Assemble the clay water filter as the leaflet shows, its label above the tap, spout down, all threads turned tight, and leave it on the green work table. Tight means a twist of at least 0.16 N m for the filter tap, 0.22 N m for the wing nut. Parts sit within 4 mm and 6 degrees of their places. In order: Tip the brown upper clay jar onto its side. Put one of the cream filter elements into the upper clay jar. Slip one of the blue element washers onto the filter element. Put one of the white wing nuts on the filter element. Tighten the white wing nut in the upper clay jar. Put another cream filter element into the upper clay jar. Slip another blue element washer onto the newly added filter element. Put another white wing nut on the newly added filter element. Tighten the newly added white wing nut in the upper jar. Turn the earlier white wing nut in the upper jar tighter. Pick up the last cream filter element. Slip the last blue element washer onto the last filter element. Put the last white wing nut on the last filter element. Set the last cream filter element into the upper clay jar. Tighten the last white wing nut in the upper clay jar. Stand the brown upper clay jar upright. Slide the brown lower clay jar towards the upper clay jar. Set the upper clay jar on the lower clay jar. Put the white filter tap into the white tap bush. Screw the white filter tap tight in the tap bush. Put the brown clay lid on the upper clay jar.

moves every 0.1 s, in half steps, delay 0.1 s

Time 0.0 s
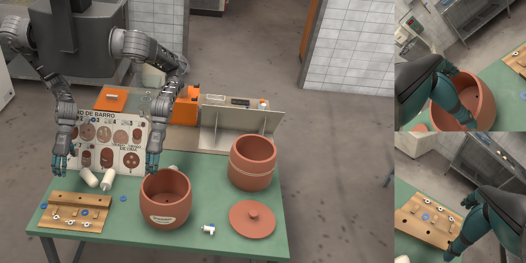C539 R382768519500600501488501401096t515488623i521606624m504606625r487607622e344733623 L469756515501600500512500599096t515512623i521394624m504394625r487393622e488709629

hold
R500496500 L500496500
R500486500e500486500 L500486500e500486500
R500474500e500472500 L500474500e500472500
R500462500e500462500 L500462500e500462500
R500454500e503460500 L500454500e501460498
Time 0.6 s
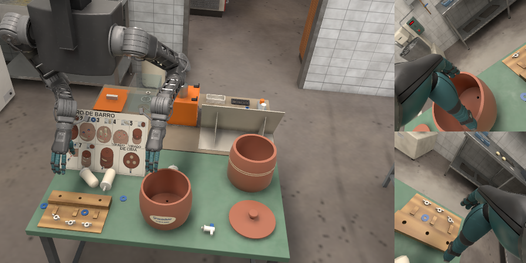C539 R382762519500600501488501401096t515488623i521606624m504606625r487607622e344728623 L469751515501600500512500599096t515512623i521394624m504394625r487393622e488704629

R500448500e503458500 L500448500e503458500
R500454500e501458498 L500454500e501458498
R500460500e500458500 L500460500e500458500
R500460500e500458500 L500460500e500458500
R500460500e500458500 L500458500e500458500
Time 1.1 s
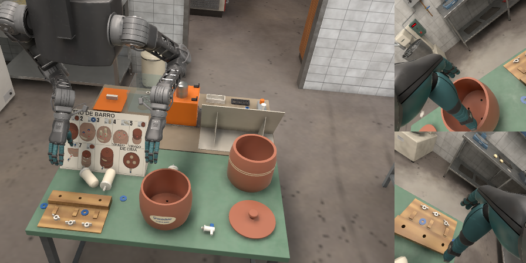C539 R382751519500600501488501401096t515488623i521606624m504606625r487607622e345719623 L469740515501600500512500599096t515512623i521394624m504394625r487393622e489695629

R500460500e500458500 L500458500e500458500
R500460500e498458499 L500460500e500460500
R500458500e500458500 L500458500e500460500
R500458500e500458500 L500458500e500460500
R500460500e500458500 L500460500e500460500
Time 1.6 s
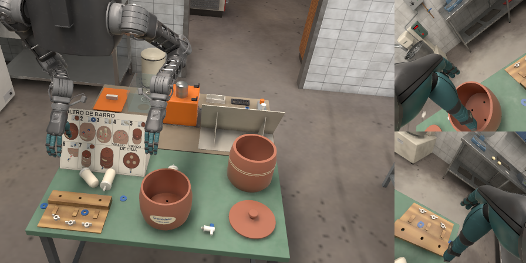C539 R382740519500600501488501401096t515488623i521606624m504606625r487607622e345708623 L469728515501600500512500599096t515512623i521394624m504394625r487393622e489684629

R500460500e498460499 L500462500e500460500
R500462500e497460500 L500464500e500460500
R500470500e497460500 L500470500e497460500
R500484500e497470500 L500482500e497472500
hold
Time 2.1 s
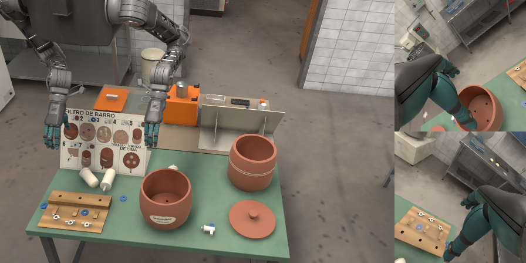C539 R382730519500600501488501401096t515488623i521606624m504606625r487607622e344697623 L469719515501600500512500599096t515512623i521394624m504394625r487393622e488673629

hold
hold
hold
hold
R500498500e493504496
Re479510488
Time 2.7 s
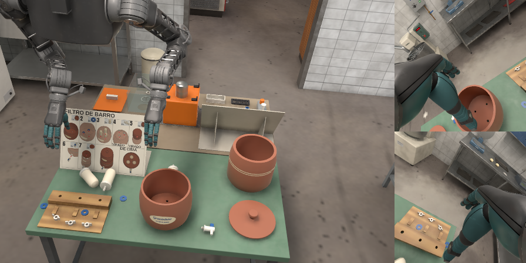C539 R382730519500600501488501401096t515488623i521606624m504606625r487607622e344695623 L469719515501600500512500599096t515512623i521394624m504394625r487393622e488671629

Re476512485
hold
hold
hold
B501500505
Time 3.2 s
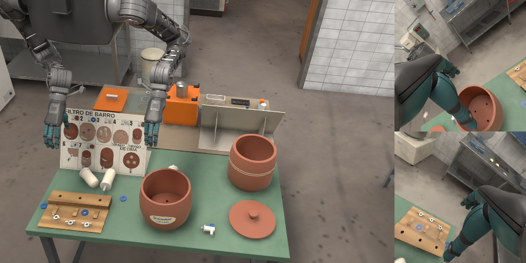C539 R382730519500600501488501401096t515488623i521606624m504606625r487607622e340697621 L469719515501600500512500599096t515512623i521394624m504394625r487393622e488672629

B504500514
B508500527
B511501539
B514501550
B517499558
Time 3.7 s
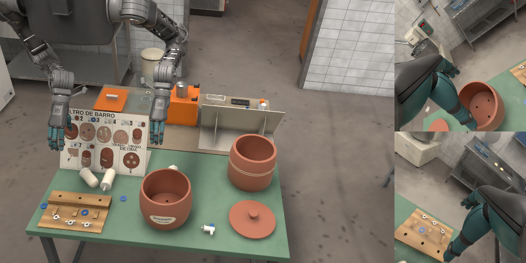C539 R387730516500600501495501400096t515488623i521606624m504606625r487607622e339697615 L475719519501600500505500600096t515512623i521394624m504394625r487393622e485672634

B519498566
B521498572
B522497576
B522495577
B522493577
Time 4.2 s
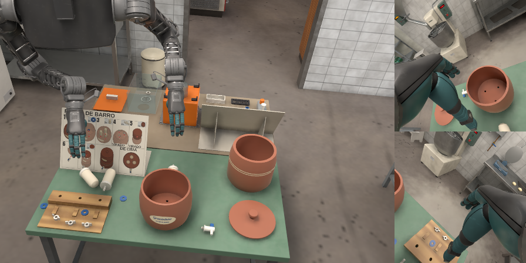C539 R408730507500600501523501403096t515488623i521606624m504606625r487607622e334697586 L492719535501600500477500597096t515512623i521394624m504394625r487393622e468672649

B521493575
B519493571
B516492565
B514492557
B511493547
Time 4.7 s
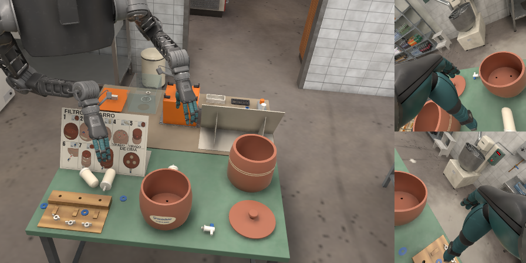C539 R425730505499600501546501411096t515488623i521606624m504606625r487607622e333697566 L499718552501600500454500589096t515512623i521394624m504394625r487393622e450672656

B508494537
B506496525
B503498513
hold
hold
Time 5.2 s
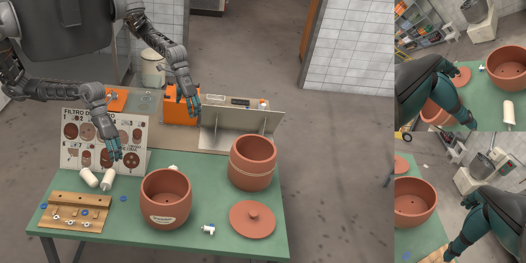C539 R433730505500600500557501418096t515488623i521606624m504606625r487607622e334697554 L501718561501600500443500582096t515512623i521394624m504394625r487393622e439672658

hold
hold
hold
hold
R492500488500498500500t500506501i500494501m500493500r500493500e486508476 L491508485502492501500t500494501i500506501m500507500r500507500
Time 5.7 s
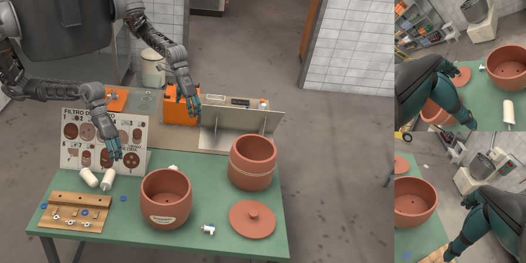C539 R433730505500600501557501418096t515488623i521606624m504606625r487607622e334697554 L501719561501600500443500582096t515512623i521394624m504394625r487393622e439672658

R479502475500496500500t500512501i500488501m500488500r500488500e472516449 L483520468500482503500t500489501i500512501m500512500r500512500
R463502454500494500500t500508501i500488501m500488500r500488500e454518423 L469534443501468506500t500488501i500514501m500512500r500512500
R456502443500492500500t500506500i500495500m500495500r500495500e442514403 L460542429502456507500t500487500i500512500m500512500r500512500
R450502435500492500500t500502500r500497500e438506405 L456546415502452507500t500488500i500511500m500512500r500512500e471570406
R448504434500492500500t500511501i500496500m500498500r500498500e442496429 L455548413502452507500t500488500i500511500m500512500r500512500e505554421
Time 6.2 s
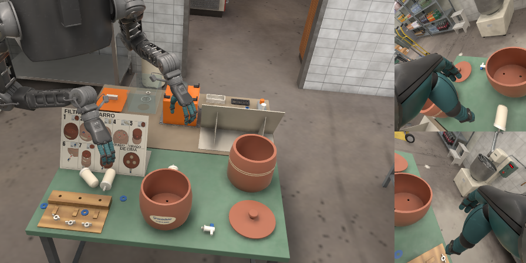C539 R425731495499600500561500421080t515499624i521593626m504594625r488594622e322701534 L493726548496600501423496564071t515496624i521411626m504410625r487409622e431688640

R451504437500492500500t500502500i500498500e445490450 L455548419502452507500t500488500i500511500m500512500r500512500e524548427
R450504435500492500500t500510501i500495501m500497500 L454548418502452510500t500489500i500511500m500512500r500512500e526544421
R449504432500490500500t500497500i500501500m500499500 L455548416502452510500t500491500i500505500m500505500r500505500e530542413
R448504434500490500500 L455548416502452507500t500498500i500504500m500505500r500504500e532536407
R448502434500492500500t500495499 L452548417502452507500t500498500m500502500r500502500e532530405
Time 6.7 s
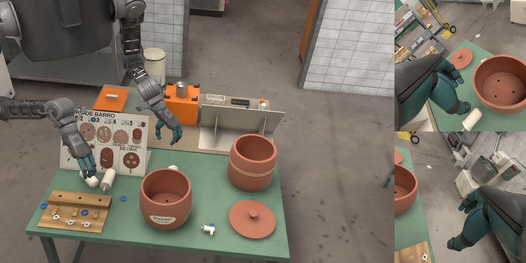C539 R412732479500600500566501425069t515507625i521589626m504592625r488592622e310698524 L482738527489599500405490528040t515481624i521426626m504426625r487425622e436698623

R450504435500492500500 L452548417502452510500t500495499i500506499m500503499e530522398
R450504435500492500500 L455548416502452510500t500498500i500501500m500501500e528514394
R450504435500492500500 L455548416502450507500e518508390
R450504435498490499500 L455548419502450507500e493500388
R450504438498492499500 L455544422501454508500e491492394
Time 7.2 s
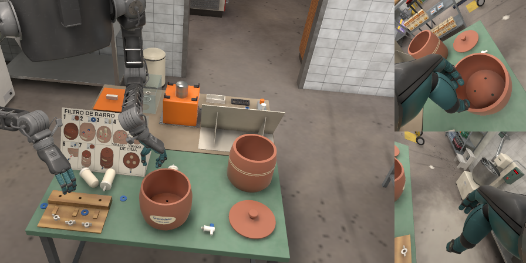C539 R398733461500600500572501431075t515502624i521592626m504592625r488592622e297691513 L469751504485599495403484483035t515478624i521429625m504428625r488427622e443703595

R460504451500494500500 L463534438502464507500e503488417
R477504468 L478522461502476504500e510490444
R489502485500498500500 L490512481500488503500e507494472
hold
hold
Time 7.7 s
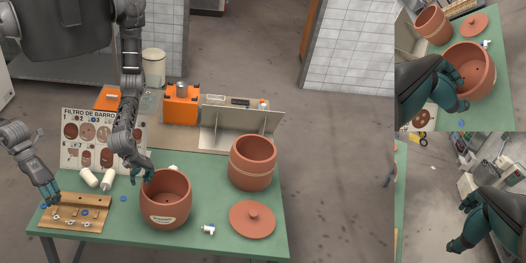C539 R389733450500600500575500434075t515502624i521592626m504592625r488592622e289684506 L461759490482598491413480456035t515478624i521428626m504428625r488427622e443701575

hold
hold
hold
L507534498t500499500i500501500m500501500r500501500e521498494
L514562496500498500500e537494486
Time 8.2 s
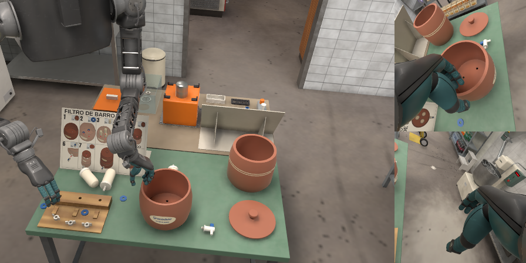C539 R389733450500600500575500434075t515502624i521592626m504592625r488592622e289684506 L461760490482598491412480456035t515478624i521428626m504428625r488427622e443701575

L515548497e529496490
Le511498496
hold
hold
L498506499t500496500i500504500m500504500r500504500
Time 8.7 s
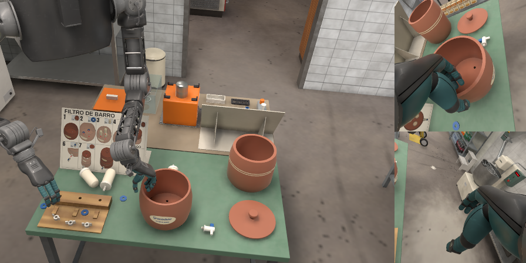C539 R389733450500600500575500434075t515502624i521592626m504592625r488592622e289684506 L464768489482598491413480455034t515478624i521429626m504429625r488428622e448700573

L498514499500498500500t500491498i500506499m500502499
L497524497t500497500i500503500m500503500e508498491
L497532497499498502500t501491498i500506499m500503499e517496488
L500536500t500503500i500499500m500499500e512496489
L500536500t500502500m500500501e502496488
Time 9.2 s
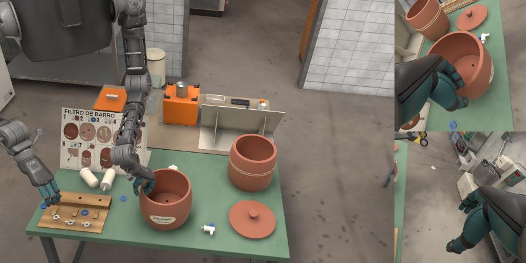C539 R389733450500600500575500434075t515502624i521592626m504592625r488592622e289684506 L464773489482598490414480454020t516470623i521435625m504433625r488432622e450699571

L497530500m500500501
L500518500t500502501
hold
L500502500
hold
hold
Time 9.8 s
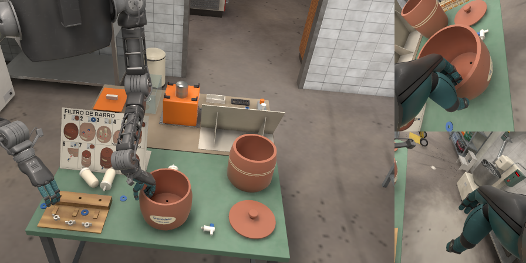C539 R389733450500600500575500434075t515502624i521592626m504592625r488592622e289684506 L463779489482598490414479454026t515474624i521433625m504433626r488432622e450699570

Lt500495500i500504500m500506500r500505500
hold
Lt500495500i500504500m500506500r500505500
Lt500496500i500504500m500506500r500505500
Lt500496500i500504500m500506499r500500499
Lt500496500i500504500m500501499r500499500
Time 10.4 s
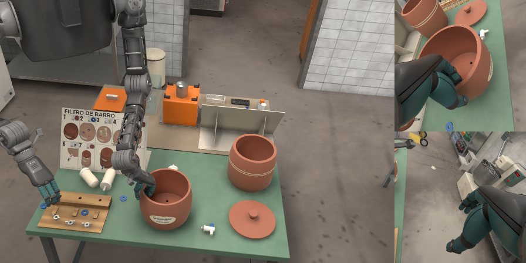C539 R389733450500600500575500434075t515502624i521592626m504592625r488592622e289684506 L464779489482598490414479454015t515468624i521438625m504439626r487437622e450699570

Lt500496500i500504500
Lt500496500i500505500
Lt500496500i500499500
Lt500496500i500499500
Lt500496500i500499499
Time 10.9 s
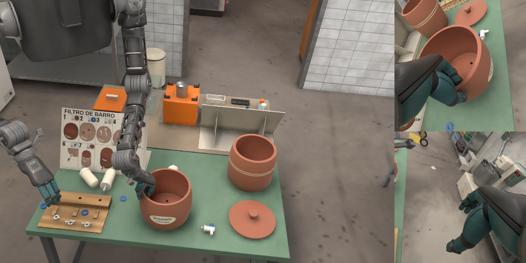C539 R389734450500600500575500434075t515502624i521592626m504592625r488592622e289684506 L464779489482598490414479454007t516462624i521440626m504440625r487436622e450699570

L498500499t499496500
Lt500497499i500504499r500502499
Lt501487494i499510497m500505498r500503499
Lt503476487i499517494m500509496r500505498
Lt504470483i499520491m501511495
Lt504471484r501505499
Lr501504499
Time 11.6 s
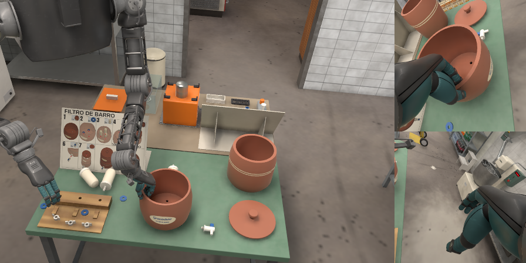C539 R389734450500600500575500434075t515502624i521592626m504592625r488592622e289684506 L464779489482598490413479454001t516457623i522442625m505441625r488437621e450699570

Li498519492
Lr500504499
hold
L500496497
L503484497498498506500
L506468499493498512500
L510446500488498521500r500506498
L510432500484498529500
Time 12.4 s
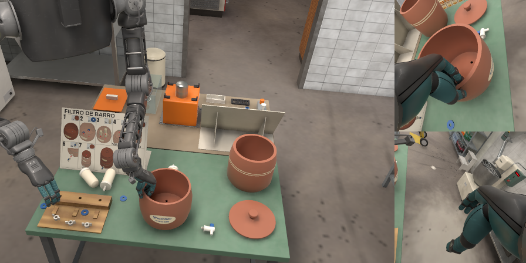C539 R389734450500600500575500434075t515502624i521592626m504592625r488592622e289684506 L464777490478597488415475454001t516457623i524442625m505441625r488437622e451700572

L507424501482498532500e530506545
L502432501482498532500e540502543
L500446503482496532500t503473485i496521490e539498537
L497458503482496532500e532498537
L501466508482494532500e519500539
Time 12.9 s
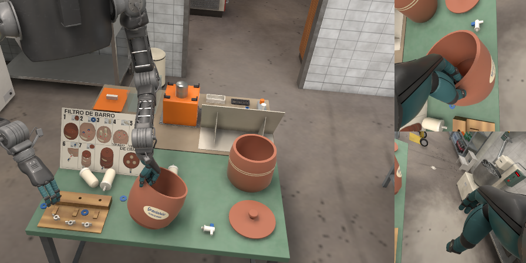C539 R389733450500600500575500434075t515502624i521592626m504592625r488592622e289684506 L463761490450582472429443459000t518456623i528441625m505440625r488437622e460701586

L507476514482492532500t500473486i490522490r501507497e507502542
L521494522480494530500t501472484i490518492r500507498e504500545
L538510529481494529500e507498545
L558514537481496529500i497522491r500508497e515494541
L571516543483498527500e522492536
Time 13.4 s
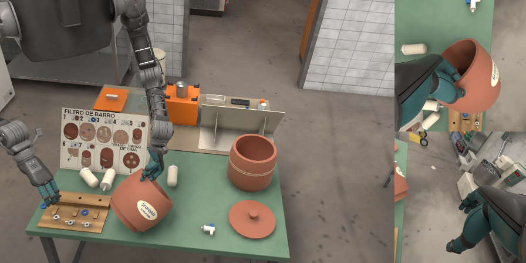C539 R389733450500600500575500434075t515502624i521592626m504592625r488592622e289684506 L466759495431558456451418469000t516453622i523439626m505439626r487435623e462700598

L562520541485500524500e522494526
R501500498 L552518535488500521500e519494515
L541512526490498515500e514496509
L533508519493498512500e512496505
L529506516494500511500
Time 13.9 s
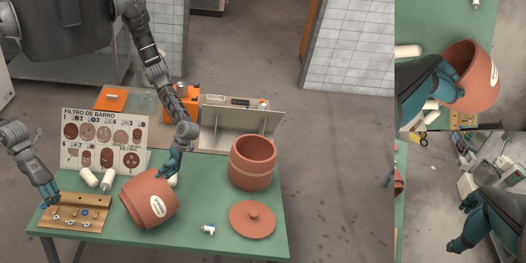C539 R389733450500600500575500434075t515502624i521592626m504592625r488592622e290684506 L478763503422538450468407480000t515453622i520438626m505438626r487435622e465699602

L527504514494500511500
L529504516494500511500
L527506517495500509500t504475486m500512495r501506498
L524504515498500506500
L518502510499500504500
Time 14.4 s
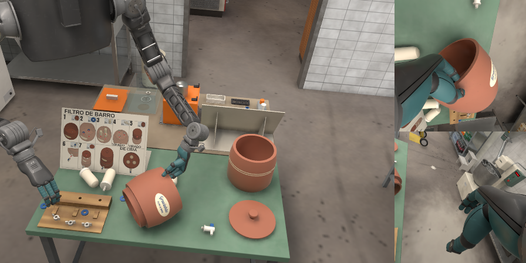C539 R389733450500600500575500434075t515502624i521592626m504592625r488592622e290684506 L484764506419526448478403487000t515453622i520438626m504438626r487435622e468699601

hold
hold
hold
L505502504t504481490i500517493m500509496r500504499
Lt501493497i500506498m500503499r500501500
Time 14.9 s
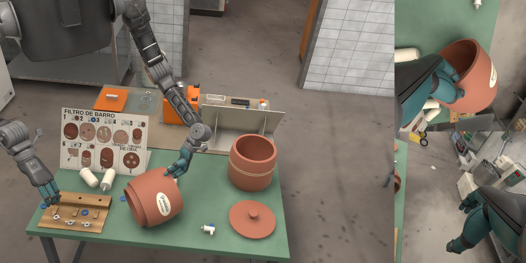C539 R389733450500600500575500434075t515502624i521592626m504592625r488592622e290684506 L485765507418524448480403488000t514453622i520439626m504439626r487435622e468698600

L503500503t500501500i500499500m500499500r500499500
Lt500503500i499497500m501497500r500497500
Lt500504500i499495500m500495500r500495500
Lt501516501i500492499m500491499r500491499
Lt501516501i501495499m500494499r501496500
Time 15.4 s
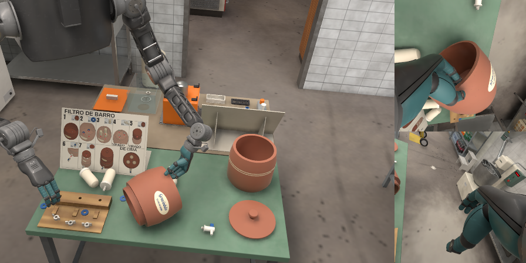C539 R389733450500600500575500434075t515502624i521592626m504592625r488592622e290684506 L486765507418524448480403487009t514459622i520434626m504434626r487431622e469698600

Lt501516501i501499499m500500499r501502500
Lt500507501i501502500m500503500r500505500
Lt500502501r500504500
hold
Li500501500
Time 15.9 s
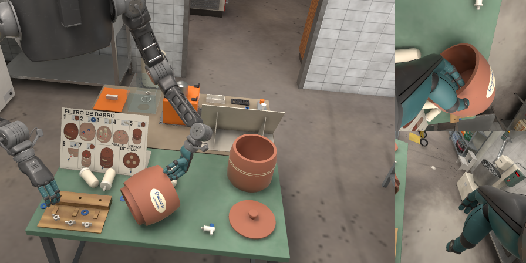C539 R389733450500600500575500434075t515502624i521592626m504592625r488592622e290684506 L486765508418524448480403487027t515475624i521432625m504432625r487431622e469698600

Lt500499500
hold
L512496507t500512500i500488500m500488500r500489500
L533490522499500502500t500512500
L556480536r500490500
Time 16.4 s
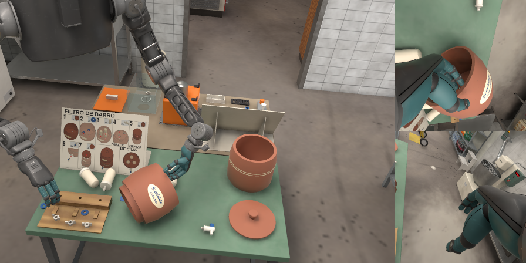C539 R389733450500600500575500434075t515502624i521592626m504592625r488592622e290684506 L488764509418524448480403487037t515479624i521427626m504427625r488426622e469698601

L568470543
L557472534
L529486519
L505496504
hold
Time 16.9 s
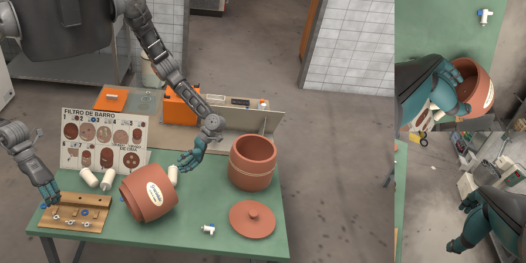C539 R389733450500600500575500434075t515502624i521592626m504592625r488592622e290684506 L500759516418523448480403487050t515486624i521421625m504421625r488420622e475695604

hold
hold
hold
hold
hold
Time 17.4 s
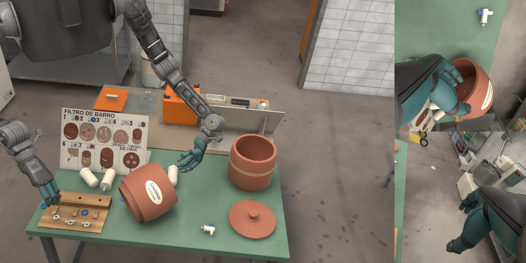C539 R389733450500600500575500434075t515502624i521592626m504592625r488592622e290684506 L500759516418523448480403487050t515486624i521421625m504421625r488420622e475695604

hold
R499512517500492500500t500501500i500501500r500497500
R499524538500484500500t500508500i500497500m500498500
R499542564500476500500t500502500i500497500r500498500
R500556582500466500500t500510500i500495500m500497500
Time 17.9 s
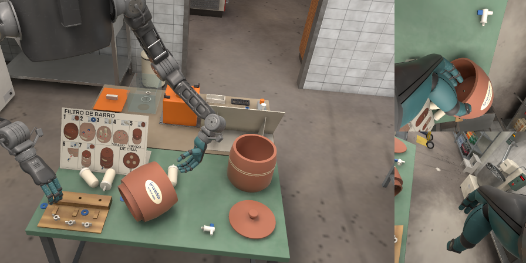C539 R389737455500600500580500441070t515506624i521590626m504591625r488590622e288683507 L500759516418523448480403487050t515486624i521421625m504421625r488420622e475695604

R499562592500462500500t500498500i500499500m500499500
R499562595500462500500i500501500
R501564597500460500500
R499564595500460500500
R498564594500462500500
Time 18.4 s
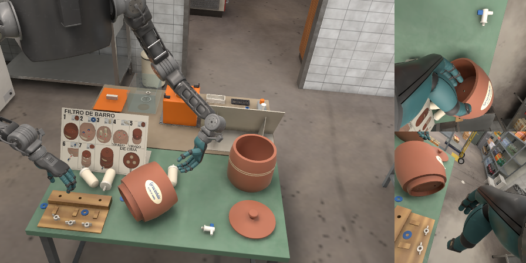C539 R389754481500600499596500473069t515505624i521589626m504589625r488590622e283679509 L500759517418523448480403487050t515486624i521421625m504421625r488420622e475695604

R499564595503462500500
R501562594503462500500
R499562592500462500500
R499562595500460500500
R501562597500460500500
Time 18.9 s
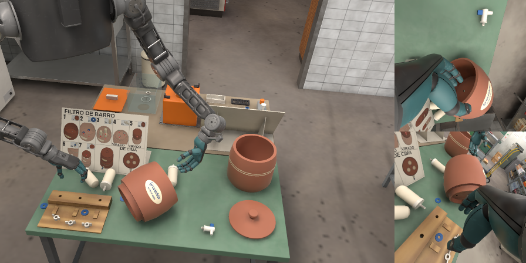C539 R388771506500600500600500508070t515505624i521589626m504589625r488590622e285680507 L500759516418523448480403487050t515486624i521421625m504421625r488420622e475695604

R501562594500462500500
R498564597502462501500
R499564595502462501500
R501562594501462498500
R499562595501460498500
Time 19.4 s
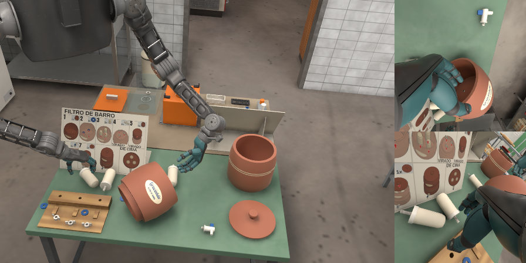C539 R388788532500600499590500544070t515505624i521589626m504589625r488590622e295688506 L500759516418523448480403487050t515486624i521421625m504421625r488420622e475695604

R499558590502462501500
R501546571502472501500
R499530548500482500500
R497514523500490500500
R499504507
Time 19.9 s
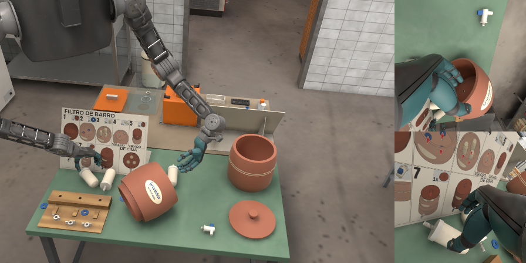C539 R388800551500600500575500566070t515505624i521589626m504589625r488590622e308695506 L500759517418523448480403487050t515486624i521421625m504421625r488420622e475695604

hold
hold
R496508499t500503500i500497500m500497500r500497500
R490518497t500508500m500498500
R488530495502498501500t500502500m500497500
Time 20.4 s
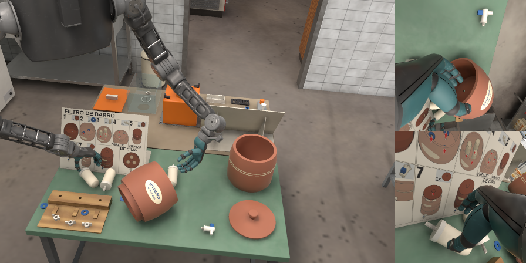C539 R387802551500600500575500566067t515506624i521588626m504588625r488588622e309695506 L500759516418523448480403487050t515486624i521421625m504421625r488420622e475695604

R487540497t500510500i500495500m500497500
R490544497t500498500i500499500m500499500
R493542499
R500532500i500502500
R501520498
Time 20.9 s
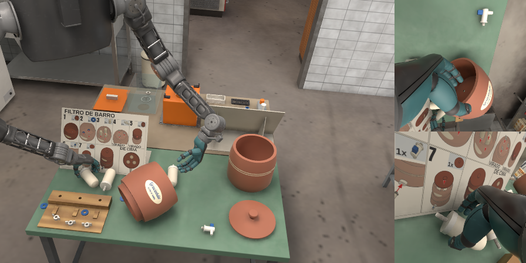C539 R385812550500600500574500567062t515509624i521585626m504586625r488587622e316697504 L500759516418523448480403487050t515486624i521421625m504421625r488420622e475695604

R500510500
hold
hold
hold
Rt500505500i500496500m500495500r500495500
hold
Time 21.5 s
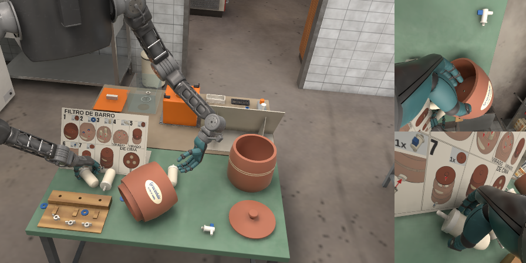C539 R385814550500600500574500567063t515508624i521586626m504586625r488587622e319698503 L500759516418523448480403487050t515486624i521421625m504421625r488420622e475695604

Rt500505500i500496500m500495500r500495500
Rt500504500i500495500m500495500r500495500
Rt500504500m500495500r500495500
Rt500504500i500495500m500495500r500495500
Rt500504500i500495500m500495500r500495500
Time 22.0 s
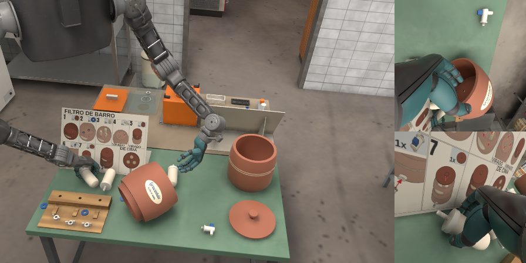C539 R385814550500600500574500567048t515515624i521579626m504577625r488578622e319698503 L500759516418523448480403487050t515486624i521421625m504421625r488420622e475695604

Rt500504500i500494500m500495500r500495500
Rt500499500i500494500m500500499r500495500
Rt500510499i500495499m500498499r500495500
Rt501522496i500490498m500495499r500498499
Rt502532492i500486496m500492498r500496499
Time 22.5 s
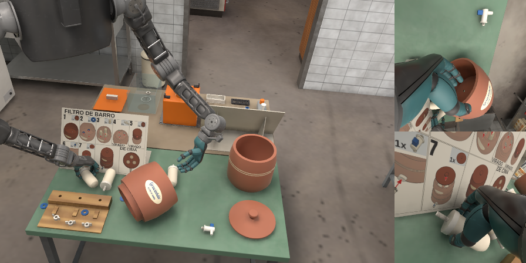C539 R385814550500600500574500567044t515515625i521574626m504575625r488573622e319698503 L500759516418523448480403487050t515486624i521421625m504421625r488420622e475695604

hold
Rt502530492i499483496m500490498r500496499
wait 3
Lt500501500i500499500
Lt500506501i501492501m500496501r500506498
Lt500515501i501484501m501487501r501523488
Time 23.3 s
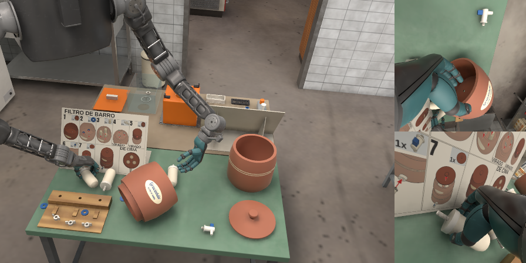C539 R385814550500600500574500567041t515518624i521574625m504574625r487573622e319698503 L500759516418523448480403487051t515486624i521420625m504421625r488420622e475695604

Lt500521499i502478499m502479500r502536468
Lt500520498m502478499r502532455
Li501491499r502516459
Li501495499
hold
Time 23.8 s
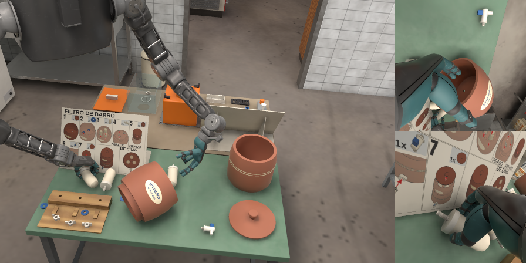C539 R385814550500600500574500567041t515518624i521574625m504574625r487573622e319698503 L500759516418523448480403487096t515511623i523396625m506396625r490460576e475695604

Lr500500497
R500492500 L497496497497502500500t500484501i500512501m500512500
R500476500e470494511 L491486495494506501500i500512501
R503454497501498498500 L481472492493512502500t500486500i500513500m500512500
R509428489503496497500 L472458487490518502500t500497500i500501500m500502500
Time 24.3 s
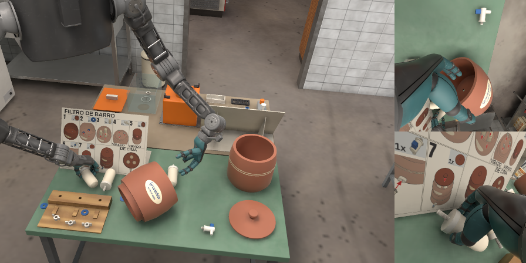C539 R385812550499600500574500567041t516518624i521574625m504574626r487573621e316697504 L499757516417522449480402490081t515500625i524405626m506403625r490460566e475695604

R526414472507492495500 L467446481486520504500t501484500i500509500m500510499r500499498
R540412458511486493500 L465444479483522504500t500495500i500502500m501502500r500499500
R552416447513482490500 L467444481485524503500t500487499i500507500m500506500r500500498
R554416446516480490500t500530492m501490496e529468418 L467442481486522504500t500508500i500499500m500500501r500500501
R553418445516480490500e526470434 L464444481485522506500t500508500
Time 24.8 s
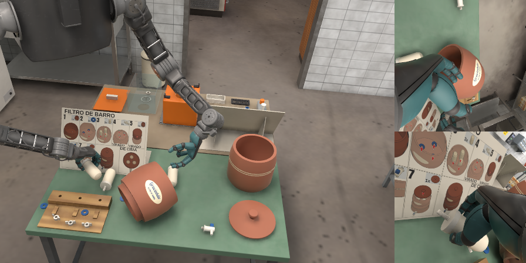C539 R393791542504600508567491573041t516518624i520574625m504574626r487573621e312690489 L490744512408515463482402505060t515487624i524412626m506411625r490459565e475695604

R554418446517480488500e522474448 L461446481485524506500m500499500r500500501
R554418444517480488500 L459452477483526504500
R556418445516480490500 L456462474481528505500
R554420444516482490500 L451480475479530506500
R556420445516482490500 L449500474479530506500
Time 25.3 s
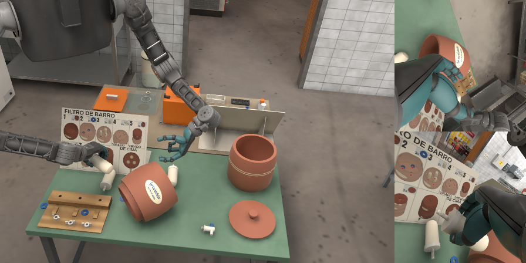C539 R408769528511596524551474582041t515518624i521574625m504574625r487573621e319684476 L479730507402507484490403522068t515495624i524412626m506412625r490460566e476695599

R554420444516480490500 L451514475482530506500
R556420445516480490500 L451522475482530506500
R554420444515482491500 L450524472481530505500
R556420445515482491500e557484475 L449524474481530505500
R548430451513484490500e555484478 L457520477482526503500
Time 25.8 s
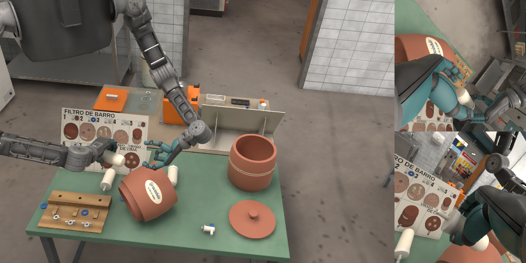C539 R423747513514590541533457584041t515518624i521574625m504574625r487573621e329681469 L465733502401500512505409540068t515495624i524412626m506412625r490460566e474696587

R536450465509488492500 L469516485487518503500
R520472482505492497500 L481510492493510502500
R508488494 L493504496497504500500
L498500499
hold
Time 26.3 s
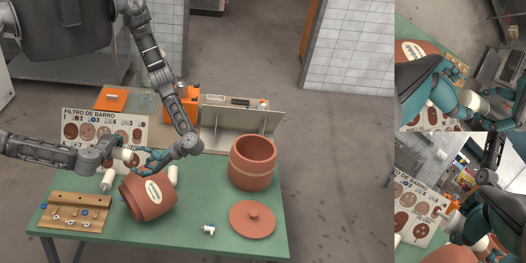C539 R431735506515586549522449583041t515518624i521574625m504574625r487573621e339678466 L458737498404500527514413548068t515495624i524412626m506412625r490460566e473695579

hold
L493502505500498503500t500496500i500501500m500502500
L485504511502496507500t500485500i500506500m500507499r500500498
R500498500 L472504516504494508500t500494500i500502500m500502500r500501500
L465500515502494507500t501484499i499508500m500508499r500500498
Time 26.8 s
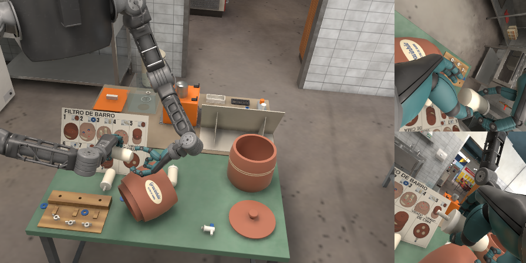C539 R431735505515586549522449583041t515518624i521574625m504574625r487573621e339678466 L456737499403497526515413547061t515490624i524413626m506414625r490460566e471696581

L460500514501496506500t500506500i500499500m500499501r500500501
R500500500 L463498511i500499500m500499500
Rt499530492m500490497r501497500 L471498507t499511500
L481498505t500505500
L490498502t500501500
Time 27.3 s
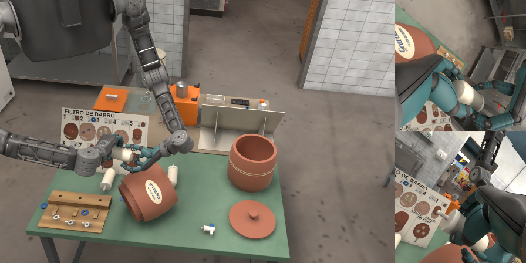C539 R431735505515586549522449583041t515518624i521574625m504574625r488573622e339678466 L446737503403494523517413547061t515491624i523415626m506416625r490460566e465699587

hold
hold
hold
Lt500495500i500504500m500505500
hold
Lt500495500i500504500m500505500
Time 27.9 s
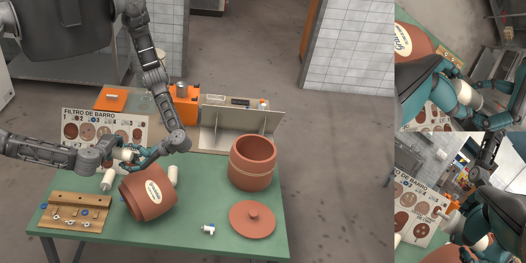C539 R431735505515586549522449583041t515518624i521574625m504574625r488573622e339678466 L446737503403494523517413547059t515491624i523416626m506416625r490460566e465699588

Lt500496500i500505500m500505500
Lt500496500i500505500m500505500
Lt500496500i500505500m500505500
Lt500496500i500505500m501500500
Lt500501500i500506500m500499500
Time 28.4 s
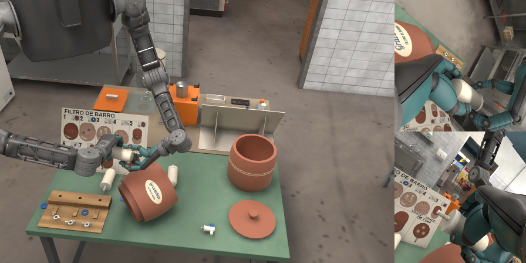C539 R431735506515586549522449583041t515518624i521574625m504574625r488573622e339678466 L446737503403494523517413547045t515484624i523424626m506424625r490460566e465699588

Li500503500
Lt501487498i500506499m500507499r500500499
Lt502473494i499512497m500513497r500500497
Lt503464489i498518495m500518494
Lr500500497
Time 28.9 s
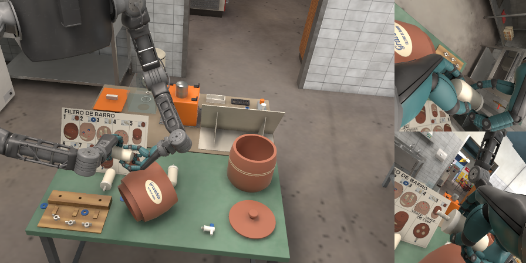C539 R431735505515586549522449583041t515518624i521574625m504574625r488573622e339678466 L446737503403494523517413547041t515482624i524427626m506425625r490460565e465699588

Lt503465489i498519495m499518494r500500497
hold
Lr500500497
hold
Rt500515497i500492498m500494498r500498500 Lr500499497
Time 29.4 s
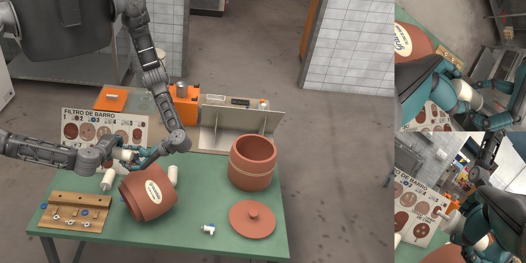C539 R431735505515586549522449583041t515518624i521574625m504574625r488573622e339678466 L446737503403494523517413547040t515481624i524427625m506426625r490460560e465699588

Rt500501500i500499500m500499500r500499500
Rt500498500i500502500m500502500r500502500
Rt500497500i500504500m500504500r500505500 Lr500499499
Rt500491500i500511500m500511500r500511500
Rt500490500i500511500m500511500r500512500
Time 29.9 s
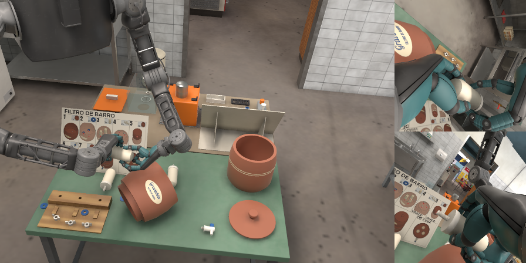C539 R431735505515586549522449583046t515515625i521576625m504576625r488575622e339678466 L446737503403494523517413547040t515481624i524427625m506425625r490458557e465699588

Rt500493500i500507500 Lr500499499
Rt500498500m500503500
Rt500501500
hold
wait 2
R492468481t500497500i500503500m500503500r500503500 L510500498
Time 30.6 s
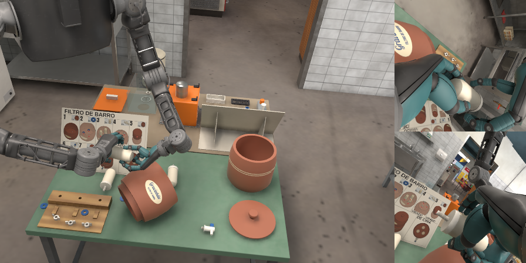C539 R431735505515586549522449583064t515507625i521586625m504587625r488587622e339678466 L446737503403494523517413547040t515481624i524427625m506425625r490457556e465699588

R484434463 L524502493
R467422458m500502500 L551504485
R457432470 L569506482
R469460485 L551504488
hold
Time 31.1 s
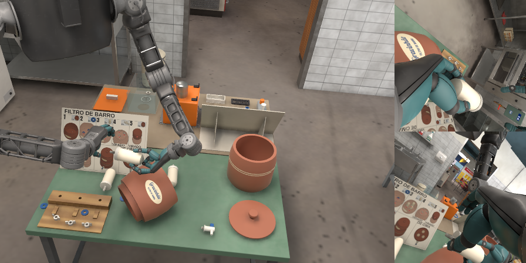C539 R424719498515586548522449583070t515504625i521589625m504589625r488590622e330672461 L457738500403493523517414547040t515481624i524427625m506425625r490457556e470697582

L500500503
R502500501
hold
hold
Ri500501500m500499500
Rt501496500i499505500m500487496r500493499
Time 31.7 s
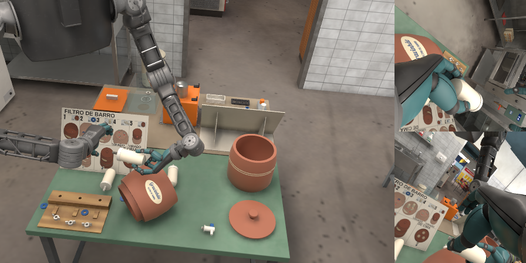C539 R424719498515586549522449583070t515504625i521589625m504589625r488590622e329671461 L458738500403494523517413547040t515481624i524427625m506425625r490457556e471696581

Rt501490500i497511500m501466481r500471490
Rt500486499i495511499m502460463r502453467
Rt500488498i496511498m502470460r502460452
Rm501487472r502482459
Rt500497499r501497477
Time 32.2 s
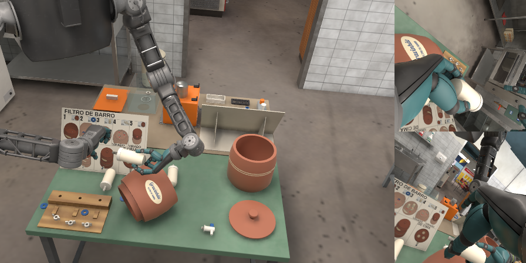C539 R424719498515586549522449583069t515491624i516602625m505547590r489543590e329671461 L458738500403494523517413547040t515481624i524427625m506425625r490457556e471696581

Rm500499494
Rm500500495r500500496
Rr500500498
R496506499500504503500t500515501i499484501e490494497
R486516501502514504500t500517499i499483499
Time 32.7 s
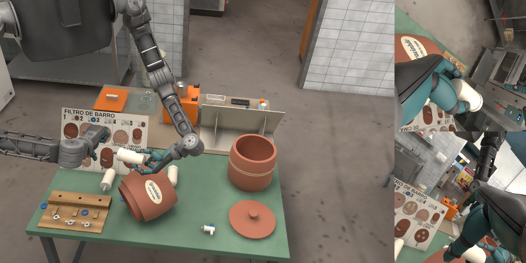C539 R424719498515586549522449583072t515488623i516606624m506543574r490541566e329671461 L458738500403494523517413547040t515481624i524427625m506425625r490457556e471696581

R472534503502528507500t500515497i500485496
R458554507501544511500t500511491i501486483
R450564508501554514500t501512485i501488485
R445568507503558515500t501510486i500495490 Lt504465488i497520494m500518494
R445570507503558515500t500505496i500499501r500500499e412482534
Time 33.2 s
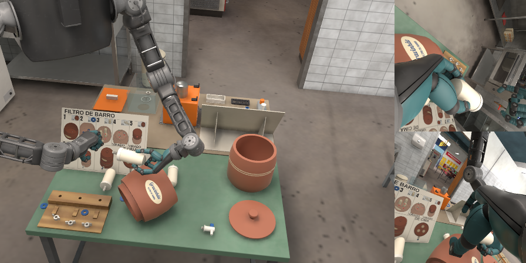C539 R415729499522587544551451571034t516511615i516578611m506543574r490540566e312671465 L458738500403494523517413547040t515481624i524427625m506425625r490457556e471696581

R447570508503558515500t500502497i500499499r500499500e424480533
R447568508503558515500t500503501i501496498r500500499e433484538
R447568508504558514500t500509498i502490495m501500497r500500497e440488541
R448568506503558513500t500500498i500501499m501500500r500501500
R448570506501558514500m500500501r500500501
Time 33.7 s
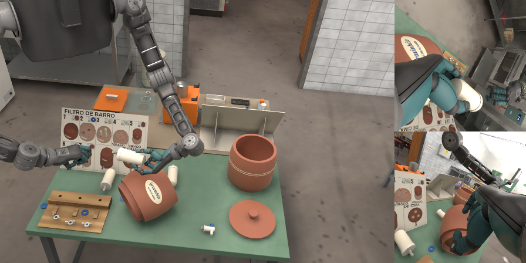C539 R401748500530590533586460531023t516520608i517573607m506543573r490540565e292667475 L458738500403494523517413547040t515481624i523427625m506425625r490457556e471696581

R448570509502558517500
R450570508502558517500t500498500
R451570506501558514500
R450570508501558514500
R448570506502558517500
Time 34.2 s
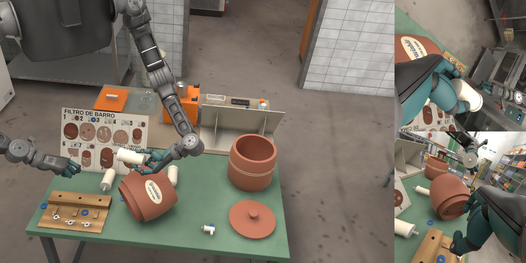C539 R387767502530594519594473481027t516518607i516576607m506543574r490540566e281671496 L458738500403494523517413547040t515481624i523427625m506425625r490457556e471696581

R449570502502558517500
R451570503500558516500
R448570506500558516500e539528667
R449570505502560517500e562526665
R449572505502558517500e587524652
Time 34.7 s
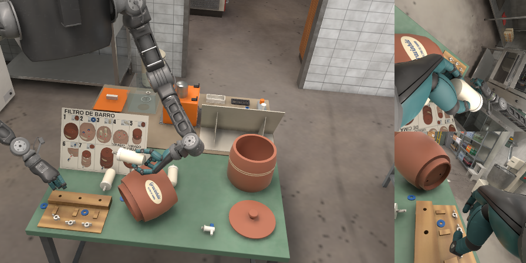C539 R372786503522597506574487434027t516518607i516576607m506543574r490540566e282679535 L458738500403494523517413547040t515481624i523427625m506425625r490457556e471696581

R451572506502558517500e599522623
R452572507503558515500e587522574
R457570506501558514500e560528521
R457568501500558516500e540532483
R462560502501552514500e531532469
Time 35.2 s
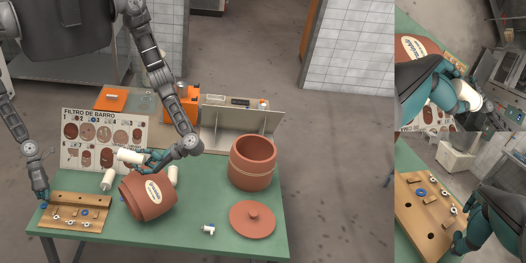C539 R357805506509600501530498405027t516518607i516576607m506543574r490540566e302685560 L458738500403494523517413547040t515481624i523427625m506425625r490457556e471696581

R472546503502538510500e523526469
R483528502502522507500e515518479
Re508508491
R500502500499502502500
hold
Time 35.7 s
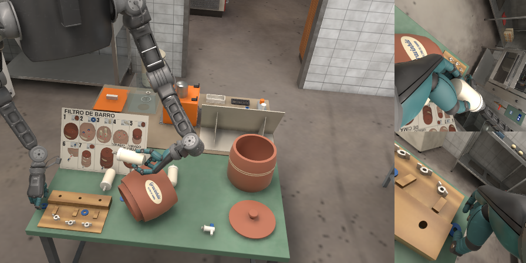C539 R349815506500600500501500400027t516518607i516576607m506543574r490540566e307691554 L458738500403494523517413547040t515481624i523427625m506425625r490457556e471696581

R503500500500500500500
hold
R501500498
R500504500e496502492
R497508500500502500500e496504486
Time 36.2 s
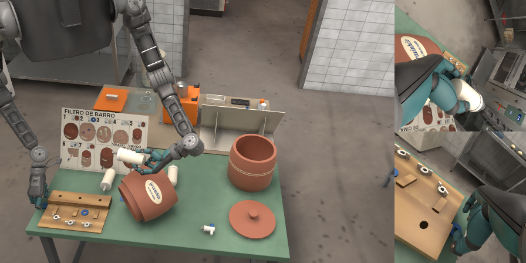C539 R349816506500600500500500400027t516518607i516576607m506543574r490540566e308691554 L458738500403494523517413547040t515481624i523427625m506425625r490457556e471696581

R496510499e499506486
R497510503e502504488
R497510503502502501500e502504488
R497510500
R496512499500502500500
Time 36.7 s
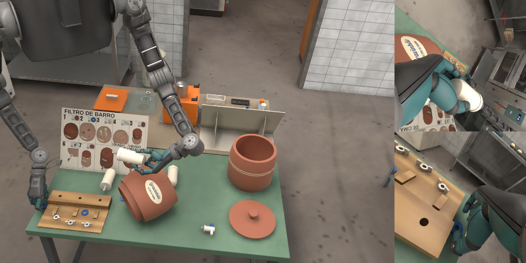C539 R349818507500600500499500400027t516518607i516576607m506543574r490540566e307692551 L458738500403494523517413547040t515481624i523427625m506425625r490457556e471696581

R497512500
R499510502
R500510500
R499512502
R500512500
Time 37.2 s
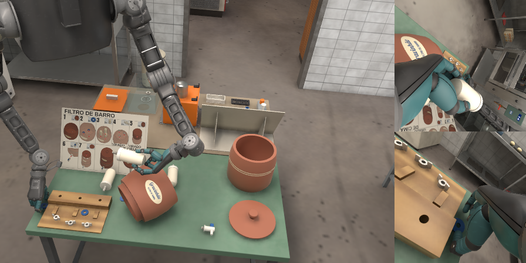C539 R348821507500600500498500400027t516518607i516576607m506543574r490540566e309693549 L458738500403494523517413547040t515481624i523427625m506425625r490457556e471696581

R500512500
R501510498
R500512500
R500512500
R500500500
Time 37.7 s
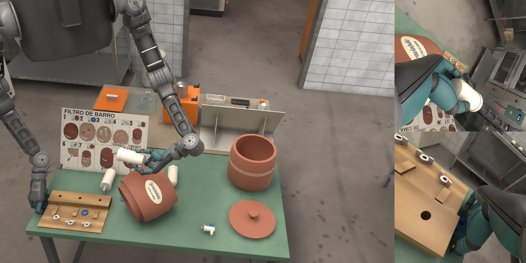C539 R348824507500600500498500400027t516518606i516576607m506543574r490540566e311695547 L458738500403494523517413547040t515481624i523427625m506425625r490457556e471696581

hold
hold
hold
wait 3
R500500500500502500500
Rt500499500
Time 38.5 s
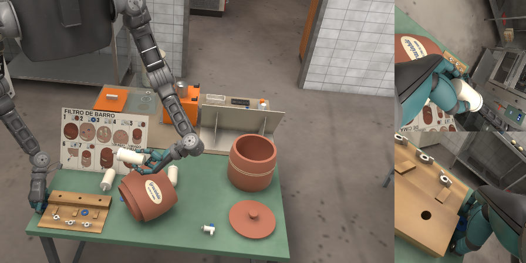C539 R348824507500600500498500400027t516518607i516577607m506543574r490540566e311695547 L458738500403494523517413547040t515481624i523427625m506425625r490457556e471696581

R500502500
hold
hold
Rt501505500i501495500
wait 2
Ri500496501
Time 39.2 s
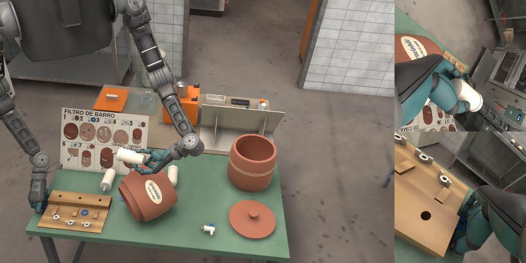C539 R348824507500600500497500400023t516520606i517573607m506543574r490540566e312695547 L458738500403494523517413547040t515481624i523427625m506425625r490457556e471696581

Rt500502500i500496501
Rt500500501i500496500
Rt499496500i500495500
Ri501495500
Ri501495500
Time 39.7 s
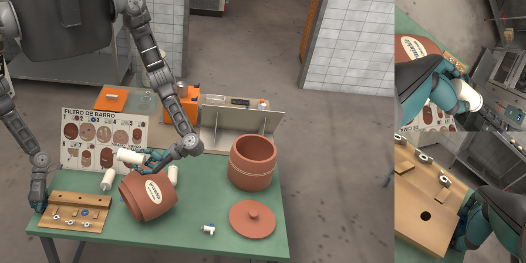C539 R348824507500600500497500400019t516521606i517566607m506543574r490540566e312695547 L458738500403494523517413547040t515481624i523427625m506425625r490457556e471696581

Ri500495500
Ri500496500
Ri500498500
R500502503t500503500m500500499
Rt501505499i501498498m500500497r500500497
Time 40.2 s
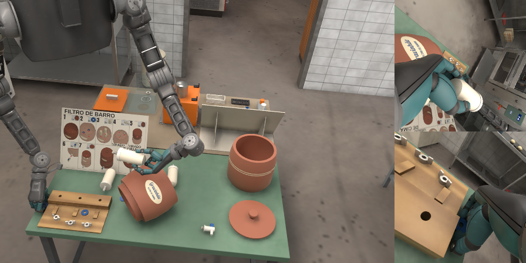C539 R348824507500600500497500400019t516519606i518562608m506543574r490540566e312695547 L458738500403494523517413547040t515481624i523427625m506425625r490457556e471696581

hold
Ri501495498m500500497r500500497
Rm500500497r500500497
Rm500500497
Rt499502499m500500497r500500497
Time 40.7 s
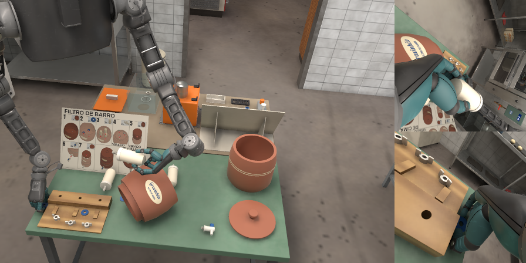C539 R348824507500600500497500400017t517521606i518564608m506543569r490540561e312695547 L458738500403494523517413547040t515481624i523427625m506425625r490457556e471696581

R500498497
R500490497m500500497r500501498e488496498
R501484498e480492499
R500482500e477492499
R500478500m500501499r500501499e476488504
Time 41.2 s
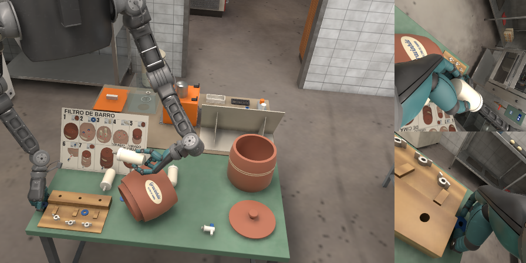C539 R348821507500600500497500400017t517521607i518564608m506543565r490541559e309694547 L458738500403494523517413547040t515481624i523427625m506425625r490457556e471696581

R500470500
R498472499 L500500500
hold
hold
R503500500 Lt503465489i498520495
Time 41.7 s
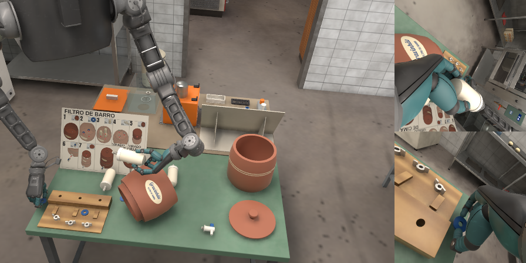C539 R348816507500600500497500400018t517521607i518564608m506544565r490542558e304691549 L458738500403494523517413547040t515481624i523427625m506425625r490457556e471696581

hold
R502492501 L499500502500498500500
R500478500 L496500505502494501500
R508458499502496494500 L494500511503490503500
R524436499503492484500 L490498515504484501500
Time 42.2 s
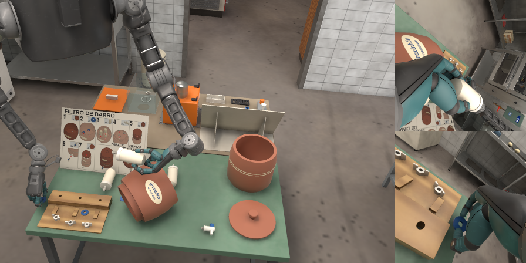C539 R348813507500600500497500400018t517521607i518564608m506544565r490542558e303690550 L457738500402493520516413547040t515481624i524427626m506425625r490457556e471697582

R541424495504488473500 L488498518506480502500
R555422496506484464500 L486500520505480504500
R565424494507482459500 L486500520505480504500
R568426493507482457500 L486498520505480504500
R566426495508482455500 L486498520506478502500
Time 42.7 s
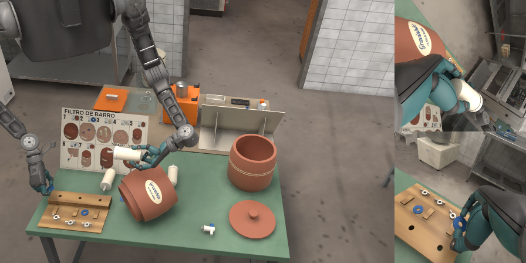C539 R365791506533594509513505401017t517521607i518564608m506544565r490542558e287680548 L453738505400491500509411545040t514481624i524427626m506425625r490457556e463700597

R565426494509482458500 L486500520506478502500
R566428492507482457500 L486500520505480504500
R569428492507482457500 L488498518505480504500
R566428495509482458500 L486498520505480504500
R567428491509480458500 L486500520505480504500
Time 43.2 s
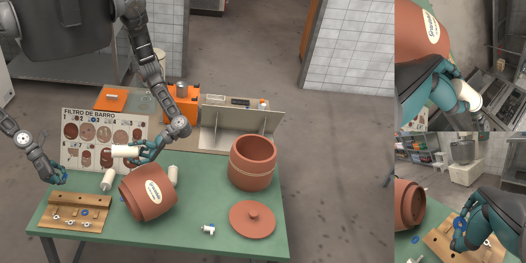C539 R382772505561576522529504405017t517521607i518564608m506544565r490542558e283677546 L450738509402489482502409542040t514481624i524427626m506425625r490457556e457701607

R568430493508482455500e531518523 L486500520506480502500
R569428492508482455500e534524512 L486500520506480502500
R569428492507482457500e534530500 L485500519505478504500
R570430493509482458500e536534488 L485500519505478504500
R570432493509482458500e539536481 L485500519505480504500e465486539
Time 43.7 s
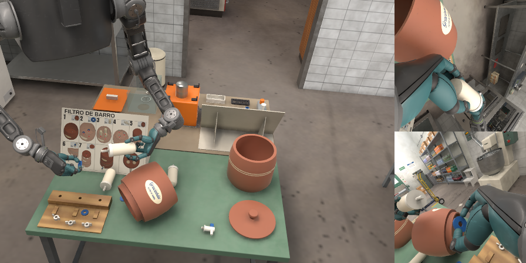C539 R404750503582541541547495412017t517521607i518564608m506544565r490542558e292684548 L446738514409488461496407538040t515481624i524427626m506425625r490457556e444699621

R570432493509482458500e546538476 L486500520506480502500e482482544
R562440494506484464500e543534476 L489502517506484502500e490482541
R545456496504488473500e534526481 L490502512503488503500e487488525
R527474496503494484500 L492500506500492503500
R510490498502498494500
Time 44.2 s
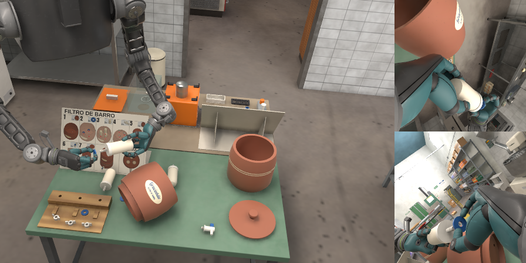C539 R418735502584515552554485417017t517521607i518564608m506544565r490542558e302692542 L443738517415488449493406534040t514481624i524427626m506425625r490457556e439695629

hold
L501500498500500500500
hold
R499504507
R500506516
R499506517
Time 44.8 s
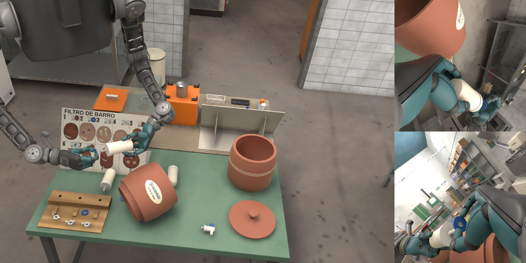C539 R418735502584514553554485417017t517521607i518564608m506544565r490542558e302692543 L443738517415488448493406534040t515481624i524427626m506425625r490457556e439695629

R498504509
hold
hold
Rt498502499
R503500500
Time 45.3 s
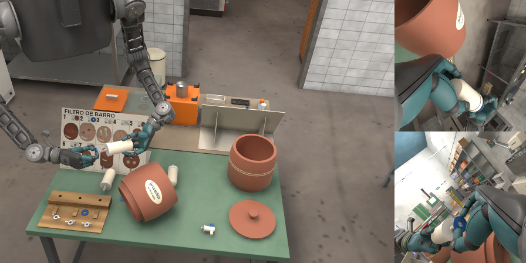C539 R418736505584514553554485417017t517521607i518564608m506544565r490542558e302692544 L443738517415488448493406534040t515481624i524427626m506425625r490457556e439695629

R506502499
R509502502 L500498500
R509502505
R509502505
R511500506
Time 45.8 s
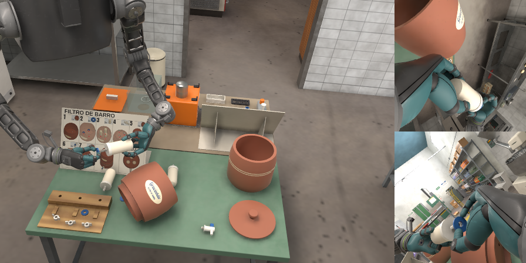C539 R420737505584514553554485417017t516521607i518564608m506544565r490542558e303692544 L443738517415488448493406534040t515481624i524427626m506425625r490457556e439695629

R511500506
R509502508 Lt505465489
R508502506
R509502505
R511502506
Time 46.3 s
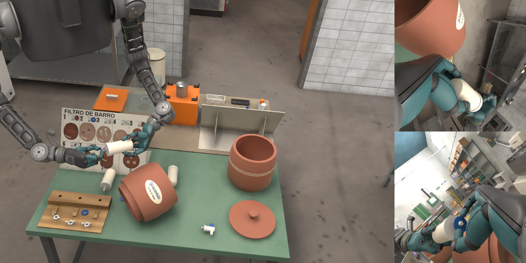C539 R422737507584514553554485417017t516521607i518564608m506544565r490542558e305693545 L443738517415488448493406534040t515481624i524427626m506425625r490457556e439695629

R511500506
R511500506
R511500506
R509502505
R509502505
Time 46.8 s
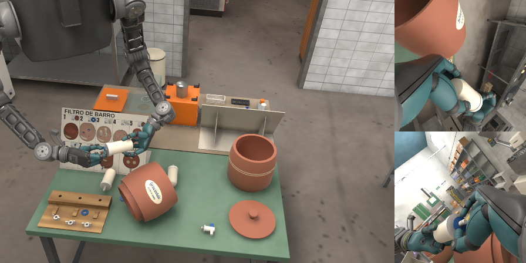C539 R425737508584514553554485417017t516522607i518564608m506544565r490542558e307693546 L443738517415488448493406534040t516481624i524427626m506425625r490457556e439695629

hold
R502500501
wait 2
Rt500502499i501495498
Rt500501499i500498499
Rt500499500i500501500
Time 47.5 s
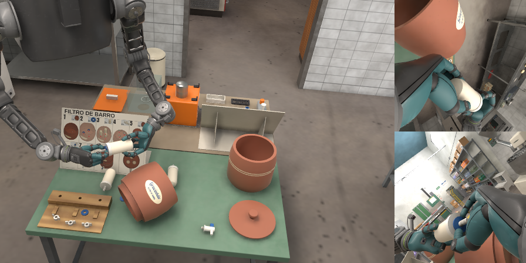C539 R426737509584514553554485417017t516522607i518564608m506544565r490542558e307694546 L443738517415488448493406534040t516481624i524427626m506425625r490457556e439695629

Rt499497500i499503500
Rt499495500i500505500
Rt499493502i498513500m500499504r500499503 Lt503465489
Rt501498500m500500506r500499505
Ri499507499m500499507r500499506
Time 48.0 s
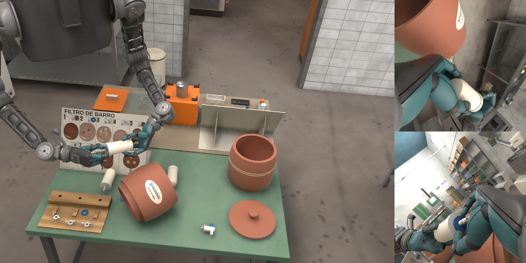C539 R426737509584514553554485417025t515517607i517570608m506544565r490542558e307694546 L443738517415488448493406534040t516481624i524427626m506425625r490457556e439695629

Rm500500503r500499505
Rm500500503
Rm500500504
Rm500501504r500500501
Rm500500504
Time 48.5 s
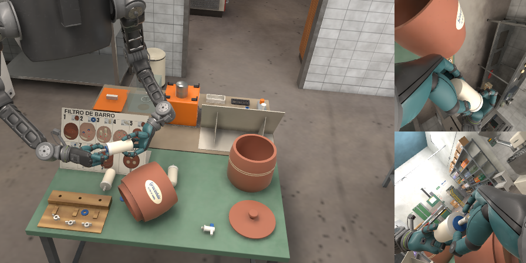C539 R426737509584514553554485417028t516517607i516577607m506543573r490540565e307694546 L443738517415488448493406534040t515481624i524427626m506425625r490457556e439695629

hold
R485498490m500500499
R464496478
R450494469e467488486
R452492471e469488485
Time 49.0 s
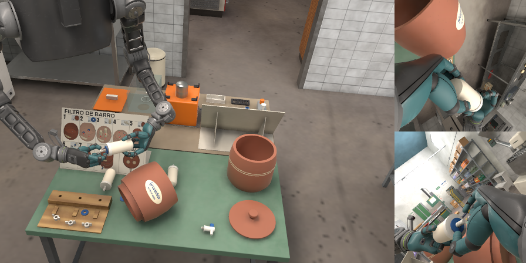C539 R422737507584514553554485417029t516517607i516577607m506544575r490540566e305693545 L443738517415488448493406534040t515481624i524427626m506425625r490457556e439695629

R468496482e479492491
R488498493
hold
hold
hold
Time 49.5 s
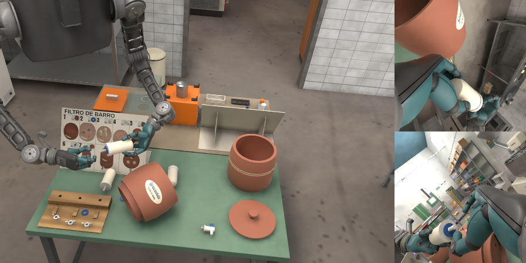C539 R415736503584514553554485417029t516517607i516577607m506544574r490540566e300691543 L443738517415488448493406534040t515481624i524427626m506425625r490457556e439695629

Rt500499502i500502504m500500502
Rt501493510i500510513m499502517
Rt502483516i503521517m499519539
Rt499475513i505521512m500551546
Rt500479506i506514504m501554532
Rt498488500m501538512
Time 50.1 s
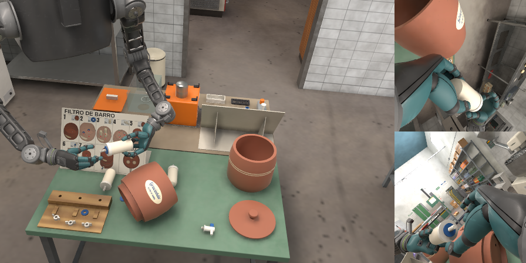C539 R415736503584514553554485417077t517495624i520600625m505575622r490540566e300691543 L443738517415488448493406534040t515481624i524427626m506425625r490457556e439695629

Ri503504499m501520500 Lt502465489m501518494
hold
hold
R486498491t500508501i500495501m500495500 L507498504497500497500
R476496488500496500500t500517501i500484501m500487500 L518494507494500495500
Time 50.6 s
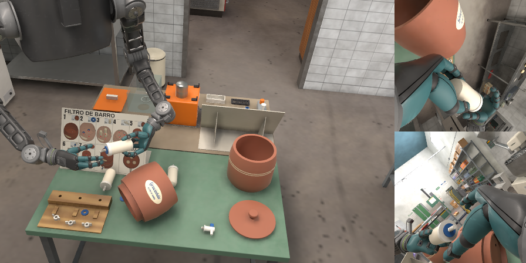C539 R415736502584514553554485417096t515488623i524605624m506606625r490540566e300691543 L443738517415488448493406534040t514481624i524428626m507425625r490457556e439695629

R474496510501482506500t500516501m500487500 L531488510489498491500
R484496539501466511500t499514500i500488500m500488500 L541486513486498486500
R498502566503454518500t499514500i500488500m500488500 L544486516484498484500t505465489
R512508583502450523500t500514500i500487500m500488500 L546484517483496486500
R521520587501452530500t500513500i500488500m500488500 L549482517483496486500
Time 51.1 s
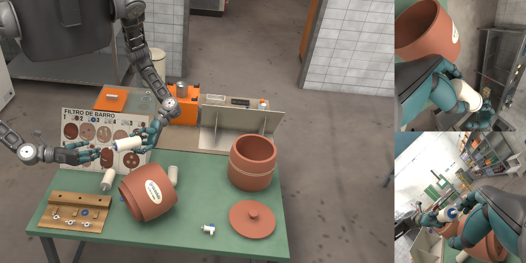C539 R411736512565521573575493435057t515512624i524583625m506586625r490540566e292688532 L452735521415491448482412544040t513481624i524428626m508425625r490457556e441694632

R526530588499456536500t500509500i500489500m500488500 L547484518484498484500t506464489
R523540579496462543500t500502500i500495500m500490500 L547484515484498484500
R515544564492468548500t500501500i500496500m500495500 L546484517485498487500
R497548539487476551500i500499500m500499500 L546484517485498487500
R485548519482484553500t501505499i500496499m500499499r500500498 L546484517483496486500
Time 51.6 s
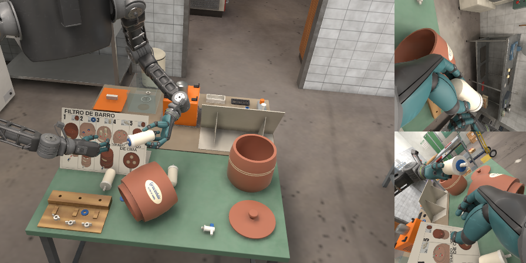C539 R414746533524539589591524465034t515522624i524571625m506571625r490540566e296688506 L465731525415495448470423556040t515481624i524428626m507425625r490457556e442692635

R477546499478492552500t500501500i500499500m500499500r500500501 L544484516483496486500
R477542484474500551500t500504500i500498500m500497500r500500499 L546484517483498486500
R477538468469506550500t500501500i500501500m500500501r500500501 L547484515484498484500
R480532455468514546500t500506499i500497499m500498499r500500498 L547484515484496484500
R480524445464520540500t500498500i500501500m500501500r500500501 L546484517483496486500
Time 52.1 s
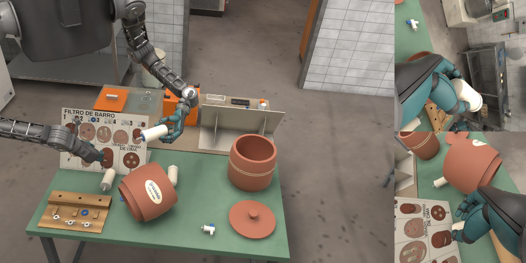C539 R407758530498563578572555458028t515526624i524569625m506569625r490540565e302690500 L478727530416499446459438566040t515481624i524428626m507425625r490457556e444692635

R483518439462522536500 L546484517483498486500t506464488m498518494
R487508435459526531500 L546484517485498487500
R490498430457530524500 L547484515485498487500
R489492429455532520500 L546484517484498484500
R493484427456534516500 L544484516484498484500
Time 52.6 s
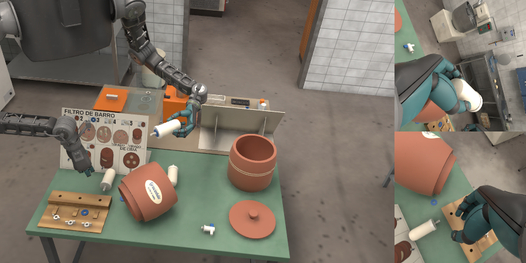C539 R402762511492585552541550424031t515524624i524570625m506570625r490540566e305692502 L490723534417501444450454574040t516481624i524427626m506426625r490457556e446693634

R494472428457536508500 L546484517483496486500
R497464428456536503500 L546486517483496486500
R497458431454534499500 L544486516483498486500
R499460435457534498500 L545484514486498486500
R501468449466526498500 L534488512489498488500
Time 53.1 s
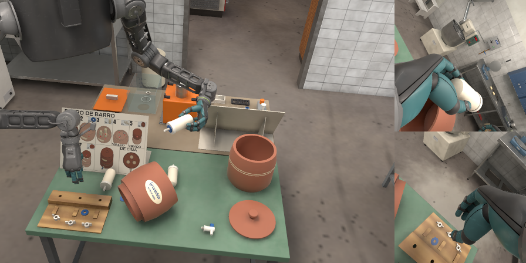C539 R401753490499599515510515402031t515524624i524570625m506570625r490540566e307694506 L503719538419503442443474578040t516481624i524427626m506426625r490457556e450694630

R500480466477518499500 L524492509492498494500
R498490483487508500500 L510496503
L504498501498500499500t503464488
R500500500499500502500
hold
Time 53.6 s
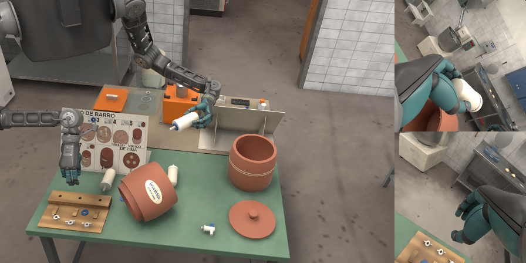C539 R401750483501600500499500400031t515524624i524570625m506570625r490540566e310696507 L507717540419505441442481579040t516481624i524427626m506426625r490457556e452695629

hold
hold
R500506500e501502493 L500504500
R500516500e501512493 L500514500e500514500
R500524500e500524497 L500524500e500526500
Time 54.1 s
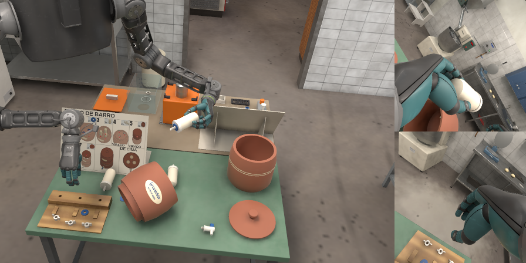C539 R401751483500600500499500400031t515524624i524570625m506570625r490540566e310696507 L507718540419505441441480579040t516481624i524427626m506426625r490457556e452695629

R500534500e500536500 L500534500e500536500
R500542500e500542500 L500542500e500542500
R500550500e500544500 L500550500e500544497
R500552500e500542503 L500550500e500544497
R500546500e502542501 L500544500t502464488m501517494e501542498
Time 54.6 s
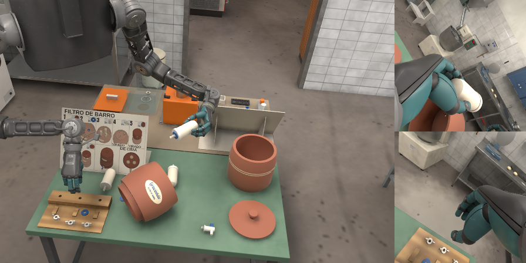C539 R401762483500600500499500400031t515524624i524570625m506570625r490540566e310705507 L507729540419505441441480579040t516481624i524427626m506426625r490457556e452704628

R502542501e500542500 L500540500e500542500
R502540501e500542500 L500540500e500542500
R500542500e500542500 L500542500e500542500
R500542500e500542500 L500542500e500542500
R500540500e500542500 L500540500e500542500
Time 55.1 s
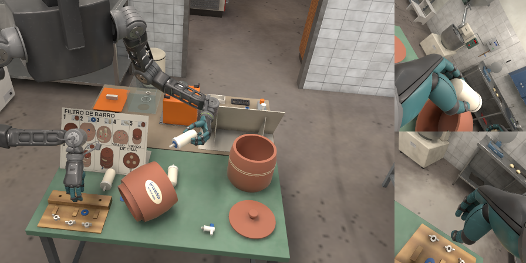C539 R401775483500600500499500400031t515524624i524570625m506570625r490540566e310719507 L507742540419505441442480579040t513481624i524428626m507425625r490457556e452718628

R501542498e500542500 L501540498t506464488e500542500
R500540500e500542500 L501540498e502542501
R500540500e500542500 L500540500e502542501
R500542500e500542500 L500542500e500542500
R500544500e500542500 L500542500e500542500
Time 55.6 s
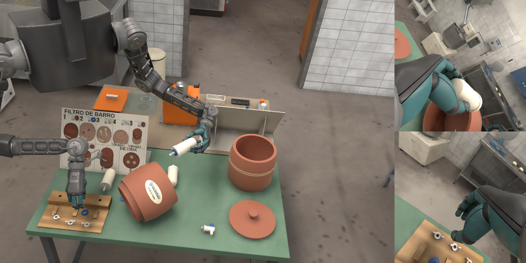C539 R401785483500600500499500400031t515524624i524570625m506570625r490540566e310728507 L507752540419505441442480579040t514481624i524428626m507425625r490457556e452727628

R500540500e500542500 L500540500e500542500
R500542500e500542500 L500540500e500542500
R500542500e500542500 L500542500e500542500
R500542500e500542500 L500542500e500542500
R500540500e500542500 L500540500e500542500
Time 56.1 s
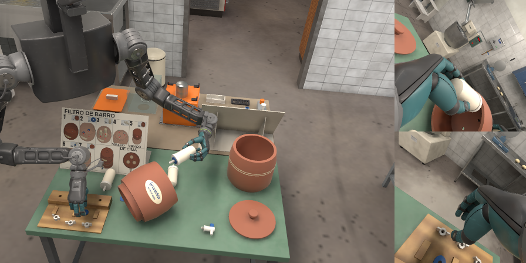C539 R401796483500600500499500400031t515524624i524570625m506570625r490540566e310740507 L507764540419505441442480579040t514481624i524428626m507425625r490457556e452739628

R500540500e500542500 L502538501e500542500
R500536500e498542499 L500534500e499542502
R500526500e500538497 L500526500t506464488m499518494e499538504
R501516498e500524497 L500516500e500524503
hold
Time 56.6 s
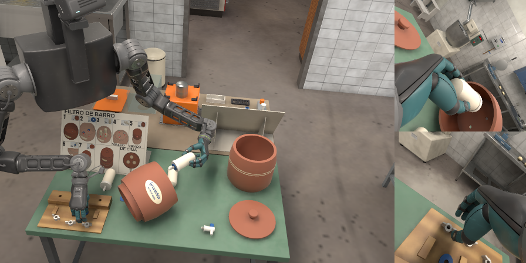C539 R401805483500600500499500400031t515524624i524570625m506570625r490540566e310751506 L507773540419505441441480579040t515481624i524428626m507426625r490457556e452750629

hold
hold
hold
hold
R503522500t500501500
R507540498500498500500t500505500i500498500m500498500r500500498
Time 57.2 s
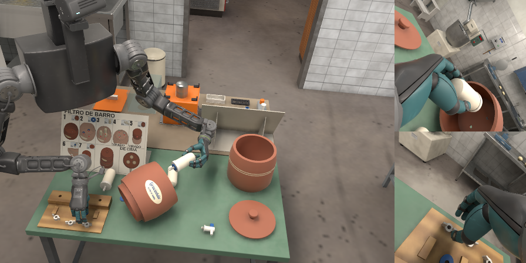C539 R401806483500600500499500400031t515524624i524570625m506570625r490540566e310752506 L507773540419505441442480579040t516481624i524427626m507426625r490457556e452751629

R506542499t500499500i500501500m500501500r500500499
R503532500t500503500i500498500m500498500
R500518500t500499500i500500501m500499500r500500501
R500506500i500499500m500499500
hold
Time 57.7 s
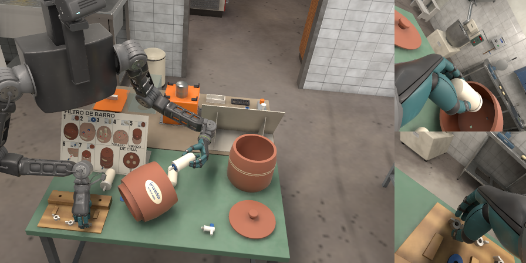C539 R402814483500600500500500400028t515526624i524569626m506568625r490540565e311753507 L507773540419505441441480579040t516481624i524427626m507426625r490457556e452751629

hold
R500502500
R500506500
R500508500
R501510498
R501510498
R500510500
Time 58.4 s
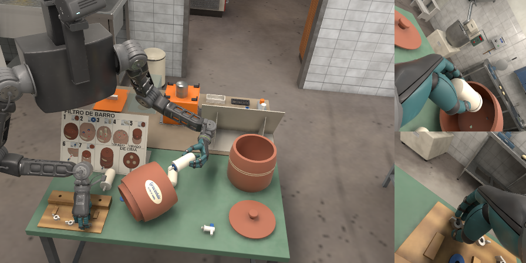C539 R402816483500600500500500400028t515525624i524568625m506569625r490540566e312753508 L507773540419505441441480579040t516481624i524427626m507426625r490457556e452751629

R500512500
R500512500
R500500500
R500500500
hold
hold
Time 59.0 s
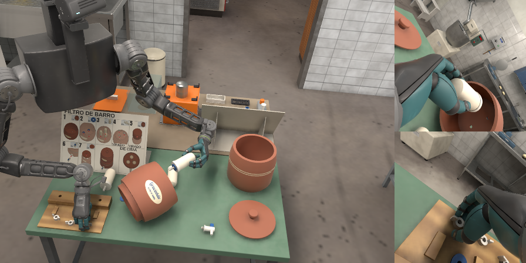C539 R402818483500600500500500400028t515525624i524568625m506569625r490540566e312753508 L507773540419505441441480579040t516481624i524427626m507426625r490457556e452751629

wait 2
Rm500499500
Rt500504500i500496500m500495500
hold
Ri500496500m500495500
Rt500504500i500496500m500495500
Ri500496500m500495500
Rt500504500i500496500m500495500
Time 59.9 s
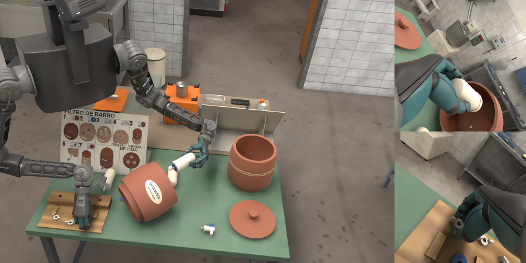C539 R402818483500600500500500400018t515529624i524563625m506562625r490540566e312753508 L507773540419505441441480579040t516481624i524427626m507426625r490457556e452751629

Rt500499500i500496500m500501500
Ri500495500m500501500
Rt500505499i500499500m500497499
Rt501511498i499498499m500494498r500500498
Rr500500497
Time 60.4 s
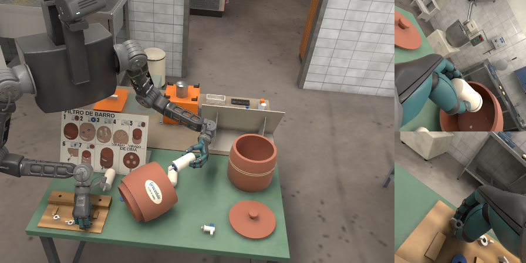C539 R402818483500600500500500400017t515528624i524559626m506561625r490540566e312753508 L507773540419505441441480579040t516481624i524427626m507426625r490457556e452751629

Rt501511497i499497498
Rt501511497i499495498m499494498r500500497
Rt501512497r500500497
hold
Ri499494498r500500497
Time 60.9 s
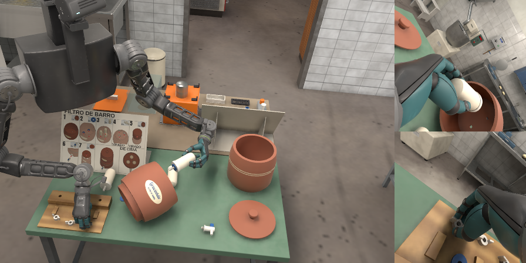C539 R402818483500600500500500400014t515531624i523560625m506559625r490540561e312753508 L507773540419505441441480579040t516481624i524427626m507426625r490457556e452751629

Rt501513496m500494497
R500488500t501514496i499493498m500493497r500501497
R500470500
R500458500r500501498
R500454500
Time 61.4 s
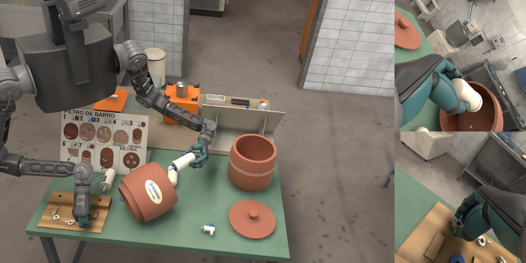C539 R402815483500600500500500400014t515531624i523560625m506559625r490541557e312753508 L507773540419505441441480579040t516481624i524427626m507426625r490457556e452751629

R500466500
R500486500r500502499
hold
R500500500
hold
Le510490516
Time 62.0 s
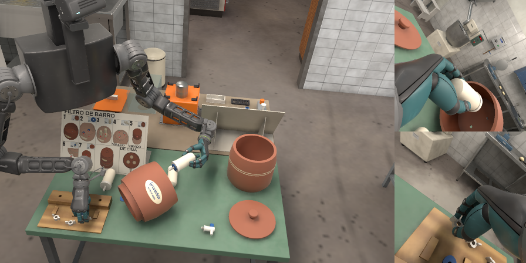C539 R402808483500600500500500400014t515531624i524560625m506559625r490543556e311752508 L507773540419505441441480579040t516481624i524427626m507426625r490457556e452751629

Le528474538
Le541464551
Le546460551
Le548456545
Le548454539
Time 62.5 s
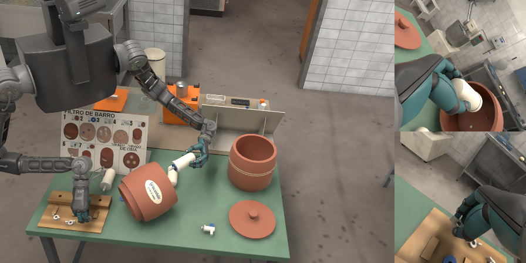C539 R402808483500600500500500400014t515531624i524560625m506559625r490543556e311753508 L507773540419505441442481579040t516481624i524427626m507426625r490457556e460744638

L500500500e549454532
Le550454528
Le549454522
L500500500e537466515
L500500500502500501500
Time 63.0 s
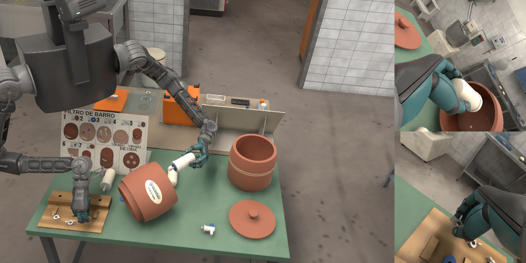C539 R402808483500600500500500400014t515531624i524560625m506559625r490543556e311752508 L507773540419505441442481579040t516481624i524427626m507426625r490457556e473731647

hold
hold
hold
R504492501508502494500 L494500495
R512484502517504486500t500513496 L485502490e485512496
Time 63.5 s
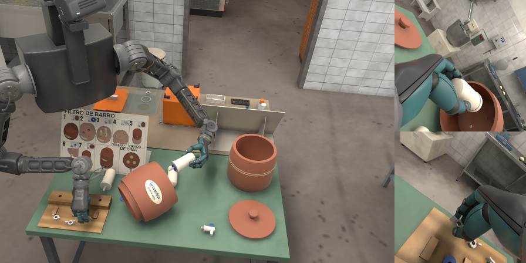C539 R402808483500600500500500400014t515531624i524560625m506559625r490543556e311753508 L507773540419505441442480579040t516481624i524427626m507426625r490457556e476729647

R517474501525506476500 L474504484500502500500e477520494
R523466503534506468500e478488495 L468504479501502498500
R526460506538508464500e475488495 L465504476
R527460504539508462500 L463504475501502498500
R529462506539508462500 L462506477503502497500
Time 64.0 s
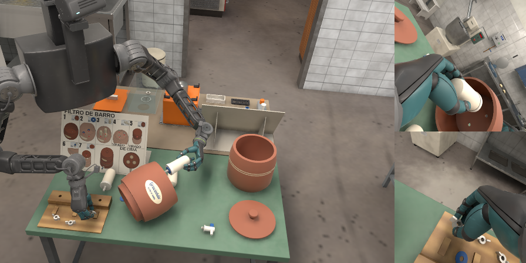C539 R408800485524594524497525403014t515531624i524560625m506559625r490543556e306750507 L500774535419506442442480579040t516481624i524427626m507426625r490457556e472732647

R529462506538508464500 L463504475
R528466507538508464500 L465506476501502498500
R528472507540508463500 L464504478501502498500
R528484507540508463500 L465504479503502497500
R529494509539508462500e490496510 L467504478
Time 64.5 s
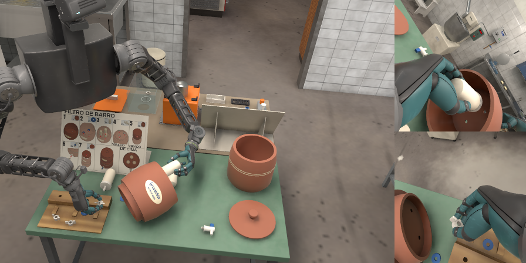C539 R417790487555566551504559419014t515531624i524560625m506559625r490543556e302749509 L490776529418509444443480580040t516481624i524427626m507426625r490457556e470734646

R531504510539510462500 L471502479503500497500
R529506509539510462500 L470500480503500497500
R531508510539508462500 L471502481503500497500
R532508511539508462500 L471502481501500496500
R532508511538508464500 L472500480501500496500
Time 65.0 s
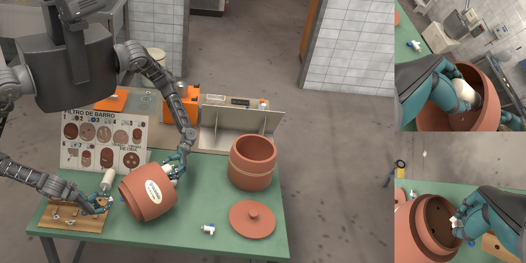C539 R426788490576522561523579444014t515531624i524560625m506559625r490543556e301749513 L481777524418513444443480580040t516481624i524427626m507426625r490457556e469735645

R530508511536508465500 L474500481503500497500
R525506510530508473500 L480500486503500497500e511494499
R518504507521506481500 L486500491
R510500503510502490500 L493500496
hold
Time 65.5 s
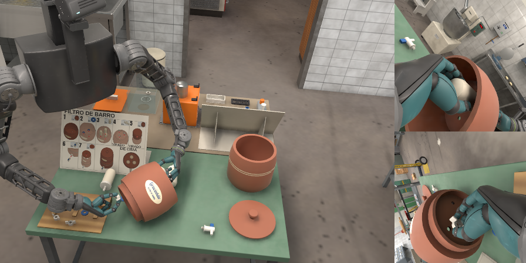C539 R434789493581481556543584466014t515531624i524560625m506559625r490543556e308753518 L475778519418516445442481579040t516481624i524427626m507426625r490457556e470735645

R498500499
hold
hold
L498500499
L497500495
L494502492501500498500
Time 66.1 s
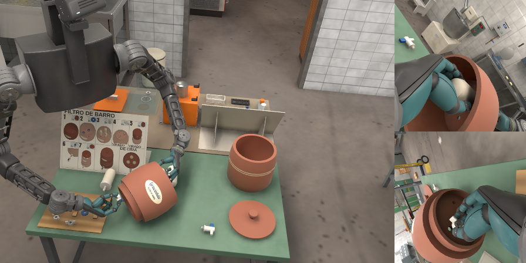C539 R434789493581481556543584466014t515531624i524560625m506559625r490543556e308753518 L475778519418516445442481579040t516481624i524427626m507426625r490457556e470735645

L492502491
L491500492
L491500492
L492502494
L492502494
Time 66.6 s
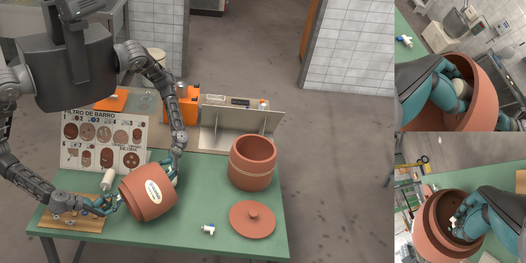C539 R434789493581481556543584466014t515531624i524560625m506559625r490543556e308753518 L472778517418517445442481579040t516481624i524427626m507426625r490457556e470735644

L491502492
L491502492
L491500492
L491500492
L489502494
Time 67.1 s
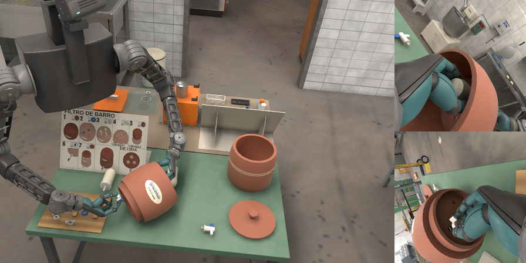C539 R434789493581481556543584466014t515531624i524560625m506559625r490543556e308753518 L470779515418517445442481579040t516481624i524427626m507426625r490457556e470736643

L491502495
L492502494
L491500492
L491502492
L491502495
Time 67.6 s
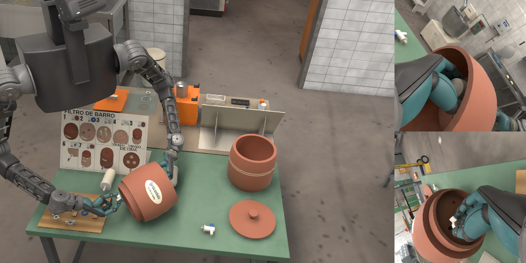C539 R434789493581481556543584466014t515531624i524560625m506559625r490543556e308753518 L468780514419517445442481579040t516481624i524427626m507426625r490457556e470737642

L491502495
L503498500t503464488i498519495m499517495
hold
hold
hold
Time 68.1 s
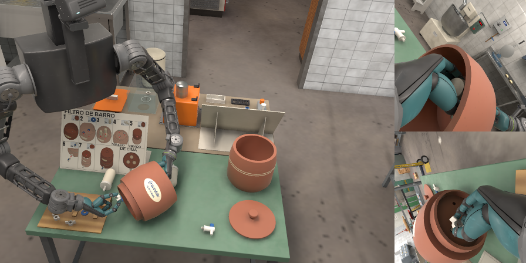C539 R434789493581481556543584466014t515531624i524560625m506559625r490543556e308753518 L466780513418517445443480580040t516481624i524428626m506426625r490457556e470738642

hold
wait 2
L500500497
L497500495
L494500492
L491500492500500500500
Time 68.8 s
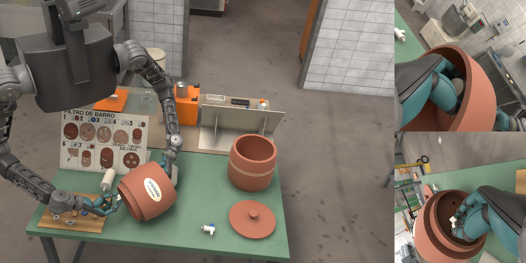C539 R434789493581481556543584466014t515531624i524560625m506559625r490543556e308753518 L466780513418517445443480580040t515481624i524428626m506426625r490457556e470738641

L489500491
L491502492
L491502492500498500500
L491502492
L492500494
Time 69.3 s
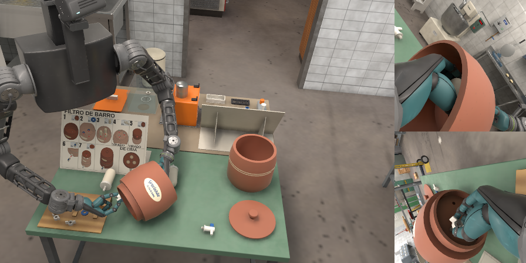C539 R434789493581481556543584466014t515531624i524560625m506559625r490543556e308753518 L463781511418518445443480580040t515481624i524428626m506426625r490457556e470739640

L494500495
L501498498
hold
hold
hold
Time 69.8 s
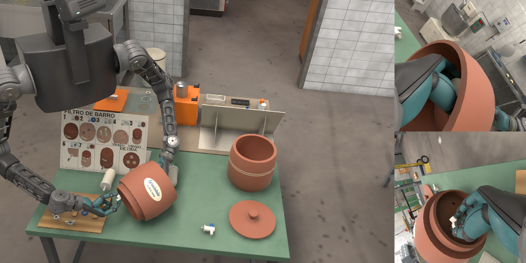C539 R434789493581481556543584466014t515531624i524560625m506559625r490543556e308753518 L463781511418518445443480579040t515481624i524428626m506426625r490457556e470739640

hold
Rt499513496i499492497
R505500504500498500500
R515502510500496500500
R517502511498496499500
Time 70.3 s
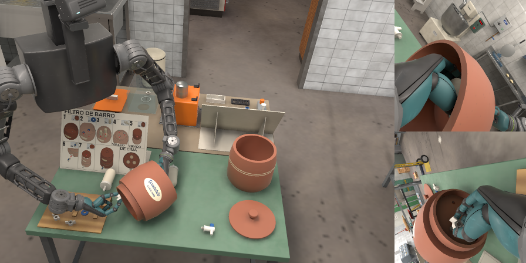C539 R434789493580481556544584467013t513531624i524559625m506559625r490543556e309753518 L463781511418518445443480579040t515481624i524428626m506426625r490457556e470739640

hold
hold
hold
Rt502513496i498494498
R503500500
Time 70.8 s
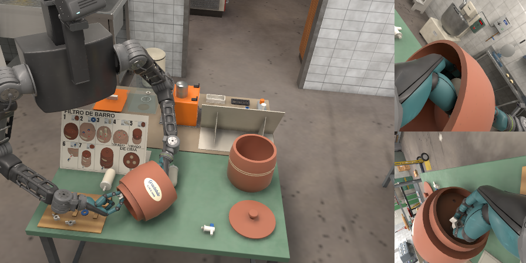C539 R436789495579481558544583467014t513531624i524559625m506559625r490543556e310754518 L463781511418518445443480579040t515481624i524428626m506426625r490457556e470739640

R504500501
R507500504
R508498506
R508498506
R511498506
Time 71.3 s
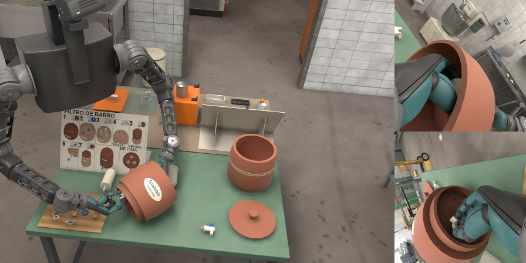C539 R438789496579481558544583467014t514531624i523560625m506559625r490543556e311754518 L463781511418518445443480579040t515481624i524428626m506426625r490457556e470739640

R511496506503500500500
R511496506
R511496506
R498500499 L500500500
L498500499
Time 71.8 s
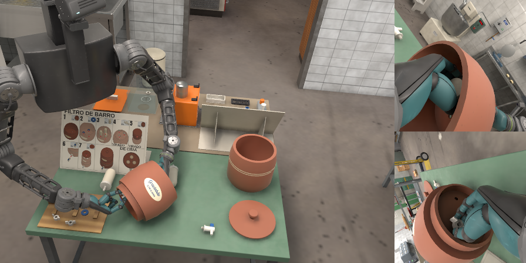C539 R439788496579480557544584468014t514530624i523559625m506559625r490543556e312754518 L464781511418518445442480579040t515481624i524428626m506426625r490457556e470738640

hold
hold
hold
hold
R502500501503498503500
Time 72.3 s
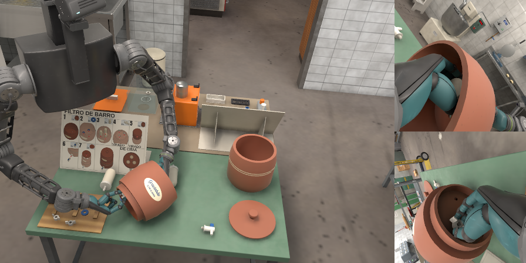C539 R439789496579480557545584468014t514530624i523560625m506559625r490543556e312754518 L463781511418518445442480579040t515481624i524427626m506426625r490457556e469739640

R502500501512496510500
R500500500522494518500
R500498500528492520500
R500498500528492520500
R500500500528492520500
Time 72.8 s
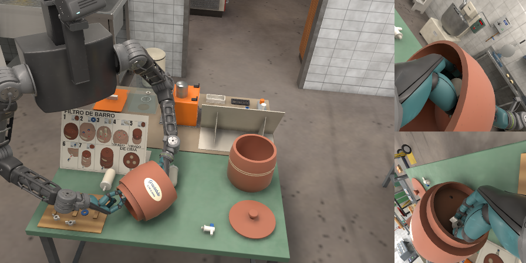C539 R438788496579480558535593485014t514530624i523560625m506559625r490543556e312754514 L463781511418518445442480579040t515481624i524427626m506426625r490457556e469739640

R502500501526492522500
R502500501526494522500t502514496
R500500500524494518500
hold
R501500498503498503500
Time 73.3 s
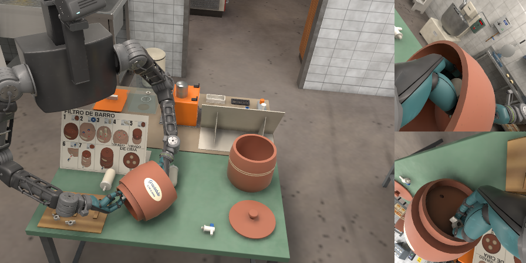C539 R438788496579480558518598509014t514530624i523560625m506559625r490543556e315753507 L463781511418518445442480579040t515481624i524427626m506426625r490457556e469739640

hold
hold
R498500499
R495502496
R492502494
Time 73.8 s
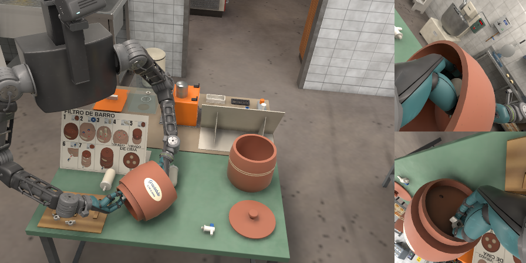C539 R438789496579480558518598509014t514530624i523560625m506559625r490543556e316753506 L463781511418518445442480579040t515481624i524427626m506426625r490457556e469739640

R492502494
R495500496
hold
hold
R501500496
R504500493501502498500
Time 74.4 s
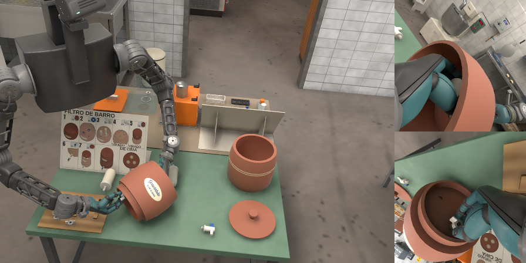C539 R437789495579480558518598509014t514530624i523560625m506559625r490543556e315753506 L463781511418518445442480579040t515481624i524427626m506426625r490457556e469739640

hold
R501500498
hold
hold
R502500501
R506498505
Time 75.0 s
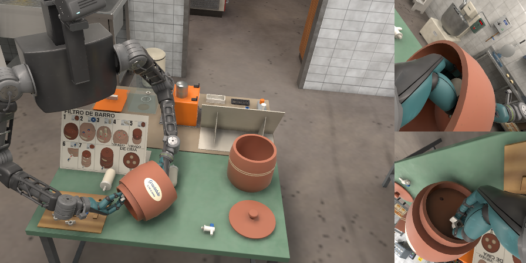C539 R437789494579480557518598510014t514530624i523560625m506559625r490543556e315753506 L463781511418518445442480579040t515481624i524427626m506426625r490457556e469739640

R509498508
R511498506
R509498505
R509498505
R509496508
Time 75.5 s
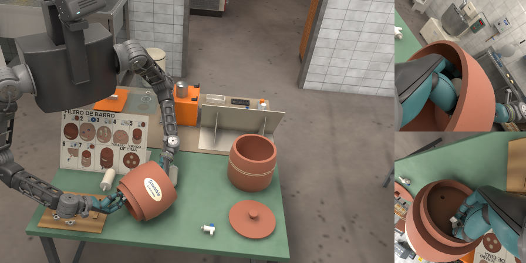C539 R439789496579480557518598510014t514530624i523560625m506559625r490543556e316754506 L463781511418518445442480579040t515481624i524428626m506426625r490457556e469739640

R509496508500498500500
R498500499500500500500 L500500500
L498500499
hold
hold
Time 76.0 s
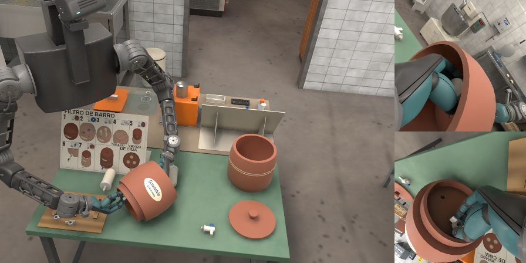C539 R439789496580480557518598509014t514530624i523560625m506559625r490543556e316754506 L464781511418518445443480579040t515481624i524427626m506426625r490457556e469738640

hold
hold
R502500501505498504500
R503498503515494513500 Lt505464488i497520494
R503498503524492518500
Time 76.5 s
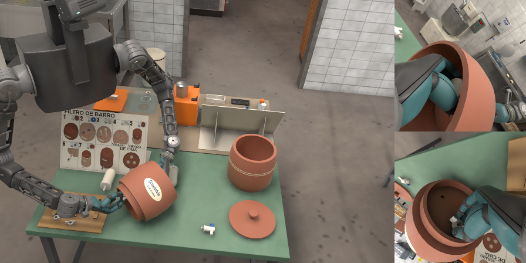C539 R439789496579480557517598511014t514530624i523560625m506558625r490543556e317754506 L463781511418518445442480579040t515481624i524427626m506426625r490457556e469739640

R502498501528492520500
R503498503528494520500
R503500503528494520500
R503500503528492520500
R503498503528492520500
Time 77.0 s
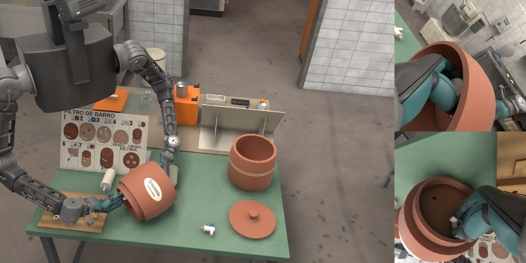C539 R439789496580480557498594535014t514530624i523560625m506558625r490543556e322753500 L464781511418518445442480579040t516481624i523427626m506426625r490457556e469738641

R502498501522494518500
R502498501512496510500
hold
hold
R500500500
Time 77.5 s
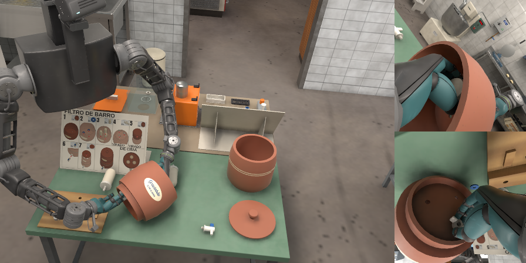C539 R439788496579481558485586549014t514530624i523560625m506558625r490543556e326753497 L464781511418518445442480579040t516481624i523427626m506426625r490457556e470738641

R497500497
R493502496
R494502495
R495502496
Lt503464488i498519494
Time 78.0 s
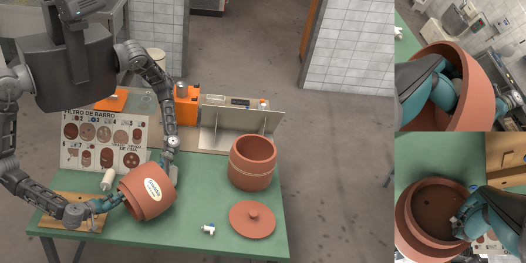C539 R438789496579481558486586549014t514530624i523560625m506559625r490543556e325753497 L463781511418518445442480579040t516481624i523427626m506426625r490457556e469739640

hold
hold
R503500500494502495500
R504498501483504486500
R505498504474506481500
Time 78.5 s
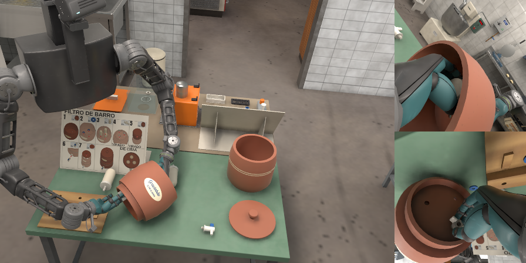C539 R438789496579480558487587547014t514530624i523560625m506559625r490543556e325753497 L463781511418518445442480579040t515481624i523427625m506426625r490457556e469739640

R505500504472508480500
R506498502474508478500
R506498502474508478500
R504498501472508480500
R504498501472508480500
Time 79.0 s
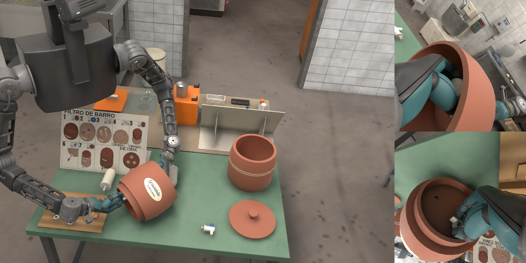C539 R439789496579480558507597524014t514530624i523560625m506558625r490543556e320754502 L464781511418518445442480579040t515481624i523427625m506426625r490457556e469738640

R504498501480506483500
R506498502491502492500
Rt500514496i500494498
hold
hold
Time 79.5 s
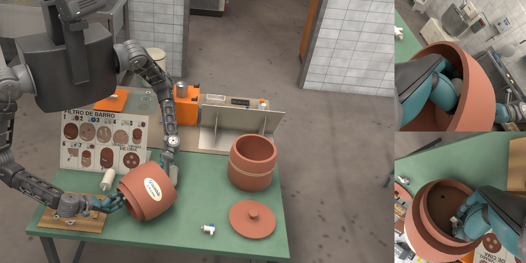C539 R439789496579480558518598509014t514530624i523559625m506558625r490543556e317754506 L464781511418518445442480579040t515481624i523427625m506426625r490457556e469738641

hold
hold
R506496502
R507496504
hold
hold
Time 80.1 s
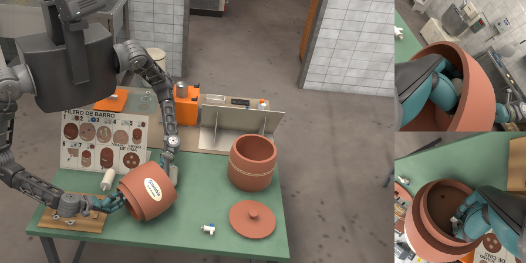C539 R440789496579480558517598509013t514530624i524559625m506558625r490543556e317754506 L464781511418518445442480579040t515481624i523427625m506426625r490457556e469738641

hold
R507498504507498504500
R507498504518496512500
R506496505528494520500 Lt502464488i498519495
R506498505531492523500
R506498505531492523500
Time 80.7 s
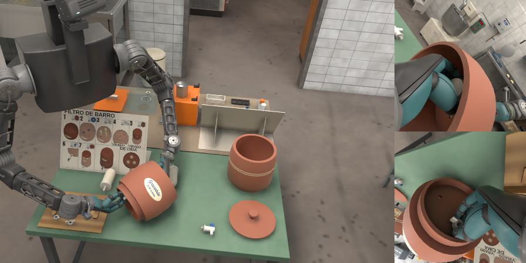C539 R440789497580481557509597520013t514530624i524559625m506558625r490543556e319754504 L464781511418518445442480579040t515481624i523427625m506426625r490457556e470738641

R506498505531492523500
R505496507532490521500t502514496
R505496507532490521500
R503498505531492523500
R505498507531492523500
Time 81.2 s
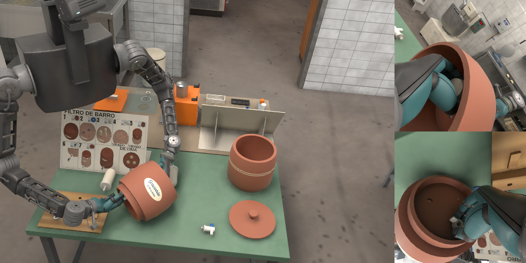C539 R440789497580480557486586549013t514530624i524559625m506558625r490543556e327753497 L464781511418518445442480579040t514481624i523428625m506426625r490457556e470738641

R506496505524492518500
Lt505464488m500518494
hold
hold
R500498503
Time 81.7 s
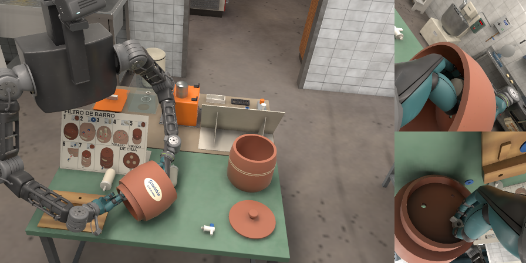C539 R440789497579481558476577559013t514530624i524559625m506558625r490543556e330753495 L464781512418518445443480579040t514481624i523428625m506426625r490457556e470738641

R497498500
R496498499502500501500
R494500498
hold
hold
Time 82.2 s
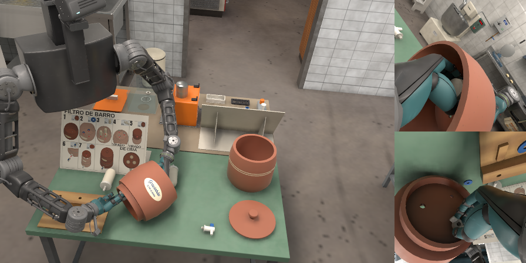C539 R439788496579481558476577559014t514530624i524559625m506558625r490543556e330753495 L464781511418518445443480579040t514481624i523428625m506426625r490457556e469739640

hold
R497502495
R492502491498500499500 L500498500500498500500
R486502489492502494500
R485504490483504486500 L499498502500496500500
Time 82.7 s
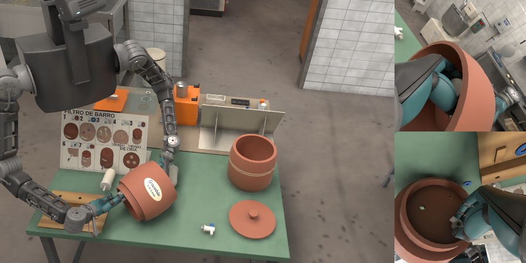C539 R438789495579481558477578558014t514530624i524560625m506559625r490543556e329753495 L463781511419518445442480579040t514481624i523428625m506426625r490457556e469738641

R489504494474506478500 L497500503498496499500
R494502498466508472500 L499500504498496499500
R494502501463510470500 L499498502500496500500
R494502501463510470500 L499498502500496500500
R497502500463510470500 Lt506464488
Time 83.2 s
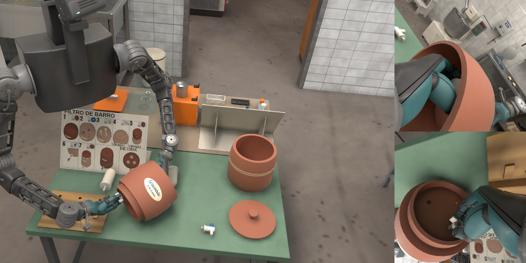C539 R435790494578479558503595531014t514530624i524559625m506559625r490543556e319753501 L463781512421518442439481577040t514481624i523428625m506426625r490457556e467738642

R497502500461510468500 L499498502500496500500
R496502499463510470500 L499498502500496500500
R494502501464508471500 L499500502500496497500
R497500500472506477500 L499500502
R500500500481506485500 L499498502500498500500
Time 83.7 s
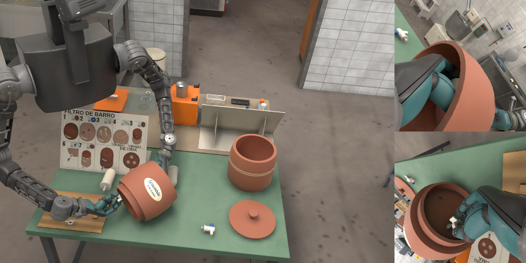C539 R434790494577478560529596498014t514530624i524559625m506559625r490543556e313753510 L463781512423519440437482575040t516481624i523427625m506426625r490457556e466738643

R500500500491504492500
Rt502514496i498494498
L501500498
hold
hold
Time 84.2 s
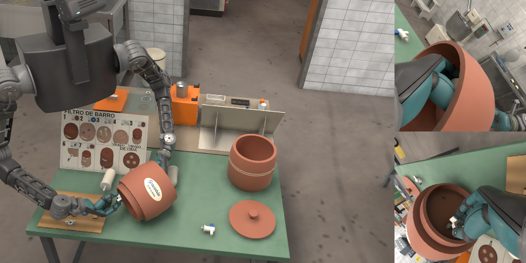C539 R434790494577478560532594493014t515530624i523560625m506558625r490543556e312753512 L463781512423519439436482575040t516481624i523427625m506426625r490457556e466738644

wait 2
L498500499t503464488
L495500496
L492500494
L491500492
L491502492
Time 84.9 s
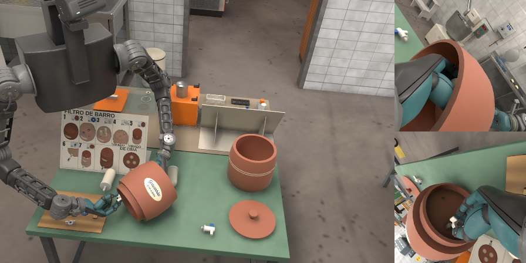C539 R434790494577478559532594494014t515530624i523560625m506558625r490543556e312753512 L462781512423519439436482575040t515481624i523427625m506426625r490457556e466738643

L502498501
L503498503
hold
hold
hold
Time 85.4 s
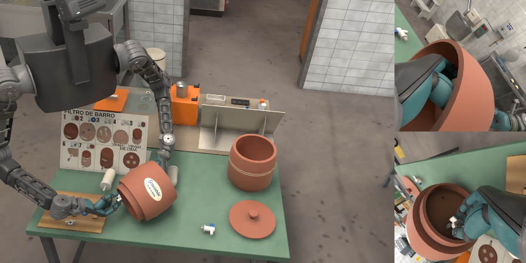C539 R434790494577478559532594494014t515530624i523560625m506558625r490543556e312753512 L462781512423519439436482575040t515481624i523427625m506426625r490457556e466738643

hold
R507498495
R514496493
R517494496
R514494499
Rt500514496
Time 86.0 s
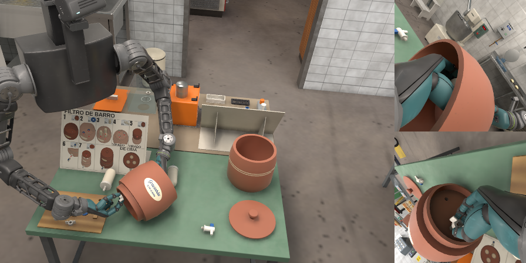C539 R436789494577478560532594494014t515530624i523560625m506558625r490543556e314754511 L462781512423519439436482575040t515481624i523427625m506426625r490457556e466738643

hold
R500500500
hold
hold
R502500501
R503500503
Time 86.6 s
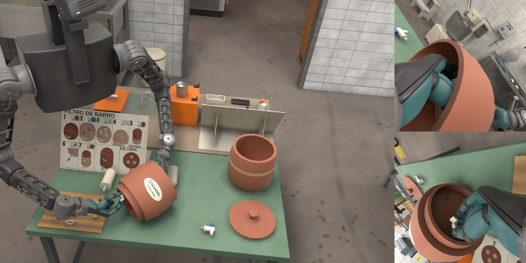C539 R437789494577478559532594493014t514530624i523560625m506559625r490543556e314754511 L462781512423519439436482575040t515481624i523427625m506426625r490457556e466738643

hold
hold
R502498501
R503498503
hold
hold
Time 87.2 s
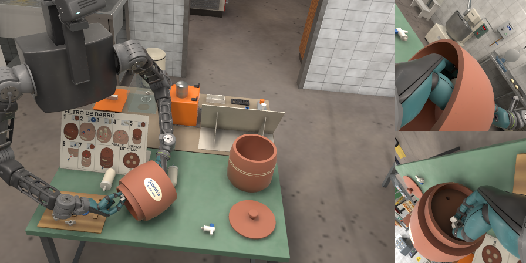C539 R438789494577478560532594494014t514530624i523560625m506559625r490543556e315754511 L462781512423519439436482575040t515481624i523427625m506426625r490457556e466738643

R503500500
R504500501
R503498503
hold
hold
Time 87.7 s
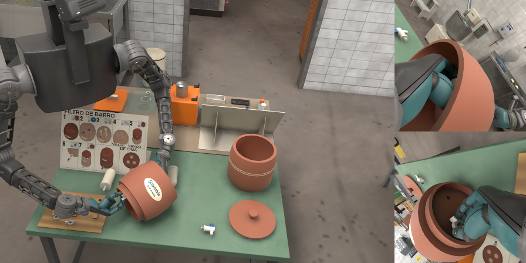C539 R438789495577478560532594494014t514530624i523560625m506559625r490543556e315754511 L462781512423519439436482575040t515481624i523427625m506426625r490457556e466738643

hold
R502500501
R505500504
R505498504
R506498502
hold
R505498504
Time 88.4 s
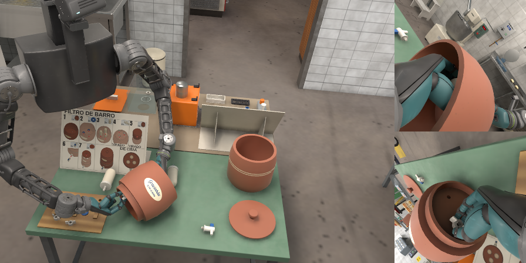C539 R439789495577478560532594493014t514530624i523560625m506558625r490543556e316755511 L462781512423519439436482575040t515481624i523427625m506426625r490457556e466738643

R505498504
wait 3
R505498504
hold
hold
R505498504505498504500
R505498504515496513500
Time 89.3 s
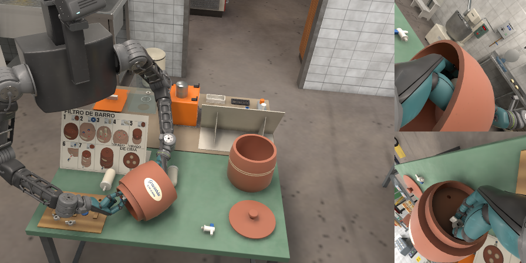C539 R439789495577478559532594493014t514530624i523560625m506558625r490543556e316755511 L462781512423519439436482575040t515481624i523427625m506426625r490457556e466738643

R503498503523494519500
R503498503525492520500 L497500497
R505498504525492520500
R503498505525494520500
R503496505525494520500
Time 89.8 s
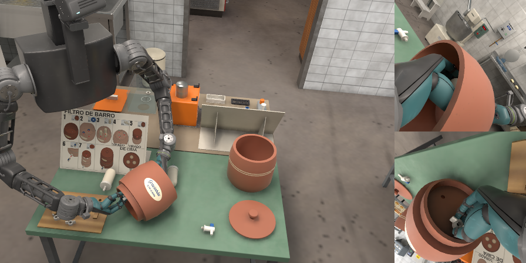C539 R439789495578479559515598515014t514530624i523560625m506558625r490543556e319754505 L462781512423519439436482575040t515481624i523427625m506426625r490457556e466738643

R503498505526492522500
R503498503525492520500
R505496504525492520500
R503498505520494517500
hold
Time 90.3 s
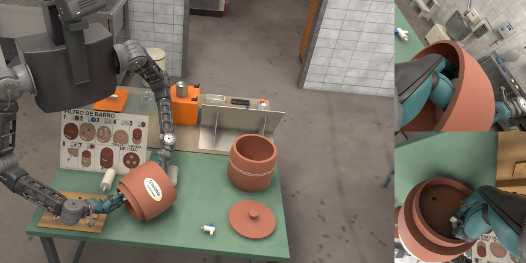C539 R439789496578480559497594535014t514530624i523560625m506558625r490543556e323754500 L462781512423519439437481575040t515481624i523427625m506426625r490457556e466738643

hold
R500498503
R498498499
R495500496
R494500495
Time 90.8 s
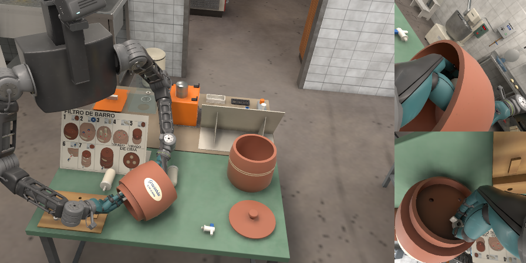C539 R439789495578480559494592539014t514530624i523560625m506558625r490543556e324753499 L462781512423519440437481575040t515481624i523427625m506426625r490457556e466738643

R495500496
hold
hold
R500502497495502496500
R500502497488502490500
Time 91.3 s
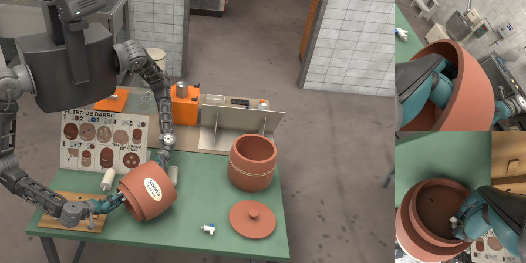C539 R438789495578480559494592539014t514530624i523560625m506558625r490543556e324753499 L462781512423519439436482575040t515481624i523427625m506426625r490457556e466738643

R498502499478504482500
R498502499473508476500
R498502499470508473500
R500502500468508473500
R500502497468508473500
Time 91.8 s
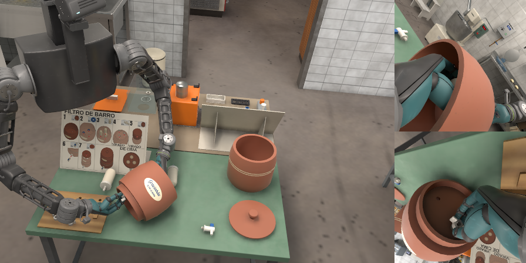C539 R438789495577479560514598517014t514530624i523560625m506558625r490543556e319754504 L462781512423519439436481575040t515481624i523427625m506426625r490457556e466738643

R500502497469508475500
R501500498475506480500
R500500500485504487500
R498502499494502492500
hold
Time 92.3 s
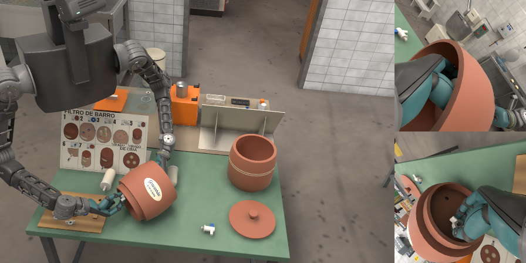C539 R437790494576478561532595494014t514530624i523560625m506559625r490543556e316754510 L462781512423519439436482575040t515481624i523427625m506426625r490457556e466738643

hold
hold
R502500501
R505498504
R506498502
R506498502t500514496i500495499
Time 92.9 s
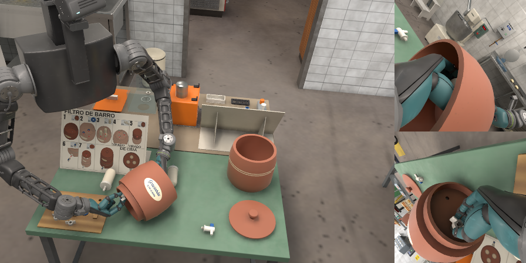C539 R438790495576478561533594494014t514530624i523560625m506559625r490543556e316755511 L462781512423519439436482575040t515481624i523427625m506426625r490457556e466738643

R503498503
R505498504
hold
R503500503
R503500503
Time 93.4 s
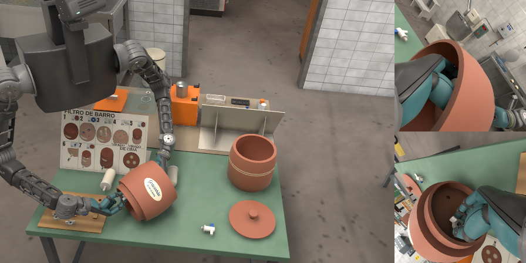C539 R439789495576478561533594494014t514531624i524560625m506559625r490543556e316755511 L462781512423519439436482575040t515481624i523427625m506426625r490457556e466738643

R505498504
hold
hold
Ri499494498
hold
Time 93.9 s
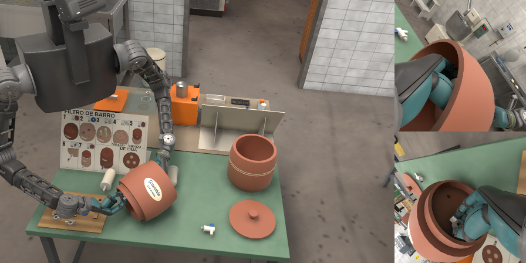C539 R439789496576477561533594494014t514531624i524560625m506559625r490543556e317755511 L462781512423519439436482575040t515481624i523427625m506426625r490457556e466738643

hold
R502500501
R503500503
R505498504
R506498502
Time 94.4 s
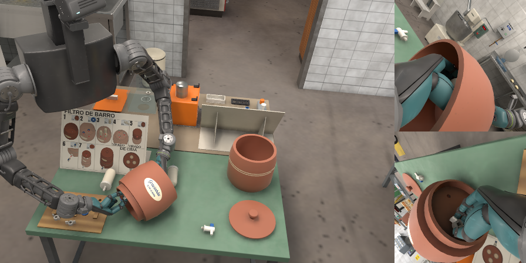C539 R440789496576477561533594494013t514531624i524560625m506559625r490543556e317755511 L462781512423519439436482575040t515481624i523427625m506426625r490457556e466738643

R506498502
hold
R503498503t502514496
hold
hold
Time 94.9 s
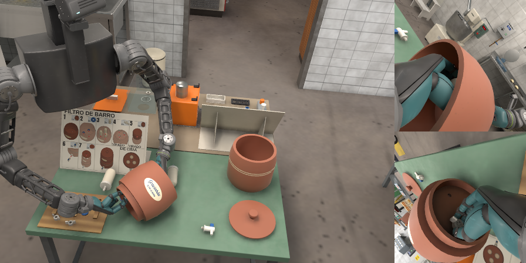C539 R441789497576478561533594494013t514531624i524560625m506559625r490543556e317755511 L462781512423519439436482575040t515481624i523427625m506426625r490457556e466738643

hold
R503500500502500501500
R503500503512498510500
R503498503525494520500
R503498503529492524500
R503498503531492525500
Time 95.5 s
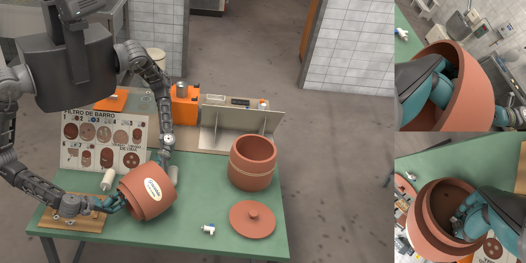C539 R441789497577478560521597509013t513531624i524560625m506559625r490543556e319755507 L462781512423519439436481575040t515481624i523427625m506426625r490457556e466738643

R503498503531492525500
R503500503531490525500t504513497i498493498
R503498503529490524500
R502498504528492523500
R502498504519496515500
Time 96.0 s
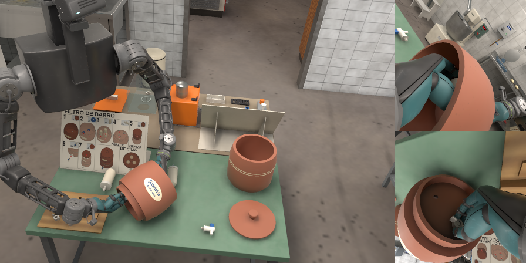C539 R441789497577479560500594533014t514531624i523560625m506559625r490543556e324754502 L462781512423519439436481575040t515481624i523427625m506426625r490457556e466738643

hold
hold
R500500500
R498500499
R495500496
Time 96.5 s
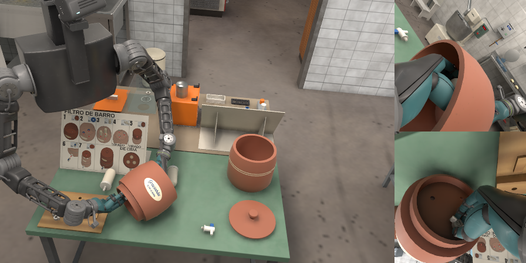C539 R441789497578479560496592539014t515531624i523560625m506559625r490543556e326754500 L462781512423519439437481575040t515481624i523427625m506426625r490457556e466738643

R495502496 Li498518495m500518493
hold
hold
Rt501514496i499493497
hold
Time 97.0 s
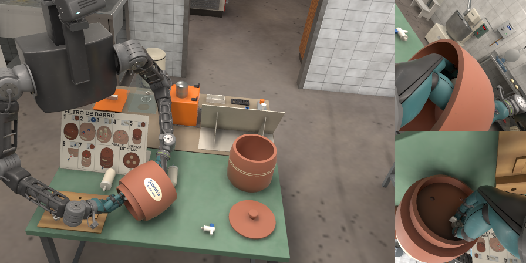C539 R440789497577479560496592539014t515531624i523560625m506559625r490543556e325754500 L462781512423519439437481575040t515481624i523427625m506426625r490457556e466738643

R497500497
R495502496
R492502494
hold
hold
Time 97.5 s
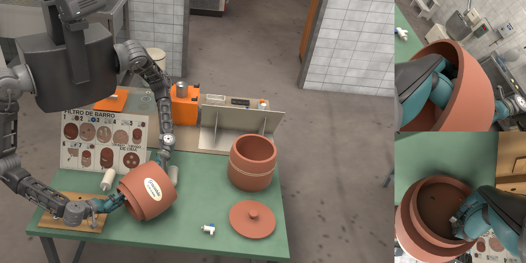C539 R440789497577479560496592539014t514531624i523560625m506559625r490543556e325754500 L462781512423519439437481575040t515481624i523427625m506426625r490457556e466738643

R497502497t501510497i499494498m500495497
R498502499t500503499i500498499m500498499
R498500499499500502500t500499500i500501500m500501500
R498500499t500497500i500503500m500503500
Rt500495500i500505500m500505500
Rt500493500i500508500m500510500r500498504
Rt501496500i500506500m500508500r500497506
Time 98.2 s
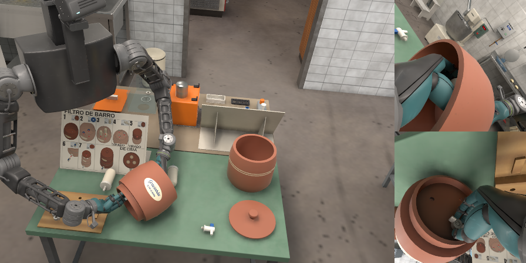C539 R440789497578479560495592538025t514525624i523566625m506565625r490543556e325754500 L462781512423519439436482575040t515481624i523427625m506426625r490457556e466738643

Rt501499500m500504500r500498507
R498500499r500499506
R489504488r500500504
R478506479r500500503
R471508476
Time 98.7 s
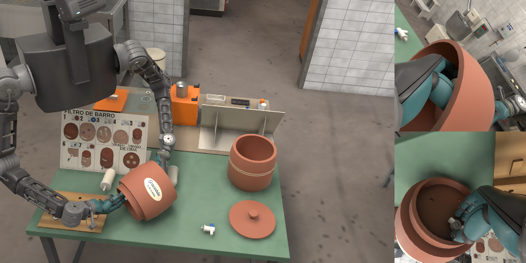C539 R438789495578479560495592538030t515524624i523569625m506569625r490541565e325754500 L462781512423519439436482575040t515481624i523427625m506426625r490457556e466738643

R472508477
R483504486501500498500
hold
hold
hold
hold
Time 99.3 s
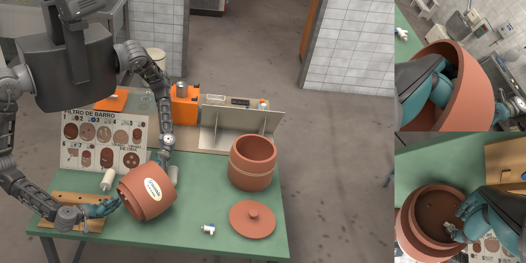C539 R434791491577479559496592539030t515524624i523569625m506569625r490541566e322753499 L462781512423519439436482575040t515481624i523427625m506426625r490457556e466738643

Rt504502500i501504501m500501500
Rt527514498i502524500m501512503r500499507
Rt547534486i503551490m500542502r499506531
Rt547552469i502560477m499561493r495546553
Rt522560457i501544477m498567475r494598528
Rt495549462r496591503
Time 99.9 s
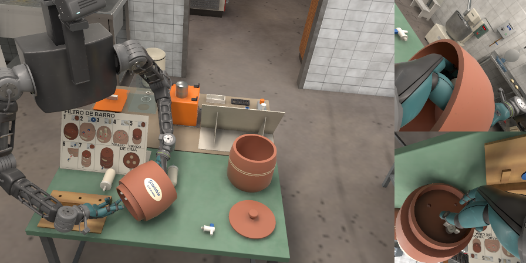C539 R434791491577479560496592539044t562554613i526617617m506609628r489548600e322753499 L462781512423519439436482575040t515481624i523427625m506426625r490457556e466738643

Rt487528478i500509491r495554482
Rt492510493i500503497m499503496r498513491
Rt496498505i501495505m500475517r499493505
Rt492489514i502487512m500420517r502450518
Rt483482517i502475518m501394478r506408493
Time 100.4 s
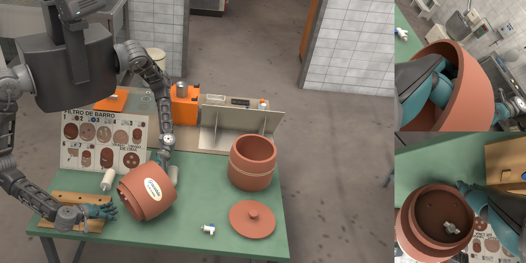C539 R434791491577479559496592539026t559601577i527639601m504645610r483636605e322753499 L462781512423519439436482575040t515481624i523427625m506426625r490457556e466738643

Rt477480515m501421441r506413453
Rt482490505m501468444r506453439
Rt490496499i500492504
Rt497499498m500500493
Rt499497500r500500496
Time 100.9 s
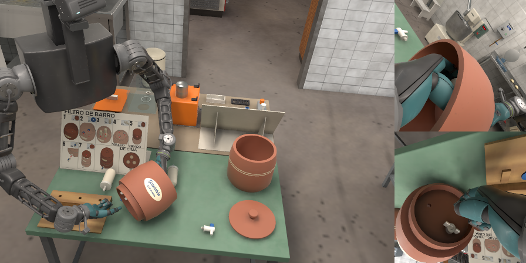C539 R434791491577479560496592539000t533582593i529612620m506540565r490538561e322753499 L462781512423519439436482575040t515481624i523427625m506426625r490457556e466738643

R498494499498502499500t500496501
R497482497495502493500
R494466495489502485500
R491448492482504478500
R486436491479506475500
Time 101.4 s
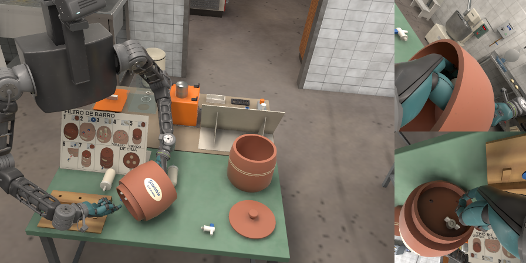C539 R433787491577477559501594535000t533578594i529610621m505540564r490538558e319753499 L462781512423519439436482575040t515481624i523427625m506426625r490457556e466738643

R486432491478506474500
R497444497482504478500
R512464510491502485500
R520480517498502493500
R519492515
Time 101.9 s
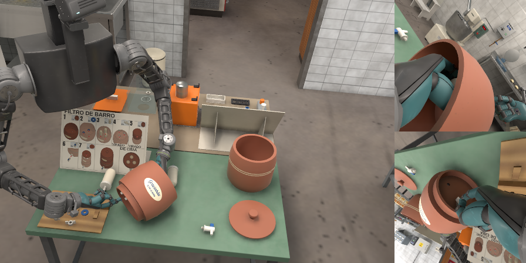C539 R432772490575472561521596518000t533578594i529610621m505540564r490538558e312751503 L462781512423519439436482575040t515481624i523427625m506426625r490457556e466738643

R511498509
hold
hold
hold
R505508494
R509516492
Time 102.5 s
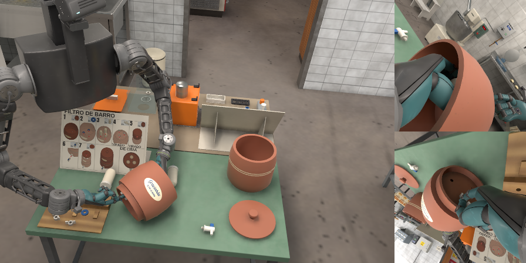C539 R434770492575471560522596518000t533578594i529610621m505540564r490538558e313752504 L462781512423519439436482575040t515481624i523427625m506426625r490457556e466738643

R511520496500498500500
R507522501
R503522505
R497522510
R492518516i500503499
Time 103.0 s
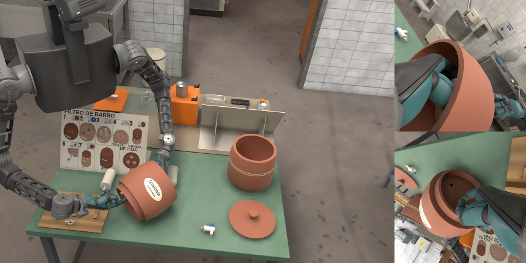C539 R436775492574471561522596518000t533578594i529607622m505540564r490538558e316753503 L462781512423519439436482575040t515481624i523427625m506426625r490457556e466738643

R490514518i500504498
R488508518i499505498
R485502519
R482494519i498505498 Lt502464488
R482488516i497504499
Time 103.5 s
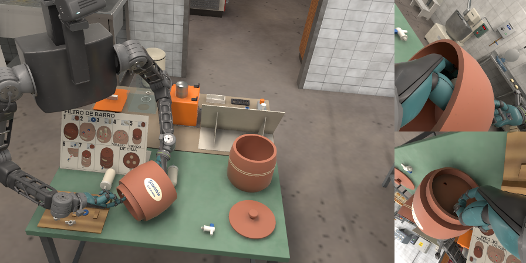C539 R434778496574471561522596518000t533578594i531609621m505540564r490538558e313753507 L462781512423519440437481575040t515481624i523427625m506426625r490457556e466738643

R485482511i496501500
R491478508
R496474502
R501474496i498496502
R506478489i499494502
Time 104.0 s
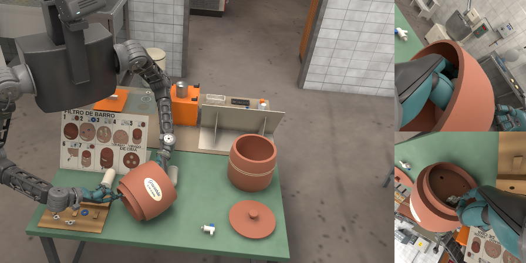C539 R430773498574472561522596518000t533578594i527614620m505540564r490538558e309751507 L462781512423519440437481575040t514481624i523427625m506426625r490457556e466738643

R508482484i501497501
R511488480
R514494480i502500500
R517500483
R516506484
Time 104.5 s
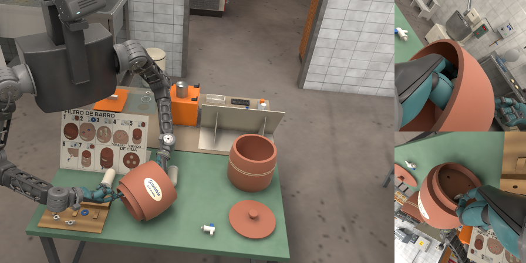C539 R433770494574472561522596518000t533578594i528610621m505540564r490538558e311752504 L462781512423519439436482575040t514481624i523428625m506426625r490457556e466738643

R516512487
R513518490
R511522496
R507524501
R502524507i502504499
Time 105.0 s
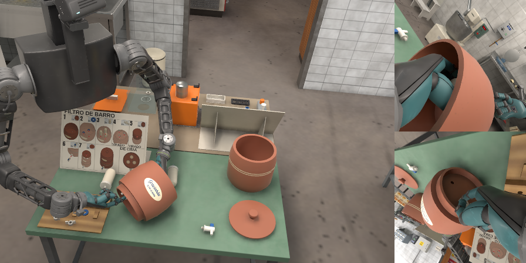C539 R436773492574471561522596519000t533578594i528607622m505540564r490538558e316753503 L462781512423519439436481575040t514481624i523428625m506426625r490457556e466738643

R497522510i502505498
R492518516i501506498 Lt505464489
R488512518
R485506519i499505498
R485500519i498504498
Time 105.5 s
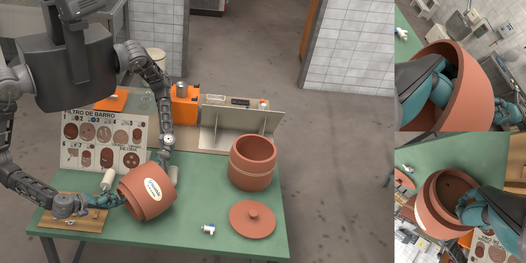C539 R435778495574471561522596518000t533578594i531609622m505540564r490538558e315753505 L462781512423519440437481575040t515481624i523427625m506426625r490457556e466738643

R483492517
R483488514i497502499
R487482510i496500500
R492478506500500500500i496500500
R496484505i495496502
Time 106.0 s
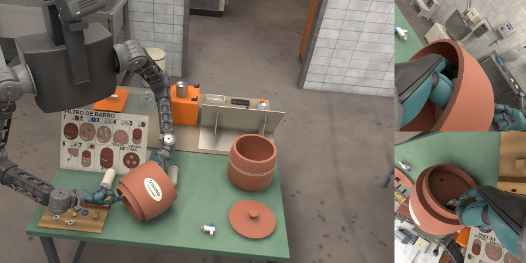C539 R431776498574472561522596518000t533578594i531615619m505540564r490538558e310752508 L462781512422519440437481575040t515481624i523427625m506426625r490457556e466738643

Ri496494503
hold
Ri498493503
R502496501i498494502
R498488499i498494503
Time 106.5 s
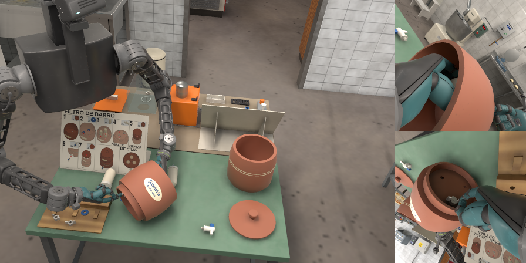C539 R431774499575472561522596517000t533578594i528614619m505540564r490538558e309751508 L462781512423519440437481575040t515481624i523427625m506426625r490457556e466738643

R497480497504498498500i499494503
R501478496i500493503
R508480491
R512486489i501500500
R515490489i501503499
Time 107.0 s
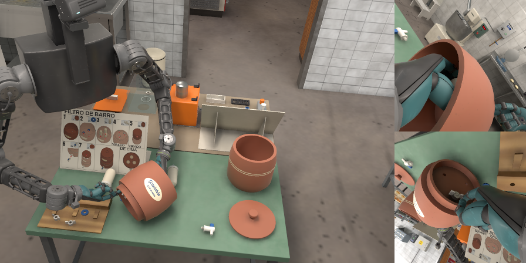C539 R431770498574471561522596519000t533578594i527607623m505540564r490538558e309751506 L462781512423519439437481575040t515482624i523427625m506426625r490457556e466738643

R516494487i501503499
R516498487
R516502487
R515506489 Lt503464488i498518496m500518494
R512510489
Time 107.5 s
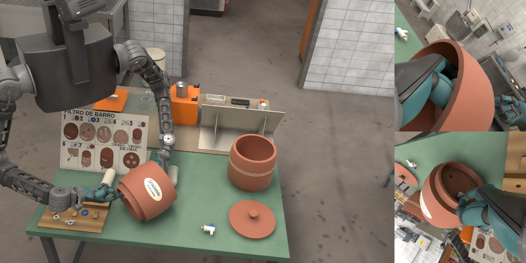C539 R435769494574471561522596519000t533578594i528610622m505540564r490538558e314752503 L462781512423519439436482575040t515482624i523427625m506426625r490457556e466738643

R509514492
R509516495
R507520498
R504520501i501502499
R502520504i502503499
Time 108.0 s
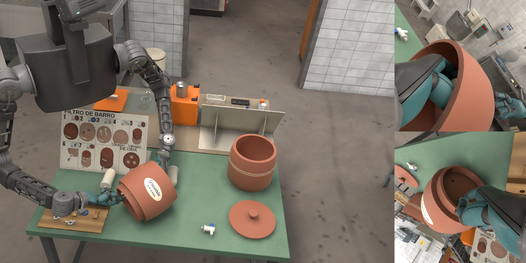C539 R437773493574471561522596519000t533578594i527607623m505540564r490538558e316753503 L462781512423519439436481575040t515481624i523427626m506426625r490457556e466738643

R498520509
R495518512i501504498
R491514514i500504498
R489510517i499505498
R487506515i498506497
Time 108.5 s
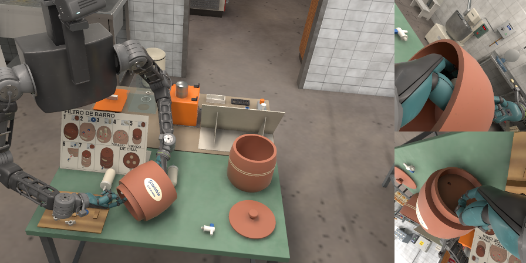C539 R437777495574471561523596519000t533578594i531606622m505540564r490538558e316753505 L462781512423519439437481575040t515481624i523427626m506426625r490457556e466738643

R486504517i498506498
R485498519i497505498
R484494516i496503499
R486490514
R487486510i496501500
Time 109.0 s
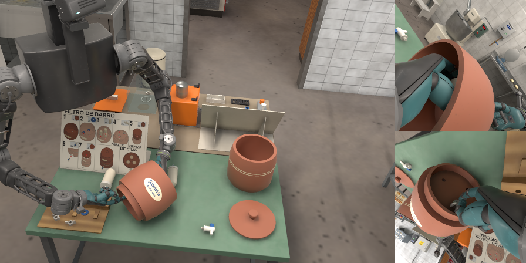C539 R434777499574471561523596518000t533578594i531614619m505540564r490538558e312753507 L462781512423519440437481575040t515481624i523427626m506426625r490457556e466738643

R491482505i496500500
R493482502
R496488502i497497501
Ri498496502
Ri499495502
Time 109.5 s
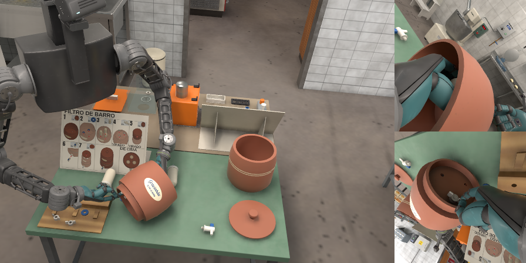C539 R431774500574471561522596519000t533578594i528617618m505540564r490538558e309752508 L462781512423519440437481575040t515481624i523427626m506426625r490457556e466738643

R501498498i500495503
Ri500495503
R500490497i500494503
R499484494497502500500i500491504
R502482491i500490504
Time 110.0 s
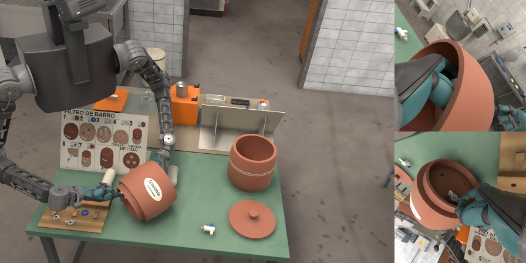C539 R431773500574471561522596519000t533578594i528614620m505540564r490538558e309751508 L462781512423519440437481575040t515481624i523427626m506426625r490457556e466738643

R506484489500500500500i500491503
R509484486
R511488483i501495501
R514494483
R514498483i502497500
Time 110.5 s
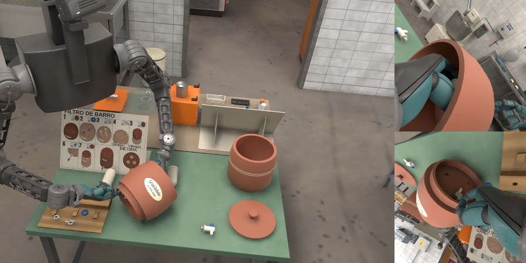C539 R432769497574472561522596518000t533578594i527607622m505540564r490538558e310751505 L462781512423519439436481575040t515481624i523427626m506426625r490457556e466738643

R513502485i502498500
R513506487
R513512490i502500500
R511516493i502504499
R509520495
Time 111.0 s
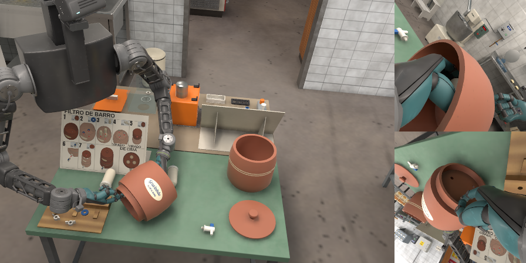C539 R436770493574471561522596518000t533578594i528602623m505540564r490538558e314752503 L462781512423519439436482575040t515481624i523427626m506426625r490457556e466738643

R506520499i501508498
R502522504i500508498
R499520507i500508498
R497520510i499508498
R493520512i499507497
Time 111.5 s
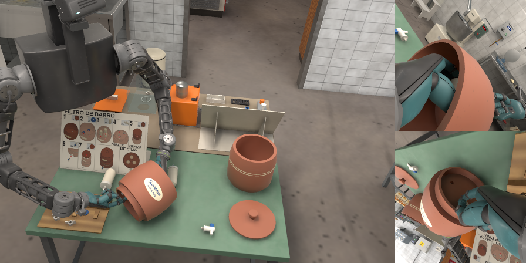C539 R437775493574471561523596518000t533578594i530607623m505540564r490538558e316753504 L462781512423519439436482575040t515481624i523427626m506426625r490457556e466738643

R490516515i498506498
R489510517i498506497
R488506518
R485504519i497507497
R485500519i497505498
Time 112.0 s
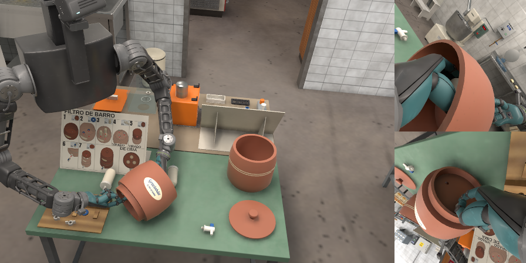C539 R436777496574471560523596517000t533578594i531610621m505540564r490538558e314753506 L462781512423519439437481575040t515481624i523427626m506426625r490457556e466738643

R486496517i496504498
R487490513i495502499
R488486508i496500500
R489482507
R493480502i498498501
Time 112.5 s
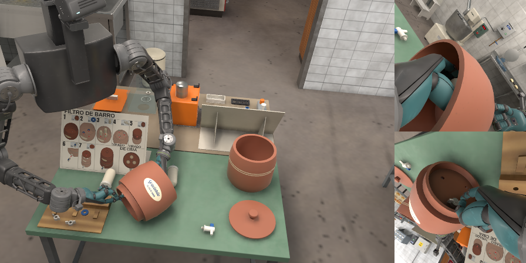C539 R432775500574472561522596518000t533578594i528617618m505540564r490538558e309752508 L462781512423519440437481575040t515481624i523427626m506426625r490457556e466738643

R498480499i498497501
R501480496i499496502
R502480491i499495502
R505482488i500493503
R509486486i500492503
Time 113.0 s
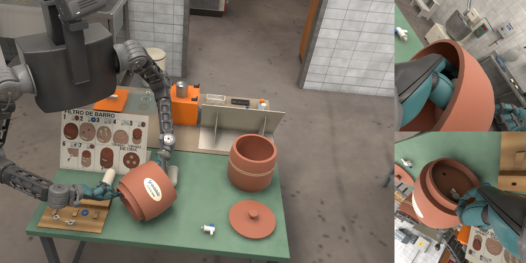C539 R431771499574472561522596518000t533578594i527617618m505540564r490538558e309751507 L462781512423519440437481575040t515481624i523427626m506426625r490457556e466738643

R511490483i501492503
R514494483i501492503
R516496484i502492503
R514502486i502491504
R514506486i502491504
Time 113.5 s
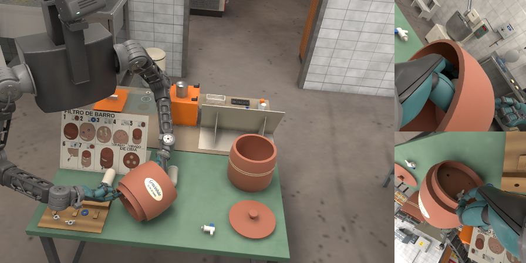C539 R434769496574472561521596519000t533578594i526612620m505540564r490538558e312752504 L462781512423519439436482575040t515481624i523427626m506426625r490457556e466738643

R516510487i503492503
R516512490i504496501
R514516493i504496501
R510518498
R509518502i506501500
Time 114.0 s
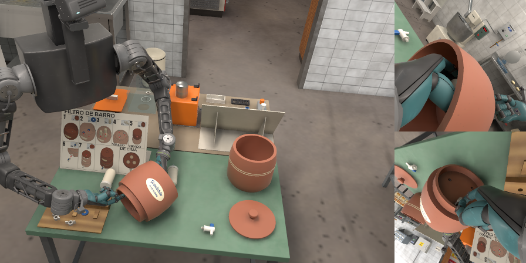C539 R437772493574472561521596519000t533578594i524600624m505540564r490538558e316752502 L462781511424519438435482574040t515481624i523427626m506426625r490457556e465738643

R506518505i506504499
R505518509i507507498
R503518513i508510497
R499516517i508513497
R498516522i507517496
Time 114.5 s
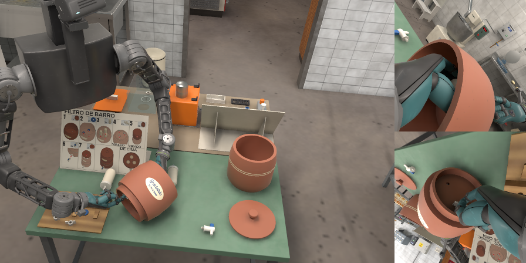C539 R436776494574472561521596518000t533578594i527592626m505540564r490538558e315753504 L462781511424519438435482574040t515482624i523428626m506426625r490457556e465738643

R497512523i506520495
R494508526i506523493
R491504526i505524493
R488502527i503526493
R487500525i501527491
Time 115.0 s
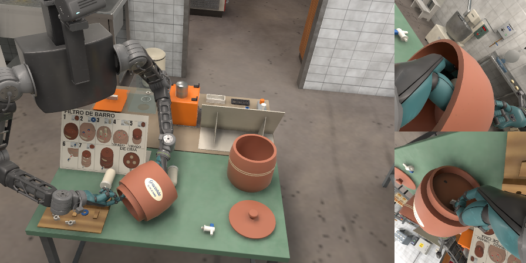C539 R434776496575472560523596517000t533578594i534593625m505540564r490538558e312752506 L462781512423519439436482575040t514481624i523428626m506426625r490457556e465738643

R488498524i498528490
R491496521i497528489
R495490509i498524489 Lt506464488i498518495
R495494503i497517491
Ri495513492
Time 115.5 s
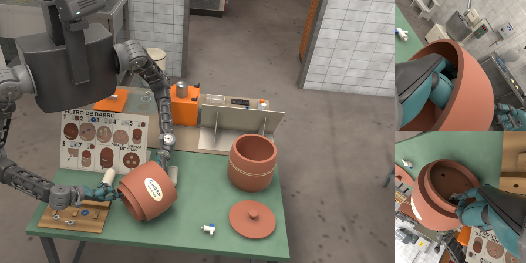C539 R432773500574471560523596517000t533578594i534616619m505540564r490538558e309752508 L462781512423519439436482575040t513481624i523428626m506426625r490457556e466738643

Ri494507495
Ri497496502
R500500497i500488506
R499498494i502487506
R498494490i502492503
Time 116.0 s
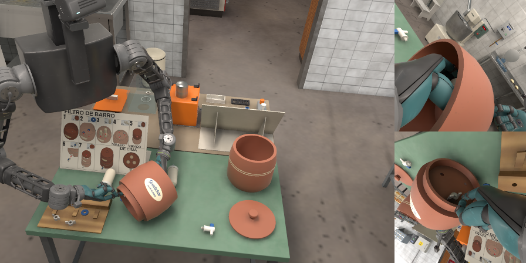C539 R432773500574472561522596518000t533578594i527618619m505540564r490538558e309751507 L462781512423519439436482575040t514482624i524428626m506426625r490457556e466738643

R502490488i501498500
R505488488i500502498
R507488488i500503498
R507490488i500504497
R509494486i501504497 Lt506464488
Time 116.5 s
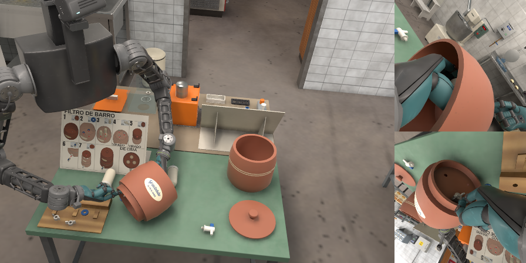C539 R432771497574472560522596518000t533578594i528606624m505540564r490538558e310751505 L462781512423519439436482575040t514482624i524428626m506426625r490457556e466738643

R511498486i501504497
R513502485i501504497
R513506487
R512508489i501504497
R512512489i502505496
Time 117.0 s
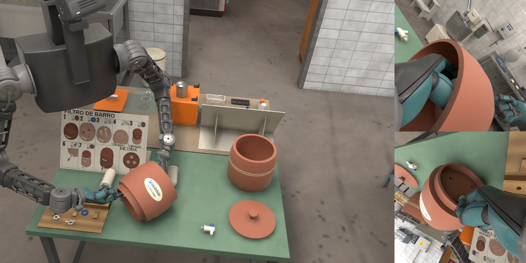C539 R435770494574472561522596518000t533578594i527605625m505540564r490538558e313752503 L462781512423519439436482575040t516482624i524428626m506426625r490457556e466738643

R512516492i502506495
R509518495i503506495
R506518499
R503520503i503507497
R499520507i503509496
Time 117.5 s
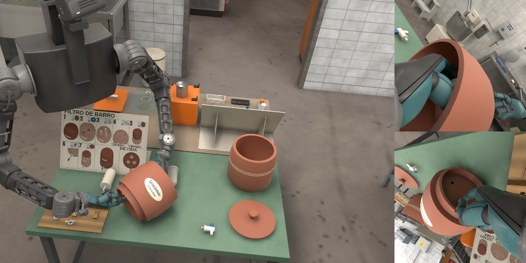C539 R437774492574471561522596518000t533578594i527603622m505540564r490538558e316753502 L462781512423519439436482575040t516482624i524428626m506426625r490457556e466738643

R497520510
R493520515i501510497
R492516516i500510497
R489512520i499509497
R488508518i498508498
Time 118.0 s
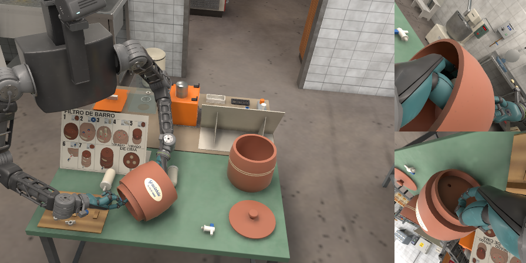C539 R437778494575471560523596517000t533578594i531608620m505540564r490538558e315753505 L462781512423519439436481575040t515481624i523428626m506426625r490457556e466738643

R490506515
Ri497506499
Ri496502500
Ri498497502
R501498498i499495503
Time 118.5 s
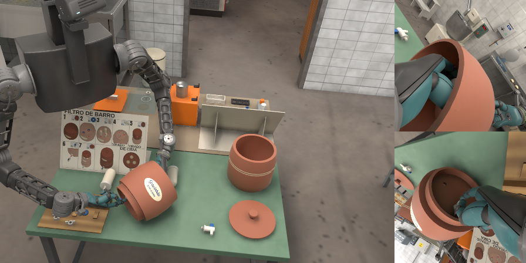C539 R435779497574472560522596518000t533578594i529616618m505540564r490538558e314753506 L462781512423519439437481575040t515481624i523428626m506426625r490457556e466738643

R507494495i500494503
R512488492501498498500i500495502
R509482495i500492503
R504484498i501492503
R497490503i501492503
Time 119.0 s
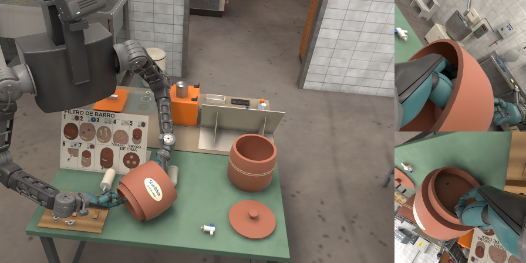C539 R437777496574471561522596519000t533578594i528617618m505540564r490538558e316753505 L462781512423519439436482575040t515482624i524428626m506426625r490457556e466738643

R495494509
R494498511i499490504
R494498511i498487506
R493496512i497486506
R493492512i496484507
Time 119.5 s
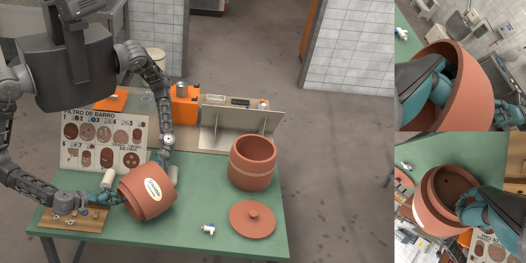C539 R435777497574472561522596518000t533578594i532619617m505540564r490538558e314753506 L462781512423519440437481575040t516482624i524428626m506426625r490457556e466738643

R494490511i496482507 Lt503464488m500517495
R494486508i496481507
R495484506i498482507
R496486505i499482506
R496488502i501485504e495500509
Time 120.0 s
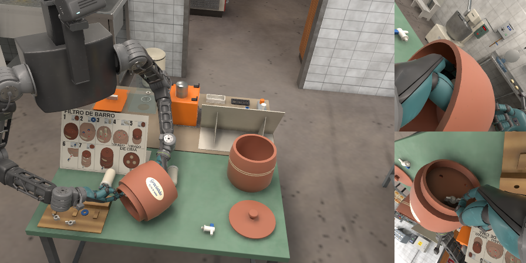C539 R433774500574471561521596519000t533578594i526609621m505540564r490538558e311752507 L462781512423519439436482575040t516481624i524427626m506426625r490457556e466738643

R497488500i501489503
R497490503i502506499
R496490502i501505499
R497492500i501507498
Ri500505498
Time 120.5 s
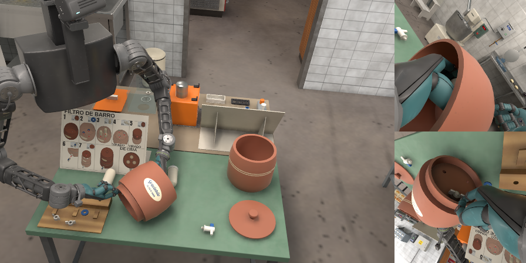C539 R432771501574471561522596518000t533578594i528602624m505540564r490538558e309752508 L461781512423519439436482575040t515481624i524427626m506426625r490457556e466738643

Ri500505498
Ri500506498
hold
R501500496
R502498491
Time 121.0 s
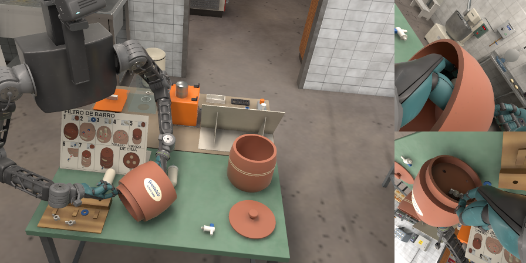C539 R432771501574471561522596519000t533578594i528609622m505540564r490538558e309752508 L461781512423519439437481575040t515481624i524427626m506426625r490457556e466738643

R503496490500502500500
R502496488
R500496490
R502496488
R503496490
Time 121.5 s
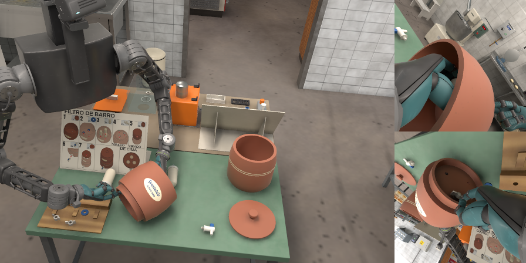C539 R432770498574471560522596518000t533578594i528610622m505540564r490538558e310751507 L461781512423519439437482575040t515481624i524427626m506426625r490457556e466738643

R508496491
R509498492
R509498492
R509500492
R509502492
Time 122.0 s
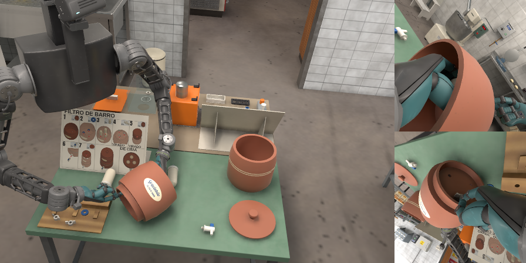C539 R434769495574471560522596518000t533578594i528610622m505540564r490538558e312752504 L461781512423519439437481575040t515481624i524427626m506426625r490457556e466738643

R509502492
R508504494
R508506494
R507508495
R507508495
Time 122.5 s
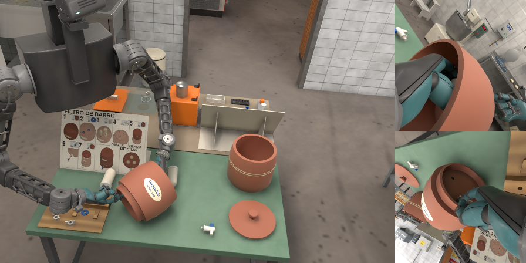C539 R435770493574471560523596519000t533578594i528609622m505540564r490538558e314752504 L461781512423519439437481575040t515481624i524427626m506426625r490457556e466738643

R508510496i502502499
R507510498
R506512499i502504498
R506512499i503506498
R506512502i503507498
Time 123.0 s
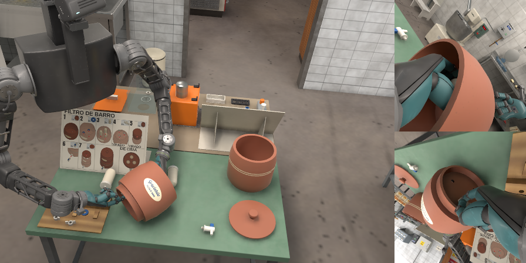C539 R436772492574471560522596519000t533578594i527604623m505540564r490538558e316753503 L461781512423519439436481575040t515481624i524427626m506426625r490457556e466738643

R505514504
R502516504i503511496
R502516507i503514495 L504496501
R501514508i503515494
R502500501i503516493 L502500501
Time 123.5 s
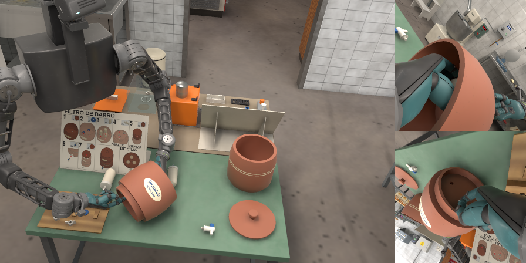C539 R437775493574471560523596518000t533578594i529601624m505540564r490538558e316753504 L461781512423519439436481575040t515481624i524427626m506426625r490457556e465738643

R501496498i501516493
L502498501
Ri499507497
Ri498506497
hold
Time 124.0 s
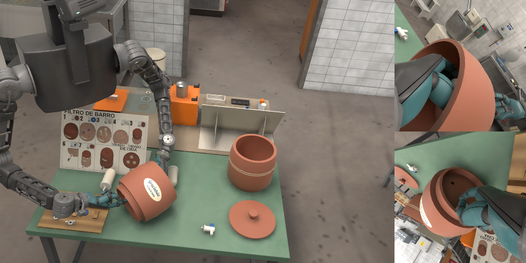C539 R437775493574471560523596518000t533578594i532615619m505540564r490538558e316753504 L461781512423519439436481575040t515481624i524427626m506426625r490457556e465738643

Ri497505498
R493500496i497502499
R483498486500500503500i497501500
R472500474i497502499
R464504465i499496502 Lm500518494
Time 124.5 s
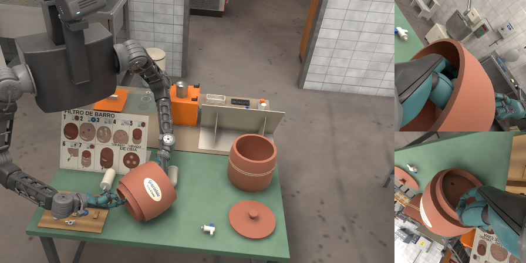C539 R436774492574471560522596518000t533578594i529616618m505540564r490538558e315753503 L461781512423519439436481575040t515481624i524427626m506425625r490457556e465738643

R467508471i500494503
R481504485i501494503
hold
hold
Ri500499500
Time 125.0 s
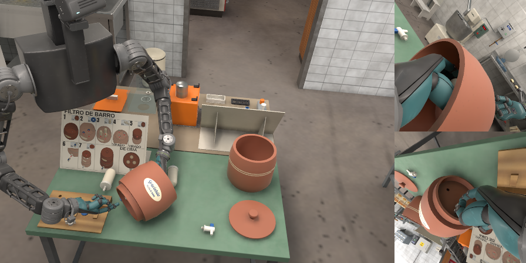C539 R429775486575471560522596518000t533578594i529610621m505540564r490538558e312751502 L461781512423519439436482575040t514481624i524427626m506426625r490457556e465738643

Rt499494508m500499504
Rt496470526i498498502m500501524r500500501
Rt491441532i496496503m500527553r500501504
R501500498t486430523i495496503m500559555r500501505
Rt486442506m501558535r500501505
Rt490462496m501538509r500502504
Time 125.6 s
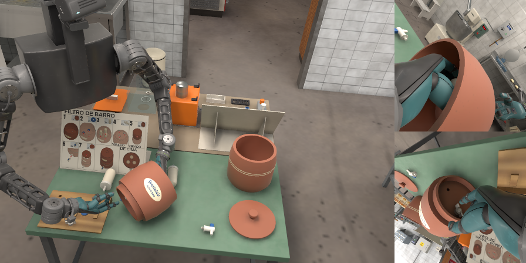C539 R430775486575471560522596518043t525526627i525607624m505562616r490538562e312751502 L461781512423519439436482575040t514481624i524427626m506426625r490457556e465738643

Rm501519500
Rm500510499
hold
hold
hold
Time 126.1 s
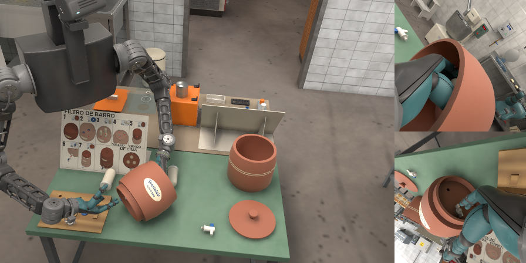C539 R430775486575471560522596518096t515488623i523604625m506606625r490540566e312751502 L461781512423519439436482575040t514481624i524427626m506426625r490457556e465738643

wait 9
Lt506464489m499519493
hold
hold
hold
hold
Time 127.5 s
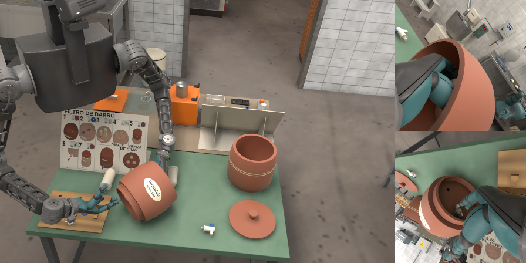C539 R430775486575471560522596518096t515488623i523604625m506606625r490540566e312751502 L461781512423519439436482575040t515481624i523427626m505426625r490457556e465738643

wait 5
Lt503464489
Rt500506501i500497500m500496500
R502504501500498503500t500517501i500488500m500488500
R502508501503498505500m500488500
R503514503508498509500t500513500i501493499m500488500
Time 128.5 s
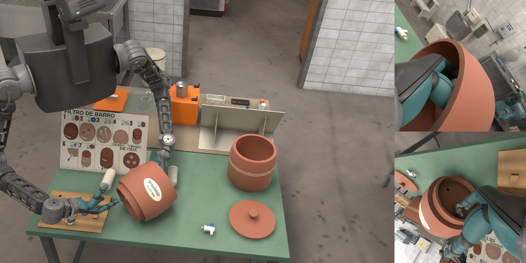C539 R430776486574472561521596519090t515495624i523599626m506602625r490540566e312751501 L461781512423519439436482575040t515482624i523427626m505426625r490457556e465738643

R503520505510496513500t500513500i501491499m500488500
R505522507511496515500t500515500i500488500m500488500
R505522507513496516500t500515500i500488500m500488500
R505522507513494516500t500511500i500488500m500488500
R503524505511494515500t500507500i500488500m500488500
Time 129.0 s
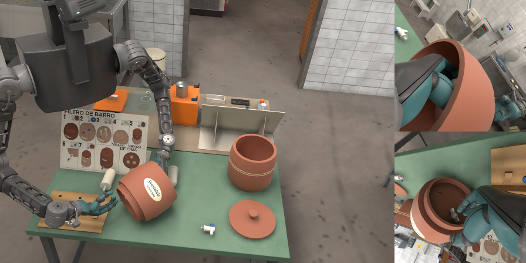C539 R430781487576475560509595528048t515518624i524581625m506582625r490540566e315751499 L461781512423519439436482575040t515482624i523428626m505426625r490457556e465738643

R503524505511496515500t500501500i500493500m500493500
R505524507513496516500t500502500i500495500m500495500
R506522505511494515500t500504499m500498499
R505522507511494515500t500501500i500498500m500498500
R508518509510496513500t500507498i499496499m500496499r500500499
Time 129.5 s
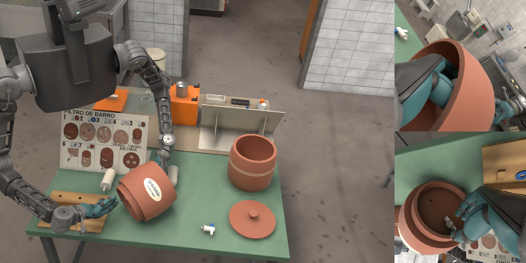C539 R432787489576478561495592539029t515525624i524569625m506570625r490540566e321752496 L461781512423519439436482575040t515482624i523428626m505426625r490457556e465738643

R511510512505498509500t500499501i500499500m500499501r500500501
R514502511
R514500509502500501500r500500501
R514498509t500499500i500501500
R512498510
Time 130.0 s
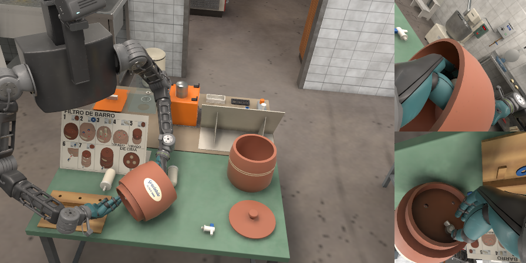C539 R434790492576480562488589544027t515526625i524568625m506568626r490540567e325752495 L461781512423519439436482575040t515482624i523427626m505426625r490457556e465738643

R509498508 Lt502464488m501518493
R506498505
hold
hold
hold
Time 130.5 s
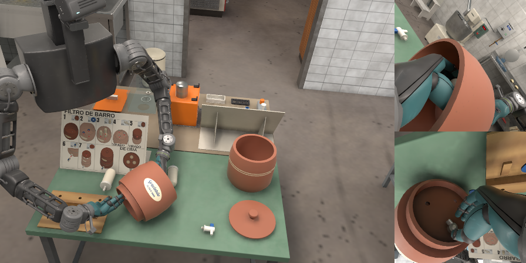C539 R436789493576480562487589544028t515526624i524568625m506568626r490540567e326753496 L461781512423519439436482575040t514481624i524428626m506426625r490457556e465738643

hold
R502500501
R503500503 Lt505464489
R505498504
R508498506
R509496508
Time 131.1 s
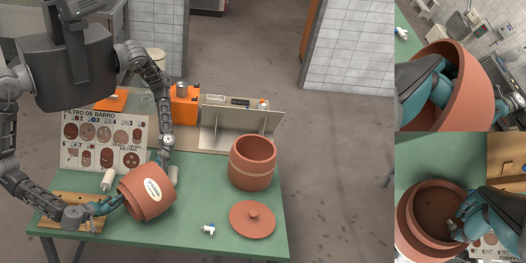C539 R437789494576480562487589544028t515526624i524568625m506568626r490540567e326753496 L461781512423519439436482575040t514481624i524428626m506426625r490457556e465738643

R511496506
R511498506
R509498508
R509498508
R508498506
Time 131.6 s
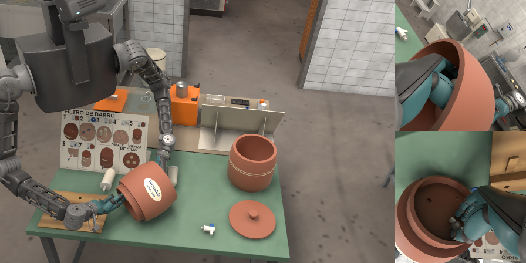C539 R439789496576480562487589544028t515526624i524568625m506568626r490540567e327753496 L461781512423519439436482575040t514481624i524428626m506426625r490457556e465738643

R507498504
R507498504
Lt506464489
hold
Rt500499500
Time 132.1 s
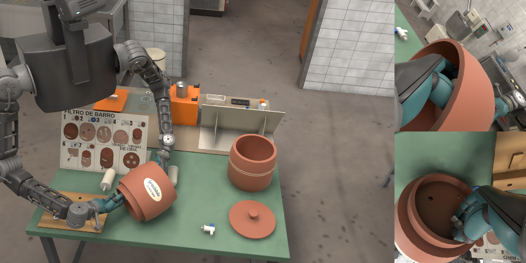C539 R441788497576480562487589544027t515526624i524568625m506568626r490540567e329753497 L461781512423519439436482575040t514481624i524428626m506426625r490457556e465738643

hold
Rt500505500i500496500m500494500
hold
Ri500496500m500494499
Rt500504500i500496500m500494500
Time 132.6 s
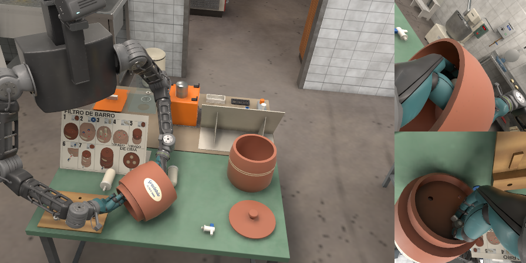C539 R441788497576480562488589544019t515530624i524565625m506563626r490540567e329753497 L461781512423519439436482575040t515482624i524428626m506426625r490457556e465738643

Rt500499500i500496500m500495500
Ri500495500m501500500
Ri500495500m500501499
Rt500502499i500499500m500498499
Rt501515496i499494498m499491497r500500498
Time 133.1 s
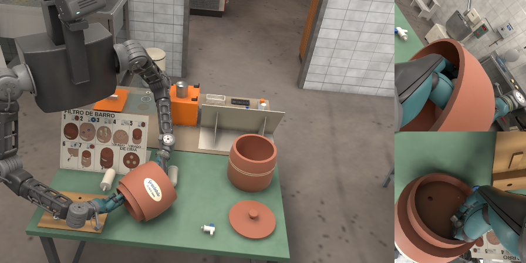C539 R441788497576480562487589544017t515529624i524560626m506561625r490540567e329753497 L461781512423519439436482575040t515482624i524428626m506426625r490457556e465738643

Rt502525492i498490496m499487495r500500497
Rt502525491i498488495m500488494
Rm500488494r500500497
Rr500500497
R500500500t502524491m499487494
Rr500500497
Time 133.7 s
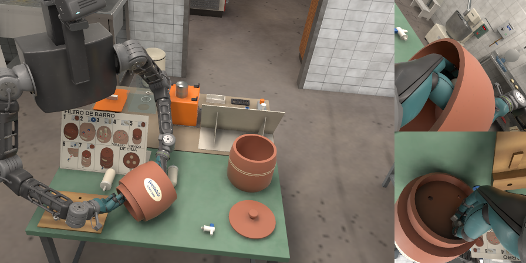C539 R441788497576480562487589544012t515532624i524559625m506559625r490540562e329753497 L461781512423519439436482575040t515482624i524428626m506426625r490457556e465738643

R500500500503500503500
R500500500512498510500r500501497
R500500500522494518500
R500500500525494520500
R500500500525494520500t504523491r500501498
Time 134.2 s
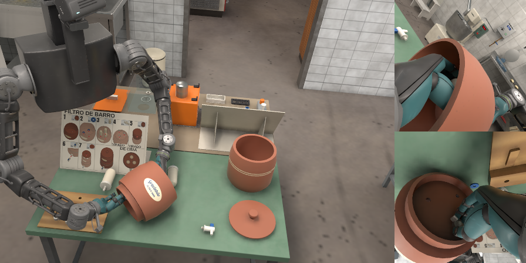C539 R441788497576480561479582553012t514532624i524558625m506559625r490541558e332753495 L461781512423519439436481575040t516482624i524428626m506426625r490457556e465738643

R500500500525492520500
R500500500525492520500
R500502500525494520500
R500502500522494518500
R500500500512496510500
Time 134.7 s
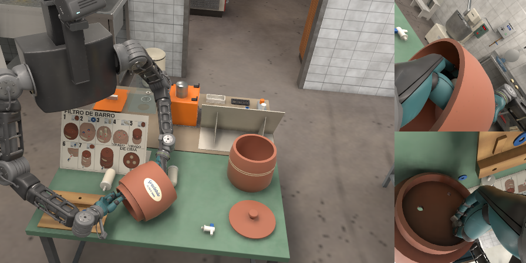C539 R441788497576480561463564567012t514532624i524558625m506559625r490542556e338752492 L461781512423519439436481575040t516482624i524428626m506426625r490457556e465738643

Rt504525491r500501499
Rt505526490i497489496m500486493
Rt505529488i497487495m500484492
Rt506533485i497485494m499482491
R500502500509498508500
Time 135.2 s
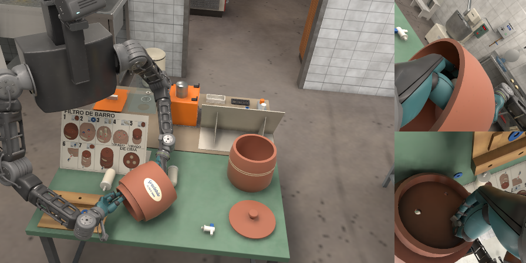C539 R441788497576480562459559570012t515532624i524559625m507559625r490543555e340752492 L461781512423519439436481575040t516482624i524428626m506426625r490457556e465738643

R500502500520496517500
R500502500525494520500m503486492
R502502501526492522500e530492486
R502502501528492523500e528486479
R502502501528492523500e529484477 Lt503464488m500518494
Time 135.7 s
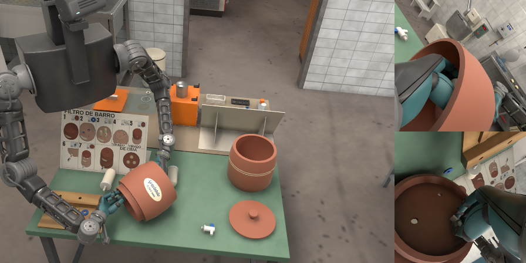C539 R441788497576480562448538577011t515532624i525558625m505558625r490543555e346751490 L461781512423519439436481575040t516482624i524428626m506426625r490457556e465738643

R500502503526492522500e529484480
R500504503525494523500
R500504503517496517500e520490491
hold
hold
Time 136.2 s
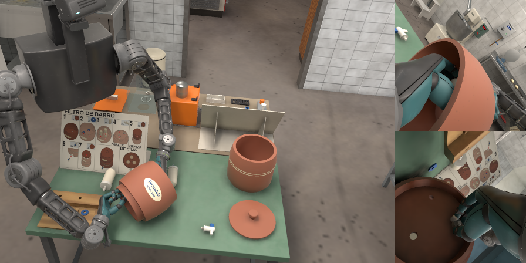C539 R441788497576480562440513579011t514533624i525558625m505558625r490543555e353748485 L461781512423519439436481575040t515481624i524428626m506426625r490457556e465738643

Ri495484493m500483491
R500500500500500500500
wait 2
R503504500
Rt505532486i498484493
Rt503516495i499492497m497492496
Rt500499500i500501500m501500500 Lt506464488
Rt500498500i499502500m501502500
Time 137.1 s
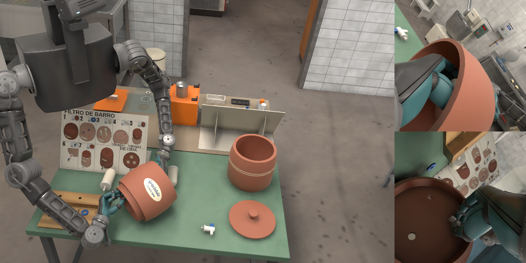C539 R441788497576480562439512578013t515531624i523560625m509559625r490543555e353747485 L461781512423519439436482575040t514481624i524428626m507425625r490457556e465738643

Rt500496500i499504500m502505500
Rt501494500i500507500m500509500r500499503
Ri500505500m499509500r500499505
Rm497506500r500499505
Rm498501500r500499505
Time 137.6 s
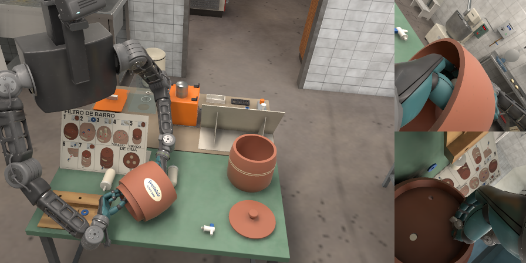C539 R441788497576480562439512579027t515525624i523567625m509567625r490542558e353747485 L461781512423519439436482575040t514481624i524428626m507426625r490457556e465738643

Ri501500500m499498500r500499505
Rt500504500i501499500m499498500r500499505
Rt500510499i500497500m499497499r500499501
Rt500512498i499496499m499496499r500500497
Rt500504499i500499499m499498499r500500497 Lt507464488m499519493
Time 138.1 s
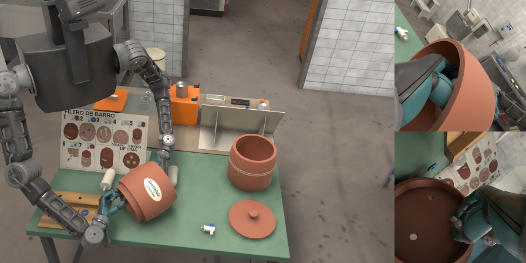C539 R441788497576480562440512579024t515527624i524566625m507567625r490540565e353747485 L461781512423519439436482575040t514481624i524428626m507426625r490457556e465738643

R497502497i500499500r500500497
R489506494t499494501i501503501m500503501r500500504
R485506490495502496500i500503501e483494486
R489504491t500495501r500500504
Rt500499500
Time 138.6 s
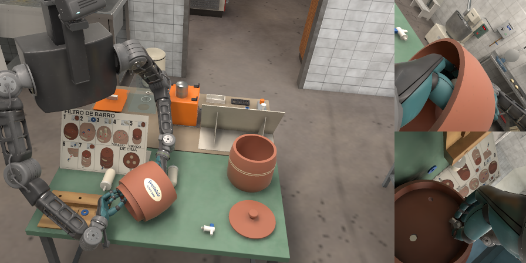C539 R439789496576480561440515579026t515526624i524567625m506567625r490540566e351746483 L461781512423519439436482575040t515481624i524427626m506426625r490457556e465738643

hold
Rt500501500
hold
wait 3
R494500495502500501500t500499500i500501500m500501500
R488502490500500500500
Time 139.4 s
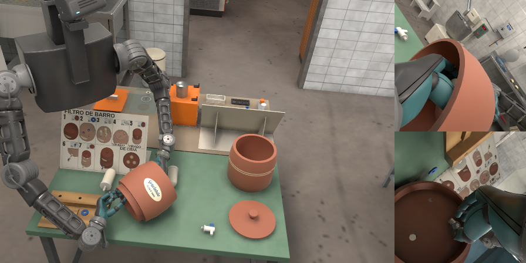C539 R439789495576480561440515579026t515526624i523567625m506567625r490540566e351746483 L461781512423519439436482575040t516481624i523427626m506426625r490457556e465738643

R489502491481506485500
R495500496461512468500
R497502497451514459500
R498502499450516457500
R498500499450516457500 Lt505464489i498519495
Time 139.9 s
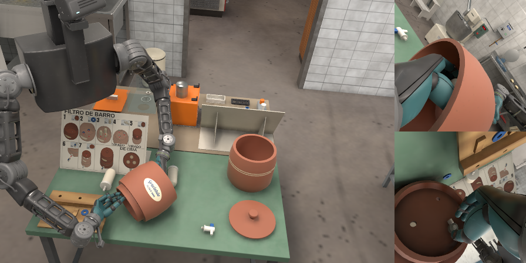C539 R437790494577479561454549574028t515525625i523568625m506568625r490540566e340747483 L461781512423519439436482575040t516481624i523427626m506426625r490457556e465738643

R498500499450516457500
R500500497450516457500
R500500500450516457500
R500500500450516457500
R500500500452516455500e452502530
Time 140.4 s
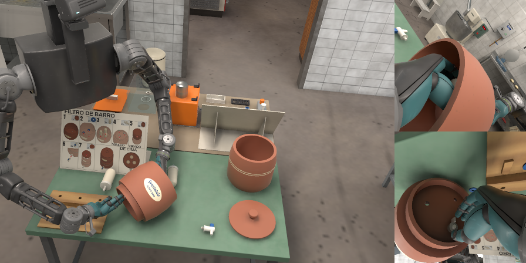C539 R436789494576477560493590544028t515525625i523568625m506568625r490540566e324748488 L461781512423519439437482575040t515481624i524428626m506426625r490457556e465738643

R501500498452516455500
R501500498450514457500
R502500501450514457500
R501500498452514455500
R501500498452514455500 Lt504464488m500518494
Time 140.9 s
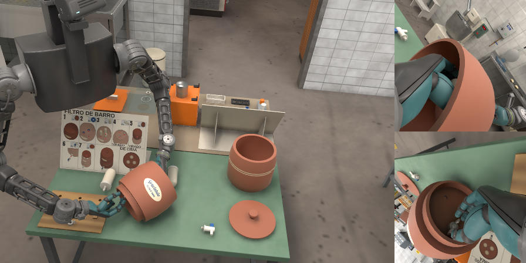C539 R437789493574474562535594498028t515525625i523568625m506568625r490540566e313750498 L461781512423519439437482575040t515481624i524428626m506426625r490457556e465738643

R501498498450514457500
R500498500450514457500
R500500500449512455500
R503500500449512455500
R501500498452512458500
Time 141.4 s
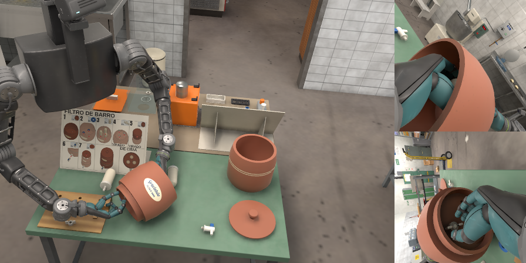C539 R436789493571475566565561454028t515525625i523568625m506568625r490540566e314754516 L461781512423519439436482575040t515481624i524428626m506426625r490457556e465738643

R500500500461510468500
R500500500472506477500e520506519
hold
R501498498495500496500
hold
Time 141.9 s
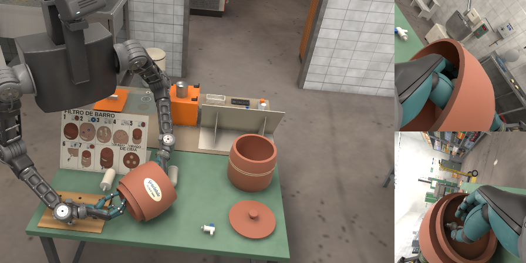C539 R437789493569477568572532438028t515525625i523568625m506568625r490540566e321757526 L461781512423519439436482575040t515481624i524428626m506426625r490457556e465738643

hold
hold
R503500503e497498495
R506498505e495498491
R508498506e495500491
R509498508e498500493
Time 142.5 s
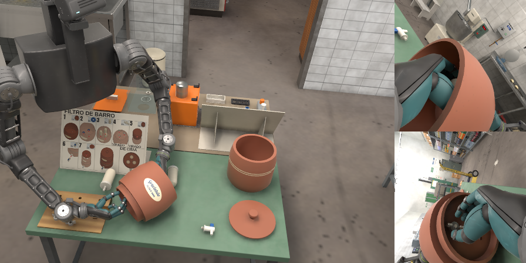C539 R437789494569477568572531438028t515525625i523568625m506568625r490540566e321757525 L461781512423519439436482575040t515481624i524428626m506426625r490457556e465738643

R509498508e499500494
R509496508
R509498508
R508498506
R508498506
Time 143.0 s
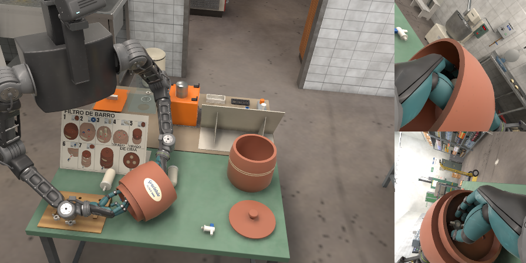C539 R440788496569477568572531438028t515525625i523568625m506568625r490540566e321757524 L461781512423519439436482575040t515481624i524428626m506426625r490457556e465738643

R508496506
R506498505
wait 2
Rt500504500i500497500m500496500
Rt500506500i500495500m500495500
Rm500495500
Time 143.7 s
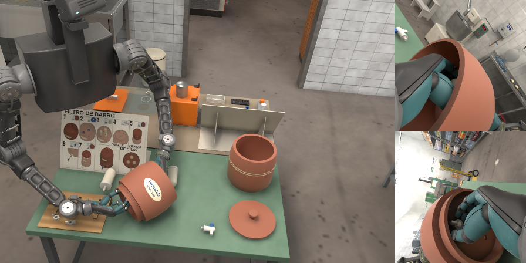C539 R441788497569477568572531438027t515526625i523568625m506567625r490540566e321757525 L461781512423519439436482575040t515481624i524428626m506426625r490457556e465738643

Rt500505500i500495500m500495500
Rt500505500i500495500m500495500
Rt500500499i500495500m500500499
Ri500495500
Rt501512496i499495498m500494497r500500499
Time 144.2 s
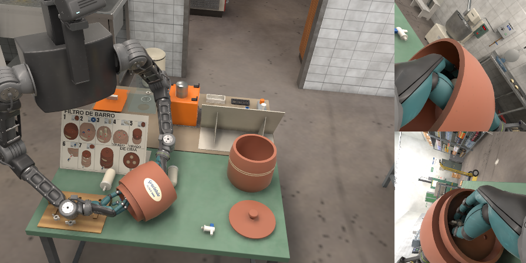C539 R441788497569477568572531438016t515531625i524560626m506562626r490540566e321757525 L461781512423519439436482575040t515481624i524428626m506426625r490457556e465738643

Rt503526492i498490496m499487496r500500497
Rt504532487i498487494m499484494
Rt503527490i498488495m499487495r500500497
R503498503501500498500t503529488i497486494m499485493r500500497
Rt503532486i497485494m499483492
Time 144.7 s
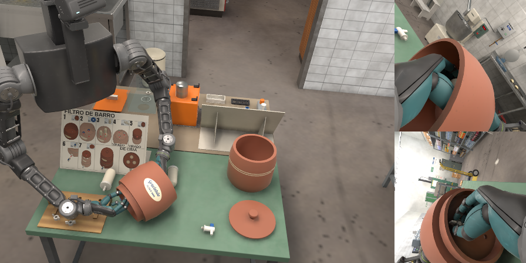C539 R441788497569477568572531438012t515533624i524559625m506561625r490540563e321757525 L461781512423519439436482575040t515481624i524428626m506426625r490457556e465738643

Rt504534484i497484493m500482491r500500497
Rr500501497
R503500503502500501500t504533485
R503500503509498508500r500501497 L500500500
R503500503520494517500
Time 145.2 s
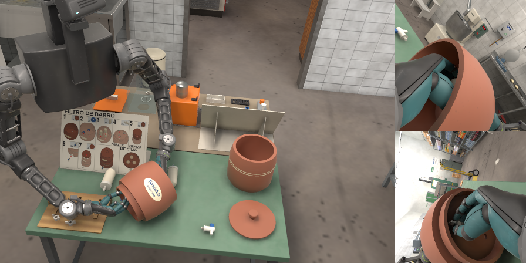C539 R441788497569476568572532438011t515534624i524558625m509562625r490541558e321757525 L462781512423519439437482575040t515481624i524428626m506426625r490457556e465738643

R503500503526492522500
R503500503529492524500i497485494r500501499
R505500504529494524500
R505500504529494524500t508533485m496480490
R503500505529492524500e485486446
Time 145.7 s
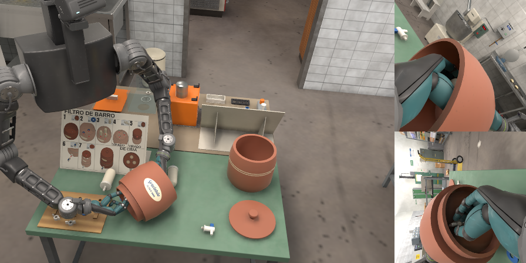C539 R441788497570474567567557453011t511534624i525557625m509562625r490542556e316755515 L461781512423519439437481575040t515481624i524427626m506426625r490457556e465738643

R503502505529492524500t512533485r500501500
R503502505528492523500
R503500505528492523500
R503500505529492524500t511533484i496487494m496479489
R503500505529492524500
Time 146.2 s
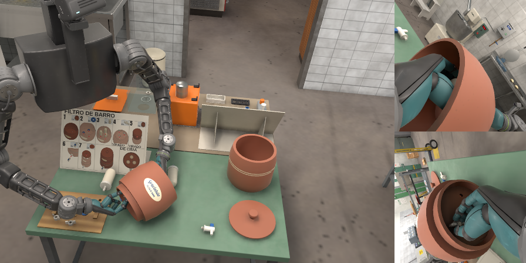C539 R441788497571471564555580475011t512534624i525557625m509562625r490543556e313751503 L461781512423519439437481575040t515481624i524427626m506426625r490457556e465738643

R505500504528492526500
R503500505528492526500t511532485m494478489
R503500505529492524500t509528487i497486494m494479488 Lt503464489
R505500507529492524500
R505498507528492523500
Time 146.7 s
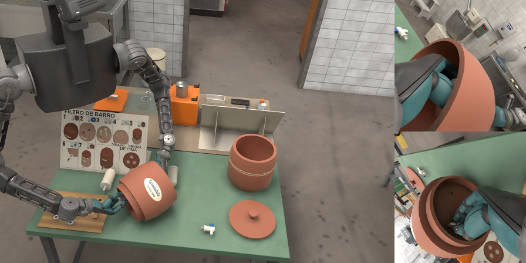C539 R440788497573470561537593502007t515537623i524557625m509561625r490544556e314748493 L462781512423519440437481575040t516481624i524427626m505426625r490457556e465738643

R505498507528492523500
R505498507529492524500
R505498507529490524500
R505498507520492517500t511529487
hold
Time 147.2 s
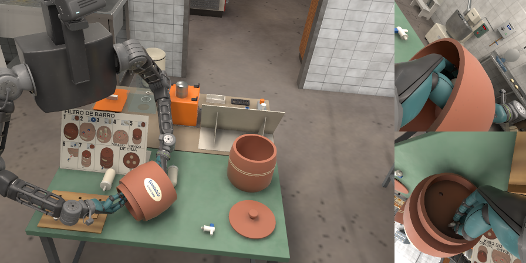C539 R440789497576470558516594529007t514537623i524557625m509561625r490544556e318747487 L462781512423519440437481575040t516481624i523428626m505426625r490457556e465738643

hold
Lt502464489
hold
R506498505506498505500
R505498507514496511500t513529486m496479488
R505498507519494515500e515494481
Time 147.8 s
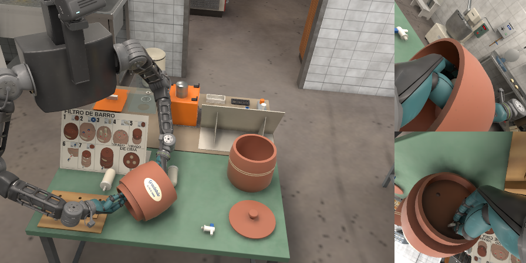C539 R440789497576470558511593534007t514537623i524557625m509561625r490544556e319747486 L462781512423519440437481575040t515481624i523428626m505426625r490457556e465738643

R505498507520494517500
R505498507520494517500
R506498508520494517500
R508498506514496511500
hold
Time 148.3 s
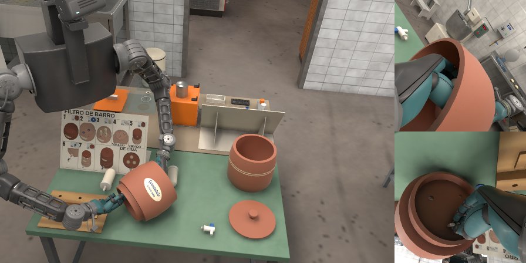C539 R440789497578471556497587549006t515537623i524556624m506559624r490544556e323745483 L462781512423519439437481575040t516481624i523428626m505426625r490457556e465738643

hold
R508496506509496505500 Lt501464489
R506496508515494510500i498489495m499481489
R506496508517494514500
R506496508519494515500
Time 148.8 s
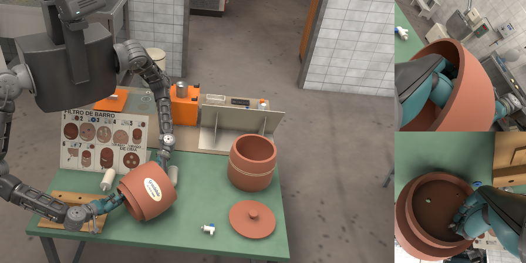C539 R440789497578472556491583555006t514536623i523555624m506559625r490544556e325745482 L462781512423519440437481575040t516482624i523428626m505426625r490457556e465738643

R505496509520494514500i498494498m501481489 Lt498464488m501517494
R505496509520494511500t516530485i498496498m502482490
R503500500495502496500t507530485i497493496m500484492 L502500501500500500500t496464488
Rt507532485i497489495m497482492 L502500501
hold
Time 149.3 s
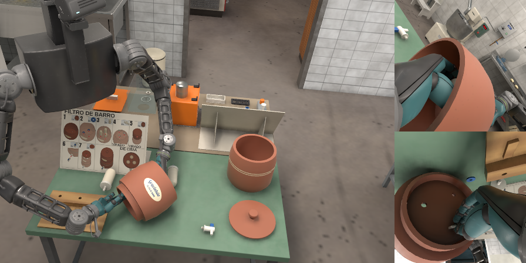C539 R440789496579473555485579560004t511538623i522553623m505561625r490544556e326745481 L462781512422519440437480575039t517481624i524428626m505426625r490457556e466738643

R502500501
Rt508526489i497490496
R503500503503498503500t507519492i497493497m497483492r500499501
R502500504509498508500t507514495i498495498m497486494
R502500504514496511500t508509497i499498499m498489495r500499502
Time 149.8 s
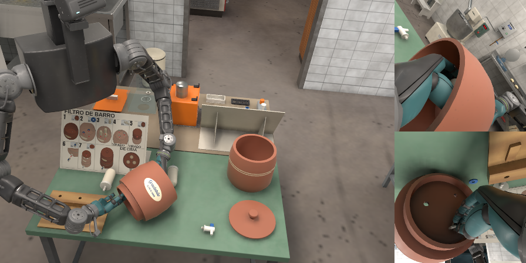C539 R440789496579473555484578560003t510539623i523552624m507561626r490543556e326745481 L462781512422519440437480575039t513481624i524428626m505425625r490457556e466738643

R500498503518496512500t509506499i499500500m500490496r500499503
R500498503515496510500t509508498i500501500
Rt510510498i499500500m499489496r500499502
R502496501503498503500t510512496i500498499
Rt511513496m498488495
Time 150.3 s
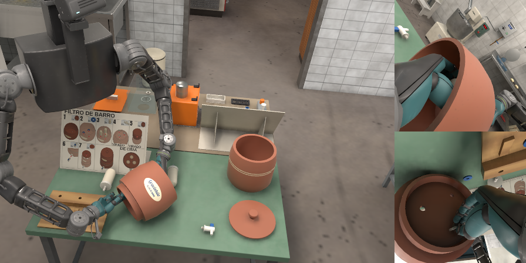C539 R440789496580474554477570568005t509537623i523553624m507561626r490542559e329745480 L462781512422519440437480575039t514481624i524428626m505425625r490457556e466738643

R503498503t511514496i499497499
Rt506507498i499499499m499493497 Lt500480496i498511498m501511497
Rt501500500i500501500m500499500 Lt500498500i500501500m500501500
Rt500498500i500503500m500502500 Lt500502500i500498500m500498500
Rt501496500i500505501m500504500 Lt500503500i500496500m500496500
Rt502490500i500511501m500509499r500500501 Lt500508500i500490500m500491500r500501502
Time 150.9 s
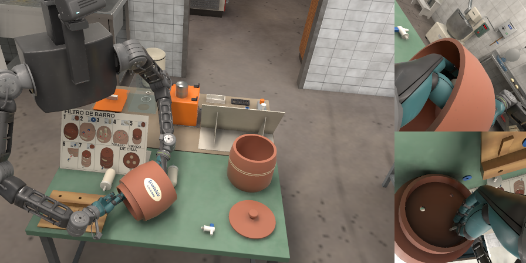C539 R440789497580475554476569568007t508536623i523554623m507562626r490541560e329745480 L462781512422519440437480575044t514484624i524426626m505424626r490457556e466738643

Rt505487501i501513501m500510499r500499503 Lt500509500i500490500m501490500r500501505
Rt506489501i501514501m499507499r500499505 Lt500506500i500494500m501496500r500503506
Rt504495501i501507501m499501500 Lt500501500r500502506
Rt502500501m500498500r500500503 Lr500501505
Rm500497500 Lt501498500
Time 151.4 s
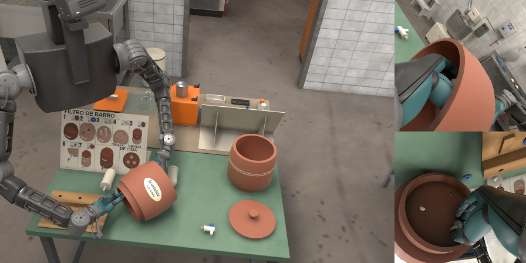C539 R440789497580474554476569568033t514523624i524570625m506572625r490540565e330745480 L462781512423519440437480575060t514491624i524416626m506416626r490460563e466738643

Rt501501500 Lr500500502
hold
Lr500500501
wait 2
R492502494 L502500501
R483504486498500499500 L505498504
R469506477494500498500 L508498506
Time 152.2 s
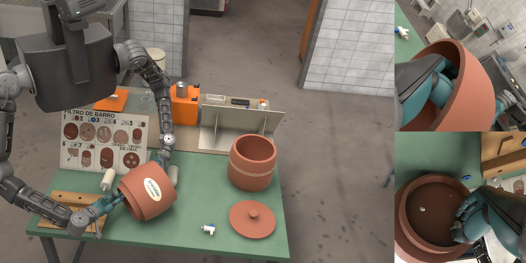C539 R439789496580474554476569568030t515524624i524570625m506569625r490540566e329745480 L462781513423519440437480575058t515490624i524416626m506416626r490460566e466738643

R463506472485502493500 L511498509
R468504476469502487500 L515498510
R479500485453502482500 L515496510
R486496489445504478500 L514496511
R487496487444504477500 L512496510
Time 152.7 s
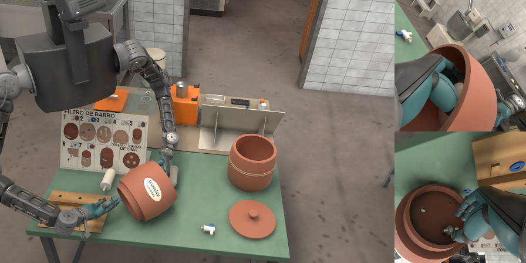C539 R432791490578482559485587546030t515524624i524570625m506569625r490540566e320742479 L465780515423519440437480575058t515490624i524416626m506416626r490460566e466737645

R485496487445504478500 L512496510
R485496487445506478500e449474497 L515496510
R485498490445506478500 L517496511t500501500
R485496490445504478500 L515498513
R484496492444502480500 L515496513
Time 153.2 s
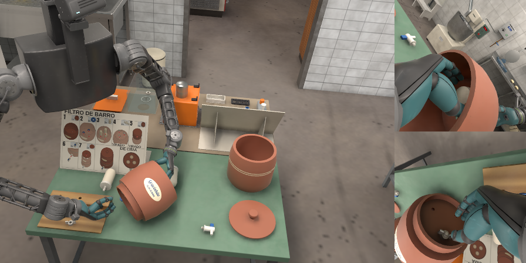C539 R428790487579498562506600496030t515524624i524570625m506569625r490540566e306736478 L469779518422519440437480575058t515490624i524416626m506416626r490460566e466735646

R481498495443500481500 L517496514
R479502501445492486500 L518496512
R476506507445486491500 L518496512
R477506509444484493500 L518496512
R474508512443482494500 L517496514
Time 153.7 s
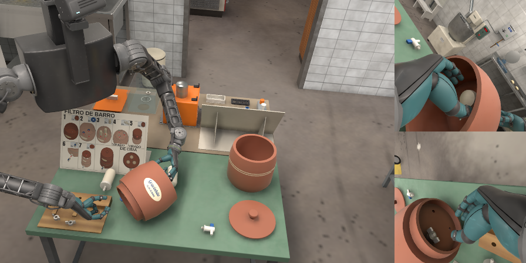C539 R422791487575521563521582448030t515524624i524570625m506569625r490540566e296731480 L474778521423519440437480575058t515490624i524416626m506416626r490460566e466734648

R474508512444482496500 L517496514
R473508511444482496500 L520494514
R474506512443482494500 L520494514e508490506
R473508514443482494500 L519496515
R474508515443482497500 L520496517
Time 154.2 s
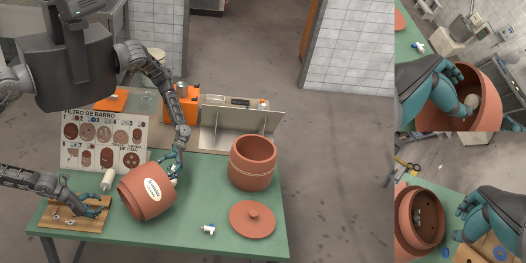C539 R414794490566550557537544418030t515524624i524570625m506569625r490540566e289730488 L479777525423519440437480575058t515490624i524417626m506416626r490460566e466732650

R473510514443482503500 L521494515
R473512514446482512500 L521494515
R474514515446482518500 L523496516
R476514517447484524500 L523496516
R475516518448484525500e496510530 L523494516
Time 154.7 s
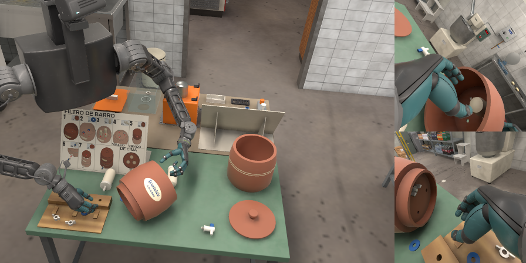C539 R406799494551579534551504414030t515524624i524570625m506569625r490540566e283731500 L485776529423519440437480575058t515490624i524417626m506416626r490460566e467730651

R475516518448484525500e497508529 L523494516
R475518518447484524500e499510533 L523494516
R475518518448484525500 L522494518
R476518519451486525500 L522496518
R480514515461488519500 L517496511
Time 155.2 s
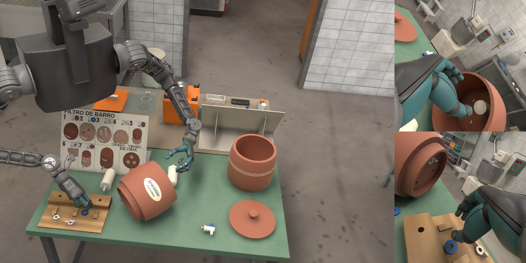C539 R399804497527596497566479427030t515524624i524570625m506569625r490540566e282734509 L491774534423519440437480575058t515490624i524417626m506416626r490460566e467728652

R487510510473492511500 L512498507
R493506505488496505500
R499502502496498502500 L502500501
hold
hold
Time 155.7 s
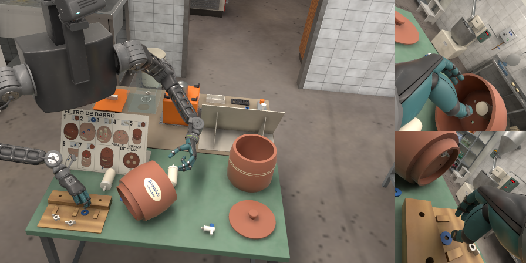C539 R396806499520596481571472436030t515524624i524570625m506569625r490540566e283736514 L493774536422519440437480575058t515490624i524417626m506416626r490460566e467728653

R504516493
R511530486
R514534483
R513530485
R508520491
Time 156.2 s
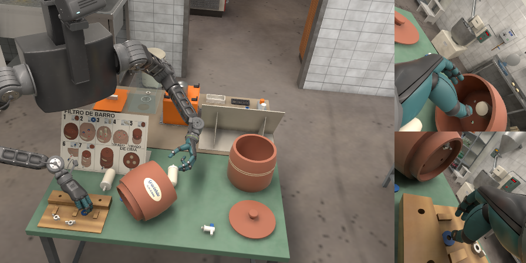C539 R398811496520596481571472436030t515524624i524570625m506569625r490540566e285738514 L493774536423519440437480575058t515490624i524417626m506416626r490460566e467728653

R503508497502502501500
R500500500
R500498500500500500500
R500500500
R500506500
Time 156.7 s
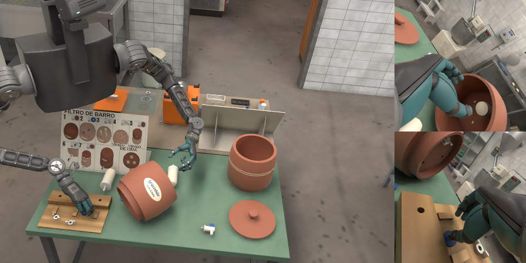C539 R399813495520596482571473435030t515524624i524570625m506569625r490540566e287739514 L493774536423519440437480575058t515490624i524417626m506416626r490460566e467728653

R500510500
R500512500
R501510498498500499500
R501510498
R500500500
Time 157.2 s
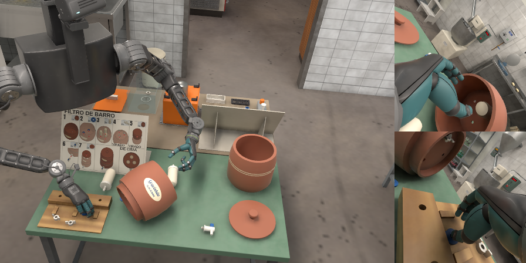C539 R399815495521596481571472435029t515526624i524570625m506569625r490540566e288740515 L493774536423519440437480575058t515490624i524417626m506416626r490460566e467728653

hold
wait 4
R500502500
R500504497
R502504491
R505504481
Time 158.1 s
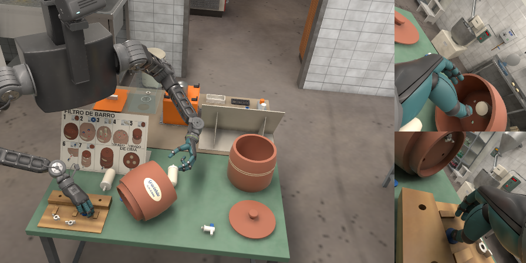C539 R399815495521596481571472435029t515525624i524570625m506569625r490540566e288740515 L493774536422519440437480575058t515490624i524417626m506416626r490460566e467728653

R507504472
R508504465
R508504465t500498501
R508504465t500497501
R507504469
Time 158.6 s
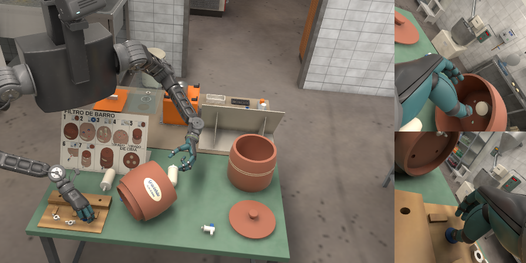C539 R401815487521596481571472435028t515526624i524570625m506569625r490540566e289741512 L493774536423519440437480575058t515490624i524417626m506416626r490460566e467728653

R506504474
R503504484t500496500
hold
hold
R498504499t500497501
hold
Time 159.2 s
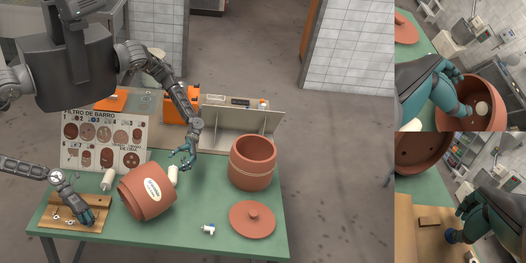C539 R402815483521596481571472435030t515525624i524570625m506569625r490540566e290741509 L493774535423519440437480575058t515490624i524417626m506416626r490460566e467728653

hold
R498496499t499496501e499490494 L500492500e500492500
R498480499e499476494 L500476500e500476500
R501462498t500499500e500462497 L500460500e500462500
R502450501t500502499e498456499 L500450500e500454503
R500450500e497454497 L500450500e500454503
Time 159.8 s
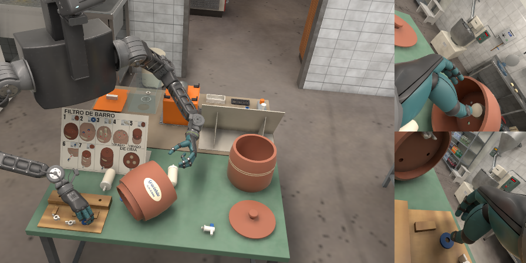C539 R402808483521596481571472435032t515522625i524570625m506569625r490540566e290734508 L493766536423519440437480575058t515490624i524417626m506416626r490460566e468721653

R500454500t500502500e497456500 L500454500e502456501
R500456500e500458500 L500458500e500458500
R500460500e500458500 L500460500e500460500
R500460500e500458500 L500460500e500460500
R500462500e502460501 L500462500e498460499
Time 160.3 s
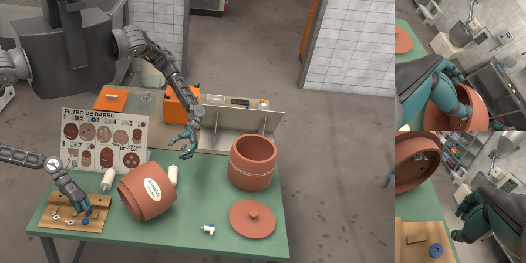C539 R402797483520596481571472435030t515524625i524570625m506569625r490540566e290725508 L493755536423519440437480575058t515490624i524417626m506416626r490460566e468711653

R500472500e505464504 L500472500e498466496
R500488500e503480503
Re502496501
L500500500
hold
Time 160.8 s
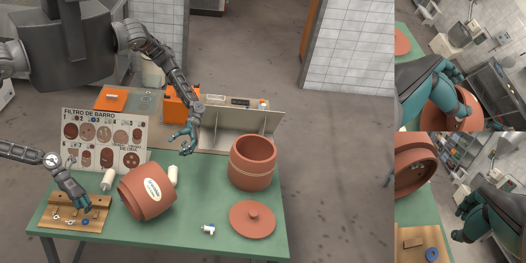C539 R402793483521596481571472435030t515524625i524570625m506569625r490540566e290718508 L493750535422519440437480575058t515490624i524417626m506416626r490460566e467705653

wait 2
R500500500t500496501i500505502m500502501r500500501
Rt500485502i499515503m500511502r500498513
Rt500473500i498527501m499524502r499510539
Rt500470498i497527498m498531500r497547554
Rt500477497i498520496m498525499r498564540
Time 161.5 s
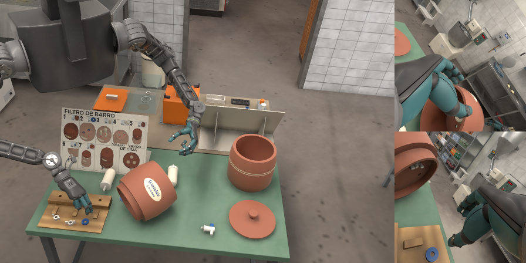C539 R402793483521596481571472435079t515500626i522596627m505592628r489550607e290718508 L493750536423519440437480575058t515490624i524417626m506416626r490460566e467705653

Rm499514498r499548517
Rr500523500
Rr500511498
hold
hold
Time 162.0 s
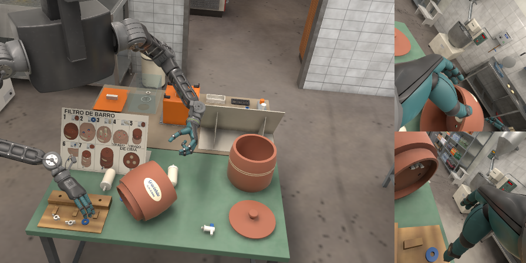C539 R402793483521596481571472435096t515488623i521605624m504606626r488604622e290718508 L493750536423519440437480575058t515490624i524417626m506416626r490460566e467705653

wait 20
R500500503500498500500t500502501i500499501m500499500r500499500
R503502518502494501500t500516502i500488501m500489500r500488500
R508506538503490505500i500487501r500488500
R513510565504482508500i500488500m500489499r500488500
R517514586504474511500t500502500i500496500m500496500r500495500
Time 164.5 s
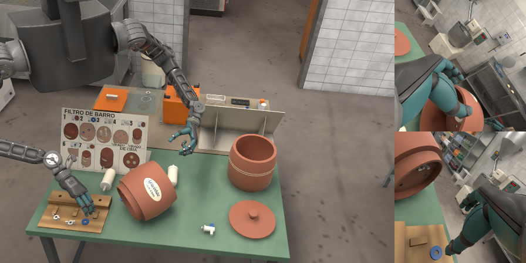C539 R403793487520597483574474438081t515500625i521595626m504597626r488597622e291718508 L493750535423519440437480575058t515490624i524417626m506416626r490460566e468705653

R518516598505470512500t500501500i500497500m500495500r500496500
R518516601505470512500t500503500i500498500m500499500
R521516600505472512500t500513500i500493500m500497500
R520516602505472512500t500502500i500498500e531518500
R520514602507470511500t501511499i500493500m500494499e533518498
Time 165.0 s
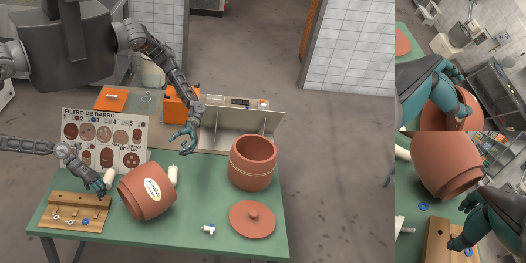C539 R407797513512599491590485458067t515507625i521588625m504591625r488590622e295722510 L493750535423519440437480575058t515490624i524417626m506416626r490460566e468705653

R520514599508470512500t500493499i500504500m499499500
R520516599507470514500
R519514596505472512500
R514512574504478508500m500501500
R509508549503486505500t500499500
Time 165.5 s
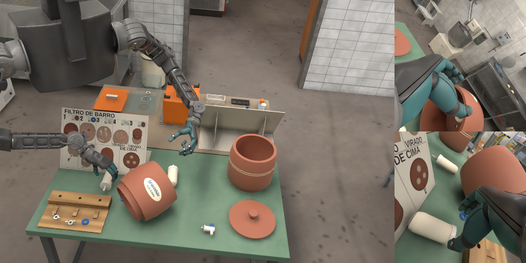C539 R413801540502600499599497484069t515505624i521589626m504589625r488590622e306728512 L493750535423519440437480575058t515490624i524417626m506416626r490460566e467705653

R504504524503492503500
hold
hold
R500500500
R500504500t500502500r500497500
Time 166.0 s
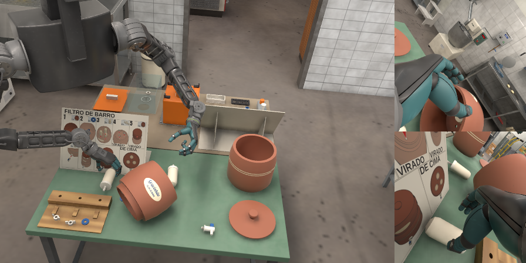C539 R414802547500600500600500491070t515504624i521589625m504589625r488590622e309729513 L493750535423519440437480575058t515490624i524417626m506416626r490460566e467705653

R491524495t500509500i500496500m500498500
R482546488499498502500t500503500i500497500m500497500r500497500
R485556490t500510500i500494500m500496500
R495552496t500498500i500499500m500499500e512506502
R502530501i500501500
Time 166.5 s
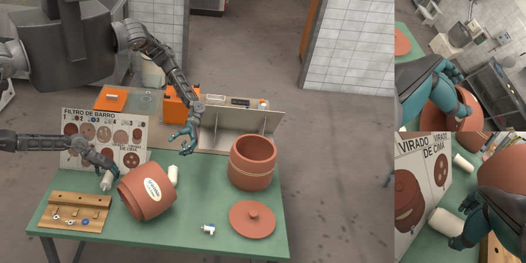C539 R411811545499600500600501492061t515510624i521586625m504587625r488587622e309729513 L493750535423519440437480575058t515490624i524417626m506416626r490460566e467705653

R500510500i500502500
hold
hold
Rt500506500i500495500m500495500r500495500
hold
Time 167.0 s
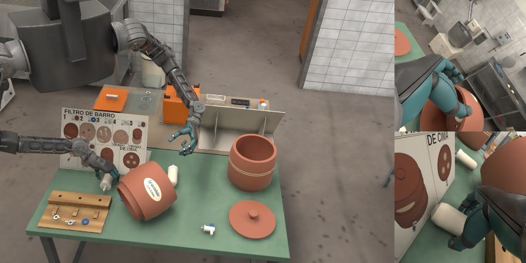C539 R411815545500600500600500492063t515508624i521586625m504587625r488587622e310730514 L493750536423519440437480575058t515490624i524417626m506416626r490460566e468705653

Ri500495500m500495500r500495500
Rt500504500i500495500m500495500r500495500
Rt500504500i500495500m500495500r500495500
Rt500504500i500495500m500495500r500495500
Rt500504500i500501500m500495500r500495500
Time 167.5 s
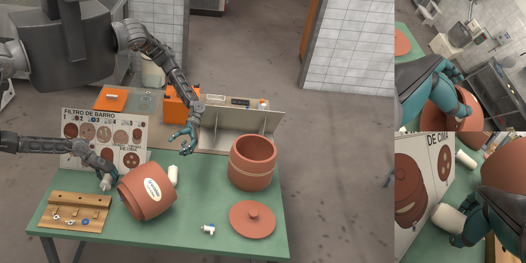C539 R411815545500600500600500492049t515515624i521579626m504579625r488579622e310730514 L493750536423519440437480575058t515490624i524417626m506416626r490460566e468705653

Rt500504500i500502500m500499500r500495500
Rt501509499i500494499m500498499r500495500
Rt501520496i500487498m500495499r500498500
Rt502528493i499482497m500492498r500496499
Ri499485497r500495499
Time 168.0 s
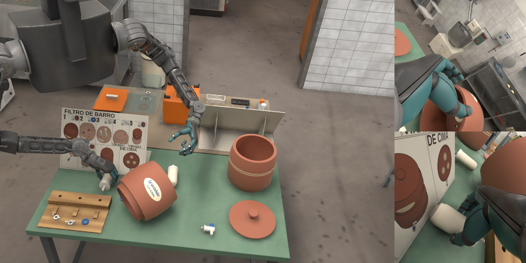C539 R411815545499600500600500492042t515518624i521576625m504576625r487575622e310730514 L493750535423519440437480575058t515490624i524417626m506416626r490460566e467705653

Rt502529493i499483497m501491498
Rt502529492
hold
R500498500 Lt500505500i500495500m500495500
R500486500 L496498492504502501500
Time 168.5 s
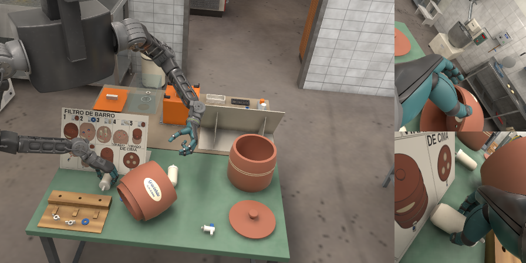C539 R411815545499600500600501492041t516519624i521575625m504575625r487574622e310730514 L493750535423519440437480575058t515490624i524416626m506416626r490460566e467705653

R501468498 L491496482509504502500
R506440492503504500500 L486494470514506501500
R510418485509508502500 L479492462520506501500
R520408470516514506500 L477490455522508502500
R531406453522520511500t500528492e512496460 L477490455522508502500
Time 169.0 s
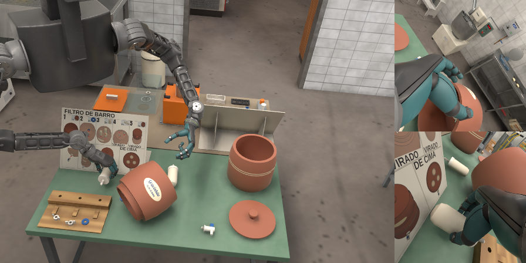C539 R413798542498600507599503486041t516519624i521575626m504575625r487574622e307728510 L489749528419526447441468574068t515494624i524412626m506412626r490460566e482697650

R534406445527524512500e520498460 L477492455524508502500
R534408445528526510500e524500465 L474492456524510502500
R534410445528526510500 L476492457522510502500
R533408444527526512500 L476490457522508502500
R533408444527526512500 L476490457523508503500
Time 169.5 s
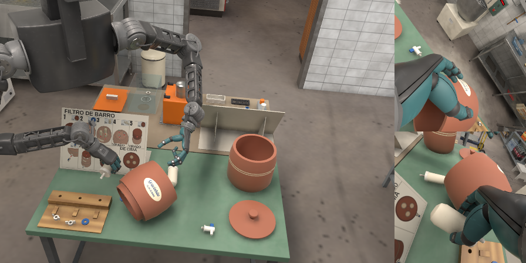C539 R421776530493595530593517467041t516519624i521575626m504575625r487574622e312728502 L483747517415533459447453571068t515495624i524412626m506412626r490460566e500687640

R533412444528526510500 L479492457524508502500
R535418441531528513500 L477494455524508502500
R539428434533530514500 L477492455522508502500
R544452427537534515500 L477492455522510502500
R545478423539536516500 L476492457523510501500
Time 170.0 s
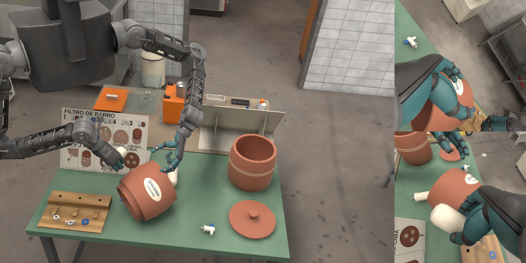C539 R432753513495579561576542451041t516519624i521575626m504575625r487574622e328730496 L476745505412540474453436561068t515495624i524412626m506412626r490460566e506695623

R545496420539536516500t499528492i500483496r501495499 L476492457524508502500
R546502422540536515500 L477492455523508503500
R544506425540538515500 L477492455522508502500
R541504428537536515500e548492485 L477492458520508501500
R533504444527528512500e534486474 L483494468517508501500
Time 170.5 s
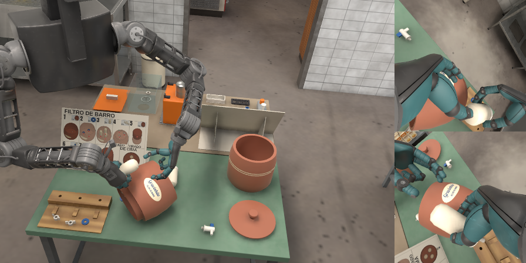C539 R445752493511552585550571451041t515519624i521575625m504575625r488575622e343729494 L470743494410542489458424549068t515495624i524412626m506412626r490460566e506703604

R522502461518520507500e515484469 L488496477513506500500
R510502482509510505500e504490480 L492498491
hold
hold
hold
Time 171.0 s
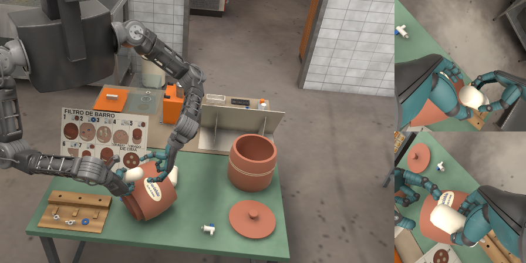C539 R448752488517545588543577453041t515519624i521575625m504575625r488575622e345727489 L469743491410542494460421546068t515495624i524412626m506412626r490460566e506704598

L493502496498498499500t500497500i500502500m500504500
L487506494
L477510494500496497500
L469514493500496497500t500497500i500499500
L467516496t500490500i499503500m500504499r500500498
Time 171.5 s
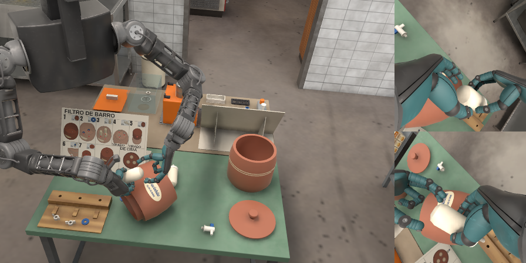C539 R448752488517545588543577453041t515519624i521575625m504575625r488575622e345727489 L465744490411544491457422545062t515492624i524413626m506415626r490460566e505705598

L468514497t500498500i500499500m500501500r500500499
L476510498t500502500i500502500m500499500r500500501
L484508497r500500501
L493504499
hold
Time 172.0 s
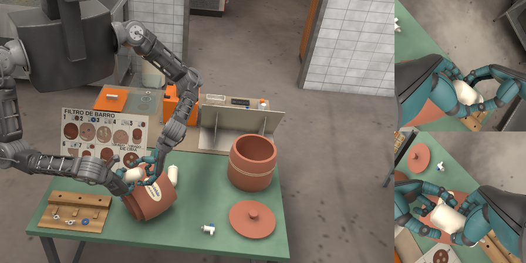C539 R448752488517545588543577453041t515519624i521575625m504575625r488575622e345727489 L458747489411544491457422545060t515490625i524415626m506416625r490460566e503708597

hold
Lt500495500i500503500m500505500
Rt501529492m500492498r500495499
Lt500495500i500503500m500505500
Lt500496500i500504500m500505500
Lt500496500i500504500m500505500
Li500505500m500501500
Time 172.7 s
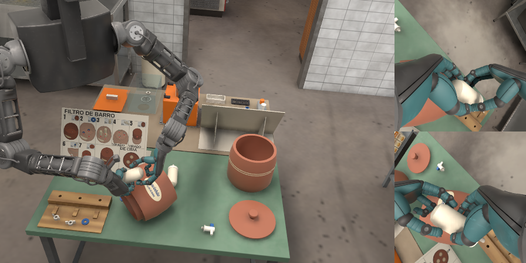C539 R448752488517545588543577453041t515519624i521575625m504575625r487575622e345727489 L458747489411544491457422545050t515485625i524419626m506421625r490460566e503708597

Lt500496500i500506500m500499500
Lt500496500i500506500
Lt500496500i500507500
Lt500495499i500505499m500504499
Lt501481495i499511497m500511497r500500498
Lt503469490i498517495m499516495r500500497
Lt503465489i498519495m499517495r500500497
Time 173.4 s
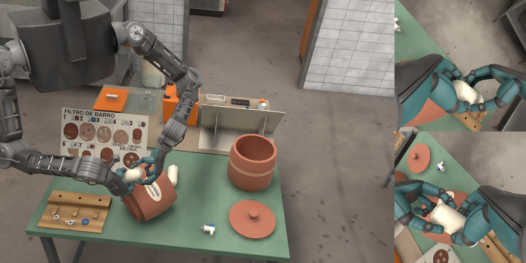C539 R448752488517545588543577453041t515519624i521575625m504575625r487575622e345727489 L458748489411544491457422545041t515480624i524426626m506422625r490460566e503708597

Lt503466489i498520495m500517495r500500497
Lr500500497
Lt502473492i498516496m500514496r500500497
Lt502474493m499513497r500500497
Rt501522495i500488498m500494499r501496499 Lt502469490i497518496m499515496r500499497
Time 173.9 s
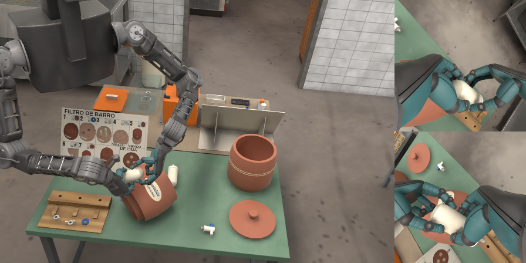C539 R448752488517545588543577452041t515519624i521575625m504575625r487575622e345727489 L458748489411544491457422545039t516479624i525427625m507423625r490460560e503708597

Rt500508499i500496500m500498500r500499500 Lt502470491i497517496r500499497
Rt500499500i500501500m500501500r500501500 Lt502476493i498514497m500512497
Rt500497500i500503500m500503500r500503500 Li498515497r500499498
Rt500495500i500505500m500505500r500505500
Rt500488500i500512500m500512500r500512500 Lr500498499
Rt500491500i500509500m500508500r500509500
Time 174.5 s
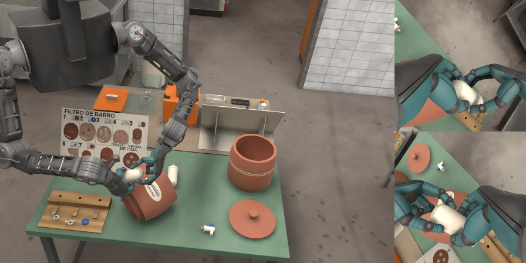C539 R448752488517545588543577453048t515515624i521578626m504579625r488578622e345727489 L458748489411544491457422545039t515479624i524426626m506423625r490458556e503708597

Ri500505500
Rt500499500
hold
Rt500501500
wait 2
R494484466t500497500i500502500m500503500r500503500 L506496499
R483468432 L514492501
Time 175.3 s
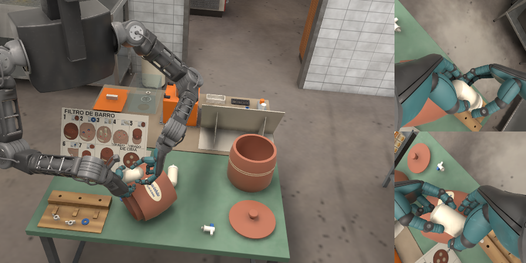C539 R448752488516545588543577453065t515507625i521587626m504587626r488587622e345727489 L458748489411544491457422546039t515479624i524426626m506423625r490457555e503708597

R468468416 L537480502
R458478429 L553474505
R472490459 L542480506t502474493i498516496m500513497
R491498485 L516492503500500500500t503470491i498517495m500514496
Lt503467489i498519495m500516495
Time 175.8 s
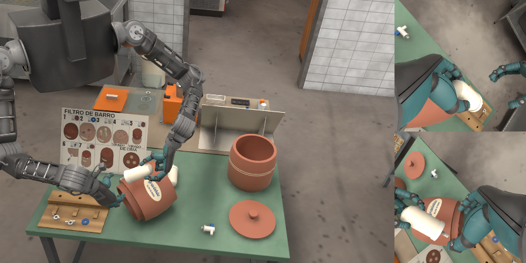C539 R441746471517545588543577453070t514504625i521589626m504589626r488590622e342723482 L467743490411544491457422545039t515479624i524427626m506423625r490457555e505704598

L498500499t504466488i498520495m500517495
R500500500
Rt501498500i499503500m500495499r500499500
Rt500493500i497509500m501477490r500484496
Rt500488500i495513499m501462473r501459479
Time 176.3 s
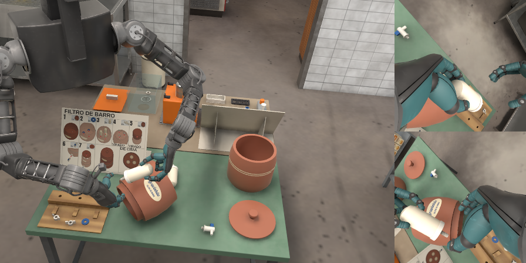C539 R441746471517545588543577453070t515503625i521590626m504586625r488589622e342723482 L467743490411544491457422546039t514479624i524427626m506423625r490457555e505704598

Rt500486499i495513498m502462459r502454456
Rm503478461r502470452
Rm502493480r502490470
Rm500498493
Rt500499500m500500496r500500495
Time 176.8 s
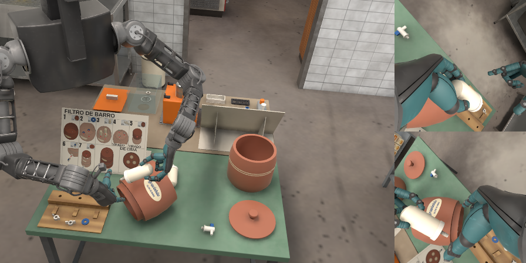C539 R440746471517545588543577453071t515488623i515604624m506544578r490540570e342723482 L467743490411544491457422546039t514479624i524427626m506423625r490457555e505704598

hold
hold
hold
R493510502496500499500t500507501i500493501
R485524506489498501500t500512501i500488501
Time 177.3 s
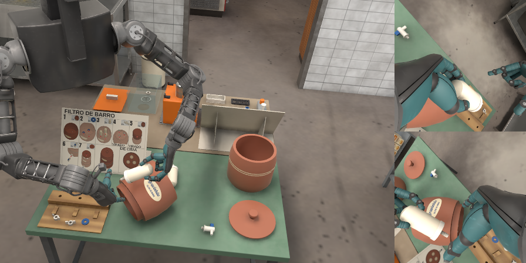C539 R440747471517546587543576452069t515489623i515602625m506544574r490540566e341724482 L467743490411544491457422546039t514479624i524427626m506423625r490457555e505704598

R474542512480498502500t500514501i500488501
R467554515475498502500t500511498i500493499 Lt505466488
R460562517472496503500t500511491i500492489
R460562517469496503500t501513483i500490485
R462562518469496503500i501490484
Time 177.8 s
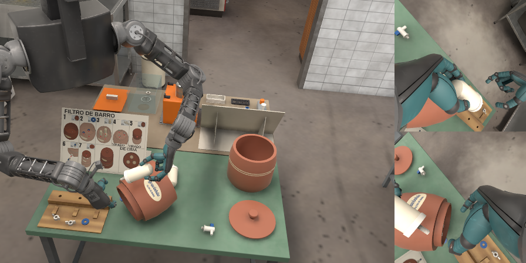C539 R432760474513563577543566438040t515509619i515584621m506544574r490540566e332725486 L467743490411544491457422546039t515479624i524427626m506423625r490457555e505704598

R462562518470496501500t499503497i500499499
R460562517470496501500t499507498i500494499m500500498r500501498
R460564517471496504500t500502499i500498499m500500499r500500499
R462564518471496504500t500508496i501491494m500500498r500500498
R462562518470496501500t501511496i502488494m500500497r500500497
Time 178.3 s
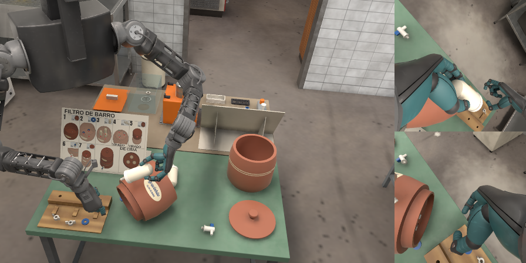C539 R420780478508584554545545423025t516519608i516575610m506544573r490540565e316726494 L467743490411544491457422546039t515479624i524427626m506423625r490457555e505704598

R462564518470496501500t500498498i500502498m500500501r500500501
R462564518469496503500
R462566518469498503500m500500503
R462566518471498504500
R461566519471496504500
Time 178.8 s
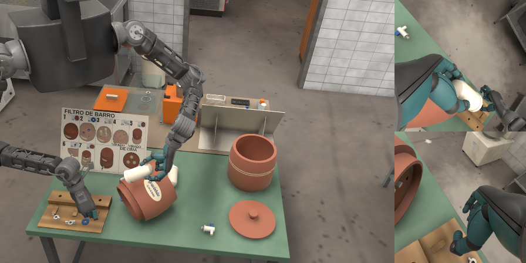C539 R410796482504595531547526415027t516518606i516576608m506544574r490540566e309726501 L467743490411544491457422546039t515479624i524427626m506423625r490457555e505704598

R462564518469496503500e479500535
R462566518470496501500
R462562515472496503500
R470548514477498502500
R481532510484498500500
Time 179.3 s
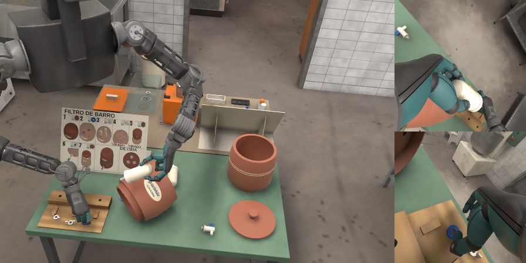C539 R400813486501600506550505413028t516517606i516577608m506544574r490540566e304726511 L467743490411544491457422546039t515479624i524427626m506423625r490457555e505704598

R492516504492498501500
Lt506466488i497521494
hold
hold
hold
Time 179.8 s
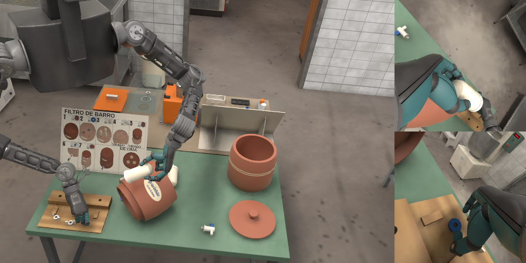C539 R398816487500600500551500414028t516517606i516577608m506544574r490540566e304727515 L467743490411544491457422546039t517479624i524427626m506423625r490457555e505704598

R501504498
R501508498
R501510498 Lt503466488
R501510498
R503510497
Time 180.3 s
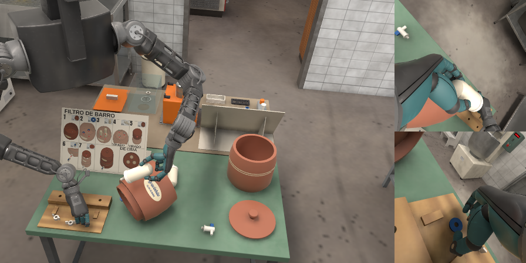C539 R398818486500600500551500414028t516517606i516577608m506544574r490540566e305727515 L467743490411544491457422546039t517479624i524427626m506424625r490457555e505704598

R501512498
R501512498
R500512500
R500512500
R500510500 Lt502466488
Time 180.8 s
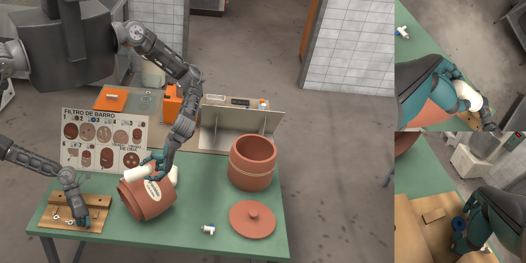C539 R398821486500600500551500414028t516517606i516577608m506544574r490540566e306728515 L467743490411544491457422546039t517479624i524427626m506424625r490457555e505704598

R501510498
R501512498
R500500500
Rt501500500
hold
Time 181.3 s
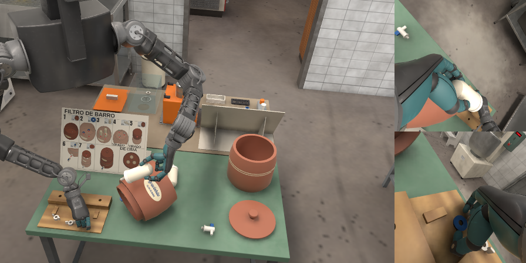C539 R399822486500600501551500414028t516518606i516577607m506544574r490540566e307728515 L467743490411544491457422546039t515479624i524427626m506423625r490457555e505704598

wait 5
R500502500
R500504500
hold
R500504500
Ri500500501
hold
hold
Rt500504500i500495500
hold
Rt500504500
R499502502t501503500i501495500
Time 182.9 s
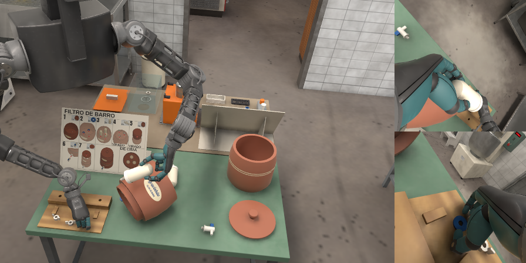C539 R399822486500600500551500414022t516521606i517572607m506544574r490540566e307729515 L467743490411544491457422546039t515479624i524427626m506423625r490457555e505704598

hold
Ri501496500
Rt499496501i500496501
R500502500i500496501
Ri500496501
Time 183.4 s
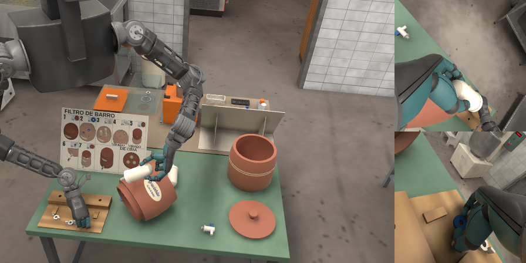C539 R399822486500600500551500414019t516521606i518566607m506544574r490540566e307729515 L467743490411544491457422546039t515479624i524427626m506423625r490457555e505704598

Rt500498500i500495500
Ri500495500
Ri500495500
Rt500502500i500499500
Rt500505499i500498499m500500497r500500498
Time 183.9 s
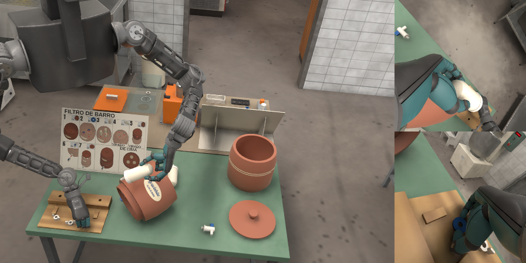C539 R399822486500600500551500414019t516519606i518561608m506544574r490540566e307729515 L467743490411544491457422546039t515479624i524427626m506423625r490457555e505704598

Rr500500497
Rt501505499i501496498m500500497
Rt501503499m500500497r500500497
Rm500500497r500500497
hold
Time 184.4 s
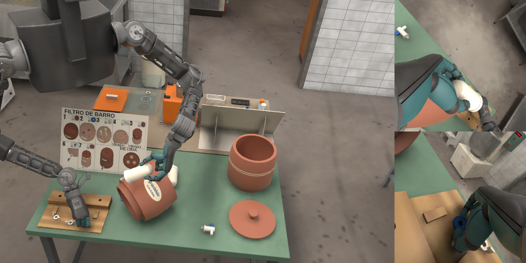C539 R399822486500600501551500414017t516522607i518563608m506544569r490540562e307728515 L467743490411544491457422546039t515479624i524427626m506423625r490457555e505704598

R500502500m500500497r500501497
R500494500498502499500
R500488500m500500497r500501498
R500482500
R501478498t500503499i501495499m500501498r500501499
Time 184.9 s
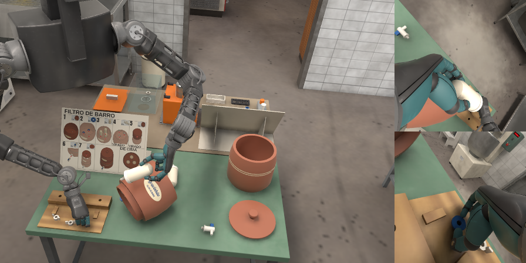C539 R398821486501600500550500413016t517522607i518563608m506544566r490541558e306728516 L467743490411544491457422546039t515479624i524427626m506423625r490457555e505704598

R501472498
R500470500
hold
R500496500 Li497521494m501516496
hold
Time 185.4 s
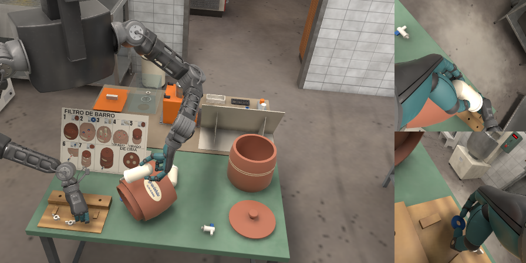C539 R399815486501600500550500413016t517523607i518563609m506545564r490542558e304727515 L467743490411544491457422546039t515479624i524427626m506423625r490457555e505704598

hold
R507488504505498497500 L498500509506496508500
R516476508512498489500 L496500520513490516500
R525460513519496480500 L493502533524480525500
R532448521527494473500 L490504544532476534500
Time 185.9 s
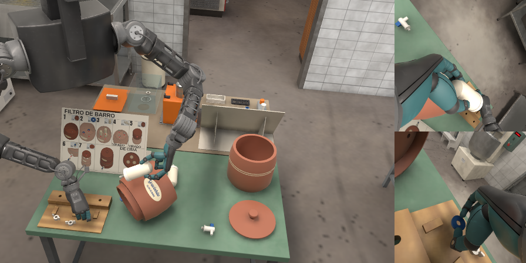C539 R402810488509599508551503414016t517523607i518563609m506545564r490542558e301726513 L466743494407536487462414534039t515479624i524427626m507423625r490457555e505704601

R536440522531494471500e478480461 L489506548535474539500
R539440522533494470500e480480458 L491504549535472539500
R541442523533494470500e486482460 L489502551535472539500
R538444526533494470500e489482463 L487504551537472540500
R539442525533494470500e493482461 L487506551537472540500
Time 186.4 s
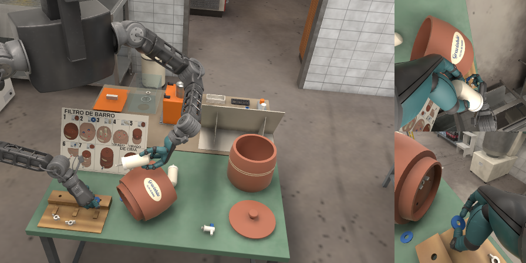C539 R412795495531589534557511419016t517523607i518563609m506545564r490542558e297722505 L463743506405510471489401501039t515479624i524427626m507423625r490457555e505703610

R539442522531496469500e497484459 L487508551535472539500
R541444523530496470500 L485518553535472539500
R541444526531494471500 L485528553535472539500
R541444526533494470500 L487534551535472539500
R541444523533494470500 L484536551535472539500
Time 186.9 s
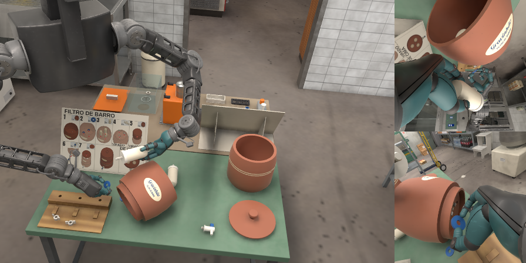C539 R426777503552560560565518426016t517523607i518563609m506545564r490542558e298717492 L459748520418489443533411469039t515479624i524427626m507423625r490457555e501700626

R539446525533494470500 L484538551535472539500t505466488m499517495
R541446526533494470500 L484536551534472541500
R541446526533494470500 L484534551534474541500
R539448525530496470500 L485534550532474537500
R530460517523496478500 L488526537527480527500
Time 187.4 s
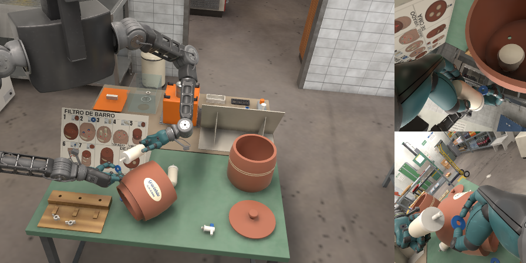C539 R436763509561528575573518434016t517523607i518563609m506545564r490542558e306712478 L456757532439485422568439459039t516479624i524427626m507423625r490457555e497698634

R520474514517496486500 L491518526518488520500
R511486506 L497508513508494509500
hold
L500498500500500500500
hold
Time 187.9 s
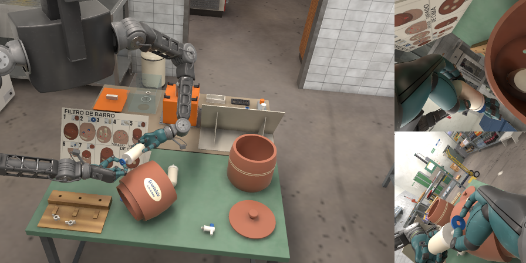C539 R440757512561514578576518437016t517523607i518563609m506545564r490542558e313709470 L455761537448487415578453459039t516479624i524427626m507423625r490457555e495697638

hold
hold
R493508499
R486514499
R488510498t499502499i500494497
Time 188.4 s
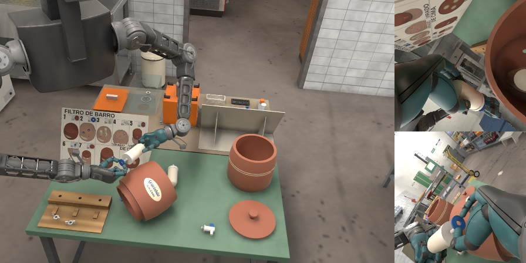C539 R438758511561514578576518437016t517523607i518563609m506545564r490542558e313709470 L454760536448487416578453459039t516479624i524427626m507423625r490457555e495697638

R496504499
L500500500
hold
R500500500
R503500503
R506500505
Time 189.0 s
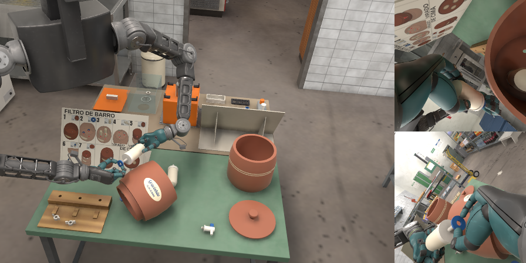C539 R438759511561514578576518437016t517523608i518563609m506545564r490542558e313709470 L454761536448487416578453459039t516479624i524427626m507423625r490457555e495697638

R506500508
R505502509
R507502511
R507500511 Lt502466488
R505500509
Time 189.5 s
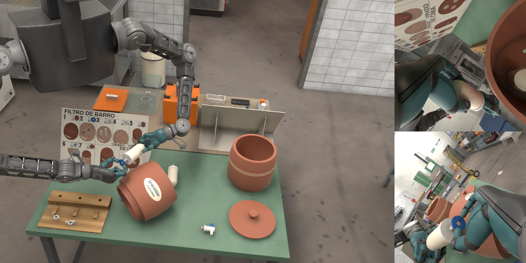C539 R439759513561514578576518437016t517523608i518563609m506545564r490542558e313710471 L454761536448487416578453459039t516479624i524427626m507423625r490457555e495697638

R505502509
R505502509
R507500511
R505500509
R505500509
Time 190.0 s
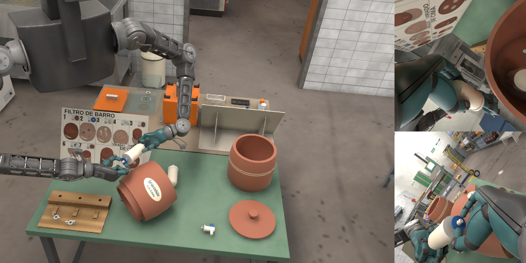C539 R441760516561514578576518437016t517523608i518563609m506545564r490542558e314713474 L454761536448487416578453459039t516479624i524427626m507423625r490457555e495697638

R505500509
R505500509
R505502507
hold
R500500500
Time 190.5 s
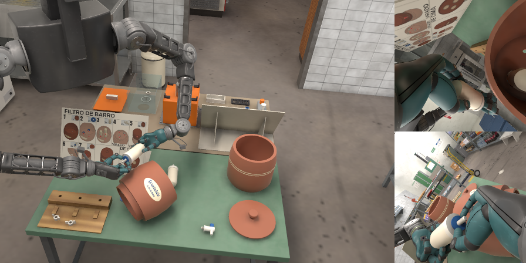C539 R442760519561514578576518437016t517523608i518563609m506545564r490542558e314715476 L454761536448487416578453459039t516479624i524427626m507423625r490457555e495697638

hold
hold
Rt499501499i501497499
Rt500500499i500499500
Rt500498500i500502500
Rt500495501i499504500
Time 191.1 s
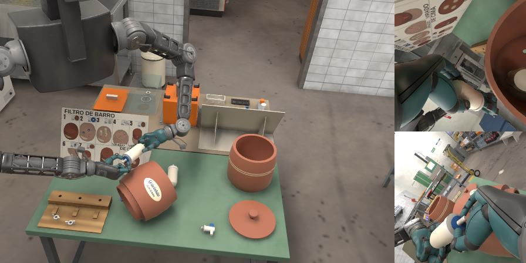C539 R442760519561514578576518437016t516523607i518563609m506545564r490542558e314715476 L454761536448487416578453459039t516479624i524427626m507423625r490457555e495697638

Rt499491501i498513499m500499502r500499502
Rt499494500i499513499m500499505r500499505
Rt499499499i499509499m500499507r500499505
Rt500501499m500500506r500499505
Rm500500505r500499504
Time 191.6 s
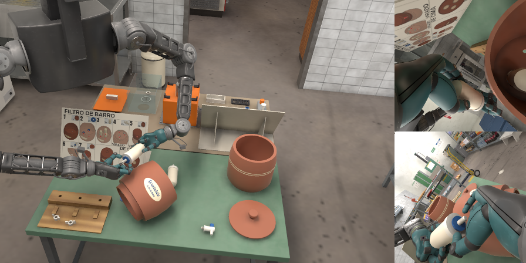C539 R442760519561514578576518437029t516516608i516577608m506544570r490541562e314715476 L454761536448487416578453459039t516479624i524427626m507423625r490457555e495697638

hold
hold
R488498480
R477496458t500501500
R472494446
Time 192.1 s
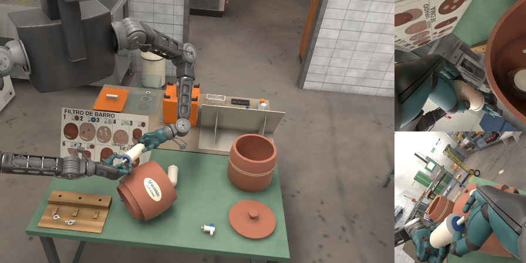C539 R441760517561514578576518437029t516516607i516577608m506544574r490540566e314714475 L454761537448487416578453459039t516479624i524427626m507423625r490457555e495697638

R474494453
R483498473
hold
R500500500
hold
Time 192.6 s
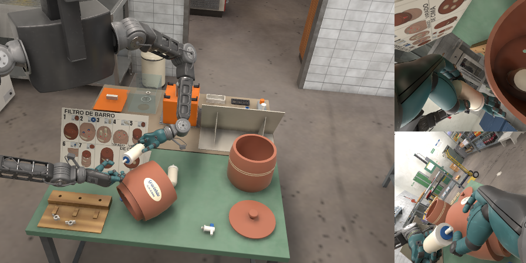C539 R436759508561514578575518437028t516517607i516577608m506544574r490540566e312705467 L454761536448487416578453459039t516479624i524427626m507423625r490457555e495697638

hold
Rt501498503i500503505m500500504
Rt502491512i501512514m499502521
Rt501481516i503522516m498522542
Rt497475512i505522510m500555545
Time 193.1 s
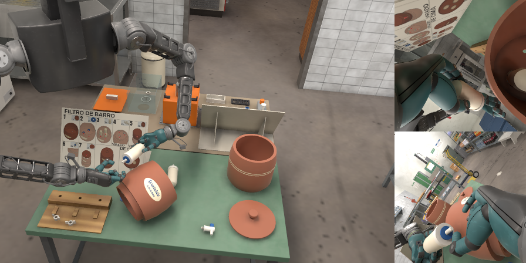C539 R436759508561514578576518437033t517514612i516582615m506543581r490540566e312705467 L454761536448487416578453459039t516479624i524427626m507423625r490457555e495697638

Rt499481505i506515503m501554529
Rt499490500i505506500m502537510
Rt500496499m501518500
hold
R498500499t499506501i501494501m500496499 L500498500
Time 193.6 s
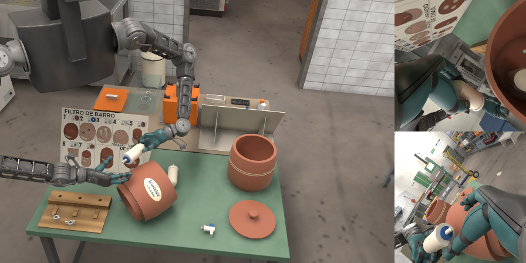C539 R436759508561514578576518437096t516488623i523605624m506604626r490540566e312705467 L454761536448487416578453459039t516479624i524427626m507423625r490457555e495697638

R488504498498506506500t499512501i500488501m500489499 L508490499498500499500
R477508497496510515500t500512501i500487501 L514482499497502495500
R468510495495512519500t500512500i500489500m500489500 L516478500497504495500
R469508493493512518500t500512500i500489500m500488500 L518478500497504495500
R467510493493514518500t500512500i500490500m500488500 L520478498495504493500
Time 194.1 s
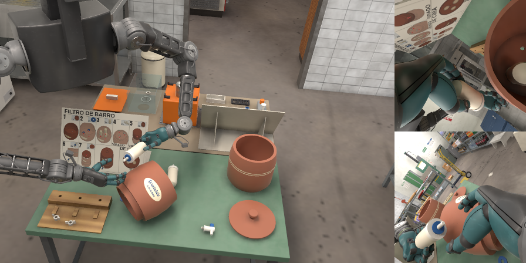C539 R431760506565523573569523431072t515503624i524589626m506591625r490540566e300710480 L457757536446487417576449459039t516479624i524427626m507423625r490457555e498694638

R467510493495514519500t500512500i500490500m500488500e446528606 L520478498495504493500
R459514490494516523500t500511500i500489500m500488500e453516601 L528478497494506492500
R450516485489522530500t500510500i500489500m500488500e454512615 L541478495492508488500
R439522486488528537500t500508500i500494500m500495500 L551482495490510484500
R433524487487530541500t500502500i500496500m500496500 L558492496488512480500
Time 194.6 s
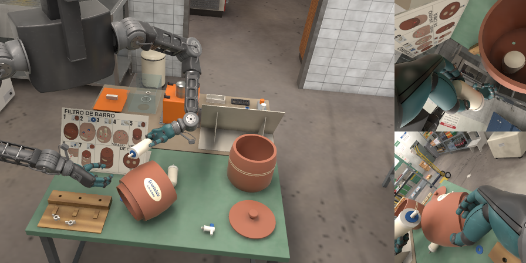C539 R421764504567541562554531422039t515519625i524574626m506573625r490540566e289715504 L464752536441488420569442458039t516479624i524427626m507423625r490457555e501689638

R430524484486530543500t500499500m500499500 L565498494487514479500
R432524483486532543500t500503499i500496499m500496499r500500499 L566498492487514479500
R433524484486532543500t500502500i500499500m500499500r501500500 L565498494487512479500
R433524487487530544500e510498573 L565500494488512477500
R435524488487530544500r500500501e514500555 L566500492488514477500
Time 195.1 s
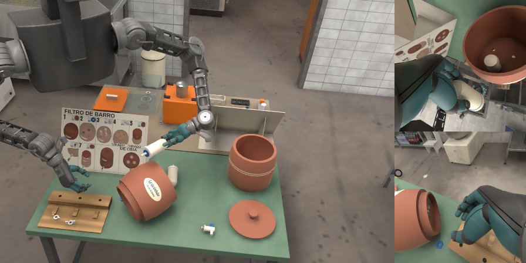C539 R400773499557575535512534407030t515524624i524569625m506569625r490540565e285714538 L482750535429493430549423458039t515479624i524427626m507423625r490457555e505688633

R436522484484530544500m500501500e522504555 L566498492487514479500
R438524488486530543500e530508555 L565502494487512479500
R439526489486530543500e536512548 L561514495487512479500
R439528486487530544500 L555526493488512480500
R440526485487530544500 L546538494491510482500
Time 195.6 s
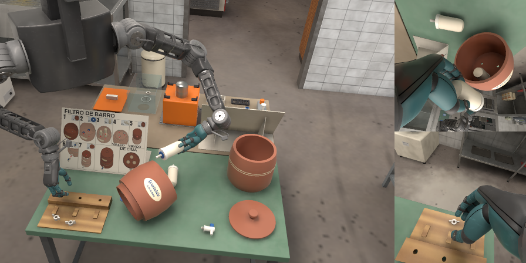C539 R382779495531594514478521405031t515524625i524569626m506570625r490540566e290714549 L498752534421500439529412463039t515479624i524427626m507423625r490457555e506690628

R446526487487526541500 L538542495493508486500
R461520491490520531500 L525534498495504491500
R477512494493514518500 L517522498497502495500
R491506498495506509500 L508512499
R500502500
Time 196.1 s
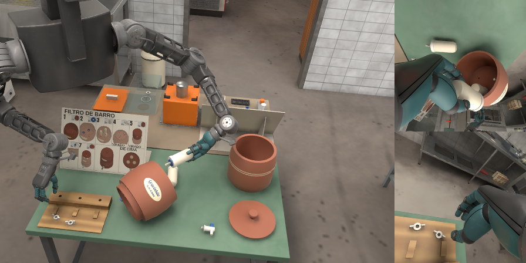C539 R367785491502600501454501411031t515524625i524569626m506570625r490540566e299718555 L507761533417506444516407467039t515479624i524427626m507423625r490457555e505696622

hold
hold
hold
hold
R500506500 L500504500
R500520500e498520496 L500518500e503514500
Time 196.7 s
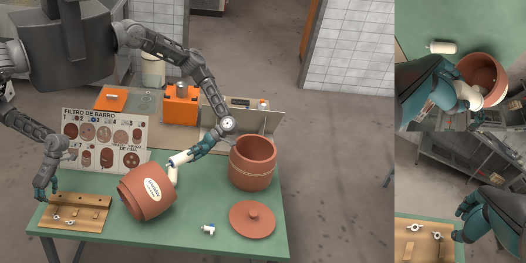C539 R367785491500600499454500411031t515524625i524569626m506570625r490540566e299718555 L507761533417506444516407467039t515479624i524427626m507423625r490457555e505697622

R500536500e498538496 L500534500e503532500
R500546500e500546497 L500546500e500546500
R500550500e501544498 L500550500e497548497
R500548500e503544500 L500548500e498544499
R500544500e502544501 L500542500e500542500
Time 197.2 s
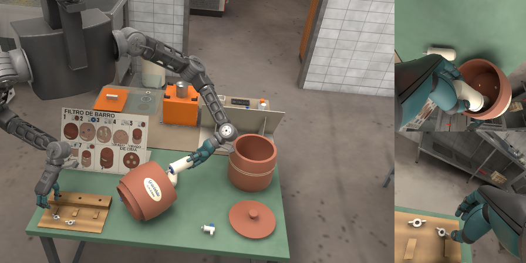C539 R367797491500600500454500411031t515524625i524569626m506570625r490540566e299727554 L507773533417506444516407466039t515479624i524427626m507423625r490457555e505706621

R502542501e500544500 L500542500e500542500
R500540500e500542500 L500540500e500542500
R500530500e498540499 L500530500e502536504
R500514500e499526502 Le502520504
Re500508500
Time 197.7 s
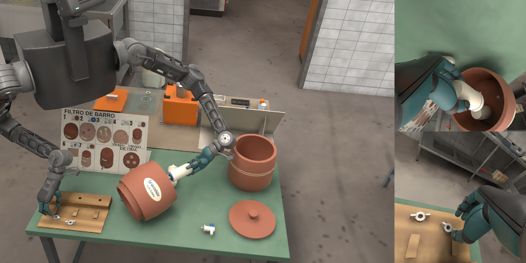C539 R367807491500600499454500411031t515524625i524569626m506570625r490540566e299739554 L507783533417506444516407466039t515479624i524427626m507423625r490457555e506717621

hold
R501502498
hold
R500502500t500501500i500499500m500499500
R507516498
R513532497502502501500
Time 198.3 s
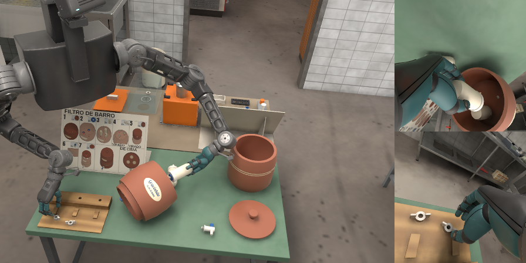C539 R367807491500600500454500411031t515524625i524569626m506570625r490540566e299739554 L507782533417506444516407467039t515479624i524427626m507423625r490457555e506717622

R511536499
R506530499
R500518500
hold
hold
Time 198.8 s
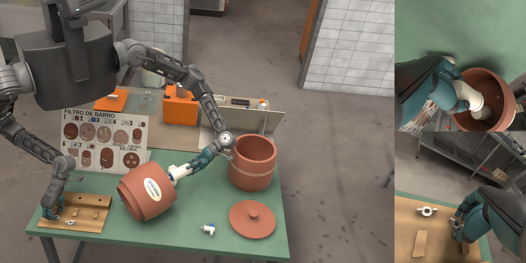C539 R369814491500600500453500412029t515525625i524569626m506569625r490540566e302742554 L507782533417506444516407467039t515479624i524427626m507423625r490457555e506717622

hold
hold
R500504500
R500510500
R500512500
R501510498
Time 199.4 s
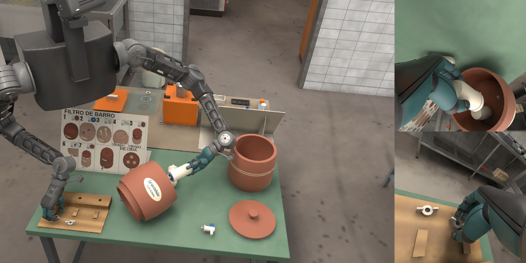C539 R369816491500600500453500412029t515525625i524569626m506569625r490540566e303742554 L507782533417506444516407467039t515479624i524427626m507423625r490457555e506717622

R501510498
R500512500
R500512500
R500500500
hold
hold
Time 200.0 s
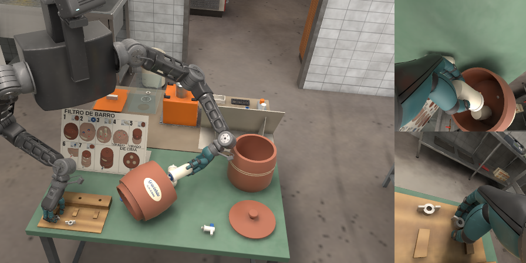C539 R369817491500600500453500412029t515525624i524568626m506569625r490540566e303742553 L507782533417506444516407467039t515479624i524427626m507423625r490457555e506717622

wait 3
Rt500501500i500498500m500499500
Rt500505500i500494500m500495500
Ri500494500
Rt500506500i500493500m500495500
Rt500505500i500493500m500495500
Rt500505500i500493500m500495500
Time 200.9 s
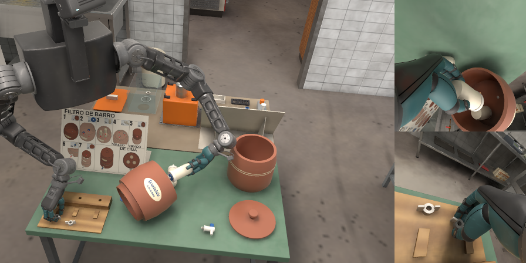C539 R369817491500600500453500412019t515529625i524562626m506564625r490540566e303742553 L507782533417506444516407467039t515479624i524427626m507423625r490457555e506717622

Rt500501500m500495500
Rt501505498i500497498m500499499
Rt501511497i499495498m500497498r500500498 Lt504466488i498520494m499517494
Rt502517495i498494497m500495497r500500497
Ri498493497
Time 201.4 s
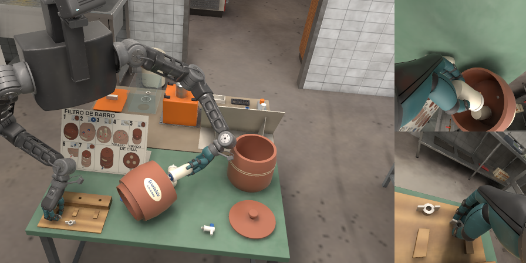C539 R369817491500600500453500412014t515531624i524558626m506561625r490540565e303742553 L507782533417506444516407467039t515479624i524427625m506423625r490457555e506717622

Rt502516495i498492497m499493497r500500497
Rr500500497
hold
Rr500500497
hold
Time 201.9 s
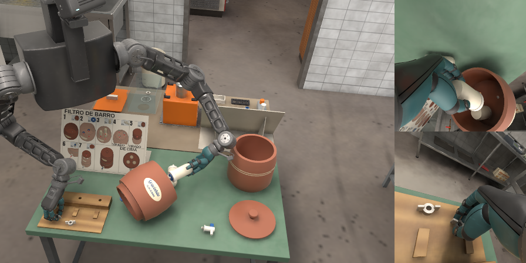C539 R369817491500600500453500412012t515532624i524558626m506561625r490540561e303742553 L507782533417506444516407467039t516479624i524427625m506423625r490457555e506717622

R500488500r500501497
R500468500
R500456500
R500454500t501514496r500501498
R500468500
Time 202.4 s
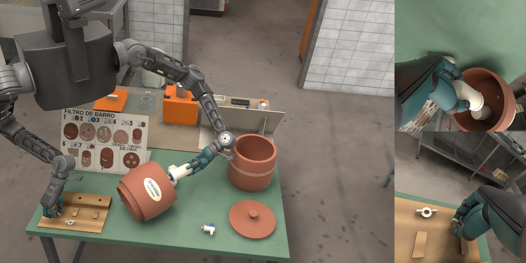C539 R369812491500600500453500412012t515532624i524558626m506561625r490541558e302742555 L507782533417506444516407467039t516479624i524427625m506423625r490457555e506717622

R500486500
hold
Rr500501500
hold
R510496498504500495500 L500500497
R521490497512502489500e503508484 L498504493
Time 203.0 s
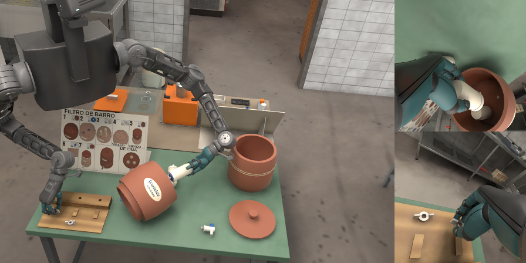C539 R369807491500600500453500412013t515532624i523558625m506561625r490543556e302741555 L507782533417506444516407467039t516479624i524427625m506423625r490457555e506717622

R540484492521506481500e506518464 L496508489501498498500
R559478489533508473500e520528457 L494512482
R573470487539508465500e529532452 L492514478503498497500
R577470488540508463500e530532442 L492514478501498496500
R576470490542510465500e531528440 L491512480501498496500
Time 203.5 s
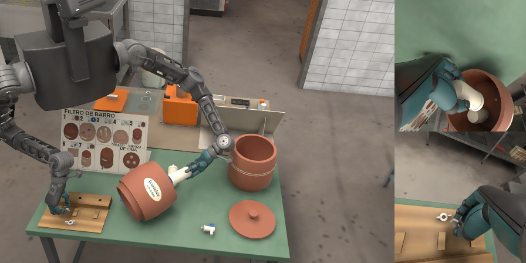C539 R384802489524594525452534419013t514532624i523558625m506561625r490543556e307748543 L506785529418508443515407465039t516479624i524427625m506423625r490457555e505720619

R576472490542510465500e533524441 L491514480503498497500
R576476490542508465500e533522444 L491514477501496498500
R574482488542508465500e537518452 L489514478501498498500
R576494490542510465500e536514460 L485510480501498498500
R577508491540510463500e530510457 L485508480501498498500
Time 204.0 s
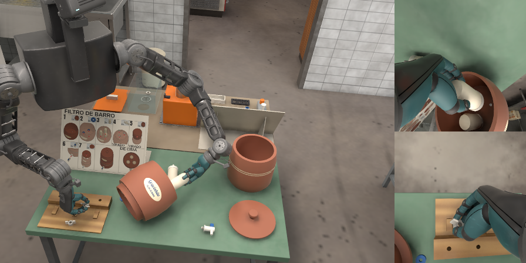C539 R406794488554565553464575445013t514532624i523558625m506561625r490543556e317753529 L503789523420511442513407465039t516479624i524427625m506423625r490457555e504723615

R579520492540510463500e524508452 L483508483
R576526493542510465500e524506452 L478506482501500498500
R578528494542510465500e528504453 L478504482
R579530495540512463500e534504455 L480504483
R579532495539512465500e541504456 L480504483
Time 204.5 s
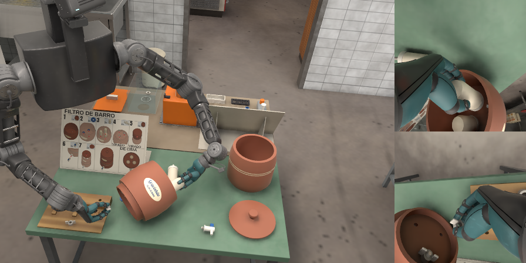C539 R426797486573525564487597478013t514532624i523558625m506561625r490543556e323755519 L498791518420513441512408464039t516479624i524427625m506423625r490457555e503725614

R576534495541510466500e554502456 L477502484500500500500
R566528495534508471500e552500462 L483502486
R549522497525508479500e540498471 L490502490
R527516502515506489500e522498482 L494502495
R509508502
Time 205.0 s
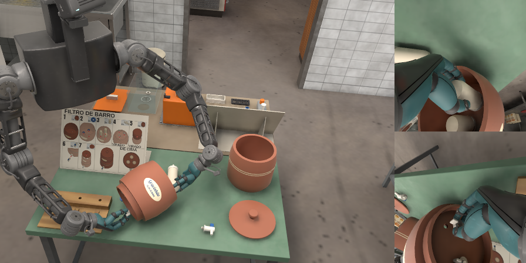C539 R445802485579482558514598510013t514532624i523558625m506561625r490543556e335755508 L494792515420513441512408464039t516479624i524427625m506423625r490457555e502727612

hold
hold
L500498500
hold
R500502500
hold
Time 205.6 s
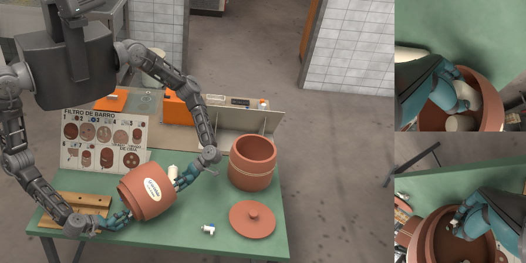C539 R446803485580480557516598512013t514532624i523558625m506561625r490543556e336755507 L493792514420513441512408464039t516479624i524427625m506423625r490457555e502727612

hold
hold
L495500496501500498500
L489500491
L479502485501500498500
L474504481503498497500
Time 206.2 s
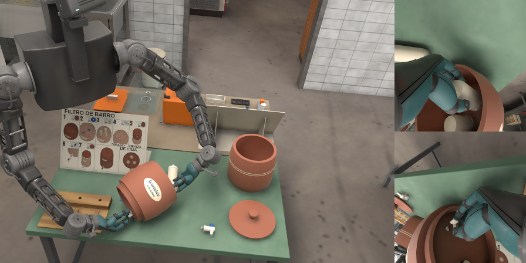C539 R446803485580480557516598512013t514532624i523558625m506561625r490543556e336755507 L491793513420515441511408463039t516479624i524427625m506423625r490457555e502727611

L472502480503498497500
L476500482
L477500484501500498500
L481502485503500497500
L485502487
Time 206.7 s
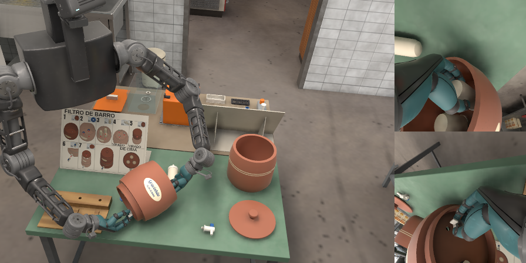C539 R446803485580480557516598512013t514532624i523558625m506561625r490543556e336755507 L485793508421518441509408461039t516479624i524427625m506423625r490457555e501729610

L489500491
hold
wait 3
L500500500
L497500497
L494500495
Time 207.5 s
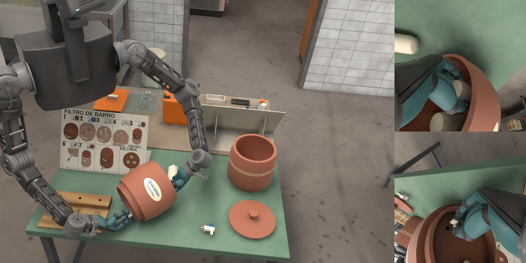C539 R446803485580480557516598512013t514532624i523558625m506561625r490543556e336755507 L483794507421518441508408461039t516479624i524427625m506423625r490457555e501730609

L492500494
L492502494
L492502494
L491502492
L491502492
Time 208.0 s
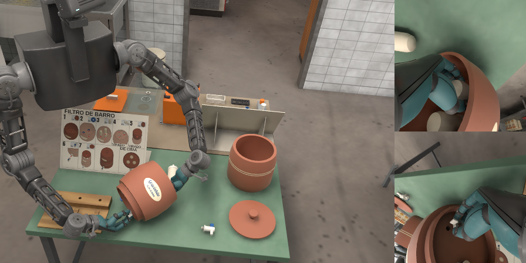C539 R446803485580480557516598512013t514532624i523558625m506561625r490543556e336755507 L481794505421518441508408461039t516479624i524427625m506423625r490457555e500730608

L491502492
L491502492
L492502494
L492500494
L492500494
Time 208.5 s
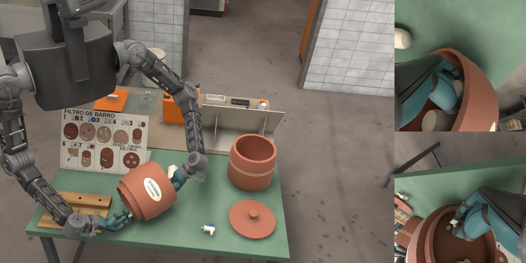C539 R446803485580480557516598512013t514532624i523558625m506561625r490543556e336755507 L478795503421518441508408461039t516479624i524427625m506423625r490457555e499732606

L491502492
L491502492
L494502495
L496500499
R498500499
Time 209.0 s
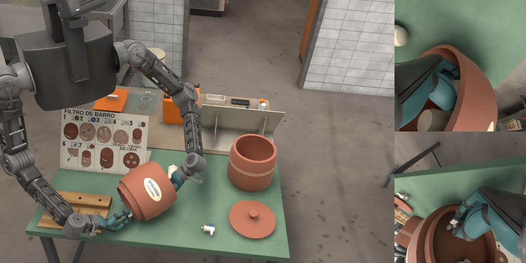C539 R446803485580480557516598512013t514532624i523558625m506561625r490543556e336755507 L477795502422519441508408461039t516479624i524427625m506424625r490457555e499732605

hold
L497500497500500500500
hold
R505500497500498500500
R512498495498496499500e509496479 Lt503466488i496520495m501516495
R517496496498496499500e509494474
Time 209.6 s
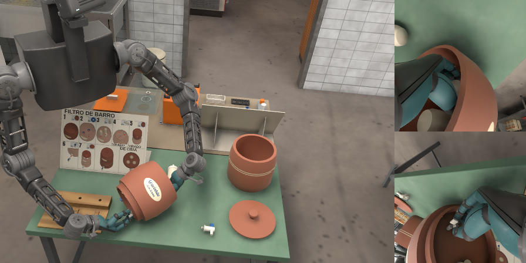C539 R447803485579480558516598512013t514532624i523558625m506561625r490543556e337755507 L477795502422519441508408461039t516479624i524427625m506424625r490457555e499732605

R512498495e508494478
R508500496500498500500 L496500499
R501500498
hold
Rt500515496m500492497
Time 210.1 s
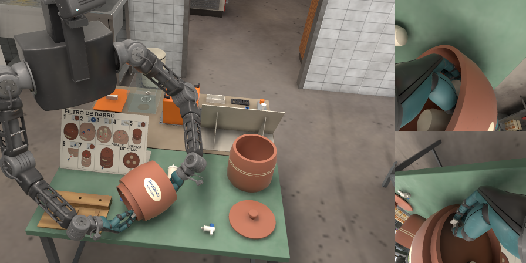C539 R449803484578480560516598512013t514532624i523558625m506561625r490543556e339754502 L477795502422519441508408461039t515479624i523426625m507423625r490457555e498732605

hold
hold
hold
R500498497
Rt503515495i499493498m500492496
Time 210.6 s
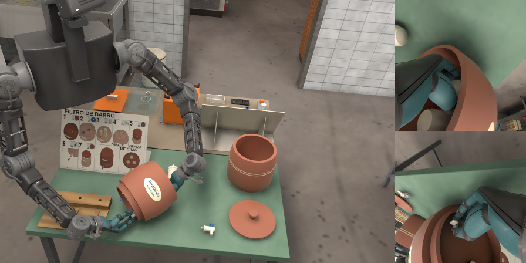C539 R449803484578480560516598512012t513532625i523557625m506561625r490543556e339754502 L477795502422519441508408461039t515479624i523426625m507423625r490457555e498732605

hold
hold
R502500501
R503500503e496498492
R503500505e495496488
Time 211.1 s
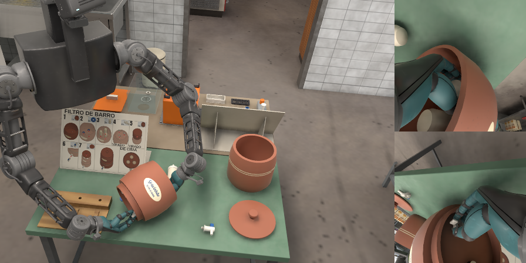C539 R450803484578480559516598512012t514532624i524557626m506561625r490543556e339753502 L477795502422519441508408461039t515479624i523426625m507423625r490457555e498732605

R503498505e495496491
R505498504e498498496
R505498504
hold
hold
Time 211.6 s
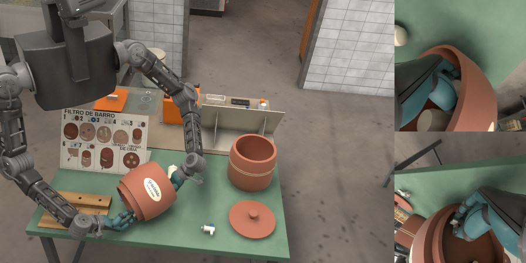C539 R451802485578480559516598512012t514532624i524557626m506561625r490543556e338753500 L477795502422519441508408461039t515479624i523426625m507423625r490457555e498732605

hold
R500500500
R503500503
R505500504
R505498504
R505498504
R505498504
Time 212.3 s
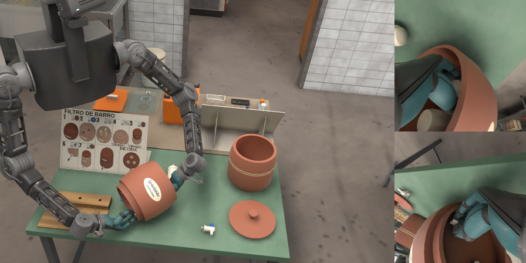C539 R452802486578480560516598512012t514531624i524557626m506561625r490543556e339753501 L477795502422519441508408461039t515479624i523426625m507423625r490457555e499732605

R505498504
hold
R505498504502500501500
R505500504512496510500
R505500504526492519500t503515496
R505500504531492523500
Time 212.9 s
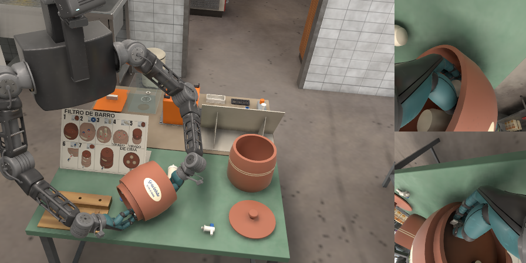C539 R452802486578480559513598515012t514531624i524556625m506560624r490543556e340753500 L477795502422519441508408461039t515479624i523426625m507423625r490457555e499732605

R503498505529492524500
R502498504531490525500t505516495
R503500503532490524500
R505500504532492524500
R503498505528492523500
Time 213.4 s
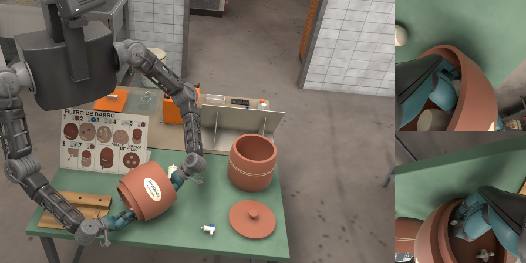C539 R452803486578480560490590543012t514531624i524556625m506561624r490543556e348750494 L477795502422519441508408461039t516479624i523426625m507423625r490457555e499732605

R503498505519494515500
hold
hold
R500500500
R498500499
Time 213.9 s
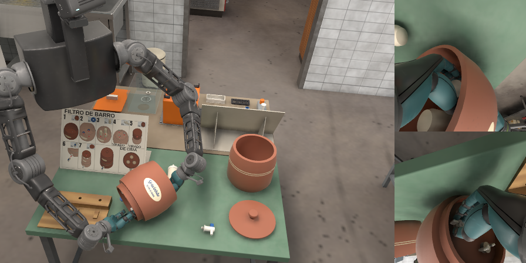C539 R452803486578481560479582554012t514531624i524556625m506561624r490543556e354748491 L477795502422519441508408460039t515479624i523426625m507423625r490457555e499732605

R495500496 Lt502466488i499520495m499516496
R494500495
hold
R495502496
hold
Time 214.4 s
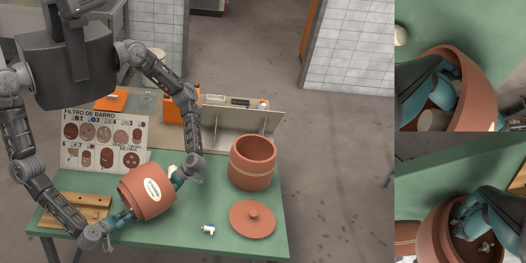C539 R451803486578480560479582554012t514531624i524557626m506561625r490543556e353748491 L477795502422519441508408460039t515479624i525427625m507423625r490457555e498732605

hold
R497500497t503512497i499495498m500495498
R498500499t501504499i500498499m500498499
Rt500499500i500501500m500501500
Rt500497500i500503500m500503500
Rt500495500i500505500m500505500
Rt501491500i500513500m500509500r500498504
Rt501495500i500511500m500506500r500497506
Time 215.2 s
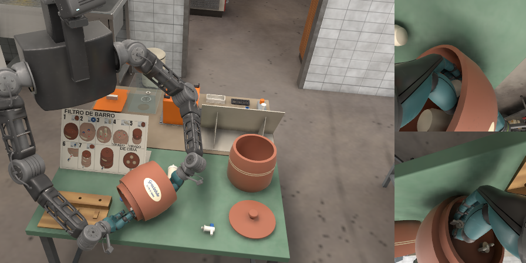C539 R451803486578480560479582554021t514527624i524561626m506565625r490543556e353748491 L477795502422519441508408460039t514479624i525427625m507423625r490457555e498732605

Rt501498500i499507500r500497507
Rr500499506
Rt500501500
hold
Lt504466488m500517495
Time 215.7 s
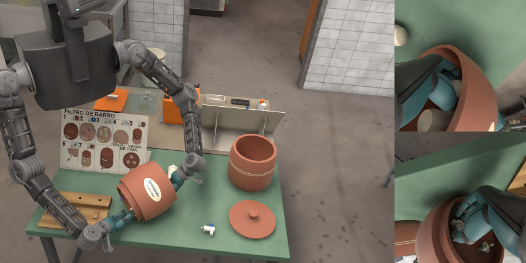C539 R451803486578480560479581554032t515524624i523570626m506570625r490540565e353748491 L477795502422519441508408461039t514479624i525427625m507423625r490457555e498732605

Rr500500501
hold
R491502492
R477506481
R468510473
R466510475499500502500 Lt505466488i496520495
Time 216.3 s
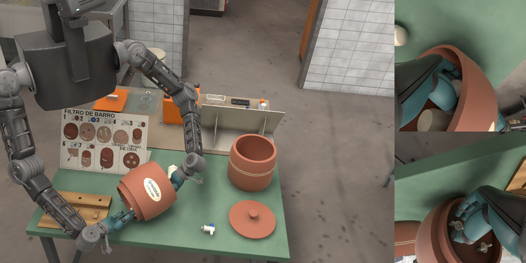C539 R449803484578480560479582554031t515524624i523570626m506570625r490540566e352748490 L477795502422519441508408461039t514479624i525427625m507423625r490457555e498732605

R477504484
hold
R498500499
hold
hold
Rt508504500i501507500m500502501
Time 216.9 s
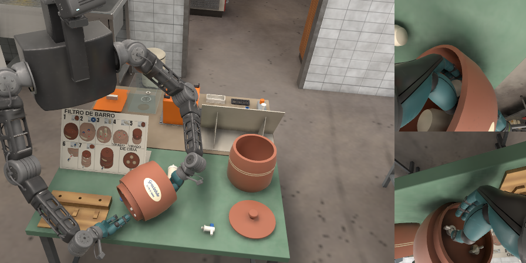C539 R444804481578481560479582554031t515524624i523570626m506570625r490540566e350747489 L477795502422519441508408461039t515479624i524426626m507423625r490457555e498732605

Rt532518496i502522500m500518504r500499510
Rt549538483i503553488m500542502r498514539
Rt543554466i502561475m499569484r494560552
Rt515560456m498559478r493601521
Rt490547464m498534481r495587495
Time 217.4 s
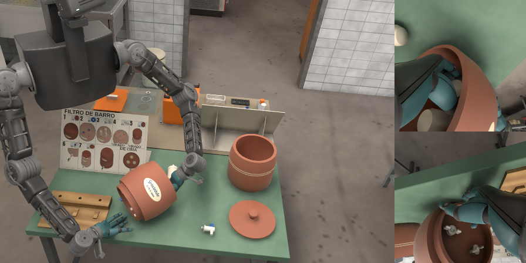C539 R445804481578481560479582554043t569568602i525624614m506628622r486573618e350747489 L477795502422519441508408461039t515479624i524426626m507423625r490457555e498732605

Rt490524481i502511491m499510492
R490510502499500502500t491508495i503505496m500501499r500509493
Rt492500503i503499501m501473514r501485510
Rt487492510i503490507m501418506r504435516
Rt480485513i503483510m501400464r506403483
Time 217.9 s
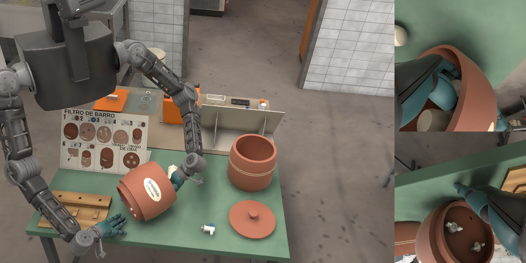C539 R445803480578481560480582553016t559597582i524628611m504628621r484630610e350747489 L477795502422519441508408461039t515479624i524426626m507423625r490457555e498732605

Rt479483512i504488507m501430439r506419450
Rt484488506i504493504r503462446
Rt491497500i502494503
Rt496498500m500500494
Rt499498500m500500498r500501494
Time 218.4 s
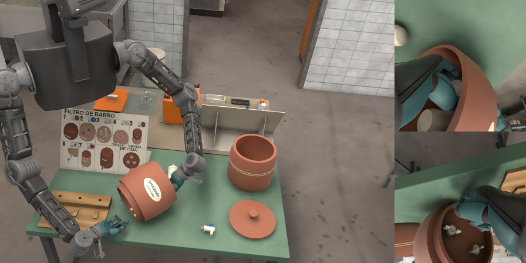C539 R444804481578481560479582554000t533581594i529612620m505540566r490536564e350748489 L477795502422519441508408461039t516479624i524426626m507423625r490457555e498732605

R498494496499502494500t500497501r500501495
R495484493496506486500r500501496
R489468491493510474500t500499500
R486452489492514462500
R486444483492516457500
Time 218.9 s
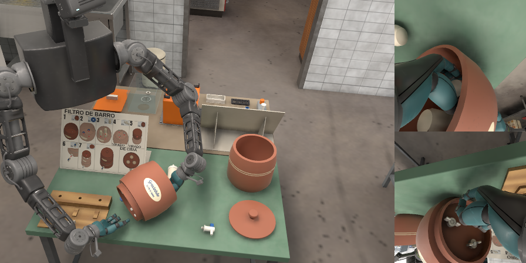C539 R443799479578472556494586551000t533578594i529610621m505540564r490538559e346749491 L477795502422519441508408461039t516479624i524426626m507423625r490457555e498732605

R486442483490518456500
R495450491492516462500
R507464504496510473500
R515478510497504485500
R514490509
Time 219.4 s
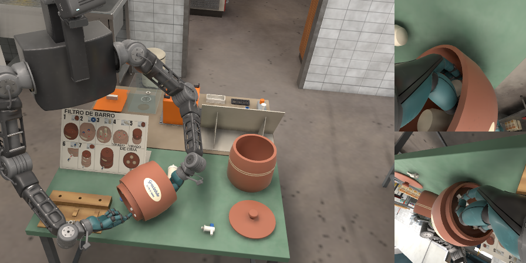C539 R443785477572451550528586544000t533578594i529610621m505540564r490538559e338753499 L477795502422519441508408461039t516479624i524426626m507423625r490457555e499732605

R508498506
hold
R500500500
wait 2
R503504497
R507510495
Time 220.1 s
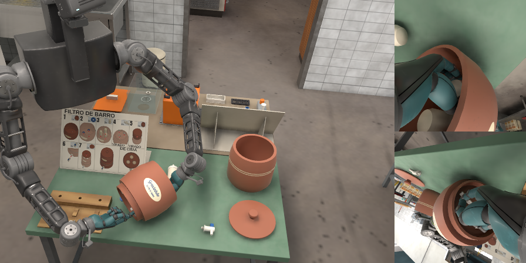C539 R444785478572451550529585543000t533578594i529610621m505540564r490538559e339753500 L477795502422519441508408461039t516479624i524426626m507423625r490457555e498732605

R508514494
R507516495
R506518499
R502518504
R498518506
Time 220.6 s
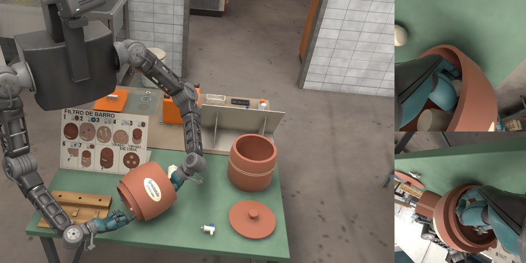C539 R446789478571451550529585543000t533578594i528607622m505540564r490538559e343752499 L477795502422519441508408461039t516479624i524426626m507423625r490457555e498732605

R495518509i501504499
R494516511
R491514514502500501500i500505498
R489510517i500505498
R489504517i499505498
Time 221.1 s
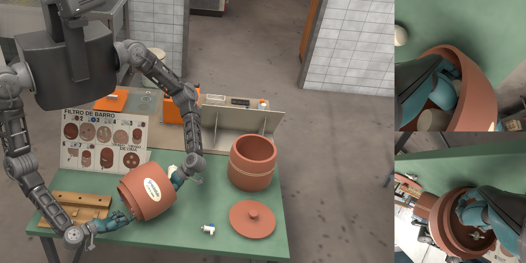C539 R445793480572451549529585544000t533578594i530608622m505540564r490538559e343753500 L477795502422519441508408460039t516479624i524426626m507423625r490457555e498732605

R487500515i499505498
R486498514500500500500
R486494514i498503499
R485490511
R490486510i497501500
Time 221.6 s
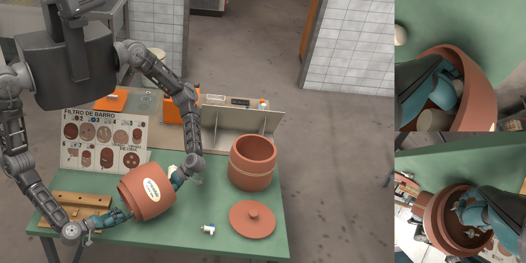C539 R442792484572451549529585543000t533578594i531613620m505540564r490538559e339754504 L476795502421519441508409460039t516479624i524426626m507423625r490457555e498732605

R492484506i497499501
R495482503i496498501
R496480499i496496502
R498480496i497495502
R502480491i498493503
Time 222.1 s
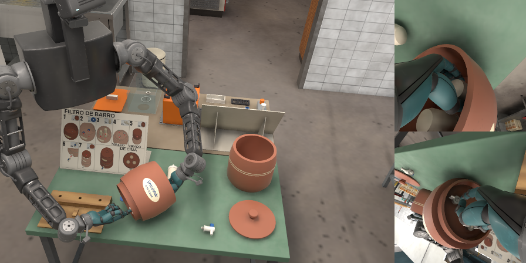C539 R440787485572451549529585543000t533578594i528616619m505540564r490538559e334754505 L476795502421519441508408460039t516479624i524426626m507423625r490457555e498733605

R505482488i499492503
R507484485i499491503
R511488483i500490504
R512490482
R513496485i501492503
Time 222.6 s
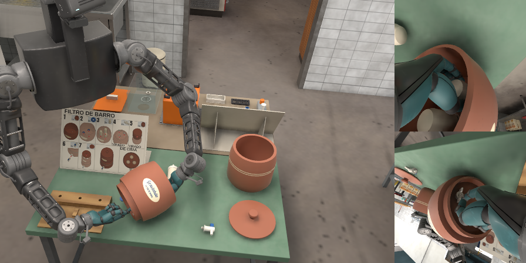C539 R442784482572451549529585544000t533578594i526610621m505540564r490538559e335754503 L476795502422518441508408461039t516479624i524426626m507423625r490457555e498732605

R513500485i502494502
R514504486
R513510487i503498500
R510514490i504499500 Lt502466488i498520495m499517495
R511516493i503501500
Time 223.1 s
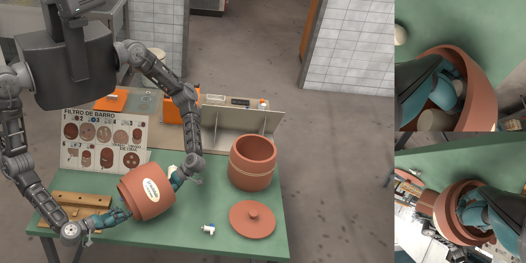C539 R445785478572450549529585544000t533578594i527602624m505540564r490538559e339753501 L476796502422519441508408461039t516479624i524426626m507423625r490457555e498732605

R510518498i502502499
R507518501i502506498
R502520504i502508497
R501520506i501509497
R498518509
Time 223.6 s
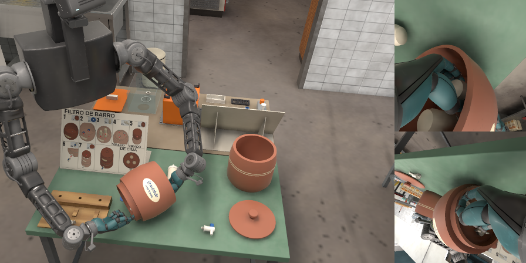C539 R446789478572450549529585544000t533578594i529601624m505540564r490538559e343752499 L476795502422519441508409460039t516479624i524426626m506423625r490457555e498732605

R495516512i500508497
R493514515i500508497
R492510516i500507498
R489506517i500506498
R487502515i499505499
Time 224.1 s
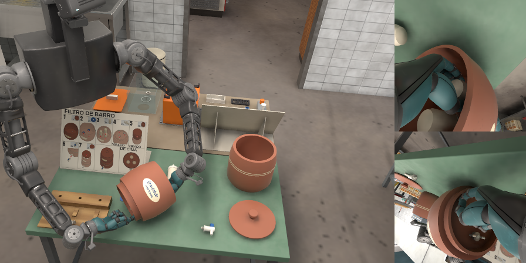C539 R445793481572451549529585543000t533578594i530610621m505540564r490538559e343753501 L476795502421519441508409460039t516479624i524426626m506423625r490457555e498732605

R489496514i499505499e475502502
R487494513e470500499
R487490513i498503499e475500502
R488488511i497501500
R491486508i497499500 Lt501466488
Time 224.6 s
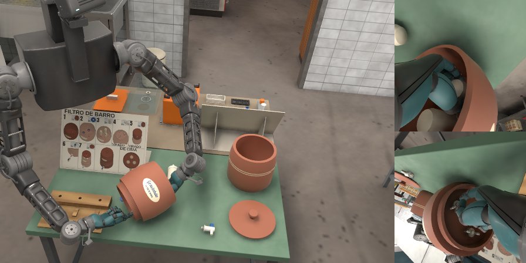C539 R442791485572451549529585543000t533578594i531616619m505540564r490538559e335754503 L476795502421519441508409460039t516479624i524426626m506423625r490457555e498732605

R493482502i497498501
R496486502i497496501
R497494500
Ri497494502
Ri498496502
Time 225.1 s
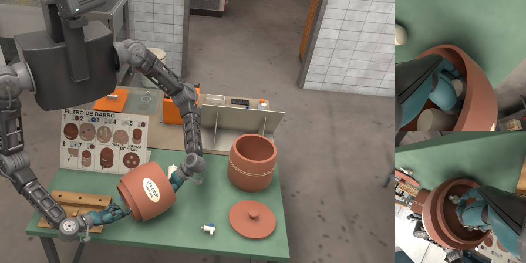C539 R441788486572451549529585543000t533578594i529615619m505540564r490538559e333754504 L476795502422518441508408461039t514478624i524426626m506423625r490457555e498733605

Ri498496502
R496492499i498495502
R491480498i498493503
R491476495
R498480490i499492503
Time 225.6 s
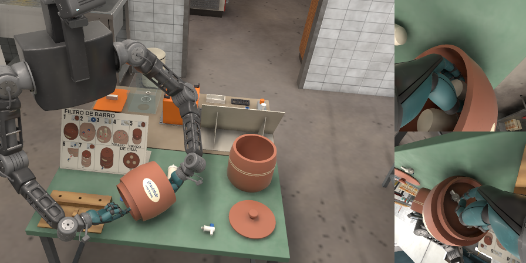C539 R439786485572451549529585543000t533578594i528614620m505540564r490538559e332754504 L476795502422518441508408461039t514478624i524426626m506423625r490457555e498733605

R506486487i500492503
R510488485
R510492485i501495502 Lt504467489
R511496483i502498501
R511500483
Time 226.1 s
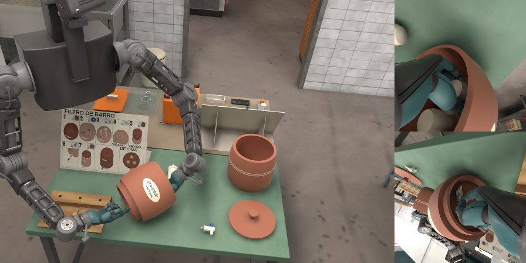C539 R441783481572451549529585544000t533578594i526606623m505540564r490538559e333753501 L476795502422518441508408461039t515479624i524426626m506423625r490457555e498732605

R513504485i503498500
R511508486i503498500
R512512489
R509514492i501505498
R507518498i500504499
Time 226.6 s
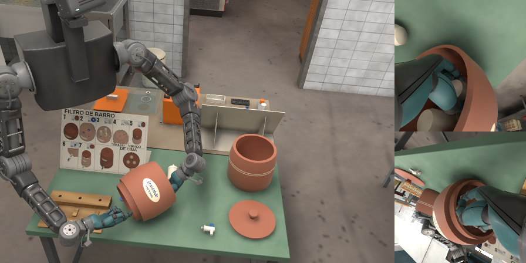C539 R444785478572450549529585544000t533578594i529602624m505540564r490538559e337753499 L476795502422519441508408461039t515479624i524426626m506423625r490457555e498732605

R504520501i500506498
R505518504i499505498
R502516504i500503499
R499516507
R497516510
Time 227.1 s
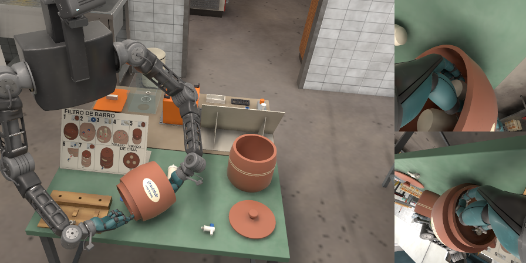C539 R445789479572450549529585544000t533578594i529610621m505540564r490538559e340752499 L476795502422519441508408461039t515479624i524426626m506423625r490457555e498732605

R494512513
R493508515
R490504515
R490500515
R489498514
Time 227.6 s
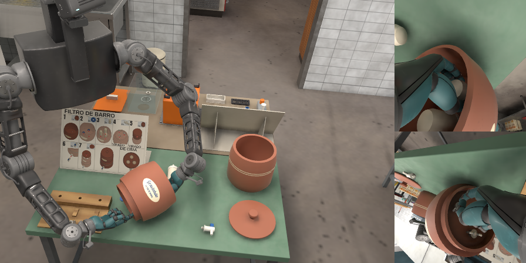C539 R443792482572451549529585543000t533578594i529610621m505540564r490538559e339753501 L476795502422519441508408461039t515479624i524426626m506423625r490457555e498732605

R489494514i499500500
R489490514
R490488512i496499501
R491484511i496498501
R494482508i495496502
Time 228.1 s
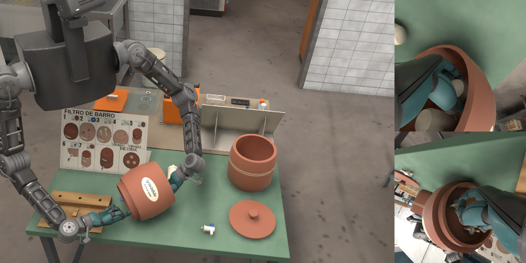C539 R440790485572451549529586543000t533578594i531613620m505540564r490538559e334754504 L476795501421519441508408460039t515479624i524426626m506423625r490457555e498733605

R497480503i495496502
R500480497i496495502
R501480493
R503480490
R505484488i498493502
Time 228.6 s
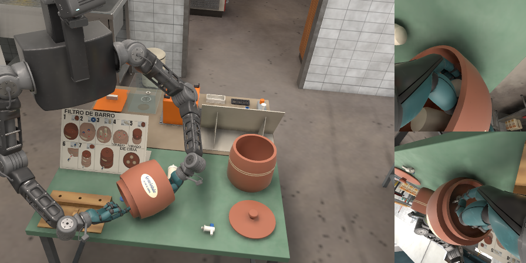C539 R439785485572451549529585543000t533578594i527611621m505540564r490538559e331754504 L476795502421518441508408461039t514479624i524427626m506423625r490457555e498733605

R509490486i501499500
R510494485i502501500
R511498483
R510502485i501501500
R511504486 Lt505466488i497520494
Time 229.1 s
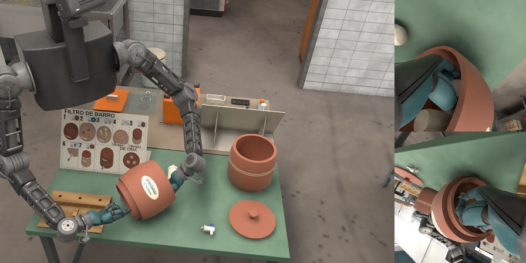C539 R442783481572451549529585544000t533578594i528609622m505540564r490538559e333753502 L476795502422519441508408461039t515479624i524427626m506423625r490457555e498732605

R511506486
R510510490
R509514492
R508518494
R507518498i501502499
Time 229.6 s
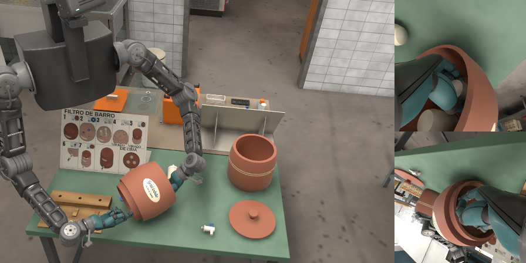C539 R444785478572450549529585544000t533578594i528608622m505540564r490538559e338753499 L476796502422519441508409460039t516479624i524426625m506423625r490457555e498732605

R506518502i502503499
R503518505i502503498
R500518510i502504498
R497518513i502505498 Lt502466488
R494514516i501507497
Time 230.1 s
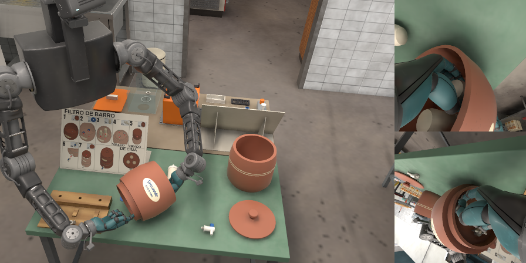C539 R445790479572451549529585543000t533578594i530605623m505540564r490538559e341753499 L476795502422519441508409460039t516479624i524426625m506423625r490457555e499732605

R492510516i500507497
R489506517i499507497
R489502517i499504499
R489498517
R487494515i498503499
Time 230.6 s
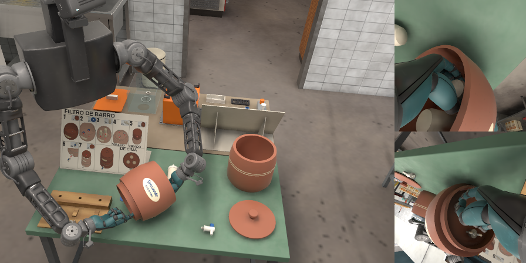C539 R443792483572451549529585543000t533578594i531611621m505540564r490538559e338753502 L476795502421519441508409460039t516479624i524426625m506423625r490457555e499732605

R489492514i497503499
R488488511i496502500
R490484510i496502500
R494482508i495499501
R496486505i494496502
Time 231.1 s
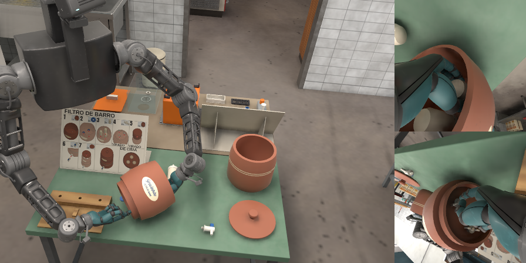C539 R440788486572451549529586543000t533578594i531617619m505540564r490538559e333754505 L476795501421519441508409460039t515479624i524427625m506423625r490457555e498733605

Ri494495502
Ri495494503
Ri496493503
Ri496492503
R504506501i496491503
R507518501502498501500i496490504
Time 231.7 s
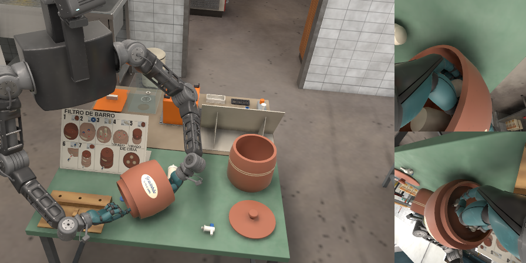C539 R440788486572451549529586543000t533578594i529616619m505540564r490538559e332754505 L476795502421518441508408461039t514479624i523427625m506423625r490457555e498733605

R503516505
R497504510i497494502
R492494516503498500500
R492490516i497498501
R491488514i497499500
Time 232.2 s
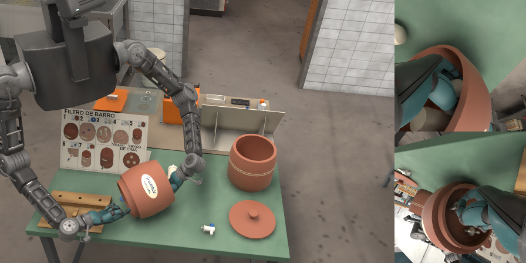C539 R440790487572451549529586543000t533578594i528607622m505540564r490538559e333754506 L476795501421518441508408461039t514479624i523427625m506423625r490457555e498733605

R492486509
R494484508i497499500
R493482505i497498501
R496480499
R498480496
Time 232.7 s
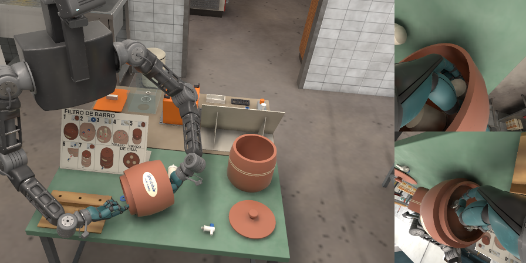C539 R438787490572451549529585544000t533578594i529612620m505540564r490538559e329754507 L476795502421518442508408461039t513479624i523427625m506423625r490457555e498733605

R501480493i497494502
R504482493i497494502
R505484488i497493503
R506488487i499495502
R507494485i502502499
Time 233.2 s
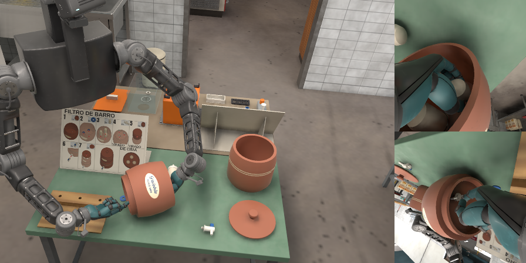C539 R438782488572451549528585544000t533578594i526607622m505540564r490538559e328754506 L476795502421518441508408461039t515479624i523427625m506423625r490457555e498733605

R509496486i503503499
R510500488i502503499
R511502486
R508502491
hold
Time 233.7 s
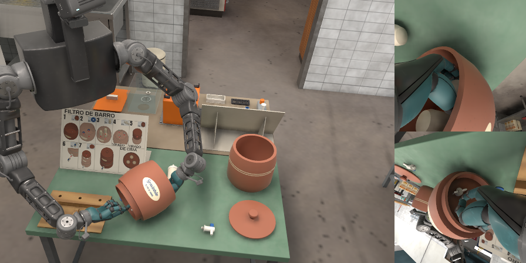C539 R440781484571450549528585544000t533578594i528610622m505540564r490538559e331754504 L477795502422519441508408461039t515479624i524427625m506423625r490457555e498732605

hold
hold
R501500498
hold
R503502497
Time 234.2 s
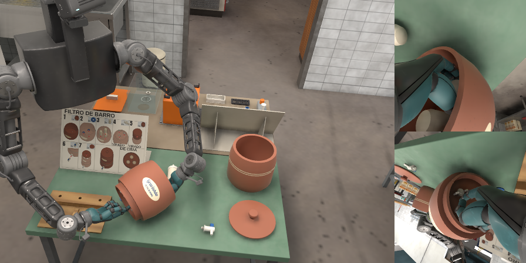C539 R441782484572451549528585544000t533578594i528610622m505540564r490538559e332753503 L476796502422519441508408460039t515479624i524427625m506423625r490457555e498732605

R512508489498502499500
R517514483
R516514484
R512512489499500502500
R509514492
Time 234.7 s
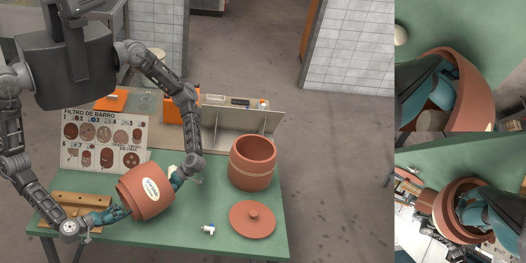C539 R443784481571450549529585544000t533578594i528609622m505540564r490538559e336753501 L476795502422519441508408460039t515479624i524427625m506423625r490457555e498732605

R511516493i502503499
R508516496i503504498
R504518501
R501518506i503505498
R499518507
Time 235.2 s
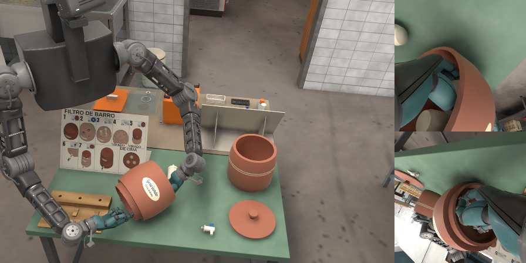C539 R445788480572451549529585543000t533578594i528605623m505540564r490538559e340753500 L476796502422519441508409460039t515479624i524427625m506423625r490457555e498732605

R497518510i502507497
R494514513i501507497
R492510516i500506497
R489506517i499505498
R489504517
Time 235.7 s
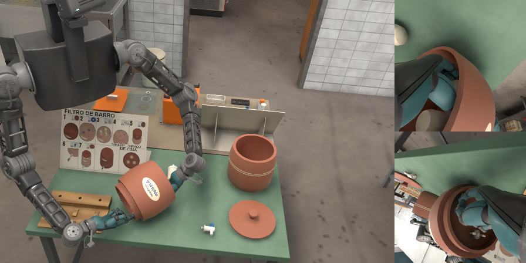C539 R444792483572451549529586543000t533578594i531610621m505540564r490538559e339753502 L476796501422519441507409460039t515479624i524427625m506423625r490457555e499732605

R489500514i498504499
Ri497503499
hold
Ri496501500
Ri496501500
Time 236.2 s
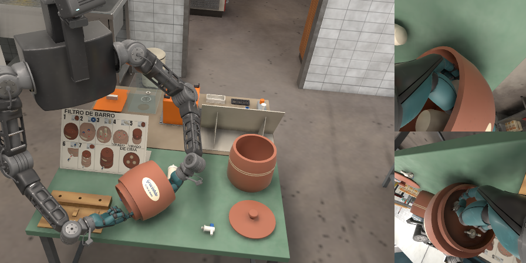C539 R442792485572451549529586543000t533578594i531613620m505540564r490538559e337754503 L476796501422519441507409460039t515479624i524427625m506423625r490457555e498732605

R499498504i495500500
R494496513i495499501
R490494518503498500500e481500505
R489490517i496498501
R491486511i497499501
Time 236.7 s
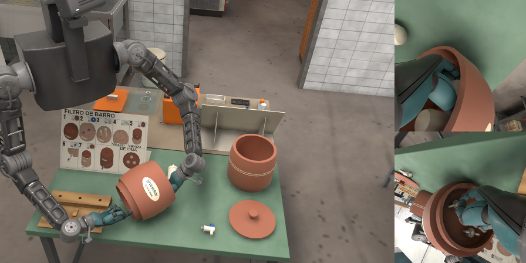C539 R441791487572451549529586543000t533578594i528613620m505540564r490538559e335754504 L476796501422519441508409460039t515479624i524427625m506423625r490457555e498732605

R493482505i498497501
R496484502i499498501
R499490502i499498501
Ri499497501
hold
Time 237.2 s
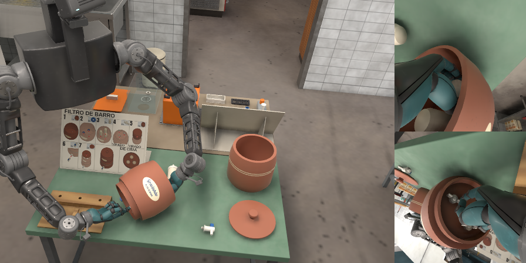C539 R440788488572451549529585544000t533578594i528614620m505540564r490538559e331754505 L476795501422519441508408460039t515479624i524427625m506423625r490457555e498733605

Ri499496501
R501496498i500494502
R498486496i500493502
R498478493i500492503
R500480490
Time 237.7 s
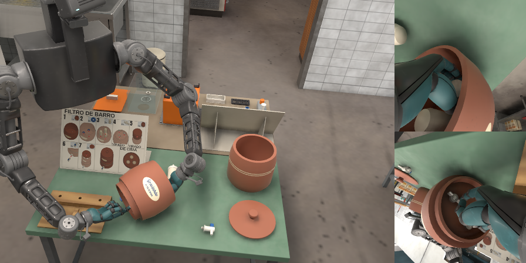C539 R439786488572451549529585544000t533578594i528612620m505540564r490538559e330754505 L476795502422519441508408460039t515479624i524427625m506423625r490457555e498733605

R505484488
R509488486i500494502
R510492485
R510498485
R511500486500502500500i501500500
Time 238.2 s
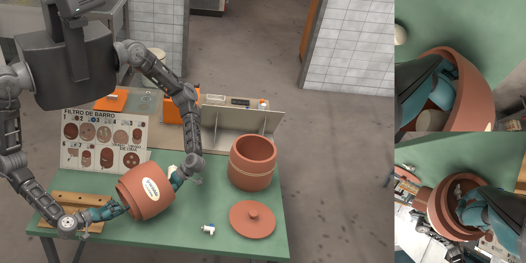C539 R441783485571450549529585544000t533578594i527605623m505540564r490538559e331753503 L476795501422519441508408461039t515479624i524427625m506423625r490457555e498733605

R513504485
R511506486
Ri503502499
hold
R500502500i503504499
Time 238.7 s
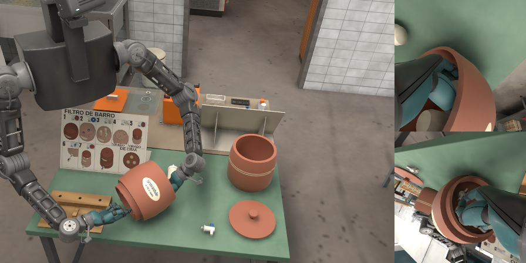C539 R443783482572450549529585544000t533578594i527603623m505540564r490538559e334753501 L476796502422519441508409460039t515479624i524427625m506423625r490457555e498732605

Ri502505498
Ri502506498
R496504505i502506498 Lt502466488m501517494
R493508512497500500500i502507497
R496508507i502508497
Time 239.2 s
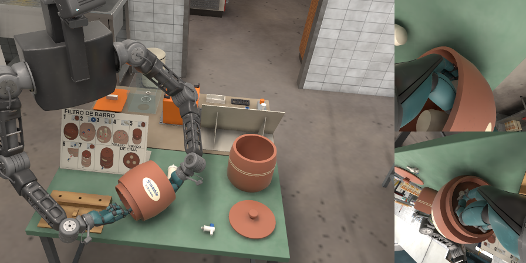C539 R443784482572450549529585544000t533578594i529606623m505540564r490538559e334753502 L476796502422519441508409460039t515479624i524427625m506423625r490457555e498732605

R503500497i501506498
R508496491i501504499
R509498489
R509502489
R512502489i502501500
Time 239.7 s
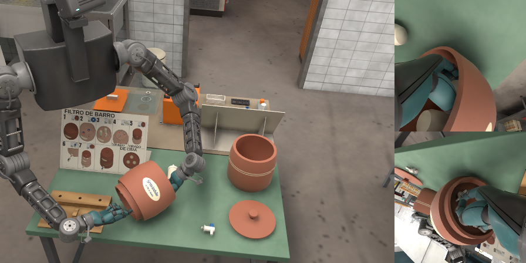C539 R443784482572451549528586543000t533578594i528613620m505540564r490538559e335753501 L476796502422519441508409460039t515479624i524427625m507423625r490457555e498732605

R512504489i503500500
R510506490i504501499
R506504492i504500499
hold
hold
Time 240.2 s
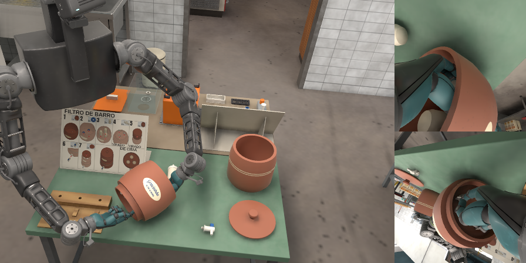C539 R445785480572451549528585544000t533578594i527611621m505540564r490538559e338753499 L476795502422519440508409460039t515479624i524427625m507423625r490457555e498732605

R487504487i504501500
R473508476i504501500
R463508470i504501500
R465508474i500499500
R479506485i498498500 Lt505466488i497519495
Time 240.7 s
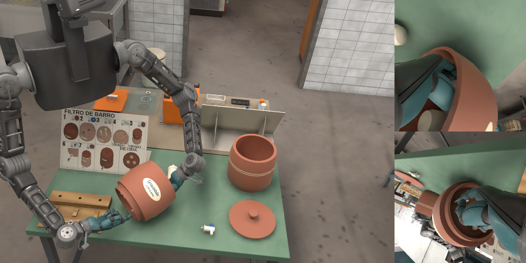C539 R440787476572451549529586543000t533578594i532612621m505540564r490538559e336752498 L476795502422519441508408461039t514479624i524427625m507423625r490457555e498732605

Ri497499500
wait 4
R502500501
hold
hold
hold
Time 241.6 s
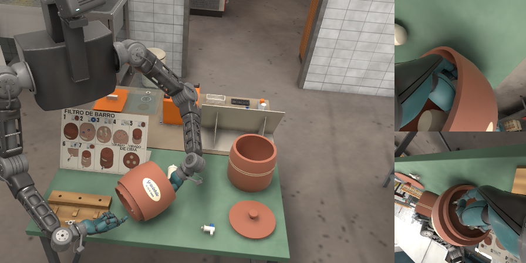C539 R438787474572451549529586543000t533578594i529610621m505540564r490538559e335752497 L476795502422519441508408461039t515479624i524427625m507423625r490457555e498732605

Rt500498503i500499501
Rt498485515i499499501m500499512
Rt493453531i497497503m500510540r500501502
Rt488426528i496495503m500541557r500501504
Rt486429514i496496502m501564546r500502506
Rt488452499i498498501m501556521r500502506
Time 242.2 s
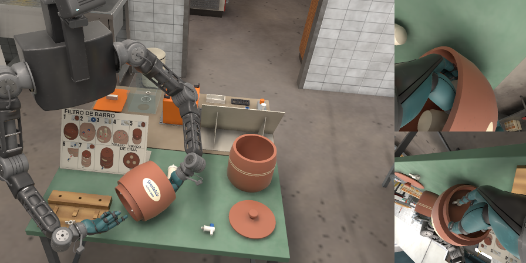C539 R438787474572451549529586543065t522511628i525606624m506574622r490539563e335752497 L476795502422519441508408461039t515479624i524427625m507423625r490457555e498733605

Rt493477495m501531503
Rm500511499
hold
R502502501t499514501i500488501m500488500
R503506503496500502500t500516501m500488500
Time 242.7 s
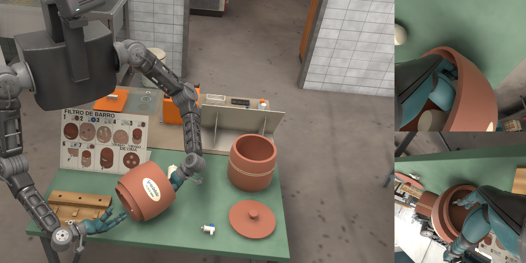C539 R438787474572451549529586543096t515488623i524606624m506606625r490540566e335752497 L476795502422519441508408461039t515479624i524427625m507423625r490457555e498733605

R506512505492500501500t500514501i500487500m500488500
R508518506486500501500t500511500i500489500m500488500
R511522509485500503500t500513500i500488500m500488500
R512524507485500503500t500513500i500488500m500488500
R512524507483500502500t500511500i500488500m500488500 Lt505466488i497519496m499518494
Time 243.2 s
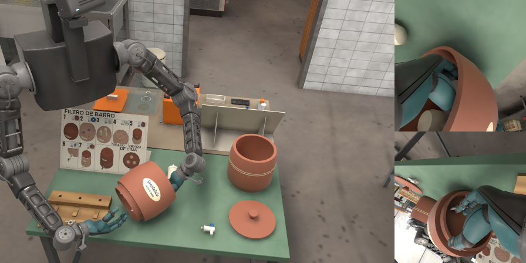C539 R439792476573458554527590534057t515512625i524583625m506584625r490540566e335752498 L476795502422519441508408461039t515479624i524427625m507423625r490457555e498733605

R511524506483502502500t500509500i500488500m500488500
R511524509483502502500t500505500i500493500m500492500
R511524509485500503500t500507498i499496499m500496499r500500499
R511524509485500503500t500503500i500497500m500497500
R511522506483502502500t500507499i500495500m500496499
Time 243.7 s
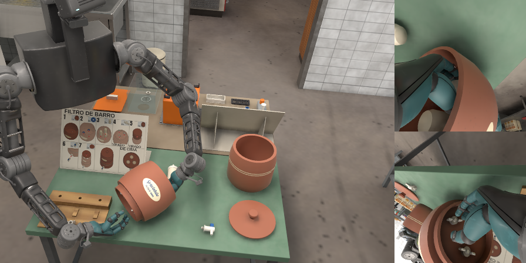C539 R442799478573468560526595520031t515524624i523570625m506571625r490540566e337752498 L476796502422519441508408461039t516479624i523427625m506423625r490457555e498732605

R511520509485502503500t502518495i499490498m500490497r500500497
R512514510490500502500t500504499i500498499m500497499r500500501
R512508510494500501500t499494501i500503500m500502501r500500501
R509502508
R508500506i500503501
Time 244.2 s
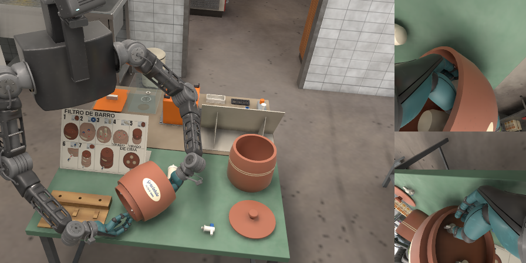C539 R445803481574475562525596510022t515529623i523567624m506567624r490540566e338753500 L476796502422519441508408461039t516479624i523426625m506423625r490457555e498732605

R508498506t500498501
R508498506
R508498506
R506498505 Lt502466488
R505498504
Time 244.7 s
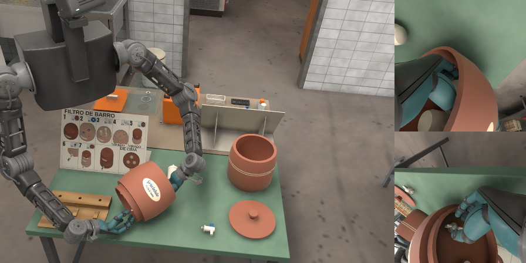C539 R447803482574475562525596510028t515525625i523568625m506568625r490540566e338753500 L476796502422519441508408461039t517479624i523426625m506423625r490457555e498732605

hold
R502500501
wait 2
R503498503
R506498505
R508496509498502499500
R510496510497504500500
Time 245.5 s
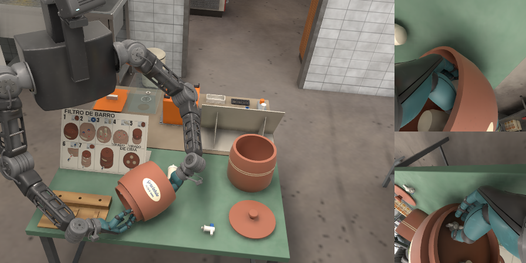C539 R448802483574475562525596510028t515525625i523568625m506568625r490540566e339753501 L476795501422519441508408461039t516479624i523426625m506423625r490457555e498733605

R510498510
R511496509
R511496506
R508498506
R506500505
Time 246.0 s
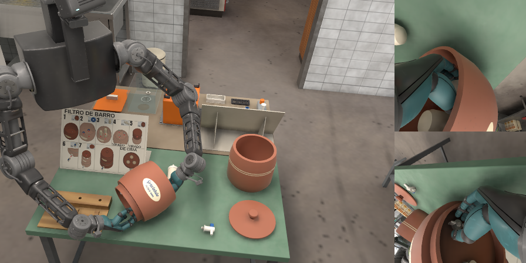C539 R451802486575476561525597508028t515525625i523568625m506568625r490540566e339754503 L476795501422519441508408461039t516479624i523427625m506423625r490457555e498732605

R505500504 Lt501466488
hold
R503498500
Ri501500500
hold
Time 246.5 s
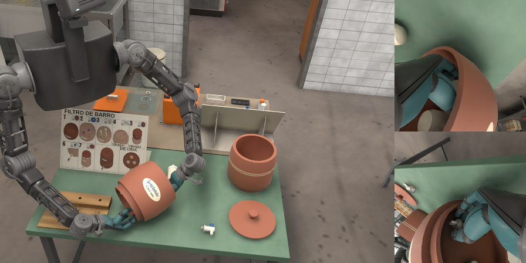C539 R451801486575476561525597508028t515525625i523568625m506568625r490540566e339754503 L476796501422519441508408461039t515479624i523427625m506423625r490457555e498732605

R502500501t500503500i501499500m500498500
Rt500506500i500496500m500496500
Rm500496500
Rt500505500i500496500m500496500
Rt500505500i500496500m500496500
Rt501500500i500496500m500496500
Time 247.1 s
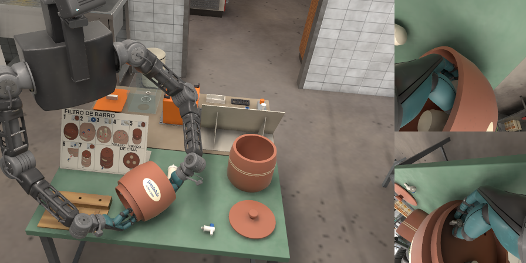C539 R452801486575476561525597508018t515531625i524564625m506564625r490540566e339754503 L476795502422519441508408461039t515479624i523427625m506423625r490457555e498732605

Ri500496500m500501500
Rt500500499i500495500
Ri500497500
Rt501512497i499496498m500494498r500500499
Rt503525492i498491496m500488496r500500497
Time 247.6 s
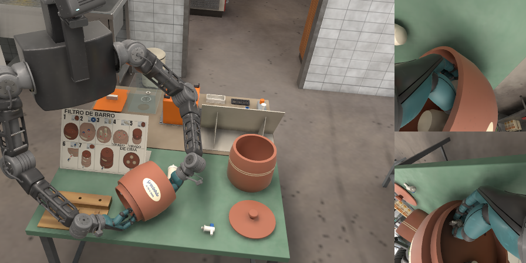C539 R451802486575476561525597508017t515530624i524559626m506564625r490540566e339754503 L476795502422519441508408461039t514479624i523427625m506423625r490457555e498732605

Rt503527490i498489495m499487495
Rt503525491i498489496r500500497
Rr500500497
hold
Rr500500497
hold
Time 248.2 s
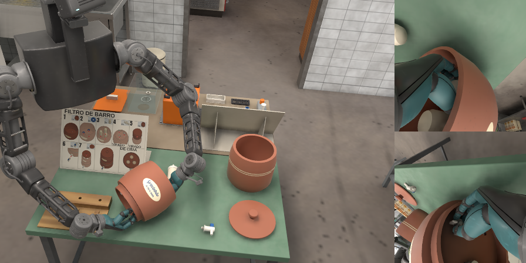C539 R452801487575476561525597508012t515534624i524559625m505562625r490540560e339754503 L476796502422519441508408460039t515479624i523427625m506423625r490457555e498732605

Rt503523491r500501497
R500500500508498506500
R500500500519496515500
R500500500524494518500r500501498
R500500500526492519500
R500500500525492520500
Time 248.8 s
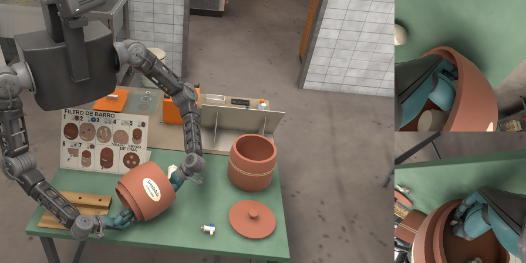C539 R452801486576475560516597519012t515534624i524559625m505562625r490542557e341753500 L476795502422519441508409460039t515479624i523427625m506423625r490457555e498732605

R500500500525494520500
R499500502525494520500 Lt504466488
R499500502525492520500
R499502502525492520500
R500500503523494519500
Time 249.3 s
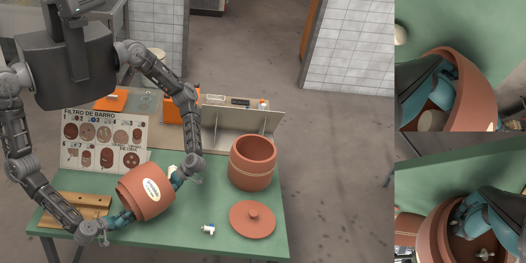C539 R452801486577476559494590544011t514534624i524559625m505562625r490542556e349750494 L476795501422519441508409460039t515479624i523427625m506423625r490457555e498732605

R500500503517496514500
Rt504524490i497488495m500487494r500501500
Rt504527488i497486494m500486493
Rt505530486i496485493m500484492
Rt505532485i496484493m500483492
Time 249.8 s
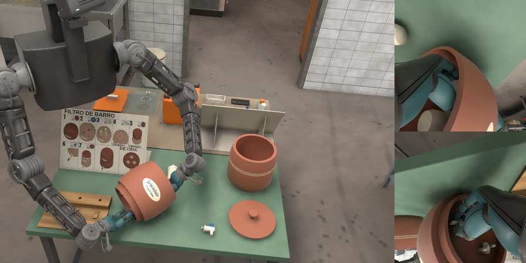C539 R452801487577476559486584552011t514534624i524559625m505562625r490543556e352749493 L476796501422519441508409460039t515479624i523427626m506423625r490457555e498732605

R500500500508498506500
R500500500519494515500
R502500501523492519500
R502500501525494520500t506531486
R500500503525494520500t505523491i498488496m501487494
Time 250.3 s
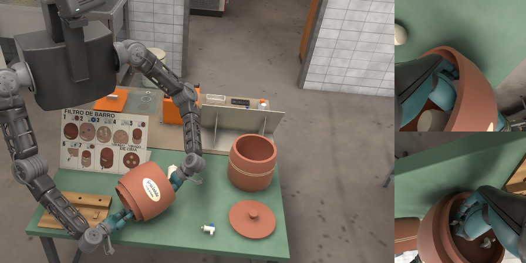C539 R451802486577477559475574562011t514534624i523559625m505562625r490543556e357747490 L476796501422519441508409460039t516479624i523427626m506423625r490457555e498733605

R500500503525494520500t505522492
R502500501517496514500t504523491
R502500501508498506500t504523491m499487494
Rt505526490i498487495m499486494
Rt506529488i497485494m499484493 Lt502466488m500518493
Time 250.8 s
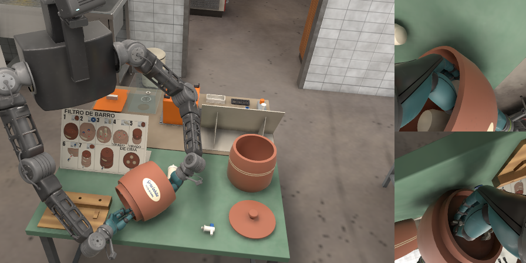C539 R451802487578477558465561571012t514534624i524559625m506562625r490543556e366743487 L476796501422519441508409460039t516479624i523427626m506423625r490457555e498732605

Rt506532485i497484493m499483491
L502498501491502495500
L502498501482506488500
L502498501476506482500
R502500501t506530487i497485494m500484492 L502496501474506481500
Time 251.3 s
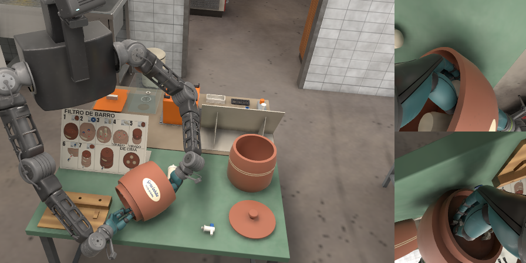C539 R451802487578478558465561571011t514534624i524558625m505562625r490543556e366742487 L476795501421519441499405470039t515479624i523427626m506423625r490457555e498732608

Rt507531485i497484493m500483491 L502496501474506481500
L503498503475508480500
Rt506527489i496487495m500485493 L503498503475506480500
Rt505524490i496488495m500486493 L503498503474506481500
Rt505528488i496486494m500484492 L503498503480506486500
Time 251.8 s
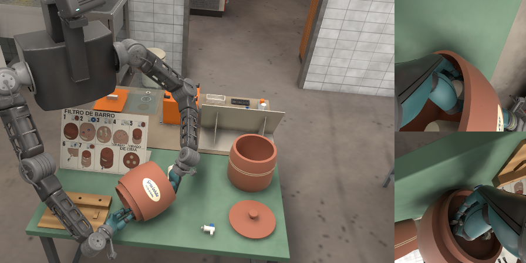C539 R451802487578477558465561571011t515534624i524559625m505562625r490543556e366742487 L476795501421520441480402494039t515479624i523427626m506423625r490457555e497731614

Rt506531486i497483493m500483492
Rm500483491
Rt506531485 L502500501500500500500
hold
Rt505528488i496485494m500484493
Rt502513496i498493498m501493497 Lt501466488
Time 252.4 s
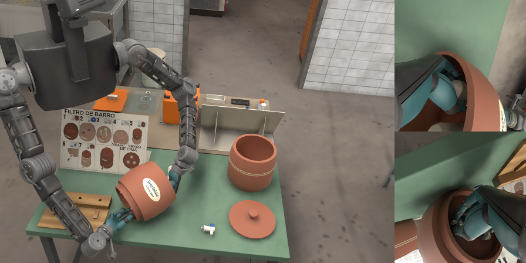C539 R451802487578477558465561571011t515534624i524559625m505562625r490543556e366742487 L476795501421520441477403498039t515479624i523427626m506423625r490457555e497731615

Rt500499500i501500500m500501500
Rt500497500i501502500m500503500
Rt500496500i500504500m499504500
Rt501492500i500508500m500507500r500499503
Ri500509500m501506500r500498506
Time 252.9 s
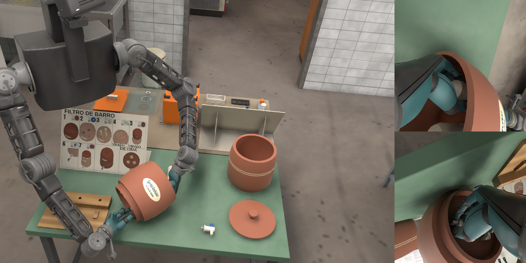C539 R451802487578477558465561571018t514530624i524562625m504566625r490543556e366742487 L476795501421520441477403497039t514479624i523427626m506423625r490457555e497731615

Rt501496500i499507500m502502500r500497507
Rt500499500m501499500r500499506
Ri499502500r500500504
Rm500499500r500500503
Rt500502500
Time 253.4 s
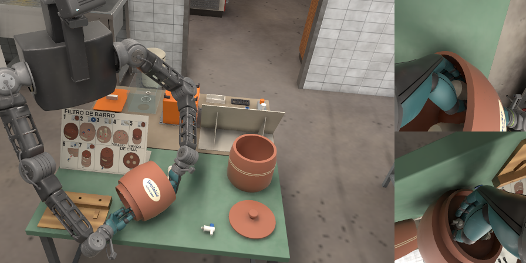C539 R451802487578478558465561571029t515525624i523570625m506569625r490541565e366742487 L476795501421520441477403497039t514479624i523427626m506423625r490457555e497731615

Rt500507499i500498500m500498499r500500499
R502500501491502492500t501512497i500495499m500495498r500500497
R502500501480504483500t500498500i500498500m500501500r500500499
R499500502474506478500m500502501r500500502
R500500500471508476500t499492502e445522514
R500500500471508476500t500497501
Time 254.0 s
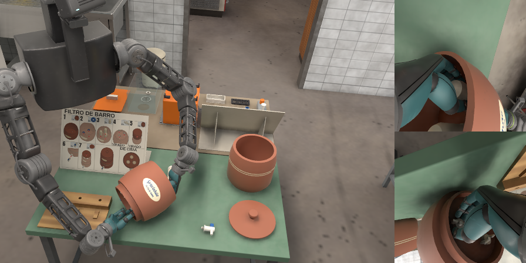C539 R451802487577477559473572564024t515528624i523567625m506568625r490540565e359746489 L476795501421520441477403497039t514479624i523427626m506423625r490457555e497731615

R500498500472508477500
R500498500472508477500
R500500500469508477500
R500500500469508477500
R500500500472508477500
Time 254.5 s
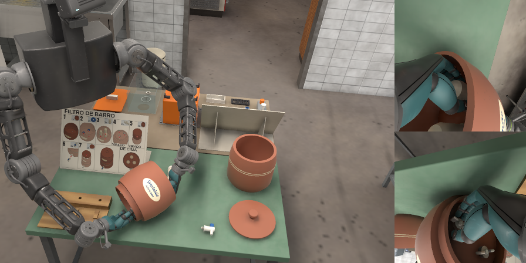C539 R451801487577477560495591541028t515525625i523568625m506568625r490540566e347750494 L476795501421520441477403498039t514479624i523427626m506423625r490457555e497731615

R500500500472508477500 Lt504466488
R500500500472508477500
R500500500480506483500
hold
hold
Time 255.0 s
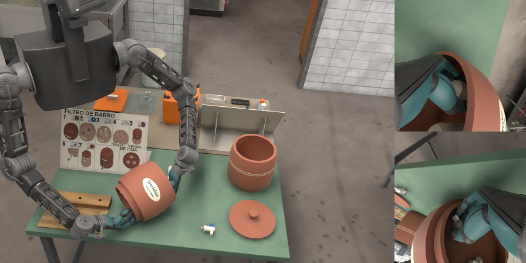C539 R451802487576477561516597517028t515525625i523568625m506568625r490540566e340753500 L476795501421520441477403498039t514479624i523427626m506423625r490457555e497731615

Rt500503500i500499500m500498500
Rt500506500i500496500m500495500
Rt500506500
Rt500505500i500496500m500495500
Rt500505500i500496500m501500500
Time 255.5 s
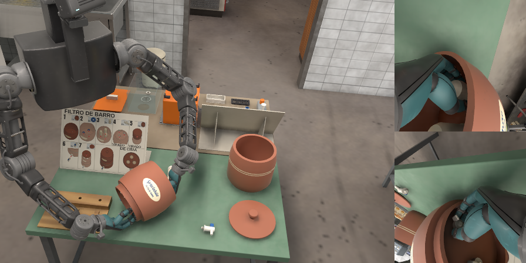C539 R451802486576477561515597517020t515530625i523565625m506565625r490540566e340753500 L476795501421520441477403498039t514479624i523427626m506423625r490457555e497731615

Rt500502500i500496500
Rt500499500i500496501
Rt501510497i500497499m499494498r500500499
Rt502524491i499491496m499488495r500500497
R502498501t504535484i498485493m499483493
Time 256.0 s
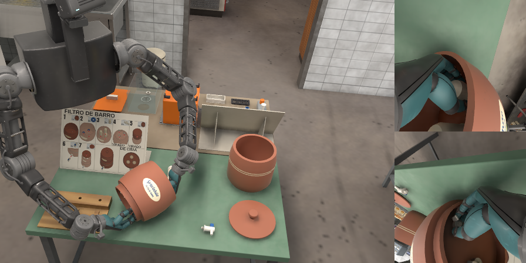C539 R451802486576477561515597517016t515531625i524562626m507564625r490540566e340753500 L476795501421520441477403498039t514479624i523427626m506423625r490457555e497731615

Rt504534484i497484494m499484493r500500497
Rm499484493r500500497
Ri497485494
Rt504532485r500500497
hold
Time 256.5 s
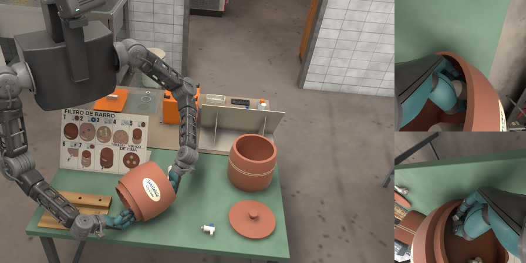C539 R451801487576477561515597517012t515535624i523561625m506563625r490541561e340753500 L476795501421520441477403498039t514479624i523427626m506423625r490457555e497731615

Rr500501497
R502502501506498505500
R502502501517496514500
R502502501523494519500r500501498
R502502501525494520500
R500502503526494519500
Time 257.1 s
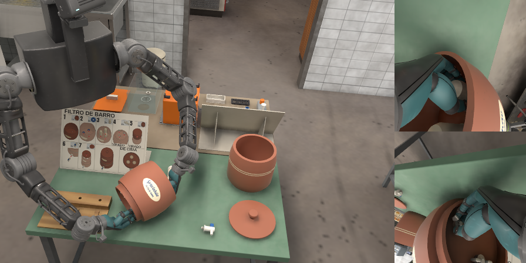C539 R451801486576477560507596527012t514534624i523560625m506563625r490542557e343752498 L476795501421520441477403497039t515479624i523427626m506423625r490457555e497731615

R500502503526492519500
R500502503525492520500
R500502503526494522500
R500502503526494522500
R500500503525492520500
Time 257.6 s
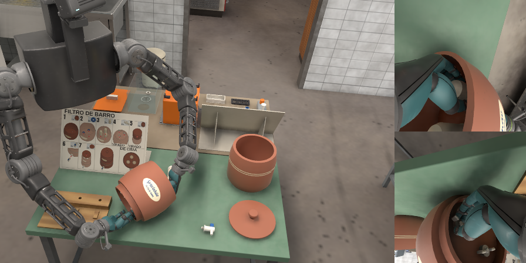C539 R451802486578477559486585552012t513534624i523560624m506563625r490542556e352749492 L476795501421520441477403497039t515479624i523427626m506423625r490457555e497731615

R500500503526492519500
R500502503526494519500
R502502501525494520500t508532485m499483492r500501500
R502502501523492519500
R502500501517494514500
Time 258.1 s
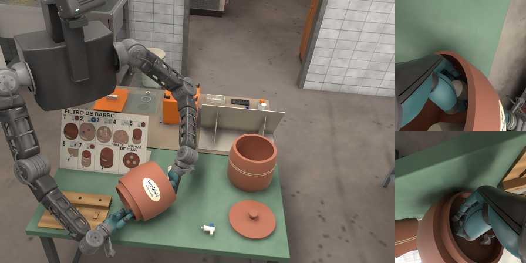C539 R451802487578477558470568567012t512535624i523560624m506563625r490543556e361745488 L476795501421520441477403497039t515479624i523427626m506423625r490457555e497731615

hold
R499500502502500501500
hold
hold
Lt503469490i498517496m500517494
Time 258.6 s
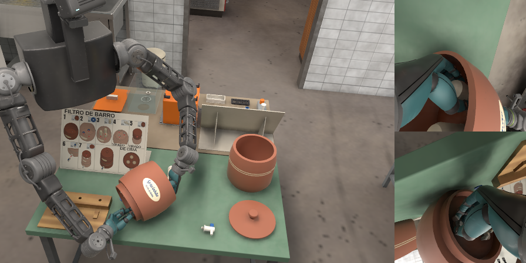C539 R451802487578477558464561571012t513535624i523560624m505563625r490543556e366742487 L476795502421520441477403497039t515479624i523427626m506423625r490457555e497731615

Lt501486497i499508499m500508498
Lt500501500i500499500m500499500
Lt500502500i500497500m500497500
Lt500504500i500495500m500495500
Lt500507500i500494500m500494500r500502503
Lt500506500i500497500r500501505
L500500500t500503500m500501500r500501505
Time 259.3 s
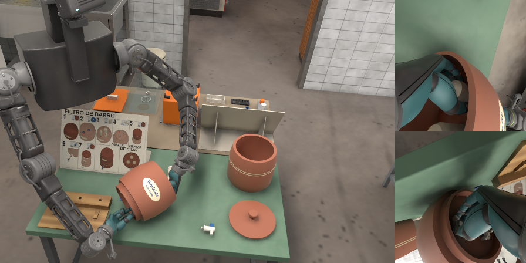C539 R451802487578477558464561571012t514534624i523560625m505562625r490543556e366742487 L476795502421520442477403498049t515484624i523422626m506418625r490457556e497731615

Lt500499500m500504500r500501506
Lt500499500r500501505
Lr500501504
hold
Lr500501501
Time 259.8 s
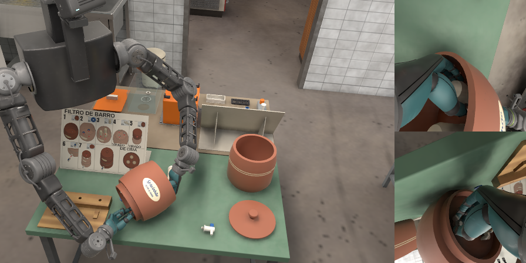C539 R451802487578477558464561571012t515534624i523560625m505562625r490543556e366742487 L476795502421520442477403498051t515486624i523420626m506420625r490459565e497731615

L500500500509498505500
L500502500520494514500r500500501
L501502498525494520500
L500502500528494523500
L500500500528494523500
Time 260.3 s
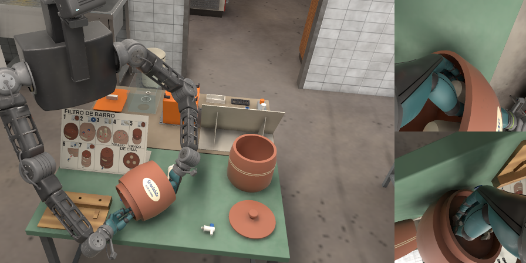C539 R451802487578477558464561571012t515534624i523560625m505562625r490543556e366742487 L476795502421519441489402483051t515486624i523420626m506420625r490460566e498732611

L500500500526492522500
L500500500526494522500
L500502500526494522500m500501500
L501502498528494520500
L500500500529494521500m501502500
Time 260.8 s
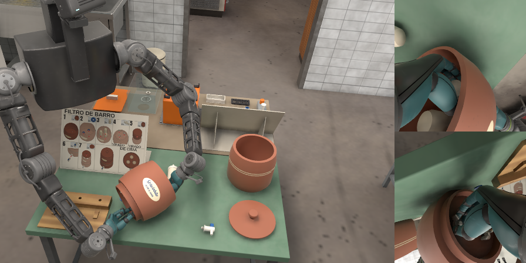C539 R451802487578477558464561571012t516534624i523561625m505562625r490543556e366742487 L476795502422518441508408461051t515486624i523420626m506419626r490460566e498733605

L500500500528494523500
Rt504532485i498484494 L500502500526494522500
L500502500519496515500m500502499
L500500500508498506500
Lm499502499
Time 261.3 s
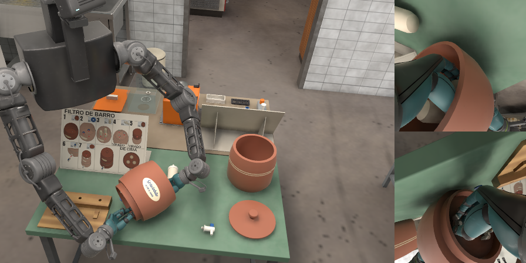C539 R451802487578477558464561571012t516534624i523561625m505562625r490543556e366742487 L476796502422518440527423442051t515486624i523420626m507420626r490460566e497734598

hold
Lt500498500i500503500m499501500
Rt503532485 Lt500495500i500505500m500500501
Li500505500
Lt500496500i500506500
Lt500496500i500500499
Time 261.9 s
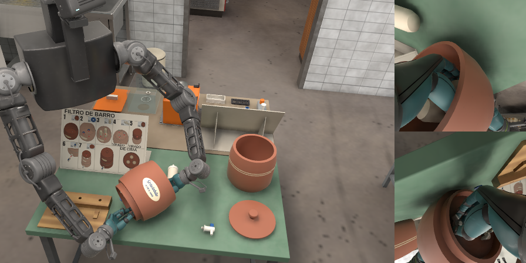C539 R451802487578477558464561571012t515534624i523561625m505562625r490543556e366742487 L476796502422518440527424441044t515482624i524424626m506420626r490460566e497734598

Lt500496500m500500499
Lt500499500i500503499m500502499
Lt501487498i499512499m500509498r500500498
Rt503531485i498484493 Lt502474493i498518497m500516496r500500497
Lt503466488i498520495m499518495
Lm499516495r500500497
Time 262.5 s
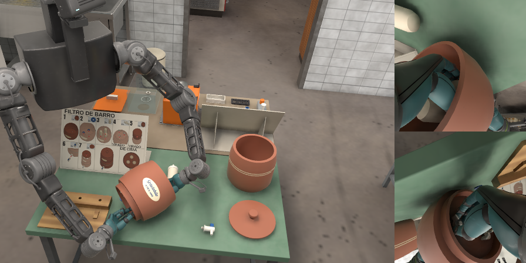C539 R451802487578477558464561571012t515534624i523561625m505562625r490543556e366742487 L476796502422518440527424441040t515479624i524426625m506422625r490459565e497734598

Lt504466488i498520495m499518495r500500497
L500498500
Lr500500497
hold
hold
L500500500494502495500r500499497
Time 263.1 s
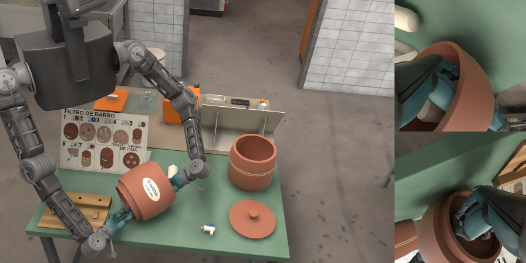C539 R451802487578477558464561571012t515534624i523561624m505562625r490543556e366742487 L476796502422518440527424441039t515478624i524427625m506422625r490459559e497734598

L500500500485504487500
L500498500478504482500t504467489
L500498500476504482500t502475493i498516497m500513497r500499499e507490526
L500498500476506482500t501476493i498515497
L501498498477506481500r500499499
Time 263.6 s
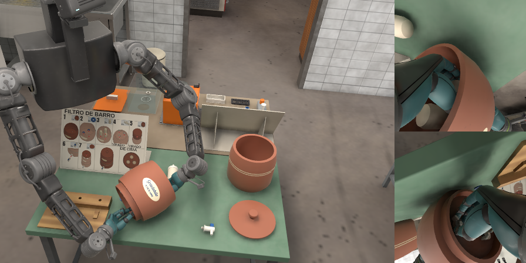C539 R451802487578477558464561571011t513535624i523560624m505562625r490543556e366742487 L476795502422518440516414452039t516478624i524426625m506423625r490458556e498733602

Rt505531486m501483491 L501498498477506481500
L500498500477506481500i498516496
L500498500477506481500t501474492i498517496m500514496
Rt507531486m498483492 L502498501477506481500t501476494i498516497m500513497
L502498501477504481500
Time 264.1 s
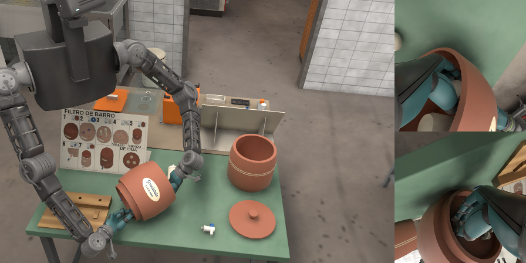C539 R451802487578477559464561571011t511535624i524558624m509564625r490543556e366742487 L476795501421519441497404472039t516478624i524426626m506423625r490457555e499732608

L502498501477504481500t501475493i498516496
Rt510531486 L502500501477506481500t501473492i498516496m500513496
L502500501477506481500t501475493i498515496m500512496
L502498501483504486500
Rt510531485m497482491
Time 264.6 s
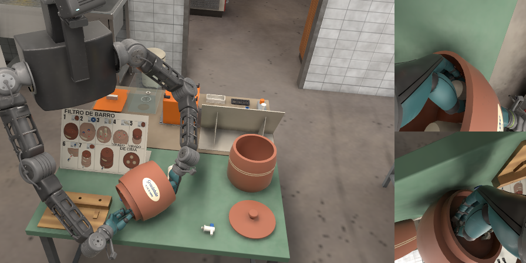C539 R451802487578477558464561571011t511535624i524558624m509564625r490543556e366742487 L476795501421520442480402494039t515479624i524427626m506423625r490457555e498731614

Rt510527489i497488496m497484493r500500499
Rt510523491i497490497m498486494 Lt501474493
Rt509526489i497488495m498485493 Lm500512497
Rt507530487i497485494m499484492 Lt500488498i499507499m500506499
Rt506532485i497484493m499483492 Lt500501500i500499500m500499500
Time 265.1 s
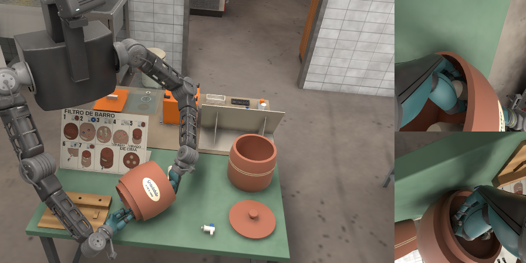C539 R451802487578477558465561571012t516534624i523560625m507562625r490543555e366742487 L476795502421520441477403497039t515479624i524427626m506423625r490457555e498730615

Rt505531486m499484492 L500500500t500503500i500497500m500498500
Rt504524491i498488496m499488495 Lt500504500i500496500m500496500
Rt504523491i498489496 Lt500506500i500495500m500495500r500501503
Rt503523491 Lr500501505
Rm499489495 Lt500502500i500498500m500501500r500501506
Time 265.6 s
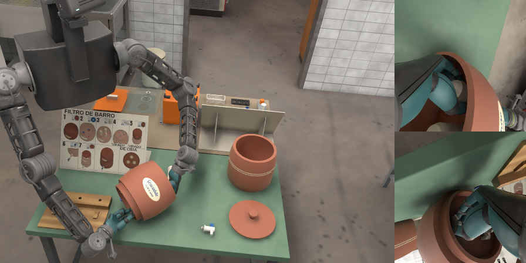C539 R451802487578477558464561571013t517534624i523560625m507562625r490543555e366742487 L476795502422520441477403497048t515484624i524422626m506419626r490458556e498730615

Lm500504500r500501506
Lr500501505
Lr500501504
hold
Lm501501499
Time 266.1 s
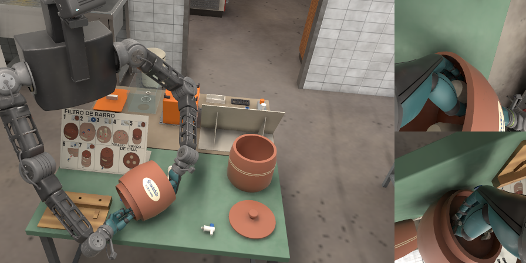C539 R451802487578477558464561571013t517534624i522561625m506562625r490543555e366742487 L476795502422520441477403497051t515486624i524420626m506420626r490460565e498730615

Rt502523492i499489496 L500500500508498506500
L500502500519496515500
L501502498525494520500i500501500
Rt501523491 L501500498526492522500
L500500500528494523500
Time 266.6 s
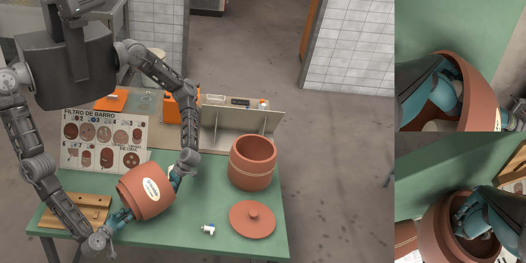C539 R451802487578477558464561571012t517534625i523561625m506562625r490543555e366742487 L476795501422519441489402483050t515486624i524420626m507421625r490460566e498731612

L499502502528494523500
L498502499526494522500m499501500
L500502500528494520500
L501500498529494521500
L501500498528494523500
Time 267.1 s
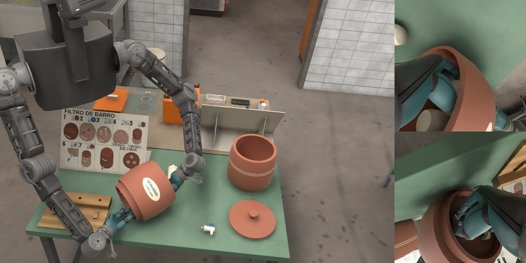C539 R451802487578477558464561571012t516534624i523561625m506562625r490543555e366742487 L476795502422519441510410458050t515486624i524421626m506420625r490460566e498733605

L500500500526494522500
L500502500526494522500m500502500
Rt500523491 L500502500519496515500
L500500500508498506500
hold
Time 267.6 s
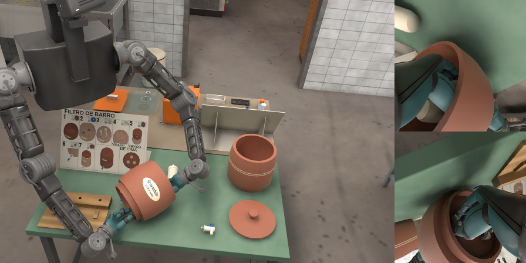C539 R451802487578477558464561571012t516534624i523561625m506562625r490543555e366742487 L476796502422518440527424442050t515486624i524421626m506420625r490460566e498734598

Lm500502500
Lt500498500i500503500
Lt500495500i500506500m500501500
hold
Lt500496500i500501500
Lt500496500m500500499
Lt500496500
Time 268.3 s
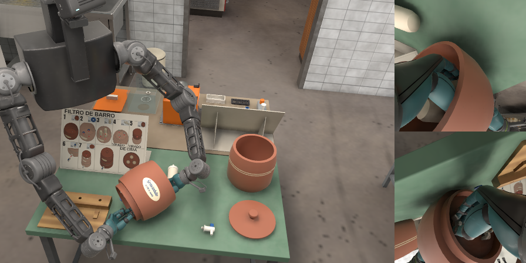C539 R451802487578477558464561571012t515534624i523561625m506562625r490543555e366742487 L476796502422518440527424442044t515481624i524424626m506420626r490460566e498734598

Lt500496500
Lt501493499i499507499m500505500
Lt502480495i499514497m500512498r500500497
Lt503468489i498520495m499518495
Lt503467488i498519495m499518495r500500497
Lt503467488i498520495m499519495r500500497
hold
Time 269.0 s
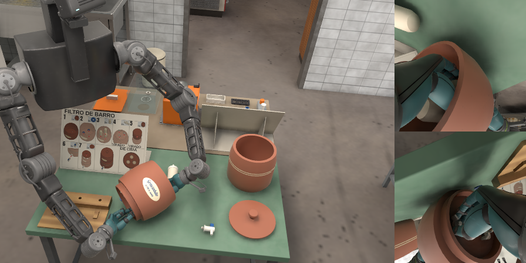C539 R451802487578477558464561571012t515534624i523561625m506562625r490543555e366742487 L476796502422518440527424442039t515477624i524426625m506421625r490460563e498734598

Lr500500497
Lr500499497
hold
L500500500494502495500r500499497
L500498500485504487500
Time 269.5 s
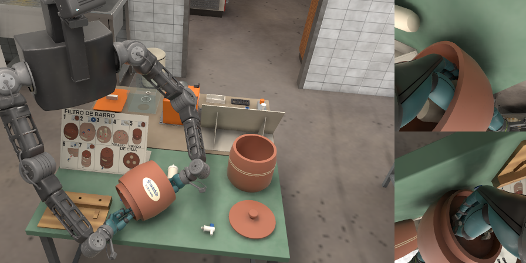C539 R451802487578477558464561571012t515534624i523561625m506562625r490543555e366742487 L476796502422518440527424442038t515477624i525426625m506421625r490459558e498734598

L500498500478504482500
L500498500477506481500r500499499
L500498500477506481500
L500498500477506481500
L500498500476506482500
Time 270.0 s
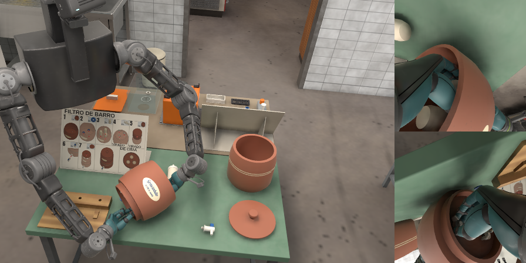C539 R451802487578477558464561571012t513534624i523560625m506563625r490543555e366742487 L476795501422519441512411456038t516477624i525426625m505421625r490458556e498733603

L500500500476506482500
L500500500477504481500e505490525
L500498500477504481500
L500498500477506481500
Rt505522491m500487494 L500500500475506480500
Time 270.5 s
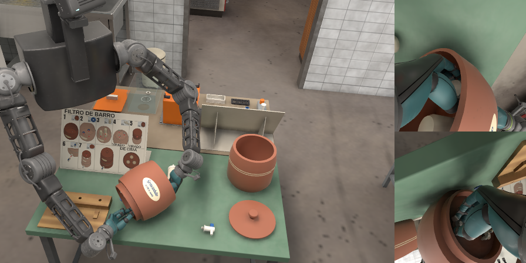C539 R451802487578477558464561571012t513534624i523560624m506563625r490543555e366742487 L476795501421519441494403476038t516477624i525427625m505422625r490457556e499731610

L502500501475506480500
L502500501477506481500
R501500498 L501500498486504486500t501466488i497517496m501517495r500499500
Rt505523491i498489496 L503500500494500492500
Ri498490496m499488495
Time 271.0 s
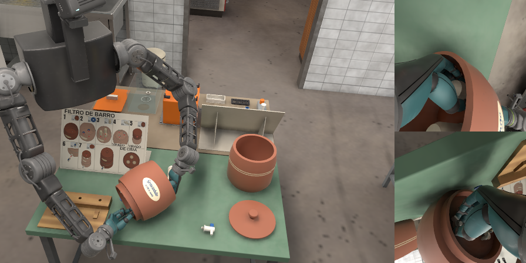C539 R451802487578477558464561571012t513534624i523560624m507563625r490543555e366742487 L476795502421520442478403497038t516478624i525428625m505422625r490457556e498731615

hold
Rt506524490i498489495m499487494 Lt501469489i498516496m501516495
Rt506527489i498488495m498486493 Lt500486497i499507499m500507499
Rt506525490i498489496m499486494 Lt500501500i500499500m500499500
Rt507528488i498487495m499485493 Lt500502500i500497500m500497500
Rt507530487i498486495m499484493 L500500500t500504500i500495500m500495500
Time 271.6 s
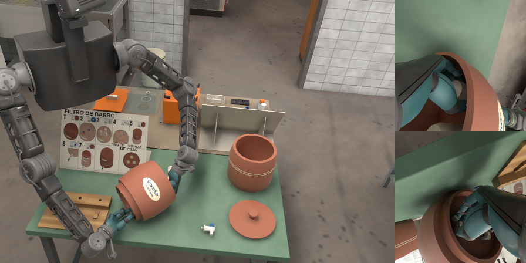C539 R451802487578477558464561571012t514534624i523560624m507563625r490543555e366742487 L476795502422520441477403498041t516480624i524426626m505421626r490457556e498730615

Rt506528488i498487495m499485493 Lt500507500i500494500m500494500r500502503
Rt507532485i497485494m498483492 Lt500507500i499496500m500498500r500501505
Lt500504500m501503500r500501505
Lt499500500r500501506
hold
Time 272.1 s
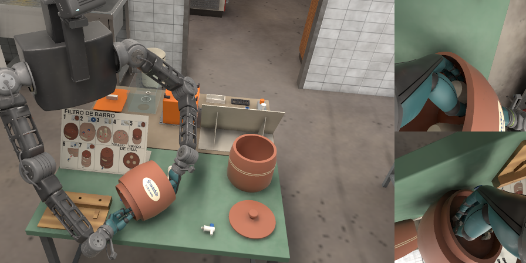C539 R451802487578477558464561571012t514534624i523560624m505562625r490543555e366742487 L476795502422520441477403498053t516487624i524421626m506418626r490458561e498730616

Lr500501504
Lr500501502
L501500498502500501500
L501500498509498508500
L501500498519496515500
L500500500525494520500
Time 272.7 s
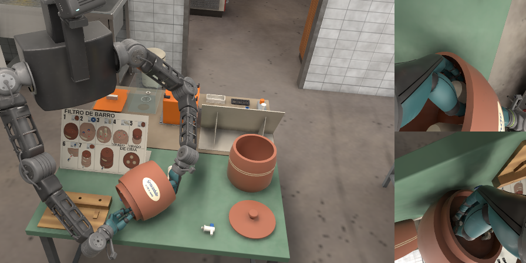C539 R451802487578477558464561571012t514534624i523560624m505562625r490543555e366742487 L476795502422520441479402495051t515486624i524421626m507420626r490460566e498730615

L498502499528494523500
R500500500 L498502499528494523500
L501502498526494522500m500501500
L500502500526494522500
L500500500526494522500
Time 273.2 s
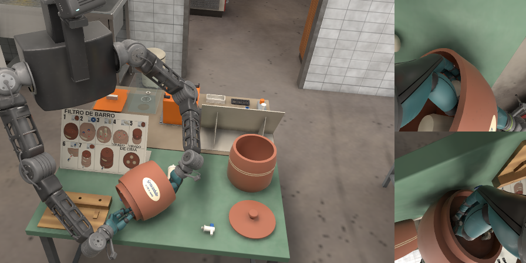C539 R451802487578477558464561571012t515534624i523560624m505562625r490543555e366742487 L476795501421519441502405468051t515486624i524421626m507420626r490460566e498732607

L500500500528494520500
L501500498529494521500
L501502498528492523500m499502499
L498502499526492522500
L500500500519496515500
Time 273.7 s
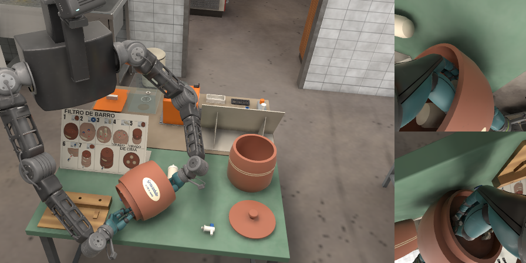C539 R451802487578477558464561571011t515534624i523560624m505562624r490543555e366742487 L476795501422518440521417448051t515486624i524421626m507419626r490460566e498734600

Rt505532485
Lm500503500
Lt501500500
Lt501498500i500503500m500502500
Lt500495500i500505500m500501500
Lt500495500i500505500m500500499
Lt500496500i500501500m500500499
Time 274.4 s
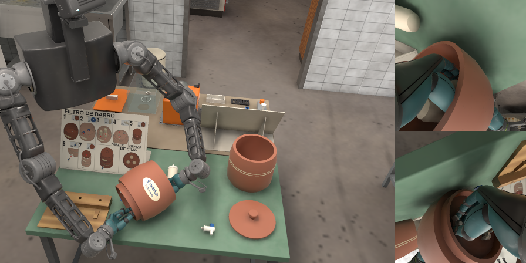C539 R451802487578477558464561571011t515534624i523560624m505561624r490543555e366742487 L476795502422518440527424442047t515483624i524423626m506419625r490460566e498734598

Lt500496500m500501500
Lt500496500m500500501
Rt504531485i498484493 Lt500496500
Lt500496500
Lt500493499i500506499m500505499
Lt502480495i499513498m500512497r500500497
Lt503468489i498519496m499518495
Lt503467488m499518495r500500497
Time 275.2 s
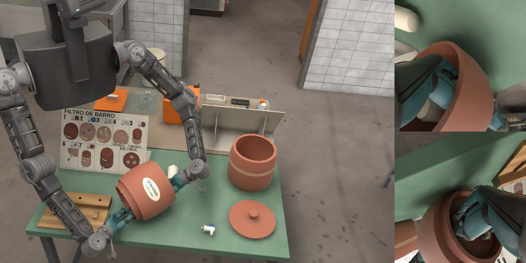C539 R451802487578477558464561571011t515534624i523560624m505561624r490543555e366742487 L476795501422518440527424442040t515476624i524424625m506420625r490460564e498734598

L500500500t503466488i498519496m499519495r500500497
Lm500519495
Lr500500497
Lt503466487r500499497
L500500500494502495500
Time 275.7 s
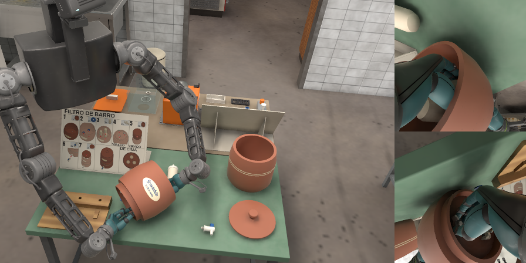C539 R451802487578477558464561571011t515534624i523560624m505561624r490543555e366742487 L476796501422518440527423442038t515476624i524425625m506420625r490460560e498734598

L500498500485504487500
L500498500478504482500r500499498
L500498500477506481500
L500498500477506481500
L500498500477506481500r500499499
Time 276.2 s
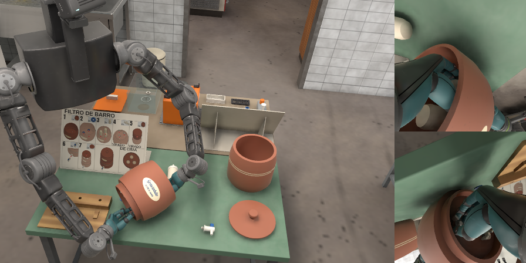C539 R451802487578477558464561571011t514534624i523560624m505562625r490543555e366742487 L476795501422519441512411456038t516475624i524425625m506420625r490458556e498733603

L500500500475506480500
L500500500475506480500
L500498500477506481500
L500500500477506481500
L501500498480504483500t498467487
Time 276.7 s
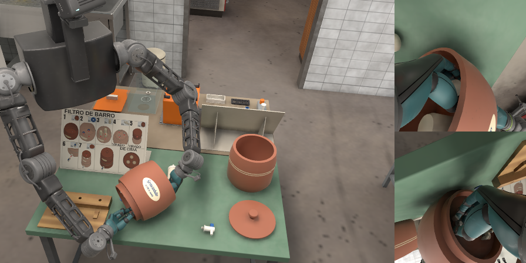C539 R451802487578477558464561571011t514534624i523560624m505562624r490543555e366742487 L476795502421519441496404474037t519475624i524425625m505421625r490457556e498732609

L500500500486502489500
L501500498491502492500
L500500500502500501500t495467487
hold
hold
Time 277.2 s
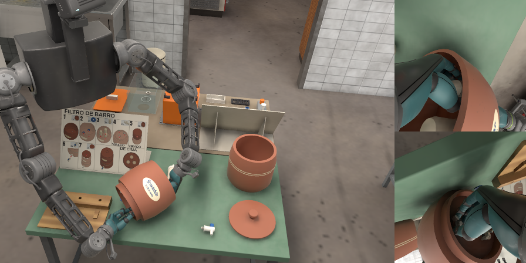C539 R451802487578477558464561571011t514534624i523560624m505562625r490543555e366742487 L476795501422519441491402480036t519475624i524426625m505421625r490457556e498732611

L500500500t495467487m502517495
hold
hold
R500500500505498504500
R500500500511498509500 Lt494467487
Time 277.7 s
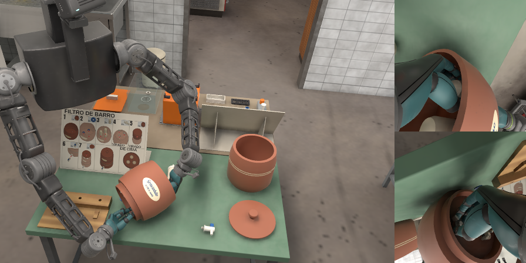C539 R451802487578477558464561571011t514534624i523560624m505562625r490543555e366742487 L476795501421519441491402480037t518475624i524426625m506421625r490457556e498732611

R502502501512496510500
R500500500512496510500
hold
hold
hold
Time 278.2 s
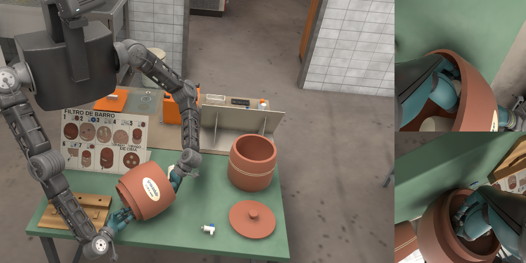C539 R451802487578478558458551575011t512534624i523559624m505562625r490543555e376736484 L476795501421519441491402480037t517475624i524426625m506421625r490457556e498732611

L499500502491502492500
L499500502485504487500t494467487
Rt507531486i497484493m501483491 L499500502483504486500
L500500500481504485500
L499500502481504485500
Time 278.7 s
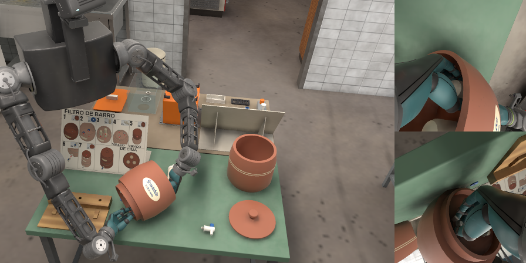C539 R451802487578478559458552575012t512534624i522559624m506563625r490543555e376736484 L476794501421520441482402491037t517475624i524426625m506421625r490457556e497731614

Rt507528488i498486495m499485493 L499500502483504486500
Rt507530487 L499500502488504490500
Rt508531486i498485494m499483492
hold
Ri498484493 Lt493467487i498514496
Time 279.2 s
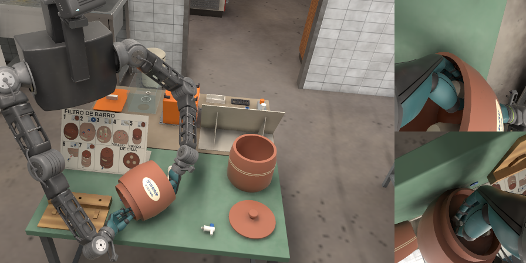C539 R451802487578478559458552575012t513534624i522560624m507563625r490543555e376736484 L476794501421520442476403499035t516475624i524429625m506421625r490457556e497731616

hold
L499500502500500500500
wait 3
Rt508528488i498486494m498485493 Lt497477493i499508498m501513497
Rt508522492i498490496m498488495 Lt499493499i500502500m500504500
Lt500501500i500499500m500499500
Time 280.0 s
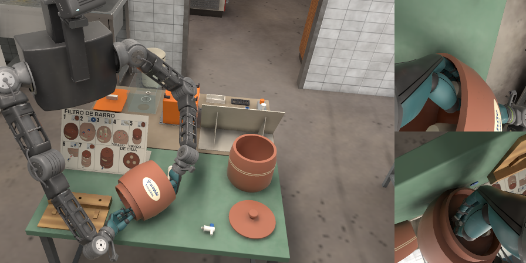C539 R451802487578478559458552575012t513534624i523559624m508563625r490543555e376736484 L477794501422520441476403499034t514475624i524430625m507421625r490457556e497731616

Rt507526490i497488495m499486494 Lt499503500i500497500m500497500
Rt508529488i498486495m499484493 Lt499506500i500495500m500495500
Rt508532485i498485494m499483492 Lt499511500i499492500m500494500r500502505
Lt499510500i499493500m500497500r500501505
Lt500505500i499497500m500503500r500501505
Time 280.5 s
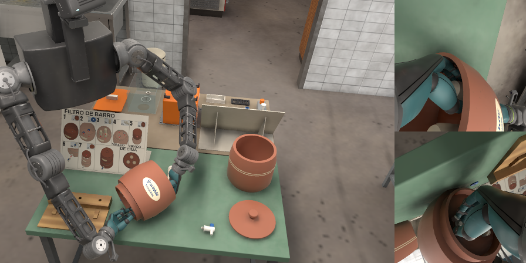C539 R451802487578478558458552575012t514534624i523559624m507563625r490543555e376736484 L476794501421520442476403499047t515482624i524424625m507415626r490458557e497731616

Lm500507500r500501505
Lt501499500r500501505
hold
hold
L500500500503500503500
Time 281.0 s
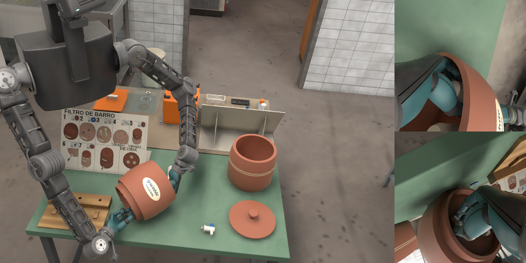C539 R451802487578478559458552575012t514534624i523559624m507563625r490543555e376736484 L476794501421520442476403499051t515486624i523421625m507419626r490460565e497731616

L500502500512496510500
L497504500522494518500m499502499
Rt509532485 L497504500526494522500
L500502500526494522500
L500502500528494520500m500502500
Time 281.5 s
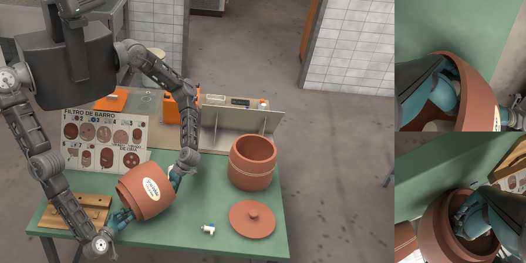C539 R451802487578478559458552575012t514534624i523559624m507563625r490543555e376736484 L476795501422519441487402485051t515486624i523421625m506420625r490460566e497732613

L500502500529494521500
L501502498528494523500
L501502498526494522500
L500502500526494522500
L500500500528494523500
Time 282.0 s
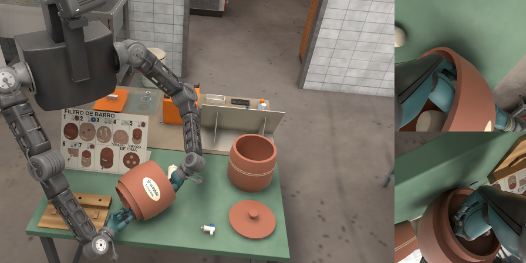C539 R451802487578478559458552575012t514534624i523559624m507563625r490543555e376736484 L476795501422519441508408461051t515486624i523421625m506420625r490460566e498733605

L498502499528492523500
L501502498523494519500m500503499
L501500498514498511500t500499500
hold
hold
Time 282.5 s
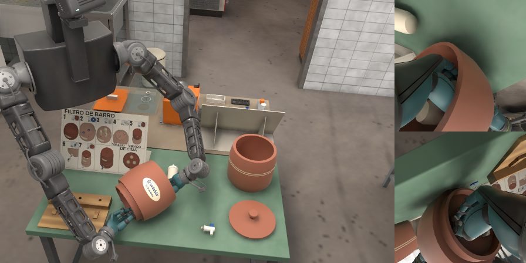C539 R451802487578478558458552575012t515534624i523559624m507563625r490543555e376736484 L476796501422518440526422443050t515486624i523421625m507420625r490460566e497735599

Rt510532485
Lt500495500i500504500m500501500
Lm499500500
Li500504500
Lt500496500i500501500
Lt500496500i500499500m501500500
hold
Lt499500500
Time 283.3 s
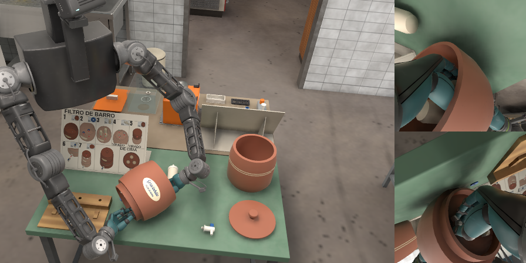C539 R451802487578478559458552575012t515534624i523559624m508563625r490543555e376736484 L476796501422518440526422443043t515479624i523423625m507419625r490460566e497735598

Lt500491498i500505500m499506499
Lt502478494i499512498m499513497r500500497
Lt504466488i499518496m499518495
Lr500500497
Lt503467488i498517496m500518495r500500497
hold
Li498516497r500500497
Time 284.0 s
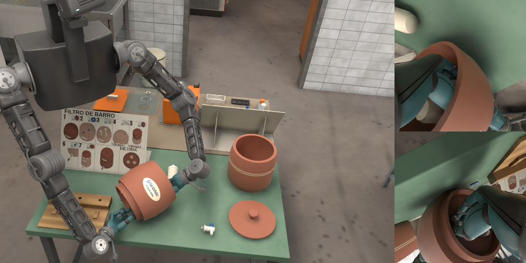C539 R451802487578478559458552575012t515534624i523559624m507563625r490543555e376736484 L476796501422518440526422443038t516476624i524426625m506420625r490459561e497735598

Lr500499497
hold
hold
L500500500491502492500r500499498
L500498500480504483500
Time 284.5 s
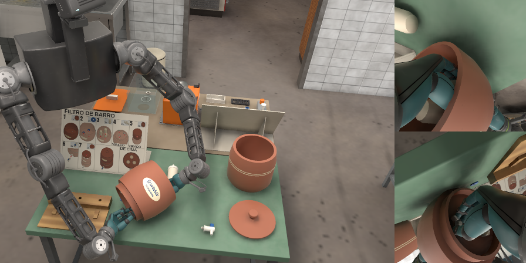C539 R451802487578478559458552575012t516534624i523559624m507563625r490543555e376736484 L476796501422518440524420445037t516476624i524426625m506421625r490458558e497735599

L500498500475506480500
L501498498474506478500
L501498498474506478500t498468488i498517496r500499499
L501498498475506480500
L501498498481506485500t494468488i499517496m501516496
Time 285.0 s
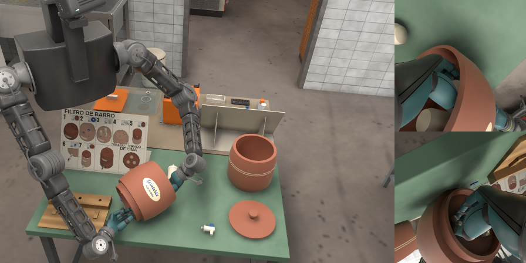C539 R451802487578478558459552575012t516534624i523559624m507562625r490543555e376736484 L476795501422519441507408462037t523475624i523425625m505422625r490457556e498734605

L501500498486504489500t492468488
L500498500489502491500
L499498502491502492500t491470488m501517495
L499500502491502492500
L499500502489502494500
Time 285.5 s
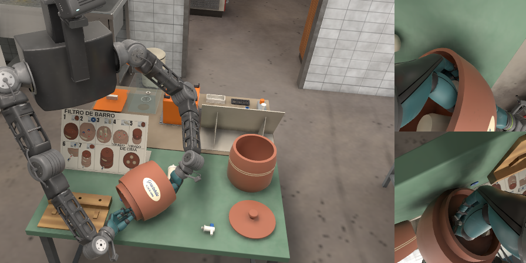C539 R452802487578478558458552575012t517534624i523559624m507562625r490543555e376736484 L477795501422519441498404471034t522474624i524427625m505422625r490457555e498733608

Lt490471489i499514497
hold
Lt489471489i498512497
hold
L496500502497500497500
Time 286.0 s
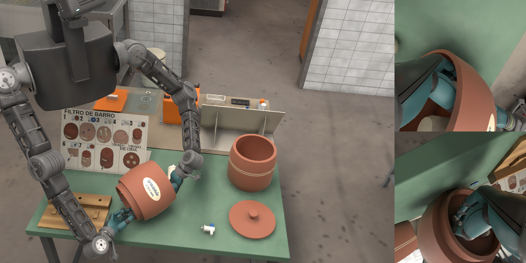C539 R452802487578478559458552575012t517534624i523559624m507562625r490543555e376736484 L477795501422519441496403475032t520473624i524430625m505421625r490457555e497733609

L495500503491502492500
Rt506533485 L492500504485506487500t493473489i499508498m501519494
L492500504481508485500
L493500505480506483500
L492502506480506483500
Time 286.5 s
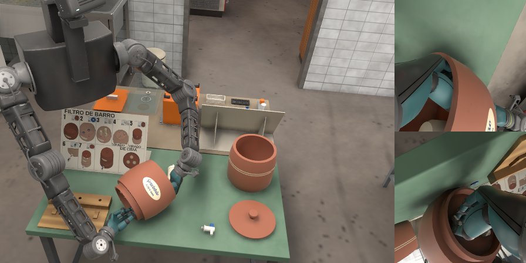C539 R452802487578478559458552575012t516534624i524560624m508563625r490543555e376736484 L477794500422520440484402488026t517470623i523434624m507422625r490457555e497732613

L494502508481508485500
L495502506488508490500
L495504506t490477491
hold
hold
L494506508503504503500t495489496i500502499m500510498
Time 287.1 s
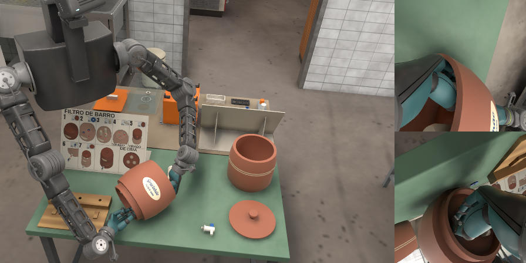C539 R451802487578478559458551575012t516534624i524560624m507563625r490543555e376736484 L477794500423520440477403497025t518468623i523435624m507422624r490457555e496732616

L494508511509502508500t500500499i500499500m500501500
L491508514517502514500t500502500i500498500m500498500
L489510514525500520500t499504500i500496500m500496500
L487510515528498523500t497515501i500489501m499490500r500501502
L486510514526496522500t495518501i499486501m499490500r500501505
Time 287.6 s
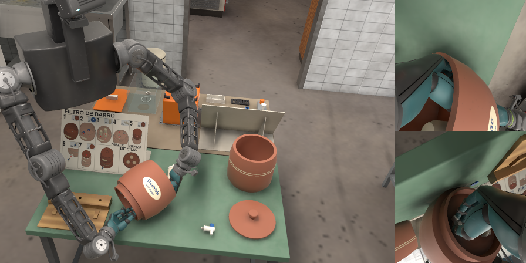C539 R452802487578478559458552575012t516534624i524560625m507563625r490543555e376736484 L477795502422520441487402484034t520473623i524431624m507418625r490457555e497732613

Rt506531486m498482491 L488506511522496518500t494518500i499486501m499496500r500501506
L495502503515498513500t495511500i500494501m500504500r500501505
Lt499501500i501500500m500508500r500501505
Lt501496500r500502504
Li500502500r500501503
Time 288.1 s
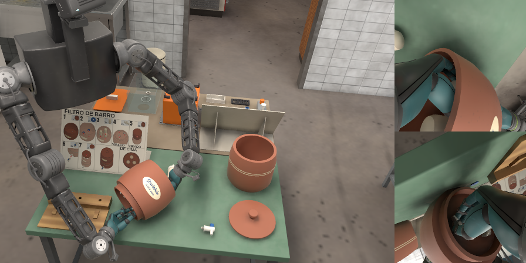C539 R452802487578478558459552575012t516534624i523560625m507563625r490543555e376736484 L475796504421519441499405470059t514491624i524418625m507417625r490459564e497733610

Lt500498500
hold
Re479518503
R498498499e460538508 L500498500e509502505
R497498500e454550512 Le511506506
Re456552510 Le511514506
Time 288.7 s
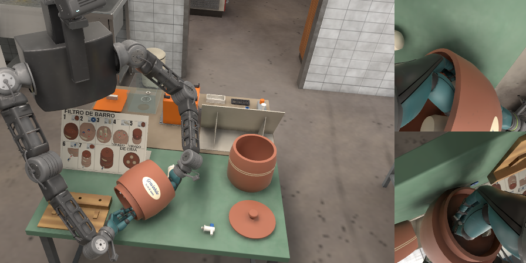C539 R451802487578478558458552575012t516535624i523560625m507563625r490543555e370742486 L475796504421520442499405470055t515488624i524419625m507418625r490460566e498734611

Re457554508 Le509520508
Re461556507 Le511522509
Rt505531486e465556508 Le511524509
Re469554506 Le511526509
Re473550504 Le509524508
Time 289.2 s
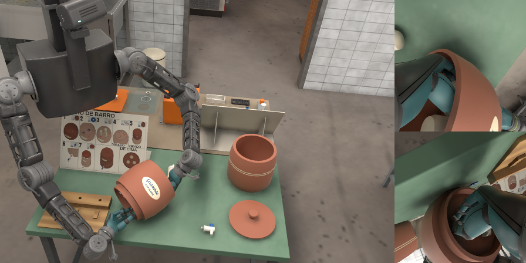C539 R451802487578478558458552575012t516535624i523560625m507563625r490543555e361754488 L475796504421520441499405470055t515488624i524419625m507418625r490460566e501738612

Re479544503 L500500500e508524506
Re483538504 Le508522506
R499500502e487532503 Le507518504
Re490524502 L500502500e506514502
Le503510503
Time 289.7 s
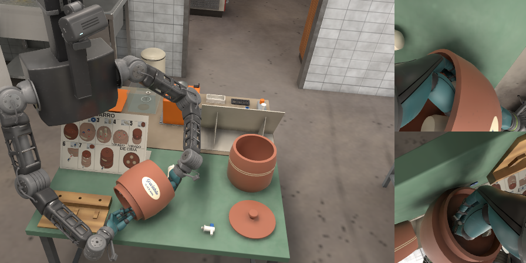C539 R451802487578478558459551575012t516535624i523560625m507563625r490543555e355767489 L475796504421520441499405470055t515488624i524419625m507418625r490460566e503745614

hold
hold
hold
hold
L499502502500498500500t500495500i500505500m500504500
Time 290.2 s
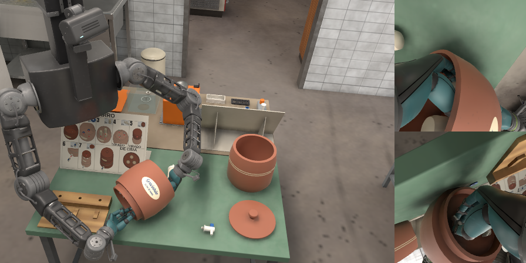C539 R451802487578478558459551575012t516535624i523560625m507563625r490543555e354768489 L475796504421520441499405470055t515488624i524419625m507418625r490460566e504746614

R502500501 L497500503
L498500506502496501500t500495500i500505500m500505500
L498502506502492501500t500496500i500505500m500505500
Rt504530486m498482490 L498502506t500501500i500505500
L496500505500496500500i500505500m500504500
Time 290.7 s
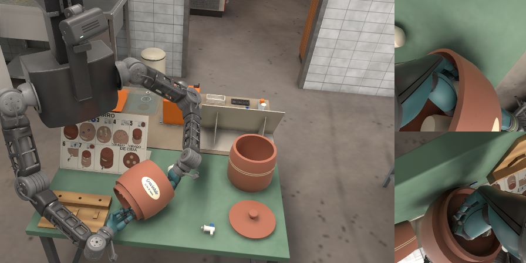C539 R451802487578478558459551575012t516535624i523560625m507563625r490543555e355768489 L474796504424519438501405469044t515485624i524426625m507425625r490460566e503745616

Li500502500m500499500
Lt500486499i499505499m499505499r500500499
L500500500t502472494i499511497m499511496r500500497
Lt503463489i498517495m499517494
Lt503465490r500500497
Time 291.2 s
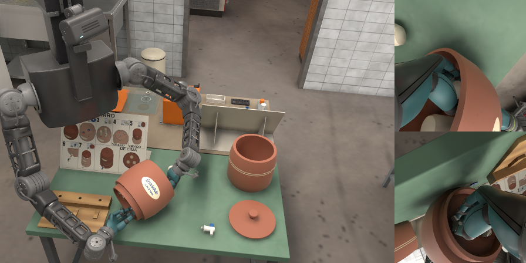C539 R451802487578478558459551575012t516535624i523560625m506563625r490543555e355768489 L474796505425519437501405469041t515483624i524428625m506426625r490460564e503745617

Lt503465489i498519495m500517494r500500497
hold
Lm500517495r500500497
Li497518495
L502502501r500499497
hold
R502500501502500501500
R502498501511498509500e507492488 Lt503464489r500499499
R500498503520494517500
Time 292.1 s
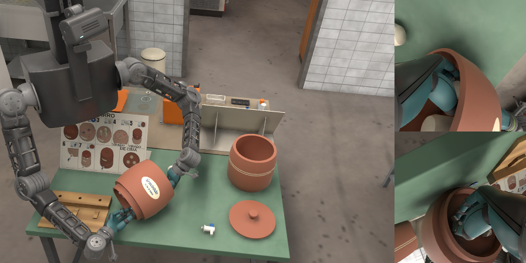C539 R451802487578478558458551575011t516535624i523560625m506563625r490543555e355768489 L474796505425519437501405469040t515482624i524429625m506427625r490459557e503745617

R500498503525492520500e522482477
R502498504525492520500t505527488m499481490 Lr499499499
R503496503523492522500t504527486i498488495m499483492e525480479
R502496504523492522500e527478480
R502496504525492520500
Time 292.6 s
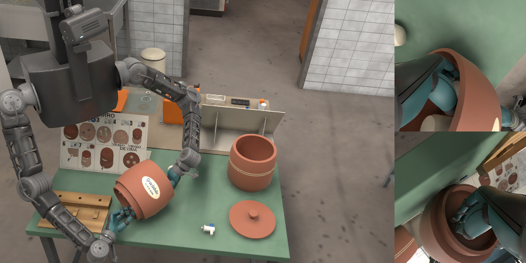C539 R451802487579480558446524581005t514540622i523557624m507563625r490543555e361763482 L474796505425519437501405470040t515482624i524429625m506427625r489457556e503745617

R503496503523494519500e532480490
R505496504515496513500t507527487m499481491
hold
hold
hold
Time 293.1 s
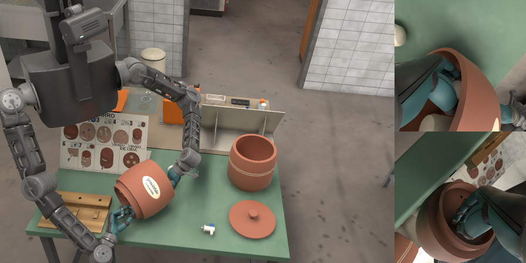C539 R451802487579482559441506581004t512541622i523556624m507564625r490543555e366760481 L474796505425519437502405470040t515482624i524428625m506427625r489457556e503745617

Rt506521490i498492497m498485493
Rt502507497i499497499m499495498
Rt500499500i500501500m500501500
Rt500497500i500503500m501503500
Rt500495500i500506500m501505500
Rt501486501i501513501m500508499r500498505
Rt502483502i501515502m499505500r500497507
Rt503483502i500514502m499500500r500498508
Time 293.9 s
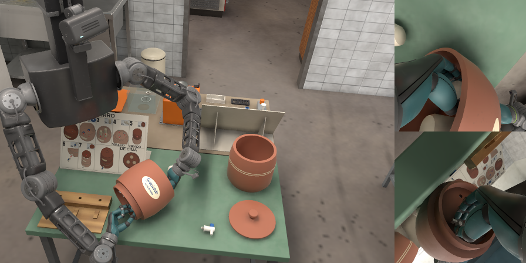C539 R451802487579481559441506581021t513532622i524565624m508571625r490542558e366760481 L474796505424519437502405470040t515482624i524428625m506427625r489457556e503745617

Rt503488502i500502501m499497500r500499506
Rt502495501i500501500m499500500r500500504
Rt501507500i500497500m499498499r500500501
Rt501516497i499494499m500495498r500500498
R501500498498502499500t502523494i499490498m500491497r500500497
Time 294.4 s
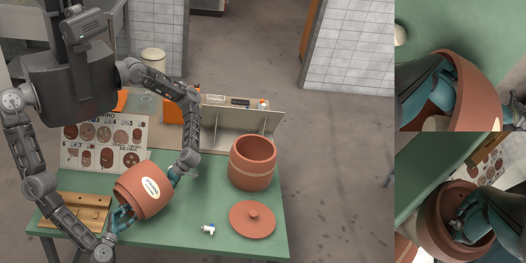C539 R451802487579481559441506581028t515527624i524570625m506569625r490540565e366760481 L474796505425519437501405469040t515482624i524429625m506427625r489457556e503745617

R500498500489504491500t500495501i500500501m500501501r500500502e478504492
R497500503480504483500t499490502r500500503
R498500506475506480500t498486502m500505502e455508486
R500498503474506478500m500502501
R500496503474506478500t499494501
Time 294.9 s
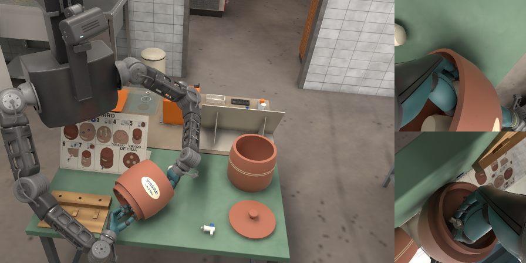C539 R451802487579481558447525581028t515525624i523567625m506569625r490540566e359761479 L474796505425519437501405469040t515482624i524429625m506427625r489457556e503745617

R503496503474506478500i501503500
R503496503474506478500
R503496503475506480500t500499500
R503498503486504486500
Rt500502500
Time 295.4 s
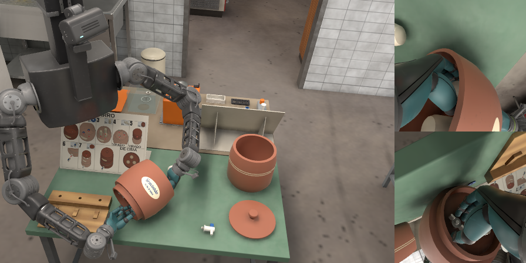C539 R450801487578480559458553574032t514521625i524569625m506568625r490540566e349763478 L474796505425519437501405469040t515482624i524429625m506427625r489457556e503745617

Rt501503500m501502501
R503500503500502500500
Rm501503501
hold
Ri500501501m500503501
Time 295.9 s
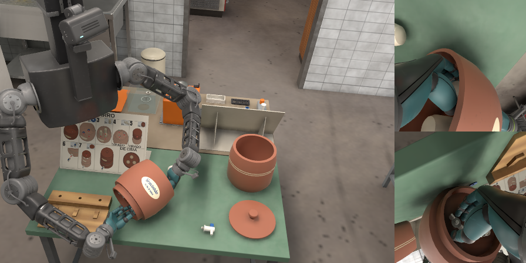C539 R450801487578479559459554573030t515524625i524569625m507568625r490540566e348763478 L474796505425519437501405469040t515482624i524429625m506427625r489457556e503745617

R506502502
R507506501t500501500m500503501
R511508499502494501500
R511508499502488501500i500501500
R508502499500490500500
hold
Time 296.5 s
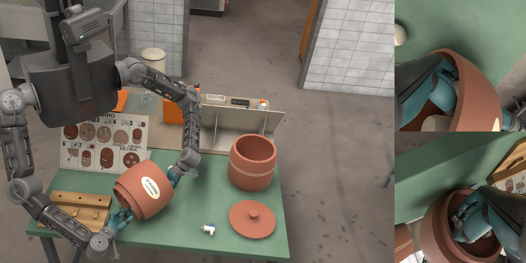C539 R451802487575479563455554571029t515525625i524569626m507570626r490540566e353762478 L474796505425519437501405469040t515482624i524429625m506427625r489457556e503745617

R503500503
Rt500499499m499500500
Rt500506500i500495500m500495500
Ri500494500
Rt500504500m500495500
Rt500505500i500494500m500494500
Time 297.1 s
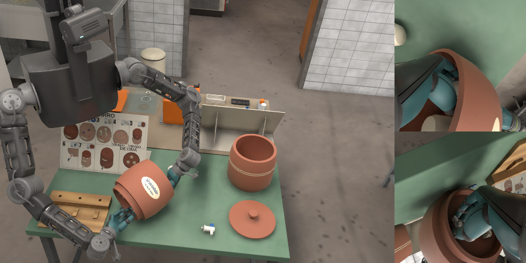C539 R452802487574479564454554571021t515530625i524565626m507566626r490540566e354761477 L474796505425519437501405469040t515482624i524429625m506427625r489457556e503745617

Rt500500499i500494500m500494500
Ri500494500m500494500
Ri500493499m500500499
Rt501508498i499496498m500496498
Rt502522494i498492497m499491496r500500497
R504498501t504533487i497486494m499485493 Lt505464488i497518495
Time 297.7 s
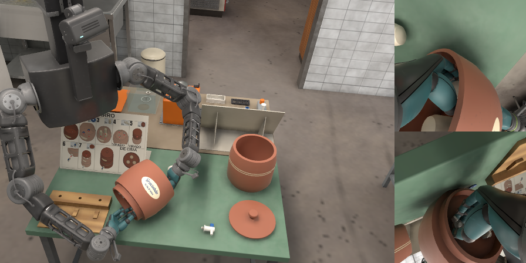C539 R452802487574479564454554571015t515530624i524559625m507561625r490540566e354761477 L474796505425519437501405469040t515482624i524429625m506427625r489457556e503745617

Rt504535485i497483493m499483492r500500497
Rr500500497
Rr500500497
Rr500500497
Rr500500497
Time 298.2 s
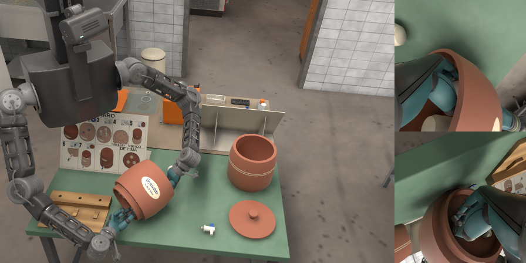C539 R452802487574479564454554571012t515532624i524558625m507561625r490540561e354761477 L474796505425519437501405470040t515482624i523428625m506427625r489457556e503745617

R504500501502500501500
R504500501509498508500r500501497
R503500503517496514500
R503500503522496518500
R503500503520496519500r500501499
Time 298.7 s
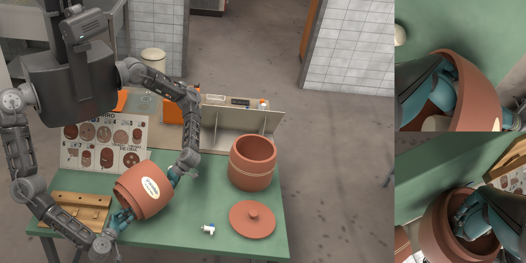C539 R452802487574479564449545574012t513532624i524558625m507561625r490541557e357761478 L474796505425519437501405470040t515482624i523429625m506427625r489457556e503745617

R503498503520494519500
R503498503520494519500t508534484m498482491r500502499
R503498503523494519500
R503498503522496518500t511533485i497486494
R503496503514498511500
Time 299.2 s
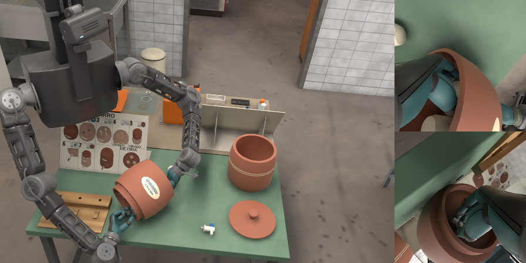C539 R452802487575480563439519577011t509533623i524556625m508562625r490543556e369757479 L474796505425519437501405470040t515482624i523428625m506427625r489457556e503745617

Rt514533485m498480490
hold
Lt503464489m501517494
R504498501502500501500t515534484m495480490
R504498501506498505500
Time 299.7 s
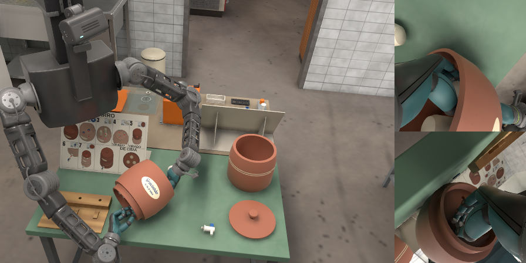C539 R452802487575480563439516577011t509533624i525555625m510562625r490543555e370757479 L474796505425519437501405470040t515483624i523429625m507427625r489457556e503745617

R506498502514496511500
R503498503517496517500t516534484
R502496504519496515500t510532484
R502496501t506531485
R504494498505498504500t501528486i497488495m500479490
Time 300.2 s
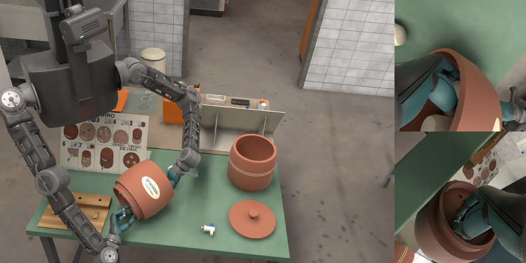C539 R452803488575480563436501576004t522538623i524553624m505561625r490543555e382751482 L474796505425519437501405469040t515483624i523428625m507427625r489457556e503745617

hold
R503494497502500501500
R501496498t499528486m506484492
hold
Rt497528487m504482491
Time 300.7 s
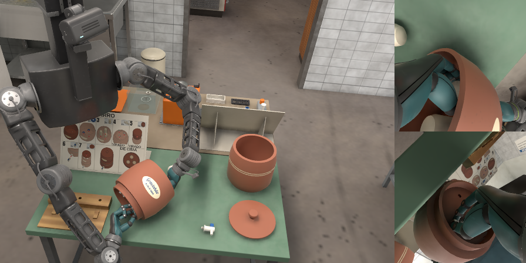C539 R452802488575481564435500576004t523538623i525553624m504561625r490543555e382751482 L474796505425519437501405470040t515483624i523428625m507427625r489457556e503745617

Rt496528486m498481491
Rt497518493i497493497m498488495
Rt500503499i500499500m500498500
Rt500499500i500502500m500502500
Rt500497500i501504500m501504500
Rt498492500i502512501m500507500r500499502
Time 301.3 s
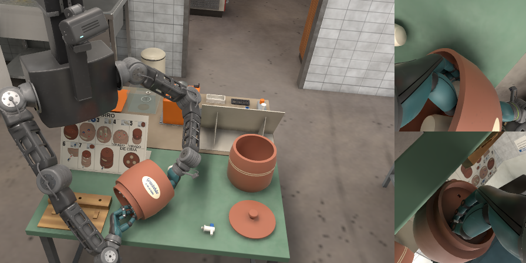C539 R452802487575481563435500576008t523536623i525555625m508563625r490543555e382751482 L474796505425519437502405470040t515483624i523428625m507427625r489457556e503745617

Rt494487501i500514500m500510500r500499505
Rt491485501i500515500m499510500r500499505
Rt489487501i497513500m498508500r500499505
Rt491489501i497509501m498505501r500499505
Rt494493501i497506501m498503501r500498505
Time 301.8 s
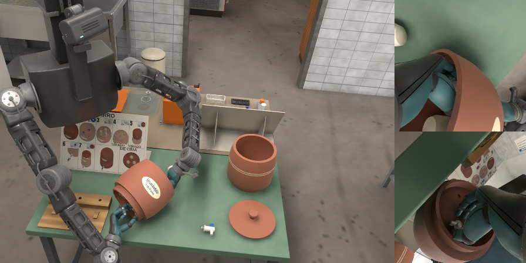C539 R451802487575481563435500576032t515526624i524571624m507574624r490542562e381751481 L474796505425519437501405469040t515483624i523429625m507427625r489457556e503745617

Rt500498501i500499501m499497501
Rt502500501i501497501
Rm501495500
Rt502503500i500499500m501499500
Rt502511498i500495499m500495499r500500498
Rt502515496i499492498m500493498r500500497
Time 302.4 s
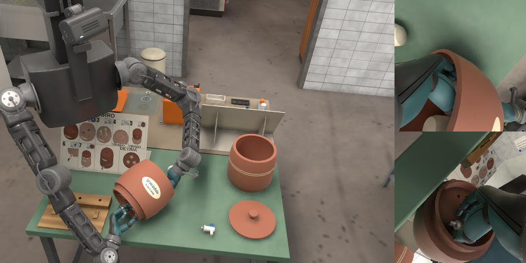C539 R451802487575481564435500576031t514525625i524572626m506570625r490540566e381751481 L474796505425519437502405469040t515483624i523429625m507427625r489457556e503744617

Rt500497500i500496500m500499500r500500501
Rt500494501r500500502
Rt500491501i501502501
Rt500492501i501503501
Rt501492501i501504501
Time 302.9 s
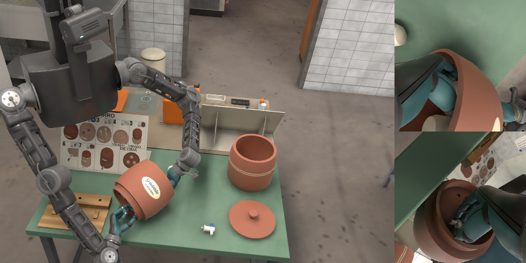C539 R452802487575481563435500576023t514529624i523566625m506568625r490540566e381751481 L474796505425519437501405469040t515483624i523429625m507427625r489457556e503745617

Rt501492501
R503502503497500497500t501491501i500505501
R503502503492504494500i500506501e454520483
R502502501489506488500t501491501
R499504502487506487500i501506501
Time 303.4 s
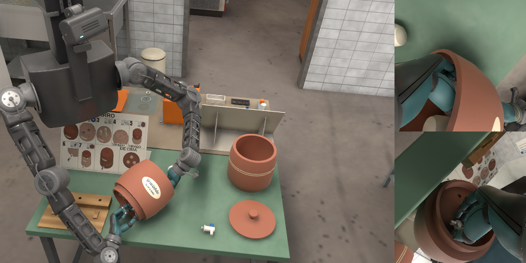C539 R452802487575481563436504577027t515525624i523567625m506568625r490540566e377753480 L474796505425519437501405469040t515483624i523428625m507427625r489457556e503744617

R503504500486508486500i501505501
R501504498486508486500t500495501
R500504500487508487500t500496501 Lt504464488m499517494
Rt500498501
hold
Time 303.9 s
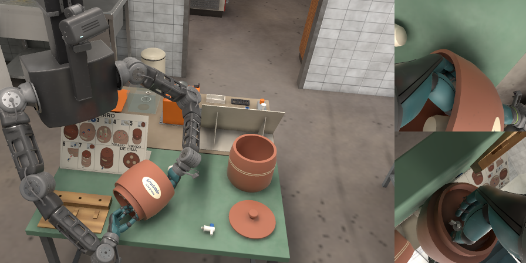C539 R452802487576478561443521579033t515521625i524570626m506569625r490540566e366757477 L474796505425519437501405470040t515483624i523428625m507427625r489457556e503744617

Rt500501500
Ri501501500
Rt500502499
Rt500502499i501500500
Rt500503499
Ri500499501
hold
Ri499499500
R503500500
Ri499499499
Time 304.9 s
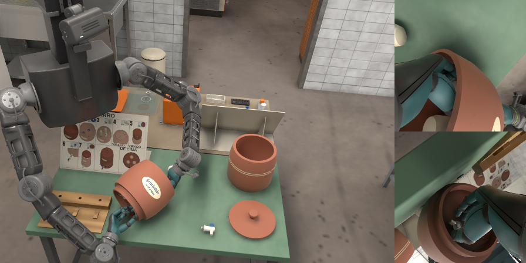C539 R451803487576478561443522579030t515524624i524570626m506569625r490540566e365757477 L474796505425519437501405470040t515483624i523428625m507427625r489457556e503744617

hold
Ri500499500
Lt504464489i498517496m499517494
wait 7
Ri500501500
Rt500500501
hold
hold
hold
Rt500499500
Ri501501500
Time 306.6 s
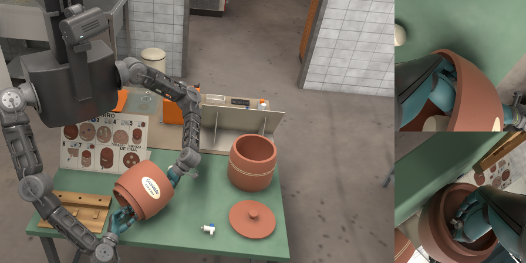C539 R452803486577479561443522579028t515525625i524569625m506569625r490540566e365757477 L474796505425519437501405470040t515483624i523428625m507427625r489457556e503745617

hold
Rt500499499
hold
Ri500501501
R502500501
hold
hold
Rt500499501i500502500
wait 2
R504504501500494500500
R506504499500490500500
Rt501498500
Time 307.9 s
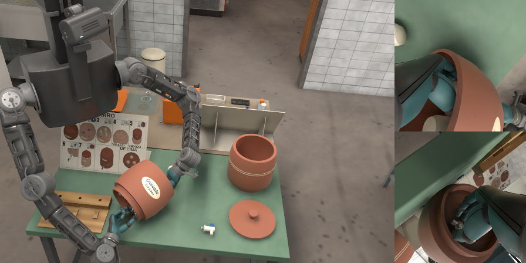C539 R452803487575479563441522578028t514526625i524569625m506569625r490540566e367756477 L474796505425519437501405470040t515483624i523428625m507427625r489457556e503744617

R503500500
hold
hold
Rt502507500m498493500
Rt502513500m498489495 Lt503464489i499517496m499517494
Rt502512500m498489495
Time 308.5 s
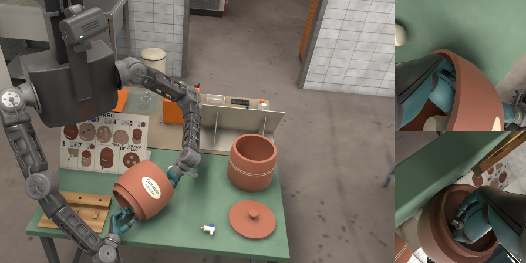C539 R452803486574479564440522577027t515527624i524570625m506568625r490540566e371755477 L474796505425519437501405470040t515483624i523428625m507427625r489457556e503744617

Rm500489495
Rm500489494
Ri500499500
Rt501508498
Rm501491495
hold
Rm501491496
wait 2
Rt511494500m500506499
Rt511492500m501506499
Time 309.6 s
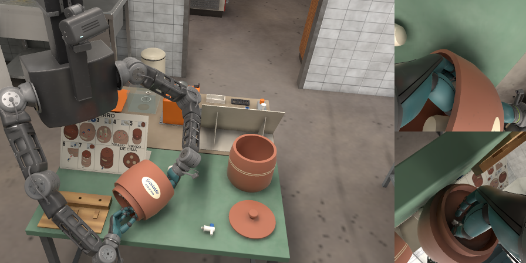C539 R452803486574478564440522577019t518530626i524569626m504559621r490540566e371755477 L474796505425519437501405469040t515482624i524429625m506427625r489457556e503744617

Rt511490499m501506499
Rt509490499m500507499
Rt508490500m499504500
Rt506491501
Rt503496502
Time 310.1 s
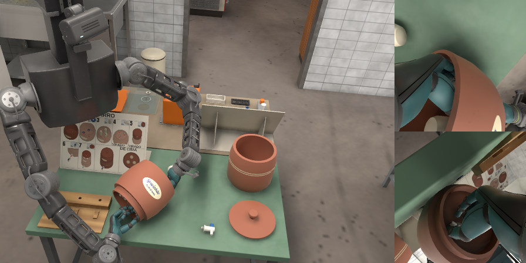C539 R452803487574479564440522577027t528526625i524568625m504568620r490540566e371755477 L474796505425519437501405469040t516482624i524429626m506427625r489457556e503744617

Rt502500502
Rt502503501
hold
Rt505500498
Rt507498497
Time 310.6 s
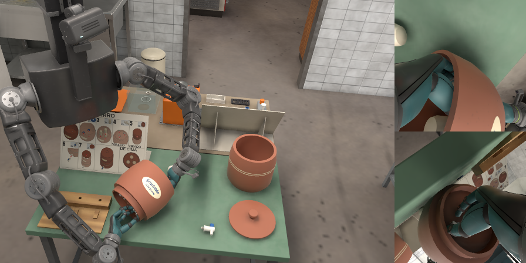C539 R452803486574479564440522577025t529528626i524569626m504568621r490540566e371755477 L474796505425519437501405469040t515482624i524429626m506427625r489457556e503744617

R501500498498500499500t505496497
R501498498492500491500t502493498
R501496498486498486500t502490501
R501492496489500488500t502487503
R502490494t502493503
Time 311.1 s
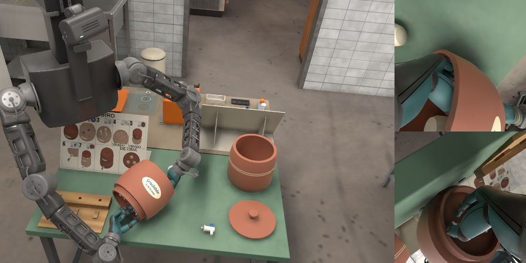C539 R452803487572478566441531575027t534527623i524569626m504568621r490540566e368755476 L474796505425519437501405469040t516482624i524429626m506427625r489457556e503744617

Rt502497503
Rt502500502
hold
R501500498t501498501 L501500498500500500500t502464489i497517495
Rt500496500
Rt499494499
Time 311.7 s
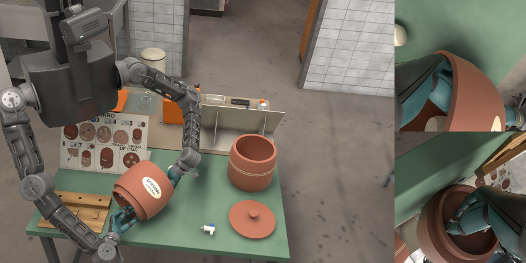C539 R452802486572478566442532575026t535528626i524569626m504568621r490540566e367755476 L474796505425519437502405470040t515482624i524429625m506427625r489457556e503744617

Rt499492499
Rt501491498
Rt502490498
Rt504499498m500494501 L500500500
Rt506505499m501489495
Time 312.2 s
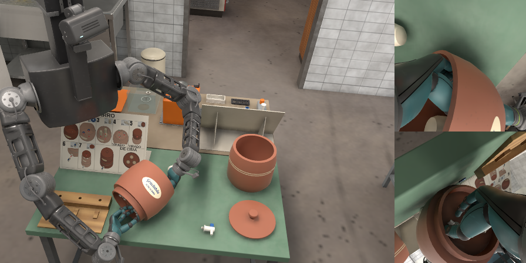C539 R452802487572478566442532575029t533525624i524569626m504568621r490540566e367755476 L474796505425519437502405470040t515482624i523429625m506427625r489457556e503744617

Rt506513499m501489495
Rt506511499m501490494
R499500502t499508500m500490494
Rt494505501m500491494
Rt491507500m501491493
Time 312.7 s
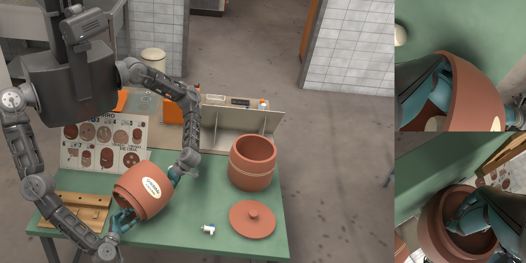C539 R452802486572478566442532575011t539535623i524569626m504553614r490540566e367755476 L474796505425519437502405470040t515482624i523429625m506426625r489457556e503744617

Rt490508500m501492493
Rt492509499m501492494
Rt497508499m501493495
Rt502508498m500494495
Rt505508498m500496497
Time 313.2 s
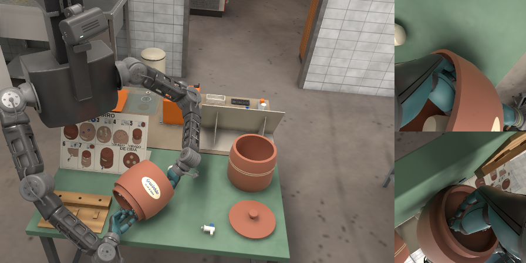C539 R452802486572478566442532575000t530540624i524569626m506540604r490540566e367755476 L474796505425519437502405470040t515482624i523429625m506426625r489457556e503745617

Rt505509498
Rt504508498
Rt504508497
Rt505508497
Rt505509497
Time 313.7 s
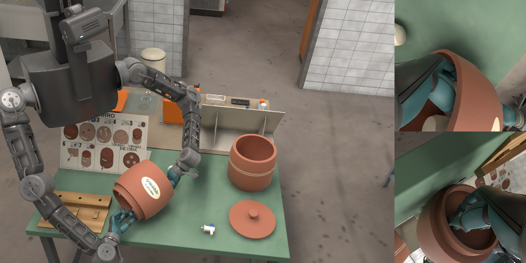C539 R452802486572478566442532575000t534543624i524569626m506536601r490540566e367755476 L474796505425519437501405470040t515482624i523429625m506427625r489457556e503744617

Rt504509497
Rt501509497
Rt498509497
Rt495509498
Rt493510498
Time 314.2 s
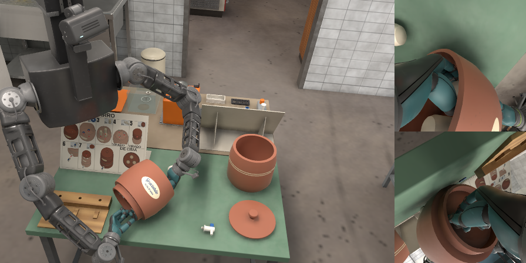C539 R452802486572478566442532575000t538547623i524569626m506536601r490540566e367755476 L474796505425519437501405469040t514482624i523429625m506427625r489457556e503744617

Rt493510498
Rt494509497
Rt496508497
Rt499507497
Rt502506497
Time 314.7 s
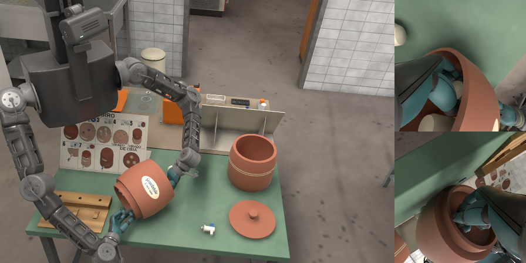C539 R452802486572478566442532575000t531552623i524569626m506536601r490540566e367755476 L474796505425519437501405469040t514482624i523429625m506427625r489457556e503745617

Rt501504498i500498500m500502503
Rt485479503i500499500m501531524
Rt479469500m501530523
Rt479474498
Rt485481495m501518508
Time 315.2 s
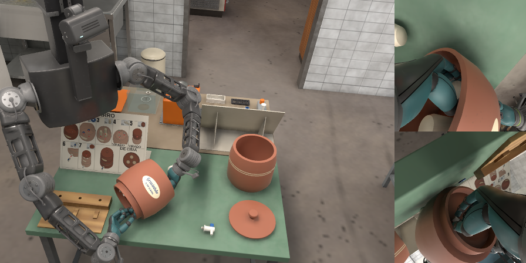C539 R451803486572478566442532575012t517535623i524568626m506556619r490540566e367756476 L474796505425519437501405469040t514482624i523429625m506427625r489457556e503744617

Rm501517507
Rt496494499m501518508
R503498503t499495501m500502501
R497496500t502497503m500496499
R496496502t504498504m499494498
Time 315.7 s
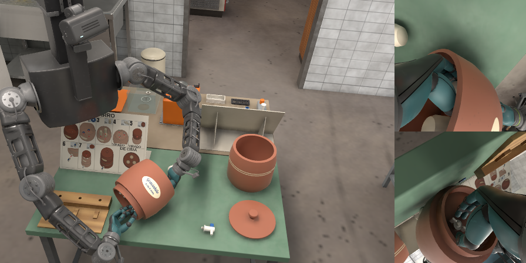C539 R451802487572478566442532575032t507523619i524568626m507573627r490540566e367756476 L474796506425519437501405469040t514482624i523429625m506427625r489457556e503744617

R495498503t505499504
R493500505497502497500t506500503
R492500506494508495500t505503502
R492500504489510494500t503504501
R492498504488510493500
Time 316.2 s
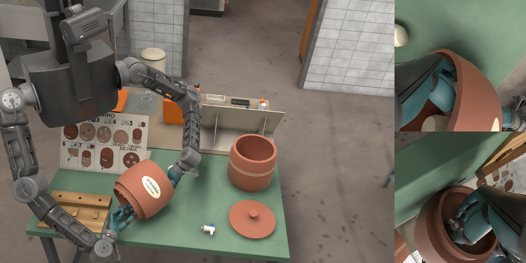C539 R450802488574479563446537576030t514524625i524568626m506568626r490540566e357759475 L474796506425519437502405469040t514482624i523429625m506427625r489457556e503744617

R496498502489512491500
R495500503489512491500
R497500503489510491500
R499498502489510491500
R500498500492508494500t500502499
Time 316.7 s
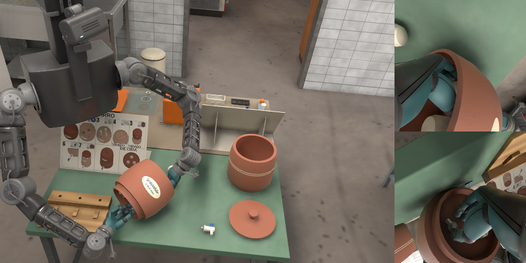C539 R449802489578479559456548576029t515525625i524568626m506568626r490540566e348761475 L474796505425519437501405469040t514482624i523429625m506427625r489457556e503744617

hold
Rt500502499
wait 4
R497500497
hold
Rt500501500
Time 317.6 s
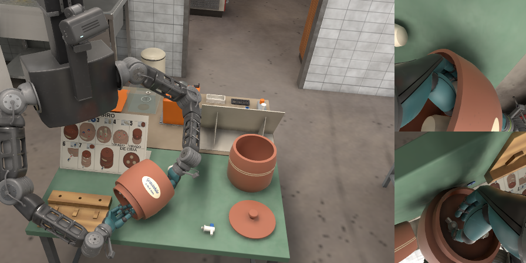C539 R449801489579479557459551576028t515526624i524568626m506568626r490540566e345761476 L474796505425519437501405469040t514482624i523429625m506427625r489457556e503744617

hold
hold
R504504495500492497500
R510504490499486494500
R518502491
R514502496501496498500
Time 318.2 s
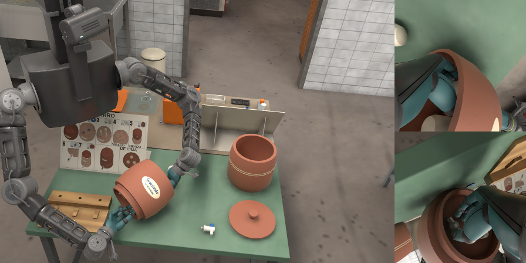C539 R450802487575477562456552573027t515526624i524568626m506568626r490540566e350760475 L474796505425519437501405469040t514482624i523429625m506427625r489457556e503744617

R506502499t500499500 Lt505464489i498518495
hold
hold
Rt500504500i500494500m500495500
hold
Rt500504500i500494500m500495500
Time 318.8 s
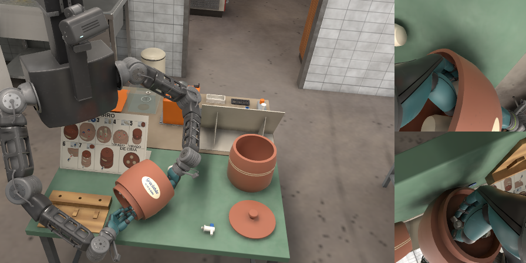C539 R451802487575476562455551573021t515528624i524564626m506565626r490540566e354760475 L474796505425519437501405470040t515482624i523429625m506427625r489457556e503744617

Rt500504501i500494500m500494500
Rt500499500i500494500m500495500
Ri500494500m500494500
R502498501t500504499i499498499m500499499
Rt501518495i498493497m500494497r500500499
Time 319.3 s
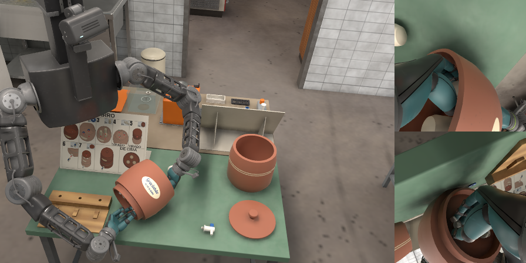C539 R451802487575477562455551573015t515528624i524558626m506559626r490540566e354760475 L474796505425519437501405470040t515483624i523429625m506427625r489457556e503744617

R504498501t503530490i497488495m500489494r500500497
Rt503529489i497486494
Rt503527490m499488494r500500497
Rt503529488i497484494m499486493r500500497
Rt504532486i497483493m499484492
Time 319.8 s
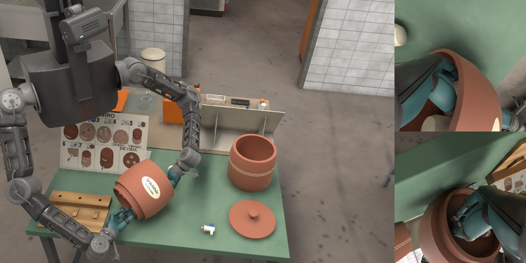C539 R451802487575476562455551573012t515532624i524558626m506559625r490540563e354760475 L474796505425519437501405470040t515483624i523429625m506427625r489457556e503744617

Rt504533485i497482492m500484491r500500497
R503500505r500501497
Rm499483491
Rr500501498
R505502504t504510499r500501498
Rt513518496
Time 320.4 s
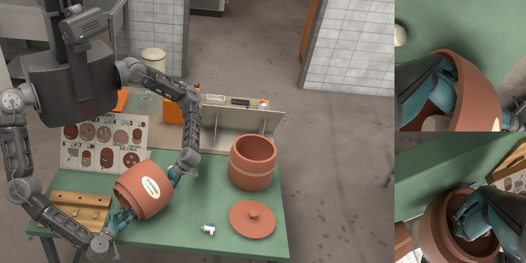C539 R451802487575476562455551573011t516532624i526558625m507559625r490541558e354760475 L474796505425519437501405470040t515482624i523429625m506427625r489457556e503744617

Rt513520495i495484493m499485491
Rt512524494i496487495m499489494
Rm499491495
Rt509523494i496486494
Rm499491495
hold
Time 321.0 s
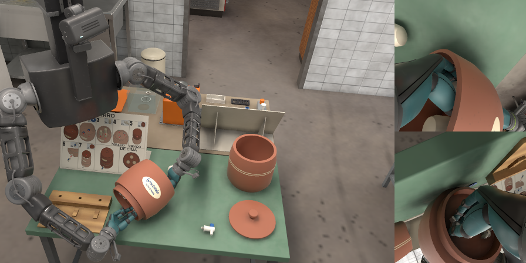C539 R452802488575476562456552573012t521528627i525556625m506555624r490542556e354760475 L474796505425519437502405470040t515482624i523429625m506427625r489457556e503744617

Lt502464489m501517493
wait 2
R502498501508498509500
R502498501517494517500
R502498501520494519500
R501496498520494519500t499517496
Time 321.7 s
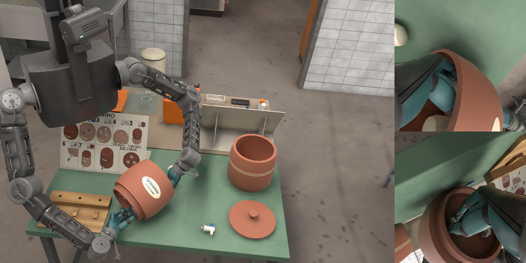C539 R451802488575477562451545575006t529533626i524554624m506554623r490542556e356759476 L474796505425519437502405469040t515483624i524429625m507427625r489457556e503744617

R501494496520494519500t494512497i497489495
R503494497519494518500t492514497
Rt491515496
R501494498505500504500t492516496i497490495
Rt492516496
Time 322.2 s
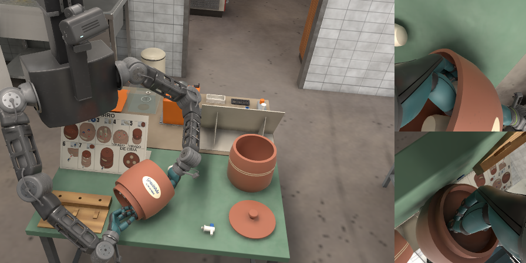C539 R451802488575479562442525578003t528536626i524553624m506556623r490542556e364758477 L474796505425519437502405469040t515483624i524429625m507427625r489457556e503744617

R501496498
Rt499515496i499497498
Rt500516496i500507501
Rt501517495i500507500
Ri499507500
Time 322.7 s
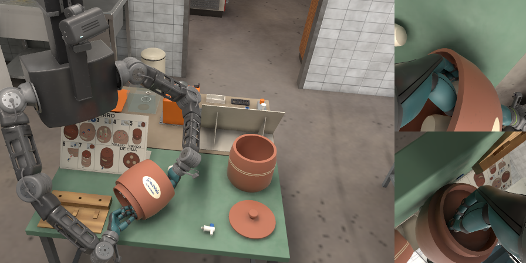C539 R451802488576479562443524578005t530538626i525558625m506557624r490542556e363758477 L474796505425519437502405470040t515483624i524429625m507427625r489457556e503744617

Rt497516496i499507500m499488494
Rt495517496i501506500
Rt494517495i502504499
hold
hold
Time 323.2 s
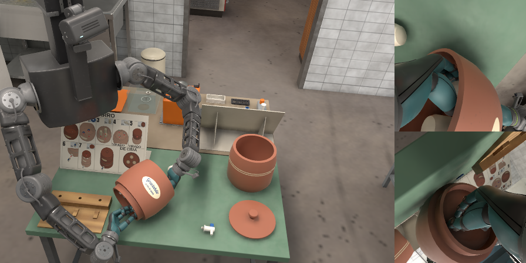C539 R451802487576479562443524578008t530539626i525566624m506558624r490542556e363758477 L474796505425519437502405470040t515483624i524429625m507427625r489457556e503744617

hold
R502500504508498506500
R502500504514496514500
R502498504517494517500 Lt504464489m499517494
R502498504516494516500
R502498504512496510500
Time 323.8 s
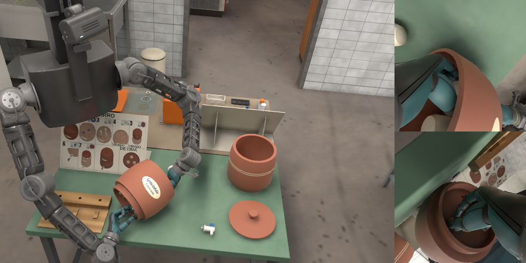C539 R451802487576480562440514579009t529538626i526566623m506558624r490542556e367757478 L474796505425519437502405470040t515483624i524429625m507427625r489457556e503744617

hold
hold
Rt498509496
Rt499513494i501499500
Rt500514494
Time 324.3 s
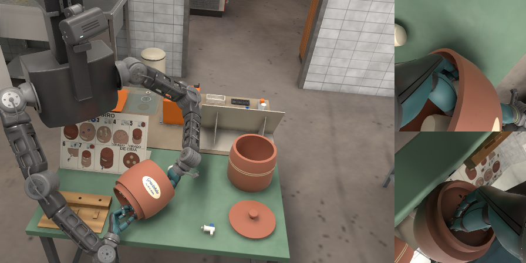C539 R451801487576480562438507578010t529538626i526566623m506558625r490542556e370756479 L474796505425519437502405470040t515482624i524429625m507427625r489457556e503744617

R502500501t501514494
Rt502514494
hold
Rt502513494m499489495
hold
hold
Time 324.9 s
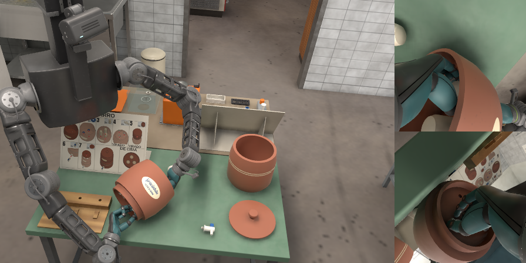C539 R451801488576480562438507578009t532537624i527565623m506557624r490542556e371756479 L474796505425519437502405470040t516483624i524429625m507427625r489457556e503744617

hold
R503500500503500505500t499513494i499501501
R501498498508498509500t498513494
R501496498510498510500t497513493i498501501
R501496498510498510500i499502501
R501496498i500502501
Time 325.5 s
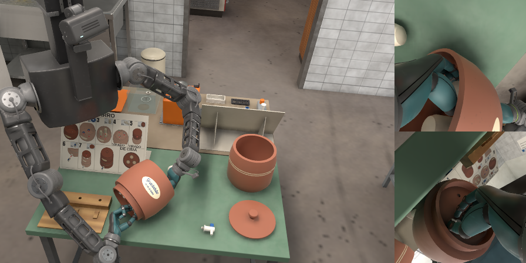C539 R451801488576481562437500577011t530535623i525565624m506557624r490542556e373755479 L474796505425519437502405470040t516483624i524429625m507427625r489457556e503745617

R501498498503500503500
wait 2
Rt500510496i501500500m500492496
Rt500504499m500497499
Rt500499500i500501500m500501500
R502500501t499498500i499503500m500503500
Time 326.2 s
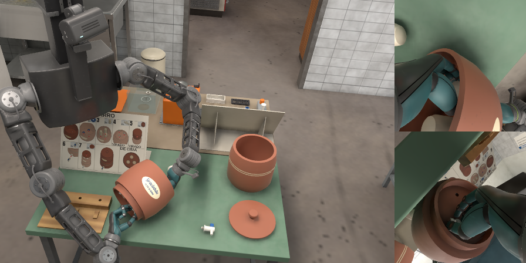C539 R451801487576481562436498577011t531535622i526565624m506557624r490542556e375754480 L474796505425519437502405470040t516483624i524429625m507427625r489457556e503744617

Rt499498500m500503500
hold
R502500501
R498500499i501502501
R496502499
R489502494497502497500t499500500i500499500
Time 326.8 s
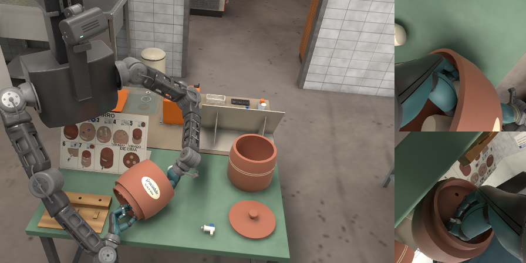C539 R451801487576481562436497577017t531533622i525568624m506560624r490542556e374755480 L474796505425519437501405470040t516483624i524429625m507427625r489457556e503744617

R486504489494502495500t499500500i500495500
R481506482488504490500t499500500i499494500
R482506480484506484500i500496500
R479514478481506482500t493497501i499500500m500505500r500499504
R485522477481506482500t490496502m500505501r500499505
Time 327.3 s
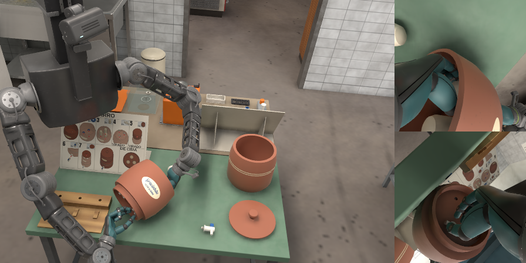C539 R447802484577480561439508579014t530533622i525563624m506560624r490542556e366757477 L474796505425519437501405470040t516483624i524429625m507427625r489457556e503744617

R492524481481506482500t489496502i499502501m500505501r500499505
R499520489483506483500t492497501i499502501r500499506
R499512494488504490500
Rt497499500
hold
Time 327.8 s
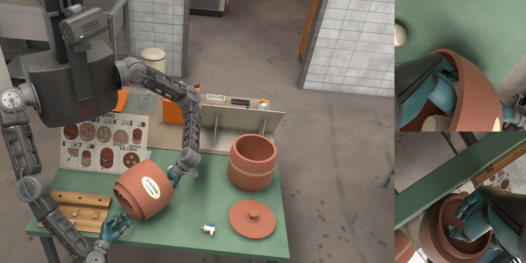C539 R445807480576479561446530579023t517528624i524566625m506566625r490540565e363757475 L474796505425519437502405470040t516483624i524429625m507427625r489457556e503744617

hold
hold
R502500501
hold
hold
R502500501
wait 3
Rt499496501i500506502m500503501r500500501
Rt499484502i500518502m500513502r500498513
Rt499471501i499531501m499525503r498510539
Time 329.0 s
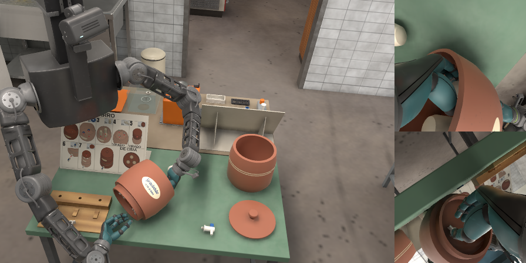C539 R445807480577479561446530579025t515527625i524567626m506567625r490540566e363757476 L474796505425519437502405470040t516483624i524429625m507427625r489457556e503744617

Rt501469498i497531497m498528501r497546554
Rt501475496m498526498r496564541 Lt502464488
Ri498509497m499517497r499555516
hold
Rr501510498
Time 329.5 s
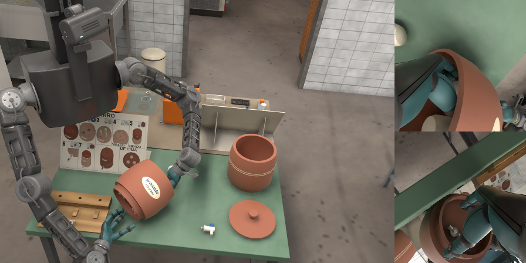C539 R445807480577479561446530579096t515490623i521600626m504603626r487597624e363757476 L474796505425519437502405470040t515483624i524429625m507427625r489457556e503744617

Rt500501501i500501500m500499500r500502499
Rt500518502i500490500m500488500r500490499
hold
R502500501i500490500m500488500r500489500
Rt500509500i501490500m500488500r500488500
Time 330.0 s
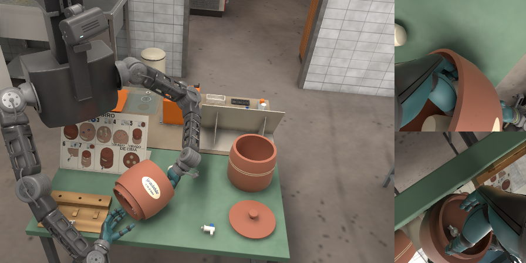C539 R445807480577479561446530579078t515502625i520594626m504596625r487597622e363757476 L474796505425519437502405469040t515483624i524429625m507427625r489457556e503744617

R502500504t500511500i501489500m500488500r500488500
R502500504498500499500t500512500i500490500m500488500r500488500
Rt500510500i500489500m500488500r500488500
R502500501t500508500i500488500m500488500r500488500
R503500503t500509500i500488500m500488500r500488500
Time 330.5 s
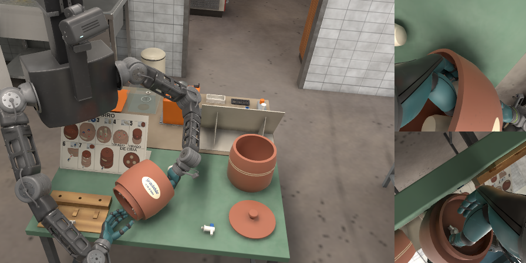C539 R445807480576479561446531578046t515517625i521579626m504579625r487579622e363757476 L474796505425519437502405469040t515483624i524429625m507427625r489457556e503744617

Rt500510500i500493500
R503500503t500504500i500494500m500495500r500495500
Rt500501499i500498499m500499499r500496500
R502498504t500508497i500493498m500497499
R502498504t500502500i500498500m499500500
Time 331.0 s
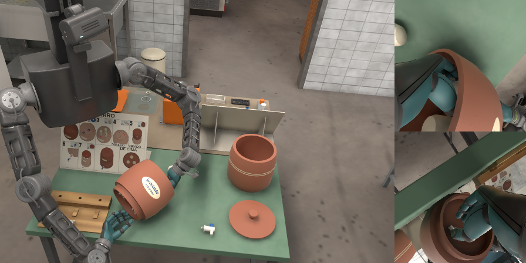C539 R446807481576479561446530578024t515527625i521566626m504566625r487566622e363757476 L474796505425519437502405469040t515483624i524429625m507427625r489457556e503744617

R503500503t500509498i500495499m500498500
R503500503t501515496i499492498m500496499
R503498503t502521493i499488496m500493498
R503498503t499493502i500505502m500500501
R503500503
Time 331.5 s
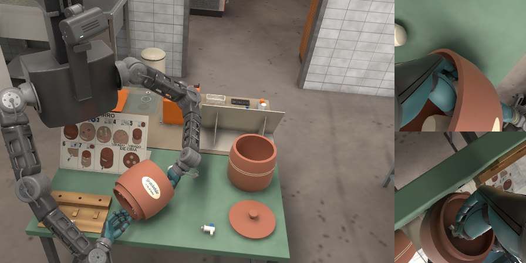C539 R446807482576479561446530578000t516544620i520556623m504562624r487565622e363757476 L474796505425519437502405469040t515483624i524429625m507427625r489457556e503744617

R505500504i501508502
hold
R503498503
R503498503
R502500504
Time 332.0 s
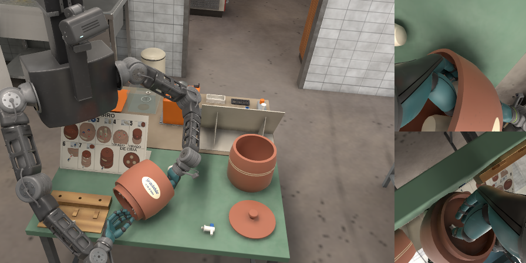C539 R447806482576479561446530578019t515530624i521564625m504564626r487565622e363757476 L474796505425519437502405469040t515483624i524429625m507427625r489457556e503744617

R502500504
R503500503
hold
hold
hold
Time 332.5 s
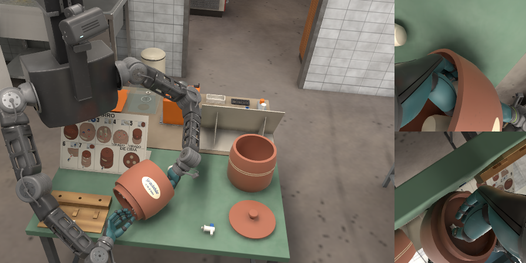C539 R448806483576479561446530578019t515530624i521564625m504564626r487565622e363758477 L474796505425519437502405469040t515483624i524429625m507427625r489457556e503744617

R503500503500498500500
R507502504500496500500
R512502507
R515500510498496499500
R514500511
R512498510
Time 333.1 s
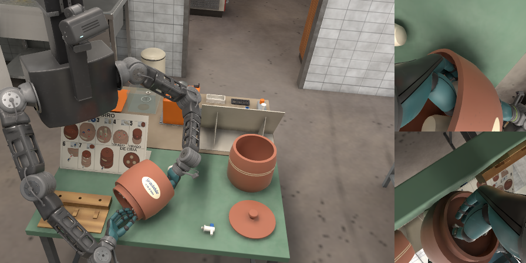C539 R450807485574479563444531576019t515530624i521564625m504564626r487565622e369756478 L474796505425519437502405469040t515482624i524429625m507427625r489457556e503744617

R508498509
R508498509
R508498506
R506498505t501499500
hold
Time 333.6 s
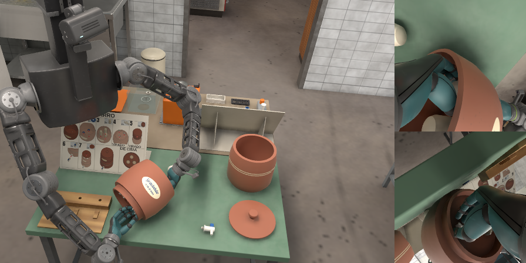C539 R452806487574479563444531576018t514531624i521564625m504564626r487565622e369756478 L474796505425519437502405469040t515483624i524429625m507427625r489457556e503744617

hold
R503500500t501497501
Rt502497501
Rt502496501
Rt502499501i500499500m500498500r500498500
Rt501504500i500495500m500494500r500495500
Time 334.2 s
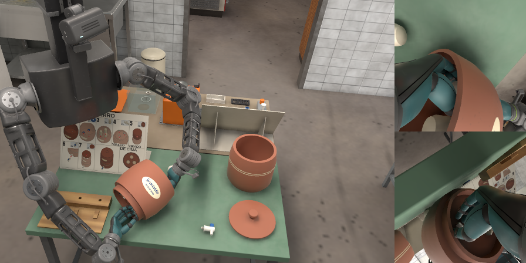C539 R453806487574479563444531576019t514530624i521564625m504564626r487565622e369756478 L474796505425519437502405469040t515483624i524429625m507427625r489457556e503744617

Rt501505500r500495500
Rt500506500i500495500m500494500r500494500
Rt500505500i500495500m500494500r500494500
Rt500504500i500495500m500499499r500494500
Rt500505500i500494500m500500499r500494500
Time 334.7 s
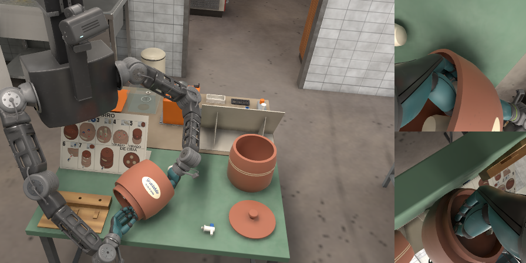C539 R453806487574479563444531576006t515536625i521557626m504557627r487556622e369756478 L474796505425519437502405469040t515483624i524429625m507427625r489457556e503744617

R502498501t500500499i500494500
Rt501508497i499496498m500495498r500498499
R503500503t502521491i499490495m500491497r501496498 Lt504464489m499516495
Rt504533484i498484491m500489495r501495498
Rt504535482i498483491r501495498
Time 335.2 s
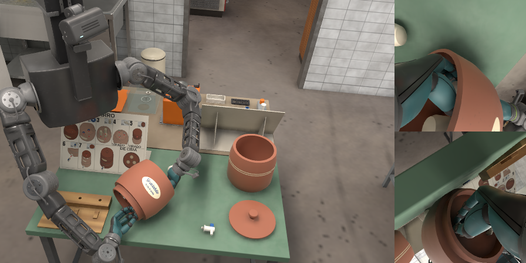C539 R453806487574479563444531576001t515538624i521552625m504556625r487553622e369756478 L474796505425519437502405469040t515482624i524429625m507427625r489457556e503744617

R502498501t504533483i499484492
Rr501494497
R502498504502500501500i497494497m502488494r501493497 L500500500
Rt504531484i496495497m502487494
hold
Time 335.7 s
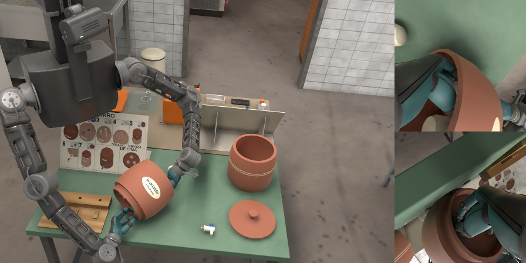C539 R453806487574479563444532576000t515541623i524544621m503558625r487553622e369756478 L474796505425519437501405470040t515482624i524429625m506427625r489457556e503744617

Rt505530485i498491495
Ri499490495r502491496
Rt507530485
hold
Rt510530485m500491496r504488495
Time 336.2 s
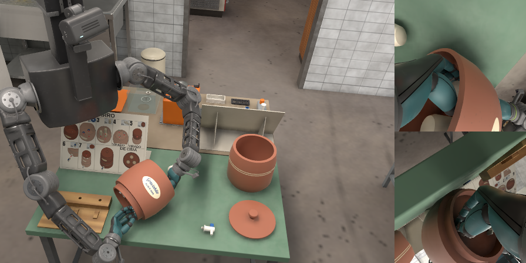C539 R453807488574479564444531576000t510541623i518546622m504555625r485556623e369756479 L474796505425519437502405470040t515482624i524429625m506426625r489457556e503744617

hold
R503496500503500500500t511531485i501489495
R503496500508498506500
R502496501514496511500
R501496506519496515500
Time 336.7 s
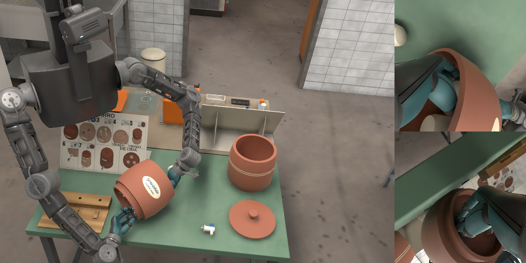C539 R453806487575479563442527577000t512541623i521545622m505555625r486556623e371756479 L474796505425519437502405470040t516482624i524429625m506426625r489457556e503744617

R501496506517496517500
R499494504513496513500
Rt511530485i498491495r502487494e535484511
hold
R503496503
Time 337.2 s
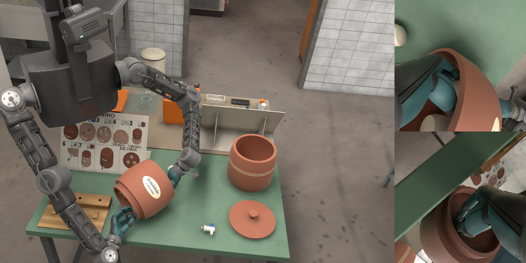C539 R452806488575480563438514577000t512541624i522544622m505555625r486556623e381751482 L474796505425519437502405470040t516482624i524428625m506426625r489457556e503744617

hold
Lt502465489m500517494
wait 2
R502496501506502505500e490508500
R500494503510504510500t512530484i497493495
R499494504511504515500
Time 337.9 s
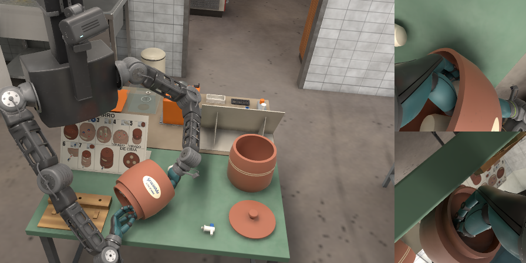C539 R452806488575481563438512578000t512541624i522544622m505555625r485556623e381751482 L474796505425519437502405470040t515482624i524428625m507426625r489457556e503744617

R497494503513504516500
R500494503511502512500
hold
R503496500
Ri497493496r504487494
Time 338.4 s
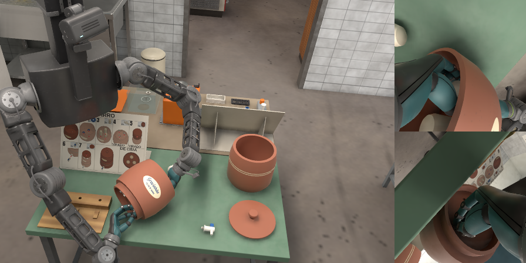C539 R452806489578484560439501580000t513541623i523544621m505555625r486555623e374756482 L474796505425519437502405470040t515482624i524428625m507426625r489457556e503744617

hold
R501500498500500500500
hold
hold
R502498501t512529485i496494497r502487493
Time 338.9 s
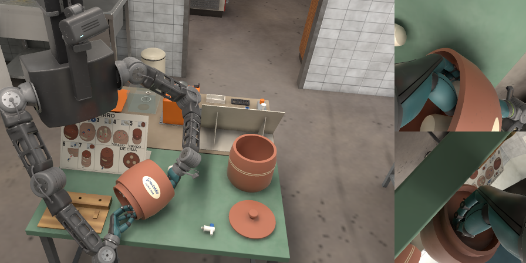C539 R451806489578484560439502579000t514541624i524544621m505555625r487556623e375756482 L474796505425519437502405470040t515482624i524428625m507426625r489457556e503744617

hold
R502498501t506516494i498496498m500495498r501494497
R503496503t501500500i503498499m500501500r500500501
R503494503503502503500t500498500i504501499m500503500r500502501
Rt500496500i503504500m500505500r500504500
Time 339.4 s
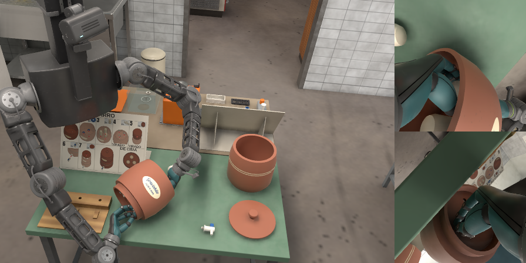C539 R452806489578484560439501579000t513539624i523545622m505556625r487557623e373757482 L474796505425519437502405470040t515482624i524428625m507426625r489457556e503744617

Rt501492499i503510501m500508500r500505500
Rt501491500i501512503m499508501r500507499
Rt501491500i499511503m499508501r500504499
Rt501495501i497507503m498508502
Rt501500501i497505502
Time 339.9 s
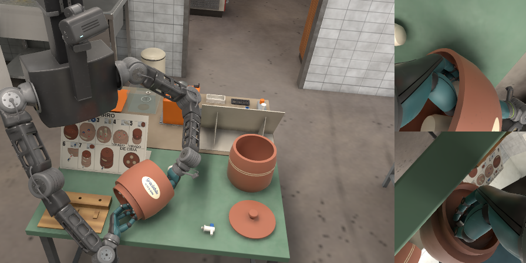C539 R452805489579484559440500580014t514530624i525557624m504562624r487563622e373757482 L474796505425519437502405470040t515482624i524429625m507427625r489457556e503744617

R501502506i497505502m499502502
Rt501506499i498501500m500500501
R500502503t500501500i499504501m501498501
R498502499
R491504492i500504501
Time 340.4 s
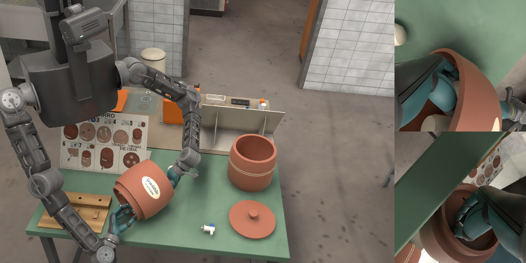C539 R451805489579484559440500580014t515533624i521560625m504564625r487564622e372757482 L474796505425519437502405470040t515482624i524429625m507427625r489457556e503744617

R484506484i500504500
R477508478i500501500
R481506482i500499500
hold
R498502499
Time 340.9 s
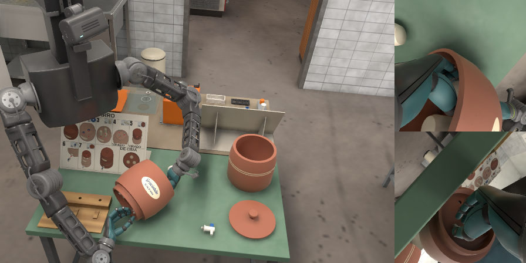C539 R447807484579484559440500580017t515531625i521564626m504563625r487564622e372756481 L474796505425519437501405469040t515482624i524429625m507427625r489457556e503744617

hold
hold
hold
R500498500492500494500
R498496496485500487500
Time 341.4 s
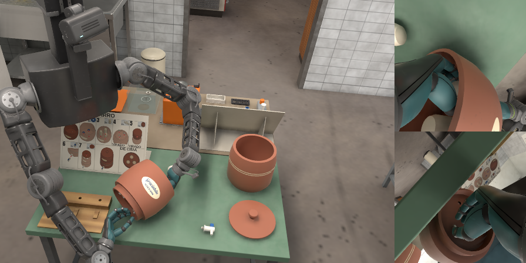C539 R447807484579484559440500580017t515531625i521563626m504563625r487564622e371757480 L474796505425519437501405469040t515482624i524429625m507427625r489457556e503744617

R495494491472500480500
R495490491463500475500e431510477
R495490491459500471500e429506473
R494492492459502469500e434504479
R495490491459502469500e439504486
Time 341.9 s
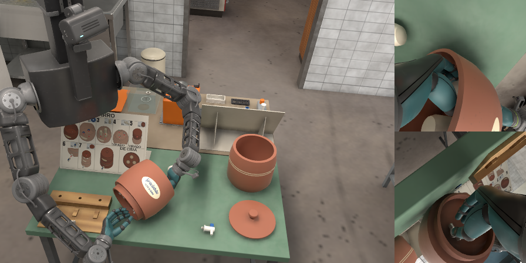C539 R446805482576486564443533575017t515531625i521563626m504563625r487564622e358759476 L474796505425519437501405469040t515482624i524429625m507427625r489457556e503744617

R493490489459500469500e443502487
R493490489459500469500e445504494
R493488489460502470500e448506501
R495490491459502471500
R495490491460502473500
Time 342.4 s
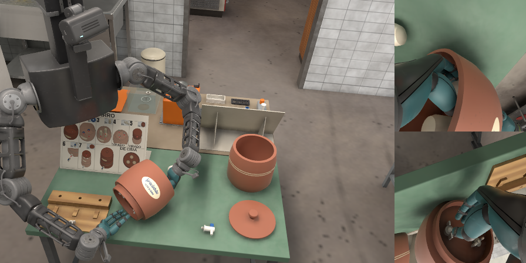C539 R444803480573490568459573554017t515531625i521563626m504563625r487564622e343760474 L474796505425519437501405469040t515482624i524429625m507427625r489457556e503744617

R496492492469500477500
R497494495480500483500
R500496497489500491500
hold
hold
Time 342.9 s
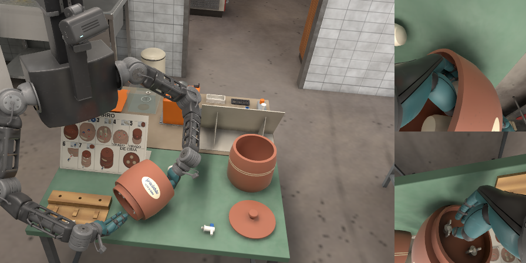C539 R443801478572495570474591533017t515531625i521563626m504563625r487564622e334760474 L474796505425519437502405469040t515482624i524429625m507427625r489457556e503744617

L504502498503500503500
L507504495508500506500
L512508489511500512500
L516512484514500514500
L518514481516500516500
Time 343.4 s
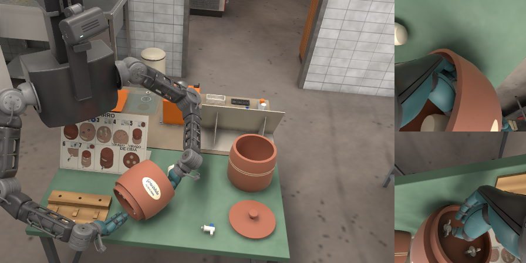C539 R443801478572495570474591533017t515531625i521563626m504563625r487564622e334760474 L475797504424518438506407465040t513483624i523429625m507427625r489457556e503746614

L517514483519502515500
L514512486520502517500
L511510486519500515500
L510510488519500515500
L510508488519502515500
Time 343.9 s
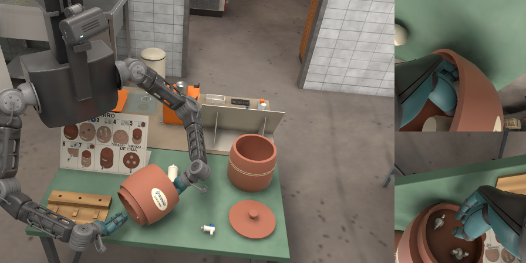C539 R443801478572495570474591533017t515531625i521563626m504563625r487564622e334760474 L479800499421517441520416450040t517483624i524429625m507427625r489457556e502750603

L513510485519500515500
L515512481519500515500
L515512481520500514500
L513512485520500514500t506463489i498516496
L510512488520500514500
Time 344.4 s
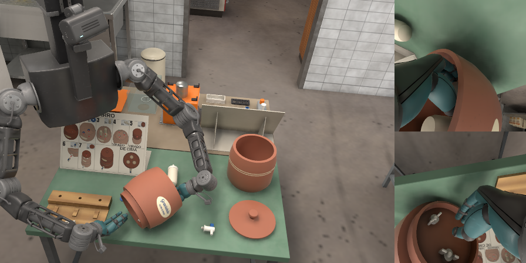C539 R443801478572495570474591533017t515531625i521563626m504563625r487564622e334760474 L482802495419516444531430436040t515483624i523430625m506427625r489457556e501752590

L508510491517500514500
L504506493514502511500t500463489i498517495m500515495
L502504494511500506500
hold
hold
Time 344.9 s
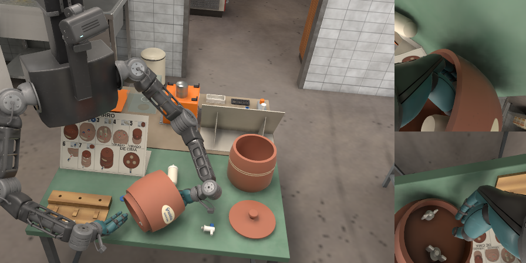C539 R443801478572495570474591534017t515531625i521563626m504563625r487564622e334760474 L484803493417514446538444426040t514482624i523429625m507426625r489457556e499752579

hold
L501500498500500500500
hold
hold
Lt506464489m499517494
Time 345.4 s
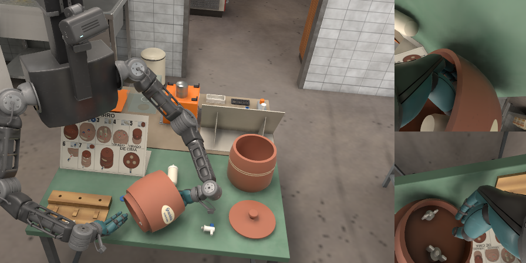C539 R443801478572495570474591534017t515531625i521563626m504563625r487564622e334760474 L484803493417515446538445426040t514482624i524429625m507426625r489457556e499752579

L500500500500500500500
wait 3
Lt504474494i498512497m500512496
Lt501492499i499504499m500504499
Lt500501500i500499500m500499500
Lt500503500i500497500m500497500
Lt500505500i500494500m500495500
Lt501505500i500491500m500492500r500502505
Lt501503500i500494500m500496500r501503506
Lt501500500m500499500r501503507
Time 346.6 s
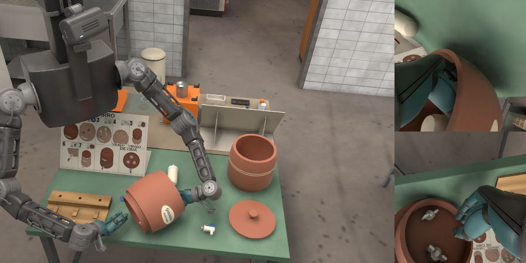C539 R443801478572495570474591534017t515531625i521563626m504563625r487564622e334760474 L484803493417515446539445426054t514489624i524421626m507419625r489458558e499752579

Lt501498500r501501506
Lr500500504
hold
Lt500499500
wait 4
R502496494503504497500t500499500i500501500m500501500r500501500 Lt500495500i500505500m500505500
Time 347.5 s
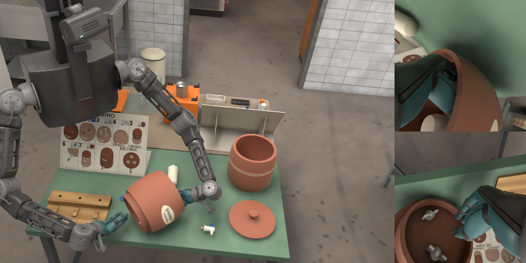C539 R443801478572495570474591534017t515531625i521563626m504563625r487564622e334760474 L484803493417515446539445426052t515487624i524420626m507419625r490460565e499752579

R506490487504508493500
R511482478506514487500t500499500 Lt500495500i500505500m500505500
R514476470508518481500i500501500 Lt500501500i500505500m500505500
R517472470509520479500 Li500506500m500501500
R519474474509520479500 Li500506500
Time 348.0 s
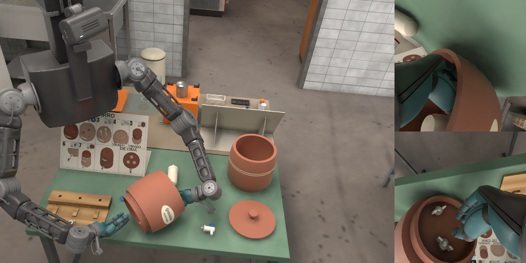C539 R446796472578483561489591540019t515530625i521564626m504564625r487565622e333762477 L484803493417515446538445426044t515485624i524426626m507425626r490460565e499752579

R522480489504512485500 Lt500499500i500501500m500501500
R522488505502504494500 Lt501485498i499506498m500508498r500500499
R518494510 Lt502472494i498512497m499514496r500500497
R511498509 Lt503463489i498518495m499518493
Lr500500497
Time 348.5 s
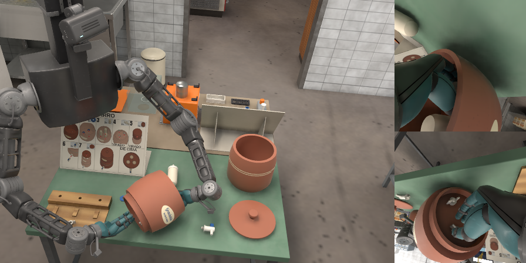C539 R450792471580474554499590544019t515530625i521564626m504564625r487565622e334763478 L484803493417515446539445426041t515483624i524429625m506426626r490460564e499752579

R502500501 Lt503464489i498519495m500519493r500500497
hold
Lr500500497
hold
R503500503 Lr500499497
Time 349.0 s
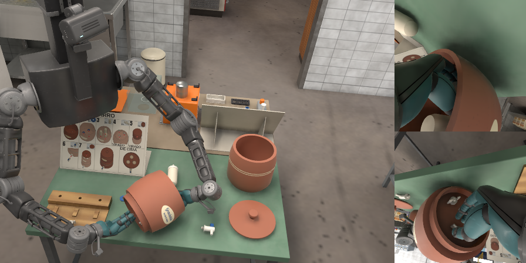C539 R451792472580474554499590544019t515530625i521564626m504564625r487565622e335763478 L484803493417515446539445426039t515482624i524430625m507426625r490460560e499752579

R507500504
R512500507
R516498508498502499500 Lr500499499
R515498510
R512498507500500500500
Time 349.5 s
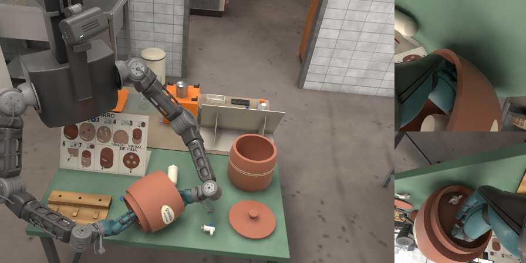C539 R454792473580474554500590543019t515530625i521564626m504564625r487565622e336764479 L484803493417515446539445426039t515482624i524430625m507426625r490459557e499752579

R509498508 Lt504464489r500498499
R509496508
R508498506
R506498502
hold
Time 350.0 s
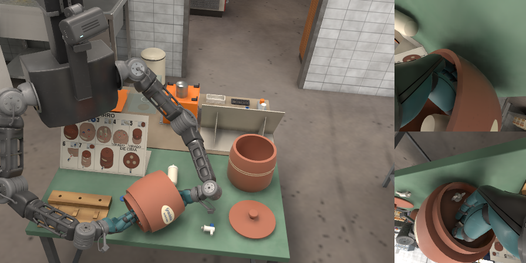C539 R456791475580474554500590543019t515530625i521564626m504564625r487565622e338764479 L484803493417515446539445426039t515482624i524430625m507426625r490456556e499752579

hold
R500500500
hold
Rt500506500i500494500m500495500r500495500
hold
Rt500506500i500493500m500495500r500495500
Rt500505500i500493500m500494500r500495500
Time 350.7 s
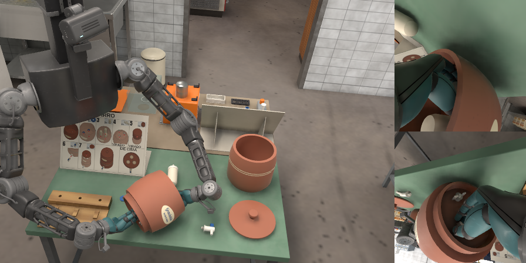C539 R457791475580474554500590543010t515534625i521559626m504560626r487560622e338764479 L484803493417515446539445426039t515482624i524430625m507426625r490456556e499752579

Rt500505500i500494500m500499500r500495500
Rt500505499i500493499m500500499r500495500
R502498501t500504500i500497499r500494500
Rt501513495i499491496m500493497r501497499
Rt503525489i498484493m500490497r501495498
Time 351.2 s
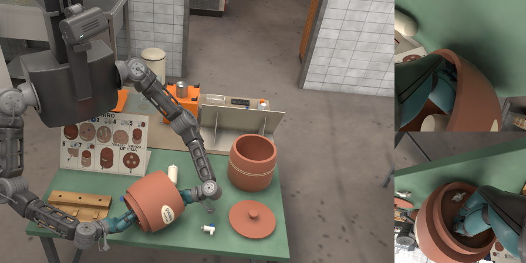C539 R457791475580474554500590543003t515539625i521554626m504559625r487555623e338764479 L484803493417515446539445426039t515482624i524430625m507426625r490456556e499752579

Rt504534481i498479490m500487495r501493497
Rt504532483r501493497
hold
R500500500507500504500t505526486m502488495
R500502500514498509500t505527485r501496499
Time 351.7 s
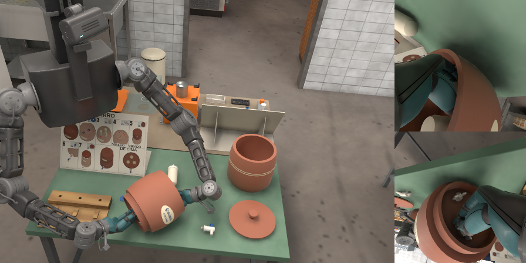C539 R457791475580474554499589545000t515545622i521549624m503557625r487552621e338764479 L484803493417515446538445426039t515482624i524430625m507426625r490456556e499752579

R500502500518496512500
R499502502520494514500
R500504503519494515500
R500504503517496514500t505528484r501495498
R499502502512498510500
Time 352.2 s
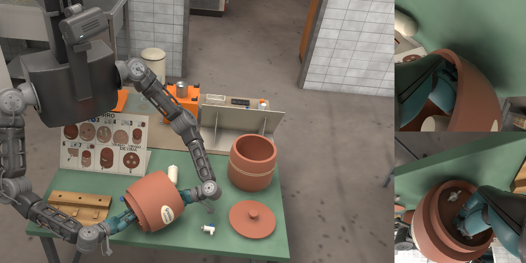C539 R456792476581475553486580559000t514545623i521549625m505556626r487552622e343763478 L484803493417515446538445426039t515482624i524430625m507426625r490456556e499752579

hold
Rm500488494
hold
Rt505526486i498484492m500489494
Rt502512495i499493497m500495498r501498499
Rt500499500i500501500m500501500r500501500
Rt500497500i500503500m500503500r500503500
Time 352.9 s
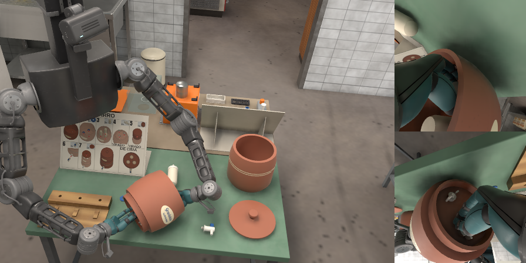C539 R456792476581475553484578560000t514544623i521550625m505557626r487553622e343763478 L484803493417515446538445426039t515482624i524430625m507426625r490456556e499752579

Rt500496500i500504500m500505500r500504500
Rt500490501i500510500m500509500r500511500
Rt501488502i500512501m500508500
Rt500487502m499503500r501510500
Rt501493501r501503500
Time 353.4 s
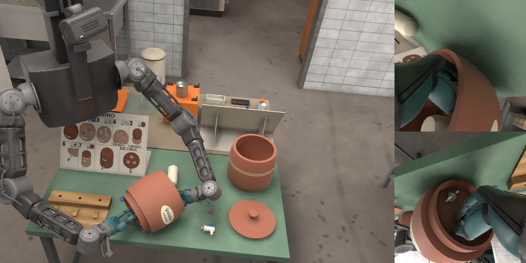C539 R456792476581475553484578560015t515533624i522561625m505566626r486563622e343763478 L484803493417515446538445426039t515483624i524430625m507426625r490456556e499752579

Rt500498500
hold
Rm500499500
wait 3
R502498501495502496500
R502498501489502491500
R500498500486504489500i499500500
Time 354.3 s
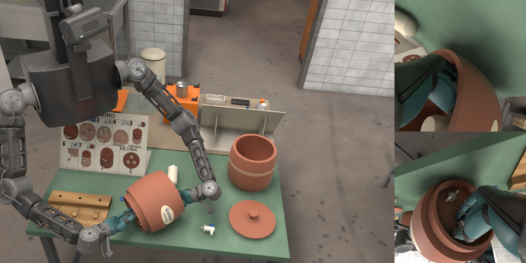C539 R456792476581475553486579559020t515530624i522564626m504564626r487565622e343763478 L484803493417515446538445426039t515482624i524430625m507426625r490456556e499752579

R501496498485504487500
R501496498483504486500
R501496498483504486500
R500498500489502491500
hold
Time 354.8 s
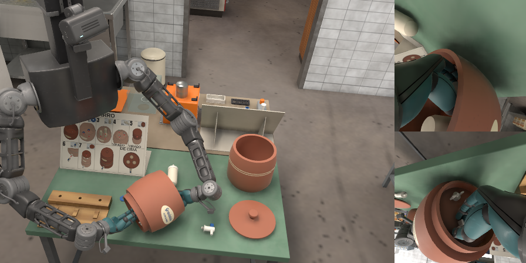C539 R456791476580474554498589546020t515530624i521564626m504564626r487565622e338764479 L484803493417515446538445426039t515483624i524430625m507427625r490456556e499752579

Ri500501499
hold
hold
R500502503511498509500i500500501
R500502503521496515500
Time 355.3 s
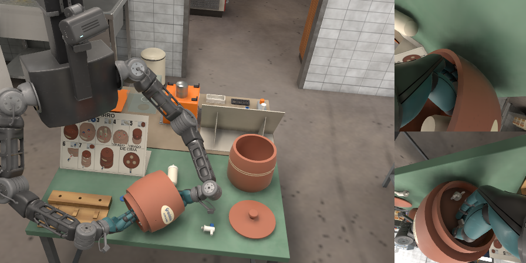C539 R456791476580474554498589546020t515530624i521565625m504564626r487565622e338764479 L484803493417515446538445426039t515483624i524430625m507427625r490456556e499752579

R500502503526494519500 Lt505464488m499518494
R499502504528492520500
R499502504526492519500i501500500
R500504503526492519500
R499504504526494519500
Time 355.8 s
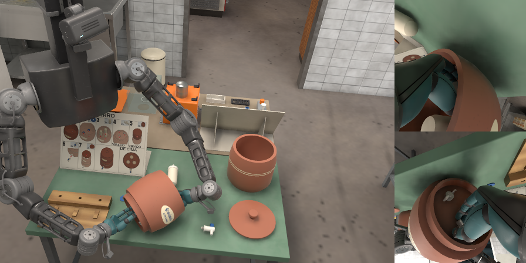C539 R456792477581475553478571567019t515530624i521564625m504564626r487565622e346763478 L484803493417515446538445426039t516482624i524430625m507426625r490456556e499752579

R500502503527494517500
R499502504527492517500
R499502504524494518500
R500500503514496511500i499501500
R499500502505498504500
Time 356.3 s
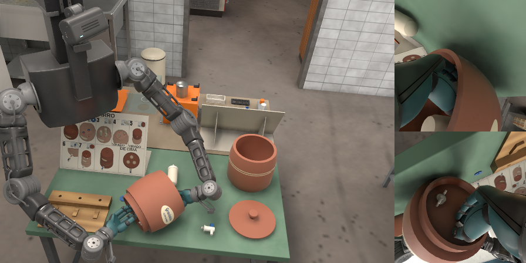C539 R455793477582476551466551579019t515530624i522563625m504564626r487565622e351762477 L484803493417515446538445426039t516482624i524430625m507426625r490456556e499752579

R500500500
hold
Rt500505500i500495500m500494500r500495500
hold
Ri500495500m500494500r500495500
Rt500504500i500494500m500494499r500495500
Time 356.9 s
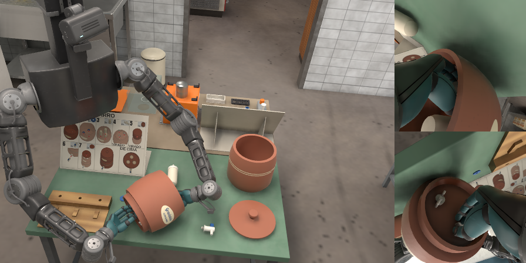C539 R455793477582476551465550579011t515533624i521560625m504559626r487561622e351761477 L484803493417515446538445426039t516482624i524430625m507426625r490456556e499752579

Rt500504500m500499499r500495500
Rt500505500i500494500r500495500
Rt500502500i500495500m500498500r500494500
Rt501512496i500493497m500494498r500494500
Rt503524489i499486493m501490496
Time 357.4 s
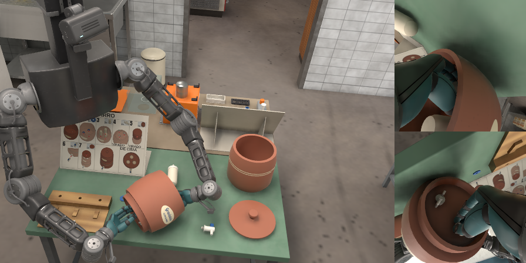C539 R455793477582476551465550579005t515536625i521554626m504558626r487554622e351761477 L484803493417515446538445426039t516482624i524430625m507426625r490456556e499752579

Rt503529486i499485492m501489495r501495498
Rt502524489i499487494m501491496r501495498
Rt502527487i499485492m500490495r501494497
Rt503529485i499483492m500489495
Rt503531484i500482491
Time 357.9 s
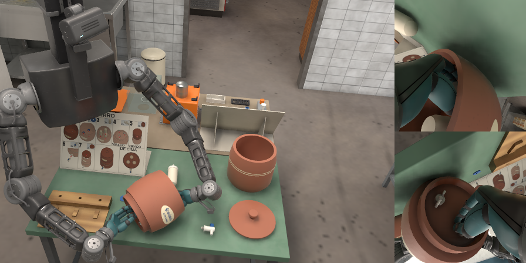C539 R455793478582476552465551579001t516538624i519554625m504556625r487551622e352761477 L484803493417515446538445426039t516482624i524430625m507426625r490456556e499752579

hold
Ri503481491
hold
R500500500506498505500
R499500502518496512500
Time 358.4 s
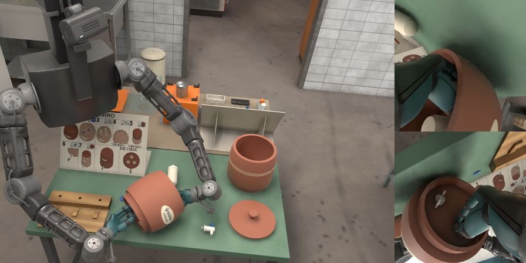C539 R455793478582476552465550579001t516539624i518554625m504556625r487550621e351761477 L484803493417515446538445426039t516482624i524430625m507426625r490456556e499752579

R499500504524494518500
R499500504526494519500
R499502504526494519500t502530485e522492495
R498502506526494519500
R497500503521496515500e516490493
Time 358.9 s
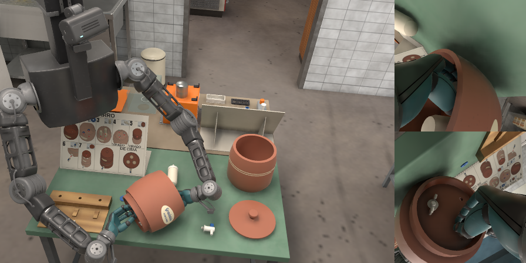C539 R455793478583478551455525585001t516539624i518554625m504556625r487550621e357760477 L484803493417515446538445426039t516482624i524430625m507426625r490456556e499752579

hold
Rt501527486i501483492m501491495r501497499
R500500500500500500500t501529486i501482492m501490495
Rt501530484i499482491
Rt501530485i496488495m501487494r501496498 Lt503464489i497519494
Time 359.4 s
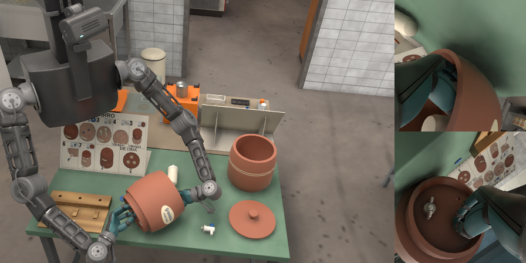C539 R455793479583478550452517586000t516540623i523549624m504556625r487550621e359759476 L484803493417515446538445426039t516482624i524430625m507426625r490456556e499752579

hold
hold
R501498498i501481491r501495498
Lt503469491i498516495m499516495
Lt501487498i499507499m500507499
Lt500501500i500499500m500499500
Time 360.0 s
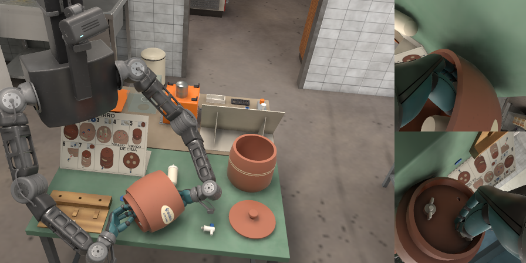C539 R454793479583478551452517586000t514541623i519551624m504554625r487550621e359759476 L484803493417515446539445426039t515482624i524430625m507426625r490456556e499752579

Lt500503500i500497500m500497500
Lt500504500i500495500m500495500
Lt500506500i500490500m500491500r500502504
Lt500504500i500492500m500495500r500501505
Lt500501500m500498500r500501505
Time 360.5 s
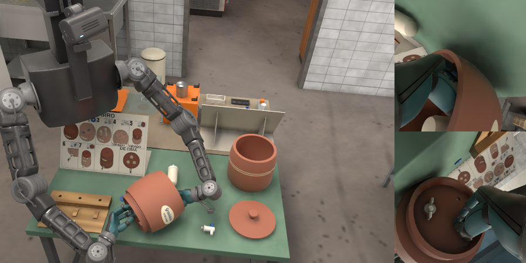C539 R454793479583478551452517586000t514541623i520550624m504554625r487549621e359759476 L484803493417515446539445426054t515489624i524421626m507419626r490458558e499752579

Lt500498500i499499500r500501505
Lr500501505
Rt504530485r502495498 Lr500502504
hold
Lr500501501
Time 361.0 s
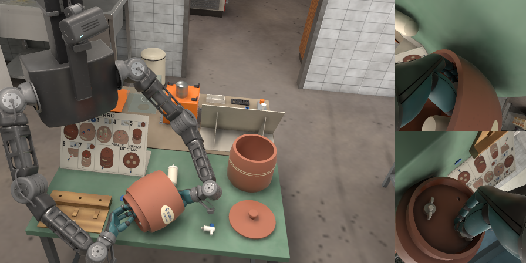C539 R454793479583478551452517586000t514541623i520551625m504554625r487549621e359759476 L484803493417515446539445426054t515488624i523419626m507418626r490460565e499752579

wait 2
R503498500498500499500 L510500503
R503498500495502496500 L521498509498500499500
R504498498491504492500 L533494519
R504500498486504491500 L542492527
R503500497485504490500 L552486535
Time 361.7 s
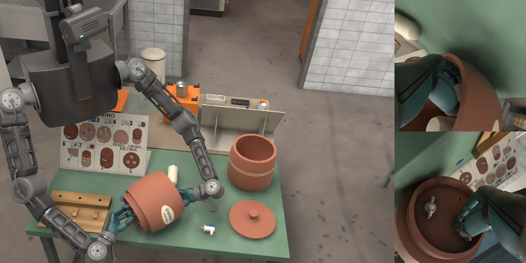C539 R454793479583477550454522586000t515541623i520551625m504554625r488549621e358759476 L488803495417515446538444426054t515488624i523419626m507418626r490460566e500751580

R505500497485504490500 L558478537498500499500
R505500497485504490500 L554470539489502491500
R504498498485504490500 L541466531476504482500
R504498498486504489500 L521468522463508475500
R503498497485504487500 L503472513456508469500
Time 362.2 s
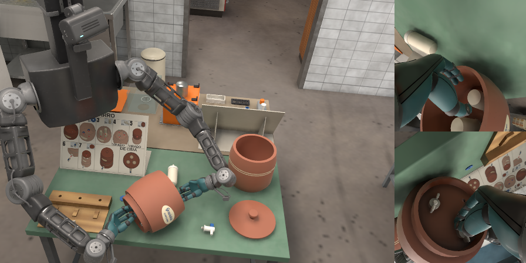C539 R455793478583477551459538583000t516543623i520552625m504553625r488548621e354759475 L501796505417515446533436431054t515488624i523419626m507418626r490460566e505747589

R503498497485504490500t504529484i499481491 L495472506451508465500
R503498497485504490500m501490495 L495472506451508465500
R504498498486504489500t503526487i499482492m501491496r500498499 L496472505451508465500
R504498498486504489500t501519491i498486494m501492497r500499499 L496472507451508465500e504470571
R503498497485504490500 L496472507451508468500e503468569
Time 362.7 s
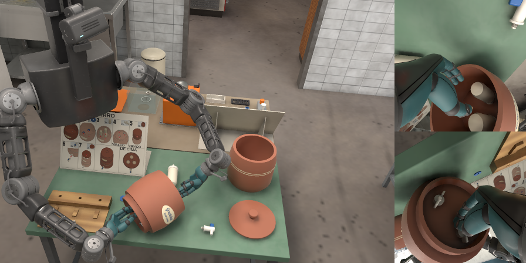C539 R456793477582476552467553578000t517544623i521552625m503553625r488546620e350760475 L501789507418518446503406465054t515488624i523419626m507418626r490460566e507742609

R503498497485504490500r500501500 L496472507451508468500
R503496497485504490500m502491496 L495474506453506466500
R503496497485504487500 L496474505451506465500
R503496497485504487500m501492496 L493480499451508465500
R503496497485504490500 L486488491451510468500
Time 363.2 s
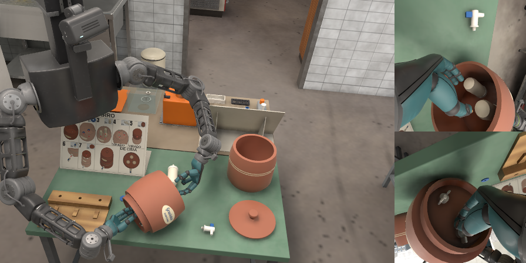C539 R456793477581475552475567570000t517544623i519553626m504553625r488547620e347761475 L499782509419519444470405511054t515488624i523419626m507418626r490460566e507733626

R503496497485504490500m501492496 L481494485451510468500
R503496497486504489500 L483496483453508469500
R501496498489502491500e488496495 L485498487463506475500
R501498498492502494500 L492500491477504484500
L497498495488502493500
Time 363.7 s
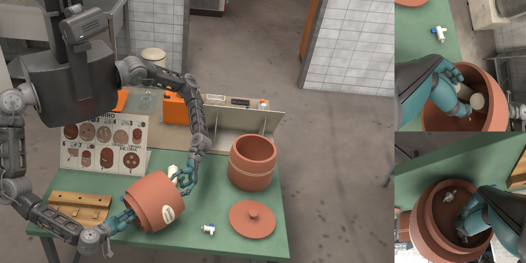C539 R456792476581475553484577561000t517544623i519553626m504553625r488547620e343761475 L495780506419519444449430550054t515488624i523419626m507418626r490460566e501736633

R501498498 L498500499
hold
L501500498500500500500
hold
hold
hold
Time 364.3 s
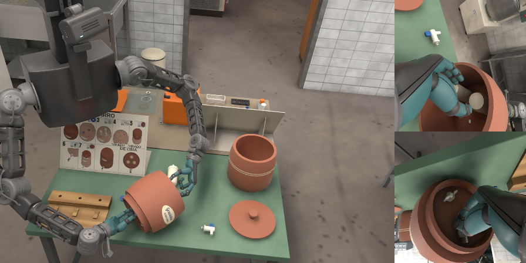C539 R456792476581474553485578560000t517544623i519553626m504554625r488547620e343761475 L494780505419519444447435554054t515488624i523419626m507418626r490460566e500738633

R501496498
hold
hold
R500500500t501521490i501483493
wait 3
R500496500502500501500t502518492i502485494m501493497 L494498495
R501496498503500503500t501508497i501494498m500497499 L488496490502498501500
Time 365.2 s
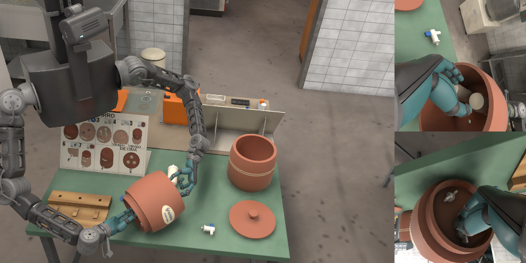C539 R456792476581474553485578560000t516544623i518552626m504554625r488547620e343761475 L494780505419519444447435554054t515488624i523419626m507418626r490460566e500738633

R501496498505498504500t500499500i499501500m500501500r500501500 L477494484503496500500
R502498501506498505500t499496500i497504500m500503500r500503500 L471494479503496500500
R502498501506498505500t499494500i498505500m500505500r500504500 L469496477502496501500
R499500502508498506500t499486501i499512500m500510500r499515501 L471498479502498501500
R499500502509498505500t498483501i501514499m501511499r499517501 L474502481
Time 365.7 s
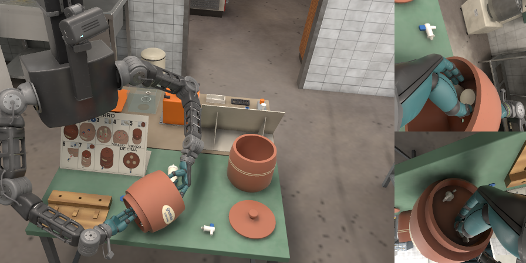C539 R456792476581475553481575564001t517542622i519556626m503558626r488551620e344761475 L487779500421519442446433551054t515488624i523419626m507418626r490460566e501739631

R499502504509498505500t498486501i501513499m501509499r500513501 L476504482
R501502506508498506500t499496501i502510499m501503500r500504501 L477506484
R501502506508498506500t500502501i502505500m500498501 L477506484
R500502503508498506500 L477504484
R500502503508498506500i502500501m499497500 L479504485
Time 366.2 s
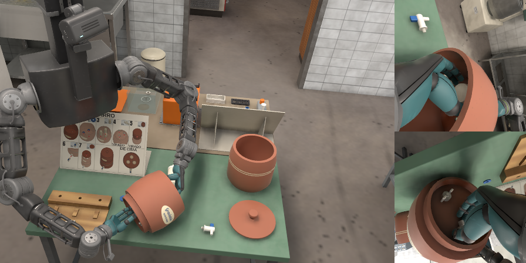C539 R456792476581475553476568569024t515529624i521570624m504565625r487565622e346760475 L480780494421520442446433551054t515488624i523419626m507418626r490460566e499744626

Ri501497501 L483504489
R503500503504500501500i500495501 L489502491
hold
Ri499495500
R503498500500500500500m500501500 L502500501
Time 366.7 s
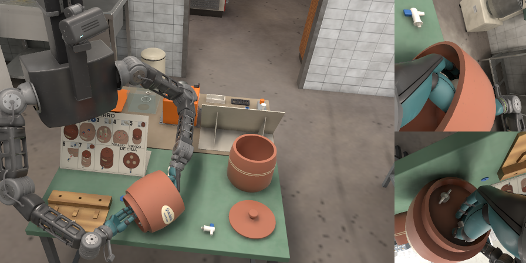C539 R456792476582475552474565572020t515530624i521565625m504564625r487565622e347760475 L478781492421520442446433551054t515488624i523419626m507418626r490460566e498747624

hold
R502500501 Lt500495500i500505500m500506500
hold
Li500505500m500506500
Lt500496500i500505500m500501500
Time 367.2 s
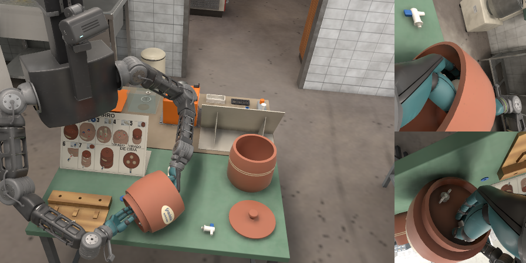C539 R456792476582475552474565572019t515530624i521563625m503565625r487565622e347760475 L477781492421520442446433551045t515483624i523424626m507423626r490460566e498747624

Ri500501501 Lt500496500i500506500
Lt499500500i500501500m500502499
Lt500487498i500506499m499509498r500500499
Ri500502500 Lt502474494i499513497m499515496r500500497
Lt503465489i498518495m499519494
Ri500503500 Lr500500497
Lt503465488i498518495m499520493r500500497
hold
Lm500520493r500500497
Ri500503501
Lr500499497
hold
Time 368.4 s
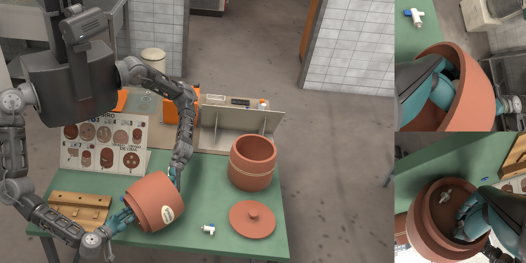C539 R456792476582475552474565571019t515530624i521563625m503565625r487565622e347760475 L477781492421520442446433551039t515480624i524427625m506425626r490460559e498747624

L503500503
Li498518495r500499499
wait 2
Ri501503500 L502500501491502492500r500499499
L502500501479504485500
L503500503474504481500
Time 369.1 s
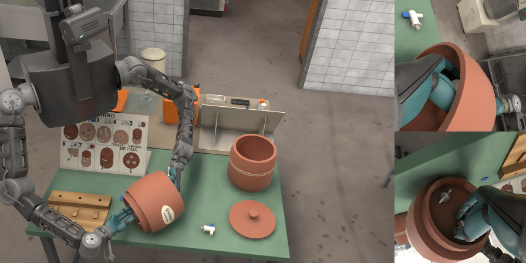C539 R456792476582475552474565571020t515530624i521564625m503565625r487565622e347760475 L477781492421520442444438555039t516480624i524427625m506425626r490458556e498746625

L503498503474506481500
Ri500502501 L503498503474506481500
L502498501474504481500
Ri499501501 L502498501474504481500
Ri499500500 L502500501476504482500
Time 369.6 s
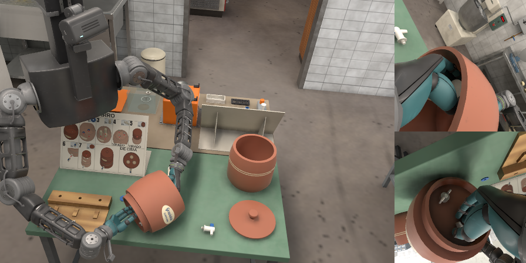C539 R456792476582475552474565571021t515530624i522566626m503565625r487565622e347760475 L477781493421519442439463570039t516480624i524427625m506425626r490457556e495748628

L503500503485502487500
hold
Ri500499500
hold
Rt500501500i500498500m501499500r500498500
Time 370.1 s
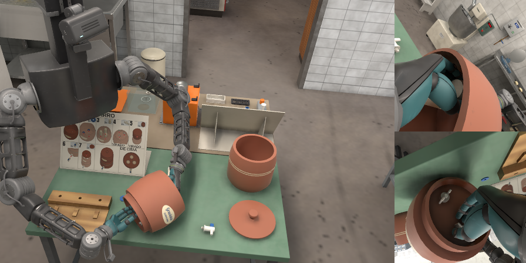C539 R456792476582475552474565571020t515530624i521565626m503565625r487565622e347760475 L477781493421520441438474574039t516480624i524427625m506425626r490457556e490752629

R501500498t500505500i500494500m501495500r500494500
R504498495t500505500i500494500
Rt500505500i500493500m500495500r500494500
R504498498t500505500i500493500m500495500r500494500 L503498500500500500500
Rt500505500i500493499m500495500r500494500
Rt500505500i500493499m499500500r500494500
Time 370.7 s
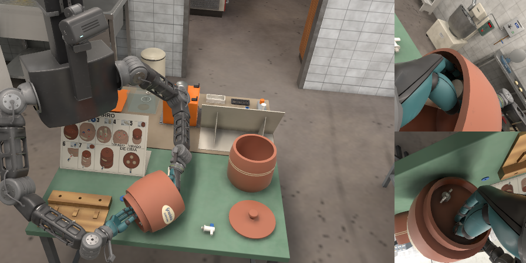C539 R456792476582475552474565572006t515536625i521556626m504558626r487556622e348760474 L477781493421519442438474574039t515480624i524427625m506425626r490457556e490752628

Rt500502499i500497499m500499499r500495500
Rt502515494i500491497m500496498r501497499 L502500501
Rt503527487i499484493m501491496r501494498
Rt504534482i498480490m501489495r501493497
Rt504531484
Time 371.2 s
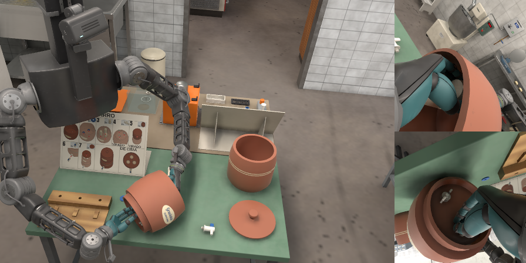C539 R456792476581475552474565571000t516541623i522551625m504557625r487552622e348760474 L477781493421519441438474574039t515480624i524427625m506425626r490457556e490752629

Ri497484492m500489495r501493497
Rt504527486r502493497
Ri497485492m500488495
Ri497484492 Lt503465488i497519495r500499500
hold
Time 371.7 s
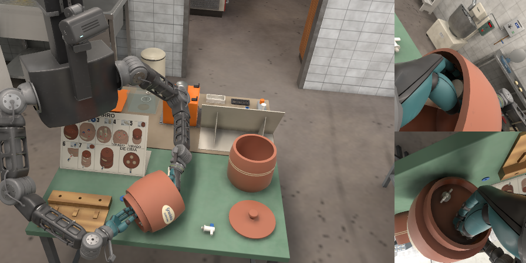C539 R456792476581475553474565571000t515543623i522549624m504557625r487551622e348760474 L477781493421519441438474574039t516480624i524427625m506425626r490457556e490752629

R500500500m500488494
R500500500502500501500t505528486
R499500502509498508500
R497500503519496515500
R499502504526494519500i497483491
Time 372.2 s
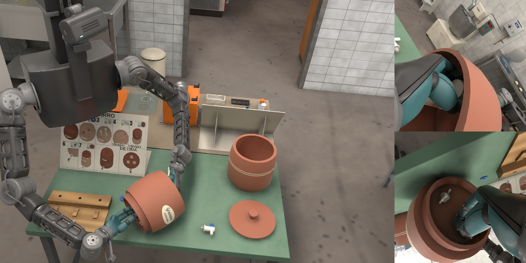C539 R456792476582476552470559575000t514543623i522549624m504556625r487551622e349760474 L477781493421519442438474574039t518480624i523427625m506426625r490457556e490752628

R499502504528494520500 Lt499465488m500519494
R499500504528494520500r502492496
R498500506526494519500t506529485
R497500503517496514500
R499500502508498506500i498485492 Lt496465488
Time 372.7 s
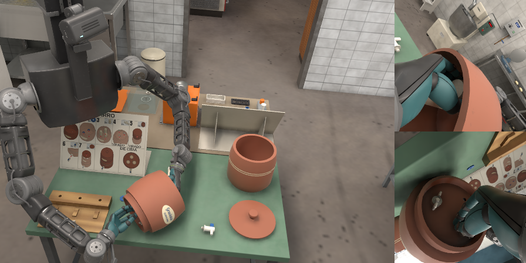C539 R456792477583477551458537583000t513541624i521547624m504557625r487554623e355759475 L477781493421519442439474574039t520481624i523427625m506426626r490457556e490752629

Rt507531484
hold
Rm501488494 Lt495465488
R499500502509498508500
R497500503520496517500
R498500506525494520500t508531484 Lt494465488
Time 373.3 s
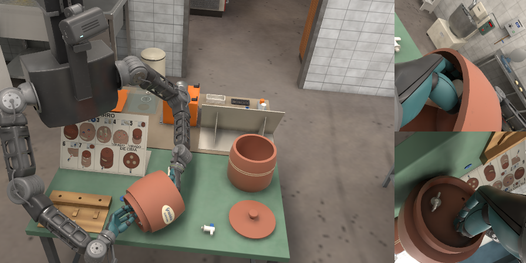C539 R455792477583478552456530584000t513540624i520547624m505557625r487555623e358758475 L477781493421519442439473574039t519481624i523427625m506426626r490457556e490752629

R498498506526494519500i499487493r502489495
R499498504520496514500i499490495
Rt509533483i499489494r502489495
Rt510534483 Lt493465488m501518493
Rm500489494
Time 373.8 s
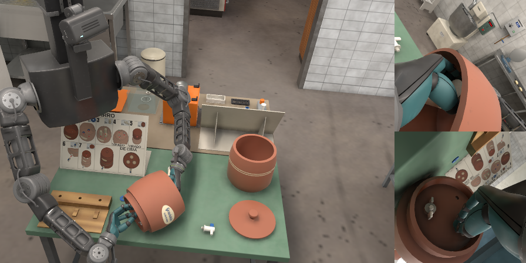C539 R455792478583479551450513586000t512538624i520543622m505557626r487556623e361758476 L478781493421519442439473574039t519480624i523427625m505426626r490457556e490752629

Rt509529487i499491495m500490495r502491496 Lt494470491i499516496m501516495
Rt504513496i499496498m500496498r501496498 Lt497487498i500507499m500507498
R499500502t499499500i500502501m500501500r500501500 Lt500501500i500499500m500499500
Rt500497500i501505501m500503500r500503500 Lt500503500i500497500m500497500
R499500502t500496500i501507501m500505500r500505500 Lt500504500i499495500m500495500
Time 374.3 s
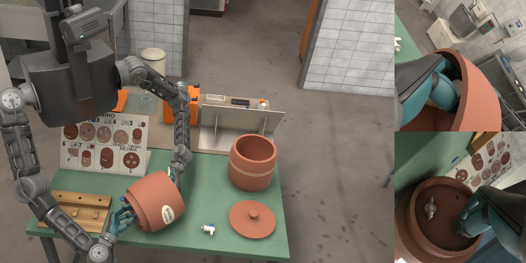C539 R455792478583479551450513586000t512537625i520541621m505557626r487557623e361758476 L478781493421519442439473574041t519482624i523426625m505425626r490457556e490752629

Rt502492499i502519502m499510499r500507499 Lt499508500i500491500m500492500r500502504
R497500500t502493500i501521503m499508500r501507499 Lt497507500i501494500m500495499r500503506
R493502496t502496500i501524503m499502500r501508499 L503500503t497503500i501497500r500503507
R485504490t502499500i500512502r500503500 L506498505r500501506
R479506485i500502501r499500500 L511498509503500503500m501500500r500500504e512486507
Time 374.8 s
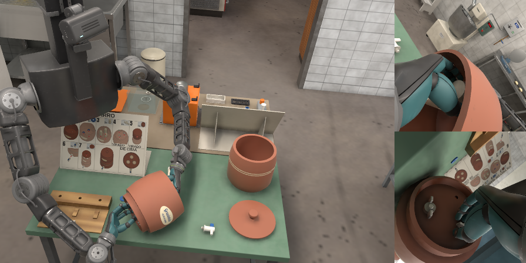C539 R454792478583479551450512586021t514529624i522564624m504567625r488566621e360758476 L478781493421519441438474574057t516490624i523418625m506418625r490460561e490752629

R472506480i499496501r500498500 L517496514508498506500t499499500
R475500480487500497500r500498500 L526492519509498508500r500500501
R480488483474500491500 L532492524509498508500r500500501
R481484485468500489500 L535494526512498507500
R484484484466500490500e454488478 L539498532514496509500
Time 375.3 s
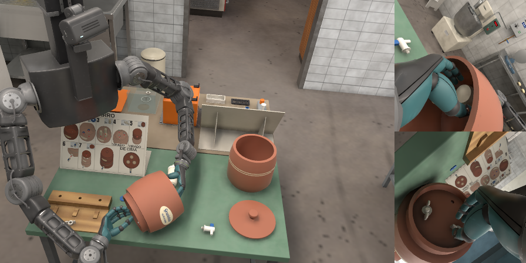C539 R447792473583482553451525584021t515529624i521565626m504565625r487565621e351758472 L484779498421519441439466571056t515489624i523418625m507418625r490460566e495744633

R487484487465500489500e457486477 L542500534514496511500
R489484488466500488500e458488481 L540504536514498511500
R489488491466500488500 L536508535515498510500
R491490492468500489500 L532512534514496509500
R494490492468500489500 L527514530511496509500
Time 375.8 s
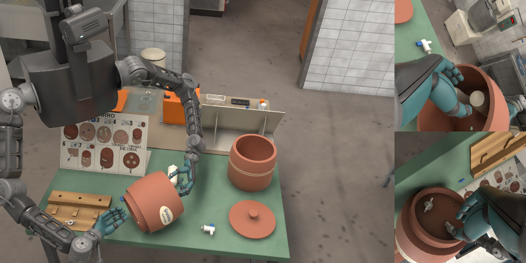C539 R444788470581492558455555571021t515529624i521565626m504565625r487565621e340755468 L495780507421520442440451563056t515489624i523418626m507418625r490460566e498735638

R494492492468500489500 L521514522508498506500
R495494496478500492500 L511508512505500504500
R498498499490500497500 L503504505
R500500500
L500500500
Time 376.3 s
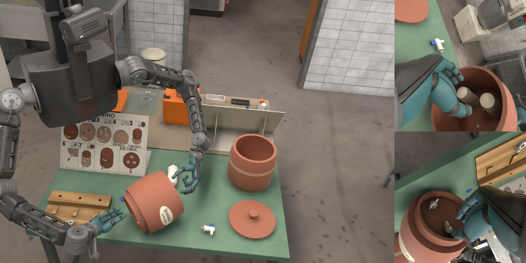C539 R443787469581498559459570558021t515529624i521565626m504565625r487565621e335754467 L498783511421519441442445560056t515489624i523418625m507418625r490460566e498734639

hold
hold
R500502500
R499504502 L498500499
hold
hold
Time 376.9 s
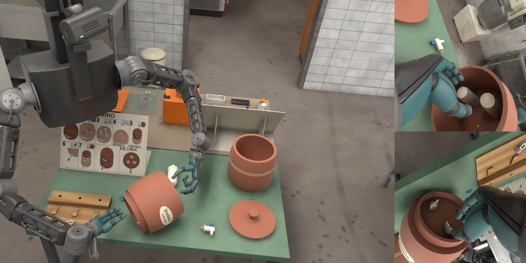C539 R443788469581498559459570558021t515529624i521565626m504565625r487565621e335754467 L498783511421520441442445560056t515489624i523418626m507418625r490460566e498734639

hold
R500496500 L500498500
R500486500e498486499 L500488500e504482498
R500470500e500468500 L500470500e504466498
R501456498e500456500 L501456498e503454500
R501448498e498454499 L501448498e503450503
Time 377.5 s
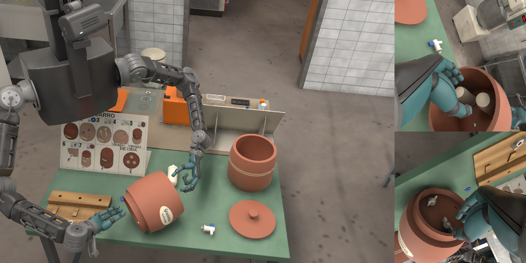C539 R443782469581498559459570558021t515529624i521565626m504565625r487565621e335748467 L498777511421519441442445560056t515489624i523418625m507418625r490460566e499728639

R500452500e498456499 L500450500e502452501
R500454500e498458499 L500454500e502456501
R500460500e500460500 L500460500e500460500
R500462500e500460500 L500462500e499462502
R500466500e500462503 L500466500e497464500
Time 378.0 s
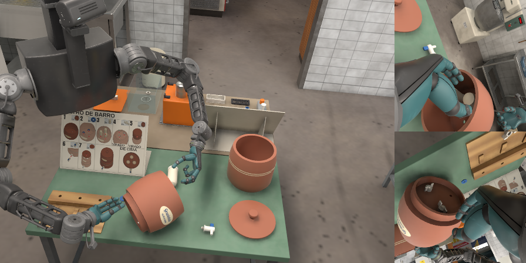C539 R443771469581498559459570558021t515529624i521565626m504565625r487565621e335739466 L498765511421520441442445560056t515489624i523418625m507418625r490460566e499718639

R500478500e502468504 L499478502e494474498
Le496490499
L500500500
hold
hold
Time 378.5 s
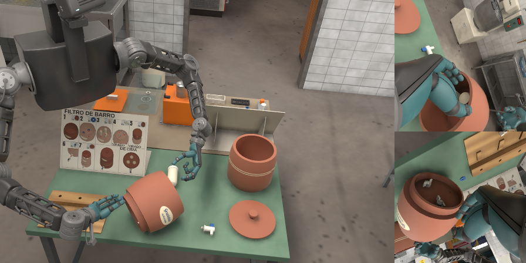C539 R443767469581498559459570558021t515529624i521565626m504565625r487565621e335733467 L498762511421520441442445560056t515489624i523418625m507418625r490460566e498713639

hold
R503496503494494498500t500489501i500511500m500511500r500511500 L500496497503502500500t500506500i500494500m500494500
R505492507485486493500t500477500i500523499m500518500r500523500 L499492494504506498500
R510486510475476487500t500477500i500522499m500517500r500522500 L500486487507510498500
R513482513466470482500i500514500m500515500r500514500 L500484484510514498500
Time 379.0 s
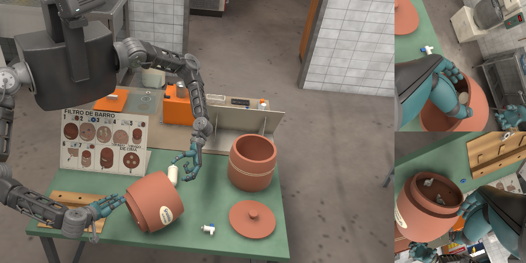C539 R443766470576500565458576550049t515515625i521580626m504578626r487581622e336732466 L498761510420521444443444560066t515493624i523413626m507413625r490460566e500712638

R516480516461466481500 L501482483510516498500
R517480517460464483500 L501482483510516498500
R516480518460464483500 L500482482509516495500
R514480517461464481500 L500480482509516495500
R513480519461464481500 L497480482510516498500
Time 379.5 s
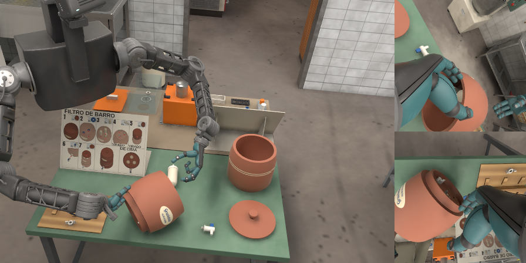C539 R446761475553516583464593505070t515504624i521589626m504589626r487589622e343727462 L498756506414529458450440562067t515494624i523412626m507412625r490460566e505711630

R515478520460464480500 L497482482510516498500
R515478520460464480500 L498482483511516496500
R515478520461464481500 L500482482511516496500
R515480520461464481500 L500482482510516498500
R513482521461464481500 L498482483510518498500
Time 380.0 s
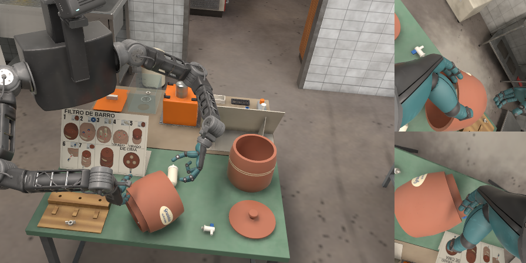C539 R449757481528541587487591461070t515504624i521589626m504589626r487589622e348722458 L498751502410534474457435563067t515494624i523412626m507412625r490460566e509713621

R512486523461464481500e516476487 L498482483511516496500
R514490524461464481500 L500482482509516495500
R515492523461466481500 L498482480508516496500
R514494524461466481500 L498482483510516498500
R511496525460464480500 L498482483511516496500
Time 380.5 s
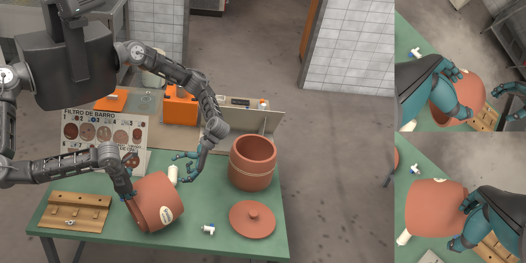C539 R453755486510568573520570432070t515504624i521589626m504589626r487589622e352717455 L497747498408539491465430562067t515494624i523412626m507412625r490460566e511716609

R511496525460464480500 L498482480511516496500
R511496525461464481500 L498482480510516498500
R512496526461464481500 L498484483508516496500
R510498526461464481500 L498484483509516495500
R510498526461464481500 L497482482511516496500
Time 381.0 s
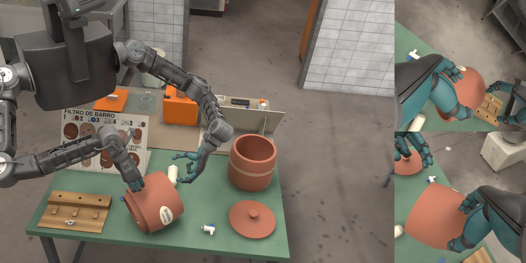C539 R455754492504589545556536425070t515504624i521589626m504589626r487589622e355714454 L497742494409542508471425560067t515494624i523412626m507412625r490460566e513715595

R510498526461464481500e507486495 L498482480510516498500
R510498526464466481500e507486495 L498484483510516498500
R506500521471474484500 L499488489508512496500
R503500513482482490500 L499492492505508497500
R502500507491492495500
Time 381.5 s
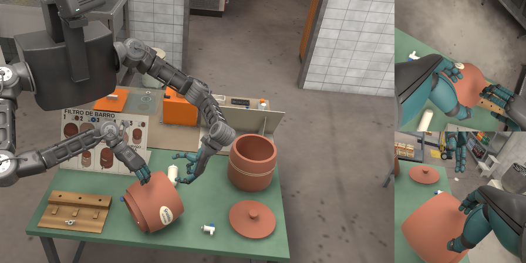C539 R458755497509598517579503439070t515504624i521589626m504589626r487589622e357711453 L497738491413543523477421557067t515494624i523412626m507412625r490460566e513713582

L500498497
R500500500500500500500
hold
B500500501
B500500507
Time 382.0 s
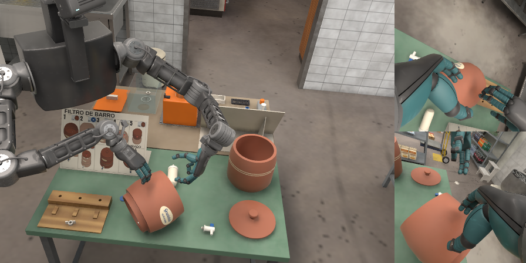C539 R458754497510598514581500441070t515504624i521589626m504589626r487589622e357711453 L497737490413543525477421556067t515494624i523412626m507412625r490460566e513712580

B500500518
B500500531
B500500544
B500500555
B500500563
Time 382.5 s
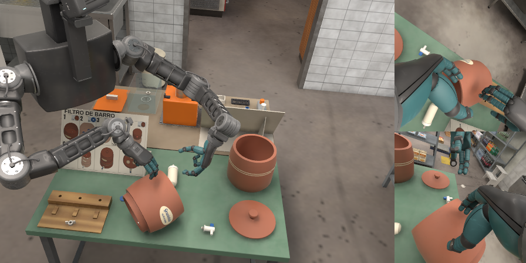C539 R465754505509598515586500450070t515504624i521589626m504589626r487589622e367711451 L504738503411543515471421554067t515494624i523412626m507412625r490460566e511712591

B500500569
B500500574
B500500577
B500500576
B500500573
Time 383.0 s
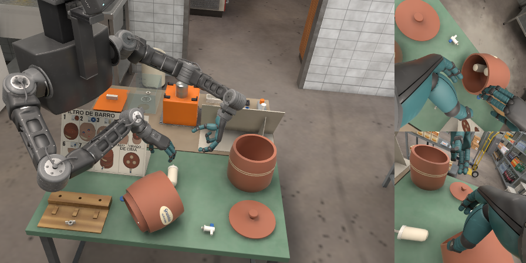C539 R479754529504598517597500475070t515504624i521589626m504589626r487589622e398711451 L517737537410543490457421544067t515494624i523412626m507412625r490460566e500713624

B500500568
B500500561
B500500551
B500500540
B500500528
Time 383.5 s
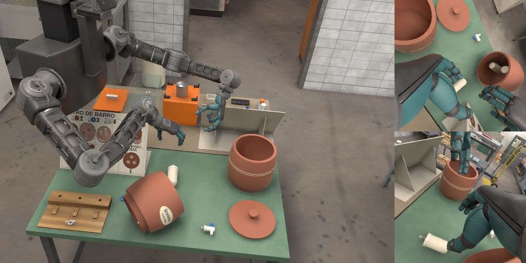C539 R485754552500598518600500498070t515504624i521589626m504589626r487589622e426711457 L521737568415543470449421533067t515494624i523412626m507412625r490460566e483713650

B500500515
hold
hold
hold
hold
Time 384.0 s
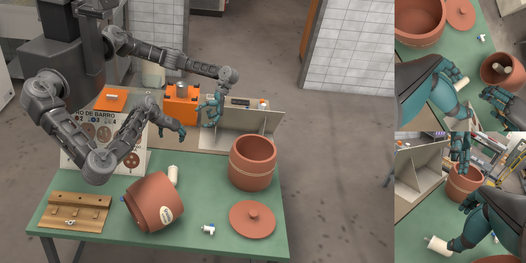C539 R486754556499598518600500501070t515504624i521589626m504589626r487589622e431711460 L521738573416543467448421531067t515494624i523412626m507412625r490460566e479713655

hold
R500516500
R502536501
R503562503
R502582504500502500500
R502592504e486534514
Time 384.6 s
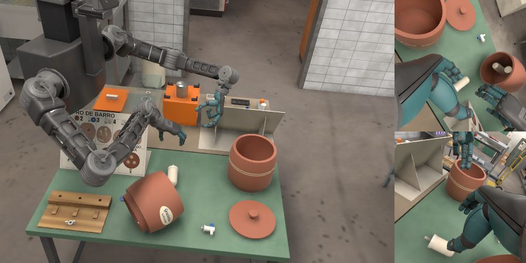C539 R486762556499598518600500501070t515504624i521589626m504589626r487589622e430714461 L521738574416543467448421531067t515494624i523412626m507412625r490460566e479712655

R502594504e486532514
R504594501e486532517
R503594503e486534520
R502592504501502498500e487534523
R503588503e487532525
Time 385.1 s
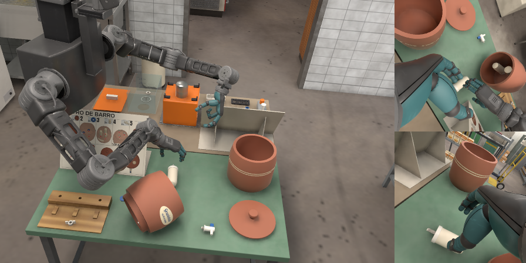C539 R487790557499598517600501501070t515504624i521589626m504589626r487589622e425725466 L521738574416543467448421531067t515494624i523412626m507412625r490460566e479713655

R502570501
R502546501
R500524500
R500508500
hold
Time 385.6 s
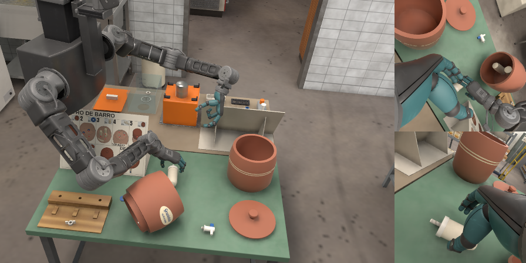C539 R487803557500598518600500500070t515504624i521589626m504589626r487589622e423729470 L521738574416543467448421531067t515494624i523412626m507412625r490460566e479712655

hold
hold
hold
R500498500
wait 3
R503524503t500505500m500499500r500498500
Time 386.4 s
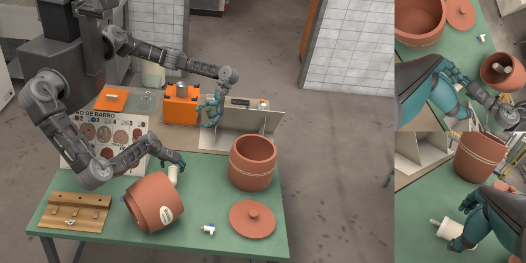C539 R487803557500598518600500500070t515504624i521589626m504589626r487589622e423729470 L521738574416543467448421531067t515494624i523412626m507412625r490460566e479712655

R503548505497502500500t501514500i500495500m500496500
R501554511t500505500i500499500m500499500e500518528
R500548510t501513499i500492500m500495499e499514523
R502528504t499494500i500500499m500500499
hold
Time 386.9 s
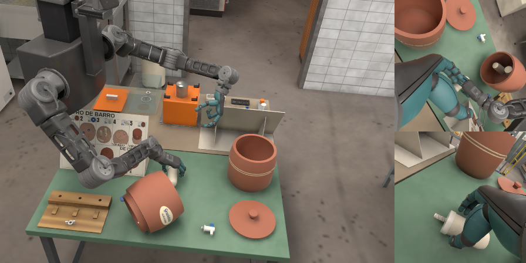C539 R488813559500599516600500499057t516514624i521586626m504586625r487587622e423733475 L521738574416543467448421531067t515494624i523412626m507412625r490460566e479713655

R500500500m500502500
Ri500501500
Rt500505500i500494501m500495501r500495500
Rt500505500
Rm500495500r500495500
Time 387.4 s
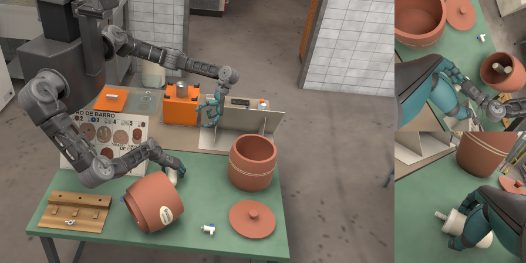C539 R488815559500599517600500499062t515508624i521585625m504586625r487586622e423733476 L521737574416543467448421531067t515494624i523412626m507412625r490460566e479713655

Rt500504500i500495500m500495500r500495500
Rt500504500i500494500m500495500r500495500
Rt500504500m500495500r500495500
Rt500504500i500494500m500495500r500495500
Rt500499500i500498500m500495500r500495500
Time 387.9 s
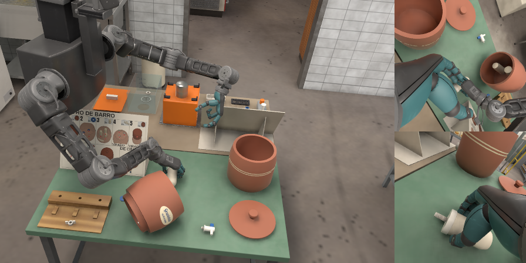C539 R488815559500599517600500499046t515515625i521576626m504576625r487577622e423733476 L521738574416543467448421531067t515494624i523412626m507412625r490460566e479713655

Rt501500500i500498500m500499500r500493500
Rt501512498i500493498m500498499
Rt502524495i500487497m500496498r500497499
Rt502532492i500484496m500493498r501496499
Rt501530493
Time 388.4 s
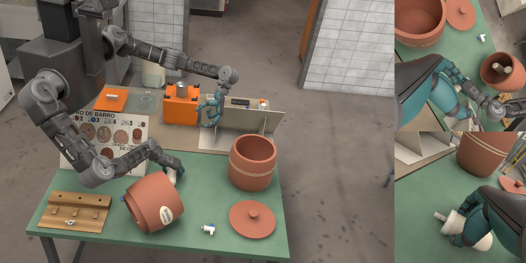C539 R488815559500599516600500499043t516516624i521573625m504574625r487573622e423733476 L521738574416543467448421531067t515494624i523412626m507412625r490460566e479713655

Rt501530493i500482496m500492498
hold
hold
Rt501530492
R500498500
R500484500 L498500499
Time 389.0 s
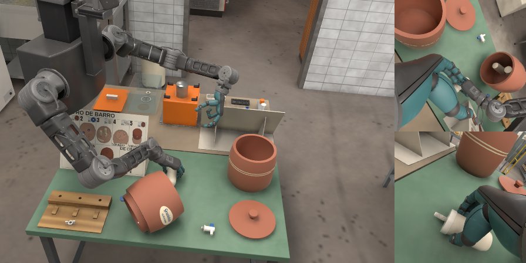C539 R488815559500599517600500499042t516516624i521573626m504573625r488573622e423733476 L521738574416543467448421531067t515494624i523412626m507412625r490460566e479713655

R500466500500498500500 L496502499
R500442500498486496500 L494502498
R499426502497474495500e520458462 L494504498
R500428503495460491500e526446459 L493504496
R500438503492448488500e527442460 L493504496
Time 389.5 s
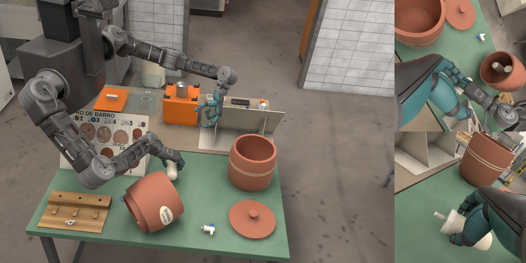C539 R487802559501599515599497512042t516517624i522573626m504573625r488573622e425728470 L519738573416543467448421531067t515494624i523412626m507412625r490460566e479713656

R497444503492442488500e528436463 L493504496
R497446503492442488500e531428469 L493504496
R497446503493442486500e533422475 L493504496
R497446503493442486500e538410482 L493504496
R497446503492440488500 L493504496
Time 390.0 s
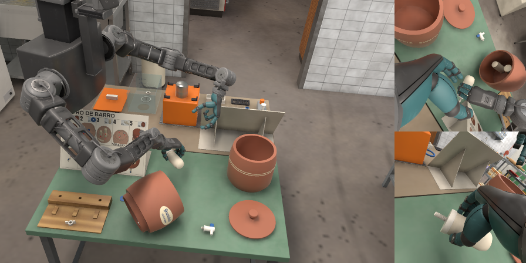C539 R487787560507599510578488562042t516517624i522573626m504573625r488573622e433711461 L517739572416543467447421531067t515494624i523412626m507412625r490460566e478714656

R497446503490440487500t500530492 L493504496
R496446505492442488500 L491504498
R496446505492442488500 L491504498499500502500
R500446503492442488500 L494504498
R502446501492442488500 L494502498
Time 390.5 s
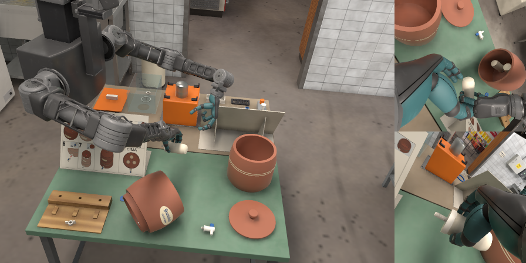C539 R487771561516598509527487596042t515517624i522573626m504574625r488573622e447669470 L515741571416542467448421531067t515494624i523412626m507412625r490460566e477715657

R501446498493444486500e513352614 L491504498
R498446499490444487500e496396587 L491504498
R497448497489442488500e490430559 L491504495
R500450500492444488500e489452538 L493504496
R502460501493458489500e492472519 L494504498
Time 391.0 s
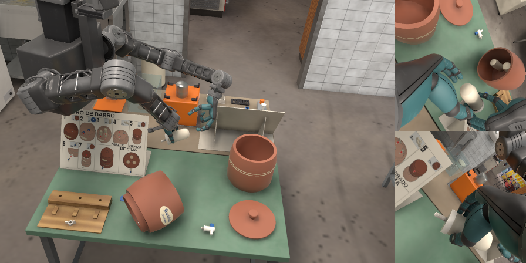C539 R487757561522597512478493597042t515517624i522573626m504574625r488573622e448644488 L513742570416542467448421531067t515494624i523412626m507412625r490460566e476715658

R499472502495472493500e495486506
R499486502497486497500e499496502
Re500500503 L500500500
hold
R500498500500500500500
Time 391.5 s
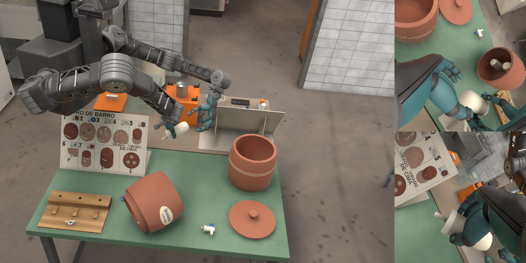C539 R487753561524596513460498592042t515517624i522573626m504574625r488573622e446640490 L512742570416542467448421531067t515494624i523412626m507412625r490460566e476716658

hold
L500500500t500499500
L492504501t500491500i500503500m500504500r500500499
R500500500 L481508498499498502500t500497500m500503500r500501500
L470514496t501489499i500506500m500506499r500500499
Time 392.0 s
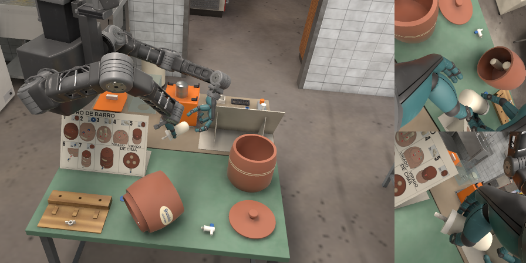C539 R487752561524596513460498592042t515517624i522573626m504574625r488573622e446640491 L511742570416542467448421531061t515490624i523413626m507414625r490460566e475716658

L462518492497498500500t500502500i500501500m500501500r500500501
L460518488
L465516486499498502500
L473512488
L482508493
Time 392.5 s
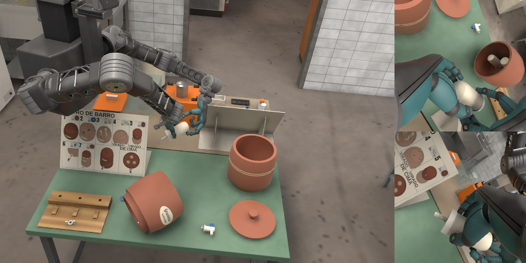C539 R487753561524596513460498592042t515517624i522573626m504574625r488573622e446640491 L502747567416541465448421532060t515491624i523415626m507416625r490460566e471719662

L490504497
Rt499530493i499482496m501492498r500494498
hold
hold
Lt500495500i500505500m500505500
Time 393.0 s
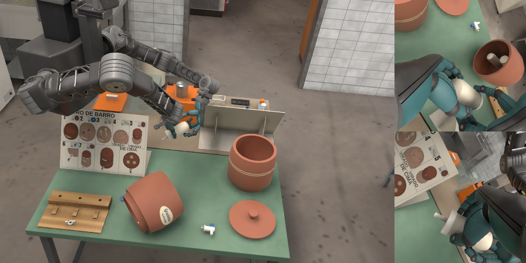C539 R487753561524596513460498592042t514516625i521572626m505573625r487573622e446640491 L500748567416541465448421532060t515491624i523415625m507416625r490460566e470719663

Rt501531492i499484496r500496499
Li500505500m500505500
Lt500496500i500505500m500505500
Lt500496500i500505500m500505500
Lt500496500i500505500m499500500
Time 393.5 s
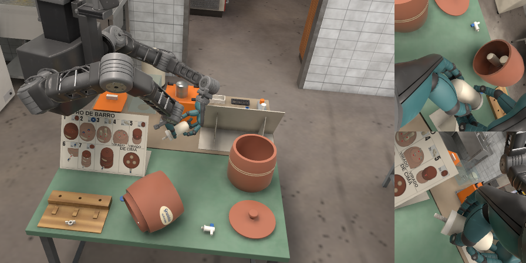C539 R487753561524596513460498592042t514516625i521572626m505573625r487573622e446640491 L500748567416541465448421532048t515485624i523422626m507421626r490460566e470719663

Lt500496500i500505500m500499500
L500500500t500496500i500501500
Lt500499500
Lt501488498i499507499m500507499r500500498
Lt502476494i499515497m499513497r500500497
Lt503466489i498520495m499518494
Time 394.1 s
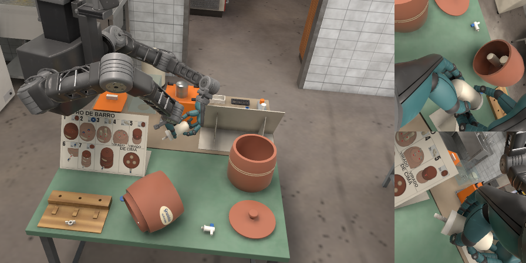C539 R487753561524596513460498592042t514516625i521572626m505573625r487574622e446640491 L500748567416541465448421532042t515480624i524425626m506422626r490460565e470719663

Lr500500497
Lt503466489i498521495m500518495r500500497
Lm500518495
Lt502473492i498517496m500514496r500500497
Lt501476494i498515497m500513497
Rt502523495i499487497m500494498r501497499 Lt501475493r500499497
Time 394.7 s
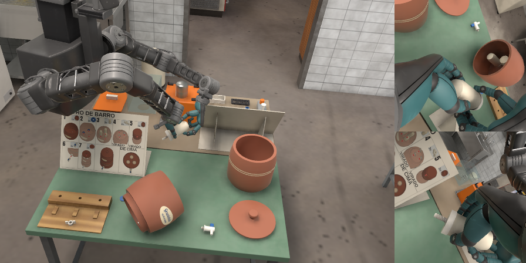C539 R487753561524596513460498592042t514516624i521572626m505573625r487574622e446640491 L500748567416541465448421532040t515480624i524426625m506424625r490460560e470719663

Rt500508499i500496499m500498499r500499500 Lr500499497
Rt500499500i500501500m500501500r500501500
Rt500497500i500503500m500503500r500503500
Rt500495500i500505500m500505500r500505500 Lr500499499
Rt500489500i500514500m500513500r500512500
Rt501492500i500511500m500510500r500510500
R500502500t501496500m499506500
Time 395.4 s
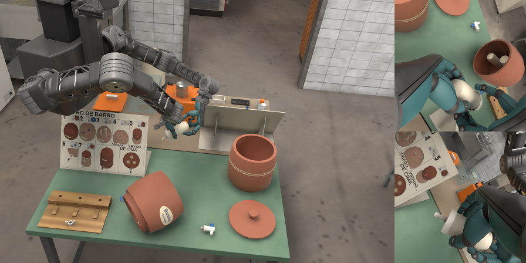C539 R487752561524596513460498592061t514508625i521583626m505583625r487583622e446640491 L500748567416541465448421532040t514479624i524426626m507423626r490458556e470719663

Rt501501500i500501500
hold
Rt500501500 Lt504476493r500499500
hold
hold
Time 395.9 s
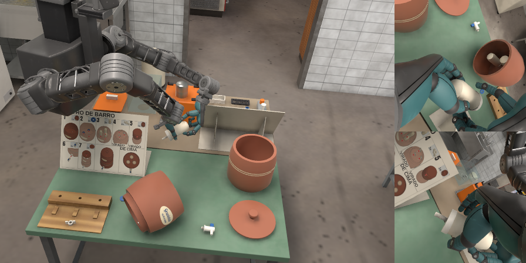C539 R487753561524596513460498592065t515507625i521587626m504586625r487587622e446640490 L500748567416541465448421532040t514480624i524426626m507423626r490457556e470719663

R498488499t500497500i500502500m500503500r500503500e496496492
R493474496e489488478
R484456492t500498500e480476468 L503498500
R472450487e472470459 L503498503499500502500
R450466479e471478447 L504492511490492510500
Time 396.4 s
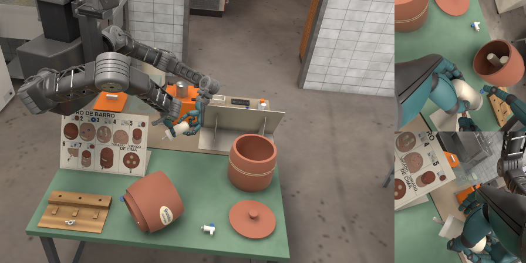C539 R484746560524596513460498592069t515505625i521589626m504589625r487589622e444638486 L500748567416541465448421532040t515480624i524426626m507423626r490457556e470719663

R431494474500502503500e473492444 L503488521478482518500
R423518486497512513500e486502463 L501488527472476521500
R425532500492522522500e500502497 L500486528471476523500t503473493i498516496m500514496
R430540510490528525500 L503484528471476523500t504470491i497518495m499515495
R435542513490528528500 L504486527471476523500t504467489i497519495m499517494
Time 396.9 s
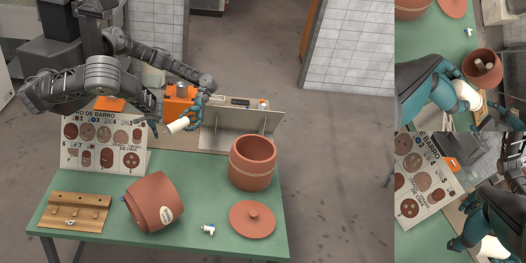C539 R465748557515599507471497596069t515505625i521589626m504589625r487590622e439635477 L500744572419517444455421541040t515480624i524426626m507424625r490457556e462720671

R449534512491524524500 L501490521478480518500t504465488i497520494m499518494
R467522509494516516500 L500494513485488511500i498520495m500517495
R485510503496508507500 L501496506492494506500
hold
hold
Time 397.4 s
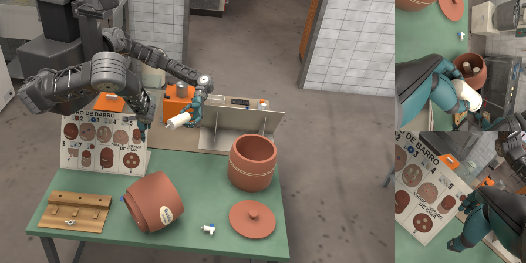C539 R455755559500600500487500599069t515505625i521589626m504589625r487590622e442636483 L501741575426498433459422547039t515480624i524427625m506424625r490457556e454722677

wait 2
R500500500t500498500i499503500m500495499r500499500
Rt500493500i498509500m500478491r500484496
Rt500487500i496513499m501459469r501459479
Rt500486499i495513498m502462455r502454456
Rt500490498m502479461r503471452
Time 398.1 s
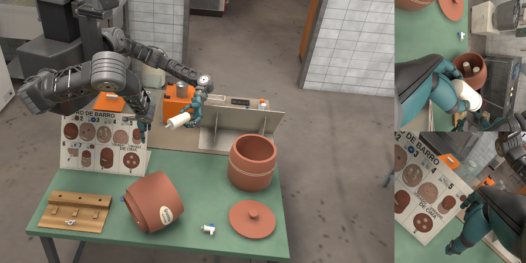C539 R455755559500600500487500599068t515495625i518600625m505555605r487559609e442636484 L501741575426498433459422547039t515480624i524427625m506424625r490457556e454722677

Rm501494479r502490470 L500498500
hold
Rm500500498r500500495
hold
B500500498
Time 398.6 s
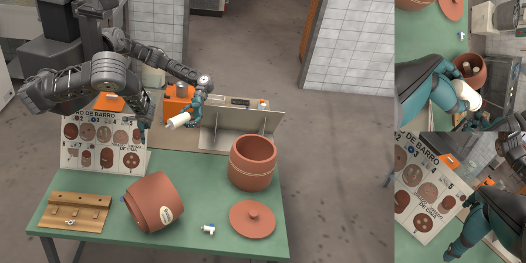C539 R455755559500600500487500599071t515488623i515604624m506543575r490540568e442636484 L501741575426498433459422547039t515480624i524427625m506424625r490457556e454722677

B500500491
B500500480
B500500466
B500500454
B500500444
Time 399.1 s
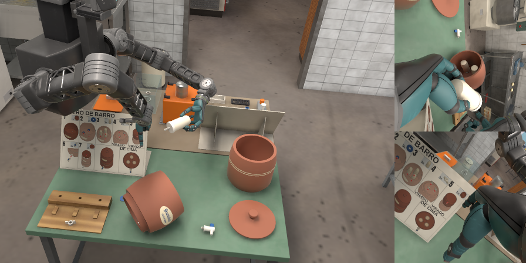C539 R454755554500600500494500600071t515488623i515604624m506544574r490540566e437636481 L501741566421499439462422550039t515480624i524427625m506424625r490457556e460722673

B500500436
B500500429
B500500425
B500500424
B500500424
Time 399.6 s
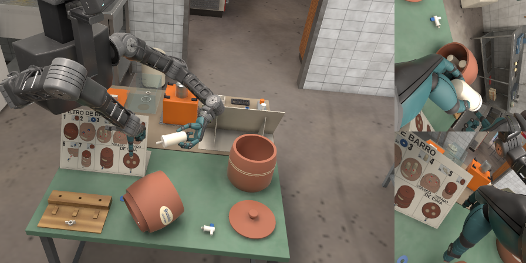C539 R447755535500600500523500597071t515488623i515604624m506544574r490540566e408636469 L496741533407498464478422559039t515480624i524427625m506424625r490457556e488722645

B500500427
B500500433
B500500441
B500500450
B500500461
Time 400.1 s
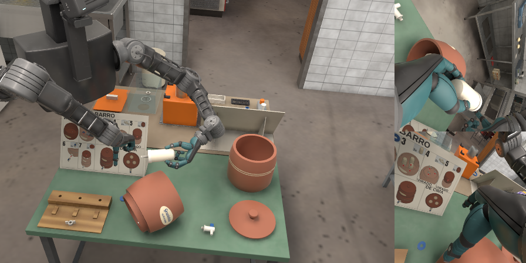C539 R438755521500600500544500590071t515488623i515604624m506544574r490540566e388636466 L485741510401498485492422562039t515480624i524427625m506424625r490457556e502722622

B500500473
B500500486
hold
Lt503466489
hold
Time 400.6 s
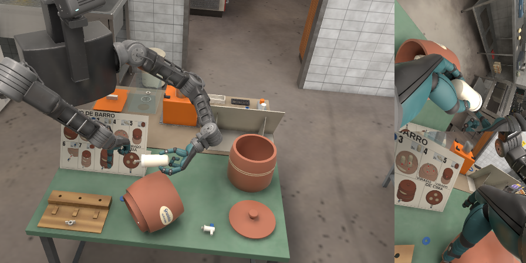C539 R435755518500600500550500587071t515488623i515604624m506544574r490540566e379636466 L481741503400498492496422563039t515480624i524427625m506424625r490457556e506722612

hold
hold
hold
R500510500t500511501i500495501
R500524500500502500500t500516500i500488501
R500540503t500516497i500488501
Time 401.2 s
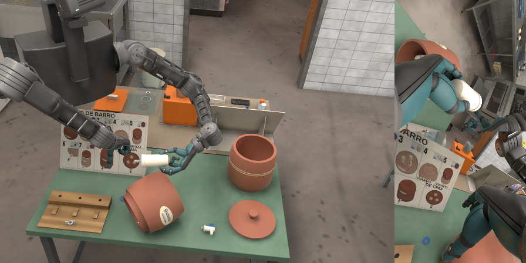C539 R435755518500600500550500587068t515490623i515602625m506544574r490540566e379636466 L481741503400499492496422563039t515480624i524427625m506424625r490457556e506722612

R500550503500502500500t500513491i500492499
R500556503500504500500t501513484i500492489
R500558503t501511486i500490484
R500560503500504500500t500505492i501490484
R500560503t499502498i500499501
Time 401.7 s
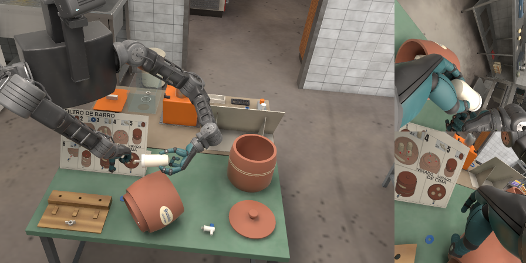C539 R435770519500600500552500585031t516516608i515581613m506544574r490540566e385652462 L481741503400499492496422563039t515480624i524427625m506424625r490457556e506722612

R499558502498504499500t500508498i500494500m500500498r500500498
R499558502500504500500t500503499i500498498m500500499r500500499
R502558501500504500500t501507498i502492493m500500498r500500498
R500558503501504498500t501510497i502490494m500500497r500500497
R500558503t501511498i502487494
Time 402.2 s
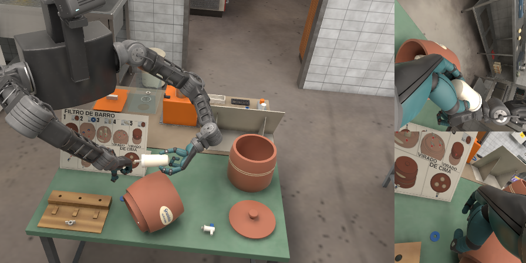C539 R435785519500600500555500583023t516521606i516575609m506544573r490540565e387664460 L481741503400499492496422563039t515480624i524427625m506424625r490457556e506722612

R499560502500504500500t500493501i499505500m500500502r500500502
R500558503498504499500m500500504
R500558503498504499500
R502558501500504500500
R500558503500504500500
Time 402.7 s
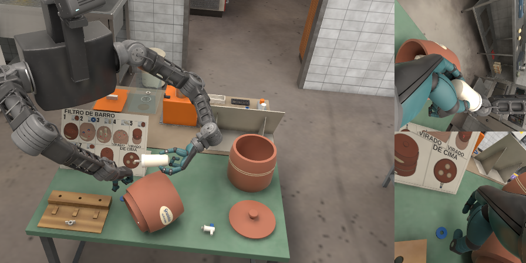C539 R435801520500600500558500581025t517519606i516575607m506544574r490540566e387681459 L481741503400499492496422563039t515480624i524427625m506424625r490457556e506722612

R500558503
R500556503500504500500
R500544500
R500530500
R500514500
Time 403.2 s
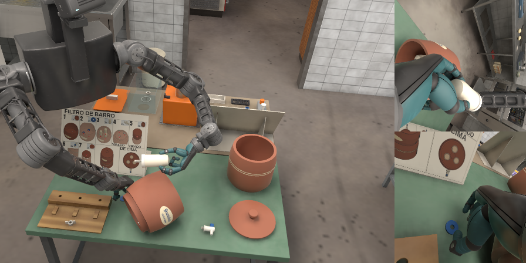C539 R435816521500600500560500580027t517518606i516576607m506544574r490540566e386695461 L481741503400499492496422563039t514480624i524427625m506424625r490457556e506722612

hold
hold
hold
R500504500
R502508501
R500510503
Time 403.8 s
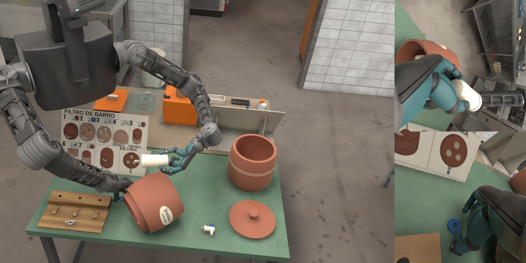C539 R434818521500600500560500580027t517518606i516576607m506544574r490540566e386698462 L481741503400499492496422563039t514480624i524427625m506424625r490457556e506722612

R500510503
R499510502498502499500
R499510502
R499510502
R500512500
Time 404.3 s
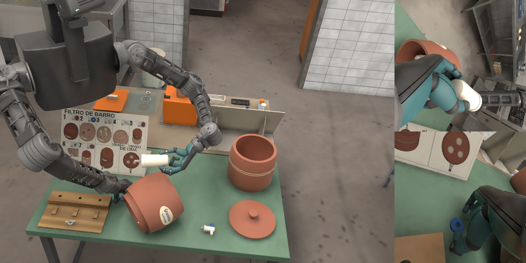C539 R434821521500600500561500579027t517518606i516576607m506544574r490540566e385701463 L481741503400498492496422563039t514480624i524427625m506424625r490457556e506722612

R500512500
R500512500
R500510500
R500510500
R500512500
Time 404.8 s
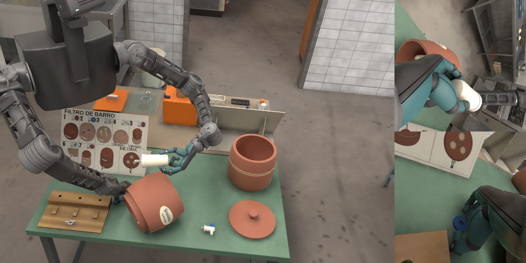C539 R434824521500600500561500579027t517518606i516576607m506544574r490540566e385703463 L481741503400499492496422563039t514480624i524427625m506424625r490457556e506722612

R500500500i500501501 Lt505465488i497521494m500517495
hold
Ri500501501
hold
hold
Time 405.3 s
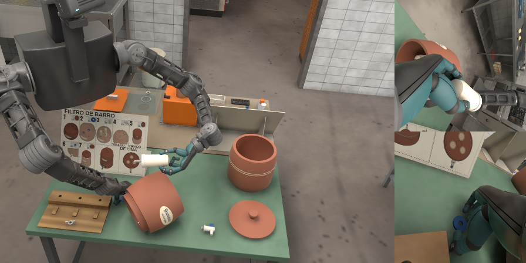C539 R434824521500600500561500579027t517518606i516576607m506544574r490540566e385703463 L481741503400498492496422563039t515480624i523427625m506424625r490457556e506722612

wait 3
Ri499501501
R500502500
hold
hold
Rt500504500i500496500
Ri500495500
Rt500504500
R498502499i500495500
Rt500502500i500496500
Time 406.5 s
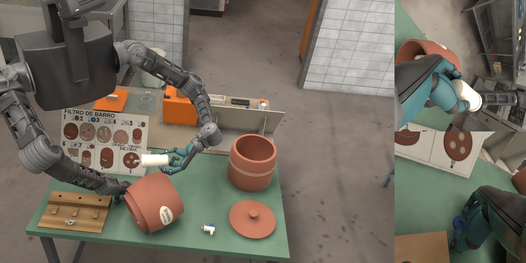C539 R435824521500600500561500579021t516522606i517572607m506544574r490540566e385703463 L481741503400499492496422563039t515480624i523427625m506424625r490457556e506722612

Ri500496500
Rt500496500i501496501
R500502500i500496501
Ri500496501
Ri500496500 Lt503465488
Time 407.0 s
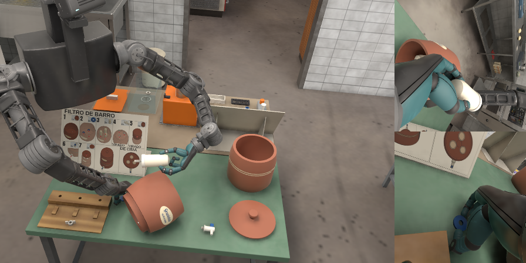C539 R434824521500600500561500579020t516519606i518565607m506544574r490540566e385703463 L481741503400499492496422563039t515480624i523427625m506424625r490457556e506722612

Ri501496500
Ri501496500
Ri501496501
Ri500496501
R498504499t500502500i499500500m500500499
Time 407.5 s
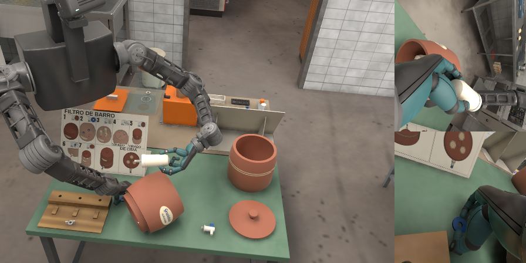C539 R435824521500600500561500579018t516519606i519560607m506544574r490540566e385703463 L481741503400499492496422563039t514480624i523427625m506424625r490457556e506722612

R498504499t500505499i500498498m500500497r500500497
hold
Rm500500497r500500497
Rm500500497r500500497
Rm500500497
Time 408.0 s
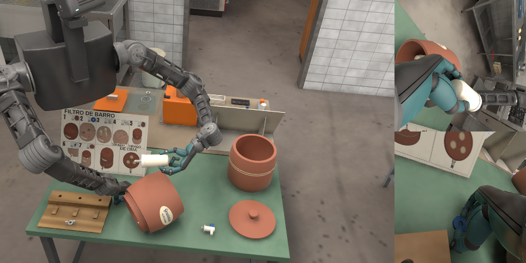C539 R434824521500600499561500579017t517521606i518562607m506544571r490540563e385703463 L481741503400498492496422563039t514480624i523427625m506424625r490457556e506722612

Rm500500497r500500497
R502500501
R502492501m500500497r500501498
R502484501
R501480498501500498500
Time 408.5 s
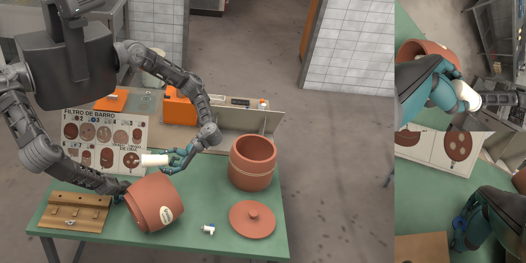C539 R434823521500600499561500579016t517522607i518562608m506544566r490541559e385702463 L481741503400498492496422563039t514480624i523427625m506424625r490457556e506722612

R500478500m500501498r500501499
R500472500
R501472498
Lt505465488
hold
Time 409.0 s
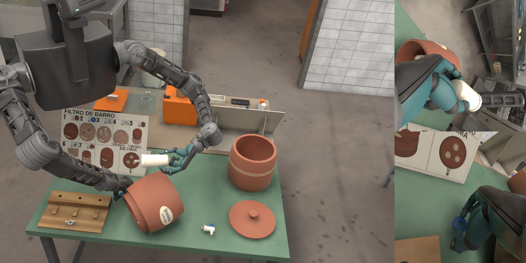C539 R435816521501600500561499579017t517522607i518562608m506545564r490542558e385697461 L481741503400499492496422563039t514480624i523427625m506424625r490457556e506722612

R499500502
hold
R498492499501500498500
R497474500504502493500 L498500499
R493448502507504482500 L496500499
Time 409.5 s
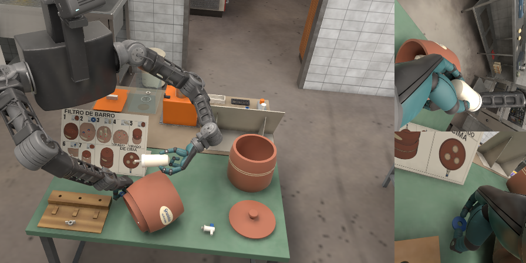C539 R434814521503600501562497579017t517522607i518562608m506545564r490542558e382696459 L481741503400499492496422563039t514480624i523427625m506424625r490457556e506722612

R487420503512506473500
R486402501514506467500 L493500499
R488396495517508460500 L493500499500500503500
R495402488518510456500 L493500499
R496416476518510453500
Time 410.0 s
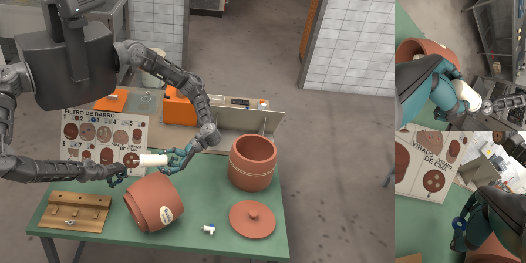C539 R433791522531594511562471573017t517522606i518562608m506545564r490542558e355699448 L480741503400498492497422563039t514480624i523427625m506424625r490457556e506722612

R501428467519510451500 L496500499499500502500
R502438463520510454500 L496500499
R499444463518510456500 L493502499
R502442463518512453500t499501499i501494498 L496502499
R502440463519512451500 L494500501500500503500
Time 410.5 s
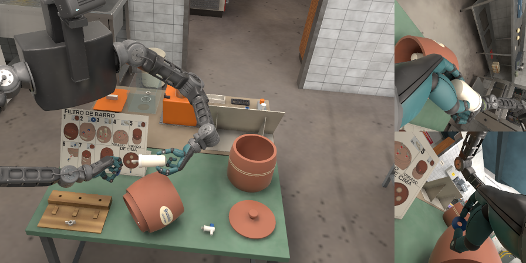C539 R434770513571567521546433559017t517522606i518562608m506545564r490542558e311721464 L478742502400497492497423563039t514480624i523427625m506424625r490457556e505723612

R504440464519512451500 L494500501
R504438464519512451500 L496500499
R505438465521512450500 L496500499
R510438466521512450500 L494500498
R514438470521510452500 L493502499500500503500
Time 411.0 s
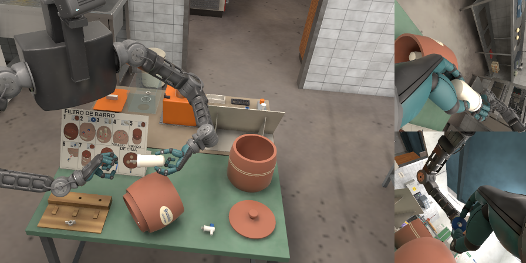C539 R436754504593531522519412543017t516521607i518561608m506545564r490542558e303731477 L477742502400496492498422563039t514480624i523427625m506424625r490457556e505723612

R522444474517510460500 L496500499
R534460487509506476500 L496500499
R543474499503502490500 L496500499
R537484502 L496500499499498502500
R522492502
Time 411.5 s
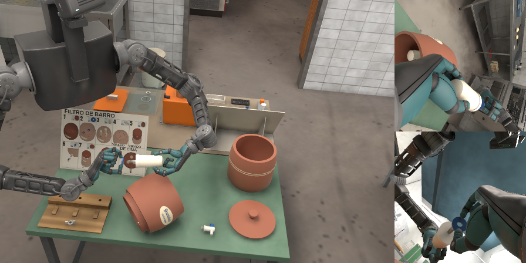C539 R444741500598505518499406534017t516521607i518561608m506545564r490542558e311740484 L476742502400495491499422563039t514480624i523427625m506424625r490457556e505724612

R509498502 L497500500
hold
hold
hold
R499508502
R497514503
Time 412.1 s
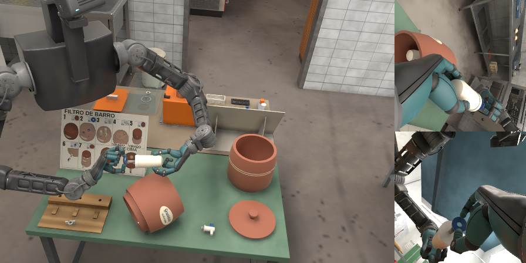C539 R446741501598506518499406534017t516521607i518561608m506545564r490542558e314741484 L475742502401494491499423563039t514480624i523427625m506424625r490457556e504724613

hold
hold
hold
hold
R504502501
R507502501
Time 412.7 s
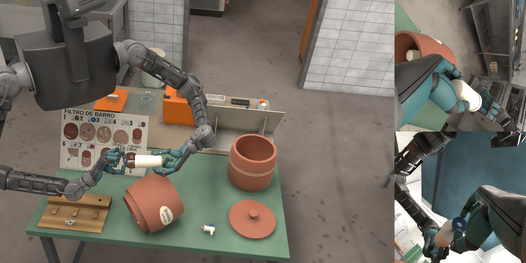C539 R446743501598506518499406534017t516521607i518561608m506545564r490542558e314741484 L475742502401494491499423563039t514480624i523427625m506424625r490457556e504724613

R510500500
R512500502
R512500502
R512500502
R511500499
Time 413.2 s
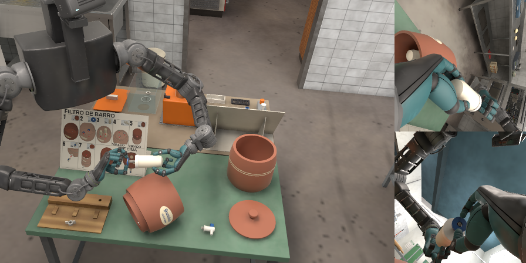C539 R448743501598506518499406534017t516521607i518561608m506545564r490542558e316742484 L475742502401494491499423563039t514480624i523427625m506424625r490457556e504724613

R511500499
R512500502
R512500502
R512500502
R512502502
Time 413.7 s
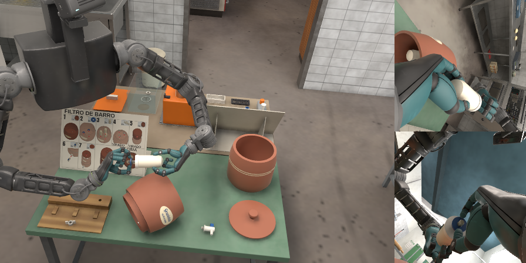C539 R451743501598506518499406534017t516521607i518561608m506545564r490542558e319743484 L475742502401494491498423563039t514480624i523427625m506424625r490457556e504724613

R512502502
R510500500
R508500499
hold
hold
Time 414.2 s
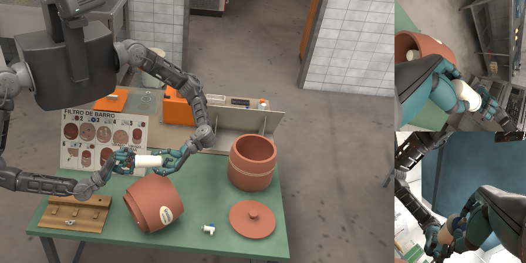C539 R454743502598506518499406534017t516521607i518561608m506545564r490542558e322744484 L475742502401494491498423563039t514480624i523427625m506424625r490457556e504724613

R500500500
hold
Ri500497498
Rt500501500i500499500 Lt506465488
Rt500498500i500502500
Rt499496500i500504500
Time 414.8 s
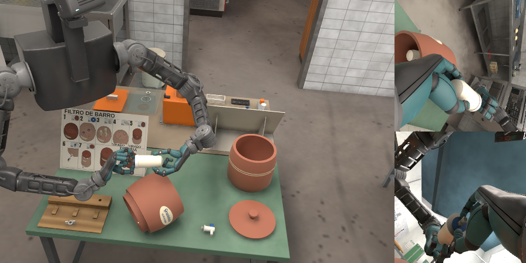C539 R454743502598506518499406534017t516521607i518562608m506545564r490542558e322744484 L475742502401494491498423563039t515480624i523427625m506424625r490457556e504724613

Rt499493502i499509500m500500501r500500501
Rt499494503i498514500m500499505r500499504
Rt500499500m500499507r500499505
Rt499502498m500499507r500499505
Rt501503498m500500505r500499504
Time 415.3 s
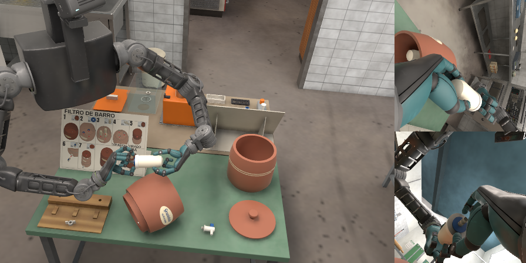C539 R454743502598506518499406534030t515515608i516576608m506544570r490541562e322744484 L475742502401494491498423563039t516480624i523427625m506424625r490457556e504724613

Rt501501499m500500503r500499503
Lt503465488
Rm500500501r500500501
hold
R497500500
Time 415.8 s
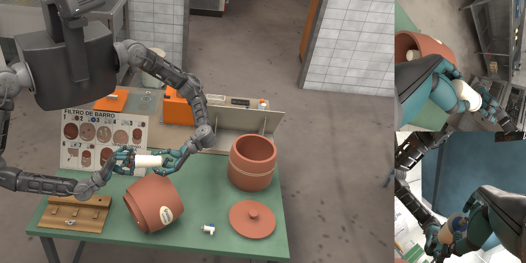C539 R454743502598506518499406534028t516517607i516577608m506544574r490540566e322744484 L475742502401494491499423563039t515480624i523427625m506424625r490457556e504724613

R478500498e479490493
R454500496
R437498495
R437498495
R460498498
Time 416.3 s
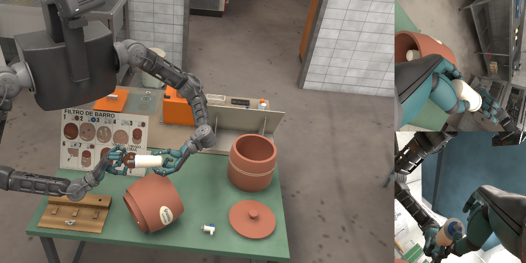C539 R446743501598506518499406534028t516517607i516577608m506544574r490540566e314741484 L475742502401494491499423563039t515480624i523427625m506424625r490457556e504724613

R486498499500500500500
hold
hold
hold
Rt500499503i500502504m500500503
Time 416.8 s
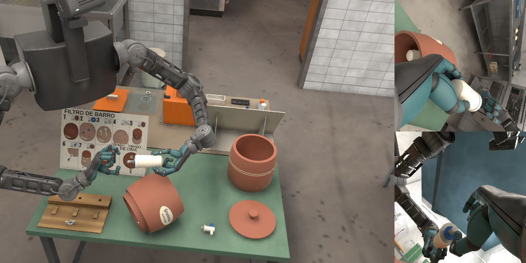C539 R440743501598506518500406534028t516517607i516577608m506544574r490540566e309739484 L475742502401494491498423563039t515480624i523427625m506424625r490457556e504724613

Rt502493511i501510513m499502518
Rt501484516i503520516m498518538
Rt498476513i507524511m499550546
Rt499479506i505513504m501555532
Rt499487500i505503501m502538513
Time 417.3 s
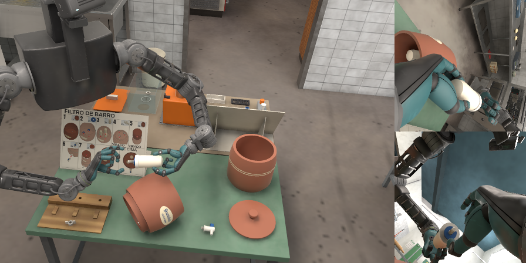C539 R440743501598506518500406534064t517501623i519599625m504561614r490540566e309739484 L475742502401494491499423563039t515480624i523427625m506424625r490457556e504724613

Rt499495499i502502499m502521500
hold
Rm500506499
R500502500t500504501i501500500m500498500
R499508504502502507500t500511501i501490500m500488500 L506500505500498500500
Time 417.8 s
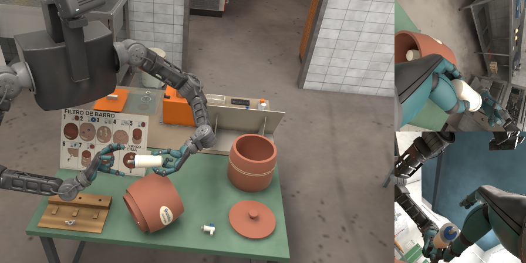C539 R440743501598506518500406534096t515488623i523602625m507606625r490540566e309739484 L475742502401494491499423563039t515480624i523427625m506424625r490457556e504724613

R498514509507504516500t500514501 L515500513501496498500
R494528516513510529500t500513500i500492499m500489500 L530504527503492500500
R492540522518514541500t500512500i500492499m500488500 L541506539503488500500
R486548520523518547500t500513500i500489500m500488500 L547508547504484498500
R483550512525522549500t500514500i500488500m500488500 L550506546503484497500
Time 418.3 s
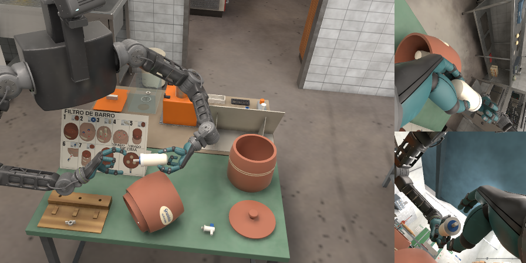C539 R439749503596525513521405525070t515505624i524590625m507590625r490540566e303738487 L481743507401495485494422562039t515480624i523427625m506424625r490457556e505720619

R479552503526526547500t500511500i500488500m500488500 L551506545501484498500
R476552498526528544500t500509500i500488500m500488500 L550506546503484500500
R472554493527532540500t500501500i500498500m500498500 L548506545504486498500
R470554486528534538500t500498500i500498500m500498500 L548508545504486498500e502450538
R468556479526538537500t500503500i500498500m500497500 L547512544504484498500
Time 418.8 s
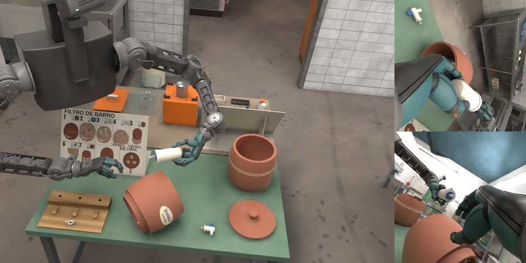C539 R433765504579561503561421492037t515521624i524572626m507573625r490540566e292739505 L494745519405498470483421558039t515480624i523427625m506424625r490457556e505709633

R465556474525540536500t500504499i500495499m500496499 L544518544504484498500
R460556473525542533500t500501500i500498500m500498500 L538528542501486498500
R457556470525544533500t500502500i500498500m500499500 L530536535501486498500
R454556468523546532500t500499500i500500501 L523544529503488500500
R454556468523548529500t500503500i500499500m500498500e566488627 L514548524503490500500
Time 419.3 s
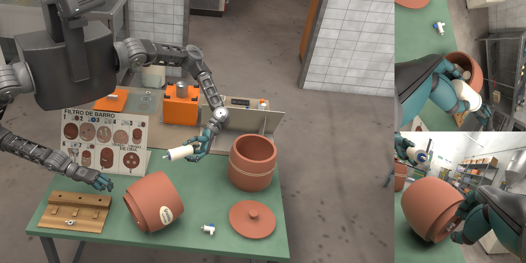C539 R420782497553585496571454447033t515522624i524570625m507570625r490540566e298741552 L506752530410501456473419553039t515480624i523427625m506424625r490457556e502702642

R451554468521548528500t500501500i500501500m499500500e566488599 L506550518501492498500
R449550468518550528500m500501500e563488578 L500552513501494498500
R447546470517552527500m500501500e561490561 L498552509501494498500
R446544474515552526500e556492546 L496552507500494500500
R442542479514552524500e547496534 L495552506500494500500
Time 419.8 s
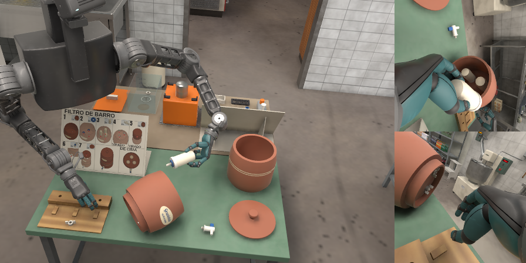C539 R407795490530595496550480416032t515524624i524570626m506570625r490540566e311738568 L507765534413502451469419550039t515480624i523427625m506424625r490457556e499707642

R440538482512552523500i500499500e539500519 L495552506501494498500
R440532485509554523500e529506506 L496550507
R442528486508554522500e518512491 L494550508503496500500t503465489m501516496
R451522491506544518500e508514484 L495542506
R467514493504530514500e502516478 L496530505500496500500
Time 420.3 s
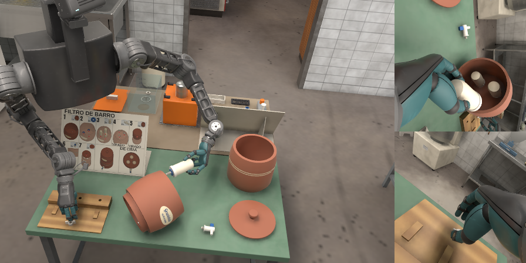C539 R389806486507600499506498400031t515524624i524569626m506570625r490540566e319738572 L506779536415503447467419548039t515480624i523427625m506424625r490457556e495715641

R485508496501516508500e501512483 L499516502
R497502497500506503500e500506490
R501500498
hold
hold
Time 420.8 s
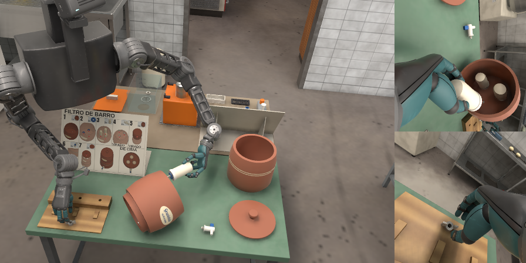C539 R384808485500600500491500400031t515524624i524569626m506570625r490540566e319741569 L506783536416503445466419547039t513480624i523427625m507423625r490457556e493717641

Lt506465488m499517495
R503504500t500502500i500499500m500499500
R510518498499504502500t500506499i499496499m500497499r500500499e498512480
R513530497t500501500i500499500m500499500r500500501e495520465
R508530496500504500500i500501500e491518467
R501524498r500500501e492510478
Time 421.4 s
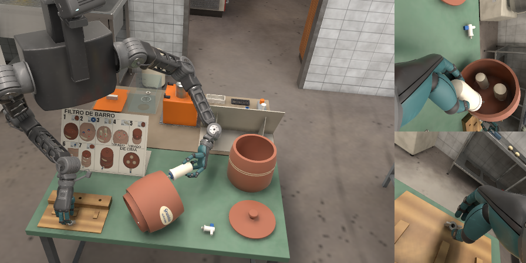C539 R385811485500600499489499401025t515527624i523567625m506568625r490540565e319743566 L506783536416503445466419547039t514480624i523427625m507424625r490457556e493717641

R500512500i500501500e496504489
hold
hold
hold
R500504500
R500508500e495504491
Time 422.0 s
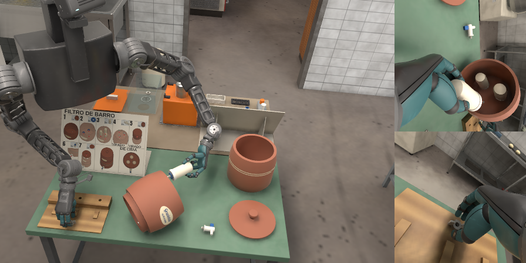C539 R386815485500600500488500401029t515525624i524569625m506569625r490540567e317744563 L506783536416503445466419547039t514480624i523427625m507424625r490457556e493717641

R500510500e493504486 Lt506465488
R500510500e495504488
R500512500e495504488
R500512500e495504488
R500512500502498501500e495504488
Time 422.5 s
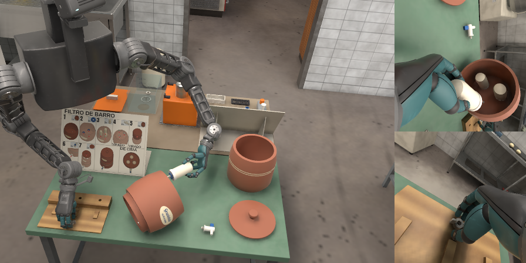C539 R385817485500600500488500401029t515525624i524569625m506569625r490540567e316745560 L506783536416503445466419547039t515480624i523427625m507424625r490457556e493717641

R500500500500500500500e502500501
hold
hold
hold
hold
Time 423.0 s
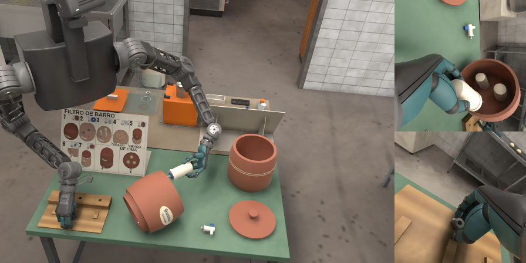C539 R386817484500600500488500401029t515525624i524569625m506569625r490540567e316745560 L506783536416503445466419547039t515480624i523427625m507424625r490457556e493717641

hold
Rt500505500i500495500m500495500
hold
Ri500495500m500495500
Rt500504500i500495500m500495500
Rt500504500i500495500m500495500
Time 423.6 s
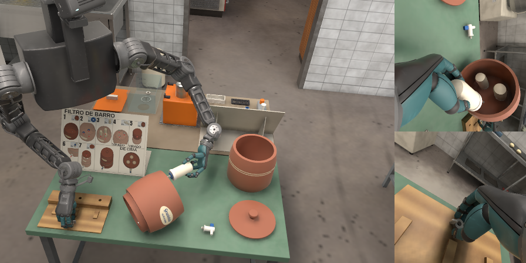C539 R386817485500600500488500401020t515529624i524564625m506564625r490540567e316745560 L506783536416503445466419547039t515480624i523427625m507424625r490457556e493717641

Rt500504500i500495500m500495500
Rt499500500i500495500m500500499
Ri500494500
Rt500506499i500498499m500497499r500500499
Rt501512497i499497498m500494498r500500498
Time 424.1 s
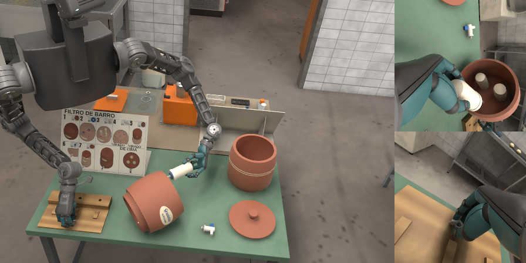C539 R386817484500600500488500401016t515529625i524558626m506562625r490540567e316745560 L506783536416503445466419547039t515480624i523427625m507424625r490457556e493717641

R500502503502498501500t502517496i498496498m500492498r500500497
Rt502517495i498494498m499492497r500500497
R500500500500500500500r500500497
Ri499493497r500500497
Rr500500497
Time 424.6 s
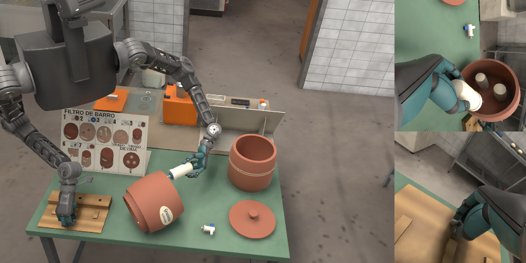C539 R386817485500600500489500401013t516531625i523558626m506561625r490540563e316745560 L506783536416503445466419547039t515480624i523427625m507424625r490457556e493717641

Rt501514496r500500497
Rt500510497i499495499m500493498r500501497
R500496500r500501497
R501478498e485502487
R501460498r500501498e472502474
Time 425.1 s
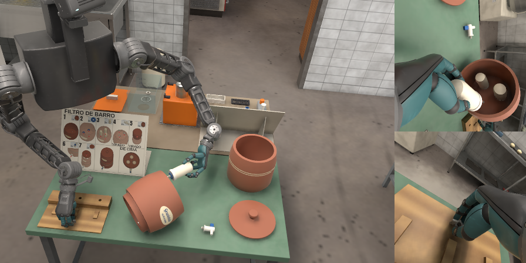C539 R385817485500600500489500401013t515531625i524558626m506560626r490541558e315745560 L506783536416503445466419547039t515480624i523427625m507424625r490457556e493717641

R498452496e469502469
R498460499498502499500e473502473
R502478501e486502483
R503494500500500500500
R501500498
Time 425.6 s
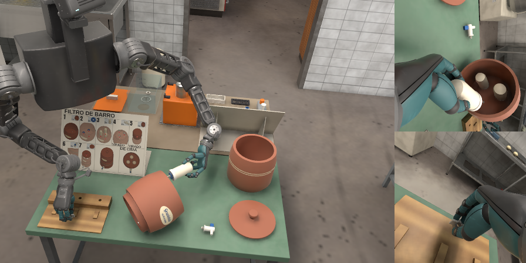C539 R385808484500600499488499401013t515531625i524558626m506560626r490542556e309746553 L506783536416503445466419547039t515480624i523427625m507424625r490457556e493717641

hold
R502498501501500498500
R510494500506500489500e487502481 L499504494
R520486498514500480500e478502467 L499508489
R528478494520500470500e480500471 L498514480498500499500
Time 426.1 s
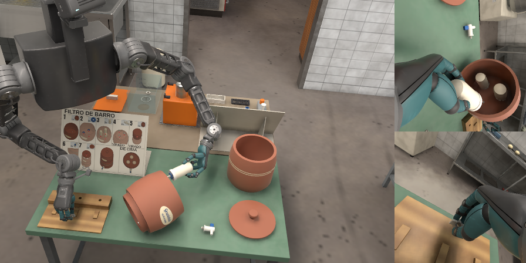C539 R387807485503600502488502401013t515531625i524558626m506560626r490542556e308746552 L506784536416504445466419547039t515480624i523427625m507424625r490457556e493718641

R538474495526500459500 L495518478
R542472496530500454500 L493518476498498499500
R544472497530500454500t500512496m500493496r500501500 L491516477498498499500
R547476497528500453500t500514496i499495498m500492496 L485514477
R549484497528500453500t500515496i499494498m500491496 L480510481
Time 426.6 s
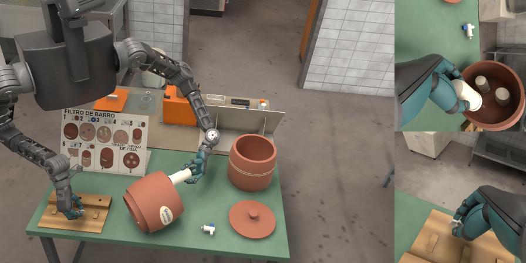C539 R398800484538589524493529404013t515531625i524558626m506560626r490542556e304746546 L505788530417504445465420548039t515480624i523427625m507424625r490457556e492723636

R553498495530498454500 L476506482
R558508493531498453500e500510459 L474504481500500497500
R560514493531500453500e504512454 L474502481
R560518493530500454500m499491496 L476502482501500498500
R562520494530500454500 L474504484
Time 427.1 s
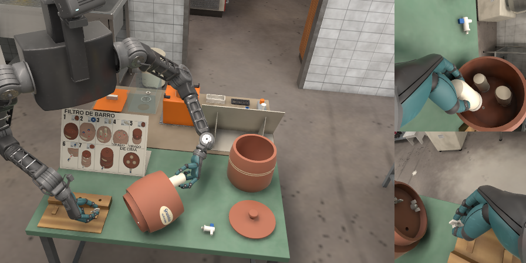C539 R416799484572552546513555418013t515531625i524557625m507560625r490543556e305749535 L497790525417505445463420548039t515480624i523427625m507424625r490457556e491726635

R563520495528500453500 L476504482
R565522499527500455500 L473504483
R560522505523500459500 L473504483501500498500
R553518515514500467500 L474504484
R542514521505502475500 L477502487
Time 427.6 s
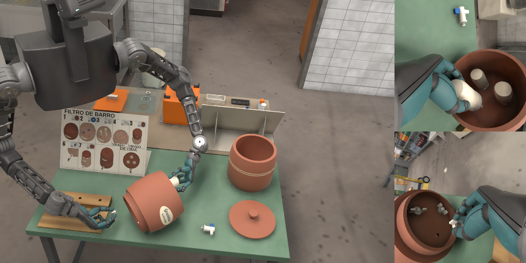C539 R431802483584511553536563431013t515531625i524557625m506560625r490543556e312752525 L491792520417506445463420548039t515480624i523427625m507424625r490457556e490727634

R529508519500502484500 L483502489
R517506511499500492500e516504503 L488502493
R509502505e504500493 L494500495
hold
hold
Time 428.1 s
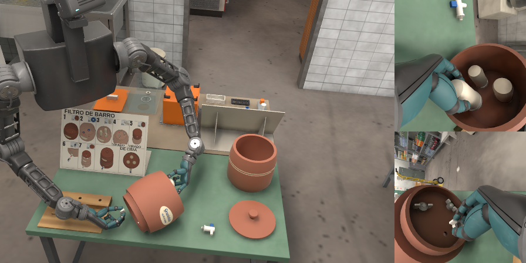C539 R438803487585499553544559432013t515531625i524557625m506560625r490543556e319754527 L487792518417507445462420547039t515480624i523427625m507424625r490457556e490728633

hold
hold
L494500495501500498500
L486500491
L477500484501500498500
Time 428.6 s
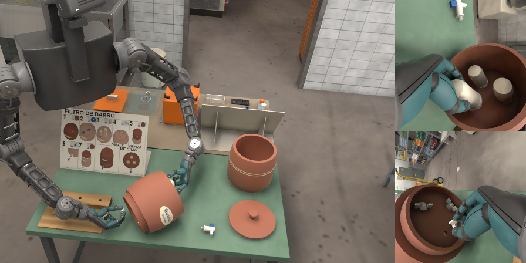C539 R438803487585499553543559432013t515531625i524557625m506560625r490543556e319754527 L486792518417507445462420547039t515480624i523427625m507424625r490457556e490728633

L468502479503500497500
L465502476503500497500
L467500478503500497500
L473500483503500497500
L482500488
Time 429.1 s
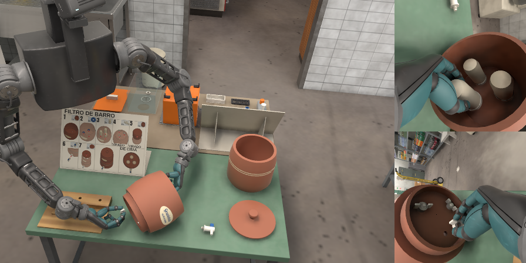C539 R438803487585499553543559432013t515531625i524557625m506560625r490543556e319754527 L478793512417511445459421545039t515480624i523427625m507424625r490457556e491729630

hold
hold
L500500500
hold
hold
L497500497501500498500
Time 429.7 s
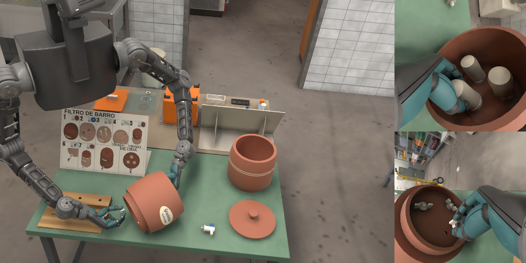C539 R438803487585499553543559432013t515531625i524557625m506560625r490543556e319754527 L476793511417512445459421545039t515480624i523427625m507424625r490457556e491729630

Ri499495498m500490495 L494500495
L492498494
L489498494498500499500
L489500494
L489500494501500498500
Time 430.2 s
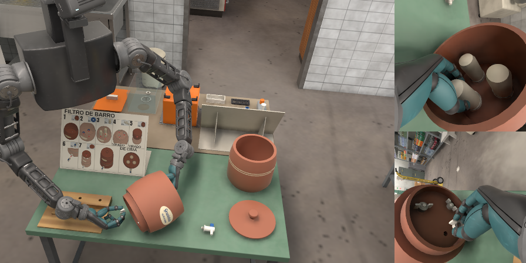C539 R438803487585499553543559432013t515530625i524557625m507560625r490543556e319754527 L474794510417514445458421545039t515480624i523427625m507424625r490457556e491729629

L491500492
L492500494
L491502495
L489502494
L491500492
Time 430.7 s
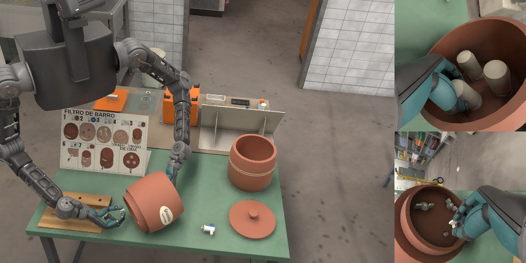C539 R438803487585499553543559432013t515530625i524557625m507560625r490543556e319754527 L471794508417515445457421544039t515480624i523427625m507424625r490457556e491730628

L491500492
L491502495
L491502495
L500500500
hold
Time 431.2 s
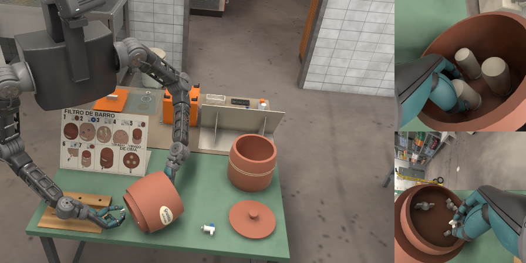C539 R438803487585499553543559432013t515530625i524557625m507560625r490543556e319754527 L470794507418515445457421544039t515480624i523427625m507424625r490457556e491731627

hold
hold
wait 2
R503500503503500497500
R506502505506500492500e508502496
R510502510510498485500e515504494
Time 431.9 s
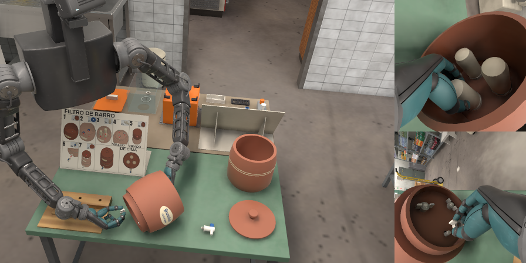C539 R438803487585498553544559432013t515530625i524557625m507560625r490543556e320754527 L470795507417514445457421544039t515480624i523427625m507424625r490457556e491731627

R513502513512498479500e523504498 L498498499
R517500514511500483500e523504501 L498498499
R515498513509500489500e516504500
R511498509e507502495
R506500505e499500492 L498500499
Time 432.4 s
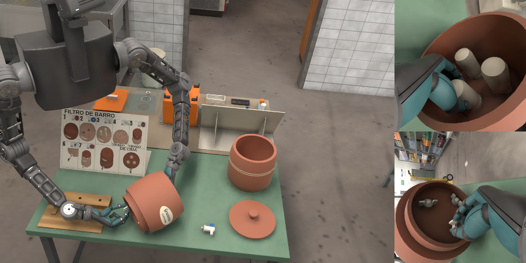C539 R442803490583481552552558438013t515530625i524557625m507559625r490543556e324755526 L470794507417515445457421544039t515480624i523427625m507424625r490457556e491731627

hold
hold
hold
R502498501
R503498503
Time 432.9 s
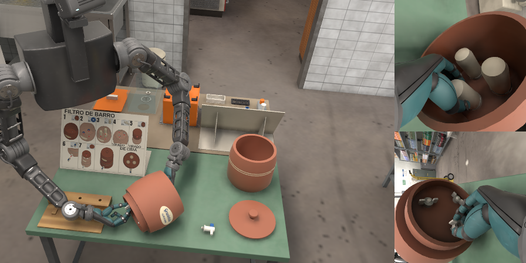C539 R443803491583480552553558438013t515530625i524557625m507559625r490543556e324755525 L470794507417515445457421544039t515480624i523427625m507424625r490457556e491731627

R506498502
R507498504
R509498505
R509498508
hold
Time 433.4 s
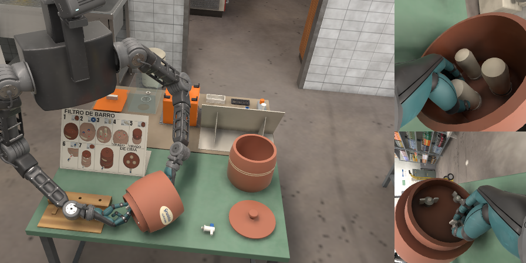C539 R444803491583481552553558438013t515530625i524557625m507559625r490543556e325755525 L470794507418515445457421544039t515480624i523427625m507424625r490457556e491731627

hold
hold
R503496503
R500496500
hold
R502498501
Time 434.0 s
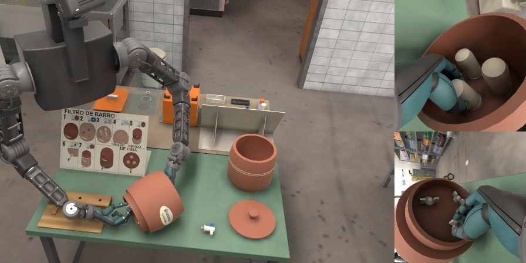C539 R443802491583481552553558438013t515530625i524557625m507559625r490543556e325755525 L470794507417515445457421544039t515480624i523427625m507424625r490457556e491731627

Rt501515495i499497499
R503496503
hold
hold
R502500501
R502502501
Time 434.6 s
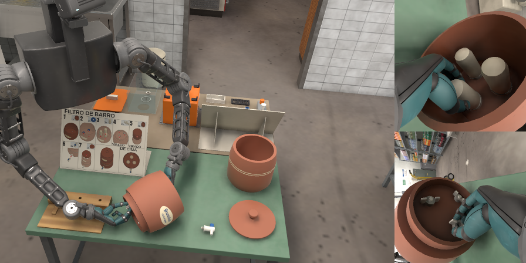C539 R444802492583480552553558438013t516531624i523558625m507560625r490543556e324755525 L470794507417515445457421544039t515480624i523427625m507424625r490457556e491731627

hold
R502500501
hold
R502498501
hold
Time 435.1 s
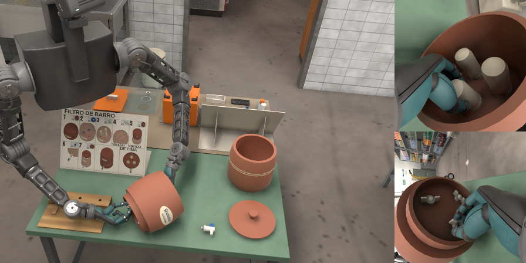C539 R444802492583480552553558438013t516531624i523558625m507560625r490543556e325755526 L470794507417515445457421544039t515480624i523427625m507424625r490457556e491731627

R500500500
hold
Lt503465488i498520494
hold
R504498501
R509498505
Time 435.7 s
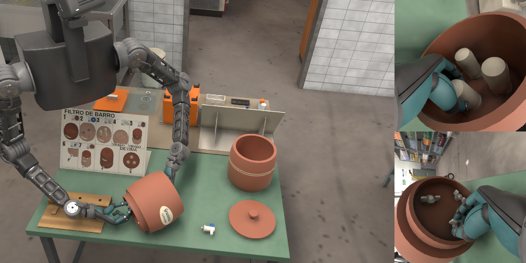C539 R445802492583480552553558438013t516531624i523558625m507560625r490543556e325755526 L470794507417515445457421544039t514480624i524427625m507424625r490457556e491731627

R508498506505498504500
R508498506514496509500
R506498505523494513500t499515496
R505498504527492517500
R505498504530492520500
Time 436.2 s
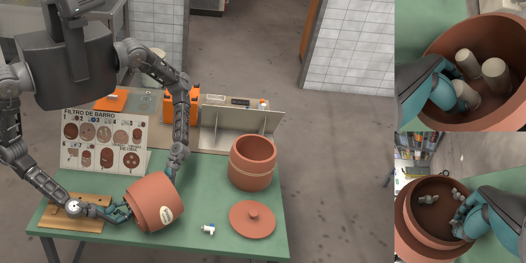C539 R446802493583481552550567445013t515531624i523558625m507560625r490543556e323755521 L470794507418515445457421544039t514480624i524427625m507424625r490457556e491731627

R503498505532492521500
R503498505531492523500 Lt505465488
R505500507529492521500
R505500507529492519500
R503498505524494515500
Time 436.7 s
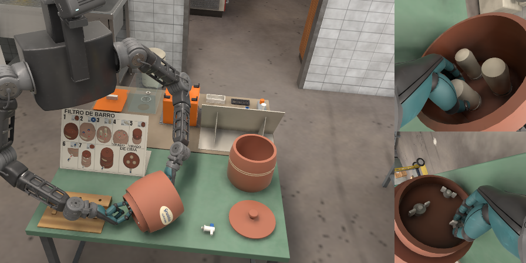C539 R446802493583482553538587469013t514531624i523557625m507560625r490543556e319752506 L470794507418515445457421544039t515480624i524427625m507424625r490457556e491731627

R503498505515496510500t502515496i500497499m499489495
hold
hold
R500500503
R499500502
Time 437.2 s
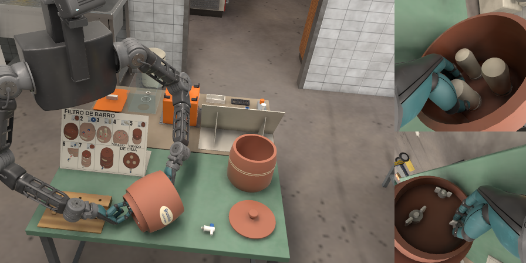C539 R446802493583482553532593481013t514531625i524557625m506560625r490543556e320751502 L470794507417515445457421544039t515480624i524427625m507424625r490457556e491731627

R496500499
R496500499
R496502499
hold
hold
R499500502t502512497i499498499m499492496
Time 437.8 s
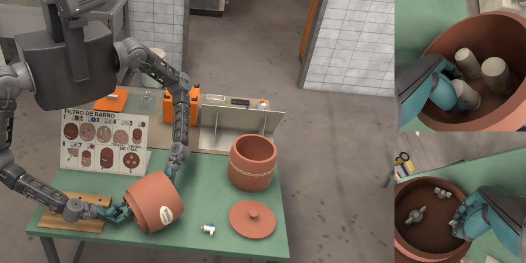C539 R445802493583482553533593481013t515531625i524557625m506560625r490543556e319751502 L470794507417515446457421544039t515480624i524427625m507424625r490457556e491731627

Rt501504499i500499500m500497499
R499500502t500499500i500501500m500501500
Rt499497500i500503500m500503500
Rt499495500i500505500m500505500
Rt500492500i500512500m500509500r500498504
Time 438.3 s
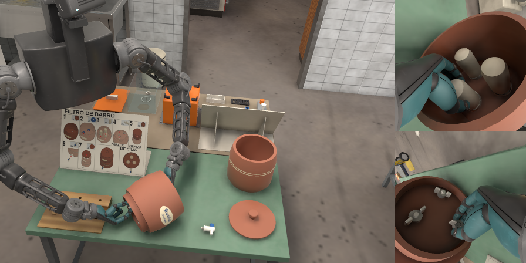C539 R445802493583482553533593481017t515529625i524559625m506562625r490543556e319751502 L470794507417515445457421544039t515480624i524427625m507424625r490457556e491731627

Rt500495500i500510500m500507500r500499505
R501500498t500498500i500506500m500504500r500499505
Rr500499505
Rt500501500r500499505
R498500499r500499504
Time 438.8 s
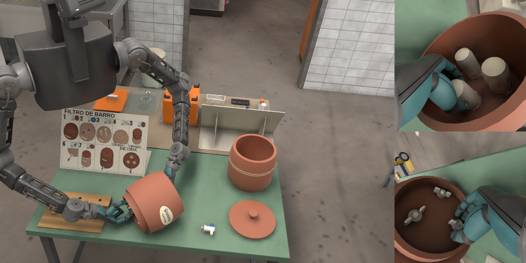C539 R445802493583482553533593481032t515523625i524570625m506570625r490541563e319751502 L470794507417515445457421544039t515480624i524427625m507424625r490457556e491731627

R492500494
R485502487
R478498479510498503500
R473492476525496505500
R478482474538494508500
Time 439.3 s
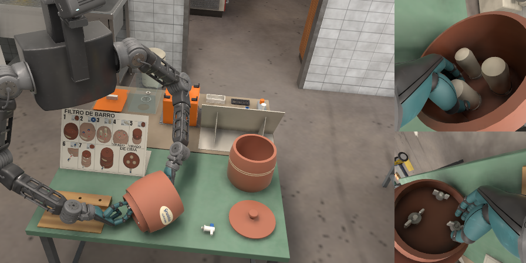C539 R442802491583481553532593484031t515523625i524570625m506570625r490540566e318750501 L470795507417515445457421544039t515480624i524427625m507424625r490457556e491731627

R482474478548492511500
R487470479552490512500
R488470480555490512500
R487470481555490512500
R487470481552490512500
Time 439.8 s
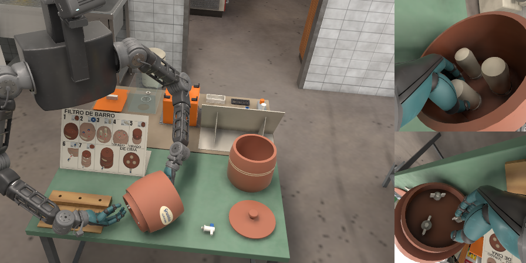C539 R437794484582465545521592533031t515524625i524570625m506570625r490540566e320748493 L470794507417515445457421544039t515480624i524427625m507424625r490457556e491731627

R487470481552490512500
R488470483551490511500
R492476488541492507500 Lt506465488m499516496
R494484492527496504500
R495494496513498503500
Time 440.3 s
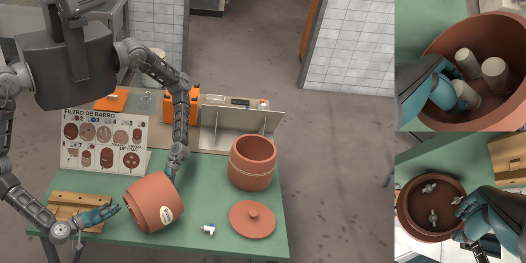C539 R434787480583456535510572568031t515524625i524570625m506570625r490540566e323747489 L470794507417515445457421544039t515480624i524427625m506424625r490457556e491731627

R498498499
hold
hold
hold
Rt515507500i500511501m500505502r500500501
Rt540525492i502534497m500523504r500499516 Lt503465488
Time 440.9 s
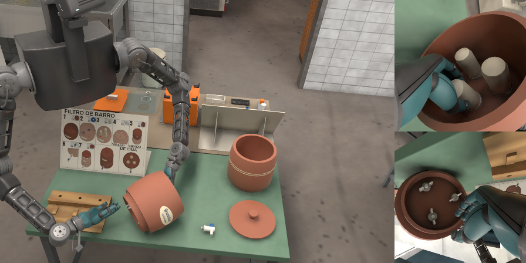C539 R434786479583455533509568572032t518525625i524572626m506571626r490540566e324747489 L470794507417515445457421544039t516480624i523427625m506424625r490457556e491731627

Rt550545477i502554486m499557496r497525548
Rt536558461i502557474m498571480r493577547
Rt502559455i501540475m498551479r493598517
Rt487539470i500518485m499523484r496576487
Rt491517485i500504496m500508493
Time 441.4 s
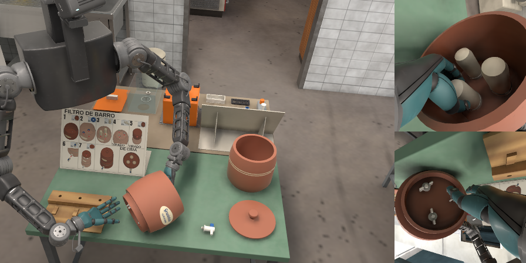C539 R434786479583455533509568572030t562598578i527641600m505646609r483632609e324747489 L470794507417515445457421544039t515480624i523427625m506424625r490457556e491731627

Rt497503498i500496504m500497502r500510492
Rt498492509i502490509m500450520r501479513
Rt490485516i502478517m500402499r505423513
Rt480480517i502475517m501404457r507399474
Rt478484510m501443441r506426441
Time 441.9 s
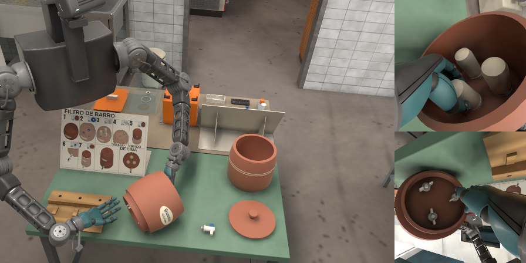C539 R434786479583455533509568572000t552592588i529625613m504572621r486588621e324747489 L470794507417515445457421544039t515480624i523427625m506424625r490457556e491731627

Rt485491504i500489505m501485461
Rt494497499m500499488
Rt499497501i500498501m500500494r500501493
R502500501m500501495
R514498511t500498501
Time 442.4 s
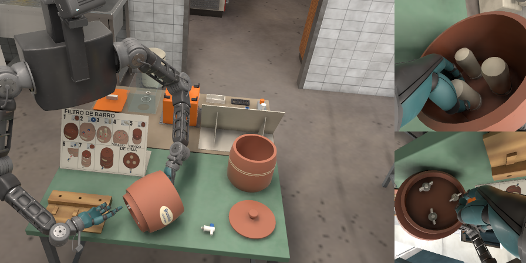C539 R434786479583455533509568572000t534579594i529610621m505539567r490537559e324747489 L470794507417515445457421544039t515480624i523427625m506424625r490457556e491731627

R525496520t499499500 Lt502465488
R528496523t499500500
R524496515502502501500
R517496501
R512498489500500500500
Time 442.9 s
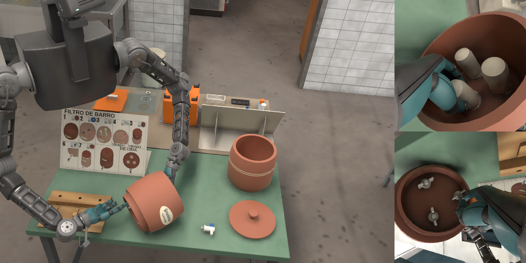C539 R440785484583455532509568573000t533578594i529610621m505540564r490538558e326748490 L470794507417515445457421544039t513479624i523427625m506424625r490457556e491731627

R510504485
R511506486
R509510489
R508514491 Lt505465488m500517495
R508518494
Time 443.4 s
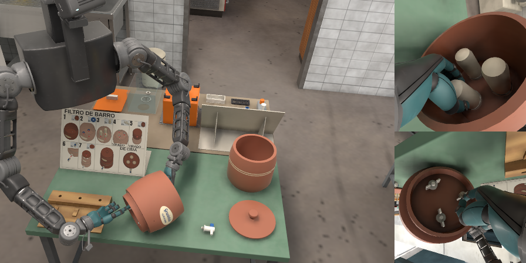C539 R443787480583455532509568573000t533578594i526608622m505540564r490538558e332748489 L470795507418515445457421544039t514479624i523427625m506424625r490457556e491731627

R507520495
R504520501i504503498
R501520506
R497518510i503505498
R494516513
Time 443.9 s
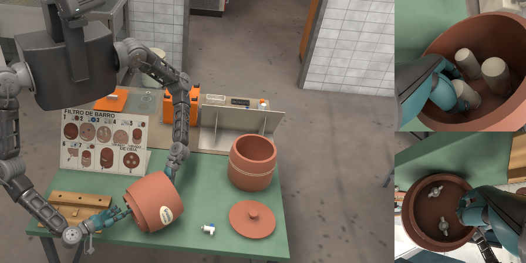C539 R444791480583455532509568573000t533578594i529607622m505540564r490538558e335748489 L470795507418515445457421544039t514480624i523427625m506424625r490457556e491731627

R493512515i502506498e493500502
R490508518
R489504517i500505498
R489500517
R487496515
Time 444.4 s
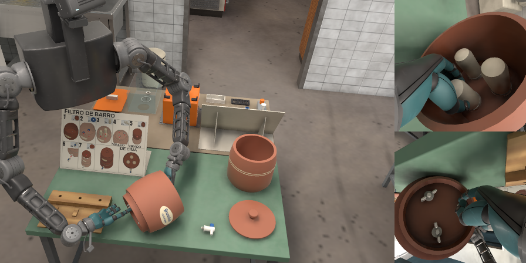C539 R442793484583455532509568573000t533578594i532610621m505540564r490538558e333749491 L470794507418515445457421544039t514480624i523427625m506424625r490457556e491731627

R486492514i498504499
R487488513i497503499
R490484510
R492482504i496501500
R496480499i496499500
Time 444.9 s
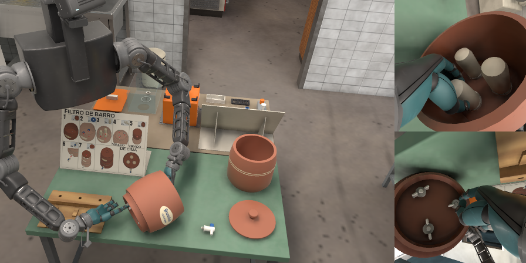C539 R439790487583455532509568572000t533578594i531614620m505540564r490538558e327749492 L470794507417514446457421544039t514480624i523427625m506424625r490457556e491731627

R498480496i495498501
R499482492i496496501
R502482488i497497501
R504484485i498496502
R508490484
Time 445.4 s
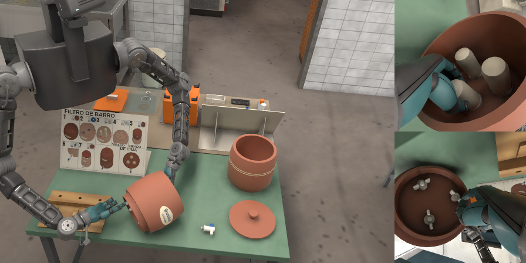C539 R439786486583455532509568573000t533578594i528615619m505540564r490538558e325748491 L470794507417514445457421544039t514480624i523427625m506424625r490457556e491731627

R510494482
Ri500493503
Ri500492503
Ri501491503
R501498498i501491503
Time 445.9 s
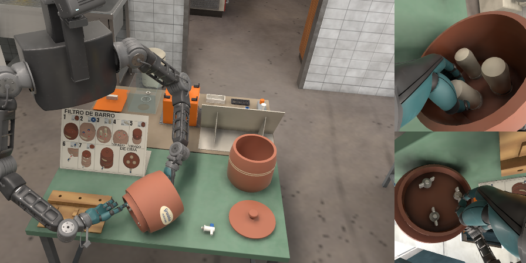C539 R440785483583455532509568573000t533578594i526613620m505540564r490538558e327748490 L470795507418515445457421544039t514480624i523427625m506424625r490457556e491731627

R503498497i502492503
R508500491
R513502487i502495502
R516504484
R514510486i502497501
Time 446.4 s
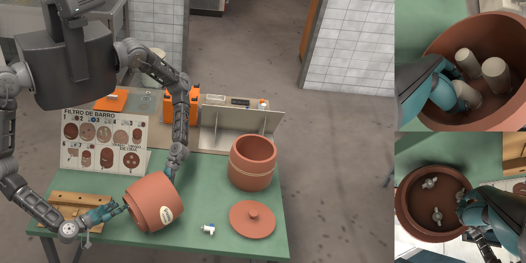C539 R442785481583455532508568573000t533578594i527607622m505540564r490538558e329748489 L470795507418515445457421544039t515480624i523427625m506424625r490457556e491731627

R512514492
R509518495i502498500
R506520499
R503522503i503501499
R499520507
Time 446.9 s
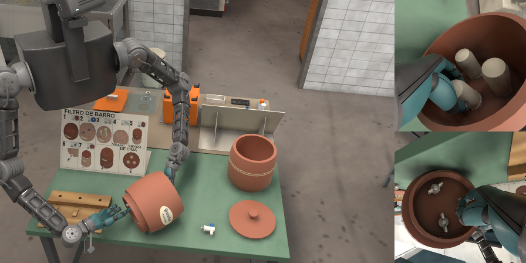C539 R444789480583455532509568573000t533578594i528601624m505540564r490538558e334748488 L470795507418515445457421544039t515480624i523427625m506424625r490457556e491731627

R498518512
R496514515i502505499
R493510518i501506498
R489506520i500507498
R488502521i500508497
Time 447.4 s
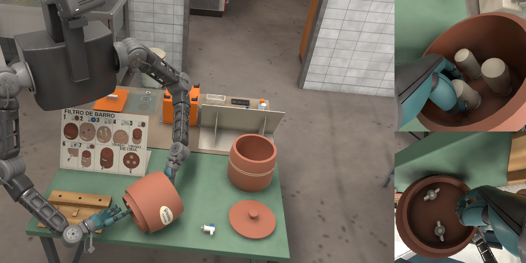C539 R443793483583455532509568572000t533578594i531602623m505540564r490538558e334749491 L470794506418515445457421544039t515480624i523427625m506424625r490457556e491731627

R486498520i500509497
R486494517i499510497
R487488515i499509497
R489484514i495509497
R491482511i494506498
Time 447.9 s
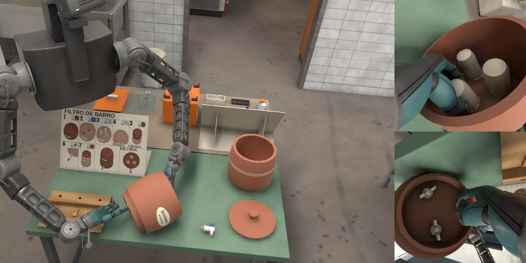C539 R440791486583455532509569572000t533578594i534612620m505540564r490538558e330749492 L470794507417514446458421544039t515480624i523427625m506424625r490457556e491731627

R493478505i493504499
R497478500
R500478497i493499501
R502480491i493496502e497494487
R506482487
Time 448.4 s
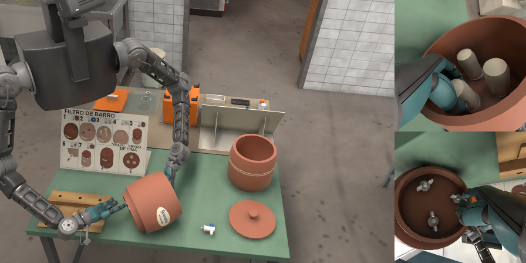C539 R439787486583455532509569572000t533578594i530622616m505540564r490538558e326749492 L470794507417514446458421544039t515480624i523427625m506424625r490457556e491731627

R510486482i497493503
R511490480501500498500i498493503
R512496482i498492504
R514502483i501491504
R516506484i502490504
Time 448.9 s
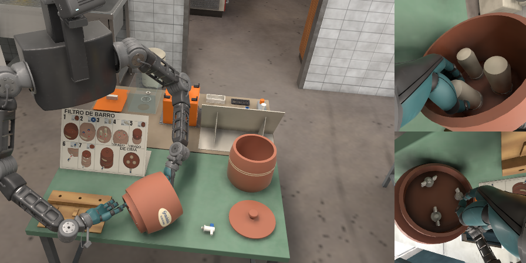C539 R441785482583455532508568573000t533578594i523617618m505540564r490538558e328748489 L470795507417514445457421544039t515480624i523427625m506424625r490457556e491731627

R514510486i504490504
R516514490i506489504
R516516493i508491503
R514520496i509494502
R510522500i510497501
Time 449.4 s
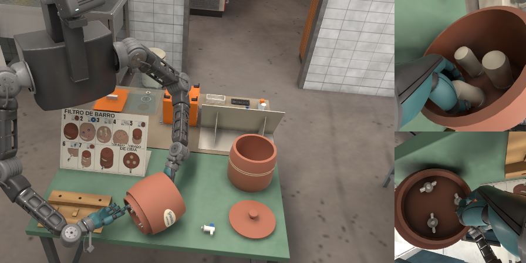C539 R443788480583455533507567574000t533578594i520600624m505540564r490538558e334748488 L470794506418515444456421544039t516480624i524426625m506424625r490457556e491731627

R506522505i511500501
R504520508i511500500
R502518510i512501500 L496496502
R502514510i514509497 Lt501465488m501517495
R500510513i514510497
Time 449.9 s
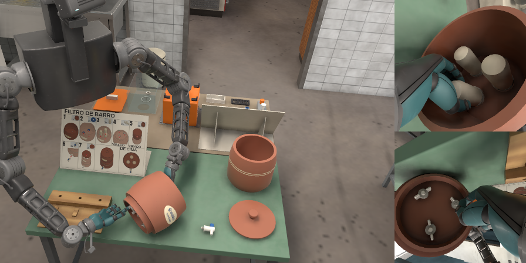C539 R443792483583454533507567574000t533578594i523596625m505540564r490538558e335748489 L470795506419516444455422543039t516479624i524426625m506424625r490457556e491731627

R496506515i512514496
R494500516i509511496
R487494515i498505498
R487490513i496501500
R488488511i495501500
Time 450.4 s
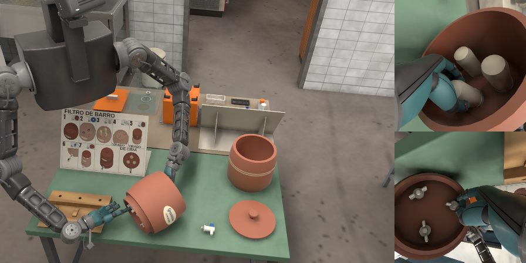C539 R441792486583455532509568573000t533578594i536610621m505540564r490538558e331749492 L470795506418515445456421543039t514479624i524426625m507423625r490457556e491731627

R492484506i496500500
R493482502i496500500
R494482498i495500500
R498482496 Lt505466488i497520495
R502484491i494498501
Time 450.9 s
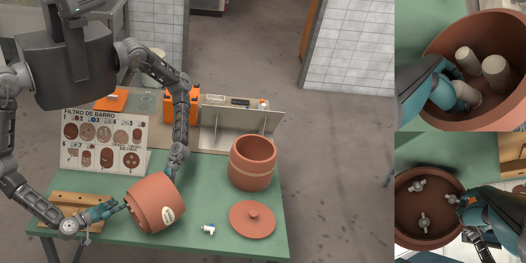C539 R440787487583455532509568572000t533578594i531612620m505540564r490538558e326749492 L470795507418515445457421544039t513479624i524427625m507423625r490457556e491731627

R505486488i494497501
R506488484
R508492484
R507498488i499498501
R502500494i502498501
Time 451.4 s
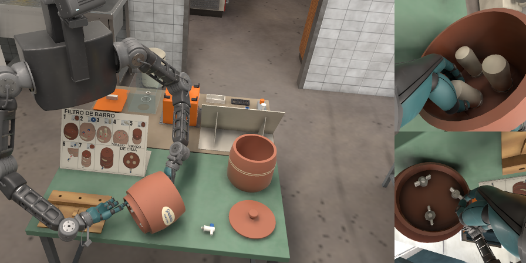C539 R441784483583455532509568573000t533578594i523610621m505540564r490538558e328748490 L470795507418515445456421543039t514479624i524426625m507423625r490457556e491731627

Ri504498501
Lt505465488
R501500496i504499501
R507502485
R513504475
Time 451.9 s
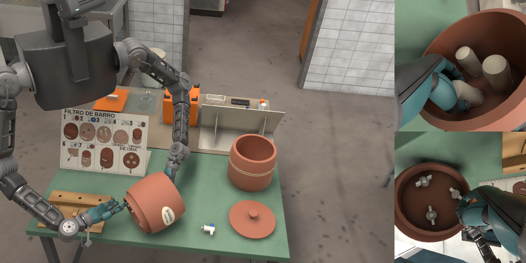C539 R441784483583454532509567573000t533578594i525609622m505540564r490538558e328748490 L470795507418515445456421543039t515479624i524426625m507423625r490457556e491731627

R517506473497502500500i504500500
R518508478i506500500
R513516485i508502499 L497496500499502502500
R508522494i508504498
R503524503i508507497
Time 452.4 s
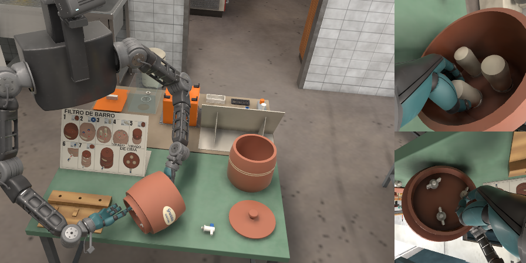C539 R445786477583454532509568573000t533578594i527602624m505540564r490538558e334747488 L470795506418516444456421543039t517480624i524426625m507424625r490457556e491731627

R502524507
R500522510i504510496
R498518512i498504498
R495516512i496501500
R491514514i496499501
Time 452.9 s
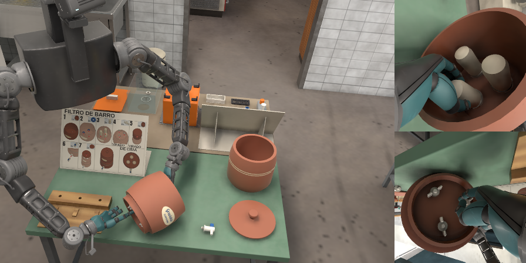C539 R445791479583455532509568573000t533578594i532611620m505540564r490538558e337748489 L470795507418515445456421543039t516480624i524426625m507424625r490457556e491731627

R490510515 L500500500t502465487m499517495
R489506517
R489504517e482500503
R489498517
R489494514
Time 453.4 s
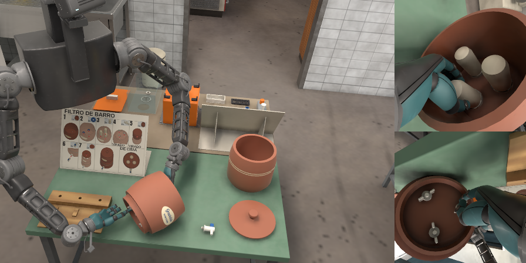C539 R443793484583455532509568573000t533578594i529610621m505540564r490538558e334749491 L470795506418515445457421544039t515479624i523426625m506424625r490457556e491731627

R490490512
R490488510
R492486506i498500500
R493482502i497499500
R496480499
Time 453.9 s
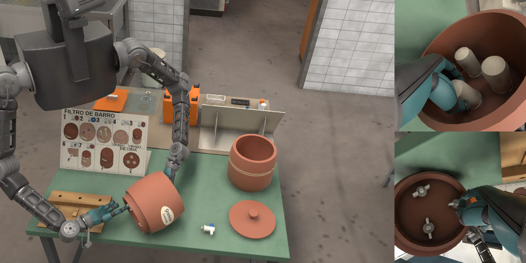C539 R440790486583455532509569572000t533578594i531611621m505540564r490538558e329749492 L470795506418515445457421544039t515479624i523426625m506424625r490457556e491731627

R501480493
R505482488i497497502
R507484485
R508486484i497495502
R511488483
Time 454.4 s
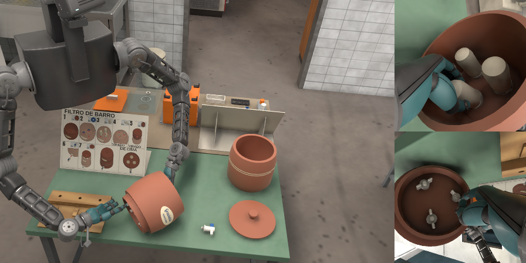C539 R441786484583455532509568572000t533578594i528615620m505540564r490538558e327748490 L470795507418515445457421544039t515479624i523426625m506423625r490457556e491731627

R511492483i499493503 L500498500
R510496488i500492503
Ri501491503
Ri501491503 Lt502466488i498520495
Ri502492503
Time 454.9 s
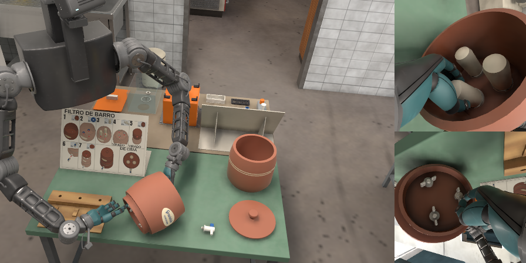C539 R442785481583455532508568573000t533578594i525611621m505540564r490538558e329748488 L470794506418515445456421543039t516479624i523426625m506423625r490457556e491731627

Ri502492503
hold
Ri503492502
Ri503492502
Ri504493502
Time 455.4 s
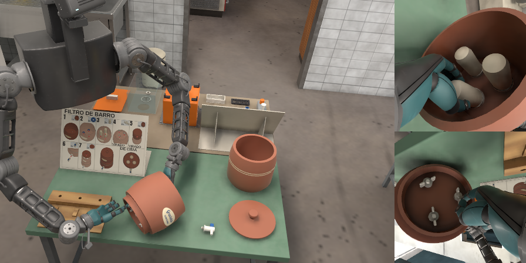C539 R442785481583455532508568573000t533578594i526609622m505540564r490538558e330748489 L470795506418515445456421543039t515479624i523426625m506423625r490457556e491731627

Ri504494502
hold
hold
hold
Ri503495501
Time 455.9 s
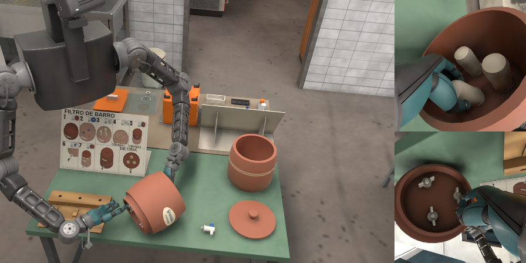C539 R442785481583455532508568573000t533578594i528608622m505540564r490538558e330748489 L470795506418515444456421543039t515479624i523426625m506423625r490457556e491731627

hold
Ri503496501
hold
hold
hold
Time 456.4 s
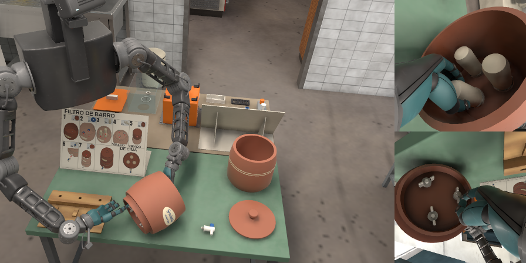C539 R442785481583455532508568573000t533578594i529609621m505540564r490538558e330748489 L470795506418515444456421543039t515479624i523426625m506423625r490457556e491731627

Ri502496502 Lt500466488
hold
hold
Ri502496501
Ri502497501
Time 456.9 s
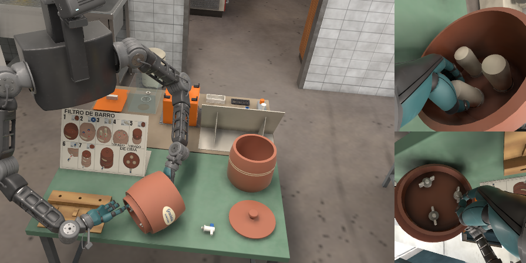C539 R442785481583455532508568573000t533578594i529610622m505540564r490538558e330748488 L470795506418515444456421543039t514479624i523426625m506423625r490457556e491731627

hold
R501500498
hold
R505500494i501497500
R510502485500502497500i501498500
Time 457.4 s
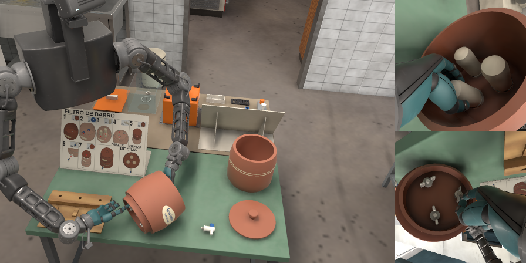C539 R442785481583455532508568573000t533578594i530610622m505540564r490538558e329748488 L470795506418515445456421543039t513479624i523426625m506423625r490457556e491731627

R514504480i501497501 Lt503466488m500519494
R512508482
R511514486
R511518493
R507520501
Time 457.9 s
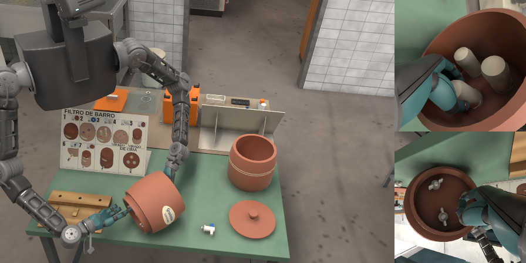C539 R445786477583454532510568573000t533578594i529606623m505540564r490538558e335747487 L470795506418515445456421543039t514479624i523426625m506423625r490457556e491731627

R502520507i502501499
R498520512i500502499
R496520515
R493518515i500504498 Lt505466488
R490512515i499504499
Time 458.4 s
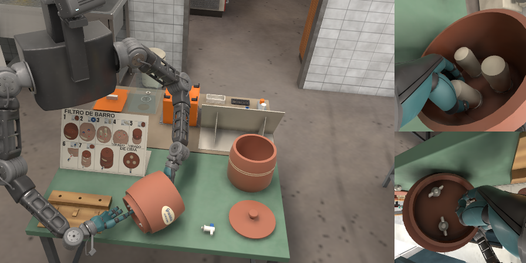C539 R445792480583454532510568573000t533578594i530607622m505540564r490538558e337748489 L470795507418515445456421544039t513479624i524426625m506423625r490457556e491731627

R490508515
R487504515
R486502517i499500500
R487496515
R490492512
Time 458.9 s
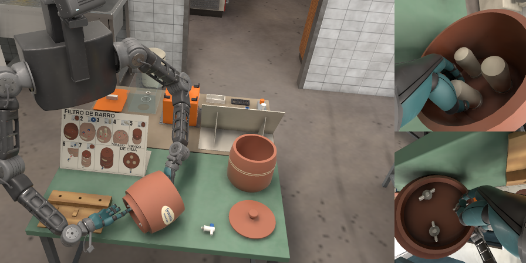C539 R442793484583454532510568573000t533578594i529610621m505540564r490538558e334749491 L470795507418515445457421544039t513479624i524426625m506423625r490457556e491731627

R490488510
R492486506
R493482505
R496480499
R499480494i497496501 Lt506466488
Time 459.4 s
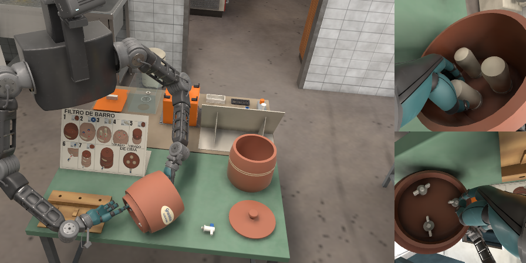C539 R440789486583454532510568572000t533578594i531613620m505540564r490538558e329749492 L470795507418515445457421544039t514479624i524426625m506423625r490457556e491731627

R503480490i496495502
R507480485e499494486
R510482482e504494483
R512488482i498493503
R511492486i498492503
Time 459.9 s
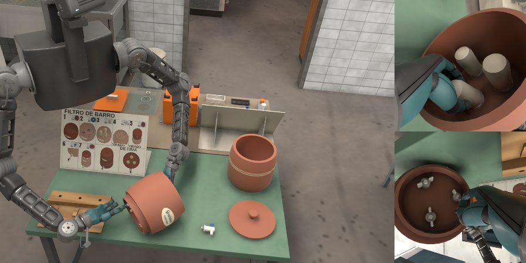C539 R441785482583455532509568573000t533578594i528615619m505540564r490538558e327748489 L470794506418515445457421544039t517479624i524426625m506424625r490457556e491731627

R509494492 Lt501465488
Ri500490504
hold
Ri501490504
Ri501489504
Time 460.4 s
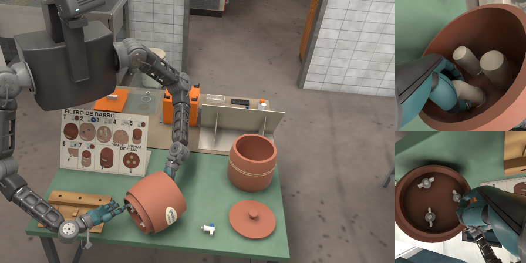C539 R442785481583455532509568573000t533578594i527613620m505540564r490538558e329748488 L470794507418515445457421544039t517479624i524426625m506424625r490457556e491731627

Ri501488504
Ri501489504 Lt500465488
Ri501490503
hold
Ri501492502
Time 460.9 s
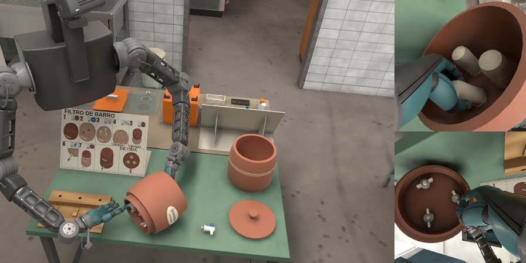C539 R442784481583454532509568573000t533578594i528608622m505540564r490538558e329748488 L470794506418515445457421544039t517479624i524426625m506424625r490457556e491731627

R501500498i501494502
R498504499 Lt499465488i498520496
R496508499i501495501
R490510497
R486514491i502496501
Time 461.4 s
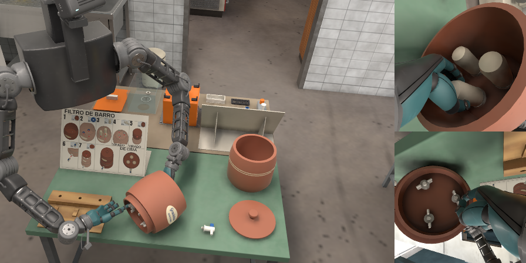C539 R441786481583454532509568573000t533578594i528607622m505540564r490538558e329748489 L469795506418515445456421543039t515479624i524426625m506423626r490457556e491731627

R488524483i502497501
R499530473
R517520470i500503499
R526504472i499505498 Lt505466488
R520498482499500502500i499505498
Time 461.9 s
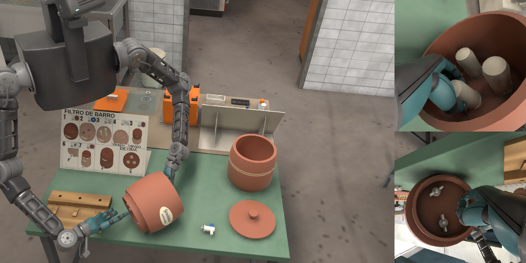C539 R442790475583454532510568573000t533578594i530606622m505540564r490538558e336747486 L470795507418515445457421544039t511479624i524427626m507423626r490457556e491731627

Lt508466488
Ri500502500
hold
hold
hold
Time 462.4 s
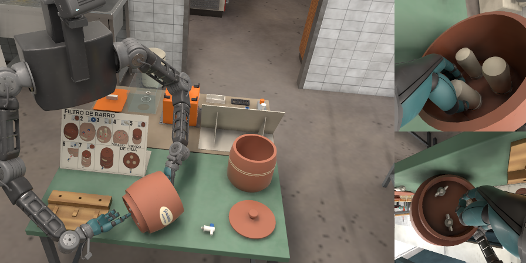C539 R443790474583455532510568572000t533578594i529610622m505540564r490538558e337747486 L470795507418515445457421544039t513479624i524427626m507423625r490457556e491731627

hold
hold
Lt507465488i497519495
hold
R499500504
R494500516
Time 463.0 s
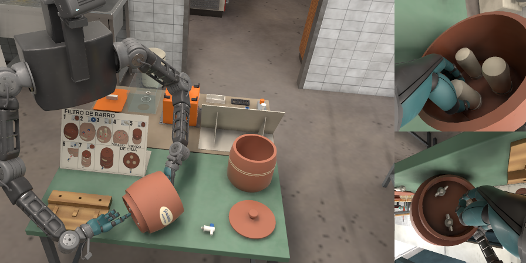C539 R443790474583455532510568572000t533578594i529610622m505540564r490538558e337747486 L470794507418515445457421544039t514479624i524427626m507423625r490457556e491731627

R494500526502498501500
R505500525
R516500518500500500500
R511506515
R499512514
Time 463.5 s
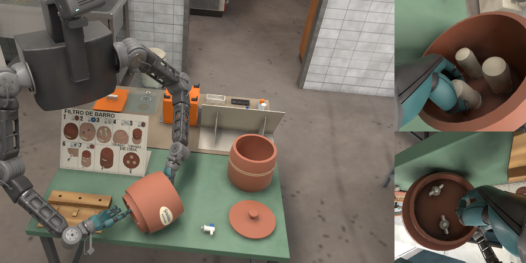C539 R444790479583455532509568573000t533578594i529610622m505540564r490538558e335748488 L470794507418515445457421544039t515479624i524427626m507424625r490457556e491731627

R491512514
R493508512
R494506513i499502499
R492506516i498502499
R490504518
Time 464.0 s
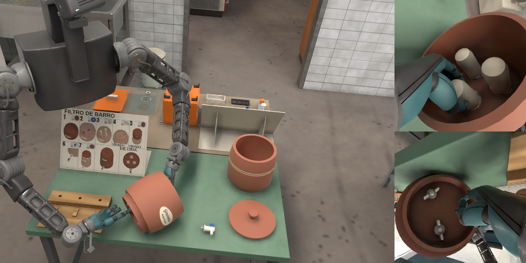C539 R443792482583455532509568573000t533578594i530607623m505540564r490538558e334749490 L470794506418515445457421544039t516480624i523427626m506424625r490457556e491731627

R490500515i497504498
R490498512i497505498
R491496511i496505498
R492496509
R494496508i495504499
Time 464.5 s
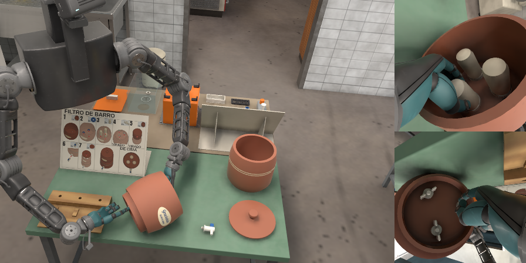C539 R441792485583455532510569572000t533578594i531610621m505540564r490538558e331749492 L470794507417514446457421544039t516479624i523427626m506424625r490457556e491731627

hold
Ri495502499
Ri495501500
Ri495500500
R499502502
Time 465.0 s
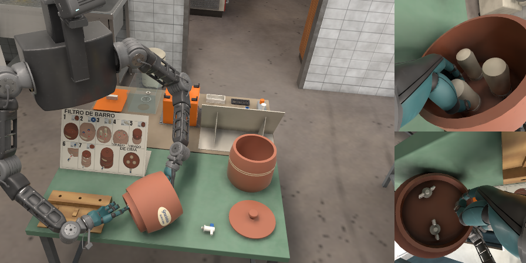C539 R441792485583455532509569572000t533578594i529612621m505540564r490538558e330749492 L470794507417514446457421544039t516479624i523427626m506424625r490457556e491731627

R500506497
R498510490i496500500
R487510484i498500500 Lt503465488m500517495
R477508478i499499500
R468508476i502499500
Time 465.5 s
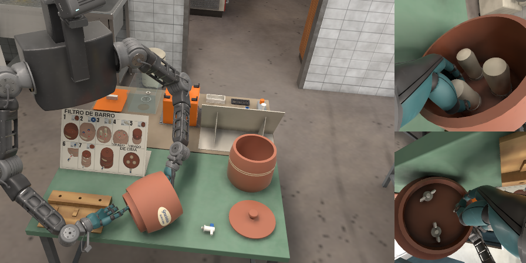C539 R438794482583455532509568573000t533578594i525611621m505540564r490538558e331749491 L470794507418515445457421544039t515479624i523427626m506424625r490457556e491731627

R470506480i503499500
R482504488i503500500
R494500495
hold
hold
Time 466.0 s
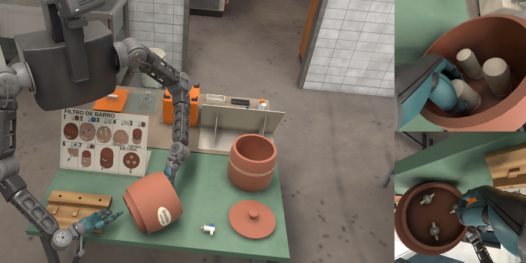C539 R434795480583455532509568573000t533578594i528610621m505540564r490538558e330748490 L470794507418515445457421544039t515479624i523427626m506424625r490457556e491731627

Rt500500501
Rt500490511i499499501m500499507r500499502
Rt496468525i496497502m500504530r500497518
Rt490432530i494495503m499527553r498513550
Rt486424519i494495503m499559552r497555560
Rt486442504i497498501m499555530r497571542
Rt491469496m500535508r499556513
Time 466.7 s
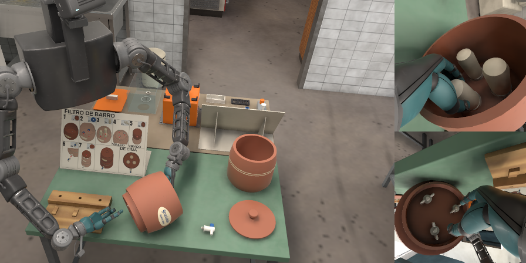C539 R434795480583455532509568573069t522508627i522606624m504578624r488566619e329748490 L470794507418515445457421544039t515479624i523427626m506424625r490457556e491731627

Rm500519499
Rr500508498
hold
hold
Rt511507502i500509497m500502500
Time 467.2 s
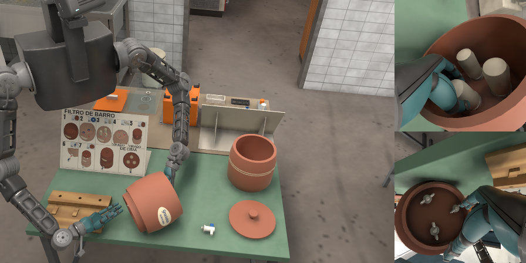C539 R434795480583455532509568573096t516488623i521602625m504607625r487607621e329748490 L470794507418515445457421544039t515479624i523427626m506424625r490457556e491731627

Rt542532499i502520491m500512498r500505499
Rt559563484i504535478m500525494r498517493
Rt545585463i505530478m500534486r496530484
Rt501586453m500529484r496528482
Rt480558466i502509491m500521484r497515489
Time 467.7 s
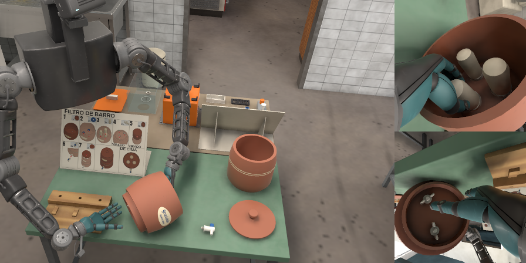C539 R434795480583455532509568573060t580561600i525634607m504638616r485631611e329748490 L470794507418515445457421544039t515479624i523427626m506424625r490457556e491731627

Rt485524485m500508493r499507493
Rt492505499i501503496m500497502r499504496
Rt495494509i502494505m500463520r501484511
Rt489488514i502482513m501410508r504431518
Rt481483515i503482513m501399463r507399485
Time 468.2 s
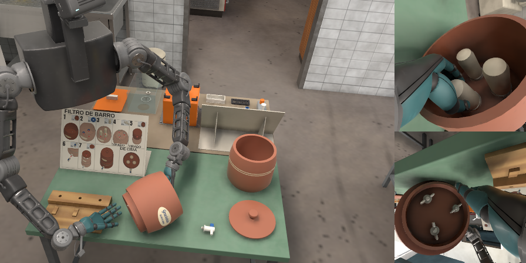C539 R434795480583455532509568573008t555595585i528629611m504608625r484617617e329748490 L470794507418515445457421544039t515479624i523427626m506424625r490457556e491731627

Rt478484510i502484509m501431443r506418449
Rt483490504i501493503r503464442
Rt491496501i500498501
Rt498497500i500500499m500500493r500501489
R500498500i500499500m500501495r500501497
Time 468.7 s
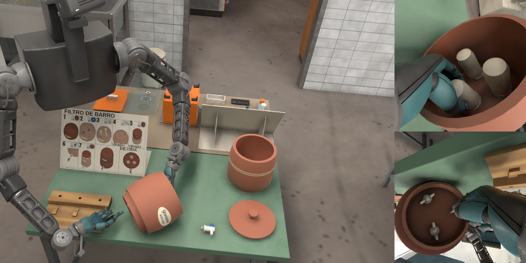C539 R434795480583455532509568573000t532580594i529610623m505539568r490537560e329748490 L470794507418515445457421544039t515479624i523427626m506424625r490457556e491731627

R513472506i500501499
R527440514t499499500e478492492
R531444515t500499500i500504498
R528474510
R524502499
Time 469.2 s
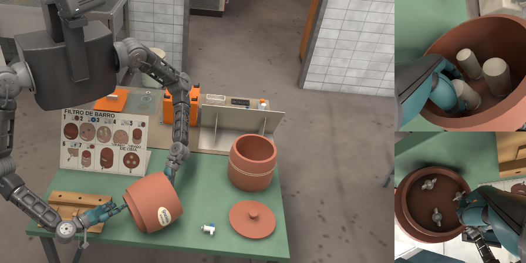C539 R440785482583455532509568573000t532578595i528606624m505540564r490538559e327747489 L470794507418515445457421544039t515479624i523427626m506424625r490457556e491731627

R523516485i501504498
R514520483
R508516491i502504498
R503516500i503504497
R499516504i503505496
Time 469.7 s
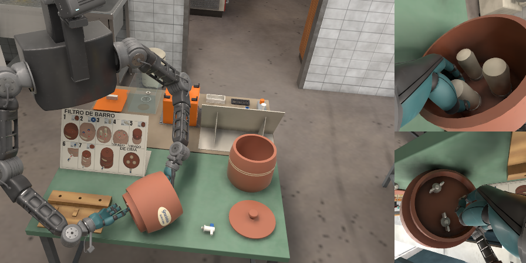C539 R444789480583455532509568573000t533578595i527605625m505540564r490538559e334748488 L470794507418515445457421544039t515479624i523427626m506424625r490457556e491731627

R498516506i503506496
R498514509i502506495
R495512512i502505496
R494512513i502506496
R493508515
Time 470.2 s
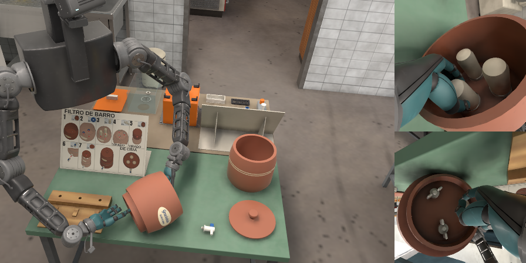C539 R443792483583455532509568573000t533578595i530605621m505540564r490538559e335749490 L470794507418515445457421544039t515479624i523427626m506424625r490457556e491731627

R491504514i500507497
R491500514i499507497
R491498514i499507498
R490496512i498505499
R490492510 Lt503465488i498520494
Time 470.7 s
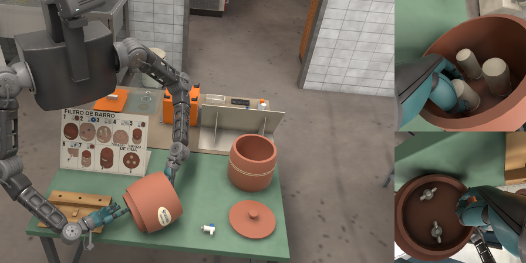C539 R442793485583455532509568573000t533578595i531611619m505540564r490538559e332749491 L470794507417515445457421544039t515479624i523427626m506424625r490457556e491731627

R492488506i497503499
R493488505
R496498505i496502500
R500508503i495501501
R502510501
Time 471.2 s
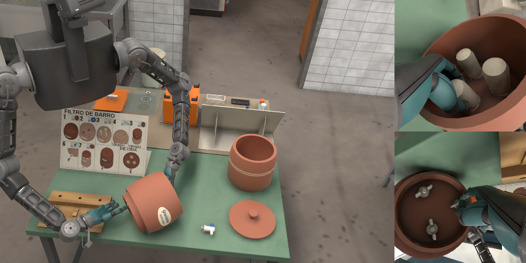C539 R440792487583455532509568573000t533578595i530615618m505540564r490538559e329749492 L470794507417514446457421544039t514479624i524427626m506424625r490457556e491731627

Ri498499501
Ri501495503
hold
R501498498i502496502
R508480481
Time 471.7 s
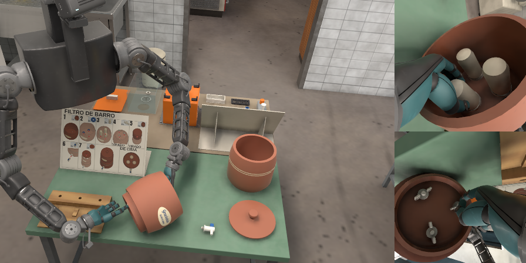C539 R441793487583455532509568573000t533578595i528612621m505540564r490538559e330749492 L470794507417515445457421544039t514479624i524427626m507424625r490457556e491731627

R516462459i501497501
R516468459498500499500i500496501
R513486477i500494503
R508502496i499493503
R502506501i498492503
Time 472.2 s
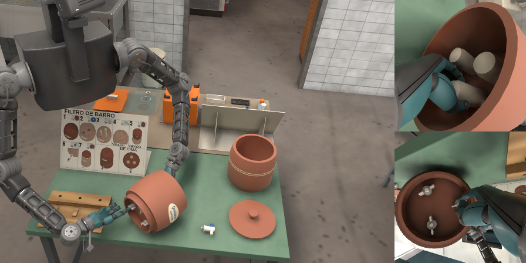C539 R443788481583455533509568572000t533578595i530615620m505540564r490538559e332748489 L470794506418515445457421544039t514479624i524427625m507423626r490457556e491731627

Ri499492503
Ri499491503 Lt507466488
Ri499491503
L500498500500502500500
Ri500492503 L500500500
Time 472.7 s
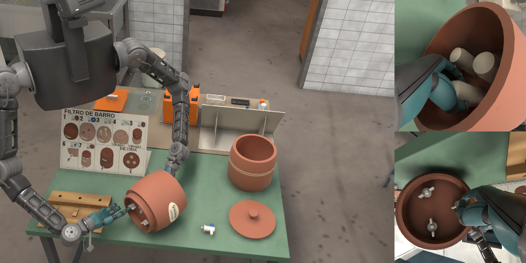C539 R443789481583455533508568573000t533578595i529610621m505540564r490538559e333748489 L470794507418514445457421544039t515479624i524427625m507423626r490457556e491731627

hold
hold
hold
hold
R501500498i499494501
hold
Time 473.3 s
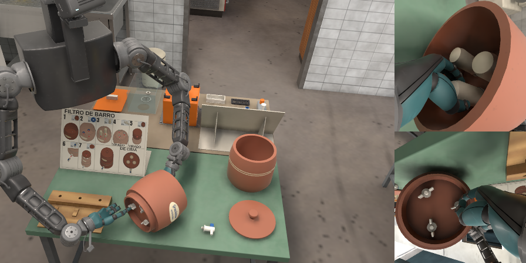C539 R443788481583455533508568572000t533578595i529609622m505540564r490538559e333748489 L470795507418514445457421544039t515479624i524427625m507423626r490457556e491731627

Ri499495501
hold
Ri499495502
hold
Ri499496501
Ri499498501
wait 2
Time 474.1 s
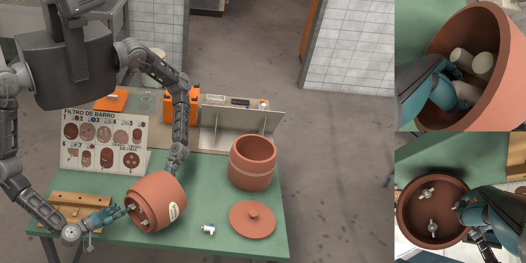C539 R443789481583455533509568572000t533578595i529608622m505540564r490538559e333748489 L470795507418514445457421544039t515479624i524427625m507423626r490457556e491731627

Ri500498501
hold
hold
hold
Ri500497501
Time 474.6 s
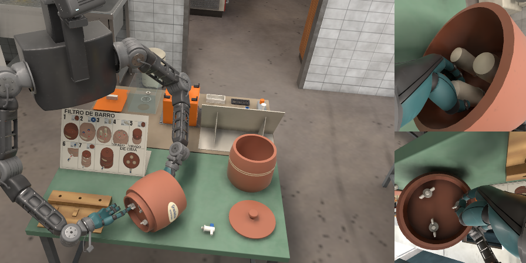C539 R443789481583455533508568572000t533578595i528610622m505540564r490538559e333748489 L470795507418514445457421544039t515479624i524427625m507423626r490457556e491731627

hold
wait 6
Ri500496501
hold
hold
hold
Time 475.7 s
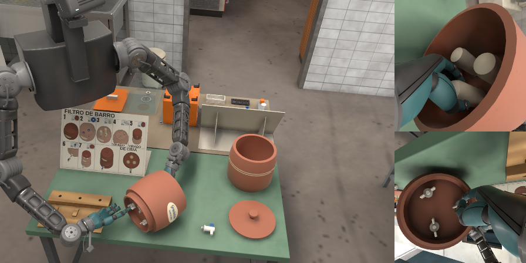C539 R443789481583455533508568572000t533578595i529609621m505540564r490538559e333748489 L470795507418514445457421544039t515479624i524427625m507423626r490457556e491731627

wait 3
Lm499518493
R502500504i500498501
R500504510
R496508515i499498501
R495510519
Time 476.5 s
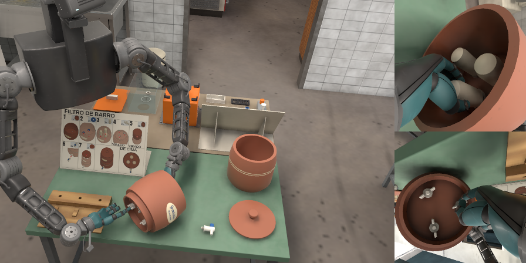C539 R443789482583455533509569572000t533578595i529608622m505540564r490538559e333748489 L470794507418514445457421544039t515479624i524427625m506424625r490457556e491731627

R496512520i499501500
R496512520
R496510520i499503499 L500500500
R498508519
R500506516i500503499
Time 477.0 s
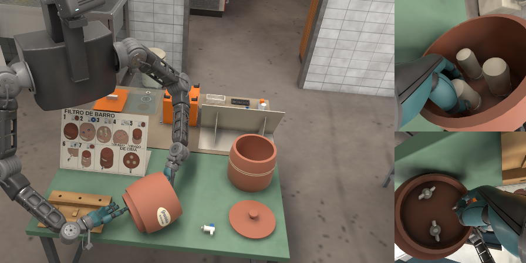C539 R441792485583455533509569572000t533578595i529607622m505540564r490538559e331749491 L469794506417514446457421544039t516479624i524427625m506424625r490457556e491731627

Ri500504498
R501502506503500500500i500505498
Ri499506498
Ri499504499 Lt502466489
R494502501i500502499
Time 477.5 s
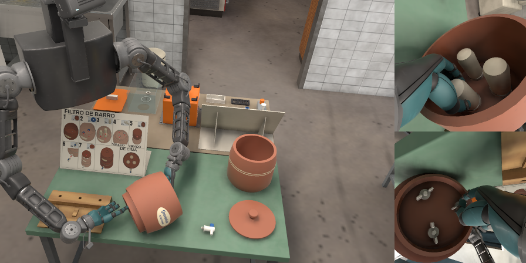C539 R441793487583455532509568573000t533578595i528612621m505540564r490538559e331749492 L470794507417514446457421544039t516479624i524426625m506424625r490457556e491731627

R482508493i501499500
R478496482503500500500i501498501
R489464473
R506450474
R522466489
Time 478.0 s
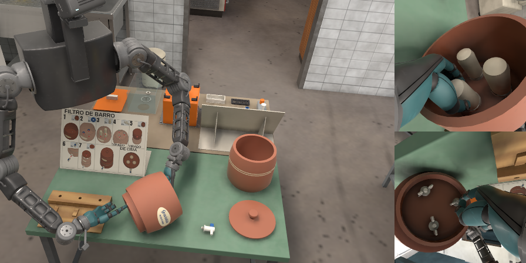C539 R438787482583454532509567574000t533578595i529610621m505540564r490538559e327748490 L469794507417514446457421544039t516479624i524427625m506424625r490457556e491731627

R527490502e515498491
R521506499
R511512493
R507514495 L502500501500498500500
R504514498
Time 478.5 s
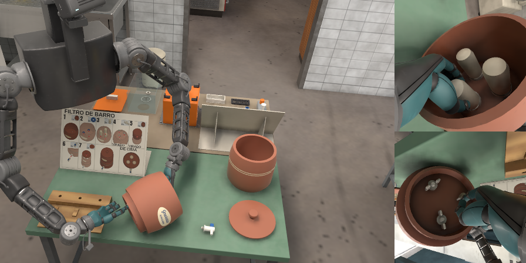C539 R443787482583454532509567574000t533578595i526607623m505540564r490538559e331748489 L470794506417514446457421544039t515479624i524427625m506424625r490457556e491731627

R504510498
Ri504504498 L500498500t502465488m501517495
hold
Ri505506498
R500504500i506507497
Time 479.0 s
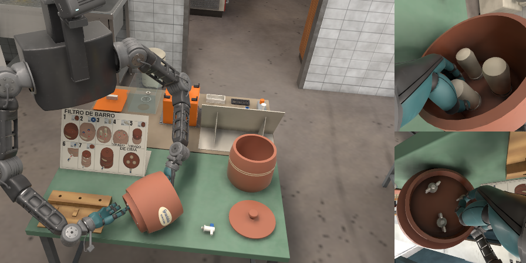C539 R443788481583454532509566574000t533578595i526604623m505540564r490538559e333748489 L470795506418515445457421544039t515479624i524427625m507424625r490457556e491731627

Ri506508497
Ri507509496
Ri506510496
Ri506511496
Ri506512495
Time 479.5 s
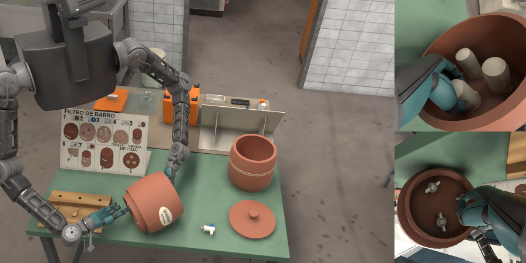C539 R443788481583454532509566574000t533578595i528605623m505540564r490538559e333748489 L470794506418515445457421544039t515479624i524427625m507424625r490457556e491731627

hold
Ri505513494
hold
Ri504513494
Ri504513494
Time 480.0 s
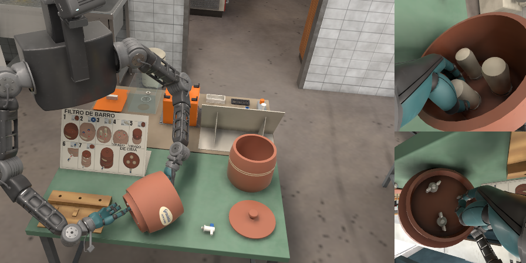C539 R443788481583454531509567574000t533578595i530607622m505540564r490538559e333748489 L470794507418515445457421544039t514479624i524427625m507424625r490457556e491731627

hold
Ri502512495
hold
hold
Ri500508496
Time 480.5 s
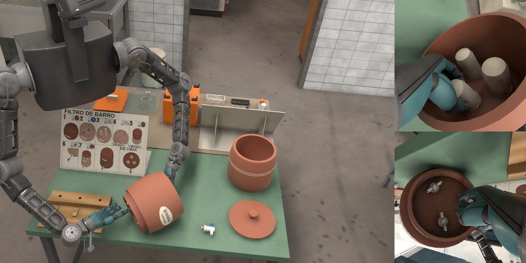C539 R444788481583454531510567574000t533578595i532612620m505540564r490538559e333748489 L470794507418515445457421544039t514479624i524427625m507423625r490457556e491731627

Ri499508496
Ri499507497 Lt505466488
Ri498507497
Ri497506497
hold
R496504505i497505498
Ri497505498
Ri497504498
Ri497504498
hold
Ri497503499
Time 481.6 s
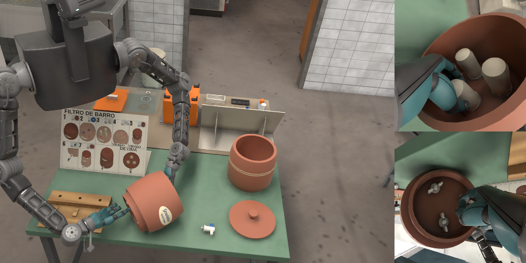C539 R444789481583454531510567573000t533578595i529612620m505540564r490538559e333748489 L470795507417515446457421544039t514479624i524427625m507424625r490457556e491731627

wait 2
R499510504499500502500i498502499
R501520506497500500500
R500522510i499503499 Lt506465488
R497520513
R494516516
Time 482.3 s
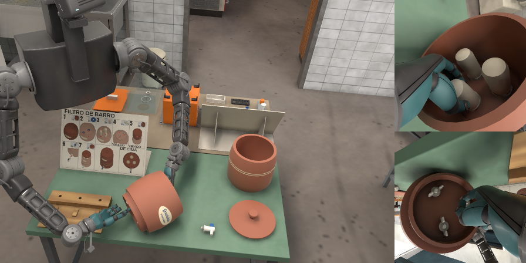C539 R444792482583454532510568572000t533578595i525605623m505540564r490538559e334749490 L470795507417515446457421544039t514479624i524427625m507424625r490457556e491731627

R492514519i502509497
R489512520i503512496
R489510520i503514495
R489508520i502515494 L498498496498498499500
R489502517i500513494
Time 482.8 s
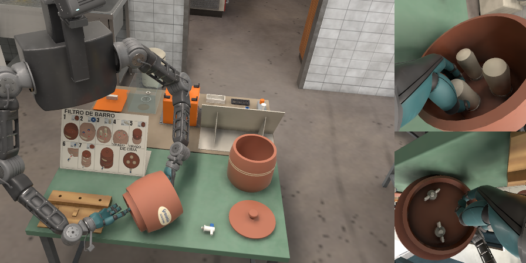C539 R443793485583454532510569572000t533578595i529606623m505540564r490538559e333749491 L470795507417514446458421544039t515479624i524427625m507424625r490457556e491731627

R490500512
R490500510
Ri497507497
Ri496506498
hold
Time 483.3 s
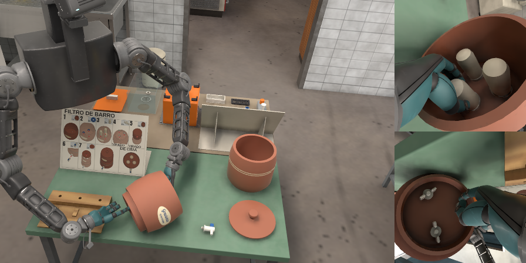C539 R441793486583454532511569572000t533578595i532612620m505540564r490538559e331750492 L470795507417514446457421544039t515479624i524427625m507423625r490457556e491731627

Ri495505498
Ri495506498
Ri495505498
Ri495506497
Ri495504498
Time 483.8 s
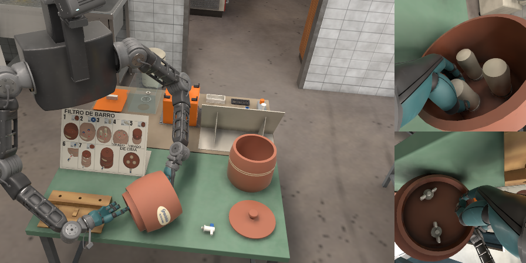C539 R441793486583454532511569572000t533578595i530613621m505540564r490538559e331750492 L469795507417514446458421544039t515479624i524427625m507424625r490457556e491731627

Ri495505497
hold
Ri495504498
Ri495502499
Ri495501499 Lt507465488m499517495
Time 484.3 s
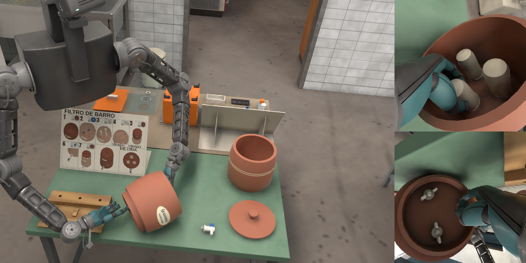C539 R441793487583454532511569572000t533578595i529613620m505540564r490538559e331750493 L469795507417514446458421544039t515479624i524427625m507424625r490457556e491731627

R498502499i496500499
R503502490
R498502480
R486504473
R470502473i501499501
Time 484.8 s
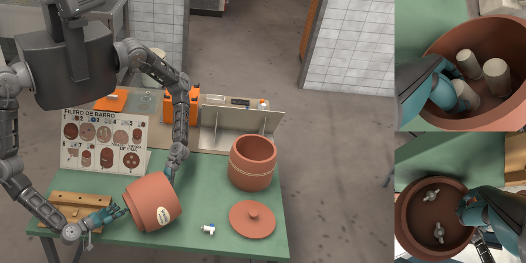C539 R440794483583454532510568572000t533578595i525613619m505540564r490538559e332749491 L469795507417514446458421544039t516479624i524427625m506424625r490457556e491731627

R459498477i503498502
R466496485i503497502
R485496493i502498501
hold
Ri501500500
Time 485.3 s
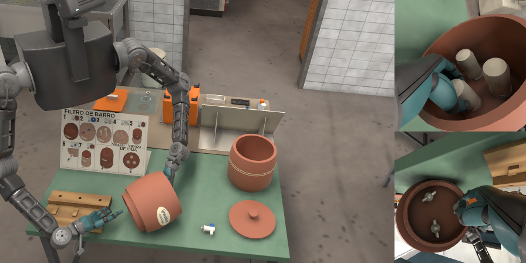C539 R434793480583455532509568572000t533578595i528610621m505540564r490538559e328748490 L469795507417514446458421544039t516479624i524426625m506424625r490457556e491731627

hold
Rt500498503i500500501m500500501
Rt499483517i497499501m500499514r500498506 Lt504466488i497521494
Rt492450531i495497502m499513543r500500531
Rt488424526i493496502m499547557r499525556
Rt486429512m499558544r498562554
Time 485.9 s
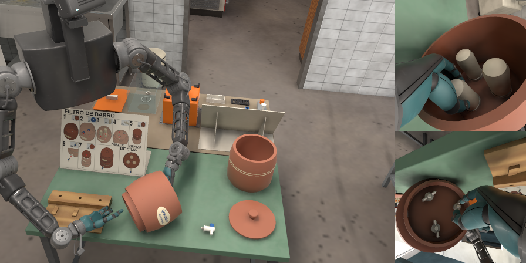C539 R434793480583455532509568572012t529548620i525609623m505542594r490534579e328748490 L469795507417514446458421544039t515479624i523426625m506424625r490457556e491731627

Rt488454498m499547518r498562531
Rm500524502
Rm500514500r500517498
Rr500510499
Rm500505500
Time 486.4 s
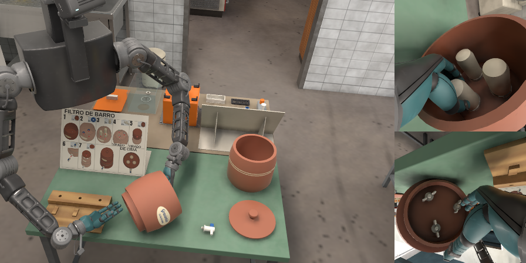C539 R434793480583455532510568572096t515489623i521606624m504603626r488601622e328748490 L469795507417514446458421544039t515479624i523426625m506424625r490457556e491731627

hold
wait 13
Lt504466488
hold
hold
hold
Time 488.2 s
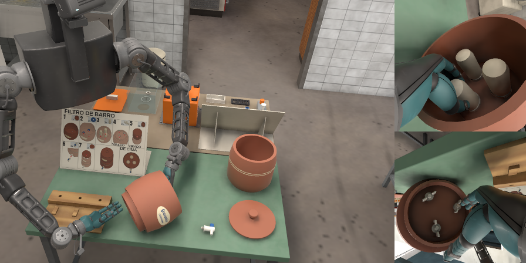C539 R434793480583455532509568572096t515488623i521606624m504606626r488607622e328748490 L469795507417514446458421544039t514479624i523427625m506424625r490457556e491731627

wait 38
R500500497494502498500t500516502i500485502m500489500r500490500
R498500496485502496500t500518502i500484502m500488500r500488500
R497498495478504492500i500486501m500489500r500490499
R495498493472506490500t500511500i500491500m500489500r500490499
R494498495468508489500t500510500i500491500m500489500r500489500
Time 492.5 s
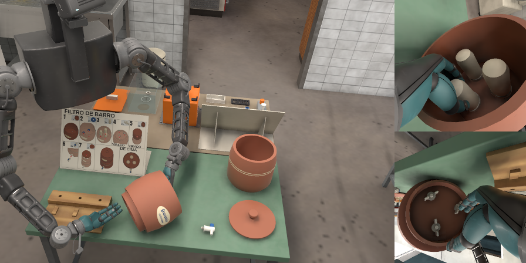C539 R434793480582455535513575565073t515504625i521591626m504595626r488595622e326748491 L469795507417514446458421544039t514479624i523427625m506424625r490457556e491731627

R495498493468508489500t500512500i500491500m500489500r500488500
R494498492468506489500t500510500i500490500m500488500r500488500e475494502
R497498495466506488500t500509500i500489500m500488500r500488500e475496502
R500500500466508488500t500509499i500487499m500487499r500488500
R503502505468508489500t500509499i500493499m500488499r500488500
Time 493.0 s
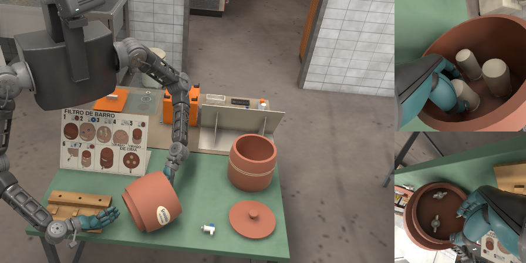C539 R432793479580459543525589539042t515519625i521576626m504577626r488577621e319747492 L469795507417514446457421544039t514479624i523427625m506424625r490457556e491731627

R506504508468508489500t500503500i500493500m500494500r500495500
R508506506468506489500t500502500i500496500m500495500r500495500
R508506509468506489500t500502500m500498500
R508504509468508489500t500501500m500499500
R507504511469508487500t501506499i500496499m500498499
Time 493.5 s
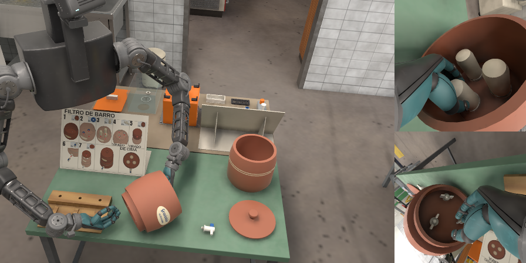C539 R433795481579465550536593508023t515526624i521565625m504565625r488566622e315748497 L469795507417514446457421544039t514479624i523427625m506424625r490457556e491731627

R506504508469508487500t500502500i500499500m500499500
R508504509466508488500t501507498i500496499m500498499
R508506509466506488500t500501500i500500501m500500501
R508506509468506489500t500499501i500502501m500501501
R506504508468508489500 Lt506466489m501517496
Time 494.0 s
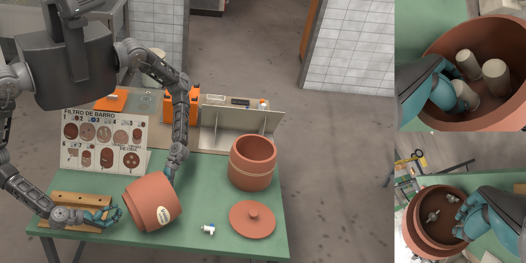C539 R435796484579472555546586477015t516532623i521562625m504563625r488565622e314751505 L469795507417514446457421544039t514479624i523427625m506424625r490457556e491731627

R507504511468508489500
R508504509468508489500
R509504508468508489500
R508504506468508489500
R508504506469506487500
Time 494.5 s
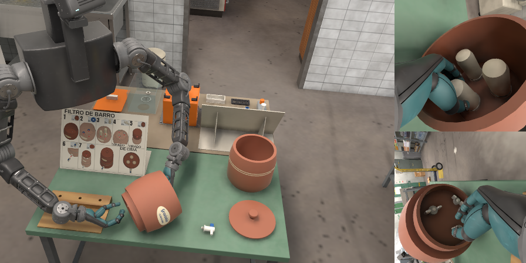C539 R437798487580482557551570450020t515530625i521564626m504564626r488565622e315753515 L469795507417514446457421544039t514479624i523427625m507423625r490457556e491731627

R509504505467506486500
R509502505466508488500
R509502505469508490500
R506502502476506491500e515502523
R504502501484504494500
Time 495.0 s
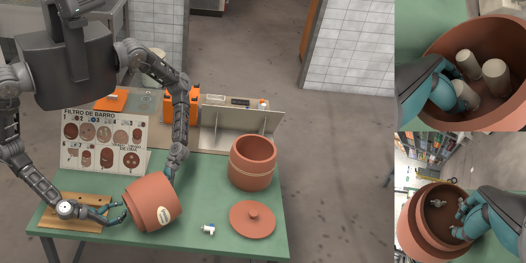C539 R439799489582490556554546429020t515530625i521564626m504564626r488565622e320755526 L469795507417514445457421544039t514479624i523427625m507423625r490457556e491731627

R503502500491502498500
R503500500
hold
hold
R506500502504498495500t500498500i500501500m500502500r500502500 Lt507466489m499517495
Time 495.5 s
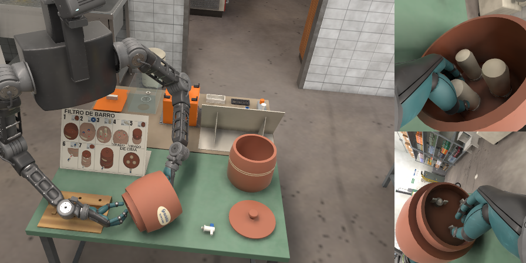C539 R439799489583493555554538425020t515530625i521564626m504564626r488565622e322755528 L469795507418514445457421544039t514479624i523427625m507423625r490457556e491731627

R512500505505496491500
R518498507507496485500r500501500
R521496509508496484500
R520498511507498488500
R516498508505498494500
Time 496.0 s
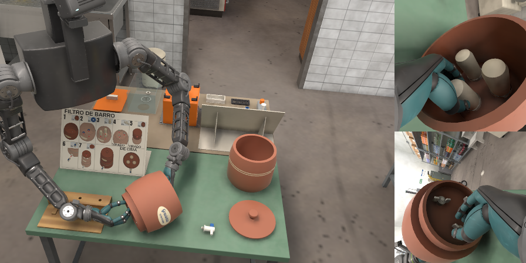C539 R443799491580482557559537428023t515528625i521565626m504566626r488566622e328756529 L469795507418514445457421544039t515479624i523426625m506424625r490457556e491731627

R513498506
R510498503
hold
R502500501
Lt504466488m501517495
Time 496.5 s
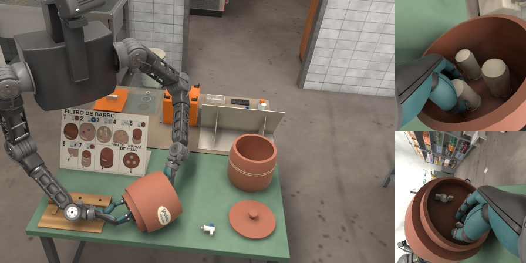C539 R445798492579478557561537430023t515528625i521565626m504566626r488566622e331756529 L469795507418514445457421544039t516479624i523426625m505424625r490457556e491731627

Ri500501500
Ri500501499
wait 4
Rt500506500i500497501m500494500r500495500
hold
Rt500506499i500496500m500494499r500495500
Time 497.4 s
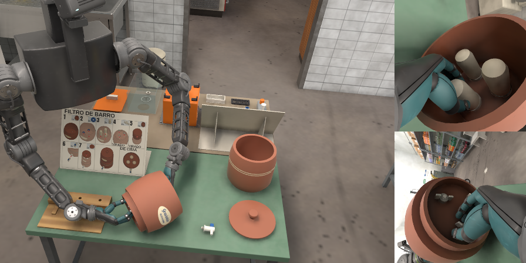C539 R445798492579478557561537430022t515529625i521566625m504565626r488565622e331756529 L469795507418515445457421544039t515479624i523426625m506424625r490457556e491731627

Rt500505500i500494500m500494500r500495500 Lt503466489
R502500501t500504500i500494500m500499500r500495500
Rt500503500i500494500r500495500
R502500501t500505500i500493500m500500499r500495500
Rt500505500i500494500r500499500
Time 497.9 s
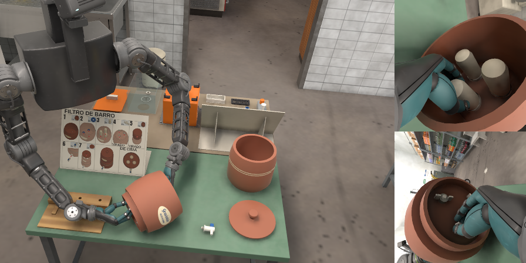C539 R446798492579478557561537430008t515536625i521558626m504560626r488557622e331756529 L469794507418514445457421544039t515479624i523427625m506424625r490457556e491731627

Rt500501499i500497499m500498499r500499499
Rt501514494i499493496m500495498r500497499
Rt503525488i499487493m500491496r500495498
Rm500492497r501496498
Rt503526488i499485493m500491496r501495498
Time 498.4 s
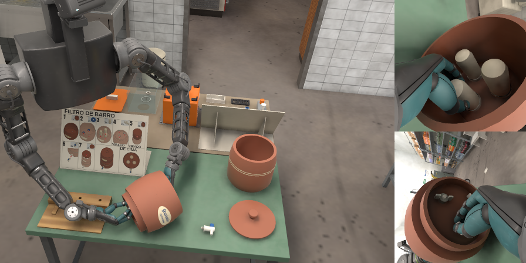C539 R446798492579478557561537430003t515539624i521554625m504559625r487556622e331756529 L470794507418514445457421544039t514479624i523427625m506424625r490457556e491731627

Rt503528486i498484492m501491496
Rt504531484i498482491m501490495
hold
hold
R500502500511498506500i502481491m500491496e481498476
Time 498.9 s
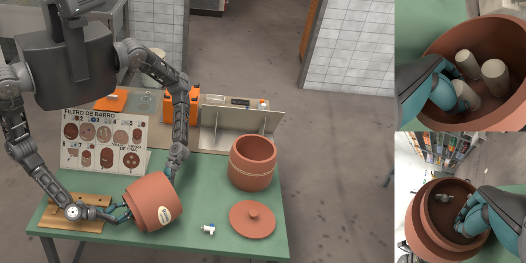C539 R446798492579478557561537430001t515540623i518554625m504558625r487555621e331756529 L470794507418514445457421544039t514479624i523427625m506424625r490457556e491731627

R500504500521496512500e467496455
R501504498526494516500
R501504498527492517500
R501504498527492517500e483496468
R501504498526494516500
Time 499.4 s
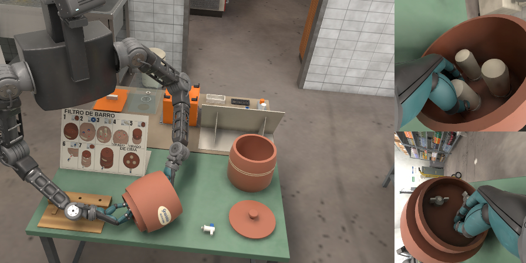C539 R446799492580477556558554439001t516540623i521554625m503559625r487555621e325755520 L470794507418514445457421544039t514479624i523427625m506424625r490457556e491731627

R502504501526494516500
R502504501524494515500t503530485i498482492m501490496r501495498
R500504500515496510500
hold
Rt503529484i496490495m501489495
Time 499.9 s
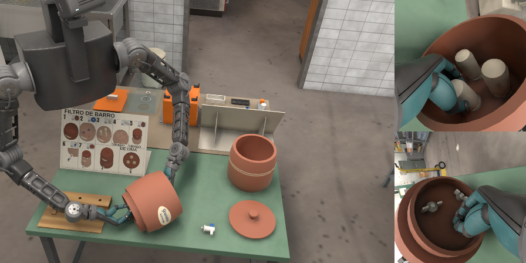C539 R447800491580475555553572455000t516541623i524548623m503559625r488555621e323754512 L470795507418514445457421544039t514479624i523427625m506424625r490457556e491731627

hold
R500502503502498501500
R499506504508496506500
R499508504517494511500t506529485r501492497
R501508506520494514500
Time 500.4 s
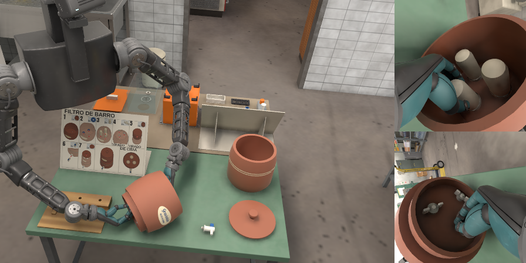C539 R447799490580475554551575458000t513541623i520549624m504558625r487557622e322753509 L470795506418514445457421544039t514479624i523427625m506424625r490457556e491731627

R499508507520494514500
R499510507521494512500
R499510507521494512500
R499510507520494514500
R499508507520494514500
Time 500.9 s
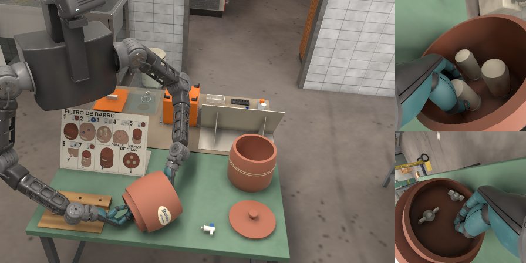C539 R447800490581474553545585473000t513541623i520549623m504558625r486556622e322752503 L470795506418514445457421544039t514479624i523427625m506424625r490457556e491731627

Rt508530484i500490495r502491496
R498506509505496504500
hold
R496506507502498501500
hold
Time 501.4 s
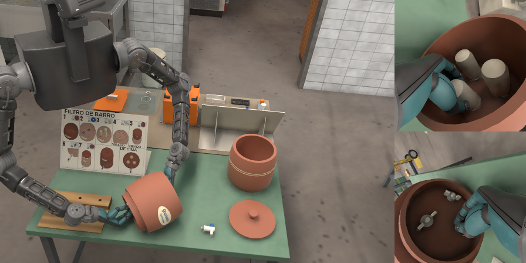C539 R447801490581474553540590482000t513541623i520549623m504558625r486556622e322751500 L470795506418514445457421544039t514479624i523427625m506424625r490457556e491731627

L502498501492500494500
Ri500491496 L502498501483502489500
L502498501480502486500
L502498501482502488500
L503498500488502493500
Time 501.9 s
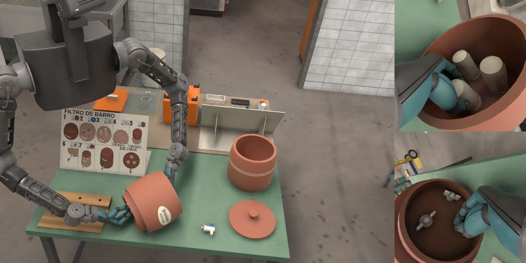C539 R447801490581474553540590482000t514541623i521549624m504558625r487555621e322751500 L469795507417514446453430554039t518479624i522426625m506424625r490457556e487733629

hold
L503496500497498497500t498466489i499521494
R499504504
hold
hold
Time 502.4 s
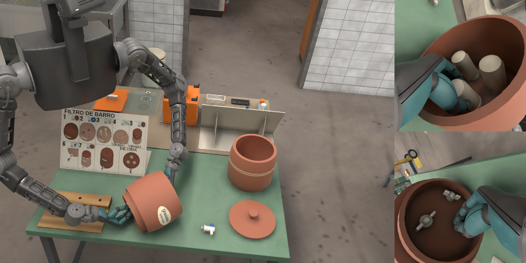C539 R447801490581474553540590482000t514541623i521549624m504558625r487555621e322751500 L470795507417514446452432555039t519479624i523426625m506424625r490457556e486734629

R500500500500500500500 L500500500500500500500t497466489
hold
hold
Lt496466489
R500500500500500500500 L500500500500500500500
hold
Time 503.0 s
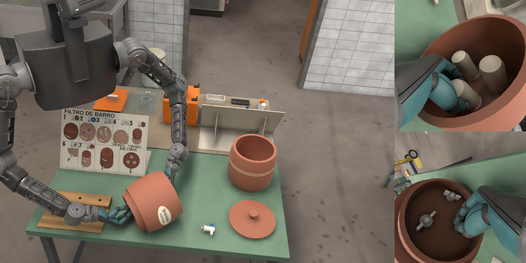C539 R448801490581474553540590481000t514541623i521549624m504558625r487555621e322751500 L470795507417514446453431555039t518479624i523426625m506424625r490457556e486734629

Rt507529484i499493496r502491496
Rt507528484i499494496
Rt506522489i500495497m501491496r502493497 Lt498472492i499516496m501513496
Rt502508497i500498500m500497499r501497499 L498498499500498500500t498489498i500506499m500505499
Rt499497500i501502501m500501500r500501500 L500498497503496503500t500501500i500499500m500499500
Rt499496500i500504501m499503500r499503500 L500498497507496504500t500503500i499497500m500497500
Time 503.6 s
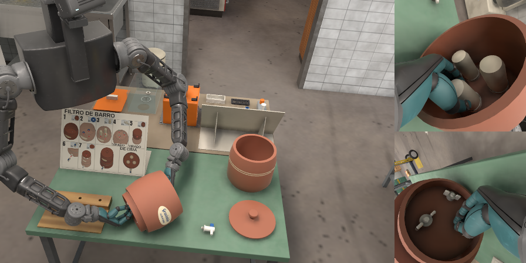C539 R448801490581475553540589481000t514540623i522551624m504559625r487556621e322751500 L470795507417514446454429553041t517481624i523426626m505423625r490457556e487733629

Rt499494500i500506500m500505500r500504500 L498498499509498505500t500504500i499495500m500495500
Rt500489501i500514501m500509500r500510500 L498500499511498506500t500509500i500492500m500492500r500502504
Rt501491501i500516501m500509500r501509500 L499500502509498505500t499506500i501495500r500503506
Ri500511501m500508500r501506500 L499500502i501498500m501500500r500503507
Ri499504501m500506501r501501500 L500500500502500501500t499500500r500501506
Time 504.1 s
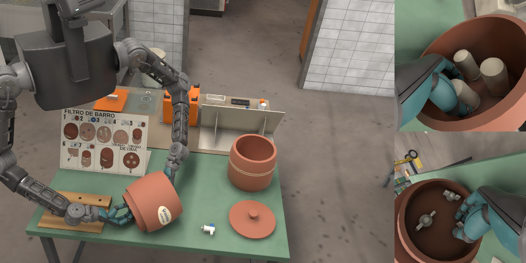C539 R447801490581474553540590481024t514529624i522566625m504569625r487567621e322751500 L469794507418515445455424547057t516489624i523418626m506415625r490460562e490731628

Ri499500501m500500501 Lt499499500
hold
Rm500497500 Lr500500501
hold
Rm500498500 L503500503
R499502502m500497500 L509500505
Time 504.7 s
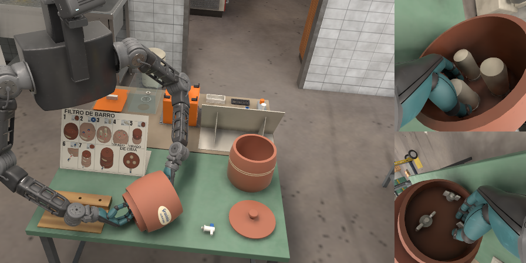C539 R447801490581475553540590481024t515528624i521566626m504569625r488566621e322751500 L469794506418515445456423546054t515488624i524419626m507418626r490460566e490731628

R494504501503498500500 L517498511
R490504497i500499500 L529494519
R485504490 L541490526
R483504489 L551488532
R482504490499500502500 L558488537
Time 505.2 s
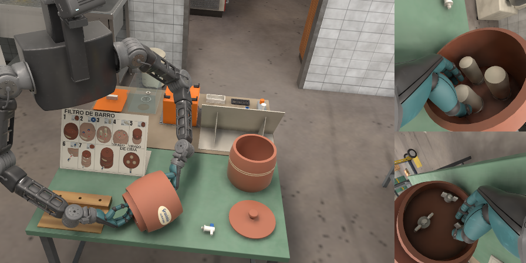C539 R445802489581474553540590483023t515528624i521565626m504566625r488566621e322751500 L477793511418515445456423546054t515488624i524419626m507418626r490460566e491729630

R479500491496500505500 L565486541502500501500
R476494488496500507500 L568482540506498505500
R473486488494500511500 L558482530515496510500
R475482490491500514500 L546482520524496515500
R472480490490500515500 L537482512527496517500
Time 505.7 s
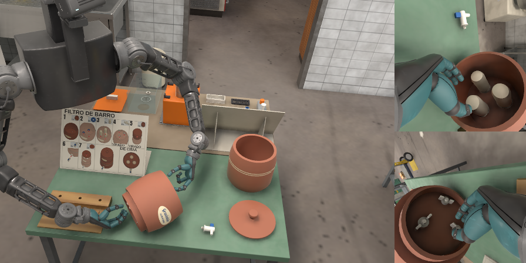C539 R439800487582482554534592479023t515528624i521565626m504566625r488566621e315748497 L493788521418515445459418539054t515488624i524419626m507418626r490460566e495721635

R474478491490500515500 L532484511529494519500
R479482493493500512500 L525488510523496516500
R487490494495500509500 L518492507515498510500
R494494498 L509496502
hold
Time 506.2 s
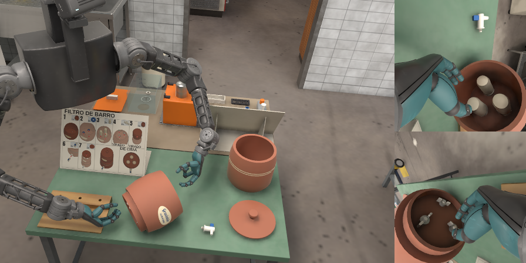C539 R433797484584495554524593472023t515528624i521565626m504566625r488566621e307740488 L500785523418516444469407519054t515488624i524419626m507418626r490460566e502714632

L500500500502500501500
hold
hold
hold
R500494500e499492494 L500494500e504488501
R500484500e499480494 L500482500e504476501
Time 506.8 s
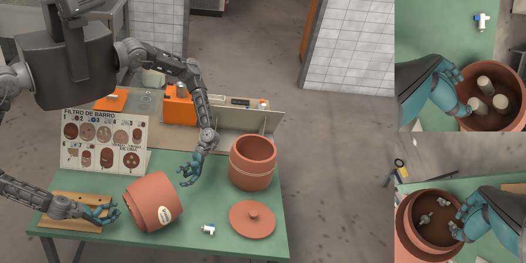C539 R433796484584495554524593473023t515528624i521565626m504566625r488566621e306740488 L500785523418515444470407519054t515488624i524419626m507418626r490460566e502714632

R500470497e501468498 L502468501e500466500
R500458500e500458500 L500458500e499458502
R499448502e497454497 L500450500e500452503
R500450500e497454497 L500450500e502452504
R500452500e498456499 L500454500e500454503
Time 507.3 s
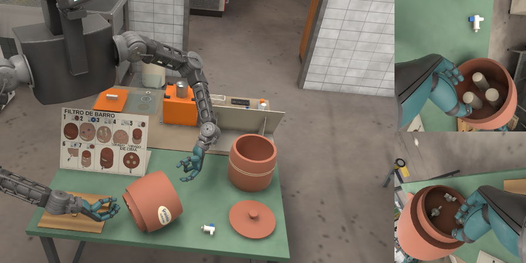C539 R433786484584495554524593472023t515528624i521565626m504566625r488566621e306729486 L501774523418516444469407519054t515488624i524419626m507418626r490460566e503702632

R500456500e500458500 L500456500e500456500
R500458500e500458500 L500458500e500458500
R500460500e500458500 L500458500e499458502
R500460500e500458500 L500460500e499458502
R500458500e500458500 L500458500e500458500
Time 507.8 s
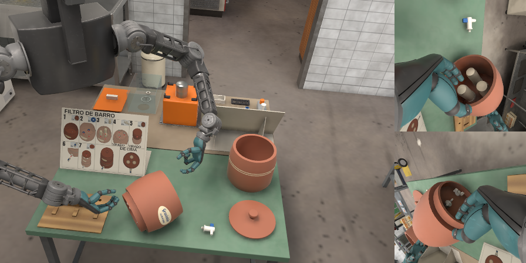C539 R433775484584495554524593473023t515528624i521565626m504566625r488566621e306719486 L501763523418516444469407519054t515488624i524419626m507418626r490460566e503693632

R500460500e502460501 L500460500e500458500
R500458500e500458500 L500458500e500458500
R500458500e500458500 L500458500e499458502
R500460500e502460501 L500460500e499460502
R500468500e505464504 L500470500e497466497
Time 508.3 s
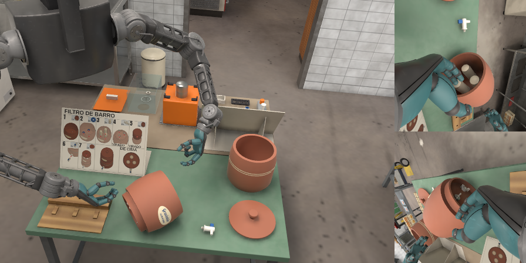C539 R433764484584495554524593473023t515528624i521565626m504566625r488566621e306708486 L501752523418516444469407519054t515488624i524419626m507418626r490460566e503681632

R502482501e505474504 L500482500e497478497
R500494500
hold
hold
hold
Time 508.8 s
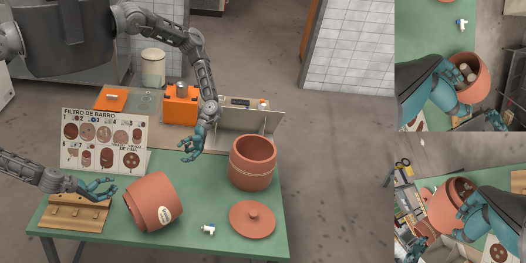C539 R433759484584495554524593473023t515528624i521565626m504566625r488566621e306703487 L501748523418515444470407519054t515488624i524419626m507418626r490460566e503676632

hold
Li500499500
Lt500504501i500494501m500498500r500501503
Lt500513501i499487501m499490501r500501519
Lt500520499i498480499m498482500r498479547
Lt500519498i498482498m498479500r496445552
Lm498485499r497439535
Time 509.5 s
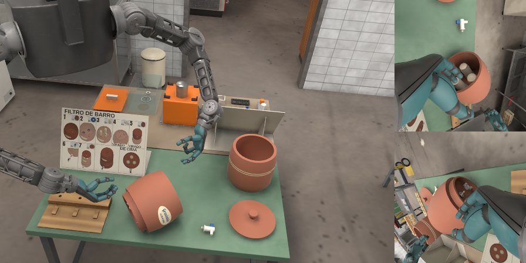C539 R433759484584495554524593473023t515528624i521565626m504566625r488566621e306703487 L501748523418516444470407519085t515503625i522401626m505405626r489454602e503676632

Lt500506499r500453509
Lr501480498
Lr501491498
R498500499496496499500t500494501i500507500m500507500r500507500 Lt500490502i500509501m500509500r500507499
R492498494491490495500 L500502497t500487502i500512501m500512500r500511499
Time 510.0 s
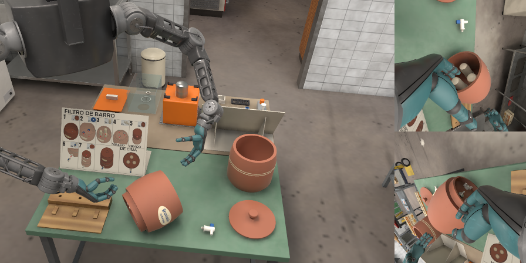C539 R433759484584495555524593472023t515528624i521565626m504566625r488566621e306703487 L501748523418516444470407519096t515512623i521396625m504394625r488394622e503676632

R484498484485482493500 L497504495503500500500t500485501m500512500
R472500477473472488500 L495506491504500501500t500490500i500504498m500512500r500511500
R466498472466462485500 L495508491506500502500t500492500i500506499m500512500r500513500
R463498470464460484500 L496510489506498502500t500490500i500509500m500512500r500513500
R466496469464460484500 L496508489506500502500t500490500i500511500m500512500r500512500
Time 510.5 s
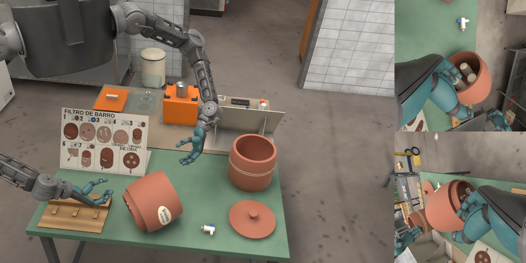C539 R427759481570500571538584462035t515522625i521572626m504573625r488573621e306702486 L500749522418517445470406516068t515494625i521410626m504413625r488412622e503678630

R465496474464458484500 L493508489506500502500t500491500i500511500m500511500r500510500
R465496474463458482500 L495508491506500502500t500491500i500511500m500505500r500505500
R463496472461458484500 L495510491506500502500t500498500i500505500m500504500r500504500
R465496474463458485500 L495510491506500502500t500496500i500504500
R465496474464460484500 L495510488506500502500t500496499i500504499m500503499
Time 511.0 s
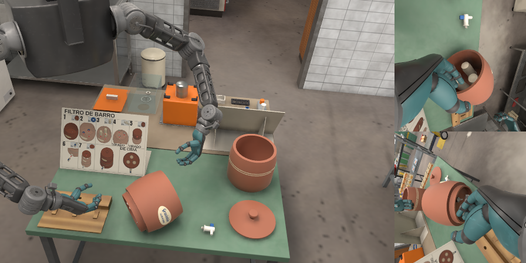C539 R416759474540520589566562457035t515522625i521572626m504573625r488573621e308700482 L499752519418518445472404510040t515481625i521426626m504426625r488426621e503681627

R465496474464460484500 L495510491507500501500t500497500i500501500m500501500
R463496475464458484500 L495508491507500501500t500499500
R465494476464458484500 L496508489506500502500
R464496478463460485500 L495510488506500502500
R464496478463460485500 L495510491506500502500
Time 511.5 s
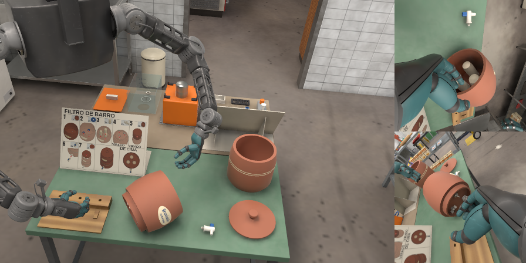C539 R405759467510547588588537470035t515522625i521572626m504573625r488573621e308696477 L497754516418520446474404505036t515479625i521428626m504428625r488427622e503683623

R464498478464458484500 L495508491506500502500
R464496478464458484500 L495510491506500502500
R461498481464460484500 L495510491506500502500
R460498480464460484500e478474489 L493508489506500502500
R461498481464458484500 L493510489507500501500
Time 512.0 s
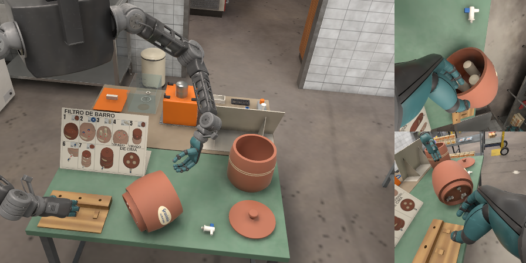C539 R394759460489574566598517497035t515522625i521572626m504573625r488573621e305692474 L496757514418521447476403499036t515479625i521428626m504428625r488427622e503686619

R460498480463458485500 L496510489507498501500
R460498483463460485500 L496510489506498502500
R460498483464460484500 L495510491506500502500
R458500481464460484500 L493508489506500502500
R458500481464460484500 L495508491506500502500
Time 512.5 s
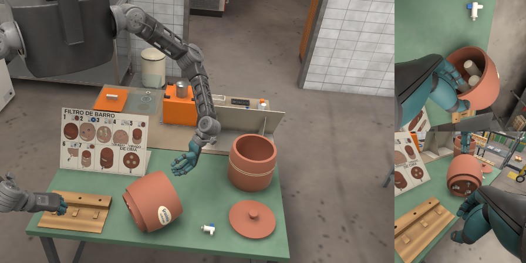C539 R382759453483595528594507534035t515522625i521572626m504573625r488573621e296684473 L494760510418523448478403493036t515479625i521428626m504428625r488427622e502689614

R459502484464460484500 L495510491506500502500
R463502485467462486500 L495508491504500501500
R472500487475472490500 L498506493504500501500
R482500490485482493500 L498504496
hold
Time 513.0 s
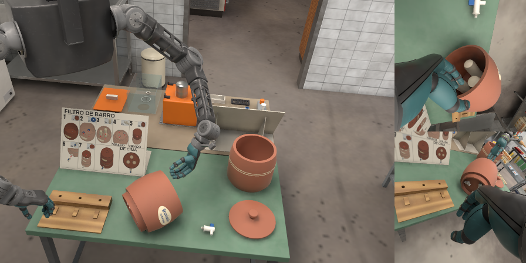C539 R373760448491600497580509559035t515522625i521572626m504573625r488573621e289677474 L493762508417524449480403488036t515479625i521428626m504428625r488427622e502690611

hold
hold
L497502495t500496499i500503499m500501499r500504500
L489504488t501487497i499508498m500504499
L478506482502500501500t500494499i500504500m500502500
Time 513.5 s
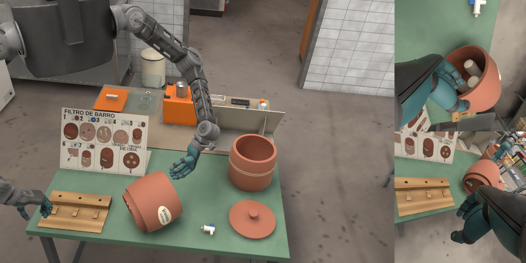C539 R373760447492600494578510561035t515522625i521572626m504573625r488573621e288677474 L493762508417524449480403488035t515478625i521428626m504428625r488428622e501691610

L471506479t501486496i500508498m500504499
L465508476t500500501i500500501m500501500
L465508479t499506502i500498501
L473506483i500496501m500500501
L482504488
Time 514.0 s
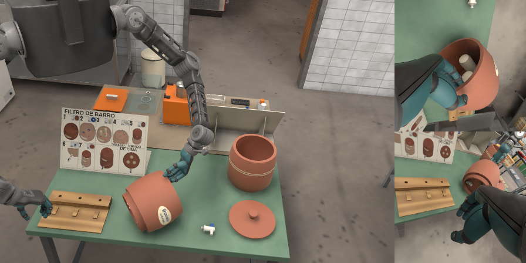C539 R372760447492600494578510561035t515522625i521572626m504573625r488573621e288677474 L484764502417524449480403488024t515471624i521433625m504432625r488431621e499694606

Lt500502500
hold
L500500500
hold
Lt500495500i500504500m500505500r500505500
hold
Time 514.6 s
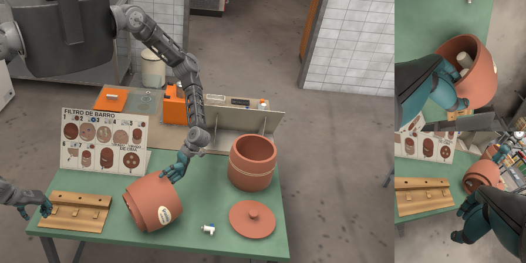C539 R372760447492600494578510561035t515522625i521572626m504573625r488573621e288677474 L483765501417524449480403487028t515475624i521432625m504432625r488432622e499695606

Lt500495500i500505500m500505500r500505500
Lt500496500i500505500m500505500r500505500
Lt500496500i500505500m500505500r499500500
Lt500496500i500505500m500505500
Lt500496500i500505500m500501500r500499499
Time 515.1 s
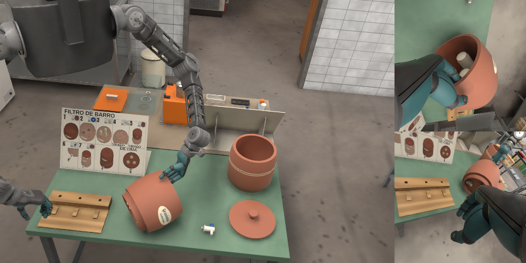C539 R373760447492600494578510561035t515522625i521572626m504573625r488573621e288677474 L483765501417524449480403488012t515467624i521440625m504440626r487436622e499695606

Lt500496500i500501500
Lt500495500
Lt500495500i500500499
Lt500495500
Lt500495500
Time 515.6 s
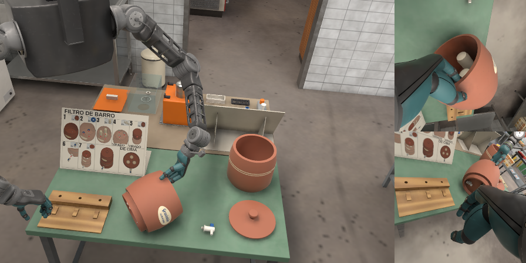C539 R372760447492600494578510561035t515522625i521572626m504573625r488573621e288677474 L483765501417524449480403487005t515460625i521440625m504440626r487435621e499695606

Lt501492496i500506498m500504498
Lt502480490i499514495m500508496r500502500
Lt504470483i499520492m501512495r500504499
Lr500505499
Li498519492
hold
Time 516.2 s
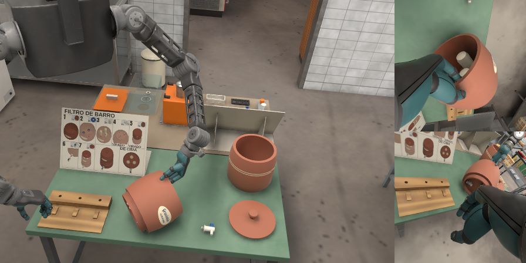C539 R372760447492600494578510561035t515522625i521572626m504573625r488573621e288677474 L483765501417524449480403488000t516457623i523442625m504441625r487437621e499695606

R500500500 Lr501505499
hold
hold
L490494497504500495500
L478488489509500489500
L461480478511498483500
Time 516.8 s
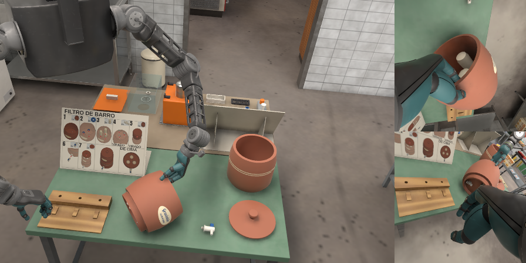C539 R373760448492600494578510561035t515522625i521572626m504573625r488573621e288677474 L482764500418527450477404486000t515457623i519442625m505441625r488437622e499694605

L446474468515500479500
L438476465518500476500
L438478465519500474500m500511495r500506498
L441482467519500474500
L447482470517502473500
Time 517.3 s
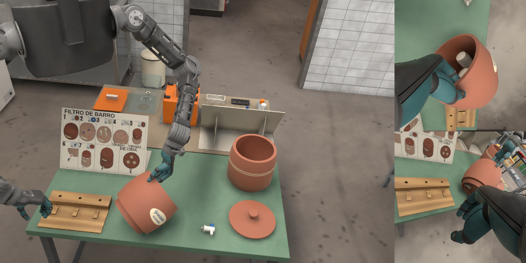C539 R372760447492600494578510561035t515522625i521572626m504573625r488573621e288677474 L470760493426549454459413474000t515456623i519441625m504441626r488437622e500695598

L464484478513502477500
L482482488509500486500t505473486
L498484496505500494500
L503486497t505473484
hold
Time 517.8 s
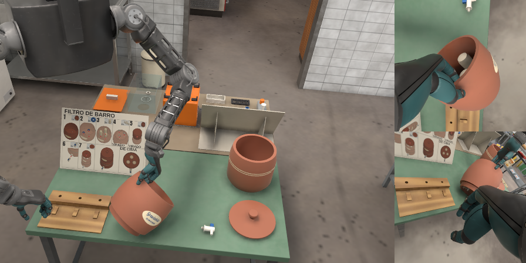C539 R372760448492600494578510561035t515522625i521572626m504573625r488573621e288677474 L462759489436565460444424466000t515454622i519439626m504439626r487435623e497697587

hold
L507488498502506501500
L510488498502514501500
L515486494500524500500
L519484492500532500500
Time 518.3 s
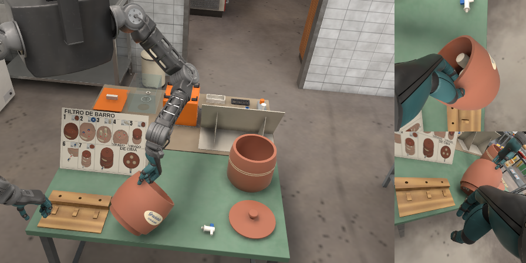C539 R372760448492600494578510561035t515522625i521572626m504573625r488573621e288677474 L462758488433565464443424470000t516452621i519437626m504438627r487435623e498696586

L520484491502536501500t504477487e515480476
L523484491502536501500e514480473
L522484492500536500500e512484476
L522486492500536500500e509486476
L520484491500536500500e506486474
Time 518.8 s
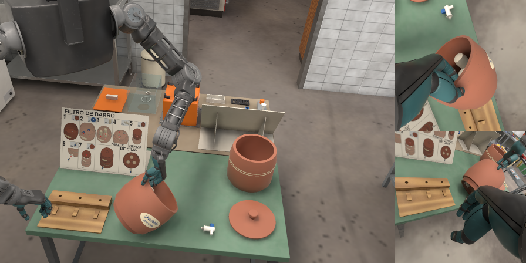C539 R372760448492600494578510561035t515522625i521572626m504573625r488573621e288677474 L466757488425565486436424488000t516450621i519435627m503437628r487434623e500693581

L520484491500536500500e504486473
L520486491500536500500e504486473
L520488491500534500500e503486471
L520484491500534500500e501486470
L519486490500536500500e501486470
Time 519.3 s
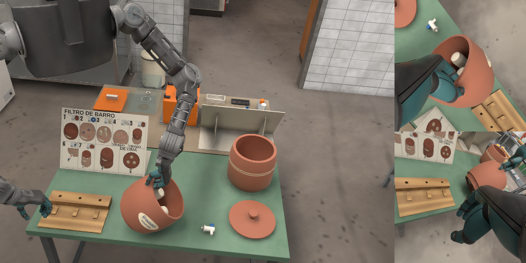C539 R372760448492600494578510561035t515522625i521572626m504573625r488573621e288677474 L470757487425564514437423511000t516449620i519434627m503436628r487435623e500690573

L520486491500536497500e500488469
L520488491500536497500e499488470
L519488490500536500500e498486467
L519490490500536500500e497486469
L519490490500536497500e497486469
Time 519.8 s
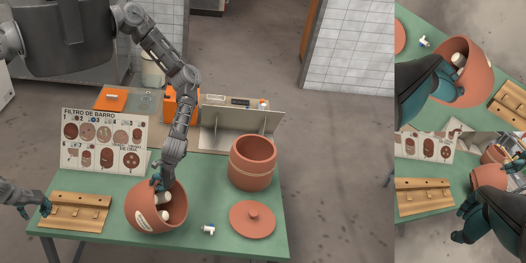C539 R372760448492600494578510561035t515522625i521572626m504573625r488573621e288677474 L473757487432564536443423530000t516449620i519434627m503436628r487435623e500688567

L515490491498534496500e498488475
L503494503495528491500e505492497
L488498518488520483500
L471504538482512478500
L454512553478504477500
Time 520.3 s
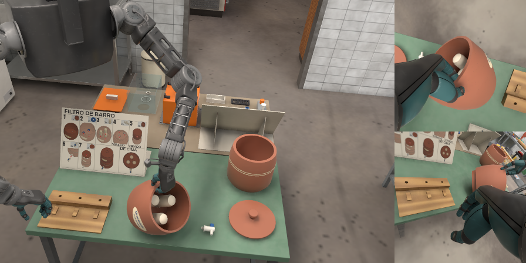C539 R372760447492600494578510561035t515522625i521572626m504573625r488573621e288677474 L475757488449570550450429549000t516449620i519435627m503436628r487435623e500687565

L441520563479500478500
L438528569481498476500i501523491m501512494r500505498e505516561
L442538571481498476500e497520554
L448546569479498475500e489524548
L456550560481498476500i501522491m501511494r501504499e484526539
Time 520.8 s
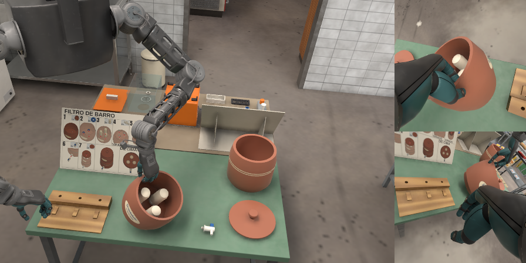C539 R372760447492600494578510561035t515522625i521572626m504573625r488573621e288677474 L460761501467589533438453563000t517454622i519439626m504440626r487439621e503690581

L468548549482498478500e480526530
L484542536485498480500e481524523
L492534525488498483500e482520516
L492526519490498487500e484516510
L486520517490498490500e485514509
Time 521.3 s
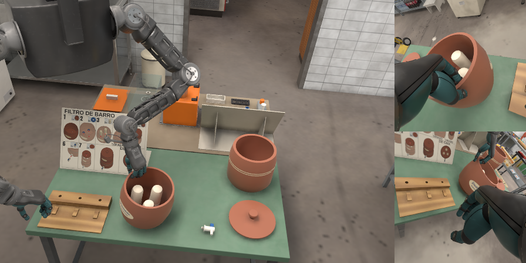C539 R372760448492600494578510561035t515522625i521572626m504573625r488573621e288677474 L450772513484597517432476569000t518457623i522442625m505442625r488441621e499696589

L486518517490498490500e485514509
L489516514489498491500e484512507
L491522511491498492500e486510507
L496516507494498495500t502471484i497519491r500504499e489508504
L502506504497500495500e496504502
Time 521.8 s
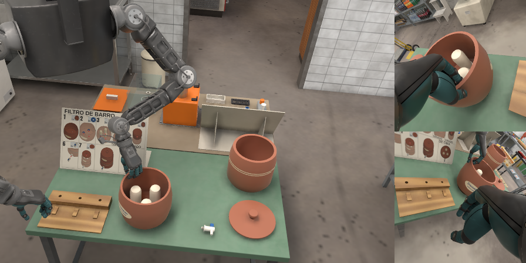C539 R372760448492600494578510561035t515522625i521572626m504573625r488573621e288677474 L446778517492599509430488570000t518457623i522442625m505442625r488440621e495700591

hold
hold
L506502499500498500500t502477489i502515494m500507497r500503499
L506504499t501492497i501505499m500502499r500501500
Lt500501500i500499500m500499500r500499500
Lt500503500i499497500m500496500r500496500
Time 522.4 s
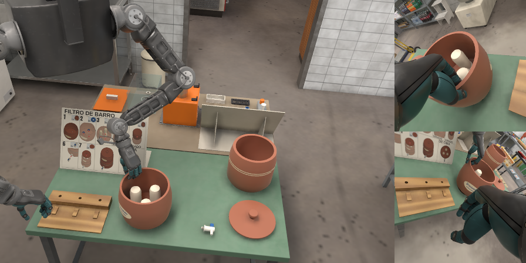C539 R372760448492600494578510561035t515522625i521572626m504573625r488573621e288677474 L446779517493600507430490571002t517459623i519442625m504442625r488441621e494700592

Lt500504500i499494500m500494500r500495500
Lt499515500i500488500m500489500r500490500
Lt498517500i502492500m500492500r500493500
Lt498513500i503495500
Lt499504500
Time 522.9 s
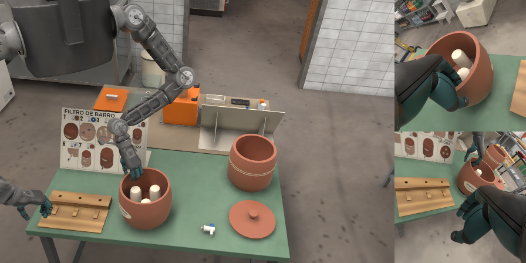C539 R372760447492600494578510561035t515522625i521572626m504573625r488573621e288677474 L446780517494600507430490570030t515476624i519431625m504431625r488431621e494700592

hold
L500498500t500505500i501494500m500494500r500494500
L500488500
L500474500
L499454502
L505438504500502500500
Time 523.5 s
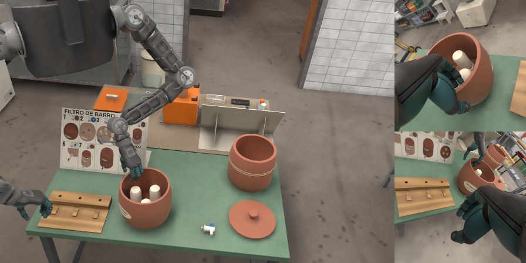C539 R372760447492600494578510561035t515522625i521572626m504573625r488573621e288677474 L446776517494600507430490570041t515482624i521425625m504425625r488425621e495699592

L530434517500506500500e541460523
L560438534500508500500e558438545
L582446545500510500500e562422566
L590456548502512501500e556412577
L596468550500512500500e546404582
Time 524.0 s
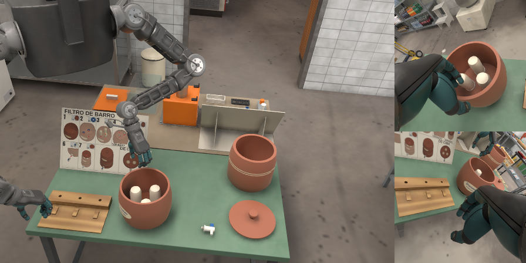C539 R372760448493600494578509561035t515522625i521572626m504573625r488573621e288677474 L460759525494600507435490575042t515482624i521425625m504425625r488425621e509682606

L599482553499512502500
L598492554499512502500
L600498554500512500500
L600502554500512500500
L602502553500510500500
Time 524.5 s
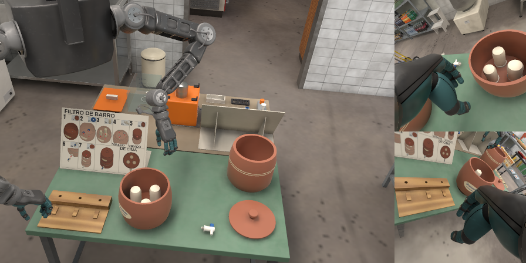C539 R372760447493600494578510561035t515522625i521572626m504573625r488573621e288677474 L486756539495599509444490582042t515482624i521425625m504425625r488425621e514657626

L600500554500510500500
L602500553497512500500
L602500553497512500500
L600500554500512500500
L600502554500512500500
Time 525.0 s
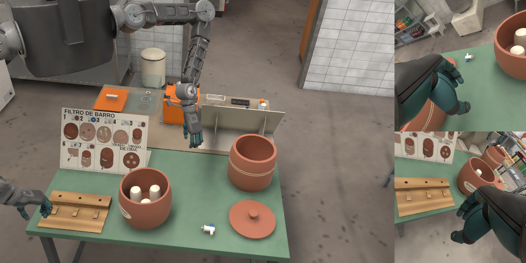C539 R372760448493600494578510561035t515522625i521572626m504573625r488573621e288677474 L511756553495600509452490587042t515482624i521425625m504425625r488425621e512643635

L597502552500512500500
L575500538498508499500
L552500525498506499500
L538502520
L538500520500504500500
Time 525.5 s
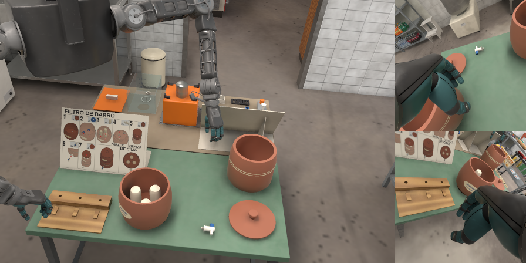C539 R372760447492600494578510561035t515522625i521572626m504573625r488573621e288677474 L533756565496600509461490591042t515482624i521425625m504425625r488425621e510637638

L538500520500504500500
L536500519
Re500502500 L531500515501502498500e506492489
Re500502500 L530500514501504498500e505494491
L529502516e498502499
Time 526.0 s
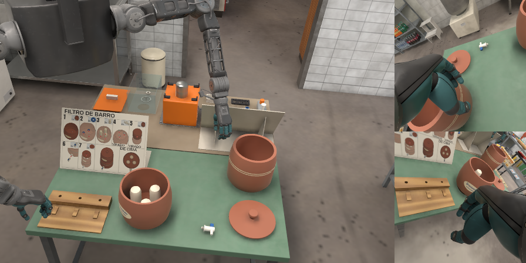C539 R372760447492600494578510561035t515522625i521572626m504573625r488573621e288677474 L542756570496599509463490592042t515482624i521425625m504425625r488425621e511635637

L528500513498504499500e496508502
L527500514
L526500516500504500500
L527500514
L548502527500506500500
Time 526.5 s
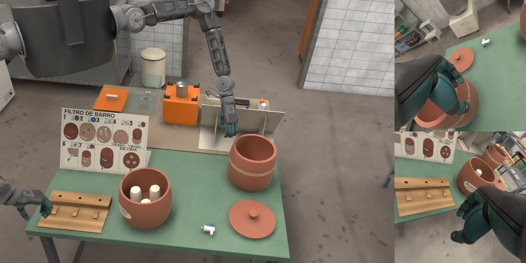C539 R372760448492600494578510561035t515522625i521572626m504573625r488573621e288677474 L549756574497599509467490594042t515482624i521425625m504425625r488425621e511636637

L578502544500510500500
L599500550500512500500
L600500551500512500500
L581500543501510498500
L559500533500508497500
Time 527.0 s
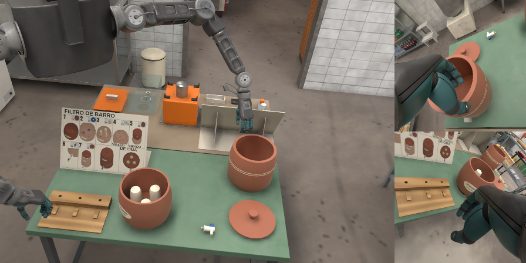C539 R372760447492600494578510561035t515522625i521572626m504573625r488573621e288677474 L569756584496599509475490596042t515482624i521425625m504425625r488425621e512644635

L534500518
hold
hold
L502512501t500498500i500502500m500502500r500502500
L503522503500502500500t500496500i500504500m500504500r500504500
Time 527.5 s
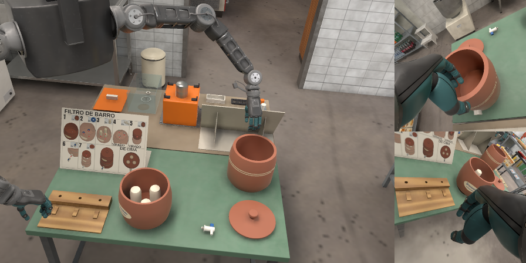C539 R372760447492600494578510561035t515522625i521572626m504573625r488573621e288677474 L578756589498600509478490597042t515482624i521425625m504425625r488425621e513648632

L504536501500504500500i500504500m500504500
L507546501501506498500t500500501i499500500m500500501
L504546501t500493499i500504499m500502499
L502542501t500498500i500501500m500501500
L502538501t501492498i500505499m500503499e493546486
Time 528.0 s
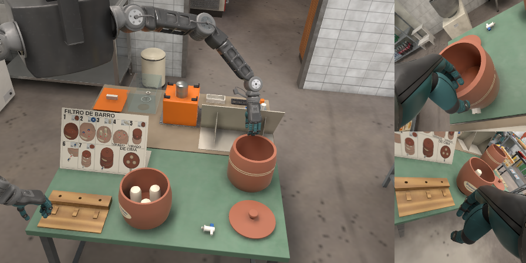C539 R372760447492600494578510561035t515522625i521572626m504573625r488573621e288677474 L579766589498600510481490598032t515476624i521430625m504429625r488428621e513660626

L500536500t500502501i500498501m500499501e493546486
L497530503t500493499i500503500m500502500e493532489
L500518500t499503501i500498500m500499500e495524493
L502508501i500499500e497514497
L500504500t500505501m500499500e500504497
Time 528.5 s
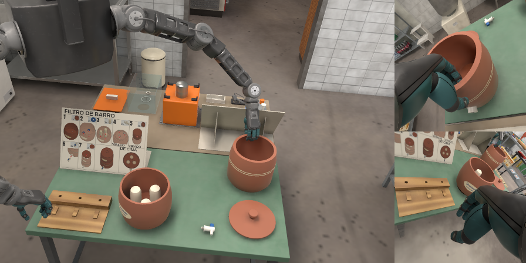C539 R372760447492600494578510561035t515522625i521572626m504573625r488573621e288677474 L579774589498599510481490598027t515473624i521431625m504430625r488428621e511668624

L501500498500500500500
hold
Lt500495500i500504500m500504500r500504500
hold
Lt500495500i500504500m500504500r500504500
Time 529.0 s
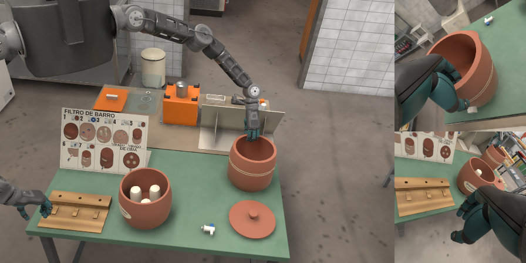C539 R372760447492600494578510561035t515522625i521572626m504573625r488573621e288677474 L579774589498599510481490598028t515474624i521431625m504431625r488430621e511668624

Lt500496500i500504500m500504500r500504500
Lt500496500i500504500m500504500r500504500
Lt500496500i500505500m500504500r500504500
Lt500496500i500505500m500504500r500499500
L500500503t500496500i500505500m500504500
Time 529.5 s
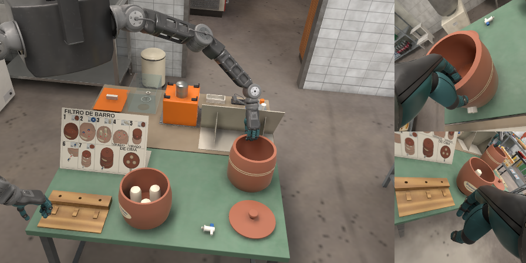C539 R372760447492600494578510561035t515522625i521572626m504573625r488573621e288677474 L579774589498599510481490598016t515468624i521437625m504437625r488434622e511668624

Lt500496500i500499500m500505500
Lt500496500i500499500m500499500
Lt500496500m500499500
Lt500496500
Lt500496500
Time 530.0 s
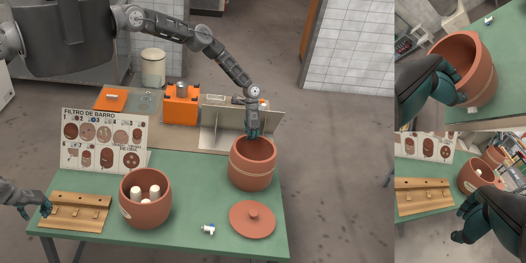C539 R372760447492600494578510561035t515522625i521572626m504573625r488573621e288677474 L579774589498599510481490598010t515463624i521437626m504438626r488433621e511668624

Lt500496500
Lt500497499i500504499m500502499
Lt501486494i499511497m500506498r500502500
Lt503474487i499518493m500510496r500504499
Lt504470483i499521491m500511495r500505499
Lr500505499
Lt504471484m501511495
hold
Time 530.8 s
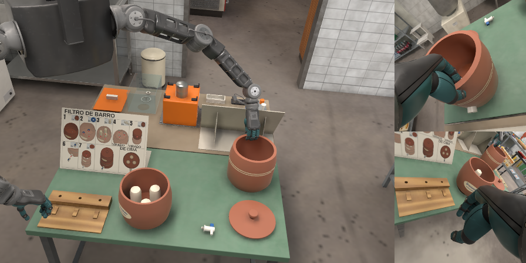C539 R372760447492600494578510561035t515522625i521572626m504573625r488573621e288677474 L579774589498599510482490598003t516457623i521439625m504439625r488434622e511668624

Lr501505499
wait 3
Le494510508
Le488516511
Le488516511
L502498501e488514508
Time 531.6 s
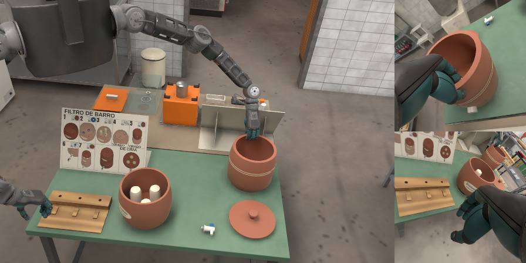C539 R372760447492600494578510561035t515522625i521572626m504573625r488573621e288677474 L579774589498599510482490598003t516457623i521439625m504439625r488435622e510670625

Le489514507
Le489516507
Le486516507
Le488518505
Lr500506498e486520504
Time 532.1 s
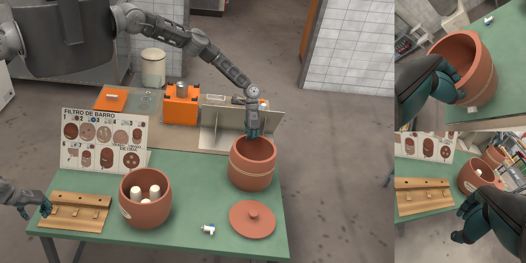C539 R372760447492600494578510561035t515522625i521572626m504573625r488573621e288677474 L579774589498599510482490598003t516457623i521439625m505439625r488435622e506676626

L502496501e485520503
Le486520501
Le486520499
Le486522499
L500496500498498499500e483520504
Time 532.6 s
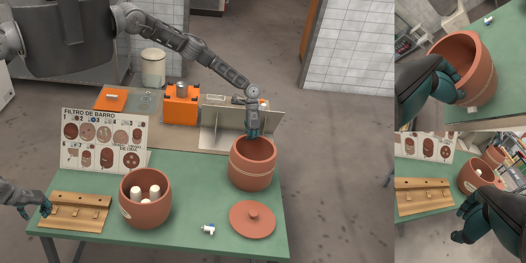C539 R372760447492600494578510561035t515522625i521572626m504573625r488573621e288677474 L579774589498599510482489598003t516457623i521439625m505439625r488435621e502682626

L493496499498492499500e479510522
L480496499500482500500e476498542
L465496495500472500500
L454494490500464500500
L449494487499462502500
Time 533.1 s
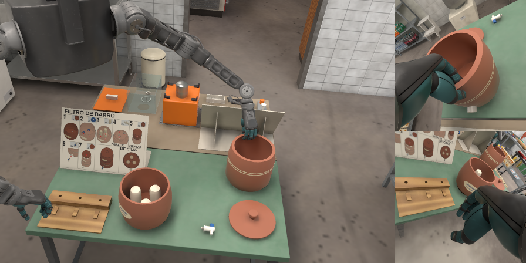C539 R372760447492600494578510561035t515522625i521572626m504573625r488573621e288677474 L574774589497599510467489594003t515457623i521440625m504439625r488434622e497682634

L447494485499462502500
L449494487498462499500
L448494488497462500500
L448494488497466503500e516438521
L445494488497472503500e498464522
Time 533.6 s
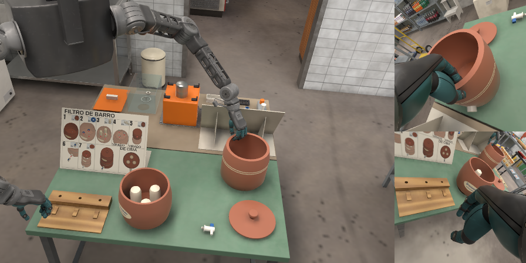C539 R372760447492600494578510561035t515522625i521572626m504573625r488573621e288677474 L560775586494599509437489577003t515457623i521440625m504439625r488433622e495670647

L444494490497472500500e459512531
L444494493497470500500
L447492495500470500500
L446492497500472500500
L446492497500474500500
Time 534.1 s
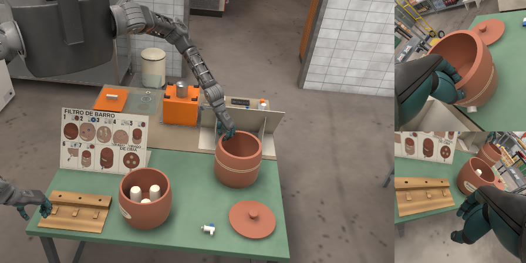C539 R372760447492600494578510561035t515522625i521572626m504573625r488573621e288677474 L546775584492599506419490558003t515457623i521439625m504439625r488434622e483674654

L446492497500476500500
L446490497500478500500
L444490498500480500500
L446490497498482499500
L447490492498482499500
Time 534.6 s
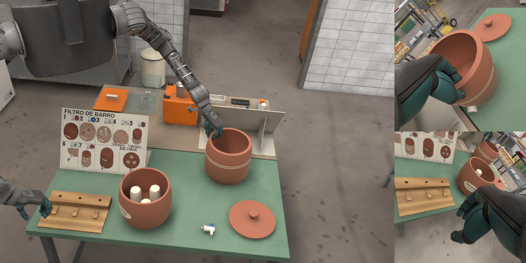C539 R372760447492600494578510561035t515522625i521572626m504573625r488573621e288677474 L532775584491599505409489541003t515457623i521439625m505439625r488434622e463685657

L446490487500478500500e437524495
L447490482500476500500t505472485i499520492r500507497e438528488
L449490477500474500500
L452490471498472499500
L454490468498472499500
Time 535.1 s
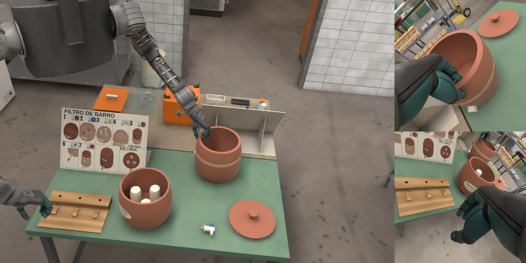C539 R372760447492600494578510561035t515522625i521572626m504573625r488573621e288677474 L518775581490599503403490520003t516457623i523439625m505439625r488434621e446693654

L455490466500470500500
L462490458500468500500e454536452
L471490453500464500500e477534453
L484490448500464500500e501536452
L493492445500464500500e515536450
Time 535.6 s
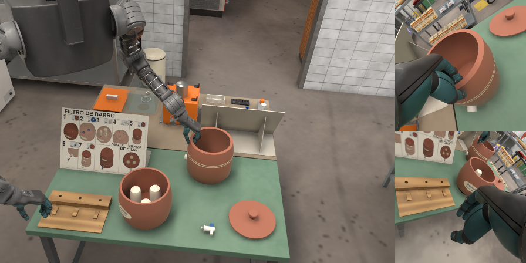C539 R372760447492600494578510561035t515522625i521572626m504573625r488573621e288677474 L508775571490599499401490490003t516458624i523440625m505439625r488433621e433703642

L498492446500462500500e523536447
L500492446500462500500e527534445
L500492446500462500500e530530444
L505492447500462500500e534528443
L512494450500462500500e538526441
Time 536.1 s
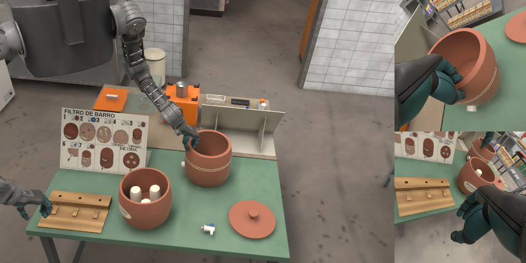C539 R372760448492600494578510561035t515522625i521572626m504573625r488573621e288677474 L507775558491600496410490457003t515458624i523441625m505439625r488433621e439711629

L520494454500462500500t506470485i497517493r501508497e542522439
L526494456500462500500e545518439
L531494456500462500500e546514437
L533494457500462500500t508469484i499515494m500510496r500507498e548510436
L532496461502464501500e545504439
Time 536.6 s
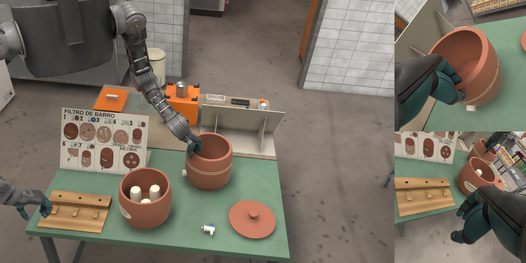C539 R372760448492600494578510561035t515522625i521572626m504573625r488573621e288677474 L513775546493599492430490429003t514459624i520442625m504440625r488432621e449717613

L524496471502472501500e537502452
L518496478500480500500e527500468
hold
L504496495501496498500
hold
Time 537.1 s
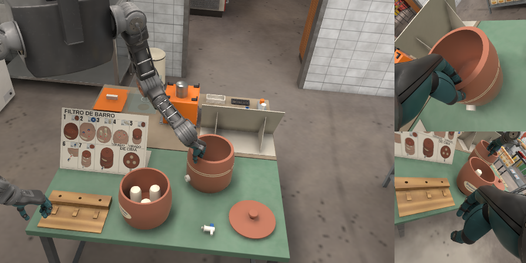C539 R372760447492600494578510561035t515522625i521572626m504573625r488573621e288677474 L517774541494599491444490418004t513459624i520442625m504439626r488432621e457717602

hold
Lt507476489i500511496m500508497r500506498
Lt503491497i500504499m500503499r500502499
Lt500501500i500499500m500499500r500499500
L503496500t500503500i500497500m500497500r500497500
Lt500505500i500495500m500495500r500495500
Lt502516500i500488500m500489500r500489500
Li501492500m500493499r500493500
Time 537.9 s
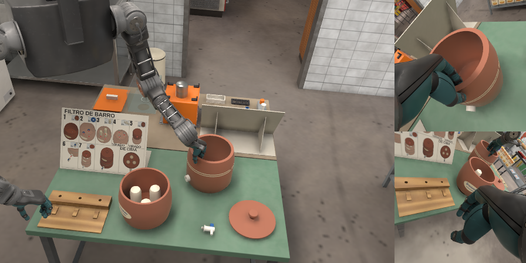C539 R372760447492600494578510561035t515522625i521572626m504573625r488573621e288677474 L518774541495600492445490417013t513464624i520437625m504435626r488427621e457717602

Lt501510500i501496500m500498499r500499500
Lr499506500
Lr499509500
Lt500499500
hold
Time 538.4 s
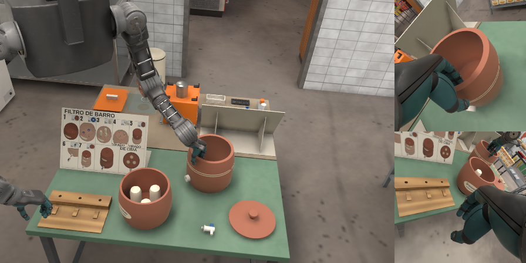C539 R372760447492600494578510561035t515522625i521572626m504573625r488573621e288677474 L518774541495600492445490417031t514476624i521431625m504431625r487428622e457717602

hold
L498488499t500503500i500497500m500497500r501497500
L498474499
L500456500r501497500
L497444500500504500500
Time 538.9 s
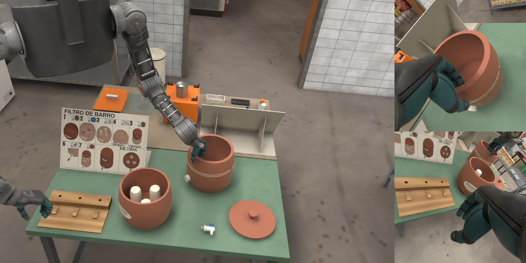C539 R372760447492600494578510561035t515522625i521572626m504573625r488573621e288677474 L517770541495600492445490417035t514478624i521428625m504428625r488425622e457717602

L488446498501520496500r500501500
L480458496500536490500r499502500
L474474494500548484500e510486563
L472486493500552482500e515480570
L473490496500554482500
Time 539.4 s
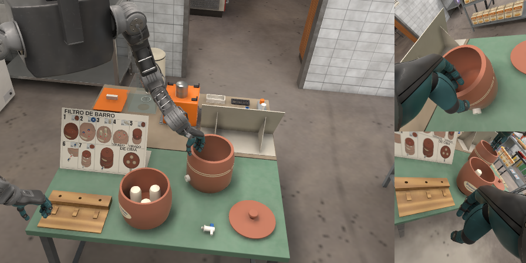C539 R372760447492600494578510561035t515522625i521572626m504573625r488573621e288677474 L513759539502600492423497436036t514479624i521428625m504428625r487427622e459716611

L471490494498554483500
L471490494498554483500
L472492493498554483500
L474492494498554483500e534460559
L473490496498554483500e540454556
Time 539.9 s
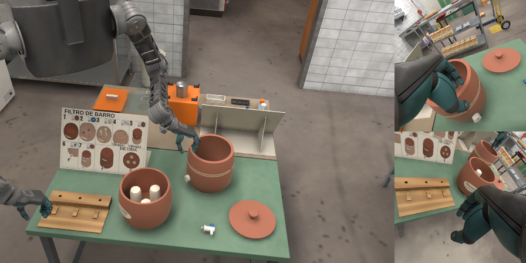C539 R372760447492600494578510561035t515522625i521572626m504573625r488573621e288677474 L506757538514598489402512482036t514479624i521428625m504428625r487427622e463708629

L474490497498552483500e541450551
L473490496498552483500
L474490494498554483500
L475490495500554484500
L474492497500554484500
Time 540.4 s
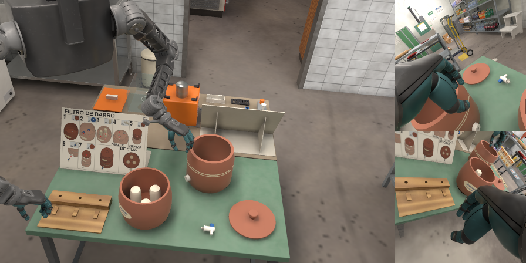C539 R372760447492600494578510561035t515522625i521572626m504573625r488573621e288677474 L499753536522595479411529536036t514479624i521428625m504428625r487427622e477692644

L473492496498554483500e552440522
L474490497498554483500
L477492494500554484500
L468500492506554489500
L459510487514552496500
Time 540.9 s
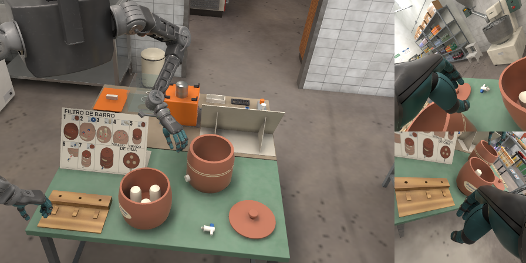C539 R372760448492600494578510561035t515522625i521572626m504573625r488573621e288677474 L492752534523592469441539571036t514479624i521428625m504428625r487427622e487680647

L450518482523550503500
L444526480529546509500
L442528479532544511500
L442530479534544512500
L444530477535546511500
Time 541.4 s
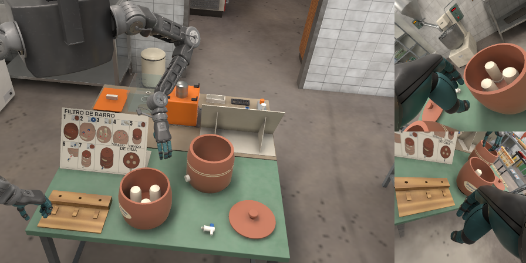C539 R372760447492600494578510561035t515522625i521572626m504573625r488573621e288677474 L478758530509599487477515596036t514479624i521428625m504428625r487427622e498676639

L444530477534544510500
L453524482526534509500
L468516489518522507500
L485508496507512504500
hold
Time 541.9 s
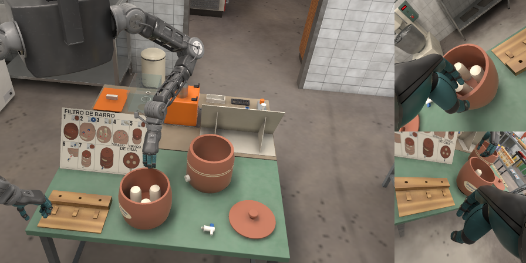C539 R372760447492600494578510561035t515522625i521572626m504573625r488573621e288677474 L466765526501600509508490599036t514479624i521428625m504428625r487427622e503683624

L500500500502500501500
hold
hold
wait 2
L500500497 B500500502
L498500496 B500500503
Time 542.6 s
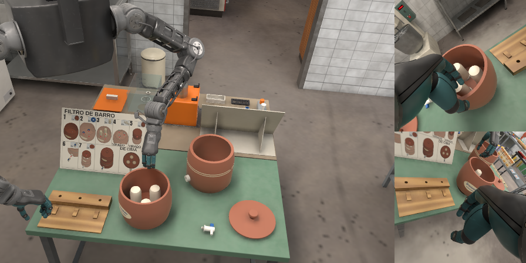C539 R372760447492600494578510561035t515522625i521572626m504573625r488573621e288677474 L466765526501599510508490599036t514479624i521428625m504428625r487427622e503683623

L497500495500502500500 B500500504
L495500493 B500500505
L495500493500502500500 B500500507
L496500492500504500500 B500500508
L495500491 B500500509
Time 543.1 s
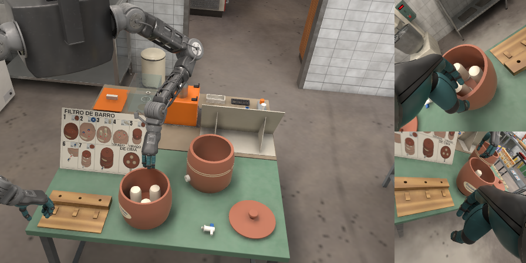C539 R375760447493600494577510563035t515522625i521572626m504573625r488573621e290677472 L466765526501599510507490599036t514479624i521428625m504428625r487427622e501685624

L495500488498504499500 B500500510
L495500488498506499500 B500500511
L493500486500506500500 B500500512
L491500485500504500500 B500500513
L491500485500504500500 B500500514
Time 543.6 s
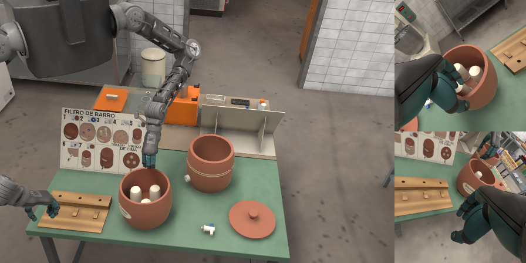C539 R379760447493600494575510566035t515522625i521572626m504573625r488573621e293677469 L466765526501600510508490599036t514479624i521428625m504428625r487427622e499686626

L491500485500506500500 B500500515
L491500482500508500500 B500500516
L490500481500506500500 B500500517
L489500478500506500500 B500500518
L488500480500508500500 B500500519
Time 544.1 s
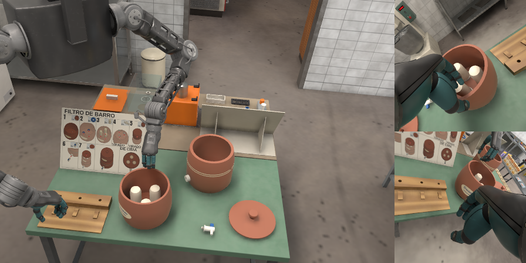C539 R386760447493600493571510570035t515522625i521572626m504573625r488573621e299677464 L466765526501599510507490599036t514479624i521428625m504428625r487427622e495689628

L488500480500508500500 B500500519
L488498477500508500500 B500500520
L488500477500508500500 B500500521
L488500477500508500500 B500500522
L486500476500508500500 B500500522
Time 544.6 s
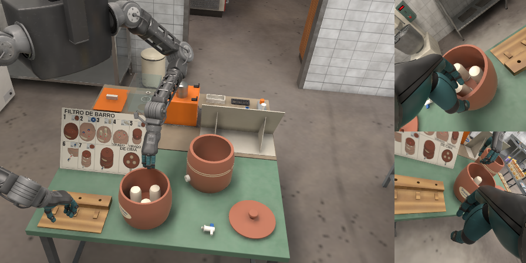C539 R395760447494600493565510575035t515522625i521572626m504573625r488573621e307677458 L466765526501599510507490599036t514479624i521428625m504428625r487427622e490693630

L486500473500510500500 B500500522
L488500474500510500500 B500500523
L486498476499510502500 B500500524
L485500474498510499500 B500500524
L484500472498510499500 B500500524
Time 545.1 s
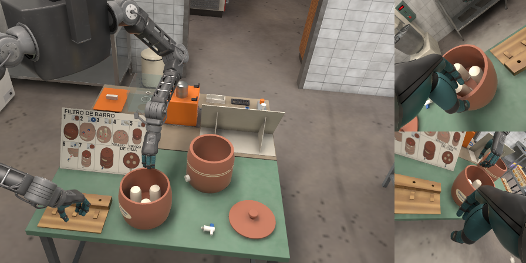C539 R406760449494600492559510580035t515522625i521572626m504573625r488573621e317677451 L466765527501599510508490599036t514479624i521428625m504428625r487427622e485696632

L484500472500510500500 B500500525
L486500473500508500500 B500500525
L486500473500508500500 B500500525
L486500473500510500500 B500500525
L487498471500510500500 B500500525
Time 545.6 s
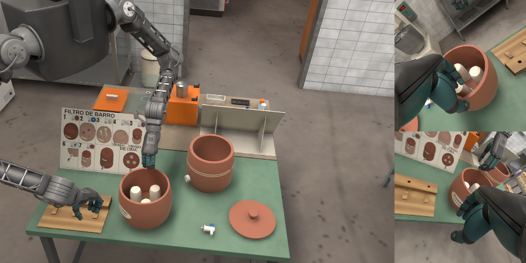C539 R417760451495600492551510585035t515522625i521572626m504573625r488573621e328677446 L466765527501599510507490599036t514479624i521428625m504428625r487427622e479699634

L484498472500510500500 B500500525
L483500473500510500500 B500500525
L483500473500510500500 B500500525
L486500473499510502500 B500500525
L486500473499510502500 B500500525
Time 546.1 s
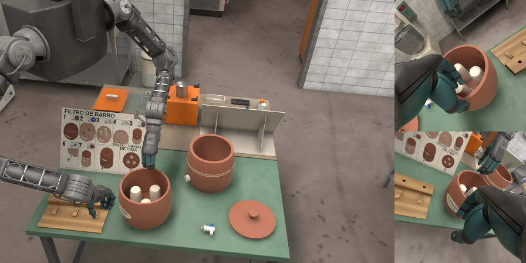C539 R427760455496600491543510590035t515522625i521572626m504573625r488573621e340677441 L466765527501599511507489599036t514479624i521428625m504428625r487427622e473701634

L486500473500510500500 B500500524
L485500474500510500500 B500500524
L488500474498508499500 B500500524
L488500474498508499500 B500500523
L486498476500508500500 B500500522
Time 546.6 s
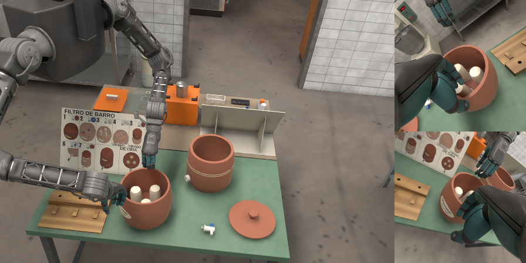C539 R438760459497600491534510593035t515522625i521572626m504573625r488573621e352677437 L466765527501599510507490599036t514479624i521428625m504428625r487427622e467702635

L486498476500510500500 B500500522
L488500477500508500500 B500500521
L488500477500508500500 B500500521
L488500477500508500500 B500500520
L489500478500508500500 B500500519
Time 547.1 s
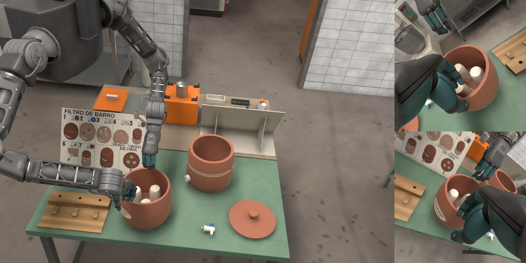C539 R446760464497600491526510596035t515522625i521572626m504573625r488573621e363677435 L466765527501599510507490599036t514479624i521428625m504428625r487427622e463703635

L490500481500508500500 B500500518
L490500481500506500500 B500500517
L491500482500506500500 B500500517
L491498482498506499500 B500500516
L491500485500506500500 B500500515
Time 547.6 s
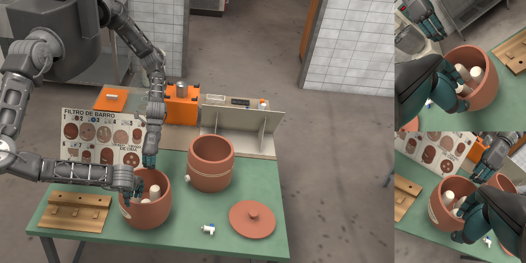C539 R453760468498600491520510598035t515522625i521572626m504573625r488573621e372677434 L466765527501599510507490599036t514479624i521428625m504428625r487427622e459703634

L491500485500506500500 B500500513
L493500484 B500500512
L493500486500504500500 B500500512
L493500489500504500500 B500500511
L495500491500504500500 B500500509
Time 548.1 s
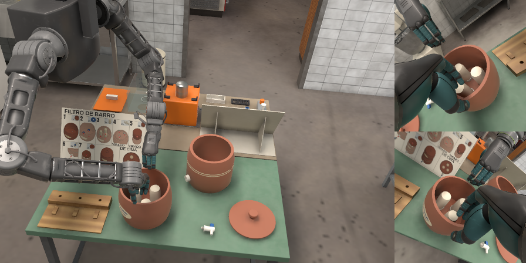C539 R458760472498600490515510598035t515522625i521572626m504573625r488573621e378677433 L466765527501599510506490599036t514479624i521428625m504428625r487427622e456704634

L495500491 B500500508
L496500492500502500500 B500500507
L497500495500502500500 B500500506
L497500495500502500500 B500500505
B500500504
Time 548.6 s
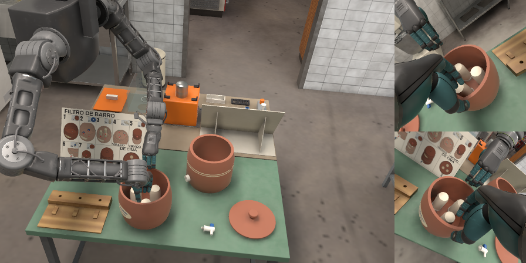C539 R461760474499600490512510599035t515522625i521572626m504573625r488573621e383677433 L466765527501599510506489599036t514479624i521428625m504428625r487427622e454704634

L500500497500502500500
hold
hold
hold
R499508502t500503500i500497500m500497500r500498500 L500506503t501498500i500502500m500502500r500503500
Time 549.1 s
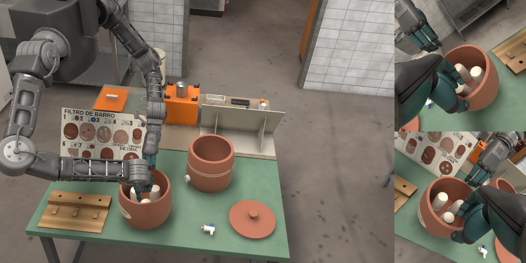C539 R462760475499600490511510599035t515522625i521572626m504573625r488573621e383677433 L466765527501599511507489599036t514479624i521428625m504428625r487427622e454704633

R497518500500498500500t501506499m500499500r500496500 L500514503t501496500m500501500r500504500
R494530501t501512498i500494499m500497499 L501524506t502485497i500508498m500504499
R493538502500496500500t500501500i500498500m500497500 L501530506t500496499i500503499m500501500
R493544502 L501532506497502500500t501486496i500509498m500505499
R495544503500496500500 L501532506t499501501i500499501m500500501
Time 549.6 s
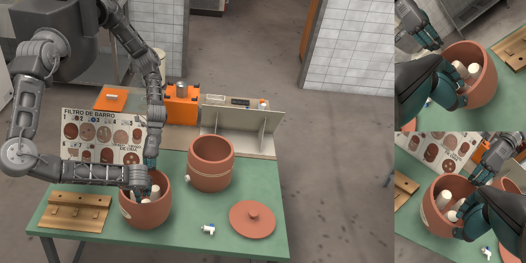C539 R460767475499600491509510599024t515529624i521567625m504569625r488569621e384680435 L467771528501599510507490599022t516469623i521434624m504431625r487431622e453704634

R496542502 L500532503t500492499i500503500m500502500
R497540500 L499530502t499510503i500495502m500499501
R498538499 L500528500
R500536500 L500528500i500496501
R500528500 L500522500
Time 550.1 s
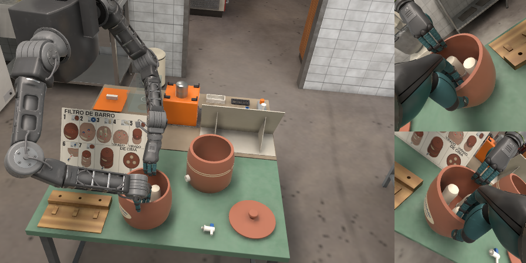C539 R459778475499600491508509599027t515526625i521568626m504568625r488569621e385685439 L467779529501600509508490599026t515473624i521432626m504432625r487431622e451706633

R500518500 L500514500t500501500
R500508500 L500508500
hold
R500500500
hold
Rt500505500i500494500m500495500r500496500 Lt500494500i500506500m500505500r500506500
hold
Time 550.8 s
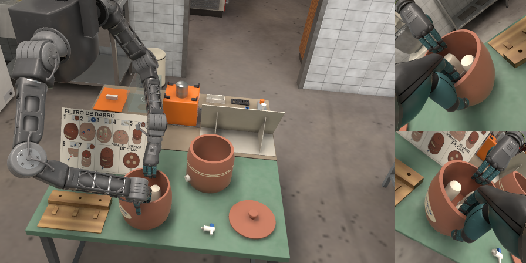C539 R459782475499600490508510599027t515526625i521568626m504568625r488569621e386688440 L467782529501600509508491599028t515474625i521432626m504432625r487431622e450706632

Rt500505500i500494500m500495500r500495500 Li500507500m500505500r500506500
Rt500505500i500494500m500495500r500495500 Lt500495500i500507500m500505500r500506500
Rt500505500i500494500m500495500 Lt500495500i500506500m500505500r500506500
Rt500505500i500494500m500495500r500498500 Lt500495500i500507500m500506500r500506500
Rt500505500i500498500m500494500r500501500 Lt500495500i500507500m500506500r500501499
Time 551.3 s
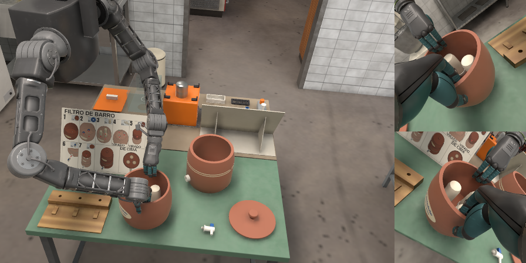C539 R459782475499600490508510599011t515533625i521559626m504560626r488563622e386688440 L467782529501600509508491599011t515466625i521442626m504439626r487440622e450706632

Rt500505500i500499499m500499500 Lt500495500i500503499m500506500
Rt500505500m500500499 Lt500499499i500505498m500501499r501503499
Rt500506500 Lt501487495i499511496m501504498r501503499
Rt501512495i500490497m501493497r500498499 Lt503474488i498518492m501507495r501504499
Rt503523489i499482494m501488496r500496499 Lt504466483i498523490m501511495r501506498
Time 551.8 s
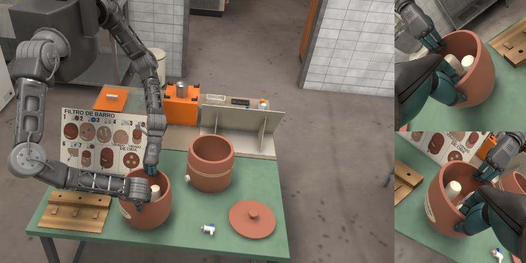C539 R459782475499600490508510599005t515539625i521559626m504560626r488564622e386688440 L467782529501600509508491599004t515463624i521445626m504443626r487441622e450706631

Rt504532482i499476490m501485494r500495498 Li499522489
Lt505468484m500510495
hold
hold
R501486498 L499488502
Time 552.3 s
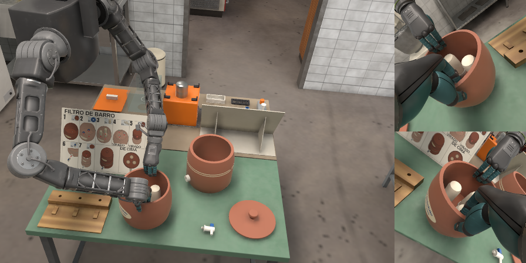C539 R459782475499600491507510599001t515541624i518556626m504557626r487562621e386688440 L467782529501600509508491599001t515461624i522446626m504444625r488442622e450706631

R501472498 L500472503
R504448498 L502446501
R511424493 L510424498
R517412498 L517414501500500500500
R522412508 L525404510
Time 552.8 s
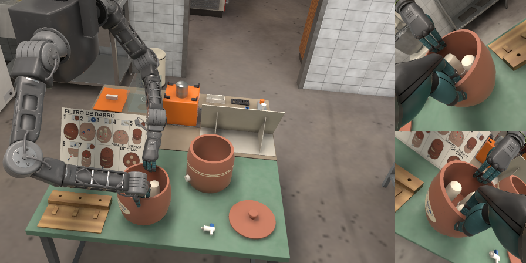C539 R459772476498600491507509599001t514541624i518557626m504558626r487562621e384682436 L466772530501600510508490599001t516461624i522445626m504444625r488441622e453704635

R533414519498504499500 L536404522500502500500
R541414526i502477489 L544410528500504500500
R542414527500504497500 L550416531
R544414526500504497500 L550414531498502499500
R542416527500504500500 L550414531498504499500
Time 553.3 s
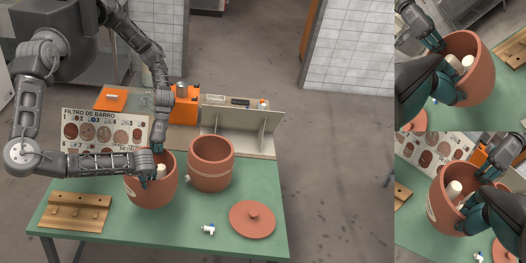C539 R466754482499600490509510599001t515541624i520557626m504558626r487562621e387679435 L474753535501599510510490599001t516461624i523445626m504444625r488441622e459698641

R541416529500504500500 L550414531500504500500
R541414529498504499500 L551416532500502500500
R544414528498504499500 L551416532498502499500
R550422533500504497500 L556422536498504499500
R554432539500506497500 L562430541e522460526
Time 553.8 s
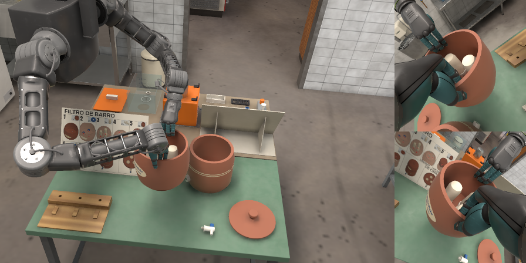C539 R476734491498600490512510599001t515541624i521557626m505557626r487562621e396680436 L486734544501600510513490599001t516461624i523445626m504443626r488441622e465690648

R560450547 L572450548501502498500e517464527
R566466552500504500500 L578468554501504498500e511472525
R569480554500506500500 L581482556500504500500t504469484i497523489m501512494r500507497e508478522
R571486556500506497500 L581486556498504499500e508480519
R571488556500504497500 L582488555e507480516
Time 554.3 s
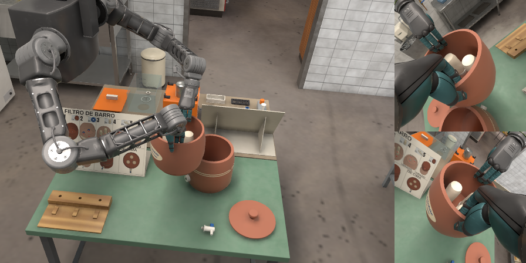C539 R491726504497600491517510598001t515541624i521557626m505557626r487562621e413685445 L503725557501599510517490598001t516461624i522445626m504444626r488441622e468683654

R571488556500504497500 L582488555500502497500e508480509
R572480557500506497500 L584490556500504497500e509480505
R571480556 L584490556e513480500
R572484557500504497500r500498500 L584490556500502497500e514482496
R571488558501506498500 L581490556500504497500e518480491
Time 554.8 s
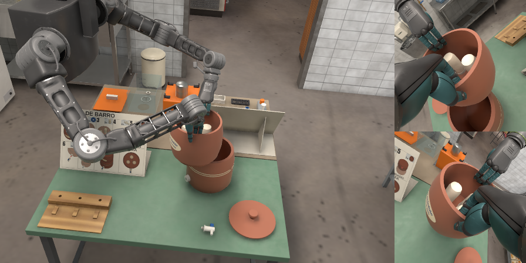C539 R508726520497599490520510597001t516541624i521557626m505557626r487561621e430686460 L522726572501600510521490597001t515461624i520446626m504444626r487441622e470679655

R570486557 L582488555e519478487
R566486555501504496500 L577488551500502497500e520478482
R546492535 L555494534e513486485
R523498513t503531484m500487493r501497499 L527500514e506494492
R509496502 L509500502e501500498
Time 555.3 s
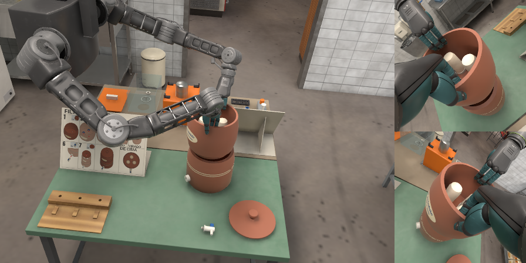C539 R524727533497599490524510597001t516541624i521557626m505557626r487561621e443684475 L540727585502600510525490596001t515461624i520446626m504444626r487441622e474675651

Le502498501
hold
hold
R513486506 L513490506
R518488512 L518492512
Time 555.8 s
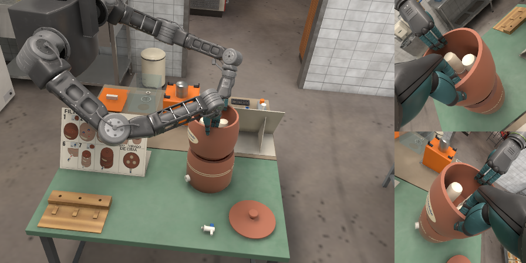C539 R524729534497599490524510597001t516541624i521557626m504557626r488561621e443684476 L540728585502600510525490596001t515461624i520446626m504444626r487441622e474675650

L517490511
R510484503
hold
hold
hold
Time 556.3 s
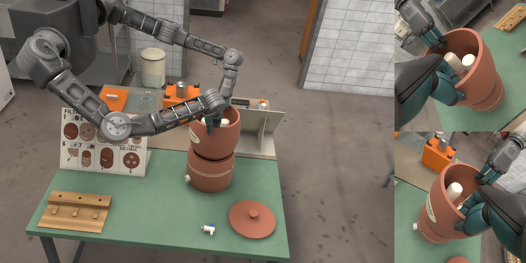C539 R526730535497599490524510597001t516541624i521557626m504557626r488561621e445683478 L542729587502600510525490596001t515461624i520446626m504444626r487441622e475675650

R507486501 L507490501
R507490501 L507494501
R507494501 L507496501
R507494501 L507498501
R508494499 L507498501
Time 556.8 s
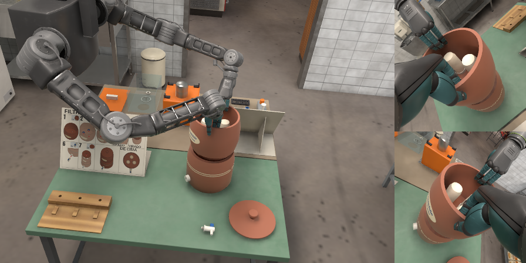C539 R526731535497599490524510597001t516541624i521557626m504557626r488561621e445684478 L542730587502600510525490596001t515461624i520446626m504444626r487441622e474675650

R508494499 L506498499
R506494499 L507498501
R506496499 L507498501
R507496501 L507498501
R507496501 L507498501
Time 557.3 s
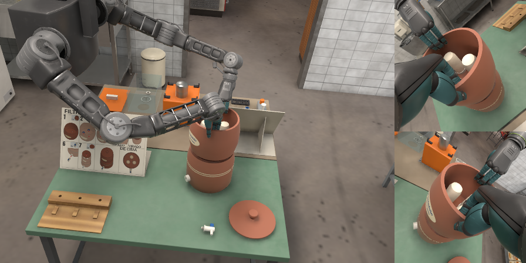C539 R526734535497599490524510597001t516541624i521557626m504557626r488561621e444685479 L542734587502600510525490596001t515461624i520446626m504444626r487441622e474676649

R507496501 L507498501
R507496501t502530484r500498500 L507500501
R507496501 L507500501t506469484i499522490m501512493r500506498
R507494501 L507498501
R504488501500500500500 L504490501
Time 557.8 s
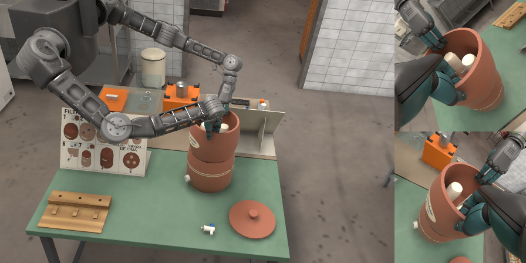C539 R526737535497599490524510597001t515541624i521557626m504557626r488561621e444685479 L542736587502600509525490596001t515461624i520446626m505444625r487441622e474677648

Rr500497499 Li498521490
hold
hold
hold
hold
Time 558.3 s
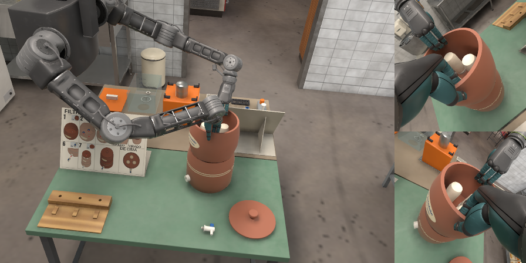C539 R526737535497599490524510597001t515541624i521557626m504557626r488561621e444685479 L542736587502600510525490596001t515461624i519446626m506444625r487441622e474677648

R507496501501502498500 L507496501
R506502499 L507502501
hold
L506504502
L507502504
R506496502t502532483m501489495
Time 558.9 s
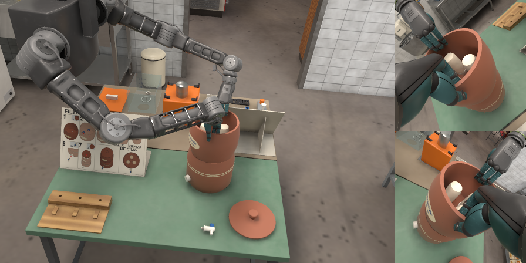C539 R526738535497600491525510596001t515540624i521556625m504556625r488560621e444686479 L542736586502600509525490596001t516461624i519446626m506444625r487441622e474677648

hold
R504490501 L504490501500500500500
hold
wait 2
L504490501500500500500t505469484i500522489r501507498
hold
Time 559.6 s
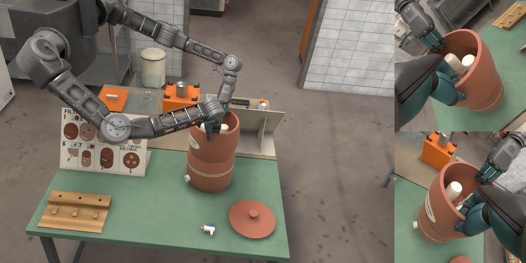C539 R526738535497600491525510596001t515540624i521556625m504556626r488560621e444686479 L542736586502600509526491596001t515461624i519446626m506444625r487441622e474677648

hold
R503492500 Lt504469484i498520491m499512494
L503490500500500500500
R504490501
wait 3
R503498500t501519492i500488495m500493497r500499500 L506498499t502482493i498511496m500506497r500504499
Rt500502500i500499500m500499500r500499500 Lt500498500i500501500m500501500r500501500
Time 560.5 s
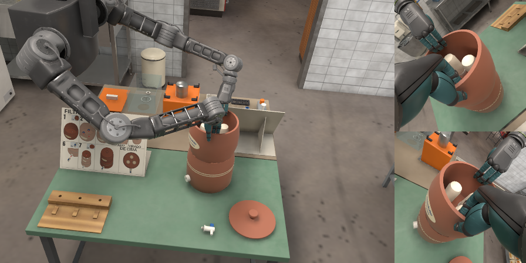C539 R526738535497600491525510596001t515540624i521556625m504556626r488560621e444686479 L541736586501600510527490596001t516461624i522446626m504444625r487442622e474677647

Rt500498500i500502500m500502500r500502500 Lt500502500i500498500m500498500r500498500
R503498500t500497500i499504500m500504500r500504500 Lt500503500i501495500m500496500r500496500
Rt500492499i500509499m500509499r500508500 Lt499508499i500488500m500491500r500492500
Rt499486499i500513499m500512499r500510500 Lt499513500i500485499m500486500r500486499
Rt500488500i500509500m500509500r500506500 Lt499510500i499490499m500491500r501491499
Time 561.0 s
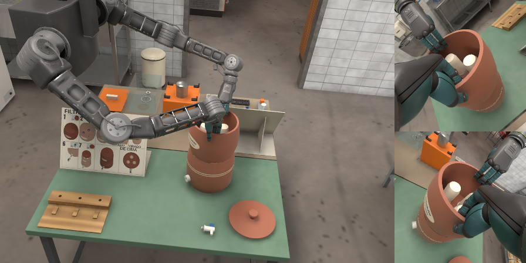C539 R527737535498600491525510596014t515533624i521563625m504563626r488566622e444686479 L542735586502600509527491596015t516468624i522437627m504437626r487435623e474677647

Rt500494500m500504500r500501500 Li499496499r501497499
Li499500500m500501500
Ri500499500 Lr500502500
hold
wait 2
R500472500t500495500i500505500m500505500r500506500 L503478503500496497500t500504500i500496500m500495500r500496500
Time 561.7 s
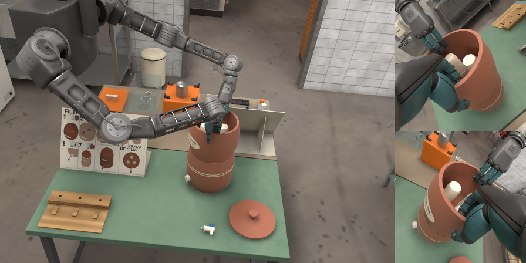C539 R526738535497600491525510596029t515525624i521569625m504569625r488569622e444686479 L542736586502600509527491596030t515476624i521431626m504431626r488430622e474677647

R502446501 L505454504t500505500i500495500m500494500r500495500
R503430503 L505438504
R500436500 L502438501
R498460499 L500460500
hold
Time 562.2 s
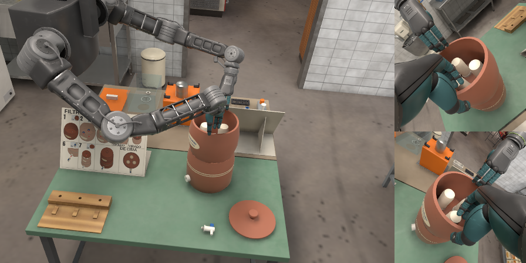C539 R527725535498600491525510596039t515520624i521574625m504574626r488575622e445682477 L543724587503600509525490596040t515480624i521426626m504426626r488425622e475674651

R500500500
hold
Ri500501500 L500498500
Rt500496501i501505501m500502500r500499500
Rt500487502i501515502m501510501r500486494
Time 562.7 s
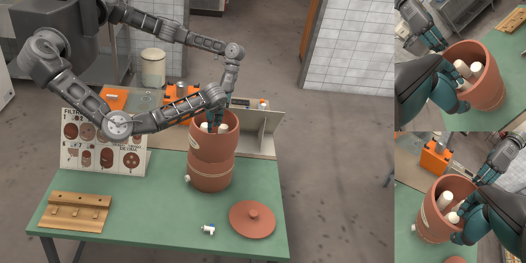C539 R527723535497600491525510596039t515520624i521574625m504574626r488575622e446682477 L543723587503600509525490596040t515481624i521426626m504425626r488425622e475674651

Rt500476501i502521501m501521501r501473479
Rt500475499i502525498m502527500r502467455
Rt500481497i502517497m502522499r502481457
Rr501493471
Rr500501488
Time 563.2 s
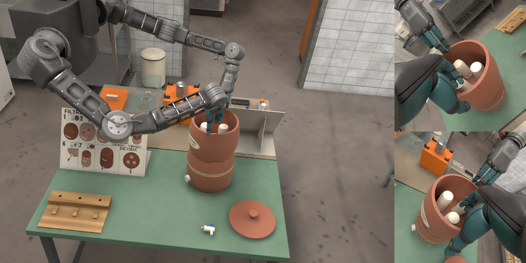C539 R527723535497600491525510596096t515490624i523604625m506604626r490540575e446682477 L543723587503600509525490596040t515481624i521426626m504425626r488425622e475674651

Ri500502499r500500494
R498500496t500510501i500495500m500495499
R490500481500508497500t500516501i500489500m500488499 L497500503497498500500
R481498461500522497500t500515501m500489500 L494498508496496499500
R466500428501538496500t500512500m500487500 L486498514493492499500
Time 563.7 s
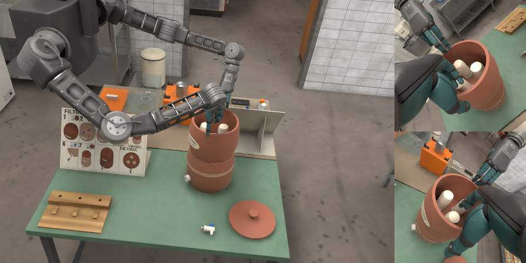C539 R526723534498600491527510596086t515497624i523597627m506600625r490540567e444683475 L543722587503600509524491597040t515481624i521426626m504425626r488425622e475674652

R457498405501548493500t500513500i500493499m500487500 L481496520488490498500
R448500393501554493500t500514500i500488500m500488500 L478496523487488500500
R448498393501556493500t500512500i500488500m500488500 L481496523487488500500
R450500394499556492500t500504500i500488500m500488500 L482496522487488497500
R450504397499556492500t500502500i500495500m500495500 L481496523487490497500
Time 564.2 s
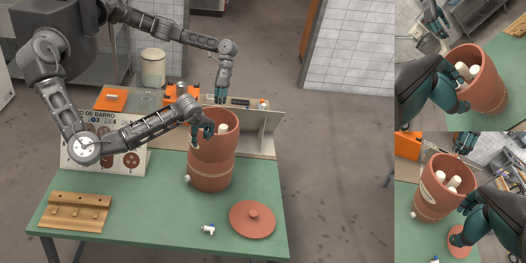C539 R514722509500600491566506575049t515517625i523581625m506581625r490540566e422688454 L538722592504600499515500599040t515481624i521426626m504425626r488425622e468677662

R450510407498556493500t500502500i500495500m500495500 L480496525487490500500
R451516415497556495500t500499500i500499500m500500501 L481496523487488500500
R453524422494558495500t501507499i500495499m500495499r500500499 L479496522488488498500
R450528425493558496500t500501500i500499500m500499500 L478496523488488498500e464496543
R450528428493556496500t501510498i500495499m500495498r500500498 L481496523487488497500e463494542
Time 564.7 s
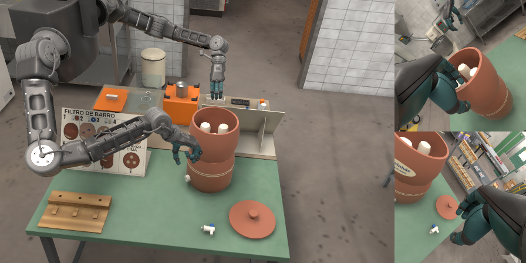C539 R501726484501599488595502531038t515520624i523574625m506573626r490540566e398686441 L533721597507599488505512599040t515481624i521426626m504425626r488425622e458679674

R453528428494556495500t499499500i500500501m500501500r500500501 L481496523487490497500e464494538
R453528428492558494500r500500501 L479498522487490500500
R452528427491558495500e458494494 L481498523487488500500
R452530427493556496500 L480498525488488498500
R452530427493556496500 L479496522487488497500
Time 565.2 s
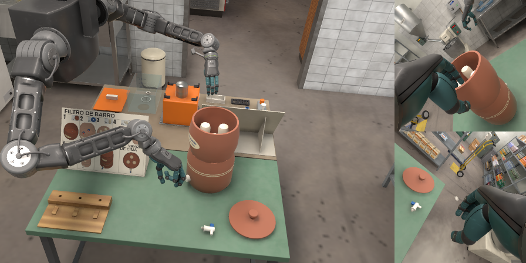C539 R486734462497598480596497473035t515522624i523572626m506572625r490540566e381683437 L527719604511597476494524597040t515481624i521426626m504425626r488425622e446676686

R450530428493558496500 L479496522486490499500
R446528430491558498500 L480496525487490500500
R439528432492556501500 L481498523488488498500
R432528434492556504500 L479498522487488497500
R428530433493558505500 L479498522487488497500
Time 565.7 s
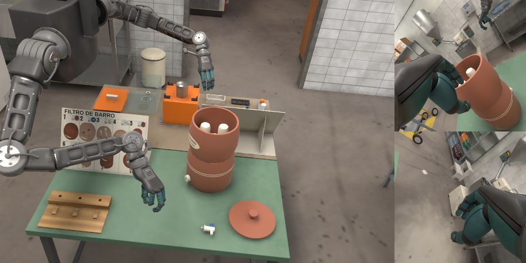C539 R473740445490597477573492432035t515522624i523572626m506572625r490540566e374685439 L522718609515593467485535593040t515481624i521426626m504425626r488425622e438674693

R427530435492558506500e484506507 L480496525488488498500
R426528436492558506500 L481496523488490498500
R426526436492558506500 L479498522487490500500
R424530438494556508500 L479500522487488500500e465478520
R424530435494556508500 L479498522488488498500
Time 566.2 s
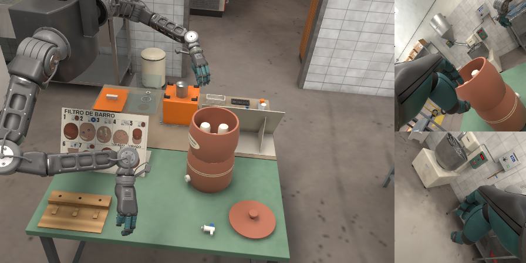C539 R452747427474595480529488405035t515522624i523572626m506572625r490540566e369687441 L517717615521588458477546586040t515481624i521426626m504425626r488425622e427669699

R424528435493558505500 L481496523487488497500
R423528436495558506500 L479498522487488497500
R420528442495556509500e498512512 L479498522488490498500e450518501
R420528450495556509500e500510510 L481496523488490498500
R417528453498556509500 L479498522487488497500
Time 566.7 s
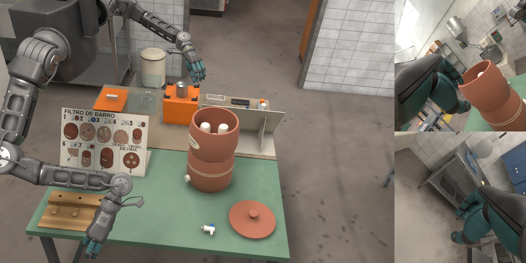C539 R430755411461592493478483404035t515522624i523572626m506572625r490540566e367691445 L511716620528582451470556577040t515481624i521426626m504425626r488425622e416668702

R413528457501556508500 L478498523488488498500e441534487
R412526459501556508500 L479498522488488498500e440538482
R413526457500556510500 L479498522487488497500e442536479
R413526457500556510500e516496493 L479498522487490497500e445530478
R417524460501554508500e519490487 L481496520488490498500e452524479
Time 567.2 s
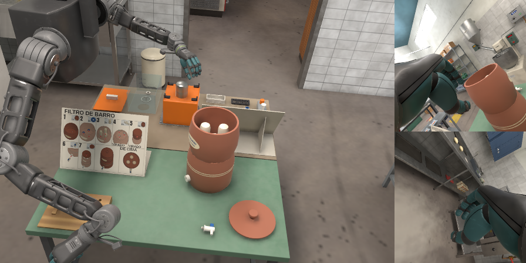C539 R407762400456589515433479429035t515522624i523572626m506572625r490540566e367694448 L506716626535575445463566566040t515481624i521426626m504425626r488425622e400676698

R434518467499542507500 L484498516491492498500e461520481
R456514482499528504500 L490500512493494499500e473520483
R479508493 Le486514489
hold
R500500500500500500500
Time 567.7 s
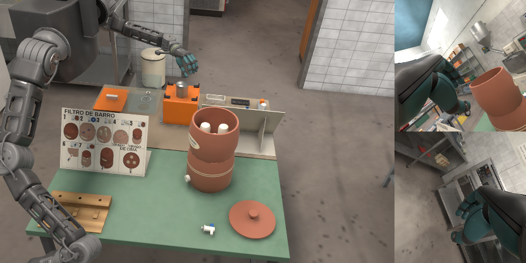C539 R391766393459586529415475455035t515522624i523572626m506572625r490540566e371693446 L503715629540571441460571558040t515481624i521426626m504425626r488425622e391682694

hold
hold
B500500505
B500500513
B500500523
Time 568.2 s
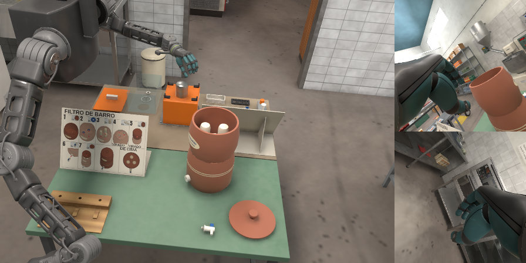C539 R392766393459586529415475454035t515522624i523572626m506572625r490540566e372693446 L502715630540571442460571558040t515481624i521426626m504425626r488425622e390682694

B500500532
B500500541
B500500549
B500500556
B500500562
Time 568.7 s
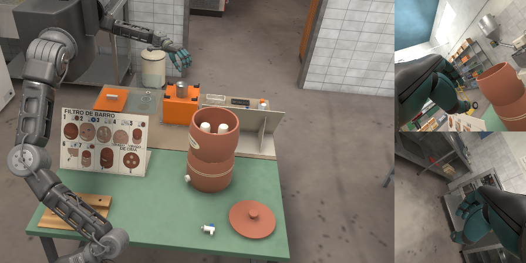C539 R415766396455586523421475444035t515522624i523572626m506572625r490540566e388693445 L493715645547571447452571552040t515481624i521426626m504425626r488425622e374682693

B500500568
B500500573
B500500577
B500500580
B500500582
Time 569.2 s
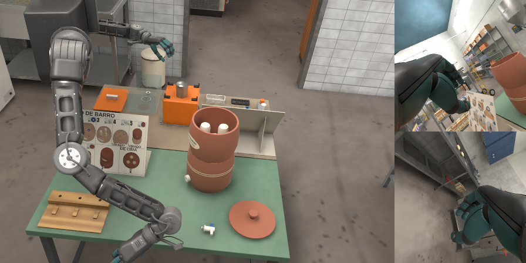C539 R458766409451586511439475425035t515522624i523572626m506572625r490540566e419693450 L470715670559571461441571538040t515481624i521426626m504425626r488425622e342682686

B500500582
R500500500500500500500 L500500500 B500500581
B500500579
B500500576
B500500572
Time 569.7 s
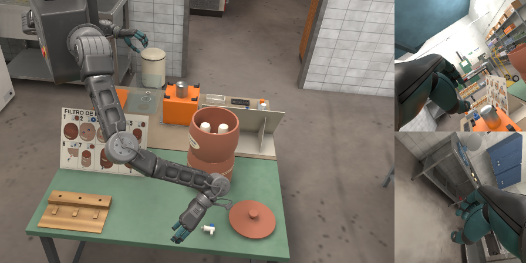C539 R503766439450586496464474410035t515522624i523572626m506572625r490540566e453693466 L435715691568571481432571518040t515481624i521426626m504425626r488425622e308682668

B500500568
B500500562
B500500555
B500500547
B500500539
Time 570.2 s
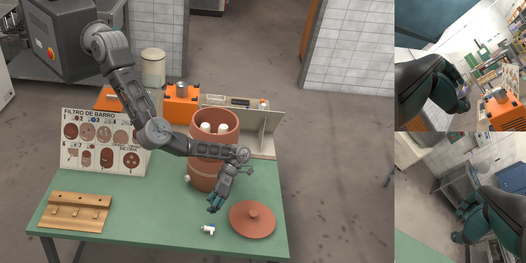C539 R532766474452586482489474404035t515522624i523572626m506572625r490540566e479693489 L401715700571571499429571500040t515481624i521426626m504425626r488425622e283682642

B500500530
B500500521
B500500511
hold
hold
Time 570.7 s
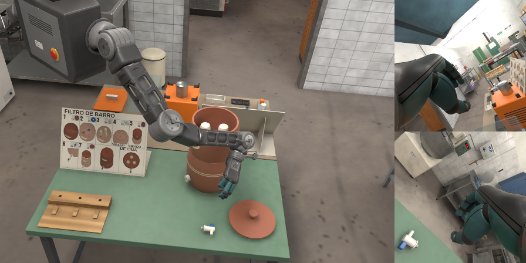C539 R539766487454586479497475403035t515522624i523572626m506572625r490540566e484693496 L389715701571571505430571494040t515481624i521426626m504425626r488425622e278682635

hold
R500508500e500508500 L500508500e500508500
R500522500e500522500 L500522500e500522500
R500536500e500536500 L500536500e500536500
R500548500e502544504 L500546500e501546498
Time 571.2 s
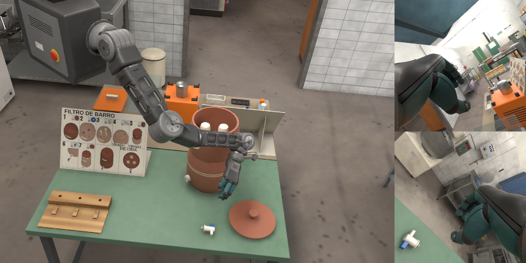C539 R539769487454586479497475403035t515522624i523572626m506572625r490540566e484695496 L390717701570571505429571494040t515481624i521426626m504425626r488425622e278684635

R500554500e502546507 L500552500e504550498
R500548500e501544506 L500550500e504546498
R500540500e500540500 L500542500e500540500
R500538500e500540497 L500538500e499538502
R500538500e500542497 L500538500e499540502
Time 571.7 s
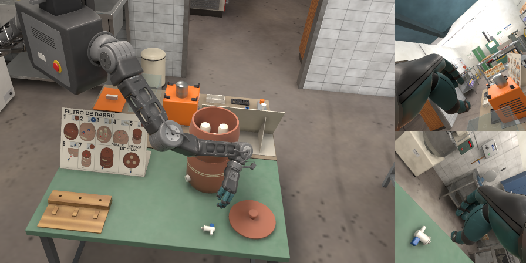C539 R539781487454586479497475403035t515522624i523572626m506572625r490540566e484707497 L390730701571571505430571494040t515481624i521426626m504425626r488425622e279696635

R500540500e498542499 L500540500e500540500
R500532500e499538494 L500532500e497536500
R500518500e501526493 L500518500e496524502
Le497508500
hold
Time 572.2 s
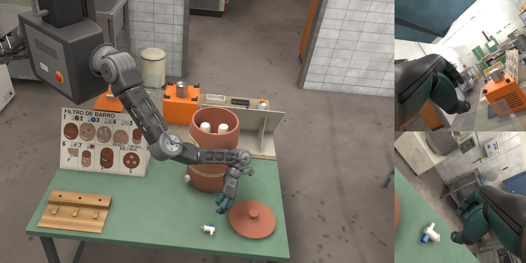C539 R539790487454586479497475403035t515522624i523572626m506572625r490540566e484717496 L389739701571571505430571494040t515481624i521426626m504425626r488425622e278706635

hold
hold
R498508499i500499499
R487542494500504500500m500499500
R473580488500508500500
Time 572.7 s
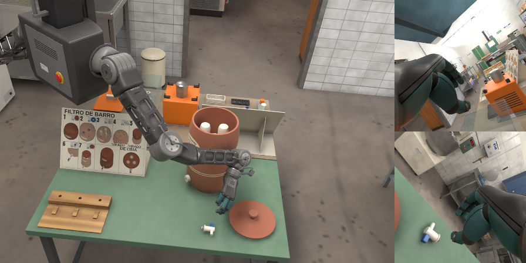C539 R539791487454586479497475403035t515522624i523572626m506572625r490540566e484717496 L390739701571571505430571494040t515481624i521426626m504425626r488425622e278706635

R467600486502508501500t500501500
R470594486502506501500
R484556492501504498500
R494518498
hold
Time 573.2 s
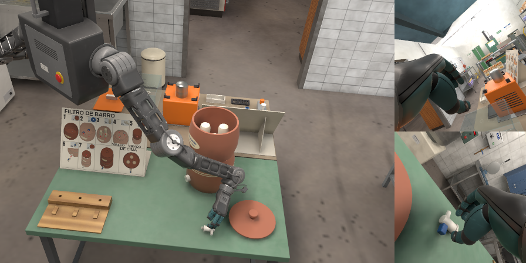C539 R532811484452586483491475403034t515522624i523571625m506571625r490540566e484723507 L389739701570571505430571494040t515481624i521426626m504425626r488425622e278706635

hold
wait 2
R501500498
hold
R503500500
hold
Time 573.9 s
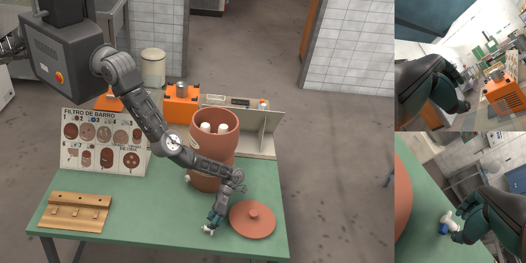C539 R532812484453586482491475403033t515523624i523571625m506571625r490540566e484723506 L390739701571571505430571494040t515481624i521426626m504425626r488425622e278706635

hold
hold
R494510498500502500500t500502500
R488520495503502500500t501508499i500497500m500497500r500500498
R485522496503502500500t500503500i500499500m500499500r500500499
R488520495t501509498i500496499m500495499r500500498
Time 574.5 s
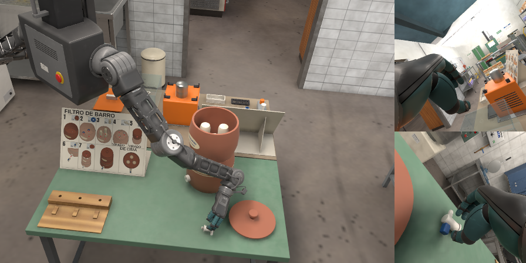C539 R531813483453587484490476403031t515525624i523570625m506571625r490540566e484723507 L390739701571571505430571494040t515481624i521426626m504425626r488425622e278706635

R494512498t500496501i500501501m500501501r500500501
Ri500501501m500501501 L500500500
hold
Rm500501500
hold
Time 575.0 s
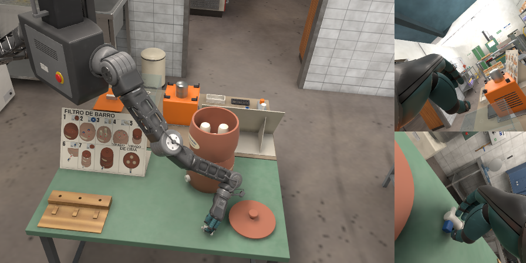C539 R530816483453587484490477403031t515524625i523570626m506570626r490540566e483724508 L389739701571571505430571494040t515481624i521426626m504425626r488425622e278706635

R497504500
R496508499
R496512499
R496510499
R500500500
hold
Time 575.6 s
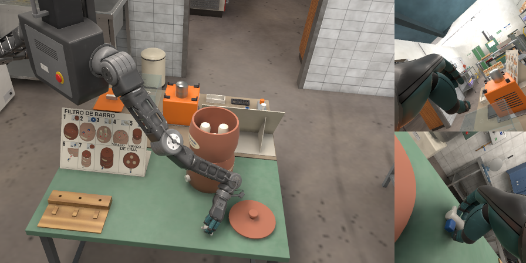C539 R529818483453587484489477403031t514525624i523570626m506571625r490540566e483724509 L390739701571571505430571494040t515481624i521426626m504425626r488425622e278706635

Rt501498500
R500500500
hold
hold
R499500502t500504500i500494500m500495500
Rt500505500
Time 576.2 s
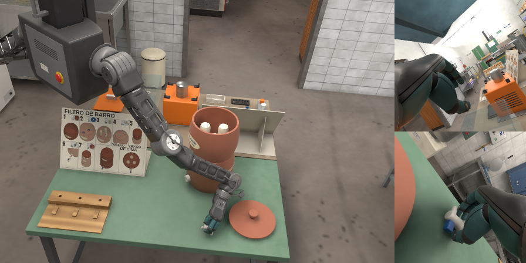C539 R529817483453587484490477403030t515524624i523569626m506570625r490540566e483724509 L390739701571571505430571494040t515481624i521426626m504425626r488425622e278706635

Ri500494500m500495500
Rt500504500i500493500m500495500
Rt500504500i500494500m500495500
Rt500499500i500493500m500500499
Rt501507498i500496498m500496498
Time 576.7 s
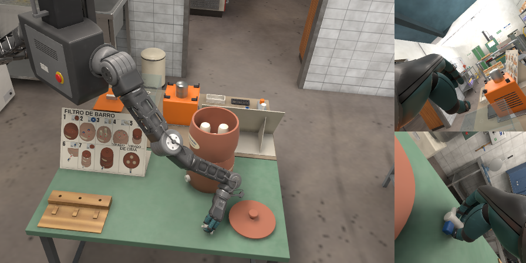C539 R529817483453587484490477403020t515527625i524561626m506564626r490540566e483724509 L390739701571571505430571494040t515481624i521426626m504425626r488425622e278706635

Rt502517495i499493497m499493497r500500497
Rt503526492i498490496m499489496
Rt503524492i498490496r500500497
Ri498488496m500489496r500500497
hold
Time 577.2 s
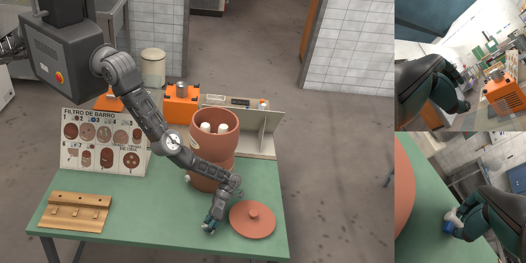C539 R529817483453587484490477403017t515529624i524560626m506563625r490540563e483724509 L390739701571571505430571494040t515481624i521426626m504425626r488425622e278706635

Rr500500497
R500498500
R500478500r500501497
R500456500
R500444497
R498444499r500501498
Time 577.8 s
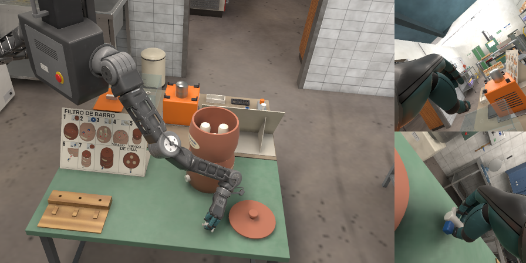C539 R529811483453587484490477403017t515530624i524560626m507563625r490541558e480723501 L389739701571571505430571494040t515481624i521426626m504425626r488425622e278706635

R500464500
R500486500
hold
hold
hold
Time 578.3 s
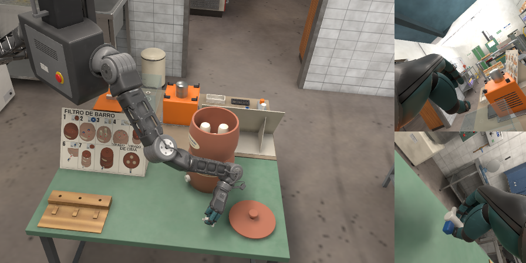C539 R529805483453587484490477403017t515530624i524560626m507563625r490542556e478722497 L389739701571571505430571494040t515481624i521426626m504425626r488425622e278706635

hold
hold
R500502500
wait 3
R491496495503490500500
R479490491506478499500
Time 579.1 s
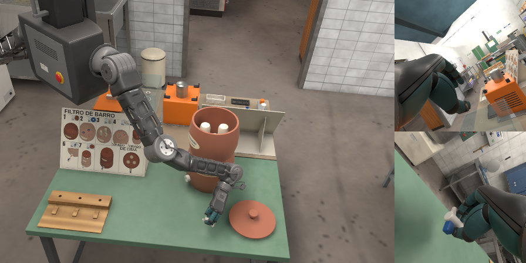C539 R529805483453587484492478403017t515530624i524560626m507563625r490542556e477721496 L390739701571571505430571494040t515481624i521426626m504425626r488425622e278706635

R463484482508464499500
R452478479513452497500
R447476480514446499500
R449478484516444500500e439432414
R454480496516446506500e452430429
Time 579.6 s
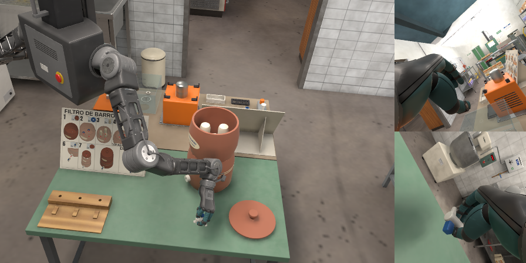C539 R517800478464590475535488407017t515530624i524560626m507563625r490542556e460710473 L389739701571571505430571494040t515481624i521426626m504425626r488425622e278706635

R455482507515446510500e465434445
R458488517514446511500e469442456
R458490520513446513500e450464469
R461488519514446514500e427482479
R461488519514446514500e416488485
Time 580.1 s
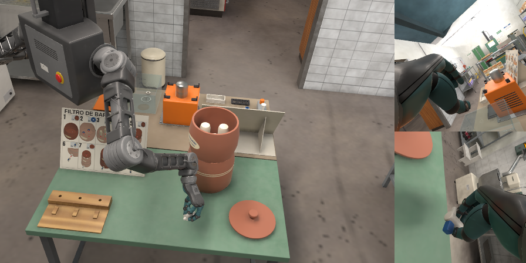C539 R506796481468590470576506436017t515530624i524560626m507563625r490542556e447697462 L390739701571571505430571494040t515481624i521426626m504425626r488425622e278706635

R462490521511446515500e418488490
R464490525510446513500e419494498
R469494534506446515500e434502505
R475498547504446517500e455506507
R478500555502446517500e479506506
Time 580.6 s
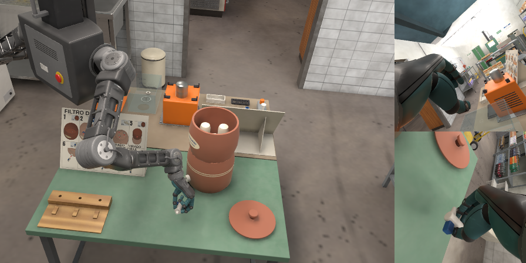C539 R498794488471588462595521477017t515530624i524560626m507563625r490542556e431696461 L389739701570571505429571494040t515481624i521426626m504425626r488425622e278706635

R480500556499446517500e494502501
R479500558498446519500e506500499
R479500558499444520500e515496497
R479502558499446517500e514502499
R480502556497446516500e499518507
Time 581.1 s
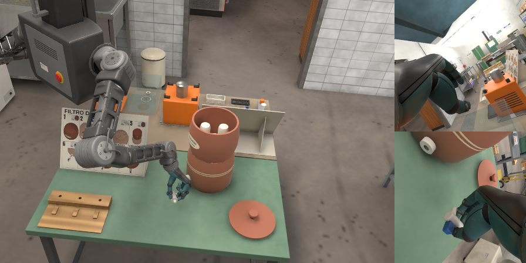C539 R492794505481583448587538530017t515530624i524560626m507563625r490542556e430697462 L390739701571571505430571494040t515481624i521426626m504425626r488425622e278706635

R479504558493446515500e504522511
R480504559491444514500e533514507
R484506557490444512500e557506500
R483506556488446511500e566508502
R481506557488446511500e569510507
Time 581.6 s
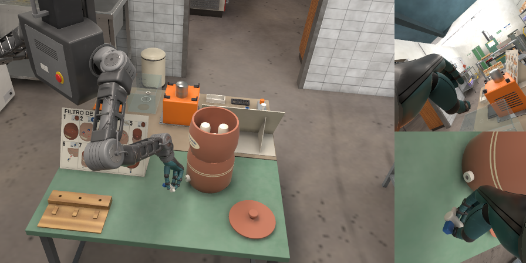C539 R488795518499578437560551562017t515530624i524560626m507563625r490542556e436700463 L390739701571571505430571494040t515481624i521426626m504425626r488425622e278706635

R480508556488446511500e568512512
R481508554488444508500
R482508553486444507500
R484510551488446505500
R487512551487446503500
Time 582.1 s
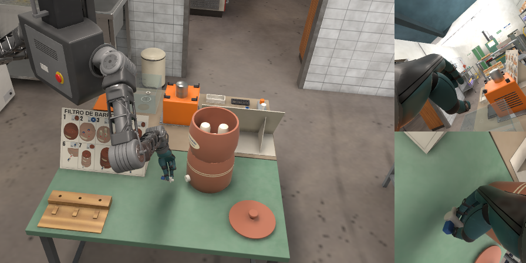C539 R484797534531570436515564576017t515530624i524560626m507563625r490542556e456705469 L390739701571571505430571494040t515481624i521426626m504425626r488425622e278706635

R486514548487444500500
R486514548487444500500
R486512545487446500500
R487512544488448498500
R490510534490458500500
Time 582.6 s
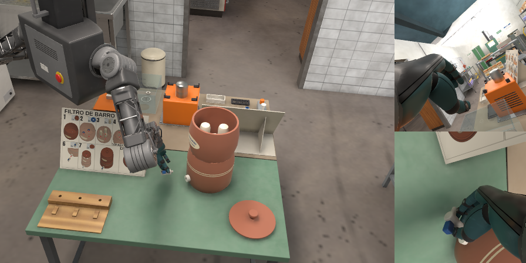C539 R482800546559563449481572567017t515530624i524560626m507563625r490542556e463711475 L390739701570571505430571494040t515481624i521426626m504425626r488425622e278706635

R494506523493472499500
R498502512497486500500
hold
hold
R507506495496500499500
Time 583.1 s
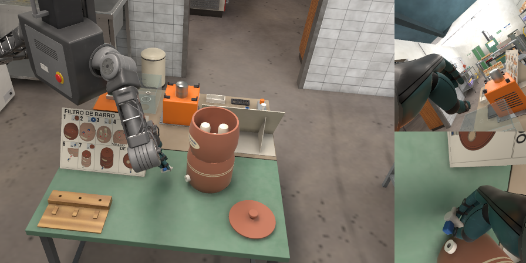C539 R481801551567561458469574559017t515530624i524560626m507563625r490542556e466714479 L389739701571571505430571494040t515481624i521426626m504425626r488425622e278706635

R515514489489500494500
R527524480482500490500
R534530474475500487500
R537530474473500486500
R535526477473500486500
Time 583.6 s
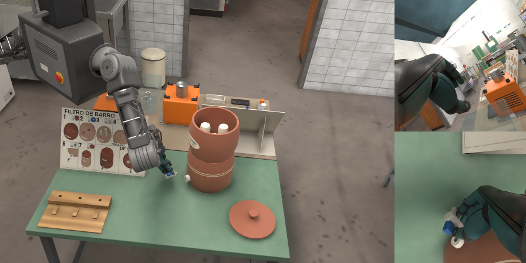C539 R488806546572548450476585547017t515530624i524560626m507563625r490542556e466717482 L390739701571571505430571494040t515481624i521426626m504425626r488425622e278706635

R532522480473500486500
R530518483475500487500
R522512492481500492500
R514504501491500495500
R506500502497500497500
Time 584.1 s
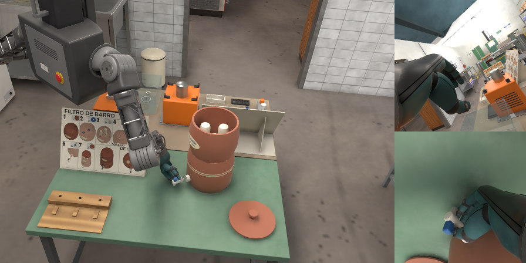C539 R495810542576528442485595527017t515530624i524560626m507563625r490542556e465725491 L389739701570571505430571494040t515481624i521426626m504425626r488425622e278706635

hold
R500500500
hold
hold
R504500501500502500500
R509500502
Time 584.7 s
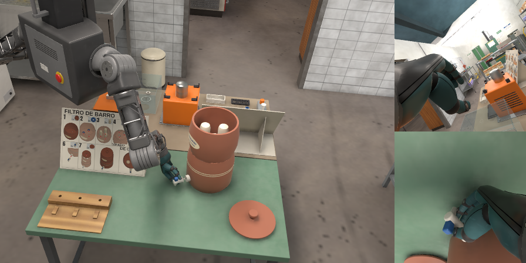C539 R496810542576528442486595527017t515530624i524560626m507563625r490542556e465725491 L389739701571571505430571494040t515481624i521426626m504425626r488425622e278706635

R512500505500502500500
R512500505
R510500503
R509500505
R513500506
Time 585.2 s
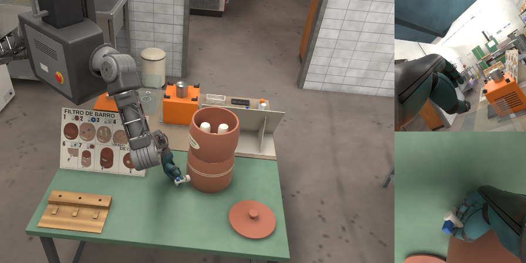C539 R498810543576528441486595527017t516530624i524561626m507563625r490542556e465725492 L389739701570571505429571494040t515481624i521426626m504425626r488425622e278706635

R500498500i497486495r500501500
hold
hold
hold
Rt500522493
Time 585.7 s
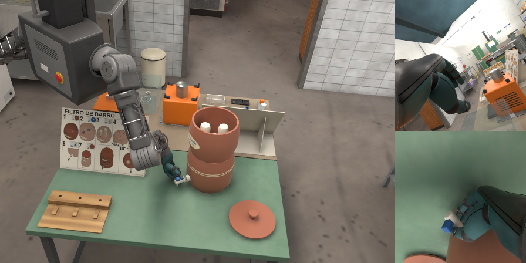C539 R498810543576528441486595527017t517530624i524561626m507562625r490543556e465725492 L389739701571571505430571494040t515481624i521426626m504425626r488425622e278706635

hold
hold
R503502500
hold
R503502503
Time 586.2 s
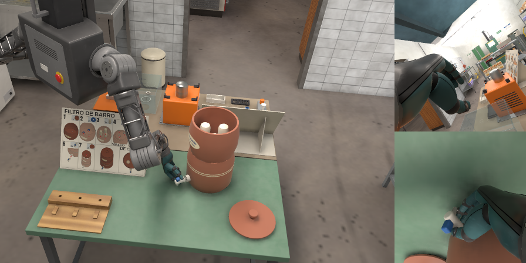C539 R498810543576528441486595527017t517529624i524560626m507562625r490543556e465725492 L389739701570571505430571494040t515481624i521426626m504425626r488425622e278706635

R502502501t499523492i498487495
R502502501
hold
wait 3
R502502501
hold
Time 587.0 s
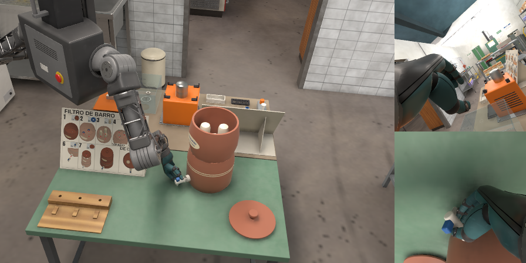C539 R498810543576528441486595527017t516529624i524560626m507562625r490543556e465726492 L389739701570571505430571494040t515481624i521426626m504425626r488425622e278706635

R502502501
R502502501
hold
R500502500
hold
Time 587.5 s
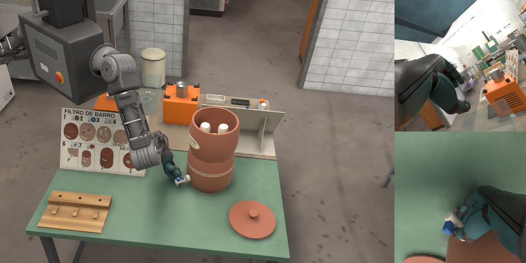C539 R498811543576528441486595527017t515529624i524560626m507562625r490543556e465726493 L389739701571571505430571494040t515481624i521426626m504425626r488425622e278706635

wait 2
R501500498
R503498500
R504498501
hold
R503500503
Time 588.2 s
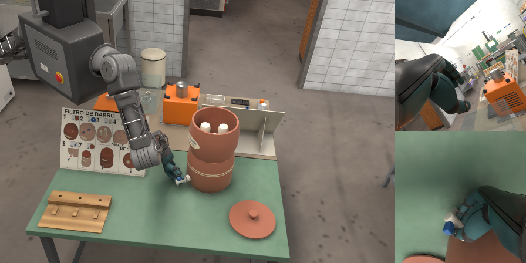C539 R499811543576528441486595527017t514529624i523560626m507561625r490543556e465726493 L389739701571571505430571494040t515481624i521426626m504425626r488425622e278706635

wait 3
R504500501
hold
hold
R506500502503500503500
R506496502516500508500
R504492501528500513500
R504492501531500515500t502523492i498489496m499492497
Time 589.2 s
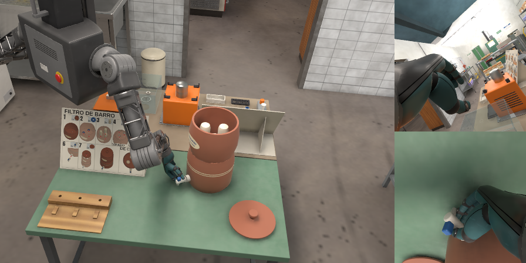C539 R499811543575533442483594531017t514528624i524559625m507561624r490543556e466724491 L389739701570571505429571494040t515481624i521426626m504425626r488425622e278706635

R506494502531500515500
R507494501531500515500
R507494501533500517500
R506494502533500517500
R506494502533500517500
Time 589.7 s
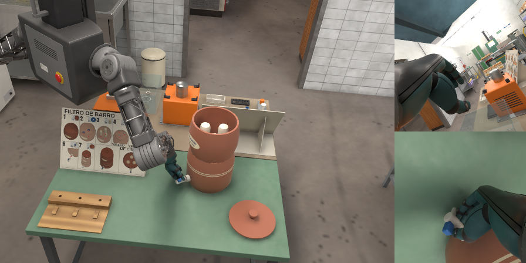C539 R499810543567560457470575558017t514528624i523559625m506561624r490543556e473709478 L389739701571571505430571494040t515481624i521426626m504425626r488425622e278706635

R506496502533500517500
R506496502533500517500
R506496502533500517500
R506496502528500513500
hold
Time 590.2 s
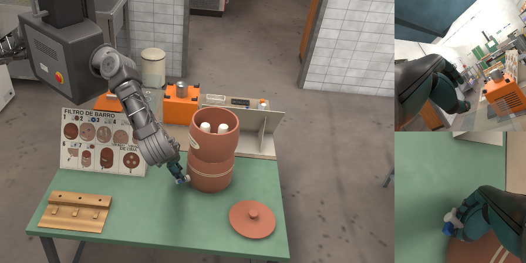C539 R499809543557578475461553575017t514528624i523559625m506561624r490543556e478697473 L389739701571571505430571494040t515481624i521426626m504425626r488425622e278706635

R505500507506498502500
hold
hold
R501500506
R497500503
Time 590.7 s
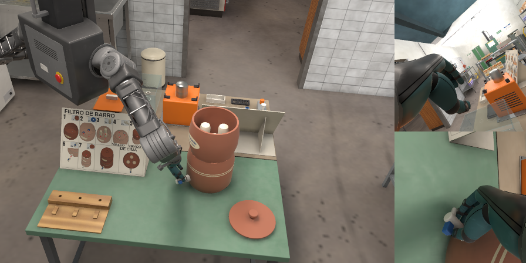C539 R499809543555581480459547578017t515528624i523559625m506561624r490543556e479694472 L389739701571571505430571494040t515481624i521426626m504425626r488425622e278706635

R496500502
R493500502
Rt503525491i499490496
R493500502
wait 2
R495502503t502513497i499495499m500496499
R496502505t500499500i499500500m500499500
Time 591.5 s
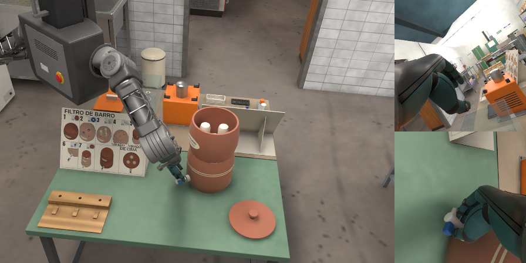C539 R499809543555581481459547579017t514528624i524559625m506561624r490543556e478694472 L390739701571571505430571494040t515481624i521426626m504425626r488425622e278706635

R497500503t500498500i500502500m500502500
Rt500497500i500505500m500504500
R499500502t500494500i501513500m500510500r500499502
Rt501494500i501514500r500498506
Rt501497500i500509500r500497507
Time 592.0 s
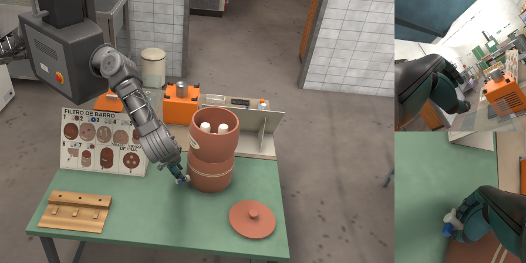C539 R499809543555581481459546579030t514522625i523567626m507567625r490542557e479694472 L390739701571571505430571494040t515481624i521426626m504425626r488425622e278706635

Rt501501500i500502500m500502501r500498506
Ri500498500r500499504
Rt500502500r500500503
hold
R497494500
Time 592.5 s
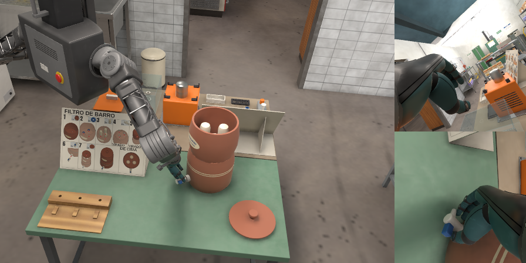C539 R499809543555581481459546579035t515522625i524572625m507571625r490540565e479694472 L389739701571571505430571494040t515481624i521426626m504425626r488425622e278706635

R492486504
R486474504
R478464505
R466458498500500497500
R455456492
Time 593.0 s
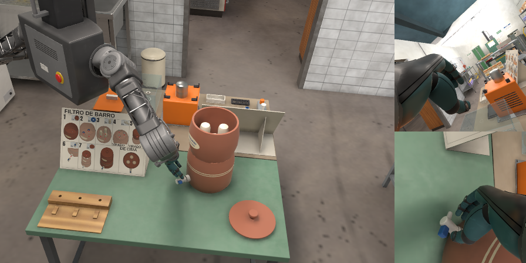C539 R496804544555581481459546579034t515522625i524571625m507571626r490540566e479691471 L389739701571571505430571494040t515481624i521426626m504425626r488425622e278706635

R459466490
R474476494
R488488498
hold
hold
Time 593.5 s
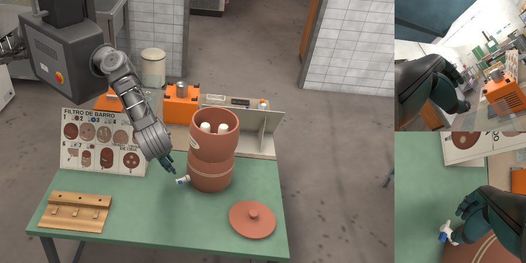C539 R487796543556581481459547579034t515522625i524571625m507571626r490540566e476686467 L389739701571571505430571494040t515481624i521426626m504425626r488425622e278706635

hold
Ri500501500
Rt515506500i501511501m500505501r500500501
Rt540525493i502533496m500526503r500499516
Rt551545478i502553486m499550499r497525547
Rt537559461i502556474m498562485r493576547
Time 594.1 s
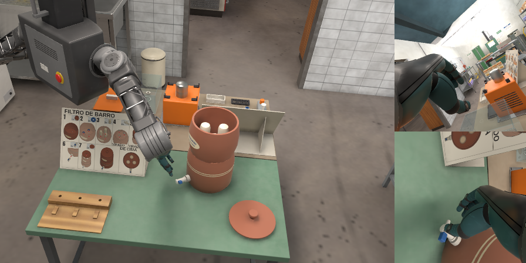C539 R487796543556581481460547579040t543535623i525593625m507587629r490538576e476686467 L389739701571571505430571494040t515481624i521426626m504425626r488425622e278706635

Rt502561455i501539476m498549479r493598518
Ri500517485m498527483r495580484
Rt490517487i500504496m499511491r500529485
Rt495502501i500496504m500498502r500506495
Rt496492511i502490509m500451519r502473515
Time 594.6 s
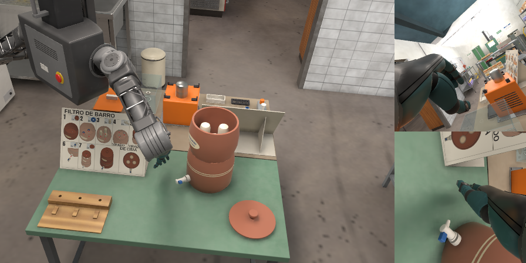C539 R487796543556581481460547579027t559602575i527641599m504647608r483639604e476686467 L389739701571571505430571494040t515481624i521426626m504425626r488425622e278706635

Rt488485516i502478517m501404498r505422509
Rt479480515i502475517m501405457r507402469
Rt478484509m500444442r505430444
Rt487491503i500489505r502476448
Rt494497501
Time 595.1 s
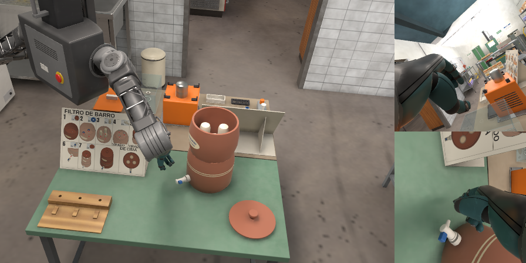C539 R487796543556581481460547579000t534580594i529612621m505539571r490536567e476686467 L389739701571571505430571494040t515481624i521426626m504425626r488425622e278706635

Rt499498501i500498501m500500493r500501492
Rm500501495
R498498496501496493500t500498500
R498498490501490483500
R496498483503480468500
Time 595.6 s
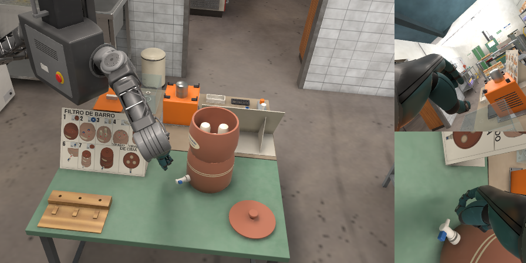C539 R487796542559579482460548578000t533578595i529610622m505540564r490537559e475686466 L390739701571571505430571494040t515481624i521426626m504425626r488425622e278706635

R495496481503474458500e439504476
R492496478503474458500e491490492
R497496482503476461500e519488502
R502496481505474460500e509494502
R497496479504472457500e491502498
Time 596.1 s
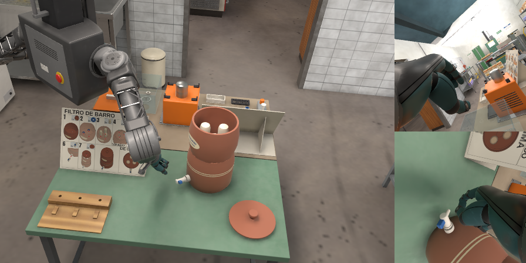C539 R487794538585553500462560570000t533578595i529610622m505540564r490537559e468686463 L390739701571571505430571494040t515481624i521426626m504425626r488425622e278706635

R495498475503470453500e499508502
R499496476504470451500e518514512
R502496478505470453500e524518518
R502496478505470453500e519524518
R498498480503472458500e513524516
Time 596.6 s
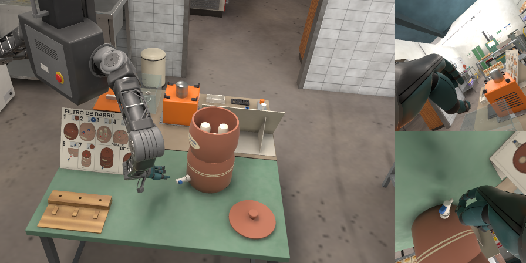C539 R487792532595513527472572563000t533578595i529610622m505540564r490537559e470688465 L390739701571571505430571494040t515481624i521426626m504425626r488425622e278706635

R499498486503480468500e514518514
R502498491501488480500e510512510
hold
hold
hold
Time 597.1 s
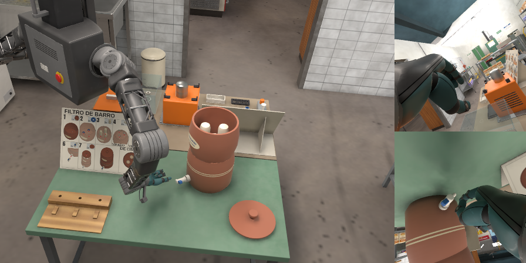C539 R487790530591494540478576561000t533578595i529610622m505540564r490537559e473692468 L389739701570571505430571494040t515481624i521426626m504425626r488425622e278706635

R515502504500500500500
R529502509
R534502512
R531500513
R524500512
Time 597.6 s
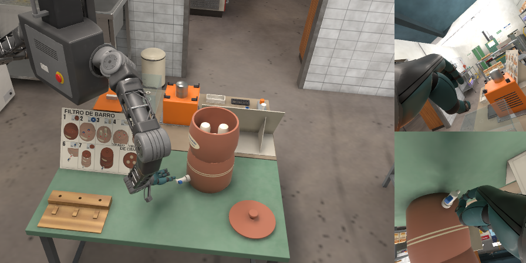C539 R493791532591494540479576561000t533578595i529610622m505540564r490537559e475692469 L389739701571571505430571494040t515481624i521426626m504425626r488425622e278706635

R519500508
R516500493
R513500477
R513504472
R513512475
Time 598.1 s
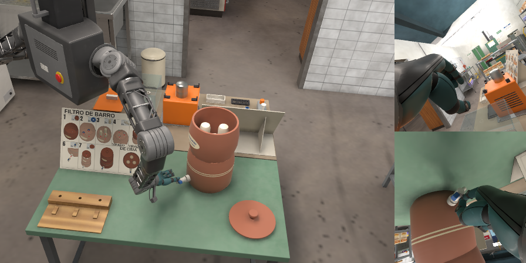C539 R498791529591494540478576561000t533578595i529610622m505540564r490537559e477690469 L390739701571571505430571494040t515481624i521426626m504425626r488425622e278706635

R511522480
R508528484
R504532493
R499532502
R494530513i501502499
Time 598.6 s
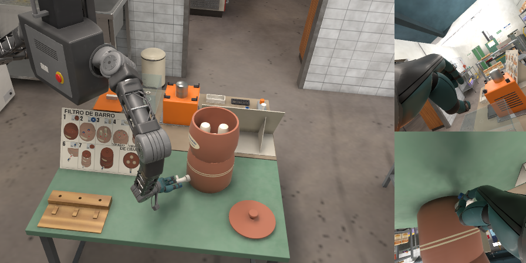C539 R500798526591493540479576561000t533578595i528608622m505540564r490537559e474695470 L390739701571571505430571494040t515481624i521426626m504425626r488425622e278706635

R491526521
R487518525i501503498
R484508529i501503498
R486496530
R487488528i499502499
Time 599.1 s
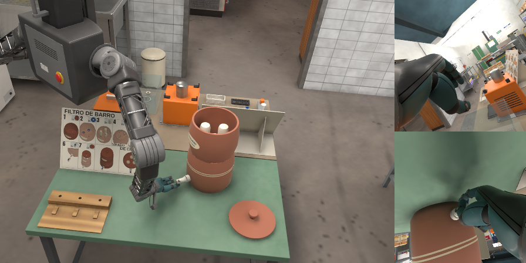C539 R497802533591493540479576561000t533578595i531609621m505540564r490537559e470700471 L390739701571571505430571494040t515481624i521426626m504425626r488425622e278706635

R488480524
R492474516i498501500
R496470507i498501500
R502468501i498501500
R504468493
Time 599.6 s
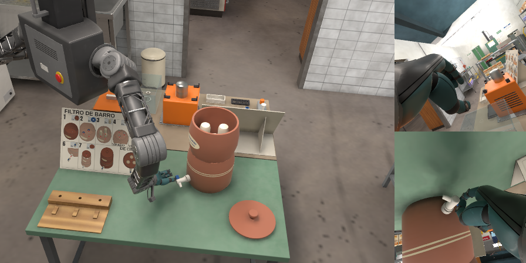C539 R495796537591494540478576561000t533578595i530613620m505540564r490537559e472698470 L389739701571571505430571494040t515481624i521426626m504425626r488425622e278706635

R508472484
R512480476i499499501
R514490473i499498501
R516500471i500497502
R516508471i500495502
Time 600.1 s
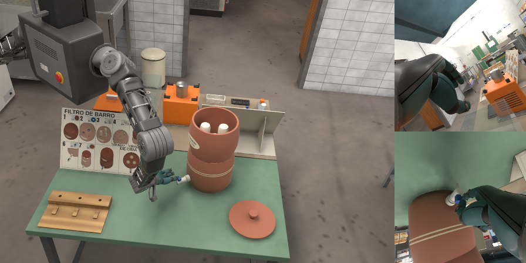C539 R497790532591494540478576561000t533578595i527614619m505540564r490537559e477691469 L389739701571571505430571494040t515481624i521426626m504425626r488425622e278706635

R513518475i501494503
R511522480
R506516489i502497501
Ri502499500
Ri502499500
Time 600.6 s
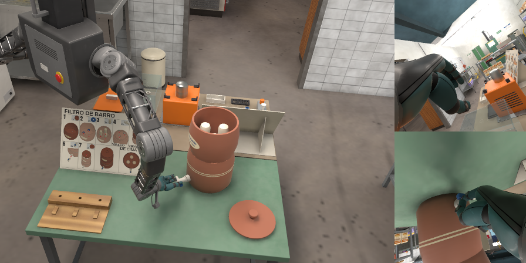C539 R500794527591493540479576561000t533578595i527606623m505540564r490537559e476692469 L389739701571571505430571494040t515481624i521426626m504425626r488425622e278706635

hold
R500504500i502501499
R500514500
R500526500i501503499
R495530506i501504498
R491528514i501505498
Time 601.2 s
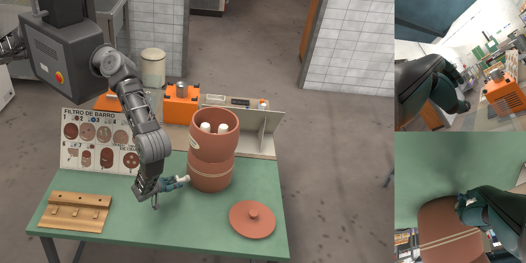C539 R500798527591493540479576561000t533578595i529606623m505540564r490537559e473696470 L390739701571571505430571494040t515481624i521426626m504425626r488425622e278706635

R489522522i501506498
R488514527i500504499
R487504528i500504499
R484496529i499504499
R486486527
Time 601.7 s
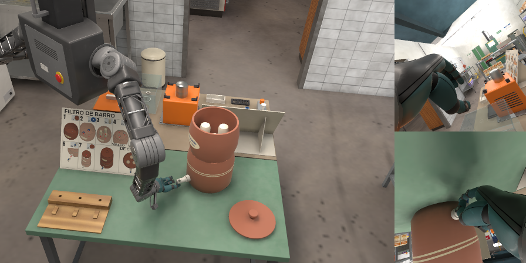C539 R498802532591494540479576561000t533578595i530609621m505540564r490537559e470700471 L390739701571571505430571494040t515481624i521426626m504425626r488425622e278706635

R489478522i498502499
R494472513
R498470506i497499500
R501468498
R505470491i498497501
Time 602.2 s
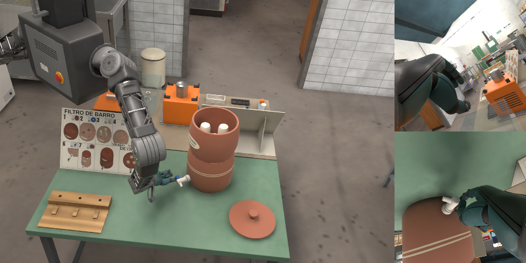C539 R495795537591494540478576561000t533578595i529614620m505540564r490537559e473696470 L389739701571571505430571494040t515481624i521426626m504425626r488425622e278706635

R511474483
R513482477
R514492473i500497502
R516500471i500496502
R516510471i501495502
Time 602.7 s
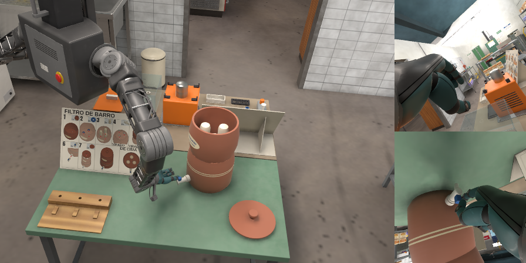C539 R498791532591494540478576561000t533578595i527613620m505540564r490537559e477691469 L389739701571571505430571494040t515481624i521426626m504425626r488425622e278706635

R513518475
R510526482i502497501
R505530491
R500532500i502500500
R496530507i502502499
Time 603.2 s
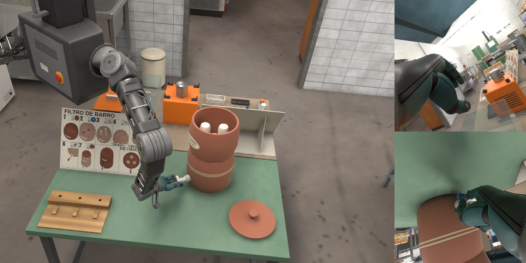C539 R501796527591493540479576561000t533578595i528606623m505540564r490537559e475693469 L390739701571571505430571494040t515481624i521426626m504425626r488425622e278706635

R493526515
R489522520i502504499
R487514525i501505498
R486504530i500505498
R486494530i499505498
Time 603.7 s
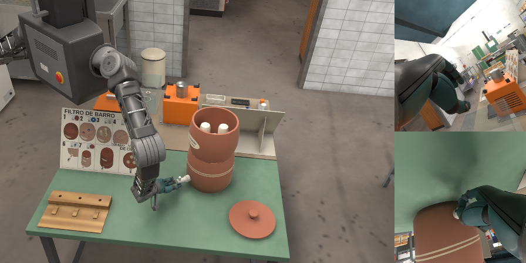C539 R499802531591494540479576561000t533578595i531607622m505540564r490537559e470700471 L390739701571571505430571494040t515481624i521426626m504425626r488425622e278706635

R486486527
R488478521i498503499
R493472515
R498468506i497500500
R501470498i497498501
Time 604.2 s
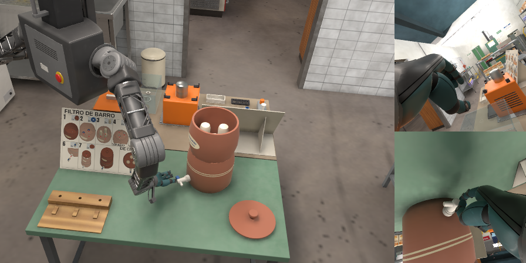C539 R495797537591494540479576561000t533578595i530613620m505540564r490537559e472697470 L389739701571571505430571494040t515481624i521426626m504425626r488425622e278706635

R503482497
Ri499497502
Ri499496502
hold
R503498500i500497501
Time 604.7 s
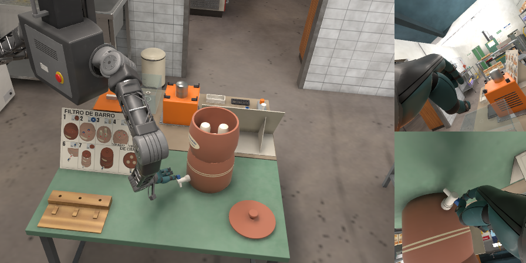C539 R495794537591494540478576561000t533578595i528613621m505540564r490537559e473695469 L389739701571571505430571494040t515481624i521426626m504425626r488425622e278706635

R504492498501500498500i500497501
R507488495
R506488492i500496501
R506490492
R504494493i501496501
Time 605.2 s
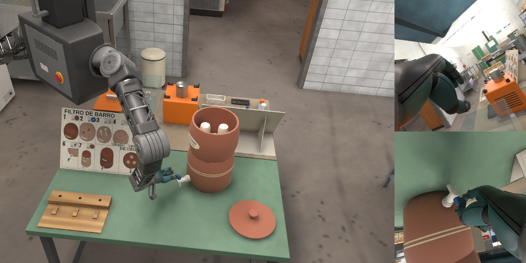C539 R496792536591493540479576561000t533578595i528611621m505540564r490537559e475693469 L389739701571571505430571494040t515481624i521426626m504425626r488425622e278706635

R504496493
R502498494498498499500i501494502
R502498494
hold
Ri501493503
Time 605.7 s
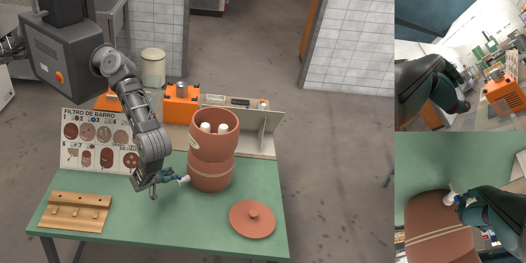C539 R497791535591493541478576561000t533578595i528612620m505540564r490537559e475692469 L389739701571571505430571494040t515481624i521426626m504425626r488425622e278706635

Ri501492503
R502498494
R504498493i501491503
R505498491
R505496491i501490503
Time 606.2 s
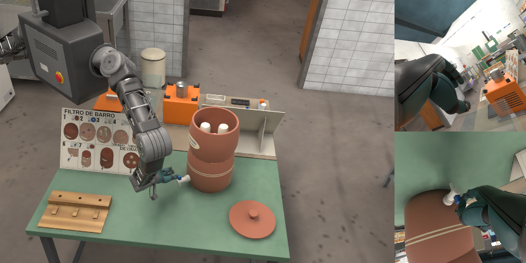C539 R497791535591493541478576561000t533578595i529612620m505540564r490537559e476692469 L389739701570571505430571494040t515481624i521426626m504425626r488425622e278706635

R505496491
R505496491i500489504
hold
Ri500488504
Ri501487504
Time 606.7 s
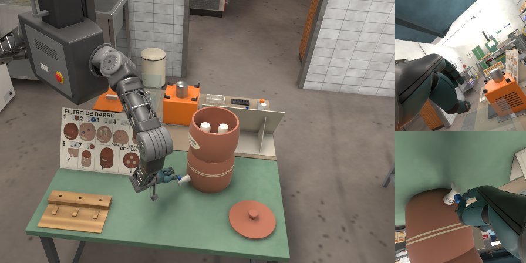C539 R497790534591493541478576561000t533578595i529613620m505540564r490537559e476691469 L389739701570571505429571494040t515481624i521426626m504425626r488425622e278706635

Ri501486504
hold
Ri501487504
R505498491i501487504
R506498489
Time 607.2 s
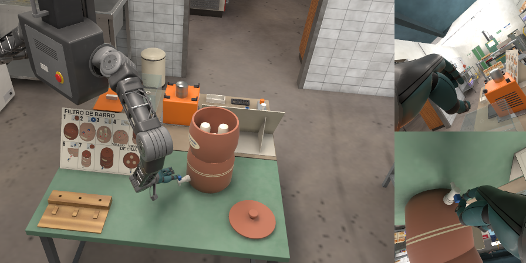C539 R497790534591493541478576561000t533578595i529611621m505540564r490537559e476691469 L389739701570571505429571494040t515481624i521426626m504425626r488425622e278706635

R506498489
R506498489i501487504
hold
hold
hold
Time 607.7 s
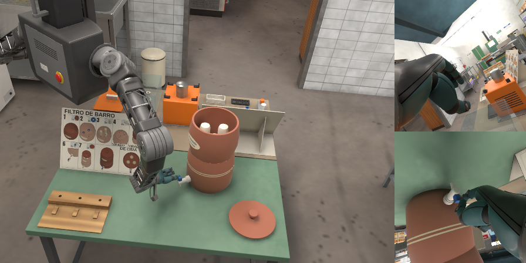C539 R497790534591493541478576561000t533578595i529609622m505540564r490537559e477691469 L389739701570571505429571494040t515481624i521426626m504425626r488425622e278706635

R504498495
R501498498
R493498502i500489503
R482498500
R468498492
R457500483i500494502
R461502484i500507498
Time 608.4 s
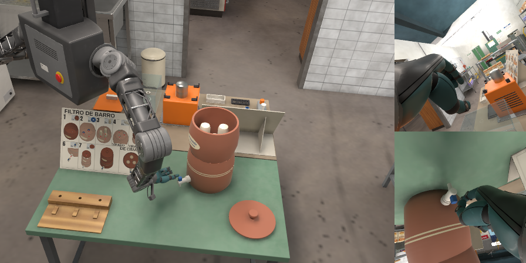C539 R494790533591493541479576561000t533578595i529599624m505540564r490537559e475691469 L390739701571571505430571494040t515481624i521426626m504425626r488425622e278706635

R475500490i500510497
R488500495
R496500499i500506498
hold
hold
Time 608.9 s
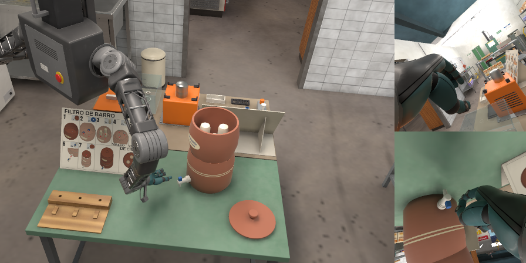C539 R488790531591493541479577561000t533578595i529608622m505540564r490537559e472692467 L389739701571571505430571494040t515481624i521426626m504425626r488425622e278706635

hold
Rt500494508i499500501m500499504
Rt497472524i497499502m500499522r500501501
Rt491444531i496497502m500526552r500501504
Rt485423521i496496502m501559555r500502506
Rt486442508m501558536r500502506
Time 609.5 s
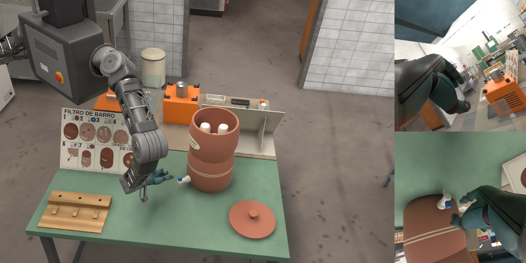C539 R488790531591493541479577561023t528540623i526608623m505548604r490538561e472692467 L389739701571571505430571494040t515481624i521426626m504425626r488425622e278706635

Rt490462496m501539509
Rt496483496m501519500
hold
hold
R500500503501504506500t499510501i500495501m500494499
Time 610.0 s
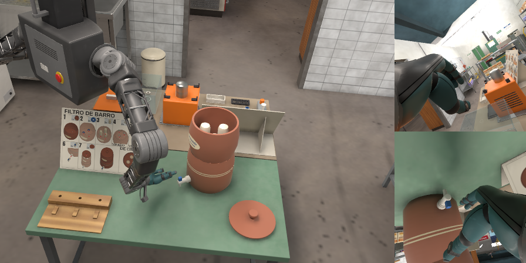C539 R488790531591493541479577561096t516488623i524606624m507605626r490540566e472692467 L389739701571571505430571494040t515481624i521426626m504425626r488425622e278706635

R502498507498508512500t499512501i500488501m500489499e515492504
R504496511496514520500t500515501i500486501m500489500e531486510
R507496514496518527500t500512500i500488500m500487500e535480511
R507494516497520532500t500513500i500488500m500487500e534478512
R506494518497522532500t500513500i500489500m500488500e542478519
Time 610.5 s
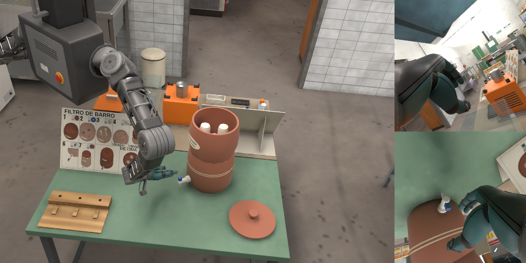C539 R489790533595510530473574562069t515506624i524590625m506590625r490540566e478689469 L390739701571571505430571494040t515481624i521426626m504425626r488425622e278706635

R506494518496522530500t500513500i500488500m500488500e542480521
R507496516496520530500t500511500i500488500m500488500
R509498515497520532500t500501500i500499500m500499500
R510500516497520532500t501509498i499495499m500496499r500500498
R509504518495520532500t500500499i500498500m500499500r500501500
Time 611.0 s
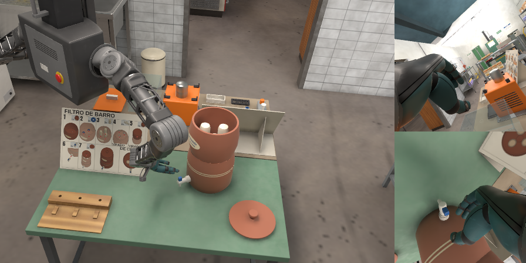C539 R491790537592538510465567566041t515519624i524576626m507576625r490540566e487683474 L389739701571571505430571494040t515481624i521426626m504425626r488425622e278706635

R509510518495520532500t501509499i500492499m500493499r500500499
R509514518496520530500t500499501i500498500m500497500r500500501
R510518516497522532500t500505500i500498500m500498500r501500500
R510520516496522533500t499497501i500501501r500500501
R511520515495520532500
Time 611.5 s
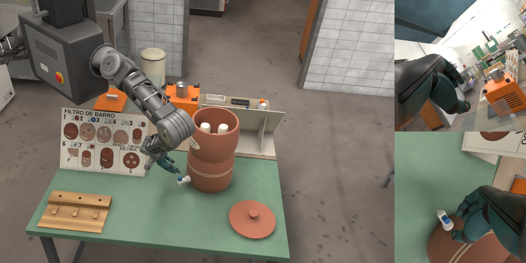C539 R493794540578563491461558571030t515526624i524570625m506571625r490540566e493680477 L389739701571571505430571494040t515481624i521426626m504425626r488425622e278706635

R511518515496520530500i500501500
R510516513496520530500t500498500
R510514510497516523500
R506510508497510516500
R500506503500506510500
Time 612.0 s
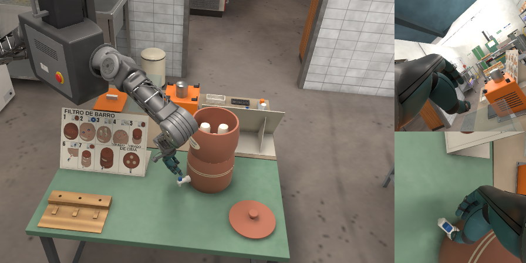C539 R495799543557579477460551576034t515522624i524571625m506571625r490540566e495681480 L390739701571571505430571494040t515481624i521426626m504425626r488425622e278706635

hold
R500500500500500500500
hold
Rt500501500m500501500
R506504499t501506499i500497500m500498500r500500499
R511512496t500501500i500499500m500501500r501500500
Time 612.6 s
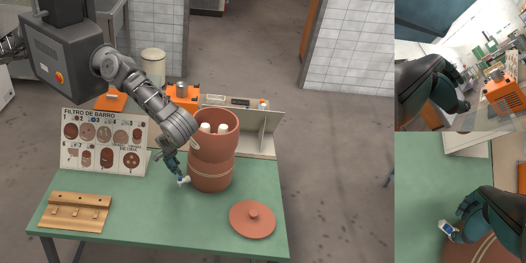C539 R495800544555580476459550576034t515523624i524571625m507571625r490540566e495681480 L389739701571571505430571494040t515481624i521426626m504425626r488425622e278706635

R518520494500498500500t500506499i500497500m500497500r500500499
R522526492t500498500i500501500m500500501r500500501
R522526492i500501500
R519526490t501497501i500501500
R514518493
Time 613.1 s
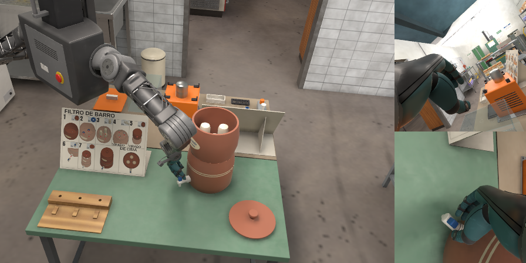C539 R500806542555580477459550576031t515524624i524570625m507570626r490540567e494685480 L389739701571571505430571494040t515481624i521426626m504425626r488425622e278706635

R510512498
hold
hold
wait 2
Rt500506500i500495500m500494500
hold
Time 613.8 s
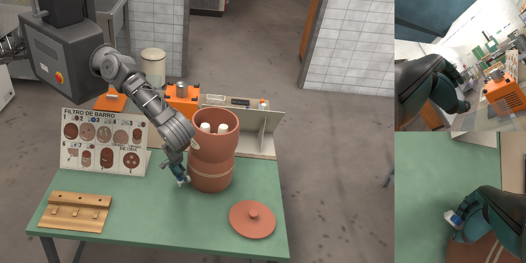C539 R501808541555580477459550576032t515523625i524570625m507570626r490540567e493686480 L389739701571571505430571494040t515481624i521426626m504425626r488425622e278706635

Rt500506500i500495500m500494500
Rt500505500i500495500m500500499
Rt500505500i500495500
Rt500501500i500498500m500496499r500500499
Rt501510497i499494498m499490498r500500498
Rt502520492i498488496m499485495r500500497
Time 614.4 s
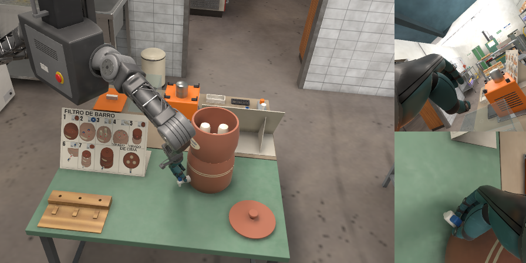C539 R501808542555580477459550576021t515530625i524565626m507567626r490540566e493686480 L389739701571571505430571494040t515481624i521426626m504425626r488425622e278706635

Rt503527489i498485494m499484493r500500497
Rt503525490m499484493r500500497
Rr500500497
Rr500500497
Rr500500497
R501500498501500498500
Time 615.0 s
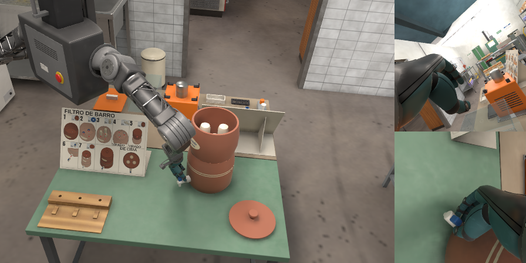C539 R501808542555581478458550576016t515534623i524564625m506565626r490540561e494686480 L389739701571571505430571494040t515481624i521426626m504425626r488425622e278706635

R501498496506500502500r500501497
R501498496513500506500
R502498494516502508500
R504498495518502510500t504523491i497485495r500501499
R503500497
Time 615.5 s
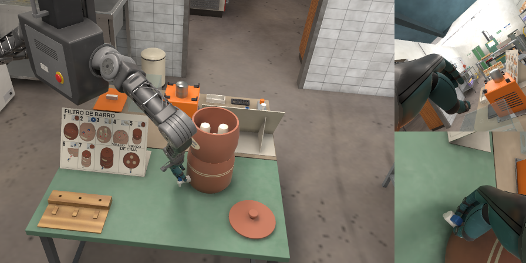C539 R501808541551584485456541580015t514534623i524564625m506566626r490541557e494683480 L389739701571571505430571494040t515481624i521426626m504425626r488425622e278706635

hold
Rt506522492r500501499
hold
R503500500503500503500
R504500498511500506500
R504500498516500508500
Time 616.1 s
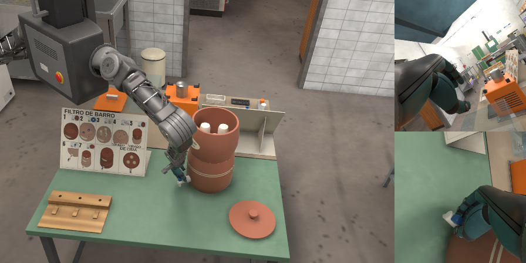C539 R501808541549587489455536582015t514534623i523564625m506566626r490543556e494681479 L389739701570571505430571494040t515481624i521426626m504425626r488425622e278706635

R504502495520500511500
R504502495520500511500
R503502497513502506500
R503502500506502502500
R503502500
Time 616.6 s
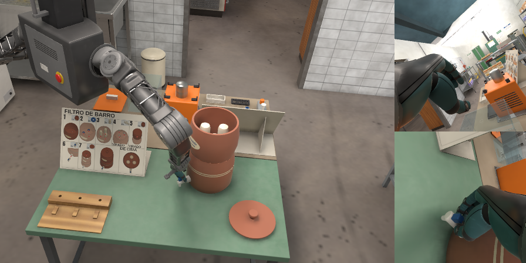C539 R501808541542591502453520586015t513535623i523564625m506566626r490543556e490681475 L389739701571571505430571494040t515481624i521426626m504425626r488425622e278706635

Rt508521491i498484494m499483492
R503504500502500501500
R503504500507500504500
R504502498511500506500
R503504497512500507500
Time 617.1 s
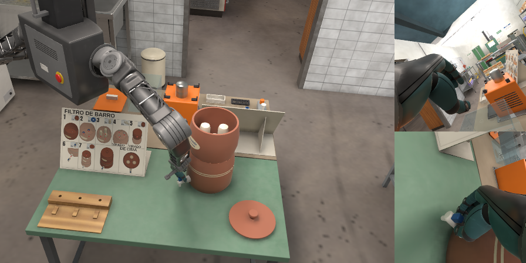C539 R501808541541591504452518586014t514535622i524563625m507565626r490543556e489681475 L390739701571571505430571494040t515481624i521426626m504425626r488425622e278706635

R503504497513500506500
Rt508520493
R503502500503502503500
hold
hold
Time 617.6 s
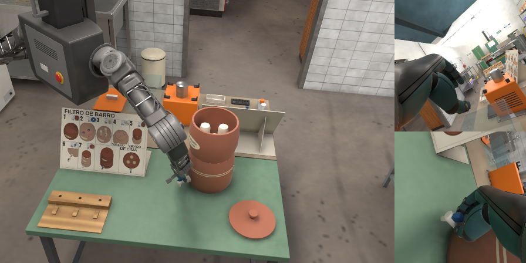C539 R502808541537592510452510587014t513535622i524564625m507566626r490543556e487682473 L389739701571571505430571494040t515481624i521426626m504425626r488425622e278706635

R500500500500500500500
hold
hold
hold
R500500500500500500500
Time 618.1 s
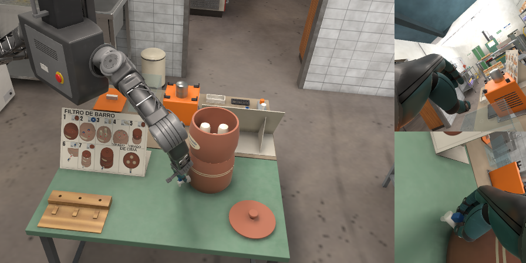C539 R502807541537592509452511587014t514535622i524564625m507566626r490543556e487682473 L389739701571571505430571494040t515481624i521426626m504425626r488425622e278706635

Rt509520493m499482491
hold
hold
Rt508519494
Rt503510497i499494498m499494498
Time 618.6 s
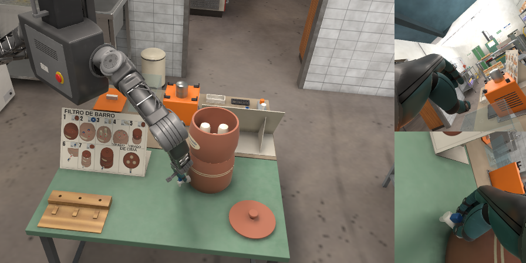C539 R502807541537592509452511587013t515534623i524562625m507563625r490543556e488682473 L389739701571571505430571494040t515481624i521426626m504425626r488425622e278706635

Rt499501499i500502501m500503502
Rt499499499i500505500m500506501
Rt500497499i500506500m501507501
Rt501493501i500507500m500508500r500499503
Rt501490501m500504500r500499505
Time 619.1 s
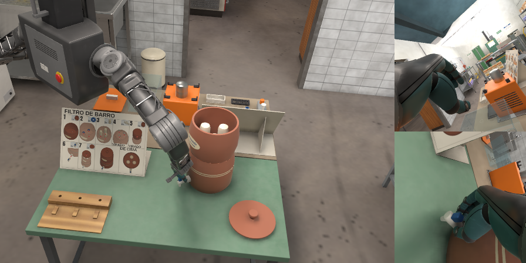C539 R502807541537592509452511587021t514532622i524567625m507569626r490543556e487682473 L390739701571571505430571494040t515481624i521426626m504425626r488425622e278706635

Rt500493501i500502500m499501499r500499505
Rt500496501r500499506
Rm499499500r500499505
Rm500499500r500499504
hold
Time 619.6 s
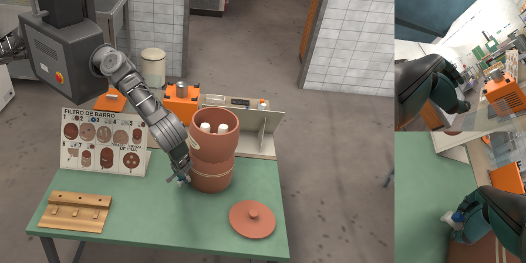C539 R502808541537592509452511587032t515523624i524570625m506571625r490541564e487682473 L389739701571571505430571494040t515481624i521426626m504425626r488425622e278706635

hold
R501504498507500504500t500495500i500505500m500505500
R504506498515502507500
R505508497522502511500
R505508497530502514500
R505508494533500517500
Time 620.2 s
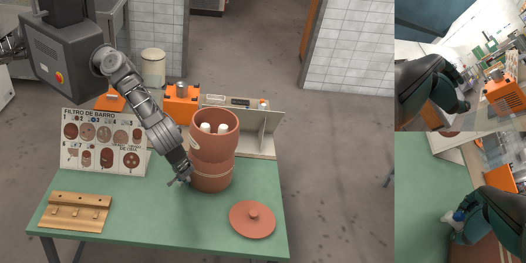C539 R502809541533593518453500588041t514519624i524575625m506575625r490541566e483686471 L389739701571571505430571494040t515481624i521426626m504425626r488425622e278706635

R504506495530500517500
R504504495530500517500
R502504494530500517500
R502504494533500517500
R501502496533500517500
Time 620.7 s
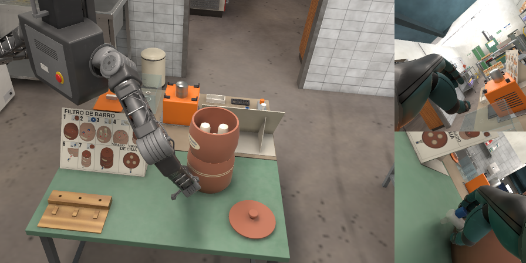C539 R502810540519587545456467583042t514519624i524575625m506576625r490541566e476697472 L389739701571571505430571494040t515481624i521426626m504425626r488425622e278706635

R497504495530500517500
R492504491530500517500
R489504488529500516500
R486504489524500512500
R488502493515500507500
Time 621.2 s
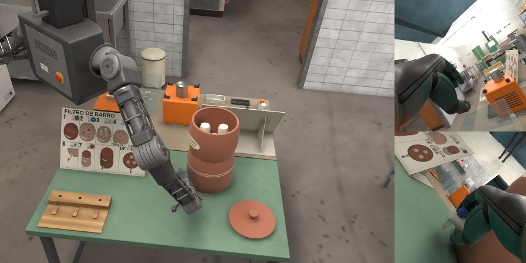C539 R500810539506571570464436568042t514519624i524575625m506576625r490541566e470714481 L389739701570571505429571494040t515481624i521426626m504425626r488425622e278706635

R491502495
R495500496502500501500
hold
hold
hold
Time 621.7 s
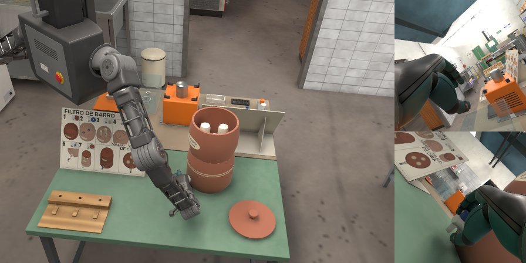C539 R498810538504568574466432565042t514519624i524575625m506576625r490541566e470715482 L389739701571571505430571494040t515481624i521426626m504425626r488425622e278706635

R498496499t501504500i500499500m500499500
R495492496t501513498i499494499m500494499r500500499
R495494496t501505500i500498500m500498500r500500501
Rt501513497i499493499m500493498r500500498
Rt500500501i500499500m500499500r500500501
Rt499495501m500500501
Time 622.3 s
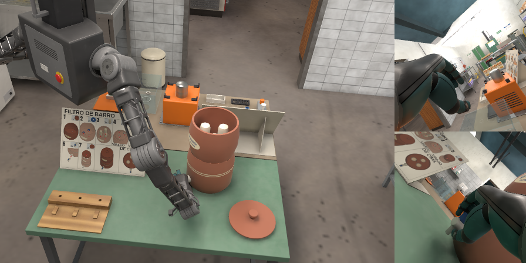C539 R498809537504568573466432565029t516528623i523571625m506571625r490540565e469714481 L389739701571571505430571494040t515481624i521426626m504425626r488425622e278706635

Ri501498501m500502501
Rt500496501
Rt500499500i500496500
Ri500495500
Ri500495500
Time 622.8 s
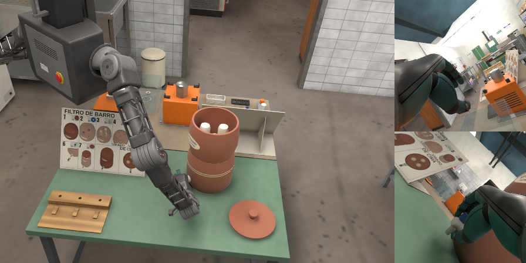C539 R498809537504568573466432565031t515523625i524567625m506572625r490541566e469714481 L389739701571571505430571494040t515481624i521426626m504425626r488425622e278706635

Ri500495500
Ri500495500
Rt501506499i499497499m500497499
Rt501517496i499493497m500492498r500500497
Rt502526492i498488495m499488496
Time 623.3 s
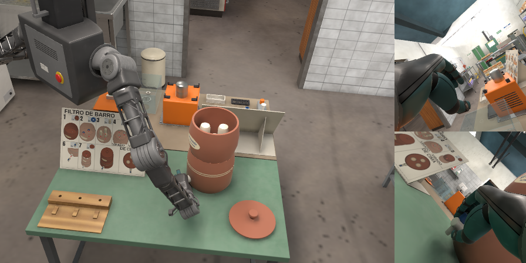C539 R497809538504568574466432565025t515526624i524562626m506570625r490541566e469714481 L389739701571571505430571494040t515481624i521426626m504425626r488425622e278706635

Rt502523492i498487495m499489496r500500497
Rt502516495i498489497m500493498r500500497
Rt502514496r500500497
Rr500500497
Rr500500497
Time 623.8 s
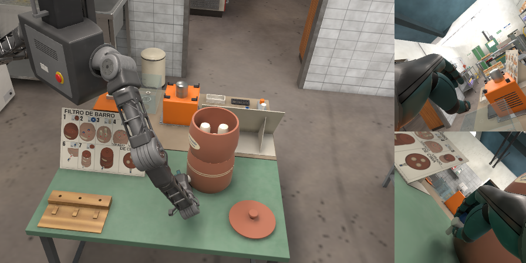C539 R497809538504568573466432565019t515531623i524562625m507567624r490541561e469714481 L389739701571571505430571494040t515481624i521426626m504425626r488425622e278706635

hold
Rr500501497
hold
R501500498506500502500
R503502497511500506500r500501499
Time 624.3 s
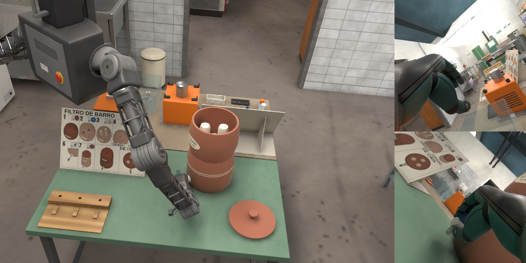C539 R497809538503567574466431564019t515531623i524562625m507567625r490542557e469714481 L389739701571571505430571494040t515481624i521426626m504425626r488425622e278706635

R503502497512500507500t502518494i498488496m499492497
R501500498511500506500t502516495r500501499
R501500498507500504500t503519494i498487495m499490496
Rt504521493i498486495m499489496
Rt504522492i498485494m499488495
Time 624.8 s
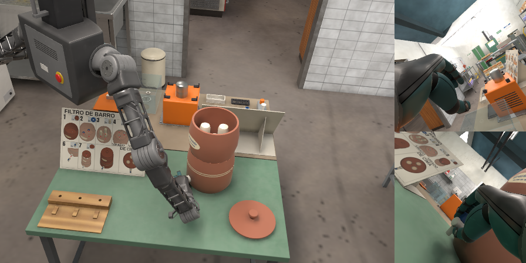C539 R497809537501561579469425558019t515531623i524562625m506568625r490543556e469719486 L389739701570571505430571494040t515481624i521426626m504425626r488425622e278706635

hold
Rt503517494i498489496m500491496
Rt501506499i499496499m500497499
Rt500499500i500501500m500501500
Rt500497500i500503500m500503500
Rt500495500i500505500m500505500
Rt500490501i500512500m500508500r500498505
Rt500491501i499511500m500507500r500497506
Ri499506500m500501500r500497507
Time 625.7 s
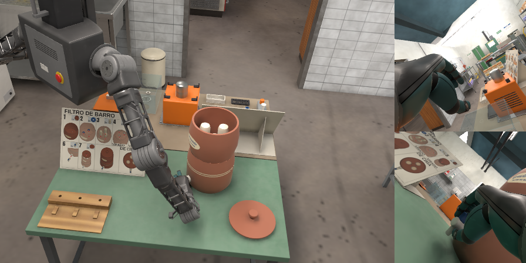C539 R498809537501561579469425558031t515525623i525569626m506574625r490542556e469719486 L390739701571571505430571494040t515481624i521426626m504425626r488425622e278706635

Rr500500506
Rm500497500
hold
Rr500500501
hold
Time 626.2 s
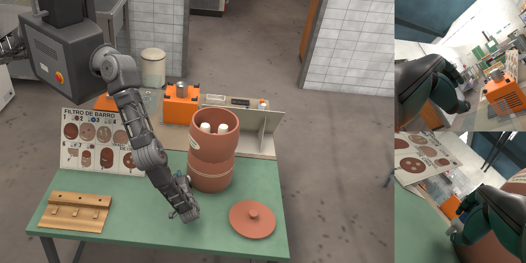C539 R498809537501561579469425558040t515519624i524575626m506574625r490540566e469719486 L389739701571571505430571494040t515481624i521426626m504425626r488425622e278706635

hold
R493500496t500492500i500508500m500508500
R484500492
R470496483
R465490474
R475478448496508505500
R497466425490516510500
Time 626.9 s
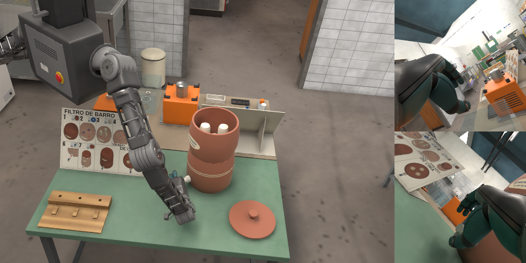C539 R491807533501561579470425559056t515511624i524582626m506582625r490540566e466714479 L389739701571571505430571494040t515481624i521426626m504425626r488425622e278706635

R525458409484524513500
R550456411482532516500
R577462429476540519500
R597468445474544522500
R609468455474546522500
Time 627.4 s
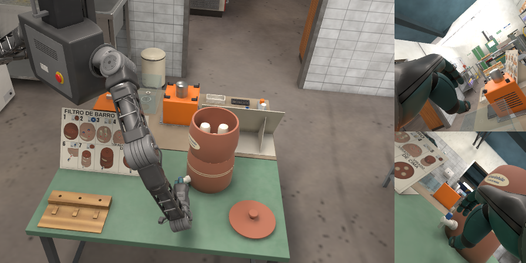C539 R501798512511574567496433574056t515511624i524582626m506582625r490540566e466699468 L389739701571571505430571494040t515481624i521426626m504425626r488425622e278706635

R608470460474546522500
R589480467478538518500
R568488481483528514500e493480489
R560490487485524511500e466504485
R565492484484526510500e468508489
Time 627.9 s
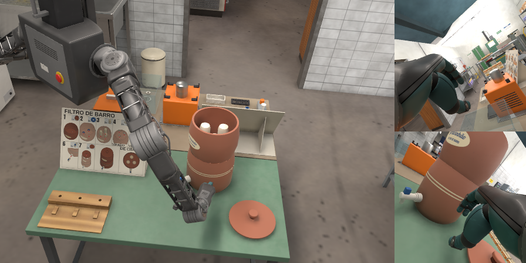C539 R527792502515589544535454581056t515511624i524582626m506582625r490540566e471685464 L390739701571571505430571494040t515481624i521426626m504425626r488425622e278706635

R588494484479532513500e503498500
R607496492476538517500
R616498497476540519500
R611502498476538519500
R598506498479534516500
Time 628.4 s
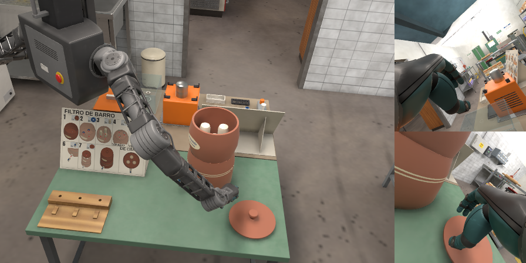C539 R551792498512597522565476572056t515511624i524582626m506582625r490540566e476683466 L390739701571571505430571494040t515481624i521426626m504425626r488425622e278706635

R585508500480530515500
R571510499483524512500
R555514496488516505500
R538524495492510504500
R528530497493508505500e510540526
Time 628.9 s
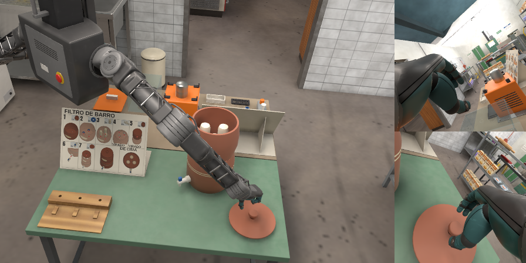C539 R572794497503600505583495556056t515511624i524582626m506582625r490540566e494680478 L390739701571571505430571494040t515481624i521426626m504425626r488425622e278706635

R526526500495508503500
R522524502496506502500
R514518501497504500500
hold
hold
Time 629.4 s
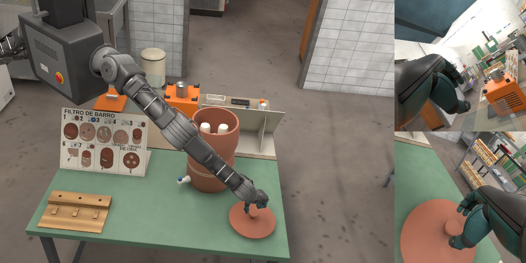C539 R578801496500600501586500551056t515511624i524582626m506582625r490540566e496690484 L389739701570571505430571494040t515481624i521426626m504425626r488425622e278706635

hold
R500502500t500502500i500499500m500499500
R502518501t501505500m500498500
R503534500t501509500i500496500m500496500r500500498
R503542503t500500501i500499500m500499500r500500501
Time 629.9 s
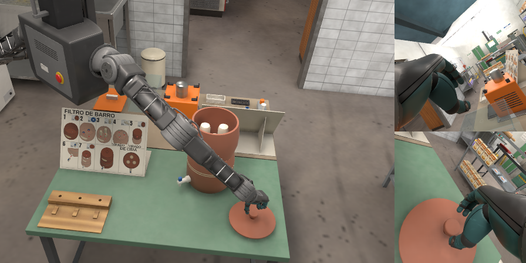C539 R579802496500600500586500551054t515513624i524582626m506582625r490540566e496691485 L390739701571571505430571494040t515481624i521426626m504425626r488425622e278706635

R502540501t500497500r500500501
R502526501
R500510500
hold
hold
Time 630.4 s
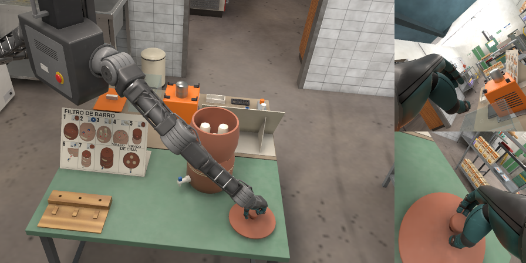C539 R579810496500600500586500551053t515513624i524581626m506580625r490540566e495701492 L389739701571571505430571494040t515481624i521426626m504425626r488425622e278706635

Rt500505500i500495500m500495500
hold
Rt500505500i500495500m500495500
Rt500504500i500494500m500495500
Rt500504500i500494500m500495500
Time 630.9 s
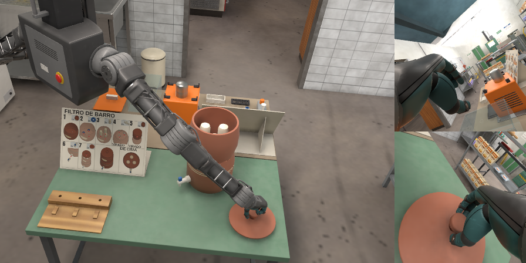C539 R579810496500600500586500551044t515517624i524576626m506576625r490540566e495701492 L389739701571571505430571494040t515481624i521426626m504425626r488425622e278706635

Rt500504500i500499500m500499500
Rt500504500
Rt500504499i500495499m500496499
Rt501517496i499487497m500488496r500500497
Rt502528491i498480495m499482494
Rt503533488i497480494m499482493r500500497
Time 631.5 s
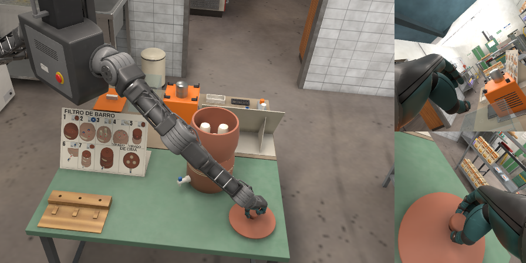C539 R579810496500600500586500551036t515522624i524572626m506573625r490540566e495701492 L390739701571571505430571494040t515481624i521426626m504425626r488425622e278706635

Rt503533489i497480495m499482494r500500497
Rr500500497
Rr500500497
Rt504533488r500500497
R498496499
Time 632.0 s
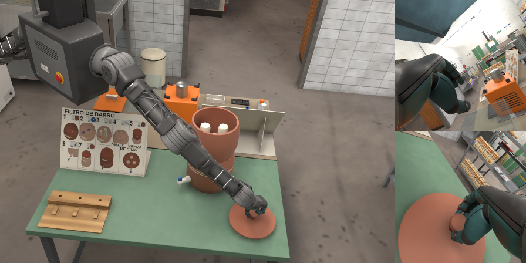C539 R579810497500600500586500551033t515523624i524571626m505571625r490540560e495701492 L390739701571571505430571494040t515481624i521426626m504425626r488425622e278706635

R498476499r500501497
R500452497
R507434498500500500500
R508432499i498481494r500501499
R503456503
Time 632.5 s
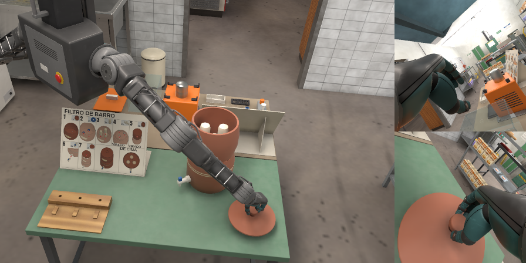C539 R578802496500600500586500551033t515522624i524571626m505570625r490541557e496691485 L389739701571571505430571494040t515481624i521426626m504425626r488425622e278706635

hold
hold
hold
hold
hold
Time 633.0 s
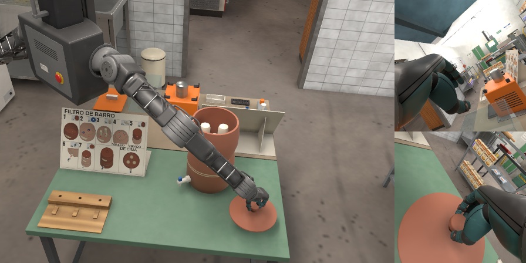C539 R578798497500600500586500551033t515522624i524571626m505570625r490542556e497686483 L389739701570571505430571494040t515481624i521426626m504425626r488425622e278706635

R504496498
R504494498
hold
hold
hold
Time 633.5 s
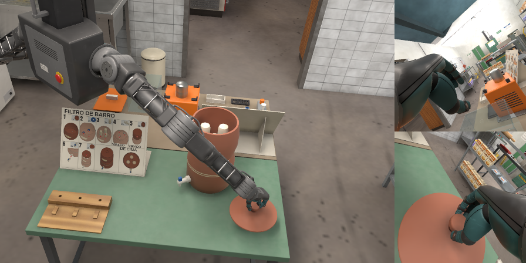C539 R579797496500600500586500551033t515522624i524571626m505570625r490542556e497686483 L389739701570571505429571494040t515481624i521426626m504425626r488425622e278706635

R503478500500494500500
R502458501500488500500
R499436502500484500500
R496426505500480500500
R494418511500476503500e545396537 Le502500501
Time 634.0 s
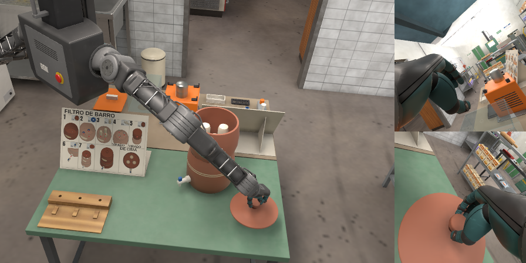C539 R578790496500600500582500557033t515522624i524571626m505570625r490542556e498678482 L389739701570571505429571494040t515481624i521426626m504425626r488425622e278706635

R493406515500472503500e543392548
R496382505500468500500t502534488m501484494r500501499e533378551
R498380496500470500500e519390546
R493394502502470501500e509416539
R491396508502470501500
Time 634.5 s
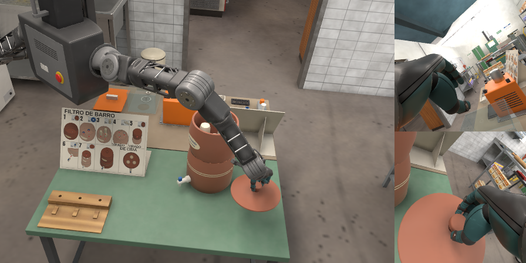C539 R577762499500600500563500578033t514522624i524570626m506570625r490543555e507646494 L390739701571571505430571494040t515481624i521426626m504425626r488425622e278706635

R494392508499470502500
R496390507499470502500
R495394509502470501500
R494396508502470501500
R491398511500468503500e491452526
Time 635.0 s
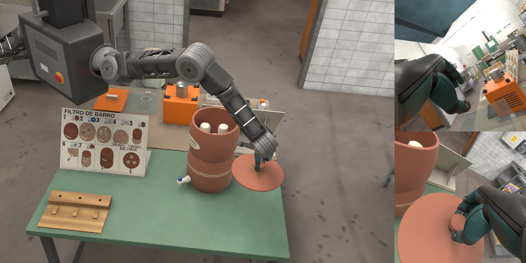C539 R575738502500600501541499591033t514522624i524570626m506570626r490543555e505631500 L389739701571571505430571494040t515481624i521426626m504425626r488425622e278706635

R486400520500466503500e489452530
R476414532500466503500e486452530
R465434546502466501500e481452529
R455456558500466500500
R448476569500466500500t505534487
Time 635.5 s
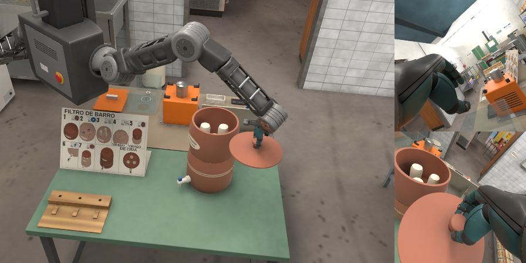C539 R569715509499600501511499599033t514522624i524570626m506570626r490543555e501617508 L389739701571571505430571494040t515481624i521426626m504425626r488425622e278706635

R446488575500468503500e480466515
R445494574500470503500e475474492
R451494566500474500500e473482476
R465494549500482500500e479492472
R480494530502488501500e489498478
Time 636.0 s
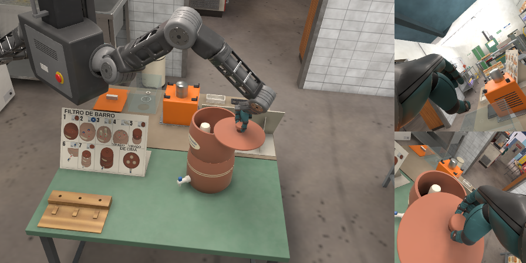C539 R555712528498600500483500599033t515522624i524571626m506570626r490543555e495609509 L389739701570571505429571494040t515481624i521426626m504425626r488425622e278706635

hold
R499496502
hold
hold
hold
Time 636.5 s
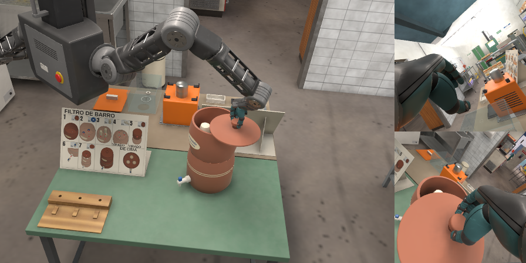C539 R552712532498600500478499597033t515522624i524571626m506570626r490543555e494609506 L389739701570571505429571494040t515481624i521426626m504425626r488425622e278706635

hold
R502494501
hold
hold
R500494500
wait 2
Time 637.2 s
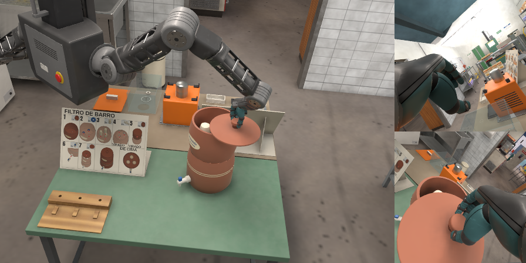C539 R552712532498600500478499597033t515522624i524571626m506570626r490543555e493609506 L389739701570571505430571494040t515481624i521426626m504425626r488425622e278706635

R496496507
R488498518e490496490
R479498532501500498500e486496483
R472498544e482494480
R468498549500500497500e481494482
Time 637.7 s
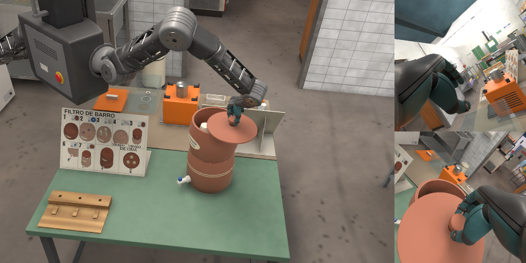C539 R548713537498600501478499598033t515522624i524571626m506570626r490543555e492608504 L389739701570571505429571494040t515481624i521426626m504425626r488425622e278706635

R467498550e485492487
R467500550501500498500e487496487
R467500550e490498487
R468500549501500498500
R470502546
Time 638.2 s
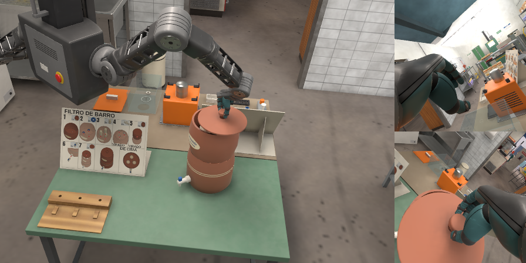C539 R539714551500600501478499598033t515522624i524571626m506570626r490543555e488607500 L389739701570571505429571494040t515481624i521426626m504425626r488425622e278706635

R476508535501500498500
R482514524
R490512515
R495506509
R499500504
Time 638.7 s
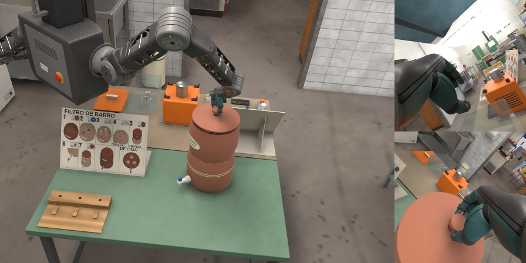C539 R534718558501600501478499598033t515522624i524571626m506570626r490543555e489607501 L389739701570571505429571494040t515481624i521426626m504425626r488425622e278706635

hold
R500496500
hold
hold
R501500498
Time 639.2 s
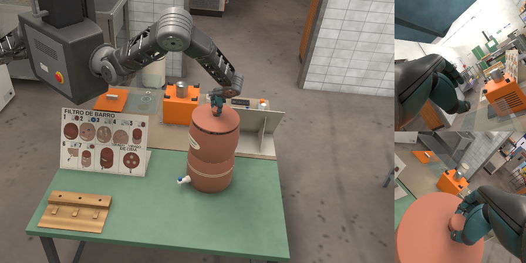C539 R534718559501600501478499597033t515522624i524571626m506570626r490543555e489607501 L389739701570571505429571494040t515481624i521426626m504425626r488425622e278706635

R501504498
R501506498
R503506500
R503506500501500498500
R500506500
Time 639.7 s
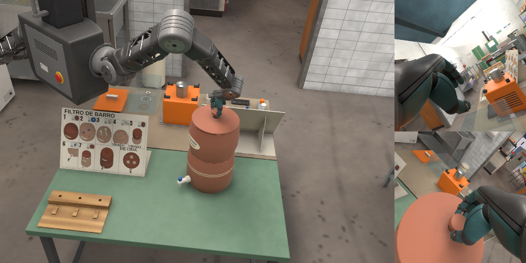C539 R534720558501600502478499597033t515522624i524571626m506570626r490543555e490609501 L389739701570571505430571494040t515481624i521426626m504425626r488425622e278706635

R500506500
R501506498
R500496500
R500494500i496480494
hold
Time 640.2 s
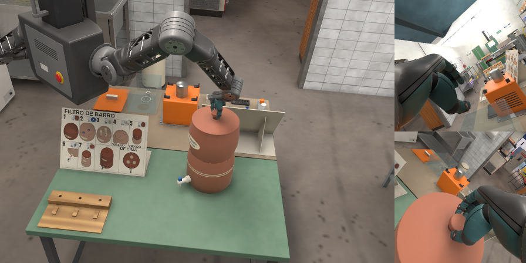C539 R534722558501600502478498597033t516522624i525571626m506570626r490543555e491610500 L389739701570571505429571494040t515481624i521426626m504425626r488425622e278706635

hold
hold
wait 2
R500502500t502521494i499488497m500490496
R500506500t500504500i500498500m500498500
Rt500499500i500502500m500502500
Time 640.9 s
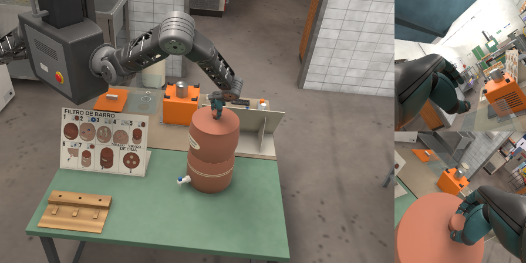C539 R534722558501600502478498597034t516522624i523571626m506570625r490543555e491610500 L389739701571571505430571494040t515481624i521426626m504425626r488425622e278706635

Rt500497500i499504500m500504500
Rt500493500i499508500m500508500r500499502
Rt499489500i500512500m500513500r500499505
Rt499492500i500507500m500508500r500499506
Rt499497500r500499505
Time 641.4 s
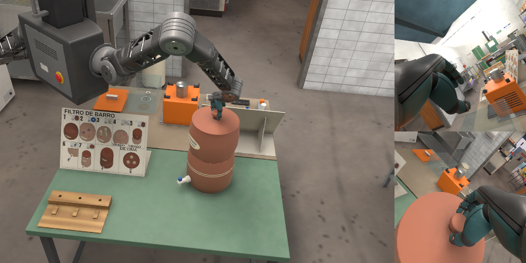C539 R534722558501600502478498597050t516514624i523580626m506579626r490542557e491610500 L389739701571571505430571494040t515481624i521426626m504425626r488425622e278706635

Ri500499500m500499500r500499505
Rt500501500r500499504
Rr500499503
hold
hold
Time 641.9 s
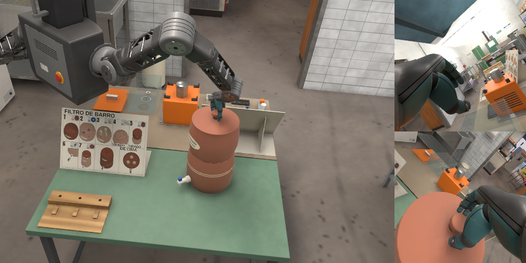C539 R534722558501600502478498597056t515511624i523582626m506582626r490540566e491610500 L389739701571571505430571494040t515481624i521426626m504425626r488425622e278706635

Rr500500501
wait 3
R500490500
R498476499
R500456497
R496444492e464474491
R485450467e451486459
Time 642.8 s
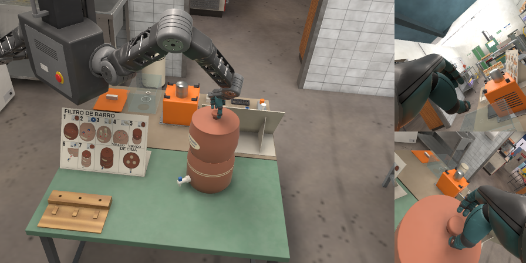C539 R534716558501600502478498597056t515511624i523582626m506582626r490540566e486606500 L389739701571571505430571494040t515481624i521426626m504425626r488425622e278706635

R473464439e443494440
R465478420e437500435
R463484415e434506438
R462488414e432506447
R463488413e432506454
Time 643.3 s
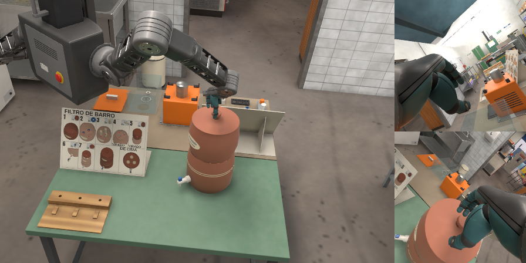C539 R526708540501600502478498598056t515511624i523582626m506582626r490540566e469606483 L389739701571571505430571494040t515481624i521426626m504425626r488425622e278706635

R465488414e432506460
R465488420e438502472
R472490436e448508475
R482494456e458526466
R492496478e476524473
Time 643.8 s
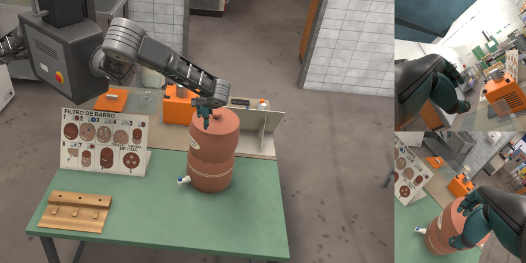C539 R517705520501600502478498598056t515511624i523582626m506582626r490540566e453610474 L389739701571571505430571494040t515481624i521426626m504425626r488425622e278706635

hold
hold
hold
hold
hold
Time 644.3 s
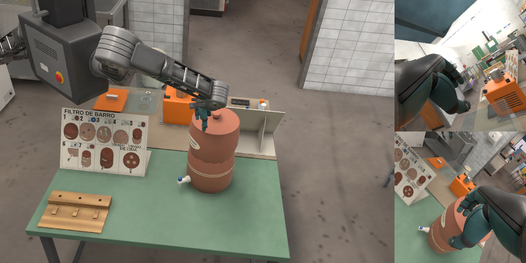C539 R516704518501600502478498598056t515511624i523582626m506582626r490540566e452611472 L389739701571571505430571494040t515481624i521426626m504425626r488425622e278706635

hold
hold
hold
hold
hold
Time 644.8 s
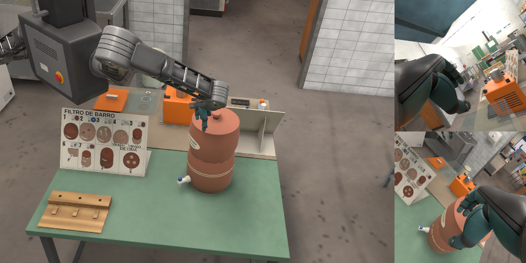C539 R516704518501600502478498598056t515511624i523582626m506582626r490540566e452611473 L389739701571571505430571494040t515481624i521426626m504425626r488425622e278706635

done
